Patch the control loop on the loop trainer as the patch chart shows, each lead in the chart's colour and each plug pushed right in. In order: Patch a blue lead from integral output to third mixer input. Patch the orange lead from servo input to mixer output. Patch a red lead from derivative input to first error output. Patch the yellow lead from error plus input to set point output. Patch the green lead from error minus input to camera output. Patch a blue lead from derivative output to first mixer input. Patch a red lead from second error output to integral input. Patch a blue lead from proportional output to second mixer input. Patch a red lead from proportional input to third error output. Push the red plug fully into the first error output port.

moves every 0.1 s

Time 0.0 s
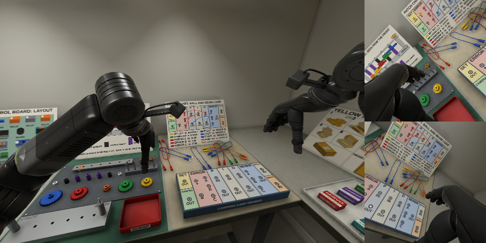C522 R572548338500600500492500600096t515488623i521606624m504606625r487607622l472604602e616559287 L476563336500600500508500400096t515512623i521394624m504394625r487393622l472396602e413557296 E496517

R499499499 L499499499
Lm500502500
Li498500500m500519499r500511501l500502501
Li496500500m500544485r500542494l502524507
Li495500500m502555462r502564467l506554496
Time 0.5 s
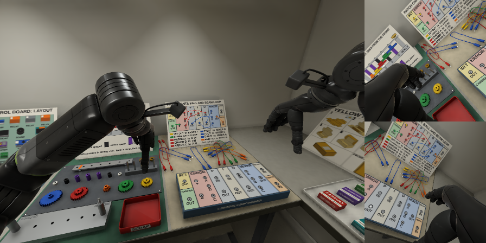C522 R572548338500600500492500600096t515488623i521606624m504606625r487607622l472604602e616559287 L476563336500600500508500400086t515512623i518395624m504427618r487422620l473410608e413557296 E496517

Lm502541456r503551448l507561468
Li498500500m502518469l504538454
Ll502511463
Lm500501493l500500484
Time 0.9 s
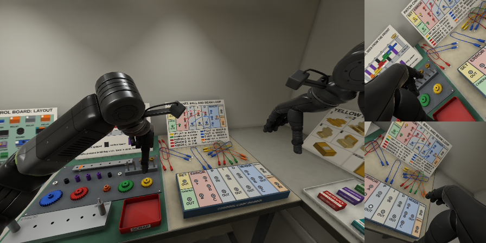C522 R572548338500600500492500600096t515488623i521606624m504606625r487607622l472604602e616559287 L476563336500600500508500400072t515512623i516395624m506456579r490460571l479461563e413557296 E496517

Lr500500495l501500494
Rm500498500 Ll500500498
Ri498500500m500481499r500489501l500498501
Ri496500500m500456485r500458494l502476507
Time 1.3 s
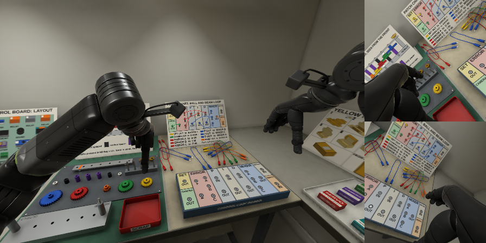C522 R572548338500600500492500600096t515488623i520606624m504594625r487600622l472602603e616559287 L476563336500600500508500400072t515512623i516395624m506457575r490460567l479461560e413557296 E496517

Ri495500500m502445462r502437467l506446496
Rm502459456r503449447l507439468
Ri498500500m502482469r502476456l505461455
Rr501496479l501489465
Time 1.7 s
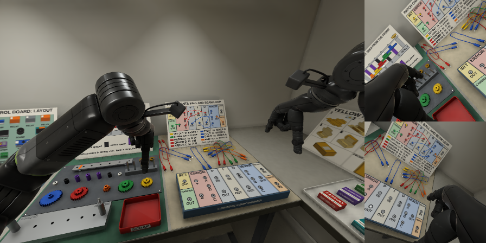C522 R572548338500600500492500600071t515488623i516604624m506544580r490539572l479538570e616559287 L476563336500600500508500400072t515512623i516395624m506457575r490460566l479461560e413557296 E496517

Rm500499493l500501483
Rr500500498
R499496498r500501496l501500497 L499497498
R499490497e499493499 L499491498e501494498
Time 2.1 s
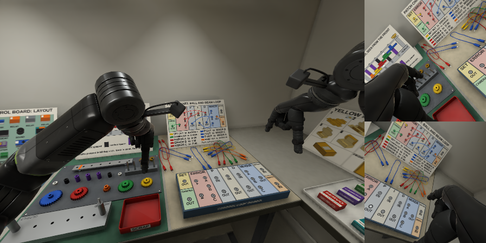C522 R572547338500600500492500600072t515488623i516605624m506543575r490540568l479539560e616559287 L476562336500600500508500400072t515512623i516395624m506457575r490460566l479461560e413557296 E496517

R499483497501500500500r500500498e499486497 L499484497501500500500e502488496
R499477497r500500499e498480496 L499477497e503482495
R499475498e496478498 L499475497e504480495
R498470499e494475501 L499470499e506477496
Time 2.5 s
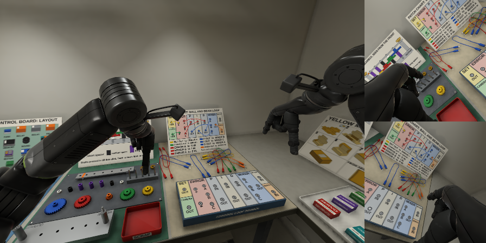C520 R572548343500600501492499600072t515488623i516605624m506543575r490540566l479539560e615561291 L475562340500600501508501400072t515512623i516395624m506457575r490460566l479461560e414560300 E496517

R498473500e494477500 L499473500e505479496
R499475499e496478499 L499476500e504481496
R499477499e498479498 L499478499e503481496
R499477499e498479498 L499477499e503481497
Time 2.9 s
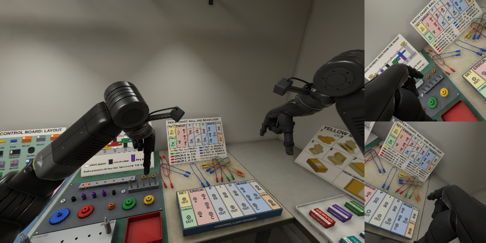C519 R572548346500600500492499600072t515488623i516605624m506543575r490540566l479539560e613560294 L475562344500600500508500400072t515512623i516395624m506457575r490460566l479461560e416560302 E496517

R499480499e498481499 L499480499e502483497
R499480499e498481499 L499480499e502483497
R499478500e498479499 L498478499e502481497
R499477499e498478499 L498477499e502479498
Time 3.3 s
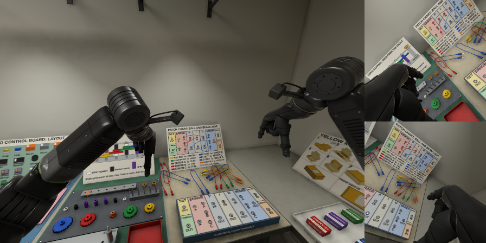C517 R572549350500600500492500600072t515488623i516605624m506543575r490540566l479539560e612563296 L475563347500600500508501400072t515512623i516395624m506457575r490460566l479461560e416564304 E496517

R498480499e498481499 L499481499e501482498
R498480499e498481500 L499480499e501481498
R499478499500500500500e499479499 L499478499e501479498
R499480499e501479498 L499481499e500480498
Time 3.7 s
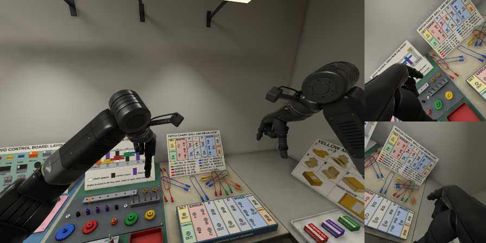C517 R571550351500600500492500600072t515488623i516605624m506543575r490540566l479539560e611564298 L475565349500600500508500400072t515512623i516395624m506457575r490460566l479461560e417565304 E496517

R499485499e502484498 L499487499e500486499
R499492499 L499493499
L499497499
hold
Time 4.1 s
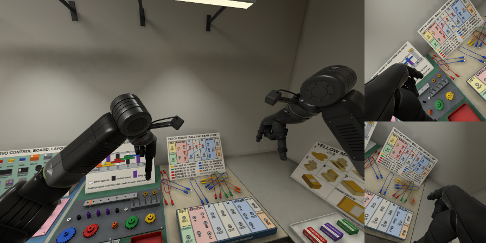C516 R571551352500600500492500600072t515488623i516605624m506543575r490540566l479539560e611563297 L475566349500600500508500400072t515512623i516395624m506457575r490460566l479461560e417565304 E496517

hold
hold
hold
B501499500
B505496499
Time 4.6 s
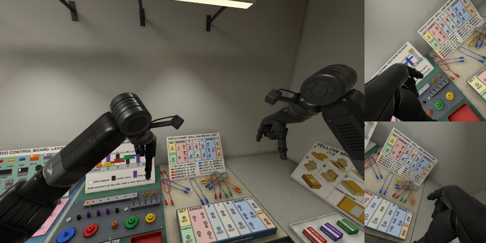C516 R571551352500600500492500600072t515488623i516605624m506543575r490540566l479539560e611563297 L475566350500600501508501400072t515512623i516395624m506457575r490460566l479461560e417564305 E496517

L499499499 B512490499
L500500501499500500500 B520483498
B528476497
B535471496
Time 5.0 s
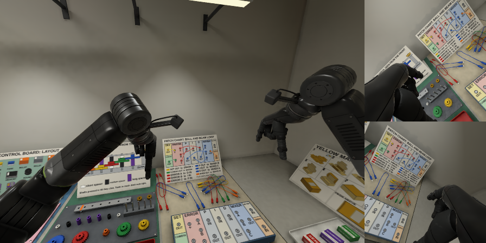C516 R571550352500600501492499600072t515488623i516605624m506543575r490540566l479539560e611563297 L475566350500600500508500400072t515512623i516395624m506457575r490460566l479461560e416564304 E496517

B540466496
B545462496
B548459496
B551457495
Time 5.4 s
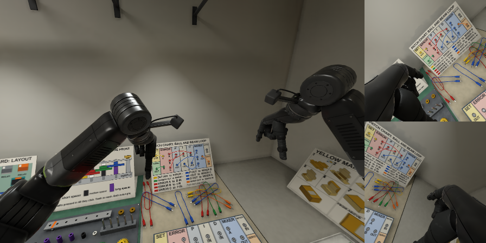C516 R571551352500600500492500600072t515488623i516605624m506543575r490540566l479539560e609563295 L475566350500600500508500400072t515512623i516395624m506457575r490460566l479461560e415564302 E496517

B553455494
B553455494
B552456495
B549458495
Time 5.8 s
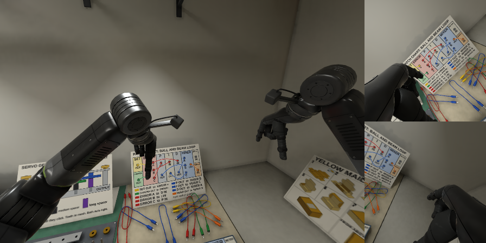C517 R571551352500600500492500600072t515488623i516605624m506543575r490540566l479539560e611563297 L475566350500600500508500400072t515512623i516395624m506457575r490460566l479461560e416564304 E496517

B545461495
B541465496
B536470497
B529476497
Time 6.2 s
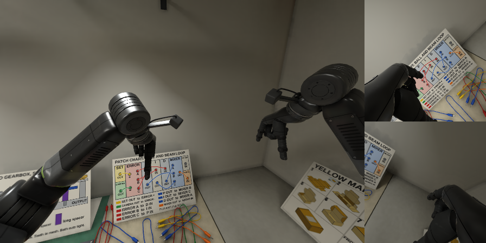C517 R571551351500600500492500600072t515488623i516605624m506543575r490540566l479539560e609563295 L474566349500600500508500400072t515512623i516395624m506457575r490460566l479461560e414564302 E496517

B522481498
B515487498
hold
hold
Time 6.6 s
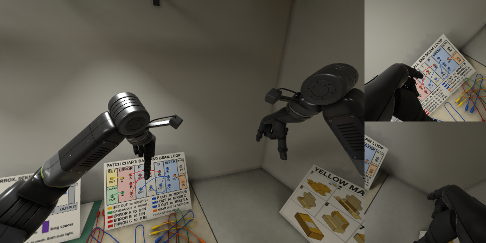C517 R571551351500600500492500600072t515488623i516605624m506543575r490540566l479539560e610563296 L474566348500600499508500400072t515512623i516394624m506457575r490460566l479461560e415564303 E496517

hold
hold
hold
hold
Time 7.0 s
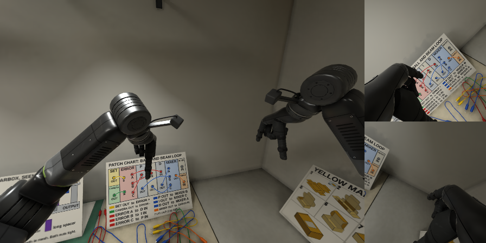C516 R571551352500600500492500600072t515488623i516605624m506543575r490540566l479539560e612563298 L475566350500600500508500400072t515512623i516395624m506457575r490460566l479461560e417564305 E496517

hold
hold
hold
L498498497
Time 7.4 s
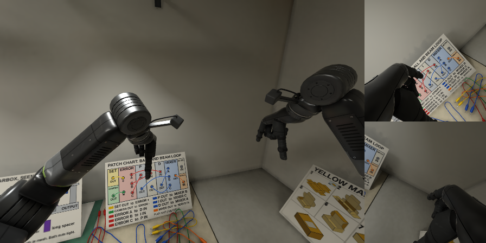C516 R571551352500600500492500600072t515488623i516605624m506543575r490540566l479539560e611563297 L475566349500600500508500400072t515512623i516395624m506457575r490460566l479461560e417564304 E496517

hold
E502505
E509526
E521558
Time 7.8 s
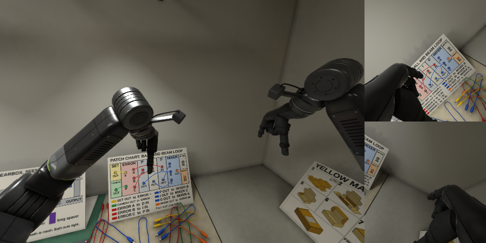C520 R574550350500600500494500600072t515488623i516605624m506543575r490540566l479539560e613562295 L477565350500600500506500400072t515512623i516395624m506457575r490460566l479461560e418563306 E497520

E533591
E541614
E543619
E539606
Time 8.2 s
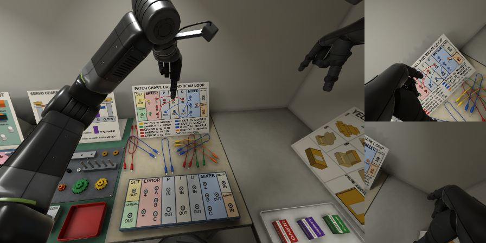C546 R593540340500600500511500599072t515488623i516605624m506543575r490540566l479539560e622552279 L498555356500600500489500401072t515512623i516395624m506457575r490460566l479461560e433553322 E507546

E528576
R499499499
hold
hold
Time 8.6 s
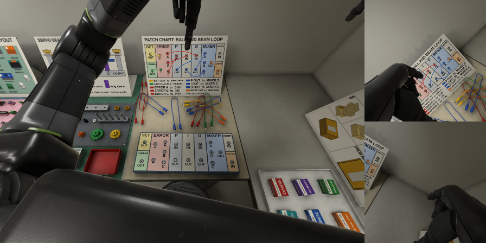C558 R601536335500600500519500598072t515488623i516605624m506543575r490540566l479539560e626549272 L507551358500600500482500402072t515512623i516395624m506457575r490460566l479461560e440550330 E511558

hold
hold
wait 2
R493504501500499501500t500505501i500495501e502500497 L498503499500503500500t500495501i500504501
R486512503500498502500t500511501i500489501e503501495 L498507499501507500500e490503499
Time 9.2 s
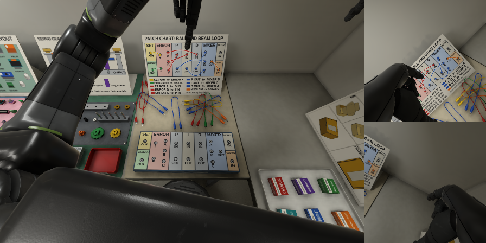C558 R600538336499600500518500598067t515491624i516602625m506543575r490540566l479539560e626549272 L507552358500600500479500402068t515510624i516397625m506457575r490460566l479461560e439550330 E511558

R476522507500496504500t500512501i500489501e506503489 L498513499502512500500t500495501i500504501e482504498
R468531509499494506500t500513500i500488500e507503489 L498518498502516500500t500493501i500507501e474503496
R464536511499493507500t500512500i500487500e503510495 L498522498502518500500t500494500i500507500e474505495
R463538512499493507500t500513500i500487500 L498522498502519500500t500495500e478512495
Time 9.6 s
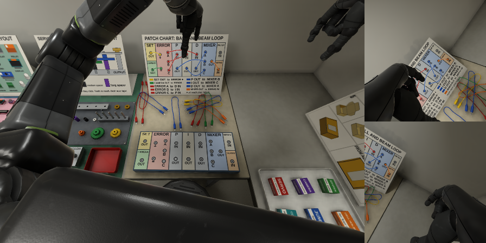C558 R587551340491600499509502600042t515507624i516585625m506543575r490540566l479539560e628550269 L507560358499600503457503410056t515502625i516405625m506457575r490460566l479461560e430552329 E511558

R461538513500492508500t500513500i500487500 L499523498502520499500t500496500i500504500e480518494
R462538512500492508500t500512500i500488500 L499523499502520499500t500495500i500506500
R462538512500493508500t500510500i500488500 L499522499502520500500t500495500i500507500e488522494
R462540512499493507500t500509500i500493500 L499523498502520500500t500496500e491524494
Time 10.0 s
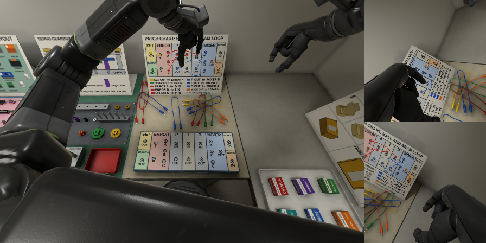C558 R571568346480598496498504600021t515521624i516570625m506543575r490540566l479539560e625560272 L508570358500600506433504426047t515497624i516412625m506457575r490460566l479461560e423560326 E511558

R462538512500493507500t500508500i499496500e486530512 L499523498502519500500t499495500i499506500e488523492
R462538512500493507500t500503500i499497500 L498523498502519500500i499506500
R462538512500493508500i499500500 L499523498502520500500t500496500i500506500
R463539512500493507500t500503499i500495499m500500499r500500499l500500499 L499522498502520499500t500496500i500505500
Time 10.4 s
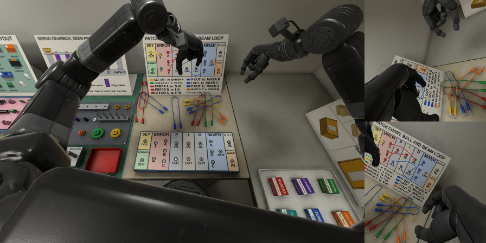C558 R555584351471595492487504599015t515525624i515568625m506543574r490540566l479539560e619572276 L508580358502600509415506448039t515492624i515419625m506457575r490460566l479461560e419568323 E511558

R463538512500493507500t500502500i500498500m500501500r500501500 L499522498502519499500i500505500
R463539512499493507500t500503499i500496499m500500499 L499522498502519500500t500496500i500505500
R464539512499493507500t500506499i501493499m500500497r500500498l500500498 L499523499502520500500t500496500i500505500
R464540512500493508500t500499500i500501500m500500501r500499500l500500501 L499523499502520500500t500496500i500505500
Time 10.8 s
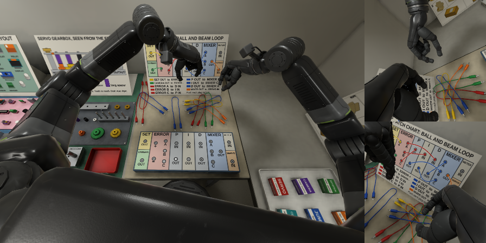C558 R540601356463592487476504597007t515530623i516562624m506543572r490540565l479539558e611582280 L508590357505599510404507475032t515487624i515425625m506457575r490460566l479461560e416573320 E511558

R467542511500493508500t500498501i500502501l500500501 L499523498502520500500t500496500i500505500
R470544510500493507500i499504501m500500502r500500501 L500522498502520500500t500496500i500504500
R473545509500493507500 L500523498502520500500t501495500i500504500
R475545508500494507500 L500523498503520500500t501495500i500504500
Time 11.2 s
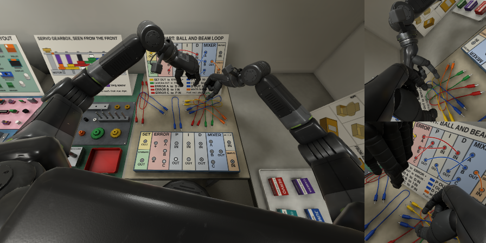C558 R527619360455587482466502594012t515527624i515566625m506543574r490540566l478539560e601592282 L508600357508599511400508503024t515482624i515429625m506457575r490460566l479461560e417578319 E511558

R480543506500495506500 L500523498503519500500t500495500i500504500
R485540504500496504500 L500522498502520500500t500495500i500504500
R492531502 L500523498502520500500t500495500i500504500
R497521500 L500523498502520501500t500495500i500505500
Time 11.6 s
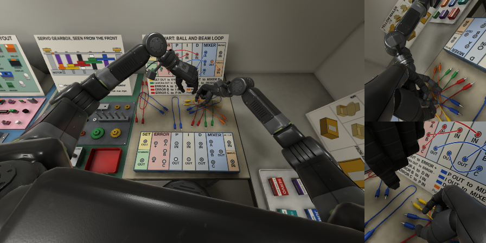C558 R521635362451585479462500592012t515527625i515566625m506543574r490540566l478539560e593599282 L508610357511599512405507531016t515477625i516434625m506457575r490460566l479461560e420582318 E511558

R500510499 L501522498503520501500t500495500i500505500
L500522499503520500500t500495500i500505500
L500523499502520500500t500495500i500505500
R500499499 L500523498502519500500t500495500i500505500
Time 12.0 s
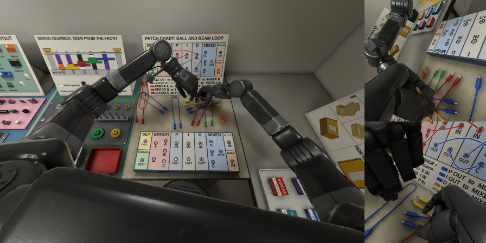C558 R521636362451585480462500592012t515527625i515566625m506543574r490540566l478539560e592600281 L508620357514598511418506557007t515471625i516440626m506457575r490460566l479461560e425585319 E511558

L500522498502520500500t499495500i500505500
L500522499502520500500t500495500i501505500
L500522499503520501500t500495500i501505500
L500523499503519501500t500495500i501506500
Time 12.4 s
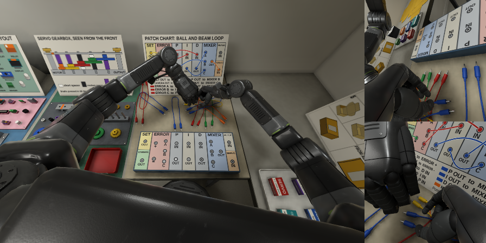C558 R521636362451585480462500592012t515527625i515566625m506543574r490540566l478539560e592601281 L508630356517598510438503578000t515465625i517446626m506457575r490460566l479461560e432586320 E511558

L500522499503519500500t500495500
L500521499502519500500t500495500e518495505
L500518498502516501500t500495500e516494505
L500512499502511501500t500496499i500505499m500500499l500500499
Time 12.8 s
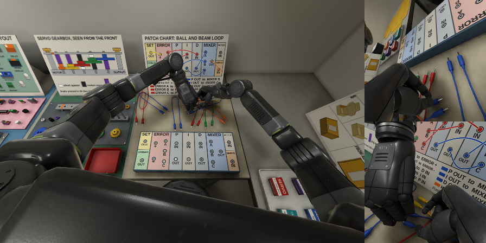C558 R521636362451585480462500592012t515527625i515566625m506543574r490540566l478539560e592601281 L508638356519598508459501591000t515460625i517448626m506457575r490460566l479461560e439585321 E511558

L499506499501506500500t500491497i501509497m500500497r500500497l501500498
Lt501491496i502511496l501500497
Lt501493498i501506498m500500497r500500497
Lt500495499i500501500m500500497r500500497l500500498
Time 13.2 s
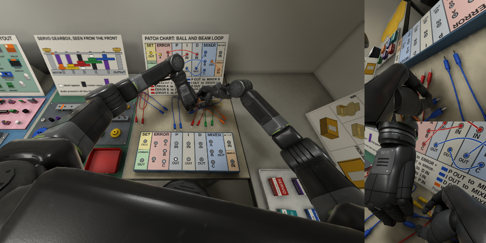C558 R521636362451585480462500592012t515527625i515566625m506543574r490540566l478539560e592600281 L508639356519598508462500592000t515462625i517451625m506457571r490460563l479461557e441585322 E511558

L500499499i500501500m500500499r500499499l500499499
Li500501500m500500501r500499501l500500501
Lt501490497i501507498m500500501r500499501l500500501
R500498499 L500498498t501489497i501509497m500500498r500499498l500499499
Lt501490497l500500498
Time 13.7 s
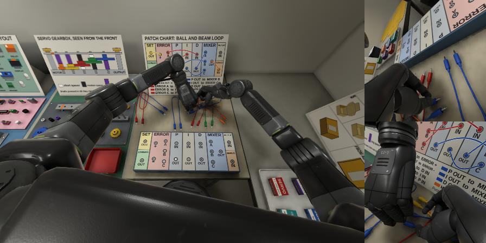C558 R521636362451585480462500592012t515527625i515566625m506543574r490540566l478539560e592600281 L508639356519598508462500592000t514460625i517449625m506457571r490459563l479461557e441585322 E511558

R500498498 Lm501500497r500500497l501499498
Lt501493498i501506498m501500497r499499498l500499498
Lm500499499l500499499
Lt501494498i501505498r499500500
Lt501495498i500504499m500500502r500501502l501501502
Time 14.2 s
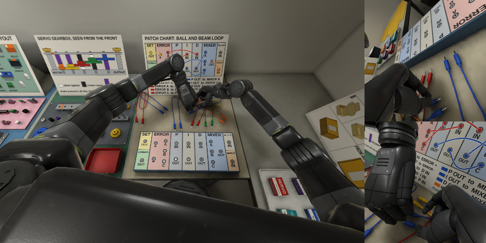C558 R521636362451585480462500592012t515527625i515566625m506543574r490540566l478539560e593600281 L508639356519598508462500592000t514460625i517450625m506456567r490459560l478459554e441585322 E511558

Lt501498499i500499500m500501504r500501503l501501503
Lt501497499i500499500m500501505r500501504l501501503
Lt501495499i500501500l500501503
Lt501496499i500501500m500500502r500500502
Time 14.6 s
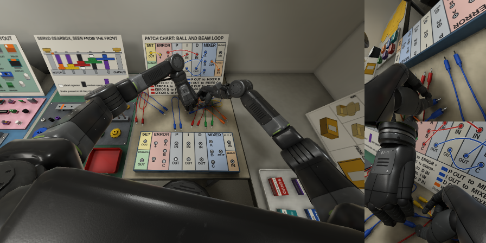C558 R521636362451585480462500592012t515527625i515566625m506543574r490540566l478539560e593600281 L508639356519598508462500592000t514461625i517450625m506457572r490460564l479461558e441585322 E511558

Lt501494498i500502499m500500501r500500502
Lt501488497i501509497m500500498r500499498l500499498
Lt501489497i501508497m500500497r500500497l501500497
Lt501496499i500501500l501499498
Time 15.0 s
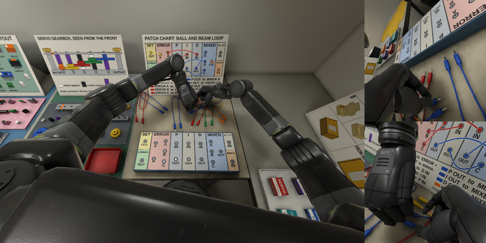C558 R521636362451585480462500592012t515527625i515566625m506543574r490540566l478539560e593600281 L508639356519598508462500592000t514460625i517450625m506457570r490459562l479461556e441585322 E511558

Lt501497499i500499500m500499500r500500501l501500500
Lm500500502r500500502l500500502
R499500499 L500504498500502500500t501491497i501505498
R498501498500501500500 L500511497500504500500t501496499i499500500m500500502r500500501
R497503496500502500500e502501498 L500515497500505500500i500499500m500500502r500500501l500500501
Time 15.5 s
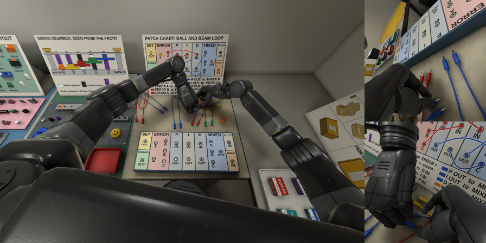C558 R521637362451585480462500593012t515527625i515566625m506543574r490540566l478539560e592601281 L508641356520598507464500593000t514461625i517450625m506457572r490460564l479461558e442586321 E511558

R497504495501502500500e503501497 L499514498r500500502
R497504495501502500500 L500511498t501489497i501508498m500500499r500500499l501500500
R497504496500503500500 L500508499t501496499i500501500r500500499
R497504497 L499506499t502491497i501505498m500500499r500500499
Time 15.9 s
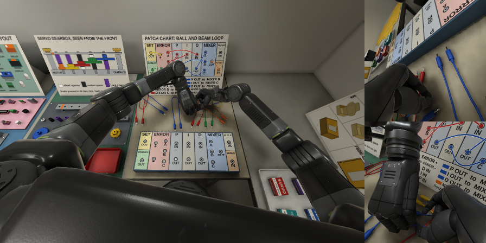C558 R520639360451585482466500594012t515527625i515566625m506543574r490540566l478539560e593602279 L508647355520598507467500594000t514459625i517449626m506457572r490460564l479461558e444588321 E511558

R498502497500501500500 L499503499t502487496i502511496m500500497r500500497l500500498
Lt502491497i502511496m500500497
Li501508497m500500497l500500498
Lt502492497i502511496m500500497r500499498l500500498
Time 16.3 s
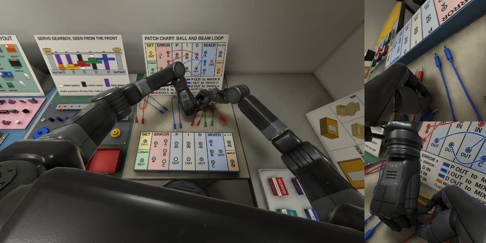C558 R519640360450585483467500594012t515527625i515566625m506543574r490540566l478539560e593602279 L508647355520598507467500594000t514458625i517450625m506457569r490460562l479461556e444588321 E511558

Lr500499498l500499498
hold
R499499499 Li501510496
R499501499
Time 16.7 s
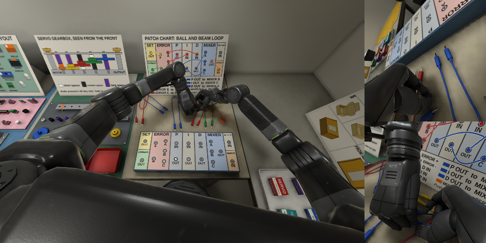C558 R519640360450585483467500594012t515527625i515566625m506543574r490540566l478539560e593602279 L508647355520598507467500594000t514459625i518450625m506457567r490459560l478460554e444588321 E511558

R498505498
R496510497
R495512497
R495512497
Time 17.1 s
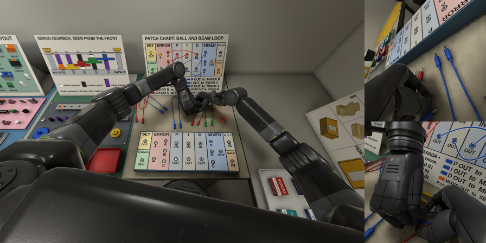C558 R518643359450585482467500594012t515527625i515566625m506543574r490540566l478539560e592604278 L508647355520598507467500594000t513459625i517450625m506457567r490459560l478460554e444588321 E511558

R495510498
R496508498
R497504498
R499502498
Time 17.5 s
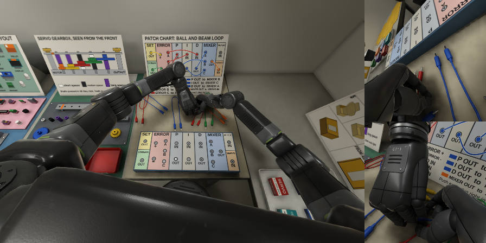C558 R517647359450585482467500594012t515527625i515566625m506543574r490540566l478539560e590605278 L508647355520598507467500594000t513459625i517450625m506457567r490459560l478460554e444588321 E511558

hold
hold
hold
hold
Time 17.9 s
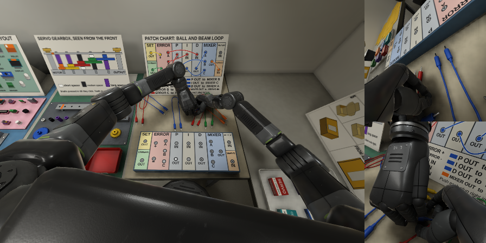C558 R516647359450585482467500594012t515527625i515566625m506543574r490540566l478539560e590605278 L508647355520598507467500594000t513459625i517450625m506457567r490459560l478460554e444588321 E511558

Rt500505500i500496500
Rt500506500i501495500
Rt500506500i501494500
Rt500505500i501494500
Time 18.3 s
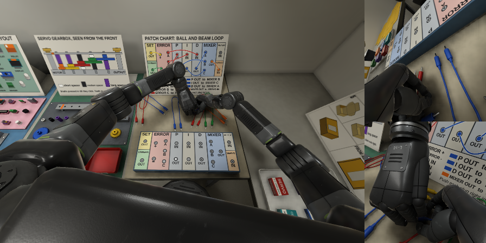C558 R517647359450585482467500594005t515533625i516562626m506543574r490540566l478539560e590605278 L508647355520598507467500594000t513459625i517450625m506457567r490459560l478460554e444588321 E511558

Rt500505500i500495500
Rt500505500i500494500
Rt500502499i500497499
Rt500506498i501493498m500500499r500500499l500500499
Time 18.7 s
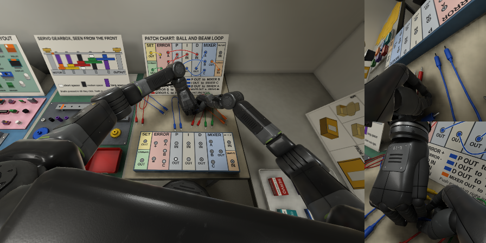C558 R517647359450585483467500594001t515535625i516558626m506543574r490540566l478539560e590605278 L508647355520598507467500594000t513459625i517450625m506457567r490459560l478460554e444588321 E511558

Rt501509496i502491496m500500497r500500497l501500497
hold
Rt500510497i501490497m500500497r500500497l501501497
Rm500500497r500500497l501500497
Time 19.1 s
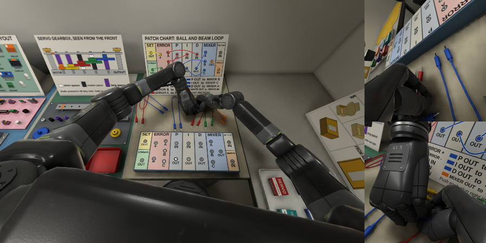C558 R517647359450585483467500594000t516536624i516558625m506543571r490540563l479539557e590605278 L508647355520598507467500594000t513459625i517450625m506457567r490459560l478460554e444588321 E511558

Rm500500497r500500497l500500498
Rm500500497r500500497l500500498
hold
Rm500500497r500501497l500501498
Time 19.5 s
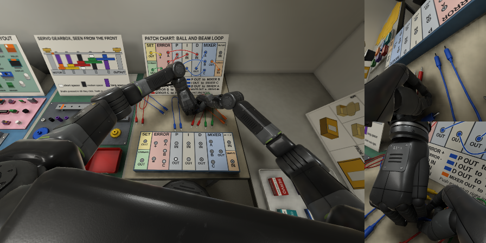C558 R517647359450585483467500594000t515536624i516558626m506544568r490540559l479540554e590605278 L508647355520598507467500594000t513459625i517450625m506457567r490459560l478460554e444588321 E511558

L500497499t502494498i501506498m500500501r500500501
L500493499t502503499i499496500m500500504r500500502l501501502
R500498499m500500497r499501499l500501498 L498483500t502511500i498486500m500500506r500502504l501502503
R500497499 L496472500t502513500i498485500m500500506l500501503
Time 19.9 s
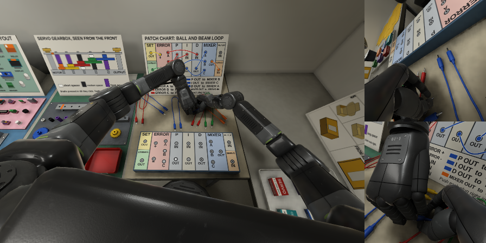C558 R516647359450585482467500594000t515536624i516558626m506544564r490541557l478541552e590605278 L507643355520598507466500594001t515465624i516443625m506457572r490460563l479461557e443587321 E511558

R501493500 L490462499t500510500m500500502r500501503l500501502
R503487500m500501499r500501499 L484456496500501500500m500500502r500500502l500500502
R505480501501500498500 L477456489m500500501e469485502
R506474501502500495500 L473459482r500499501
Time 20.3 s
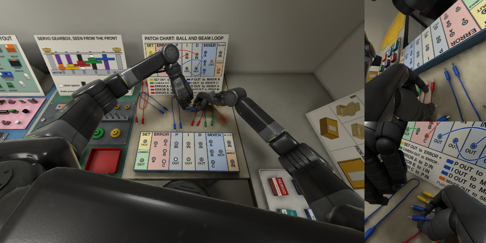C558 R518642359452586483467500594000t515536624i516558626m506545563r490542556l478541551e592604278 L500626353520598507467500595012t515472624i515434625m506457574r490460565l479461559e433582322 E511558

R507467501504500490500 L472464479
R507462501505500485500 L474470480
R508461504506500482500 L482479486
R511463507506500481500 L491489492
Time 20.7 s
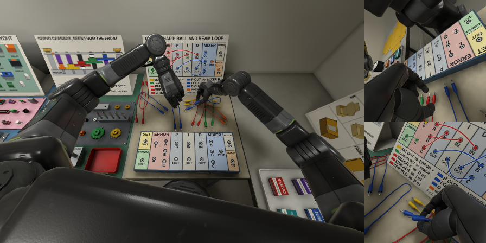C558 R523627361472595490467500594000t515536624i516558626m506545563r490542556l478541551e596596283 L491615346520598507467500594012t515473624i515434625m506457575r490460566l479461559e421579320 E511558

R515467510506500481500
R518470513506500482500
R519472513506500483500t502509498r500501499
R517471512505500485500
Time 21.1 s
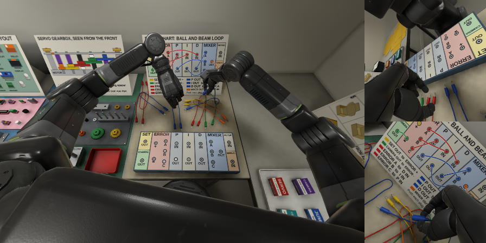C558 R530617366494600498467500594000t515536624i516558626m506545563r490542556l478541551e596586290 L491615346520598507467500595012t515473624i515434625m506457575r490460566l479461559e420579319 E511558

R512467508504500489500
R507464504502500493500
R504461501e501477510
R502460500
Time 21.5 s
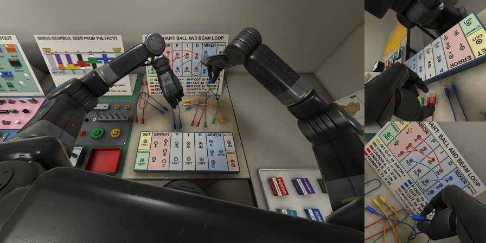C558 R533602369505600502467500594001t515536625i516557626m506545563r490543556l478541551e595577295 L491615346520598506467500595012t515473624i515434625m506457575r490460566l479461559e420579319 E511558

R501459499 L500498499
R500458499 L500498499
R500462499
R499467499
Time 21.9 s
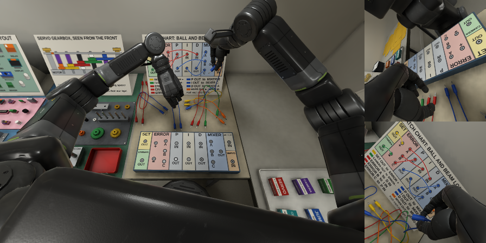C558 R534584369505600502467500594001t515536625i516557626m506545563r490543556l478541551e595568298 L491615346520598506467500595012t515473624i515434625m506457575r490460566l479461559e420579319 E511558

R499478498
R501487499
R501495499
hold
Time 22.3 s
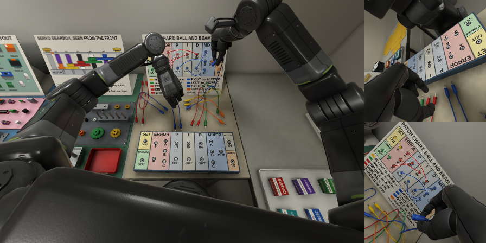C558 R534580369505600501467500594001t515536625i516557626m506545563r490543556l478541551e594565299 L491615346520598506467500595012t515473624i515434625m506457575r490460566l479461559e420579319 E511558

hold
hold
hold
hold
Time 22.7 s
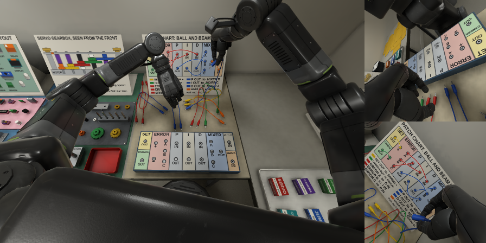C558 R533580369505600501467500594001t515536625i516557626m506545563r490543556l478541551e594565299 L491615346520598506467500595012t515473624i515434625m506457575r490460566l479461559e420579319 E511558

hold
hold
hold
hold
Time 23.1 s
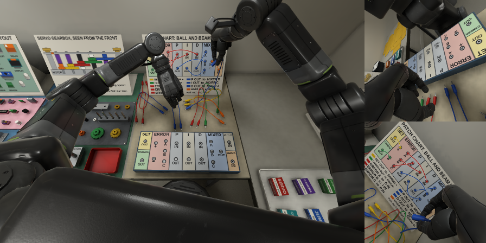C558 R533580369505600501467500594001t515536625i516557626m506545563r490543556l478541551e594565299 L491615346520598506467500595012t515473624i515434625m506457575r490460566l479461559e420579319 E511558

hold
hold
R500492498
R500484497
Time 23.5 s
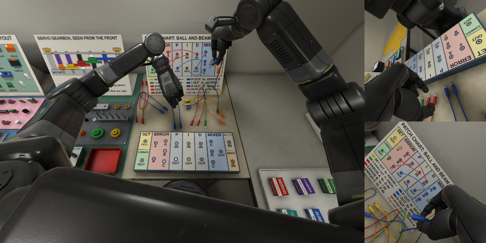C558 R533579369505600501467500594001t515536625i516557626m506545563r490543556l478541551e594564299 L491615346520598506467500595012t515473624i515434625m506457575r490460566l479461559e420579319 E511558

R499475496
R499471495
R498468495
R498468495
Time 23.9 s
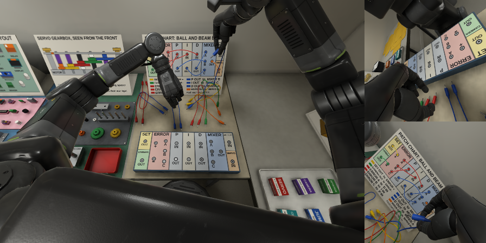C558 R533567368505600502467500594001t515536625i516557626m506545563r490543556l478541551e592558301 L491615346520598506467500595012t515473624i515434625m506457575r490460566l479461559e420579319 E511558

R499471495
R499475496
R499485497
R500494498
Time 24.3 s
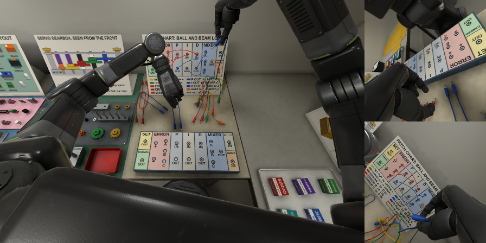C558 R532559367505600501467500594001t515536625i516557626m506545563r490543556l478541551e590553302 L491615346520598506467500595012t515473624i515434625m506457575r490460566l479461559e420579319 E511558

hold
hold
hold
hold
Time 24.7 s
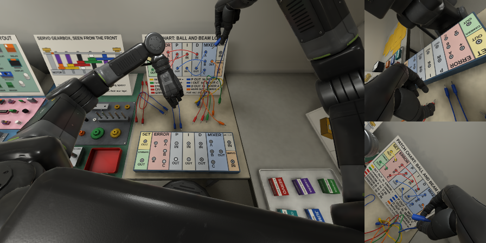C558 R532559367505600501467500594001t515536625i516557626m506545563r490543556l478541551e590553302 L491615346520598506467500595012t515473624i515434625m506457575r490460566l479461559e420579319 E511558

R501498498e502498499
Re502498499
hold
hold
hold
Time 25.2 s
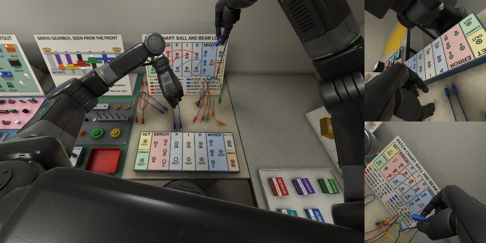C558 R532559367505600501467500594001t515536625i516557626m506545563r490543556l478541551e591552302 L491615346520598506467500595012t515473624i515434625m506457575r490460566l479461559e420579319 E511558

hold
R504502499
R509505498
R516510498
R521514498
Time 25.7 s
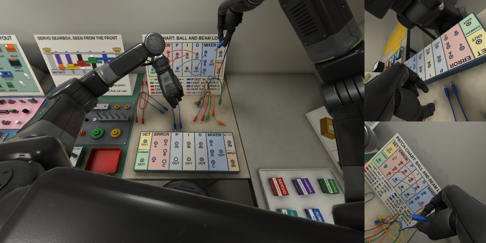C558 R536561366505600501467500594001t515536625i516557626m506545563r490543556l478541551e594554301 L491615346520598506467500595012t515473624i515434625m506457575r490460566l479461559e420579319 E511558

R523518499
R523520498
R520522498
R518523498
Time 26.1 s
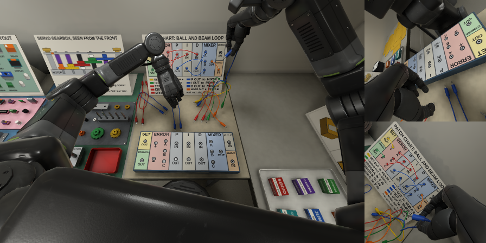C558 R545570366505600501467500594001t515536625i516557626m506545563r490543556l478541551e600560296 L491615346520598506467500595012t515473624i515434625m506457575r490460566l479461559e419579319 E511558

R517524499
R516525499
R514526499
R512525498
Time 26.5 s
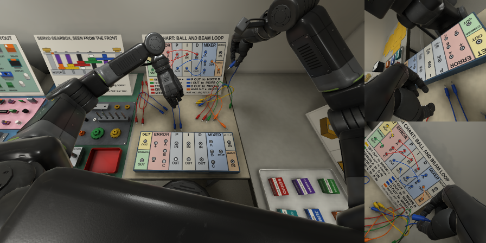C558 R551581366505600501467500594001t515536625i516557626m506545563r490543556l478541551e605567292 L491615346520598506467500595012t515473624i515434625m506457575r490460566l479461559e419579319 E511558

R509524498
R507524498e508510490
R506524499
R506522499501500500500
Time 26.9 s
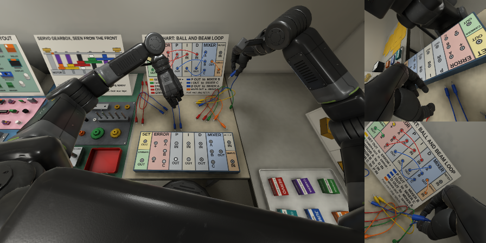C558 R554590366505600501467500594001t515536625i516557626m506545563r490543556l478541551e608572288 L491615346520598506467500595012t515473624i515434625m506457575r490460566l479461559e419579319 E511558

R505519499t500510497
R504514498
R502506499
hold
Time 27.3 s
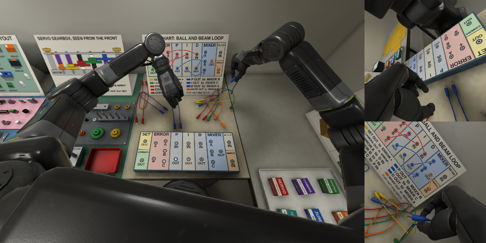C558 R556598366505600502467500594000t515536625i516557626m506545563r490543556l478541551e609575285 L491615346520598506467500595012t515473624i515434625m506457575r490460566l479461559e419579319 E511558

hold
hold
hold
hold
R499499499
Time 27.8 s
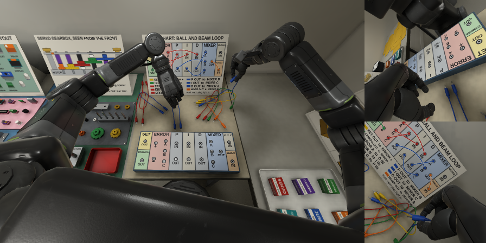C558 R556598366505600502467500594000t515536625i516558626m506545563r490543556l478541551e609575285 L491615346520598506467500595012t515473624i515434625m506457575r490460566l479461559e419579319 E511558

hold
R499499499
hold
hold
hold
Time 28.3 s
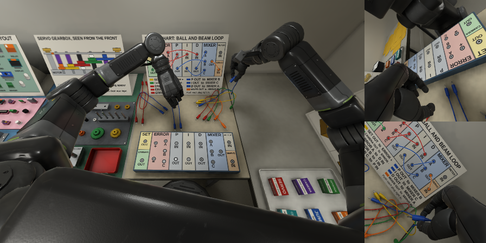C558 R556598366505600502467500594000t515536625i516557626m506545563r490543556l478541551e609575285 L491615346520598506467500595012t515473624i515434625m506457575r490460566l479461559e419579319 E511558

L502500500500497500500t500496500i500505500
L504500502500493500500
L506501505499488500500t500496500i500505500
L509502507499484500500t500496500i500505500
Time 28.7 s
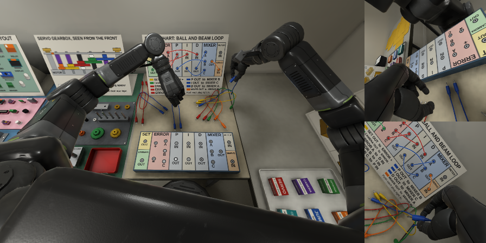C558 R556598366505600502467500594000t515536625i516558626m506545563r490543556l478541551e609575285 L492615347519598508461501592007t515469624i515438626m506457575r490460566l479461559e419580319 E511558

L511504508499481500500
L512503508499480500500t500497500i500503500
L511503508499480500500t500499500i500503499
Rt502509497 L511503508500481500500t500495499i501507498m500500498r500500499l500500499
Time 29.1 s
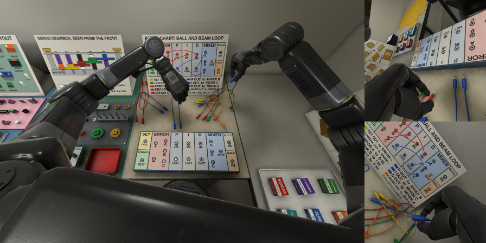C558 R556598366505600502467500594000t515536625i516558626m506545563r490543556l478541551e609575285 L497617351516598511435502576001t515466624i516443626m506457575r490460566l479461559e419582318 E511558

L511504508500480500500t500499500i500501500m499500500r500500501l500500501e498501499
L512503508499480500500t501496499i501503499m500500499r499500500l500499500
L511503509499480500500t500500501i499496501m500500501r500500501l500500501
L511503509499480500500
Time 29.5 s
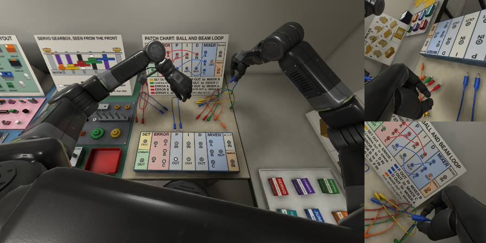C558 R556598367505600502467500594000t515536625i516557626m506545563r490543556l478541551e609575285 L502619355512598513416503554000t515462624i517446625m506457574r490460566l478461559e419582317 E511558

L511503508499480500500
L512503508499480500500
L512503508500481500500
L512503509500481500500
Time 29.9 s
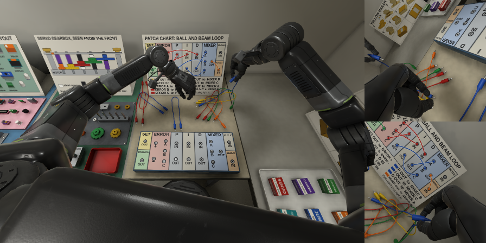C558 R556598366505600502467500594000t515536625i516557626m506545563r490543556l478541551e609575285 L506621360507599514404503528000t515463625i516443626m506457574r490460566l478461560e419584317 E511558

L511503509499480500500
L511503508499480500500
L511503508500480500500
L512504509500480500500
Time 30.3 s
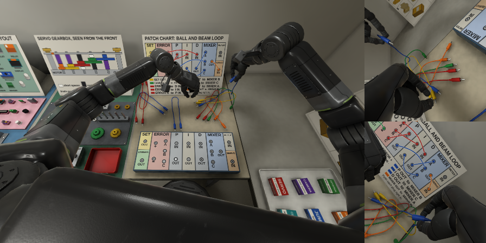C558 R556598366505600502467500594000t515536625i516557626m506545563r490543556l478541551e609575285 L511623364503599514400503500000t515463625i516443626m506457574r490460566l478461560e421585317 E511558

L512503509499481500500
L512503509499481500500
L511503509499480500500
L511504509499480500500
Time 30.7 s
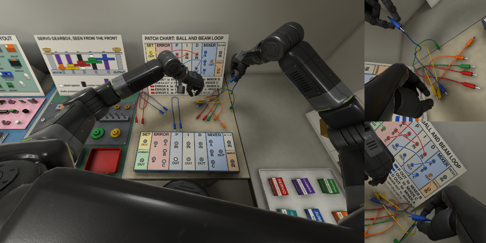C558 R556598366505600502467500594000t515536625i516557626m506545563r490543556l478541551e609575285 L516625368499599513404503472000t515463625i516443626m506457574r490460566l478461560e426587318 E511558

L511504509499480500500
L511503509500480500500
L511503509500480501500e518500504
L511503509499480501500
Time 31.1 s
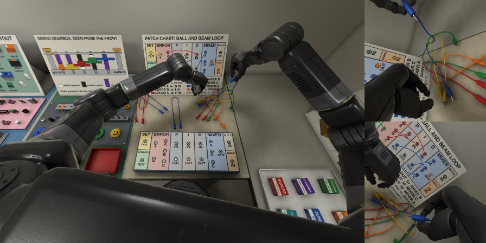C558 R556598366505600502467500594000t515536625i516557626m506545563r490543556l478541551e609575285 L520627372495599510416501446000t515463625i516443626m506457574r490460566l478461560e433588319 E511558

L511503509499481500500
L510505508500482500500
L508511506500486500500
L505516503500491500500
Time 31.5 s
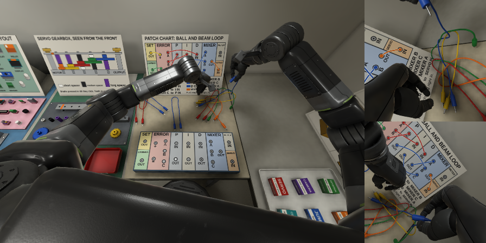C558 R556598366505600502467500594000t515536625i516557626m506545563r490543556l478541551e609575285 L524630376493599507432500426000t515463625i516443626m506457574r490460566l478461560e441589319 E511558

L502519501500495500500
L500518499
L499513499
L499506499
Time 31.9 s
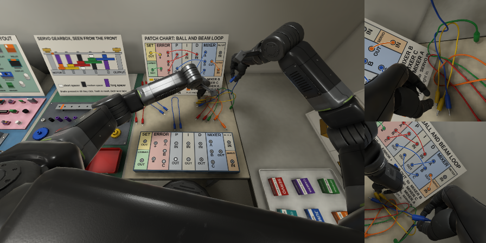C558 R556598366505600502467500594000t515536625i516557626m506545563r490543556l478541551e609575285 L525637376492599507436500423000t515463625i516443626m506457574r490460566l478461560e443593318 E511558

hold
L499499499
hold
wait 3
L498498499
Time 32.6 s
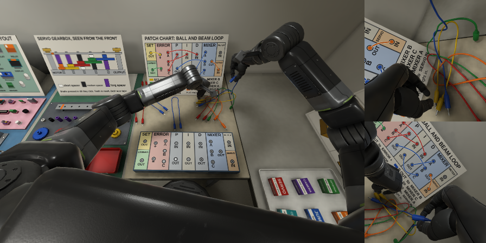C558 R556598366505600502467500594000t515536625i516557626m506545563r490543556l478541551e609575285 L525638376492599507436500424000t515463625i516443626m506457574r490460566l478461560e443593318 E511558

hold
hold
hold
L500504500
L500510500
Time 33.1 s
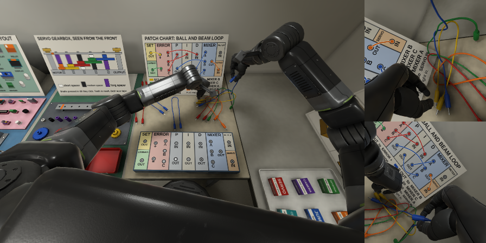C558 R556598366505600502467500594000t515536625i516557626m506545563r490543556l478541551e609575285 L525638376492599507436500424000t515463625i516443626m506457574r490460566l478461560e443593318 E511558

L500513499
L500512499
L500510499
L500507499
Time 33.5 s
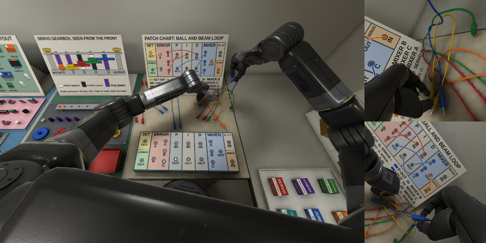C558 R556598366505600502467500594000t515536625i516557626m506545563r490543556l478541551e609575285 L525644376492599507436500424000t515463625i516443626m506457574r490460566l478461560e444595316 E511558

L499504499
L499503499
Li500499500
hold
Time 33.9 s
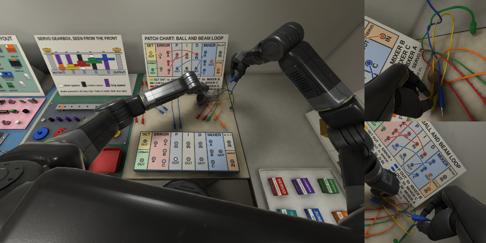C558 R556598367505600502467500594000t515536625i516557626m506545563r490543556l478541551e609575286 L525645377493599507435501424000t515463625i516444625m506457574r490460566l478461560e444596316 E511558

hold
Li500498501
Lt500501500
hold
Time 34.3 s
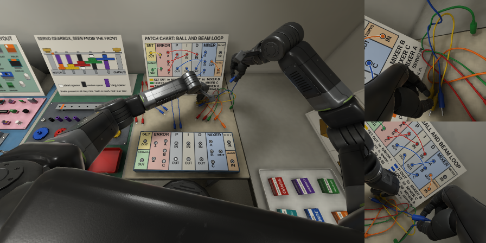C558 R556598367505600502467500594000t515536625i516557626m506545563r490543556l478541551e609575286 L525645377493599507435501424000t515463625i516444625m506457574r490460566l478461560e444595316 E511558

Li499497501
hold
hold
Li499496501
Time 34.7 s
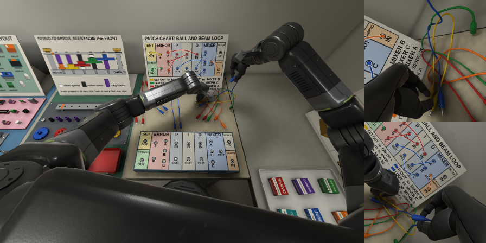C558 R556598367505600502467500594000t515536625i516557626m506545563r490543556l478541551e609575286 L525645377493599507435501424000t515464625i516444625m506457574r490460566l478461560e444596316 E511558

Lt500499500
hold
hold
Li499495501
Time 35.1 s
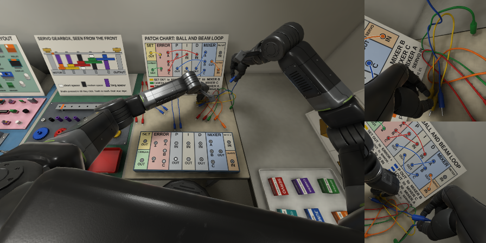C558 R556598367505600502467500594000t515536625i516557626m506545563r490543556l478541551e609575286 L525645377493599507435501424000t515463625i516444625m506457574r490460566l478461560e444596316 E511558

hold
hold
hold
Li499495501
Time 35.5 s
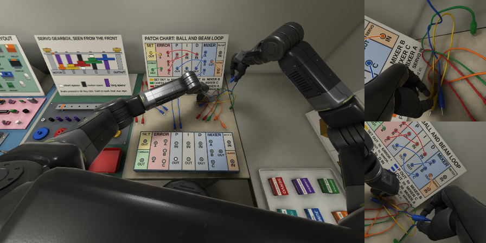C558 R556598367505600502467500594000t515536625i516557626m506545563r490543556l478541551e609575286 L525645377493599507435501424000t515463625i516443625m506457574r490460566l478461560e444596316 E511558

hold
hold
Li499495501
hold
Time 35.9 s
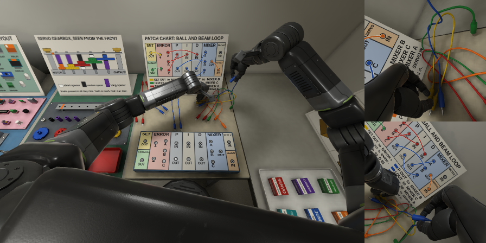C558 R556598367505600502467500594000t515536625i516557626m506545563r490543556l478541551e609575286 L525645377493599507435501424000t515463625i516443625m506457574r490460566l478461560e444596316 E511558

hold
R505498499t501514496i502486495
R513497499500501500500t502516494i503484493
R524496498500503500500t502517494i503483493
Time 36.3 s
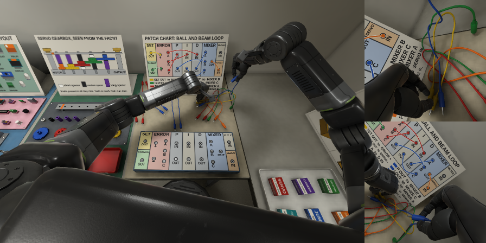C558 R558597367505600502467500595000t515536625i516557626m506545563r490543556l478541551e610575285 L525645377493599507436501424000t515463625i516442625m506456575r490460566l478461560e444595316 E511558

R532495498500504500500
R538494498500505500500
R539494498500505500500
R539494498500505500500 Li499497501
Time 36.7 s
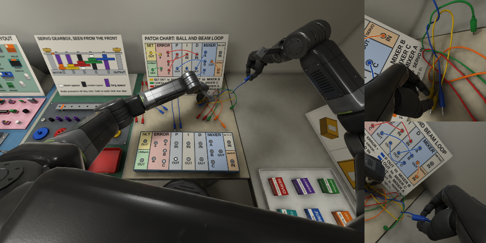C558 R573596366505600502474500597000t515536624i516557625m506545563r490543556l478541551e616574279 L525645377492599507436501423000t515463625i516441625m506456575r490460566l478461560e444595316 E511558

R538494498500505500500
R535493498500505500500 Li500499501
R531492498500504499500
R527491498500503499500 Li500502500
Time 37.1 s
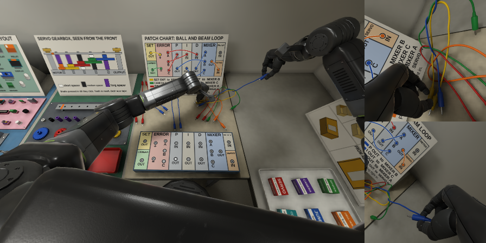C558 R588593366505600501480500598000t515536624i516557625m506545563r490543556l478541551e620572274 L525645377492599507436501424000t514463625i515439627m506457574r490460566l478461560e444596316 E511558

R525491499500503499500 Lt501501500i500502499
R525491499500504500500 Li500503499
R524490498500504500500
R524491498500503500500 Lt501501500i500502499
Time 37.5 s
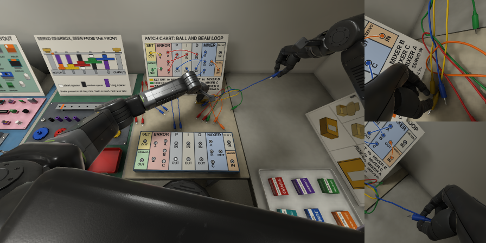C558 R599590365505600501485500599000t515536624i516557625m506545563r490543556l478541551e623570272 L525645377492599507435500424000t515463624i516442626m506457574r490460566l478461560e444595316 E511558

R524491498500503499500
R524491499500503499500
R523491498501503500500e505492496
R521492498501503500500e505492495
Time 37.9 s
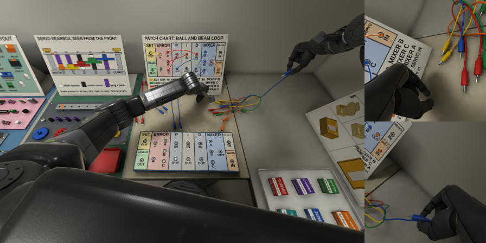C558 R609587365505600501489500599000t515536624i516557625m506545563r490543556l478541551e625567270 L525646376492599507436500424000t516464624i516443625m506457574r490460566l478461560e444596316 E511558

R519492498500503500500
R513494498
R506496499500501500500
hold
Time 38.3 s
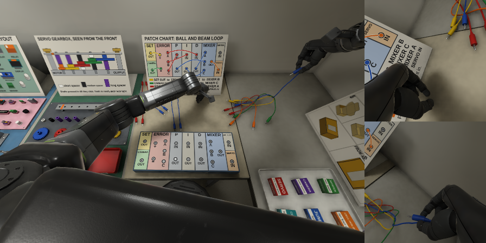C558 R615586365505600500492500600000t515536624i516557625m506545563r490543556l478541551e626566269 L525646376492599507436500424000t516464624i516443625m506457574r490460566l478461560e444596316 E511558

hold
hold
hold
hold
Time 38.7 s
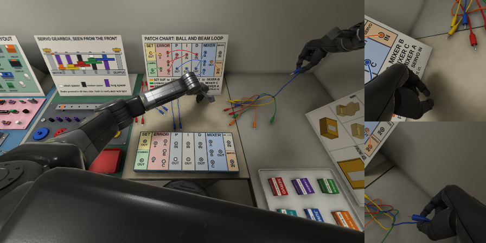C558 R616585365505600501492500600000t515536624i516557625m506545563r490543556l478541551e626566269 L525646376492599507436500424000t516464624i516443625m506457574r490460566l478461560e444596316 E511558

hold
R498499499
hold
hold
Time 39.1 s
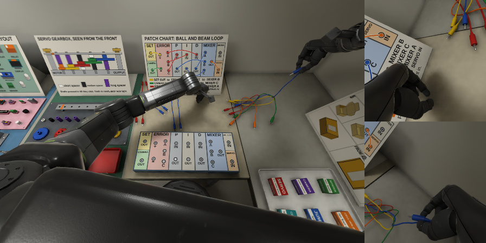C558 R615586365505600501492500600000t515536624i516557625m506545563r490543556l478541551e626566269 L525646376492599507436500424000t516464624i516443625m506457574r490460566l478461560e444596316 E511558

hold
hold
hold
hold
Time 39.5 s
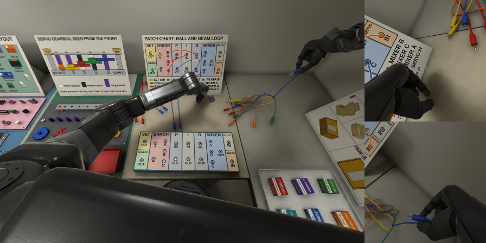C558 R615586365505600501492500600000t515536624i516557625m506545563r490543556l478541551e626566269 L525646376492599507436500424000t516464624i516443625m506457574r490460566l478461560e444596316 E511558

hold
hold
hold
hold
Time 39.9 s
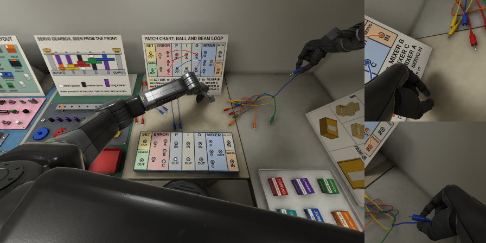C558 R615586365505600501492500600000t515536624i516557625m506545563r490543556l478541551e626566269 L525646376492599507436500424000t516464624i516443625m506457574r490460566l478461560e444596316 E511558

hold
hold
hold
hold
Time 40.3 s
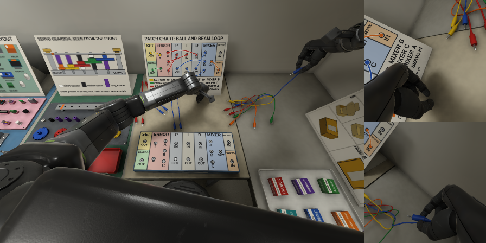C558 R615586365505600501492500600000t515536624i516557625m506545563r490543556l478541551e626566269 L525646376492599507436500424000t516464624i516443625m506457574r490460566l478461560e444596316 E511558

hold
hold
hold
hold
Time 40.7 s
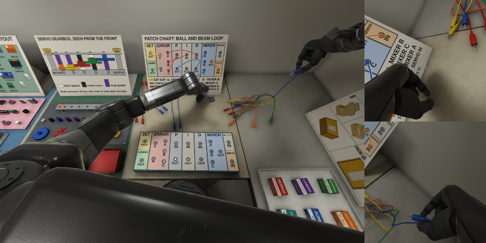C558 R615586365505600501492500600000t515536624i516557625m506545563r490543556l478541551e626566269 L525646376492599507436500424000t516464624i516443625m506457574r490460566l478461560e444596316 E511558

hold
L499495499
L499490499500501500500
L501483498500503500500
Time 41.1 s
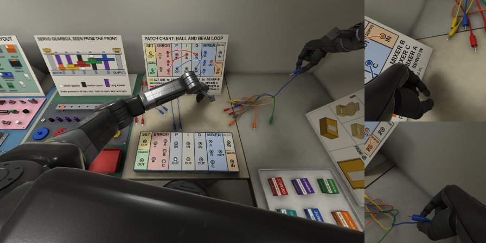C558 R615586365505600501492500600000t515536624i516557625m506545563r490543556l478541551e626566269 L525644376492599507435500424000t516464624i516443625m506457574r490460566l478461560e443595316 E511558

L502479496500506500500
L505478493501511500500
L507479491501515500500
L509479489501518500500
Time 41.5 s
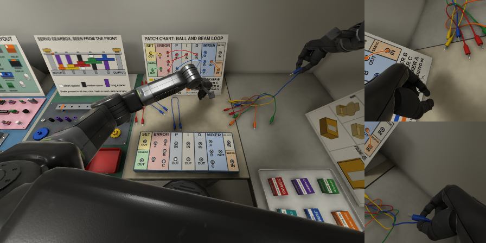C558 R615586365505600501492500600000t515536624i516557625m506545563r490543556l478541551e626566269 L527636374493599509425501434000t516464624i516443625m506457574r490460566l478461560e442592318 E511558

L510480489501519500500
L511482488501520500500
L512487486501520500500e502490506
L514492484501520499500
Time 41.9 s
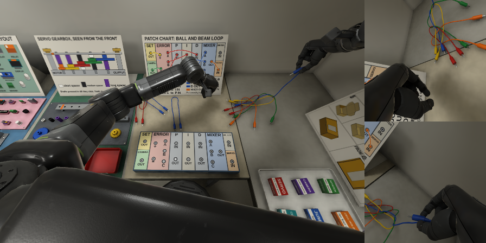C558 R615586365505600501492500600000t515536624i516557625m506545563r490543556l478541551e626566269 L532629370496599512409501458000t516464624i516443625m506457574r490460566l478461560e442588321 E511558

L516496483501520499500
L517498482501519500500
L517499482502519500500
L517499482501520500500
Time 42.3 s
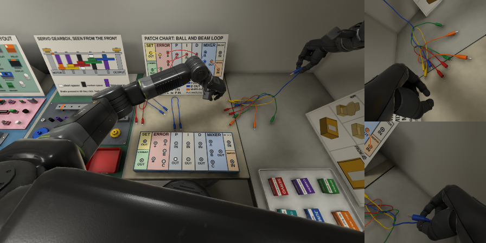C558 R615585365505600501492500600000t515536624i516557625m506545563r490543556l478541551e626565269 L539628364499599515402502481000t516464624i516443625m506457574r490460566l478461560e446586321 E511558

L517499482501520499500
L517498482501520499500
L517499482501519500500
L517499482501519500500
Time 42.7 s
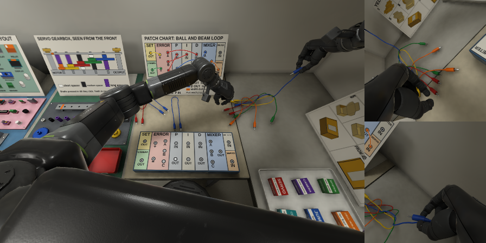C558 R615585365505600501492500600000t515536624i516557625m506545563r490543556l478541551e626565269 L548628356504599516401502514000t516464624i516443625m506457574r490460566l478461560e452586322 E511558

L517499482502520500500
L517498482502520500500
L517499482501520500500
L516501483501520500500
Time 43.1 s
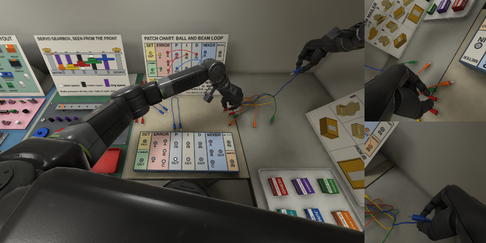C558 R615585365505600501492500600000t515536624i516557625m506545563r490543556l478541551e626565269 L556628349509598516409501541000t516464624i516443625m506457574r490460566l478461560e461585321 E511558

L515504484501520500500
L513509486501519499500e524493497
L510514488501518499500e523491498
L507517492502515500500e520492497
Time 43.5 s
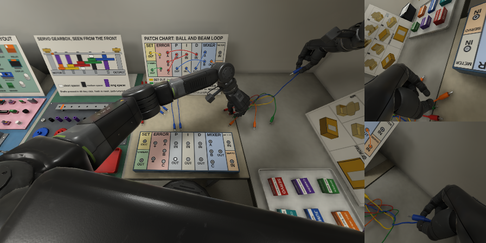C558 R615585365505600501492500600000t515536624i516557625m506545563r490543556l478541551e625565269 L562632343514598514424501565000t516464624i516443625m506457574r490460566l478461560e470583320 E511558

L505517494501511500500e518494496
L502512496500506500500e512496497
L500505498e506496499
L498502499
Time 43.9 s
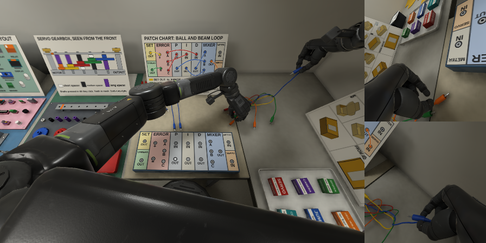C558 R615585365505600501492500600000t515536624i516557625m506545563r490543556l478541551e625565269 L564638341515598514431500573000t516464624i516443625m506457574r490460566l478461560e474581319 E511558

hold
hold
hold
hold
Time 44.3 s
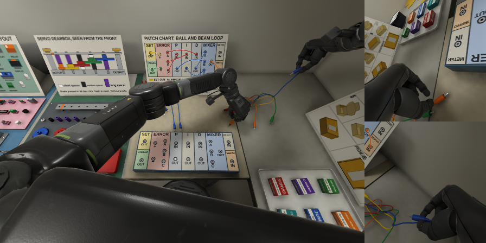C558 R615585365505600501492500600000t515536624i516557625m506545563r490543556l478541551e625565269 L564638341515598514431500573000t516464624i516443625m506457574r490460566l478461560e474581319 E511558

hold
Lt499502501i499495502
Lt499514502i498482503
Lt500528503i498468502
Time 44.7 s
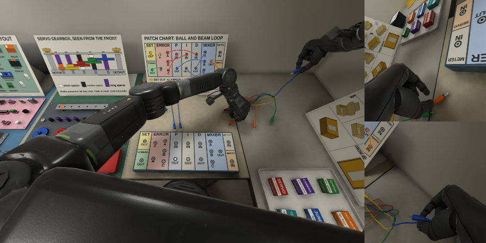C558 R615585365505600501492500600000t515536624i516557625m506545563r490543556l478541551e625565269 L563638341515598514431500572006t515468625i515437627m506457574r490460566l478461560e474581319 E511558

Lt500540499i499465499
Lt501532497
Lt500522496i501482496
hold
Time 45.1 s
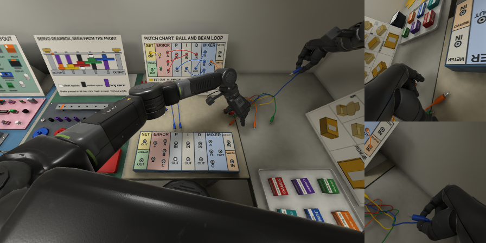C558 R615585365505600501492500600000t515536624i516557625m506545563r490543556l478541551e625565269 L563638341515598514431500572063t515507624i514401626m506457574r490460566l478461560e474581319 E511558

Li501493498
hold
Lt500499500i500501500
Lt500494501i500507501
Lt500489501i500511501
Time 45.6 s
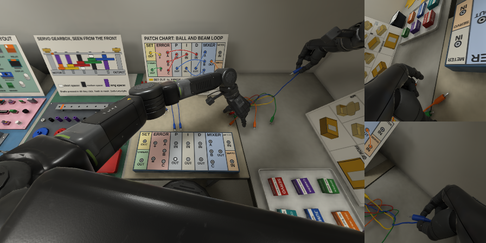C558 R615585365505600501492500600000t515536624i516557625m506545563r490543556l478541551e625565269 L563638341515598514431500572065t515508624i515400625m506457574r490460566l478461560e474581319 E511558

Lt500486500i500514497
Lt500487495i500514491
Lt500488489i501514484
Lt501488484i501511486
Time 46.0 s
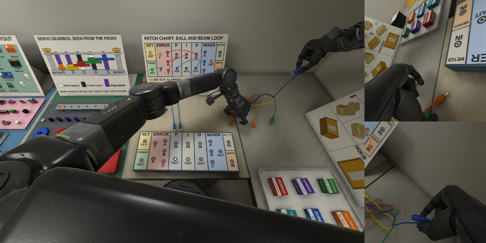C558 R615585365505600501492500600000t515536624i516557625m506545563r490543556l478541551e625565269 L563638341515598514431500572037t515490617i516420613m506457574r490460566l478461560e474581319 E511558

Lt501490487i501510492
Lt501488492i501510497
Lt500490497i501510500
Lt501490499i501505500
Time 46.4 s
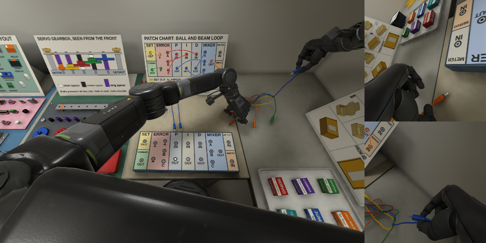C558 R615585365505600501492500600000t515536624i516557625m506545563r490543556l478541551e625565269 L563638341515598514431500572018t517477606i517432608m506457574r490460566l478461560e474581319 E511558

Lt500497500i500501500
Lt500502500i500502499m500500498r500500498l501500499
Lt500504500i500502500m500499500r499500500l501500500
Lt500498500m500500501
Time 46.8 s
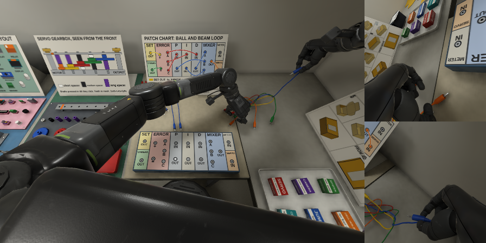C558 R615585365505600501492500600000t515536624i516557625m506545563r490543556l478541551e625565269 L563638341515598514431500572017t517477607i517434608m506456574r490460566l479461559e474581319 E511558

Lm500500501r500500501
Lt500495500
Lt500499499i500502499
Lt500501500i500501500
Lt500501500
Lt501497499i501503499m500500498r500500498l500499498
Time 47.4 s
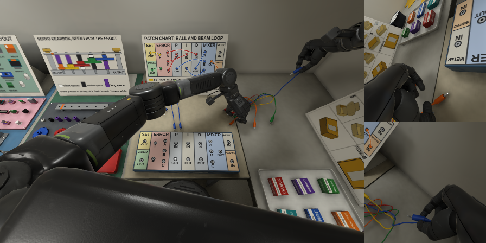C558 R615585365505600501492500600000t515536624i516557625m506545563r490543556l478541551e625565269 L563638341515598514431500572013t517474606i517435608m506456574r490460566l479461560e474581319 E511558

Lt501498500i500499500m499500500r499500500l500499500
Li500499500m500500501r500500501
Lm500500501r500500501l500500501
L499500499
L500506500e505498498
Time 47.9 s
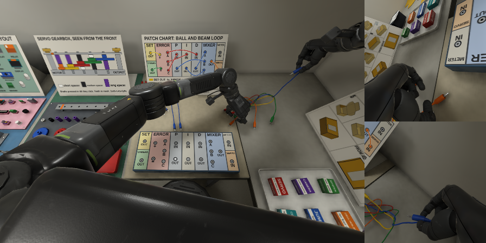C558 R615585365505600501492500600000t515536624i516557625m506545563r490543556l478541551e625565269 L563638341515598514431500572011t518471606i518434608m506457574r490460566l478460560e475581319 E511558

L501512500e508498497
L501516501
Rt503517494i503484494 L502518501
L501518500
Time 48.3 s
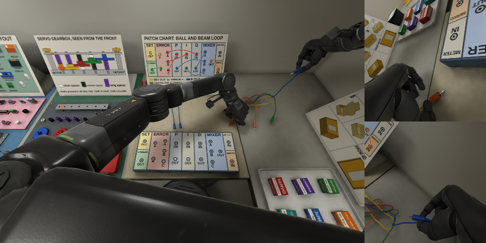C558 R615585365505600501492500600000t515536624i516557625m506545563r490543556l478541551e625565269 L564645342515598513431501572011t518471606i518434608m506457574r490460566l478461560e478581317 E511558

L501514500501499500500
L499511500
L499507499
R498498499 L499503499
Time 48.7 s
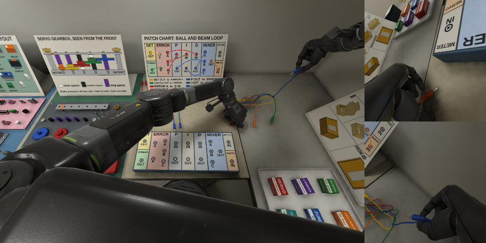C558 R615585365505600501492500600000t516536624i517557626m506545563r490543556l478541551e625565269 L565650342515598514430500572011t518471606i518434608m506457574r490460566l478461560e481583315 E511558

L499501499
hold
hold
hold
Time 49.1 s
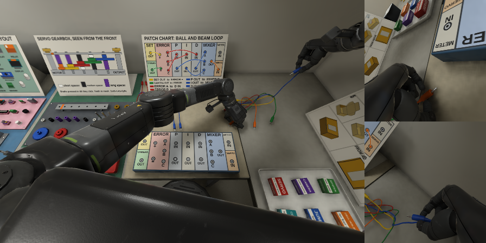C558 R615585365505600501492500600000t516536624i517557626m506545563r490543556l478541551e625565269 L565651343515598514430500572011t518471606i518434608m506457574r490460566l478461560e481584314 E511558

L498500499
L498501499
hold
hold
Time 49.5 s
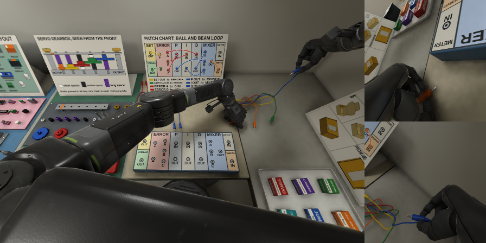C558 R615585365505600501492500600000t516536624i517557626m506545563r490543556l478541551e625565269 L565652343515598514430500572011t518471606i518434608m506457574r490460566l478461560e482584314 E511558

hold
L499499499
L499500499
hold
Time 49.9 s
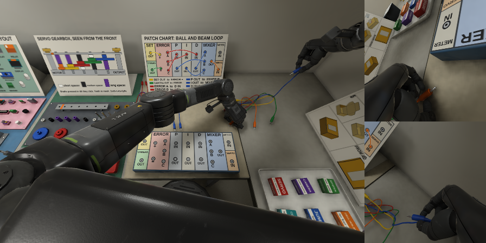C558 R615585365505600501492500600000t516536624i517557626m506545563r490543556l478541551e625565269 L565652343515598514430500572011t518471606i518434607m506457574r490460566l478461560e482584314 E511558

hold
L498501498
hold
L498501499
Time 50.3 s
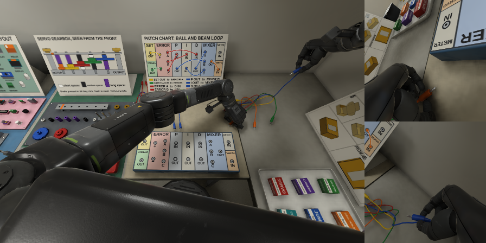C558 R615585365505600501492500600000t516536624i517557626m506545563r490543556l478541551e625565269 L565652343515598514430500572011t518471606i518435607m506457574r490460566l478461560e482584314 E511558

Li499499501
L498501499t499500500
Li499499502
hold
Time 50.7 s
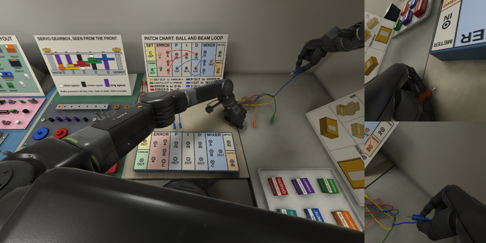C558 R615585365505600501492500600000t516536624i517557626m506545563r490543556l478541551e625565269 L565652343515598514430500572010t517471606i518435607m506457574r490460566l478461560e482584314 E511558

Lt500495500i500504501
hold
Li500504501
Li500504501
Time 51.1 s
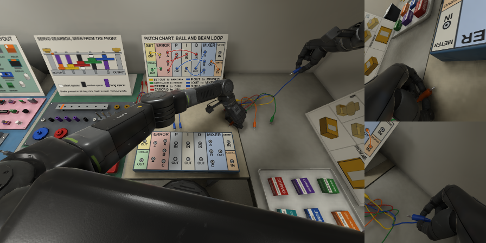C558 R615585365505600501492500600000t516536624i517557626m506545563r490543556l478541551e625565269 L565652342515598514430500572004t517467606i518439607m506457574r490460566l478461560e482584314 E511558

Lt500499500i500504501
Lt500499500i500504501
Lt500497500i500504501
Lt500501500i500501500
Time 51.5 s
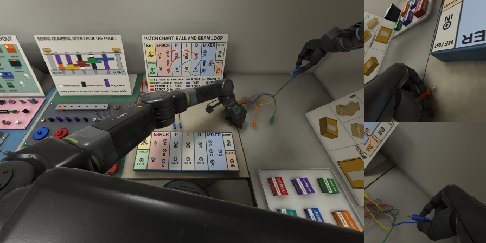C558 R615585365505600501492500600000t516536624i517557626m506545563r490543556l478541551e625565269 L565652342515598514430500572002t517466607i518442608m506457574r490460566l478461560e482584314 E511558

Lt501499499i501502499m500500498r500500498l501500499
Lt501498498m500500497r500500497l501500497
Lt501496498i501503499m500500497r500500497
Lm500500497r500500497l500500497
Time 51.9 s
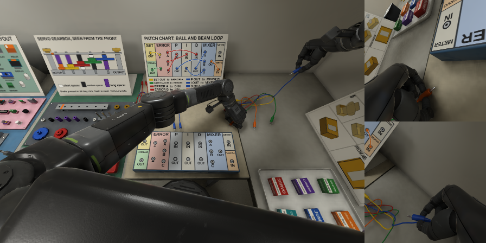C558 R615585365505600501492500600000t516536624i517557626m506545563r490543556l478541551e625565269 L565652343515598514430500572001t518465606i519442607m506457571r490460563l479460557e482584314 E511558

Lm500500497r500500497l500500498
Lm500500497r500500497l500500498
Lm500500497r500500497l500499498
Lt500496499i500504499m500500497r500499498l500499498
L497498499t501492496i501508496m500499498
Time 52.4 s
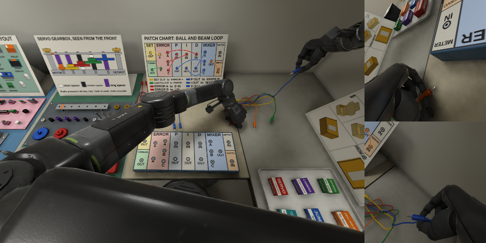C558 R615585365505600501492500600000t516536624i517557626m506545563r490543556l478541551e625565269 L565652343515598514430500572001t518465606i519442607m506456567r490460560l479460554e482584314 E511558

L497496500t501487493i502512494m500499498r500499499l500499498
L498492500m500499498r500499498
L499489499t501492496i501509496m500499498l500499498
L499489498t501496499i499505498m500499498r500499498
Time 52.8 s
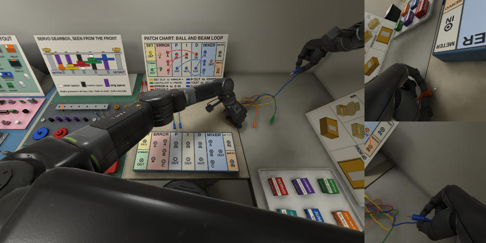C558 R615585365505600501492500600000t516536624i517557626m506545563r490543556l478541551e625565269 L565650342515598514430500572000t517463605i521443607m506455564r490459558l478458552e481583315 E511558

L498490499
L498492499m500500499r499499499
L499495499i501506497r499499499
hold
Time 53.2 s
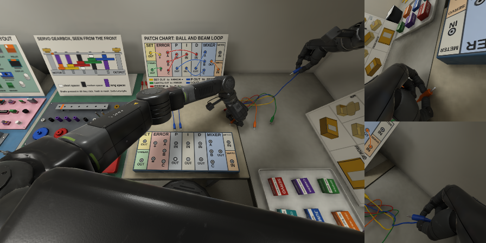C558 R615585365505600501492500600000t516536624i517557626m506545563r490543556l478541551e625565269 L565647342515598514430500572001t517464606i519443608m506455563r490458556l478458551e479583316 E511558

hold
hold
R501501499500501500500 L495498500500501500500
R504505499 L490498502500502500500
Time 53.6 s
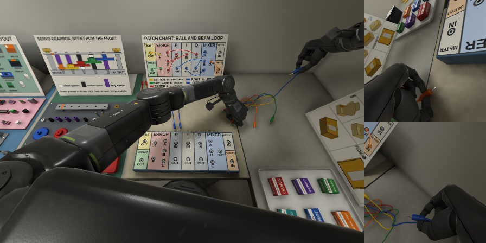C558 R616586365505600500493500600000t516536624i517557626m506545563r490543556l478541551e625566269 L564647343515598514431500572001t517464606i519443608m506455563r490457556l478458551e479583316 E511558

R509511500500503500500 L483497504500503500500
R512515501500504499500t504517494 L478496505500504499500
R514517502500504499500 L475496506500505499500e482497509
R515518502500504500500 L473496507500505500500e482494509
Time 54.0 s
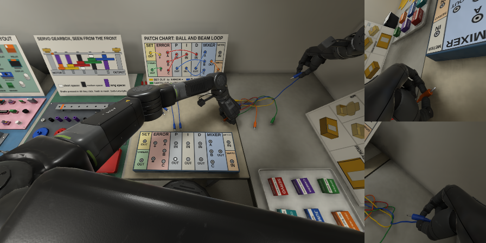C558 R621593366506600500498500600000t517536624i517557626m506545563r490543556l478541551e626568268 L556646345516598514436500576001t517464606i519443608m506455563r490457556l478458551e472583319 E511558

R516518502501504500500 L474496507500505500500e484495508
R516519501500504500500 L474496507500504500500
R516519501500504500500 L474496507500504500500
R515518501501504499500 L474496507500505500500
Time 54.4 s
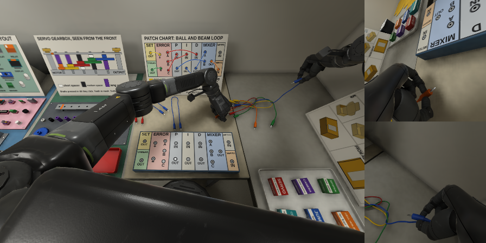C558 R629601367505600500504500600000t517536624i517557626m506545563r490543556l478541551e625570267 L545645349517598513440500580001t517464606i519443608m506455563r490457556l478458551e464581322 E511558

R515518501501504499500 L473496507499505500500
R514516502500504500500 L474496506499505500500
R511513501500504500500 L474496507500505500500
R507509500t501517494 L474496507500505500500
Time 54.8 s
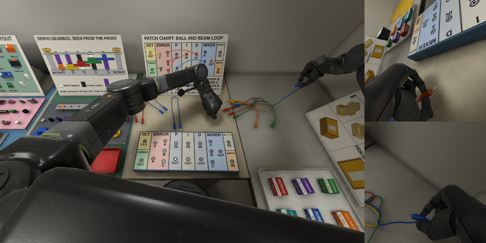C558 R634608368505600499509500600000t517536624i517557626m506545563r490543556l478541551e625572267 L535644352518598511447500585001t517464606i519443608m506455563r490457556l478458551e457581323 E511558

R504504499 L474496507500504500500
L476497506500504501500e489495502
L481498504500503501500e493494503
L488497503500502500500
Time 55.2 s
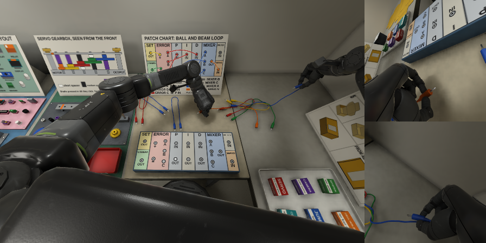C558 R635609368505600500509500600000t517536624i517557626m506545563r490543556l478541551e625573267 L526643354518598510451500587001t517464606i519443608m506455563r490457556l478458551e452580324 E511558

L493498501
hold
hold
hold
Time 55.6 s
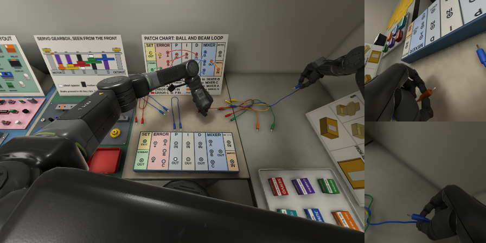C558 R635609368505600500509500600000t517536624i517557626m506545563r490543556l478541551e625573267 L525643354518598510451500587001t517464606i519443608m506455563r490457556l478458551e451580324 E511558

hold
L496498499500501500500
L492497500
L486495501500501500500
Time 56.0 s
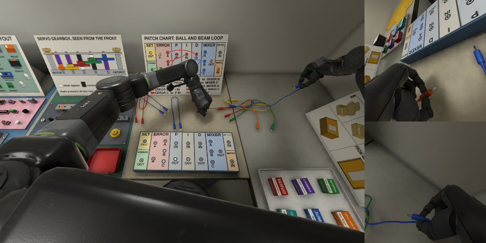C558 R635609368505600500509500600000t517536624i517557626m506545563r490543556l478541551e625573267 L524642355518598510452500588001t517464606i519443608m506455563r490457556l478458551e450579324 E511558

L482493502
L479492502500501500500
L478492502500502500500
L478493502
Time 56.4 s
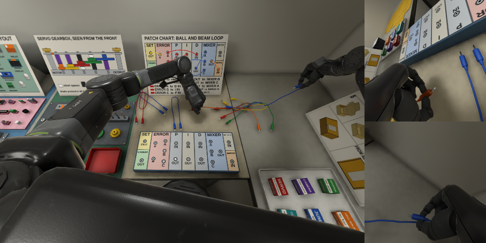C558 R635609368505600500509500600000t517536624i517557626m506545563r490543556l478541551e625573267 L515640356518598509454500589001t517464606i519443608m506455563r490457556l478458551e443579325 E511558

L479493502500501500500
L479493502500502500500
L480493502t502495498i501506496
L484494501500501500500
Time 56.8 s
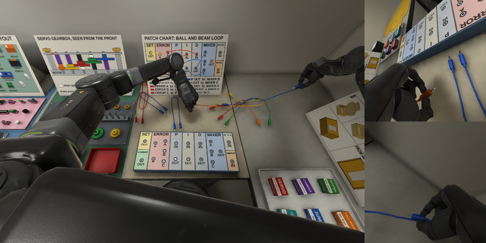C558 R635609368505600500509500600000t517536624i517557626m506545563r490543556l478541551e625573267 L508637357518598509456500590001t518465606i519443608m506455563r490457556l478458551e437578325 E511558

L488495500
hold
hold
hold
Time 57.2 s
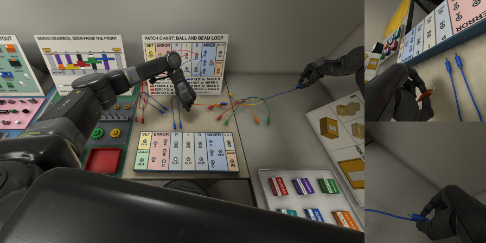C558 R635609368505600500509500600000t517536624i517557626m506545563r490543556l478541551e625573267 L506636357518598509456500590001t518465606i519443607m506455563r490457556l478458551e435577324 E511558

Rt500517494
hold
hold
hold
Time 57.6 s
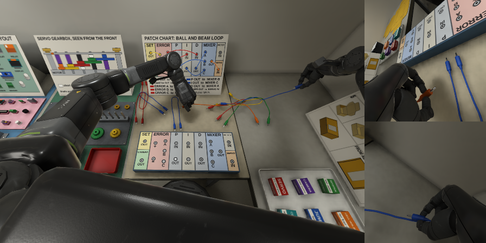C558 R635609368505600500509500600000t516536624i517557626m506545563r490543556l478541551e625573267 L506637357518598509456500590001t518465606i519443607m506455563r490457556l478458551e435577324 E511558

hold
L496499499
L493499499
L488499499e492497500
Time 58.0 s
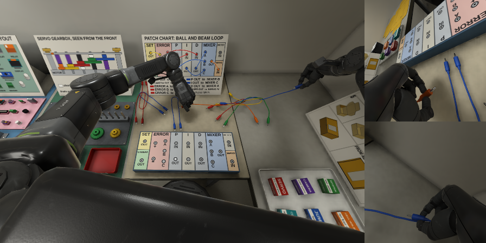C558 R635609368505600500509500600000t516536624i517557626m506545563r490543556l478541551e625573267 L505637357518598509456500590001t518465606i519443607m506455563r490457556l478458551e434577324 E511558

L485499500e490496499
L482498500
L482499499
L482500499
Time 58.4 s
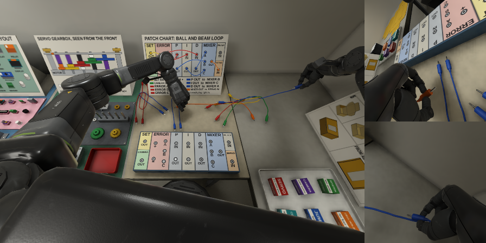C558 R635609368505600500509500600000t516536624i517557626m506545563r490543556l478541551e625573267 L498637357518598509456500590001t518465606i519443607m506455563r490457556l478458551e429576323 E511558

L482499499
L483499499
L485499499
L489499499
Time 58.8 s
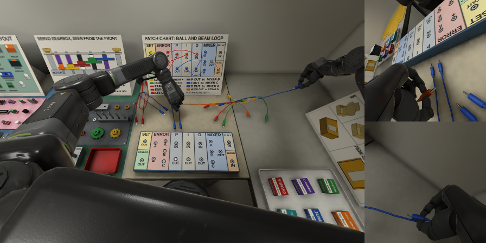C558 R635609368505600500509500600000t516536624i517557626m506545563r490543556l478541551e625573267 L492637357518598509456500590001t518465606i519443607m506455563r490457556l478458551e424577322 E511558

L493499500
hold
hold
hold
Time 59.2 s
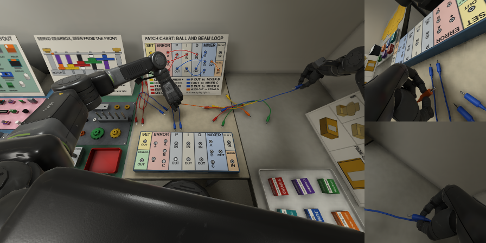C558 R636609368505600500509500600000t516536624i517557626m506545563r490543556l478541551e625573267 L491637357518598509456500590001t518465606i519443607m506455563r490457556l478458551e423576322 E511558

hold
hold
hold
hold
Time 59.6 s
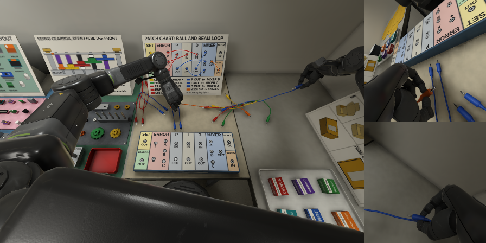C558 R635609368505600500509500600000t516536624i517557626m506545563r490543556l478541551e625573267 L491637357518598509456500590001t518465606i519443607m506455563r490457556l478458551e423576322 E511558

R501498499500501500500 L497498499
R503498499500502500500 L494498499
R507497499500503500500 L490498499
R510496499500503500500 L487498499
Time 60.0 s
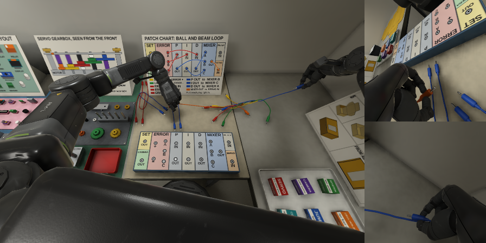C558 R637609368505600499512500599000t516536624i517557626m506545563r490543556l478541551e625572267 L489636357518598509456500590001t518465606i519443607m506455563r490457556l478458551e422576321 E511558

R512496499500503500500 L485497499
R512496499500504500500 L485497499
R511497499500504499500 L485497499
R509497499500503499500 L484497499
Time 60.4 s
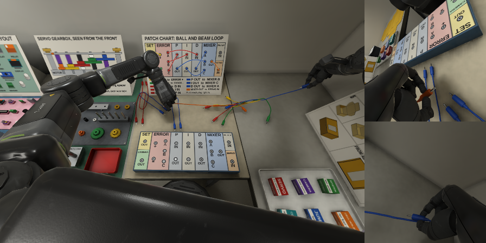C558 R643608368505600499518500598000t516536624i517557626m506545563r490543556l478541551e625571268 L483636357518598509456500590001t518465606i519443607m506455563r490457556l478458551e418576320 E511558

L485497499e491495498
R501497499 L485497500
R500498499 L485497500
L485497499
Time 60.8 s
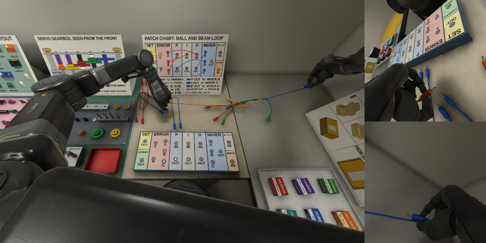C558 R644608368506600499518500598000t516536624i517557626m506545563r490543556l478541551e625571268 L477635357518598509456500590001t518465606i519443607m506455563r490457556l478458551e414574319 E511558

L485497499
L487497499
L490498500
L494499499
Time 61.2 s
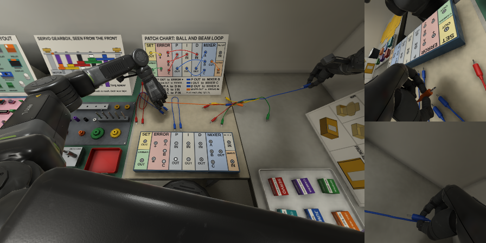C558 R644608368506600499518500598000t516536624i517557626m506545563r490543556l478541551e625571268 L472634357518598509456500590001t518465606i519443607m506455563r490457556l478458551e411574317 E511558

L497499499
hold
hold
hold
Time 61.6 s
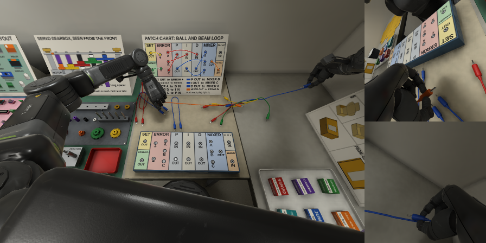C558 R644608368506600499518500598000t516536624i517557626m506545563r490543556l478541551e625571268 L472634357518598509456500590001t518465606i519443607m506455563r490457556l478458551e410574317 E511558

hold
hold
hold
hold
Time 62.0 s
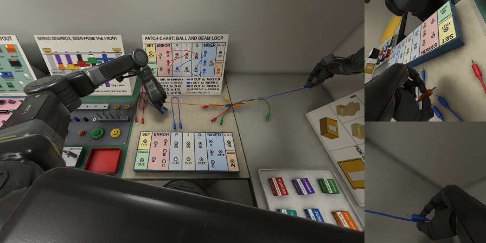C558 R644608368506600499518500598000t516536624i517557626m506545563r490543556l478541551e625571268 L472634357518598509456500590001t518465606i519443607m506455563r490457556l478458551e410574317 E511558

hold
hold
hold
L497498499
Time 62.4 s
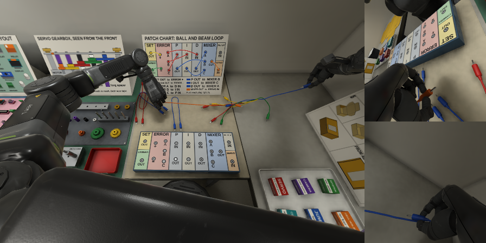C558 R644608368506600499518500598000t516536624i517557626m506545563r490543556l478541551e625571268 L472634357518598509456500590001t518465606i519443607m506455563r490457556l478458551e410574317 E511558

L495497499500499499500
L491495499500498499500
L489493498500497500500
L487492498500496500500t501496499i501506496
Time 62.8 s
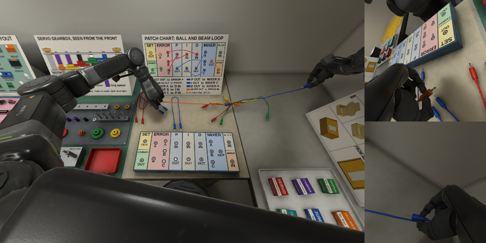C558 R644608368506600499518500598000t516536624i517557626m506545563r490543556l478541551e625571268 L469632357518598509453500588001t518465606i519443607m506455563r490457556l478458551e408573316 E511558

L486492499500496500500
L486492498500496500500
L487492498500496500500
L487492498500496500500
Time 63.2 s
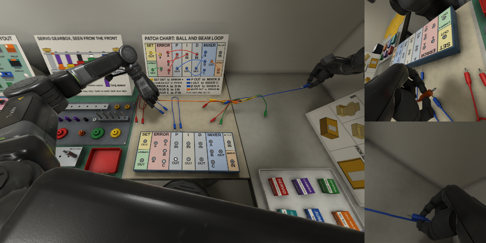C558 R644608368506600499518500598000t516536624i517557626m506545563r490543556l478541551e625571268 L464629357518598511448500586001t518465607i519443607m506455563r490457556l478458551e403572313 E511558

L487492499500496500500
L487492499500496500500
L486492498500497500500t501493497i501507496
L486492498500497500500t501494497i501506496
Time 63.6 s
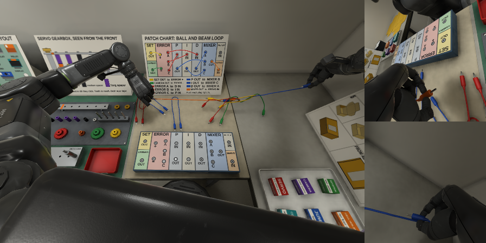C558 R644608368506600499518500598000t516536624i517557626m506545563r490543556l478541551e625571268 L459627357517598511444500583001t518465607i519443607m506455563r490457556l478458551e399570311 E511558

L486492498500496500500t502493497i501507496e490493494
L487493498500496500500t502492496i501509494e491493495
L487493498500496500500t503491496i502510494
L490494499t501492496i502509494
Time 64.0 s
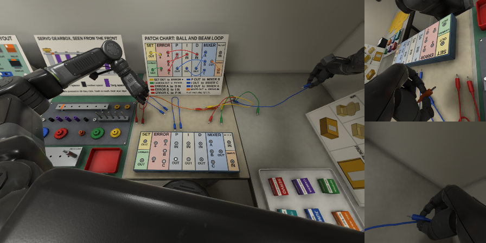C558 R644608368506600499518500598000t515536624i517557626m506545563r490543556l478541551e625571268 L453624356516598512439500580001t519465606i519444607m506455563r490457556l478458551e394568308 E511558

L493494499500498499500t500496498i501506496
hold
hold
Lt500495498
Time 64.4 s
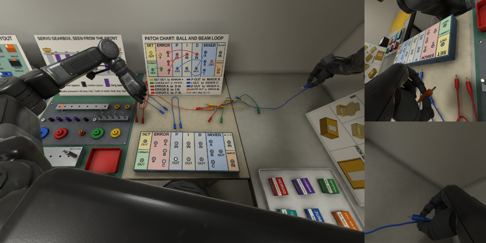C558 R644608368506600499518500598000t515536624i517557626m506545563r490543556l478541551e625571268 L452623356517598512439501579001t518465606i519444607m506455563r490457556l478458551e393567307 E511558

hold
hold
hold
R499493498 L503502496500499500500
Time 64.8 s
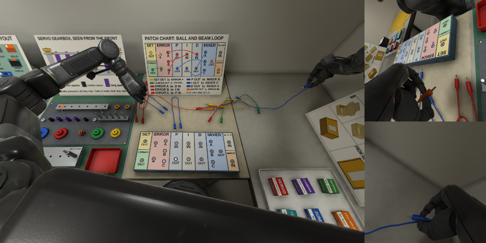C558 R644608368506600499518500598000t515536624i517557626m506545563r490543556l478541551e625571268 L452623356517598512438501579001t518465606i519444607m506455563r490457556l478458551e393567307 E511558

R499487498 L507506491500497500500
R500477498 L512512484500495500500
R500470498 L516517479501494500500
R500465498 L520520477501494500500
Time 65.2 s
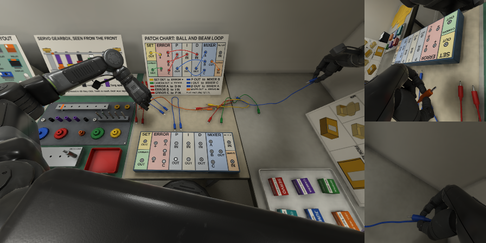C558 R644598367506600499518500598000t515536624i517557626m506545563r490543556l478541551e626568269 L458629350515598514433500574001t518465606i519444607m506455563r490457556l478458551e391569305 E511558

R499464498 L521521478500493500500
R499464498 L522522483500493500500
R499463498e500482505 L523523488500493500500t500493497i501507496
R500463498e500480504 L523524491500493499500t500494498i501506497
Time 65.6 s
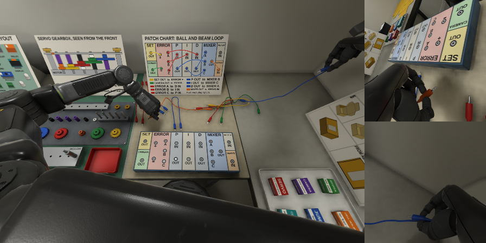C558 R644583367506600499518500598000t515536624i517557626m506545563r490543556l478541551e626562271 L468639344513598515426500567001t518465606i519444607m506455563r490457556l478458551e392574303 E511558

R500463497e499481506 L522523492500494499500
R498463497 L518522493500495500500t500495498e508509504
R496463497500499500500 L513519495500496500500t500493497i501507495
R492464497500497500500 L506516497t500495498i501506496
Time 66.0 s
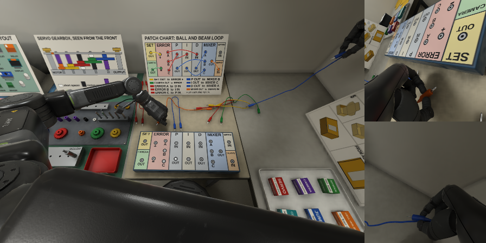C558 R644570366506600499518500598000t515536624i517557626m506545563r490543556l478541551e625554273 L474647342513598516422500562001t518465606i519444607m506455563r490457556l478458551e395577305 E511558

R487465496500495500500 L502513498
R480466495500493500500 L500509499
R476467495500491500500 L499506499
R474467495500491500500 L499503499
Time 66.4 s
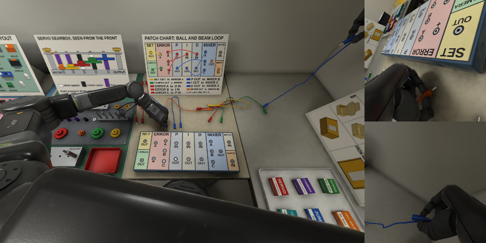C558 R636555365506600500507500600000t515536624i517557626m506545563r490543556l478541551e624548276 L475652341513598516421500562001t518465606i519444607m506455563r490457556l478458551e396580305 E511558

R474468495500491500500 L499501500501500500500
R473469495500490500500
R470472494500490500500
R468475494500490500500
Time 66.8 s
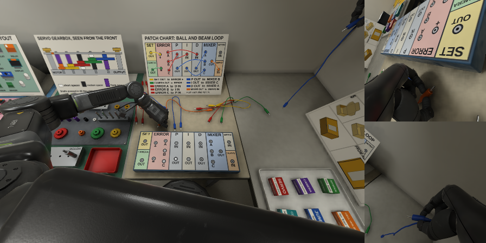C558 R624543363506600501493500600000t515536624i517557626m506545563r490543556l478541551e621543278 L475652342513598516421500562001t518465606i519444607m506455563r490457556l478458551e396580304 E511558

R466478494500491501500
R465479493500491501500
R466481493499491500500
R471484495499492500500e494491504
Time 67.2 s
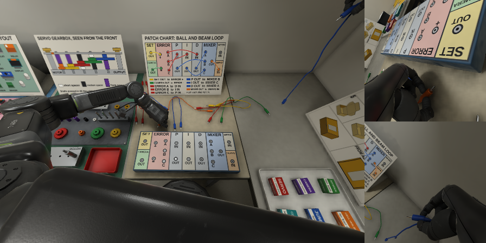C558 R610535361506600501480500598000t515536624i517557626m506545563r490543556l478541551e619540281 L475652342513598516421500562001t518465606i519444607m506455563r490457556l478458551e396580305 E511558

R477486496500494500500 L500499499
R487492497500496500500
R494496498 L500499499
hold
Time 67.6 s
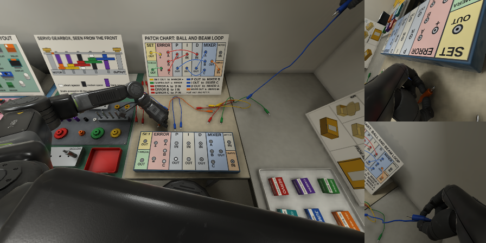C558 R605533360506600501475500597000t515536624i517557626m506545563r490543556l478541551e618538282 L475652341513598516421500562001t518465606i519444607m506455563r490457556l478458551e396580304 E511558

hold
hold
hold
R501499498
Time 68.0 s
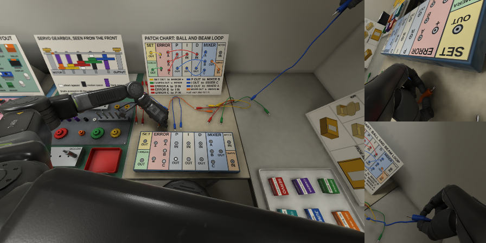C558 R605533360505600501475500597000t515536624i517557626m506545563r490543556l478541551e617538282 L475652341513598516421500562001t518465606i519444607m506455563r490457556l478458551e396580304 E511558

L500500499
hold
hold
hold
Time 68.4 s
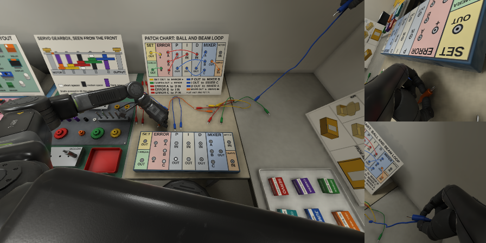C558 R606533360505600501475500597000t515536624i517557626m506545563r490543556l478541551e618538282 L475652341513598516421500562001t518465606i519444607m506455563r490457556l478458551e396580304 E511558

hold
hold
hold
hold
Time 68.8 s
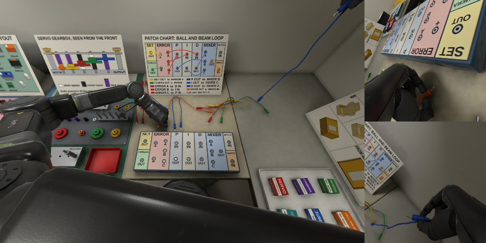C558 R606533360505600501475500597000t515536624i517557626m506545563r490543556l478541551e618538282 L475652341513598516421500562001t518465606i519444607m506455563r490457556l478458551e396580304 E511558

hold
hold
hold
Lt500496498i501504498
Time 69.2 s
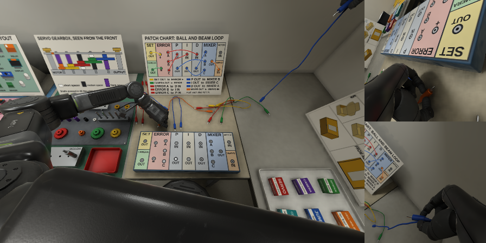C558 R606533360505600501475500597000t515536624i517557626m506545563r490543556l478541551e618538282 L475652341513598516421500562001t518465606i519444607m506455563r490457556l478458551e396580304 E511558

Lt500499500i500501500
Lt500501500i500499500
Lt500502500i500498500
Lt500502500
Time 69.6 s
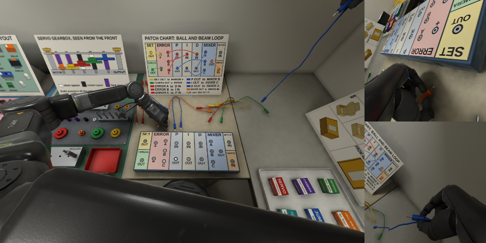C558 R606533360505600501475500597000t515536624i517557626m506545563r490543556l478541551e618538282 L475652341513598516421500562003t518467606i519442607m506455563r490457556l478458551e396580304 E511558

Lt500503500i500497500
Lt500507501i499492500m500501503r500501502l500501501
Lt499509501i498487500m500501506r501503503l500500503
Li498487500r500502506l500501504
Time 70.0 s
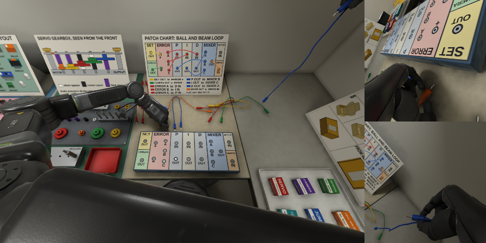C558 R606533360505600501475500597000t515536624i517557626m506545563r490543556l478541551e618538282 L475652341513598516421500562015t518474607i517432607m506456567r490459558l478459553e396580304 E511558

L500499499t499505500i499495500m500500506r500501504l501503504
Li500500501m500500505l501502505
Lt499500500i500503501m500501505r500500505l501501504
L500498500t500497499i500501500r500500504
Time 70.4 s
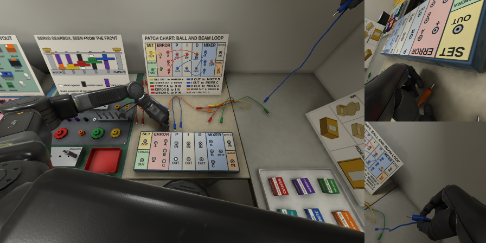C558 R606533360505600501475500597000t515536624i517557626m506545563r490543556l478541551e617538282 L475652341513598516421500562019t517477607i517430608m506457573r490460564l479461559e396580304 E511558

L500494500t500493499i500503499m500500499r500500501l501500500
L501488500t501492498i501505498m500500497r500500497l501500497
L503478500t500502500i500500501m500500499r500500499l501500500
L505469501t500504501i500498501m500500502r500500502l500500502
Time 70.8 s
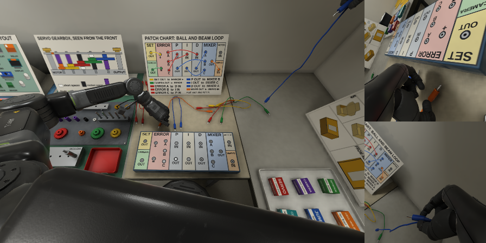C558 R606533360505600501475500597000t515536624i517557626m506545563r490543556l478541551e618538282 L476646342513598516421500562013t517473606i517432607m506457572r490460563l479461558e396578305 E511558

L508461503m500500503r500500502l500500502
L510459504r500500502l500500501e502483509
L509464503
L506474502
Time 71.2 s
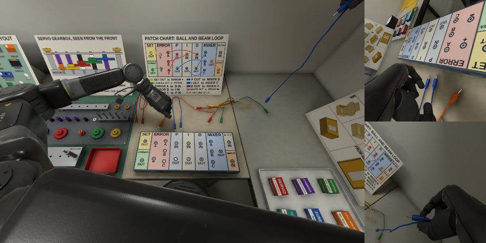C558 R606533360505600501475500597000t515536624i517557626m506545563r490543556l478541551e617538282 L479631344513598517421500562017t517476607i517430608m506457574r490460566l479461559e396572307 E511558

L504485501
L501493500
hold
hold
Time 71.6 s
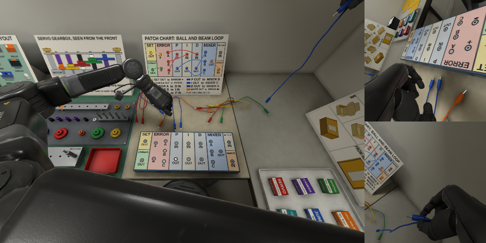C558 R606533360505600501475500597000t515536624i517557626m506545563r490543556l478541551e618538282 L480628344513598516421500562017t517476607i517430608m506457574r490460566l479461559e396571308 E511558

hold
hold
Li500500501
Lt501503506i499495508
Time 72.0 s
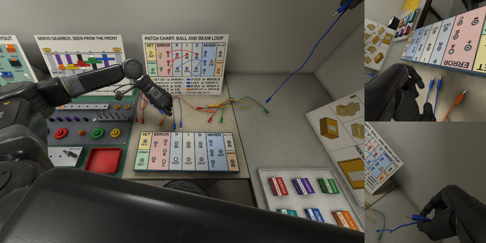C558 R606533360505600501475500597000t515536624i517557626m506545563r490543556l478541551e618538282 L480628344513598516421500562017t517476607i517430608m506457574r490460566l479461559e396571308 E511558

Lt501511514i497483516
Lt500525517i498471515
Lt497529511i499472507
Rt503517494 Lt500524503
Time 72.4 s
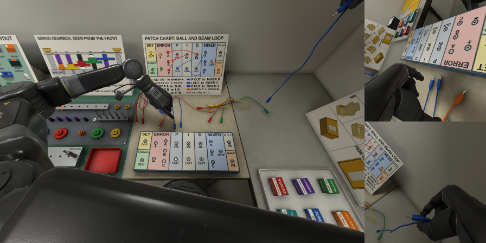C558 R606533360505600501475500597000t515536624i517557626m506545563r490543556l478541551e618538282 L480628344513598516421500562061t516503625i515398625m506457574r490460566l479461559e396571308 E511558

Lt499512499i501494499
Lt499506498
Li500499500
hold
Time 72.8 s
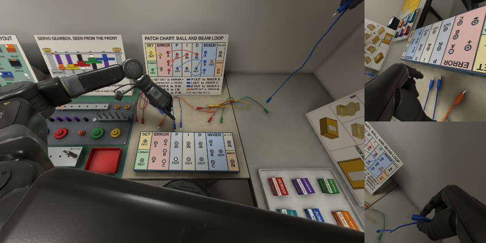C558 R606533360505600501475500597000t515536624i517557626m506545563r490543556l478541551e618538282 L480628344513598516421500562071t515512623i515395624m506457574r490460566l479461559e396571308 E511558

hold
hold
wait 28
R493499497500500501500t502515495i502484494 L503495500498497500500t500489502i500510502
R485500495t502514496i502486495 L506490502497495501500t500484502i500515502
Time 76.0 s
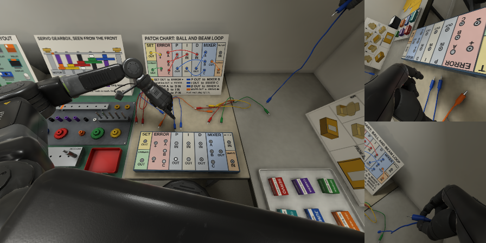C558 R604533359505600501475500597000t515536624i516557626m506545563r490543556l478541551e618538282 L481627344512598515420501560064t515507624i515400625m506457574r490460566l479461559e396571308 E511558

R472501492500500502500t502513496i502487495 L512483504494491503500t500484501i500516501
R462501490499500503500t502512496i502488496 L516479505492487504500t500488500i500511500
R456502489499500503500t502511496i501488496 L521478507491485504500t500489500i500511500
R455502488499500503500i501489496 L523482508491484505500t500487500i500512500
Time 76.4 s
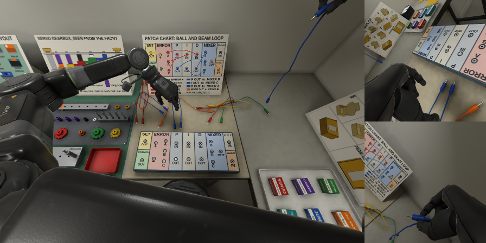C558 R588534356501600500475500597000t516536624i516558626m506545563r490543556l478541551e617541283 L488620347505600505410502544038t515490625i515417626m506457574r490460566l479461559e401569313 E511558

R454502487499500503500t501510497 L527488509490484505500t500487500i500511500
R454502488499500504500e495497505 L530494510490484505500t500490500i500512500
R455502488499500504500e496495503 L532498510490484505500t500491500i500511500
R455501487498500504500i501490497e492496507 L532499510491484505500t500492500i500506500e530496515
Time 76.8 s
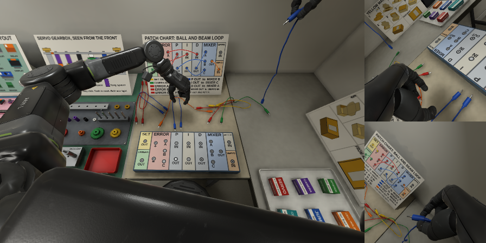C558 R569535351497600499475500597000t515536625i516557626m506545563r490543556l478541551e615541285 L500617350498599490402500522018t515477625i515431626m506457574r490460566l479461559e413568320 E511558

R454502487498500503500 L532500510491483504500t500497500i500504500e531496514
R453501488499500503500e489496510 L530502511490483504500t500501500
R454503489499500504500e491493507 L526510510490484505500t500496499i500507499m500500499r500500499l500500499
R455501488499500504500e488493509 L523516508491484505500t500498500i500501500m500499500r500499500l500500501
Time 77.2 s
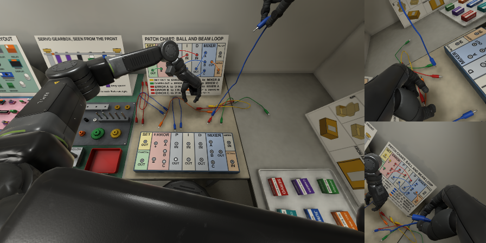C558 R550537346492600497476501597000t515536624i516558626m506545563r490543556l478541551e610540289 L512621355495597475400494499012t515474624i515436625m506457574r490460566l479461559e425567325 E511558

R455502487499499503500e484496512 L520523506491484504500m500500501l500500501
R454501487499499503500 L518524506491484504500m500500501r500500501l500500501
R455502488499500503500 L514522506492486504500
R459502490499500503500 L511518504494489503500
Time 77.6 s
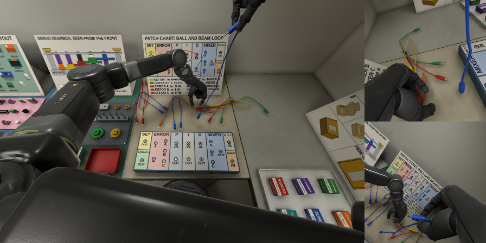C558 R534538342488599496475501597000t515536624i516558626m506545563r490543556l478541551e602537295 L518629357496592462403488481013t515473625i515434626m506456575r490460566l478461560e435571326 E511558

R470502492499500503500 L507511502497494502500
R481504494 L504504500499497501500
R491510496
R497517498
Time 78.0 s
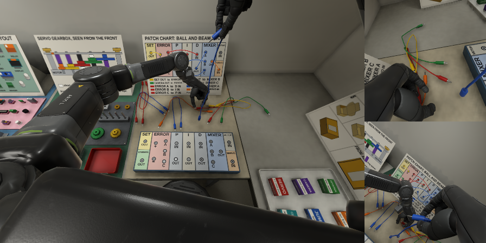C558 R524541340486599495475502597000t515536624i516558626m506545563r490543556l478541551e598538298 L521632357497591459404485475013t515473625i515434626m506456575r490460566l478461560e438573326 E511558

R501523499
R501526499
R500523499t500510497
R499518498
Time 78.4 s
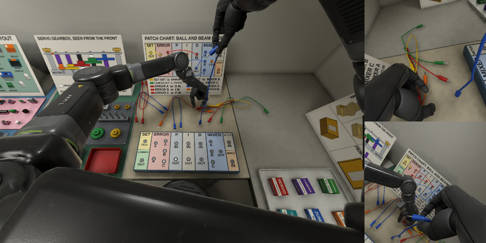C558 R524551340486599495475502597000t515536624i516558626m506545563r490543556l478541551e600545297 L521632357496591459404485475013t515473625i515434626m506456575r490460566l478461560e438573326 E511558

R500510498 L499499499
hold
R500499499
hold
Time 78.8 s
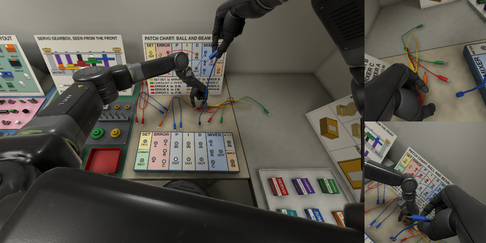C558 R524553340486599495475501597000t514536624i516558626m506545563r490543556l478541551e601547297 L520632358497591459404485475013t515473625i515434626m506456575r490460566l478461560e438573326 E511558

hold
L499502493503497497500
L497504486506494493500
L495507481508491490500
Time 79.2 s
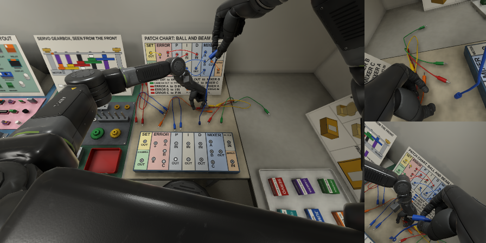C558 R524553340486599495475501597000t514536624i516558626m506545563r490543556l478541551e601547296 L520634354504593464405492469013t515473625i515434626m506456575r490460566l478461560e432574325 E511558

L495507478510490489500
L495509476510489488500
L496508476510489488500e466506485
L498508478508491489500
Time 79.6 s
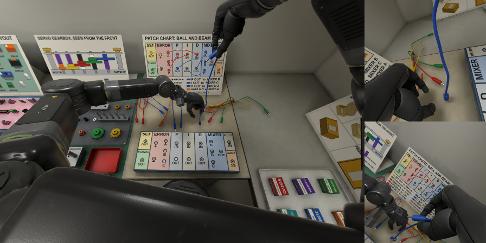C558 R524553340486599495475501597000t514536624i516558626m506545563r490543556l478541551e601547297 L519637346524595480412513455013t515473625i515434626m506456575r490460566l478461560e417577319 E511558

L501506480506493492500
L503505484503496496500
L505504487
L506504490
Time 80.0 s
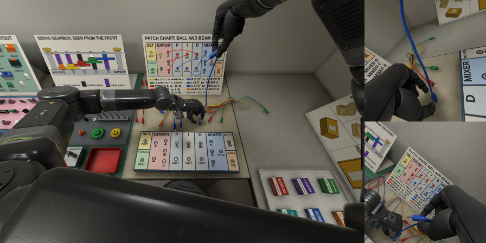C558 R524553340486599495475501597000t514536624i516558626m506545563r490543556l478541551e601547297 L521640340530594485415520452013t515473625i515434626m506456575r490460566l478461560e412581315 E511558

L506503491
L504502493
hold
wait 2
Lt500494500i500506500
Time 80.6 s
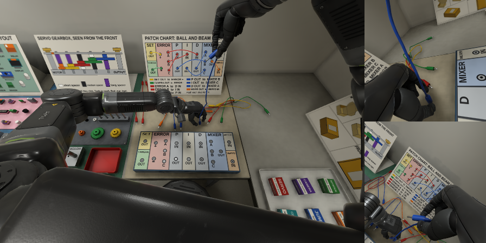C558 R524553340486599495475501597000t514536624i516558626m506545563r490543556l478541551e601547297 L522641338530594485415520452013t515473625i515434626m506456575r490460566l478461560e413583315 E511558

hold
Lt500494500i501507500
Lt500494500i501507500
Lt500495500i501506500
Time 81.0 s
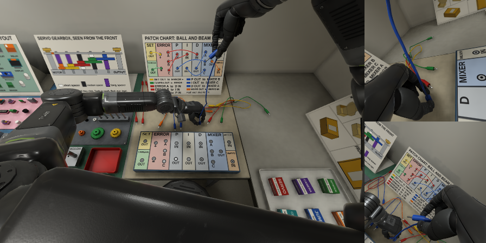C558 R524553340486599495475501597000t514536624i516558626m506545563r490543556l478541551e601547297 L522641338530594485415520452003t515467625i516441626m506456575r490460566l478461560e413583315 E511558

Lt500498499i500503499
Lt500495498i501506497m500500499r500500499l500500499
Lt501490496i502510496m500500497r500500497l501500497
hold
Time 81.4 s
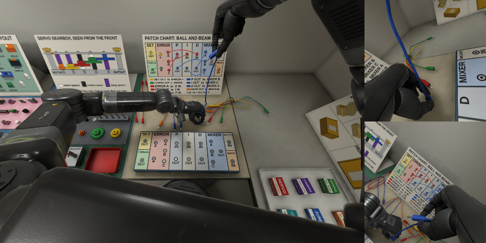C558 R524553340486599495475501597000t514536624i516558626m506545563r490543556l478541551e601547297 L522641338530594485415520452001t515466624i516443625m506456574r490460565l479461559e413583315 E511558

Li501509497m500500497r500500497l501499497
Lm500500497r500500497l501500497
Lt501492498m500500497r500500497
Lm500500497r500500497l500500498
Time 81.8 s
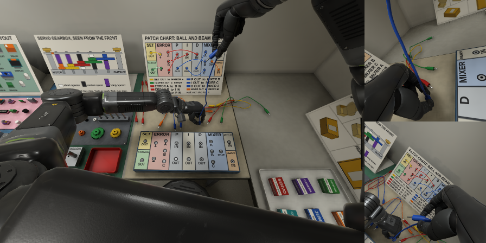C558 R524553340486599495475501597000t514536624i516558626m506545563r490543556l478541551e601547297 L522641338530594485415520452000t515465624i516443625m506456570r490460561l479461555e413583315 E511558

R500501499 L500498499
R500506498 L500494499m500500497r500499497l500500498
R500513497501499500500 L500487498
R501520494503496500500 L499476495500502500500m500500497r500499498l500499498
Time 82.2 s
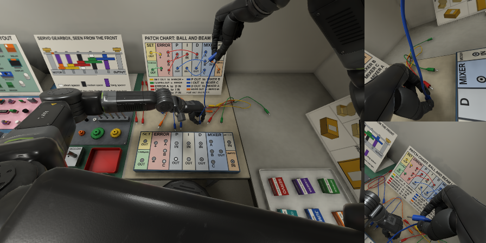C558 R524556340486599495475501597000t514536624i516558626m506545563r490543556l478541551e602549296 L522639338530594485415520452001t515465624i516443625m507456566r491459558l479461553e413582315 E511558

R502524491505492500500 L498466491499504501500
R502521487507487500500 L496458484498507502500m500500497r499499498e493473507
R502516484509484500500 L495454478497510503500e493470507
R503514483510483500500 L493453475497512503500m500499498r499499499l500499499e494470506
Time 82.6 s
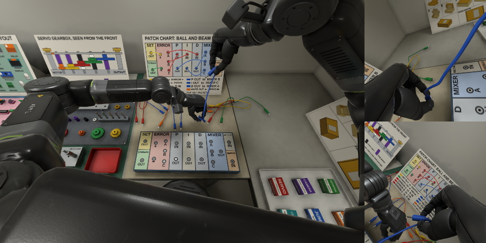C558 R525565335486599502459492591000t514536624i516558626m506545563r490543556l478541551e608557291 L520623332526594481410517459001t515465624i516443625m507456563r490459557l478459552e410573317 E511558

R503514483510483499500 L493454473497513503500
R503514483509483499500 L491460469496513504500
R502514483509482500500 L489469464496512504500
R503514483509482500500 L487482457496512504500
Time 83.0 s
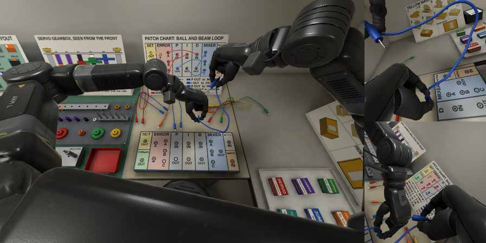C558 R526570330486598511440482578000t514536624i516558626m506545563r490543556l478541551e615565284 L517608322519595473404511473001t515465624i516443625m507455563r490458556l478459551e407563318 E511558

R503514483510483500500 L486493452496513504500
R503514483510483500500 L486503451496513504500e495498498
R502515483510482500500 L487511453496513503500e497503498
R503514484509483499500e514509476 L489522463497511503500
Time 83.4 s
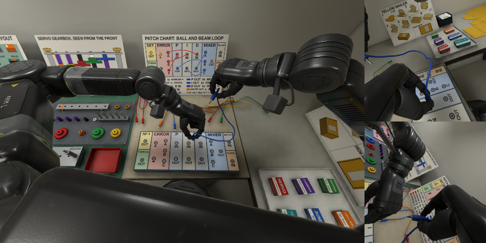C558 R527577323481596522421472554000t514536624i516558626m506545563r490543556l478541551e621571274 L510607300507594466400505492001t515465624i516443625m507455563r490458556l478459551e405563317 E511558

R503515484509483499500e514507475 L492531473497509503500
R503515483509482500500 L496535484
R503515483509482500500 L498534494499502501500
R503514484510483500500 L499528498
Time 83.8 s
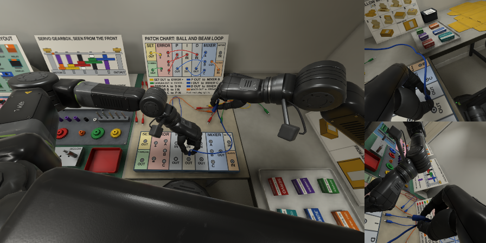C558 R528584317475592530410467528000t514536624i516558626m506545563r490543556l478541551e627575264 L508621293502593463400502501001t515465624i516443625m507455563r490458556l478459551e406570316 E511558

R502514484510483500500 L499521499
R502515484510482500500 L500511499
R503514484510482499500 L500504500
R504515484510483499500
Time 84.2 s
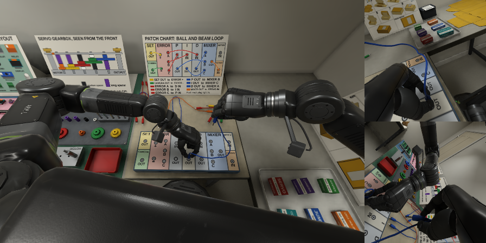C558 R529590311467588536406465500000t514536624i516558626m506545563r490543556l478541551e630577255 L508627293501593462400502501001t515465624i516443625m507455563r490458556l478459551e406573315 E511558

R503515484510483499500
R503515485509482499500
R503514485509482499500
R503515485510482500500
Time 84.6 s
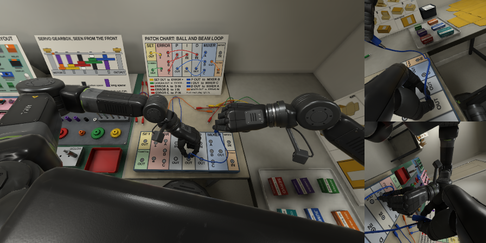C558 R531596305459583538409468473000t514536624i516558626m506545563r490543556l478541551e630580249 L508627293501593463400502501001t515465624i516443625m507455563r490458556l478459551e406573315 E511558

R502515485510482500500
R502515485510483499500
R503515485510483499500
R503515485509482499500
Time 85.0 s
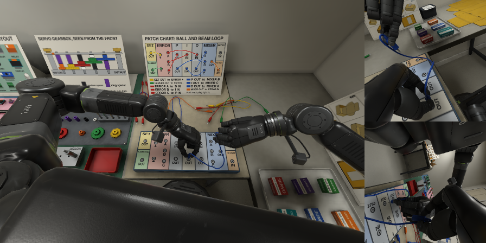C558 R531603298449577538420474447000t514536624i516558626m506545563r490543556l478541551e630583245 L508627293501593463400502501001t515465624i516443625m507455563r490458556l478459551e406573315 E511558

R503515486509482499500
R502515487510483499500
R502516488510483499500
R502517489509484499500
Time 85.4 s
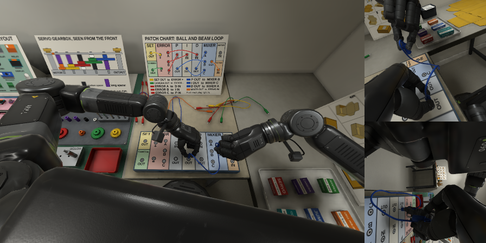C558 R532609293441572535436484425000t514536624i516558626m506545563r490543556l478541551e629585244 L508627293501593463400502501001t515465624i516443625m507455563r490458556l478459551e406573315 E511558

R502518490508485500500
R501522492506489500500
R500526494503493499500e497506499
R500529497501497499500
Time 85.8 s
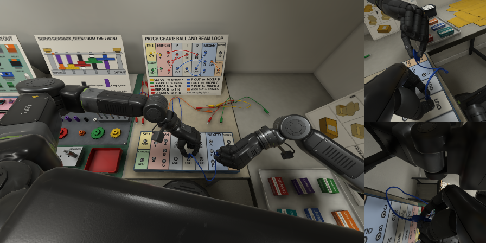C558 R533618289435570531449491415000t514536624i516558626m506545563r490543556l478541551e628589243 L508627293501593463400502501001t515465624i516443625m507455563r490458556l478459551e406573315 E511558

R500528499
R500520500
R500512500
hold
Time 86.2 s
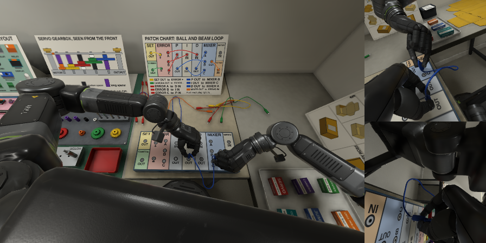C558 R533627289435570531449491414000t514536624i516558626m506545563r490543556l478541551e626591242 L508627293501593463400502501001t515465624i516443625m507455563r490458556l478459551e406573315 E511558

hold
hold
hold
hold
R499499501
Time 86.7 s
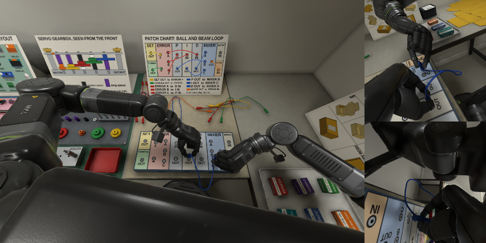C558 R533628289435570531449491414000t514536624i516558626m506545563r490543556l478541551e626591242 L508627293501593463400502501001t515465624i516443625m507455563r490458556l478459551e406573315 E511558

hold
hold
hold
R500503499504500498500 L500503499
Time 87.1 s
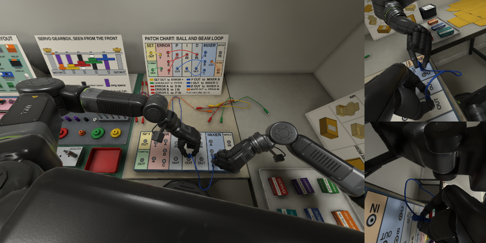C558 R533628290435570531449491414000t514536624i516558626m506545563r490543556l478541551e626591242 L508627293501593463400502501001t515465624i516443625m507455563r490458556l478459551e406573315 E511558

R500506499506500497500 L500506499
R500507499505500497500 L500506499
R500506499503500498500 L499504499
R500505499 L499504499
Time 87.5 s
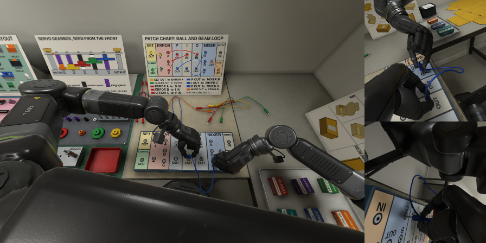C558 R533630290438570536449499414000t514536624i516558626m506545563r490543556l478541551e626591241 L508630293501593463400502501001t515465624i516443625m507455563r490458556l478459551e406575315 E511558

R500505500501500500500 L499505500
R500504500 L500504500
R500504500 L500503500
hold
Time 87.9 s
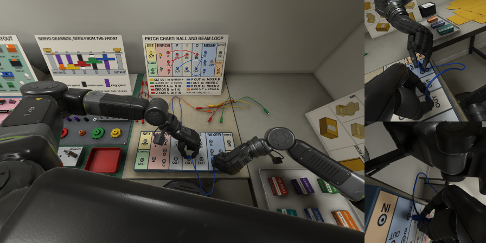C558 R533632290438569536449499414000t514536624i516558626m506545563r490543556l478541551e626592241 L508631293501593463400502501001t515465624i516443625m507455563r490458556l478459551e407576315 E511558

hold
hold
R500501501t503517494i503483493m500500501r500500501l500500501 Lt502484494i503515494m500500501r500499501l500500501
R500502501t504526489i505473488 L500501501t503475489i505524489
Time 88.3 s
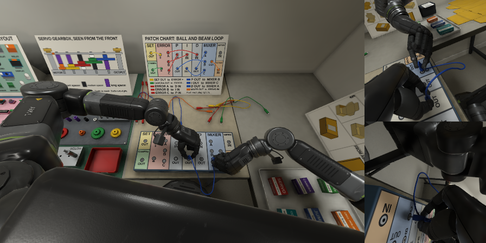C558 R533633290438569536449499414000t514536624i516557626m506545563r490543556l478541551e626592241 L508632293501593463400502501000t515464624i517444625m507455563r490458557l478458552e407576315 E511558

R500504502t505530487i506470485 L500503501t503471487i505528486r500499500
R500507502 L499505501l501500499
R501511503m500500499r500500499 L499509500t503473488
R502515503i506470485 L499511500i505528486m500500499r500500499
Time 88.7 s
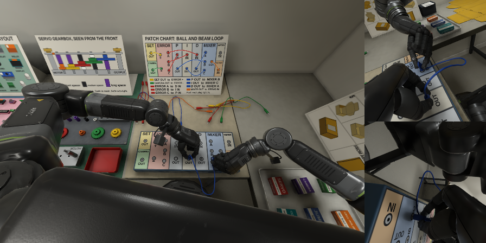C558 R534635290437569536449499414000t514538624i516558626m506545563r490543556l478541551e626593241 L508634293502593463400502501000t515463623i517444625m507455563r490457557l478459551e407576315 E511558

R502513503t505529487l500500499 L499510500
R501509503
L500506501500500500500
hold
hold
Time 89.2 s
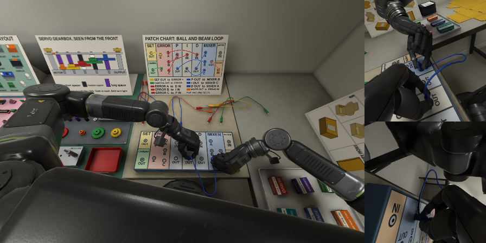C558 R534636291437569536449499414000t511538624i516558626m506545563r490543556l478541551e626594241 L508635294502593463400503501000t516463624i516444625m507455563r490457556l478459551e407577315 E511558

Rt507528487 L499504501t502479492i503521491
R501506503t506520492i504478490m500500502r500499502l501500501 L499502501t501493498i501508498
R500504503t504503498i501495497m500500504r500498506l501499503 L499501501t500501500i499500500
R500502503t504490501i499506499m500498508r500497507l501498507 L500499500t499502500i498499500
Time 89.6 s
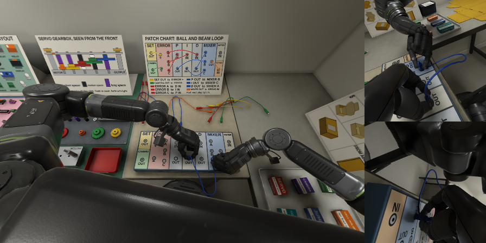C558 R534636291437569536449499414000t512538623i516560626m507545566r490541559l478541553e625593241 L508635293502593463400503501001t516465624i517443626m507455563r490457556l478459551e407577315 E511558

R501501502t504488501i498507499m500499509r500499507l500498505 L500498501t499502500i499499499
R501497501t503488501i499508500 L500496502t500502500i500498499
R502491499t500495500i499506500m500500502r500501503l500500502 L499492504t500505500i499494499m500500502r500501501l500501501
R503485498i500503500m500500501r500500502 L499486507t500507500i499491500r500503503l501502503
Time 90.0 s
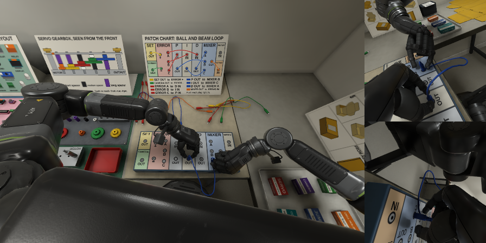C558 R534634290438570536449499414014t515526624i515568625m507543573r490540565l478539558e626593240 L508632294502593463400502501007t516469624i516438625m507455563r490458557l478459551e406576314 E511558

R505475496i500499500 L499477509t500505500i499493500m500501507r500502506l500502505
R506466495t500501500l501500502 L499468512i499497500m500501504r500500505
R508458495 L499460513m500501507r500500503e498478506
R509453494e513475499 L499454513m499500505r500500502l501500502e499474506
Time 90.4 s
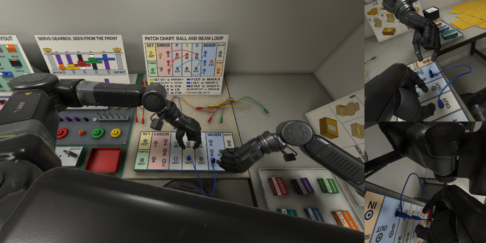C558 R537619289438570536449500414013t515527624i515567625m507543574r490540566l479539560e629586240 L508618299502593463400502501013t516473624i515433625m507457570r490459562l478461556e405570316 E511558

R511449493e513472497 L499449511m499500505r500500502
R511449493e511474497 L498449510r500500502l501500502
R508453496498501500500e507480501 L494454511501501500500r500500502l500500502
R503460501496502500500e503487508 L486462514503503499500m500500501r500500502
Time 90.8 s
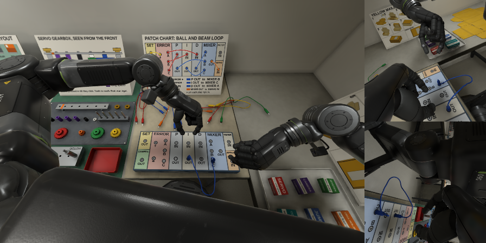C558 R541601287439570536449499414013t515527624i515567625m507543574r490540566l479539560e634576239 L507600304502593464400502501013t516473624i515433625m506457574r490460564l479461558e404559318 E511558

R494472511493506499500 L473477518507506498500
R484485521490509497500 L462492522509508498500
R477495528487511496500 L454501525511509498500
R475499531486513496500 L451505526512510497500
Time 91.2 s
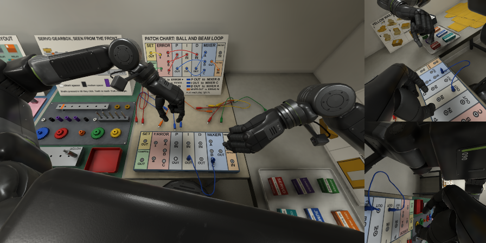C558 R537594294445577533439490421013t515527624i515567625m507543574r490540566l479539560e630578251 L493595313502597475401504512013t516473624i515433625m506457574r490459566l478461559e394557310 E511558

R476500532485514496500 L453508525513511497500
R477500531486513496500 L458513523513511498500
R477500530486513496500 L469524521512510498500
R477501530486513496500 L478536519512510498500e491506488
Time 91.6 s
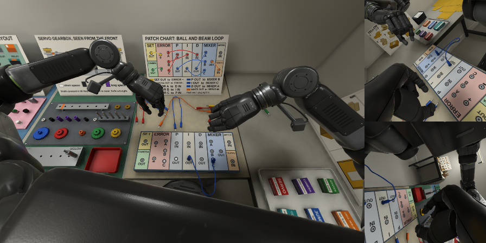C558 R526595308457587523423478440013t515527624i515567625m507543574r490540566l479539560e622581268 L475604324504600495404505529013t516473624i515433625m506457574r490459566l478461559e385559300 E511558

R477501531486513497500 L484545517513510498500
R478500531487513497500 L487548516513510497500
R477500531486514496500 L489549515512510497500
R477500531486514496500e476491529 L492548513512509498500
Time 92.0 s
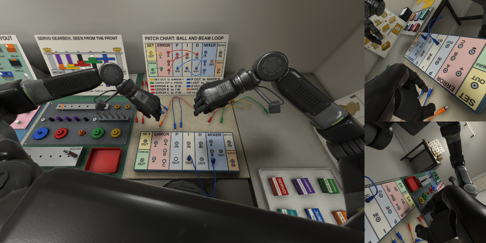C558 R517596321466593511412472461013t515527624i515567625m507543574r490540566l479539560e612581281 L470624332508599511410502543013t516473624i515433625m506457574r490459566l478461559e383564297 E511558

R477501531487513496500 L497542510509507498500
R478501531487513496500 L502535506506504499500
R478501530486513496500 L505525502
R479501529486513496500 L506515499
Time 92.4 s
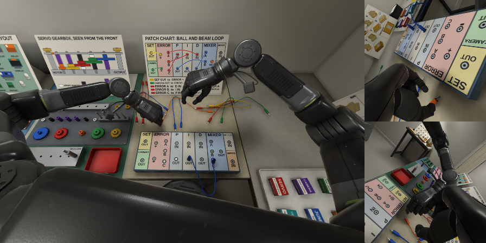C558 R508597332472596499406472481013t515527624i515567625m507543574r490540566l479539560e601577292 L470637335510598517412500548013t516473624i515433625m506457574r490459566l478461559e385569297 E511558

R479506526487513496500 L504506498
R479511523487513496500
R479519516487513497500
R479525512487513497500 L501498499
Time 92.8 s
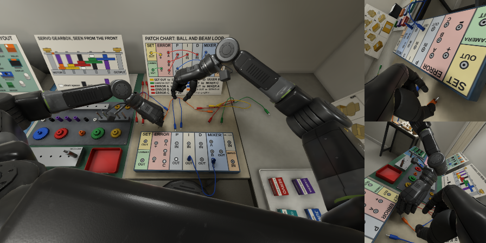C558 R498603342476595482403477507013t515527624i515567625m507543574r490540566l479539560e589576299 L471639334510598518412500547013t516473624i515433625m506457574r490459566l478461559e386570297 E511558

R480529509486513496500e478505507
R480529508486513496500e478504507
R480530509487513496500
R480530509487513496500
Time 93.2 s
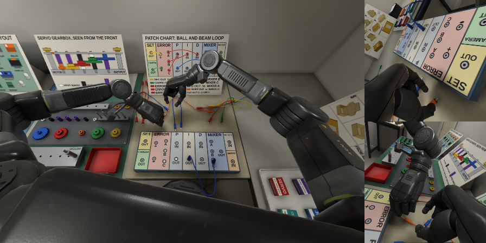C558 R489616346477592467405487529013t515527624i515567625m507543574r490540566l479539560e579578301 L471638334510598518412500547013t516473624i515433625m506457574r490459566l478461559e386570298 E511558

R480529508486513496500
R480529507487513496500
R481530505490511497500
R483529502493508498500e475505501
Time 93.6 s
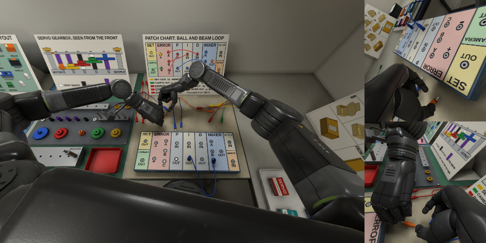C558 R481628348475586455411498546013t515527624i515567625m507543574r490540566l479539560e567582302 L471638334510598518412500547013t516473624i515433625m506457574r490459566l478461559e386570297 E511558

R486524499496504499500e481500501
R490519497e487499501
R495511497e494499501
R499504498e498497501
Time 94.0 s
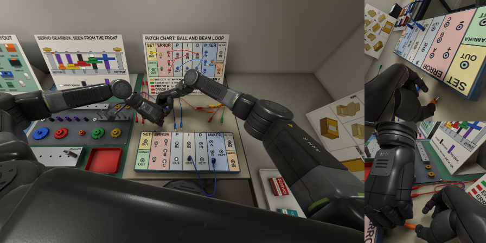C558 R477636348475585453412500547013t515527624i515567625m507543574r490540566l479539560e562582303 L471639334510598518412500547013t516473624i515433625m506457574r490459566l478461559e386570298 E511558

hold
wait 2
R500499498
hold
R501499497 L501499499
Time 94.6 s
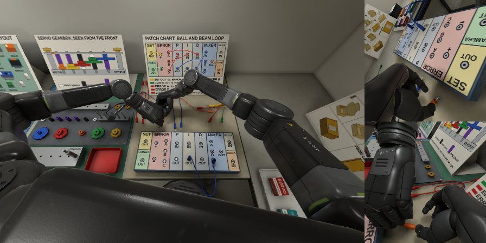C558 R477636348475585454412500547013t515527624i515567625m507543574r490540566l479539560e562582303 L471639334510598518412500547013t516473624i515433625m506457574r490459566l478461559e386570298 E511558

L502499499
hold
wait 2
R500500497500499500500 Lt499496500i500503500
R500502496500498500500
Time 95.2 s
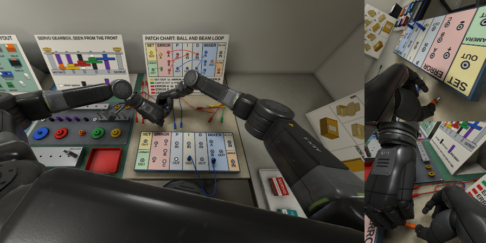C558 R477636347475585454412500547013t515527624i515567625m507543574r490540566l479539560e562582303 L471639334510598518412500547012t515472624i515434625m506457574r490459566l478461559e386570298 E511558

R499503496500497500500 L501500499i500504500
R499504496500497500500 L501504498500498500500t500497500i500504500
R498505496500497500500 L503511497500495500500t500497500i500504500
R499505496500497500500 L503516497500493500500i500504500e500502499
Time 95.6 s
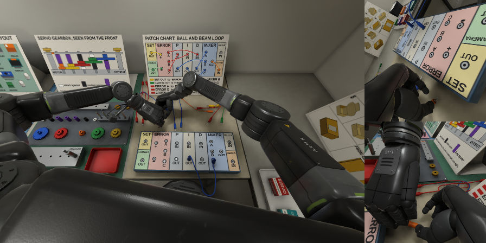C558 R477638346477585453410500544013t515527624i515567625m507543574r490540566l479539560e559583302 L471640334510598518411500546006t515468624i515438625m506457574r490459566l478461559e386571297 E511558

R499503496500497500500 L503515498501495500500t500497500i500504500
R500502497500498500500 L502512499t500497500i500504500
R501501498 L501508498t500497500i500504500
L501505498t500497500i500504500
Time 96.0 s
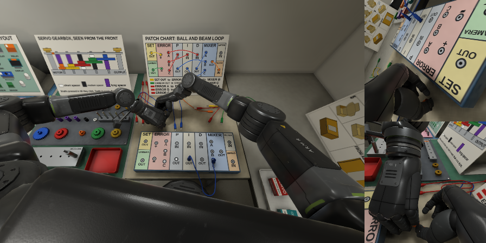C558 R476640345478585452409500541013t515527624i515567625m507543574r490540566l479539560e557584302 L472647334508598519409500540000t515464624i516443625m506457574r490459566l478461559e387573298 E511558

L501502499t500497500i501504500
Lt500497500i501505500
Lt500497500
L500500499t500497500
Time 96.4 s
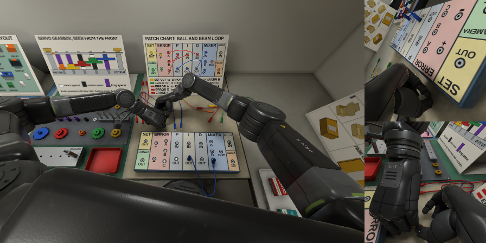C558 R476640345478585452409500541013t515527624i515567625m507543574r490540566l479539560e557584302 L472648334509598519409500541000t515462624i517446626m506457574r490459566l478461559e387573298 E511558

Lt500496500
Lt500498499i500505498
Lt500495498i501509497m500500498r500500498l501500499
Lt500495498i501509497m500500497r500500497l501500497
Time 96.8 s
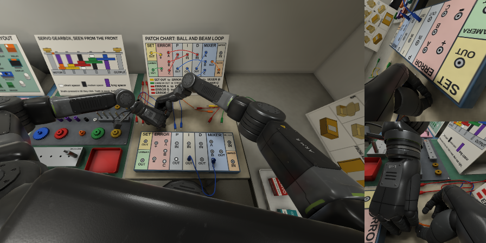C558 R476640345478585452409500541013t515527624i515567625m507543574r490540566l479539560e557584302 L472648334509598519409500541000t515459624i517450625m506457574r490459565l479461559e387573298 E511558

R501499500 Lm500500497
Lt501494498m500500497r500500497
R501498499 Lm500500497r500500497l500499498
Lm500500497
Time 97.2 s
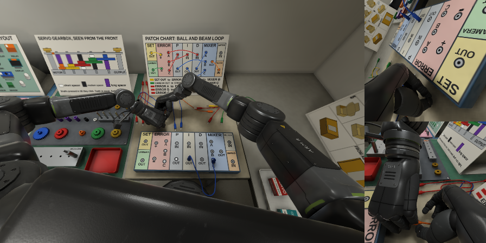C558 R476640345478585452409500541013t515527624i515567625m507543574r490540566l479539560e557583302 L472648334509598519409500540000t514460624i517450625m506457570r490460561l479461556e387573298 E511558

Lt501494499i501506498m500500497r500499498l500499498
R501502498 Lt501495499
R501506496 Lm500499499
R501510494 Lt501493498i501507498m500499499
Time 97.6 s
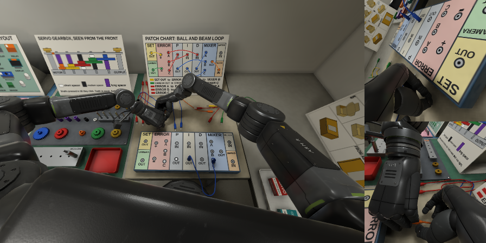C558 R476641345478585452409500541013t515527624i515567625m507543574r490540566l479539560e557584302 L472648334509598519409500540000t514461625i517450625m506456567r490459560l479460554e387573298 E511558

R501512494 Lt501492497i501508497r500499499l500500499
R500511494
R499509494 Lm500500499
R499506495 Lt501494499i501506498
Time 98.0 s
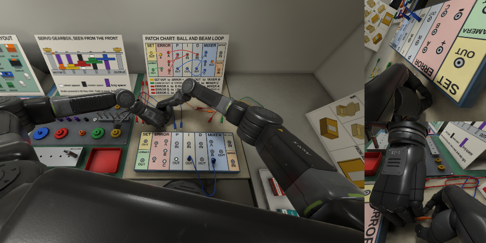C558 R476646343478585452409500541013t515527624i515567625m507543574r490540566l479539560e557587300 L472648334509598519409500540000t514460624i517450625m506455566r490458559l478460553e387573298 E511558

R500503497
R500501498 Lm500500501l500500501
Lt501493498i501508498
Lt501495498i501505498l501500500
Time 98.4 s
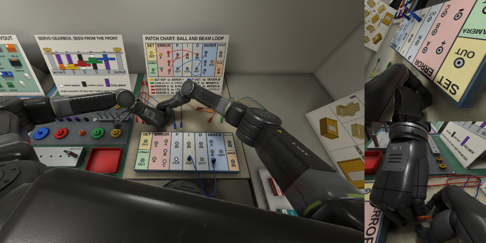C558 R476647342478585452409500541013t515527624i515567625m507543574r490540566l479539560e557588300 L472648334509598519409500540000t514459625i517451625m506456566r490458559l478460554e387573298 E511558

Lt501494498i501506498
Lt502492497i501507497m500500499
hold
Rt500501500i500498500 Lt502490497i501508497r500500499
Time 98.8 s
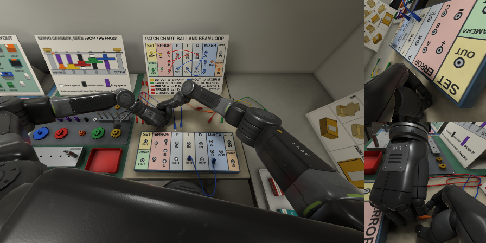C558 R476647342478585452409500541013t515527624i515567625m507543574r490540566l479539560e557588300 L472648334508598519409500540000t514461624i517451625m506455566r490458559l479460553e387573298 E511558

Rt500504500i500496500 Lt502492498i501507498
hold
Rt500504500i500496500 Lr499500500
Rt500503500i501496500 Lt502491497i501507497
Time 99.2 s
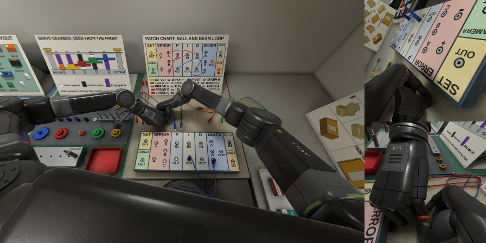C558 R476647342478585452409500541007t515531624i515563625m507543574r490540566l479539560e557588300 L472648334509598519409500540000t513461625i517451625m506456566r490458558l479460553e387573298 E511558

Rt500503500i501496500 Lt502492498i501506498
Rt500503500i501495500 Lt502496499i500499500m500501502r500501502l500500502
Rt500503500i500496500 Lm500501505r500501504l500501503
Rt500503500i500495500 Lm500501506r500501505l500501504
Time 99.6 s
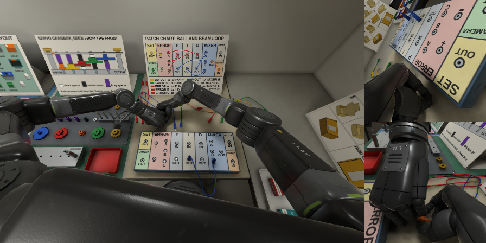C558 R476647342478585452409500541002t515534624i516559626m507543574r490540566l479539560e557588300 L472648334509598519409500540000t514461625i517452625m506456568r490459560l478460555e387573298 E511558

Rt500502499i500497499 Lt502490497i501508497m500500503r500500502l501500502
Rt500506498i501493497m500500498r500500497l500500498 Lm500499498r500500499l501499499
Rt500508498i501492497m500500497 Lm500500497r500500497
Ri501492497m500500497r500500497l501500497 Lt502496500i500498501m500500498r500500498
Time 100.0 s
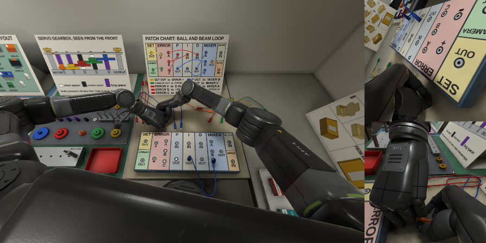C558 R476647342478585452409500541001t515534624i516557625m507543573r490540565l479539559e557588300 L472648334509598519409500540000t513461625i517452624m506456569r490459562l479460556e387573298 E511558

Rm500500497r500500497l501500497 Lt502497500m500500502r500500501l500501501
Rt501508498m500500497r500500497 Li499498501m500500504r500501503l500501503
Rm500500497r500500497l500500498 Lt502490497i501509497m500500501r500500501l500500501
Rm500500497r500500497l500500498 Lm500500497r500499498l500499498
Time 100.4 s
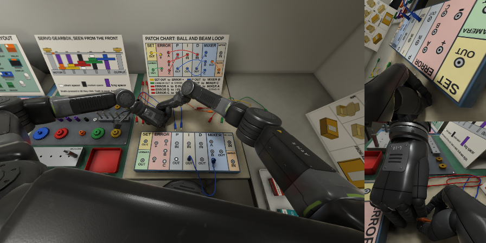C558 R476647342478585452409500541001t515534624i516557625m507544569r491540561l479539555e557588300 L472648334508598519409500540000t513460625i517451625m506456571r490460563l479461557e387573298 E511558

Lm500500497r500500497
Rm500500497r500501497l500501498 L501497499t503493497i501505498r500500499l501500499
L501494499t503501499i500496501m500500503r500500502l501500501
R501498499m500500497r499501498l500501498 L498486499t503509499i498483502m500500505r500502503l501502503
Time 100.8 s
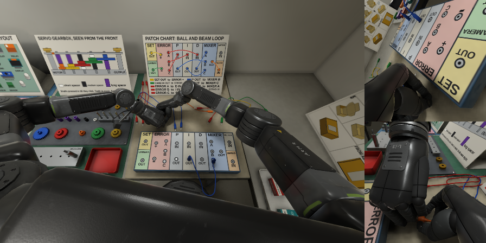C558 R476647342478585452409500541001t515535624i516557625m507544565r491540558l479540553e557588300 L472647334508598519409500540000t513462625i517452624m506456569r490459561l479460555e387573298 E511558

R501497499 L493477498t502511499i497480502m500500505r500502504
R502494501 L485470498r500501503l500501503
R504490504m500501499r500502499l500501499 L477467497i499493499
R506482507501499500500 L477471497m500500501r500499501
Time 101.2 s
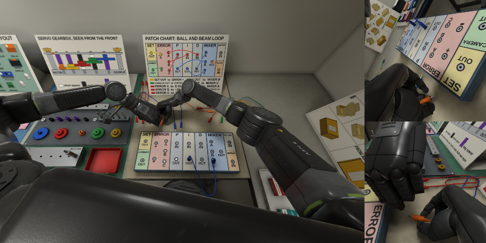C558 R476645343478585452409500541001t515535624i516557625m507544563r490541557l478541551e557587301 L466636333509598519409500540012t515472624i515434626m506456574r490461565l479462559e382567293 E511558

R508473510503499499500 L483480497r500499501
R511463510505500498500e517478510 L495490500498498501500
R515454510506500497500e525472510 L506496506496496501500
R518450507507500497500e529470508 L516500511493493502500
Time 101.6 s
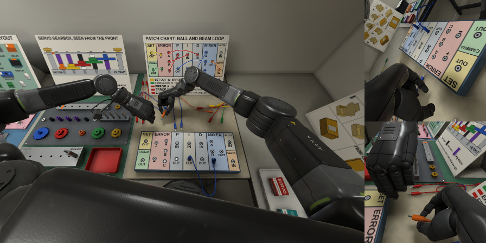C558 R481632348481588457408500540001t515535624i516557625m507545563r490542556l478542551e564578304 L463631334508598517407501538013t515473624i515434625m506456575r490460566l479461559e380565291 E511558

R521448504508500497500e531469506 L524502516490489503500
R523449500508500497500e532468503 L528502519489486504500
R525449496508500496500 L530502520488486504500
R527449493508500496500 L530502520488485504500e530504530
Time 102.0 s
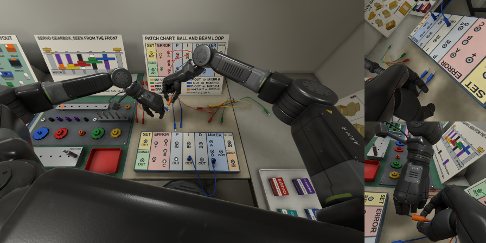C558 R488613349485593466408499540001t515535624i516557625m507545563r490542556l478542551e578565305 L471632340502600504403501523013t515473624i515434625m506456575r490460566l479461559e390569302 E511558

R527450492508500496500 L531501521488485504500e532504529
R527450493508500497500 L530501521488485504500e533505526
R527450493508499497500 L530502521488485504500
R527451493508499496500 L530502521488485504500
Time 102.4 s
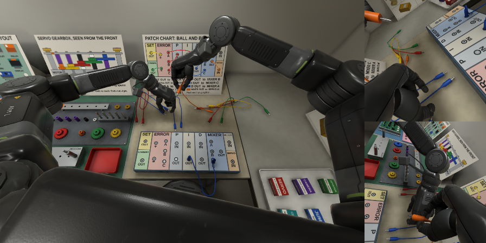C558 R499593347489597478409499541001t515535624i516557625m507545563r490542556l478542551e590552303 L483633349497599485400498502013t515473624i515434625m506456575r490460566l479461559e403570313 E511558

R527451493508500496500 L530503521488486504500
R528450493508500496500e520470488 L530503521488486504500
R528450493508500496500e518469487 L529503521488485504500
R527450493508500496500e515471487 L529502521488485504500
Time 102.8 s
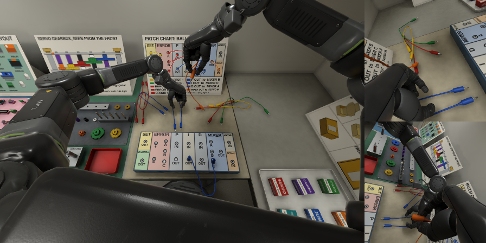C558 R512571345496600492408499540001t515535624i516557625m507545563r490542556l478542551e599540298 L497635358497593464403489480013t515473624i515434625m506456575r490460566l479461559e419573321 E511558

R527451493508500496500e514474486 L529503521488485504500
R525456493507500496500e512479487 L529503521488485504500
R522466494506500497500e510482488 L529503521488485504500
R516484495505499498500e509492491 L527503520489486504500
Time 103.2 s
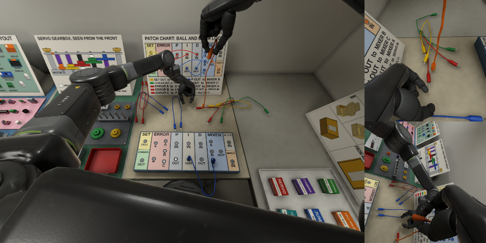C558 R522553344501600503409500540001t515535624i516557625m507545563r490542556l478542551e604530292 L509636367502585447410478463013t515473624i515434625m506456575r490460566l479461559e439574326 E511558

R509506497 L525503518490488504500
R503519498501500499500 L518502513493491503500
R501521499 L510501507496494502500
R500514499 L502499503
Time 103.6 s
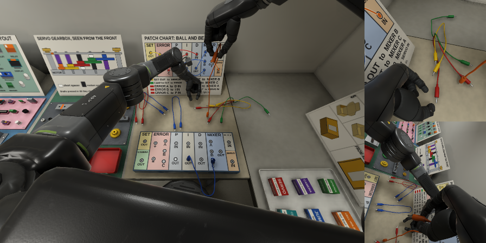C558 R525558343502600505408500540001t515535624i516557625m507545563r490542556l478542551e607533290 L516637373506578438417470454013t515473624i515434625m506456575r490460566l479461559e459573326 E511558

R498506498 L500498500500499500500
hold
hold
L499499498
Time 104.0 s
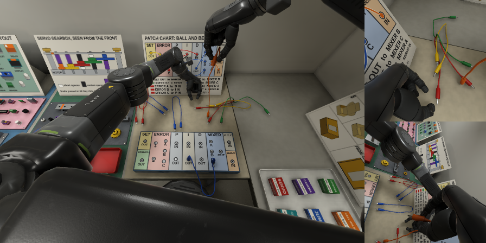C558 R525559343502600505408500540001t515535624i516557625m507545563r490542556l478542551e607534290 L517637373507578438417470453013t515473624i515434625m506456575r490460566l479461559e462573325 E511558

hold
hold
R499499499 L498499497
R498500499
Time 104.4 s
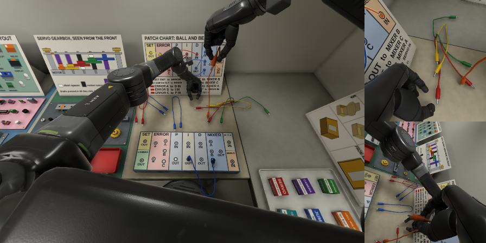C558 R525559343502600505408500540001t515535624i516557625m507545563r490542556l478542551e607534290 L517637373507578438417470453013t515473624i515434625m506456575r490460566l479461559e461573325 E511558

L497499497
hold
hold
L500498498
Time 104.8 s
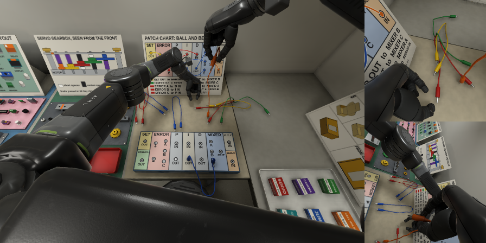C558 R525560343502600505408500540001t515535624i516557625m507545563r490542556l478542551e607534290 L516637373507578438417470453013t515473624i515434625m506456575r490460566l479461559e459573326 E511558

L501498497
L505500492501500498500
L510502487502500497500
L514503481503500495500
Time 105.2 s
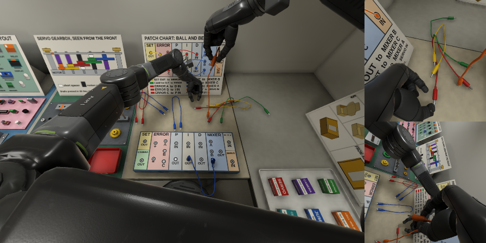C558 R525560343502600505408500540001t515535624i516557625m507545563r490542556l478542551e607534290 L519638370508579439416472453013t515473624i515434625m506456575r490460566l479461559e454575326 E511558

L517502477503500494500
L519503476503500493500e481507498
L520504476503500493500
L518503478503499494500
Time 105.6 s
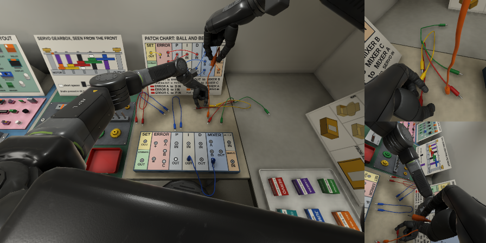C558 R525560343502600505408500540001t515535624i516557625m507545563r490542556l478542551e607534290 L527640362515580443414482452013t515473624i515434625m506456575r490460566l479461559e446578325 E511558

L515503480502499495500
L511501484501500497500
L508500487
L506500488
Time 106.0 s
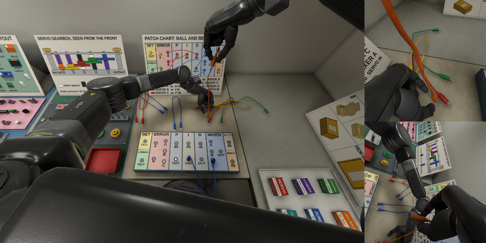C558 R525560343502600505408500540001t515535624i516557625m507545563r490542556l478542551e607534290 L533641355519581444414487451013t515473624i515434625m506456575r490460566l479461559e443580324 E511558

L505500490
L503500493
hold
hold
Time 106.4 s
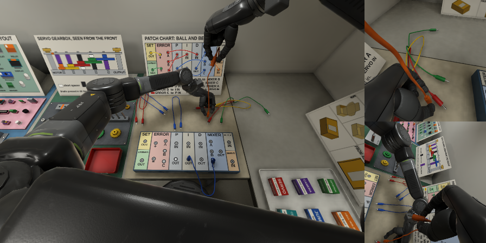C558 R525560343502600505408500540001t515535624i516557625m507545563r490542556l478542551e607534291 L534641352519581444414487451013t515473624i515434625m506456575r490460566l479461559e443581324 E511558

hold
hold
hold
L500498500
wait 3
L499499500
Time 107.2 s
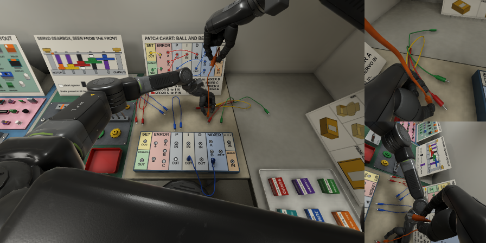C558 R525560343502600505408500540001t515535624i516557625m507545563r490542556l478542551e607534290 L534641353519581444414487451013t515473624i515434625m506456575r490460566l479461559e443581324 E511558

hold
hold
L499499499
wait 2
Lt500496500i500505500
hold
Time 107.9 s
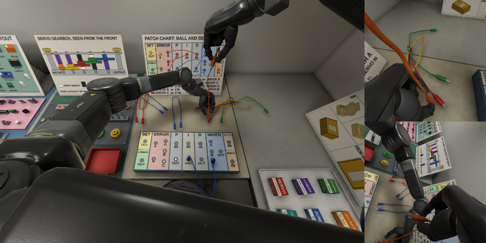C558 R525560343502600505408500540001t515535624i516557625m507545563r490542556l478542551e607534290 L534641353519581444414487451012t515472624i515434625m506456575r490460566l479461559e443581324 E511558

Li500505500
Lt501497500i501505500
Lt500497500i500505500
Li501505500
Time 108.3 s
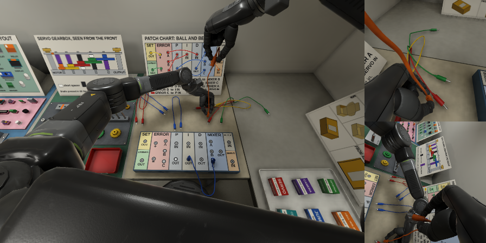C558 R525560343502600505408500540001t515535624i516557625m507545563r490542556l478542551e607534290 L534641353519581444414487451003t515468624i516442626m506456575r490460566l479461559e443581324 E511558

Lt500497500i501506500
Lt500501500i500503499
Lt501496499i501505498m500500499r500500499
Lt501491497i501508496m500500497r500500497l501500498
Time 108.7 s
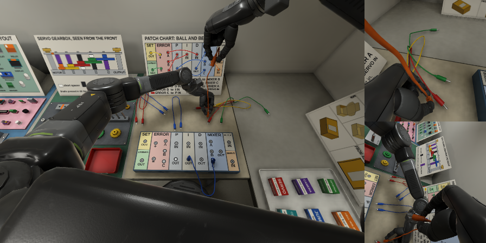C558 R525560343502600505408500540001t515535624i516557625m507545563r490542556l478542551e607534290 L534641353519581444414487451003t515468624i516445625m506456574r490460565l479461559e443581324 E511558

Li501507497
Lt501491498i501507498m500500497r500500497l501499497
Lm500500497r500500497l501500497
Lm500500497
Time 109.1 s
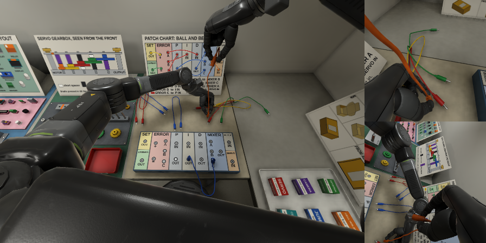C558 R525560343502600505408500540001t515535624i516557625m507545563r490542556l478542551e607534290 L534641353519581444414487451001t515466624i516444625m506456571r490460562l479461556e443581324 E511558

Lm500500497r500500497l500500498
hold
R499506498 L499494499m500500497r500499497l500500498
R500513497501499500500 L499488499
R503521492502496501500 L500482499m500500497r500499498l500499498
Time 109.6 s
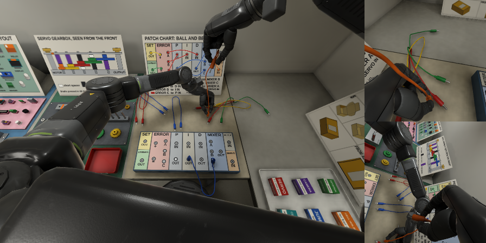C558 R525563343502600506408500540001t515535624i516557625m507545563r490542556l478542551e608536290 L534639353519581444414487451001t515466624i516444626m506456567r490459558l479461553e442580324 E511558

R506525487505492502500 L500481499
R510524480507488502500 L500486499m500500497r499499498
R512521475509484503500 L500491498
R513518473510483503500 L501489494501500500500m500499498r500499499l500499499
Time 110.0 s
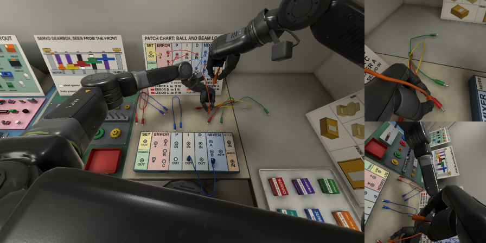C558 R528573336497599515403494524001t515535624i516557625m507545563r490542556l478542551e616545284 L534634353519581444414487451001t515466624i516444626m506456564r490458556l479460552e441577325 E511558

R513518473510483503500e522519475 L501482490502499500500e490487503
R512518474509483503500 L501471483503499500500e485479505
R512519474509483503500 L502461477504498500500e481472505
R512519474509483503500 L503454472505498500500
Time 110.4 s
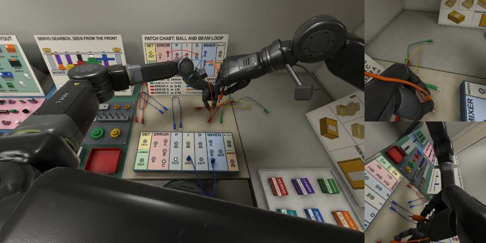C558 R533581326488596527401488498001t515535624i516557625m507545563r490542556l478542551e625553273 L535623347520583448415489449002t515466624i516444626m506455563r490458556l478459551e434569327 E511558

R513518474509483503500 L503452470506498500500
R513518474509483503500 L504460466505499501500
R513519474510483503500 L505469462505499501500
R513519475510483503500 L506482455505498500500
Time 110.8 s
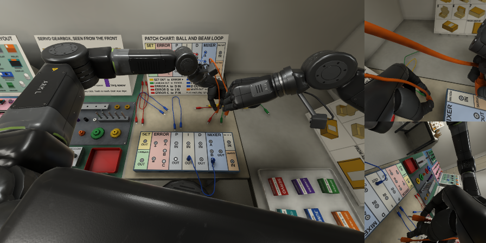C558 R539588316476590536405485472001t515535624i516557625m507545563r490542556l478542551e631560261 L537607334520587456416492446002t515466624i516444626m506455563r490458556l478459551e429556328 E511558

R512518475509483503500 L507492449505498500500e503480502
R512518475509482503500e508506473 L507499445505498500500e509488503
R512519475510482503500 L507503447505499500500
R513518476510483503500 L506511454505499500500
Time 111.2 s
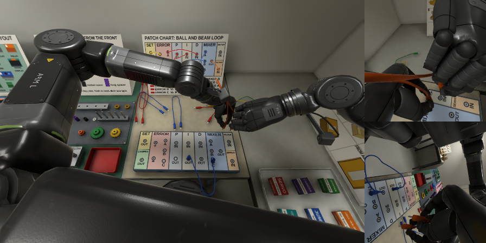C558 R544596306462583540416487448001t515535624i516557625m507545563r490542556l478542551e635563249 L540605313521591464417497444002t515466624i516444626m506455563r490458556l478459551e432551329 E511558

R512520476509483503500 L504524463504498501500
R512519476510483503500 L502530475503498500500
R511520477510483502500 L501532487
R511522479510483502500 L499532495e503522497
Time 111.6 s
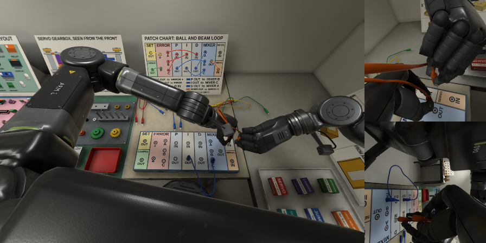C558 R548603298450576541429491430001t515535624i516557625m507545563r490542556l478542551e637564239 L542615302521592468419499442002t515466624i516444626m506455563r490458556l478459551e437562329 E511558

R509524482509483503500 L499528498
R508526486507486502500 L499519500
R505528489506489501500 L499510500
R503531493504494501500
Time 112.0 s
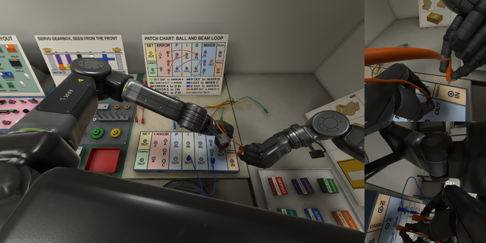C558 R552615290438569537448499415001t515535624i516557625m507545563r490542556l478542551e637566235 L542626302521592468418499442002t515466624i516444626m506455563r490458556l478459551e437568328 E511558

R500531497 L498500500
R499526499500499499500
R499519500 L499499500
R499510500 Lt501492498i502509497r499499500l500499500
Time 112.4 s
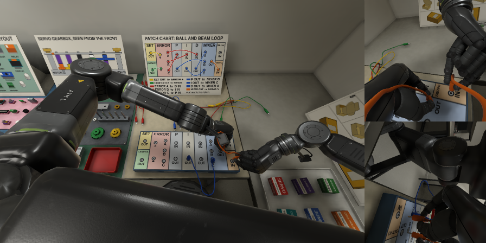C558 R552626289437568536450500413001t515535624i516557625m507545563r490542556l478542551e636570236 L542626302521592468419499442002t515466624i516444626m506455563r490458556l478459551e437568328 E511558

L499499500501500500500
hold
hold
hold
hold
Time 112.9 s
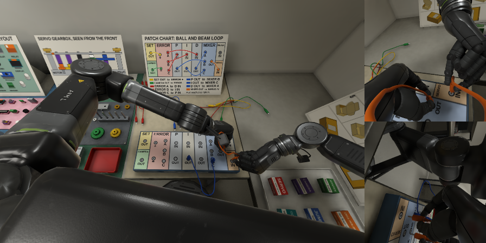C558 R552627289437569536450500413001t515535624i516557625m507545563r490542556l478542551e636571236 L542626302521593469419499442002t515466624i517444626m506455563r490457556l478458551e437568328 E511558

hold
R499499501
hold
hold
hold
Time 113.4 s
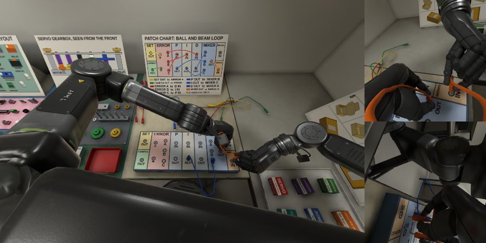C558 R552627290437569536450500414001t515535624i516557625m507545563r490542556l478542551e636571236 L542626302521593469418499442002t515466624i517444626m506455563r490457556l478458551e437568328 E511558

R498501500498500495500 L499502501
R498503501497500490500 L499505502
R498505501497500490500 L498507502
R499505500498500494500 L498506501
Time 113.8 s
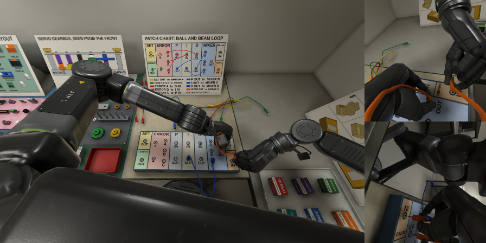C558 R552630290445576534450502413001t515535624i516557625m507545563r490542556l478542551e635572239 L542629303521593469419499442002t515466624i517444626m506455563r490457556l478458551e437569328 E511558

R499504500e500499504 L499505500
R499504500 L500504499
R499504499 L499504499
R499504499 L499504499
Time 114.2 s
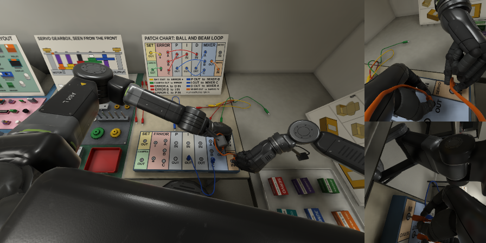C558 R553631290446577534450502413001t515535624i516557625m507545563r490542556l478542551e635572240 L542631303521593469418499442002t515466624i517444626m506455563r490457556l478458551e437571327 E511558

hold
hold
hold
hold
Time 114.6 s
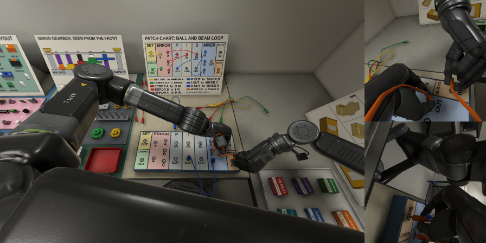C558 R553632290446577534450502413001t514535624i516557625m507545563r490542556l478542551e635572240 L542631303521593469418499442002t515466624i517445626m506455563r490457556l478458551e437571327 E511558

hold
R499501500t502511497i502490497 Lt501489497i501512496m500500501
R499502500t503520492i503481492m500500501r500500501l500500501 L499501499t502480493i503521491r500500501l501501501
R499506501t504528487i505474487 L500503499t503472488i505528485
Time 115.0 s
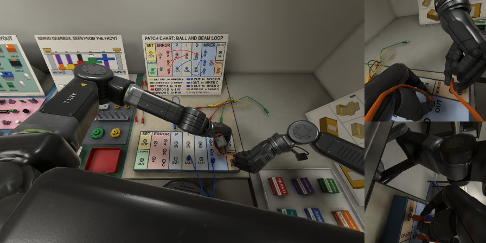C558 R553632290446577534450502413000t514536624i516557625m507545563r490542556l478542551e635572240 L542631303521593469418499442001t515466624i516446625m506455563r490457557l478459551e437571327 E511558

R500510502i506473486 L500506499t504471488i506529485
R500512503t505527488i506472486m500500499r499501499 L499510500r500500499l500500499
R500513503l500500499 L499512500m500500499
L498511500t504471487l500499499
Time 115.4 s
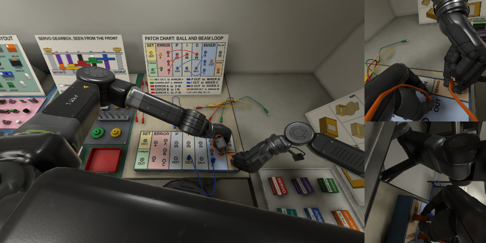C558 R553635291445576534450502413000t512537623i516557625m507545563r489543556l478542551e635574242 L543634303522593469418500442001t515466624i516446625m506455563r490457556l478459551e438573327 E511558

R501507502
L499507500
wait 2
R501505502t505520492i504479491 L499505500
R501504502t501507498i501493498 L499504500t503479492i504520491m500500502r500500502l500501501
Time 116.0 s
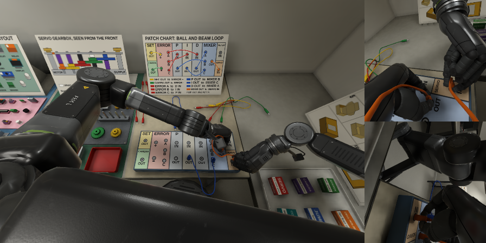C558 R553635291445577534450502413000t512537623i516557625m507545563r489543556l478542551e635574242 L543634303522593469418500442000t515466624i516446625m506455563r490457556l478458551e438574327 E511558

R501502502t500499500i500501500 L499503500t501495498i501502497m500501507r500501504l501502505
R500500502 L499501500t500506501i499490500r500501506l501503506
R500498501t501498500i500501499 L499499501t500507501i499488500r500501504l501502506
R500495501t501497500i500501499 L498497502t500508501i498487501m500500502
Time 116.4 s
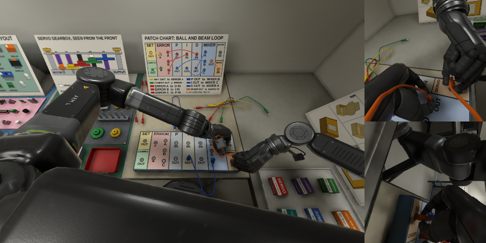C558 R553635291446577534450502413002t511535623i516561625m507545563r489543556l478542551e634574241 L542634302521593469418499442010t515471625i516436625m506456570r490459562l479461557e437574327 E511558

R501491499t501494500i500504499m500500502r500499501l500499501 L496492504t500504500i499494500m500500502r500500502
R502484498t502493501i500505500r500500503 L495486505t500501500i500499500m500500502l500500502e497486503
R504475496t502494501i499506500m499499507r500499505l501498505 L493476508i500502500m500500502r500500502e494476505
R505467495t502497501i499503501m499499504r501497505l501499503 L492468509m500500502r500500502
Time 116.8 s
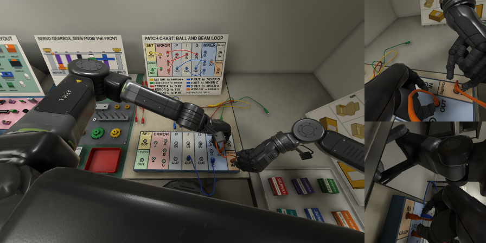C558 R555628290446577534450503414012t513528624i515567625m506544567r490542560l478540554e635571239 L540627305521593469419499442014t515473625i515433625m507456572r490459564l478461559e435568328 E511558

R506463495499503500500m499499507r500498506l501499503 L492459510
R506463494497506500500t501499500i500499500m500500505l501500504 L492454510m500500502r500501501
R505467494495511500500m500500505r500501503 L492449509r500501501e490458502
R504472495494515501500r500500502l500500503 L493449509
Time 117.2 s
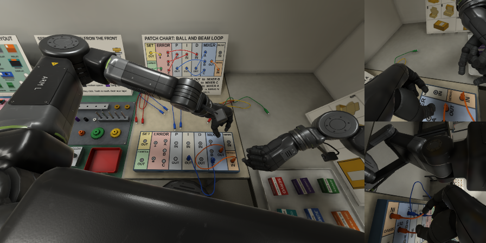C558 R557615288449578535442500418013t514527624i515567625m506543573r490541565l479539558e638563233 L537610309522593469419499442013t515473625i515434625m507456574r490459565l478461560e431554329 E511558

R503475496493517501500 L495453510500502500500
R503476496493518501500 L496462514502505500500
R503477496493519501500 L497478520504510500500
R503477496493519501500 L499492525506514500500
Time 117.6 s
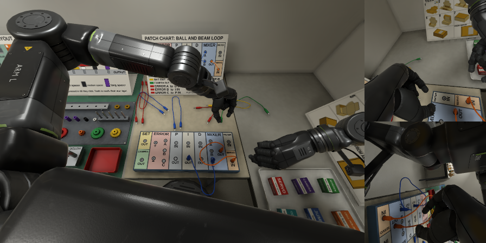C558 R560604287459582540421491439013t515527624i515567625m506543574r490540566l478539559e639555224 L536595317518594471413501450013t515473625i515434625m507456574r490460566l478461560e428542328 E511558

R503477496492518501500 L500500529507517500500
R503477497492518501500 L500504531508518500500
R504479500493518501500 L500507529508519500500
R505483503493518501500 L500511526508519500500
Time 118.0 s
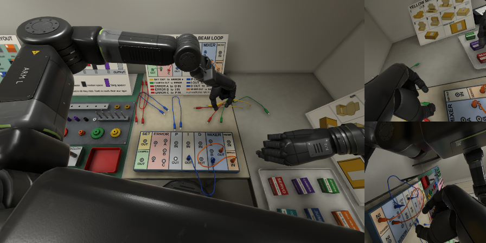C558 R562595286469586540408484463013t515527624i515567625m506543574r490540566l478539559e638548215 L536597329511597477403505475013t515473625i515434625m507456574r490460566l478461560e429545329 E511558

R506489509493518501500 L500517521508519499500
R508495514493518501500 L500523516508518499500e510519502
R509498519493519500500 L500527513509518500500
R510499520493519500500 L500527511509518500500
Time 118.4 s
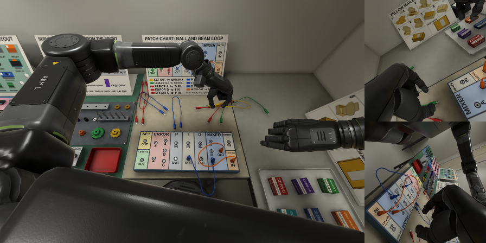C558 R566594291478590538403481487013t515527624i515567625m506543574r490540566l478539559e637547213 L537606335507599485400507498013t515473625i515434625m507456574r490460566l478461560e433553330 E511558

R509500520493518501500 L499529511508518500500
R509499520493518501500 L499529511508518500500
R509499521493518500500 L499529511508519500500
R510499520493519500500 L499528510508519499500
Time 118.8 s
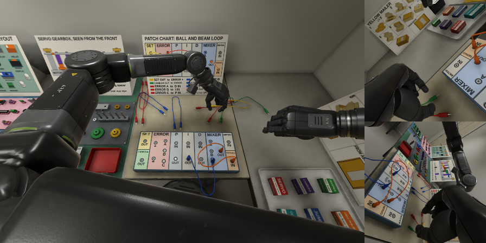C558 R571594301487594532404480518013t515527624i515567625m506543574r490540566l478539559e638549216 L536620341504600495404505528013t515473625i515434625m507456574r490460566l478461560e438563329 E511558

R509500520493519501500 L499528510508518499500
R510499520493519501500 L499528510508517500500e516514498
R509499520493518500500 L499529509507515500500e517512498
R510499520493518500500 L499529507506513500500
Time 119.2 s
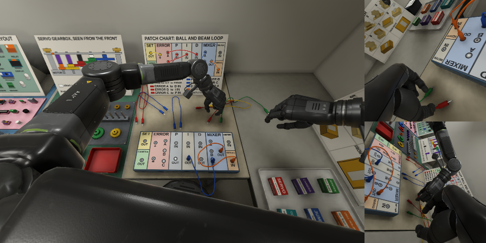C558 R575595308493596526411482542013t515527624i515567625m506543574r490540566l478539559e638552221 L536631345504600504412502548013t515473625i515434625m507456574r490460566l478461560e445570328 E511558

R509499520493518500500 L499524503504508500500
R509499520493519500500 L499519501
R510499520493519500500 L499511500
R510499520493519501500 L499504500
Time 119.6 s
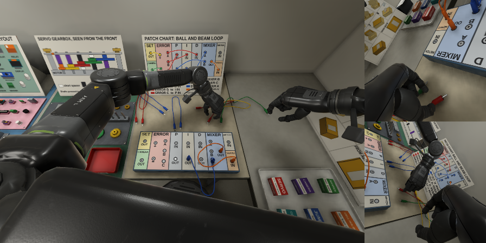C558 R581595318498599515428488568013t515527624i515567625m506543574r490540566l478539559e639555228 L537639346505600507416500554013t515473625i515434625m507456574r490460566l478461560e448574327 E511558

R510500520493519501500e499505519
R510500520493518500500e499503520
R510500520493518500500
R510500519493519500500
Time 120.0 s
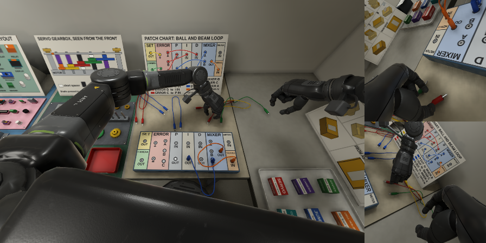C558 R586595326500600505449496586013t515527624i515567625m506543574r490540566l478539559e638557236 L537639346504600507416500554013t515473625i515434625m507456574r490460566l478461560e448574327 E511558

R510503517495519500500
R510507515497519500500
R509511513499520500500
R509513512500520500500
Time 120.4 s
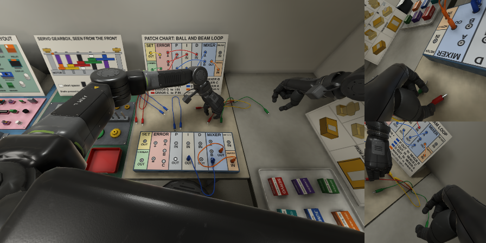C558 R590599332500600500475500597013t515527624i515567625m506543574r490540566l478539559e637560242 L537639346504600507416500554013t515473625i515434625m507456574r490460566l478461560e448574327 E511558

R509514511500520500500
R509514511500520499500
R509514511500520499500
R510514512500520499500
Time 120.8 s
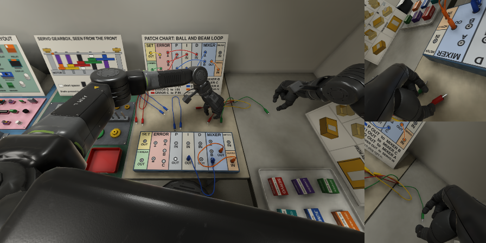C558 R595606337500600500504500600013t515527624i515567625m506543574r490540566l478539559e636563246 L537639346504600507416500554013t515473625i515434625m507456574r490460566l478461560e448574327 E511558

R509514512501520500500
R509514511501520500500
R509513511500519499500
R509514511500520499500
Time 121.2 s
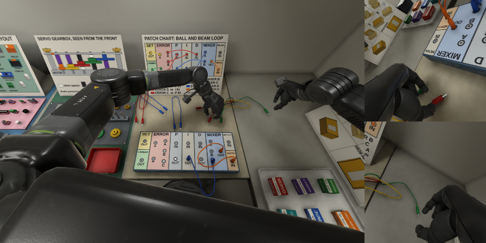C558 R598611342500600500528500596013t515527624i515567625m506543574r490540566l478539559e633567251 L537639346504600507416500554013t515473625i515434625m507456574r490460566l478461560e448574327 E511558

R510514512500520499500
R510514512500520500500e492508517
R509513512500520500500e491507518
R509513511500520499500
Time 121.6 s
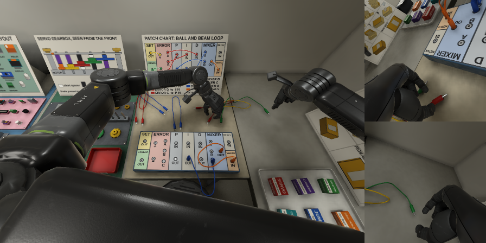C558 R603617347500600500555500584013t515527624i515567625m506543574r490540566l478539559e630571258 L537639346504600507416500554013t515473625i515434625m507456574r490460566l478461560e448574327 E511558

R509514511500520499500
R509514511500519499500
R509514511500519500500
R509514511500520500500
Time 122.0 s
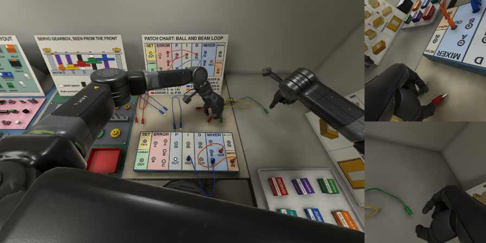C558 R608625353500600499578501562013t515527624i515567625m506543574r490540566l478539559e625576265 L537639346504600507416500554013t515473625i515434625m507456574r490460566l478461560e448574326 E511558

R510513511500520499500
R509513512500520499500
R509514511501519499500
R508516510501518500500
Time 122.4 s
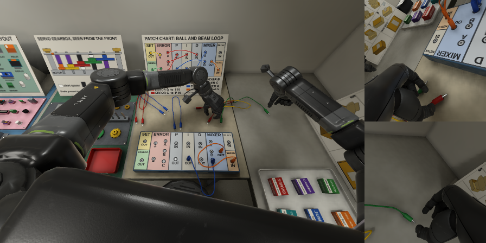C558 R612630357500600500591500541013t515527624i515567625m506543574r490540566l478539559e618580273 L537639346504600507416500554013t515473625i515434625m507456574r490460566l478461560e448574326 E511558

R506518507500513500500
R503519504500508499500e489505510
R501515501
R500509500
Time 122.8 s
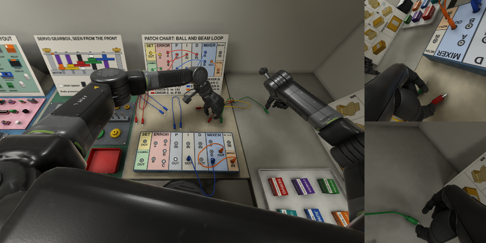C558 R614639360501600500596500528013t515527624i515567625m506543574r490540566l478539559e614582277 L537639346504600507416500554013t515473625i515434625m507456574r490460566l478461560e448574326 E511558

R499504499500500500500
hold
R498498500
hold
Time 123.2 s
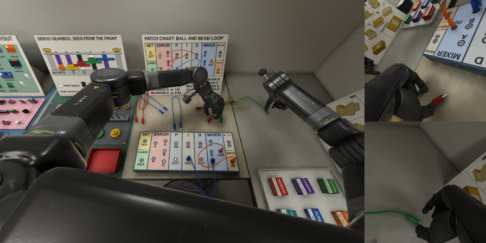C558 R614640360500600500596500528013t515527624i515567625m506543574r490540566l478539559e613583277 L537639346504600507416500554013t515473625i515434625m507456574r490460566l478461560e448574326 E511558

hold
hold
hold
R499498498
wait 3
Lt500501500i500498501
Lt500509501i499488502
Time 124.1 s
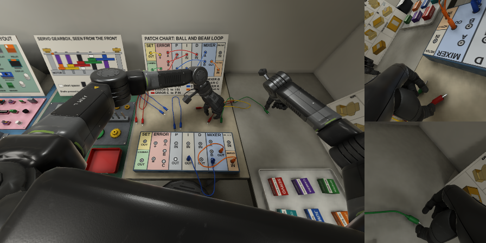C558 R614639360500600500596500528013t515527624i515567625m506543574r490540566l478539559e613583277 L537639346504600507416500554014t515473625i515433626m507456574r490460566l478461560e448574326 E511558

Lt500523502i499475502
Lt500533499i500469498
Lt500530497i501473496
hold
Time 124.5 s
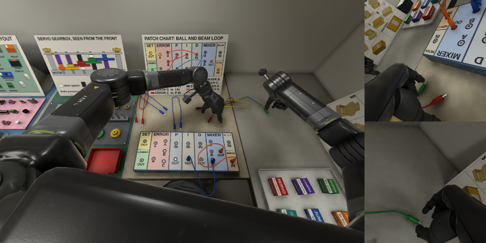C558 R614640360500600500596500528013t515527624i515567625m506543574r490540566l478539559e613583277 L537639346504600507416500554060t515504625i515403626m507456574r490460566l478461560e448574326 E511558

hold
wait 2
Rt501499501i500501501
Rt500491502i499511502
Rt500477502i499525501
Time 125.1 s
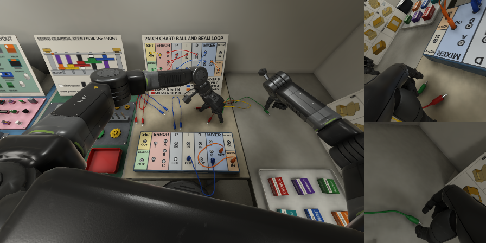C558 R614639360500600500596500528014t515526625i515568626m506543574r490540566l478539559e613583277 L537639346504600507416500554071t515512623i515395624m507456574r490460566l478461560e448574326 E511558

Rt500467499i500533498
Rt501470497i501527497
Ri501515497
Rt500492498
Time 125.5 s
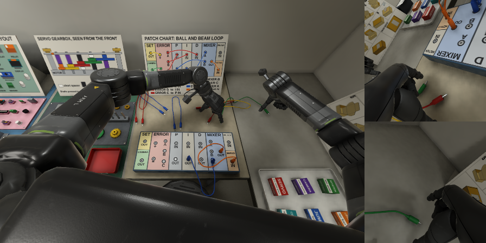C558 R614639360500600500596500528068t515490624i515604624m506543574r490540566l478539559e613583277 L537639346504600507416500554071t515512623i515395624m507456574r490460566l478461560e448574326 E511558

hold
hold
R500502499500499500500t500505501i500495501 L499503499t500495501i500505501
R501506500500498500500t500511501i500489501 L499507500t500489501i500511501
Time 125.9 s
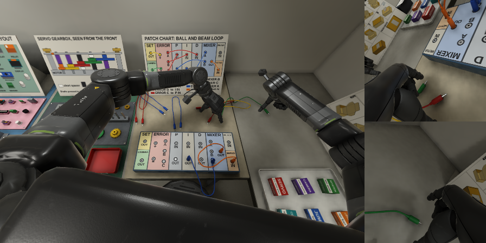C558 R614640360500600500596500528070t515489623i515604624m506543574r490540566l478539559e613583277 L537640346504600507416500554070t515511623i515397625m507456574r490460566l478461560e448575326 E511558

R501510500500497500500t500512501i500489501 L499510500t500487501i500512501
R501511500501497500500t500511499i500488496 L500510501t500488499i500509499
R501510499500497500500t500510493i500486487 L500510500t500489493i500509491
R501507499500498500500t500512486i501486483 L499507500t500488485i500512484
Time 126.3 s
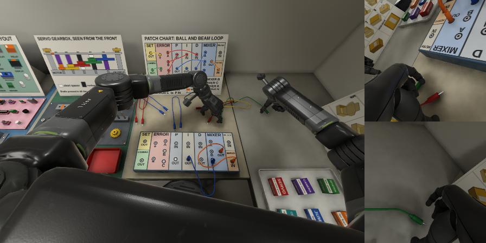C558 R615645360500600499595500533041t516507621i515582617m506543574r490540566l478539559e613584276 L537645347504600507416500554042t515492621i515415621m507456574r490460566l478461560e449577325 E511558

Rt500511484i501489487 L499503500t501490484i501511484
Rt500510488i501490494 Lt501491489i501509490
Rt501512494i501490499 Lt501489495i501510497
Rt501510498i500495500 Lt501490498i501510499
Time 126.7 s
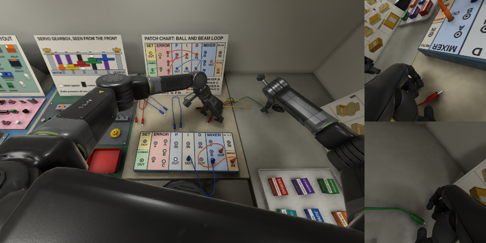C558 R615646360500600500594500533020t516521607i517570608m506543574r490540566l478539559e613585276 L537646347504600507416500554022t516479607i517429608m507456574r490460566l478461560e450578325 E511558

R499500500t502509499i501495500 L499501499t501490499i501505500
R499503499t500497500i500499500l501500500 L499503499t500497500i500501500
R499508499t500498500i501496499m500500498r500500498l501500498 L499508499t500503500i501502499m500501499r500500499l501500499
R499512499i500498500m500500501r500500501l501500501 L499512499t499506500i500502500m500501500r500500501l501500500
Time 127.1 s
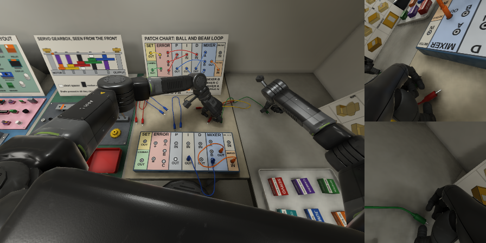C558 R615648360500600500594500533017t517523606i518566607m506543573r490540565l479539558e612586276 L537648347504600507416500554016t517476607i518433607m507456574r490460565l479461559e450579325 E511558

R499511499t500503500m500500501r500500501l500500501 L499512499500499500500t500499500
R499508499t501504500r500500501 L499508499t501496500r500500501
R499505499t501505500 L499505499i500501500
R498503499t500501499i500497499m500500499r500500499l500500499 L499503499t500500499i500502499
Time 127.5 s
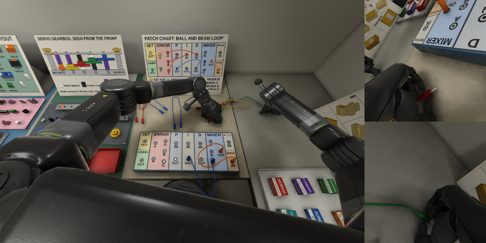C558 R615652360500600500594500533012t518527606i517566608m506543574r490540566l479539560e611587276 L537652347504600507415500553013t517473607i517434608m507457574r490460566l479461560e451582324 E511558

Rt500501500i500499500m500501500r501500500l501500500 Lt500498499i501504499m500500498r500500497l500499498
Ri500499500r500500499 Lt500501500i500501500m500499500r500500499l500499500
Rt500501500i500501500m500500501r500500501l500500501 L498499499t500498500i500502500m500500499r500500499l500500499
Rt500501500i500501500 Li499498501m500500501r500500501l500500501
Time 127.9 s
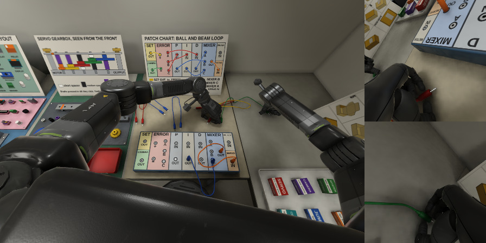C558 R615652360500600500594500533011t517528606i518565608m506544574r490540566l479539560e611588276 L537652347504600507415500553011t517472606i518436607m507457573r490460565l479461559e451582323 E511558

Lt500499500r500500501
Ll500500501
R499499499 Li500498500
R499500499r500500499 L499500499
L499501499
R499500499
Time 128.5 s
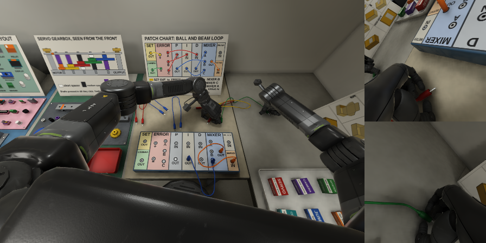C558 R615653360500600500594500533011t517528606i518566608m506543575r490540566l478539560e611588276 L537653347504600507415500553011t517472606i518435607m507457574r490460566l479461560e451582323 E511558

Li499499501
hold
Li499498502
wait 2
R499500500
hold
R499500499 Li499498502
Ri499501501
hold
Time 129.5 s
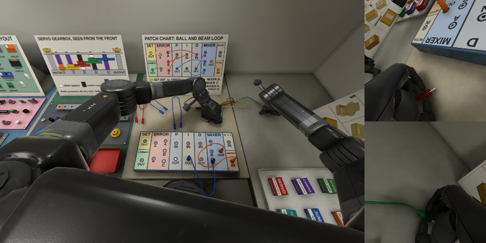C558 R615653360500600500594500533011t517529606i518565607m506543575r490540566l478539560e611588276 L537652347505600507415500553011t517472606i517435607m507457574r490460566l479461560e452582324 E511558

hold
Rt500505500i500496501 Lt500495500i500504501
hold
Ri500496500 L499501500i500505500
Ri500495500 Li500505500
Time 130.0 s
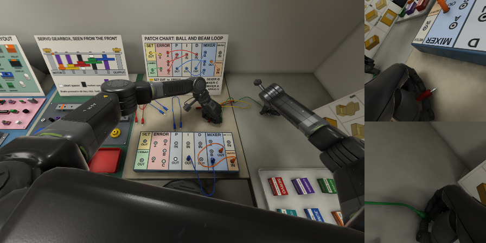C558 R615653360500600500594500533004t517533606i518562607m506543574r490540566l478539560e611588276 L537652347505600507415500553004t517467606i518439607m507457574r490460566l479461560e452582324 E511558

Rt500501500 Lt500499500i500505500
Rt500501500i500496501 Lt500498500
Rt500502500i500496501 Lt500497500i500504500
Rt500499500i500499500 Lt500500499i500501499l500500499
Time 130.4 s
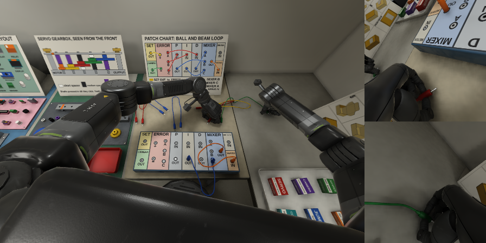C558 R615653360500600500594500533002t517534607i518558608m506543574r490540566l478539560e611588276 L537652347505600507415500553001t517466607i518442608m507457574r490460566l479461560e452582324 E511558

Rt501501498i501498498m500500498r500500499l501500498 Lt501498498i501503498m500500497r500500497l500500497
Rt501503498i501498498m500500497r500500497l501500497 Ll501500497
Ri500497499m500500497 Lt501497499m500500497r500500497
Rm500500497r500500497l501500497 Li500503500m500500497r500500497l501499498
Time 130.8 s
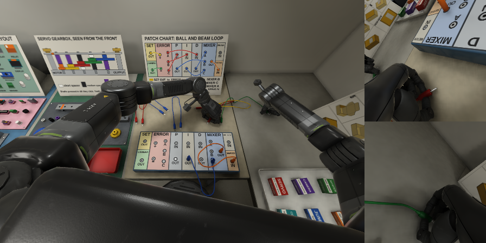C558 R615653360500600500594500533001t518534606i519558606m506543572r490540563l479539557e611588276 L537653347504600507415500553001t518466605i519443606m507457571r490460563l479461557e452582323 E511558

Rt500503499m500500497r500500497 Lm500500497l500500498
R499500499m500500497l500500498 Lt500497499m500500497r500500497l500500498
Rm500500497r500500497l500500498 Lm500500497r500500497l500500498
Rt500505498i500496499m500500497r500501498 Lt500495498i501504499r500499498l500499498
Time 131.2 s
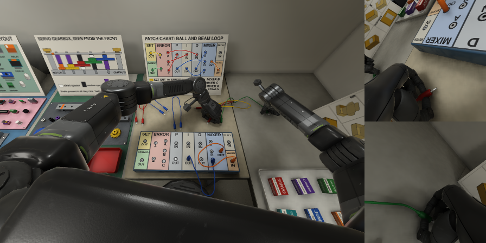C558 R615653360500600500594500533001t518534606i519557607m506543568r490540560l479539554e611588276 L537652347505600507415500553001t518466606i519443607m507457567r490460559l479460554e452582324 E511558

R499497499t501509496i502492497l500501498 L498498500t501491496i502508496m500499498
R499494499t501513493i502488494m500501498r500501498 L498495499t501487493i502512493m500499498r500499499l500499499e499495503
R499491499m500501498 L499492499i502512493r500499498l500499499e498493503
R499489499t502513493i501488493m500501498r499501498l500501498 L499489499t502487493i500513493m500499498l500499498
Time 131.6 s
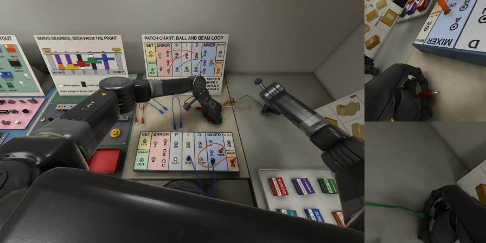C558 R615651360500600500594500533000t517536605i521556607m506544565r490541558l479540553e611587276 L537650347504600507415500553000t516464605i521444607m507456564r490459558l478459552e451580324 E511558

R499488499m500501498 L499489499t503488494
R499489499t503513494 L499490499r499499499
R499493500r500501499l500501499 L499493499
R499496500
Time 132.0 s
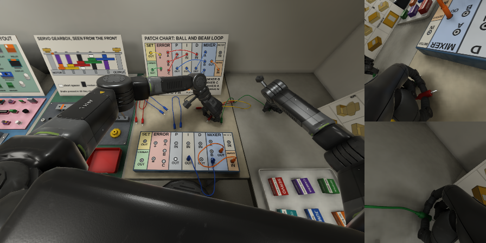C558 R615648360500600500594500533000t517536605i521557608m506545563r490542556l478542551e612586276 L537647347504600507415500553000t517464605i520444608m507455563r490458556l478458551e450579325 E511558

L499498499
R499498499
hold
hold
Rt503512494i501487492m500500499
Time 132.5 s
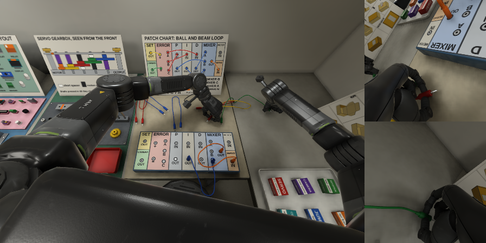C558 R615648360500600500594500533000t517537605i521557608m506545563r490542556l478542551e612586276 L537647347504600507415500553000t517464605i520444608m507455563r490458556l478458551e450578325 E511558

R500498499500497500500 L495498500500501500500
R500496500500493500500e505495498 L490497501500503500500
R502494501500488500500e509493495 L483495503500505499500
R502492503501484500500e511493492 L476494504500506499500
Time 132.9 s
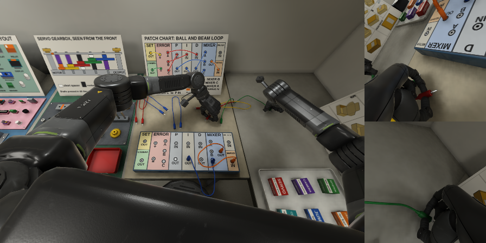C558 R616647360500600500591500542000t518536605i519556607m506545562r490542556l478542551e614584274 L533647347505600507418500557000t517464605i520444608m507455563r490458556l478458551e447578325 E511558

R503492503500482500500 L473493504500507500500
R503491503500481500500 L472493504500508500500t504488494i502513492m500500499r500499499
R504491503500480500500 L472493504500508500500
R504491503501480500500 L471494504500508500500e485494501
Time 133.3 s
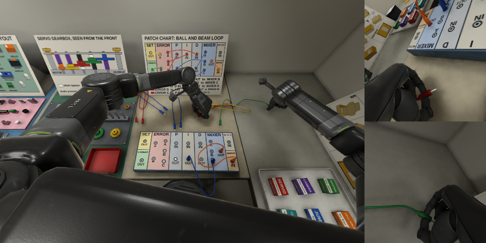C558 R617644362500600499576500565000t518536605i519556607m506545562r490542556l478542551e619582270 L522644349506600506424500565000t518464605i519444607m507455563r490457556l478458551e440577325 E511558

R504491503501480500500 L471493504500507500500
R506491502501481500500 L471494505500505500500
R509491501500481500500 L471494504500503500500
R512491501500480500500 L471494504500503501500
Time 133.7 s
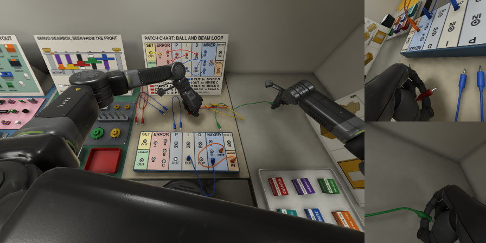C558 R620641363500600500555500583000t518536605i519556607m506545562r490542556l478542551e623579266 L511642352507600506429500571000t518464605i519444607m507455562r490457556l478458551e432575325 E511558

R515491501500480500500 L472495504
R515491501501481500500 L472495504499502500500
R515491501501481500500 L471495504499502500500e484494497
R514492500500482500500 L471494505500502500500
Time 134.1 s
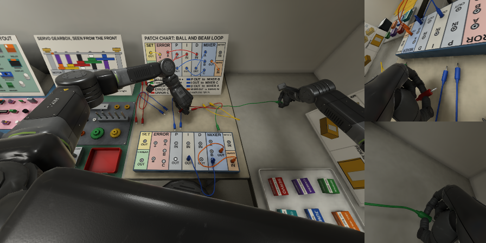C558 R626638364500600500533500594000t518536605i519556608m506545562r490542556l478542551e626575263 L501640353507600505431501573000t518464605i519444607m507455562r490457556l478458551e425574323 E511558

R512493500500486500500 L471494505500502500500
R507495500500491500500 L471495504500502500500
R502496500500495500500 L471495504500503500500
L472494504
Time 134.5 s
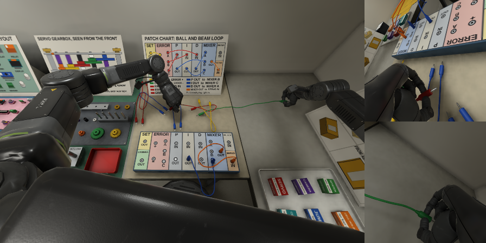C558 R630637365500600500515500599000t518536605i519556608m506545562r490542556l478542551e626574263 L488638356507600506434500575000t518464605i519444607m507455562r490457556l478458551e418572322 E511558

R499499499 L474495504500502500500
L478496503
L485497502500501500500
L491498501
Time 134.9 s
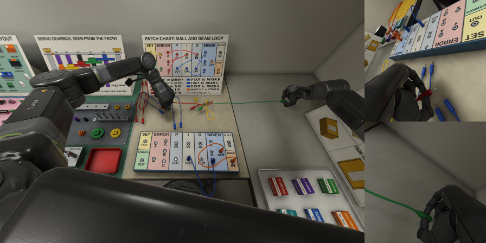C558 R631637365500600500515500599000t518536605i519556608m506545562r490542556l478542551e627574263 L479637357507600505436500577000t518464605i519444608m507455562r490457556l478458551e414571320 E511558

Le500497501
hold
hold
hold
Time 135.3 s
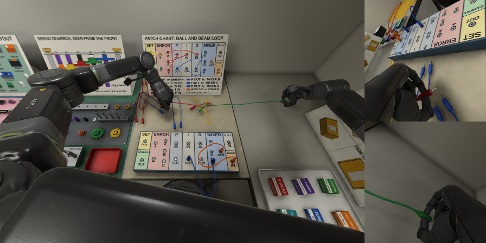C558 R630637365500600500515500599000t518536605i519556608m506545562r490542556l478542551e626574263 L478637357507600505436500577000t518464605i519444608m507455562r490457556l478458551e414570320 E511558

Lt501488495i503513491
hold
hold
Rt501512495i503487491
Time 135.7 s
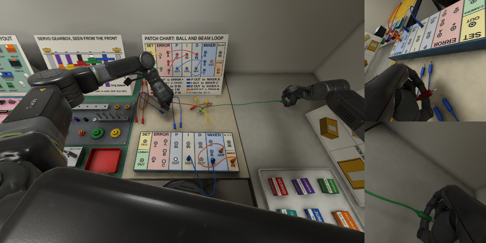C558 R631637365500600500515500599000t518536605i519556608m506545562r490542556l478542551e627574263 L479637357507600505436500577000t517465606i519444607m507455562r490457556l478458551e414570320 E511558

hold
hold
hold
hold
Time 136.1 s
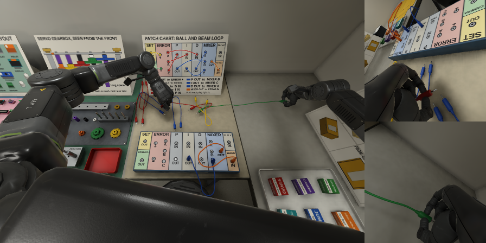C558 R631637365500600500515500599000t518536606i519556608m506545562r490542556l478542551e627574263 L479637357507600505436500577000t517465606i519444607m507455562r490457556l478458551e414570320 E511558

hold
hold
hold
hold
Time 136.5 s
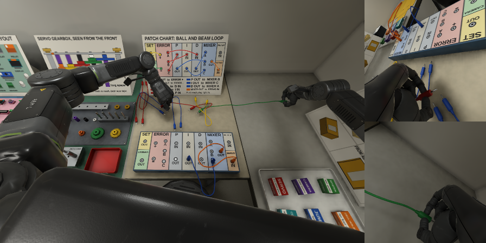C558 R631637365500600500515500599000t518536606i519556608m506545562r490542556l478542551e627574263 L479637357507600505436500577000t517465606i519444607m507455562r490457556l478458551e414570320 E511558

hold
hold
hold
hold
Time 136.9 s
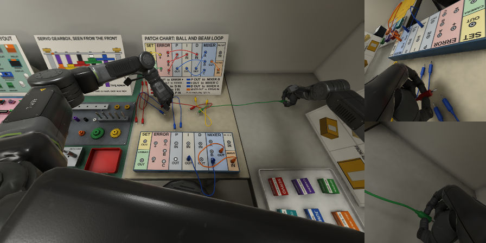C558 R631637365500600500515500599000t518536606i519556608m506545562r490542556l478542551e627574263 L479637357507600505436500577000t517465606i519444607m507455562r490457556l478458551e414570320 E511558

hold
hold
hold
hold
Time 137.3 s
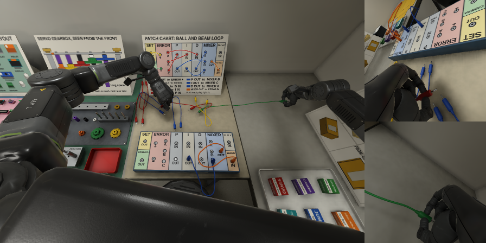C558 R630637365500600500515500599000t518536606i519556608m506545562r490542556l478542551e627574263 L479637357507600505436500577000t517465606i519444607m507455562r490457556l478458551e414570320 E511558

hold
hold
hold
hold
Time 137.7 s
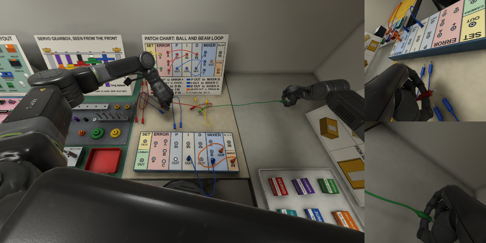C558 R630637365500600500515500599000t518536606i519556608m506545562r490542556l478542551e627574263 L479637357507600505436500577000t517465606i519444607m507455562r490457556l478458551e414570320 E511558

hold
hold
hold
hold
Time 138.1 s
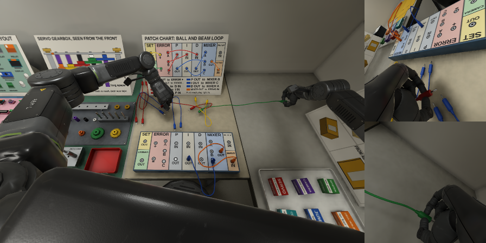C558 R630637365500600500515500599000t518536606i519556608m506545562r490542556l478542551e627574263 L479637357507600505436500577000t517465606i519444607m507455562r490457556l478458551e414570320 E511558

hold
hold
hold
Lt503487493i503512492
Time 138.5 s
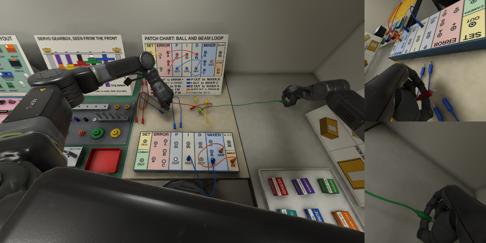C558 R630637365500600500515500599000t518536606i519556608m506545562r490542556l478542551e627574263 L479637357507600505436500577000t517465606i519444607m507455562r490457556l478458551e414570320 E511558

R500498499 L498499499
R502498499 L496498499
R504498499 L494498499
R507497499 L491498499
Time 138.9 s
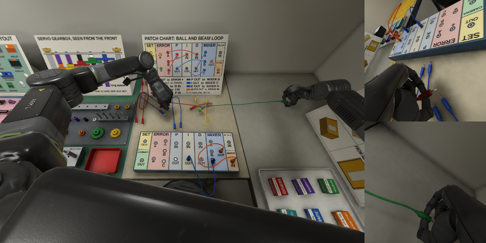C558 R632637364500600500515500599000t518536606i519556608m506545562r490542556l478542551e627574263 L477636357507600505436500577000t518465606i519444607m507455562r490457556l478458551e413570320 E511558

R509497499i503486490 L489498499
R511497499 L487498499
R511497499e500496502 L487498499
R511497499 L487498499
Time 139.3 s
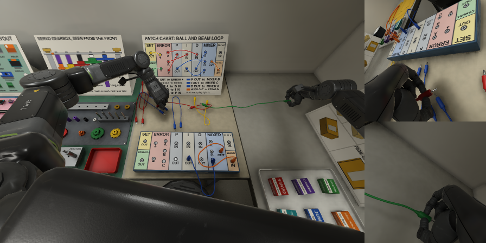C558 R636636365500600500515500599000t518536606i519556608m506545562r490542556l478542551e627573264 L473636357507600505436500577000t518465606i519444607m507455562r490457556l478458551e410570318 E511558

R511497499 L488498499
R510497499 L488498499
R509497499 L488498500
R507498499 L487498500
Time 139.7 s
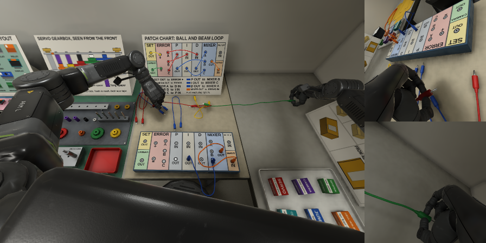C558 R641635364500600500515500599000t518536606i519556608m506545562r490542556l478542551e626573264 L468636357507600505436500577000t518465606i519444607m507455562r490457556l478458551e407569317 E511558

R504498499 L489498499
L492499499
L495499499
hold
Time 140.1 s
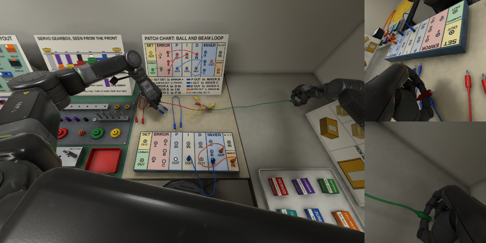C558 R642635364500600500515500599000t518536606i519556608m506545562r490542556l478542551e626573265 L465635357507600505436500577000t518465606i519444607m507455562r490457556l478458551e406569316 E511558

hold
hold
hold
hold
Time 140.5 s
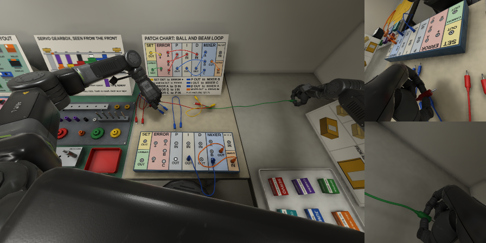C558 R642635364500600500515500599000t518536606i519556608m506545562r490542556l478542551e626573265 L465635357507600505436500577000t518465606i519444607m507455562r490457556l478458551e405569316 E511558

hold
hold
hold
hold
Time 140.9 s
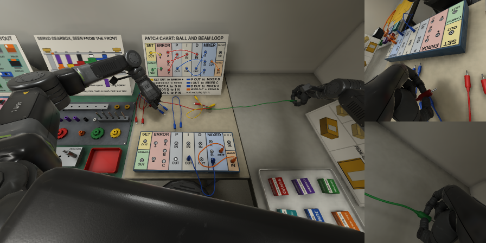C558 R642635364500600500515500599000t518536606i519556608m506545562r490542556l478542551e626573265 L465635357507600505436500577000t518465606i519444607m507455562r490457556l478458551e405569316 E511558

hold
hold
hold
hold
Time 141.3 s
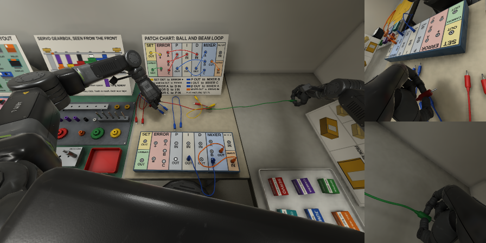C558 R642635364500600500515500599000t518536606i519556608m506545562r490542556l478542551e626573265 L465635357507600505436500577000t518465606i519444607m507455562r490457556l478458551e405569316 E511558

hold
hold
Rt500511495
hold
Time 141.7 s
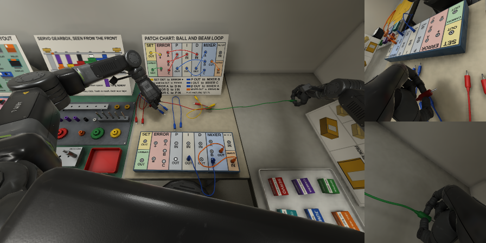C558 R642635364500600500515500599000t518536606i519556608m506545562r490542556l478542551e626573265 L465635357507600505436500577000t518465606i519444607m507455562r490457556l478458551e405569316 E511558

hold
hold
hold
hold
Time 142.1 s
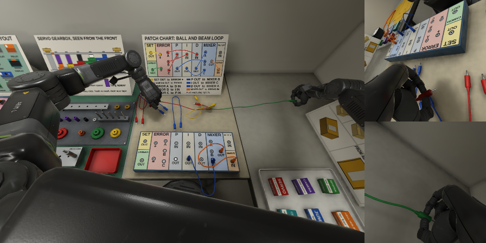C558 R642635364500600500515500599000t518536606i519556608m506545562r490542556l478542551e626573265 L465635357507600505436500577000t518465606i519444607m507455562r490457556l478458551e405569316 E511558

hold
hold
hold
hold
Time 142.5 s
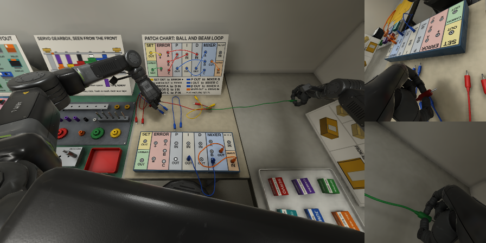C558 R642635364500600500515500599000t518536606i519556608m506545562r490542556l478542551e626573265 L465635357507600505436500577000t518465606i519444607m507455562r490457556l478458551e405569316 E511558

hold
hold
hold
hold
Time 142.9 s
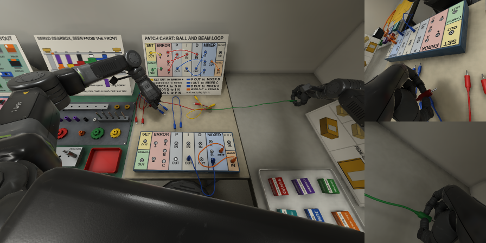C558 R642635364500600500515500599000t518536606i519556608m506545562r490542556l478542551e626573265 L465635357507600505436500577000t518465606i519444607m507455562r490457556l478458551e405569316 E511558

hold
hold
hold
hold
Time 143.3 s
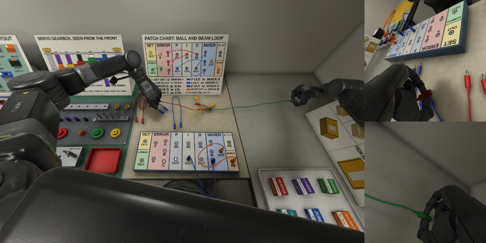C558 R642635364500600500515500599000t518536606i519556608m506545562r490542556l478542551e626573265 L465635357507600505436500577000t518465606i519444607m507455562r490457556l478458551e405569316 E511558

hold
hold
hold
hold
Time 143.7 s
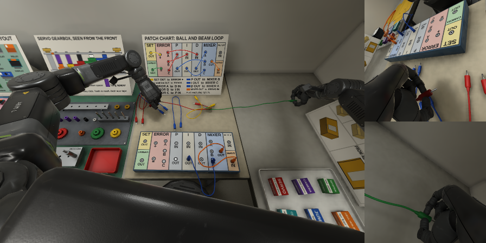C558 R642635364500600500515500599000t518536606i519556608m506545562r490542556l478542551e626573265 L465635357507600505436500577000t518465606i519444607m507455562r490457556l478458551e405569316 E511558

R500494499
R501489499
R502481498
R502476498
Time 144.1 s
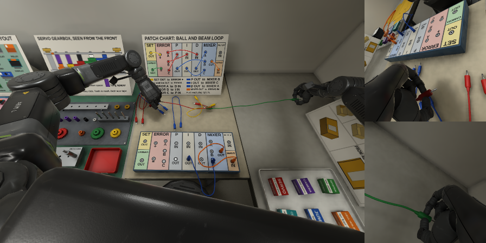C558 R642632364500600500515500599000t518536606i519556608m506545562r490542556l478542551e627571264 L465635357507600505436500577000t518465606i519444607m507455562r490457556l478458551e405569316 E511558

R503472498
R504471498
R503471498
R501471498
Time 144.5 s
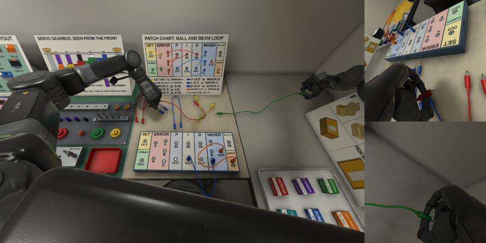C558 R644620364500600500515500599000t518536606i519556608m506545562r490542556l478542551e629567263 L465635357507600505436500577000t518465606i519444607m507455562r490457556l478458551e405569316 E511558

R501472498
R501472498
R499473499
R499472499e502486502
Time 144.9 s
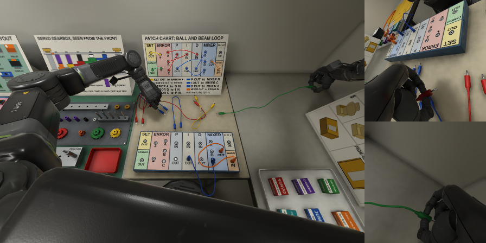C558 R645609363500600500515500599000t518536606i519556608m506545562r490542556l478542551e630564262 L465635357507600505436500577000t518465606i519444607m507455562r490457556l478458551e405569316 E511558

R499472499e501488501
R499472498e501489501
R499473498 Le501496502
R499473499
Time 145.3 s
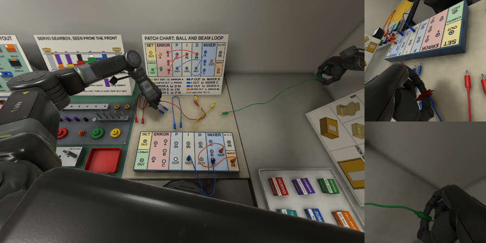C558 R645598363500600500515500599000t518536606i519556608m506545562r490542556l478542551e631558262 L465635357507600505436500577000t518465606i519444607m507455562r490457556l478458551e405569316 E511558

R499478499
R498487499
R497501498
R495517498
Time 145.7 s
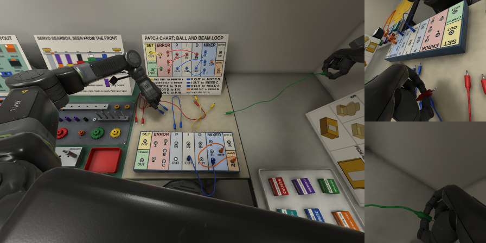C558 R644593363500600500515500599000t518536606i519556608m506545562r490542556l478542551e631557263 L465635357507600505436500577000t518465606i519444607m507455562r490457556l478458551e405568316 E511558

R494530497t502511495i503486489
R493535497
R492538497
R491538498
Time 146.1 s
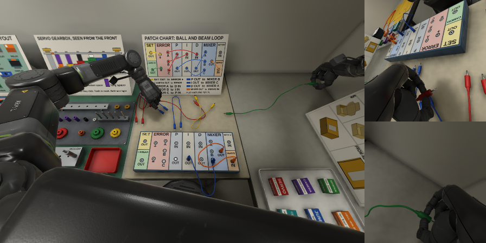C558 R642608362500600500515500599000t519536606i519556607m506545562r490542556l478542551e631562261 L465635357507600505436500577000t518465606i519444607m507455562r490457556l478458551e405568316 E511558

R491537498
R491536498
R492536498
R492535498e496512501
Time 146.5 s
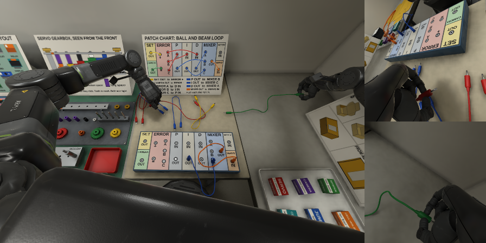C558 R639623362500600500515500599000t519536606i519556607m506545562r490542556l478542551e630568260 L465635357507600505436500577000t518465606i519444607m507455562r490457556l478458551e405568316 E511558

R491534498501500500500e496511502
R491532498e496510502
R491533498
R492532498
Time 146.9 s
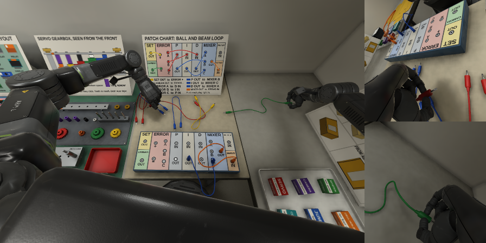C558 R635638362500600500515500599000t519536606i519556607m506545562r490542556l478542551e628573261 L465635357507600505436500577000t518465606i519444607m507455562r490457556l478458551e406568316 E511558

R493528499
R496523499
R498518499
R498513499
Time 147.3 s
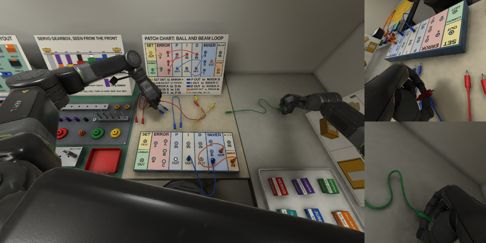C558 R633649361500600500515500599000t519536606i519556607m506545562r490542556l478542551e626578262 L465635357507600505436500577000t518465606i519444607m507455562r490457556l478458551e406568316 E511558

R499508499
R500505499
hold
hold
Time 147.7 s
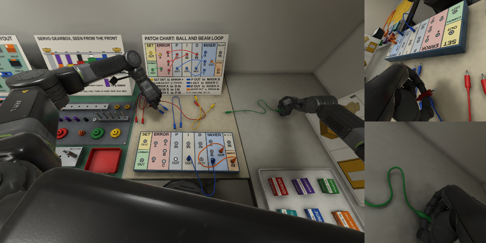C558 R634652361500600500515500599000t519536606i519556607m506545562r490542556l478542551e625579263 L465635357507600505436500577000t518465606i519444607m507455562r490457556l478458551e406568316 E511558

hold
Rt500506498i502493496
Rt501500500i500499500
Rt500499500i500501500
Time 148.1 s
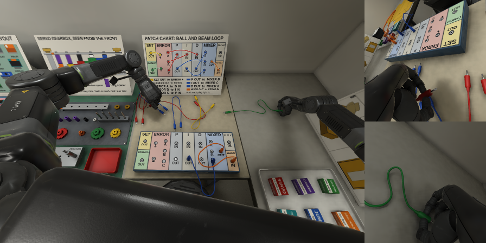C558 R633652361500600500515500599002t519534607i519556607m506545562r490542556l478542551e625579263 L465635357507600505436500577000t518465606i519444607m507455562r490457556l478458551e406568316 E511558

Rt500499500i499502500
Rt500498500i500502499
Rt500497499i500503499 Lt501487493i502512493
Rt499492501i499509500m500499504r500500503l500499503
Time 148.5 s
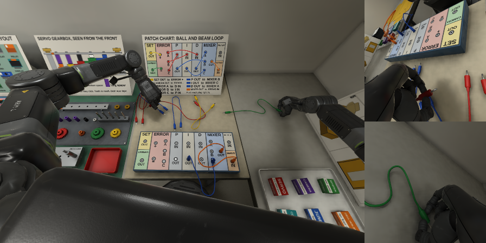C558 R633652361500600500515500599006t519531607i519560607m506545562r490542556l478542551e625579263 L465635357507600505436500577000t518465606i520444607m507455562r490457556l478458551e406568316 E511558

Rm500498507r500499504
Rt499497500i499505501m500499508r500497504l501498506
Rt499500499m500500507r500499505l500499503
Rm500500505r500499505l500500503
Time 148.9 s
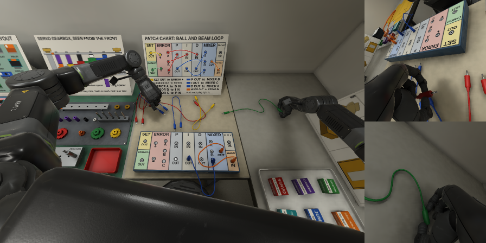C558 R634652361500600500515500599013t518527607i517566608m506544572r490540562l478540556e625579263 L465635357507600505436500577000t516464605i522444607m507455562r490457556l478458551e406568316 E511558

Rr500500504l500500502
R499496499
R498492499r500500502
R496484500500498500500r500500501l501500501
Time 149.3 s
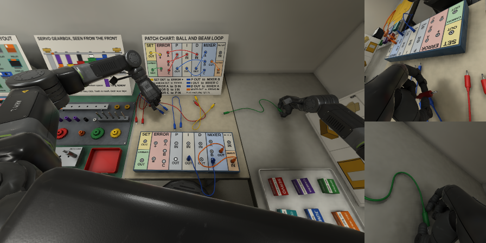C558 R633651361500600500515500599013t518527607i517566608m506543574r490540565l478540558e625579263 L465635357507600505436500577000t516464605i522444607m507455562r490457556l478458551e406568316 E511558

R490475500500494500500 Lt504487494
R482467501500489500500
R472464502500485500500l500499501
R462470502500482500500
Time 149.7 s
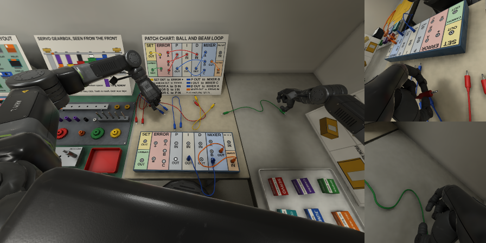C558 R624638362500600501498499600013t518527607i517566608m506543574r490540566l479539559e627575261 L465635357507600505436500577000t517464606i522444607m507455562r490457556l478458551e405568316 E511558

R453479503500481500500
R448489504500481500500e495499512
R444493505500481500500e493499514
R444495504500481501500
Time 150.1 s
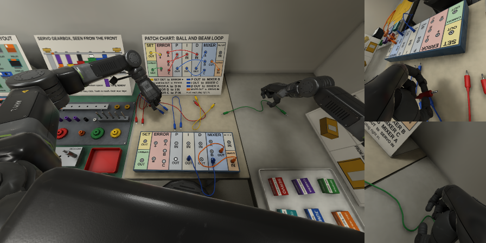C558 R603633364501600501471500596013t518527607i517566608m506543574r490540566l478539559e626574265 L465635357507600505436500577000t517464606i522444607m507455562r490457556l478458551e406568316 E511558

R444496503499481501500
R443496504500481500500 Lt504487493
R444496504500481500500
R443496504500481500500
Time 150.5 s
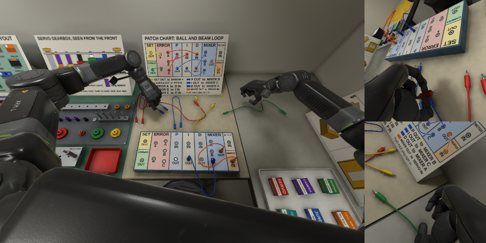C558 R580632366500600500445500584013t518527607i517566608m506543574r490540566l478539559e621576272 L465635357507600505436500577000t518464606i522444607m507455562r490457556l478458551e406568316 E511558

R444496504500481500500
R445497504500481500500e477502525
R447498504500482501500e475501526
R452502504500485501500
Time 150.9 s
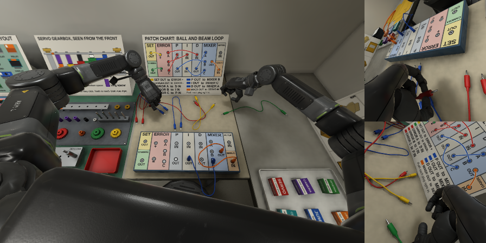C558 R557632368500600500425500566013t518527607i517566608m506543574r490540566l478539559e611577282 L465636357507600505436500577000t518464606i522444607m507455562r490457556l478458551e406568316 E511558

R460509502500490500500
R470515501500495500500
R477519500
R484517500
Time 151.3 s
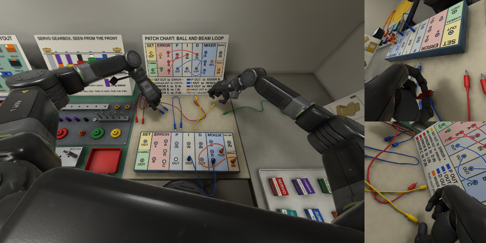C558 R545639369500600500421500561013t518527607i517566608m506543574r490540566l478539559e603581288 L465636357507600505436500577000t518464606i522444607m507455562r490457556l478458551e406568316 E511558

R490511500501500500500 Lt505487493i500513492
R495505499
hold
Lt501487493i502511494
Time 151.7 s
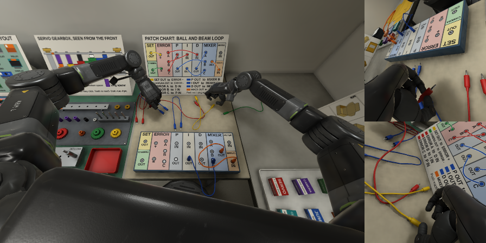C558 R543641369500600500421500561013t518527607i517566608m506543574r490540566l478539559e601583289 L465636357507600505436500577000t522465606i519445607m507455562r490457556l478458551e406568316 E511558

hold
hold
Li498514491
hold
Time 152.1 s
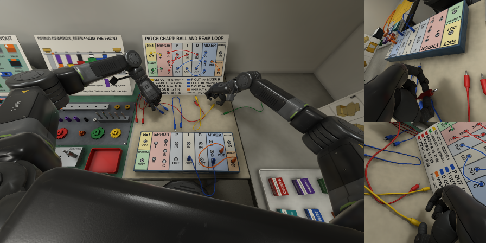C558 R543641369500600500421500561013t518527607i517566608m506543574r490540566l478539559e601583289 L465636357507600505436500577000t520465606i522444608m507455562r490457556l478458551e406568316 E511558

R502499499
Li500513492
hold
hold
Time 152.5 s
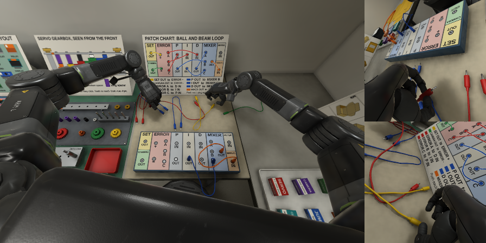C558 R543641369500600500421500561013t518527607i517566608m506543574r490540566l478539559e601583288 L465636357507600505436500577000t520465606i520444608m507455562r490457556l478458551e406568316 E511558

R501504499500499500500
R501510499500498500500
R501515500500497500500
R501516500500497500500
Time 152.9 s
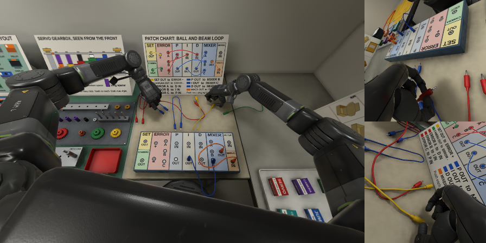C558 R543646369500600500419500559013t518527607i517566608m506543574r490540566l478539559e599585289 L465636357507600505436500577000t520465606i520444608m507455562r490457556l478458551e406568316 E511558

R501517500500497500500
R501515499
R501511499501499500500
R501507499
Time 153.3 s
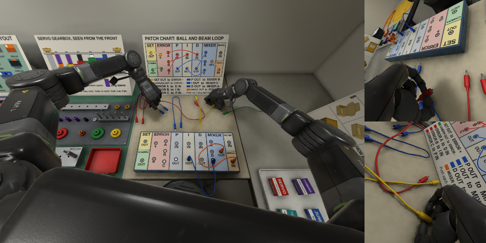C558 R544652369500600500418500557013t518527607i517566608m506543574r490540566l478539559e597588289 L465636357507600505436500577000t520465606i520444608m507455562r490457556l478458551e406568316 E511558

R501504499
R500502499
R501501499
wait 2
Rt500505500i500496501
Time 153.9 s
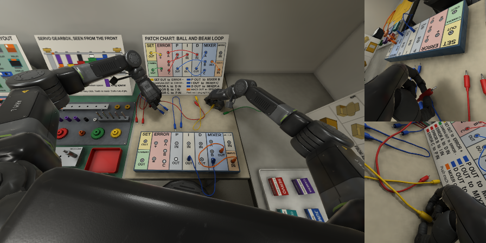C558 R544653370500600501418500557013t518527606i518566607m506543574r490540566l478539559e596588289 L465636357507600505436500577000t520465606i520444608m507455562r490457556l478458551e406568316 E511558

hold
Ri500496500
Ri501495500
Rt500502500
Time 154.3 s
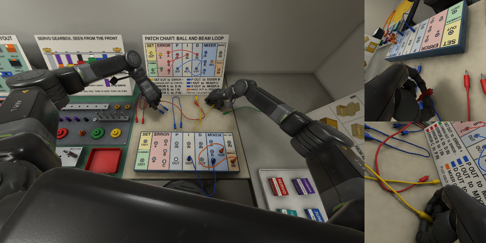C558 R544653370500600501418499557005t518532606i518560607m506543574r490540566l478539559e596588289 L465636357507600505436500577000t520465606i520444608m507455562r490457556l478458551e406568316 E511558

Ri501496501
Rt500503500i500496501
Rt500503500i500496501
R501499498t500500499i500499499
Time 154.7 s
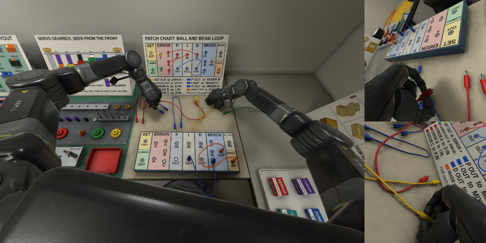C558 R544652370500600501418499557001t517534607i519557608m506543574r490540566l478539559e596588289 L465636357507600505436500577000t520465606i520444608m507455562r490457556l478458551e406568316 E511558

R502496498t501504497i501496497m500500499r500500498l501500499
R501493498t501509495i501492495m500500497r500500497l501500497 Lt501487494
R501489499t501511494i502490494
R500489499m500500497r500500497l501500497
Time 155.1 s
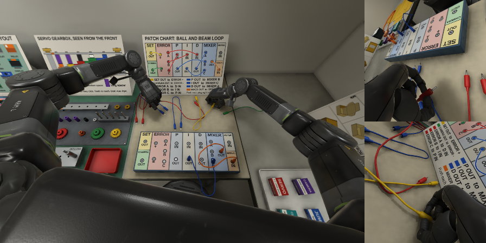C558 R544650369500600501418500557000t518535605i519556607m507543571r490540563l479539557e597587288 L465636357507600505436500577000t520465606i520444608m507455562r490457556l478458551e406568316 E511558

R501490499t501511495i502489495m500500497r500500497l501501497e503493503
R500493499m500500497
R500495499m500500497r500500497l500500498
Rm500500497l500500498
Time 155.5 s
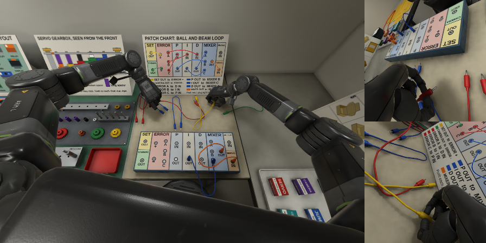C558 R544647369500600501418500557000t517535605i519556608m507543567r490540560l479540554e598585289 L465635357507600505436500577000t520465606i520444608m507455562r490457556l478458551e406568316 E511558

Ri502489493m500500497r500501497l500500498
R501499499
Rm500501498l500501499
hold
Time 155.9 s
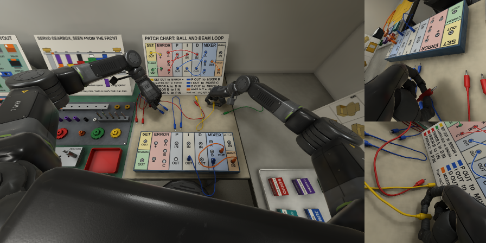C558 R544647370500600501418500557000t516536605i525555607m507544564r490541558l479540552e598585289 L465635357507600505436500577000t520465606i520444608m507455562r490457556l478458551e406568316 E511558

Rt504511495m500501498r499501499l500501499
hold
R501498497 L498499499
R503495495500502500500i496490493r500501499l500501499 L494498498500499500500
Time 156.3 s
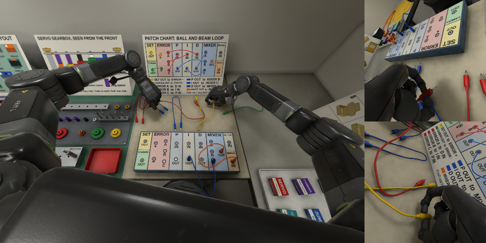C558 R544647369500600501418500557000t516536605i525555607m507545563r490541557l478541551e598585289 L464635357507600505436500577000t520465606i520444608m507455562r490457556l478458551e406568316 E511558

R507491491500506500500 L488497498500497500500
R510486486500509500500 L481497497500494500500
R512482481500512500500 L475497496500492500500
R513481479500513500500t504511495r500501500 L474496496500493500500t500488494i501513491
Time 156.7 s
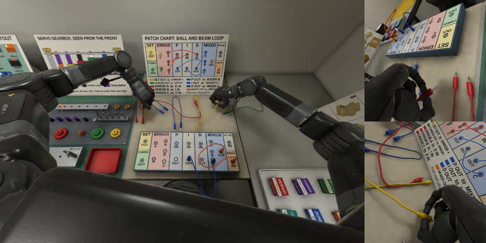C558 R548642363500600501427500568000t517536606i520556607m507545563r490542556l478542551e607583284 L456635356506600506429501571000t520465606i520444608m507455562r490457556l478458551e400567312 E511558

R513481479500513501500 L479496497500494500500
R513481480500513501500 L488498499
R514482480499513500500 L495499499500498500500
R515482480499513500500 L498499499
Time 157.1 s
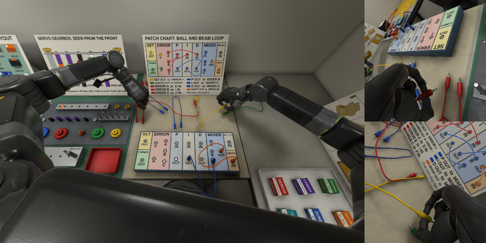C558 R554634355500600500441500581000t519535606i520556607m507545563r490543556l478542551e616580276 L451634356506600506426501567000t519465606i521444607m507455562r490457556l478458551e396567309 E511558

R517484482500513500500
R520488483500512500500
R523492485500510500500
R526495487499509500500
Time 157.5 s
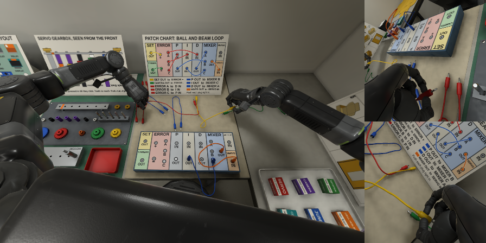C558 R562630349500600501455499589000t519535606i520556607m507545563r490543556l478542551e623577268 L451634356506600506426501567000t519465606i521444607m507455562r490457556l478458551e395567309 E511558

R527496488499508500500e514491482
R528497488500508500500
R528497488500508500500
R528497488500509500500
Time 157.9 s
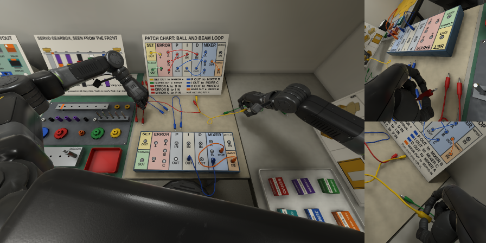C558 R574629345500600500466500594000t519535606i520556607m507545563r490543556l478542551e629574260 L451634356506600506426501567000t519465606i521444607m507455562r490457556l478458551e395567309 E511558

R527497488500509500500
R527497488500508500500
R527497489500508500500
R528497489500507500500
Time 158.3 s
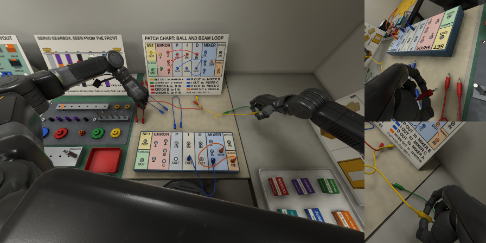C558 R585628340500600501478499597000t519535606i520556607m507545563r490543556l478542551e633571251 L451634356506600506426501567000t518465606i521444607m507455562r490457556l478458551e395567309 E511558

R528498491500506500500
R529498494500505500500
R529499496
R530499496500502500500
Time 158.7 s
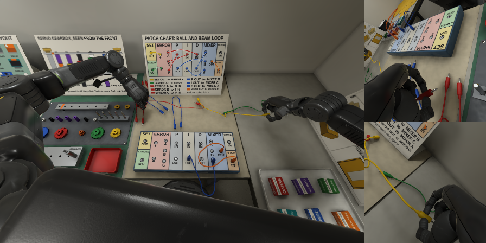C558 R597628338500600501483499599000t519535606i520556607m507545563r490543556l478542551e635568245 L451634356506600506426501567000t518465606i521444607m507455562r490457556l478458551e395567309 E511558

R529499496500502500500
R529499496500503500500
R529499496
R529499497500502500500
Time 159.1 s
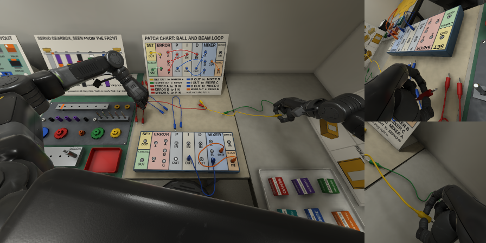C558 R610628337500600500486500599000t519535606i520556607m507545563r490543556l478542551e637566240 L451634356506600506426501567000t518465606i521444607m507455562r490457556l478458551e395567309 E511558

R529498497500502499500 Lt503488495i501513491
R528499497500503499500
R523499497
R517499497
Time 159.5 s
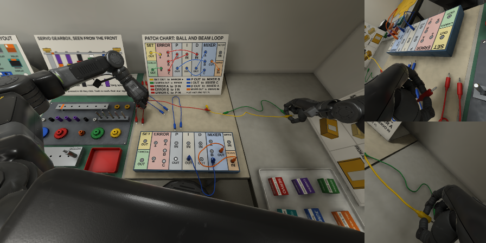C558 R619628336500600500489500599000t519535606i520556607m507545563r490543556l478542551e637564237 L451634356506600506426501567001t520465607i519445607m507455562r490457556l478458551e395567309 E511558

R511498498500501500500e501494498
Lt501486493i502512492
R500498499
hold
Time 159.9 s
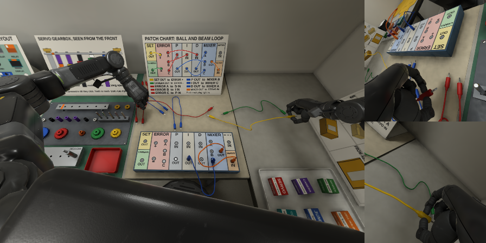C558 R622628336500600500490500600000t519535606i520556607m507545563r490543556l478542551e638563237 L451634356506600506426501567000t519465607i521445607m507455562r490457556l478458551e395567309 E511558

hold
hold
hold
hold
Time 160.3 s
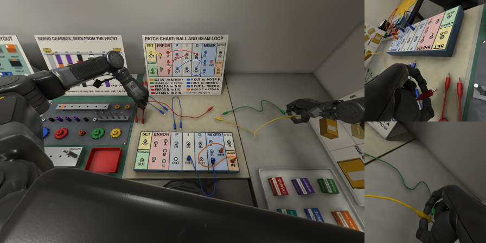C558 R622628336500600500490500600000t519535606i520556607m507545563r490543556l478542551e638563237 L451634356506600506426501567000t519465607i521445607m507455562r490457556l478458551e395567309 E511558

R498499499
hold
hold
hold
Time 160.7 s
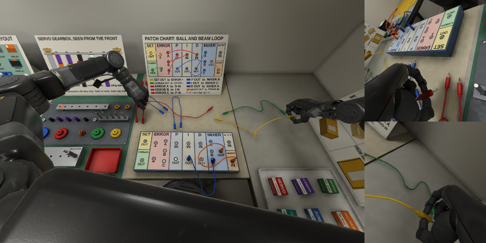C558 R622628336500600500490500600000t519535606i520556607m507545563r490543556l478542551e638563237 L451634356506600506426501567000t519465607i521445607m507455562r490457556l478458551e395567309 E511558

hold
hold
R500503500 L503500495500499500500
R501510500 L508501490500497500500
R502520500 L515503482500495500500
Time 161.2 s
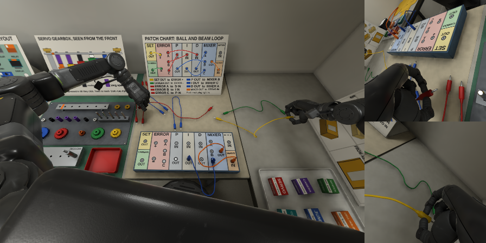C558 R622630336500600500490500600000t519535606i520556607m507545563r490543556l478542551e637564237 L452635355506600506425501566000t519465607i521445607m507455562r490457556l478458551e394567308 E511558

R504527500 L521505477501494500500
R505531501 L524509476500493500500
R504531501 L525513479500493500500e499504498
R503527501 L527517484500493500500e504506502
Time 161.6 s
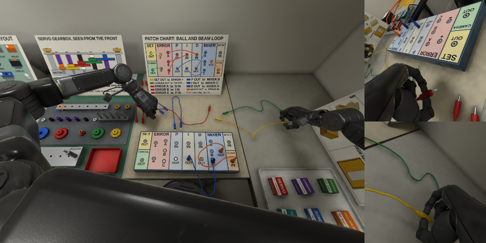C558 R624644337500600500490500600000t519535606i520556607m507545563r490543556l478542551e636568240 L463640345505600507418500558000t519465607i521445607m507455562r490457556l478458551e392568306 E511558

R502522500 L526519489500493500500e507508504
R501517500 L522519491500494499500t503486492
R499512499 L516517493500496499500
R499508499 L509515495500497499500
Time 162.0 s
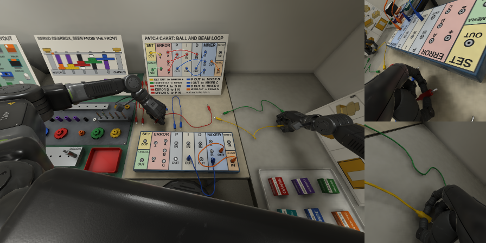C558 R624651337500600500490500600000t519535606i520556607m507545563r490543556l478542551e635572242 L472647342504600507414500551000t519465606i521445607m507455562r490457556l478458551e395572308 E511558

R499504499 L502514498
R499501499 L499511499501500500500
Rt500511494 L499507499
hold
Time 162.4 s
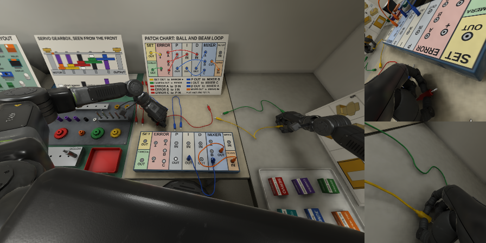C558 R624652337500600500490500600000t519535606i520556607m507545563r490543556l478542551e635572242 L472652342504600507414500551000t520465606i521445607m507455562r490457556l478458551e397575308 E511558

hold
hold
hold
Rt500506498i500494497 Lt501493496i499507496
Rt501500500i500499500 Lt500501500i500501500
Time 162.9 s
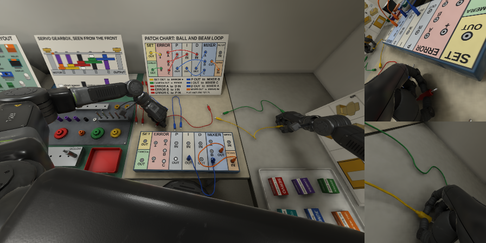C558 R624652337500600500490500600000t518535606i520556607m507545563r490543556l478542551e635572242 L472652342504600507414500551001t520465606i521445607m507455562r490457556l478458551e397575308 E511558

Rt500499500i500501500 Li500499500
Rt500499499i500502499 Lt500501500i501499500
Rt500498500i500502499 Lt500502500i501498499
Rt500497501i500502500 Lt500503500i501498500
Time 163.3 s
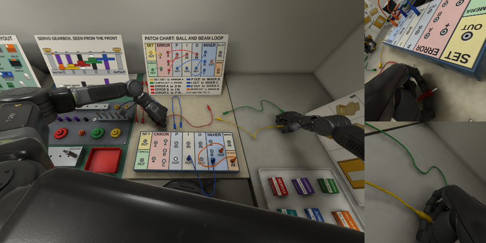C558 R624652337500600500490500600003t519533606i520558607m507545563r490543556l478542551e635572242 L472652342504600507414500551004t519467607i521442607m507455562r490457556l478458551e397575308 E511558

Rt499491501i499510500m500499504r500499502l500499503 Lt499509500i500490500m500501504r500501504l500501503
Rt498491500i498511501m500498507r500498506 Lt498509500i497489501m500502507
Rt499495499i498508500m500498507r500499505l501498506 Lt498505500m500501508r500502507l501502506
Rm500500506r500499503l500499503 Li497496500m499500507r500500504l500501503
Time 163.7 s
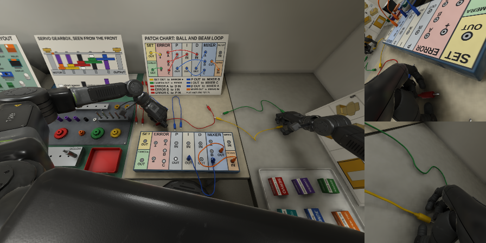C558 R624652337500600500490500600017t517524606i518569608m507543569r490541561l478541554e635572242 L472652342504600507414500551017t518476607i519432608m507457569r490458560l478460555e397575308 E511558

Ri499501500m500501505r500500502l501498503 Li498499500m499500505r500499503l500500503
Rr500500502l501499503 Lr500500502l500500502
Rr500500502 Li499500500
Rr500500502
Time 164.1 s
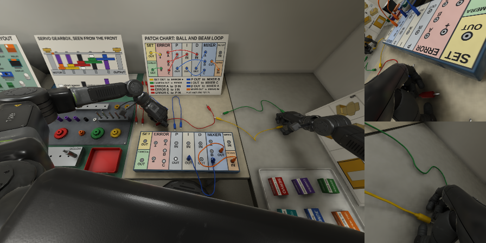C558 R624652337500600500490500600017t517525606i517570608m507544574r490541563l479539558e635572242 L472652342504600507414500551017t517476607i517431608m506457574r490459564l478460558e397575308 E511558

R499496499r500500502l500500501 L500497500r500501501l501500501
R499492499l500500501 L500493500
R499485500r500499501 L500485499r500501501
R498475500r500499501 L500476499r500500501l500501501
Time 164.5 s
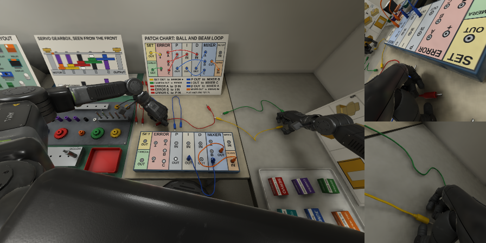C558 R624649337500600500490500600017t517525606i517570608m507544574r490541565l479539559e635571242 L472649342504600507414500551017t517476607i517431608m506457574r490460565l479460559e396574308 E511558

R493467500 L504468500r500500501
R486461501 L508461502e499483505
R477461503 L513461503e503483508
R468463505 L518464504
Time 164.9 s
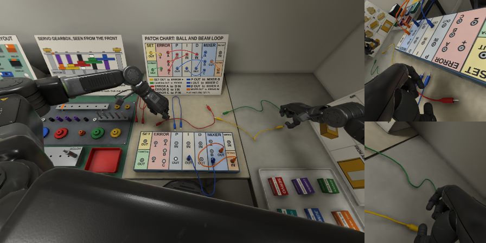C558 R619635338501600500490500600017t517525606i517570608m507544574r490540566l479539559e636567240 L476635343504600508414500551017t517476607i517431608m506457574r490460566l478461560e395567310 E511558

R466469504 L517474504
R471476504 L511484503
R480484502 L505493501
hold
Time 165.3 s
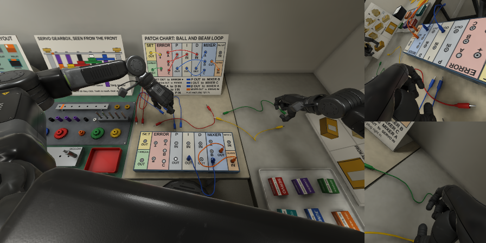C558 R608625340500600500490500600017t517525606i517570608m507544574r490540566l479539559e636566242 L481627344504600507414500551017t517476607i517431608m506457574r490460566l478461560e398565312 E511558

R497497499
hold
L499499499
hold
Lt500502504i499496506
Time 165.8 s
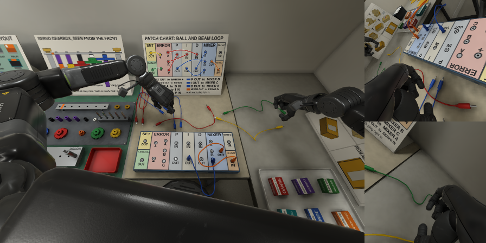C558 R607624340500600500490500600017t517525606i517570608m507544574r490540566l479539559e636566243 L481627345504600507414500551017t517476607i517431608m506457574r490460566l478461560e398565312 E511558

Lt500511513i497485515
Lt500524517i498472516
Lt499530512i500470509
Lt500525503i501481501
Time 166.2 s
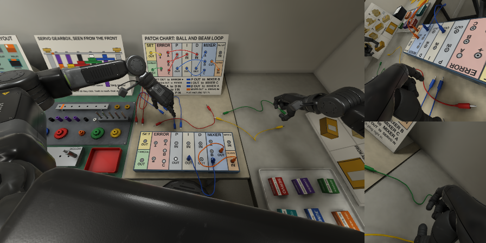C558 R607624340500600500490500600017t517525606i517570608m507544574r490540566l479539559e636566243 L481627345504600507414500551060t517503625i515398625m506457574r490460566l478461560e398565312 E511558

Lt498513499i501492499
Lt498506499
hold
hold
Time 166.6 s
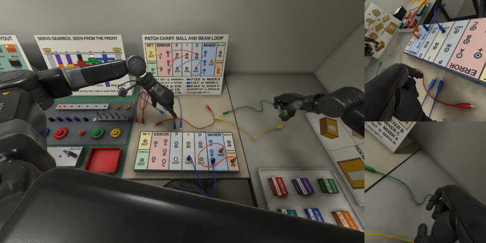C558 R607624340500600500490500600017t517525606i517570608m507544574r490540566l479539559e636566243 L481627345504600507414500551071t515512623i515394624m506457574r490460566l478461560e398565312 E511558

Rt500498504i499504506
Rt500488514i498515515
Rt501476518i498527516
Rt501469512i500530508
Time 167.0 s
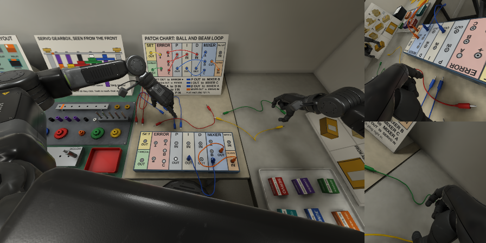C558 R607624340500600500490500600045t518507623i514592625m507544574r490540566l479539559e636566243 L481627345504600507414500551072t515512623i515394624m506457574r490460566l478461560e398565312 E511558

Rt500475503i501519501
Rt497486499i501508499
hold
hold
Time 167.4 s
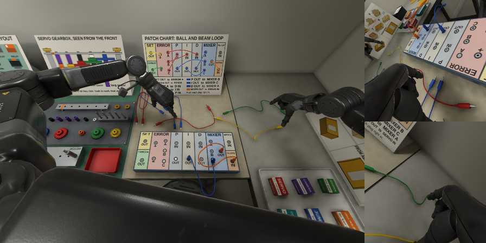C558 R607624340500600500490500600072t515488623i516605624m507544574r490540566l479539559e636566243 L481627345504600507414500551072t515512623i515394624m506457574r490460566l478461560e398565312 E511558

hold
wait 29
B499498507
B498495522
B496490540
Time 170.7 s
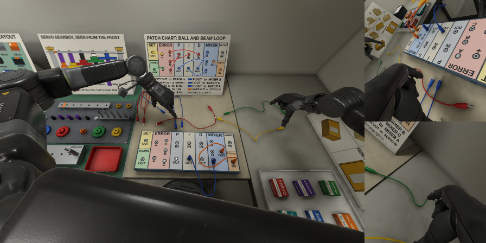C558 R607624340500600500490500600072t515488623i516605624m507544574r490540566l479539559e637566242 L481627344504600507414500551072t515512623i515394624m506457574r490460566l478461560e399565312 E511558

B494486553
B493485561
B493485560
B494487552
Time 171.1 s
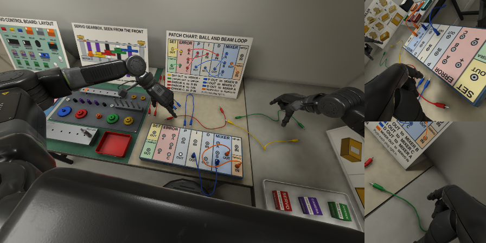C558 R607624340500600500490500600072t515488623i516605624m507544574r490540566l479539559e636566243 L481627345504600508414500551072t515512623i515394624m506457574r490460566l478461560e398565312 E511558

B496490539
B498495520
hold
hold
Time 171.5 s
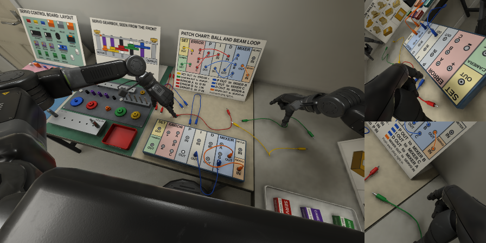C558 R607625340500600500490500600072t515488623i516605624m507544574r490540566l479539559e636566243 L481627345504600508414500551072t515512623i515394624m506457574r490460566l478461560e398565312 E511558

hold
hold
hold
hold
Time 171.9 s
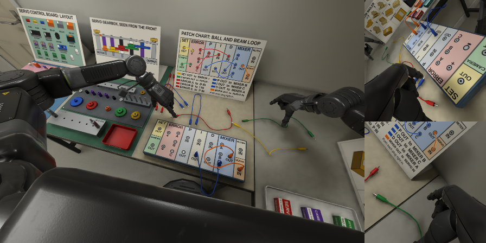C558 R607624340500600500490500600072t515488623i516605624m507544574r490540566l479539559e636566242 L481627344504600507414500551072t515512623i515394624m506457574r490460566l478461560e398565312 E511558

hold
hold
hold
hold
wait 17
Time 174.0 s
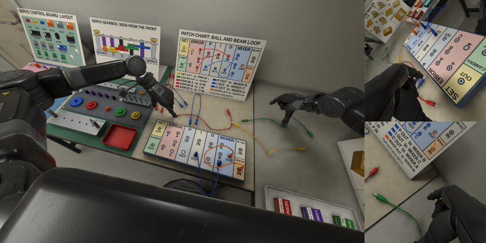C558 R607624340500600500490500600072t515488623i516605624m507544574r490540566l479539559e636566243 L481627345504600507414500551072t515512623i515394624m506457574r490460566l478461560e398565312 E511558

R495492500500500501500t500504501i500496501 L500501500501503499500t500490501i500504501
R489483501500499502500t500510501i500491501 L500503500502506498500t500489502
R481470502500498503500t500513501i500489501 L501505501503511496500t500490501i500504501
R475462503499498504500t500513500i500487500 L502508502504515495500t500493501i500507501
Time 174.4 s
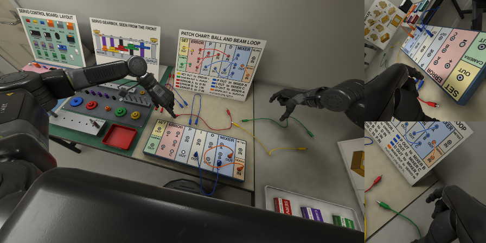C558 R602616341497600500489500599055t515499624i516595625m507544574r490540566l479539559e636565244 L482629345509599510420501560058t515501624i515399625m506457574r490460566l478461560e399567313 E511558

R468462504499497505500t499512500i499487500 L503510503505517494500t500495500i500507500
R462467505499497506500t499513500i499487500 L503510503505518494500t500495500i500506500
R456479505498497506500t500514500i500487500 L503510503505518494500t500496500i499505500
R450490506498497506500t500512500i500488500 L503509504505518494500t500495500i500506500
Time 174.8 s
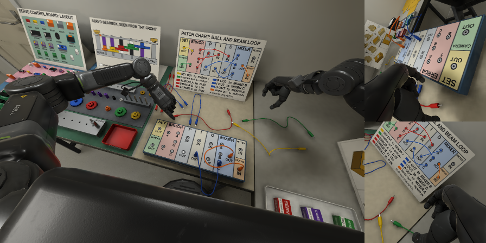C558 R585605343489599497485501599031t515515624i515578625m507544574r490540566l479539559e634565251 L484633347521597513439503579048t515496624i515408625m506457574r490460566l478461560e403571314 E511558

R446497507499497506500t500510500i500488500e488507530 L503510504505518494500t500496500i500506500
R445498507499498506500t500509500i500493500 L503510503505518494500t500496500i500505500
R446499507499497505500t500508500i500495500 L503509503505517494500t500496500i500506500e512503506
R445499506499497505500t500503500i500496500 L503508502504515495500t500496500i500506500e512504505
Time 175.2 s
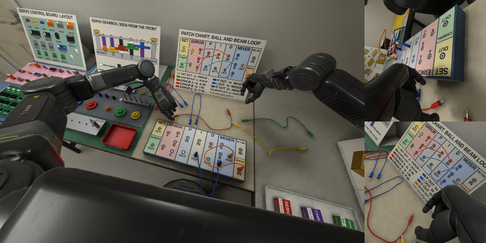C558 R562605346482598495480502598015t515526624i515569625m507544574r490540566l479539559e629568264 L486637349532594513460501592039t515491625i515415625m506457574r490460566l478461560e409574316 E511558

R446499507499497506500t500499500i500499500 L501505502503510497500i500505500e508503503
R445499507499497506500t501504499i501494499m500500499r500500499l500500499 L500503500502506498500t500497500i500505500
R445499507499497506500t500502500i500499500m500500501r500500501l500501500 L500500500t500497500i500505500
R445499506499498506500t500503499i500497499m499500500r500501500 Lt500497500i500505500
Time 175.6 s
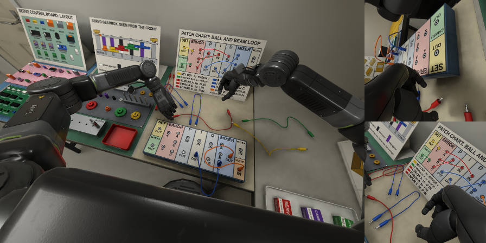C558 R539605349474596492476502597012t515528624i516565625m507543574r490540566l479539559e619572277 L486639349536593512468500595033t515487624i515422625m506457574r490460566l478461560e411575317 E511558

R446499506499498506500t500506499i500494499m500500498r500501498l500501498 Lt500497500i500505500
R446501507499497506500t500499500i500501500m499500500r499500500l500499500 Lt500496500i500505500
R450505507500497505500t500498501m500500501r500499501l500499501e469510523 Lt500496500i500505500
R453512506500498506500l500500501e471511518 Lt500496500i500505500
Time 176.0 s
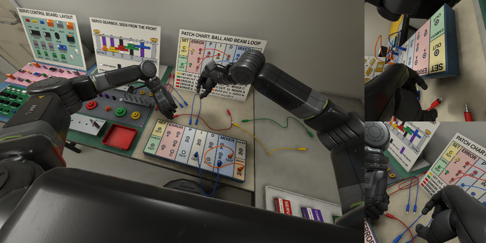C558 R517607352467594489472501596011t515528624i516565625m506544574r490540566l478539559e606577288 L486639349536593512468500595026t515483624i515427625m506457574r490460566l478461560e411575317 E511558

R460525504499498506500 Lt500496500i500505500m500500501
R467537503499497506500l501500500 Lt500496500i500505500
R473544503500497505500 Lt500495500i500505500
R477544503500498505500 Lt500495500i500505500
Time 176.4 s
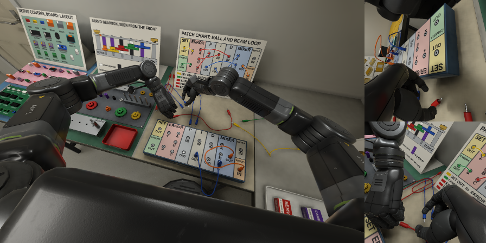C558 R503622354460591486468501595013t515527625i516566625m506544574r490540566l479539559e595585291 L486639349536593512468500595018t515478625i516433626m506457574r490460566l478461560e411575317 E511558

R484540502500499504500 Lt500495500i500505500
R491535500 Lt500495500i500505500
R497522499500500501500 Lt500495500i500505500
R500512499 Lt500495500i500505500
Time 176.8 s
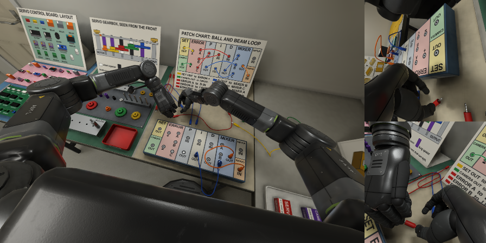C558 R499635354457589485468500595013t515527625i516566625m506544574r490540566l479539559e590593289 L486639349536593512468500595009t515472625i516439626m506457574r490460566l478461560e411575317 E511558

R501504499 Lt500495500i500506500
Lt500495500i501506500
R501499499 Lt500495500i501506500
Lt500495500i501506500
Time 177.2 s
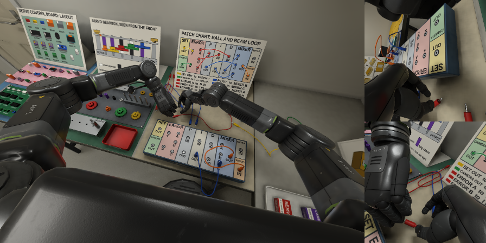C558 R499636354457589485468500595013t515527625i516566625m506544574r490540566l479539559e590593289 L486639349536593512468500595000t515466625i517446626m506457575r490460566l478461560e411575317 E511558

Lt499495500
Lt500495500
Lt500494500
R502498499 Lt500494500
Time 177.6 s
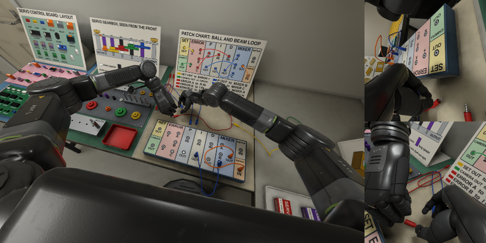C558 R500636354457589485468500595013t515527625i516566625m506544574r490540566l479539559e590594289 L486639349536593512468500595000t515462625i517449625m506457575r490460566l478461560e411575317 E511558

Lt500495498i500504499m500500499r500500499l501500499
Lt501493497i501506498m500500498r500500498l501499498
Lt501493497i501507498m500500497r500500497
Lt501491497i501509497m500500497r500500497l501500497
L501499498t501491497i501509497m500500497r500500497l500500497
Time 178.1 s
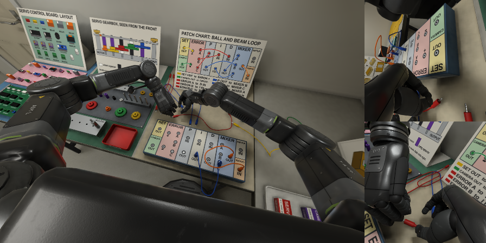C558 R500636354457589485468500595013t515527625i516566625m506544574r490540566l479539559e590593289 L486639349536593512468500595000t515460624i517450625m506457572r490460563l479461557e411575317 E511558

R500500498 L501502499500501500500m501500497r500500497
R499502498501501500500 L501509500500502500500m501500497r500500497l500500498
R499504498 L501514500500503500500m500500497r500500497l500499498
R499505498500502500500 L501515500500503501500m500500497r500499498l500499498
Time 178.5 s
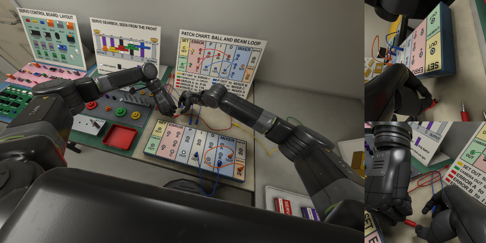C558 R499637354457589486469500595013t515527625i516566625m506544574r490540566l479539559e590594288 L487643349536592511470500595000t515460624i517450625m507457568r490460560l479460554e413577317 E511558

R498505497 L500513499m500500497r500499498
R498505497500502500500 L500510499m500499498r500499499l500499499
R499505497 L500507499r500499499l500499499
R499503498500501500500e500500500 L501503499m500499499r500499499
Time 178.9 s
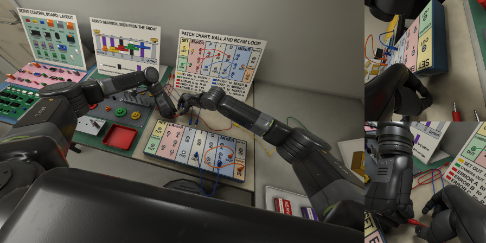C558 R498639353457589487471500596013t515527625i516566625m506544574r490540566l479539559e589596287 L486647349536593511471500596000t514459624i517451625m506456565r490459558l478459553e415579317 E511558

Re500499501 L501501499t501495498i501504498m500500501r500499501l501500501
Lt502493498i502508497
R501499499 Lt501497500i500501500m500500502
Lt502492498i501507497m500500502r500501502l500501502
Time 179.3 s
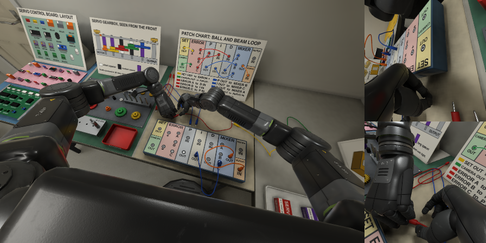C558 R498640354457589487471500596013t515527625i516566625m506544574r490540566l479539559e589596288 L486648350536593511471500596000t514461625i518453624m506456566r490458559l479459554e415579317 E511558

Ll500501501
Lt502491497i501508497r500500501
R500500499500501500500
R499504498500504500500
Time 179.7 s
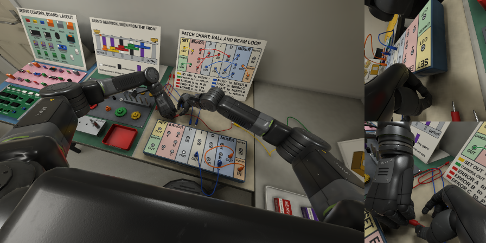C558 R498640354457589487472500596013t515527625i516566625m506544574r490540566l479539559e589596288 L486648350536593511471500596000t513460625i517452625m506456567r490459560l479460555e415579317 E511558

R497508496500506501500 Lr499500499
R496511495501507501500
R496512496501506500500
R496510497
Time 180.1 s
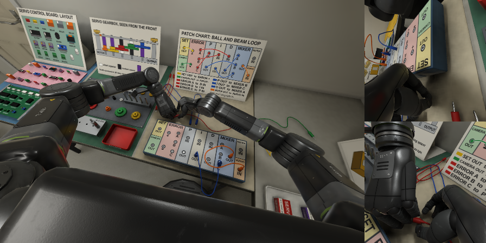C558 R497644353456589491480500598013t515527625i516566625m506544574r490540566l479539559e587600285 L486648350536593511471500596000t512461625i517453624m506456567r490459560l478460555e415579317 E511558

R497508498500501500500
R498506498
hold
hold
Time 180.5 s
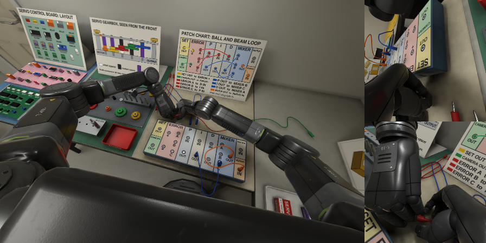C558 R495647352455589492481500598013t515527625i516566625m506544574r490540566l479539559e585602284 L486648350536593511471500596000t512461625i517453624m506456567r490459560l478460554e415579317 E511558

hold
Rt500506500i499497501
hold
Rt500506500i500496500
Rt500505500i501493500
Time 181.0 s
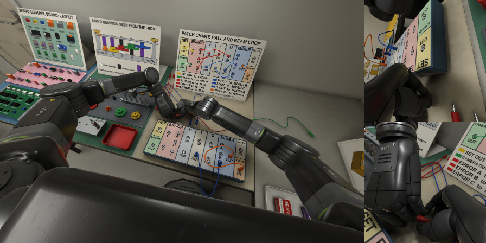C558 R495647352455589492481500598006t515532625i515563626m506544574r490540566l479539559e585602284 L486648350536593511471500596000t512461625i517453624m506456567r490459560l478460554e415579317 E511558

Rt500505500i501493500
Rt500505500i501494500
Rt500502499i500497499
Rt501506497i501493497m500500499r500501498l500500499
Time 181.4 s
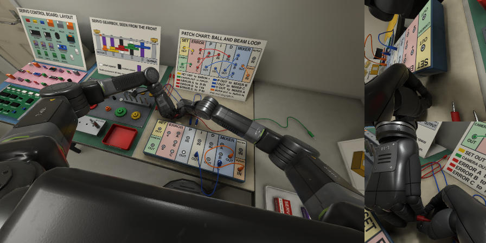C558 R495647352455589492481500598001t515535625i516558626m506544574r490540566l479539559e585602284 L486648350536593511471500596000t512461625i517453624m506456567r490459560l478460554e415579317 E511558

Rt501510496i502490496m500500497r500500497l500500497
hold
Rm500500497r500500497l501500497
Rm500500497r500500497l501501497
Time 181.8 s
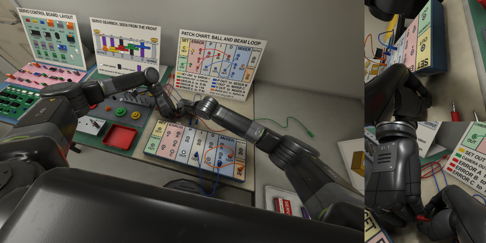C558 R495647352456589492481500598000t515535624i517557625m506544571r490540563l479539557e585602284 L486648350536593511471500596000t512461625i517453624m506456567r490459560l478460554e415579317 E511558

Rm500500497r500500497
hold
Rm500500497r500500497l500500498
L501499499
L501496499t503495498i500502499m500500501r500500501l500500501
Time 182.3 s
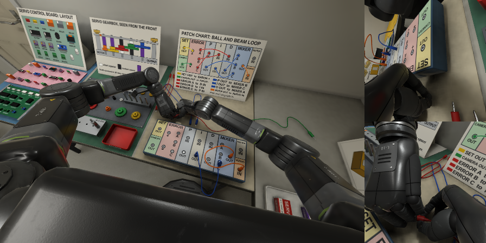C558 R495647352456589492481500598000t515535624i517557625m506544567r491540559l479540553e585602284 L486648350536593511471500596000t512461625i517453624m506456567r490459560l478460554e415579317 E511558

Rm500500497r499501498l500501498 L500490499t503505499i499490501m500501504r500500503l500500502
R501498499 L496480499t503510500i497479502m500500506r500500504
R502497499 L490472500t503510500i498482501m500500505l500500502e488485500
R505492500t501509498m500501498r500502499l500501499 L482465501i499489500r500500502l500500502e482480498
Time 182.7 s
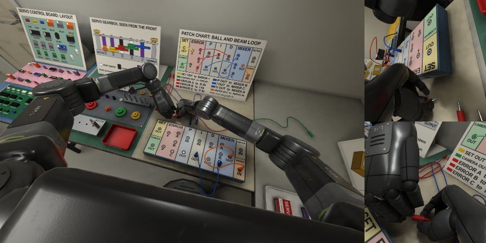C558 R495647352455589492481500598000t515535624i517557625m506544564r490540557l479541551e585602284 L485642350536593511471500596004t515468624i516440626m506456572r490459563l478460556e412576317 E511558

R509486501 L475461502t500503500r500500502
R513478501500500499500e513487504 L476464502
R517470500e516483505 L481472501r500501501l501500501
R520461500500500498500e519479506 L491484500499500500500r500501501
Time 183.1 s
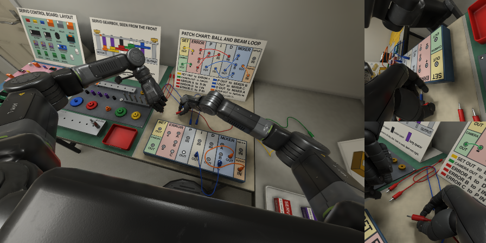C558 R499640353456590492481500598001t515535625i517557625m506545563r490542556l478542551e590597285 L476628351536593511471500596012t515472624i515434626m506456574r490459565l478460558e404569315 E511558

R523455500501500496500e519477507 L499493500499498500500
R524450499501500496500e520474507 L507498500497493501500l500501501
R525449498500500496500 L512499500496488501500
R525449497500500496500 L516499500495484501500
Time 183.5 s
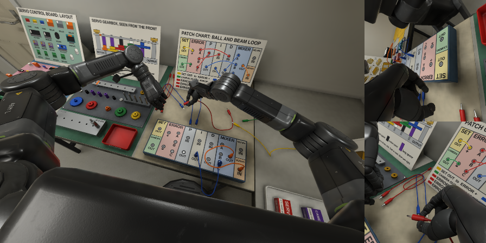C558 R510619353461592493482500598001t515535625i517557625m506545563r490542556l478542551e599587288 L476625351534593511463503593012t515473624i515434626m506456574r490460566l478461559e404568315 E511558

R526449497500500496500 L518499501495482502500
R526449497500500496500 L518500501494481502500
R526449497501500496500 L519500501494481502500
R526449497501499496500t502509497r500501499e514467502 L519499501494481501500e502499501
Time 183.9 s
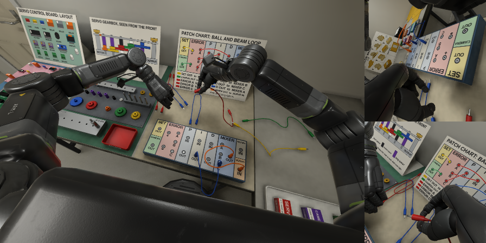C558 R519601352466594494482500598001t515535625i517557625m506545563r490542556l478542551e605575289 L482626352529595511442509581012t515473624i515434626m506456574r490460566l478461560e405570315 E511558

R526449497500499495500 L519498501494481501500
R527448497500500495500 L518499501494481501500
R526450497500500496500 L518500500494482501500
R526449497501500496500 L518499501494481502500
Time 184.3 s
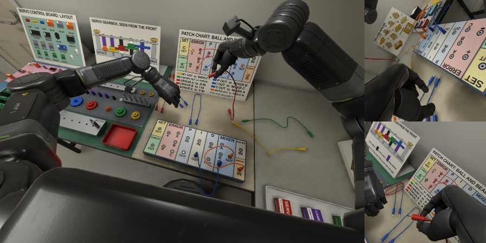C558 R532578352472596495482500598001t516535624i517557625m506545563r490543556l478542550e610563289 L491626353524597509420514559012t515473624i515434626m506456574r490460566l478461560e406570315 E511558

R526449497501500496500 L518499502495481502500
R526450497500500496500 L518499501495481501500
R525452497500500496500 L518499501494481501500
R521464497501500496500 L518499501494481501500e505494505
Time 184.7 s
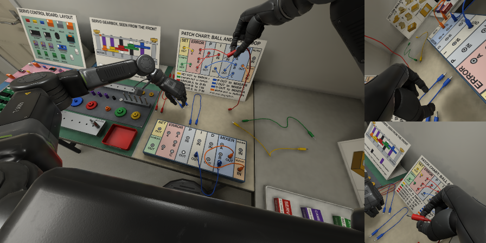C558 R543557351478597496482500598001t516535624i517557625m506545563r490543556l478542550e612551288 L498626354519598507407516533012t515473624i515434626m506456574r490460566l478461560e407570316 E511558

R516481498501500497500 L518499502494481502500
R509503498e507499494 L518499502494481502500
R504519499 L518499502494481501500
R501521499 L517500501495482501500
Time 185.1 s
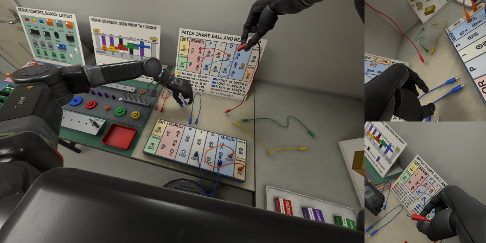C558 R547556351481598496482500598001t516535624i517557625m506545563r490543556l478542550e615548286 L505625355515599502401515505012t515473624i515434626m506456574r490460566l478461560e409566319 E511558

R500514499 L518498501495482502500
R500507498 L517499501494481502500e513486508
L517499502494480501500e515484509
L518499502494481501500
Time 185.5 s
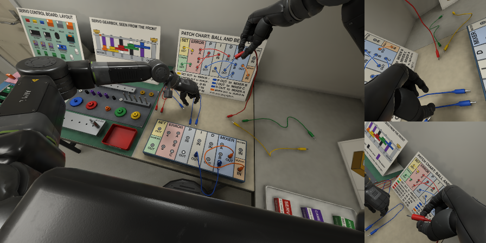C558 R547561350480598497482500598001t516535624i517557625m506545563r490543556l478542550e616551285 L513627356513599498403512478012t515472624i515434626m506456574r490460566l478461560e414562322 E511558

R499501499 L517501501494481502500
L517499502494481502500
L517499502494481501500
Rt502509497i500492497 L517499501494481501500
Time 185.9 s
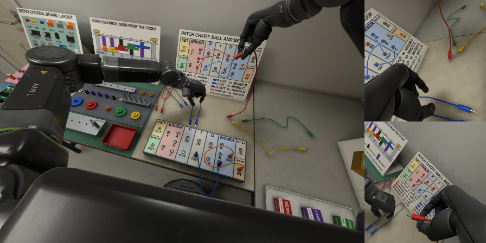C558 R547561351480598496482500598001t516535624i517557625m506545563r490543556l478542550e616551285 L519627357512599493411507455012t515472624i515434626m506456574r490460566l478461560e421558325 E511558

L517499501494480502500
L518499502494480502500
L517500502494481502500
L517500502494481501500
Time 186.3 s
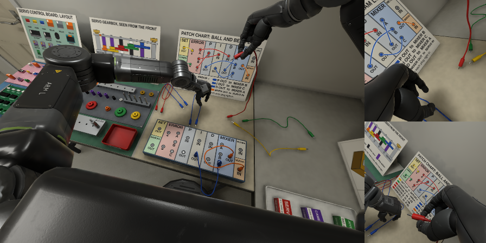C558 R547561351480598496482500598001t516536624i516558625m506545563r490543556l478542550e615551285 L527627358512598487429499429012t515472624i515434626m506456574r490460566l478461560e430559328 E511558

L517500501494481501500
L517499501494481502500e526499504
L516499502494481502500
L516499502494481502500
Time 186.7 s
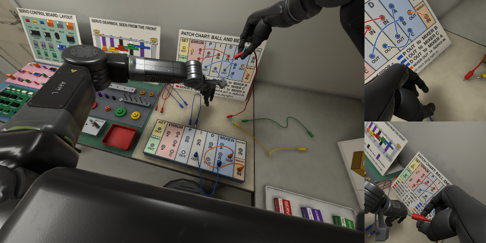C558 R547561350480598496482500598001t516536624i516558625m506545563r490543556l478542550e615551285 L534627359515597481451491413012t515472624i515434626m506456574r490460566l478461560e440560329 E511558

L515501501494482502500
L513500501495485501500
L509499501497489501500
L504499500499494500500
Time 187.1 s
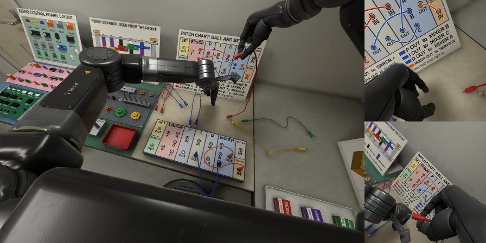C558 R547561350480598496482500598001t516536624i516558625m506545563r490543556l478542550e615552285 L540628360517596477471483406012t515472624i515434626m506456574r490460566l478461560e448561329 E511558

L501498499500498500500
hold
hold
Rt500509498
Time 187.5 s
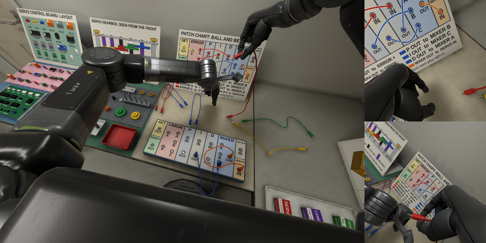C558 R547561350480598496482500598001t516536624i516558625m506545563r490543556l478542550e615552285 L541628360518596478473483405012t515472624i515434626m506456574r490460566l478461560e449561329 E511558

hold
hold
R498499499 L497499500
hold
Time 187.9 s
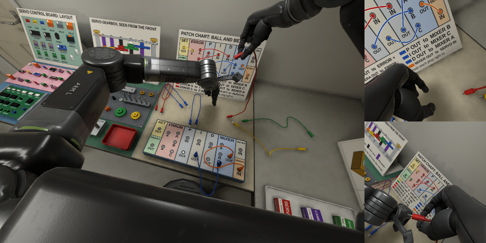C558 R547561350480598496482500598001t516536625i516558625m506545563r490543556l478542550e615552285 L540628360517596478473483405012t515472624i515434626m506456574r490460566l478461560e449561329 E511558

hold
R498499499
hold
hold
L506502497501505501500
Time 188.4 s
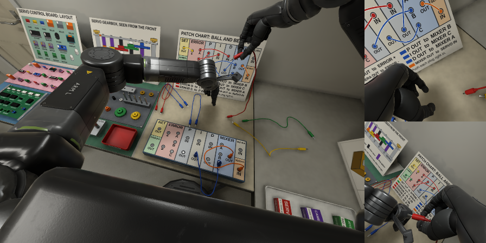C558 R547561351480598496482500598001t516536625i516558625m506545563r490543556l478542550e615552285 L540628360517596478473483405012t515473624i515434626m506456574r490460566l478461560e448561329 E511558

L513506494502511501500
L520509491502515501500
L522510491502518502500
L525510489503519502500e525504497
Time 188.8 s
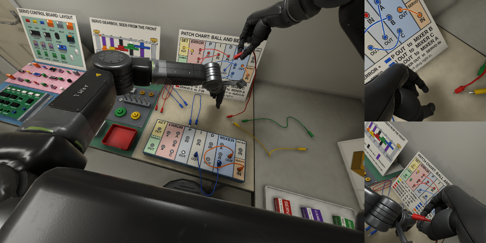C558 R547561351480598496482500598001t516536625i516558625m506545563r490543556l478542550e615552285 L547632357511597477455484412012t515473624i515434626m506456574r490460566l478461560e455564329 E511558

L525510490503519502500e527503496
L524510490503519502500
L523510490503518502500
L517510490502513501500
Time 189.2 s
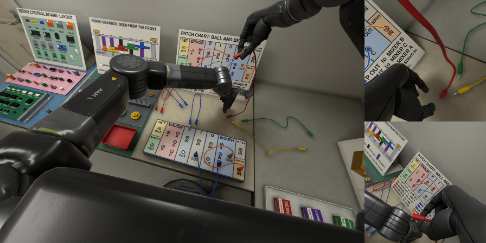C558 R547561351480598496482500598001t516536625i516558625m506545563r490543556l478542550e615551285 L557636353501598479433485427012t515472624i515434626m506456574r490460566l478461560e466565327 E511558

L511509491501507500500
L506508492
L504508493
L504508492e504513495
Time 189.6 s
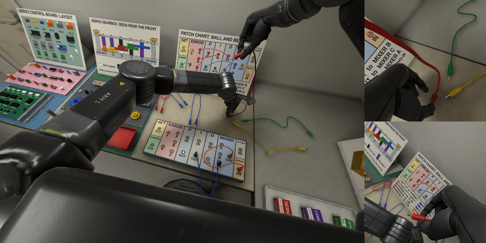C558 R547561351480598496482500598001t516536625i516558625m506545563r490543556l478542550e615551285 L561640350500598480429486431012t515472624i515434626m506456574r490460566l478461560e469568325 E511558

L504507493e504514495
hold
hold
hold
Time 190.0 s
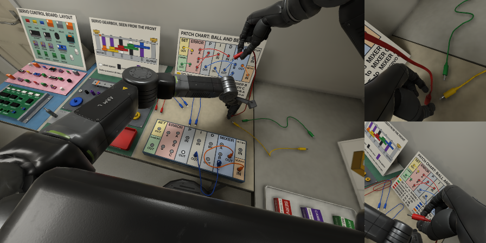C558 R547561351480598496482500598001t516536625i516558625m506545563r490543556l478542550e615551285 L563642349500598480429486431012t515472624i515434626m506456574r490460566l478461560e470572324 E511558

L499499499
hold
Lt500495500i500505500
hold
Lt500495500i500506500
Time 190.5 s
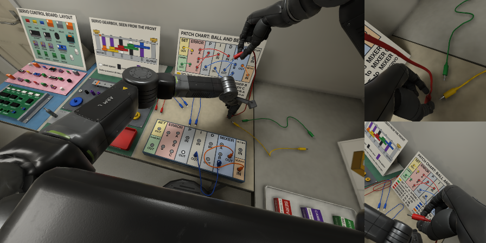C558 R547561351480598496482500598001t516536625i516558625m506545563r490543556l478542550e615551285 L563642349500598480429486431006t515468624i515438626m506456574r490460566l478461560e470572324 E511558

Lt500496500i501506500
Lt500496500i501506500
Rt500509497 Lt500496500i501506500
Lt500498499i500503499
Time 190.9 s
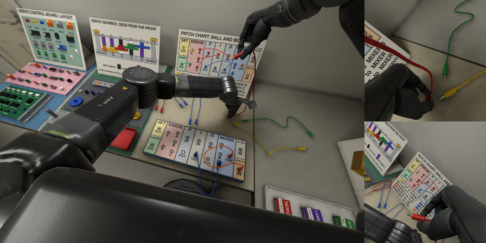C558 R547561351480598496482500598001t515536624i516558625m506545563r490543556l478542550e615551285 L563642349500598480429486431002t515466625i516442627m506456574r490460566l478461560e470572324 E511558

Lt501494498i501507497m500500499r500500499l501500499
Lt501491497i501509496m500500497r500500497l501499497
hold
Lt501491497m500500497r500500497l501500497
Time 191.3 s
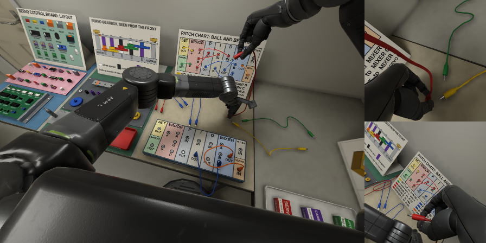C558 R547561351480598496482500598001t515536624i516558625m506545563r490543556l478542550e615551285 L563642349500598480429486431001t515466624i516444625m506456571r490460563l479460557e470572324 E511558

Lm500500497r500500497l501500498
Lm500500497l500500498
Lm500500497r500500497l500500498
hold
R499500499 L498498499m500500497r500499497l500499498
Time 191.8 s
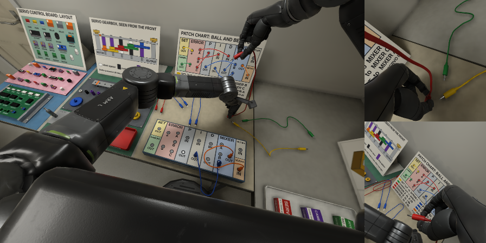C558 R547561351480598496482500598001t515536624i516558625m506545563r490543556l478542550e615551285 L563642349500598480429486431001t515465624i516443625m507456567r490460560l479460554e470572324 E511558

R504505498 L495495500
R511512497 L491490501
R521521495 L485482501m500500497r500499498l500499498
R527529493 L480474500499500498500
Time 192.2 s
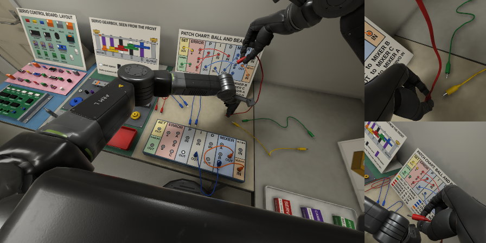C558 R552566350480598496482500598000t515536624i516558625m506545563r490543556l478542550e619555281 L560639349500598480429486431001t515465624i516443625m507456565r490459557l478459552e467570325 E511558

R525527493 L475466498497500496500
R517520494500499499500 L474459494496500493500m500499499r500498499
R506512494502495498500 L472454491494500491500e456483507
R497508492505492498500 L471453490493500490500
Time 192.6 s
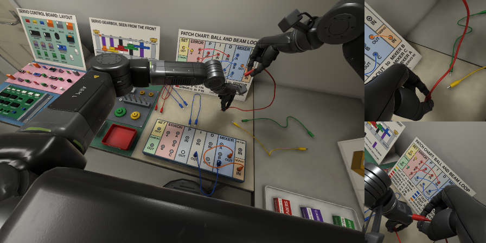C558 R559576348481598497479499598000t515536624i516558625m506545563r490543556l478542550e624560273 L550623347509597476428489431001t515465624i516443625m507455563r490457556l478458551e450564329 E511558

R492507489508488498500 L470454489493500490500
R491508487509485497500 L468458487493500489500
R491509486510483497500 L463470483493499489500
R490510485510483497500 L455482481492499489500
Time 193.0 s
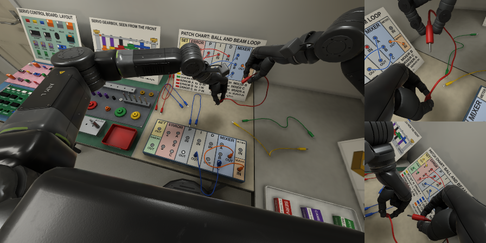C558 R557580343485599506460489591000t515536624i516558625m506545563r490543556l478542550e627564268 L537607342524592468428494431001t515465624i516443625m507455562r490457556l478458551e430561328 E511558

R489510485510483497500 L450493478492500490500e439508479
R489510486510483496500 L447498478492500489500e439507473
R490510486510483496500 L446500477492500489500
R491510486510484497500 L447502477493500489500
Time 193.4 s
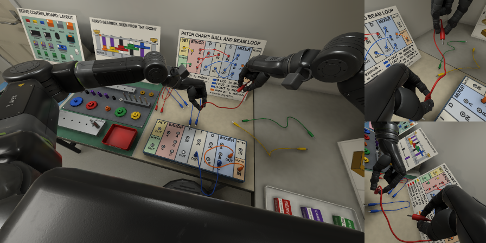C558 R553584338488598517438479576000t515536624i516558625m506545563r490543556l478542550e630567262 L517605333537583459428498431001t515465624i516443625m507455562r490457556l478458551e404564317 E511558

R492510486510484497500 L450507478493500489500
R491510486510483497500 L455515480493500490500
R491510486510483497500 L465525485494500492500
R492510486510483497500 L477533490495500493500
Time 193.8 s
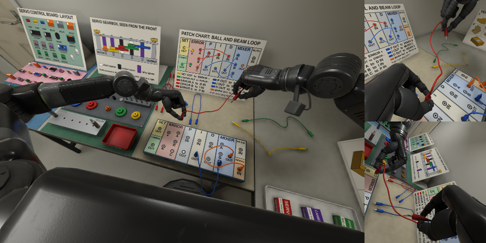C558 R550589333486595528421472555000t515536624i516558625m506545563r490543556l478542550e632569257 L499610325549573452428503431001t515465624i516443625m507455562r490457556l478458551e387568300 E511558

R493511486510483497500 L488536495
R493511486509483497500 L495534498
R492511487509483497500 L499527499
R492511487510483497500 L500520499e503506501
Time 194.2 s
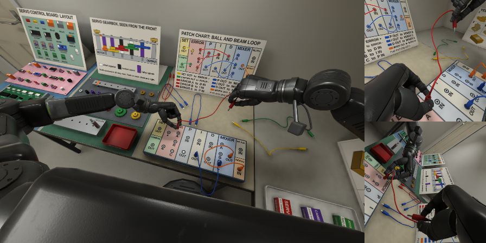C558 R546593328483591537409470530000t515536624i516558625m506545563r490543556l478542550e632572253 L496624323551570450428503431001t515465624i516443625m507455562r490457556l478458551e386574296 E511558

R492510486510483497500 L500510500
R492510486510484497500 L500503500
R492510486510483497500 L500500499
R492511486510483497500
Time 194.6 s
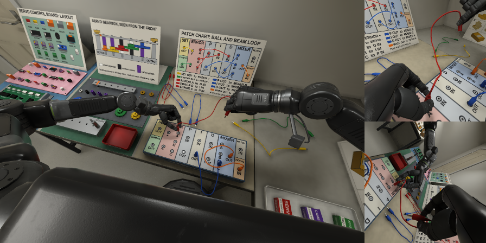C558 R543598323476586546404472503000t515536624i516558625m506545563r490543556l478542550e633574250 L496627324551570450428503431001t515465624i516443625m507455562r490457556l478458551e386575297 E511558

R492511487510483497500
R492511487510483497500
R493511487510483496500
R493511487510483496500
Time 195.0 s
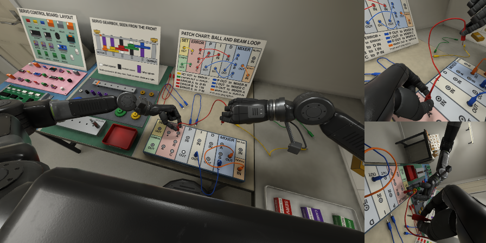C558 R539602318469580551405478476000t515536624i516558625m506545563r490543556l478542550e632577249 L496627323551570450428503431001t515465624i516443625m507455562r490457556l478458551e386575297 E511558

R493511488510483497500
R493512488510483497500
R494513489510483497500
R494515490510483497500e497506503
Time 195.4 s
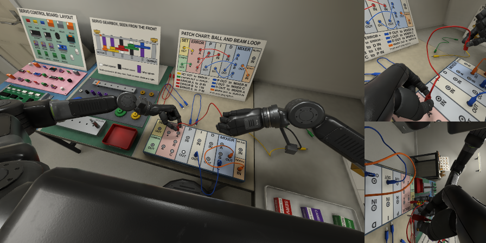C558 R536607313459574554414488451000t515536624i516558625m506545563r490543556l478542550e630581249 L496627323551570450428503431001t515465624i516443625m507455562r490457556l478458551e386575297 E511558

R495515491510484497500
R495516492509485496500
R496520493507488497500
R497525495505492498500
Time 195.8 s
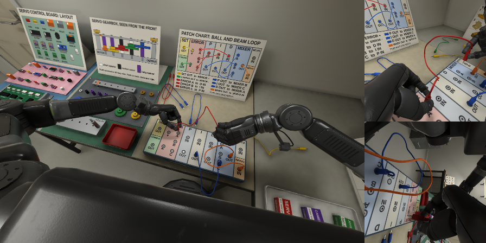C558 R534614310451569553426499433000t515536624i516558625m506545563r490543556l478542550e629583250 L496627323551570450428503431001t515465624i516443625m507455562r490457556l478458551e386575297 E511558

R499529497502496499500
R500529499
R500521500i502490497
R501513499
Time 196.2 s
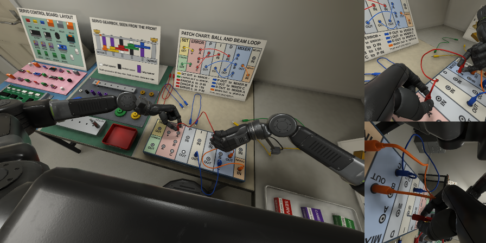C558 R533626309449568553428500430000t515536624i516558625m506545563r490543556l478542550e627588248 L496627323551570450428503431001t515465624i516443625m507455562r490457556l478458551e386575297 E511558

R501506499
hold
hold
hold
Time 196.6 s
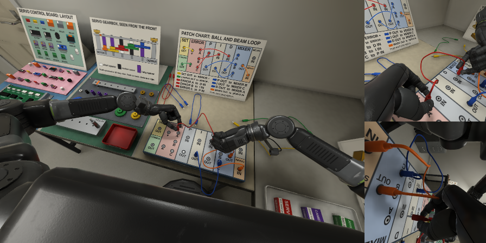C558 R534627309450568553428500430000t515536624i516558626m506545563r490543556l478542550e627588248 L496627323551570450428503431001t515465624i516443625m507455562r490457556l478458551e386575297 E511558

hold
hold
R501499500 L501499500
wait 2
R500499500
hold
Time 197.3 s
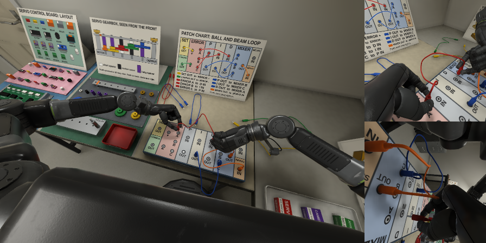C558 R534627309450568553428501431001t515536624i516558626m506545563r490543556l478542550e627588248 L496627324551570450428503431001t515465624i516443625m507455562r490457556l478458551e387575297 E511558

hold
R499502499 L500503499
R498505498 L500506499
R498506498 L500507499
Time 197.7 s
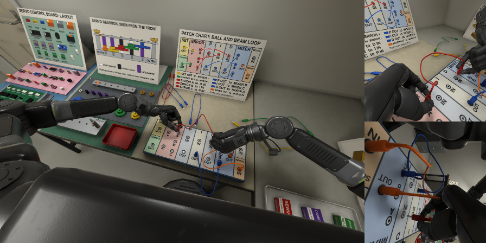C558 R533629309450568553428500431001t515536624i516558626m506545563r490543556l478542550e627589248 L496628323551570450428503431001t515465624i516443625m507455562r490457556l478458551e387576297 E511558

R499505499 L500506500
R500505500 L500505500
R500505500 L501505499
R500504499 L501504499
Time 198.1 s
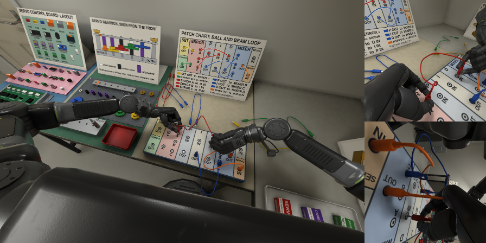C558 R533631309450568553428500431000t515536624i516558626m506545563r490543556l478542550e626590248 L496631323551570450428503431001t515465624i516443625m507455562r490457556l478458551e387577297 E511558

R500503499 L500504499
hold
R500501500 L500501500
hold
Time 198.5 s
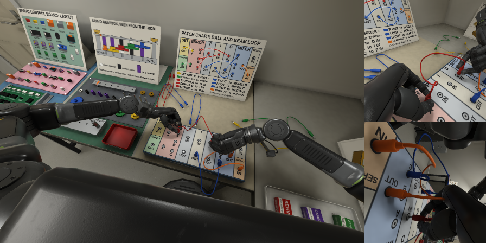C558 R533632309449568553428501431000t514536624i516558626m506545563r490543556l478542550e626590248 L496632324551570450428503431001t515465624i516443625m507455562r490457556l478458551e388578297 E511558

hold
hold
R501501500t502516495i502484494m500500501r500500501l500500501 L500501500t502484495i503515494m500501501r500500501l501500501
R502501500t504525489i504474488 L500502500t503475490i505524489m500501502
R502501501t505529487i506471486 L500504500t503471487i505528486m500500501
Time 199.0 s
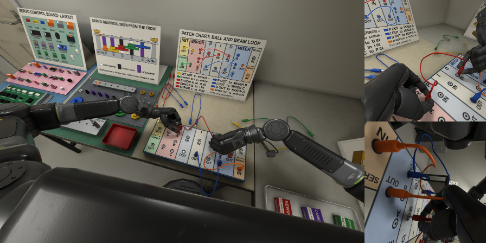C558 R533632309449568553428500430000t514537624i516557625m506545564r490543557l478542551e626590248 L496632324551570450428503431000t516464624i516444625m507455564r490457557l479458552e388578297 E511558

R502503501 L500507500t503472488i505528486
R502507502m500500499r499500499 L500510500m500500499r499500499l500500499
R502512503i506470485 L500511500
R502513503 L500510499m500500499
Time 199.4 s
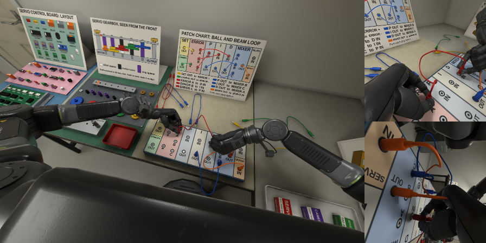C558 R534634310449568553428500430000t513538624i516558626m506545563r490543556l478542551e626591248 L496635324551570450428504431000t518464624i517444625m507455563r490457556l478458551e389579297 E511558

R503513503 L500508499
hold
R503508503500500499500
hold
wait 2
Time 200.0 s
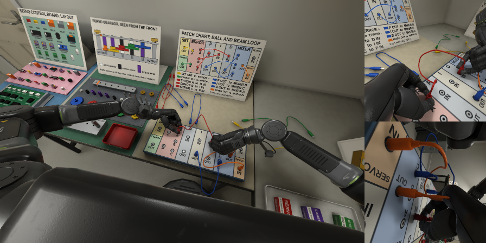C558 R534635310449567553428500430000t512538623i516558626m507545563r489543556l478542551e625592248 L496635325552570451428504431000t518464624i517444625m507455563r490457556l478458551e389580298 E511558

Re495508497
Re490517492 Lt500472488
Re486523489
Re484526488
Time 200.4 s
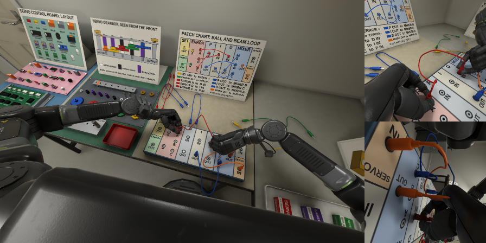C558 R534635310449567553428500430000t512538623i516558626m507545563r489543556l478542551e622597245 L496635325552570451428504431000t517464624i517444625m507455563r490457556l478458551e389580298 E511558

Re481526488
Re479526488
Re477526488
Re475527489
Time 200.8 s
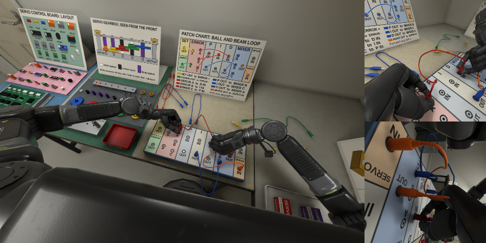C558 R534635310448567553428500430000t512538623i516558626m507545563r489543556l478542551e615608240 L497635325552570451428504431000t517464624i517444625m507455563r490457556l478458551e389580298 E511558

Rt504520492i504478491e475524491 Lt500480492i503520491
R502506503t501506498i501493498 L500505499t500494498i501506498
R501505503t500499500i500501500 L500503499t500501500i500499500
R501503502t501498500i500501500 L500502499t500502500i500499500
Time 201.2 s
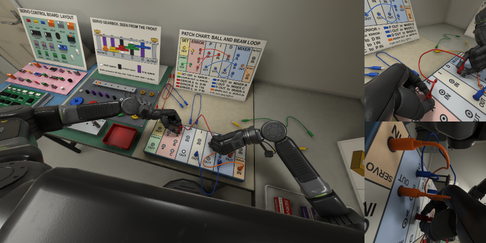C558 R534636310449568553428501430001t511537623i515561626m507545563r489543556l478542551e608613238 L496635324551570450428504431002t518465624i517442626m507455563r490457556l478458551e389580297 E511558

R501499502t501498500i500501499 L501499500i500499500
R501496501t501497500i500501499 L500497500t500502500i500499500
R501494499t501494500i500504499m500500502r500499502l500500501 L499495501t499506500i499494500m500500502r500501502l500501501
R502490497t502492501i499505500m500499505l501498503 L497491503t498507500i498493500m500501505r501503503l500501504
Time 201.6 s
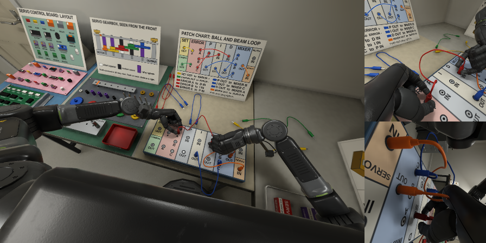C558 R534635310450568553428501430005t512534623i515563625m507545563r489542556l478542551e609613237 L496634324551570450428503431006t517468624i517440626m507455563r490457556l478459551e388579297 E511558

R504484496i499505500m500497506r500498506l501497504 L495485505t498505500m500503506r500502506l500501503
R505474495t502496501i500502500m500499506r500499504l500499504 L493476507m499501506r500501504l501501505
R506465494i500499500l500500503 L492467508r500500503
R507458493m500501504r500500502l501500502 L491459508m500499504r500500502l500500503
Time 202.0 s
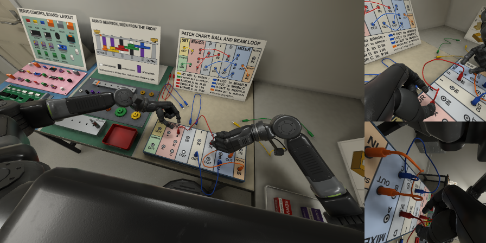C558 R536623308450568553428501431013t514527624i515567626m507543570r490541562l478540556e612610238 L493623327551570450428503431013t516473624i515434626m506457570r490460562l478460557e386575296 E511558

R508453491l501500502e511488507 L491453509m500500502r500500502l500500502e491477499
R509449490r500500502 L492448508m500500502r500500502l500500502e491475499
R510449490m500500502r500500502l500500502 L493448507m500500502r500500502
R511454492499502502500r500500502 L495453505r500500502
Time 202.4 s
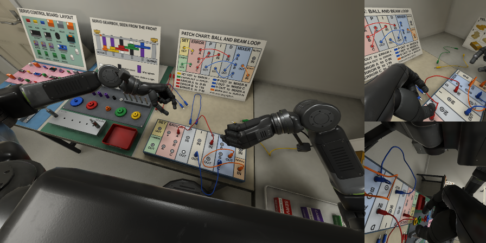C558 R540605305450568553428501431013t515527625i515566626m507543573r490541564l478539558e617604242 L489605330551570450428503431013t516473624i515434626m506457573r490460564l478460559e382566295 E511558

R511463495497504503500 L497461505
R511478500494508506500r500500501 L505476503500500500500r500500501l501501501
R511490505492512508500 L515489504
R511498508491514509500 L531498505501500502500
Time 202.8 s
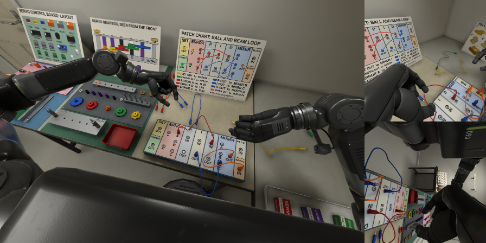C558 R545594305451569554420488441012t515527625i515566626m507543574r490541565l478539559e621600241 L493594332551571451428503430013t516473624i515434626m507457574r490460566l479461560e383563297 E511558

R511501509491514510500 L544501507503499503500
R511502510491515510500 L553502507504499504500e537499538
R511502510491515510500 L555502508503499504500e542497538
R511501509491515510500 L556502508503499504500e546497536
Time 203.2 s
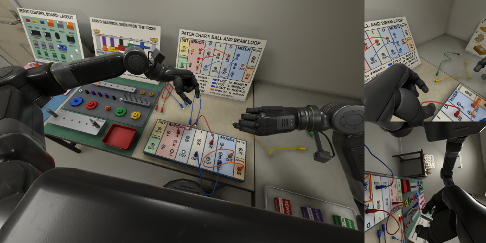C558 R549595308452569554413472459012t515527625i515566626m507543574r490541565l478539559e620602234 L511595335548575454429502430013t516473624i515434626m507457574r490460566l479461560e397563312 E511558

R510501509491515509500 L555503508504499504500e548497532
R510501509491514509500 L554502508504498504500
R510501509491515510500 L554503508504498504500
R510501509491515510500 L551507507504498504500
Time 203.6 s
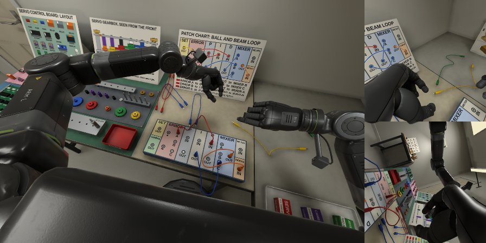C558 R554596313454570555412454486012t515527625i515566626m507543574r490541565l478539559e619603228 L536597339543580458430501429013t516473624i515434626m506457574r490460566l479461560e418562324 E511558

R509501508491515509500 L548513506504499504500
R509501508491514509500 L540525505504499504500
R509501509491515509500 L533536504503499503500e538513504
R509501509491515509500 L527544504503498503500e534515501
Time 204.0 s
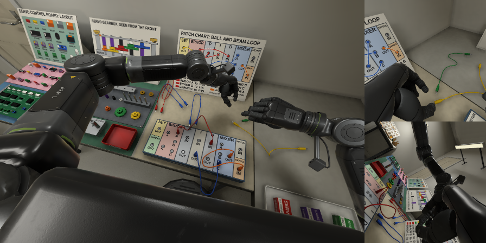C558 R558597317456572554419442511012t515527625i515566626m507543574r490541565l478539559e618604223 L553609342539584462430500428013t516473624i515434626m506457574r490460566l479461560e437565329 E511558

R508500509491515509500 L524546504504498503500
R509501509491515509500 L524548503504499504500
R509502508491514509500 L522546503503499503500
R508504507491514510500 L517543502503499503500
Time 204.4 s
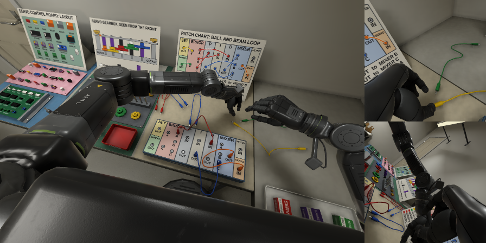C558 R562598321458573553432435535012t515527625i515566626m507543574r490541565l478539559e618604219 L563628344535588466431500428013t516473624i515434626m507457574r490460566l479461560e451573327 E511558

R506506506491515510500 L509538501
R504509505490515509500 L503527500
R503510504491515509500 L499516500e505506497
R503511504491515509500 L498507500
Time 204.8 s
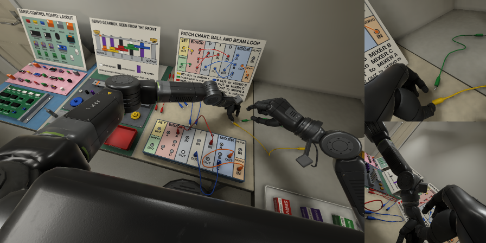C558 R565602323459575552452434557012t515527625i515566626m507543574r490541565l478539559e617604215 L564639344534588468431500427013t516473624i515434626m506457574r490460566l479461560e456579325 E511558

R504511504491515509500
R505511504491515509500
R504512504490514509500
R504511504490514509500
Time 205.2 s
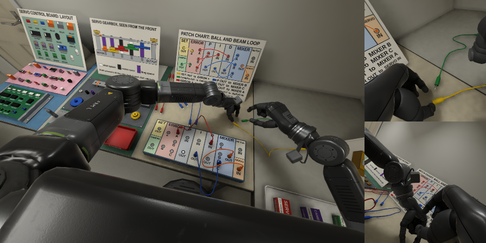C558 R567607325459576550471437572012t515527625i515566626m507543574r490541565l478539559e613607212 L564639344534588468431500427013t516473624i515434626m506457574r490460566l479461560e456579325 E511558

R504511504490515509500
R504511504491515509500
R504512505491515509500
R504512505491515509500
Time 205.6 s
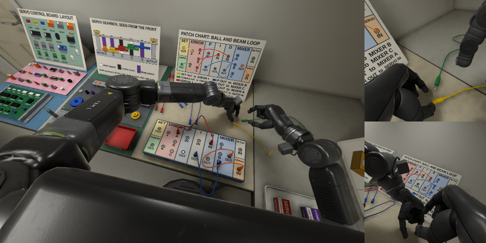C558 R569613327459577548499447585012t515527625i515566626m507543574r490541565l478539559e603615212 L564639344534588468431500427013t516473624i515434626m506457574r490460566l479461560e456579325 E511558

R504511504490515509500
R504511504490515509500
R504511504491514509500
R504511505491514509500
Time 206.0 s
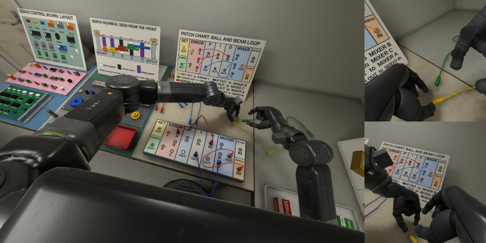C558 R571618329458578546524461589012t515527625i515566626m507543574r490541565l478539559e591623214 L565639344534588468431500427013t516473624i515434626m506457574r490460566l479461560e456579325 E511558

R505511505490515509500
R505511505490515509500
R504512504491515509500
R504511504491514509500
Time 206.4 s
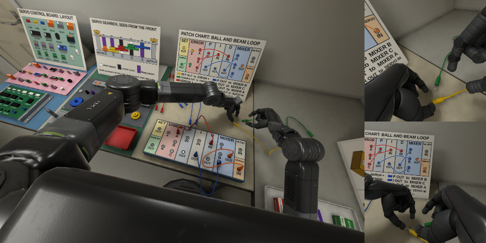C558 R574624331457578544547478585012t515527625i515566626m507543574r490541565l478539559e580628218 L565639344534588468431500427013t516473624i515434626m506457574r490460566l479461560e456579325 E511558

R504511504490514509500
R504512504490514509500e485506515
R504513504491514508500e495503510
R503517503493511506500e504500502
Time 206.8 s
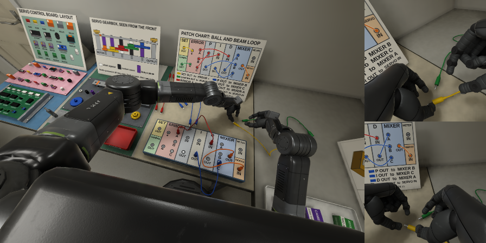C558 R576629333455579542565496576012t515527625i515566626m507543574r490541565l478539559e574630224 L565639344534588468431500427013t516473624i515434626m506457574r490460566l479461560e456579325 E511558

R502519502495507504500e508498497
R500519500e504499494
R499515500500501500500e499500494
R499508499 L499499499
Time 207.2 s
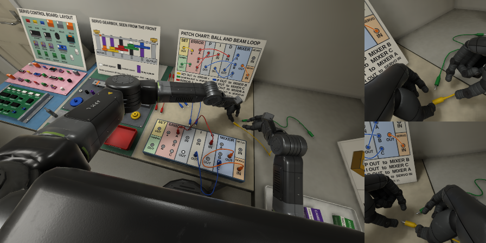C558 R576636333455579542568500573012t515527625i515566626m507543574r490541565l478539559e575629222 L565639344534588468431500427013t516473624i515434626m506457574r490460566l479461560e456579325 E511558

hold
R499499499500500500500
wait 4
R498498500 L498499500
hold
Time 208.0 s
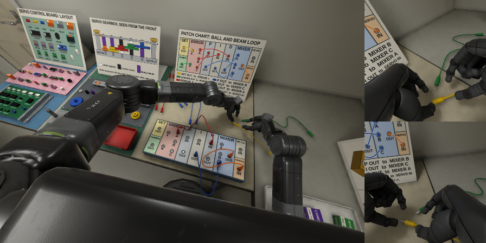C558 R576637333455579542568500573012t515527625i515566626m507543574r490541565l478539559e575629222 L564639344534588468431500427013t516473624i515434626m507457574r490460566l479461560e456579325 E511558

hold
hold
R498501500 Lt499498500i500505499
R497502501 Lt500496501i501506500
R497504502 L499501499t500496500i501506500
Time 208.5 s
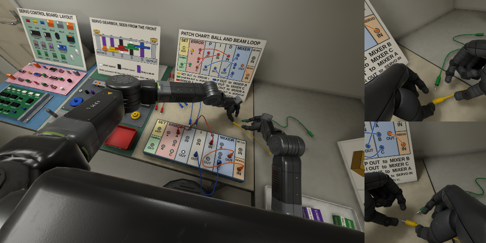C558 R576637334455579542568500573012t515527625i515566626m507543574r490541565l478539559e575629222 L564639344534588468431500427009t515472624i515437625m507457574r490460566l479461560e456579325 E511558

R497504503 L499504500t500496500i501505500
R497505503 L499510501t500495500i501506500
R496504503 L499516501500499500500i500505500
R497503502 L499516501t500495500i500505500
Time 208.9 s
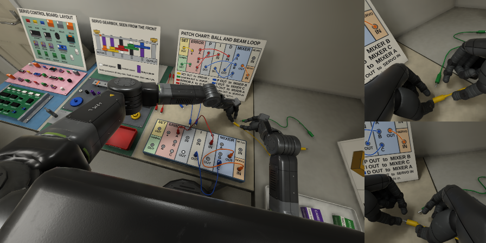C558 R575640335455579542568500573012t515527625i515566626m507543574r490541565l478539559e574630222 L564643345534588468432500427001t515466625i516444626m506457574r490460566l479461560e457581324 E511558

R498502501 L499512500t499495500i500506500
L498508500t500495500
L498505499t500495500
L499502500t500496500
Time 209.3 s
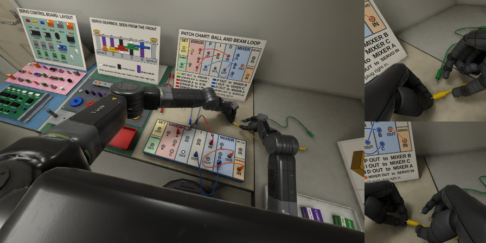C558 R575641335455579542568500573012t515527625i515566626m507543574r490541565l478539559e573630223 L564647345534588468432500427000t515462625i517448626m506457574r490460566l479461560e458584323 E511558

Lt501496498i501505498l500500499
R499499499500499500500 Lt500494497i501507497m500500497r500500497l500500497
Li501506498
Lm500500497r500500497l501500497
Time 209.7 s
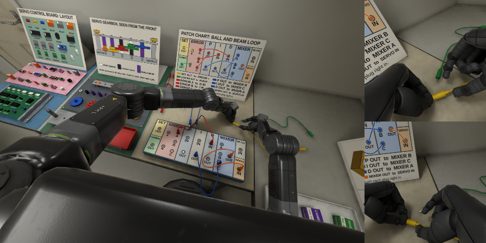C558 R575641335455579542568500574012t515527625i515566626m507543574r490541565l478539559e574630223 L564648345534588468432500427000t515460624i517450625m506457572r490460564l479461558e458584323 E511558

L499499499t500495499i501504499m500500497r500500497l501499497
Lm500500497
Li501505499m500500497r500499498
Lm500499498l500499499
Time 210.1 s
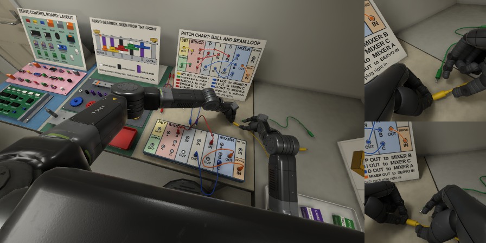C558 R575641335455579542568500574012t515527625i515566626m507543574r490541565l478539559e574630223 L564647345534588468432500427000t515459624i517450625m506457568r490460561l479460555e458584323 E511558

R498500500500501500500 Lr500499499
R496504501500505500500e493501499 Lt501494499i501506498m500500501
R493508501500507500500e489502498 Lm500500501
R491510502500507500500e488502498 Lt501491497i501508497m500500499
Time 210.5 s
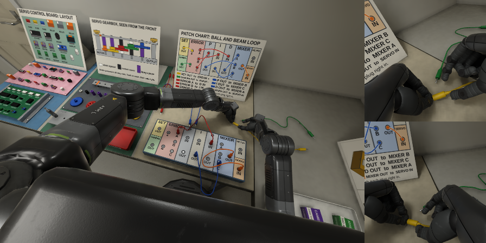C558 R573643336457579544572500570012t515527625i515566626m507543574r490541565l478539559e571630222 L564647345534588468432500427000t515460625i518450625m506456568r490459560l479459554e458584323 E511558

R491510503500506500500e490502500 Lr500499499l500500499
R493508503e497500500 Lt501491497m500500498
R496506503e504499500
R498504502e508498500 Li501507498
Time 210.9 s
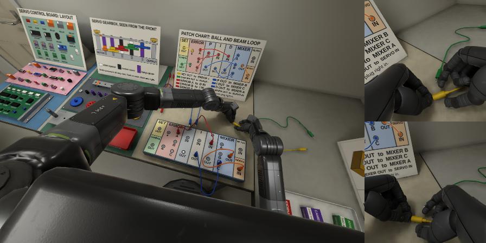C558 R571646337459579546575500566012t515527625i515566626m507543574r490541565l478539559e570630222 L564647345534588468432500427000t514459624i517450625m506456566r490458559l479459553e458584323 E511558

R499502501e509499500 Lt502490497i501508497
Re506499500 Lt502493498i501506498r499500499
Lt502491498i501509497m500500501r499500500
Ll500500501
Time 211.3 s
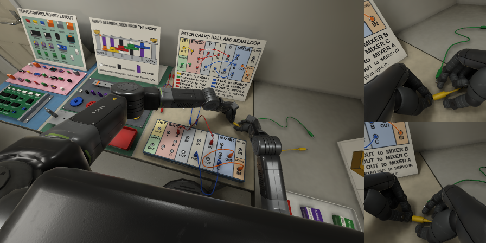C558 R571647338459579546575500566012t515527625i515566626m507543574r490541565l478539559e572630222 L564647345534588468432500427000t514459625i518450625m506456566r490458559l479459553e458584323 E511558

Lt502490497m500500503r500501502l500501502
Lm500500502
Rt500502500i500498500 Lt501497499i499500500m500500503r500501503l501501503
Rt500506500i500494500 Li499501500m500500504r500501503l501500503
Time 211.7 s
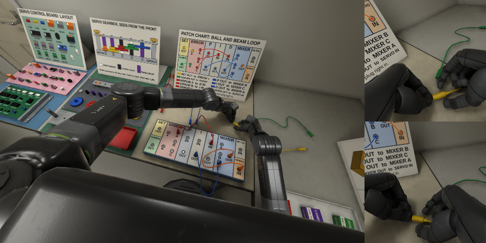C558 R571647338459579546575500566012t515528625i515566626m507543574r490541565l478539559e572630222 L564647345534588468432500427000t514459625i517449625m506456569r490459561l478460555e458584323 E511558

Lt502494498i500505498r500500503
Rt501505500i501493500 Lt502492498i501507498m500500501r500500501l501500500
Rt500505500i501493500 Lt502490497i502509497m500500497r500499498l500500498
Rt500505500i501494500 Lt502491497i502508497
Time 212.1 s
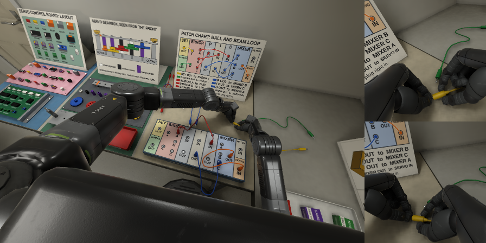C558 R571647338459579546575500566003t515533625i516559626m507543574r490541565l478539559e572630222 L564647345534588468432500427000t514458625i517449626m506456571r490459563l479460557e458584323 E511558

Rt500502499i500497499 Li502510496m500500497r500500497
Rt501508498i502491497m500500499r500500499 Lm500500498r500500498l500499498
Rt501512497i502487496m500500497r500500497l501500497
Rt501512497
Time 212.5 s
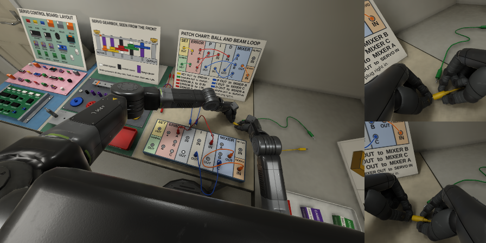C558 R571647338459579546575500566000t515535625i516557626m507543573r490541564l478539559e572630222 L564648345534588468432500427000t514457624i518450625m507456567r490459560l478460554e458584323 E511558

Rm500500497r500500497 Li500507498
Rm500500497r500500497l501501498 Lt502491497i501508497m500500499r500499499
Rm500500497l501501498 Lt502493498i501510497
Rm500500497r500500497l500500498
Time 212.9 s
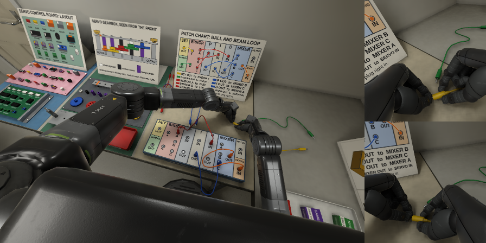C558 R571647338459579546575500566000t515535625i516556626m507543569r490541561l479540555e572630222 L564648345534588468432500427000t514457624i518450625m507456567r490458559l478459554e458584323 E511558

Rm500500497l500500498 Li500507497
Rm500500497r500501497l500500498 Lt501500500i499499500m500500503r500501502l501501502
Lt502491498i501509497m500500502r500501501l501500501
Rm500500497r500501498l500501498 Lm500500501
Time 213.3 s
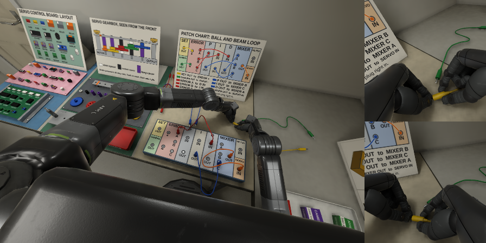C558 R571647338459579546575500566000t515535625i516556626m507544566r490541558l479540553e572630222 L564647345534588468432500427000t513459625i517450625m507456568r490459560l479460555e458584323 E511558

L499498499t503494498i501505498m500500501r500500501
L498493499t502504499i499494500m500500503r500500502l500500502
R499498499m500501499r500501499l500501499 L494484501t502512499i498485501m500500505r500502503l500500503
L488475504t502512500i497481501m500500505r500502503
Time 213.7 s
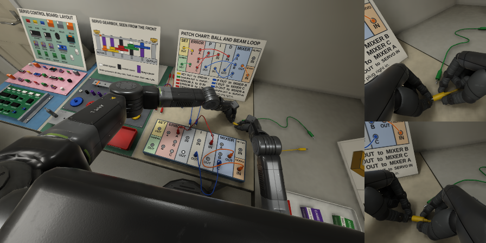C558 R571647337459579546575500566000t515535625i516556626m507544563r490542557l478541551e572630222 L564645345534588468432500427000t514463624i516446625m507456571r490459562l479460557e456582323 E511558

R501494496 L478469508t501510500i499488500r500501503l500500502e476480510
R504489493 L469466510
R508481490 L464465512l500501501
R511474488 L466469511r500499501
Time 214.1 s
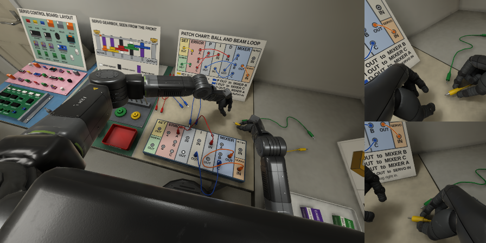C558 R572644336459579546575500566001t514535625i516556626m507545563r490542556l478542551e574629221 L554634348534589469432500426012t515472624i515434625m507456574r490461565l478460558e444575327 E511558

R516464486 L474477508
R518457486 L485486504l501501501
R513453490499500498500
R505451495497500497500e521495528 L499498500
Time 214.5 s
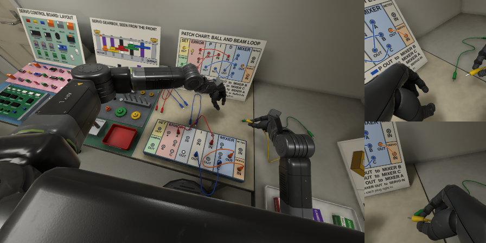C558 R579627330460579546575500566001t514535625i516556626m507545563r490542556l478542551e582628222 L545625352534588468432500426013t515473624i515434625m507456574r490460566l479461560e437571327 E511558

R491452503494500495500 L499500500
R478453511491500494500
R470453516490500493500
R468453517490500492500
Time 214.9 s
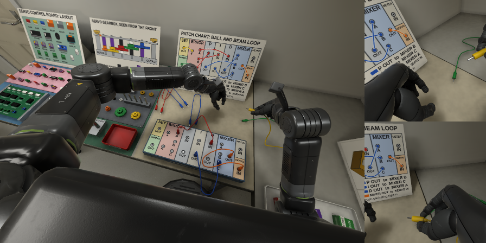C558 R573608333467586538576501565001t514535625i516556626m507545563r490542556l478542551e585624247 L545625352534588468432500427013t515473624i515434625m507456574r490460566l479461560e437571327 E511558

R473461513492499493500e513469567
R477468511496498495500e548451548
R486479506496499496500e575431532
R492484503495501497500e562430527 L501498498
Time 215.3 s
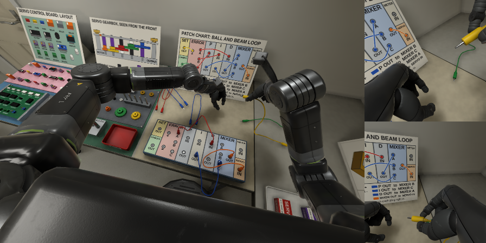C558 R564595337475592530575499566001t514535625i516556626m507545563r490542556l478542551e602605269 L545625351534588468432500427013t515473624i515434625m507456574r490460566l479461560e437571327 E511558

R493485503495501498500e538439524
R486480506495499498500e521439528
R481473509494499497500e513429532
R478469510493500495500e504425534
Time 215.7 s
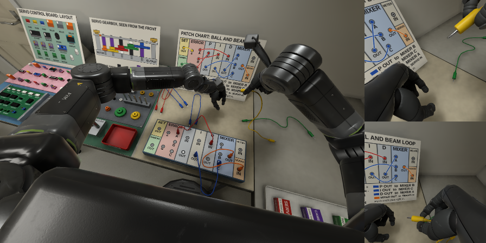C558 R559587340479595523575500566001t514535625i516556626m507545563r490542556l478542551e612578281 L545625351534588468432500427013t515473624i515434625m507456574r490460566l479461560e437571327 E511558

R476466512493500494500e490425534
R473463512492500494500e480426531
R471464512492500494500e473435526
R471471510493500494500e471449521
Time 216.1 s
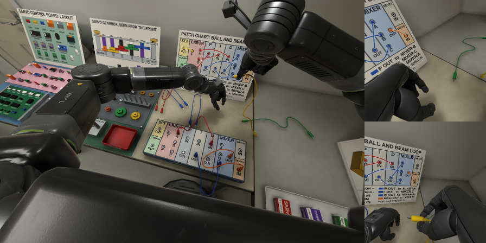C558 R551576344487598514576501565001t514535625i516556626m507545563r490542556l478542551e606549294 L545626351534588468432500427013t515473624i515434625m507456574r490460566l479461560e437571327 E511558

R471479508494499495500e468459517
R472482507495499496500e470462512
R473483507495500496500e469462509 L502498499501503501500
R474484507495500496500e466463507 L504499498502506503500
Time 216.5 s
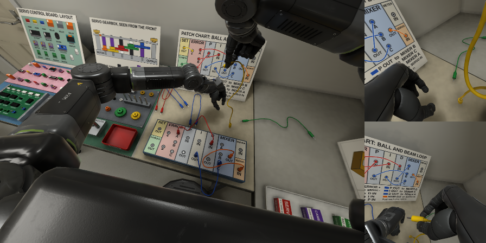C558 R538566348495600504576501565001t514535625i516556626m507545563r490542556l478542551e593531299 L546625351533589468431500428013t515473624i515434625m507456574r490460566l479461560e438571327 E511558

R479486506495500496500e472470503 L508501498502510505500
R489487503497500497500e482478500 L511500498503514507500
R504491498498500498500e498484495 L513500497504516507500
R518494494e513486489 L514500496504517508500
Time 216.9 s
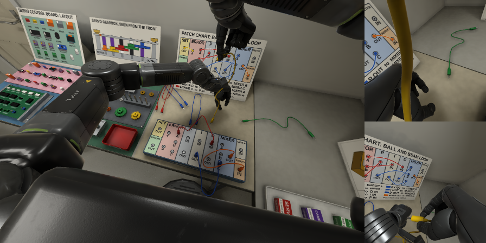C558 R533562349500600499576501565001t514535625i516556626m507545563r490542556l478542551e585521299 L549626351520592467419496441013t515473624i515434625m507456574r490460566l479461560e447569328 E511558

R527497491e522484483 L514502496504518508500
R530497489e524481479 L514500497504518508500
R530496489e523479477 L513501497505517508500
R529496490e521479475 L512500497505516508500
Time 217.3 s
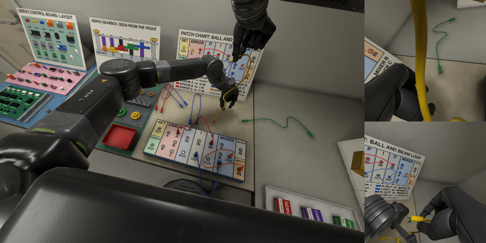C558 R545561346500600499576501565001t514535625i516556626m507545563r490542556l478542551e594513291 L554627350500595469408488463013t515473624i515434625m507456574r490460566l479461560e459568327 E511558

R526497491e519485478 L509501497504513506500
R521498493e516495485 L505500497502509504500
R514498495 L502499498501505502500
R506498497
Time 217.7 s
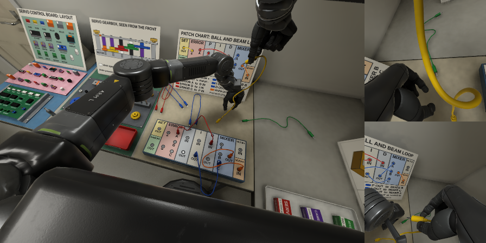C558 R554560343499600499576501565001t514535625i516556626m507545563r490542556l478542551e601510284 L556628349489596473404483476013t515473624i515434625m507456574r490460566l479461560e468567326 E511558

hold
L498499500
hold
R499499499
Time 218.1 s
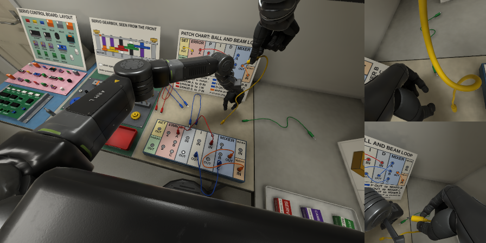C558 R555560343500600499576501565001t514535625i516556626m507545563r490542556l478542551e602510284 L556628350490596473404483476013t515473624i515434625m507456574r490460566l479461560e468567326 E511558

hold
hold
hold
hold
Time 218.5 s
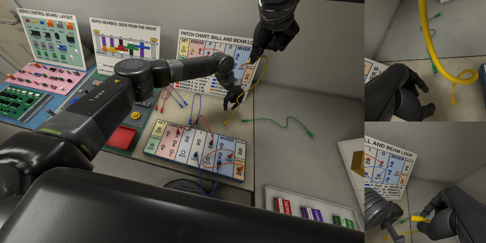C558 R555560343500600499576501565001t514535625i516556626m507545563r490542556l478542551e601510284 L556628350490596473404483476013t515473624i515434625m507456574r490460566l479461560e468567326 E511558

hold
hold
hold
hold
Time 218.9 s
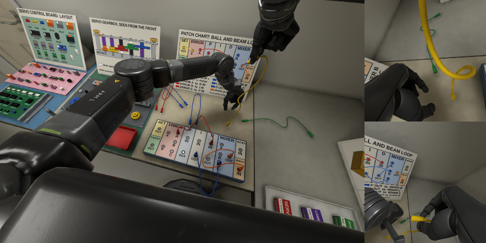C558 R555560343500600498576501565001t514535625i516556626m507545563r490542556l478542551e602510284 L556628349490596473404483476013t515473624i515434625m507456574r490460566l479461560e468567326 E511558

hold
hold
hold
hold
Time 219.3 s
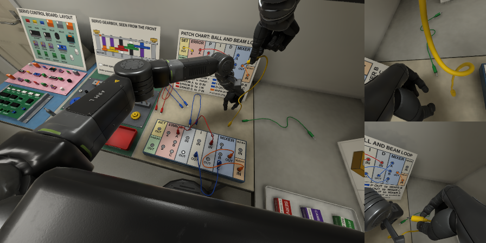C558 R555560343500600498576501565001t514535625i516556626m507545563r490542556l478542551e602510284 L556628349490596473404483476013t515473624i515434625m507456574r490460566l479461560e468567326 E511558

hold
hold
hold
hold
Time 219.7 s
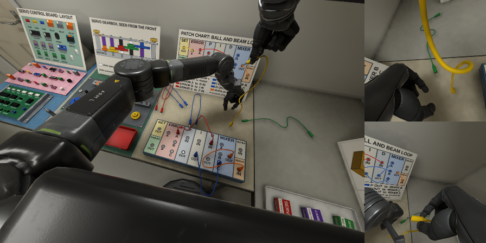C558 R555560343500600499576501565001t514535625i516556626m507545563r490542556l478542551e601510284 L556628350490596473404483476013t515473624i515434625m507456574r490460566l479461560e468567326 E511558

hold
hold
hold
hold
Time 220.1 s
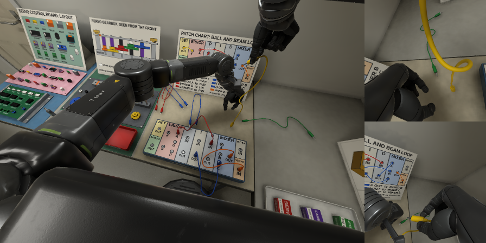C558 R555560343500600499576501565001t514535625i516556626m507545563r490542556l478542551e601510284 L556628350490596473404483476013t515473624i515434625m507456574r490460566l479461560e468567326 E511558

hold
hold
hold
hold
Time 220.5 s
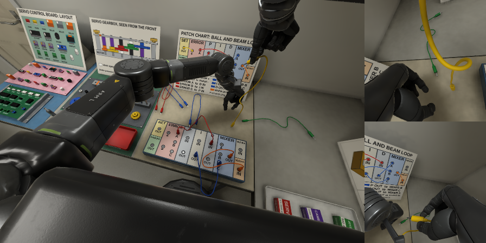C558 R555560343500600498576501565001t514535625i516556626m507545563r490542556l478542551e601510284 L556628350490596473404483476013t515473624i515434625m507456574r490460566l479461560e468567326 E511558

hold
hold
hold
hold
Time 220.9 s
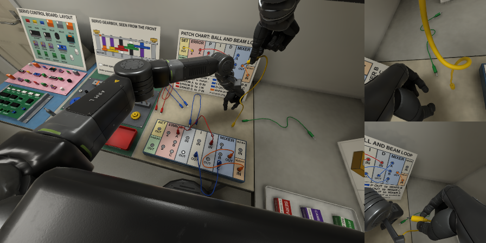C558 R555560343500600498576501565001t514535625i516556626m507545563r490542556l478542551e601510284 L556628349490596473404483476013t515473624i515434625m507456574r490460566l479461560e468567326 E511558

hold
hold
hold
hold
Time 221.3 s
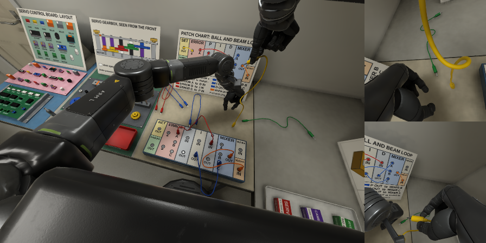C558 R555560343500600498576501565001t514535625i516556626m507545563r490542556l478542551e601510284 L556628349490596473404483476013t515473624i515434625m507456574r490460566l479461560e468567326 E511558

hold
hold
L500504495499496497500
L502510491497492494500
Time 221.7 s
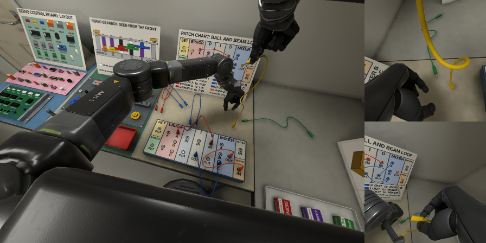C558 R555560343500600499576501565001t514535625i516556626m507545563r490542556l478542551e601510284 L557629348493596472405485473013t515473624i515434625m507456574r490460566l479461560e467567326 E511558

L503516487495488492500
L504518485494486490500
L505519484494486490500
L505517485495487491500e487514498
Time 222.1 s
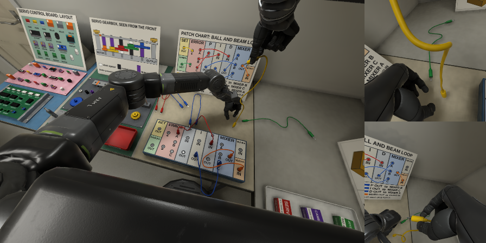C558 R555560343500600498576501565001t514535625i516556626m507545563r490542556l478542551e602510284 L560637342512593465410494456013t515473624i515434625m507456574r490460566l479461560e460575325 E511558

L505511486497492494500
L505506487
L505503488
L505502489
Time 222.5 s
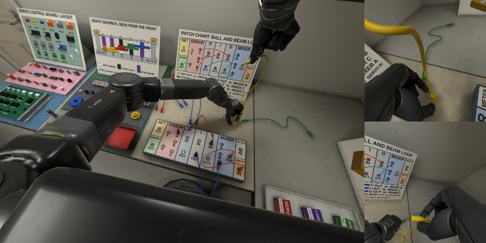C558 R555560343500600498576501565001t514535625i516556626m507545563r490542556l478542551e602510284 L563640338517592464412497452013t515473624i515434625m507456574r490460566l479461560e459577325 E511558

L503501492
L501500495
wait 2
L499499499
hold
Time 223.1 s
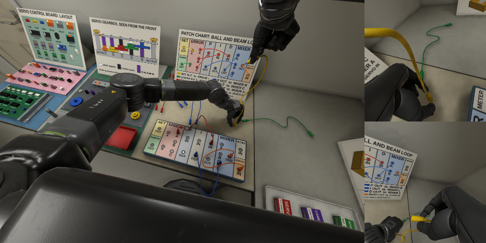C558 R555560343500600498576501565001t514535625i516556626m507545563r490542556l478542551e602510284 L564640336516592464412497452013t515473624i515434625m507456574r490460566l479461560e460577324 E511558

hold
L500499499
L501499499
L501498499
hold
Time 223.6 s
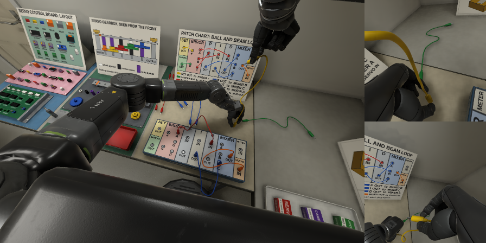C558 R555560343500600498576501565001t514535625i516556626m507545563r490542556l478542551e601510284 L564640336516592464412497452013t515473624i515434625m507456574r490460566l479461560e460577324 E511558

hold
L499499499
hold
Lt500495500i500505500
hold
Lt500495500i500505500
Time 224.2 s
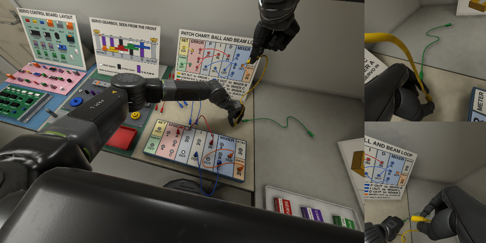C558 R555560343500600498576501565001t514535625i516556626m507545563r490542556l478542551e601510284 L564640336516592464412497452007t515469624i515438625m507456574r490460566l479461560e460577324 E511558

Lt500496500i501505500
Lt500496500i501505500
Lt500496500i501505500
Lt500499500i500501500
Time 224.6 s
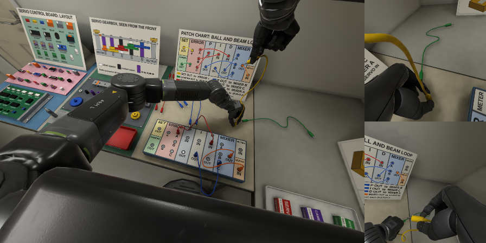C558 R555560343500600498576501565001t514535625i516556626m507545563r490542556l478542551e601510284 L564640336516592464412497452002t515466625i516442626m507456574r490460566l479461560e460577324 E511558

Lt500495498i500505498m500500499r500500499l500500499
Lt501491497i501509496m500500497r500500497l500500497
Li501509497l501500497
Lm500500497r500500497
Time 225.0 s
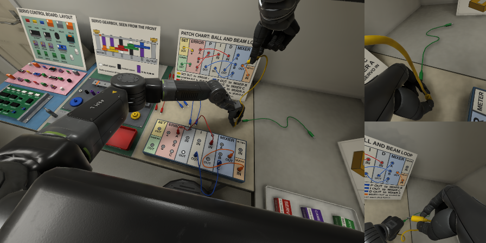C558 R555560343500600498576501565001t514535625i516556626m507545563r490542556l478542551e601510284 L564640336516592464412497452001t515465624i516443625m507456572r490460563l479461557e460577324 E511558

Lm500500497r500500497l501499497
Lm500500497
Lm500500497r500500497l500500498
Lm500500497r500500497l500500498
R499500499 L499498499
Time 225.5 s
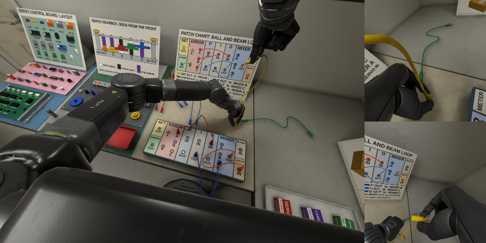C558 R555560343500600498576501565001t514535625i516556626m507545563r490542556l478542551e601510284 L564640336516592464412497452001t515465624i516443625m507456568r490460560l479461554e460577324 E511558

R499505499 L499493499m500500497r500499497l500499498
R499512499 L498487499500499500500
R499516499 L495476499m500500497l500499499
R499516499 L490466499500499500500r499499499l500499499
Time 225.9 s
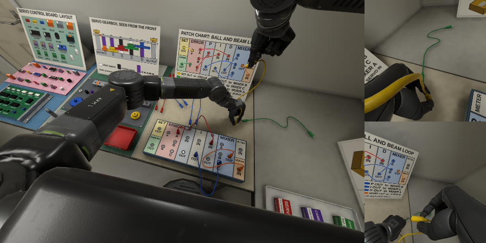C558 R555563343500600498576501565001t514535625i516556626m507545563r490542556l478542551e602512285 L564637336517592464413497451001t515465624i516443625m507456565r491459557l479460552e459575326 E511558

R499510499 L483457498501498500500e478472510
R498504498 L476453497501497500500e472468510
L472452497500497500500m500499499r500498499l500499499
R497499498500499500500 L470454496500497500500
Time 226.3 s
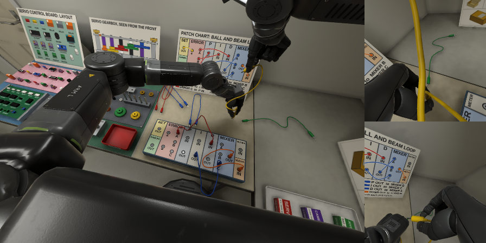C558 R555568343500600498576501565001t514535625i516556626m507545563r490542556l478542551e602513285 L555617335518592466415497448001t515465624i516443625m507455563r490458556l478459551e448563329 E511558

R493501498501495498500 L465461496500496500500
R489505496501491497500 L459471496500496500500
R483508494502486495500 L452484495499497500500e452490493
R479510493502483494500 L446493495500497500500e449492489
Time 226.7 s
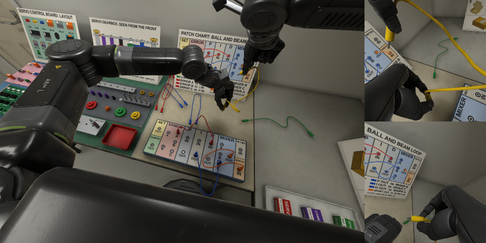C558 R552569342502600499570499572001t514535625i516556626m507545563r490542556l478542551e602513286 L542605334520592468418498443001t515465624i516443625m507455563r490457556l478458550e430556328 E511558

R477511492503481493500 L443499494500497500500e446496484
R477512492503481493500 L443500494500497500500e448498480
R478510492503482494500 L445499495500496500500
R479512492502482494500e491499506 L445499495500496501500
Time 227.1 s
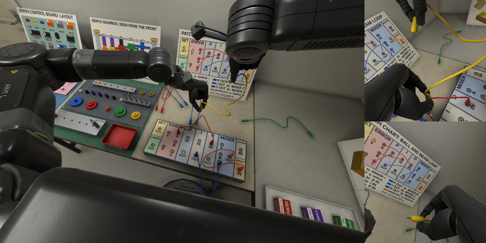C558 R542575340513599506544488589001t514535625i516556626m507545563r490542556l478542551e599513289 L516605332523592469421499438001t515465624i516443625m507455563r490457556l478458550e408554320 E511558

R480512492503482494500 L445499495500497501500
R479511492503481494500 L445500494500497500500
R479512491502481494500 L445501494500497500500
R479512491502481494500 L447503495500497501500
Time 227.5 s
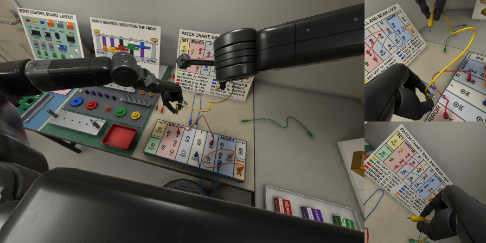C558 R534580337519597514518482597001t514535625i516556626m507545563r490542556l478542551e595514291 L493605330524593471425499434001t515465624i516443625m507455563r490457556l478458550e388554304 E511558

R480511492503482494500 L454511496500497501500
R480511492503481494500e489501506 L461521496500497500500
R481512492503481494500e488501506 L473530496500497500500
R481512492503481494500e489502506 L484534497
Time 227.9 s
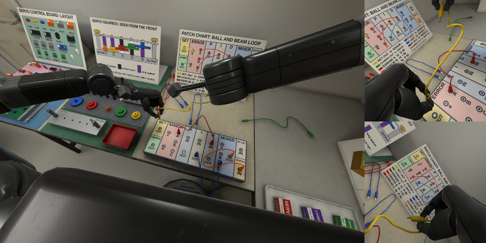C558 R525585335523594524490478597001t514535625i516556626m507545563r490542556l478542551e591515294 L476613329526593472428499431001t515465624i516443625m507455563r490457556l478458550e378555291 E511558

R480512492503482494500e488504508 L494534499
R481512492502482494500e488503507 L499531500
R481511492502481494500t503512496r500501500 L501522499
R481512492503481494500 L501514499
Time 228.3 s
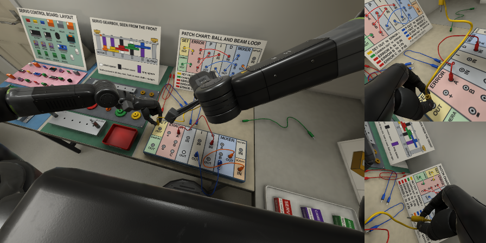C558 R518590332524592532466477591001t514535625i516556626m507545563r490542556l478542551e586516297 L475625329525593472428499431001t515465624i516443625m507455563r490457556l478458550e379559291 E511558

R480512491503482494500 L501505499
R480512491503482494500
R481511492503481494500
R481511492502481494500e493509506
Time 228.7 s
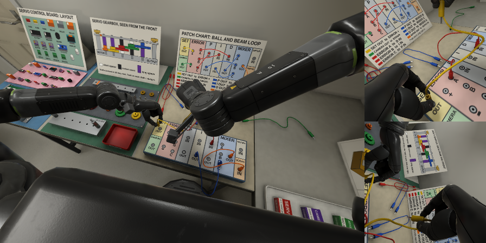C558 R508595329522587544438478575001t515535625i516556626m507545563r490543556l478542551e581518300 L475628329525593472428499431001t515465624i516443625m507455563r490457556l478458550e379559291 E511558

R481512492502481494500e495515507 L501499499
R481512492503481494500e495516507
R481512492503481494500e498520508
R481511492503482494500e496516507
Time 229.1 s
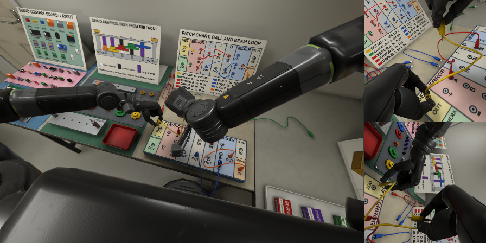C558 R499600326517584552418483555001t515535625i516556626m507545563r490543556l478542551e579525303 L475627329525593472428499431001t515465624i516443625m507455563r490457556l478458550e379559291 E511558

R482511492502482494500t501511497e496515506
R483513492502481494500e498518505
R484514493503481495500e496516504
R486517494503482494500e498518505
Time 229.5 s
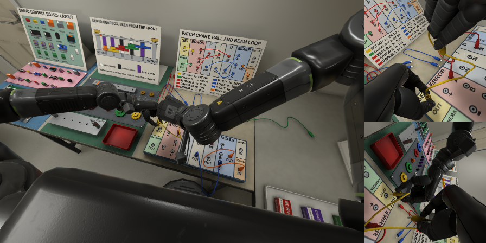C558 R492606324510580559405489530001t515535625i516556626m507545563r490543556l478542551e578531305 L475627329525593472428499431001t515465624i516443625m507455563r490457556l478458550e379559291 E511558

R488518494502483494500e498522504
R490520495502485495500e502527504 Le501498501
R493525496501489497500e502533503
R496527498501493499500e504538502 Le500498500
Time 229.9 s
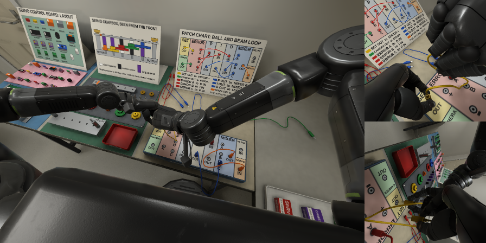C558 R486614322503578562401496510001t515535625i516556626m507545563r490543556l478542551e578541307 L475627329525593473428499431001t515465624i516443625m507455563r490457556l478458550e379558291 E511558

R499529498e506541500
R501525499501499500500e503532499
R502520499e500522499
R501509499e499511499
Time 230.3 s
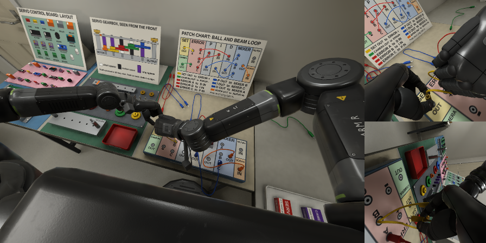C558 R486626322502578563400497506001t515535625i516556626m507545563r490543556l478542551e579555307 L475627329525593472428499431001t515465624i516443625m507455563r490457556l478458550e379559291 E511558

R500503499
hold
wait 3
R501499499
R502499499 L502498499
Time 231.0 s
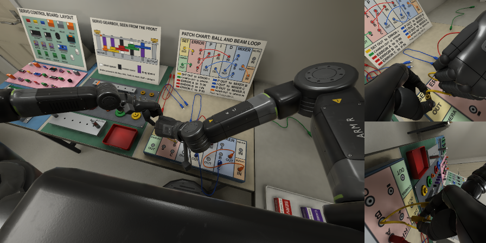C558 R486627322502578563400497507001t515535625i516556626m507545563r490543556l478542551e580557307 L475628329525593472428499431001t515465624i516443625m507455563r490457556l478458550e379559291 E511558

R503500498
hold
hold
hold
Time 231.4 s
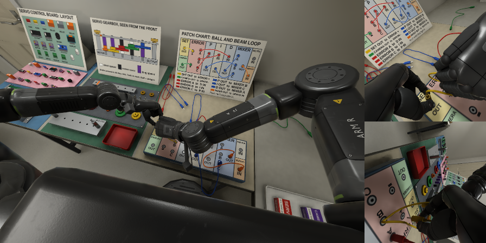C558 R486628322502578563400497506001t515535625i516556626m507545563r490543556l478542551e580557306 L475628329525593472428499431001t515465624i516443625m507455563r490457556l478458550e379559291 E511558

R499501500 L502502498
R498504501e500511499 L502505498
R499506500e502515498 L502507498
R500505500e503513498 L501506499
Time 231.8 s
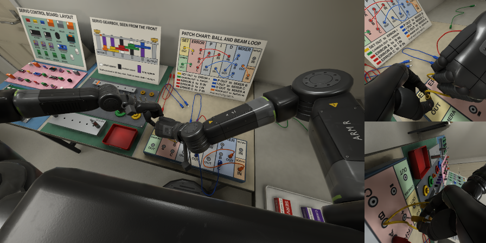C558 R486629322502578563400497507001t515535625i516556626m507545563r490543556l478542551e581560306 L475629328525593472428499431001t515465624i516443625m507455563r490457556l478458550e380560292 E511558

R501504499500500500500e501510498 L501505499
R501504499 L501504498
R501504499 L501504498
R501503499 L501504499
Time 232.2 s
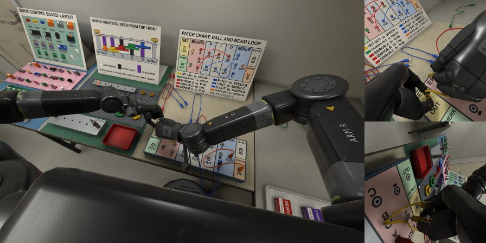C558 R486631323502578563400497507001t515535625i516556626m507545563r490543556l478542551e581563305 L475631328526593472428499431001t515465624i516443625m507455563r490457556l478458550e380560292 E511558

R501502499
hold
hold
hold
Rt502519494i503481493m500500501r500500501l501500501 Lt503484495i503515495m500501501r500500501l501501501
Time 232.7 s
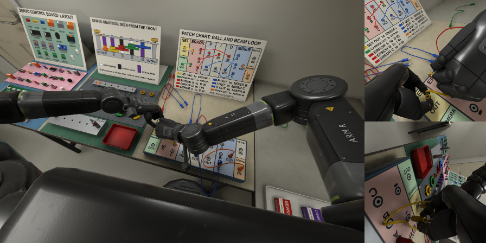C558 R486631323502578563400497507001t514535625i516556626m507545563r490543556l478542551e581564305 L475632329525593472428499431001t515465624i516443625m507455563r490457556l478458550e380561293 E511558

R501501498t504528489i506472487 L500501500t504475490i505524489
R501503498t504532486i506469484 Lt504472487i505527486
R502506498i507468484r499500499 L500503500t504471487i505528486
R503510499m500500499l500500499 L500507500m500499499r500500499l500499500
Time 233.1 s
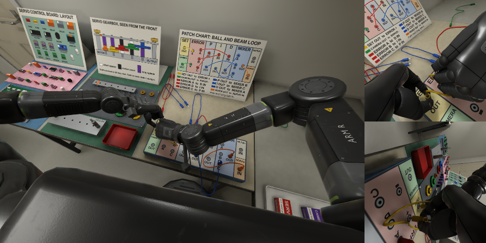C558 R486632322501578563400497506000t513536625i516556626m507545564r490543557l479542552e581565305 L475633329526593472428499431000t515464624i516444625m507456564r490457557l479459551e380561293 E511558

R504513499 L500510499
R505513500 L500510499
R505512500e504512496 L500510499
hold
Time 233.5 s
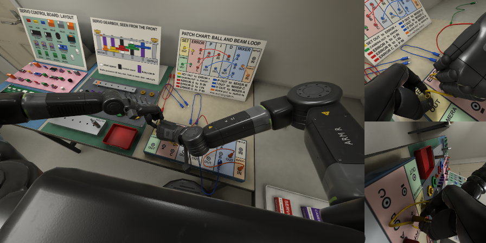C558 R486635323501577564400496506000t511537624i516556626m507545563r489543556l478542551e582568305 L475635330526593473428500431000t515464624i516444625m507455563r490457556l478458551e381562294 E511558

R504508501
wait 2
R504506501t508527488i506471485m500500501l500500501 Lt502485495i502515494
R504505501t506513495i503485493m500498503r501498503l500500503 L500503499t500501500i500501500
R503504501t505496499i500503498m499499507r500499505l501498506 L500502499i500499500
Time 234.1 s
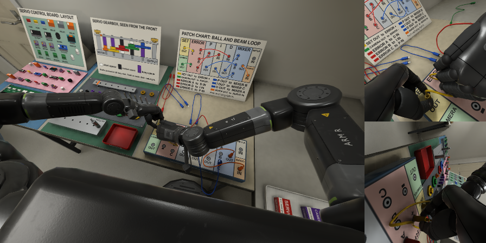C558 R486635323501577563400496506000t511537624i516557626m507544564r490542557l478542552e583569304 L475635329526593473428500431001t515464624i516443625m507455563r490457556l478458551e381562294 E511558

R503502501t504490500i499509499r500498506l501498507 L500500499t500501500i500499500
R503500500t504489501i499510500m500500504l500499503 L501498500t500501500i500498500
R502495499i499509500m500500502r500500502l500500502 L500495501t500502500i500498500
R501490496t500497501i499503500m500500502r500500502l500500501 L498491502t500508500i499492500m500502503r500501502l500502502
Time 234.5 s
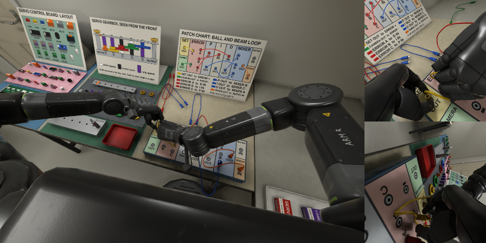C558 R487635322502578563400497507013t515527624i515567625m506543570r490541563l478540557e583568303 L475635329525593472428499431004t515467624i516440626m507455563r490457556l478458551e380562293 E511558

R500484495m500500502 L496485504t500508500i499493500m500501504r500502506l500501503
R500474493t500501500i500498500m500500502r500500502 L494476506t500505500m499501507r500501505l501502505
R500466491m500500502r500500502l501500501 L493468508t500501500r500501503l500501503
R500458489m500500502e497468505 L492459509t500499500m500500503r500500502
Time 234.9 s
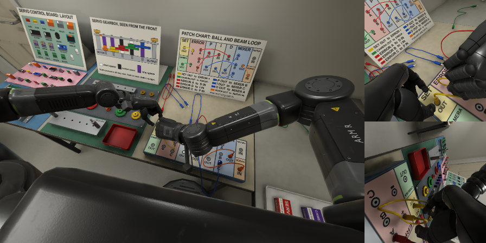C558 R487625320502578563400497507013t515527625i515567625m506543573r490541565l478540559e583562305 L472626332525593472428499431014t515474624i515433626m506456569r490459561l479460556e378558290 E511558

R500453487l501499501e497462505 L493454508m500500502r500500502l500500502
R500449485 L493449507m500500502r500500502
R502450485 L494449506m500500502r500500502
R506454488499502501500 L496450505m500500502r500500502l500500502e497486497
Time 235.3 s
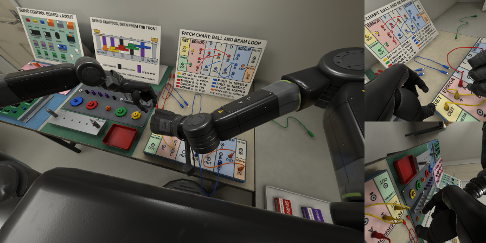C558 R487605314501578563400497506013t515527624i515566625m507543574r490541566l479539560e583546306 L469606335525593473428499431013t515473624i515433626m506457571r490459564l478460557e376553287 E511558

R513462493497504503500 L498458504m500500502
R526476501494507506500e531484486 L504472503499499500500m500500502r500501501
R537488509491509508500 L512486503499497500500r500501501
R544497514489511510500 L528496502500494500500l501501501
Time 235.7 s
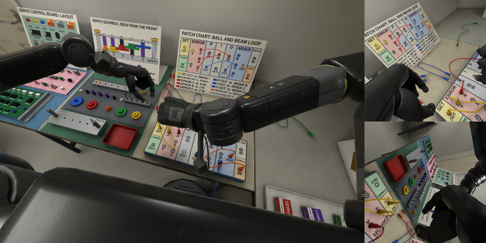C558 R496594314501583556402490516013t515527624i515566625m507543574r490541566l479539560e596539300 L470594337526593472429499429013t515473624i515433626m506457574r490460565l478460559e377550288 E511558

R547500516489512510500 L542499502500492499500
R548501516489513510500 L552501502500490499500
R548500516488513511500 L555502503500489499500
R547500516488512511500e541501457 L556502502500489498500
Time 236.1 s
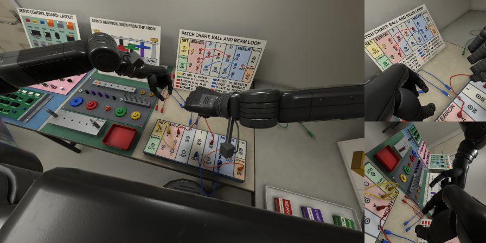C558 R515595321496591542409480535013t515527624i515566625m507543574r490541566l479539560e616543285 L489594339530592476439499421013t515473624i515433626m507457574r490460566l479461560e386550302 E511558

R548501516489512510500e535497457 L556501502500488498500e542499539
R547501515489512510500 L556501502500488499500e547500539
R547501515489513510500 L555501502500488498500e550502535
R547501515489513511500 L556502501500488498500
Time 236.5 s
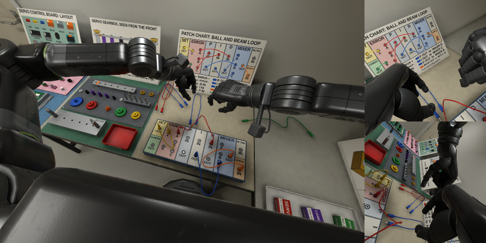C558 R531596326490595529418475552013t515527624i515566625m507543574r490541566l479539560e629543268 L509595340535592480451500413013t515473624i515433626m507457574r490460566l479461560e404550318 E511558

R547499515489513511500 L556500502500488498500
R547501515489512510500 L555501501500488499500
R547501516489512510500 L555502501500488499500e562504519
R547502515488512510500e508505479 L555502502500488498500
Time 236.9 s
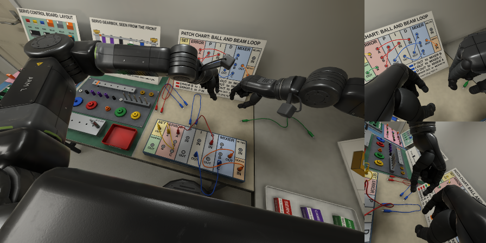C558 R553596334478596516436473572013t515527624i515566625m507543574r490541566l479539560e634543255 L536596342540591487468500405013t515473624i515433626m507457574r490460566l479461560e429552328 E511558

R546501514488512511500e506506483 L553503502500489498500
R544502515489513511500 L549508502501489498500
R541511513489513510500 L542520501500488499500
R535519512489512510500 L535531501500488499500
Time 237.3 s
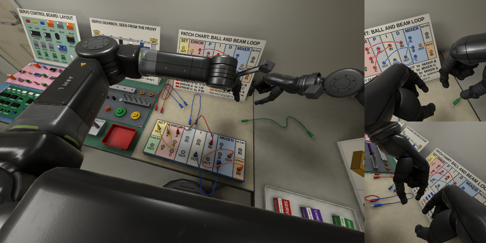C558 R571599340464593505454478586013t515527624i515566625m507543574r490541566l479539560e636547249 L557601343543590493484500401013t515473624i515433626m507457574r490460566l479461560e452556330 E511558

R529528510489512510500 L528540501500489498500
R525537508488512510500 L525546500500489498500
R523540507488513510500 L524547500500489498500
R523542507489513510500e497517508 L523546500501490499500e532546478
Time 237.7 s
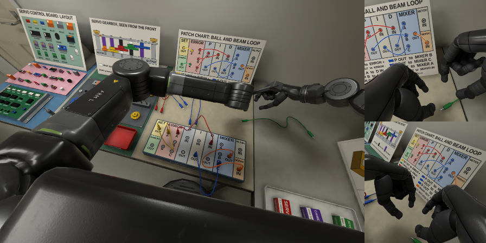C558 R583614343451587496473488595013t515527624i515566625m507543574r490541566l479539560e635554251 L569619344546589500500500400013t515473624i515433626m507457574r490460566l479461560e468569325 E511558

R522541507490512510500e495518510 L519545500501491499500e528547475
R519540505491510508500 L512541499500493499500
R513537503493508506500 L505532500500496499500
R507531502 L500521500
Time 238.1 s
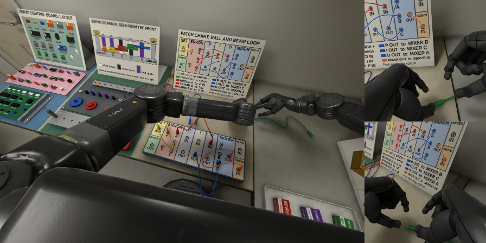C558 R590628346440580493486498599013t515527624i515566625m507543574r490541566l479539560e632562255 L575634345546588504510500400013t515473624i515433626m507457574r490460566l479461560e476583317 E511558

R502522501499502501500 L499511500e503511493
R499511500e497512501 L498504500
R499504499
hold
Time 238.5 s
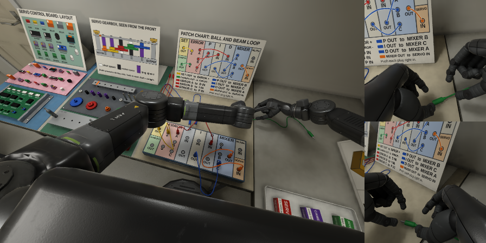C558 R591637346438579493489500599013t515527624i515566625m507543574r490541566l479539560e631567256 L575639345547588505510500401013t515473624i515433626m507457574r490460566l479461560e476586316 E511558

hold
hold
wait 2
R497498499 L497499499
R496498500
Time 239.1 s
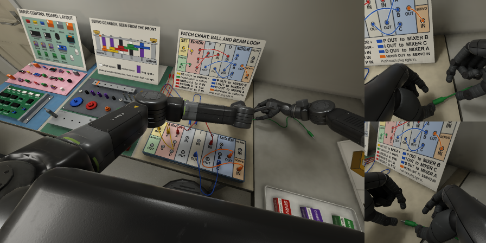C558 R591637346439579494489500599013t515527624i515566625m507543574r490541566l479539560e631567256 L575639345547588505510500401013t515473624i515433626m507457574r490460566l479461560e476586316 E511558

R497498500 L497499500
hold
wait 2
R498500499 Lt500496500i500506500
R497502499
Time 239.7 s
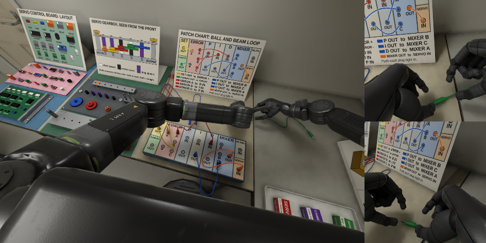C558 R591637346439579494489500599013t515527624i515566625m507543574r490541566l479539560e631567256 L575639345547588505510500401013t515473624i515433626m507457574r490460566l479461560e476586316 E511558

R495504499500499500500 L499501499t500496500i501507500
R495504499 L499504499500499500500t500496500i501507500
R495504499500499500500 L499510499t500496500i501506500
R495504500 L499515499500498500500t500496500i501507499
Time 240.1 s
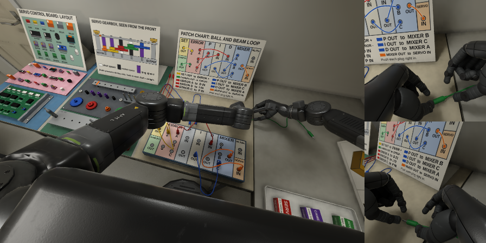C558 R589639346439579493488500599013t515527624i515566625m507543574r490541566l479539560e631568257 L575641345546588505511500401002t515467624i516443626m506457574r490460566l479461560e476587315 E511558

R496503500500499500500 L499516499t500496500i501506499
R497501499 L499512498t499496500e503511493
L498508499t500496500e501511493
R499499499 L498505499t500496500i500501500e501509494
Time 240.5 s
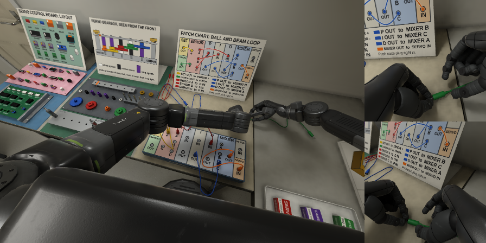C558 R588640346438578492487500599013t515527624i515566625m507543574r490541566l479539560e630569257 L575647345546589505512499401000t515462624i517448625m506457574r490460566l479461560e477591312 E511558

L499501500t500495500e501504496
Lt500498500
L499499499t500495498i500505498r500500499l500500499
Lt500494498i501507498m500500497r500500497l500500497
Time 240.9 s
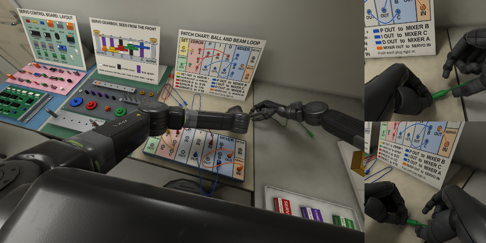C558 R589640347438578492488500599013t515527624i515566625m507543574r490541566l479539560e630569258 L575647345546588505512500401000t515459624i517449625m506457574r490460566l479461560e477593312 E511558

Lt500495498i501505498
R497501498500501499500 Lm500500497r500500497l501500497
R494505497500503499500 Lm500500497r500500497l501499498
R493508497500505500500 Lt501495499i500501500m500500499r500499499l500499499
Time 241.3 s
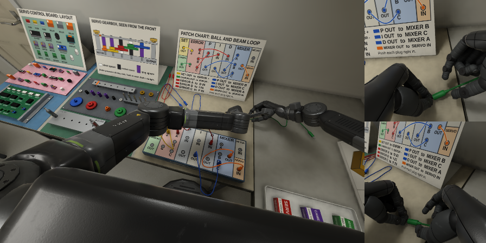C558 R588641346439579493489500599013t515527624i515566625m507543574r490541566l479539560e630569257 L575647345546588506512500401000t515461624i517451625m506457571r490460562l479461556e477593312 E511558

R492510497500505500500 Lt501494499i500502500m500500501r500499501l500499501
R492510498 Lt501493499
R492509498500501500500 Lt501488496i501510496m500500499r499499499l500500499
R494506499 Lt500493498i501507498m500500497r499500497l500500498
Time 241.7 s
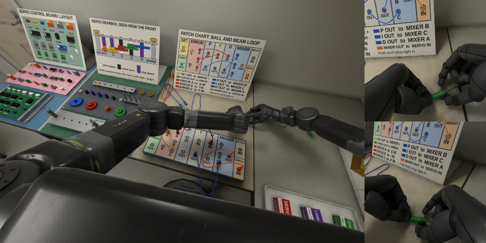C558 R585646346438579496494500600013t515527624i515566625m507543574r490541566l479539560e630571257 L575647345546588505512500401000t515459625i517450625m506456571r490459562l479460557e477593312 E511558

hold
R497500500 Lt501492498i501509497m500500497r500499497l500499498
hold
Re500503497 Lm500499498
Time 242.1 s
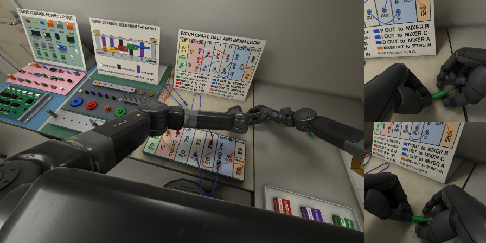C558 R584647346438579496494500600013t515527624i515566625m507543574r490541566l479539560e630572257 L575647345546588506512500401000t514458625i517450625m507456567r490458559l478459554e477593312 E511558

Lt501492497
hold
Rt500503500i500498500 Lt501491497i501508497m500500501r500500501
Rt500505500i500495500 Lt501497499i500499500
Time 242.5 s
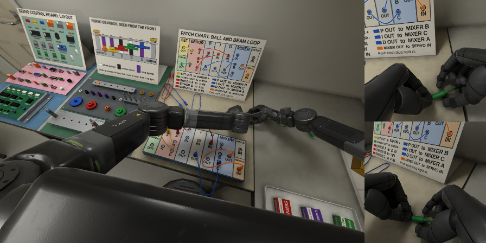C558 R584647346438579496494500600012t515527624i515566625m507543574r490541566l479539560e630572257 L575647345546588506512500401000t514459625i517451625m507456566r490458559l478459554e477593312 E511558

Rt500505500 Li500501500m500501503r500501503l501501502
Rt500505500i501495500 Lt502491497i501507497m500501503
Rt500505500i501495500 Li502510497m500500501r500500501
Rt500505500i501495500 Lr500500499l500500499
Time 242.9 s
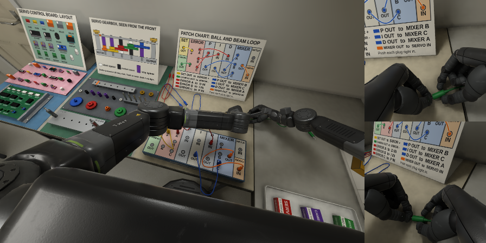C558 R584647346438579496494500600003t515533625i516560625m507543574r490541566l479539560e630572257 L575647345546588505512500401000t514458624i517449625m506457569r490459561l479460555e477593312 E511558

Rt499503500i500495500 Lm500500499
Rt500502499i500498499 Lm500500499r500500499
Rt501507498i501493498m500500499r500500499l500500499
Rt501512497i502490497m500500497r500500497l500500497
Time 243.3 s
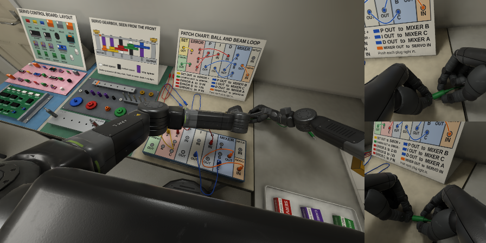C558 R584647346438579496494500600001t515534625i516558626m507543574r490541566l479539560e630572257 L575647345546588506512500401000t514458624i518449626m506456568r490459560l478460554e477593312 E511558

Rl501500497
Rm500500497r500500497
Rm500500497r500500497l501501497
Ri501490497m500500497
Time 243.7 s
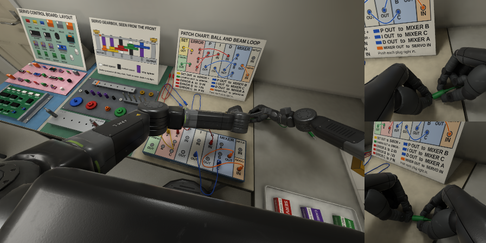C558 R584647346438579496494500600000t515536625i516558626m507543570r490540562l479539556e630572257 L575647345546588506512500401000t514458624i518449626m506456567r490459560l478460554e477593312 E511558

Rm500500497r500500497l500500498
Rm500500497r500501497l500500498
hold
Rt501511497i502489497m500500497r500501497l500501498 L499497499t501496499i500505498m500500503r500500502l500500502
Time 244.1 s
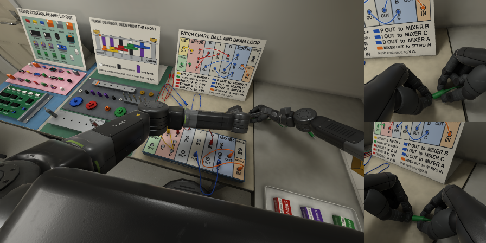C558 R584647346438579496494500600000t515536625i516558626m507543566r490541558l479540553e630572257 L575647345546589505512500401000t514458624i518449626m506456567r490459560l478460554e477593312 E511558

L499494499t501500500i499500500m500500505r500502503l500501504
R499498499 L497486500t501505500i499494500m500500505r500502503
Rt501512496i501489496m500501498r500501499l500501499 L492476501t501510500i498489500m500500504r500501503
R502494499 L484467501t501513500i499486500l501500502
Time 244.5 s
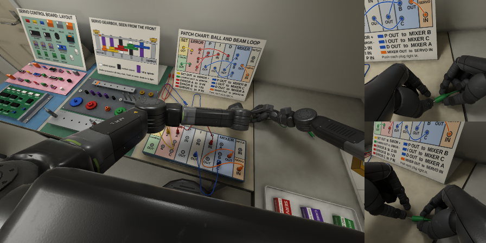C558 R584647346438579496494500600000t515536625i516557626m507544564r490542556l478541551e630572257 L572641345546589506513500401001t515465625i516443627m506456573r490461564l478461558e475591313 E511558

R505489500 L476461503i499489499e477485517
R509481500501501499500 L473461503r500499501e475483517
R513474500 L476467503r500499501e478486514
R517466499500500498500 L483478501
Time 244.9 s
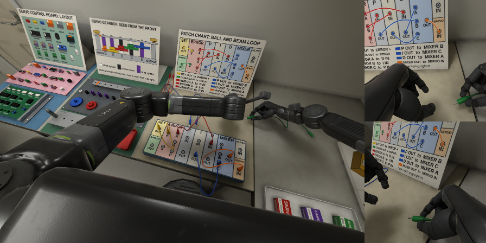C558 R589639346439579497495500600000t514536625i516557626m507545563r490542556l478541551e632568255 L563627346546588506513500401013t515473625i515434626m507456574r490460565l479461559e465586320 E511558

R519457498500499497500 L492489500
R514451499500500496500 L497495500
R502453500500500496500
R486455502500500495500
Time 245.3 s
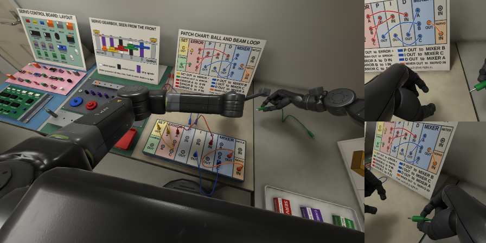C558 R594622346443582497495500600000t514536625i516557626m507545563r490542556l478541551e635559250 L562625347546589506513500401013t515473625i515434626m507456574r490460566l479461560e463585321 E511558

R471458503500500495500e501474504
R461459503501500496500
R457460503500499496500
R457460503500499496500
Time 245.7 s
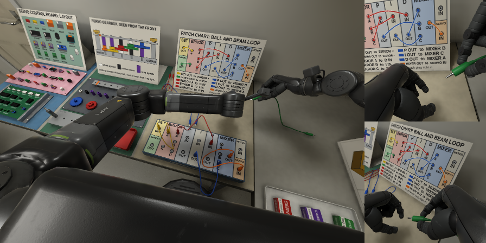C558 R578604348449586497494500600000t514536625i516557626m507545563r490542556l478541551e635549253 L562625347546588505513500401013t515473625i515434626m507456574r490460566l479461560e463585321 E511558

R457460503500500496500
R458460503500500496500
R457459503500500496500e488474522
R457460504500500496500
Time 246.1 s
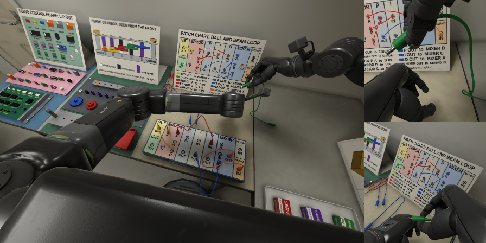C558 R563590349454589498494499600000t514536625i516557626m507545563r490542556l478541551e631539261 L562625347546589506512500401013t515473625i515434626m507456574r490460566l479461560e463585321 E511558

R457461503500500496500
R459464503501500496500
R463468504501500496500
R467475505500500497500e480478521
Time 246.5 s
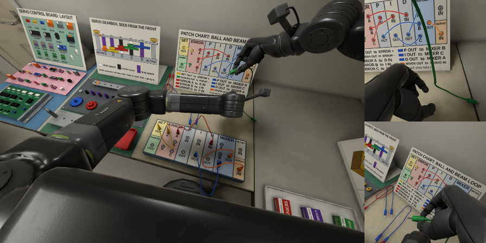C558 R546574351460591499494499600000t514536625i516557626m507545563r490542556l478541551e624529270 L562625347546588505512500401013t515473625i515434626m507456574r490460566l479461560e463585321 E511558

R470479506500500497500
R471483507500500497500
R472484507501500497500
R474484506 L498499499
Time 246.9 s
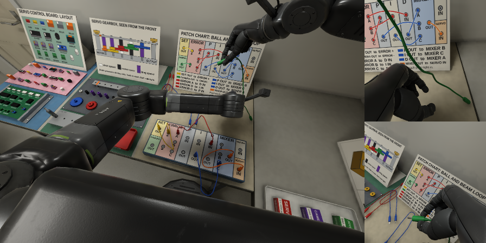C558 R535568354463593499494499600000t514536625i516557626m507545563r490542556l478541551e615522278 L562625346546589505512500401013t515473625i515434626m507456574r490460566l479461560e464585320 E511558

R477485505501500498500 L497498500500501501500
R487488502500500498500 L493499503499504503500
R501491498 L488499507498509505500
R515494494 L484501511497512507500
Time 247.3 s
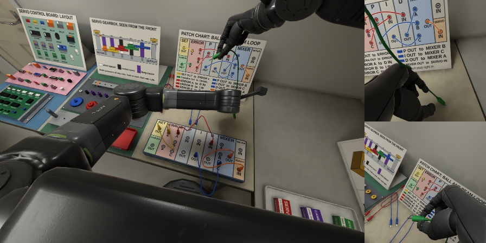C558 R531564355465594499494499600000t514536625i516557626m507545563r490542556l478541551e612519281 L560626348543590501506499400013t515473625i515434626m507456574r490460566l479461560e461583322 E511558

R524496492e515502484 L481501513496514509500
R528497491 L480501514495516511500
R528497490 L480501514495516511500
R527497490 L481501514496515510500
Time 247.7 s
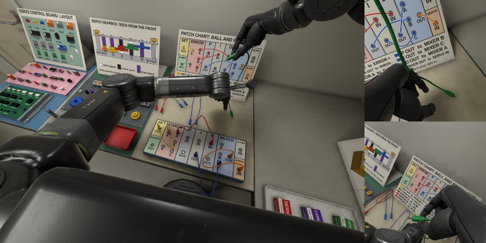C558 R542563352465594499494499600000t514536625i516557626m507545563r490542556l478541551e619521273 L552627353528595488485491401013t515473625i515434626m507456574r490460566l479461560e455578325 E511558

R526497491 L483502511497513508500
R521498492 L487501508498509505500
R514498494 L493500503499505503500
R507499497 Le501495502
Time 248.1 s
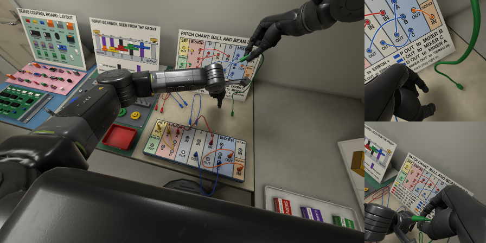C558 R552562349465594499494499600000t514536625i516557626m507545563r490542556l478541551e624524267 L546627357517597481473486405013t515473625i515434626m507456574r490460566l479461560e452575326 E511558

R502499498 L498499500
L498499500
R498498499
hold
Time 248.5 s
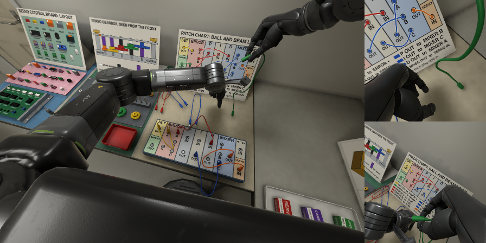C558 R553562349465594499494499600000t514536625i516557626m507545563r490542556l478541551e624524266 L546627357517597481473486405013t515473625i515434626m507456574r490460566l479461560e452574327 E511558

hold
hold
hold
L499499498
hold
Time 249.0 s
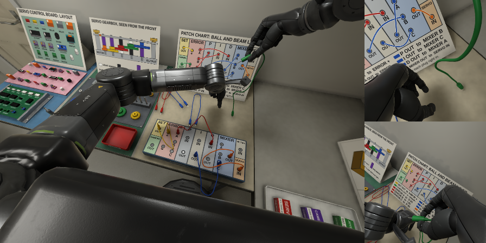C558 R553562349465594499494499600000t514536625i516557626m507545563r490542556l478541551e624524267 L546627357517597481473486405013t515473625i515434626m507456574r490460566l479461560e452574327 E511558

L499499499
hold
hold
L503502500499504497500
L506506500498508493500
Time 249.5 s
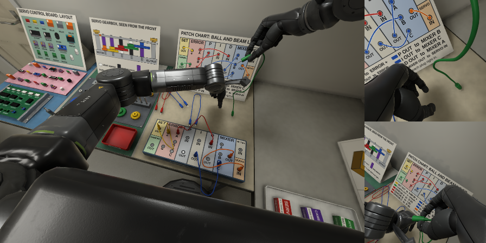C558 R553562349465594499494499600000t514536625i516557626m507545563r490542556l478541551e624524267 L547628357518596480471486405013t515473625i515434626m507456574r490460566l479461560e452574326 E511558

L509511501498511489500
L511513502498513487500
L513514502497514487500
L513513502497515487500
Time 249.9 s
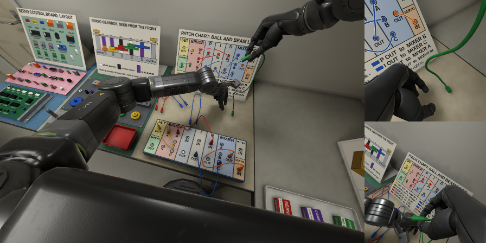C558 R553562349465594499494499600000t514536625i516557626m507545563r490542556l478541551e624524267 L552633357529592472452489413013t515473625i515434626m507456574r490460566l479461560e451580324 E511558

L514513501497515486500
L513514501497514486500
L513513502497513487500
L512511501498512488500
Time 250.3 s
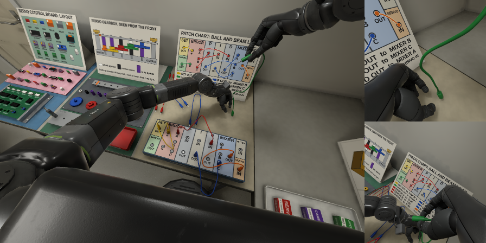C558 R553562349465594499494499600000t514536625i516557626m507545563r490542556l478541551e624524267 L558639358538584461434496425013t515473625i515434626m507456574r490460566l479461560e455587321 E511558

L511507497499508492500
L509503493500504496500
L508500490
L506500490
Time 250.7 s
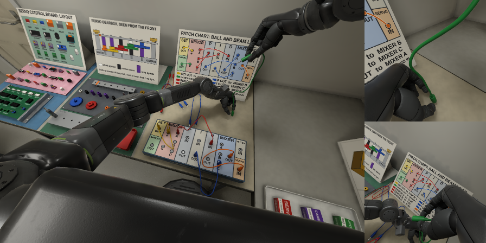C558 R553562349465594499494499600000t514536625i516557626m507545563r490542556l478541551e624524267 L563641355542580457428500431013t515473625i515434626m507456574r490460566l479461560e460591318 E511558

L504499493
L502498496
hold
hold
L499499499
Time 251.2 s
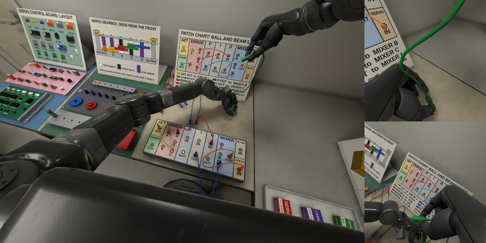C558 R553562349465594499494499600000t514536625i516557626m507545563r490542556l478541551e624524267 L565641354542580457428500431013t515473625i515434626m507456574r490460566l479461560e460591318 E511558

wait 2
Lt500493500i500506500
hold
Li500506500
Lt500494500i501506500
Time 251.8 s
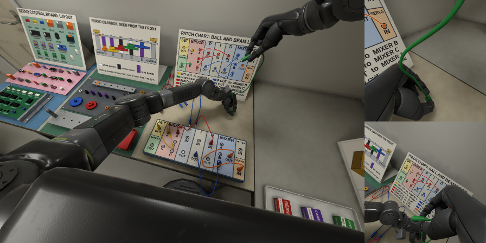C558 R553562349465594499494499600000t514536625i516557626m507545563r490542556l478541551e624524267 L565641354542580457428500431004t515467625i515439626m507456574r490460566l479461560e460591318 E511558

Lt500495500i501506500
Lt500495500i501507500
Lt500496498i501505498
Lt500492497i501509496m500500497r500500497l500500498
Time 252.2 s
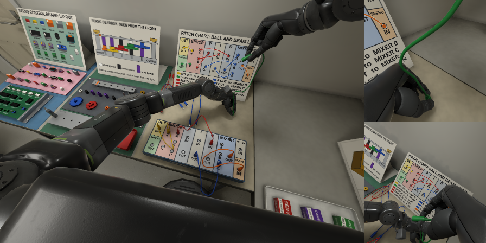C558 R553562349465594499494499600000t514536625i516557626m507545563r490542556l478541551e624524267 L565641354542580457428500430001t515465625i516443627m507456574r490460566l479461560e461591318 E511558

hold
Lt501488497i501510497m500500497r500500497l501500497
Lm500500497r500500497
R499500499 L499497499i502511497m500500497l501499497
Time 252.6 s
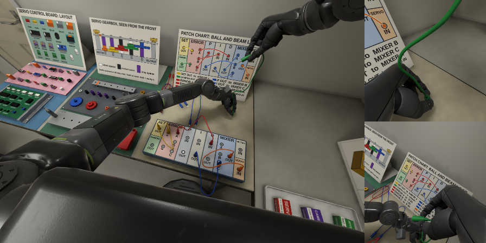C558 R553562349465594499494499600000t514536625i516557626m507545563r490542556l478541551e624524267 L565641354542580457428500430000t515464625i516442626m507456570r490460562l479461557e460591318 E511558

R499505499e500499500 L499493499m500500497r500500497
R499512499 L498487499i502512496m500500497r500500497l500500498
R498516499 L495476498501500500500m500500497l500500498e489487509
R498517499 L491466495501501501500m500500497r499499497l500500498
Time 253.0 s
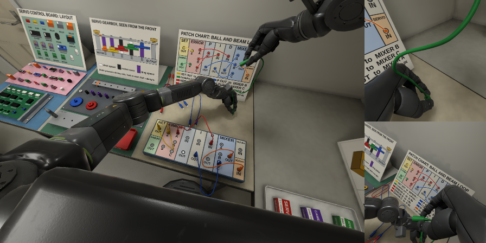C558 R553567349465594499494499600000t514536625i516557626m507545563r490542556l478541551e625525267 L564637354542580458428500430000t515464625i516443626m507456567r491460559l479460554e458589320 E511558

R498510499 L484457492502502502500
L478453489502502502500m500500497l500499498
L475452488502502502500
R497500498501499499500 L474452487502503502500m500499498r500498499l500499499e471475509
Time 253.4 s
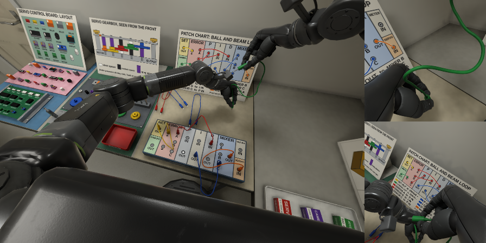C558 R552569349465594499494499600000t514536625i516557626m507545563r490542556l478541551e625526267 L556619350538583459427501432000t515464625i516443626m507456563r490459557l478459552e446580324 E511558

R493502495503496499500 L470458485503504502500e468475507
R489505492504492498500 L465468482503504502500e465483502
R483508489506487497500 L458482479502503502500e459492496
R478509487508484497500 L453491477502503502500e455494492
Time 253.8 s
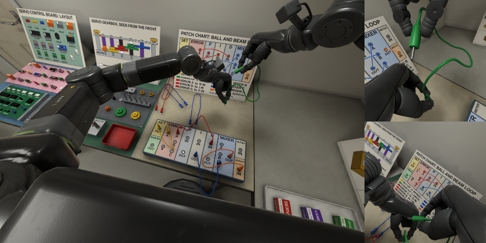C558 R549572346467595500483494598000t514536625i516557626m507545563r490542556l478541551e625527267 L543605343534586462424501435000t515464625i516443626m507455562r490457556l478459551e431572325 E511558

R476510486510483497500 L449497475502503503500
R476510486510483497500 L449498475502503503500
R477510485509483497500 L448499474502503502500
R477510485509483497500 L449500475502504502500
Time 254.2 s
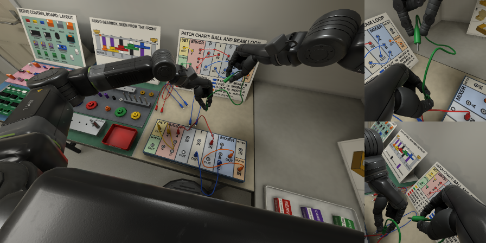C558 R540576341471596506459482590000t514536625i516557626m507545563r490542556l478541551e626531268 L522605333530588464422501438000t515464625i516443626m507455562r490457556l478459551e411570319 E511558

R477510485509482497500e497503506 L449500475502504503500t503489497
R477511485510482497500 L449499475503503503500
R478511485510483497500 L449499475503503502500
R478511485509483497500 L450499474502503502500
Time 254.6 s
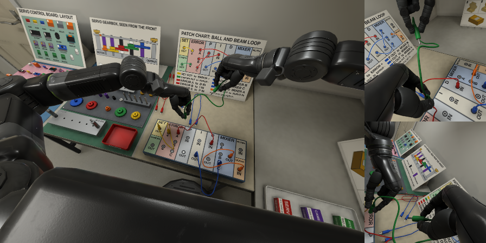C558 R531581335473596512437473573000t514536625i516557626m507545563r490542556l478541551e625533271 L501605323526591467419501441000t516464625i516443626m507455562r490457556l478459551e392567307 E511558

R478511486509483496500 L450499474502503503500
R478511486509483497500 L451500475502503503500
R478511485509482497500 L452505476502504503500
R479511485509483497500 L456511478503504502500
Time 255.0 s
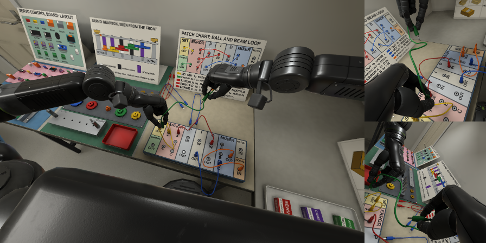C558 R522586330474595518420469551000t514536625i516557626m507545563r490542556l478541551e623535275 L481605313521593469417501444000t516464625i516443626m507455562r490457556l478459551e377560288 E511558

R479511485509483497500 L465522482502503502500t500489496
R479511485509483497500e490499513 L476531487501502502500
R480511486509483497500 L487535493
R480511487509482497500 L494534498
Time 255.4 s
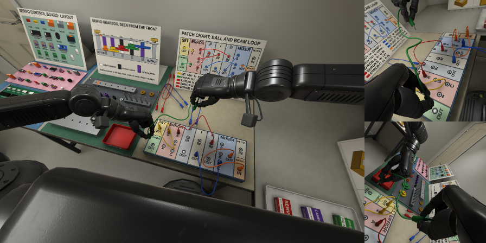C558 R514590325474594523410468529000t514536625i516557626m507545563r490542556l478541551e619535281 L470615308518594471415500447000t516464625i516443626m507455562r490457556l478459551e371557277 E511558

R480512486509482497500 L499529500
R480511487510483497500 L501521500
R479511485510483497500 L501511499501500500500
R479511485509483497500 L501504499
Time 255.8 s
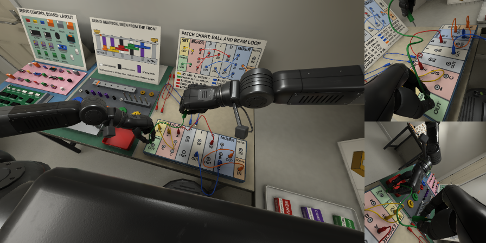C558 R504596319471591530404471497000t514536625i516557626m507545563r490542556l478541551e612536287 L469627308518594471415500447000t516464625i516443626m507455562r490457556l478459551e372560277 E511558

R480511485509483497500
R480511486509483497500
R480511486509483497500
R480511486509483497500
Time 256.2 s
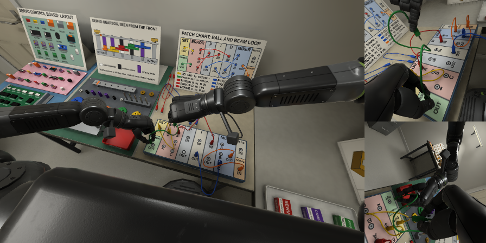C558 R494601313467588534407477470000t514536625i516557626m507545563r490542556l478541551e604537294 L469627308518594471415500447000t516464625i516443626m507455562r490457556l478459551e372560278 E511558

R481511486509483497500
R481513487509482496500
R483515488509483497500e480513513
R486518489509483497500
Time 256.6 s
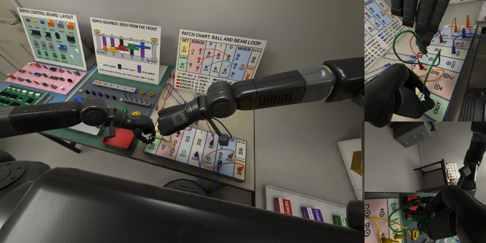C558 R487605309464586536415486449000t514536625i516557626m507545563r490542556l478541551e596542300 L469627308518594471415500447000t516464625i516443626m507455562r490457556l478459551e372560278 E511558

R489522491509485497500
R491524493507488498500
R495528496504492499500
R498530498502496499500e491517504
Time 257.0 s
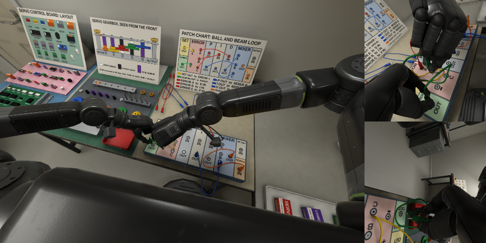C558 R482617306459583538428496431000t514536625i516557626m507545563r490542556l478541551e591551303 L469627308518594471415500447000t516464625i516443626m507455562r490457556l478459551e372560278 E511558

R500528498
R501522499
R501513499
R501505499
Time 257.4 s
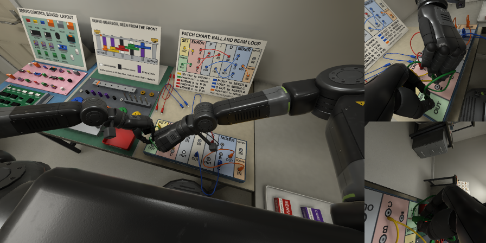C558 R482627305459583538428497430000t514536625i516557626m507545563r490542556l478541551e589556304 L469627308518594471415500447000t516464625i516443626m507455562r490457556l478459551e372560278 E511558

hold
hold
R501499500
hold
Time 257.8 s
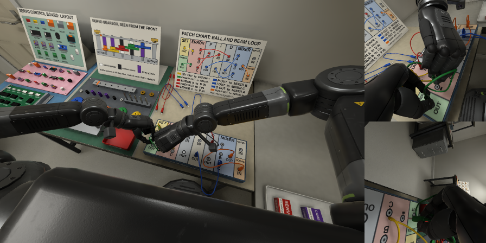C558 R482627306459583538428497430000t514536625i516557626m507545563r490542556l478541551e589556304 L469627308518594471415500447000t516464625i516443626m507455562r490457556l478459551e372560278 E511558

hold
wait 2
R503500499 L502499500
L503499500
hold
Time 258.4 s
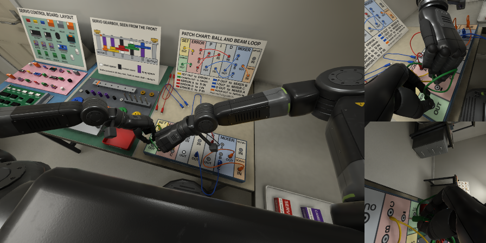C558 R482627305459583538428497430000t514536625i516557626m507545563r490542556l478541551e589557303 L470627308518594471415500447000t516464625i516443626m507455562r490457556l478459551e372560278 E511558

hold
hold
R501502500 L501503499
R500505501 L501506499
R500506501 L502506499
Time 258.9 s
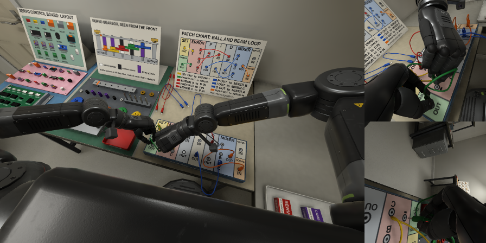C558 R482628306459583538428497430000t514536625i516557626m507545563r490542556l478541551e589558303 L470629308518594471415500447000t516464625i516443626m507455562r490457556l478459551e373561278 E511558

R501505500 L501505500
R501505499 L501505500
R501505499 L501505499
R501504499 L501504499
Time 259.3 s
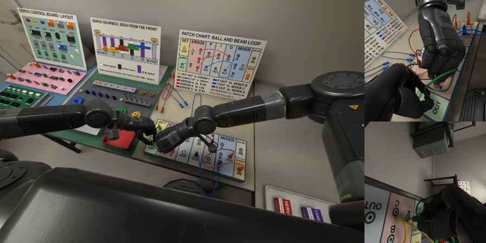C558 R482631306459583538428497430000t514536625i516557626m507545563r490542556l478541551e589560303 L470631308518594471415500447000t516464625i516443626m507455562r490457556l478459551e373562279 E511558

R501503499 L501503499
L501502499
hold
hold
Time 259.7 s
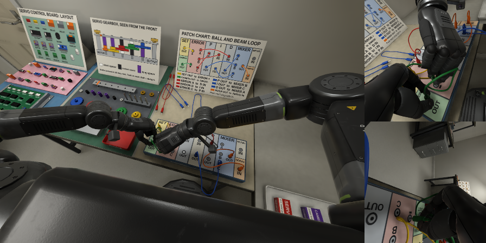C558 R482632306459583538428497430000t514536625i516558626m507545563r490542556l478541551e589560303 L470632308518594471415500447000t516464625i516443626m507455562r490457556l478459551e373562279 E511558

Rt502514496i503485495 Lt500487496i502514495m500500501
R502501500t503523491i504477490m500500501r499500501l500500501 L500501500t502478491i504523490m500501502r500500501l500500501
R502504501t504532486i506469485 L499503500t503469486i506531484
R503508501i505468484r500501500 L499506499m499500500
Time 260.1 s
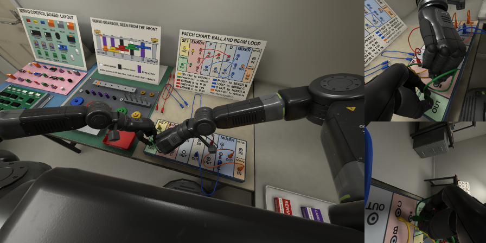C558 R482633306459583538428496430000t514538624i517557626m507545564r490542557l478541552e589561303 L470633308518594472415501447000t515463624i517444626m507456564r490457557l478459552e373562279 E511558

R503512502m500500499r500501499l500500499 L500509499m500499499r500500499l500500499
R503514502 L501511500
R503512503i506468484 L500510500
R503508503 L500509500
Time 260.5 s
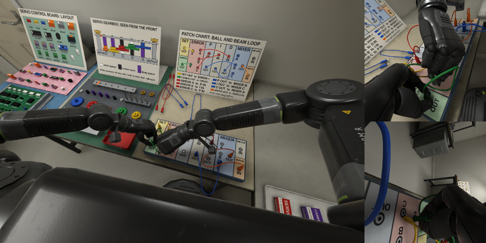C558 R482635307458582538428496430000t512538624i516558626m507545563r490543556l478541551e589564303 L470635309519594472415501447000t515463624i517444626m507455563r490458556l478459551e373563280 E511558

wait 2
Rt506527488i505471486m500500501 L500505501t503473489i504527487r500500501l500500501
R502505503t505512495i503486494m500498503r500499504l501498502 L500504501t502487495i502513494m500500502r500500503l501501503
R502504503t504495499i500502498m500499506r500497506l501499504e497497502 L500502501t500504499i499496499m500501506r500502508l501502507
R502502502t503489500i498508499m499499509r500498505l501499505 L500500500t500510500i498490500m499501508l501501505
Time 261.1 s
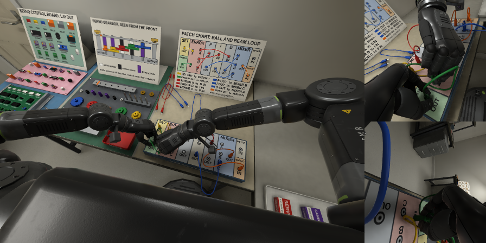C558 R483635307459583538428496430000t514536623i516560625m507543567r490541561l478540554e589563303 L469635308519594471415501447001t515465624i517442625m507456567r490459561l478460556e373563280 E511558

R503500501t503488501i498509500l500499504 L500499501t500511500i498489500m499501508r500501503
R503495500i499507500m500500505r500500502l500500502 L500496501i498491500r500500502l500500502
R503490498t500497500i500503500r500500502l500500502 L499491503t500503500i499497500m500500503r500500502
R503484497i500499500r500500502 L498485505t500499500
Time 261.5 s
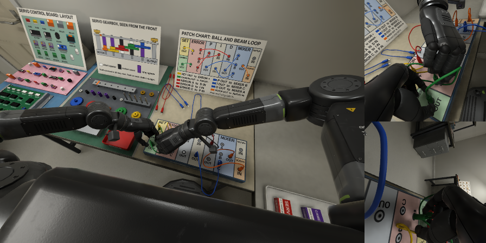C558 R483633306459583538428497430014t515526624i515568625m507543574r490540563l478540557e589561303 L469633309518594471415500447015t515474624i515433625m506456574r490460565l478461558e373562279 E511558

R505475495t500501500i500499500r500500502l500500502 L496476508i500501500r500500502l500500501
R507467494r500500502 L494468509
R508458492r500500502l501500501e511469497 L494460511
R509453491 L495454510
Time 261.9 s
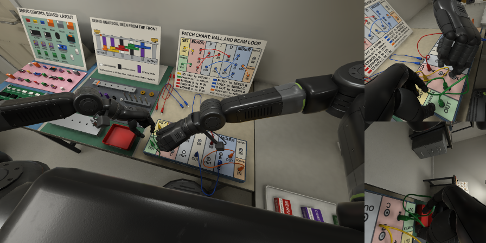C558 R486618304459583539428497430013t515527624i515567625m507543574r490540566l478540559e593552302 L466619313518594472415500447013t515472624i515433625m506456574r490460566l478460559e372558277 E511558

R510450490 L495449509
R512449490l500499501e516469489 L497447509
R513454494499502500500e515473488 L502452510499502500500
R514463502498505499500e514479488 L510462514498504500500
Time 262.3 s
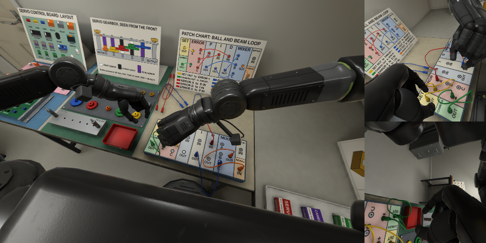C558 R491599301460583539427497432013t515527624i515567625m507543574r490540566l479539560e600539298 L465599318518594471414500448013t515472624i515433625m506456574r490460566l478460559e371554276 E511558

R516479516496510498500e513488489 L524478521497508500500e518508540
R518493528494514498500e512493491 L536492527496511500500
R520502536492516498500e510498493 L544500530496513500500
R520506538492518497500 L548504531496514499500
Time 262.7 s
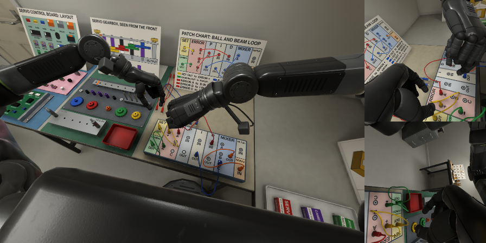C558 R498596313471588538415494448013t515527624i515567625m507543574r490540566l478539560e605536293 L480595328513592463407498463013t515472624i515433625m506456574r490460566l478460559e382558296 E511558

R518512534493518497500 L549505530496514499500
R515518529493518497500 L547506529496514499500
R513527523493518497500 L542513526497514499500
R510533519493518497500e489495507 L537523522497514499500
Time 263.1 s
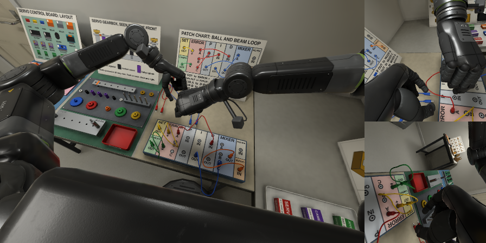C558 R504606324484593534404493473013t515527624i515567625m507543574r490540566l478539560e604536293 L497600340506589456401498483013t515472624i515433625m506456574r490460566l478460559e404565316 E511558

R509536517493518497500 L531534518496514499500
R508536517494518496500 L527542516496514499500
R508537517493518496500 L524547515497514499500
R508537517493518497500e489519510 L523547514497514499500
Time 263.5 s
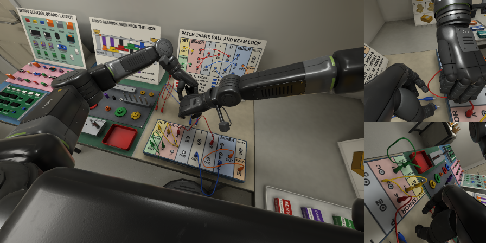C558 R508622332497597526400497499013t515527624i515567625m507543574r490540566l478539560e597535298 L508618347497586450400499504013t515472624i515433625m506456574r490460566l478460559e426574323 E511558

R508537515494516498500 L520545511497512499500
R507535511496512498500 L516541508498509499500
R505530506498507498500 L509533504
R501523502499503499500 L503523501501501500500
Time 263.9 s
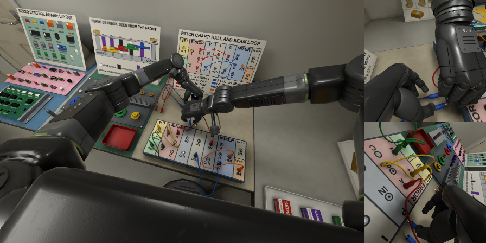C558 R510636336503598520401500514013t515527624i515567625m507543574r490540566l478539560e594545300 L513634350493585447401501515013t515472624i515433625m506456574r490460566l478460559e444580324 E511558

R499514499500501500500 L499513500
R499506499
hold
hold
L500499499
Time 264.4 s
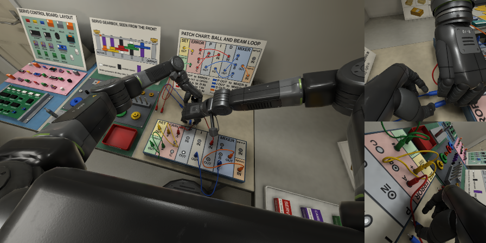C558 R511639336503598520401500515013t515527624i515567625m507543574r490540566l478539560e594549301 L513636351493585448401500515013t515472624i515433625m506456574r490460566l478460559e446582324 E511558

hold
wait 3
R499499498 L499499498
hold
R499499498
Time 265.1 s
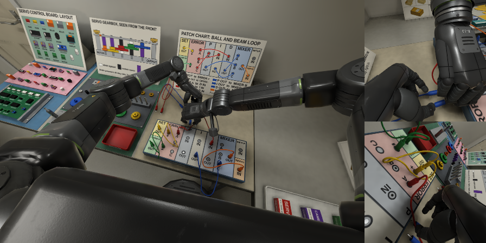C558 R510639336503598520401500515013t515527624i515567625m507543574r490540566l478539560e594549301 L513636350493585448401500515013t515472624i515433625m506456574r490460566l478460559e446582324 E511558

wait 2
Rt500505500i500496500 L500500498
L500502497
R500501499i500496500 L499504496
R499504499t500504500i501495500 L499505496
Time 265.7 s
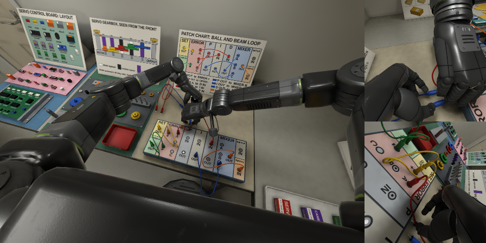C558 R510639336503598520401500515006t515532624i515563625m507543574r490540566l478539560e594549301 L513637350493585448401500515013t515472624i515433625m506456574r490460566l478460559e445582323 E511558

R499511499t500504500 L499505496e501500502
R499516499t500504500i501495500 L499505496
R500516499t500504500i500495500 L499503497
R500512499t500504500i500495500 L500502498
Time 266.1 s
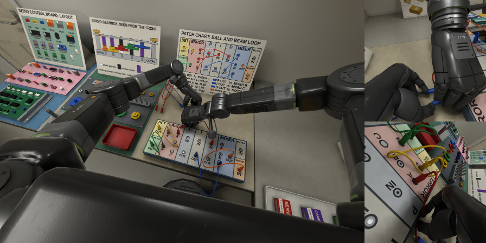C558 R510645336503598520401500515000t515536624i516558626m507543574r490540566l478539560e593553301 L513640349492585448401500515013t515472624i515433625m506456574r490460566l478460559e444582323 E511558

R500508499t500504500i500495500
R500506499t500504500i501495500
R500503499t500504500i501495499
Rt500505500i501494499
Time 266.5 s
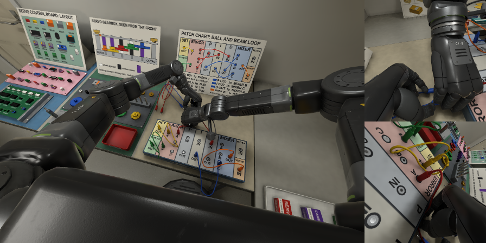C558 R510647336503598520401500515000t515540625i517553626m507543574r490540566l478539560e592556301 L513640349493585448401500515013t515472624i515433625m506456574r490460566l478460559e445583323 E511558

Rt500506500i501495499
Rt500504500i500497499
Rt500504499i500499500
Rt501510497i501493498m500500499r500500499l500501499
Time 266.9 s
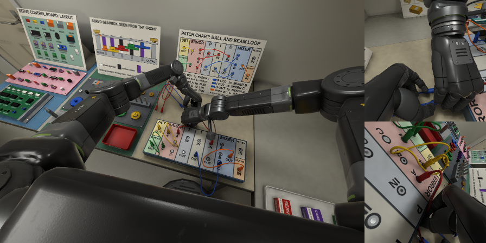C558 R510647336503598520401500515000t515541626i517550625m507543574r490540566l478539560e592555302 L513640349493585448401500515013t515472624i515433625m506456574r490460566l478460559e445583323 E511558

Rt501514496i502490497m500500497r500500497l501500497 L499501498
Rt501515496i502489496 L498506496
Rt501516495i502488495m500500497r500500497l501501497 L497510495
Rt502518494i502485494m500500497r500500497l501501497 L497511494
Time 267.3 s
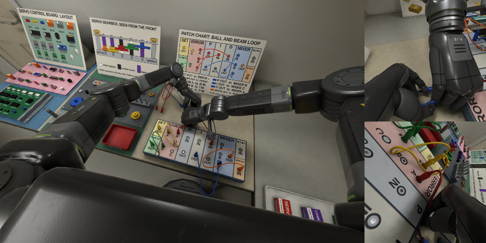C558 R510647336503598520401500515000t515541626i518550625m507543571r490540563l479539557e592555302 L512642348492585448401500515013t515472624i515433625m506456574r490460566l478460559e444584323 E511558

Rt502517495i502486495m500500497 L498511494
Rm500500497r500500497l500500498 L498510494
Rt502517494i501485494m500500497l500500498 L499507496
Rt501518494m500500497r500501497l500500498
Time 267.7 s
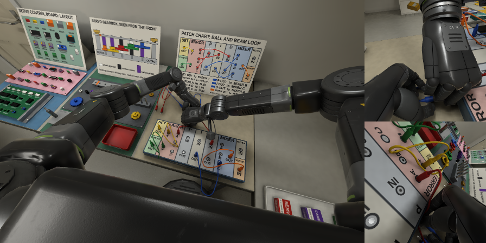C558 R510647337503598520401500515000t515542626i522549625m507543567r490540560l479540554e592555301 L512647346493585448401500515013t515472624i515433625m506456574r490460566l478460559e444586321 E511558

Rm500500497r500501497l500501498 L500500498
Rm500501497 L500499498
Rr500501498l500501499
Rm500501498l500501499
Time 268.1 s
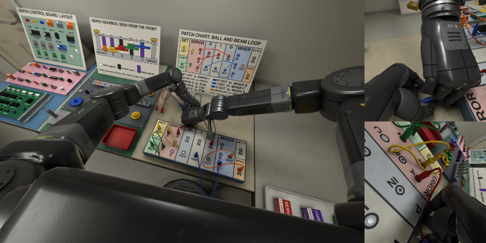C558 R510647337503598520401500515000t511546625i522545624m506545565r490541557l478541552e592555301 L512647345493585448401500515013t515472624i515433625m506456574r490460566l478460559e443587321 E511558

Rr500501499
Rr499501499
Lt500499500i500502500
Lt500496500i500505500
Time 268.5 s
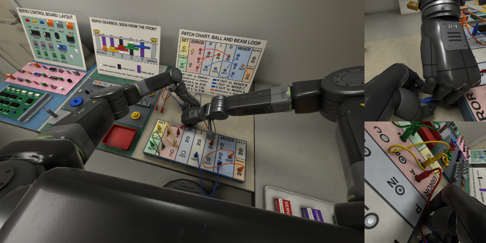C558 R510647337503598520401500515000t511546624i522545624m506546564r490542556l478542551e592555301 L512647345493585448401500515012t515472624i515433625m506456574r490460566l478460559e443587321 E511558

Rr500501500
Li500505500
Lt500497500i501505500
Lt500497500i501505500
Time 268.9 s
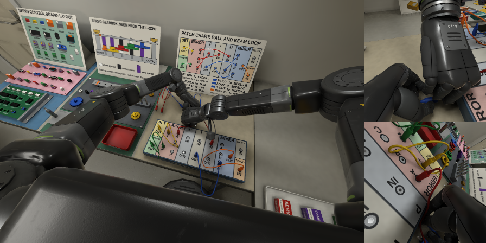C558 R510647337503598520401500515000t511546624i522545624m506546564r490543556l478542551e592555301 L512647345493585448401500515005t515468624i516439625m506456574r490460566l478460559e443587321 E511558

Lt500497500i501505500
Lt499497500i500505500
Lt499496500i500505500
Lt500501500i500503500
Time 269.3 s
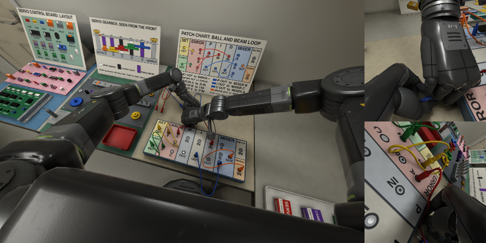C558 R510647337503598520401500515000t511546624i522545624m506546564r490543556l478542551e592555301 L512647345493585448401500515000t515466624i516444626m506456574r490460566l478460559e443587321 E511558

Lt501496499i501504498m500500499r500500499l501500500
Lt501493498i501507497m500500497r500500497l501500498
hold
Lt500491497i501507498m500500497r500500497l501500497
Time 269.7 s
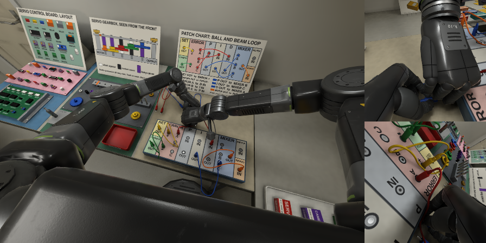C558 R510647337503598520401500515000t511546624i522545624m506546564r490543556l478542551e592555301 L512647345493585448401500515000t515465624i516446625m506456572r490460564l479460558e443587321 E511558

Lm500500497r500500497
Lm500500497r500500497l500500498
Lm500500497r500500497l500500498
Lt501492498m500500497r500500497l500500498
R501499497t505511496i497492496 Lm500500497l500499498
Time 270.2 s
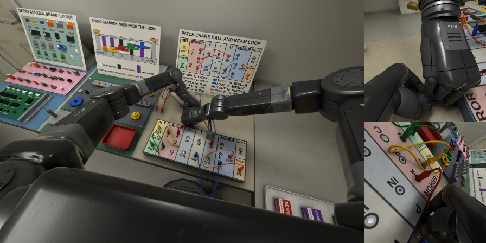C558 R510647337503598520401500515000t511546624i522545624m506546564r490543556l478542551e592555301 L512647345493585448401500515000t515464624i516446625m506456568r490460560l479460555e443587321 E511558

R501495497t504499499i496501499m500500502r500498504l501499503 Lm500500497r500499497l500499498
R503487496t504486500i496514501m500499505r500497508l501498507e503490499
R507477495t506482501i497523503m500498509r500498506l500498505e510480496 L500498499m500499497l500499498
R514471492i497520502m500499508e517475492 L501495502t500493498i501506498m500500499r499499499l500499499
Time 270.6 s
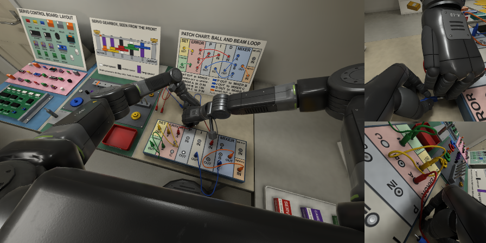C558 R511643336503598520401500515000t513536624i517556625m506544569r490540563l479540557e594552301 L512647346493585448401500515000t516462624i517448625m506455564r491459557l479459552e444587321 E511558

R521468488r500500502l500500502e522474487 L501491505i501505498r499499500
R520471488m500500502r500500502e520475487 L501482509501500500500
R515481491r500500502e514482490 L499473511503500500500t500496499i501505498m500500501l500500501
R508489496499502500500r500500502l501500501 L497462513506500499500t499501501i499498501m500501511r500502509l501503508
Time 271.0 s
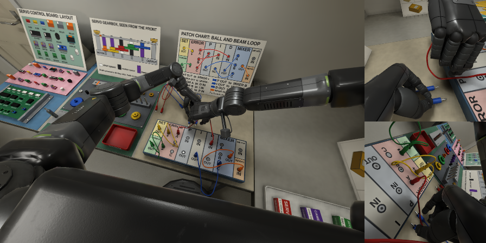C558 R519632332503598521401500515013t515528625i515566625m506544574r490540565l478540558e602543296 L512641349493586449401500515000t516461623i517450624m506456564r490458557l478458552e444583323 E511558

R504497501496504501500t500500499 L493456513509500499500t500498501i500500501
R503499507493508502500e504507498 L494448509512500498500m500500508
R506501512490511502500e505514498 L496446501512500498500t500496500l500500502e471473505
R508503514488513503500 L499446493512500498500t500497499i500503499
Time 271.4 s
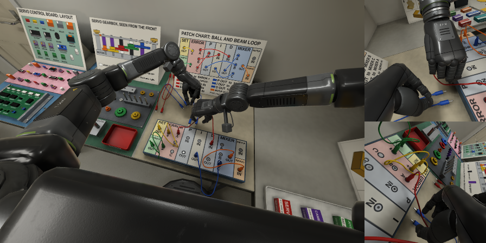C558 R521631334502599511403500525012t515528624i515566625m506544574r490540566l479539559e604544294 L510621354494593463401500515000t515461625i517448626m506456574r490460566l479461559e433573325 E511558

R509502515488514504500 L501445486512500498500t500493497i501508497m500500498r500499498l500499498
R510503515487515504500 L503445481512501498500t501491497i502511497m500500497r500500497l501500497
R510502515487515503500 L503445480512500498500m500500497r500500497l501500497
R509503516487515503500 L504446480512500498500m500500497r500500497l501499497e485472500
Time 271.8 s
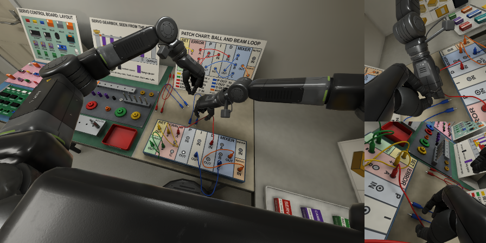C558 R525633340497600492411501545012t515528624i515566625m506544574r490540566l479539559e605550294 L511598348497598481401500515000t515460624i518450625m506456572r490460563l479461557e423563325 E511558

R509503515488514504500 L503446480512500498500t500492498i500506498m500500497r500500497l501500497e488470500
R510503515488514504500 L503447480512500498500t500494499i499502499m500500497r500499498l500499498e492470500
R510502515487515503500 L503448481511500498500m500500499r500499500l500499500
R510503515487515503500 L503456483509500498500i500502500m500500501r500499502l500500502
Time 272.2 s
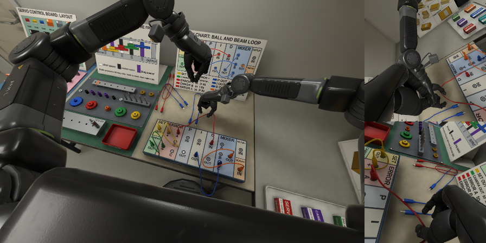C558 R528634346489596475422507562013t515528624i515566625m506544574r490540566l479539559e604555295 L512576341500600498401500515000t515461625i517450625m506456568r490459561l479460555e419550325 E511558

R510502516487515504500 L502467487507500499500t501496499i500499500m500500503r500500503l500501503
R510503515488514504500t500500501e492508505 L501482493504500500500t501493498i501502499m500500504r500501503l500501503
R510504515488514503500e491507505 L501492497t501488496i502510496m500500499r500500499l500500499
R510504516488515503500 Lm500500497r500500497
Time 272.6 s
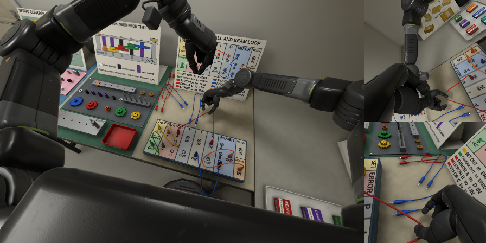C558 R532635353477589461435516575014t517526625i515566625m506544574r490540566l479539559e601559296 L513567338500600505401500515000t515458625i517448626m506456572r490460564l479461557e419545325 E511558

R510504515487515503500t497501500
R511502515488514503500t495502499 Lm500500497r500500497l501499498
R511502513490512503500 Lm500500497r500500497l501499498
R509501511493509502500t492506498 L501499499m500500497l501499498
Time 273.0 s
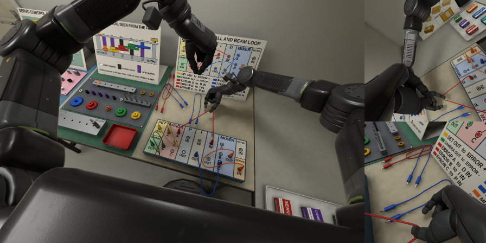C558 R535637358464580451450528582019t521521626i515566625m506544574r490540566l479539559e598563298 L513568338500600505401500515000t514458624i517448626m506456567r490459559l479460554e419546325 E511558

R507501508497505501500t490509498 L501499499m500500497r500499497l500500498
R506500506499502500500t488511497 Lm500500497l500500498
Rt487513496 Lm500499498l500499498
Rt486514496 Lr499499499l500499499
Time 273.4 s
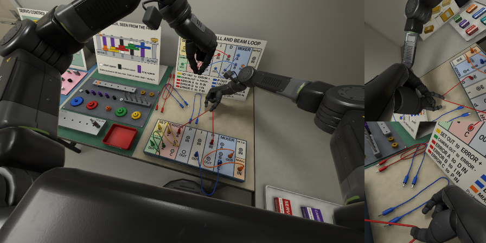C558 R535637359461577450454531583020t521520625i515566625m506544574r490540566l479539559e597564299 L513567338501600505401500515000t514458624i517448626m506456563r490459557l479459552e420546326 E511558

Rt486516496 Lm500499499
Rt485516495 Lr500498499
Rt485517495
Rt485517494
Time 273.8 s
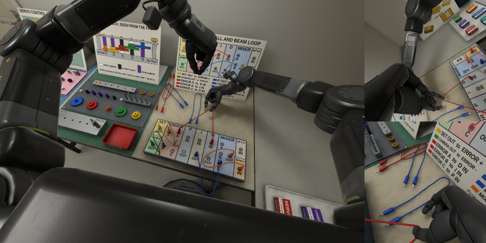C558 R535637359461577450454531583017t518523625i515566625m506544574r490540566l479539559e597564299 L513567338501600505401500515000t514458624i517448626m506455563r490457556l478459551e420546326 E511558

Rt486518494 L502500501
Rt486518494 L504500502
Rt486518494
Rt486518494
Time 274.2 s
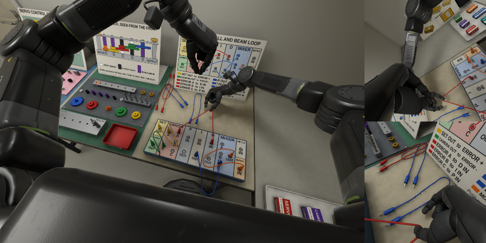C558 R535637359461577449454531583015t517525625i515566625m506544574r490540566l479539559e597564299 L514567339501600505401500515000t514458624i517448626m506455562r490457556l478459551e420546326 E511558

Rt486519493
hold
Rt486519493
R508498504
R507498500t486519493
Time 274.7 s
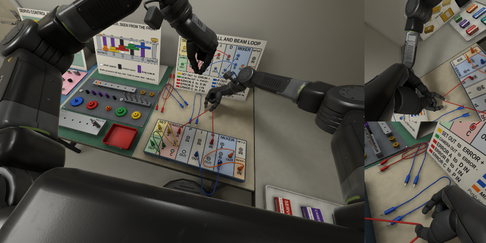C558 R535637358461577449454531583012t515528624i515566625m506544574r490540566l479539559e598564299 L514567339501600505401500515000t514458624i517448626m506455562r490457556l478459551e420546326 E511558

R505498494 L502500501
R504499489
R505499485t490512494e513491494
R508499484t492508496
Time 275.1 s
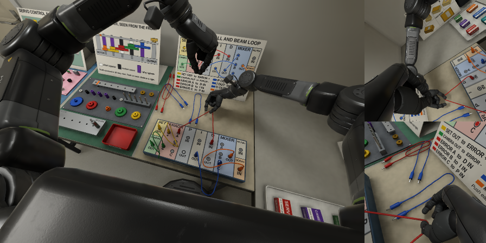C558 R534637353461577450454531583002t509538621i515566625m506544574r490540566l479539559e602562296 L514568339501600505401500515000t514458624i517448626m506455562r490457556l478459551e420546326 E511558

R513500483t495503498
R519501482t496499500
R522501482t498497501
R523501483t499494502
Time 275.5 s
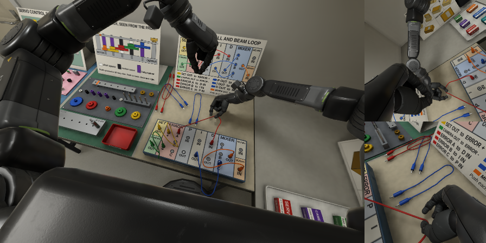C558 R541638345461578450454530583003t509537622i515566625m506544574r490540566l479539559e609560291 L514567338500600505401500515000t514458624i517448626m506455562r490457556l478459551e420546325 E511558

R524502483t500493502
R523502483t499493501
R520500485t498493501e515496485
R516498488t497494501e511495489
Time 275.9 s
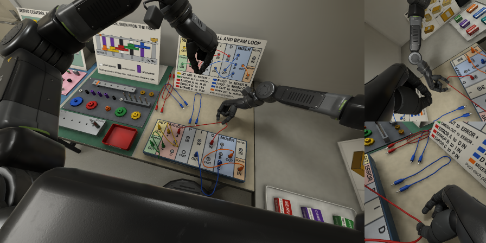C558 R549639339461578450454530583009t515531624i515566625m506544574r490540566l479539559e616559284 L514568339501600505401500515000t514458624i517448626m506455562r490457556l478459551e420546325 E511558

R508493492t496494501e508492492
R500486494e505489496
R496477496t495496500e504485497
R494472497t496497500e503483498
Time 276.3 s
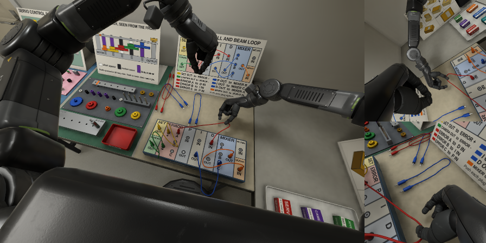C558 R548632337461578450454530584014t513526624i515566625m506544574r490540566l479539559e618555282 L514568338500600505401500515000t514458624i517448626m506455562r490457556l478459551e419546325 E511558

R495467499e502481499
R496465500t499499500
R497468501t500499500
R498480500t501500500
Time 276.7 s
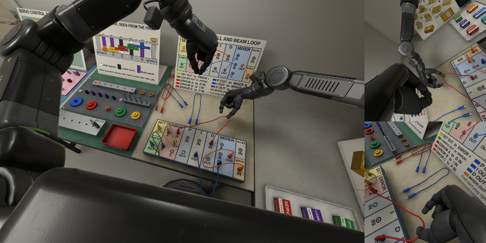C558 R547620337461578451454530583015t512525624i515566625m506544574r490540566l479539559e619548281 L514568338500600505401500515000t514458624i517448626m506455562r490457556l478459551e419546325 E511558

R499490500t502501500
Rt503502500
hold
hold
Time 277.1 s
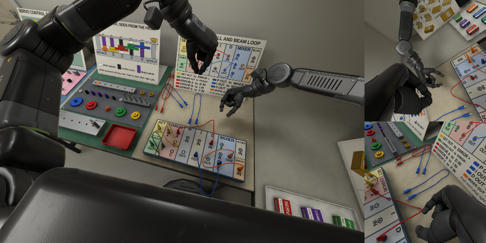C558 R547619337462578450454530583014t514527624i515566625m506544574r490540566l479539559e619547281 L514568338500600505401500515000t514458624i517448626m506455562r490457556l478459551e419546325 E511558

hold
hold
L499500499
Rt500505500i500495500 L499507501498501500500t502493498i501508498m500500501r499501501
R499498499 L500517503496502501500t501502500i499498500m500501505r500502504l501501503
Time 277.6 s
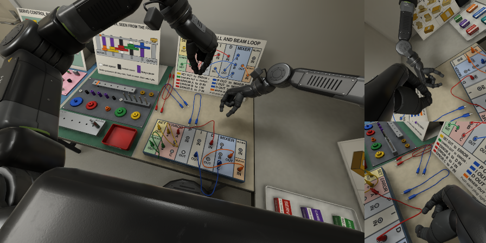C558 R547619337462578450454530583012t515528624i515566625m506544574r490540566l479539559e619547281 L513569339500600504401500515000t514458624i517448626m506455563r490457556l478459551e419546325 E511558

R496495499502498499500t500505500i500495500 L500531507492502502500t500512500i498489500m500502508r500503508l501503505
R493490499505495498500t500505500i500495500 L500544510489502502500t500514500i498484500m500500506r500501506l500501505
R487482499508492497500t500504500i500495500 L500551511487503503500i499488500m500499504l500501503
R481476499511489496500t500505500i500495500 L501553511487503503500m500499503r500500502l500500502e515528502
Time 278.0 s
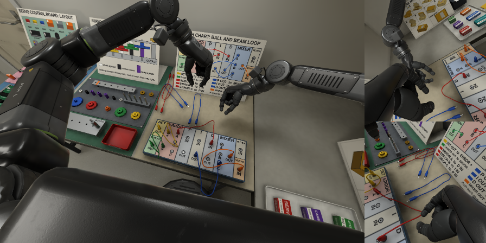C558 R545616337465581452450527582003t515533624i516560626m506544574r490540566l479539559e619545282 L514583342498600492402499518008t515469625i515436626m506456570r490459563l479461556e423556326 E511558

R478474498513487496500t500505500i501494500 L501554511487503503500r500500502l500500502e518525502
R477475498514487495500t500505500i501494500e490479507 L500555511487503503500m500500502r500500502
R474482498513487495500t500505500i501495500e487482510 L500553511487503503500r500500502l500500502
R470489498513487495500t500505500i500496499e484486513 L501553512487503503500m500501501
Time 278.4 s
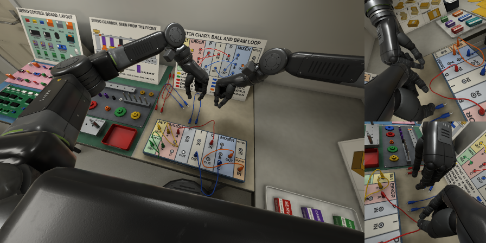C558 R536606337480591465436515575000t515539625i517553626m506544574r490540566l479539559e615536284 L514608346492595470403499523013t515473625i515433626m506455573r490459565l478461559e431567327 E511558

R468496498513487496500t501505498i501493498r500500499e482490515 L501554512487503503500m500501501
R470502498513487496500t501510496i502490496m500500497r500500497l500500498 L501554512487503503500
R473511498513486495500t501508497i501493498 L501547510489503503500m500500501
R477518498514487495500t501511497i501491497m500500497r500500497l500500497 L501537507492502502500
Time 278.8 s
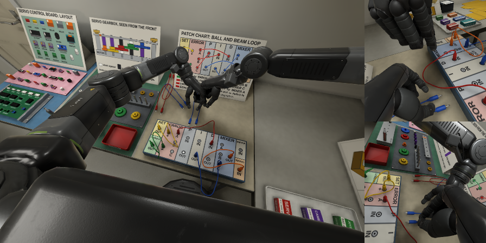C558 R524608338492598480423507563000t515541624i517551625m506544572r490540564l479539558e607533290 L514630351486587453404500528013t515473625i515433626m507456574r490459566l478461560e449577325 E511558

R480524497514487496500t501510497m500500497r500500497 L500521504496501501500
R481526496514487496500m500500497r500500497l501501498 L499508501498501501500
R482527496513487495500t501508497i501492497m500500497r500500497l501501498e480504514 L499501500
R481527497513487495500m500500497r500501497l500501498e479504514 L499499499
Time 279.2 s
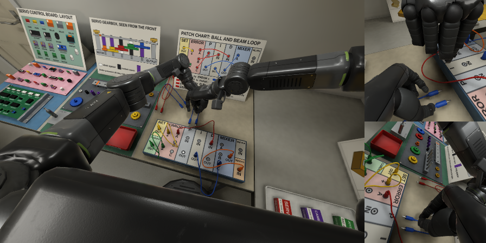C558 R516618338501600498412501548000t515540625i517550625m506544568r490540560l479540555e599535296 L514636352485585449404500530013t515473625i515433626m507456574r490459566l478461560e459578324 E511558

R482528498514487495500t501505499i501497499r500501499e479511514
R483528498513487496500t501505499i500500501m500500502r500501502l500499501
R487529497511490497500t501505499m500500504r500500504l500499503
R491529498508493498500t501510497i501494498m500500505l500499504
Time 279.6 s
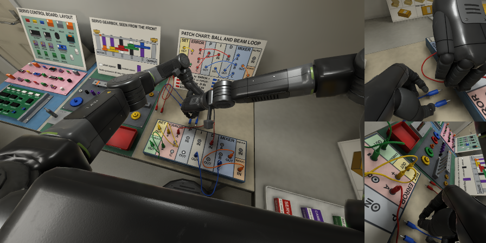C558 R510631338505599516405500532000t515540625i517552626m506544569r490541561l479540555e593542301 L514636352485585449404500530013t515473625i515433626m507456574r490459566l478461560e460578324 E511558

R496524499t501512496i502489496m500500499r500500499l500500499
R499517499502499499500m500500497r500500497l501501498
R500508499
R500502499m500500497r500500497l501501498
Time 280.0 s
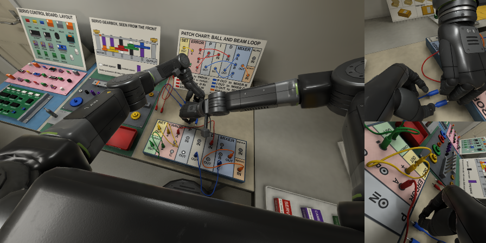C558 R509639338506598520404500529000t514542624i518551626m506544568r490541560l479540555e592550301 L514636352484585449404500530013t515473625i515433626m507456574r490459566l478461560e459578324 E511558

Rm500500497l500500498
Rm500500497r500501497l500500498
Rm500500497l500501498
Rm500501498
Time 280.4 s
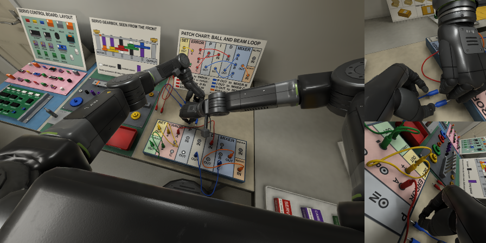C558 R509639338506598520404500529000t514542624i518551626m507544564r490542557l479541552e592550301 L514636352484585449404500529013t515473625i515433626m507456574r490459566l478461560e459578324 E511558

Rr499501499l500501499
L498498497
Rr499501499
hold
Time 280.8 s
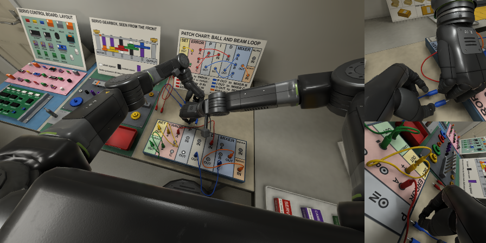C558 R509639338506598520404500529000t514542624i518551626m506545563r490542556l478542551e592550301 L514636352484585449404500529013t515473625i515433626m507456574r490459566l478461560e458578324 E511558

L499499498
hold
hold
R500506499500499500500t502512496i501489496 L499501498
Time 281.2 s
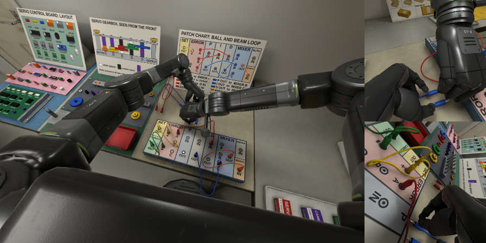C558 R509639338506598520404500529000t514542624i518551626m506545563r490543556l478542551e592550301 L514636351484585449404500530013t515473625i515433626m507456574r490459566l478461560e458578324 E511558

R500513499500498500500t501513496i501488496 L499503497500499500500
R500516499500498500500i502487495 L498504496
R500514499t502511497i502488496 L498504496500499500500
R500512499t501502499i499500500m500500502r500500502l501499502 L499504496
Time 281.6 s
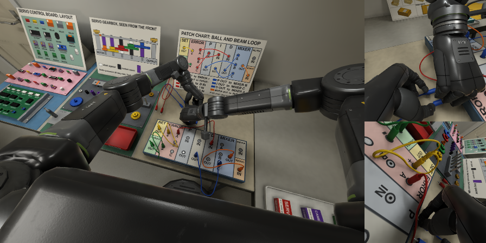C558 R509645338506598520404500527000t514540625i518549625m506545563r490543556l478542551e591554302 L513638350485585449404500528013t515473625i515433626m507456574r490459566l478461560e456580324 E511558

R500509498t501503499m500499506r500499505l501498504 L499505496501499500500
R500505498i499500500m500499508r500498507l501498506 L499503496
R500502499t501508498i501494498m500499505r500499504l500499503 L499502497500499500500
Rt502510497i502489496m500500501r500500501
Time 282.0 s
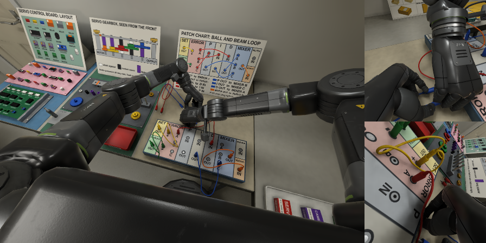C558 R509647338506598521404500527000t514542625i517551625m506544570r490541562l479540556e591557302 L513640350486585449404500527013t515473625i515433626m507456574r490459566l478461560e454581324 E511558

Rm500500498r500500499l500500499
Rr500500498l501501498
Rm500500498
hold
L499501498
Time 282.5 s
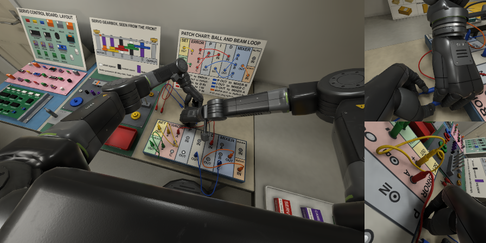C558 R509647338506598521404500527000t514542625i517550625m507544568r490541560l479541554e591557302 L513640350486585449404500527013t515473625i515433626m507456574r490459566l478461560e455581324 E511558

L497506496
L496510494
L496511494
Rt503510497 L497511494
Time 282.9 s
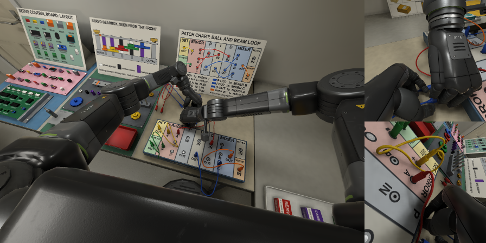C558 R509648338506598521404500527000t513541625i517550625m507544568r490541560l479541554e591557302 L512644348486585449404500527013t515473625i515433626m507456574r490459566l478461560e453583323 E511558

L498510494
L499506495
L499503497
hold
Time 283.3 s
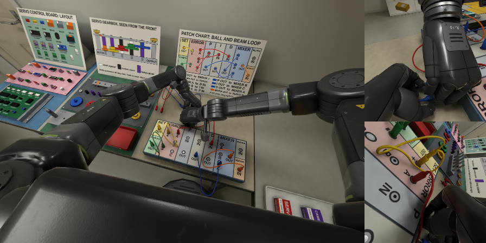C558 R509648338506598521404500527000t513541625i517550625m507544568r490541560l479541554e591557302 L511647347486585449404500527013t515473625i515433626m507456574r490459566l478461560e452585322 E511558

hold
hold
Lt500494500i500506500
hold
Li500506500
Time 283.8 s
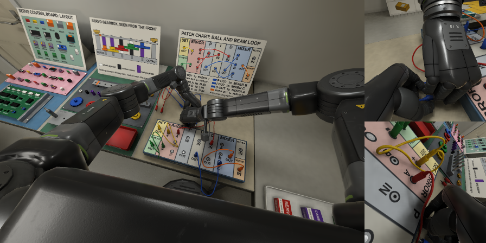C558 R509648338506598521404500527000t513541625i517550625m507544567r490541560l479541554e591557302 L511647347486585449404500527005t515468625i515438626m507456574r490459566l478461560e452585322 E511558

Lt500495500i500506500
Lt500495500i501506500
Lt500495500i501507500
Lt501497499i501504499
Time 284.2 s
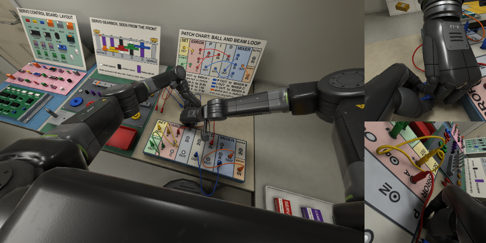C558 R509648338506598521404500527000t513541625i517550625m507544567r490541560l479541554e591557302 L511647347486585449404500527001t515466625i516442627m507456574r490459566l478461560e452585322 E511558

L500499498t501493497i501508497m500500498r500500498l501500499
Lt501490496i502510496m500500497r500500497l501500497
Lm500500497
Lt501489497i502510497m500500497r500500497l501500497
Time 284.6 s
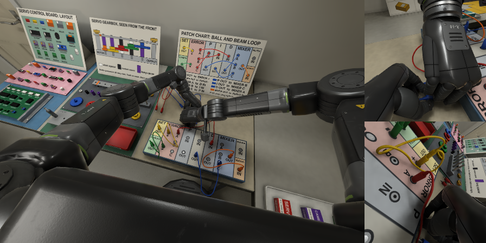C558 R509647338506598521404500527000t513541625i517550625m507544568r490541560l479541554e591557302 L511647347486585449404500527000t515465624i516443626m507456571r490460563l479461557e452585322 E511558

Lm500500497r500500497l501500497
Lm500500497
Li501511496m500500497r500500497l500500498
Lm500500497l500500498
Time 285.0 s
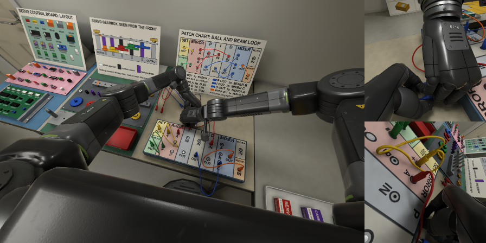C558 R509647338506598521404500527000t513541625i517550625m507544567r490541560l479541554e591557302 L511647347486585449404500527000t515465624i516443626m507456568r490460560l479461554e452585322 E511558

hold
R500496499t503505498i501496498m500500501r500500501l501500501 Lm500500497r500499498l500499498
R501491499t502494499i499508500m500500504r500499503l500500502
R504482497t502487499i498515500m500500506r500498504l500500503 L500498499
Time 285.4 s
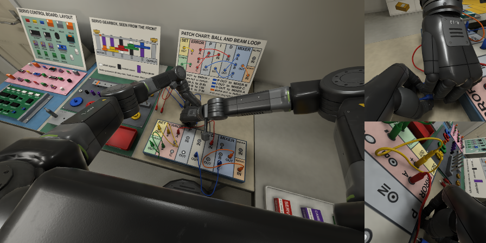C558 R509645338506598521404500527000t514539624i517553625m507544570r490540562l479540556e592556302 L511647347486585449404500527000t515465624i516443626m507456565r490459558l479460552e452585322 E511558

R509473494t502487500i498515500m500500505l500500502e509473497 L500496500m500499498r499499498l500499499
R516468490r500500502l500500502e515467493 L501492503e506493503
R520468487r500501502e518468489 L502486506
R517475489l500499501e514475490 L502477510503500499500r500498499l500499500
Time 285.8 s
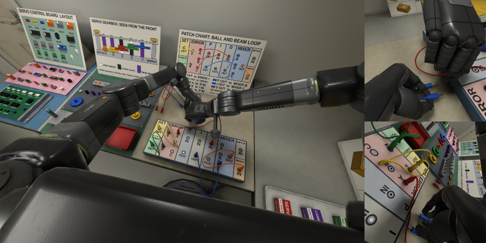C558 R516633334506598521404500527012t515527624i515566625m507544574r490540565l478540558e598545298 L512643349486585449404500527001t515465624i516443626m507455563r490458556l478459551e453583323 E511558

R511486493l500499501e507485494 L500469511505500499500
R504494497e504493497 L497459512508500498500
Re499496500 L495451512510500497500
L495447506511500496500
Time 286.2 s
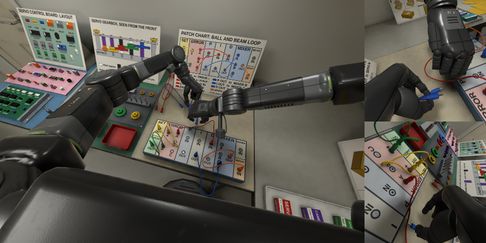C558 R518631333506598521404500527013t515527624i515566625m507544574r490540566l478539559e600540296 L511626354488591460404500527001t515465624i516443626m507455563r490457556l478458551e445575326 E511558

L497445498511500496500
L499445488512500497500e467476502
R501499499499500500500 L501445482512500497500e470474501
R503500501497502501500e500500500 L502445480512500496500e473475499
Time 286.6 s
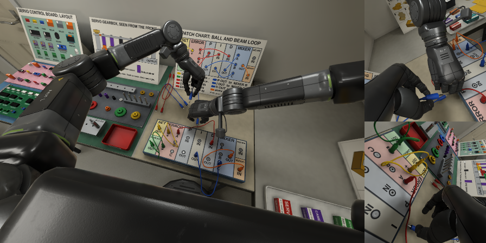C558 R518631333506598519404500527013t515527624i515566625m507544574r490540566l478539559e600540297 L511604350493597477404499527001t515465624i516443626m507455563r490457556l478458551e431565327 E511558

R504500505495505502500 L503446480511500496500e480476499
R507502510492509503500e501503500 L503445480511500496500
R510502514489511504500e503506499 L503446480512500497500
R512503515487513506500e507515497 L502448481512500497500
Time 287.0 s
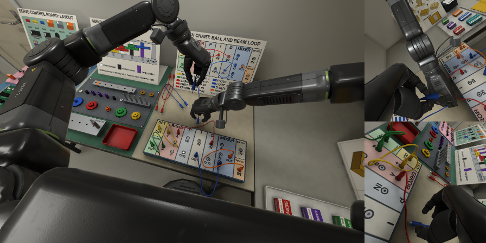C558 R521632337503600508407500538013t515527624i515566625m507544574r490540566l478539559e601541297 L512585344498600492404500527001t515465624i516443626m507455563r490457556l478458551e423555326 E511558

R512503516487513506500e508518496 L503451481510500497500
R512503515487514506500 L502461485508500497500
R511502515487514505500 L501474489505500498500
R512503516486514505500 L500487495
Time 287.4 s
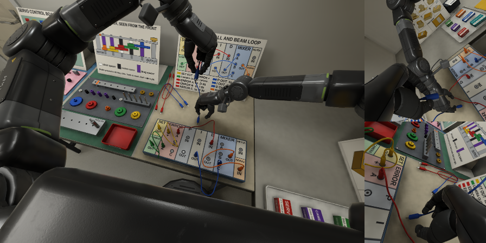C558 R526633344494599487418502557013t515527624i515566625m507544574r490540566l478539559e604548295 L513567339502600505404500527001t515465624i516443626m507455563r490457556l478458551e421546326 E511558

R512504516486513506500 L500495498
R512504515487513506500
R512504515487514505500
R512504515487514505500
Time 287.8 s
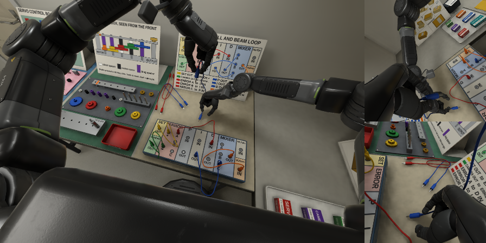C558 R530635350482594470430509571013t515527624i515566625m507544574r490540566l478539559e604556294 L513567339502600504404500527001t515465624i516443626m507455563r490457556l478458551e421546326 E511558

R512504515487514505500
R512504515487513505500
R512504515487513505500
R512504514487513505500e490510504 L500500499501500500500
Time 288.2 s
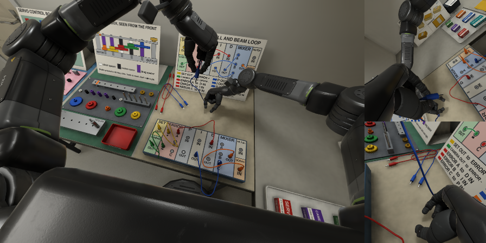C558 R535637356468584457444519580013t515527624i515566625m507544574r490540566l478539559e602562295 L513567339502600505404500527001t515465624i516443626m507455563r490457556l478458551e421546326 E511558

R512503513488513505500
R509502510491510504500
R506502506494506502500 L499499499
R502500502497503501500
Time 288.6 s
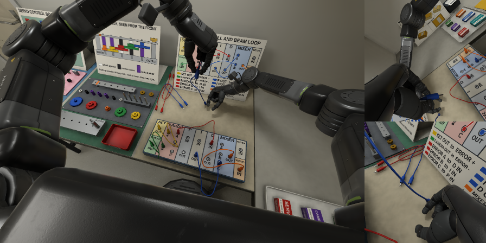C558 R538638360458577452453527584013t515527624i515566625m507544574r490540566l478539559e598566296 L513567338501600505404500527001t515465624i516443626m507455563r490457556l478458551e421546325 E511558

hold
hold
hold
R501498500503499498500
R501497502506499496500
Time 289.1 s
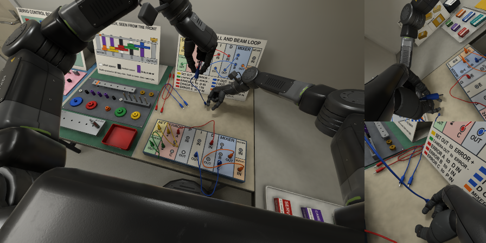C558 R538638360458577452453527584013t515527624i515566625m507544574r490540566l478539559e598566296 L513567339502600505404500527001t515465624i516443626m507455563r490457556l478458551e421546325 E511558

R501495505510499493500
R502494507513499491500
R502492508516499490500
R503493508516499490500e504478500
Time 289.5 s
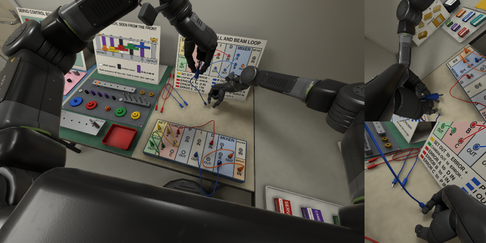C558 R539637363467587464454519587013t515527624i515566625m507544574r490540566l478539559e601560296 L513567339502600505404500527001t515465624i516443626m507455563r490457556l478458551e421546325 E511558

R502493509517499490500e499475504
R502493509517499489500e496474505
R502494508516499489500
R503494508516499489500e490474506
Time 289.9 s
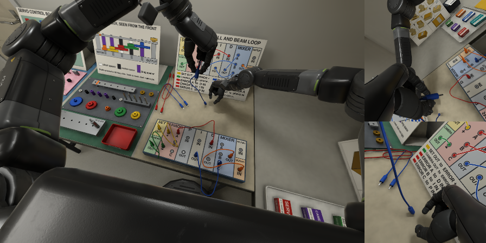C558 R541634369483598489455503589013t515527624i515566625m507544574r490540566l478539559e600548297 L513567339501600505404500527001t515465624i516443626m507455563r490457556l478458551e421546325 E511558

R502495508515499490500e488477506
R501495505512498492500e490485505
R501496504511499493500e497497502
R502497504510499493500
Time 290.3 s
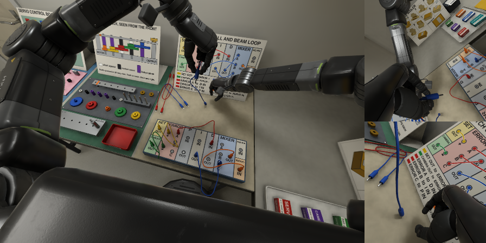C558 R542633372496600507452492588013t515527624i515566625m507544574r490540566l478539559e597542299 L513568339502600505404500527001t515465624i516443626m507455563r490457556l478458551e421546325 E511558

R502496504509500495500
R501498502505500497500
hold
hold
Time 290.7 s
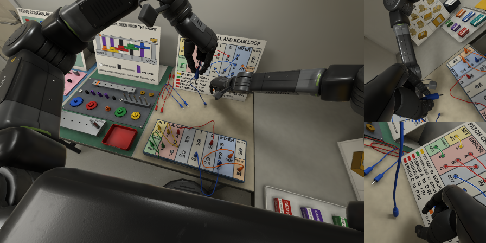C558 R543633374501599515452487587013t515527624i515566625m507544574r490540566l478539559e600546297 L513568339501600505404500527001t515465624i516443626m507455563r490457556l478458551e420546326 E511558

hold
R494503496501500499500
R488508493
R483512490502501498500
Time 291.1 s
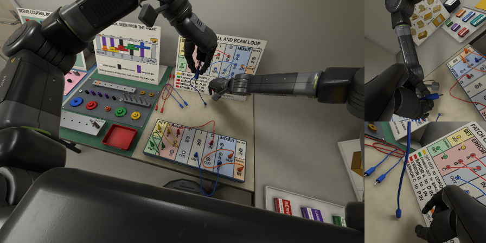C558 R540635373502599516451487586013t515527624i515566625m507544574r490540566l478539559e600549298 L513568339502600505404500527001t515465624i516443626m507455563r490457556l478458551e421546326 E511558

R482511490
R485510492501500499500
R489508494
R491508495
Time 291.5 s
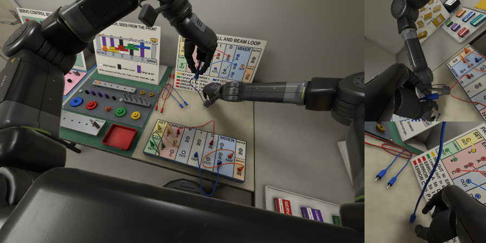C558 R534639370503598517452487586013t515527624i515566625m507544574r490540566l478539559e598556298 L513568339502600505404500527001t515465624i516443626m507455563r490457556l478458551e421546326 E511558

R492507495
R494505496
R497502497
R499501498
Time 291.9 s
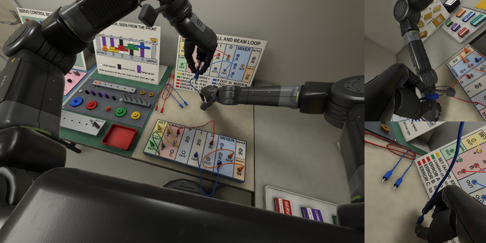C558 R532642369503598517452487586013t515527624i515566625m507544574r490540566l478539559e597559298 L513568339502600505404500527001t515465624i516443626m507455563r490457556l478458551e421546325 E511558

hold
R500499499
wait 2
Rt500505500i500496500
hold
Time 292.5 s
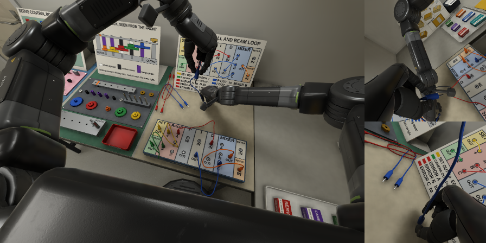C558 R532642369503598517452487586012t515528624i515566625m507544574r490540566l478539559e597559298 L513568339502600505404500527001t515465624i516443626m507455563r490457556l478458551e421546326 E511558

Rt500505500i500496500
Rt499505500i500496500
Ri500496500
Rt500505500i501496500
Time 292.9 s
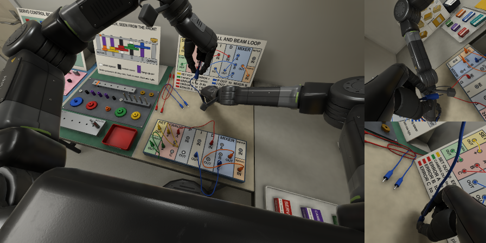C558 R532642369503598517452487586004t515534625i515561625m507544574r490540566l478539559e597559298 L513568339502600505404500527001t515465624i516443626m507455563r490457556l478458551e421546326 E511558

Rt500505500i500495500
Rt500502499i500499499
Rt501505498i501494498m500500499r500500499
Rt501508497i501492497m500500497r500500497l501500497
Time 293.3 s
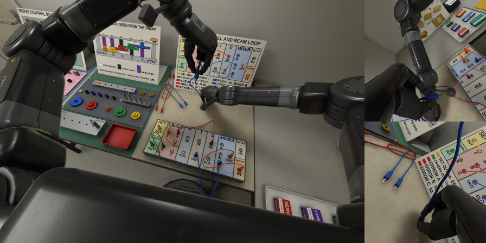C558 R532642369503598517452487586001t515535625i516559625m507544574r490540566l478539559e597559298 L513568339502600505404500527001t515465624i516443626m507455563r490457556l478458551e421546326 E511558

Lt502490497
Rm500500497r500500497
Rm500500497r500500497l501501498
Rm500500497l501501498
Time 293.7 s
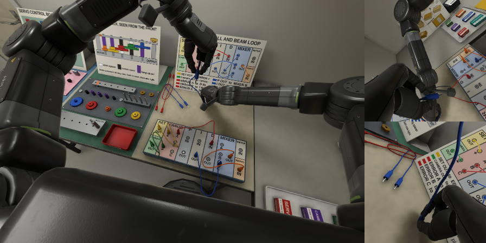C558 R532642369503598517452487586000t515536624i516558625m507544569r490540562l479540555e597559298 L513568339502600505404500527001t515465625i516443626m507455563r490457556l478458551e421546326 E511558

Rm500500497r500500497l500500498
R500498499m500500497r500500497l500500498 L500500499
R500494499 L500505499
R500487498m500500497r500501498l500501498 L500512499
R501475495499499501500e505477499 L500517498
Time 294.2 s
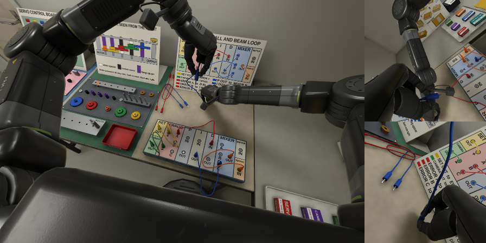C558 R532640369503598517452487586000t515536624i516558625m507544566r490540558l479541553e598557298 L513570339501600505404500527001t515465625i516443626m507455563r490457556l478458551e420548325 E511558

R502465491498498502500e508466497 L500517498
R505457484496496503500m500501498r500501499l500501499 L500510498500501500500
R506453477494494504500 L501504497
R507452474492493505500e515452483 L503505491502504498500
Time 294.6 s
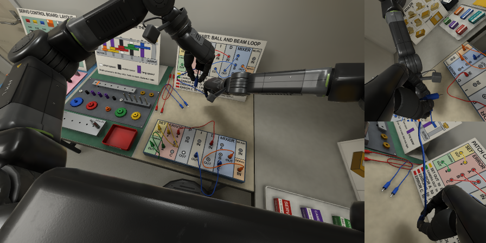C558 R533626364500599514448488585000t515536624i516558625m507545564r490541557l478542552e603541295 L513575339502600505404500528001t515465625i516443626m507455563r490457556l478458551e420551325 E511558

R507453473492492506500r499501499e520465478 L504509484504508496500
R508459468492492506500e526481474 L505514477506512494500
R509468462492492506500e528490472 L506517473507515493500
R510482455491491506500e528496471 L507519471508516493500
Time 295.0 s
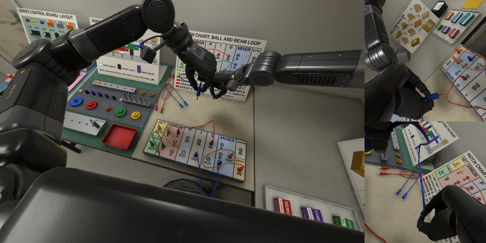C558 R536607350490599501439493579001t515536624i516558625m507545563r490542556l478542551e613531285 L516581331510599512410504543001t515465625i516443626m507455563r490457556l478458551e418556324 E511558

R512492449491491506500e529504469 L507519471508517492500
R513498446491492506500e531513466 L507519471508517492500
R512500445492492506500e529516465 L507520471508517492500
R512505446492492506500e526518465 L507520470507516493500
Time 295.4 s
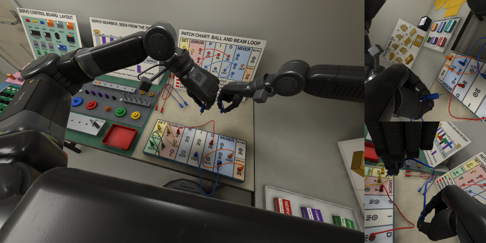C558 R541605328482598488431496572001t515536624i516558625m507545563r490542556l478542551e625534271 L519589319525595519423507564001t516465625i516443626m507455563r490457556l478458551e416563323 E511558

R511510450492492506500e521520468 L506520471507516493500
R509521460492493506500e515523477 L506520471508517492500
R506530470493494505500 L506520472508517492500
R503534483495496503500 L506520473508516492500
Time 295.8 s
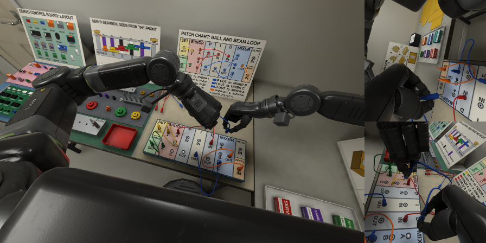C558 R545613312476594477424497565001t515536624i516558625m507545563r490542556l478542551e632543262 L523598308540589522441506581001t516465625i516443626m507455563r490457556l478458551e417571322 E511558

R501535492 L506521473507516493500
R500530497499499500500 L505522473507517493500
R499523498 L505523475508517492500
R499513499 L504526478507515493500
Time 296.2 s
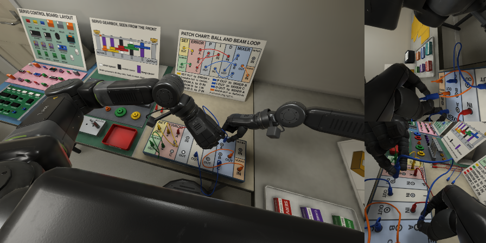C558 R545625309475593474423498564001t515536624i516558625m507545563r490542556l478542551e631550263 L526606298552583521460502592001t516465625i516443626m507455563r490457556l478458551e419580319 E511558

R499505499 L503528483506513494500
L501531489504508496500
L500532494502504498500e498513493
R499499500e499496502 L499529498501502499500e498510494
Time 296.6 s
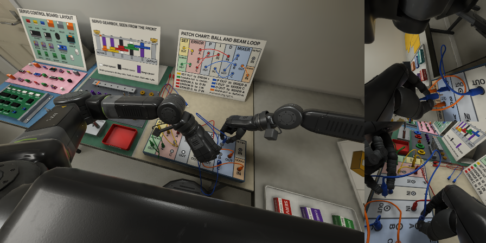C558 R545627309475593474423498564001t515536624i516558625m507545563r490542556l478542551e631551264 L528620292561577518475498597001t516465625i516443626m507455563r490457556l478458551e419587316 E511558

L499524499
L499515499
L499507499
hold
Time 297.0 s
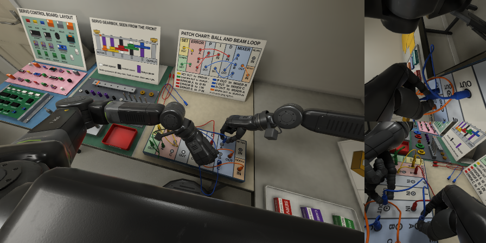C558 R545627309475593474423498564001t515536624i516558625m507545563r490542556l478542551e631549264 L528627292562577517476497597001t516465625i516443626m507455563r490457556l478458551e418590314 E511558

hold
L499499500
hold
hold
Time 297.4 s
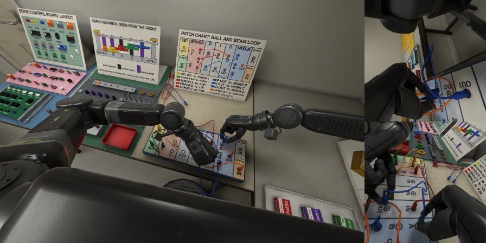C558 R545627309475593474423498564001t515536624i516558625m507545563r490542556l478542551e631549264 L528627292562577517476497597001t516465625i516443626m507455563r490457556l478458551e418590314 E511558

hold
Lt500490497
L499499500
R499499500
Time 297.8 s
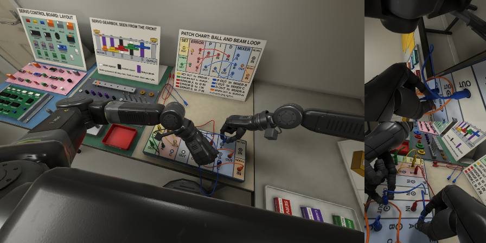C558 R545627309475593474423498564001t515536624i516558625m507545563r490542556l478542551e631549264 L528627292562577517476497597001t515465624i516443626m507455563r490457556l478458551e418590314 E511558

hold
hold
hold
hold
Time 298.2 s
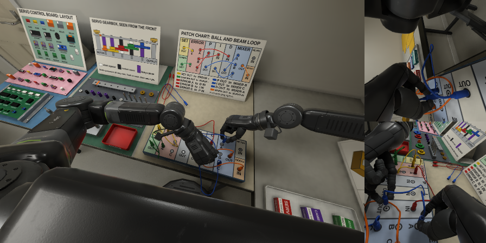C558 R545627310475593474423498564001t515536624i516558625m507545563r490542556l478542551e631549264 L528627292562577517476497597001t515465624i516443626m507455563r490457556l478458551e418590314 E511558

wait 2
R499502499 L499503499
R498505499 L499506499
R498506499 L498507499
R499505499 L499506500
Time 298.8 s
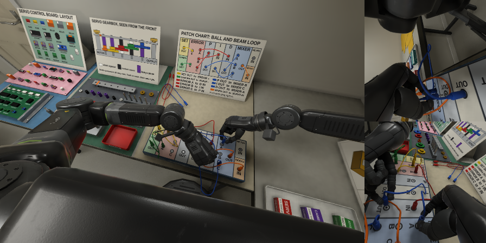C558 R545629310475593474423498564001t515536624i516558625m507545563r490542556l478542551e630550265 L528629292562577517476497597001t515465624i516443626m507455563r490457556l478458551e418591313 E511558

R499505499 L499505500
R499505499 L499504499
R499504500 L499504499
R500503500 L499504499
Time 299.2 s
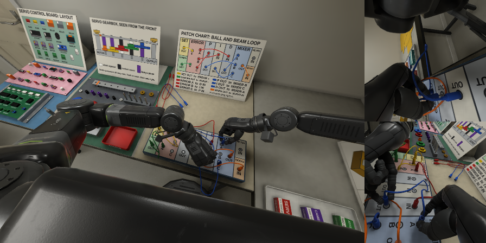C558 R545631310475593474423498564001t515536624i516558625m507545563r490542556l478542551e630552265 L527631292562577517476497597001t515465624i516443626m507455563r490457556l478458551e418591313 E511558

hold
hold
hold
R500501499t501515495i503485495m500500501r500501500 Lt503483494i503518493m500500501r500501501
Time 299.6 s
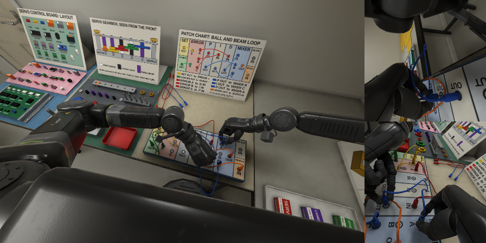C558 R545632310475593474423498564001t515536624i516558625m507545563r490542556l478542551e630552265 L528632292562577517476497597001t514465624i516443626m507455563r490457556l478458551e418592313 E511558

R500502499t502524490i504476489l501499501 L499502501t504474489i505527487l501501501
R500505499t503528488i505473487 L499505501t505470487i506530485
R499508500t503528487l501500500 L498508502i506530484m500500499
R499510500i503473486m500500499l500501499 L499511503t504471487r500499499l500499499
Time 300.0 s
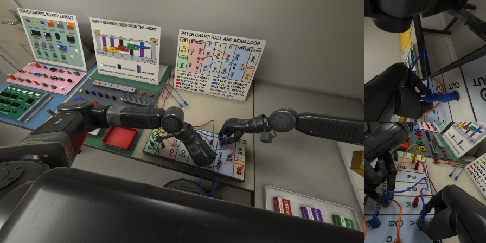C558 R545633310475593474423497564000t514538624i517557625m507545564r490543557l479541552e630553266 L528633293562576517476497597000t514464624i516444626m507455564r490458557l479459552e418592312 E511558

R500511499 L498515504
R500510499t504527488r500500499 L498513503
L499509503
hold
hold
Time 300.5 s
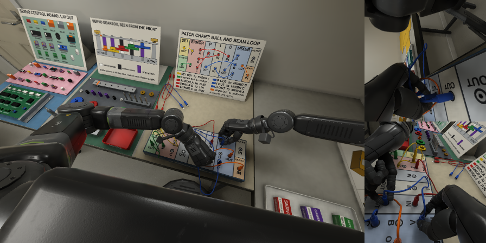C558 R545635311475593474423497564000t515537624i516557625m507545563r490543556l478542551e630554267 L528635293563576517476498597000t512463624i516444626m507455563r490457556l478458551e418593312 E511558

R500505499t503521491i504480491 L499507503i506530485
R500504499t501507498i501493498 L499506503t505480492i504521490m500500502r500501502l500501501
R500502499t500499500i500501500 L499504503t504496498i501504497m500501503r500503504l501501503
R500501499t500499500i500501500 L499503503t503508500i500492499m499501509r500502508l501503506
R500499500t500498500i500501500 L499501502t503510501i499491500m500501506r500501505l501502507
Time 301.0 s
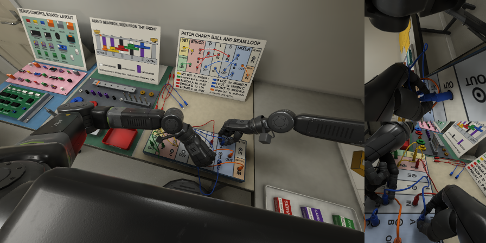C558 R545635310475593474423498564002t515535624i516560625m507545563r490543556l478542551e630554266 L527635293562577517476498597004t515466623i516439625m506456569r490459562l479460555e418593312 E511558

R500497501t500498500i500501500 L499497501t502511501i499491500m500500503r500500503
R502491502t500493500i500505500m500500502r500499502l500499501 L497490499t500505501m500500502r500500502
R504486504t500493500i499507500m500501504r500497503 L495485498i500499500l500500501
R506476506i499505500m500500505r500498506l500499504 L493475498t500499500r500500502l500500501
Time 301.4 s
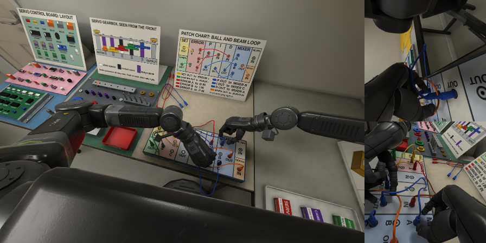C558 R546632311475593474423498564010t515530624i516564625m507545565r490541557l478541552e630553265 L526632293562577517476497597014t515473624i515432625m506456572r490459564l479461559e417592312 E511558

R508468508m499498507r500499504l501498506e504485493 L492466497t500497499i500499500m500500503
R508459509m499498506r500500503 L490457497t500492498i500504499m500500501l500500499
R508454509m500500503r500500502l500500503 L488452496t501489498i501508498m500500497r500500497l501500497
R507450508m500500502r500500502l500500502 L486450495t501487497i502512497m500500497
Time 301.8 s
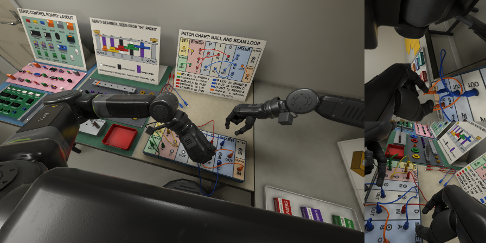C558 R550614315475593474423498564013t515527624i515566625m506544572r490540563l478540557e632547261 L522614292562577518476497597002t516465623i516438624m506456571r490459564l479461558e414584315 E511558

R507448506m500500502r500500502e502481491 L485449496t499506501i499498501m500500502r500500501l500500501
R508454500r500500502 L486454502t499510502m500500502r500500502l500500502e491473507
R511465493m500500502r500500502l501500501 L488464510m500500502
R515484482500500500500r500500502 L491482524m500500501r500500501l500500501
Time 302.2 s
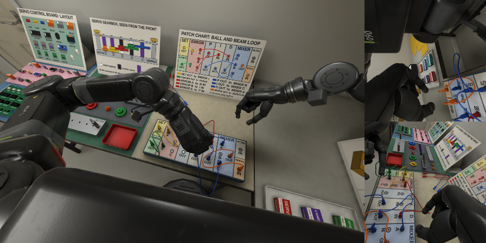C558 R555597315475594474423497564012t515527624i515566625m506543574r490540565l479540559e634540255 L517596295562577518476497597011t515472624i515434625m507456573r490459565l479461559e410574317 E511558

R517499475 L494498536i500499500
R513505478 L496506536
R507504487l500499500 L497507528
R503502494 L497504516
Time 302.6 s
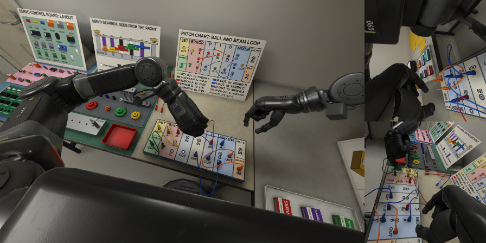C558 R560599307475594475423497564012t515527624i515566625m506543574r490540566l479539559e637543245 L515599308562577517476498597012t515472624i515434625m507456574r490460566l479461559e408574316 E511558

R500501498 L498501506
hold
hold
hold
B501504499
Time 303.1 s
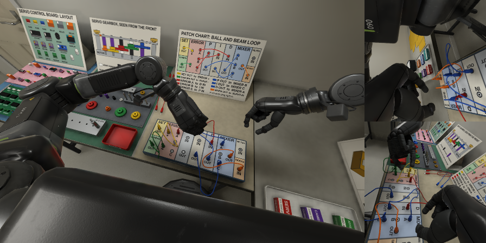C558 R560599307476593474423498564012t515527624i515566625m506543574r490540566l479539559e637543244 L515599309562577517476497597012t515472624i515434625m507456574r490460566l479461559e408574316 E511558

B503515495
B506529489
L493500502 B508542484
B510550481
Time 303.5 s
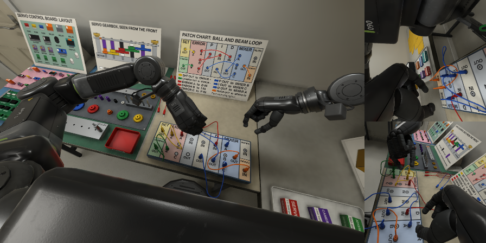C558 R558599307475593474423497564012t515527624i515566625m506543574r490540566l479539559e634543246 L513599309561577518476497597012t515472624i515434625m507456574r490460566l479461559e404574316 E511558

B511553481
B510548483
B508537486
R507500498 B505523490
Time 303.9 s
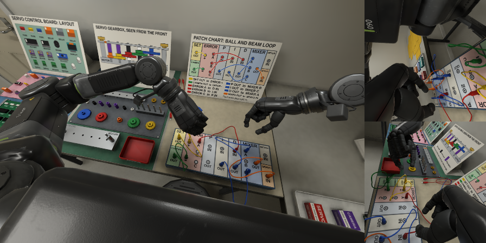C558 R561599307476594474423498564012t515527624i515566625m506543574r490540566l479539559e640543243 L516599308562576517476498597012t515472624i515434625m507456574r490460566l479461559e411574315 E511558

hold
hold
hold
hold
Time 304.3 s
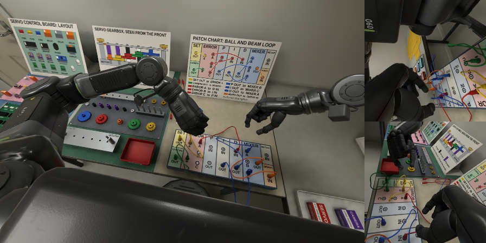C558 R560599307475593474423497564012t515527624i515566625m506543574r490540566l479539559e636543244 L515599309562577518476497597012t515472624i515434625m507456574r490460566l479461559e407574317 E511558

hold
hold
hold
hold
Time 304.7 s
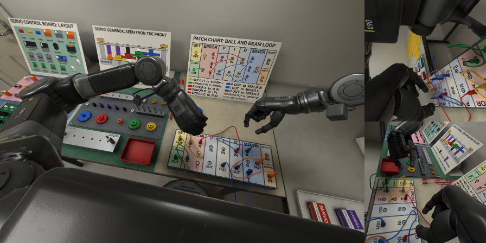C558 R560599307476594474423498564012t515527624i515566625m506543574r490540566l479539559e638543244 L515599309562577517476497597012t515472624i515434625m507456574r490460566l479461559e408574316 E511558

hold
R491506496501501499500t500503500i500497500 L501500498498496501500
R479515493502502497500t500504500i500496500 L500501497496492503500
R467524489503503495500i500496500 L500503496493488504500
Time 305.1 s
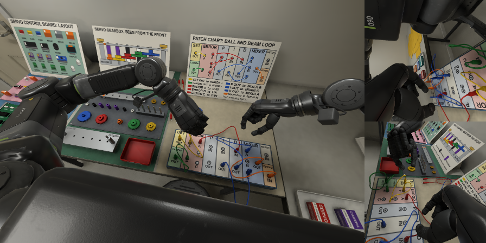C558 R556602306477594476424498565009t515529624i515564625m506543574r490540566l479539559e636543246 L515599308559578519471500596012t515472624i515434625m507456574r490460566l479461559e407574316 E511558

R462529488504503495500t500503500i500495500 L501503496491486505500
R466531489504503496500t500503500i500495500 L502504495490484505500
R476530492503502497500t500503500i500495500e491503526 L502504495491483505500
R488530495t500503500i500495500e493507519 L502504495491483505500
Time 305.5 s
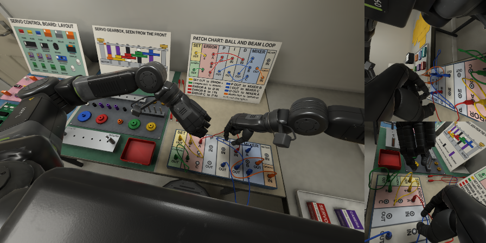C558 R544615302482596480426500568003t515533624i516559626m506543574r490540566l479539559e634543257 L516601307549585520450509586012t515472624i515434625m507456574r490460566l479461559e407574316 E511558

R496530498t500503500i500495500e495511513 L503503495491484505500
R500530499t500503500i501495500 L503503495490484506500
R500529499t500503500i501495499 L503504495490484506500
R501526502t500504500 L502503496491483505500
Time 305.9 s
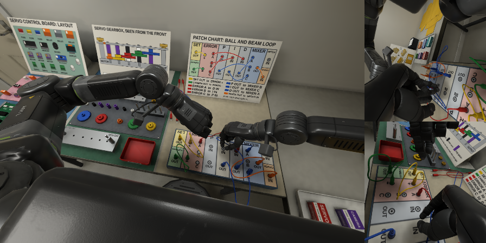C558 R543627301482597481427500568000t515537624i517553626m506543574r490540566l479539559e632548262 L517603305537591517430515570012t515472624i515434625m507456574r490460566l479461559e408573317 E511558

R503522504i500498500 L502504495491483505500
R506513510t500504500 L502504496490483505500
R509504514t500504500e500505499 L502504496490484505500
R511500517t500505500i500497499 L502504496491484506500
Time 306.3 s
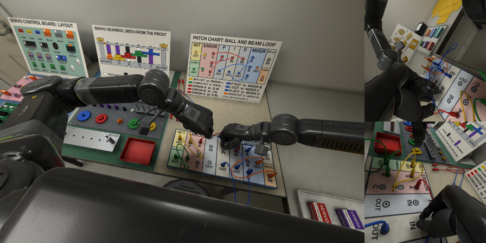C558 R545634305482597481426500568000t515539625i516552626m506543574r490540566l479539559e631552263 L517605303526596512415517549012t515472624i515434625m507456574r490460566l479461559e409574317 E511558

R512499517t500506500i501495498 L503504495491484506500
R512499517t500506500 L503505496491484506500
R511498517t501507499 L502504496491484505500
R511499517t501506497m500500499r500500499 L502504496490483505500
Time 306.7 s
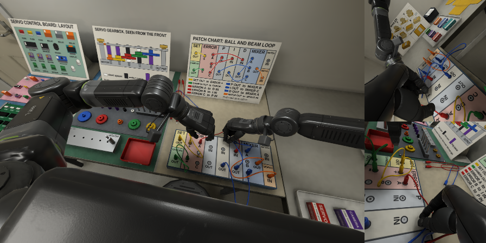C558 R549635312482597481427500568000t514541626i517552626m506543574r490540566l479539559e631552264 L518608302517598505405515529012t515472624i515434625m507456574r490460566l479461559e412576318 E511558

R510497516t501512496i502488496m500500497r500500497l501501498 L501504496490483505500
R508489512l501500497 L501504496491483506500
R506479505m500500497r500500497l501500497 L502504496491484506500
R505466500m500500497r500500497l500500497e506485489 L502505496491484505500
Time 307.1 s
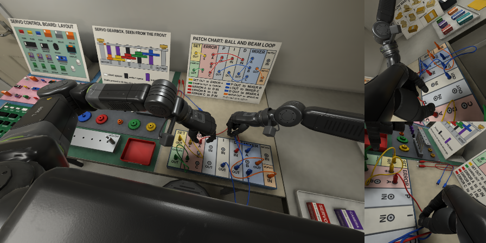C558 R553632318482597481427500568000t514542625i517552626m506543572r490540563l479539557e631552262 L519610300509599494401510503012t515472624i515434625m507456574r490460566l479461559e415578318 E511558

R504457496m500500497r500500497e506480485 L502505497491484505500
R502452493m500500497r500500497l500501498 L501509496492486505500
R501453492m500500497r500501497l501501498 L500514497494489504500e504507499
R500465495m500500497l500501498 L499523498497493502500e500510495
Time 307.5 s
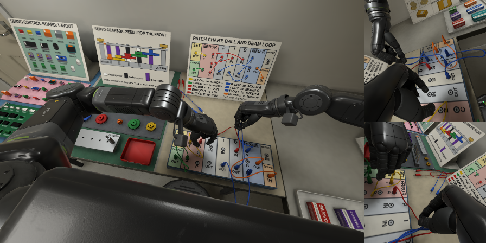C558 R555612316482597482427499568000t514542625i517552626m506544567r490540559l479540554e634544256 L520614299504598482402501480012t515472624i515434625m507456574r490460566l479461559e418581318 E511558

R499480497m500500497r500501498l500501498 L499530499
R499492499m500500497r500501498l500501498 L499533500
R499497499m500501498 L499530500
Rt502507498i501493498r500501499l500501499 L499525499
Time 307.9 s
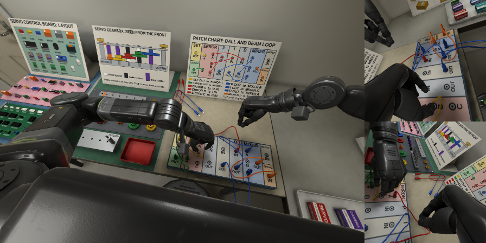C558 R555607315482597481427500568000t514542625i517552626m507544564r490541557l479541551e634542254 L520627298504598482403500477012t515472624i515434625m507456574r490460566l479461559e416587314 E511558

Rt502506498m500500502r499501501l500500501 L499519499500500500500
Rt501505498i501493498m500500504r500500503l500499503 L499516499
Ri501494498m500499505r500499504l501498504 L499514500
Rm500500504r500499504l501499504 L499509500
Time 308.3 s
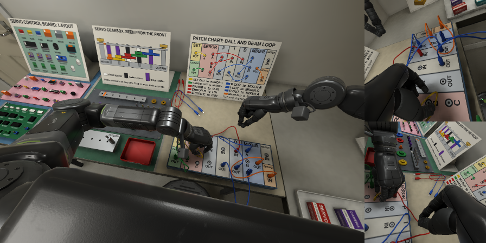C558 R555607315482597481427500568000t514541625i517552626m507544566r490541559l478541553e634542254 L520634298504598481403500477012t515472624i515434625m507456574r490460566l479461559e416591312 E511558

L499503500
Rt501503499i499500500m500500503r500500502l500500502
Rm500500503r500500503l500499502 L499500499
Rm500500503l500499502
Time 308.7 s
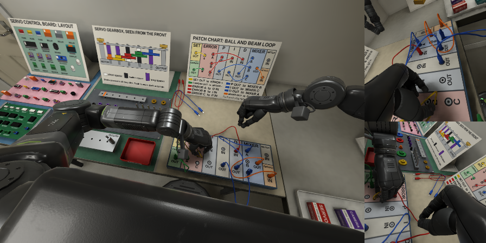C558 R555607315482597481427500568000t514540625i517552626m506544571r490541563l479540557e634543254 L520636298504598482403500477012t515473624i515434625m507456574r490460566l479461559e416591312 E511558

Rt501510497i501492497m499500500r500500501l500500501
Rm500500498r500500498l500501498
Rt501510497i501491497m500500497r500500497
Rt502511496i502490496m500500497r500500497l501500498
Ri502490497m500500497r500500497l501501498 Lt500496500i500504500
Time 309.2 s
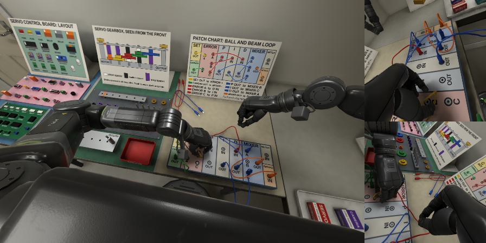C558 R555607315482597481427500568000t514542625i517552626m506544569r490541562l479540556e634543254 L520636298504598481403500477012t515473624i515434625m507456574r490460566l479461559e416591312 E511558

Rt501509497i501492497m500500497r500500497l500501498 Lt500495500
Rt501511497i501490497m500500497l500500498 Li500504500
Rt501510497m500500497r500501498l500500498 Lt500496500i500505500
Rt502510497m500501498l500501498 Lt500496500
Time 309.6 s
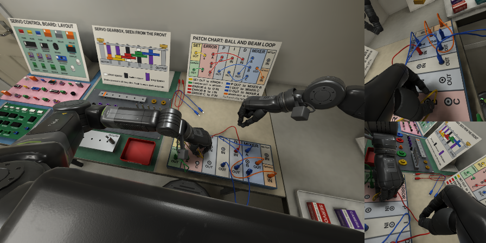C558 R555607315482597481427500568000t514542625i516552626m506544566r490541559l479540553e634543254 L520636298504598481403500477005t515468624i515438625m507456574r490460566l479461559e416591312 E511558

Rt502508497i501492497l500501499 Lt500496500i501505500
Rm500500501r500500501l500500501 Lt500496500i501505500
Rm500499502 Lt500496500i501505500
Rt502511496i502490496m500500501r499500500 Lt500496500i500505500
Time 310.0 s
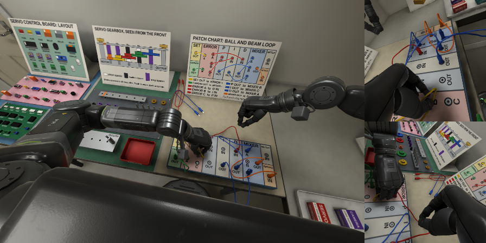C558 R555607315482597481427500568000t514542625i516552626m506544565r490541559l478541553e634543254 L520636298504598481403500477000t515464624i516444626m507456574r490460566l479461559e416591312 E511558

Rm500501499r499501498l500500499 Lt500495500i500505500
Rm500501498l500501498 Lt500495500i500505499
Rt502510497m500500498r500501498 Lt500495500i501505499
Rm500500498 Lt500493500i501505499
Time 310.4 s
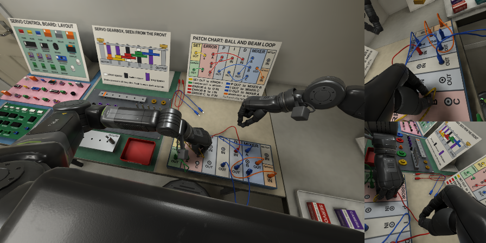C558 R555607315482597481427500568000t514542624i517552626m506545564r490542557l478542552e634543254 L520636298504598481403500477000t515460625i516448626m507456574r490460566l479461559e416591312 E511558

Rr500501499l500500499
Lt501495498
Lt501489496i501510496m500500498r500500498l500500498
Lt501488496i502512496m500500497r500500497l501500497
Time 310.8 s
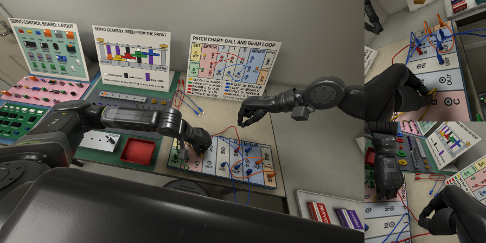C558 R555607315482597481427500568000t514542625i517552625m506545563r490543556l478542551e634543254 L520636298504598481403500477000t514458625i517449626m507456574r490460565l479461559e416591312 E511558

Rl501500500 Lm500500497
L499497500m500500497r500500497l501499497
L498492500m500500497r500500497
L498485501m500500497l500500498
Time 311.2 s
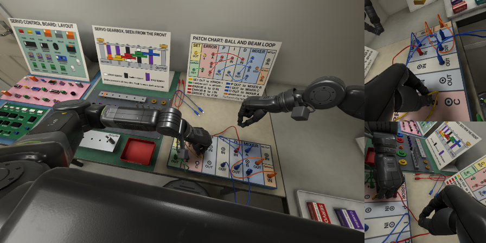C558 R555607315482597481427500568000t514542625i517552625m506545563r490543556l478542551e634543254 L520635298504598481403500477000t514458625i517449626m507456570r490460562l479460556e416591312 E511558

L497478502m500500497r500500497l500500498
L494471503m500500497l500500498
L490467505m500500497r499499497l500499498
L486465507m500500497l500499498
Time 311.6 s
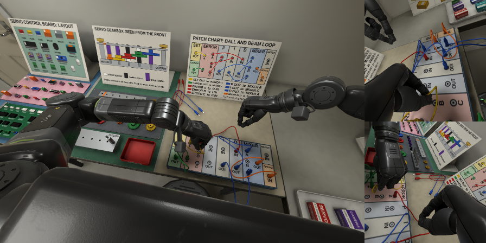C558 R555607315482597481427500568000t514542625i517552625m506545563r490543556l478542551e634543254 L518626300504598482403500477000t514458626i518449626m507456566r491460559l479460553e414585315 E511558

L481464509
L475467511m500499498r500499499l500499499
L468471513
L463481514r500499499l500499499e463476484
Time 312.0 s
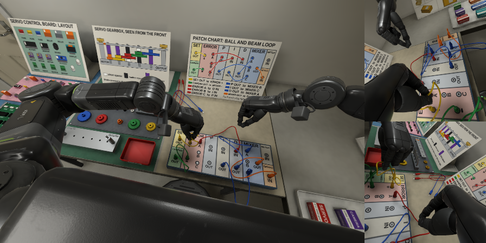C558 R555607315482597481427500568000t514542625i517552625m506545563r490543556l478542551e634543254 L508610305504598482403500477000t514458626i518449626m507455563r490458557l478459551e404575313 E511558

L461492513r500499499e462480478
L461503512
L461513510
L464520509
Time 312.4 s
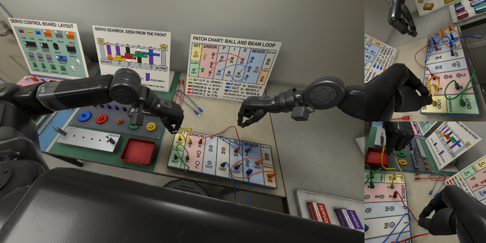C558 R556607315482597481427500568000t514542625i517552625m506545563r490543556l478542551e635543254 L492611310504598482403500477000t514458626i518449626m507455563r490457556l478458551e389569303 E511558

L468525507
L474528505
L480530504
L486529502
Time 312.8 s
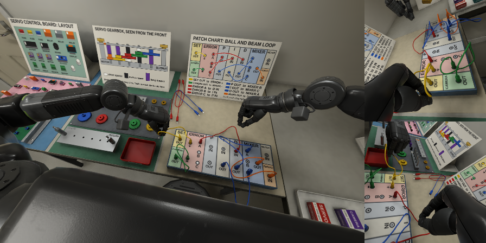C558 R556607315482597481427500568000t514542625i517552625m506545563r490543556l478542551e635543254 L481622312504598481403500477000t514458626i518449626m507455563r490457556l478458551e381569293 E511558

L492527501
L496522500
L498516500
L499509500
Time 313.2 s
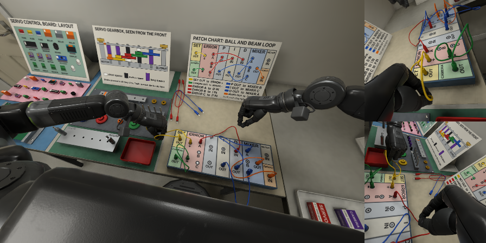C558 R556607315482597481427500568000t514542625i517552625m506545563r490543556l478542551e635543254 L478632313504598481403500477000t514458626i518449626m507455563r490457556l478458551e381571291 E511558

hold
hold
hold
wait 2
L501499500
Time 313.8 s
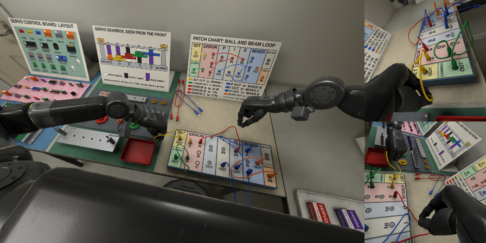C558 R556607315482597481427500568000t514542625i517552625m506545563r490543556l478542551e635543254 L478633313504598481403500477000t514458626i518449626m507455563r490457556l478458551e381572291 E511558

hold
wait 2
Lt502491497i501508497m500500501r500500501l500500501
Lt501504499i499495500m500501505r500500503l500500503
Lt501519500i498480501m500501509r500502508l501502506
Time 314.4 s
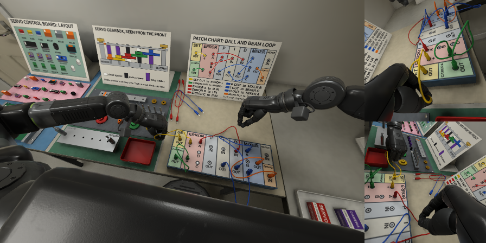C558 R556607315482597481427500568000t514542625i517552625m506545563r490543556l478542551e635543254 L478633313504598482403500477000t514460625i517447626m507456566r490458558l478458553e381572291 E511558

Lt501523499i498477500m500499507r500501506l501503507
Lt500520499i498479499m500500503r500501503l500501503
Li499490499m500500502r500500502l500500502
Lm500501503r500500502l500500502
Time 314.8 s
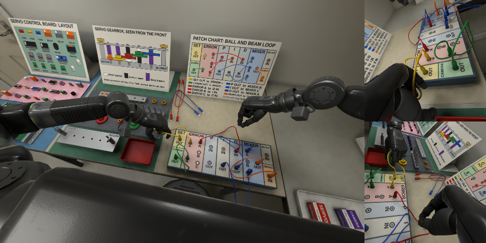C558 R556607315482597481427500568000t514542625i517552625m506545563r490543556l478542551e635543254 L478633313504598481403500477026t515481624i515425625m507456571r490459563l478460557e381572291 E511558

Ll501501502
Lr500500502
Lr500501501
hold
L500499499
L500495499
L501488499
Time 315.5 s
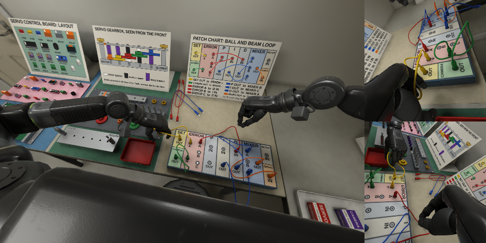C558 R556607315482597481427500568000t514542625i517552625m506545563r490543556l478542551e635543254 L478633313504598481403500477028t515483624i515424625m507456574r490460566l479461559e381571291 E511558

L502479500
L502472501
L503465504
L504459508
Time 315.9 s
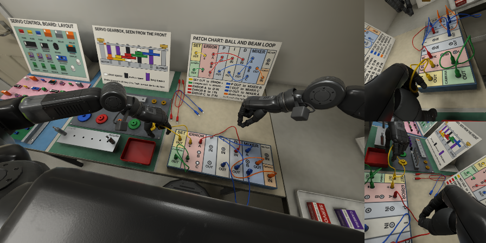C558 R556607315482597481427500568000t514542625i517552625m506545563r490543556l478542551e635543254 L479622314504598482403500477028t515483624i515424625m507456574r490460566l479461559e381568292 E511558

L506459514e506488513
L508464523e510489518
L509473527e513495519
L508481524
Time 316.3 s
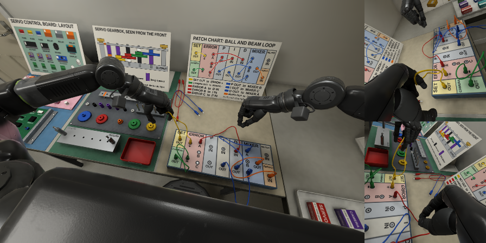C558 R556607315482597481427500568000t514542625i517552625m506545563r490543556l478542551e635543254 L482607322504598482403500477028t515483624i515424625m507456574r490460566l479461559e384565299 E511558

L505489515
L502494506
hold
L499499498
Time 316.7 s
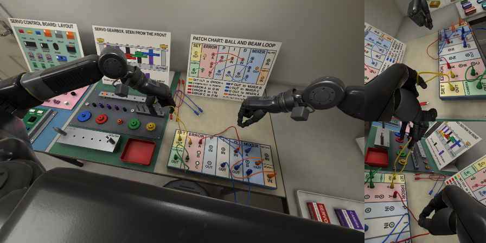C558 R556607315482597481427500568000t514542625i517552625m506545563r490543556l478542551e635543254 L483605326504598481403500477028t515483624i515424625m507456574r490460566l479461559e386565301 E511558

hold
hold
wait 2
L499500499
hold
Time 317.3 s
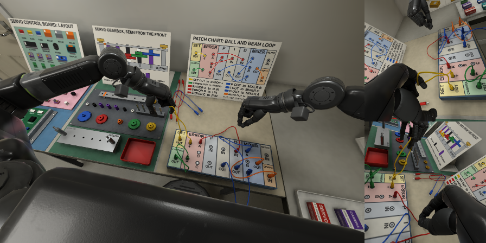C558 R556607315482597481427500568000t514542625i517552625m506545563r490543556l478542551e635543254 L483605326504598481403500477028t515483624i515424625m507456574r490460566l479461559e386565301 E511558

hold
hold
L496503493
L491507486
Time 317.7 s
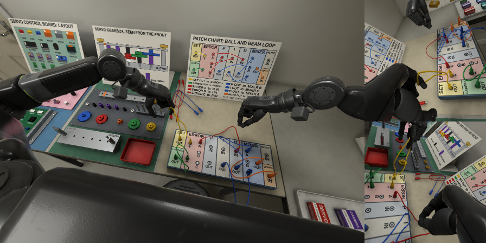C558 R555607315482597481427500568000t514542625i517552625m506545563r490543556l478542551e635543254 L482606324504598481403500477028t515483624i515424625m507456574r490460566l479461559e386565300 E511558

L486512477
L483516472
L481521472
L481524476
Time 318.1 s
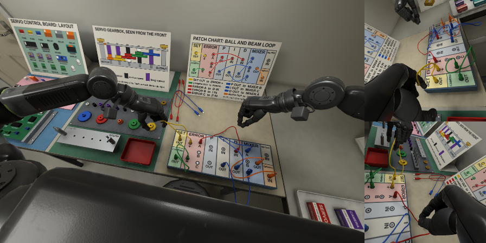C558 R556607315482597481427500568000t514542625i517552625m506545563r490543556l478542551e635543254 L475614314504598482403500477028t515483624i515424625m507456574r490460566l479461559e379564291 E511558

L481527479
L482526481
L486520486
L492511492
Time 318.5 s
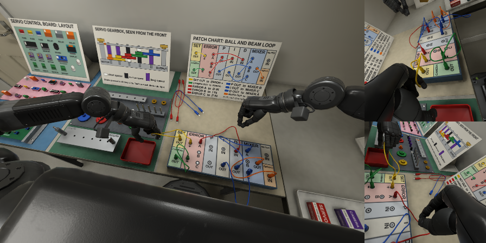C558 R556607315482597481427500568000t514542625i517552625m506545563r490543556l478542551e635543254 L469623307504598482403500477028t515483624i515424625m507456574r490460566l479461559e374562282 E511558

L497505497
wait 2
L500499500
hold
Li501495500
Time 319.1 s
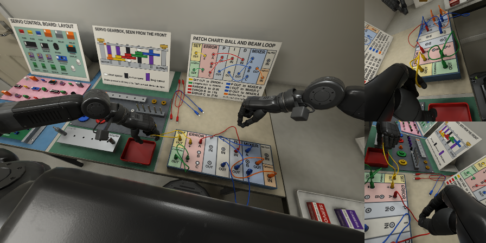C558 R556607315482597481427500568000t514542625i517552625m506545563r490543556l478542551e635543254 L468624307504598481403500477028t515483624i515424625m507456574r490460566l479461559e373562281 E511558

hold
hold
Li501495500
Li501495500
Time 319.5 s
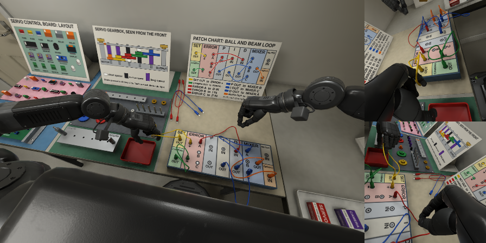C558 R556607315482597481427500568000t514542625i517552625m506545563r490543556l478542551e635543254 L468624307504598482403500477031t515483624i516417625m507456574r490460566l479461559e373562281 E511558

Li501495500
Li501495500
Li502495500
Li502495500
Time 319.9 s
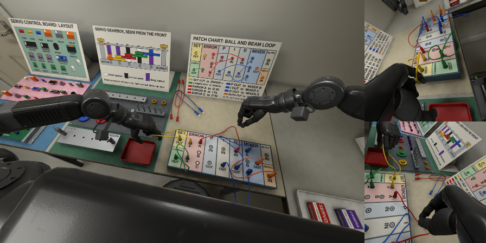C558 R556607315482597481427500568000t514542625i517552625m506545563r490543556l478542551e635543254 L468624307504598482403500477034t515483624i518410625m507456574r490460566l479461559e373562281 E511558

Li502496500
Li502496499
Li502496499
Li502496499
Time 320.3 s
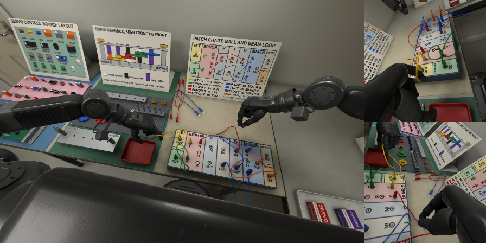C558 R556607315482597481427500568000t514542625i517552625m506545563r490543556l478542551e635543254 L468624307504598482403500477037t515483624i521405624m507456574r490460566l479461559e373562281 E511558

Li502496499
Li501496499
Li501496499
Li501496499
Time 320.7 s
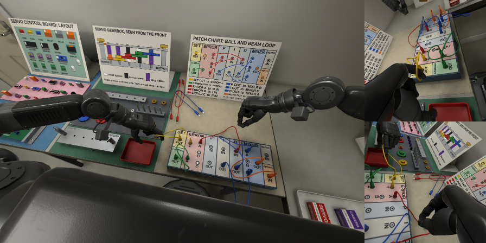C558 R556607315482597481427500568000t514542625i517552625m506545563r490543556l478542551e635543254 L468624307504598482403500477039t515483624i522401623m507456574r490460566l479461559e373562281 E511558

Li501496499
Li500496499
Li500496499
Lt500505500i498499500
L500500500500501497500t500515500i493512503
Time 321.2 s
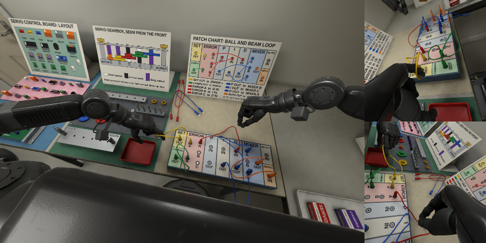C558 R556607315482597481427500568000t514542625i517552625m506545563r490543556l478542551e635543254 L468624307504598482403500477043t515484624i522395622m507456574r490460566l479461559e373562281 E511558

L500501500501501493500t500520500i493507503
L499503500501501488500t500520500i495499502
L499504500502502484500t500517498i498491499
L498505501503502481500
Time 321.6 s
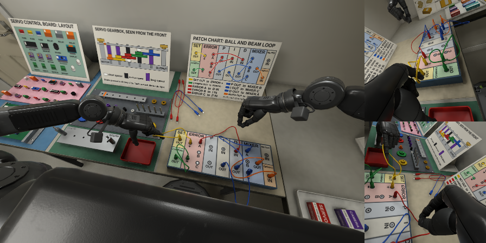C558 R556607315482597481427500568000t514542625i517552625m506545563r490543556l478542551e635543254 L469625307519597483403515480066t515507624i515397624m507456574r490460566l479461559e371560277 E511558

L498505502503502480500t500505499
L497502503503502482500
L497496504503502484500
L495489504502502486500
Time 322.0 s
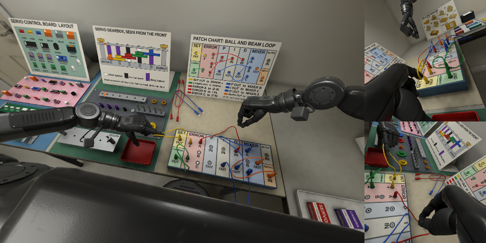C558 R556607315482597481427500568000t514542625i517552625m506545563r490543556l478542551e635543254 L468626308543589486410540483072t515513623i515394624m507456574r490460566l479461559e370559273 E511558

L494484504502501489500
L493482505501501492500
L493481504501501495500
L492481504
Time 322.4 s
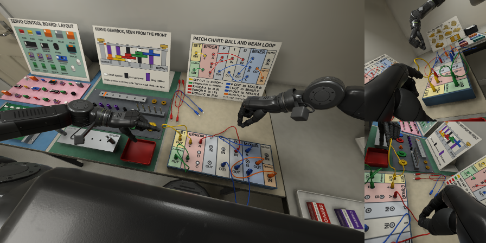C558 R556607315482597481427500568000t514542625i517552625m506545563r490543556l478542551e635543254 L466619310553584487415551485072t515512623i515394624m507456574r490460566l479461559e369556271 E511558

L492481504500500499500
L493483504
L494487503
L496491502
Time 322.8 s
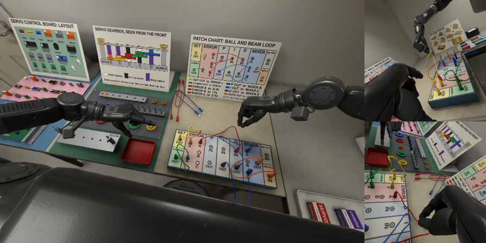C558 R556607315482597481427500568000t514542625i517552625m506545563r490543556l478542551e635543254 L462612312554583487416552485072t515512623i515394624m507456574r490460566l479461559e368552268 E511558

hold
hold
hold
hold
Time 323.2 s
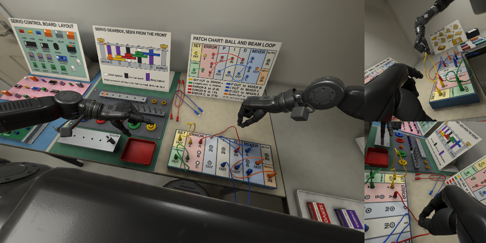C558 R556607315482597481427500568000t514542625i517552625m506545563r490543556l478542551e635543254 L462611312554583487416552485072t515512623i515394624m507456574r490460566l479461559e368551268 E511558

hold
L501500500
hold
L501499500
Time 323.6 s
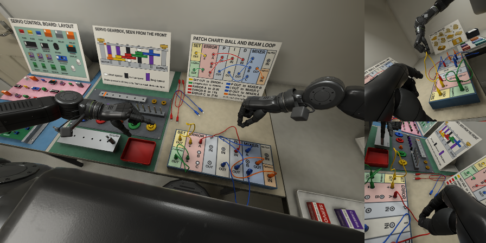C558 R556607315482597481427500568000t514542625i517552625m506545563r490543556l478542551e635543254 L462611312554583487416552485072t515512623i515394624m507456574r490460566l479461559e368551268 E511558

hold
hold
R499499500 L501499501i500504501
R494497503501498500500 L504494504499501502500t500494502i500511502
R486495506503495499500 L508489509498502504500t500489501i500516501
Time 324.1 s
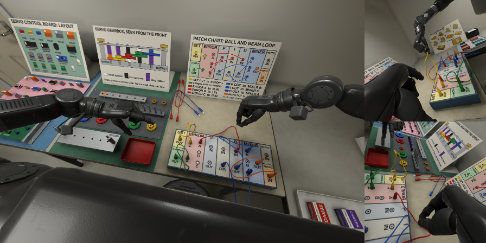C558 R554606316483597482425499566000t514542625i517552625m506545563r490543556l478542551e634542256 L463610313552584486415550486065t515510624i515402625m507456574r490460566l479461559e368552269 E511558

R472496512505490498500 L516486519495504506500t500489501i500514500
R460496517507487498500 L523486530494506509500t500489500i500511500
R452498521508485498500e473492549 L530490540493507511500t500489500i500512500e526534554
R450499521509484497500e468492549 L533496544492506512500t500488500i500513500e536530561
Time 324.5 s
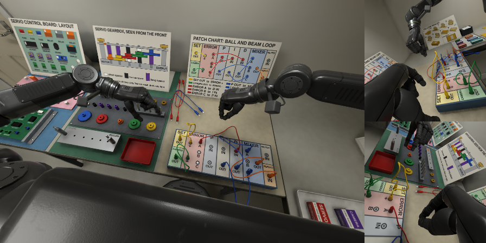C558 R537605323489599489414496551000t514542625i517552625m506545563r490543556l478542551e627540271 L473605326539588474408538490042t515495625i515419625m507456574r490460566l479461559e374563282 E511558

R449499521510484497500e464495547 L536498545492506512500t500489500i500512500e545524563
R450499520510484497500e462499543 L536500543492506512500t500490500i500512500e551516560
R451501518509484498500e460502540 L534507539493507512500t500490500i500505500e554509554
R453504517509484498500e460505535 L530516534493507512500t500491500i500505500
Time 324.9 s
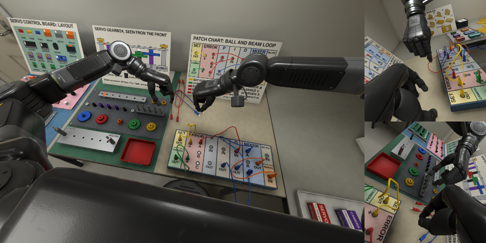C558 R519606331495600498405495531000t514542625i517552625m506545563r490543556l478542551e611539289 L484607341523589462403523494024t515483625i515431625m507456574r490460566l479461559e395571307 E511558

R458515515510484498500e462513530 L526528529493507512500t500490500
R464527513510484497500e464522526 L523539525493507511500t500499499i500504499
R470538510510483497500 L520544521494506511500t501495498i501509498m500500498r500500498l500499498
R473544509510483498500e469533517 L517544518495506510500t500497500i500501500m499500500r500500501l500500501
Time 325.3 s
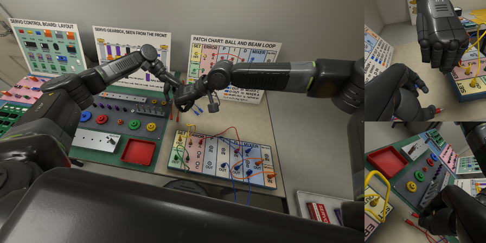C558 R501619338498599512400497504000t514542625i517552625m506545563r490543556l478542551e595547300 L494624353502586449400505504013t515475623i516438624m507456573r490460565l479461558e419575320 E511558

R478547507508486498500e471532513 L511540512497504507500t500496500i500501500r500500501l500500501
R482544505507488498500e474531509 L506532505498502504500t500494499i500503499m500500498r500499498l500500499
R489534503505493499500 L502518502t500499500i500498500m500500501r499500500l501500500
R495529500503496500500 L501512499t500498500i500501500m500500501r499500500l501500500
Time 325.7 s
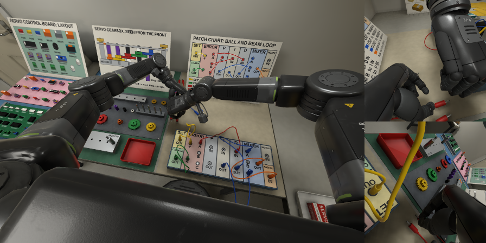C558 R494635340498598520401500489000t514542625i517552625m506545563r490543556l478542551e585559304 L496636355496584446400500507009t515471623i516437624m506457573r490460565l479461559e433579323 E511558

R499517499 L500504499t500502501i500495501r500500502l500500501
R501507499501500500500 Lt500499500i500501500r501500500
Lt500502501i499497501r500500501
R501499499
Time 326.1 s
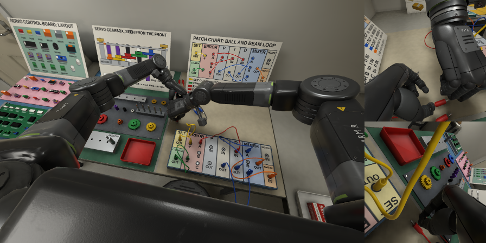C558 R494639340498598521401500489000t514542625i517552625m506545563r490543556l478542551e584563304 L496636355496585447400500507012t515473624i515434625m506456574r490460566l478461560e433579323 E511558

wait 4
L501498498
R502499498
hold
L500499498
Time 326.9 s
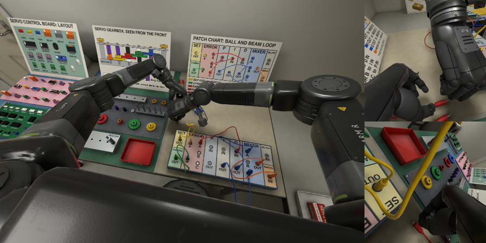C558 R495639340498598521401500489000t514542625i517552625m506545563r490543556l478542551e584563304 L496636355496585447400500507013t515473625i515434626m506456574r490460566l478461560e433579323 E511558

hold
hold
R500505499t502512496i502488496 L500500498
R500512500t502513495i502487495 L500502497
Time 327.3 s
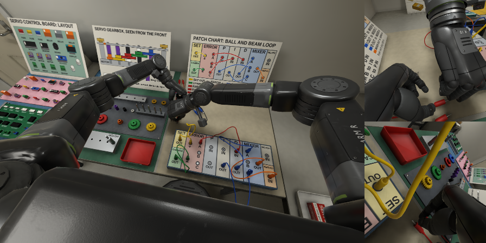C558 R494640340498598521401500489000t514542625i518552626m506545563r490543556l478542551e584563304 L496637355497585447400500507013t515473625i515434626m506456574r490460566l478461560e432580323 E511558

R500516500 L501504496
R500515499500499500500t502512496i501488496 L501505496
R500511498t502513495i501487495 L500505496
R500508499 L500505495
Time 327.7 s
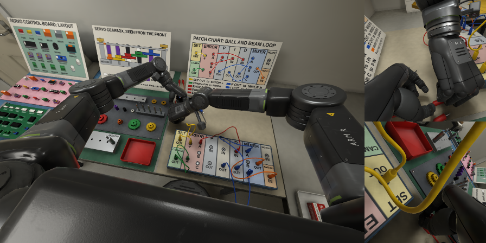C558 R494646341498598520401500488000t514542624i516552626m506545563r490543556l478542551e582568303 L496639354496585447400500507013t515473625i515434626m506456574r490460566l478461560e432581322 E511558

R500505499t502511496i502489496 L500503496
L501501497
R501501499i502488496 L501500499
R501500499t502509498i501492497m500500501r500500501l500500501
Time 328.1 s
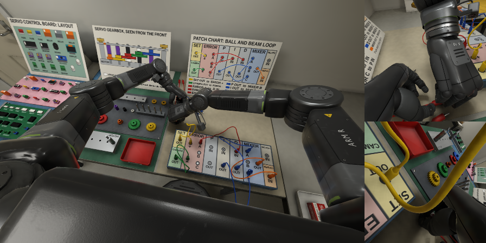C558 R494647341497598521401500488000t514542624i517551626m506545563r490543556l478542551e582569303 L496640353497585447400500506013t515473625i515434626m506456574r490460566l478461560e432582322 E511558

Rt502510498i501490497m500499502r500499502l501499502
Rm500499503
Rr500499502
Rt502511497m500500503r500499502l500499502
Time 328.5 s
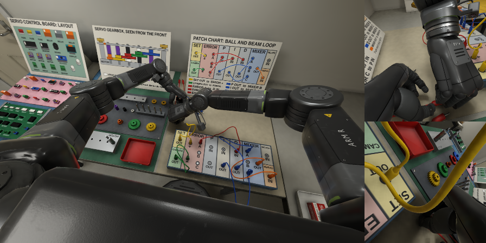C558 R494647341497598520401500488000t513542625i517549625m506544566r490542559l479541553e582569303 L496640353496585447400500507013t515473625i515434626m506456574r490460566l478461560e432582322 E511558

hold
Rm500500501
Rt504514496i502490496 L500499498
L499503497
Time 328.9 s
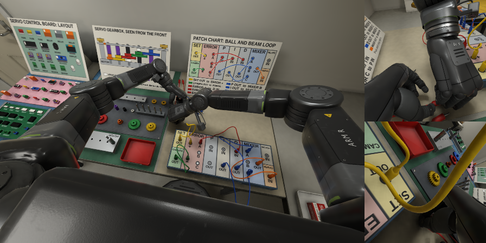C558 R494648341498598521401500488000t512541626i517549625m506544567r490541560l478540555e582569303 L496640353497585447400500507013t515473625i515434626m506456574r490460566l478461560e432582322 E511558

L498508495
Rt503504499i499502501m500500501 L497511493
Rt503502499m500500503r500499503l501500502 L497511493
Rm500500504r500499504l501499503 L499510494
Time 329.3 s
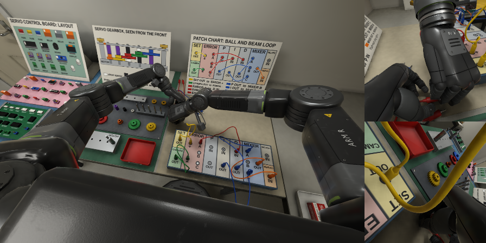C558 R494647341498598521401500488000t512540625i517551626m506544569r490541562l479540556e582569303 L495645351496585447400500507013t515473625i515434626m506456574r490460566l478461560e431584321 E511558

Rt503505498i500498499m500500504r500499504l501499503 L500507495
Rt503508497i501494498r500500502l500500502 L501504495
Rt503507498i501496499m500500501r500501500l500501500 L501502497
Rt503503499i500501500r500500501l500500501
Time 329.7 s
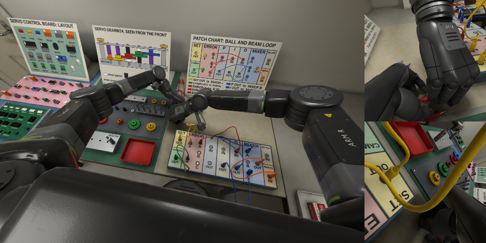C558 R494648341498598521401500488000t512540625i517550625m506544572r490541564l479540558e582569303 L495647350497585447400500506013t515473625i515434626m506456574r490460566l478461560e430585320 E511558

Rm500500501
Rt503505499i500499500
Rt503503499i500501500
Rt503505499i500499500m500500501r500500501
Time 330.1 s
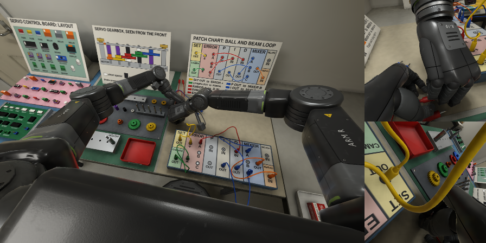C558 R494647341498598521401500488000t513540625i517551625m506544573r490540565l479539559e582569303 L495647350497585447400500507013t515473625i515434626m506456574r490460566l478461560e430585320 E511558

Rt504515495i502488495m500500497r500501498l500501498
Rr500500497l501500497 Lt500493500i500506500
Rm500500497r500500497l501501497
Rm500500497r500500497l501501498 Lt500493500i501506500
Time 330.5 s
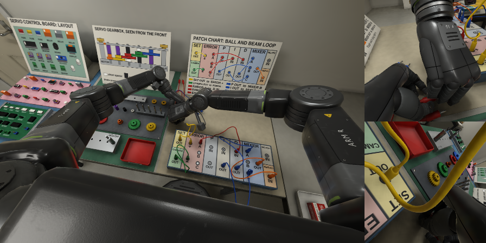C558 R494648341497598520401500488000t512543624i518549625m506544570r490540563l479539556e582569303 L495647350497585447400500507006t515469625i515438626m506456574r490460566l478461560e430585320 E511558

Ri501489496m500500497r500500497l500501498 Lt500494500i501506500
Rt504513496m500500497l500500498 Lt500495500i501506500
Rm500500497r500500497l500500498 Lt500494500i501506500
Rt504505499i500497499m500500497r500501498l500501498 Lt500497499i500503499
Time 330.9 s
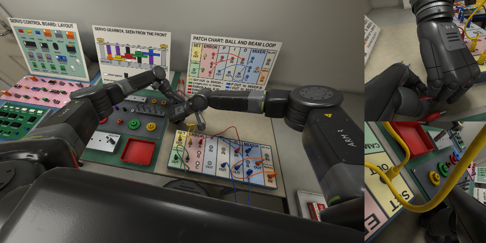C558 R494648341498598520401500488000t511542625i517549625m506544566r490540559l479540553e582569303 L495647350497585447400500507000t515464625i516443627m506456574r490460566l478461560e430585320 E511558

Rt504501500i500501500m500500501r500501501l500500501 Lt501493497i501507497m500500498r500500498l500500498
Rt504502500m500500505r500500504l500499504 Lt501491496i501508496m500500497r500500497l501500497
Rm500500506r500499505l500499505 Lt501490497i502509497m500500497
Rm500500505r500499504l500499504 Lm500500497r500500497l501499497
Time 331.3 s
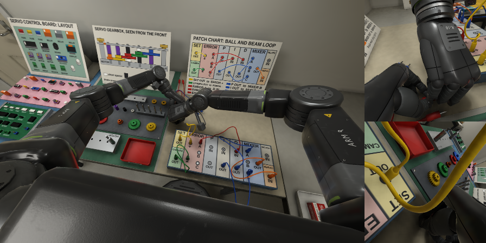C558 R494648341498598521401500488000t512541625i517548625m506544571r490540563l478540557e582569303 L495647350497585447400500507000t516459623i517447624m506456571r490460564l479461557e430585320 E511558

Rm500500503r500500503 Lt499494498i500504499m500500497r500500497
Rm500500502 Lt500495498i500505498m500500497l500500498
Rm500500502l501500501 Lt500494498i501506498m500500497r500500497l500500498
Rr500500501 Li501506498m500500497l500499498
hold
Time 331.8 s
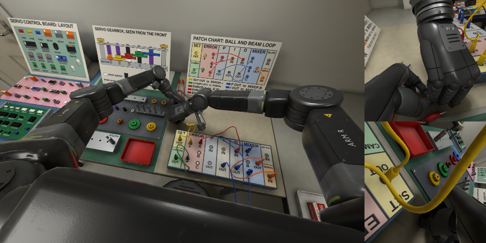C558 R494648341498598521401500488000t512540625i517549625m506544574r490540566l479539559e582569303 L495647350497585447400500507000t516460624i517447625m506456567r490460559l478460553e430585320 E511558

Lm500500497r500499498l500499498
Li501506498
R501497499 Lt499496499i500503499m500500499r500500499
R501493499e500493502 Lt499504500i499495500m500499503r500500503l501501503
R500487499502500501500 Lt499511501i498488501m500500505r500501504l500501504
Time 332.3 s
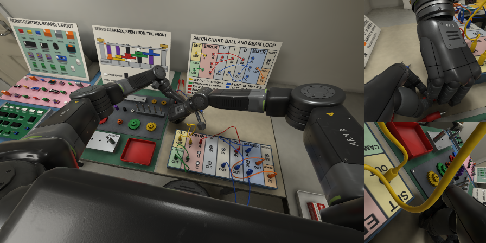C558 R494646341498598521401500488000t512539625i517549625m506544574r490540566l479539559e582568303 L495647350497585447400500507000t516461624i516446624m506456566r490460559l479460553e430585320 E511558

R500482498505500501500 L499500499t499513501i498487501m500501508l501502506
R500482497509500501500 L500495502t499512501i499488501m500501506r500500502
R500485496511500501500 L501488505501499500500t500505500i500495500m500501504r500500502l501501504
R500490496510500501500 L502480507503499500500m500500502r500500502l500500502e497488505
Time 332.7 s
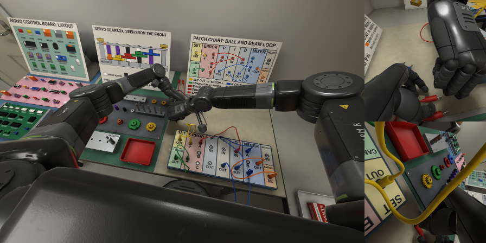C558 R494640340496595531401500488000t512539625i517549625m506544574r490540566l479539559e585561304 L495645351497585447400500506013t515474625i515433625m506457573r490460563l479461558e430584320 E511558

R500494497507500501500 L502475507505500500500t500499500r500500502e493485505
R500497497 L502476505506500500500i500501500r500500502e491486504
L501483502505500500500
L501489500504500499500
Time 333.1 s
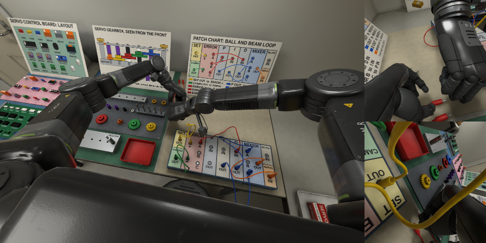C558 R494639340496593537401500488000t512539625i517549625m506544574r490540566l479539559e585559304 L495636354497589454400500506012t515473625i515434625m506457574r490460565l479461560e427579322 E511558

Lr500500501
hold
L501499499
hold
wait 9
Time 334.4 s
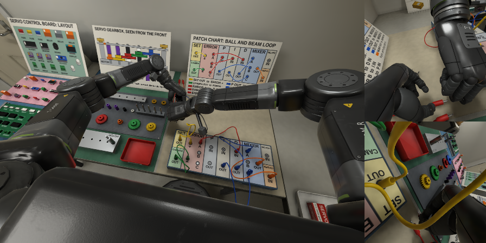C558 R494639340496593537401500488000t512539625i517549625m506544574r490540566l479539559e585559304 L495636354498589455400500506012t515473625i516434625m506457574r490460566l479461560e426579321 E511558

R500506502501504500500 L501501499500501500500
R500512504501507500500 L502503499500503500500
R499516504500507500500 L502505498500504501500
R500514503500505500500 L502505498500504501500
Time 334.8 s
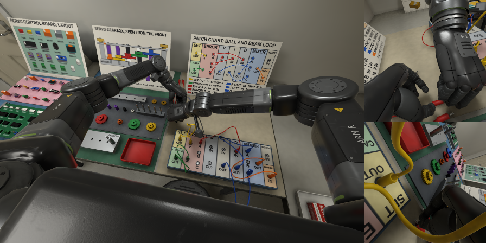C558 R494644342499593537400500496000t512539625i517549625m506544574r490540566l479539559e584563304 L496638354495589455400500510012t515473625i516434625m506457574r490460566l479461560e428579322 E511558

R500512501500503500500 L503505499500504500500
R501508499e497505500 L503505499500505500500
R501505499 L502503499
L501501499
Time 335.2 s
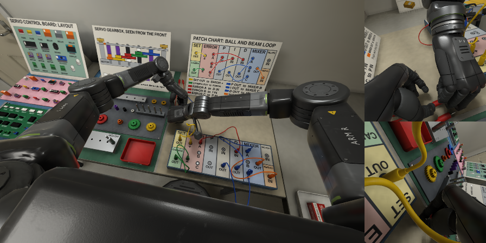C558 R494647342499593537400500498000t512539625i517549625m506544574r490540566l479539559e583566303 L496640354493589455401500515012t515473625i516434625m506457574r490460566l479461560e432580323 E511558

R500501498t504512497i502491497
R500500498t504513497i501492497m500500497r500500498l500500498
Rr500500497
Rt504514497i500492497m500500497l500500497
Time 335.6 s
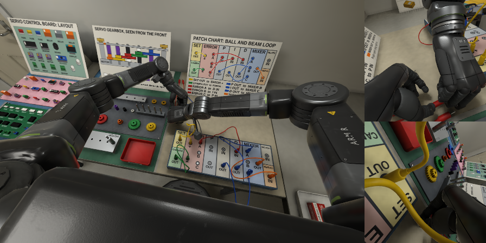C558 R494648342499593537400500498000t511540626i517548624m506544572r490540564l479539558e583567303 L496640354493589455401500515012t515473625i516434625m506457574r490460566l479461560e432580323 E511558

Rt504513497i501494498m500500497r500500497
Rt505513497m500500497r500500497l500500498 L499501498500498500500
Rt505514496i501492497m500500497l500501498 L497505497500492500500
Rt505514496m500500497r500501498l500501498 L494509496500487500500
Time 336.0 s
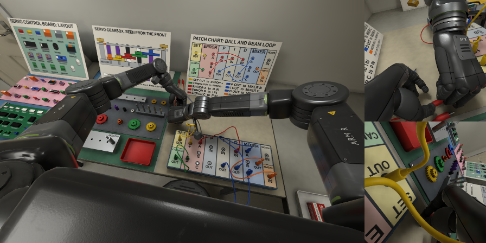C558 R494648342499593537400500498000t511541626i517549625m506544568r491540561l479540555e583567303 L495641354496589454400500508012t515473625i516434625m506457574r490460566l479461560e429581322 E511558

Ri502491496m500500497l500501498 L493511495500486500500
Rr499501498 L495510494501489500500
L498510494
Rt504502499i499501500m500500502r500500501l500500501 L500507495
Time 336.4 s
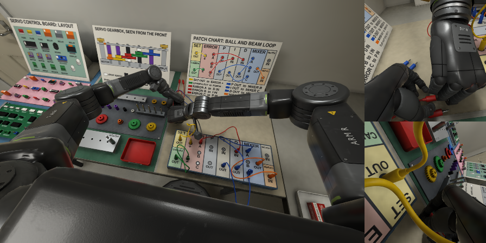C558 R494647342499593537400500498000t511542625i518550625m506544566r490541559l478540553e584567303 L494646352502589455400500495012t515473625i516434625m506457574r490460566l479461560e422584318 E511558

Rt504501499m500500504r500499504l500499503 L501505497
Rm500500506r500499505l501499504
Rt505513495i502489496m500500501r500500501l501500501
Rt504515495i502488496m500500497r500501497l501501498
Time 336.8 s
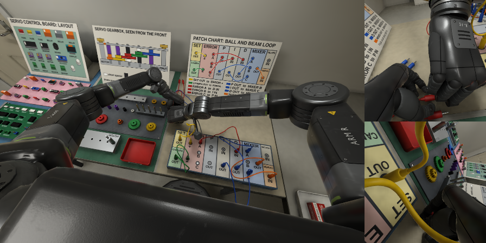C558 R494648342499593537400500498000t512542624i517550625m506544570r490541562l479540556e583567303 L494647352502589455400500495012t515472625i516434625m506457574r490460566l479461560e422584318 E511558

Rt504514495m500500497r500500497
Rt505513496m500500497r500500497l500500498
Rt505502500i500501500r500501498l500500499
Rm500500502r500500502l500499502 Lt500496500i500502500
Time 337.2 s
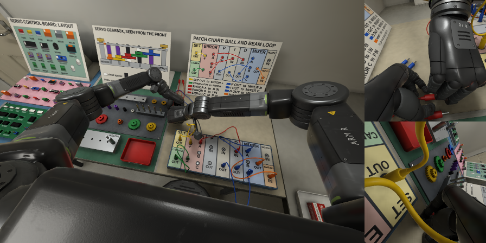C558 R494648342499593537400500498000t511540625i517549625m506544566r490541559l479540554e583567303 L494647352502589455400500495012t515472625i516434625m506457574r490460566l479461560e422584318 E511558

Rt504502500m500500505r500500504l500499504 Lt500494500i500505500
Rm500500506r500499505l500499504
Rm500500504r500500504l500500503 Lt500495500i500505500
Lt500495500i500505500
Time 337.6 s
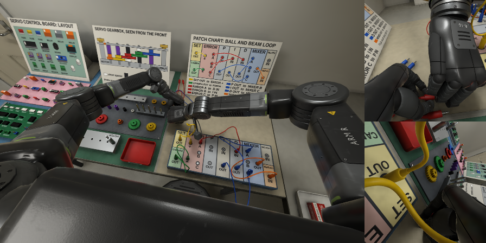C558 R494648342499593537400500498000t512539625i517549625m506544573r490541565l478539558e583567303 L494647352502589455400500495003t515466625i516439626m506457574r490460566l479461560e422584318 E511558

Rm500500502 Lt500495500i501505500
Lt500499500
Rl500500501 Lt501495498i501505498m500500499r500499499
Lt501491497i501508497m500500497r500500497l500500497
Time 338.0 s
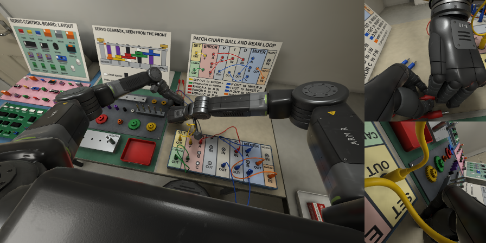C558 R494648342499593537400500498000t512539625i517549625m506544574r490541565l478539559e583567303 L494647352502589455400500495001t515465625i516442626m506457574r490460565l479461560e422584318 E511558

Rr500499501 Lt501490496l501500497
Lt501490497i501508498m500500497r500500497
Li501508497m500500497r500500497l501499497
Li501509497m500500497r500500497
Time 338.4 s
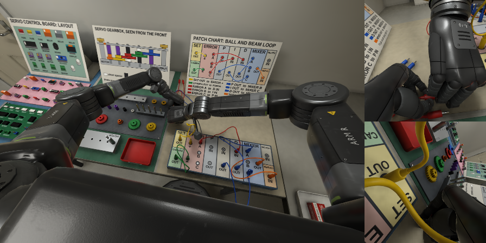C558 R494648342499593537400500498000t512539625i517549625m506544574r490540566l478539560e583567303 L494647352502589455400500495000t515464624i516442625m506456570r490460561l479460556e422584318 E511558

Lm500500497r500500497l500500498
Lm500500497r500500497l500500498
hold
R501497499t503503499i499503501 Lm500500497r500499498l500499498
R501493499t503497500i498509502
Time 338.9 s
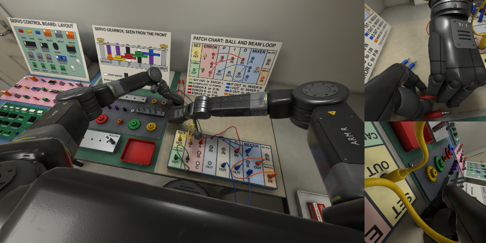C558 R494647342500593537400500498000t512539625i517550625m506544574r490540566l478539560e583567303 L494647352502589455400500495000t515464624i516442625m507456566r490460558l479460553e422584318 E511558

R502485499t503491499i497518502 Lm500500497r500499499
R504474498t503488499i498518501 L501498499m500499498r499499499l500499499
R509464497 L501494500
R515457496 L501488502
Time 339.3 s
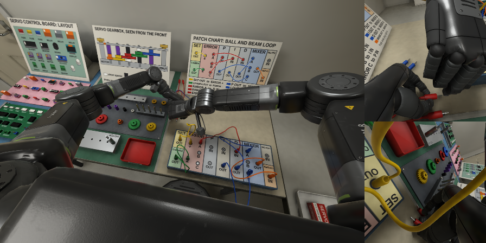C558 R496636342499593537400500498012t515528624i515567627m506544574r490540566l478539560e587560303 L494646352502589455400500495000t515464624i516442625m507455563r490459557l478459552e422584318 E511558

R520453495i500501498e521463494 L501480504501500500500m500500499r500499499l500499499
R525454494 L501471506503500500500
R526461493 L501462508507500499500e489480505
R521469494 L501454510510500499500e486475505
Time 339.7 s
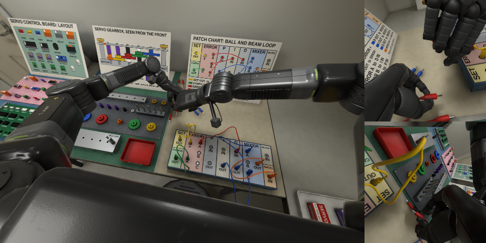C558 R506619340499593537400500498013t515527624i515566625m506544574r490540566l478539560e597546299 L494633355502592461400501495000t515464624i516442625m507455563r490458556l478458551e419579319 E511558

R514480496 L502448511512500500500
R507490498 L503446513513500500500
L504446514513500499500
L504447515513500499500
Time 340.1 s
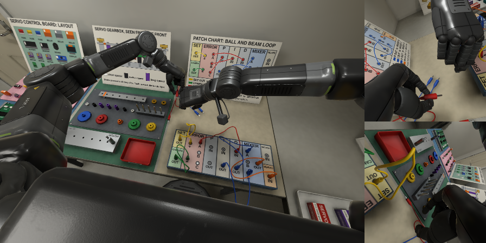C558 R508615339499593537400500498013t515527624i515566625m506544574r490540566l478539560e601543297 L495614361503597476400502495000t515464624i516442625m507455563r490458556l478458551e414568321 E511558

L505447515514500499500e498473505
L506446515514500499500e500472505
L505447514513500500500e502474504
L505446514513500500500e504474504
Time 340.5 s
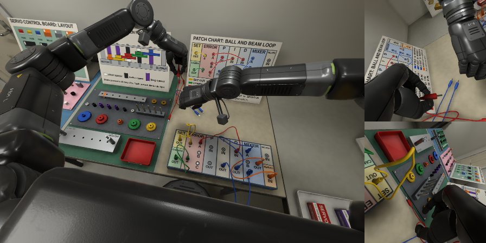C558 R508615339499593537400500498013t515527624i515566625m506544574r490540566l478539560e601543297 L497590370504600498400504496000t515464624i516442625m507455563r490458556l478458551e414557322 E511558

L505447514513500499500
L505450512512500499500
L504452509509500500500
L502455504
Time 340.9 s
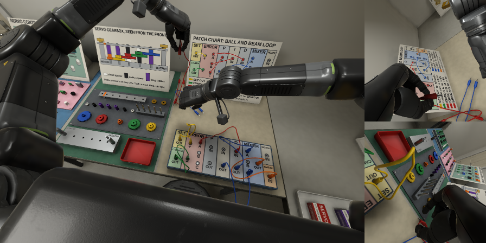C558 R508615339499593537400500498013t515527624i515566625m506544574r490540566l478539560e601543297 L499569375504599513400505497000t515464624i516442625m507455563r490458556l478458551e416547324 E511558

L501457500502500500500
L501458499e508478501
L501459499e509477500
L500459499
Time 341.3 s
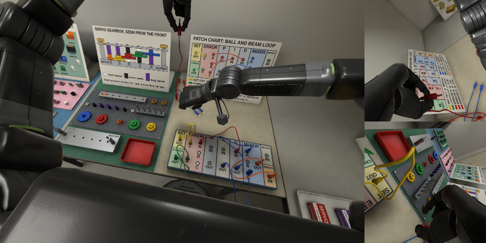C558 R508615339499593537400500498013t515527624i515566625m506544574r490540566l478539560e601543297 L499552376505599514400505497000t515464624i516442625m507455563r490458556l478458551e419538324 E511558

L501462498
L501467498
L501477498
L500488499
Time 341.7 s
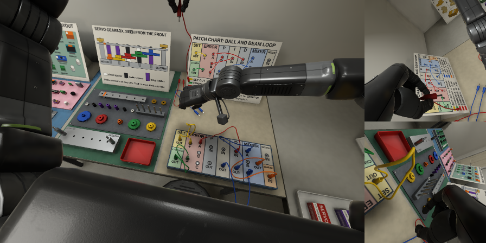C558 R508615339499593537400500498013t515527624i515566625m506544574r490540566l478539560e600543297 L499541376505599514400505497000t515464624i516442625m507455563r490458556l478458551e424531325 E511558

R500499499 L500495499
hold
hold
hold
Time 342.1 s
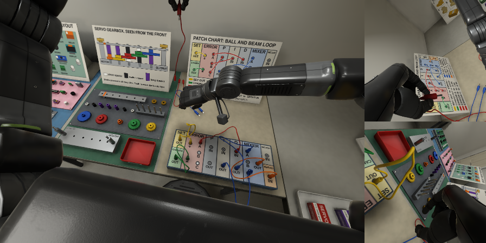C558 R508615340499593537400500498013t515527624i515566625m506544574r490540566l478539560e601543297 L499540376504599514400505497000t515464624i516442625m507455563r490458556l478458551e424531324 E511558

hold
hold
hold
hold
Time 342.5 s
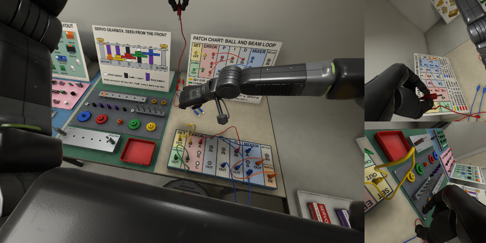C558 R508615339499593537400500498013t515527624i515566625m506544574r490540566l478539560e600543297 L499540376504599514400505497000t515464624i516442625m507455563r490458556l478458551e424531324 E511558

hold
hold
hold
hold
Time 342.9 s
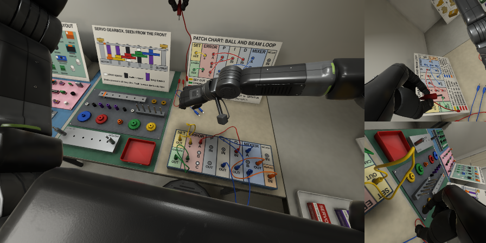C558 R508615339499593537400500498013t515527624i515566625m506544574r490540566l478539560e600543297 L499540376504599514400505497000t515464624i516442625m507455563r490458556l478458551e424531324 E511558

hold
hold
hold
hold
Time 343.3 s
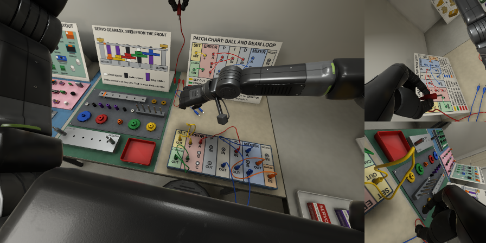C558 R508615339499593537400500498013t515527624i515566625m506544574r490540566l478539560e600543297 L499540376504599514400505497000t515464624i516442625m507455563r490458556l478458551e424531324 E511558

hold
hold
hold
hold
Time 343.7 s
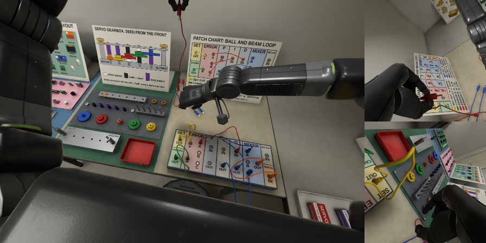C558 R508615339499593537400500498013t515527624i515566625m506544574r490540566l478539560e600543297 L499540376504599514400505497000t515464624i516442625m507455563r490458556l478458551e424531324 E511558

hold
hold
hold
R504499500499502501500 L506500494
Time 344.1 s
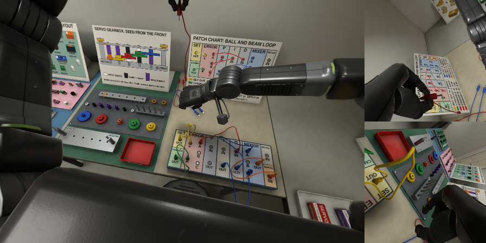C558 R508615339499593537400500498013t515527624i515566625m506544574r490540566l478539560e600543297 L499540376504599514400505497000t515464624i516442625m507455563r490458556l478458551e424531324 E511558

R508499501497505502500 L513501489
R515500503494510503500 L524503481
R521500505492513504500 L532504474e507498502
R525500506490515505500 L536505470e509497502
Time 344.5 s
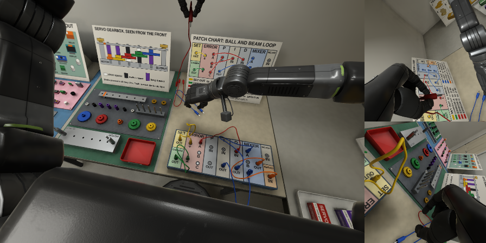C558 R515615341500596528401496513013t515527624i515566625m506544574r490540566l478539560e604544294 L509542368504599514400505497000t515464624i516442625m507455563r490458556l478458551e426531325 E511558

R525500506490516505500 L538505469e512498503
R525501506490516505500 L538505469e515498503
R525501507490516505500 L537505469e517497503
R525501506489516505500 L537506469e519497503
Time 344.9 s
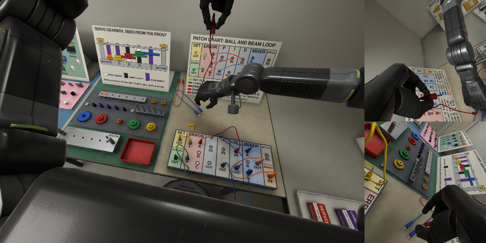C558 R524616344498599516406493534013t515527624i515566625m506544574r490540566l478539560e610545290 L522545357504599514400505497000t515464624i516442625m507455563r490458556l478458551e431530326 E511558

R525500506489516505500 L536505470e521496503
R525501506490516505500 L531504474e520496502
R524501507490516505500 L524503479e516498501
R524500507490516505500 L514505487e509501501
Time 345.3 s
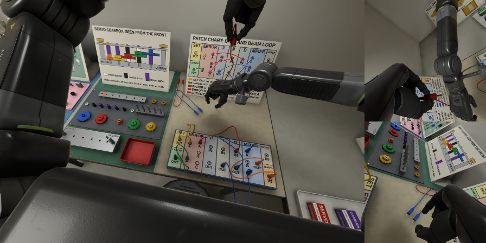C558 R534617346492600501417493555013t515527624i515566625m506544574r490540566l478539560e615547285 L536547347504599514400505497000t515464624i516442625m507455563r490458556l478458551e439528327 E511558

R524501506490517505500 L505510494e504505502
R523504506490517505500 L500518498e496510502
R520507506489516505500 L498523499
R518512505489516504500 L498525499
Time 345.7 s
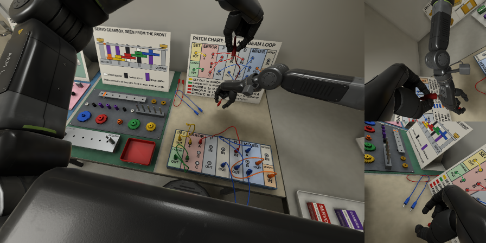C558 R545619349482598487435498576013t515527624i515566625m506544574r490540566l478539560e618549282 L538555345504599514400505497000t515464624i516442625m507455563r490458556l478458551e439531328 E511558

R516516504490516504500 L499524499
R515520503490516505500e500508500 L499518499
R514520504490516505500 L499509499
R514520503490515505500 L498503499
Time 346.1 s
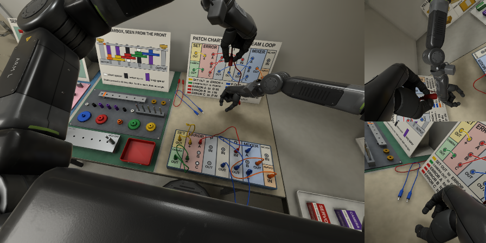C558 R550627350473594479452505588013t515527624i515566625m506544574r490540566l478539560e619552281 L538562345504599514400505497000t515464624i516442625m507455563r490458556l478458551e437536328 E511558

R513518502491514504500
R510514502493512503500
R506509502496508502500
R502504500498504501500
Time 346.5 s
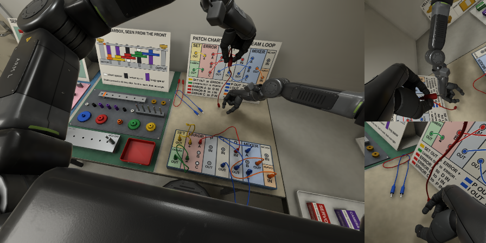C558 R555633352464590475467513594013t515527624i515566625m506544574r490540566l478539560e619555281 L537562345504599514400505497000t515464624i516442625m507455563r490458556l478458551e437536328 E511558

R500500499499501500500
hold
hold
hold
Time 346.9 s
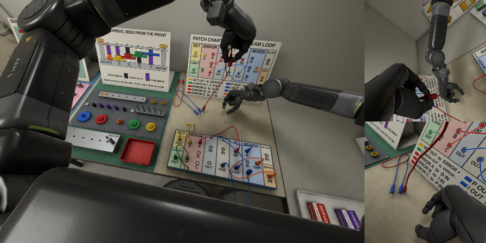C558 R555633351464590474468514594013t515527624i515566625m506544574r490540566l478539560e619556281 L537562345504599514400505497000t515464624i516442625m507455563r490458556l478458551e437536328 E511558

hold
hold
R497499499 L498499499
hold
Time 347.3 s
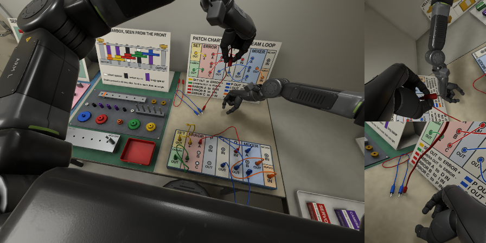C558 R554633351464590474468514594013t515527624i515566625m506544574r490540566l478539560e619556281 L537562345504599514400505497000t515464624i516442625m507455563r490458556l478458551e437536328 E511558

hold
L498499499
hold
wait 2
R493501504501500502500
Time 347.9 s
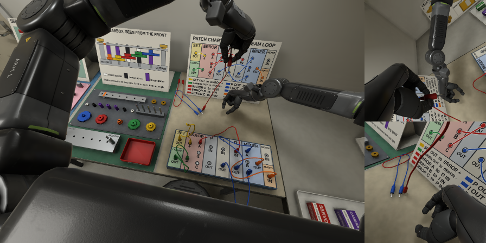C558 R554633352464590474468514594013t515527624i515566625m506544574r490540566l478539560e619556281 L537562345504599514400505497000t515464624i516442625m507455563r490458556l478458551e437536328 E511558

R487504509502500504500
R481507512503500506500
R478509515504501507500
R476510516504501508500
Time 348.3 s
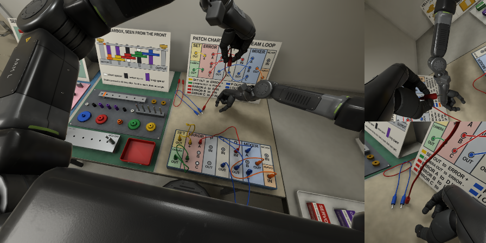C558 R546637358456587478467507594013t515527624i515566625m506544574r490540566l478539560e615562284 L537562345504599514400505497000t515464624i516442625m507455563r490458556l478458551e437536328 E511558

R477509516504501508500e484523510
R477509514504501507500 L499499498
R478507512504501506500
R481505506503500505500
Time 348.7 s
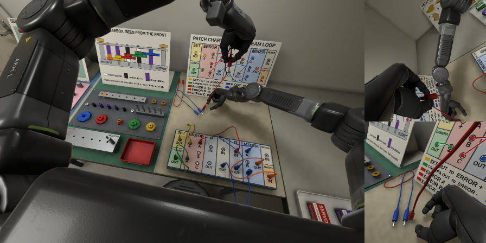C558 R537641363447583482467499595013t515527624i515566625m506544574r490540566l478539560e609571287 L537562345504599514400505497000t515464624i516442625m507455563r490458556l478458551e437536328 E511558

R485502500
R487501496
R489499495
R492499496
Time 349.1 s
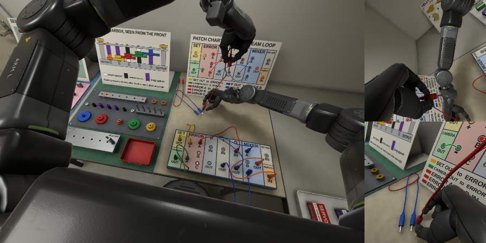C558 R532641363446582483467498594013t515527624i515566625m506544574r490540566l478539560e607573288 L537562345504599514400505497000t515464624i516442625m507455563r490458556l478458551e437536328 E511558

R495499498
hold
hold
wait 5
Rt500505500i500496500
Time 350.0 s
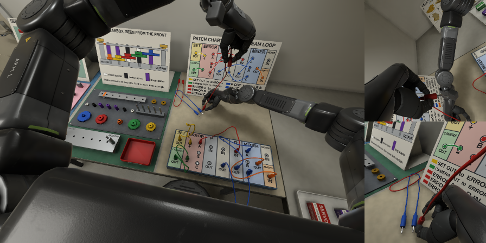C558 R531641362446582483467498594013t515527624i515566625m506544574r490540566l478539560e607573289 L537562345504599514400505497000t515464624i516442625m507455563r490458556l478458551e437536328 E511558

hold
Ri500496500
Rt500504500i501496500
Ri500496500
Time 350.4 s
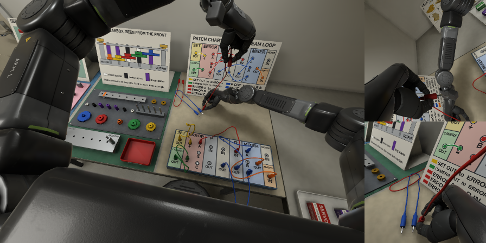C558 R531641362446582483467498594004t515533624i516561625m506544574r490540566l478539560e607573289 L537562345504599514400505497000t515464624i516442625m507455563r490458556l478458551e437536328 E511558

Rt499503500i500496500
Rt499504500i500496500
Ri501495500
Rt500502499i500497499
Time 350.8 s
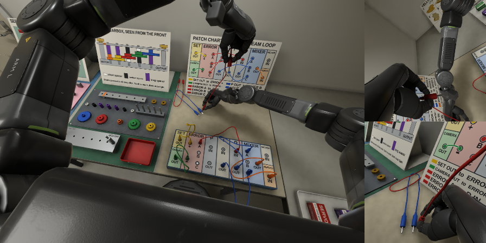C558 R531641362446582483467498594001t515535625i516558626m506544574r490540566l478539560e607573289 L537562345504599514400505497000t515464624i516442625m507455563r490458556l478458551e437536328 E511558

Rt501506498i501493498m500500498r500501498l501500498
Rt501508497i501492497m500500497r500500497
Rt501510497i501492497m500500497r500500497l501500497
Rm500500497r500500497
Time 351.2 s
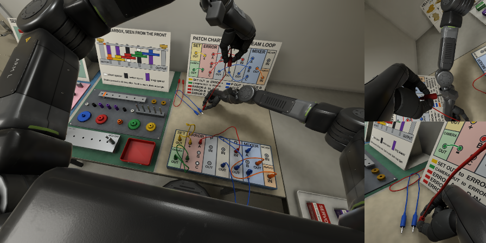C558 R531641362446582483467498594000t515535624i516557625m506544571r490540563l479539557e607573289 L537562345504599514400505497000t515464624i516442625m507455563r490458556l478458551e437536328 E511558

Rt501509498m500500497r500500497l501500498
R500498499m500500497r500500497l500500498 L499500498
R500493499 L498505494
R500488499m500500497r500500497l500500498 L496511487
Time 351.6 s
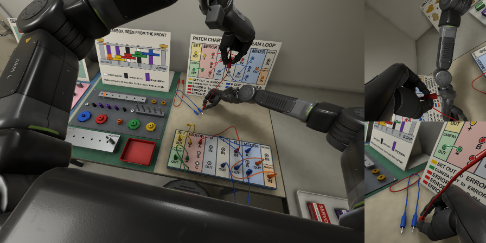C558 R531640362446582483467498594000t515536624i516558625m506544568r491540560l479540555e607572288 L537564344504599514400505497000t515464624i516442625m507455563r490458556l478458551e436536328 E511558

R499483499 L493521477
R499480498m500500497r500501497l500501498 L490528468
R500478495500498499500e506483500 L487530460e483509498
R501477490501496499500m500500497l500501498e508482498 L486526456e484506497
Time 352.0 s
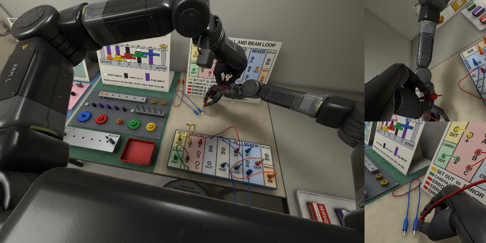C558 R532632361447583483466498594000t515536624i516558625m507544565r491541557l479540552e609566288 L533575330504599514400505497000t515464624i516442625m507455563r490458556l478458551e431540328 E511558

R502468484502493498500t502508497r499501499 L486524453e487508498
R504460478502490498500 L486523453e490509499
R505453475502488497500 L486521458501503499500e491509498
R506453473502488497500m500501499r500502499l500501499 L487518465503505498500e490510498
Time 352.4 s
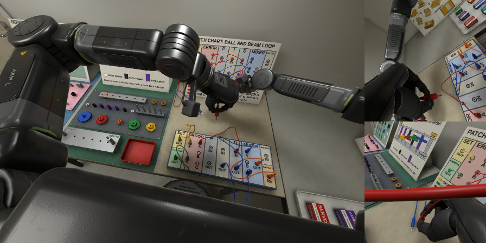C558 R533619354451585479455496589000t516536624i516558625m507544563r490541557l478541551e615557285 L528584314506599515400506498000t515464624i516442625m507455563r490458556l478458551e426544327 E511558

R507461468502488497500 L489517475505509497500e489514498
R507468463502488497500 L492512485508513495500e486511497
R509480456502487497500e509493488 L493511491510515494500e483513495
R511493449502487497500e521500470 L493512492510516494500e483516494
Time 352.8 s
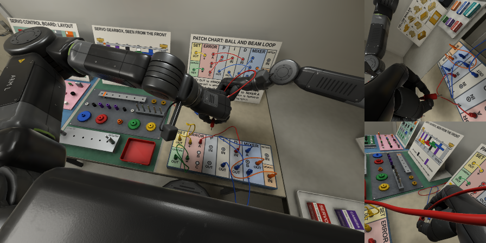C558 R537605339460588474440496580001t516536624i516558625m507545563r490543556l478542551e623549276 L525590307515596524402511515000t515464624i516442625m507455563r490458556l478458551e420549326 E511558

R512496446503487498500e522500467 L493510492510516493500e483513492
R512499445502487498500e519500467 L493510492510516493500
R511504447501487497500e516503468 L493511493510515493500
R510509451502488497500e514505470 L492511493511515494500
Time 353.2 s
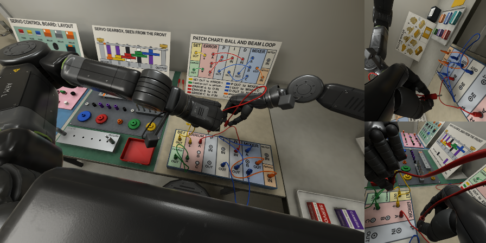C558 R543606315469591471425496566001t516536624i516558625m507545563r490543556l478542551e631549263 L523595305532589533411517542000t515464624i516442625m507455563r490458556l478458551e412554323 E511558

R508519461502489497500 L492511494511515494500
R506529470501491498500 L493512493510516493500
R503534482500494499500 L493511493510516493500
R501534492500497499500 L493512494510516494500
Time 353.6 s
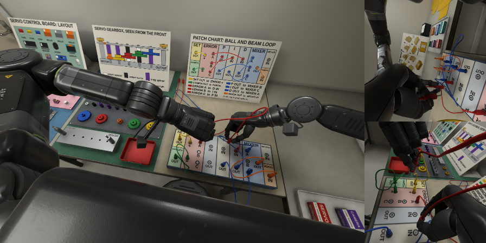C558 R546617304474592470418496558001t516536624i516558625m507545563r490543556l478542551e634553256 L521599302548579537424516563000t515464624i516442625m507455563r490458556l478458551e406556319 E511558

R499530498 L493512495510515494500
R499523499 L493511495510515493500e493488495
R500514499 L493512493510516493500
R500505500 L494514494510514494500
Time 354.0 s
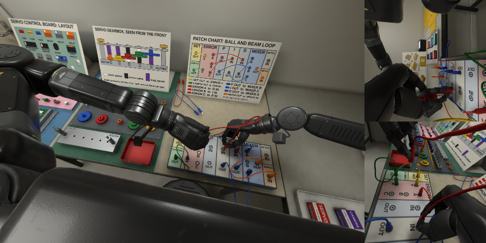C558 R546627304475592469418497557001t516536624i516558625m507545563r490543556l478542551e633558258 L519605300563569536442512580000t515464624i516442625m507455563r490458556l478458551e402552317 E511558

L495520497507510496500
L497524498505506498500
L499529499503503499500
R499499499 L499533498
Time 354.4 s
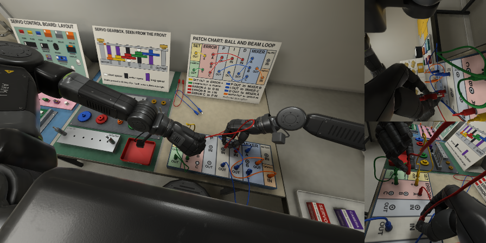C558 R546627304475592469418497557001t516536624i516558625m507545563r490543556l478542551e633558258 L518614299568565535448509585000t515464624i516442625m507455563r490458556l478458551e404552319 E511558

L499533499
L499531499
L499524499
L499515499
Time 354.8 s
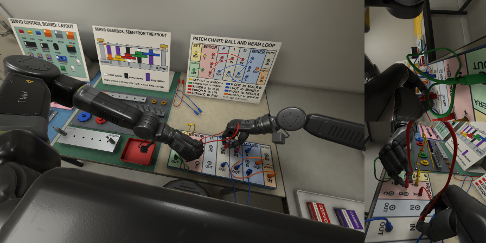C558 R546627304475592469418497557001t516536624i516558625m507545563r490543556l478542551e633558258 L518627299568565535448509585000t515464624i516442625m507455563r490458556l478458551e407561319 E511558

L499507499
hold
hold
hold
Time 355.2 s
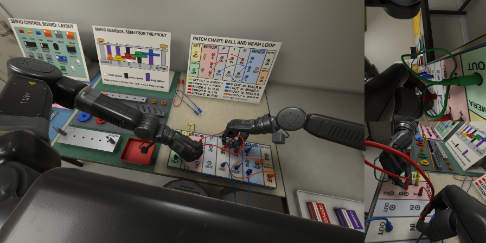C558 R546627304475592469418497557001t516536624i516558625m507545563r490543556l478542551e633558258 L518629299568565535448509585000t515464624i516442625m507455563r490458556l478458551e407562319 E511558

hold
L500499500
hold
L500499500
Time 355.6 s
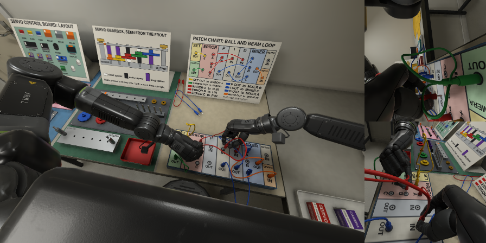C558 R546627304475592469418497557001t516536624i516558625m507545563r490543556l478542551e633558258 L518629299568565535448509585000t515464624i516442625m507455563r490458556l478458551e407562319 E511558

L500499500
hold
hold
hold
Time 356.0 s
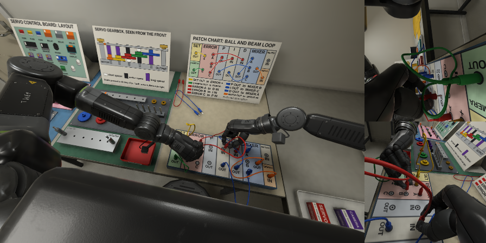C558 R546627304475592469418497557001t516536624i516558625m507545563r490543556l478542551e633558258 L518629299568565535448509585000t515464624i516442625m507455563r490458556l478458551e407562319 E511558

hold
hold
R499502502 L498502499
R499505503 L497505499
R500507503 L498506499
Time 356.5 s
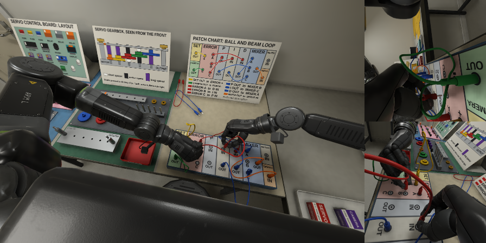C558 R546628305475592469418497557001t516536624i516558625m507545563r490543556l478542551e633558259 L518630299568565535448509585000t515464624i516442625m507455563r490458556l478458551e407562319 E511558

R499506500 L499506500
R497503496 L499505500
R495501492 L499505499
R493500490 L499504499
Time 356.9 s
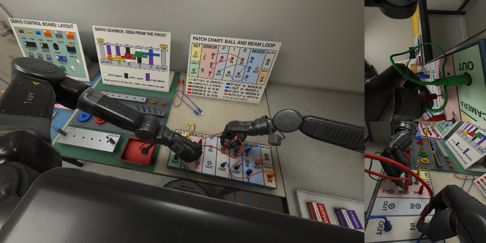C558 R545630304475592469418497557001t516536624i516558625m507545563r490543556l478542551e632559259 L517632299568565535448509585000t515464624i516442625m507455563r490458556l478458551e408563319 E511558

R492499489 L500503499
R492499489
R493498489
R496495493 L499500500
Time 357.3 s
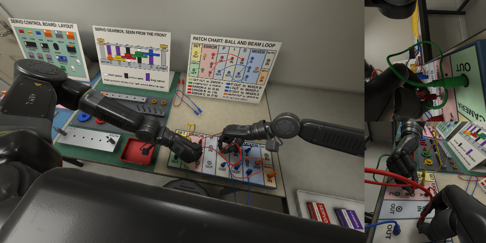C558 R542630300475592469418497557001t516536624i516558625m507545563r490543556l478542551e633559259 L518633299568565535448509585000t515464624i516442625m507455563r490458556l478458551e408564319 E511558

R499491498
R504492506
R508496512e500496502
R509499514
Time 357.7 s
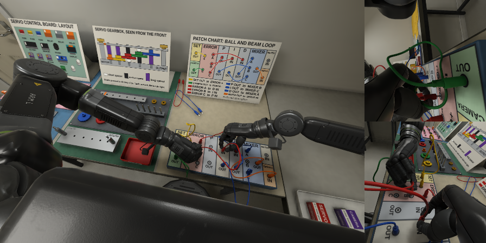C558 R544628301475592470418497557001t516536624i516558625m507545563r490543556l478542551e633558258 L517633299568564535448509585000t515464624i516442625m507455563r490458556l478458551e408563319 E511558

R508499512
R504498507
R501499502
hold
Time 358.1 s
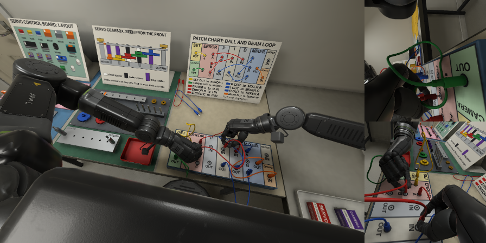C558 R546627305475592469418497557001t516536624i516558625m507545563r490543556l478542551e633558259 L517633299568565535448509585000t515464624i516442625m507455563r490458556l478458551e408563319 E511558

hold
hold
hold
R500500500
hold
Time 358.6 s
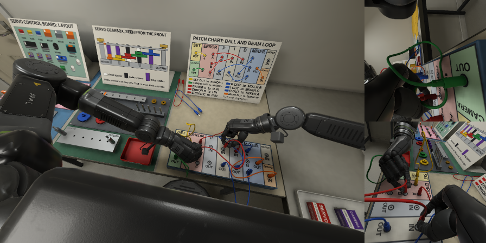C558 R546627305475592469418497557001t516536624i516558625m507545563r490543556l478542551e633558259 L517633299568565535448509585000t515464624i516442625m507455563r490458556l478458551e408563319 E511558

hold
hold
R499502499
R499505499
R499506499
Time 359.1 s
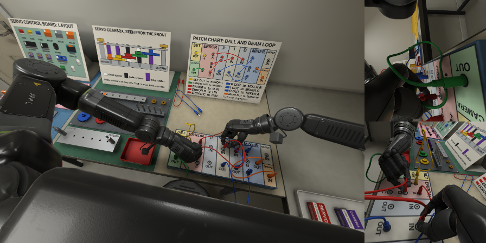C558 R546629305475592469418497557001t516536624i516558625m507545563r490543556l478542551e633558259 L517633299568565535448509585000t515464624i516442625m507455563r490458556l478458551e408563319 E511558

R499505499
R499504499
R500504500
R500503500
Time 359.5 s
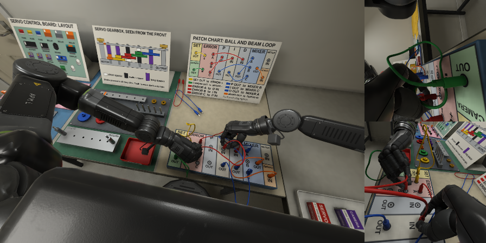C558 R546631305475592469418497557001t516536624i516558625m507545563r490543556l478542551e632559260 L517633299568565535448509585000t515464624i516442625m507455563r490458556l478458551e408563319 E511558

R499502500
hold
R500501499
hold
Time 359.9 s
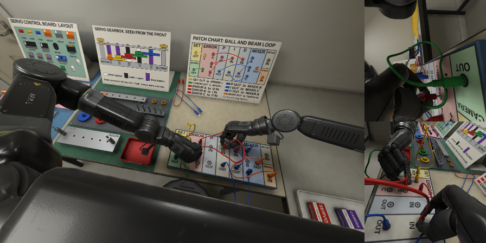C558 R546631305475592469418497557001t516536624i516558625m507545563r490543556l478542551e632560260 L517633299568565535448509585000t515464624i516442625m507455563r490458556l478458551e408563319 E511558

hold
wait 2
Rt501515495i503485494m500499501r500500501l501500501 L500500500t502484494i503515494m500500501r500499501l501501501
R500501499t502524490i505476489 L501501500t503474489i504524489
R500504499t502528488i505472487m500500501l500500501 L501503501t504471487i505528487
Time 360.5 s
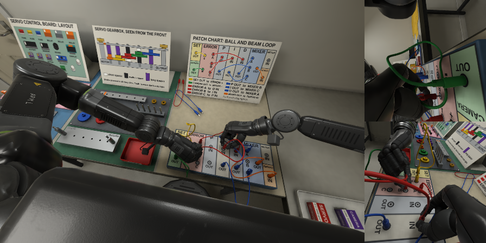C558 R546632305475592469418497557000t516536624i516557625m507545563r490543556l478542551e632560260 L517633299568565535448509585000t515463624i516442625m507455563r490458557l478458551e408563319 E511558

R500507499 L500506502i504528486r500500499
R500510499m500501499r500500499 L499511503m500500499l500499499
R500511499i505472486l500500499 L499513503
R500510499t503528488 L498513503
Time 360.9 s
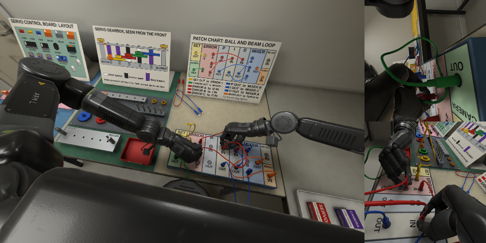C558 R546634305475592470418496557000t516537624i517557625m507545563r490543556l478542552e632561260 L518635300569564535448509585000t512462624i516442625m507455563r490457556l478458551e410563321 E511558

L499510503
hold
hold
hold
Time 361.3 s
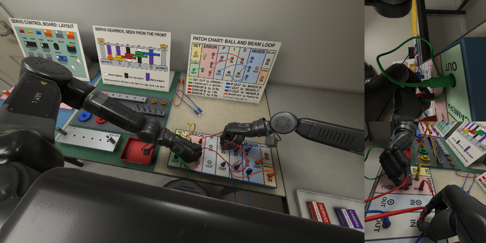C558 R546634305475592470418496557000t516536624i516556625m507545563r490543556l478542551e632561261 L518637300569564535448510585000t510461623i516443625m507455563r490457556l478458551e411563322 E511558

hold
hold
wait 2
R500505499 L499505503t508474488
R500504499t501519493i503482492m500499503r500499502l501499501 L499504503t507483493i503519492m500500502r500501502l501501502
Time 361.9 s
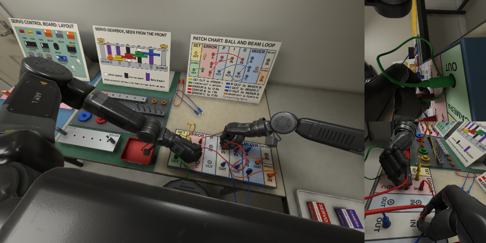C558 R546634305475592470418496557000t516536624i516556625m507545563r490543556l478542551e632561261 L518636300569564534448510585000t510461623i516442625m507455563r490457556l478458551e411563321 E511558

R500502499t500502498i500498498m500499504r500498506l501499503 L499502503t505500499i500503498m500501505r500502506l501503504
R500501500t499492500i499509500m500499510r500497507l501498508 L499501503t505511501i499493500m500501510r500503507l500501505
R500500500t499490500i499510500r500499507l500499505 L499499502t505512501i499492500m500501506r500501507l500501504
R501497501t499490501i499510501 L499496501t503512501i499493500
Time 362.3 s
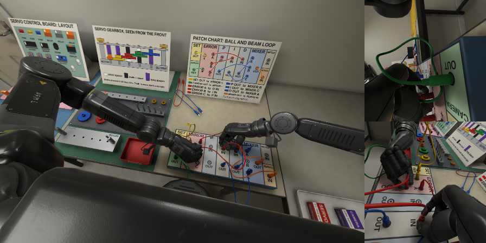C558 R546634305475592469418497557004t515533623i516561625m507544570r490540562l479540556e632561260 L517637300568565535448509585004t514466623i516437625m507457570r490460562l478460555e411563321 E511558

R502491503t500495501i500504501r500500502l500500502 L498490499t500505501m499500502r500500502l500500502
R504485505t500499500m499500501r500500502 L496485498t499501500i499500500r500500502l500500502
R506477507i500499500l501499502 L494475496t499499500i500501500m500500502r500500501
R507468508t500501500e503484497 L493466495m500500502
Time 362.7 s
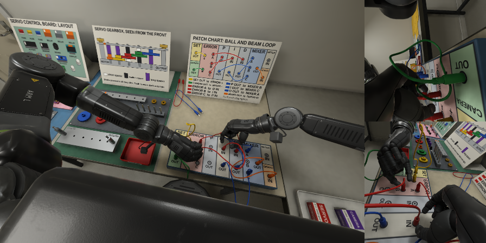C558 R548629307475592469418497557014t515526624i515567626m506544574r490540566l479539559e633559259 L516630300568565535448509585014t515474624i515433625m506457573r490460566l478460558e408559320 E511558

R507459509 L493458496l500500501
R507453509 L495453497
R506449508 L499448499
R506447506 L503447500l501501501e518425498
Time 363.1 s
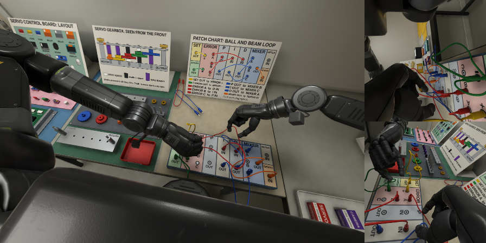C558 R551610311475592470418497557014t515527624i515567626m506544574r490540566l479539559e634552256 L514611299568564535448509585013t515473624i515433625m506457574r490460566l478460559e405542318 E511558

R505448505 L505448502e526415492
R505451505 L505450505499499500500e523422483
R503463504 L504461510495497501500e517441480
R501477502 L502475516491494502500e515460484
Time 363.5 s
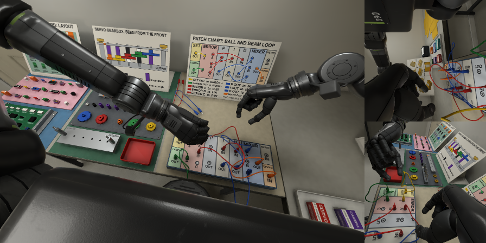C558 R553592313475592470418496557014t515527624i515567626m506544574r490540566l479539559e634546256 L516592301567566534447511584013t515473624i515433625m506457574r490460566l479461560e413511313 E511558

R499489501 L500488522488491503500e512477490
L499496527486490503500e505493498
L499501529484489503500e500504503
L499501529484488503500e499506504
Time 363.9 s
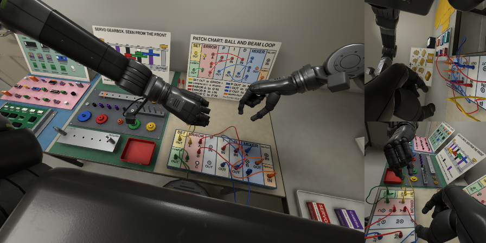C558 R553589313475592470418497557014t515527624i515567626m506544574r490540566l479539559e634545256 L516590312560575529435524572013t515473624i515433625m506457574r490460566l479461560e417506311 E511558

L499501528484488504500e500507504
R498499499 L499500528484488504500e501506504
R496499502502497500500 L500500528484488503500e503506505
R492500508503494500500 L499501528484488503500e504506506
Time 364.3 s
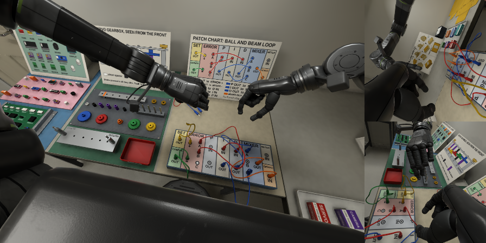C558 R552589314475592470417496556014t515527624i515567626m506544574r490540566l479539559e634545257 L516591323551584519423535553013t515473624i515433625m506457574r490460566l479461560e418508313 E511558

R487502516505490500500 L499501528484489503500e505506506
R482503522508486500500 L499501529484489504500e506506506
R479504525509484500500 L499502529484488504500e507506507
R478503526509483500500 L499501529484488503500e507506507
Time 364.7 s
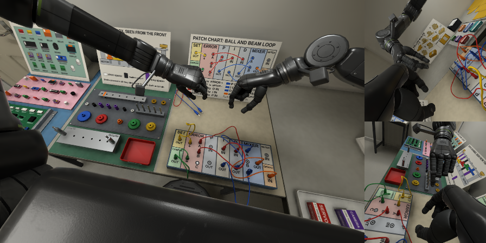C558 R546590322480595475409492540014t515527624i515567626m506544574r490540566l479539559e628546268 L515592335545589507414541531013t515473624i515433625m506457574r490460566l479461560e420510315 E511558

R478503526510482500500 L498503527484488503500e507509508
R478505525510483500500 L498506524485488503500e508510508
R480508523510483500500 L499511521485488504500e509512509
R483513520509483499500 L500517517484489504500e509516511
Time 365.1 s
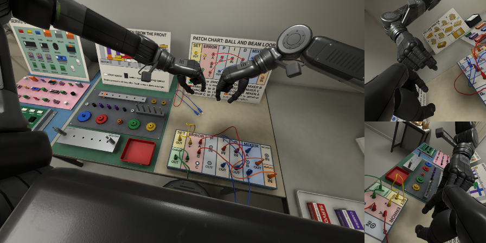C558 R538593333486598483402488514014t515527624i515567626m506544574r490540566l479539559e619548282 L515595345540591493409541506013t515473624i515433625m506457574r490460566l479461560e424514318 E511558

R486520517510483499500 L500522515484489503500e509519512
R488526514510483500500 L499523514485489503500e509519511
R490530511509483500500 L499524514485488504500e509520510
R490530511509482500500 L500524514485488504500e509521510
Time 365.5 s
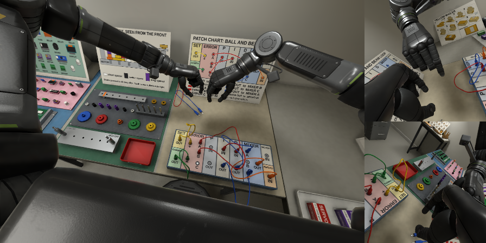C558 R533604340489599493402488487014t515527624i515567626m506544574r490540566l479539559e610554290 L515605351538590478408535483013t515473624i515433625m506457574r490460566l479461560e428522323 E511558

R490530511510482500500 L500524514485488503500e510522510
R490530511510483500500 L499523513485489503500e510522509
R490531511510483500500 L499525513484489504500e511523508
R491530511510482499500 L499524514485489504500e512522507
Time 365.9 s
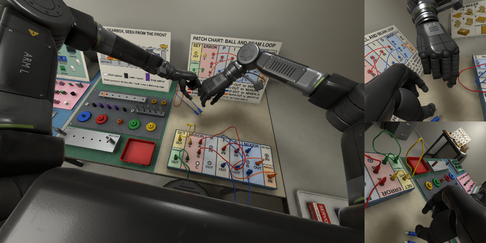C558 R529617346489599504408491461014t515527624i515567626m506544574r490540566l479539559e601561296 L514615357538585464411523461013t515473624i515433625m506457574r490460566l479461560e432531326 E511558

R491530511510482499500 L499524514485488503500e512524507
R491531510509483500500 L499524514485488503500e511525506
R492531508507487500500 L499525512485489503500e511526505
R494530506506490500500 L500525511486490503500e511527504
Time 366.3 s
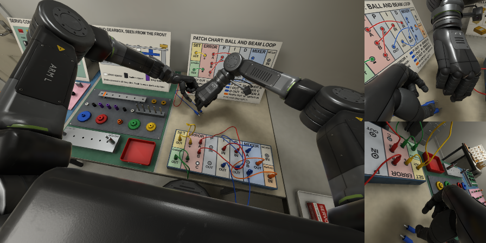C558 R525630351487598513420498440014t515527624i515567626m506544574r490540566l479539559e591568300 L514625362541577452418509443013t515473624i515433625m506457574r490460566l479461560e436541329 E511558

R497526503504494500500e488508502 L500526508490492503500e509529503
R499519500e492510501 L500526505494495502500e506529501
R501509499 L499521501e502523500
R500502499 L500512500e501517500
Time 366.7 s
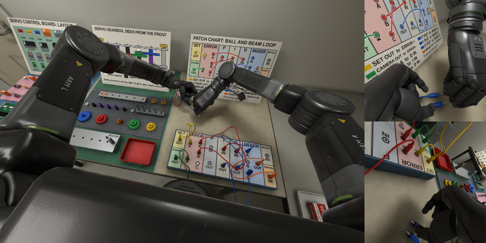C558 R524638352486598516423499436014t515527624i515567626m506544574r490540566l479539559e587572300 L514636365543573447423500437013t515473624i515433625m506457574r490460566l479461560e439551329 E511558

L500506499
hold
hold
hold
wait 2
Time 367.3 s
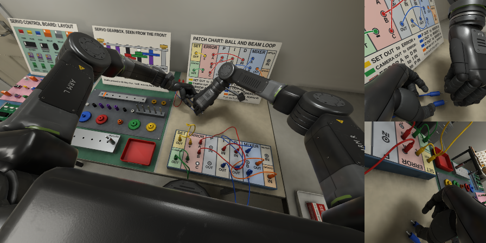C558 R524639352487598516423500436014t515527624i515567626m506544574r490540566l479539559e587572300 L514638365543573447423500436013t515473624i515433625m506457574r490460566l479461560e438554329 E511558

R501498498
hold
hold
hold
Rt500505500i500494500 L501500497
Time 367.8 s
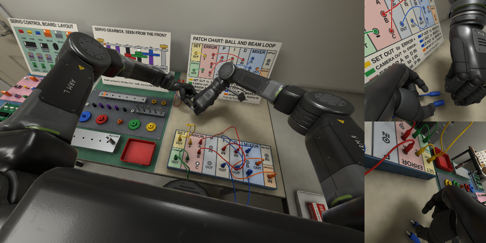C558 R524639352487598516423500436013t515527624i515567626m506544574r490540566l479539559e587572300 L514638365543573448423500436013t515473624i515433625m506457574r490460566l479461560e438554329 E511558

L502502496
R501501499i500494500 L503504496500501500500e501509500
R500504499500501500500t500504500i500494500 L503504496e500510500
R500511499t500504500i500494500 L503504496500501500500e500511500
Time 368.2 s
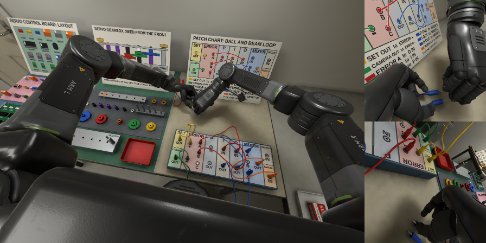C558 R524640352487598516423500437004t515533624i516559626m506544574r490540566l479539559e587572300 L515640364543573447422500437013t515473624i515433625m506457574r490460566l479461560e438555329 E511558

R499516499500502500500t500504500i501494500 L503504496500501500500e501508499
R499515499t500504500i501493500 L502503497e501506499
R500512498t500504500 Le499505499
R501508498t500505500 L501499498
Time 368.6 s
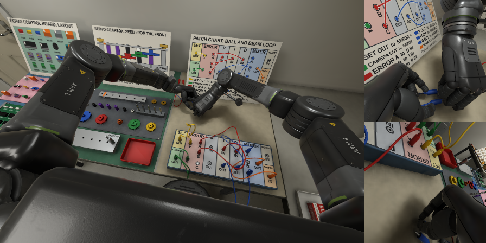C558 R524647352487598516422499438000t515537624i517552626m506544574r490540566l479539559e585576300 L516641363542573447422500438013t515473624i515433625m506457574r490460566l479461560e438558329 E511558

R500505499t500505500i500498500
Rt500505500
R500500499t500503499i500496499r500500499
Rt501505497i501493497m500499498r500500498l500501498
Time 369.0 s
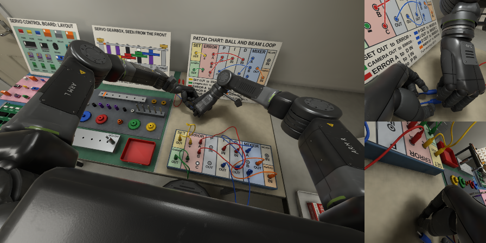C558 R524647352487598516422500438000t515541625i517550625m506544574r490540566l479539559e585576300 L516641363542573447422500438013t515473624i515433625m506457574r490460566l479461560e437558329 E511558

Rt501506498i501495498r500500497
Rt501509497i501492497m501500497r500500497l500500498 L500499499
Rm501500497r500500497l500500498
Ri501494498m500500497r500500497l500500498
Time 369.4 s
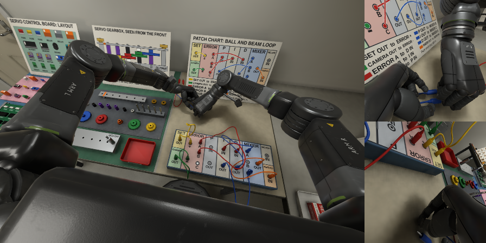C558 R524648352487598516422500438000t514541624i517550625m507544570r491540562l479539556e585577300 L516641363542573447422500438013t515473624i515433625m506457574r490460566l479461560e438558329 E511558

Rt501509497i501492497m500500497r500500497l500501498
Rt502510497i502491497m500500497r500500497l501501498
Rt502511496i502489496m500500497l501501498 L502503498500501500500
Rt503512496m500500497r499501498l500501498 L503508496500502500500
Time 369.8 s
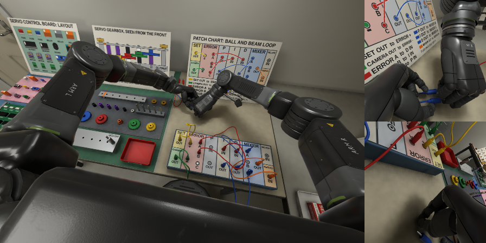C558 R524648352487598516422500438000t513541624i517550625m506544566r491540559l479541554e585577300 L516642363542573446421500439013t515473624i515433625m506457574r490460566l479461560e438559329 E511558

Rt502508498i500493498m500501498 L504511494e502515498
Ri501492497m500501500r499502499 L504510494500501500500e501515498
Rt502504499i500497499m500500502r500501501l500499501 L503508495e501512498
Rt502501500i500503501m500499505r500500504l501498503 L504506495e501509498
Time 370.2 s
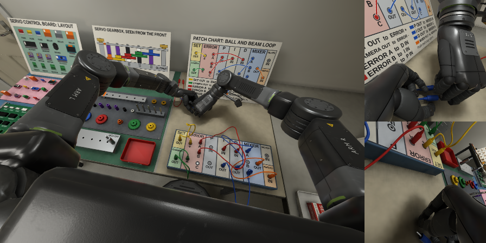C558 R524648352487598516422500438000t513540625i517548625m506544566r490542558l478541553e585577300 L518646361541573445420500440013t515473624i515433625m506457574r490460566l479461560e439564328 E511558

Rt502502500m500499506r500499505l501498504 L502504497
Rt502505499i500499500m500500505r500499505l501499504
Rt502509498i501494498m500500502r500500502l500500502
Rm500500499r500500499l500501499
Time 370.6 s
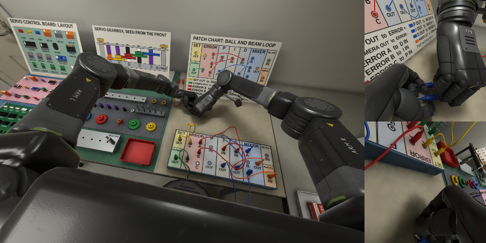C558 R524648352487598516422500438000t513542625i517550625m506543572r490541564l479539558e585577300 L518647360541573445420500440013t515473624i515434625m506457574r490460566l479461560e439565328 E511558

Rt502509497i501490496m500500497r500500497
Rl500501498
Rm500500498r500501498l500500498 Lt500497500i500502500
Lt500496500i500504500
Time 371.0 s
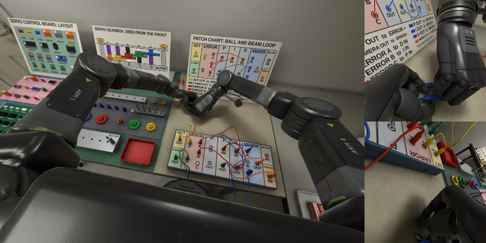C558 R524648352487598516422500438000t512542624i517549625m506543569r490541561l478540555e585577300 L518647360541573445420500440011t515472624i515434625m506457574r490460566l479461560e439565328 E511558

Rt503507498i501495499m500501498r500501498 Lt500496500
Rt503507498i500496499 Lt500496500i500504500
Ri501496499 Lt500496500i500504500
Rt503504499i500499499m500499501r500499502l501500501 Li500504500
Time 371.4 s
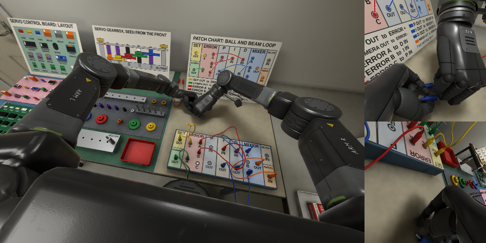C558 R524648352487598516422500438000t512541625i517550625m506544567r490542559l478540554e585577300 L518647360541573445420500440004t515467624i515439625m506457574r490460566l479461560e438565328 E511558

Rt503505499i500498499m500499503r500499503l501500502 Lt500496500i501504500
Rt503501500i500502501m500499504r500499504l501500503 Lt500496500i501504500
Rm500500504r500500503 Lt500498500i501504500
Rm500500503r500500503l500499502 Lt500496499i500504499l500500499
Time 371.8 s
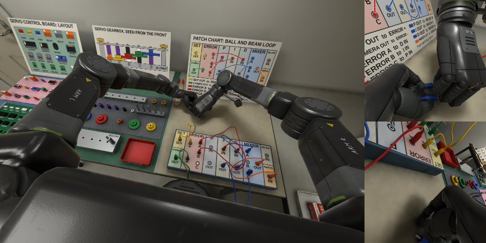C558 R524648352487598516422500438000t512540625i517551625m506543572r490541564l479540557e585577300 L518647360541573445420500440001t515465625i516442626m506457574r490460566l479461560e439565328 E511558

Rt503506499i500496499 Lt501491497i501509497m500500497r500500497l500500498
Rr500499500 L501499498t501490497i501509497l501500497
Rt503508498i500494498m500500499r500500499l500501499 Lm500500497r500500497
Ri501494498m500500498r500500498l500501498 Lm500500497r500500497l501500497
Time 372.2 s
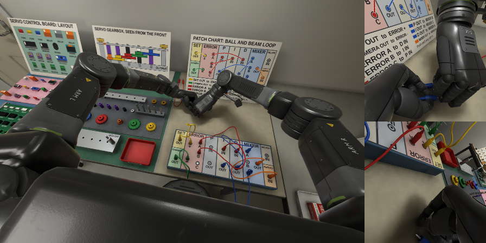C558 R524648352487598516422500438000t512541625i517551625m506543572r490540564l479539558e585577300 L518647360541573445420500440000t515464624i516443625m506457571r490460563l479461557e439565328 E511558

Rm500500497r500501498 L500499499m500500497r500500497
Rt504505498i501496499 Lm500500497r500500497l500500498
Lm500500497r500500497l500500498
Rt503505499m500500501 Lt501492498
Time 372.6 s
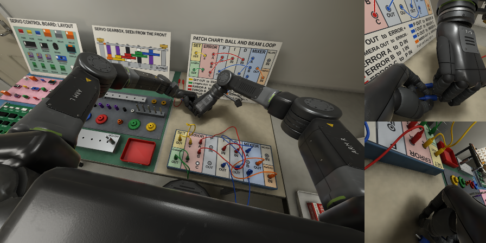C558 R524648352487598516422500438000t512541625i517551625m506543570r490541562l478540556e585577300 L518647360541573445420500440000t515465624i516443625m506456567r491460559l479461554e439565328 E511558

Rt503507498i500495498 Lt500496499i500503499m500500499r500500499
Rt503508498m500501500 Lt500501500i500499500m500500502r500500502l500500501
Rt503503499i500499500 Lr500500502
Rt503503500i500501501m500500501r500499501l501500501 Lt500502500i500498500
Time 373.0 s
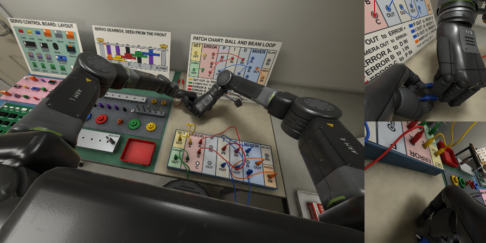C558 R524648352487598516422500438000t512540625i517550625m506544570r490541562l478540556e585577300 L518647360541573445420500440002t515466625i516441626m506456569r491461561l479461555e439565328 E511558

Rm500500503r500499502l501499502 Lt500502500i500498500
Rt504508498i501495498 Lt500504500i499496500
Rt503510497i501492498m500500499r500500499l500500499 Lt500506500i499493500m500500502r500500502l500500502
Rt502509496i501492497m500500497r500500497l500500498 Ll500501502
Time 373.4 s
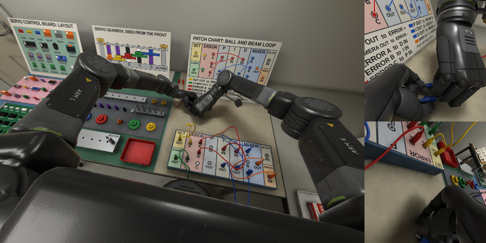C558 R524648352487598516422500438000t513543625i517550625m506544572r490540563l479539557e585577300 L518647360541573445420500440010t515471625i515436626m506456570r491461562l479461556e439565328 E511558

Rt502509497i501492497l500500497 Lm500500502l500500502
Rt502501500i500501500m500500497r500501498l500501498 Lm500500502r499500502l500500502
Rm500500501r500501501l500501501 Lm500500502
Rm500500503r500500503l500500503 Lm500500502r500500502l500500502
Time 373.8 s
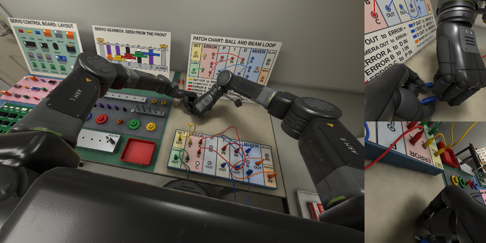C558 R524648352487598516422500438000t512540625i517550625m506544570r490541562l479540556e585577300 L518647360541573445420500440013t515473624i515434626m506456573r490461564l478461558e439565328 E511558

Rm500500504 Lm500500502
Rm500500503r500500503l500499502 Lr500499502
L500500499e499504499
Rm500500501l500500501 L500501499e498506498
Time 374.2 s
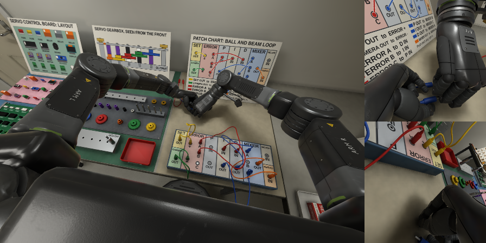C558 R524647352487598516422500438000t512540625i517550625m506544573r490541565l478539559e585577300 L518647360541573445420500440013t515473624i515433626m507456574r490460566l478461559e438566328 E511558

Rm500500501 Le499506499
hold
hold
hold
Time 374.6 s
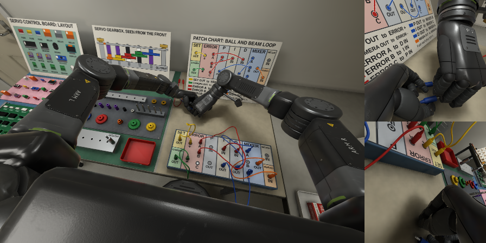C558 R524647352487598516422500438000t512540625i517550625m506544574r490541566l478539559e585576300 L518648360541573445420500440013t515473625i515433626m507456574r490460566l478461559e438567328 E511558

hold
hold
hold
Lt499495500i500506500
hold
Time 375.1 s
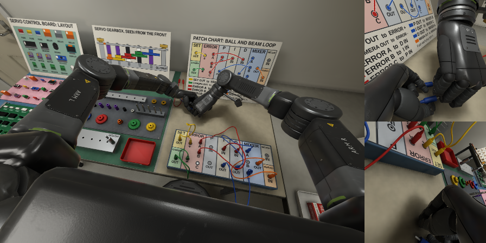C558 R524647352487598516422500438000t512540625i517550625m506544574r490541566l478539559e585576300 L518648360541573445420500440012t515472625i515434626m507456574r490460566l478461559e438567328 E511558

Lt500495500i501506500
Lt500495500i501506500
Lt500495500i501506500
Lt499495500i500506500
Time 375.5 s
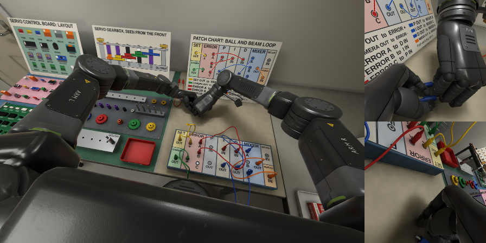C558 R524647352487598516422500438000t512540625i517549625m506544574r490541566l478539559e585576300 L518648360541573445420500440002t516466625i516443626m507456574r490460566l478461559e438567328 E511558

Lt499499500i501506500
Lt499495498i501505498
Lt500494498i501506498m500500499r500500499l500500499
Lt500497499i500501499
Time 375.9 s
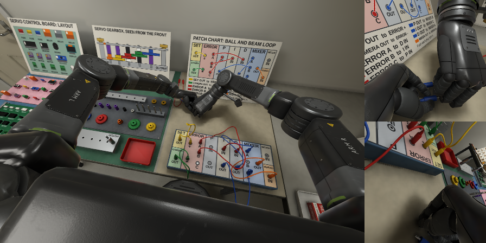C558 R524647352487598516422500438000t512540625i517550625m506544574r490541566l478539559e585576300 L518648360541573445420500440001t516466625i516444626m506456574r490460566l478461559e438567328 E511558

Lt500500501i499498500m500500501r500500501l500500501
Lt500502500i499498500m500500501r500500501l500500501
Lt500503500i500497500
Lt500503500i500497500
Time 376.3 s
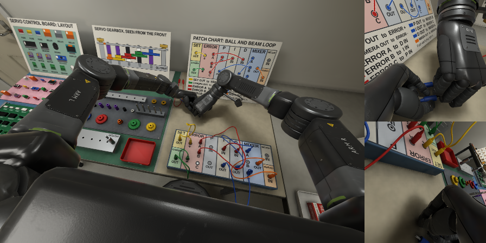C558 R524647352487598516422500438000t512540625i517549625m506544574r490541566l478539559e585576300 L518648360541573445420500440004t516468625i516442626m507456575r490460566l478461559e438567328 E511558

Lt500505500i499493500
L500499499t499510499i499489499
Li499489499l501500500
Lt499504499
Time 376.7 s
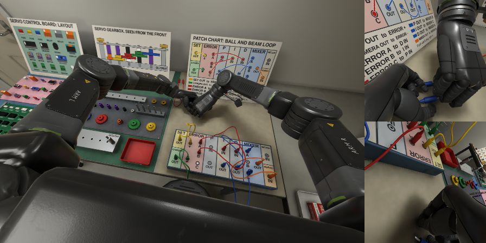C558 R524647352487598516422500438000t512540625i517550625m506544574r490541566l478539559e585576300 L518648360541573445420500440018t516477624i515431625m507456575r490460566l478461559e438567328 E511558

Lt499500500i499498500
hold
Lt500494500i501503500m500500499r500500499l500500499
L500500499m500500497r500500497l500500498
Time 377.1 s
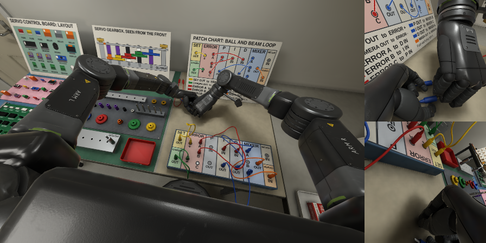C558 R524647352487598516422500438000t512540625i517550625m506544574r490541566l478539559e585576300 L518648360541573445420500440015t516474624i515431625m507456574r490460566l479461559e438567328 E511558

L500501500t500495499i501503499l500500497
L500501500t499496499i500503499m500500497r500500497
Lt499496499i500504499m500500497r500500497l501499498
Lt499496499m500500497r500500497l501499498
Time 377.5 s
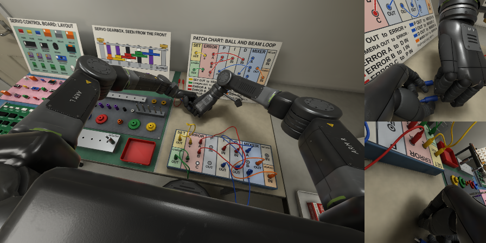C558 R524647352487598516422500438000t512540625i517550625m506544574r490541566l478539559e585576300 L518648361541573445420500440008t517469623i516435624m507456570r490460562l479461556e438567328 E511558

Lt499496499i500503500m500500497r500500497l501499498
Lt499496499i500503500m500500497l500500498
Lt499496499i500504499m500500497r500499497l500500498
L500500498m500500497l500500498
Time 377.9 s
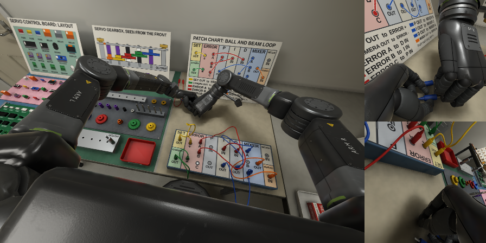C558 R524647352487598516422500438000t512540625i517549625m506544574r490541566l478539559e585576300 L518648361541573445420500440002t517465622i516439623m507456566r490459559l479460553e438567328 E511558

Lt499497500i500503500m500500497l500499498
Lr499499498
Li500502500m500499498
Lt499497499i500503499l500499499
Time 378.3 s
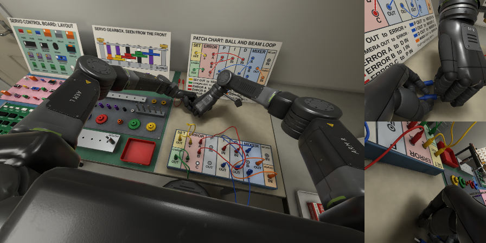C558 R524647352487598516422500438000t512540625i517550625m506544574r490541566l478539559e585576300 L518648361541573445420500440001t517464623i516440624m507456563r490458557l478459552e438567328 E511558

Lt499496499i500504499r500499499
hold
Lr500499499
hold
hold
Lt499496499
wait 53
Rt503504499
Ri500499500
Rt503506498i500497499
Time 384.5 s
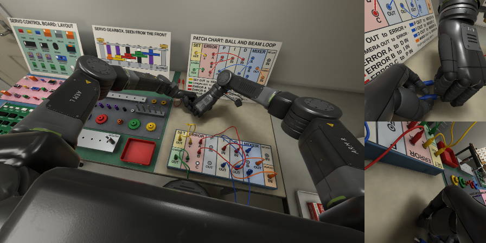C558 R524647352487598516422500438000t512540625i517551625m506544574r490541566l478539559e585576300 L518648361541573445420500440000t517463623i516441624m507455563r490457556l478458551e438567328 E511558

Rt503509497i500494498m500500499r500500499
R500499499t503511497i501492497m500500497r500500498l501500498
R500496499t502504498i500497499m500500498l501500499
R500491499t502494500i499507501m500499500r499500500
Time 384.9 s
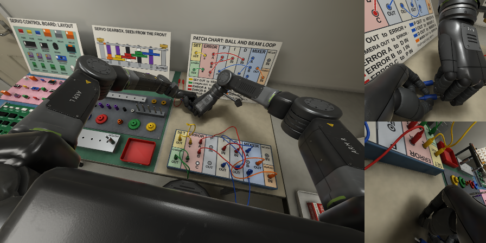C558 R524647352487598516422500438000t513542625i517551625m506544572r491541564l479539558e585576300 L518648361541573445420500440000t517463623i516441624m507455563r490457556l478458551e438567328 E511558

R502480499t502487500i498515500m500500502r499500502l500500502 L500499499
R506470498t502487500i498517501m500500502r500500502 L500498499
R514462497i499511500 L499493500
R522460495e524477495 L498486502t499499500i500502500
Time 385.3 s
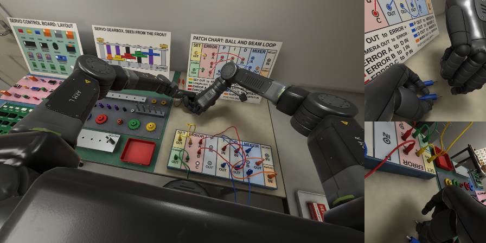C558 R527636351487598516422500438011t515529624i515566626m506544574r490541566l479539560e590571299 L518647361541573445420500440000t516463623i516441624m507455563r490457556l478458551e438567327 E511558

R533463495t500498500i500500499 L497479503503502500500t499500500i500500501m500500502r500500502l501501502
R541470494 L497474504505505501500m500501503r500501503
R544476494 L497470504509508501500t500499500i500502500m500501504r500501503l501501503e494480502
R540481495 L497466505512511502500t500499500r500501502e493478501
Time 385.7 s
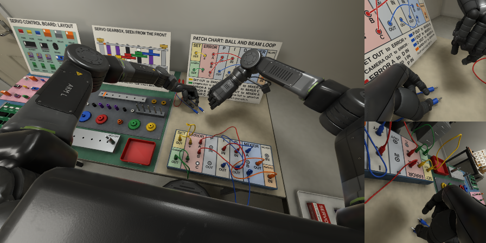C558 R542624350487598516422500438012t515527624i515566625m506544574r490541566l479539560e602564294 L516638363537577448417503445000t515463623i516441625m507456566r490458559l479459553e435559328 E511558

R528487497 L495465505514512502500t500498500i500502499
R514493498 L495465505514513502500t500500502i500502501m499500508r500501507l500501506
R504497498 L494465503514513502500t500499501
L494465503514513502500t500498501i500502501
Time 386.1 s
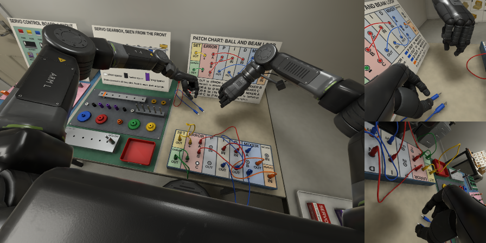C558 R550620349487598516422499438012t515527624i515566625m506544574r490541566l479539560e606562292 L514624365526588459408510462000t515463624i516443626m506457573r490460565l479461558e432548329 E511558

L493465502514514502500t500495500i501506500
L493465502514514502500
R500499499 L493465502514513502500t500498499i501504499
L493465501515513501500t500493498i501508497m500500498r500500499l500500499
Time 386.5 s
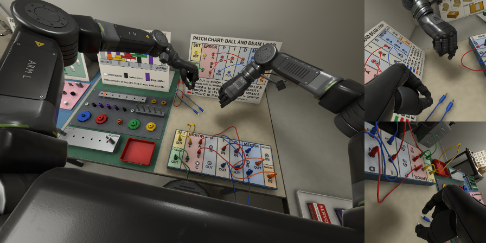C558 R550620349487598516422499438012t515527624i515566625m506544574r490541566l479539560e606562292 L511610367517595474402513483000t515459625i517447626m506456574r490460566l479461560e430537327 E511558

L493465501515513501500t501489497i502511496m500500497r500500497l501500497
L493465502514514502500t501492499i501505499m500500497
L493465502514514502500t501496499i500499500m500500497r500500497l500500498
L493465502515513502500t500496499m501500500r500499500l500500501
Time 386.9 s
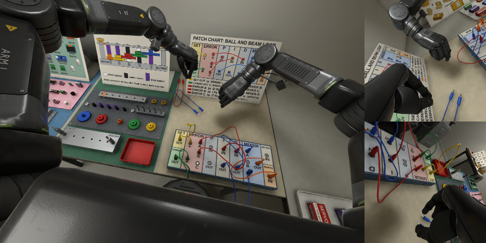C558 R550620349487598516422500438012t515527624i515566625m506544574r490541566l479539560e606562292 L508596369511599493401512505000t515460625i517450625m506456571r490460563l479460557e427528324 E511558

L493466501515513502500m500500502r500500502
L492466501514513502500l500500502
L492466501514513502500m500500502
L492466501514513502500r500500501
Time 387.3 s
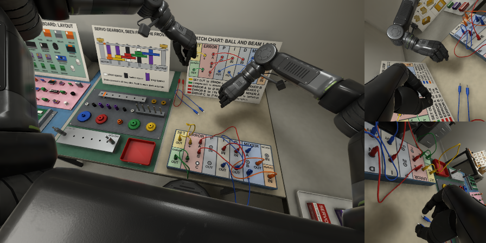C558 R550620349487598516422500438012t515527624i515566625m506544574r490541566l479539560e606562292 L504582371509599512404506526000t514461625i517450625m506456573r490460565l479461559e424520321 E511558

L494465501512511502500m500500501r500500501
L495464501509508502500l500500501
L497462500506505501500e503483493
L499461499e506483493
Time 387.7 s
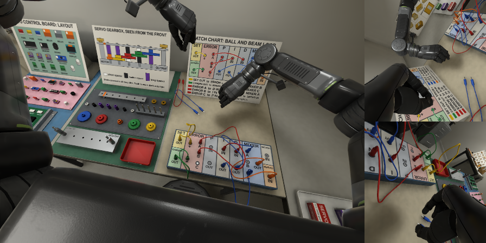C558 R550620349487598516422500438012t515527624i515566625m506544574r490541566l479539560e606562292 L502570372509597524407499537000t514461625i517450625m506456574r490460566l478461559e424513317 E511558

L500459499
L500459499
L500459499
L500461498
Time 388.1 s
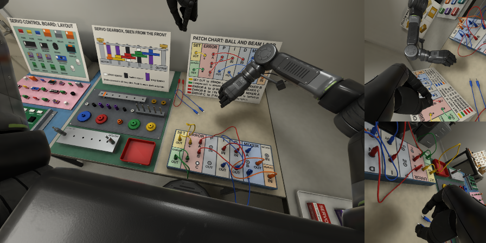C558 R550620349487598516422500438012t515527624i515566625m506544574r490541566l479539560e606562292 L502551373509596525408499538000t514461625i517450625m506456574r490460566l478461560e426507315 E511558

L500467498
L500474499
L500486499
hold
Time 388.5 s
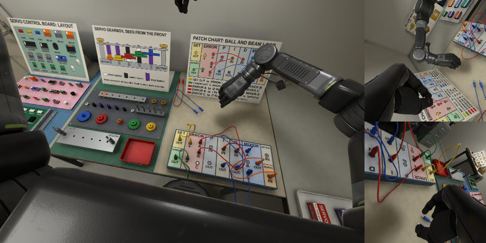C558 R550620349487598516422500438012t515527624i515566625m506544574r490541566l479539560e606562292 L502541372509596525408499538000t514461625i517450625m506456574r490460566l478461560e429504314 E511558

L499499499
hold
hold
hold
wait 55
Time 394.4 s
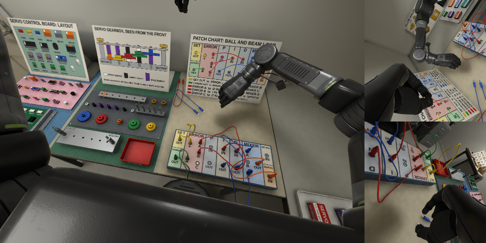C558 R550620349487598516422500438012t515527624i515566625m506544574r490541566l479539560e606562292 L502541373509596525408499538000t514461625i517449625m506456574r490460566l478461560e429504314 E511558

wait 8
R495493500t500505500i500496500 L501505498498498500500t501497499i500499500
R490485501500499500500 L502514498496495499500t501502500i499494501
R481473502500498500500t500505500i500496500e490484510 L503527497493491498500t501509499i498484502
R474466503500497500500t500505500i500495500 L503538497490488498500t500511499i497482501
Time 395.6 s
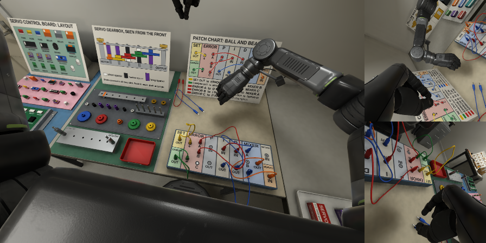C558 R546615350486598516422499437006t515532624i515562625m506544574r490541566l479539560e604559294 L503547372509598520405502532000t515463625i517446626m506456574r490460566l478461560e427506315 E511558

R468474504500497500500t500504500 L504544496489485498500i498484500
R467490505500497500500t500504500i501495500 L505546496488484498500i500494498
R470515505500497500500t500504500i501495500 L506546496488484497500t500502500i500499498
R475534504501497500500t500504500i501495500 L505546497488485497500i500501499e498515508
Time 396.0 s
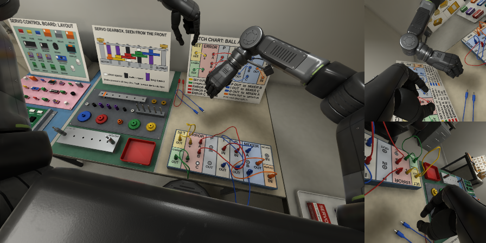C558 R533611352486598515425499434000t515537624i516557626m506544574r490541566l479539560e596558299 L506566370509599505401508509012t515472624i515433626m506456574r490460566l478461560e425512317 E511558

R479545503501497500500t500505500i501495500 L505545496488485497500e497519509
R481547502t500505500i500495500 L506546496488484498500e496524510
R485545501500498500500t500502499i500498499 L506547496488484498500
R490538500t500507498i501492498m500500498r500500498l500500498 L506546496489485497500
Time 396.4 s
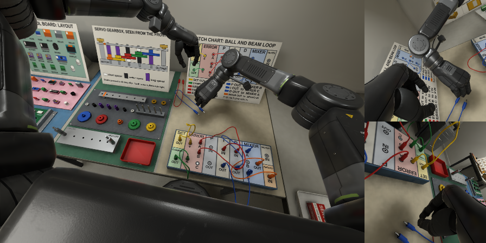C558 R526628353486598515427500431000t515540625i516553626m506544574r490541566l479539560e586568302 L508584369512599491401511488012t515473624i515434625m506456574r490460566l478461560e424521321 E511558

R496527499t501510497i502490497m500500497r500500497l501500497 L505545496489485497500
R500517498m500500497 L505546495488484498500
R501507498i502490496m500500497r500500497l501501497 L506546495488484498500
Rt501509497i501492497m500500497r500500497 L506547496489484498500
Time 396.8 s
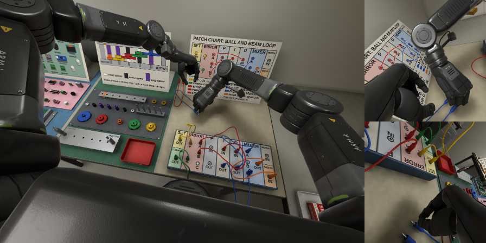C558 R524639353486598514428500431000t515541625i517551626m506544571r490541563l479539557e583573302 L510606367520595476408510462012t515473624i515434625m506456574r490460566l478461560e425530324 E511558

Ri501491497m500500497l500500498 L505546496489485498500
Rt501510497i501490497m500500497r500500497l500500498 L505546496488484497500
Rm500500497l500500498 L505546496488484497500
Rt501509497i501491497m500500497r499501497l500501498 L505544496489485498500
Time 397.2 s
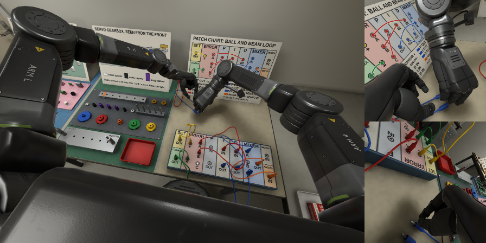C558 R524639353486598514428500431000t515541625i517551626m506544567r491541559l479540554e583573302 L513625365531589466420505441012t515473624i515434625m506456574r490460566l478461560e427543327 E511558

Rt501508497m500501498 L504534496492489499500
Ri501492497r499501499l500501499 L503524496494492499500
Ri501492497r500501500 L502511498
Rt501507498i501495498m500500501r500501501l500500501
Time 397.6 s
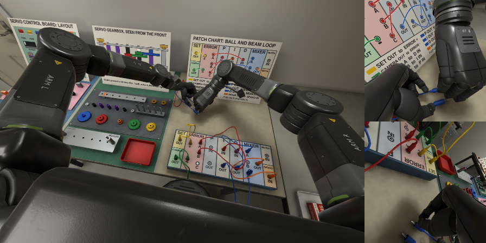C558 R524639353486598515428500431000t515540625i517550625m506545565r490542558l478541552e583573302 L514636364536585461428499431012t515473624i515434625m506456574r490460566l478461560e429551328 E511558

Rt500503499i499501500m500499504r500499504l501499503
Rm500499506r500499505l501498505 L500498499500499500500
Rm500499506r500499505l501499505
Rm500500505r500499504 L500499499
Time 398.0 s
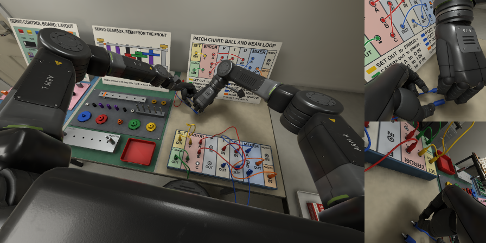C558 R524639353486598515428500431000t514539625i517550625m506543570r490541563l479539557e583573302 L514636364537585462428500430012t515473624i515434625m506456574r490460566l478461560e429551328 E511558

Rt501505499l500500502
Rr500500502
Rm500500501
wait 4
Rl500500501
hold
hold
R500505500e495500502 L501500498
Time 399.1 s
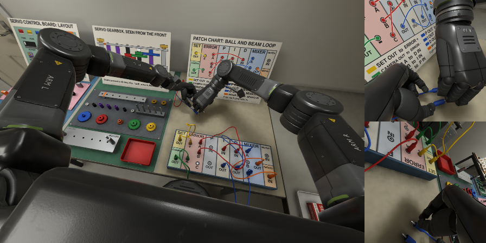C558 R524639353486598514428500431000t514539625i517550625m506543574r490540566l479539560e583573302 L514636364537585462428500430012t515473624i515434625m506456574r490460566l478461560e429551328 E511558

R499512500 L502502497
R499515500 L502505497
R499515499 L502505497
R500512499 L502505497
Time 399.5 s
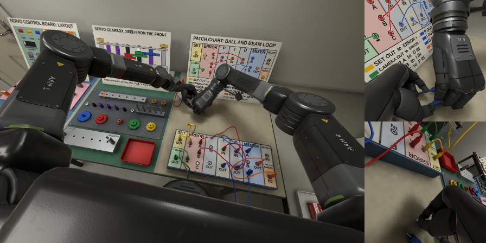C558 R524644354486598514428500431000t514539625i517550625m506543574r490540566l479539560e580575302 L515638364537585462428500430012t515473624i515434625m506456574r490460566l478461560e429552328 E511558

R500509498 L502505496
R501504499 L502504497
R500502499t502514496i502490496l500500499
Rt501503500i500501501m500500498r500500497l500500497
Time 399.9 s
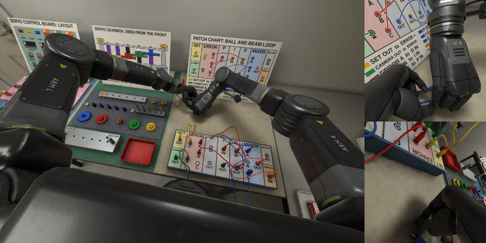C558 R524647354486598514428500431000t514540625i517549625m506543574r490540566l479539560e578577302 L515640363537585462428500430012t515473624i515434625m506456574r490460566l478461560e430554328 E511558

Rt501512497i501493497m500500497 L500499499
Rm500500497r500500497
Ri501493497m500500497r500500497l501501498
Rt502512497m500500497l501501498
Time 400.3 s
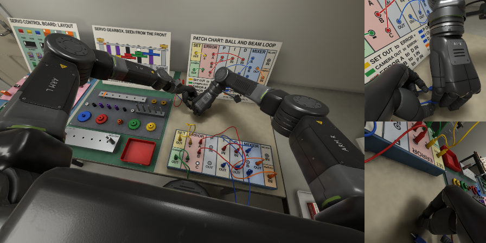C558 R523647354486598515428500431000t513540626i517547624m506543570r490540562l478539557e578577302 L515640363537585462428500430012t515473624i515434625m506456574r490460566l478461560e430554328 E511558

Rr500501498
Rt503504498i500503501m500500501r500500501l500500501 L501501498
Rt503504498m500500503r500500503l500499502 L501506497
Rm500500504l500499503 L502510495
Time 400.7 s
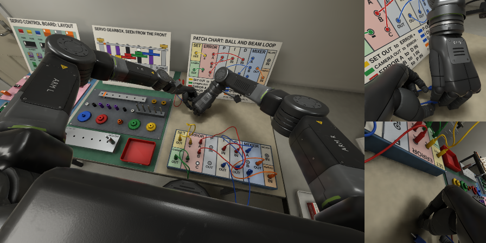C558 R523647354486598515428500431000t512539625i517549625m506543570r490541562l479540556e578577302 L516641363537585462428500430012t515473624i515434625m506456574r490460566l478461560e430555328 E511558

Ri499502501m500500503r500500503 L503512495
Rm500500502l500500502 L504510495
Rt503509498i500497499 L504509495
Rt503516495i502488495m500500497r500500497l500500498 L503506496
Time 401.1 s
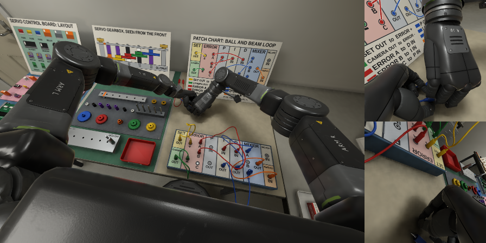C558 R523647354486598515428500431000t513540625i517551625m506543573r490541565l478539559e578577302 L517646361537585462428500430012t515473624i515434625m506456574r490460566l478461560e431559328 E511558

Rl501500497 L502503497
Rt503513496i502489496m500500497
Ri502490496m500500497r500500497l501501498
Rt503512498m500500497l500500498
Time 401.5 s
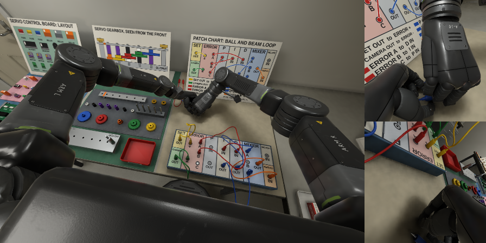C558 R523647354486598514428500431000t512541625i517550625m506543569r490540562l479540556e578577302 L517647361537585462428500430012t515473624i515434625m506456574r490460566l478461560e431559328 E511558

Rt503508498i501495498r500501498l500501498
Rt503512497i501491497
hold
Lt500497500i500502500
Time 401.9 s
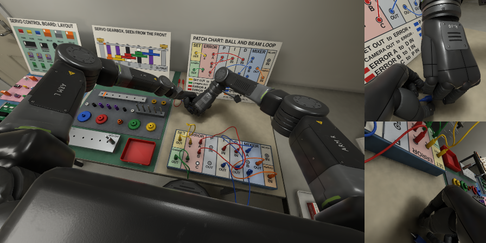C558 R523647354486598514428500431000t512542625i517551625m506543567r490541560l479540554e578577302 L517647361537585462428500430012t515473624i515434625m506456574r490460566l478461560e431559328 E511558

Lt500495500i500504500
Lt500495500
Lt500495500i500504500
Lt500496500i500504500
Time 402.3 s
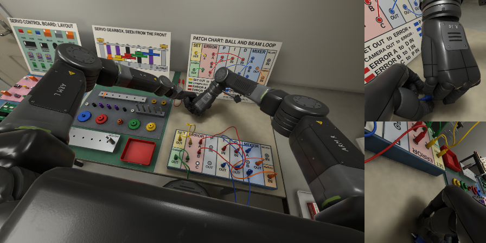C558 R523647354486598514428500431000t512542625i517550625m506543567r490541560l479540554e578577302 L517647361537585462428500430005t515467624i515438625m506456574r490460566l478461560e431559328 E511558

Lt500496500i500504500
Lt500495500i501505500
Lt500499500i500502500
Lt501496498i501504498l501500499
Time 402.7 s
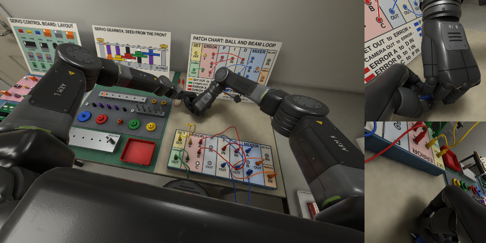C558 R523647354486598515428500431000t512541625i517550625m506543567r490541560l479540554e578577302 L517647361537585462428500430001t515465625i516441626m506456574r490460566l478461560e431559328 E511558

Lt501491497i501508497m500500497r500500497l501500497
hold
Lm500500497r500500497
Lm500500497r500500497l501500498
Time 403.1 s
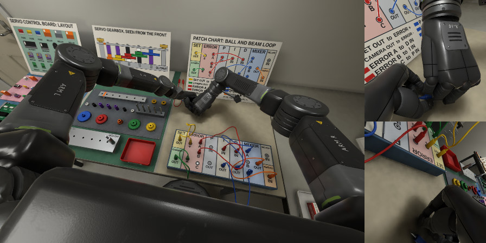C558 R523647354486598515428500431000t512541625i517550625m506543567r490541560l479540554e578577302 L517647361537585462428500430000t515464624i516441625m506456570r490460562l479461556e431559328 E511558

Lm500500497l501500498
Lm500500497r500500497l500500498
Lm500500497r500500497l500500498
R501497499t503509497i501493497m500500501l500500501
R501494499t503500499i500502500m500500503r500500502l500500502 Lm500500497r500499497l500499498
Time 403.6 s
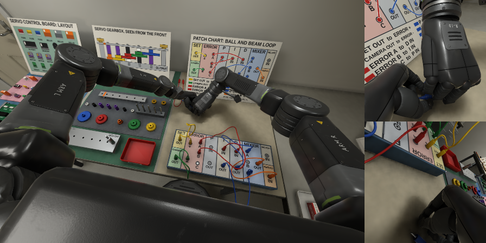C558 R524647354486598514428500431000t512541625i517550625m506543568r490541560l479541554e578576302 L517647361537585462428500430000t515463624i516441625m506456567r490460559l479460554e431559328 E511558

R502485498t503490499i498512500m500500506r500499505l500500503
R503474498t503487499i498517501m500500506l500500503 L500497499m500500497l500499498
R510464497t502489499r500499504e518480501 L499494500
R518460495i499508500l500500502 L498489502m500499498r499499499l500499499
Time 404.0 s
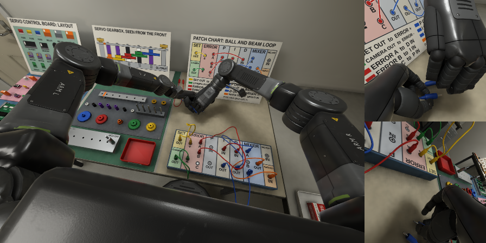C558 R526636353486598515428500431010t515529624i515565626m507543574r490540565l478540558e584572302 L517646361537585462428500430000t515463624i516441625m506456564r490459557l479459552e431559328 E511558

R529462494 L497482503501502500500
R538468491l501499502 L497474504503505501500
R543475491 L496468504505509501500r500498499
R544479490e529487486 L495463505508513502500
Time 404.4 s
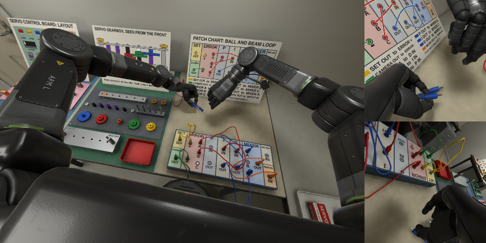C558 R542624351486598515428500431012t515527624i515566626m507543574r490540566l479540560e597565297 L515635363533587463422502437001t515463624i516441625m506455563r490457556l478458551e429551328 E511558

R535484492 L494461505510515503500
R522490495 L494459506510516503500
R509495497 L493459505510517502500
R502497499 L492459505510517502500
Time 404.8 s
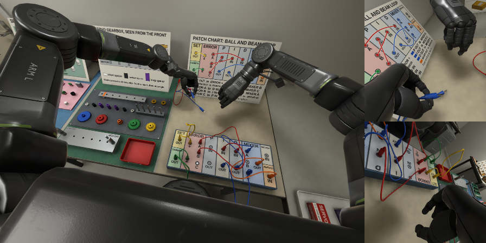C558 R550620349485598515428500431012t515527624i515566626m507543574r490540566l479540560e604562294 L512619366521593470410507458001t515463624i516441625m506455563r490457556l478458551e428540327 E511558

L492460504510517502500
R500499499 L493459504510517503500
L493459503510517503500
L494459503510517503500
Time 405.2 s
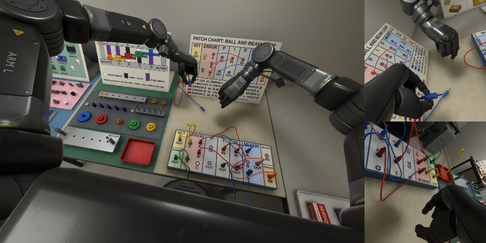C558 R550620349486598514428500431012t515527624i515566626m507543574r490540566l479540560e604562293 L508603368511597481402508482001t515463624i516441625m506455563r490457556l478458551e428531325 E511558

L493459504510517503500
L493460503510517502500
L493460503510517502500
L492460503510517503500
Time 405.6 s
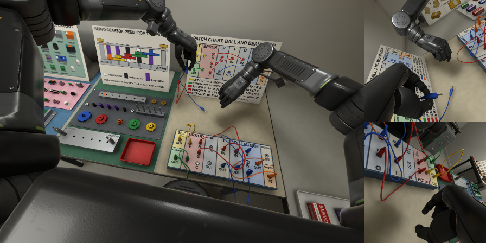C558 R550620349486598514428500431012t515527624i515566626m507543574r490540566l479540560e604562293 L505587371505600493400505508001t515463624i516441625m506455563r490457556l478458551e428524323 E511558

L493459503510516503500
L493459503509514502500
L495460502506511502500
L497460500503507501500
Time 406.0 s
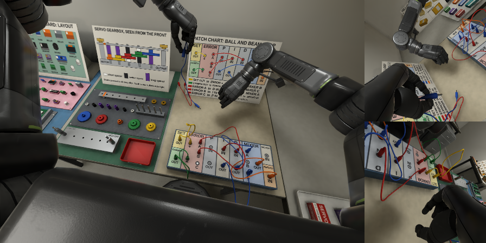C558 R550620349486598514428500431012t515527624i515566626m507543574r490540566l479540560e604562293 L502570373501600504404500526001t515463624i516441625m506455563r490457556l478458551e430517321 E511558

L499459499502503500500
L499459499
L500459499
L500460498
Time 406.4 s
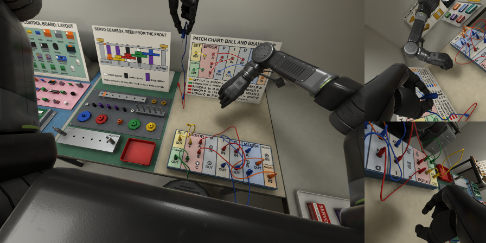C558 R550620349486598514428500431012t515527624i515566626m507543574r490540566l479540560e604562293 L502553373502600505404500528001t515463624i516441625m506455563r490457556l478458551e432512319 E511558

L500462498
L500466499
L500476499
L500486499
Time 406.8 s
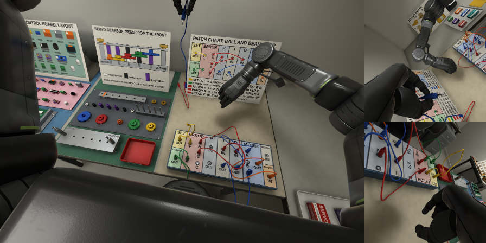C558 R550620349486598515428500431012t515527624i515566626m507543574r490540566l479540560e604562294 L502541373502600505404500528001t515463624i516441625m506455563r490457556l478458551e437508318 E511558

L500494498
hold
hold
hold
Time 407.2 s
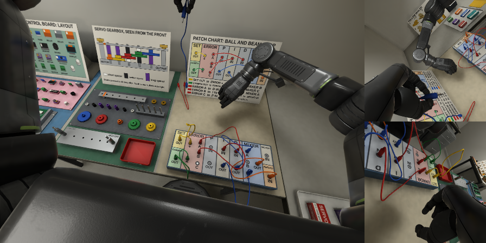C558 R550620349486598514428500431012t515527624i515566626m507543574r490540566l479540560e604562293 L502541373502600505404500528001t515463624i516441625m506455563r490457556l478458551e437508318 E511558

L499499499
hold
hold
hold
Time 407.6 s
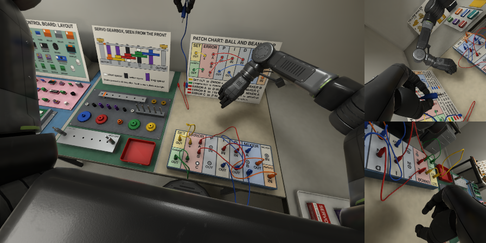C558 R550620349486598514428500431012t515527624i515566626m507543574r490540566l479540560e604562293 L502541373502600505404500527001t515463624i516441625m506455563r490457556l478458551e437508318 E511558

hold
hold
hold
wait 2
L500499498
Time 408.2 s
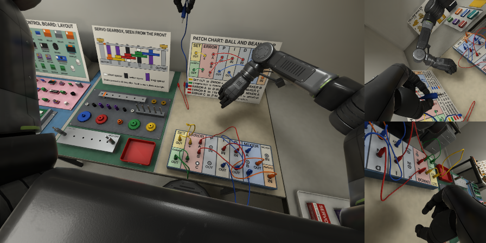C558 R550620349486598514428500431012t515527624i515566626m507543574r490540566l479540560e604562293 L502541373502600505404500528001t515463624i516441625m506455563r490457556l478458551e437508318 E511558

R500498499499502500500 L505500495
R501496500498505500500 L513501491
R503494502495510500500 L524502484
R504492503493515500500 L533504479
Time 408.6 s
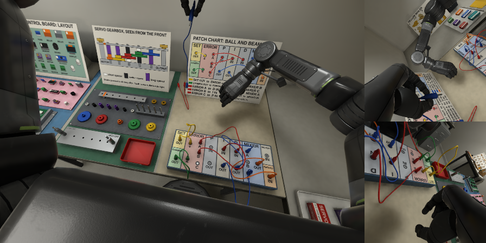C558 R551619349487598512423497436012t515527624i515566626m507543574r490540566l479540560e604562293 L508542370502600505404500528001t515463624i516441625m506455563r490457556l478458551e438507317 E511558

R505493503492517500500 L538505476
R506495504492517500500 L540505475e518492496
R507497505492517500500e501498500 L540504475500500500500
R507498505492518499500e502497499 L540505475
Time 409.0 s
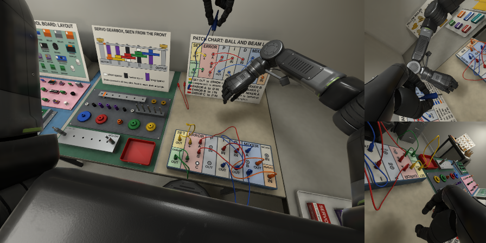C558 R553617351488599503410491458012t515527624i515566626m507543574r490540566l479540560e605561293 L524544360501600505404500528000t515463624i516441625m506455563r490457556l478458551e445503316 E511558

R508498506492518499500e502499498 L540505475
R507500505492518500500e502501499 L539505476
R506502505492518500500 L536504477
R506504504491518500500 L531504479
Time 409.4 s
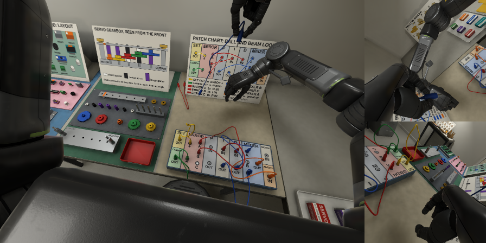C558 R557618354489599493402488488012t515527624i515566626m507543574r490540566l479540560e606561292 L542547350501600505404499528000t515463624i516441625m506455563r490457556l478458551e454502314 E511558

R504506502492517500500 L521504486
R502507502492517499500 L510506492
R501508502492518499500 L503513497
R501509502492518500500 L498520499
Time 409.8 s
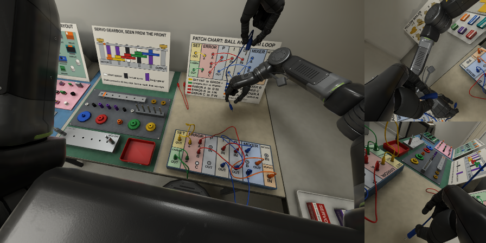C558 R558622355486598484402488514012t515527624i515566626m507543574r490540566l479540560e608563290 L547551347501600505404500528000t515463624i516441625m506455563r490457556l478458551e458502314 E511558

R502509502492518500500 L498525500
R503509502492518500500e504501497 L498525499
R503509501491518500500 L499521498
R503508501492518500500 L499514498
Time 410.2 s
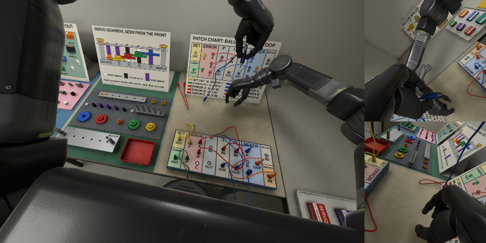C558 R559626356480595475409492541012t515527624i515566626m507543574r490540566l479540560e610564288 L547561347501600505404500527000t515463624i516441625m506455563r490457556l478458551e457505316 E511558

R502508502492518499500 L498507499
R502509502492517499500
R502509501492517500500 L498499499
R503509501492518500500
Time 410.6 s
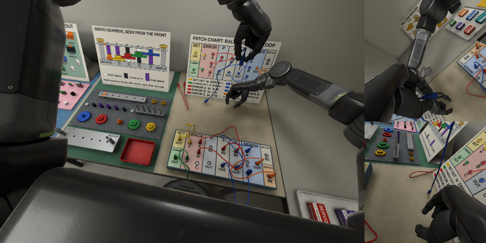C558 R560630356475592471420498560012t515527624i515566626m507543574r490540566l479540560e612565286 L547562347501600505404500528000t515463624i516441625m506455563r490457556l478458551e456506317 E511558

R503508502491518500500
R503508502492518499500e503497498
R502508501493516499500e502496500
R501506500494513500500
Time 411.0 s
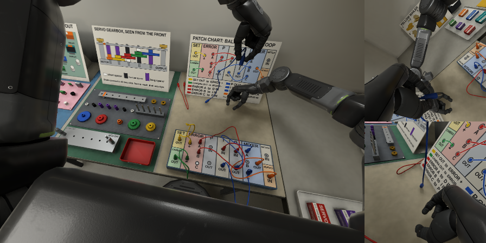C558 R562634357467588467440507579012t515527624i515566626m507543574r490540566l479540560e613565285 L547562347501600505404500528000t515463624i516441625m506455563r490457556l478458551e456506317 E511558

R500503500496508500500
R500501500498504500500
hold
hold
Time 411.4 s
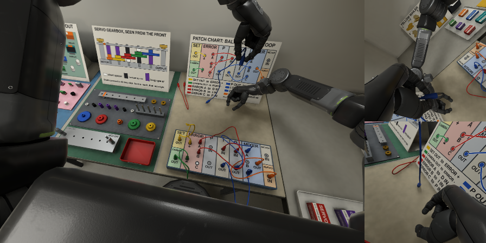C558 R562635358465587466444510582012t515527624i515566626m507543574r490540566l479540560e613565285 L547562347501600505404500528000t515463624i516441625m506455563r490457556l478458551e456506317 E511558

hold
hold
hold
R498499499 L497499499
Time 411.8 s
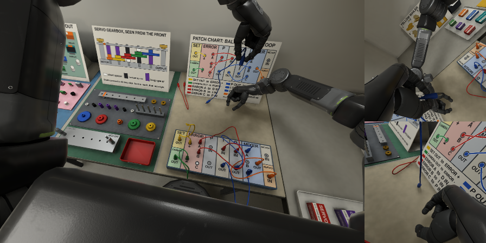C558 R562635358465587466444509582012t515527624i515566626m507543574r490540566l479540560e613565285 L547562347501600505404500528000t515463624i516441625m506455563r490457556l478458551e456506317 E511558

R497499499
hold
hold
hold
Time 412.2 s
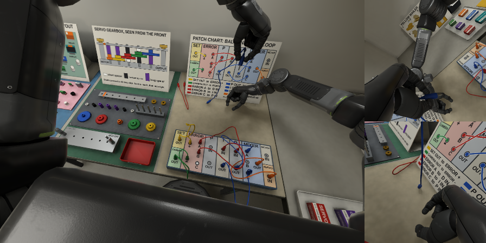C558 R562635358465587466444509582012t515527624i515566626m507543574r490540566l479540560e613565285 L547563347501600505404500528000t515463624i516441625m506455563r490457556l478458551e456506317 E511558

hold
hold
hold
Lt500493497i502508497
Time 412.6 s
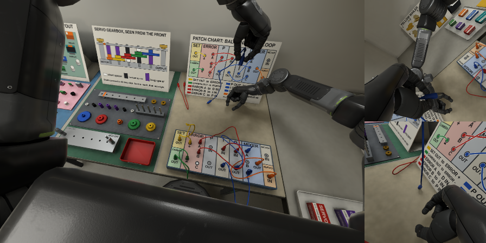C558 R562635358465587466444509582012t515527624i515566626m507543574r490540566l479540560e613565285 L547563347501600505404500528000t515463624i516441625m506455563r490457556l478458551e456506317 E511558

hold
hold
hold
hold
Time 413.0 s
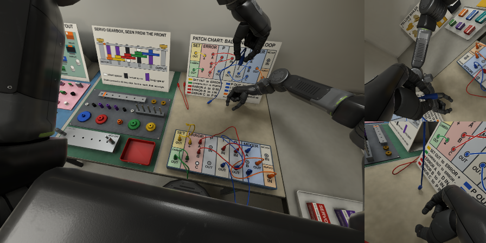C558 R562635358465587466444509582012t515527624i515566626m507543574r490540566l479540560e613565285 L547563347501600505404500528001t515464624i517442625m506455563r490457556l478458551e456506317 E511558

hold
hold
hold
hold
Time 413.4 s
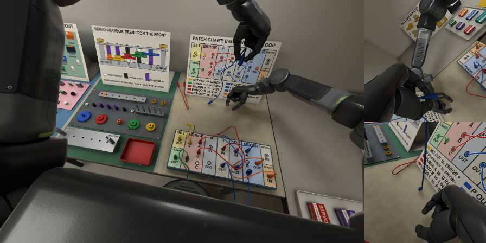C558 R562635358465587466444509582012t515527624i515566626m507543574r490540566l479540560e613565285 L547563347501600505404500528001t515464624i517442625m506455563r490457556l478458551e456506317 E511558

hold
hold
hold
hold
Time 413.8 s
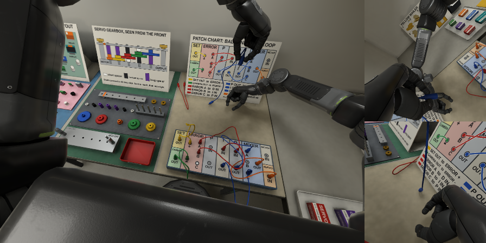C558 R562635358465587466444509582012t515527624i515566626m507543574r490540566l479540560e613565285 L547563347501600505404500528001t515464624i517442625m506455563r490457556l478458551e456506317 E511558

Lt501492498i500507498
hold
hold
hold
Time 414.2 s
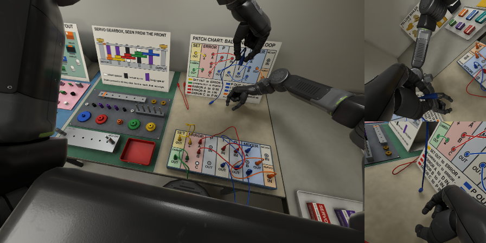C558 R562635358465587466444509582012t515527624i515566626m507543574r490540566l479540560e613565285 L547563347501600505404500528000t515463624i516441625m506455563r490457556l478458551e456506317 E511558

hold
hold
hold
R497498500502498500500 L497495497500502500500
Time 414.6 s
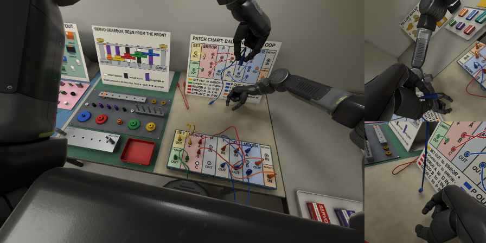C558 R562635358465587466444509582012t515527624i515566626m507543574r490540566l479540560e613565285 L546562347501600505404500528000t515463624i516441625m506455563r490457556l478458551e456506317 E511558

R495497501504495500500 L494492494500505500500
R491496503507490501500 L491487490500509500500t502493498i501508497
R487495505509487502500 L487485485500512500500
R485494506511485502500 L484488481500514500500
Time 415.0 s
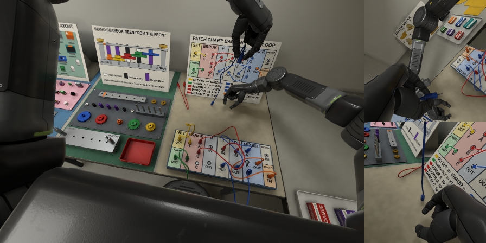C558 R558634360468590470432500573012t515527624i515566626m507543574r490540566l479540560e611567286 L543558343502600505409500541001t516464624i516442625m506455563r490457556l478458551e453505317 E511558

R486494506511484502500 L481493478500515500500
R485495505511483502500 L480496476500515500500
R485495506511484502500 L480497476500515500500
R486494506511484502500 L482498479500513500500
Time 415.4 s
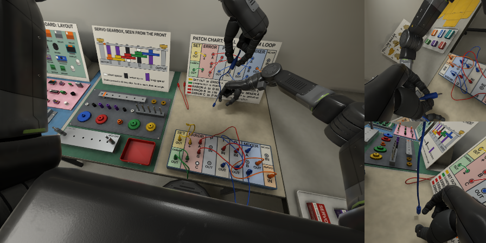C558 R553632363471593478417487554012t515527624i515566626m507543574r490540566l479540560e606570290 L535556333503600505419500559001t516464624i516442625m506455563r490457556l478458551e447505317 E511558

R486494506511484503500 L486498483499511500500
R486495506511484503500 L491501490499506500500
R486495505511484502500e481501512 L496505495499503500500
R486495505511484502500e479499514 L498509498
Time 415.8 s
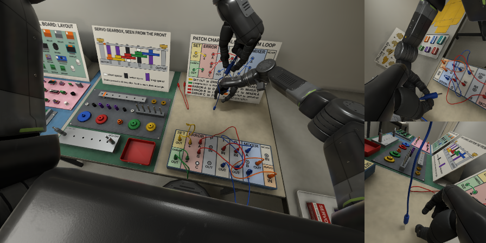C558 R547630366472595486408477531012t515527624i515566626m507543574r490540566l479540560e599572294 L533558330504600504425500566001t516464624i516442625m506455563r490457556l478458551e444505317 E511558

R486494506512484502500 L499511498
R486495506511484502500 L499509498
R486495505511484502500 L499506499
R488495504510485502500 L499503499t499493498i501508498
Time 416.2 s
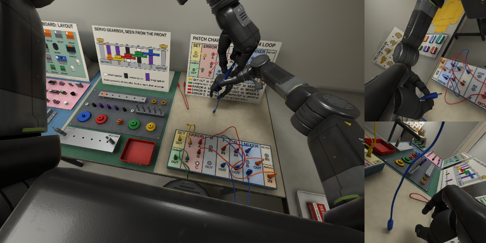C558 R542629369471595494405471508012t515527624i515566626m507543574r490540566l479540560e589572299 L533561329503600503425500566001t516464624i516442625m506455563r490457556l478458551e444507318 E511558

R490495504508488502500
R493496502505493501500
R496498500503497500500
hold
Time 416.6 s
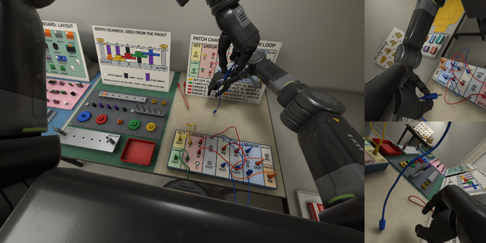C558 R540628370470595499405470493012t515527624i515566626m507543574r490540566l479540560e583572302 L533562329503600503425500566001t515464624i516442625m506455563r490457556l478458551e444507318 E511558

R500499498500499500500
hold
hold
hold
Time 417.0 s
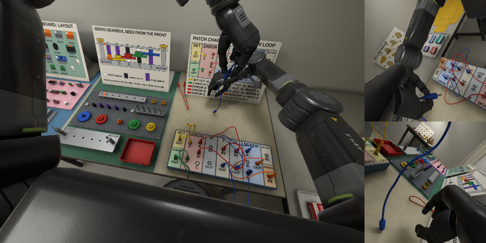C558 R540628370469595498405469493012t515527624i515566626m507543574r490540566l479540560e581572302 L533562329503600503425500566001t515464624i516442625m506455563r490457556l478458551e444507318 E511558

R502502495499505499500
R505506491498511499500
R509510487497516499500
R509511486497518499500e541505477
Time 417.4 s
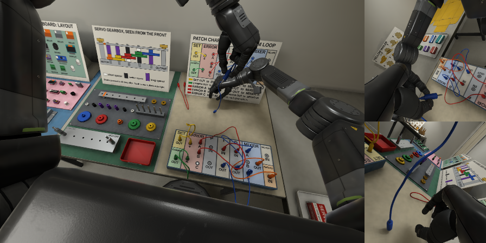C558 R542631367471596500405471510012t515527624i515566626m507543574r490540566l479540560e593574297 L533562329504600503425500566001t515464624i516442625m506455563r490457556l478458551e444507318 E511558

R509512485496519499500
R508511485496519499500
R507512486496518498500
R506512486497516498500
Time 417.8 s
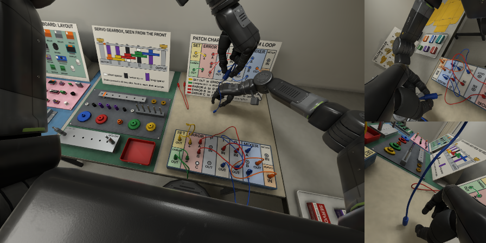C558 R545637362474596502410475536012t515527624i515566626m507543574r490540566l479540560e607575287 L533562330503600503425500566001t515464624i516442625m506455563r490457556l478458551e444507318 E511558

R502509488498510499500
R498506489499505500500
R494505490
R493506489
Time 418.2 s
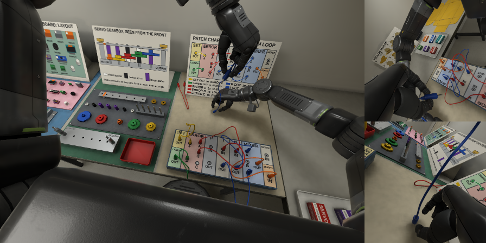C558 R545639358474597502413476543012t515527624i515566626m507543574r490540566l479540560e611575283 L533562330503600503425500566001t515464624i516442625m506455563r490457556l478458551e444507318 E511558

R494505491
R496502494
R498500497
Lt501493498
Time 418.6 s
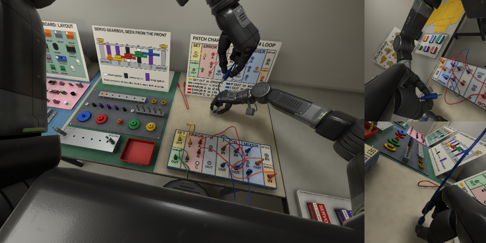C558 R544641356474597502413476542012t515527624i515566626m507543574r490540566l479540560e612576282 L533562330503600503425500566001t515464624i516442625m506455563r490457556l478458551e444507318 E511558

hold
hold
Rt500504500i501494500
hold
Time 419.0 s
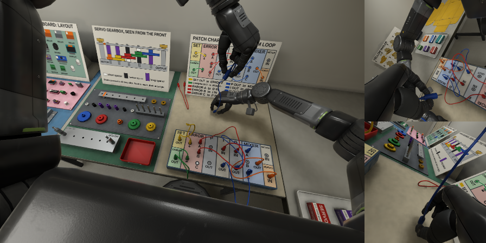C558 R544641356474597502413476542009t515529624i515563626m507543574r490540566l479540560e612576282 L533562330503600503425500566001t515464624i516442625m506455563r490457556l478458551e444507318 E511558

Rt500504500i501494500
Rt500504500i501494500
Ri500494500
Rt499504500i500494500
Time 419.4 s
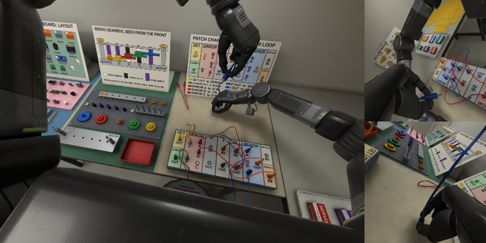C558 R544641356474597502413476542003t515533624i516558626m506543574r490540566l479540560e612576282 L533562330503600503425500566001t515464624i516442625m506455563r490457556l478458551e444507318 E511558

Rt500501500i500497499
Rt500505498i501493497m500500499r500501499l500500499
Rt501509497i502491496m500500497r500500497l500500497
hold
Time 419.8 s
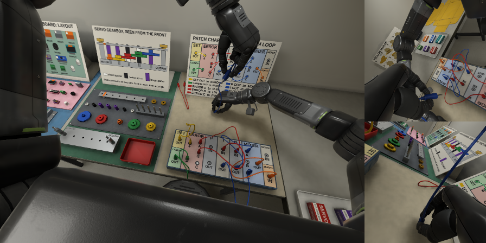C558 R544641356474597502413476542001t515533624i516555625m507544572r491540564l479540558e612576282 L533562330503600503425500566001t515464624i516442625m506455563r490457556l478458551e444507318 E511558

Rt501510497m500500497r500500497
Rt501509498m500500497r500500497l501500498
Rm500500497l501500498
Ri501491497m500500497r500500497l500500498
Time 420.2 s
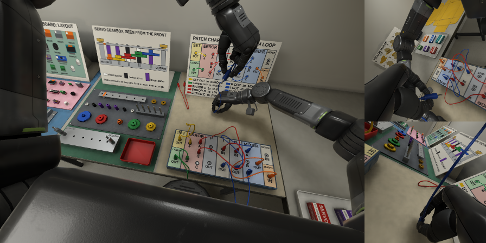C558 R544641356474597502413476542001t515534624i517556625m507544569r491540561l479540556e612576282 L533562330503600503425500566001t515464624i516442625m506455563r490457556l478458551e444507318 E511558

Rm500500497r499500497l500500498
R499498499 L498500498
R499493499m500500497r500501498l500501498e501494502 L498503492
R499486499e503490501 L497509485
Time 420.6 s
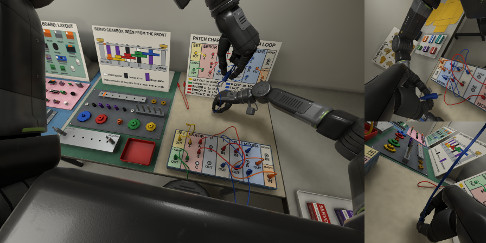C558 R544641355474597502413476542001t515534624i516556626m507544566r490540558l479540554e612575282 L533562329503600503425500566001t515464624i516442625m506455563r490457556l478458551e443507318 E511558

R501475497e508484498 L496517473
R503465494m500501498r499501499l500501498e511480497 L496524462
R507456491e516476491 L496528456
R510451487e518472488 L496530455501500500500
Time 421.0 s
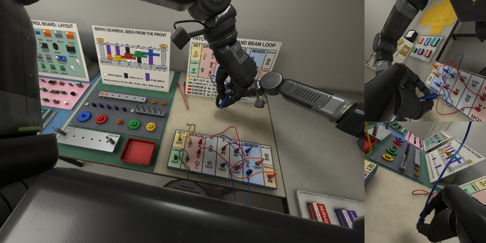C558 R546625353474597503413476542002t515534624i516556626m507545563r490541557l478541551e617567280 L532574313503600504425500566001t515464624i516442625m506455563r490457556l478458551e440506317 E511558

R513451483r500501499 L496531456
R514455478 L496530457501501499500
R515462469 L496527464502502496500
R517470460 L495524472505504493500
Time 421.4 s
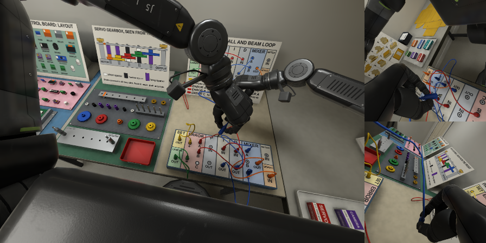C558 R552608343474597503413476543002t515534624i516556626m507545563r490542556l478542551e626557271 L530586297506600507426500567001t515464624i516442625m506455563r490457556l478458551e442504316 E511558

R518476455e523487458 L494520480508506490500
R519478453e521487454 L494517487511508487500
R519479451e518488452 L494516491512509486500
R518480451 L494516491512509486500
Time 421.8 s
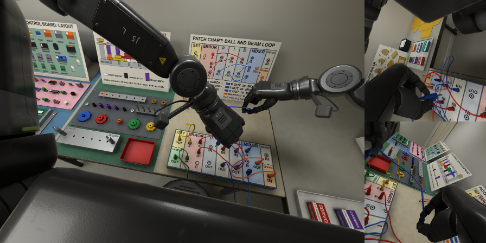C558 R561599323474597503413475543002t515534624i516556626m507545563r490542556l478542551e635551252 L529593293525595520434502575001t515464624i516442625m506455563r490457556l478458551e441504316 E511558

R516484455498498499500 L495516491511508486500
R514489460495496499500 L495516491511508486500
R510498469491494497500 L495517491511509486500
R505507476487491496500 L495518492511508487500
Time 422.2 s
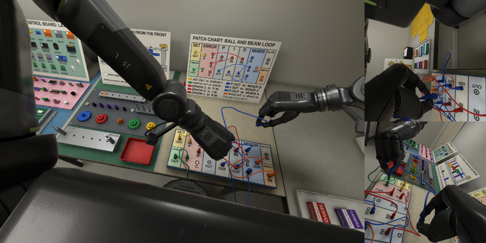C558 R567596308477597494410481539002t515534624i516556626m507545563r490542556l478542551e638550238 L529600290546583530444501583001t515464624i516442625m506455563r490457556l478458551e444502316 E511558

R502513481485489495500 L495522495508506490500e523506505
R501515483484489494500 L497526498506504494500e519519513
R500515484485489494500 L498530499503502497500e514530518
R500516484485489494500 L498533500e510535519
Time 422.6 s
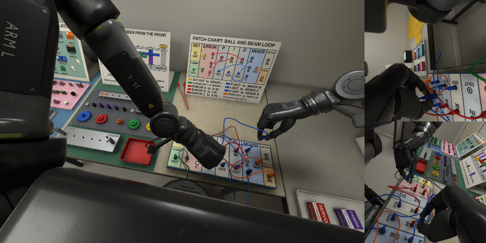C558 R568603300488595470404496527002t515534624i516556626m507545563r490542556l478542551e637550244 L528612288554577533448499586001t515464624i516442625m506455563r490457556l478458551e452509320 E511558

R500519486488491495500 L499534500e507540518
R500523489491494496500t502509497i501492497r500501499 L499533499e504542516
R499528493495497498500t501508498i502490497 L499529498e501537513
R499531497 L498523499e497530510
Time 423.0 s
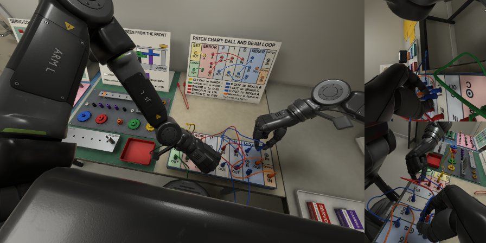C558 R569613295495591459402503519001t515534624i517556626m507545563r490543556l478542551e636553250 L528625288554577533448499586001t515464624i516442625m506455563r490457556l478458551e453525327 E511558

R499533499 L498514500
R498532498 L499506500
R498525496
R498517493
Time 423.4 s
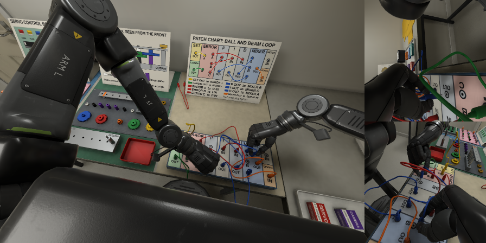C558 R568625295494591458402503519002t515533624i517555626m507545563r490543556l478542551e635557252 L528628288554577533448499586001t515464624i516442625m506455563r490457556l478458551e453530328 E511558

R498508491
R497502490
R497499492
R498499495
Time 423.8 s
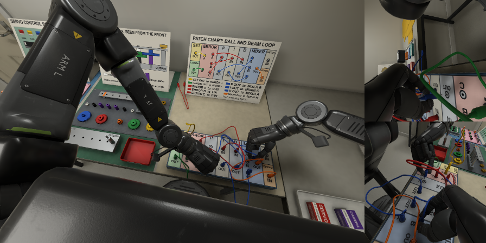C558 R568627291495591459402503519002t515533624i517555626m507545563r490543556l478542551e635558250 L528628288554577533448499586001t515464624i516442625m506455563r490457556l478458551e453530328 E511558

hold
hold
hold
hold
R497502500 L497502500500500494500e476523506
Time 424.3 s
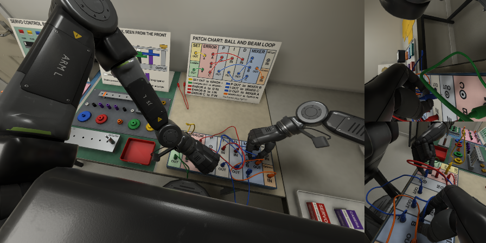C558 R568627291494591459402503519002t515533624i517555626m507545563r490543556l478542551e635558250 L528628288554577533448499586001t515464624i516442625m506455563r490457556l478458551e453530328 E511558

R496504501 L496506500499500489500
R496505501 L495508501499500491500
R497505500 L497506501500500496500
R500505499 L500505499
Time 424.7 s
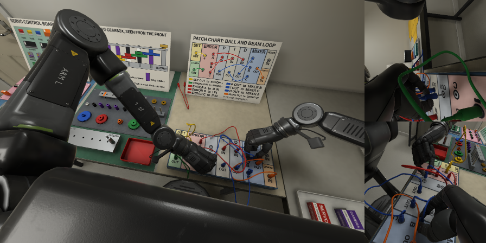C558 R567630291495591459402503519002t515533624i517555626m507545563r490543556l478542551e636559251 L528631289562571533448505586001t515464624i516442625m506455563r490457556l478458551e442543330 E511558

R501505499 L501505498500500499500
R500504499 L500504499
R499503499 L498503500
hold
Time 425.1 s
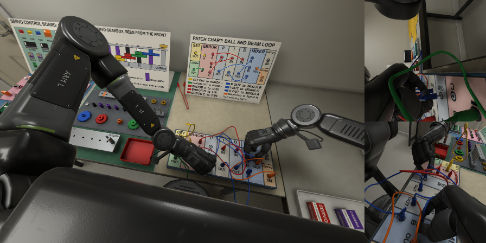C558 R567631291495591459402503519002t515533624i517555626m507545563r490543556l478542551e635560251 L528632289563571533449506586001t515464624i516442625m506455563r490457556l478458551e440546330 E511558

R499501500
hold
hold
hold
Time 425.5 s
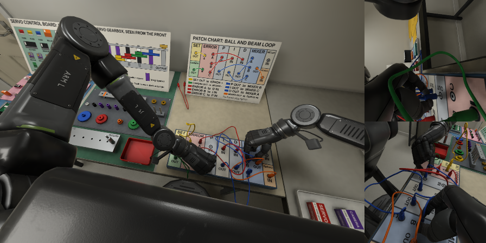C558 R567631292495591459402503519002t515533624i517555626m507545563r490543556l478542551e635560251 L528632289563571533449506586001t515464624i516442625m506455563r490457556l478458551e440546331 E511558

Rt501517494i502483493m500500501r500500501l500500501 L499501500t503486495i503515494m500501501r500501501l500500501
R499501499t503526490i504474488 L499502500t504477491i505524489
R499504499t503530487i505471485 L499505501t504473488i505527486m500500501
R499508499m500500499e499501503 L499509502r500499500l501500499
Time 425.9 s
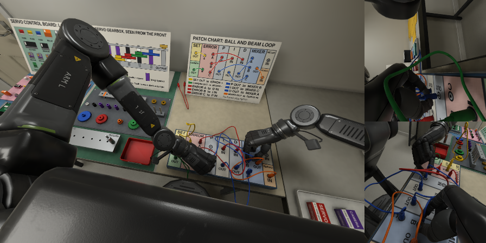C558 R567632292495591459402503519000t515534624i516554626m507545564r490543556l478542552e635560251 L528634289563570533449506586000t515463624i516443625m507455563r490458557l478458552e440547331 E511558

R499511500l501500499e498502505 L499512503m500499500
R500511500i506471484r500500499e498502505 L498514503t505474489m500500499r500499499
R500510500e499503502 L498511503i505527486
Lt505474488i504527487
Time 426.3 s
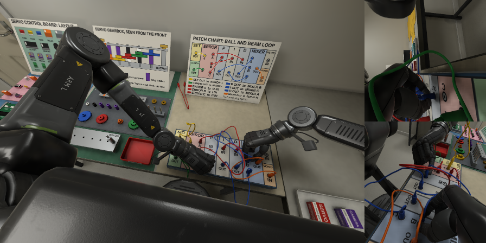C558 R567634292495591459402503519000t515534624i517553625m507545563r490543555l479542551e635560253 L528636290564570533449506586000t512461623i516441625m507455563r490457556l479458551e439551331 E511558

hold
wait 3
R501505500t503528489i505474487r499500501l500500501 L499505503t504486495i502516494
R501503500t501516494i502487494m500500503r499500503l500500503 L500504503t500499500i500502500
R500502500t500501499i499505499m500497506r500498509l501498507 L500502502t500501500i500499500
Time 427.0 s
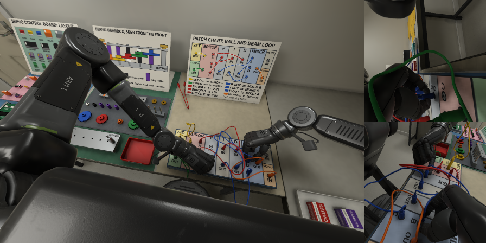C558 R567634292495591459402503519001t515534624i516554625m507545564r490543556l478542552e635560253 L528636290563570533449506586000t511461623i517440626m507455563r490457556l479458551e439552331 E511558

R500500500t500494500i499512500m500499510r500498506l501498505 L500500502t501502500i500499500
R500499501t500493500i499513500m500500508r500499505l500499503 L500497502t501502500i500499499
R499497502t500493501i499512501m499501506r500500504l500500502 L499495501t501503500i500499499
R499493504t500497500i499505500m499501504r500500505 L497490499t501508501i499496500m500501504r500501502l500502502
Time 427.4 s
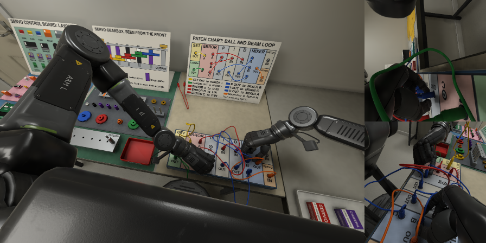C558 R567634292495591459402503519013t515527624i515567625m506543574r490541562l478540557e635560252 L527636290563571533449506586002t511463623i517437625m507455563r490457556l479458551e439550331 E511558

R499488508i499500500m499501503r500500505l500500502 L495484498t502508501i498495500m500501506r500502506l500502505
R500483512t500501500i500498500r500500505 L493475497t502507501m500500507r500501504l500502504
R501477514m500500501 L492466496t502504501i499500500m500500506r500503504l500499504
R501470515m500500499r500500499l501499501 L491458495m500500505r500502504l501500504
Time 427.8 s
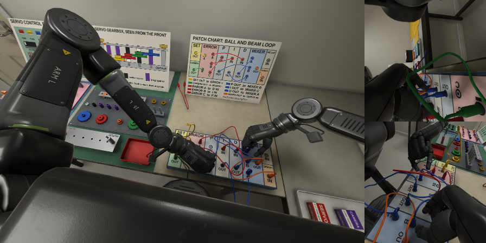C558 R568629295495591459402503519014t515527624i515567625m506544576r490540568l478540559e634558254 L526628289563571533448506586012t513471624i515432626m507456569r490458561l478461555e437541329 E511558

R501465517 L492454495t501501500m500501503
R501461516m500500498e498485509 L494455496t501500500m500500502l501501503
R501459515 L495460497r500500502
R500467511 L496474498m500500501l500500501
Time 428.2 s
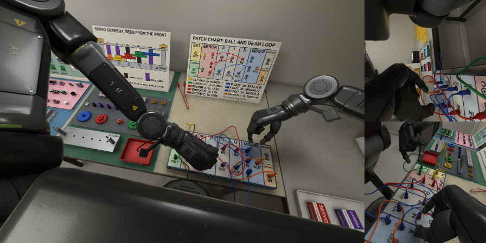C558 R569612303495591459402503519013t515527624i515566625m506544575r490540567l479539560e634553257 L523608287563571533449506586012t515473624i515433626m507457573r490461565l479461559e431524325 E511558

R499478507 L498487499r500499501
R499489503 L499495499500500500500
hold
hold
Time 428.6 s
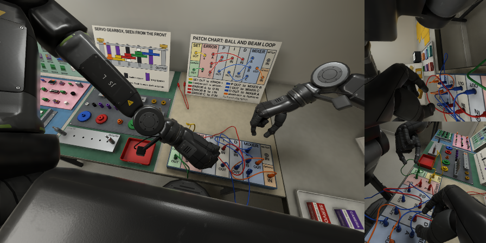C558 R569606305495591459402503519013t515527624i515566625m506544574r490540567l479539560e633551257 L523605287562571533449506586012t515473624i515434626m507457574r490460566l479461560e430520323 E511558

hold
hold
R497497505500501500500 L500493504
R494496514500502500500 L500485510
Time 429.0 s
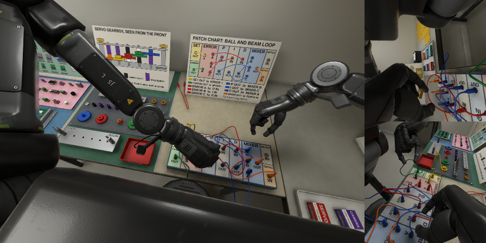C558 R569606306494591459402503520013t515527624i515566625m506544574r490540567l479539560e633551258 L523604288563571533449506586012t515472624i515434626m507457574r490460566l479461560e429520323 E511558

R490495528501505500500 L501475519
R486496539501508500500 L501470527
R484498547501509500500e484498531 L498474537
R484499550502510500500 L494482544
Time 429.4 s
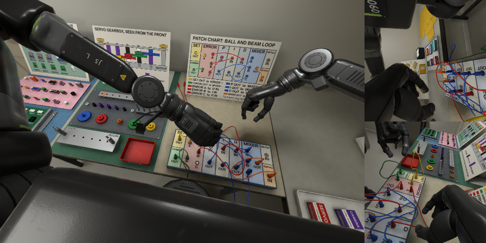C558 R563605324489591461405502531013t515527624i515566625m506544574r490540567l479539560e628551269 L523593301563571533449505586012t515472624i515434626m507457574r490460566l479461560e417519319 E511558

R484500552502510500500 L491491549
R483502550502510500500 L489497552e474533498
R485511545502510500500 L489501550499498501500e482528499
R487521539502510500500 L490504545498496501500
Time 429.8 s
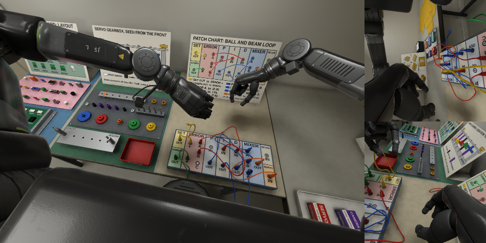C558 R557608344484592464410501544013t515527624i515566625m506544574r490540567l479539560e619553281 L519592322562572533447506585012t515472624i515434626m507457574r490460566l479461560e407531317 E511558

R490534532502510500500 L493507535496492503500
R492541527502510500500e482519515 L496511527493488504500
R494538521502509500500 L497514521491485505500
R495529516502507500500 L497517519490484505500
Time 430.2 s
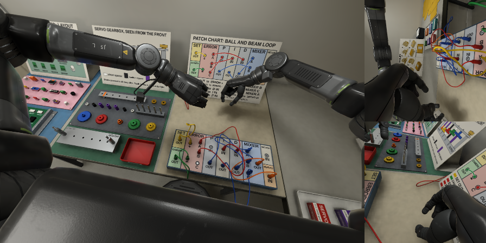C558 R553623355479592468417500555013t515527624i515566625m506544574r490540567l479539560e611560288 L517598333551579534433512573012t515472624i515434626m507457574r490460566l479461560e407533318 E511558

R497518509 L497517518490484506500
R499507503 L497516518490484506500
L497515518490484506500
L496516519490484505500
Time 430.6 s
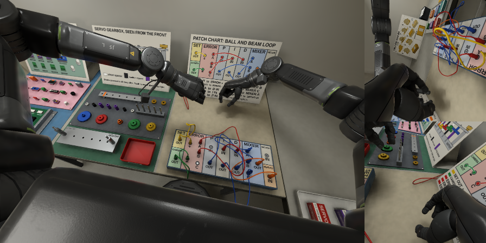C558 R552627357478593469418500557013t515527624i515566625m506544574r490540567l479539560e609563290 L515605341537587532417515554012t515472624i515434626m507457574r490460566l479461560e412531320 E511558

L496516519490484505500
L497517519491484506500
L497517519491484506500
L497517519490484506500
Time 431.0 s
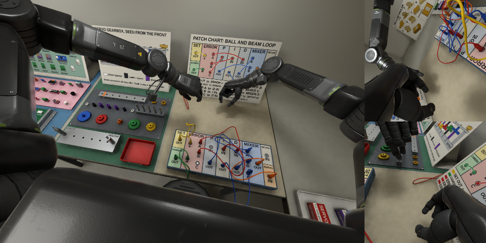C558 R552627357479593469418500557013t515527624i515566625m506544574r490540567l479539560e609563289 L513612349524593527407515534012t515472624i515434626m507457574r490460566l479461560e419529322 E511558

L496516519490484505500
L496516519490484505500
L496517520490484506500
L496517520490484506500
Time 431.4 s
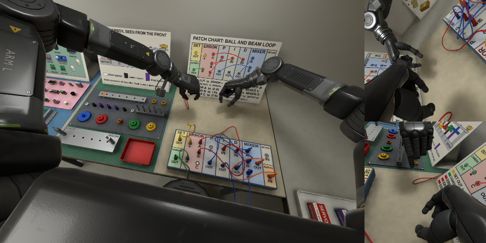C558 R552627357479593469418500557013t515527624i515566625m506544574r490540567l479539560e609563289 L511620357512598516401510510012t515472624i515434626m507457574r490460566l479461560e427528325 E511558

L496517520490484506500
L496517519491484505500
L497519516492487505500
L497523513493489504500
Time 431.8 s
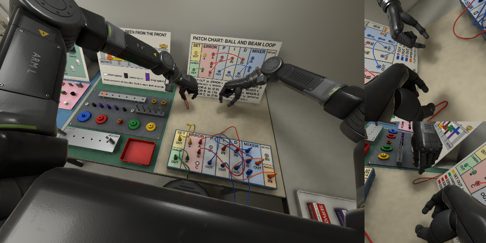C558 R552627356478593469418500557013t515527624i515566625m506544574r490540567l479539560e609563289 L509628365502600503401503487012t515472624i515434626m507457574r490460566l479461560e436530327 E511558

L498527508496493502500
L499530503499497501500
L499530500
L499526499
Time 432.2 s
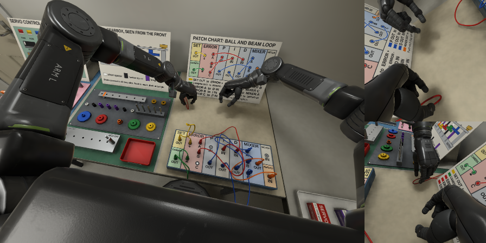C558 R552627356478593469418500557013t515527624i515566625m506544574r490540567l479539560e609563289 L509642367500600499402499481012t515472624i515434626m507457574r490460566l479461560e440539329 E511558

L499517498
L499508499
L500502499
hold
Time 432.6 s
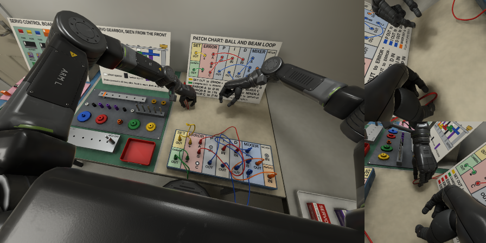C558 R552627356478593469418500557013t515527624i515566625m506544574r490540567l479539560e609563289 L509645367500600500402500481012t515472624i515434626m507457574r490460566l479461560e440544330 E511558

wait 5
L500499499
hold
hold
hold
Lt500495500i500506500
hold
Li500506500
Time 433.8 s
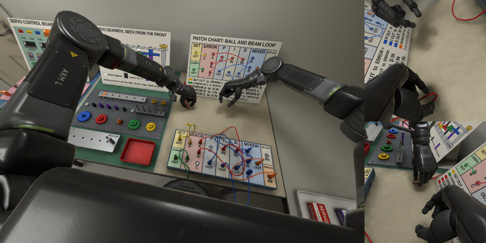C558 R552627356478593469418500557013t515527624i515566625m506544574r490540567l479539560e609563289 L509645367500600500402500481007t515469624i515438626m507457574r490460566l479461560e440544330 E511558

Lt500496500i501506500
Lt500496500i501506500
Lt500496500i501506500
Lt500496500i501506499
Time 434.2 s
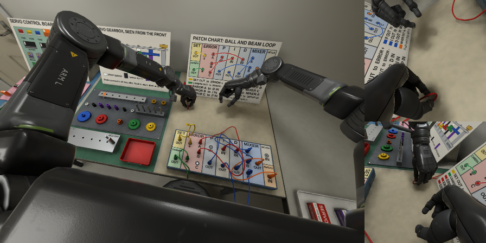C558 R552627356478593469418500557013t515527624i515566625m506544574r490540567l479539560e609563289 L509645367500600500402500481000t515465624i516444626m507457574r490460566l479461560e440544330 E511558

Lt500496500i501505499
Lt500496500
Lt500495500
Lt500497500
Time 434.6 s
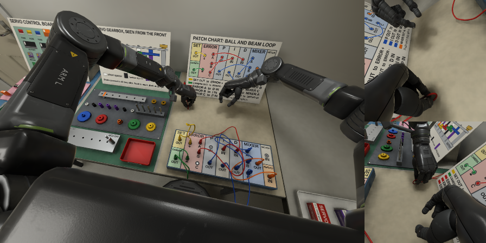C558 R552627356478593469418500557013t515527624i515566625m506544574r490540567l479539560e609563289 L509645367500600500402500481000t515461625i517448625m507457574r490460566l479461560e440544330 E511558

Lt500495498i500505498m500500499r500500499l500500499
Lt501491497i501510497m500500497r500500497l500500497
Lt501491497l501500497
Lm500500497r500500497
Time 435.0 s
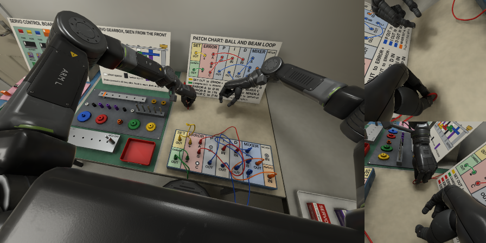C558 R552627356478593469418500557013t515527624i515566625m506544574r490540567l479539560e609563289 L509645367500600500402500481000t515460624i517450625m507457571r490460563l479461557e440544330 E511558

L499498499t501491497m500500497r500500497l501499498
L498496497t501490497i502509497m500500497l500500498
L497492494m500500497r500500497l500500498
L494487490m500500497r500500497l500500498
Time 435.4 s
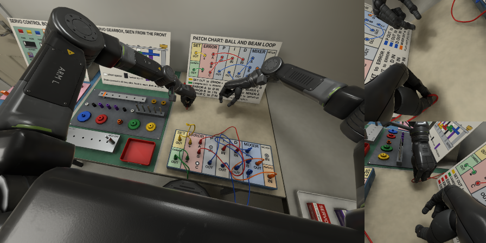C558 R552627356478593469418500557013t515527624i515566625m506544574r490540567l479539560e609563289 L508644365500600500402500481000t515460625i518450625m507457567r491460560l479460555e439542329 E511558

L492483487t501489497i501509497m500500497l500499498
L491480484m500500497r499499498l500499498
L491478483m500499498r499499498l500499498
L491475483500502500500m500499498
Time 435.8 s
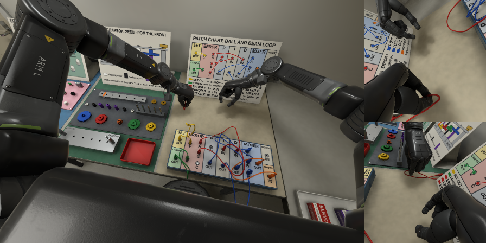C558 R552627356478593469418500557013t515527624i515566625m506544574r490540567l479539560e609563289 L505635359500600500402500481000t514459625i518450625m507456564r490459557l479459552e435533328 E511558

L492473482500503500500r500499499
L492472481499503500500m500499499l500499499
L493471481499504500500r500498499e486478490
L496470482500505500500i501510496e487480490
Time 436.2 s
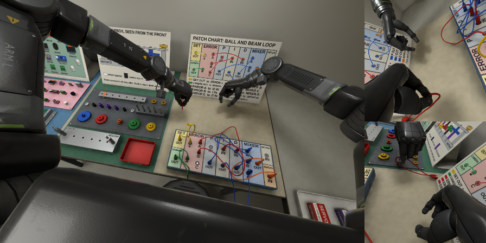C558 R552627356478593469418500557013t515527624i515566625m506544574r490540567l479539560e609563289 L502625353500600500401500485000t514459625i518450625m507455563r490458556l478458551e430523324 E511558

L500468482500505500500e492479490
L507467484500506500500e499478490
L512466485499508500500e504479491
R500499499500501500500 L516467487499508501500e507482493
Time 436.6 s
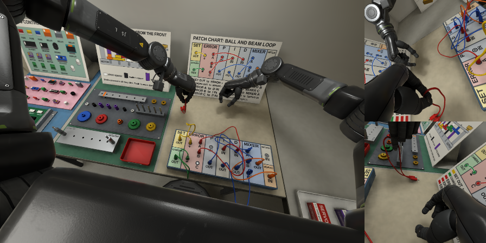C558 R552627357478593469418500557013t515527624i515566625m506544574r490540567l479539560e609563289 L505610346500600500400500496000t514459625i517450625m507455563r490457556l478458551e428513319 E511558

L519468490500508501500e509485495
L523473494500508500500e514491498
L526477498500508500500
L529480501499508500500
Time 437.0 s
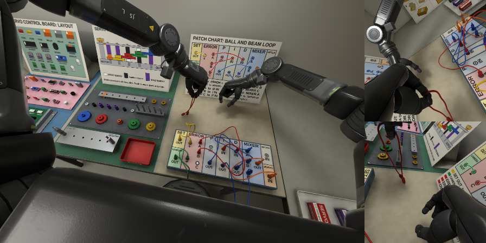C558 R552627357478593469418500557013t515527624i515566625m506544574r490540567l479539560e609563289 L515600344499600500400499507000t514459625i517450625m507455563r490457556l478458551e434508318 E511558

L531481503500508499500
R500499499 L530484503500507499500
L527484503500506500500
L519488502500504500500
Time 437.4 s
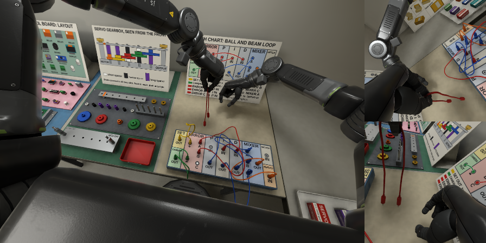C558 R552627357478593469418500557013t515527624i515566625m506544574r490540567l479539560e609563289 L527593346499600500401499517000t514459625i517450625m507455563r490457556l478458551e443509319 E511558

L512492500500503499500
L504498499
L499501498
L496504497
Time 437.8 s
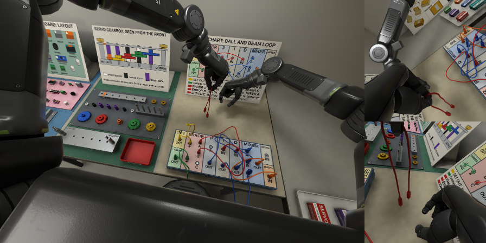C558 R552627357478593469418500557013t515527624i515566625m506544574r490540567l479539560e609563289 L529593346500600500402500519000t514459625i517450625m507455563r490457556l478458551e445510320 E511558

L496507496
L496507495
L497505496
L498502498
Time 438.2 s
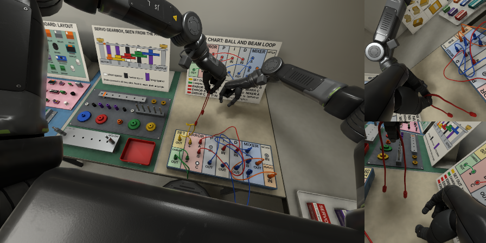C558 R552627357478593469418500557013t515527624i515566625m506544574r490540567l479539560e609563289 L528596344500600500402500519000t514459625i517450625m507455563r490457556l478458551e444510320 E511558

L498501499
hold
hold
hold
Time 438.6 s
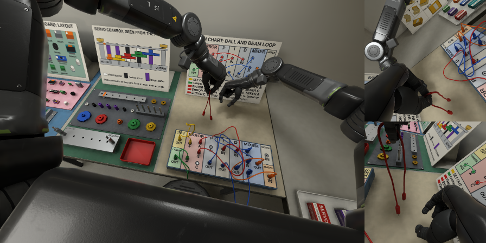C558 R552627357478593469418500557013t515527624i515566625m506544574r490540567l479539560e609563289 L528596344500600500402500519000t514459625i517450625m507455563r490457556l478458551e444511320 E511558

hold
hold
hold
hold
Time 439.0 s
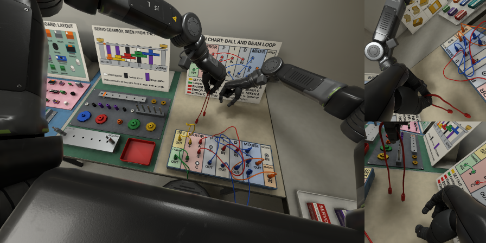C558 R552627357478593469418500557013t515527624i515566625m506544574r490540567l479539560e609563289 L528596344500600500402500519000t514459625i517450625m507455563r490457556l478458551e444511320 E511558

hold
hold
hold
hold
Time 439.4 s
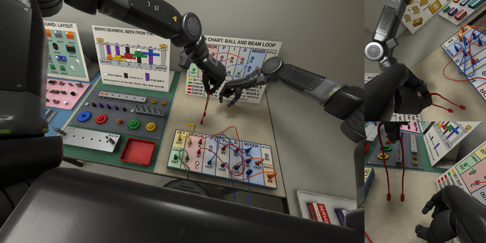C558 R552627357478593469418500557013t515527624i515566625m506544574r490540567l479539560e609563289 L528596344500600500402500519000t514459625i517450625m507455563r490457556l478458551e444511320 E511558

hold
hold
hold
R496501498500505500500
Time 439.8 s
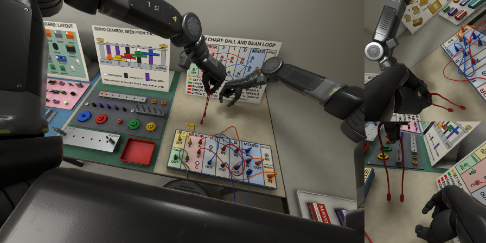C558 R552627357478593469418500558013t515527624i515566625m506544574r490540567l479539560e609563289 L528596344500600500402500519000t514459625i517450625m507455563r490457556l478458551e444511320 E511558

R492503497501510499500
R489505495501515499500
R487505495501518499500
R487506494501520499500e509487494
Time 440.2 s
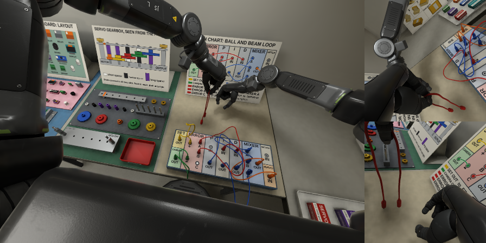C558 R548629355473593476433500575013t515527624i515566625m506544574r490540567l479539560e613562286 L528596344500600500402500519000t514459625i517450625m507455563r490457556l478458551e444511320 E511558

R486506495501520499500e505482498
R486507495501520499500e500477503 L499499499
R486506495501519500500e493470509
R487505496501515500500e489470512
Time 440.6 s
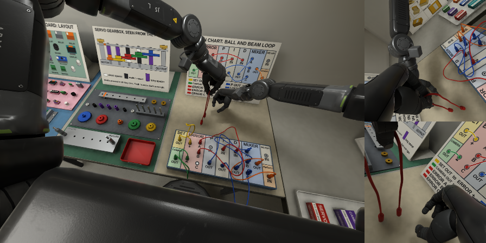C558 R542634354468594485456500590013t515527624i515566625m506544574r490540567l479539560e613553287 L528597344500600500402500519000t514459625i517450625m507455563r490457556l478458551e444512321 E511558

R490503497501510500500e486474513 Le500503500
R493505496500508499500e485480512
R493501497500507499500e484478511
R488503494500505500500e488493509
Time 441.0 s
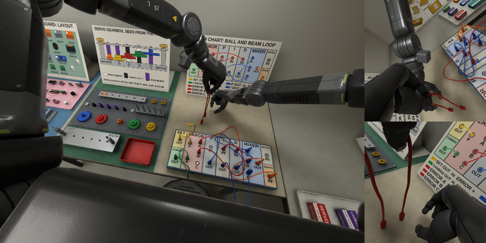C558 R539634353468594489466499594013t515527624i515566625m506544574r490540567l479539560e608542292 L528596344500600500402500519000t514459625i517450625m507455563r490457556l478458551e444511320 E511558

R482506493e498513503
R481508492e503525500 Le501501501
R484506494e502522499 Le501502501
R487503495e499515501
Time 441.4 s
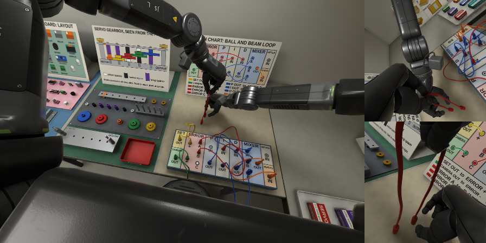C558 R532637351467594489467499594013t515527624i515566625m506544574r490540567l479539560e608549292 L528596344500600500402500519000t514459625i517450625m507455563r490457556l478458551e444511321 E511558

R488502495e500511500
R490502496e498509501
Re500505500
hold
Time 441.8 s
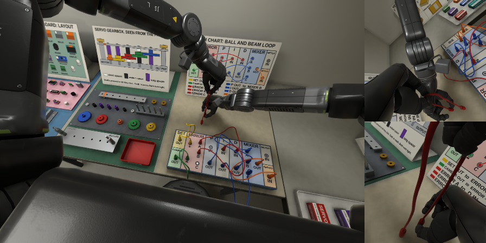C558 R529638350467594490467499594013t515527624i515566625m506544574r490540567l479539560e607553292 L528596345500600500402500519000t514459625i517450625m507455563r490457556l478458551e444511321 E511558

L499500499500500501500
hold
hold
L499500499
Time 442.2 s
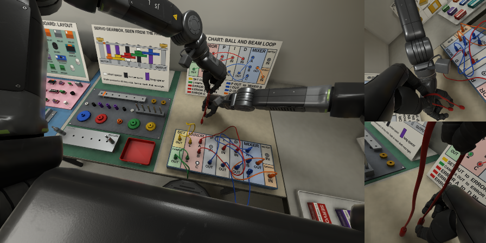C558 R529637350467594490467499594013t515527624i515566625m506544574r490540567l479539560e608552292 L528595345499600500402499519000t514459625i517450625m507455563r490457556l478458551e445510320 E511558

hold
R499499498
R500499497
hold
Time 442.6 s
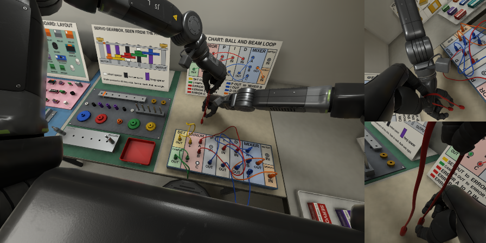C558 R530637349467594490467499594013t515527624i515566625m506544574r490540567l479539560e608552292 L528596344499600500402499519000t514459625i517450625m507455563r490457556l478458551e445510320 E511558

R500499498
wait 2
Rt500502500i500498500
Rt500505500i500495500
hold
Rt500504500i500495500
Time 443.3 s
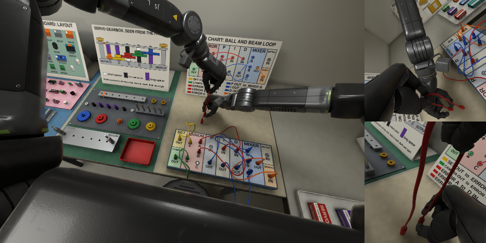C558 R530637349467594489467499594009t515530624i515563626m506544574r490540567l479539560e608552292 L528596344499600500402500519000t514459625i517450625m507455563r490457556l478458551e445510320 E511558

Rt500504500i500495500
Rt500504500i500495500
Rt500504500i501495500
Rt500501499i500498499
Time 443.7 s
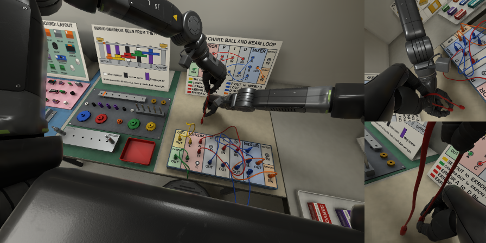C558 R530637349467594489467499594002t515534625i516558626m506544574r490540567l479539560e608552292 L528596344499600500402500519000t514459625i517450625m507455563r490457556l478458551e445510320 E511558

Rt500505498i501494498m500500499r500500498l500500499
Rt501509497i501491497m500500497r500500497l500500497
Ri501492497r500500497l501500497
Rm500500497r500500497
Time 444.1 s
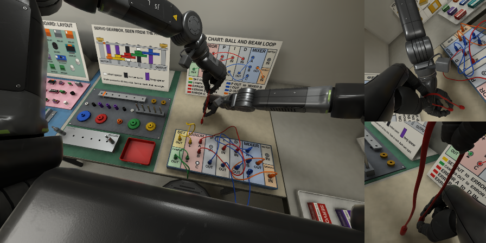C558 R530637349467594489467499594001t515535624i516557625m506544572r490540564l479539557e608552292 L528596344499600500402500519000t514459625i517450625m507455563r490457556l478458551e445510320 E511558

Rm500500497r500500497l501501497
Rm500500497r500500497
Rm500500497r500500497l500500498
Rm500500497r500500497l500500498
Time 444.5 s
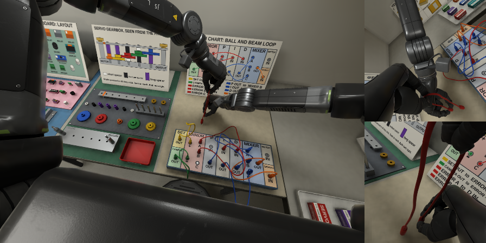C558 R530637349467594489467499594001t515535624i516557625m506544569r490540561l479540554e608552292 L528596344499600500402499519000t514459625i517450625m507455563r490457556l478458551e445510320 E511558

L497500501
Ri501493498m500500497r500501497l500501498 L490503506
L482507513
Rm500500497l500501499 L476510519e479520509
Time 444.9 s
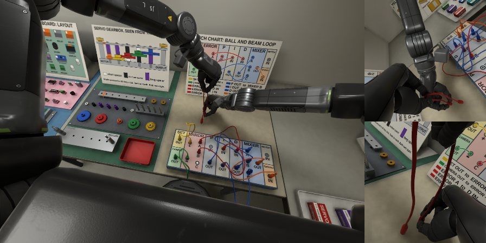C558 R530637349467594489467499594001t515535624i516557625m506545565r490541557l479540552e608552292 L523598348499600500402499519000t513459625i517450625m507455563r490457556l478458551e442512321 E511558

R499499499 L472513522e474527511
Rm500500498r499501499l500501499 L472516522e477527509
L474519519
L477522515
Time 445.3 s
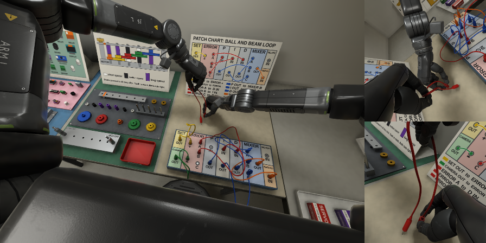C558 R530638349467594489467499594001t515535624i516557625m506545563r490542556l478541551e608553291 L512606357500600500402500519000t513459625i517450625m507455563r490457556l478458551e433523324 E511558

Rr500502499 L479522513e487525505
L480523513e487529505
L483520512e491522503
L489513507
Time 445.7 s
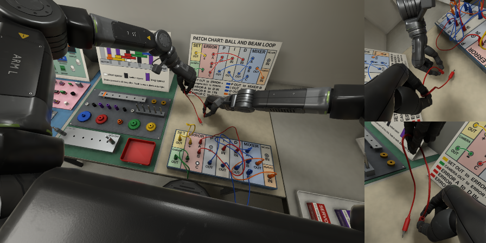C558 R530638349467594489467499594001t515535624i516557625m506545563r490543556l478541551e608553292 L505615362500600500402500519000t513459625i517450625m507455563r490457556l478458551e428533326 E511558

L495505502
hold
L500499499
hold
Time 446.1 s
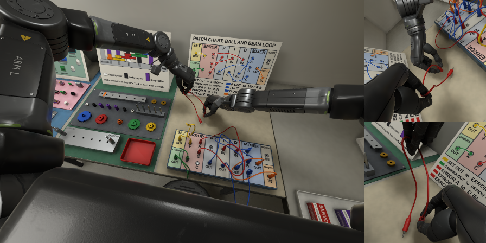C558 R530638349467594489467499594001t515535624i516557625m506545563r490543556l478541551e608553292 L504616363500600500402500519000t513459625i517450625m507455563r490457556l478458551e427534326 E511558

hold
Lt502492497i501507497
Lt502503499i500495500m500501504r500500503l501502502
Lt501518500i498479501m500501506r500501504l501502506
Lt501524500i498474500m500502509r500502508
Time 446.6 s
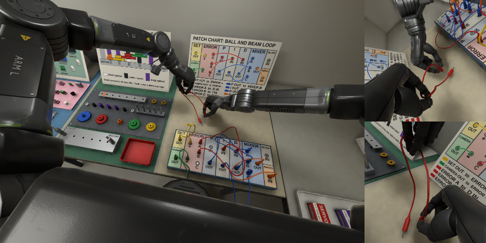C558 R530638349467594489467499594001t515535624i516557625m506545563r490543556l478541551e608553292 L504616363500600500402500519000t515464624i516444625m507456566r490458558l479460553e428534326 E511558

Lm500500504
Lm500500502
Lm499499503r500500502l500500502
Lr500500502
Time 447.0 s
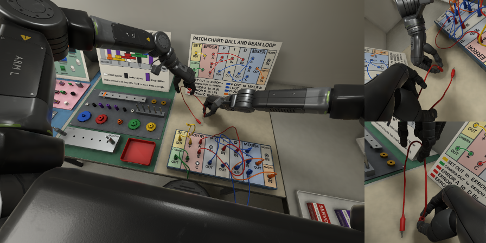C558 R530638349467594489467499594001t515535624i516557625m506545563r490543556l478541551e608553292 L504616363500600500402500519028t515483625i515423625m507456571r490459564l479460557e428534326 E511558

hold
Lm500500501l500501501
hold
hold
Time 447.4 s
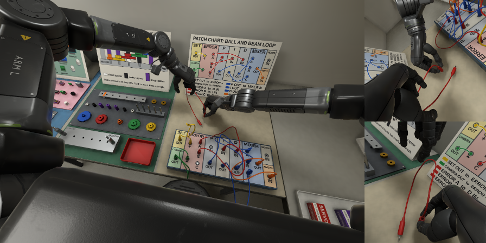C558 R530638349467594489467499594001t515535624i516557625m506545563r490543556l478541551e608553292 L504616363500600500402500519029t514484624i515423625m506456574r490459566l478461559e428534326 E511558

hold
hold
hold
hold
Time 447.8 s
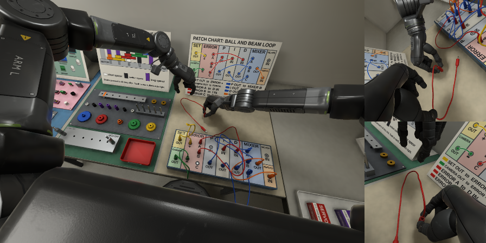C558 R530638349467594489467499594001t515535624i516557625m506545563r490543556l478541551e608553292 L504616363500600500402500519029t514484624i515423625m506456574r490459566l478461559e428534326 E511558

hold
hold
hold
hold
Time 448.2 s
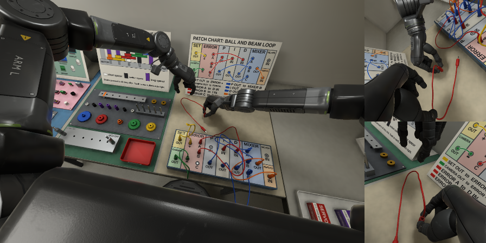C558 R530638349467594489467499594001t515535624i516557625m506545563r490543556l478541551e608553292 L504616363500600500402500519029t514484624i515423625m506456574r490459566l478461559e428534326 E511558

hold
hold
L497494498t500494500i500505500
R501497499 L494489498t500489500i500510500
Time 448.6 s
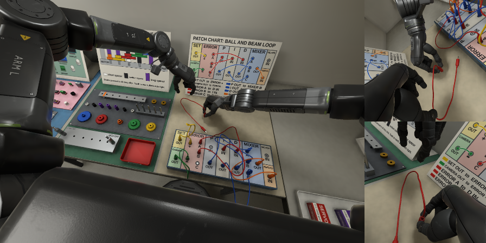C558 R530638349467594489467499594001t515535624i516557625m506545563r490543556l478541551e608553291 L504616363500600500402500519028t515483625i515424625m506456574r490459566l478461559e427534326 E511558

R503489500500499500500 L489482498t501496500i501503500
R506480501500497500500e499476500 L487478497t501492499i501507499m500500497r500500497l501499498e493494498
R509469502500495500500e502469497 L489480497t500498500i500503500m500500501r500501500l501500500e489490494
R513462502500494500500e509475491 L492487497t500496500m500500501e493493496
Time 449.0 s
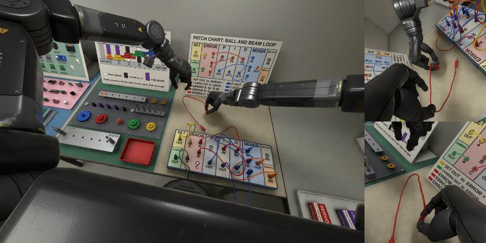C558 R532631350468594488464499593001t515535624i516557625m506545563r490543556l478541551e609544291 L499608362500600500402500519015t515474624i516432625m506456573r490460565l479461558e423529323 E511558

R513455505500493500500e514485486 L496492498t500501500i499500500
R511453505499492500500e516497485 Lt500496499i500504499m500500499
R506448506500491500500e512496488 Lt500499500i500501500m500500501
R503445508500491500500e505493494 Lt500498500i500501500m501500500
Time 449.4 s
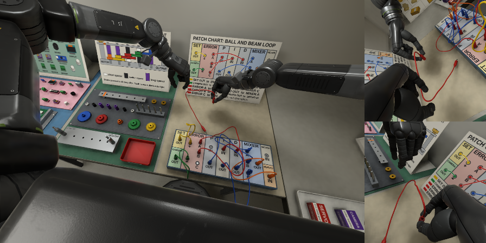C558 R537612353469594485454499589001t515535624i516557625m506545563r490543556l478541551e614540285 L498606362500600500402500519012t515472624i515434625m506457574r490460566l479461559e421528323 E511558

R501446509499492500500e500491498 Lt500495499i500504499m500500498r500499498l500500498
R500444510500492501500e497490501 Lt500501500i500500501m499500500r500499500l500500501
R499444509500491500500e494488503 Lt500499500i500501500m499500500l500500501
R500445509500491500500e490488507 Lt500503501i500498501m500500502r500500501
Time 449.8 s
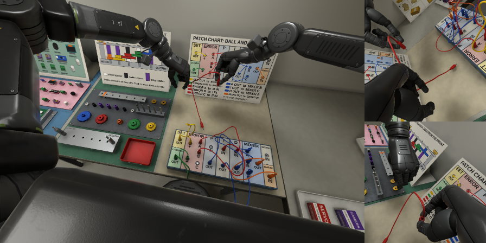C558 R537589357471594481444499583001t515535624i516557625m506545563r490543556l478541551e614535285 L498606362500600500402500519010t515471624i515434625m506457573r490459566l479461559e422528323 E511558

R500445510500492500500e488487508 L502502499499499500500
R500445510500492500500e484486511 L504506500497497500500
R499449508500492500500t502508498e483485510 L507512501495493500500
R498455506500493500500e482486511 L510517501493490500500
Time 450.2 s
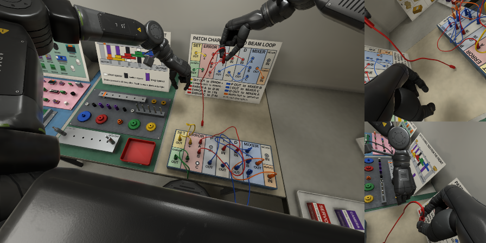C558 R537567361474594478434499575001t515535624i516557625m506545563r490543556l478541551e608529288 L500609362500600496401500514012t515472624i515433626m506457574r490460566l479461560e423530324 E511558

R496472500500495500500e489491506 L512520501492489500500
R495490493500497500500 L512521502492489500500
R494503489 L512522501492488500500
R494508488 L512521501492488500500
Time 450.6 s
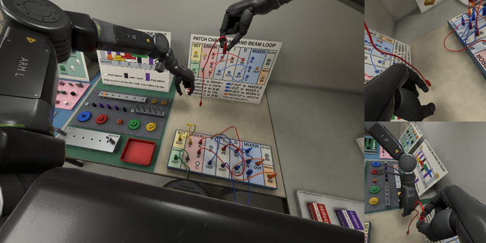C558 R536560360475594476430499572001t516535624i516557625m506545563r490543556l478541551e606527289 L504617363501599485400501500012t515472624i515433626m506457574r490460566l479461560e429536327 E511558

R495508490 L511518501492490500500
R496505493 L509516501494491500500
R498502497 L506510500496494500500
R499500498 L502505499
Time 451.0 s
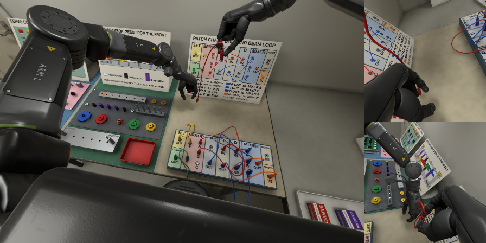C558 R534563357475594476430499572001t516535624i516557625m506545563r490543556l478541551e608528288 L509625363504597475401500485012t515472624i515433626m506457574r490460566l479461560e433542328 E511558

L501500499
hold
hold
hold
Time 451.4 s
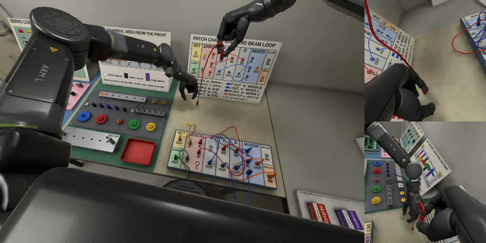C558 R534563357475594476430499572001t516535624i516557625m506545563r490543556l478541551e608528288 L509626363504597474401500485012t515472624i515433626m506457574r490460566l479461560e434542329 E511558

hold
hold
R500499499
hold
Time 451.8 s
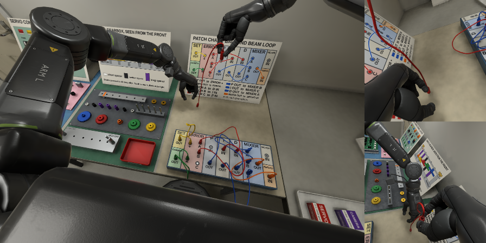C558 R534563357475594476430499572001t516535624i516557625m506545563r490543556l478541551e608528288 L509626363504597474401500485012t515472624i515433626m506457574r490460566l479461560e434542328 E511558

hold
R500499498
hold
hold
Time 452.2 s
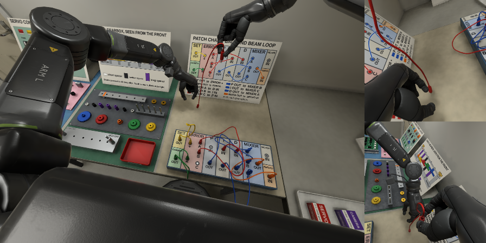C558 R534564357475594476430499572001t516535624i516557625m506545563r490543556l478541551e608528288 L509626363504597474401500485012t515472624i515433626m506457574r490460566l479461560e434542329 E511558

R500499499
hold
Rt500508498
hold
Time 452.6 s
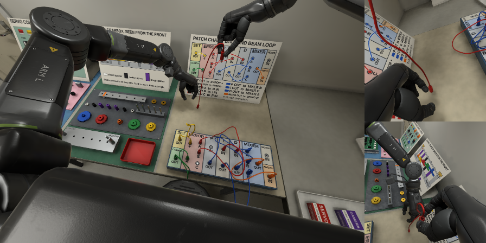C558 R534564357475594476430499572001t516535624i516557625m506545563r490543556l478541551e608528288 L509626363504597474401500485012t515472624i515433626m506457574r490460566l479461560e434542329 E511558

hold
hold
hold
hold
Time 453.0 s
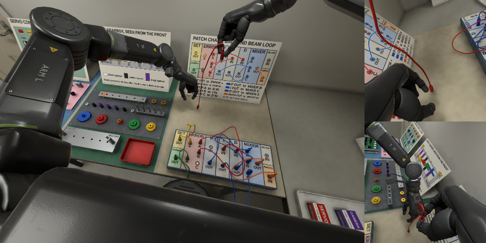C558 R534564357475594476430499572001t516535624i516557625m506545563r490543556l478541551e608528288 L509626363504597474401500485012t515472624i515433626m506457574r490460566l479461560e434542329 E511558

R497499496500497500500 L501502505501500500500
R493499493500494500500 L502505513503501501500
R489500489500490500500 L505509520505503502500
R487500486500487500500 L509511523507504502500
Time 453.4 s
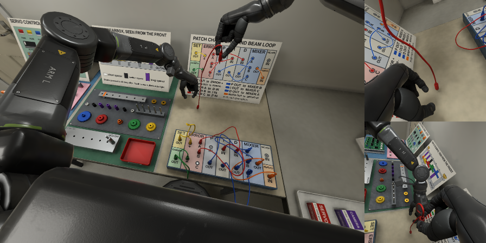C558 R532564355477594474425499566001t516535624i516557625m506545563r490543556l478541551e607529289 L510628369502597478401499487012t515472624i515433626m506457574r490460566l479461560e438545329 E511558

R486500485500486500500 L516512516507504502500
R488500486500488500500e492501507 L521510507506503502500
R492499490500492500500 L524508501506503502500
R496498494500496500500 L521506498505503502500e517510499
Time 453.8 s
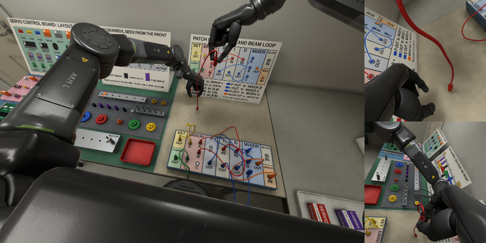C558 R527564349481594471415500553001t516535624i516557625m506545563r490543556l478541551e605530291 L518633374498599486400497491012t515472624i515433626m506457574r490460566l479461560e448550330 E511558

R498498497 L513504498e510510499
L506501499502500500500e504506500
Le500503500
hold
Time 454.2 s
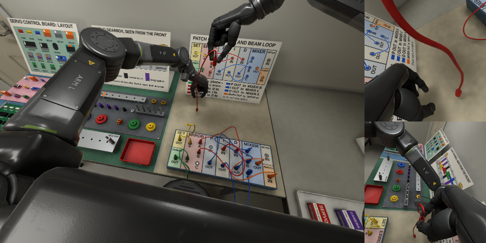C558 R527564349482594471414499552001t516535624i516557625m506545563r490543556l478541551e604530291 L522634374497599489400496493012t515472624i515433626m506457574r490460566l479461560e450552330 E511558

hold
hold
hold
hold
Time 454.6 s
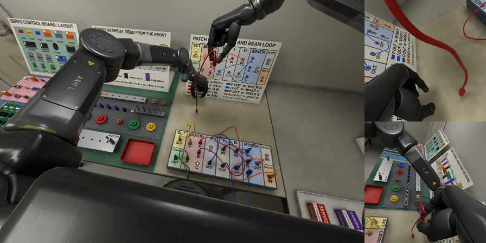C558 R527564349482594471414499552001t516535624i516557625m506545563r490543556l478541551e604530291 L522634374497599489400496493012t515472624i515433626m506457574r490460566l479461560e450552330 E511558

hold
hold
hold
L494500488500500496500
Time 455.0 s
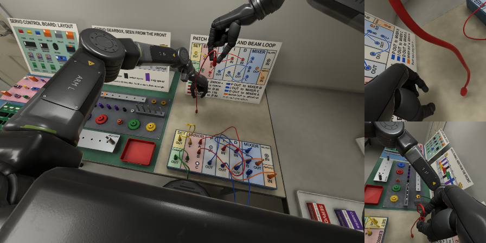C558 R527564349482594471414499552001t516535624i516557625m506545563r490543556l478541551e604530291 L522634374497599489400496493012t515472624i515433626m506457574r490460566l479461560e450552330 E511558

L490501478501500492500
L491504472501500492500
L495508472501500495500
L499510476500500497500
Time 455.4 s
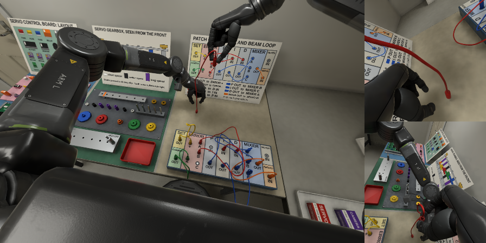C558 R527564349482594471414499552001t516535624i516557625m506545563r490543556l478541551e605530291 L519637364506599491400506492012t515472624i515433626m506457574r490460566l479461560e438551330 E511558

L501509482
L501507485
L501506487
L500504490
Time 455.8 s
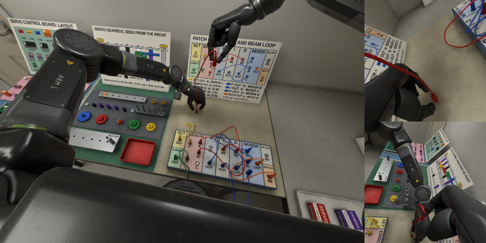C558 R527564349482594471414499552001t516535624i516557625m506545563r490543556l478541551e604530291 L519640358507599491401507492012t515472624i515433626m506457574r490460566l479461560e436552329 E511558

L500502493
L500500495
hold
L500499499
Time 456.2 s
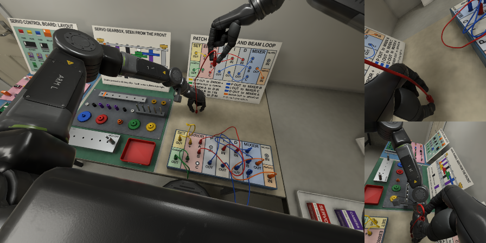C558 R527564349482594471414499552001t516535624i516557625m506545563r490543556l478541551e604530292 L520641356507599491401507492012t515472624i515433626m506457574r490460566l479461560e436552329 E511558

hold
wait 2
L500499498
hold
L499499498
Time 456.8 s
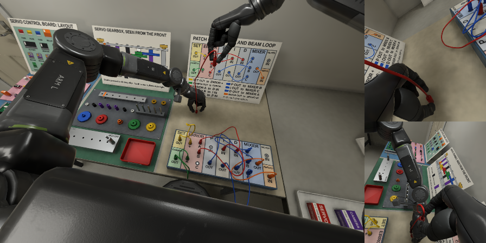C558 R527564349482594471414499552001t516535624i516557625m506545563r490543556l478541551e604530292 L520641356507599490401507492012t515472624i515433626m506457574r490460566l479461560e436552329 E511558

hold
hold
hold
Lt500494500i500505500
hold
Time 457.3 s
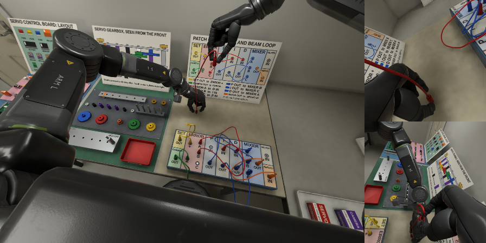C558 R527564349482594471414499552001t516535624i516557625m506545563r490543556l478541551e604530292 L520641356507599490401507492011t515471625i515434626m506457574r490460566l479461560e436552329 E511558

Li500506500
Lt500495500i500506500
Rt499508497i501491497 Lt500496500i501506500
Lt500495500i501506500
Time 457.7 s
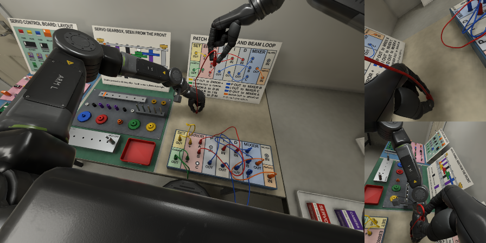C558 R527564349482594471414499552001t515535624i516557625m506545563r490543556l478541551e604530292 L520641356507599490401507492001t515465625i516441626m506457575r490460566l479461560e436552329 E511558

L500499499t500498499i501504499
Lt500493497i501508497m500500498r500500498l500500498
Lt500491496i501509496m500500497r500500497
Lt501491497m500500497l501500497
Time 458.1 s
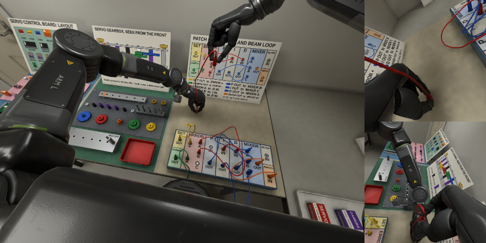C558 R527564349482594471414499552001t514535624i516557625m506545563r490543556l478541551e604530292 L520641356507599490401507492000t515465624i516443626m506457573r490460564l479461558e436552329 E511558

Rt502508498 Lt501490497i501509497m500500497r500500497l501499497
Lm500500497r500500497
Lm500500497r500500497l500500498
Lm500500497r500500497l500500498
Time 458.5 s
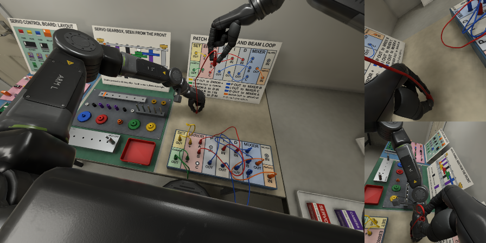C558 R527564349482594471414499552001t515535624i516557625m506545563r490543556l478541551e604530292 L520641356507599490401507492000t515464624i516443625m506456569r490460561l479460555e436552329 E511558

hold
R501500498 L500498499m500500497r500499497l500499498
R507501497 L500493499
R516502494 L500487499t502491498m500500497l500499498
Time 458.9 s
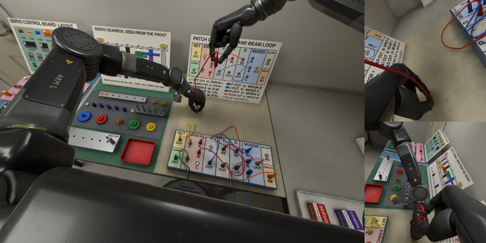C558 R529565349482594471414499552001t515535624i516557625m506545563r490543556l478541551e605530291 L520640355508599490401507492000t515464624i516443625m507456566r491459558l479460553e436551329 E511558

R531503490 L500475498m500500497r499499498
R543506486e526507479 L501463496
R548510482e529508474 L502452493
R545513477500499500500e529512472 L503448489m500499499r500498499l500499499
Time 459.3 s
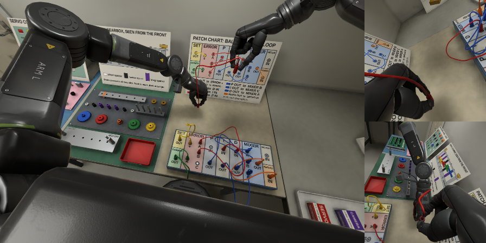C558 R546568343481594471414499552001t515535624i516557625m506545563r490543556l478541551e615533282 L520624354508599491401507492000t516464625i516443625m507456563r490458556l478459551e434540328 E511558

R539517470e530513467 L503448483
R532520465 L503452477
R524523460 L502457469
R515523457 L502460462
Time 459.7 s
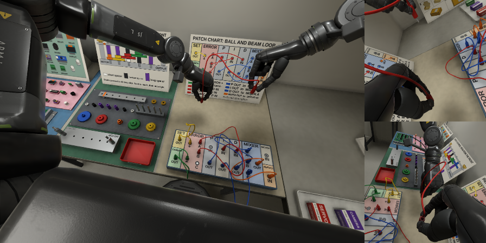C558 R559577328482594471414499551001t515535624i516557625m506545563r490543556l478541551e627539268 L522605344508599491401507492001t516464625i516443625m507455563r490457555l478458551e431522324 E511558

R504522454 L502462459
R494521453e515508467 L501464457
R482520460e509503478 L499472455
R472519470 L496481452
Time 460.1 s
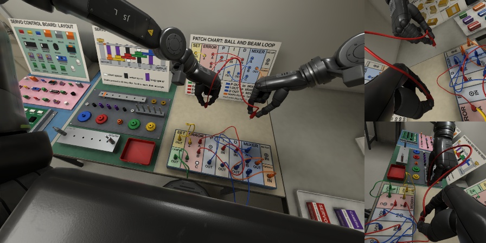C558 R555586311482594471414499551001t515535624i516557625m506545563r490543556l478541551e634542255 L522592326507599491401507492001t516464625i516443625m507455563r490457555l478458551e431505316 E511558

R461519481 L493491449
R454518490 L491498447
R455518495499497500500 L490501445
R463519496499494500500 L490502447499500500500
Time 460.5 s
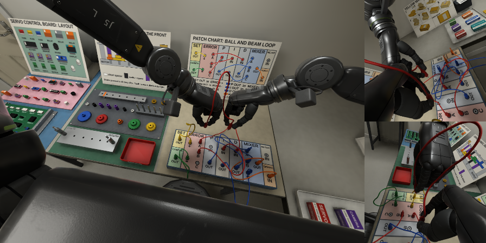C558 R538594307483594469413500548001t515535624i516557625m506545563r490543556l478541551e631543263 L519591304508599491401507492001t516464625i516443625m507455563r490457555l478458551e435493306 E511558

R475520498499490500500 L492506455497498500500
R486521499498486501500e486509524 L493511466494495500500
R493523500498487501500e489511519 L495517479490491499500e505512513
R496526501499490500500 L496521490487488499500e500523525
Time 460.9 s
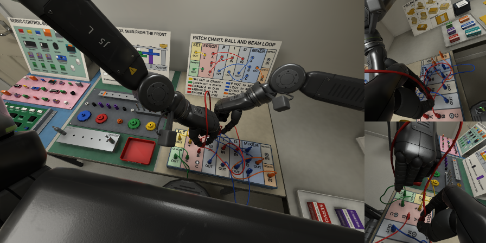C558 R533604307488593464406500533001t515535624i516557625m506545563r490543556l478541551e625547274 L517596291510598481402506482001t516464625i516443625m507455563r490457555l478458551e439490305 E511558

R497529501499494500500 L497524496488487499500e499530530
R498534500 L497527497490489499500e498535529
R499534499 L497530497493493499500e501536527
R499533499 L498532498496496499500
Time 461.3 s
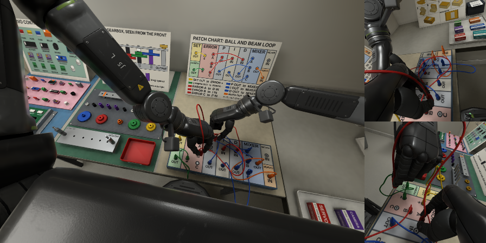C558 R533618306490592463404501529001t515535624i516557625m506545563r490543556l478541551e623554276 L516608289514594470405504468001t516464625i516443625m507455563r490457555l478458551e439504316 E511558

R500529499501500499500 L500534498
R500523499 L500534499
R499513499 L499532499
R499506499 L499529499e502535513
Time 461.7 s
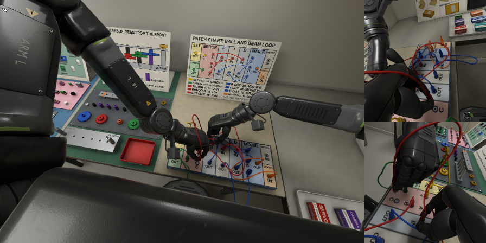C558 R533627306490593463404501529001t515535624i516557625m506545563r490543556l478541551e622559277 L517623289515594469405504468001t516464625i516443625m507455563r490457555l478458551e442520325 E511558

L499520499e499525509
L499512499
L499504499
hold
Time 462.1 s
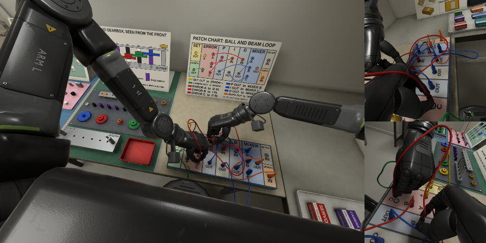C558 R533627306490593464404501529001t515535624i516557625m506545563r490543556l478541551e622559277 L517627289515594470406504467001t516464625i516443625m507455563r490457555l478458551e442527327 E511558

hold
R499502501495500504500 L499502501
R499505502491500507500 L498505502
R499507502493500506500 L498505501
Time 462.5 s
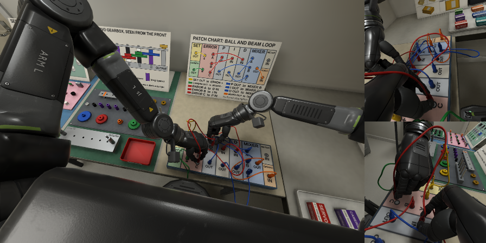C558 R532628307485589456404498529001t515535624i516557625m506545563r490543556l478541551e621563277 L516629290515594470406504467001t516464625i516443625m507455563r490457555l478458551e442528328 E511558

R499506501497500502500 L499504500
R499504499 L499504499
R499504498 L499505499
R499504499500500500500 L499504499
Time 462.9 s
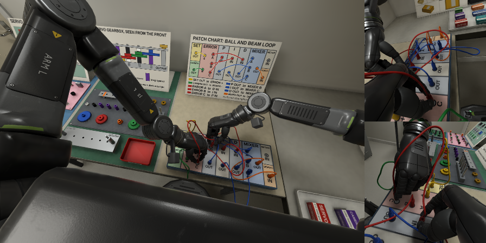C558 R532631307484588455404498529001t515535624i516557625m506545563r490543556l478541551e620565278 L516631290515594470406504467001t516464625i516443625m507455563r490457555l478458551e441531328 E511558

R499503499 L499503499
hold
L500501500
hold
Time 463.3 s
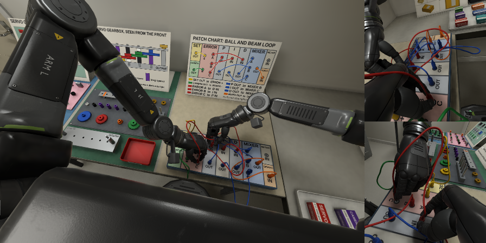C558 R532631307484588455404497529001t515535624i516557625m506545563r490543556l478541551e620566278 L516632290515594470406504467001t516464625i516443625m507455563r490457555l478458551e441532329 E511558

Lt500491497
hold
Rt501515495i503485494m500500501r500499501l500500501 L499500498t500484494i503516494m500500501r500501501l501501501
R500502499t503525490i505476489 Lt501475489i505526488
R500505499t503529487i505472486 L499503498t502471487i506529486l500500501
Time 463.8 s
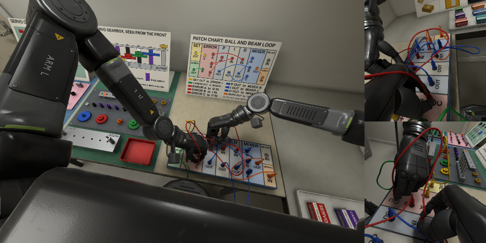C558 R532631307484588455404497529000t515535624i516556625m506545564r490543556l478541551e620566278 L516632290515594470406504467000t516464624i516443625m507455563r490457556l478459551e441532329 E511558

R499508498m500500499 L499506498t502475489i505526487r500499500
R499509498r500501499 L499509499t502473488i505528486m500500499l500499500
R499510498i505472486l500500499 L499510499t503472487i506529485l500500499
R499509499 L499510499i506528486
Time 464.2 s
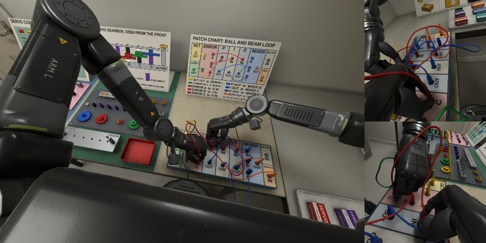C558 R532634307484588455404497529000t516536624i517556625m506545563r490543556l478541551e620567278 L516634290515594470406505467000t516463624i517443625m507455563r490457556l478458551e441535329 E511558

hold
R500504499
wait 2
R500503499t502525489i505475488m500500501r500500501l501500501 L499504499t502475489i505525488m500500501l500500501
R500502499t501512496i502488495m500498503r500500503l501498502 L499503499t501488495i502512494m500500502r500501502l501500503
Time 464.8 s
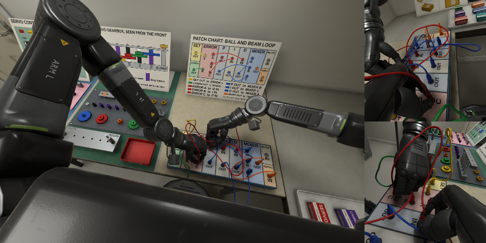C558 R532634307484588455404497529000t516536624i516556625m506545563r490543556l478541551e620568278 L516635290515594470406505468000t516463624i516443625m507455563r490457556l478458551e441536330 E511558

R500500499t500497500i500504500m500499506r500496506l501498505 L499502499t500504500i500496499m500500506r500501505l501502507
R500499499t499491500i499510500m500500510r500497508l501498507e500496501 L499500499t499510500i499491500m500501506r500502506l501502504
R500497500t499490500i499511500m500501509 L499498499t499511501i499490501
R500495501m500501507r500500504 L499496500t499508501i499492501m499500503r499501504l500500502
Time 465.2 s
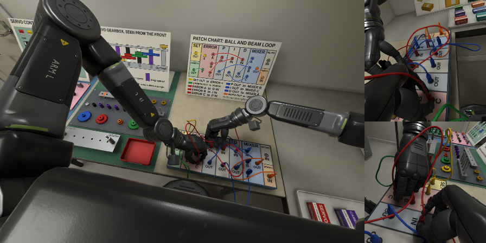C558 R532634307484588455404498529007t515531624i516562625m506543571r490540563l479539557e620567278 L516635290515594470406504467007t515469624i516437625m507456569r490459561l478460556e441535329 E511558

R501492503t500498500i500503500m500501504l500500502 L499492501t500503500i500498500r499501505l500500503
R502488505m500500503 L498488502t500499500m500500502r500501505l500500502
R503482509t500501501m499500500 L495484503t500499500m500500502r500500506l501500502
R504477512i499499500m500500498 L493482504m500500502r500500501
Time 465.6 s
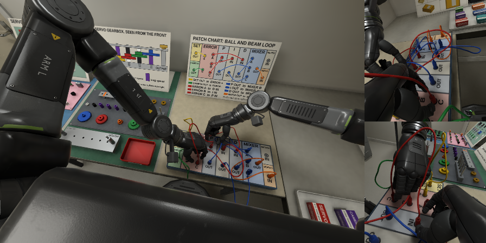C558 R533630310484588455404497529014t515527624i516567625m506544577r490540566l479539560e620565278 L515631291515594470406504467013t515473624i515433625m506456572r490460568l478461559e439531328 E511558

R505470514m500500498 L490480504m500500502
R507465514e502483502 L488480503r500500498
R510458514e503479501 L485480502r500500498
R514454513e504477499 L483480502m500500501
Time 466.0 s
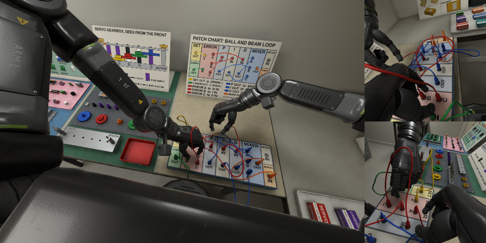C558 R536618315484588455404497529013t515527625i515567625m506544575r490540566l479539560e621558279 L511623292515594470406504467013t515473624i515433625m506456573r490460567l479461560e432523324 E511558

R521454512 L480481502e467487487
R527458510 L478482501e459495485
R531465509 L478483501e457499483
R532473507 L479486502e460501482
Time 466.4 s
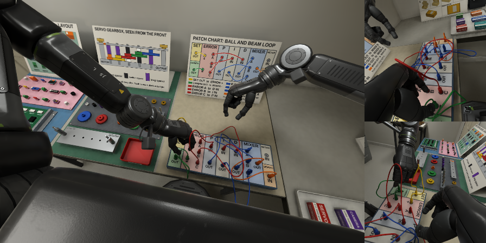C558 R548598321484588455404497529013t515527625i515567625m506544575r490540566l479539560e624550275 L502615293515594470406504467013t515473624i515433625m506456574r490460566l479461560e416519318 E511558

R529479506 L481487503e463503482
R522485504 L482488504e465504481
R515489502 L483490504e468505481
R512491501 L482490504e469507479
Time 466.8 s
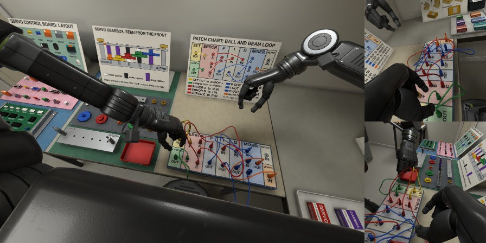C558 R557592323484588455404497529013t515527625i515567625m506544575r490540566l479539560e626548273 L495611295515594470406505467013t515473624i515433625m506456574r490460566l479461560e401521310 E511558

R508493501 L480489504501500501500e468508476
L477487505e463513470
L478488505500501500500e465518470
L484491503e475518477
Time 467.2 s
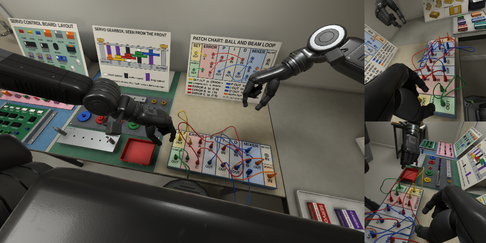C558 R560590324484588455404497529013t515527625i515567625m506544575r490540566l479539560e626547272 L486606298515594471406505467013t515473624i515433625m506456574r490460566l479461560e386527298 E511558

L491495501e486512487
hold
L500499500
hold
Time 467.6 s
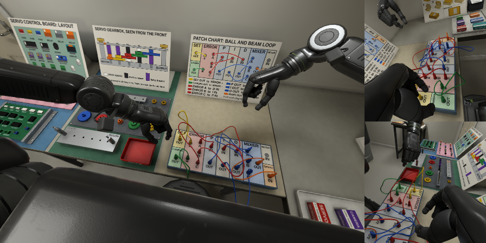C558 R560590323484588455404498529013t515527625i515567625m506544575r490540566l479539560e626547272 L484604299515594470406505467013t515473624i515433625m506456574r490460566l479461560e383530295 E511558

hold
R500499499
hold
R496501498
R489505497501501500500
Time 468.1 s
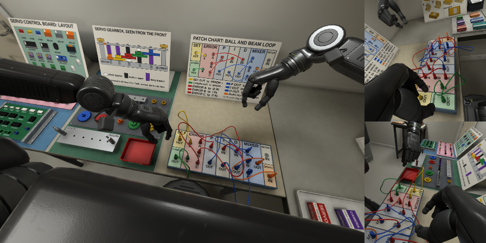C558 R559590323484588455404498529013t515527625i515567625m506544575r490540566l479539560e626547273 L484604299515594470406505467013t515473624i515433625m506456574r490460566l479461560e383530295 E511558

R478511494502502499500
R466517491502503498500
R457521489503503498500
R453523489504503498500
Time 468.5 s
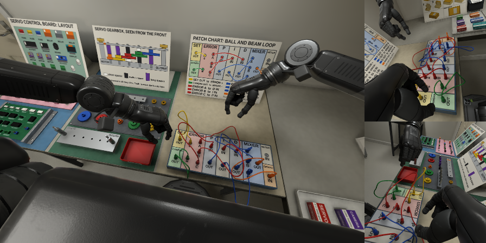C558 R544598320485590459406499533013t515527625i515567625m506544575r490540566l479539560e625549275 L484604299515594470406505467013t515473624i515433625m506456574r490460566l479461560e383530295 E511558

R453526489504504498500e489504515
R457530490504504499500e487506516
R464533491504504499500e486509516 L500499499
R472537493503503499500e488510514
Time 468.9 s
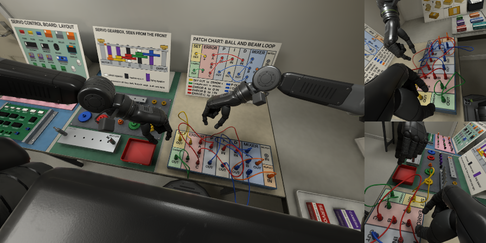C558 R527612317485592464407500537013t515527625i515567625m506544575r490540566l479539560e620553281 L484605299515594470406505467013t515473624i515433625m506456574r490460566l479461560e383530295 E511558

R482538495502502499500
R491532497
R497524499501501500500
R501517499
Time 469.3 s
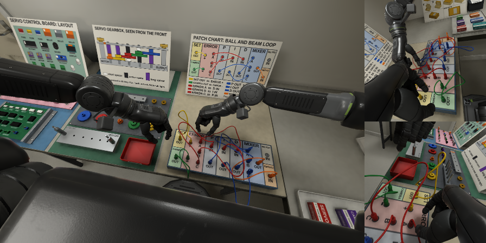C558 R524624316485593465408500539013t515527625i515567625m506544575r490540566l479539560e616557285 L484604299515594470406505467013t515473624i515433625m506456574r490460566l479461560e383530294 E511558

R501508499
R501502499
hold
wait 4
R501499500
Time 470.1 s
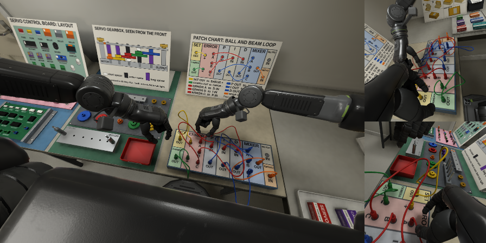C558 R524625316485593465408500539013t515527625i515567625m506544575r490540566l479539560e616559285 L484604299515594470406505467013t515473624i515433625m506456574r490460566l479461560e383530294 E511558

hold
hold
hold
R499505496
R498510494
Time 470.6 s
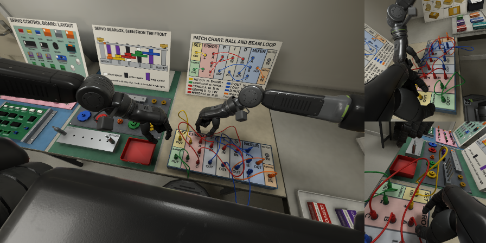C558 R524625316485593465408500539013t515527625i515567625m506544575r490540566l479539560e616559285 L484604299515594470406505467013t515473624i515433625m506456574r490460566l479461560e383530294 E511558

R497514491
R496514491
R496512491
R497509492
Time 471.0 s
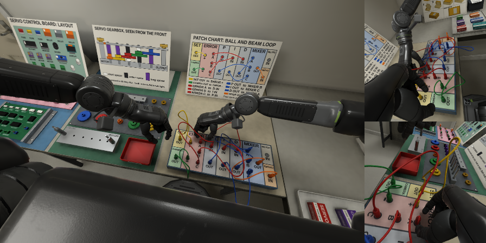C558 R522632313485593465408500539013t515527625i515567625m506544575r490540566l479539560e615562285 L484604299515594470406505467013t515473624i515433625m506456574r490460566l479461560e383530294 E511558

R499505495t500500499
hold
R500500499
hold
Rt500501500
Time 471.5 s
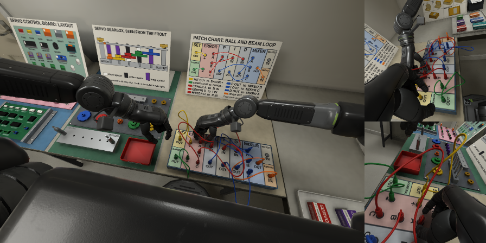C558 R522633311485593465408500539013t515527624i515567625m506544575r490540566l479539560e615563285 L484604299515594470406505467013t515473624i515433625m506456574r490460566l479461560e383530294 E511558

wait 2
Rt500503500i500496500
hold
Ri500496500
Rt500503500i500496500
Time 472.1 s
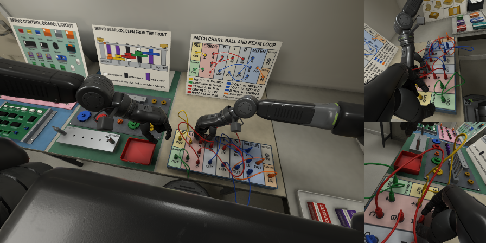C558 R522633311485593465408500539009t515529624i515563625m506544575r490540566l479539560e615563285 L484604299515594470406505467013t515473624i515433625m506456574r490460566l479461560e383530294 E511558

Ri500496500
Rt500503500i500495500
Rt500503500i500495500
Rt500503501i500499500
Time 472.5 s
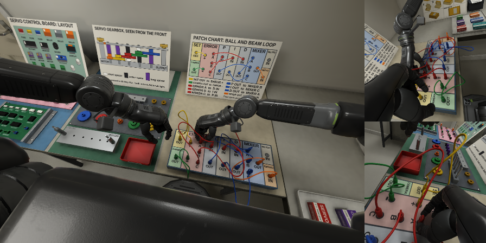C558 R522633311485593465408500539005t515531624i516559626m506544575r490540566l479539560e615563285 L484604299515594470406505467013t515473624i515433625m506456574r490460566l479461560e383530294 E511558

Rt500504500i500501499
Rt500505500
Rt500506500
Rt500506499i500501500
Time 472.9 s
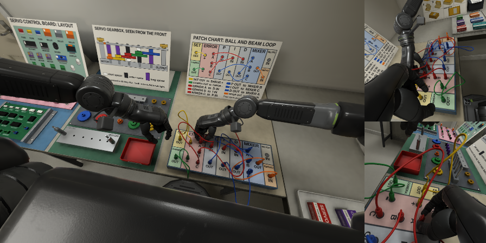C558 R522633311485593465408500539003t515535625i516561625m506544575r490540566l479539560e615563285 L484604299515594470406505467013t515473624i515433625m506456574r490460566l479461560e383530294 E511558

Rt500507499i500501500
Rt500507499
hold
Rt500504498i500497499m500500499
Rt500509497i501492498m500500497r500500498l500501498
Rt500511496i501490497r500500497l501500497
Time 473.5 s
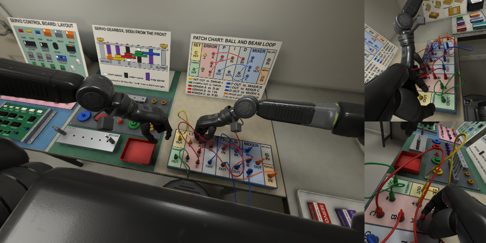C558 R522633311485593465408500539001t515537625i515561625m506544574r490540565l479539559e615563285 L484604299515594470406505467013t515473624i515433625m506456574r490460566l479461560e383530294 E511558

Ri501491498m500500497l501500497
Rt501513496i502489497m500500497r500500497l501501497
Rt502522491i503481493m500500497r500500497l500500498
Rt503530486i505473487m500500497l500500498
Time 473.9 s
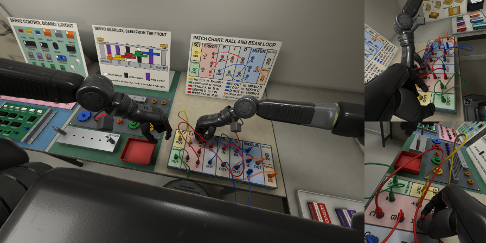C558 R522633311485593465408500539000t515538625i516559625m506544570r490540561l479540555e615563285 L484604299515594470406505467013t515473624i515433625m506456574r490460566l479461560e383530294 E511558

R500502500t503531485m500500497r500500497l500500498
R500504500t503530486m500500497l500501498e498498502
R500506499m500500497r500501497l500501498e498501501
R500507499m500500497l500501498e499503500
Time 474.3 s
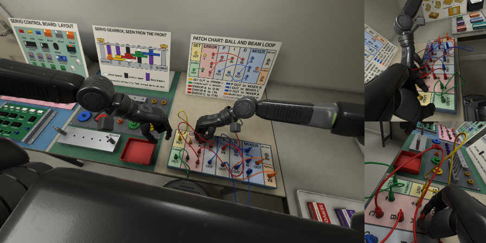C558 R522634312485593465408500539000t516539624i517559625m506544567r490540559l479540553e615563285 L484604299515594470406505467013t515473624i515433625m506456574r490460566l479461560e383530295 E511558

hold
Rm500501497r499501499l500501499
hold
hold
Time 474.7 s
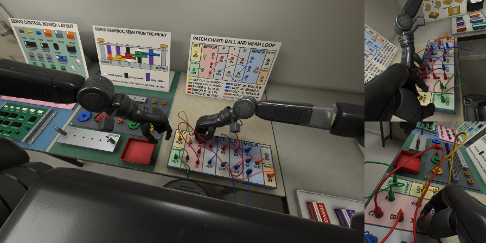C558 R521635312485593466408499539000t516538624i517558625m507545563r490541557l478541551e615563285 L484605299515594470406505467013t515473624i515433625m506456574r490460566l479461560e383530295 E511558

R500505499t502527488i503477489m500500501
R500504498t500512495i501489496m500498504r500500503l500500502
R500502498t499495499i499503500m500499507r500499508l501497505
R500500498t498489500i498508501m500499510l500498504
R501499499t498489500i498509501
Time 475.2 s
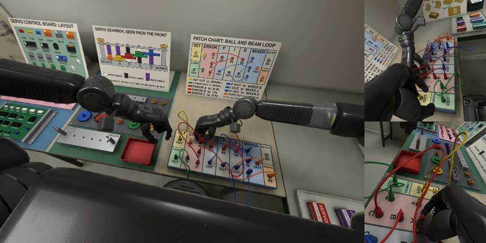C558 R522635312485593465408500539004t516534624i516561625m507544570r490540563l478539556e615563285 L484605299515594470406505467013t515473624i515433625m506456574r490460566l479461560e383530295 E511558

R501497500t498490501r500500502l500500502
R502493503t499493500i499501500r500500502
R503488505t500497500
R505481508t501502500l501500502
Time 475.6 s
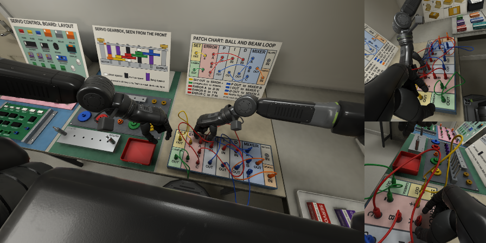C558 R522632313485593465408500539016t514524624i515567626m507544574r490540566l478539557e615562285 L484605299515594470406505467013t515473624i515433625m506456574r490460566l479461560e383530295 E511558

R506476510
R507471511
R508467512l500500501e504481499
R512461513t500501500
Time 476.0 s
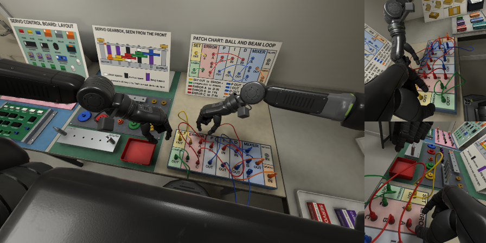C558 R525621318485593466408500539013t515527624i515567626m507544574r490540566l479539559e617557284 L484605299515594470406505467013t515473624i515433625m506456574r490460566l479461560e383530295 E511558

R517456515
R524456515
R531460514
R538466514e511487488
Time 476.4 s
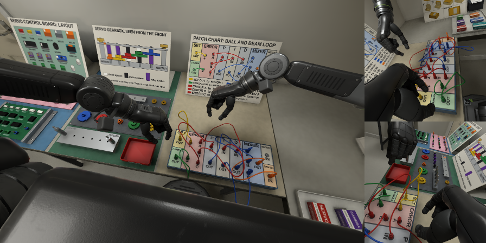C558 R534603324485593466408500539013t515527624i515567626m507544574r490540566l478539559e620550281 L484604299515594470406505467013t515473624i515433625m506456574r490460566l479461560e383530295 E511558

R542470514e510488487
R541474512
R535479510
R523485507
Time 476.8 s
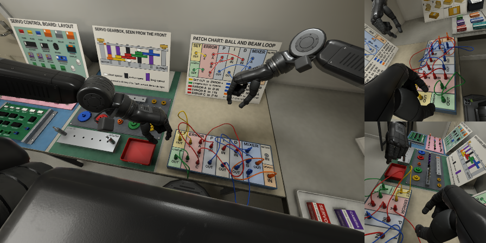C558 R550593330485593466408499539013t515527624i515567626m507544574r490540566l478539559e624547276 L484605299515594470406505467013t515473624i515433625m506456574r490460566l479461560e383530295 E511558

R511491503
R504497500
hold
hold
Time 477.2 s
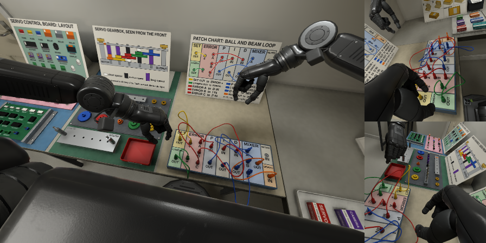C558 R553591331485593465408500539013t515527624i515567626m507544574r490540566l478539559e624546275 L484605299515594470406505467013t515473624i515433625m506456574r490460566l479461560e383530295 E511558

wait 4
R499500499
hold
hold
hold
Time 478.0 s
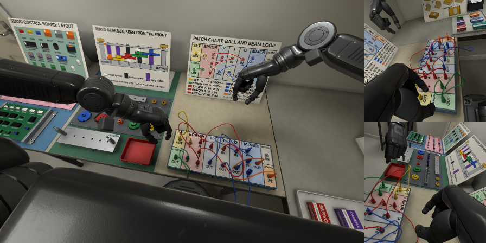C558 R553591331485593465408500539013t515527624i515567626m507544574r490540566l478539559e624546275 L484605299515594470406505467013t515473624i515433625m506456574r490460566l479461560e383530295 E511558

hold
hold
hold
hold
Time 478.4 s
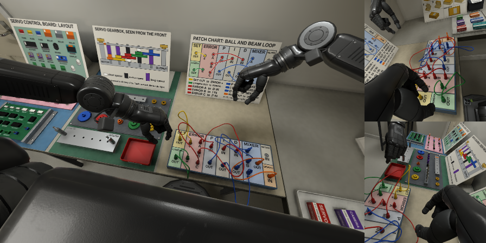C558 R553591331485593465408500539013t515527624i515567626m507544574r490540566l478539559e624546275 L484605299515594470406505467013t515473624i515433625m506456574r490460566l479461560e383530295 E511558

hold
hold
hold
hold
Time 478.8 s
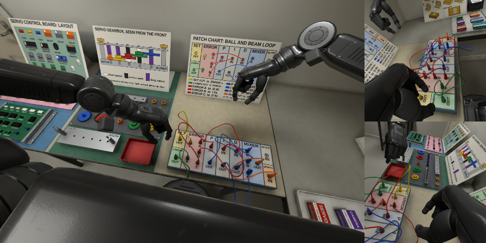C558 R553591331485593465408500539013t515527624i515567626m507544574r490540566l478539559e624546275 L484605299515594470406505467013t515473624i515433625m506456574r490460566l479461560e383530295 E511558

done
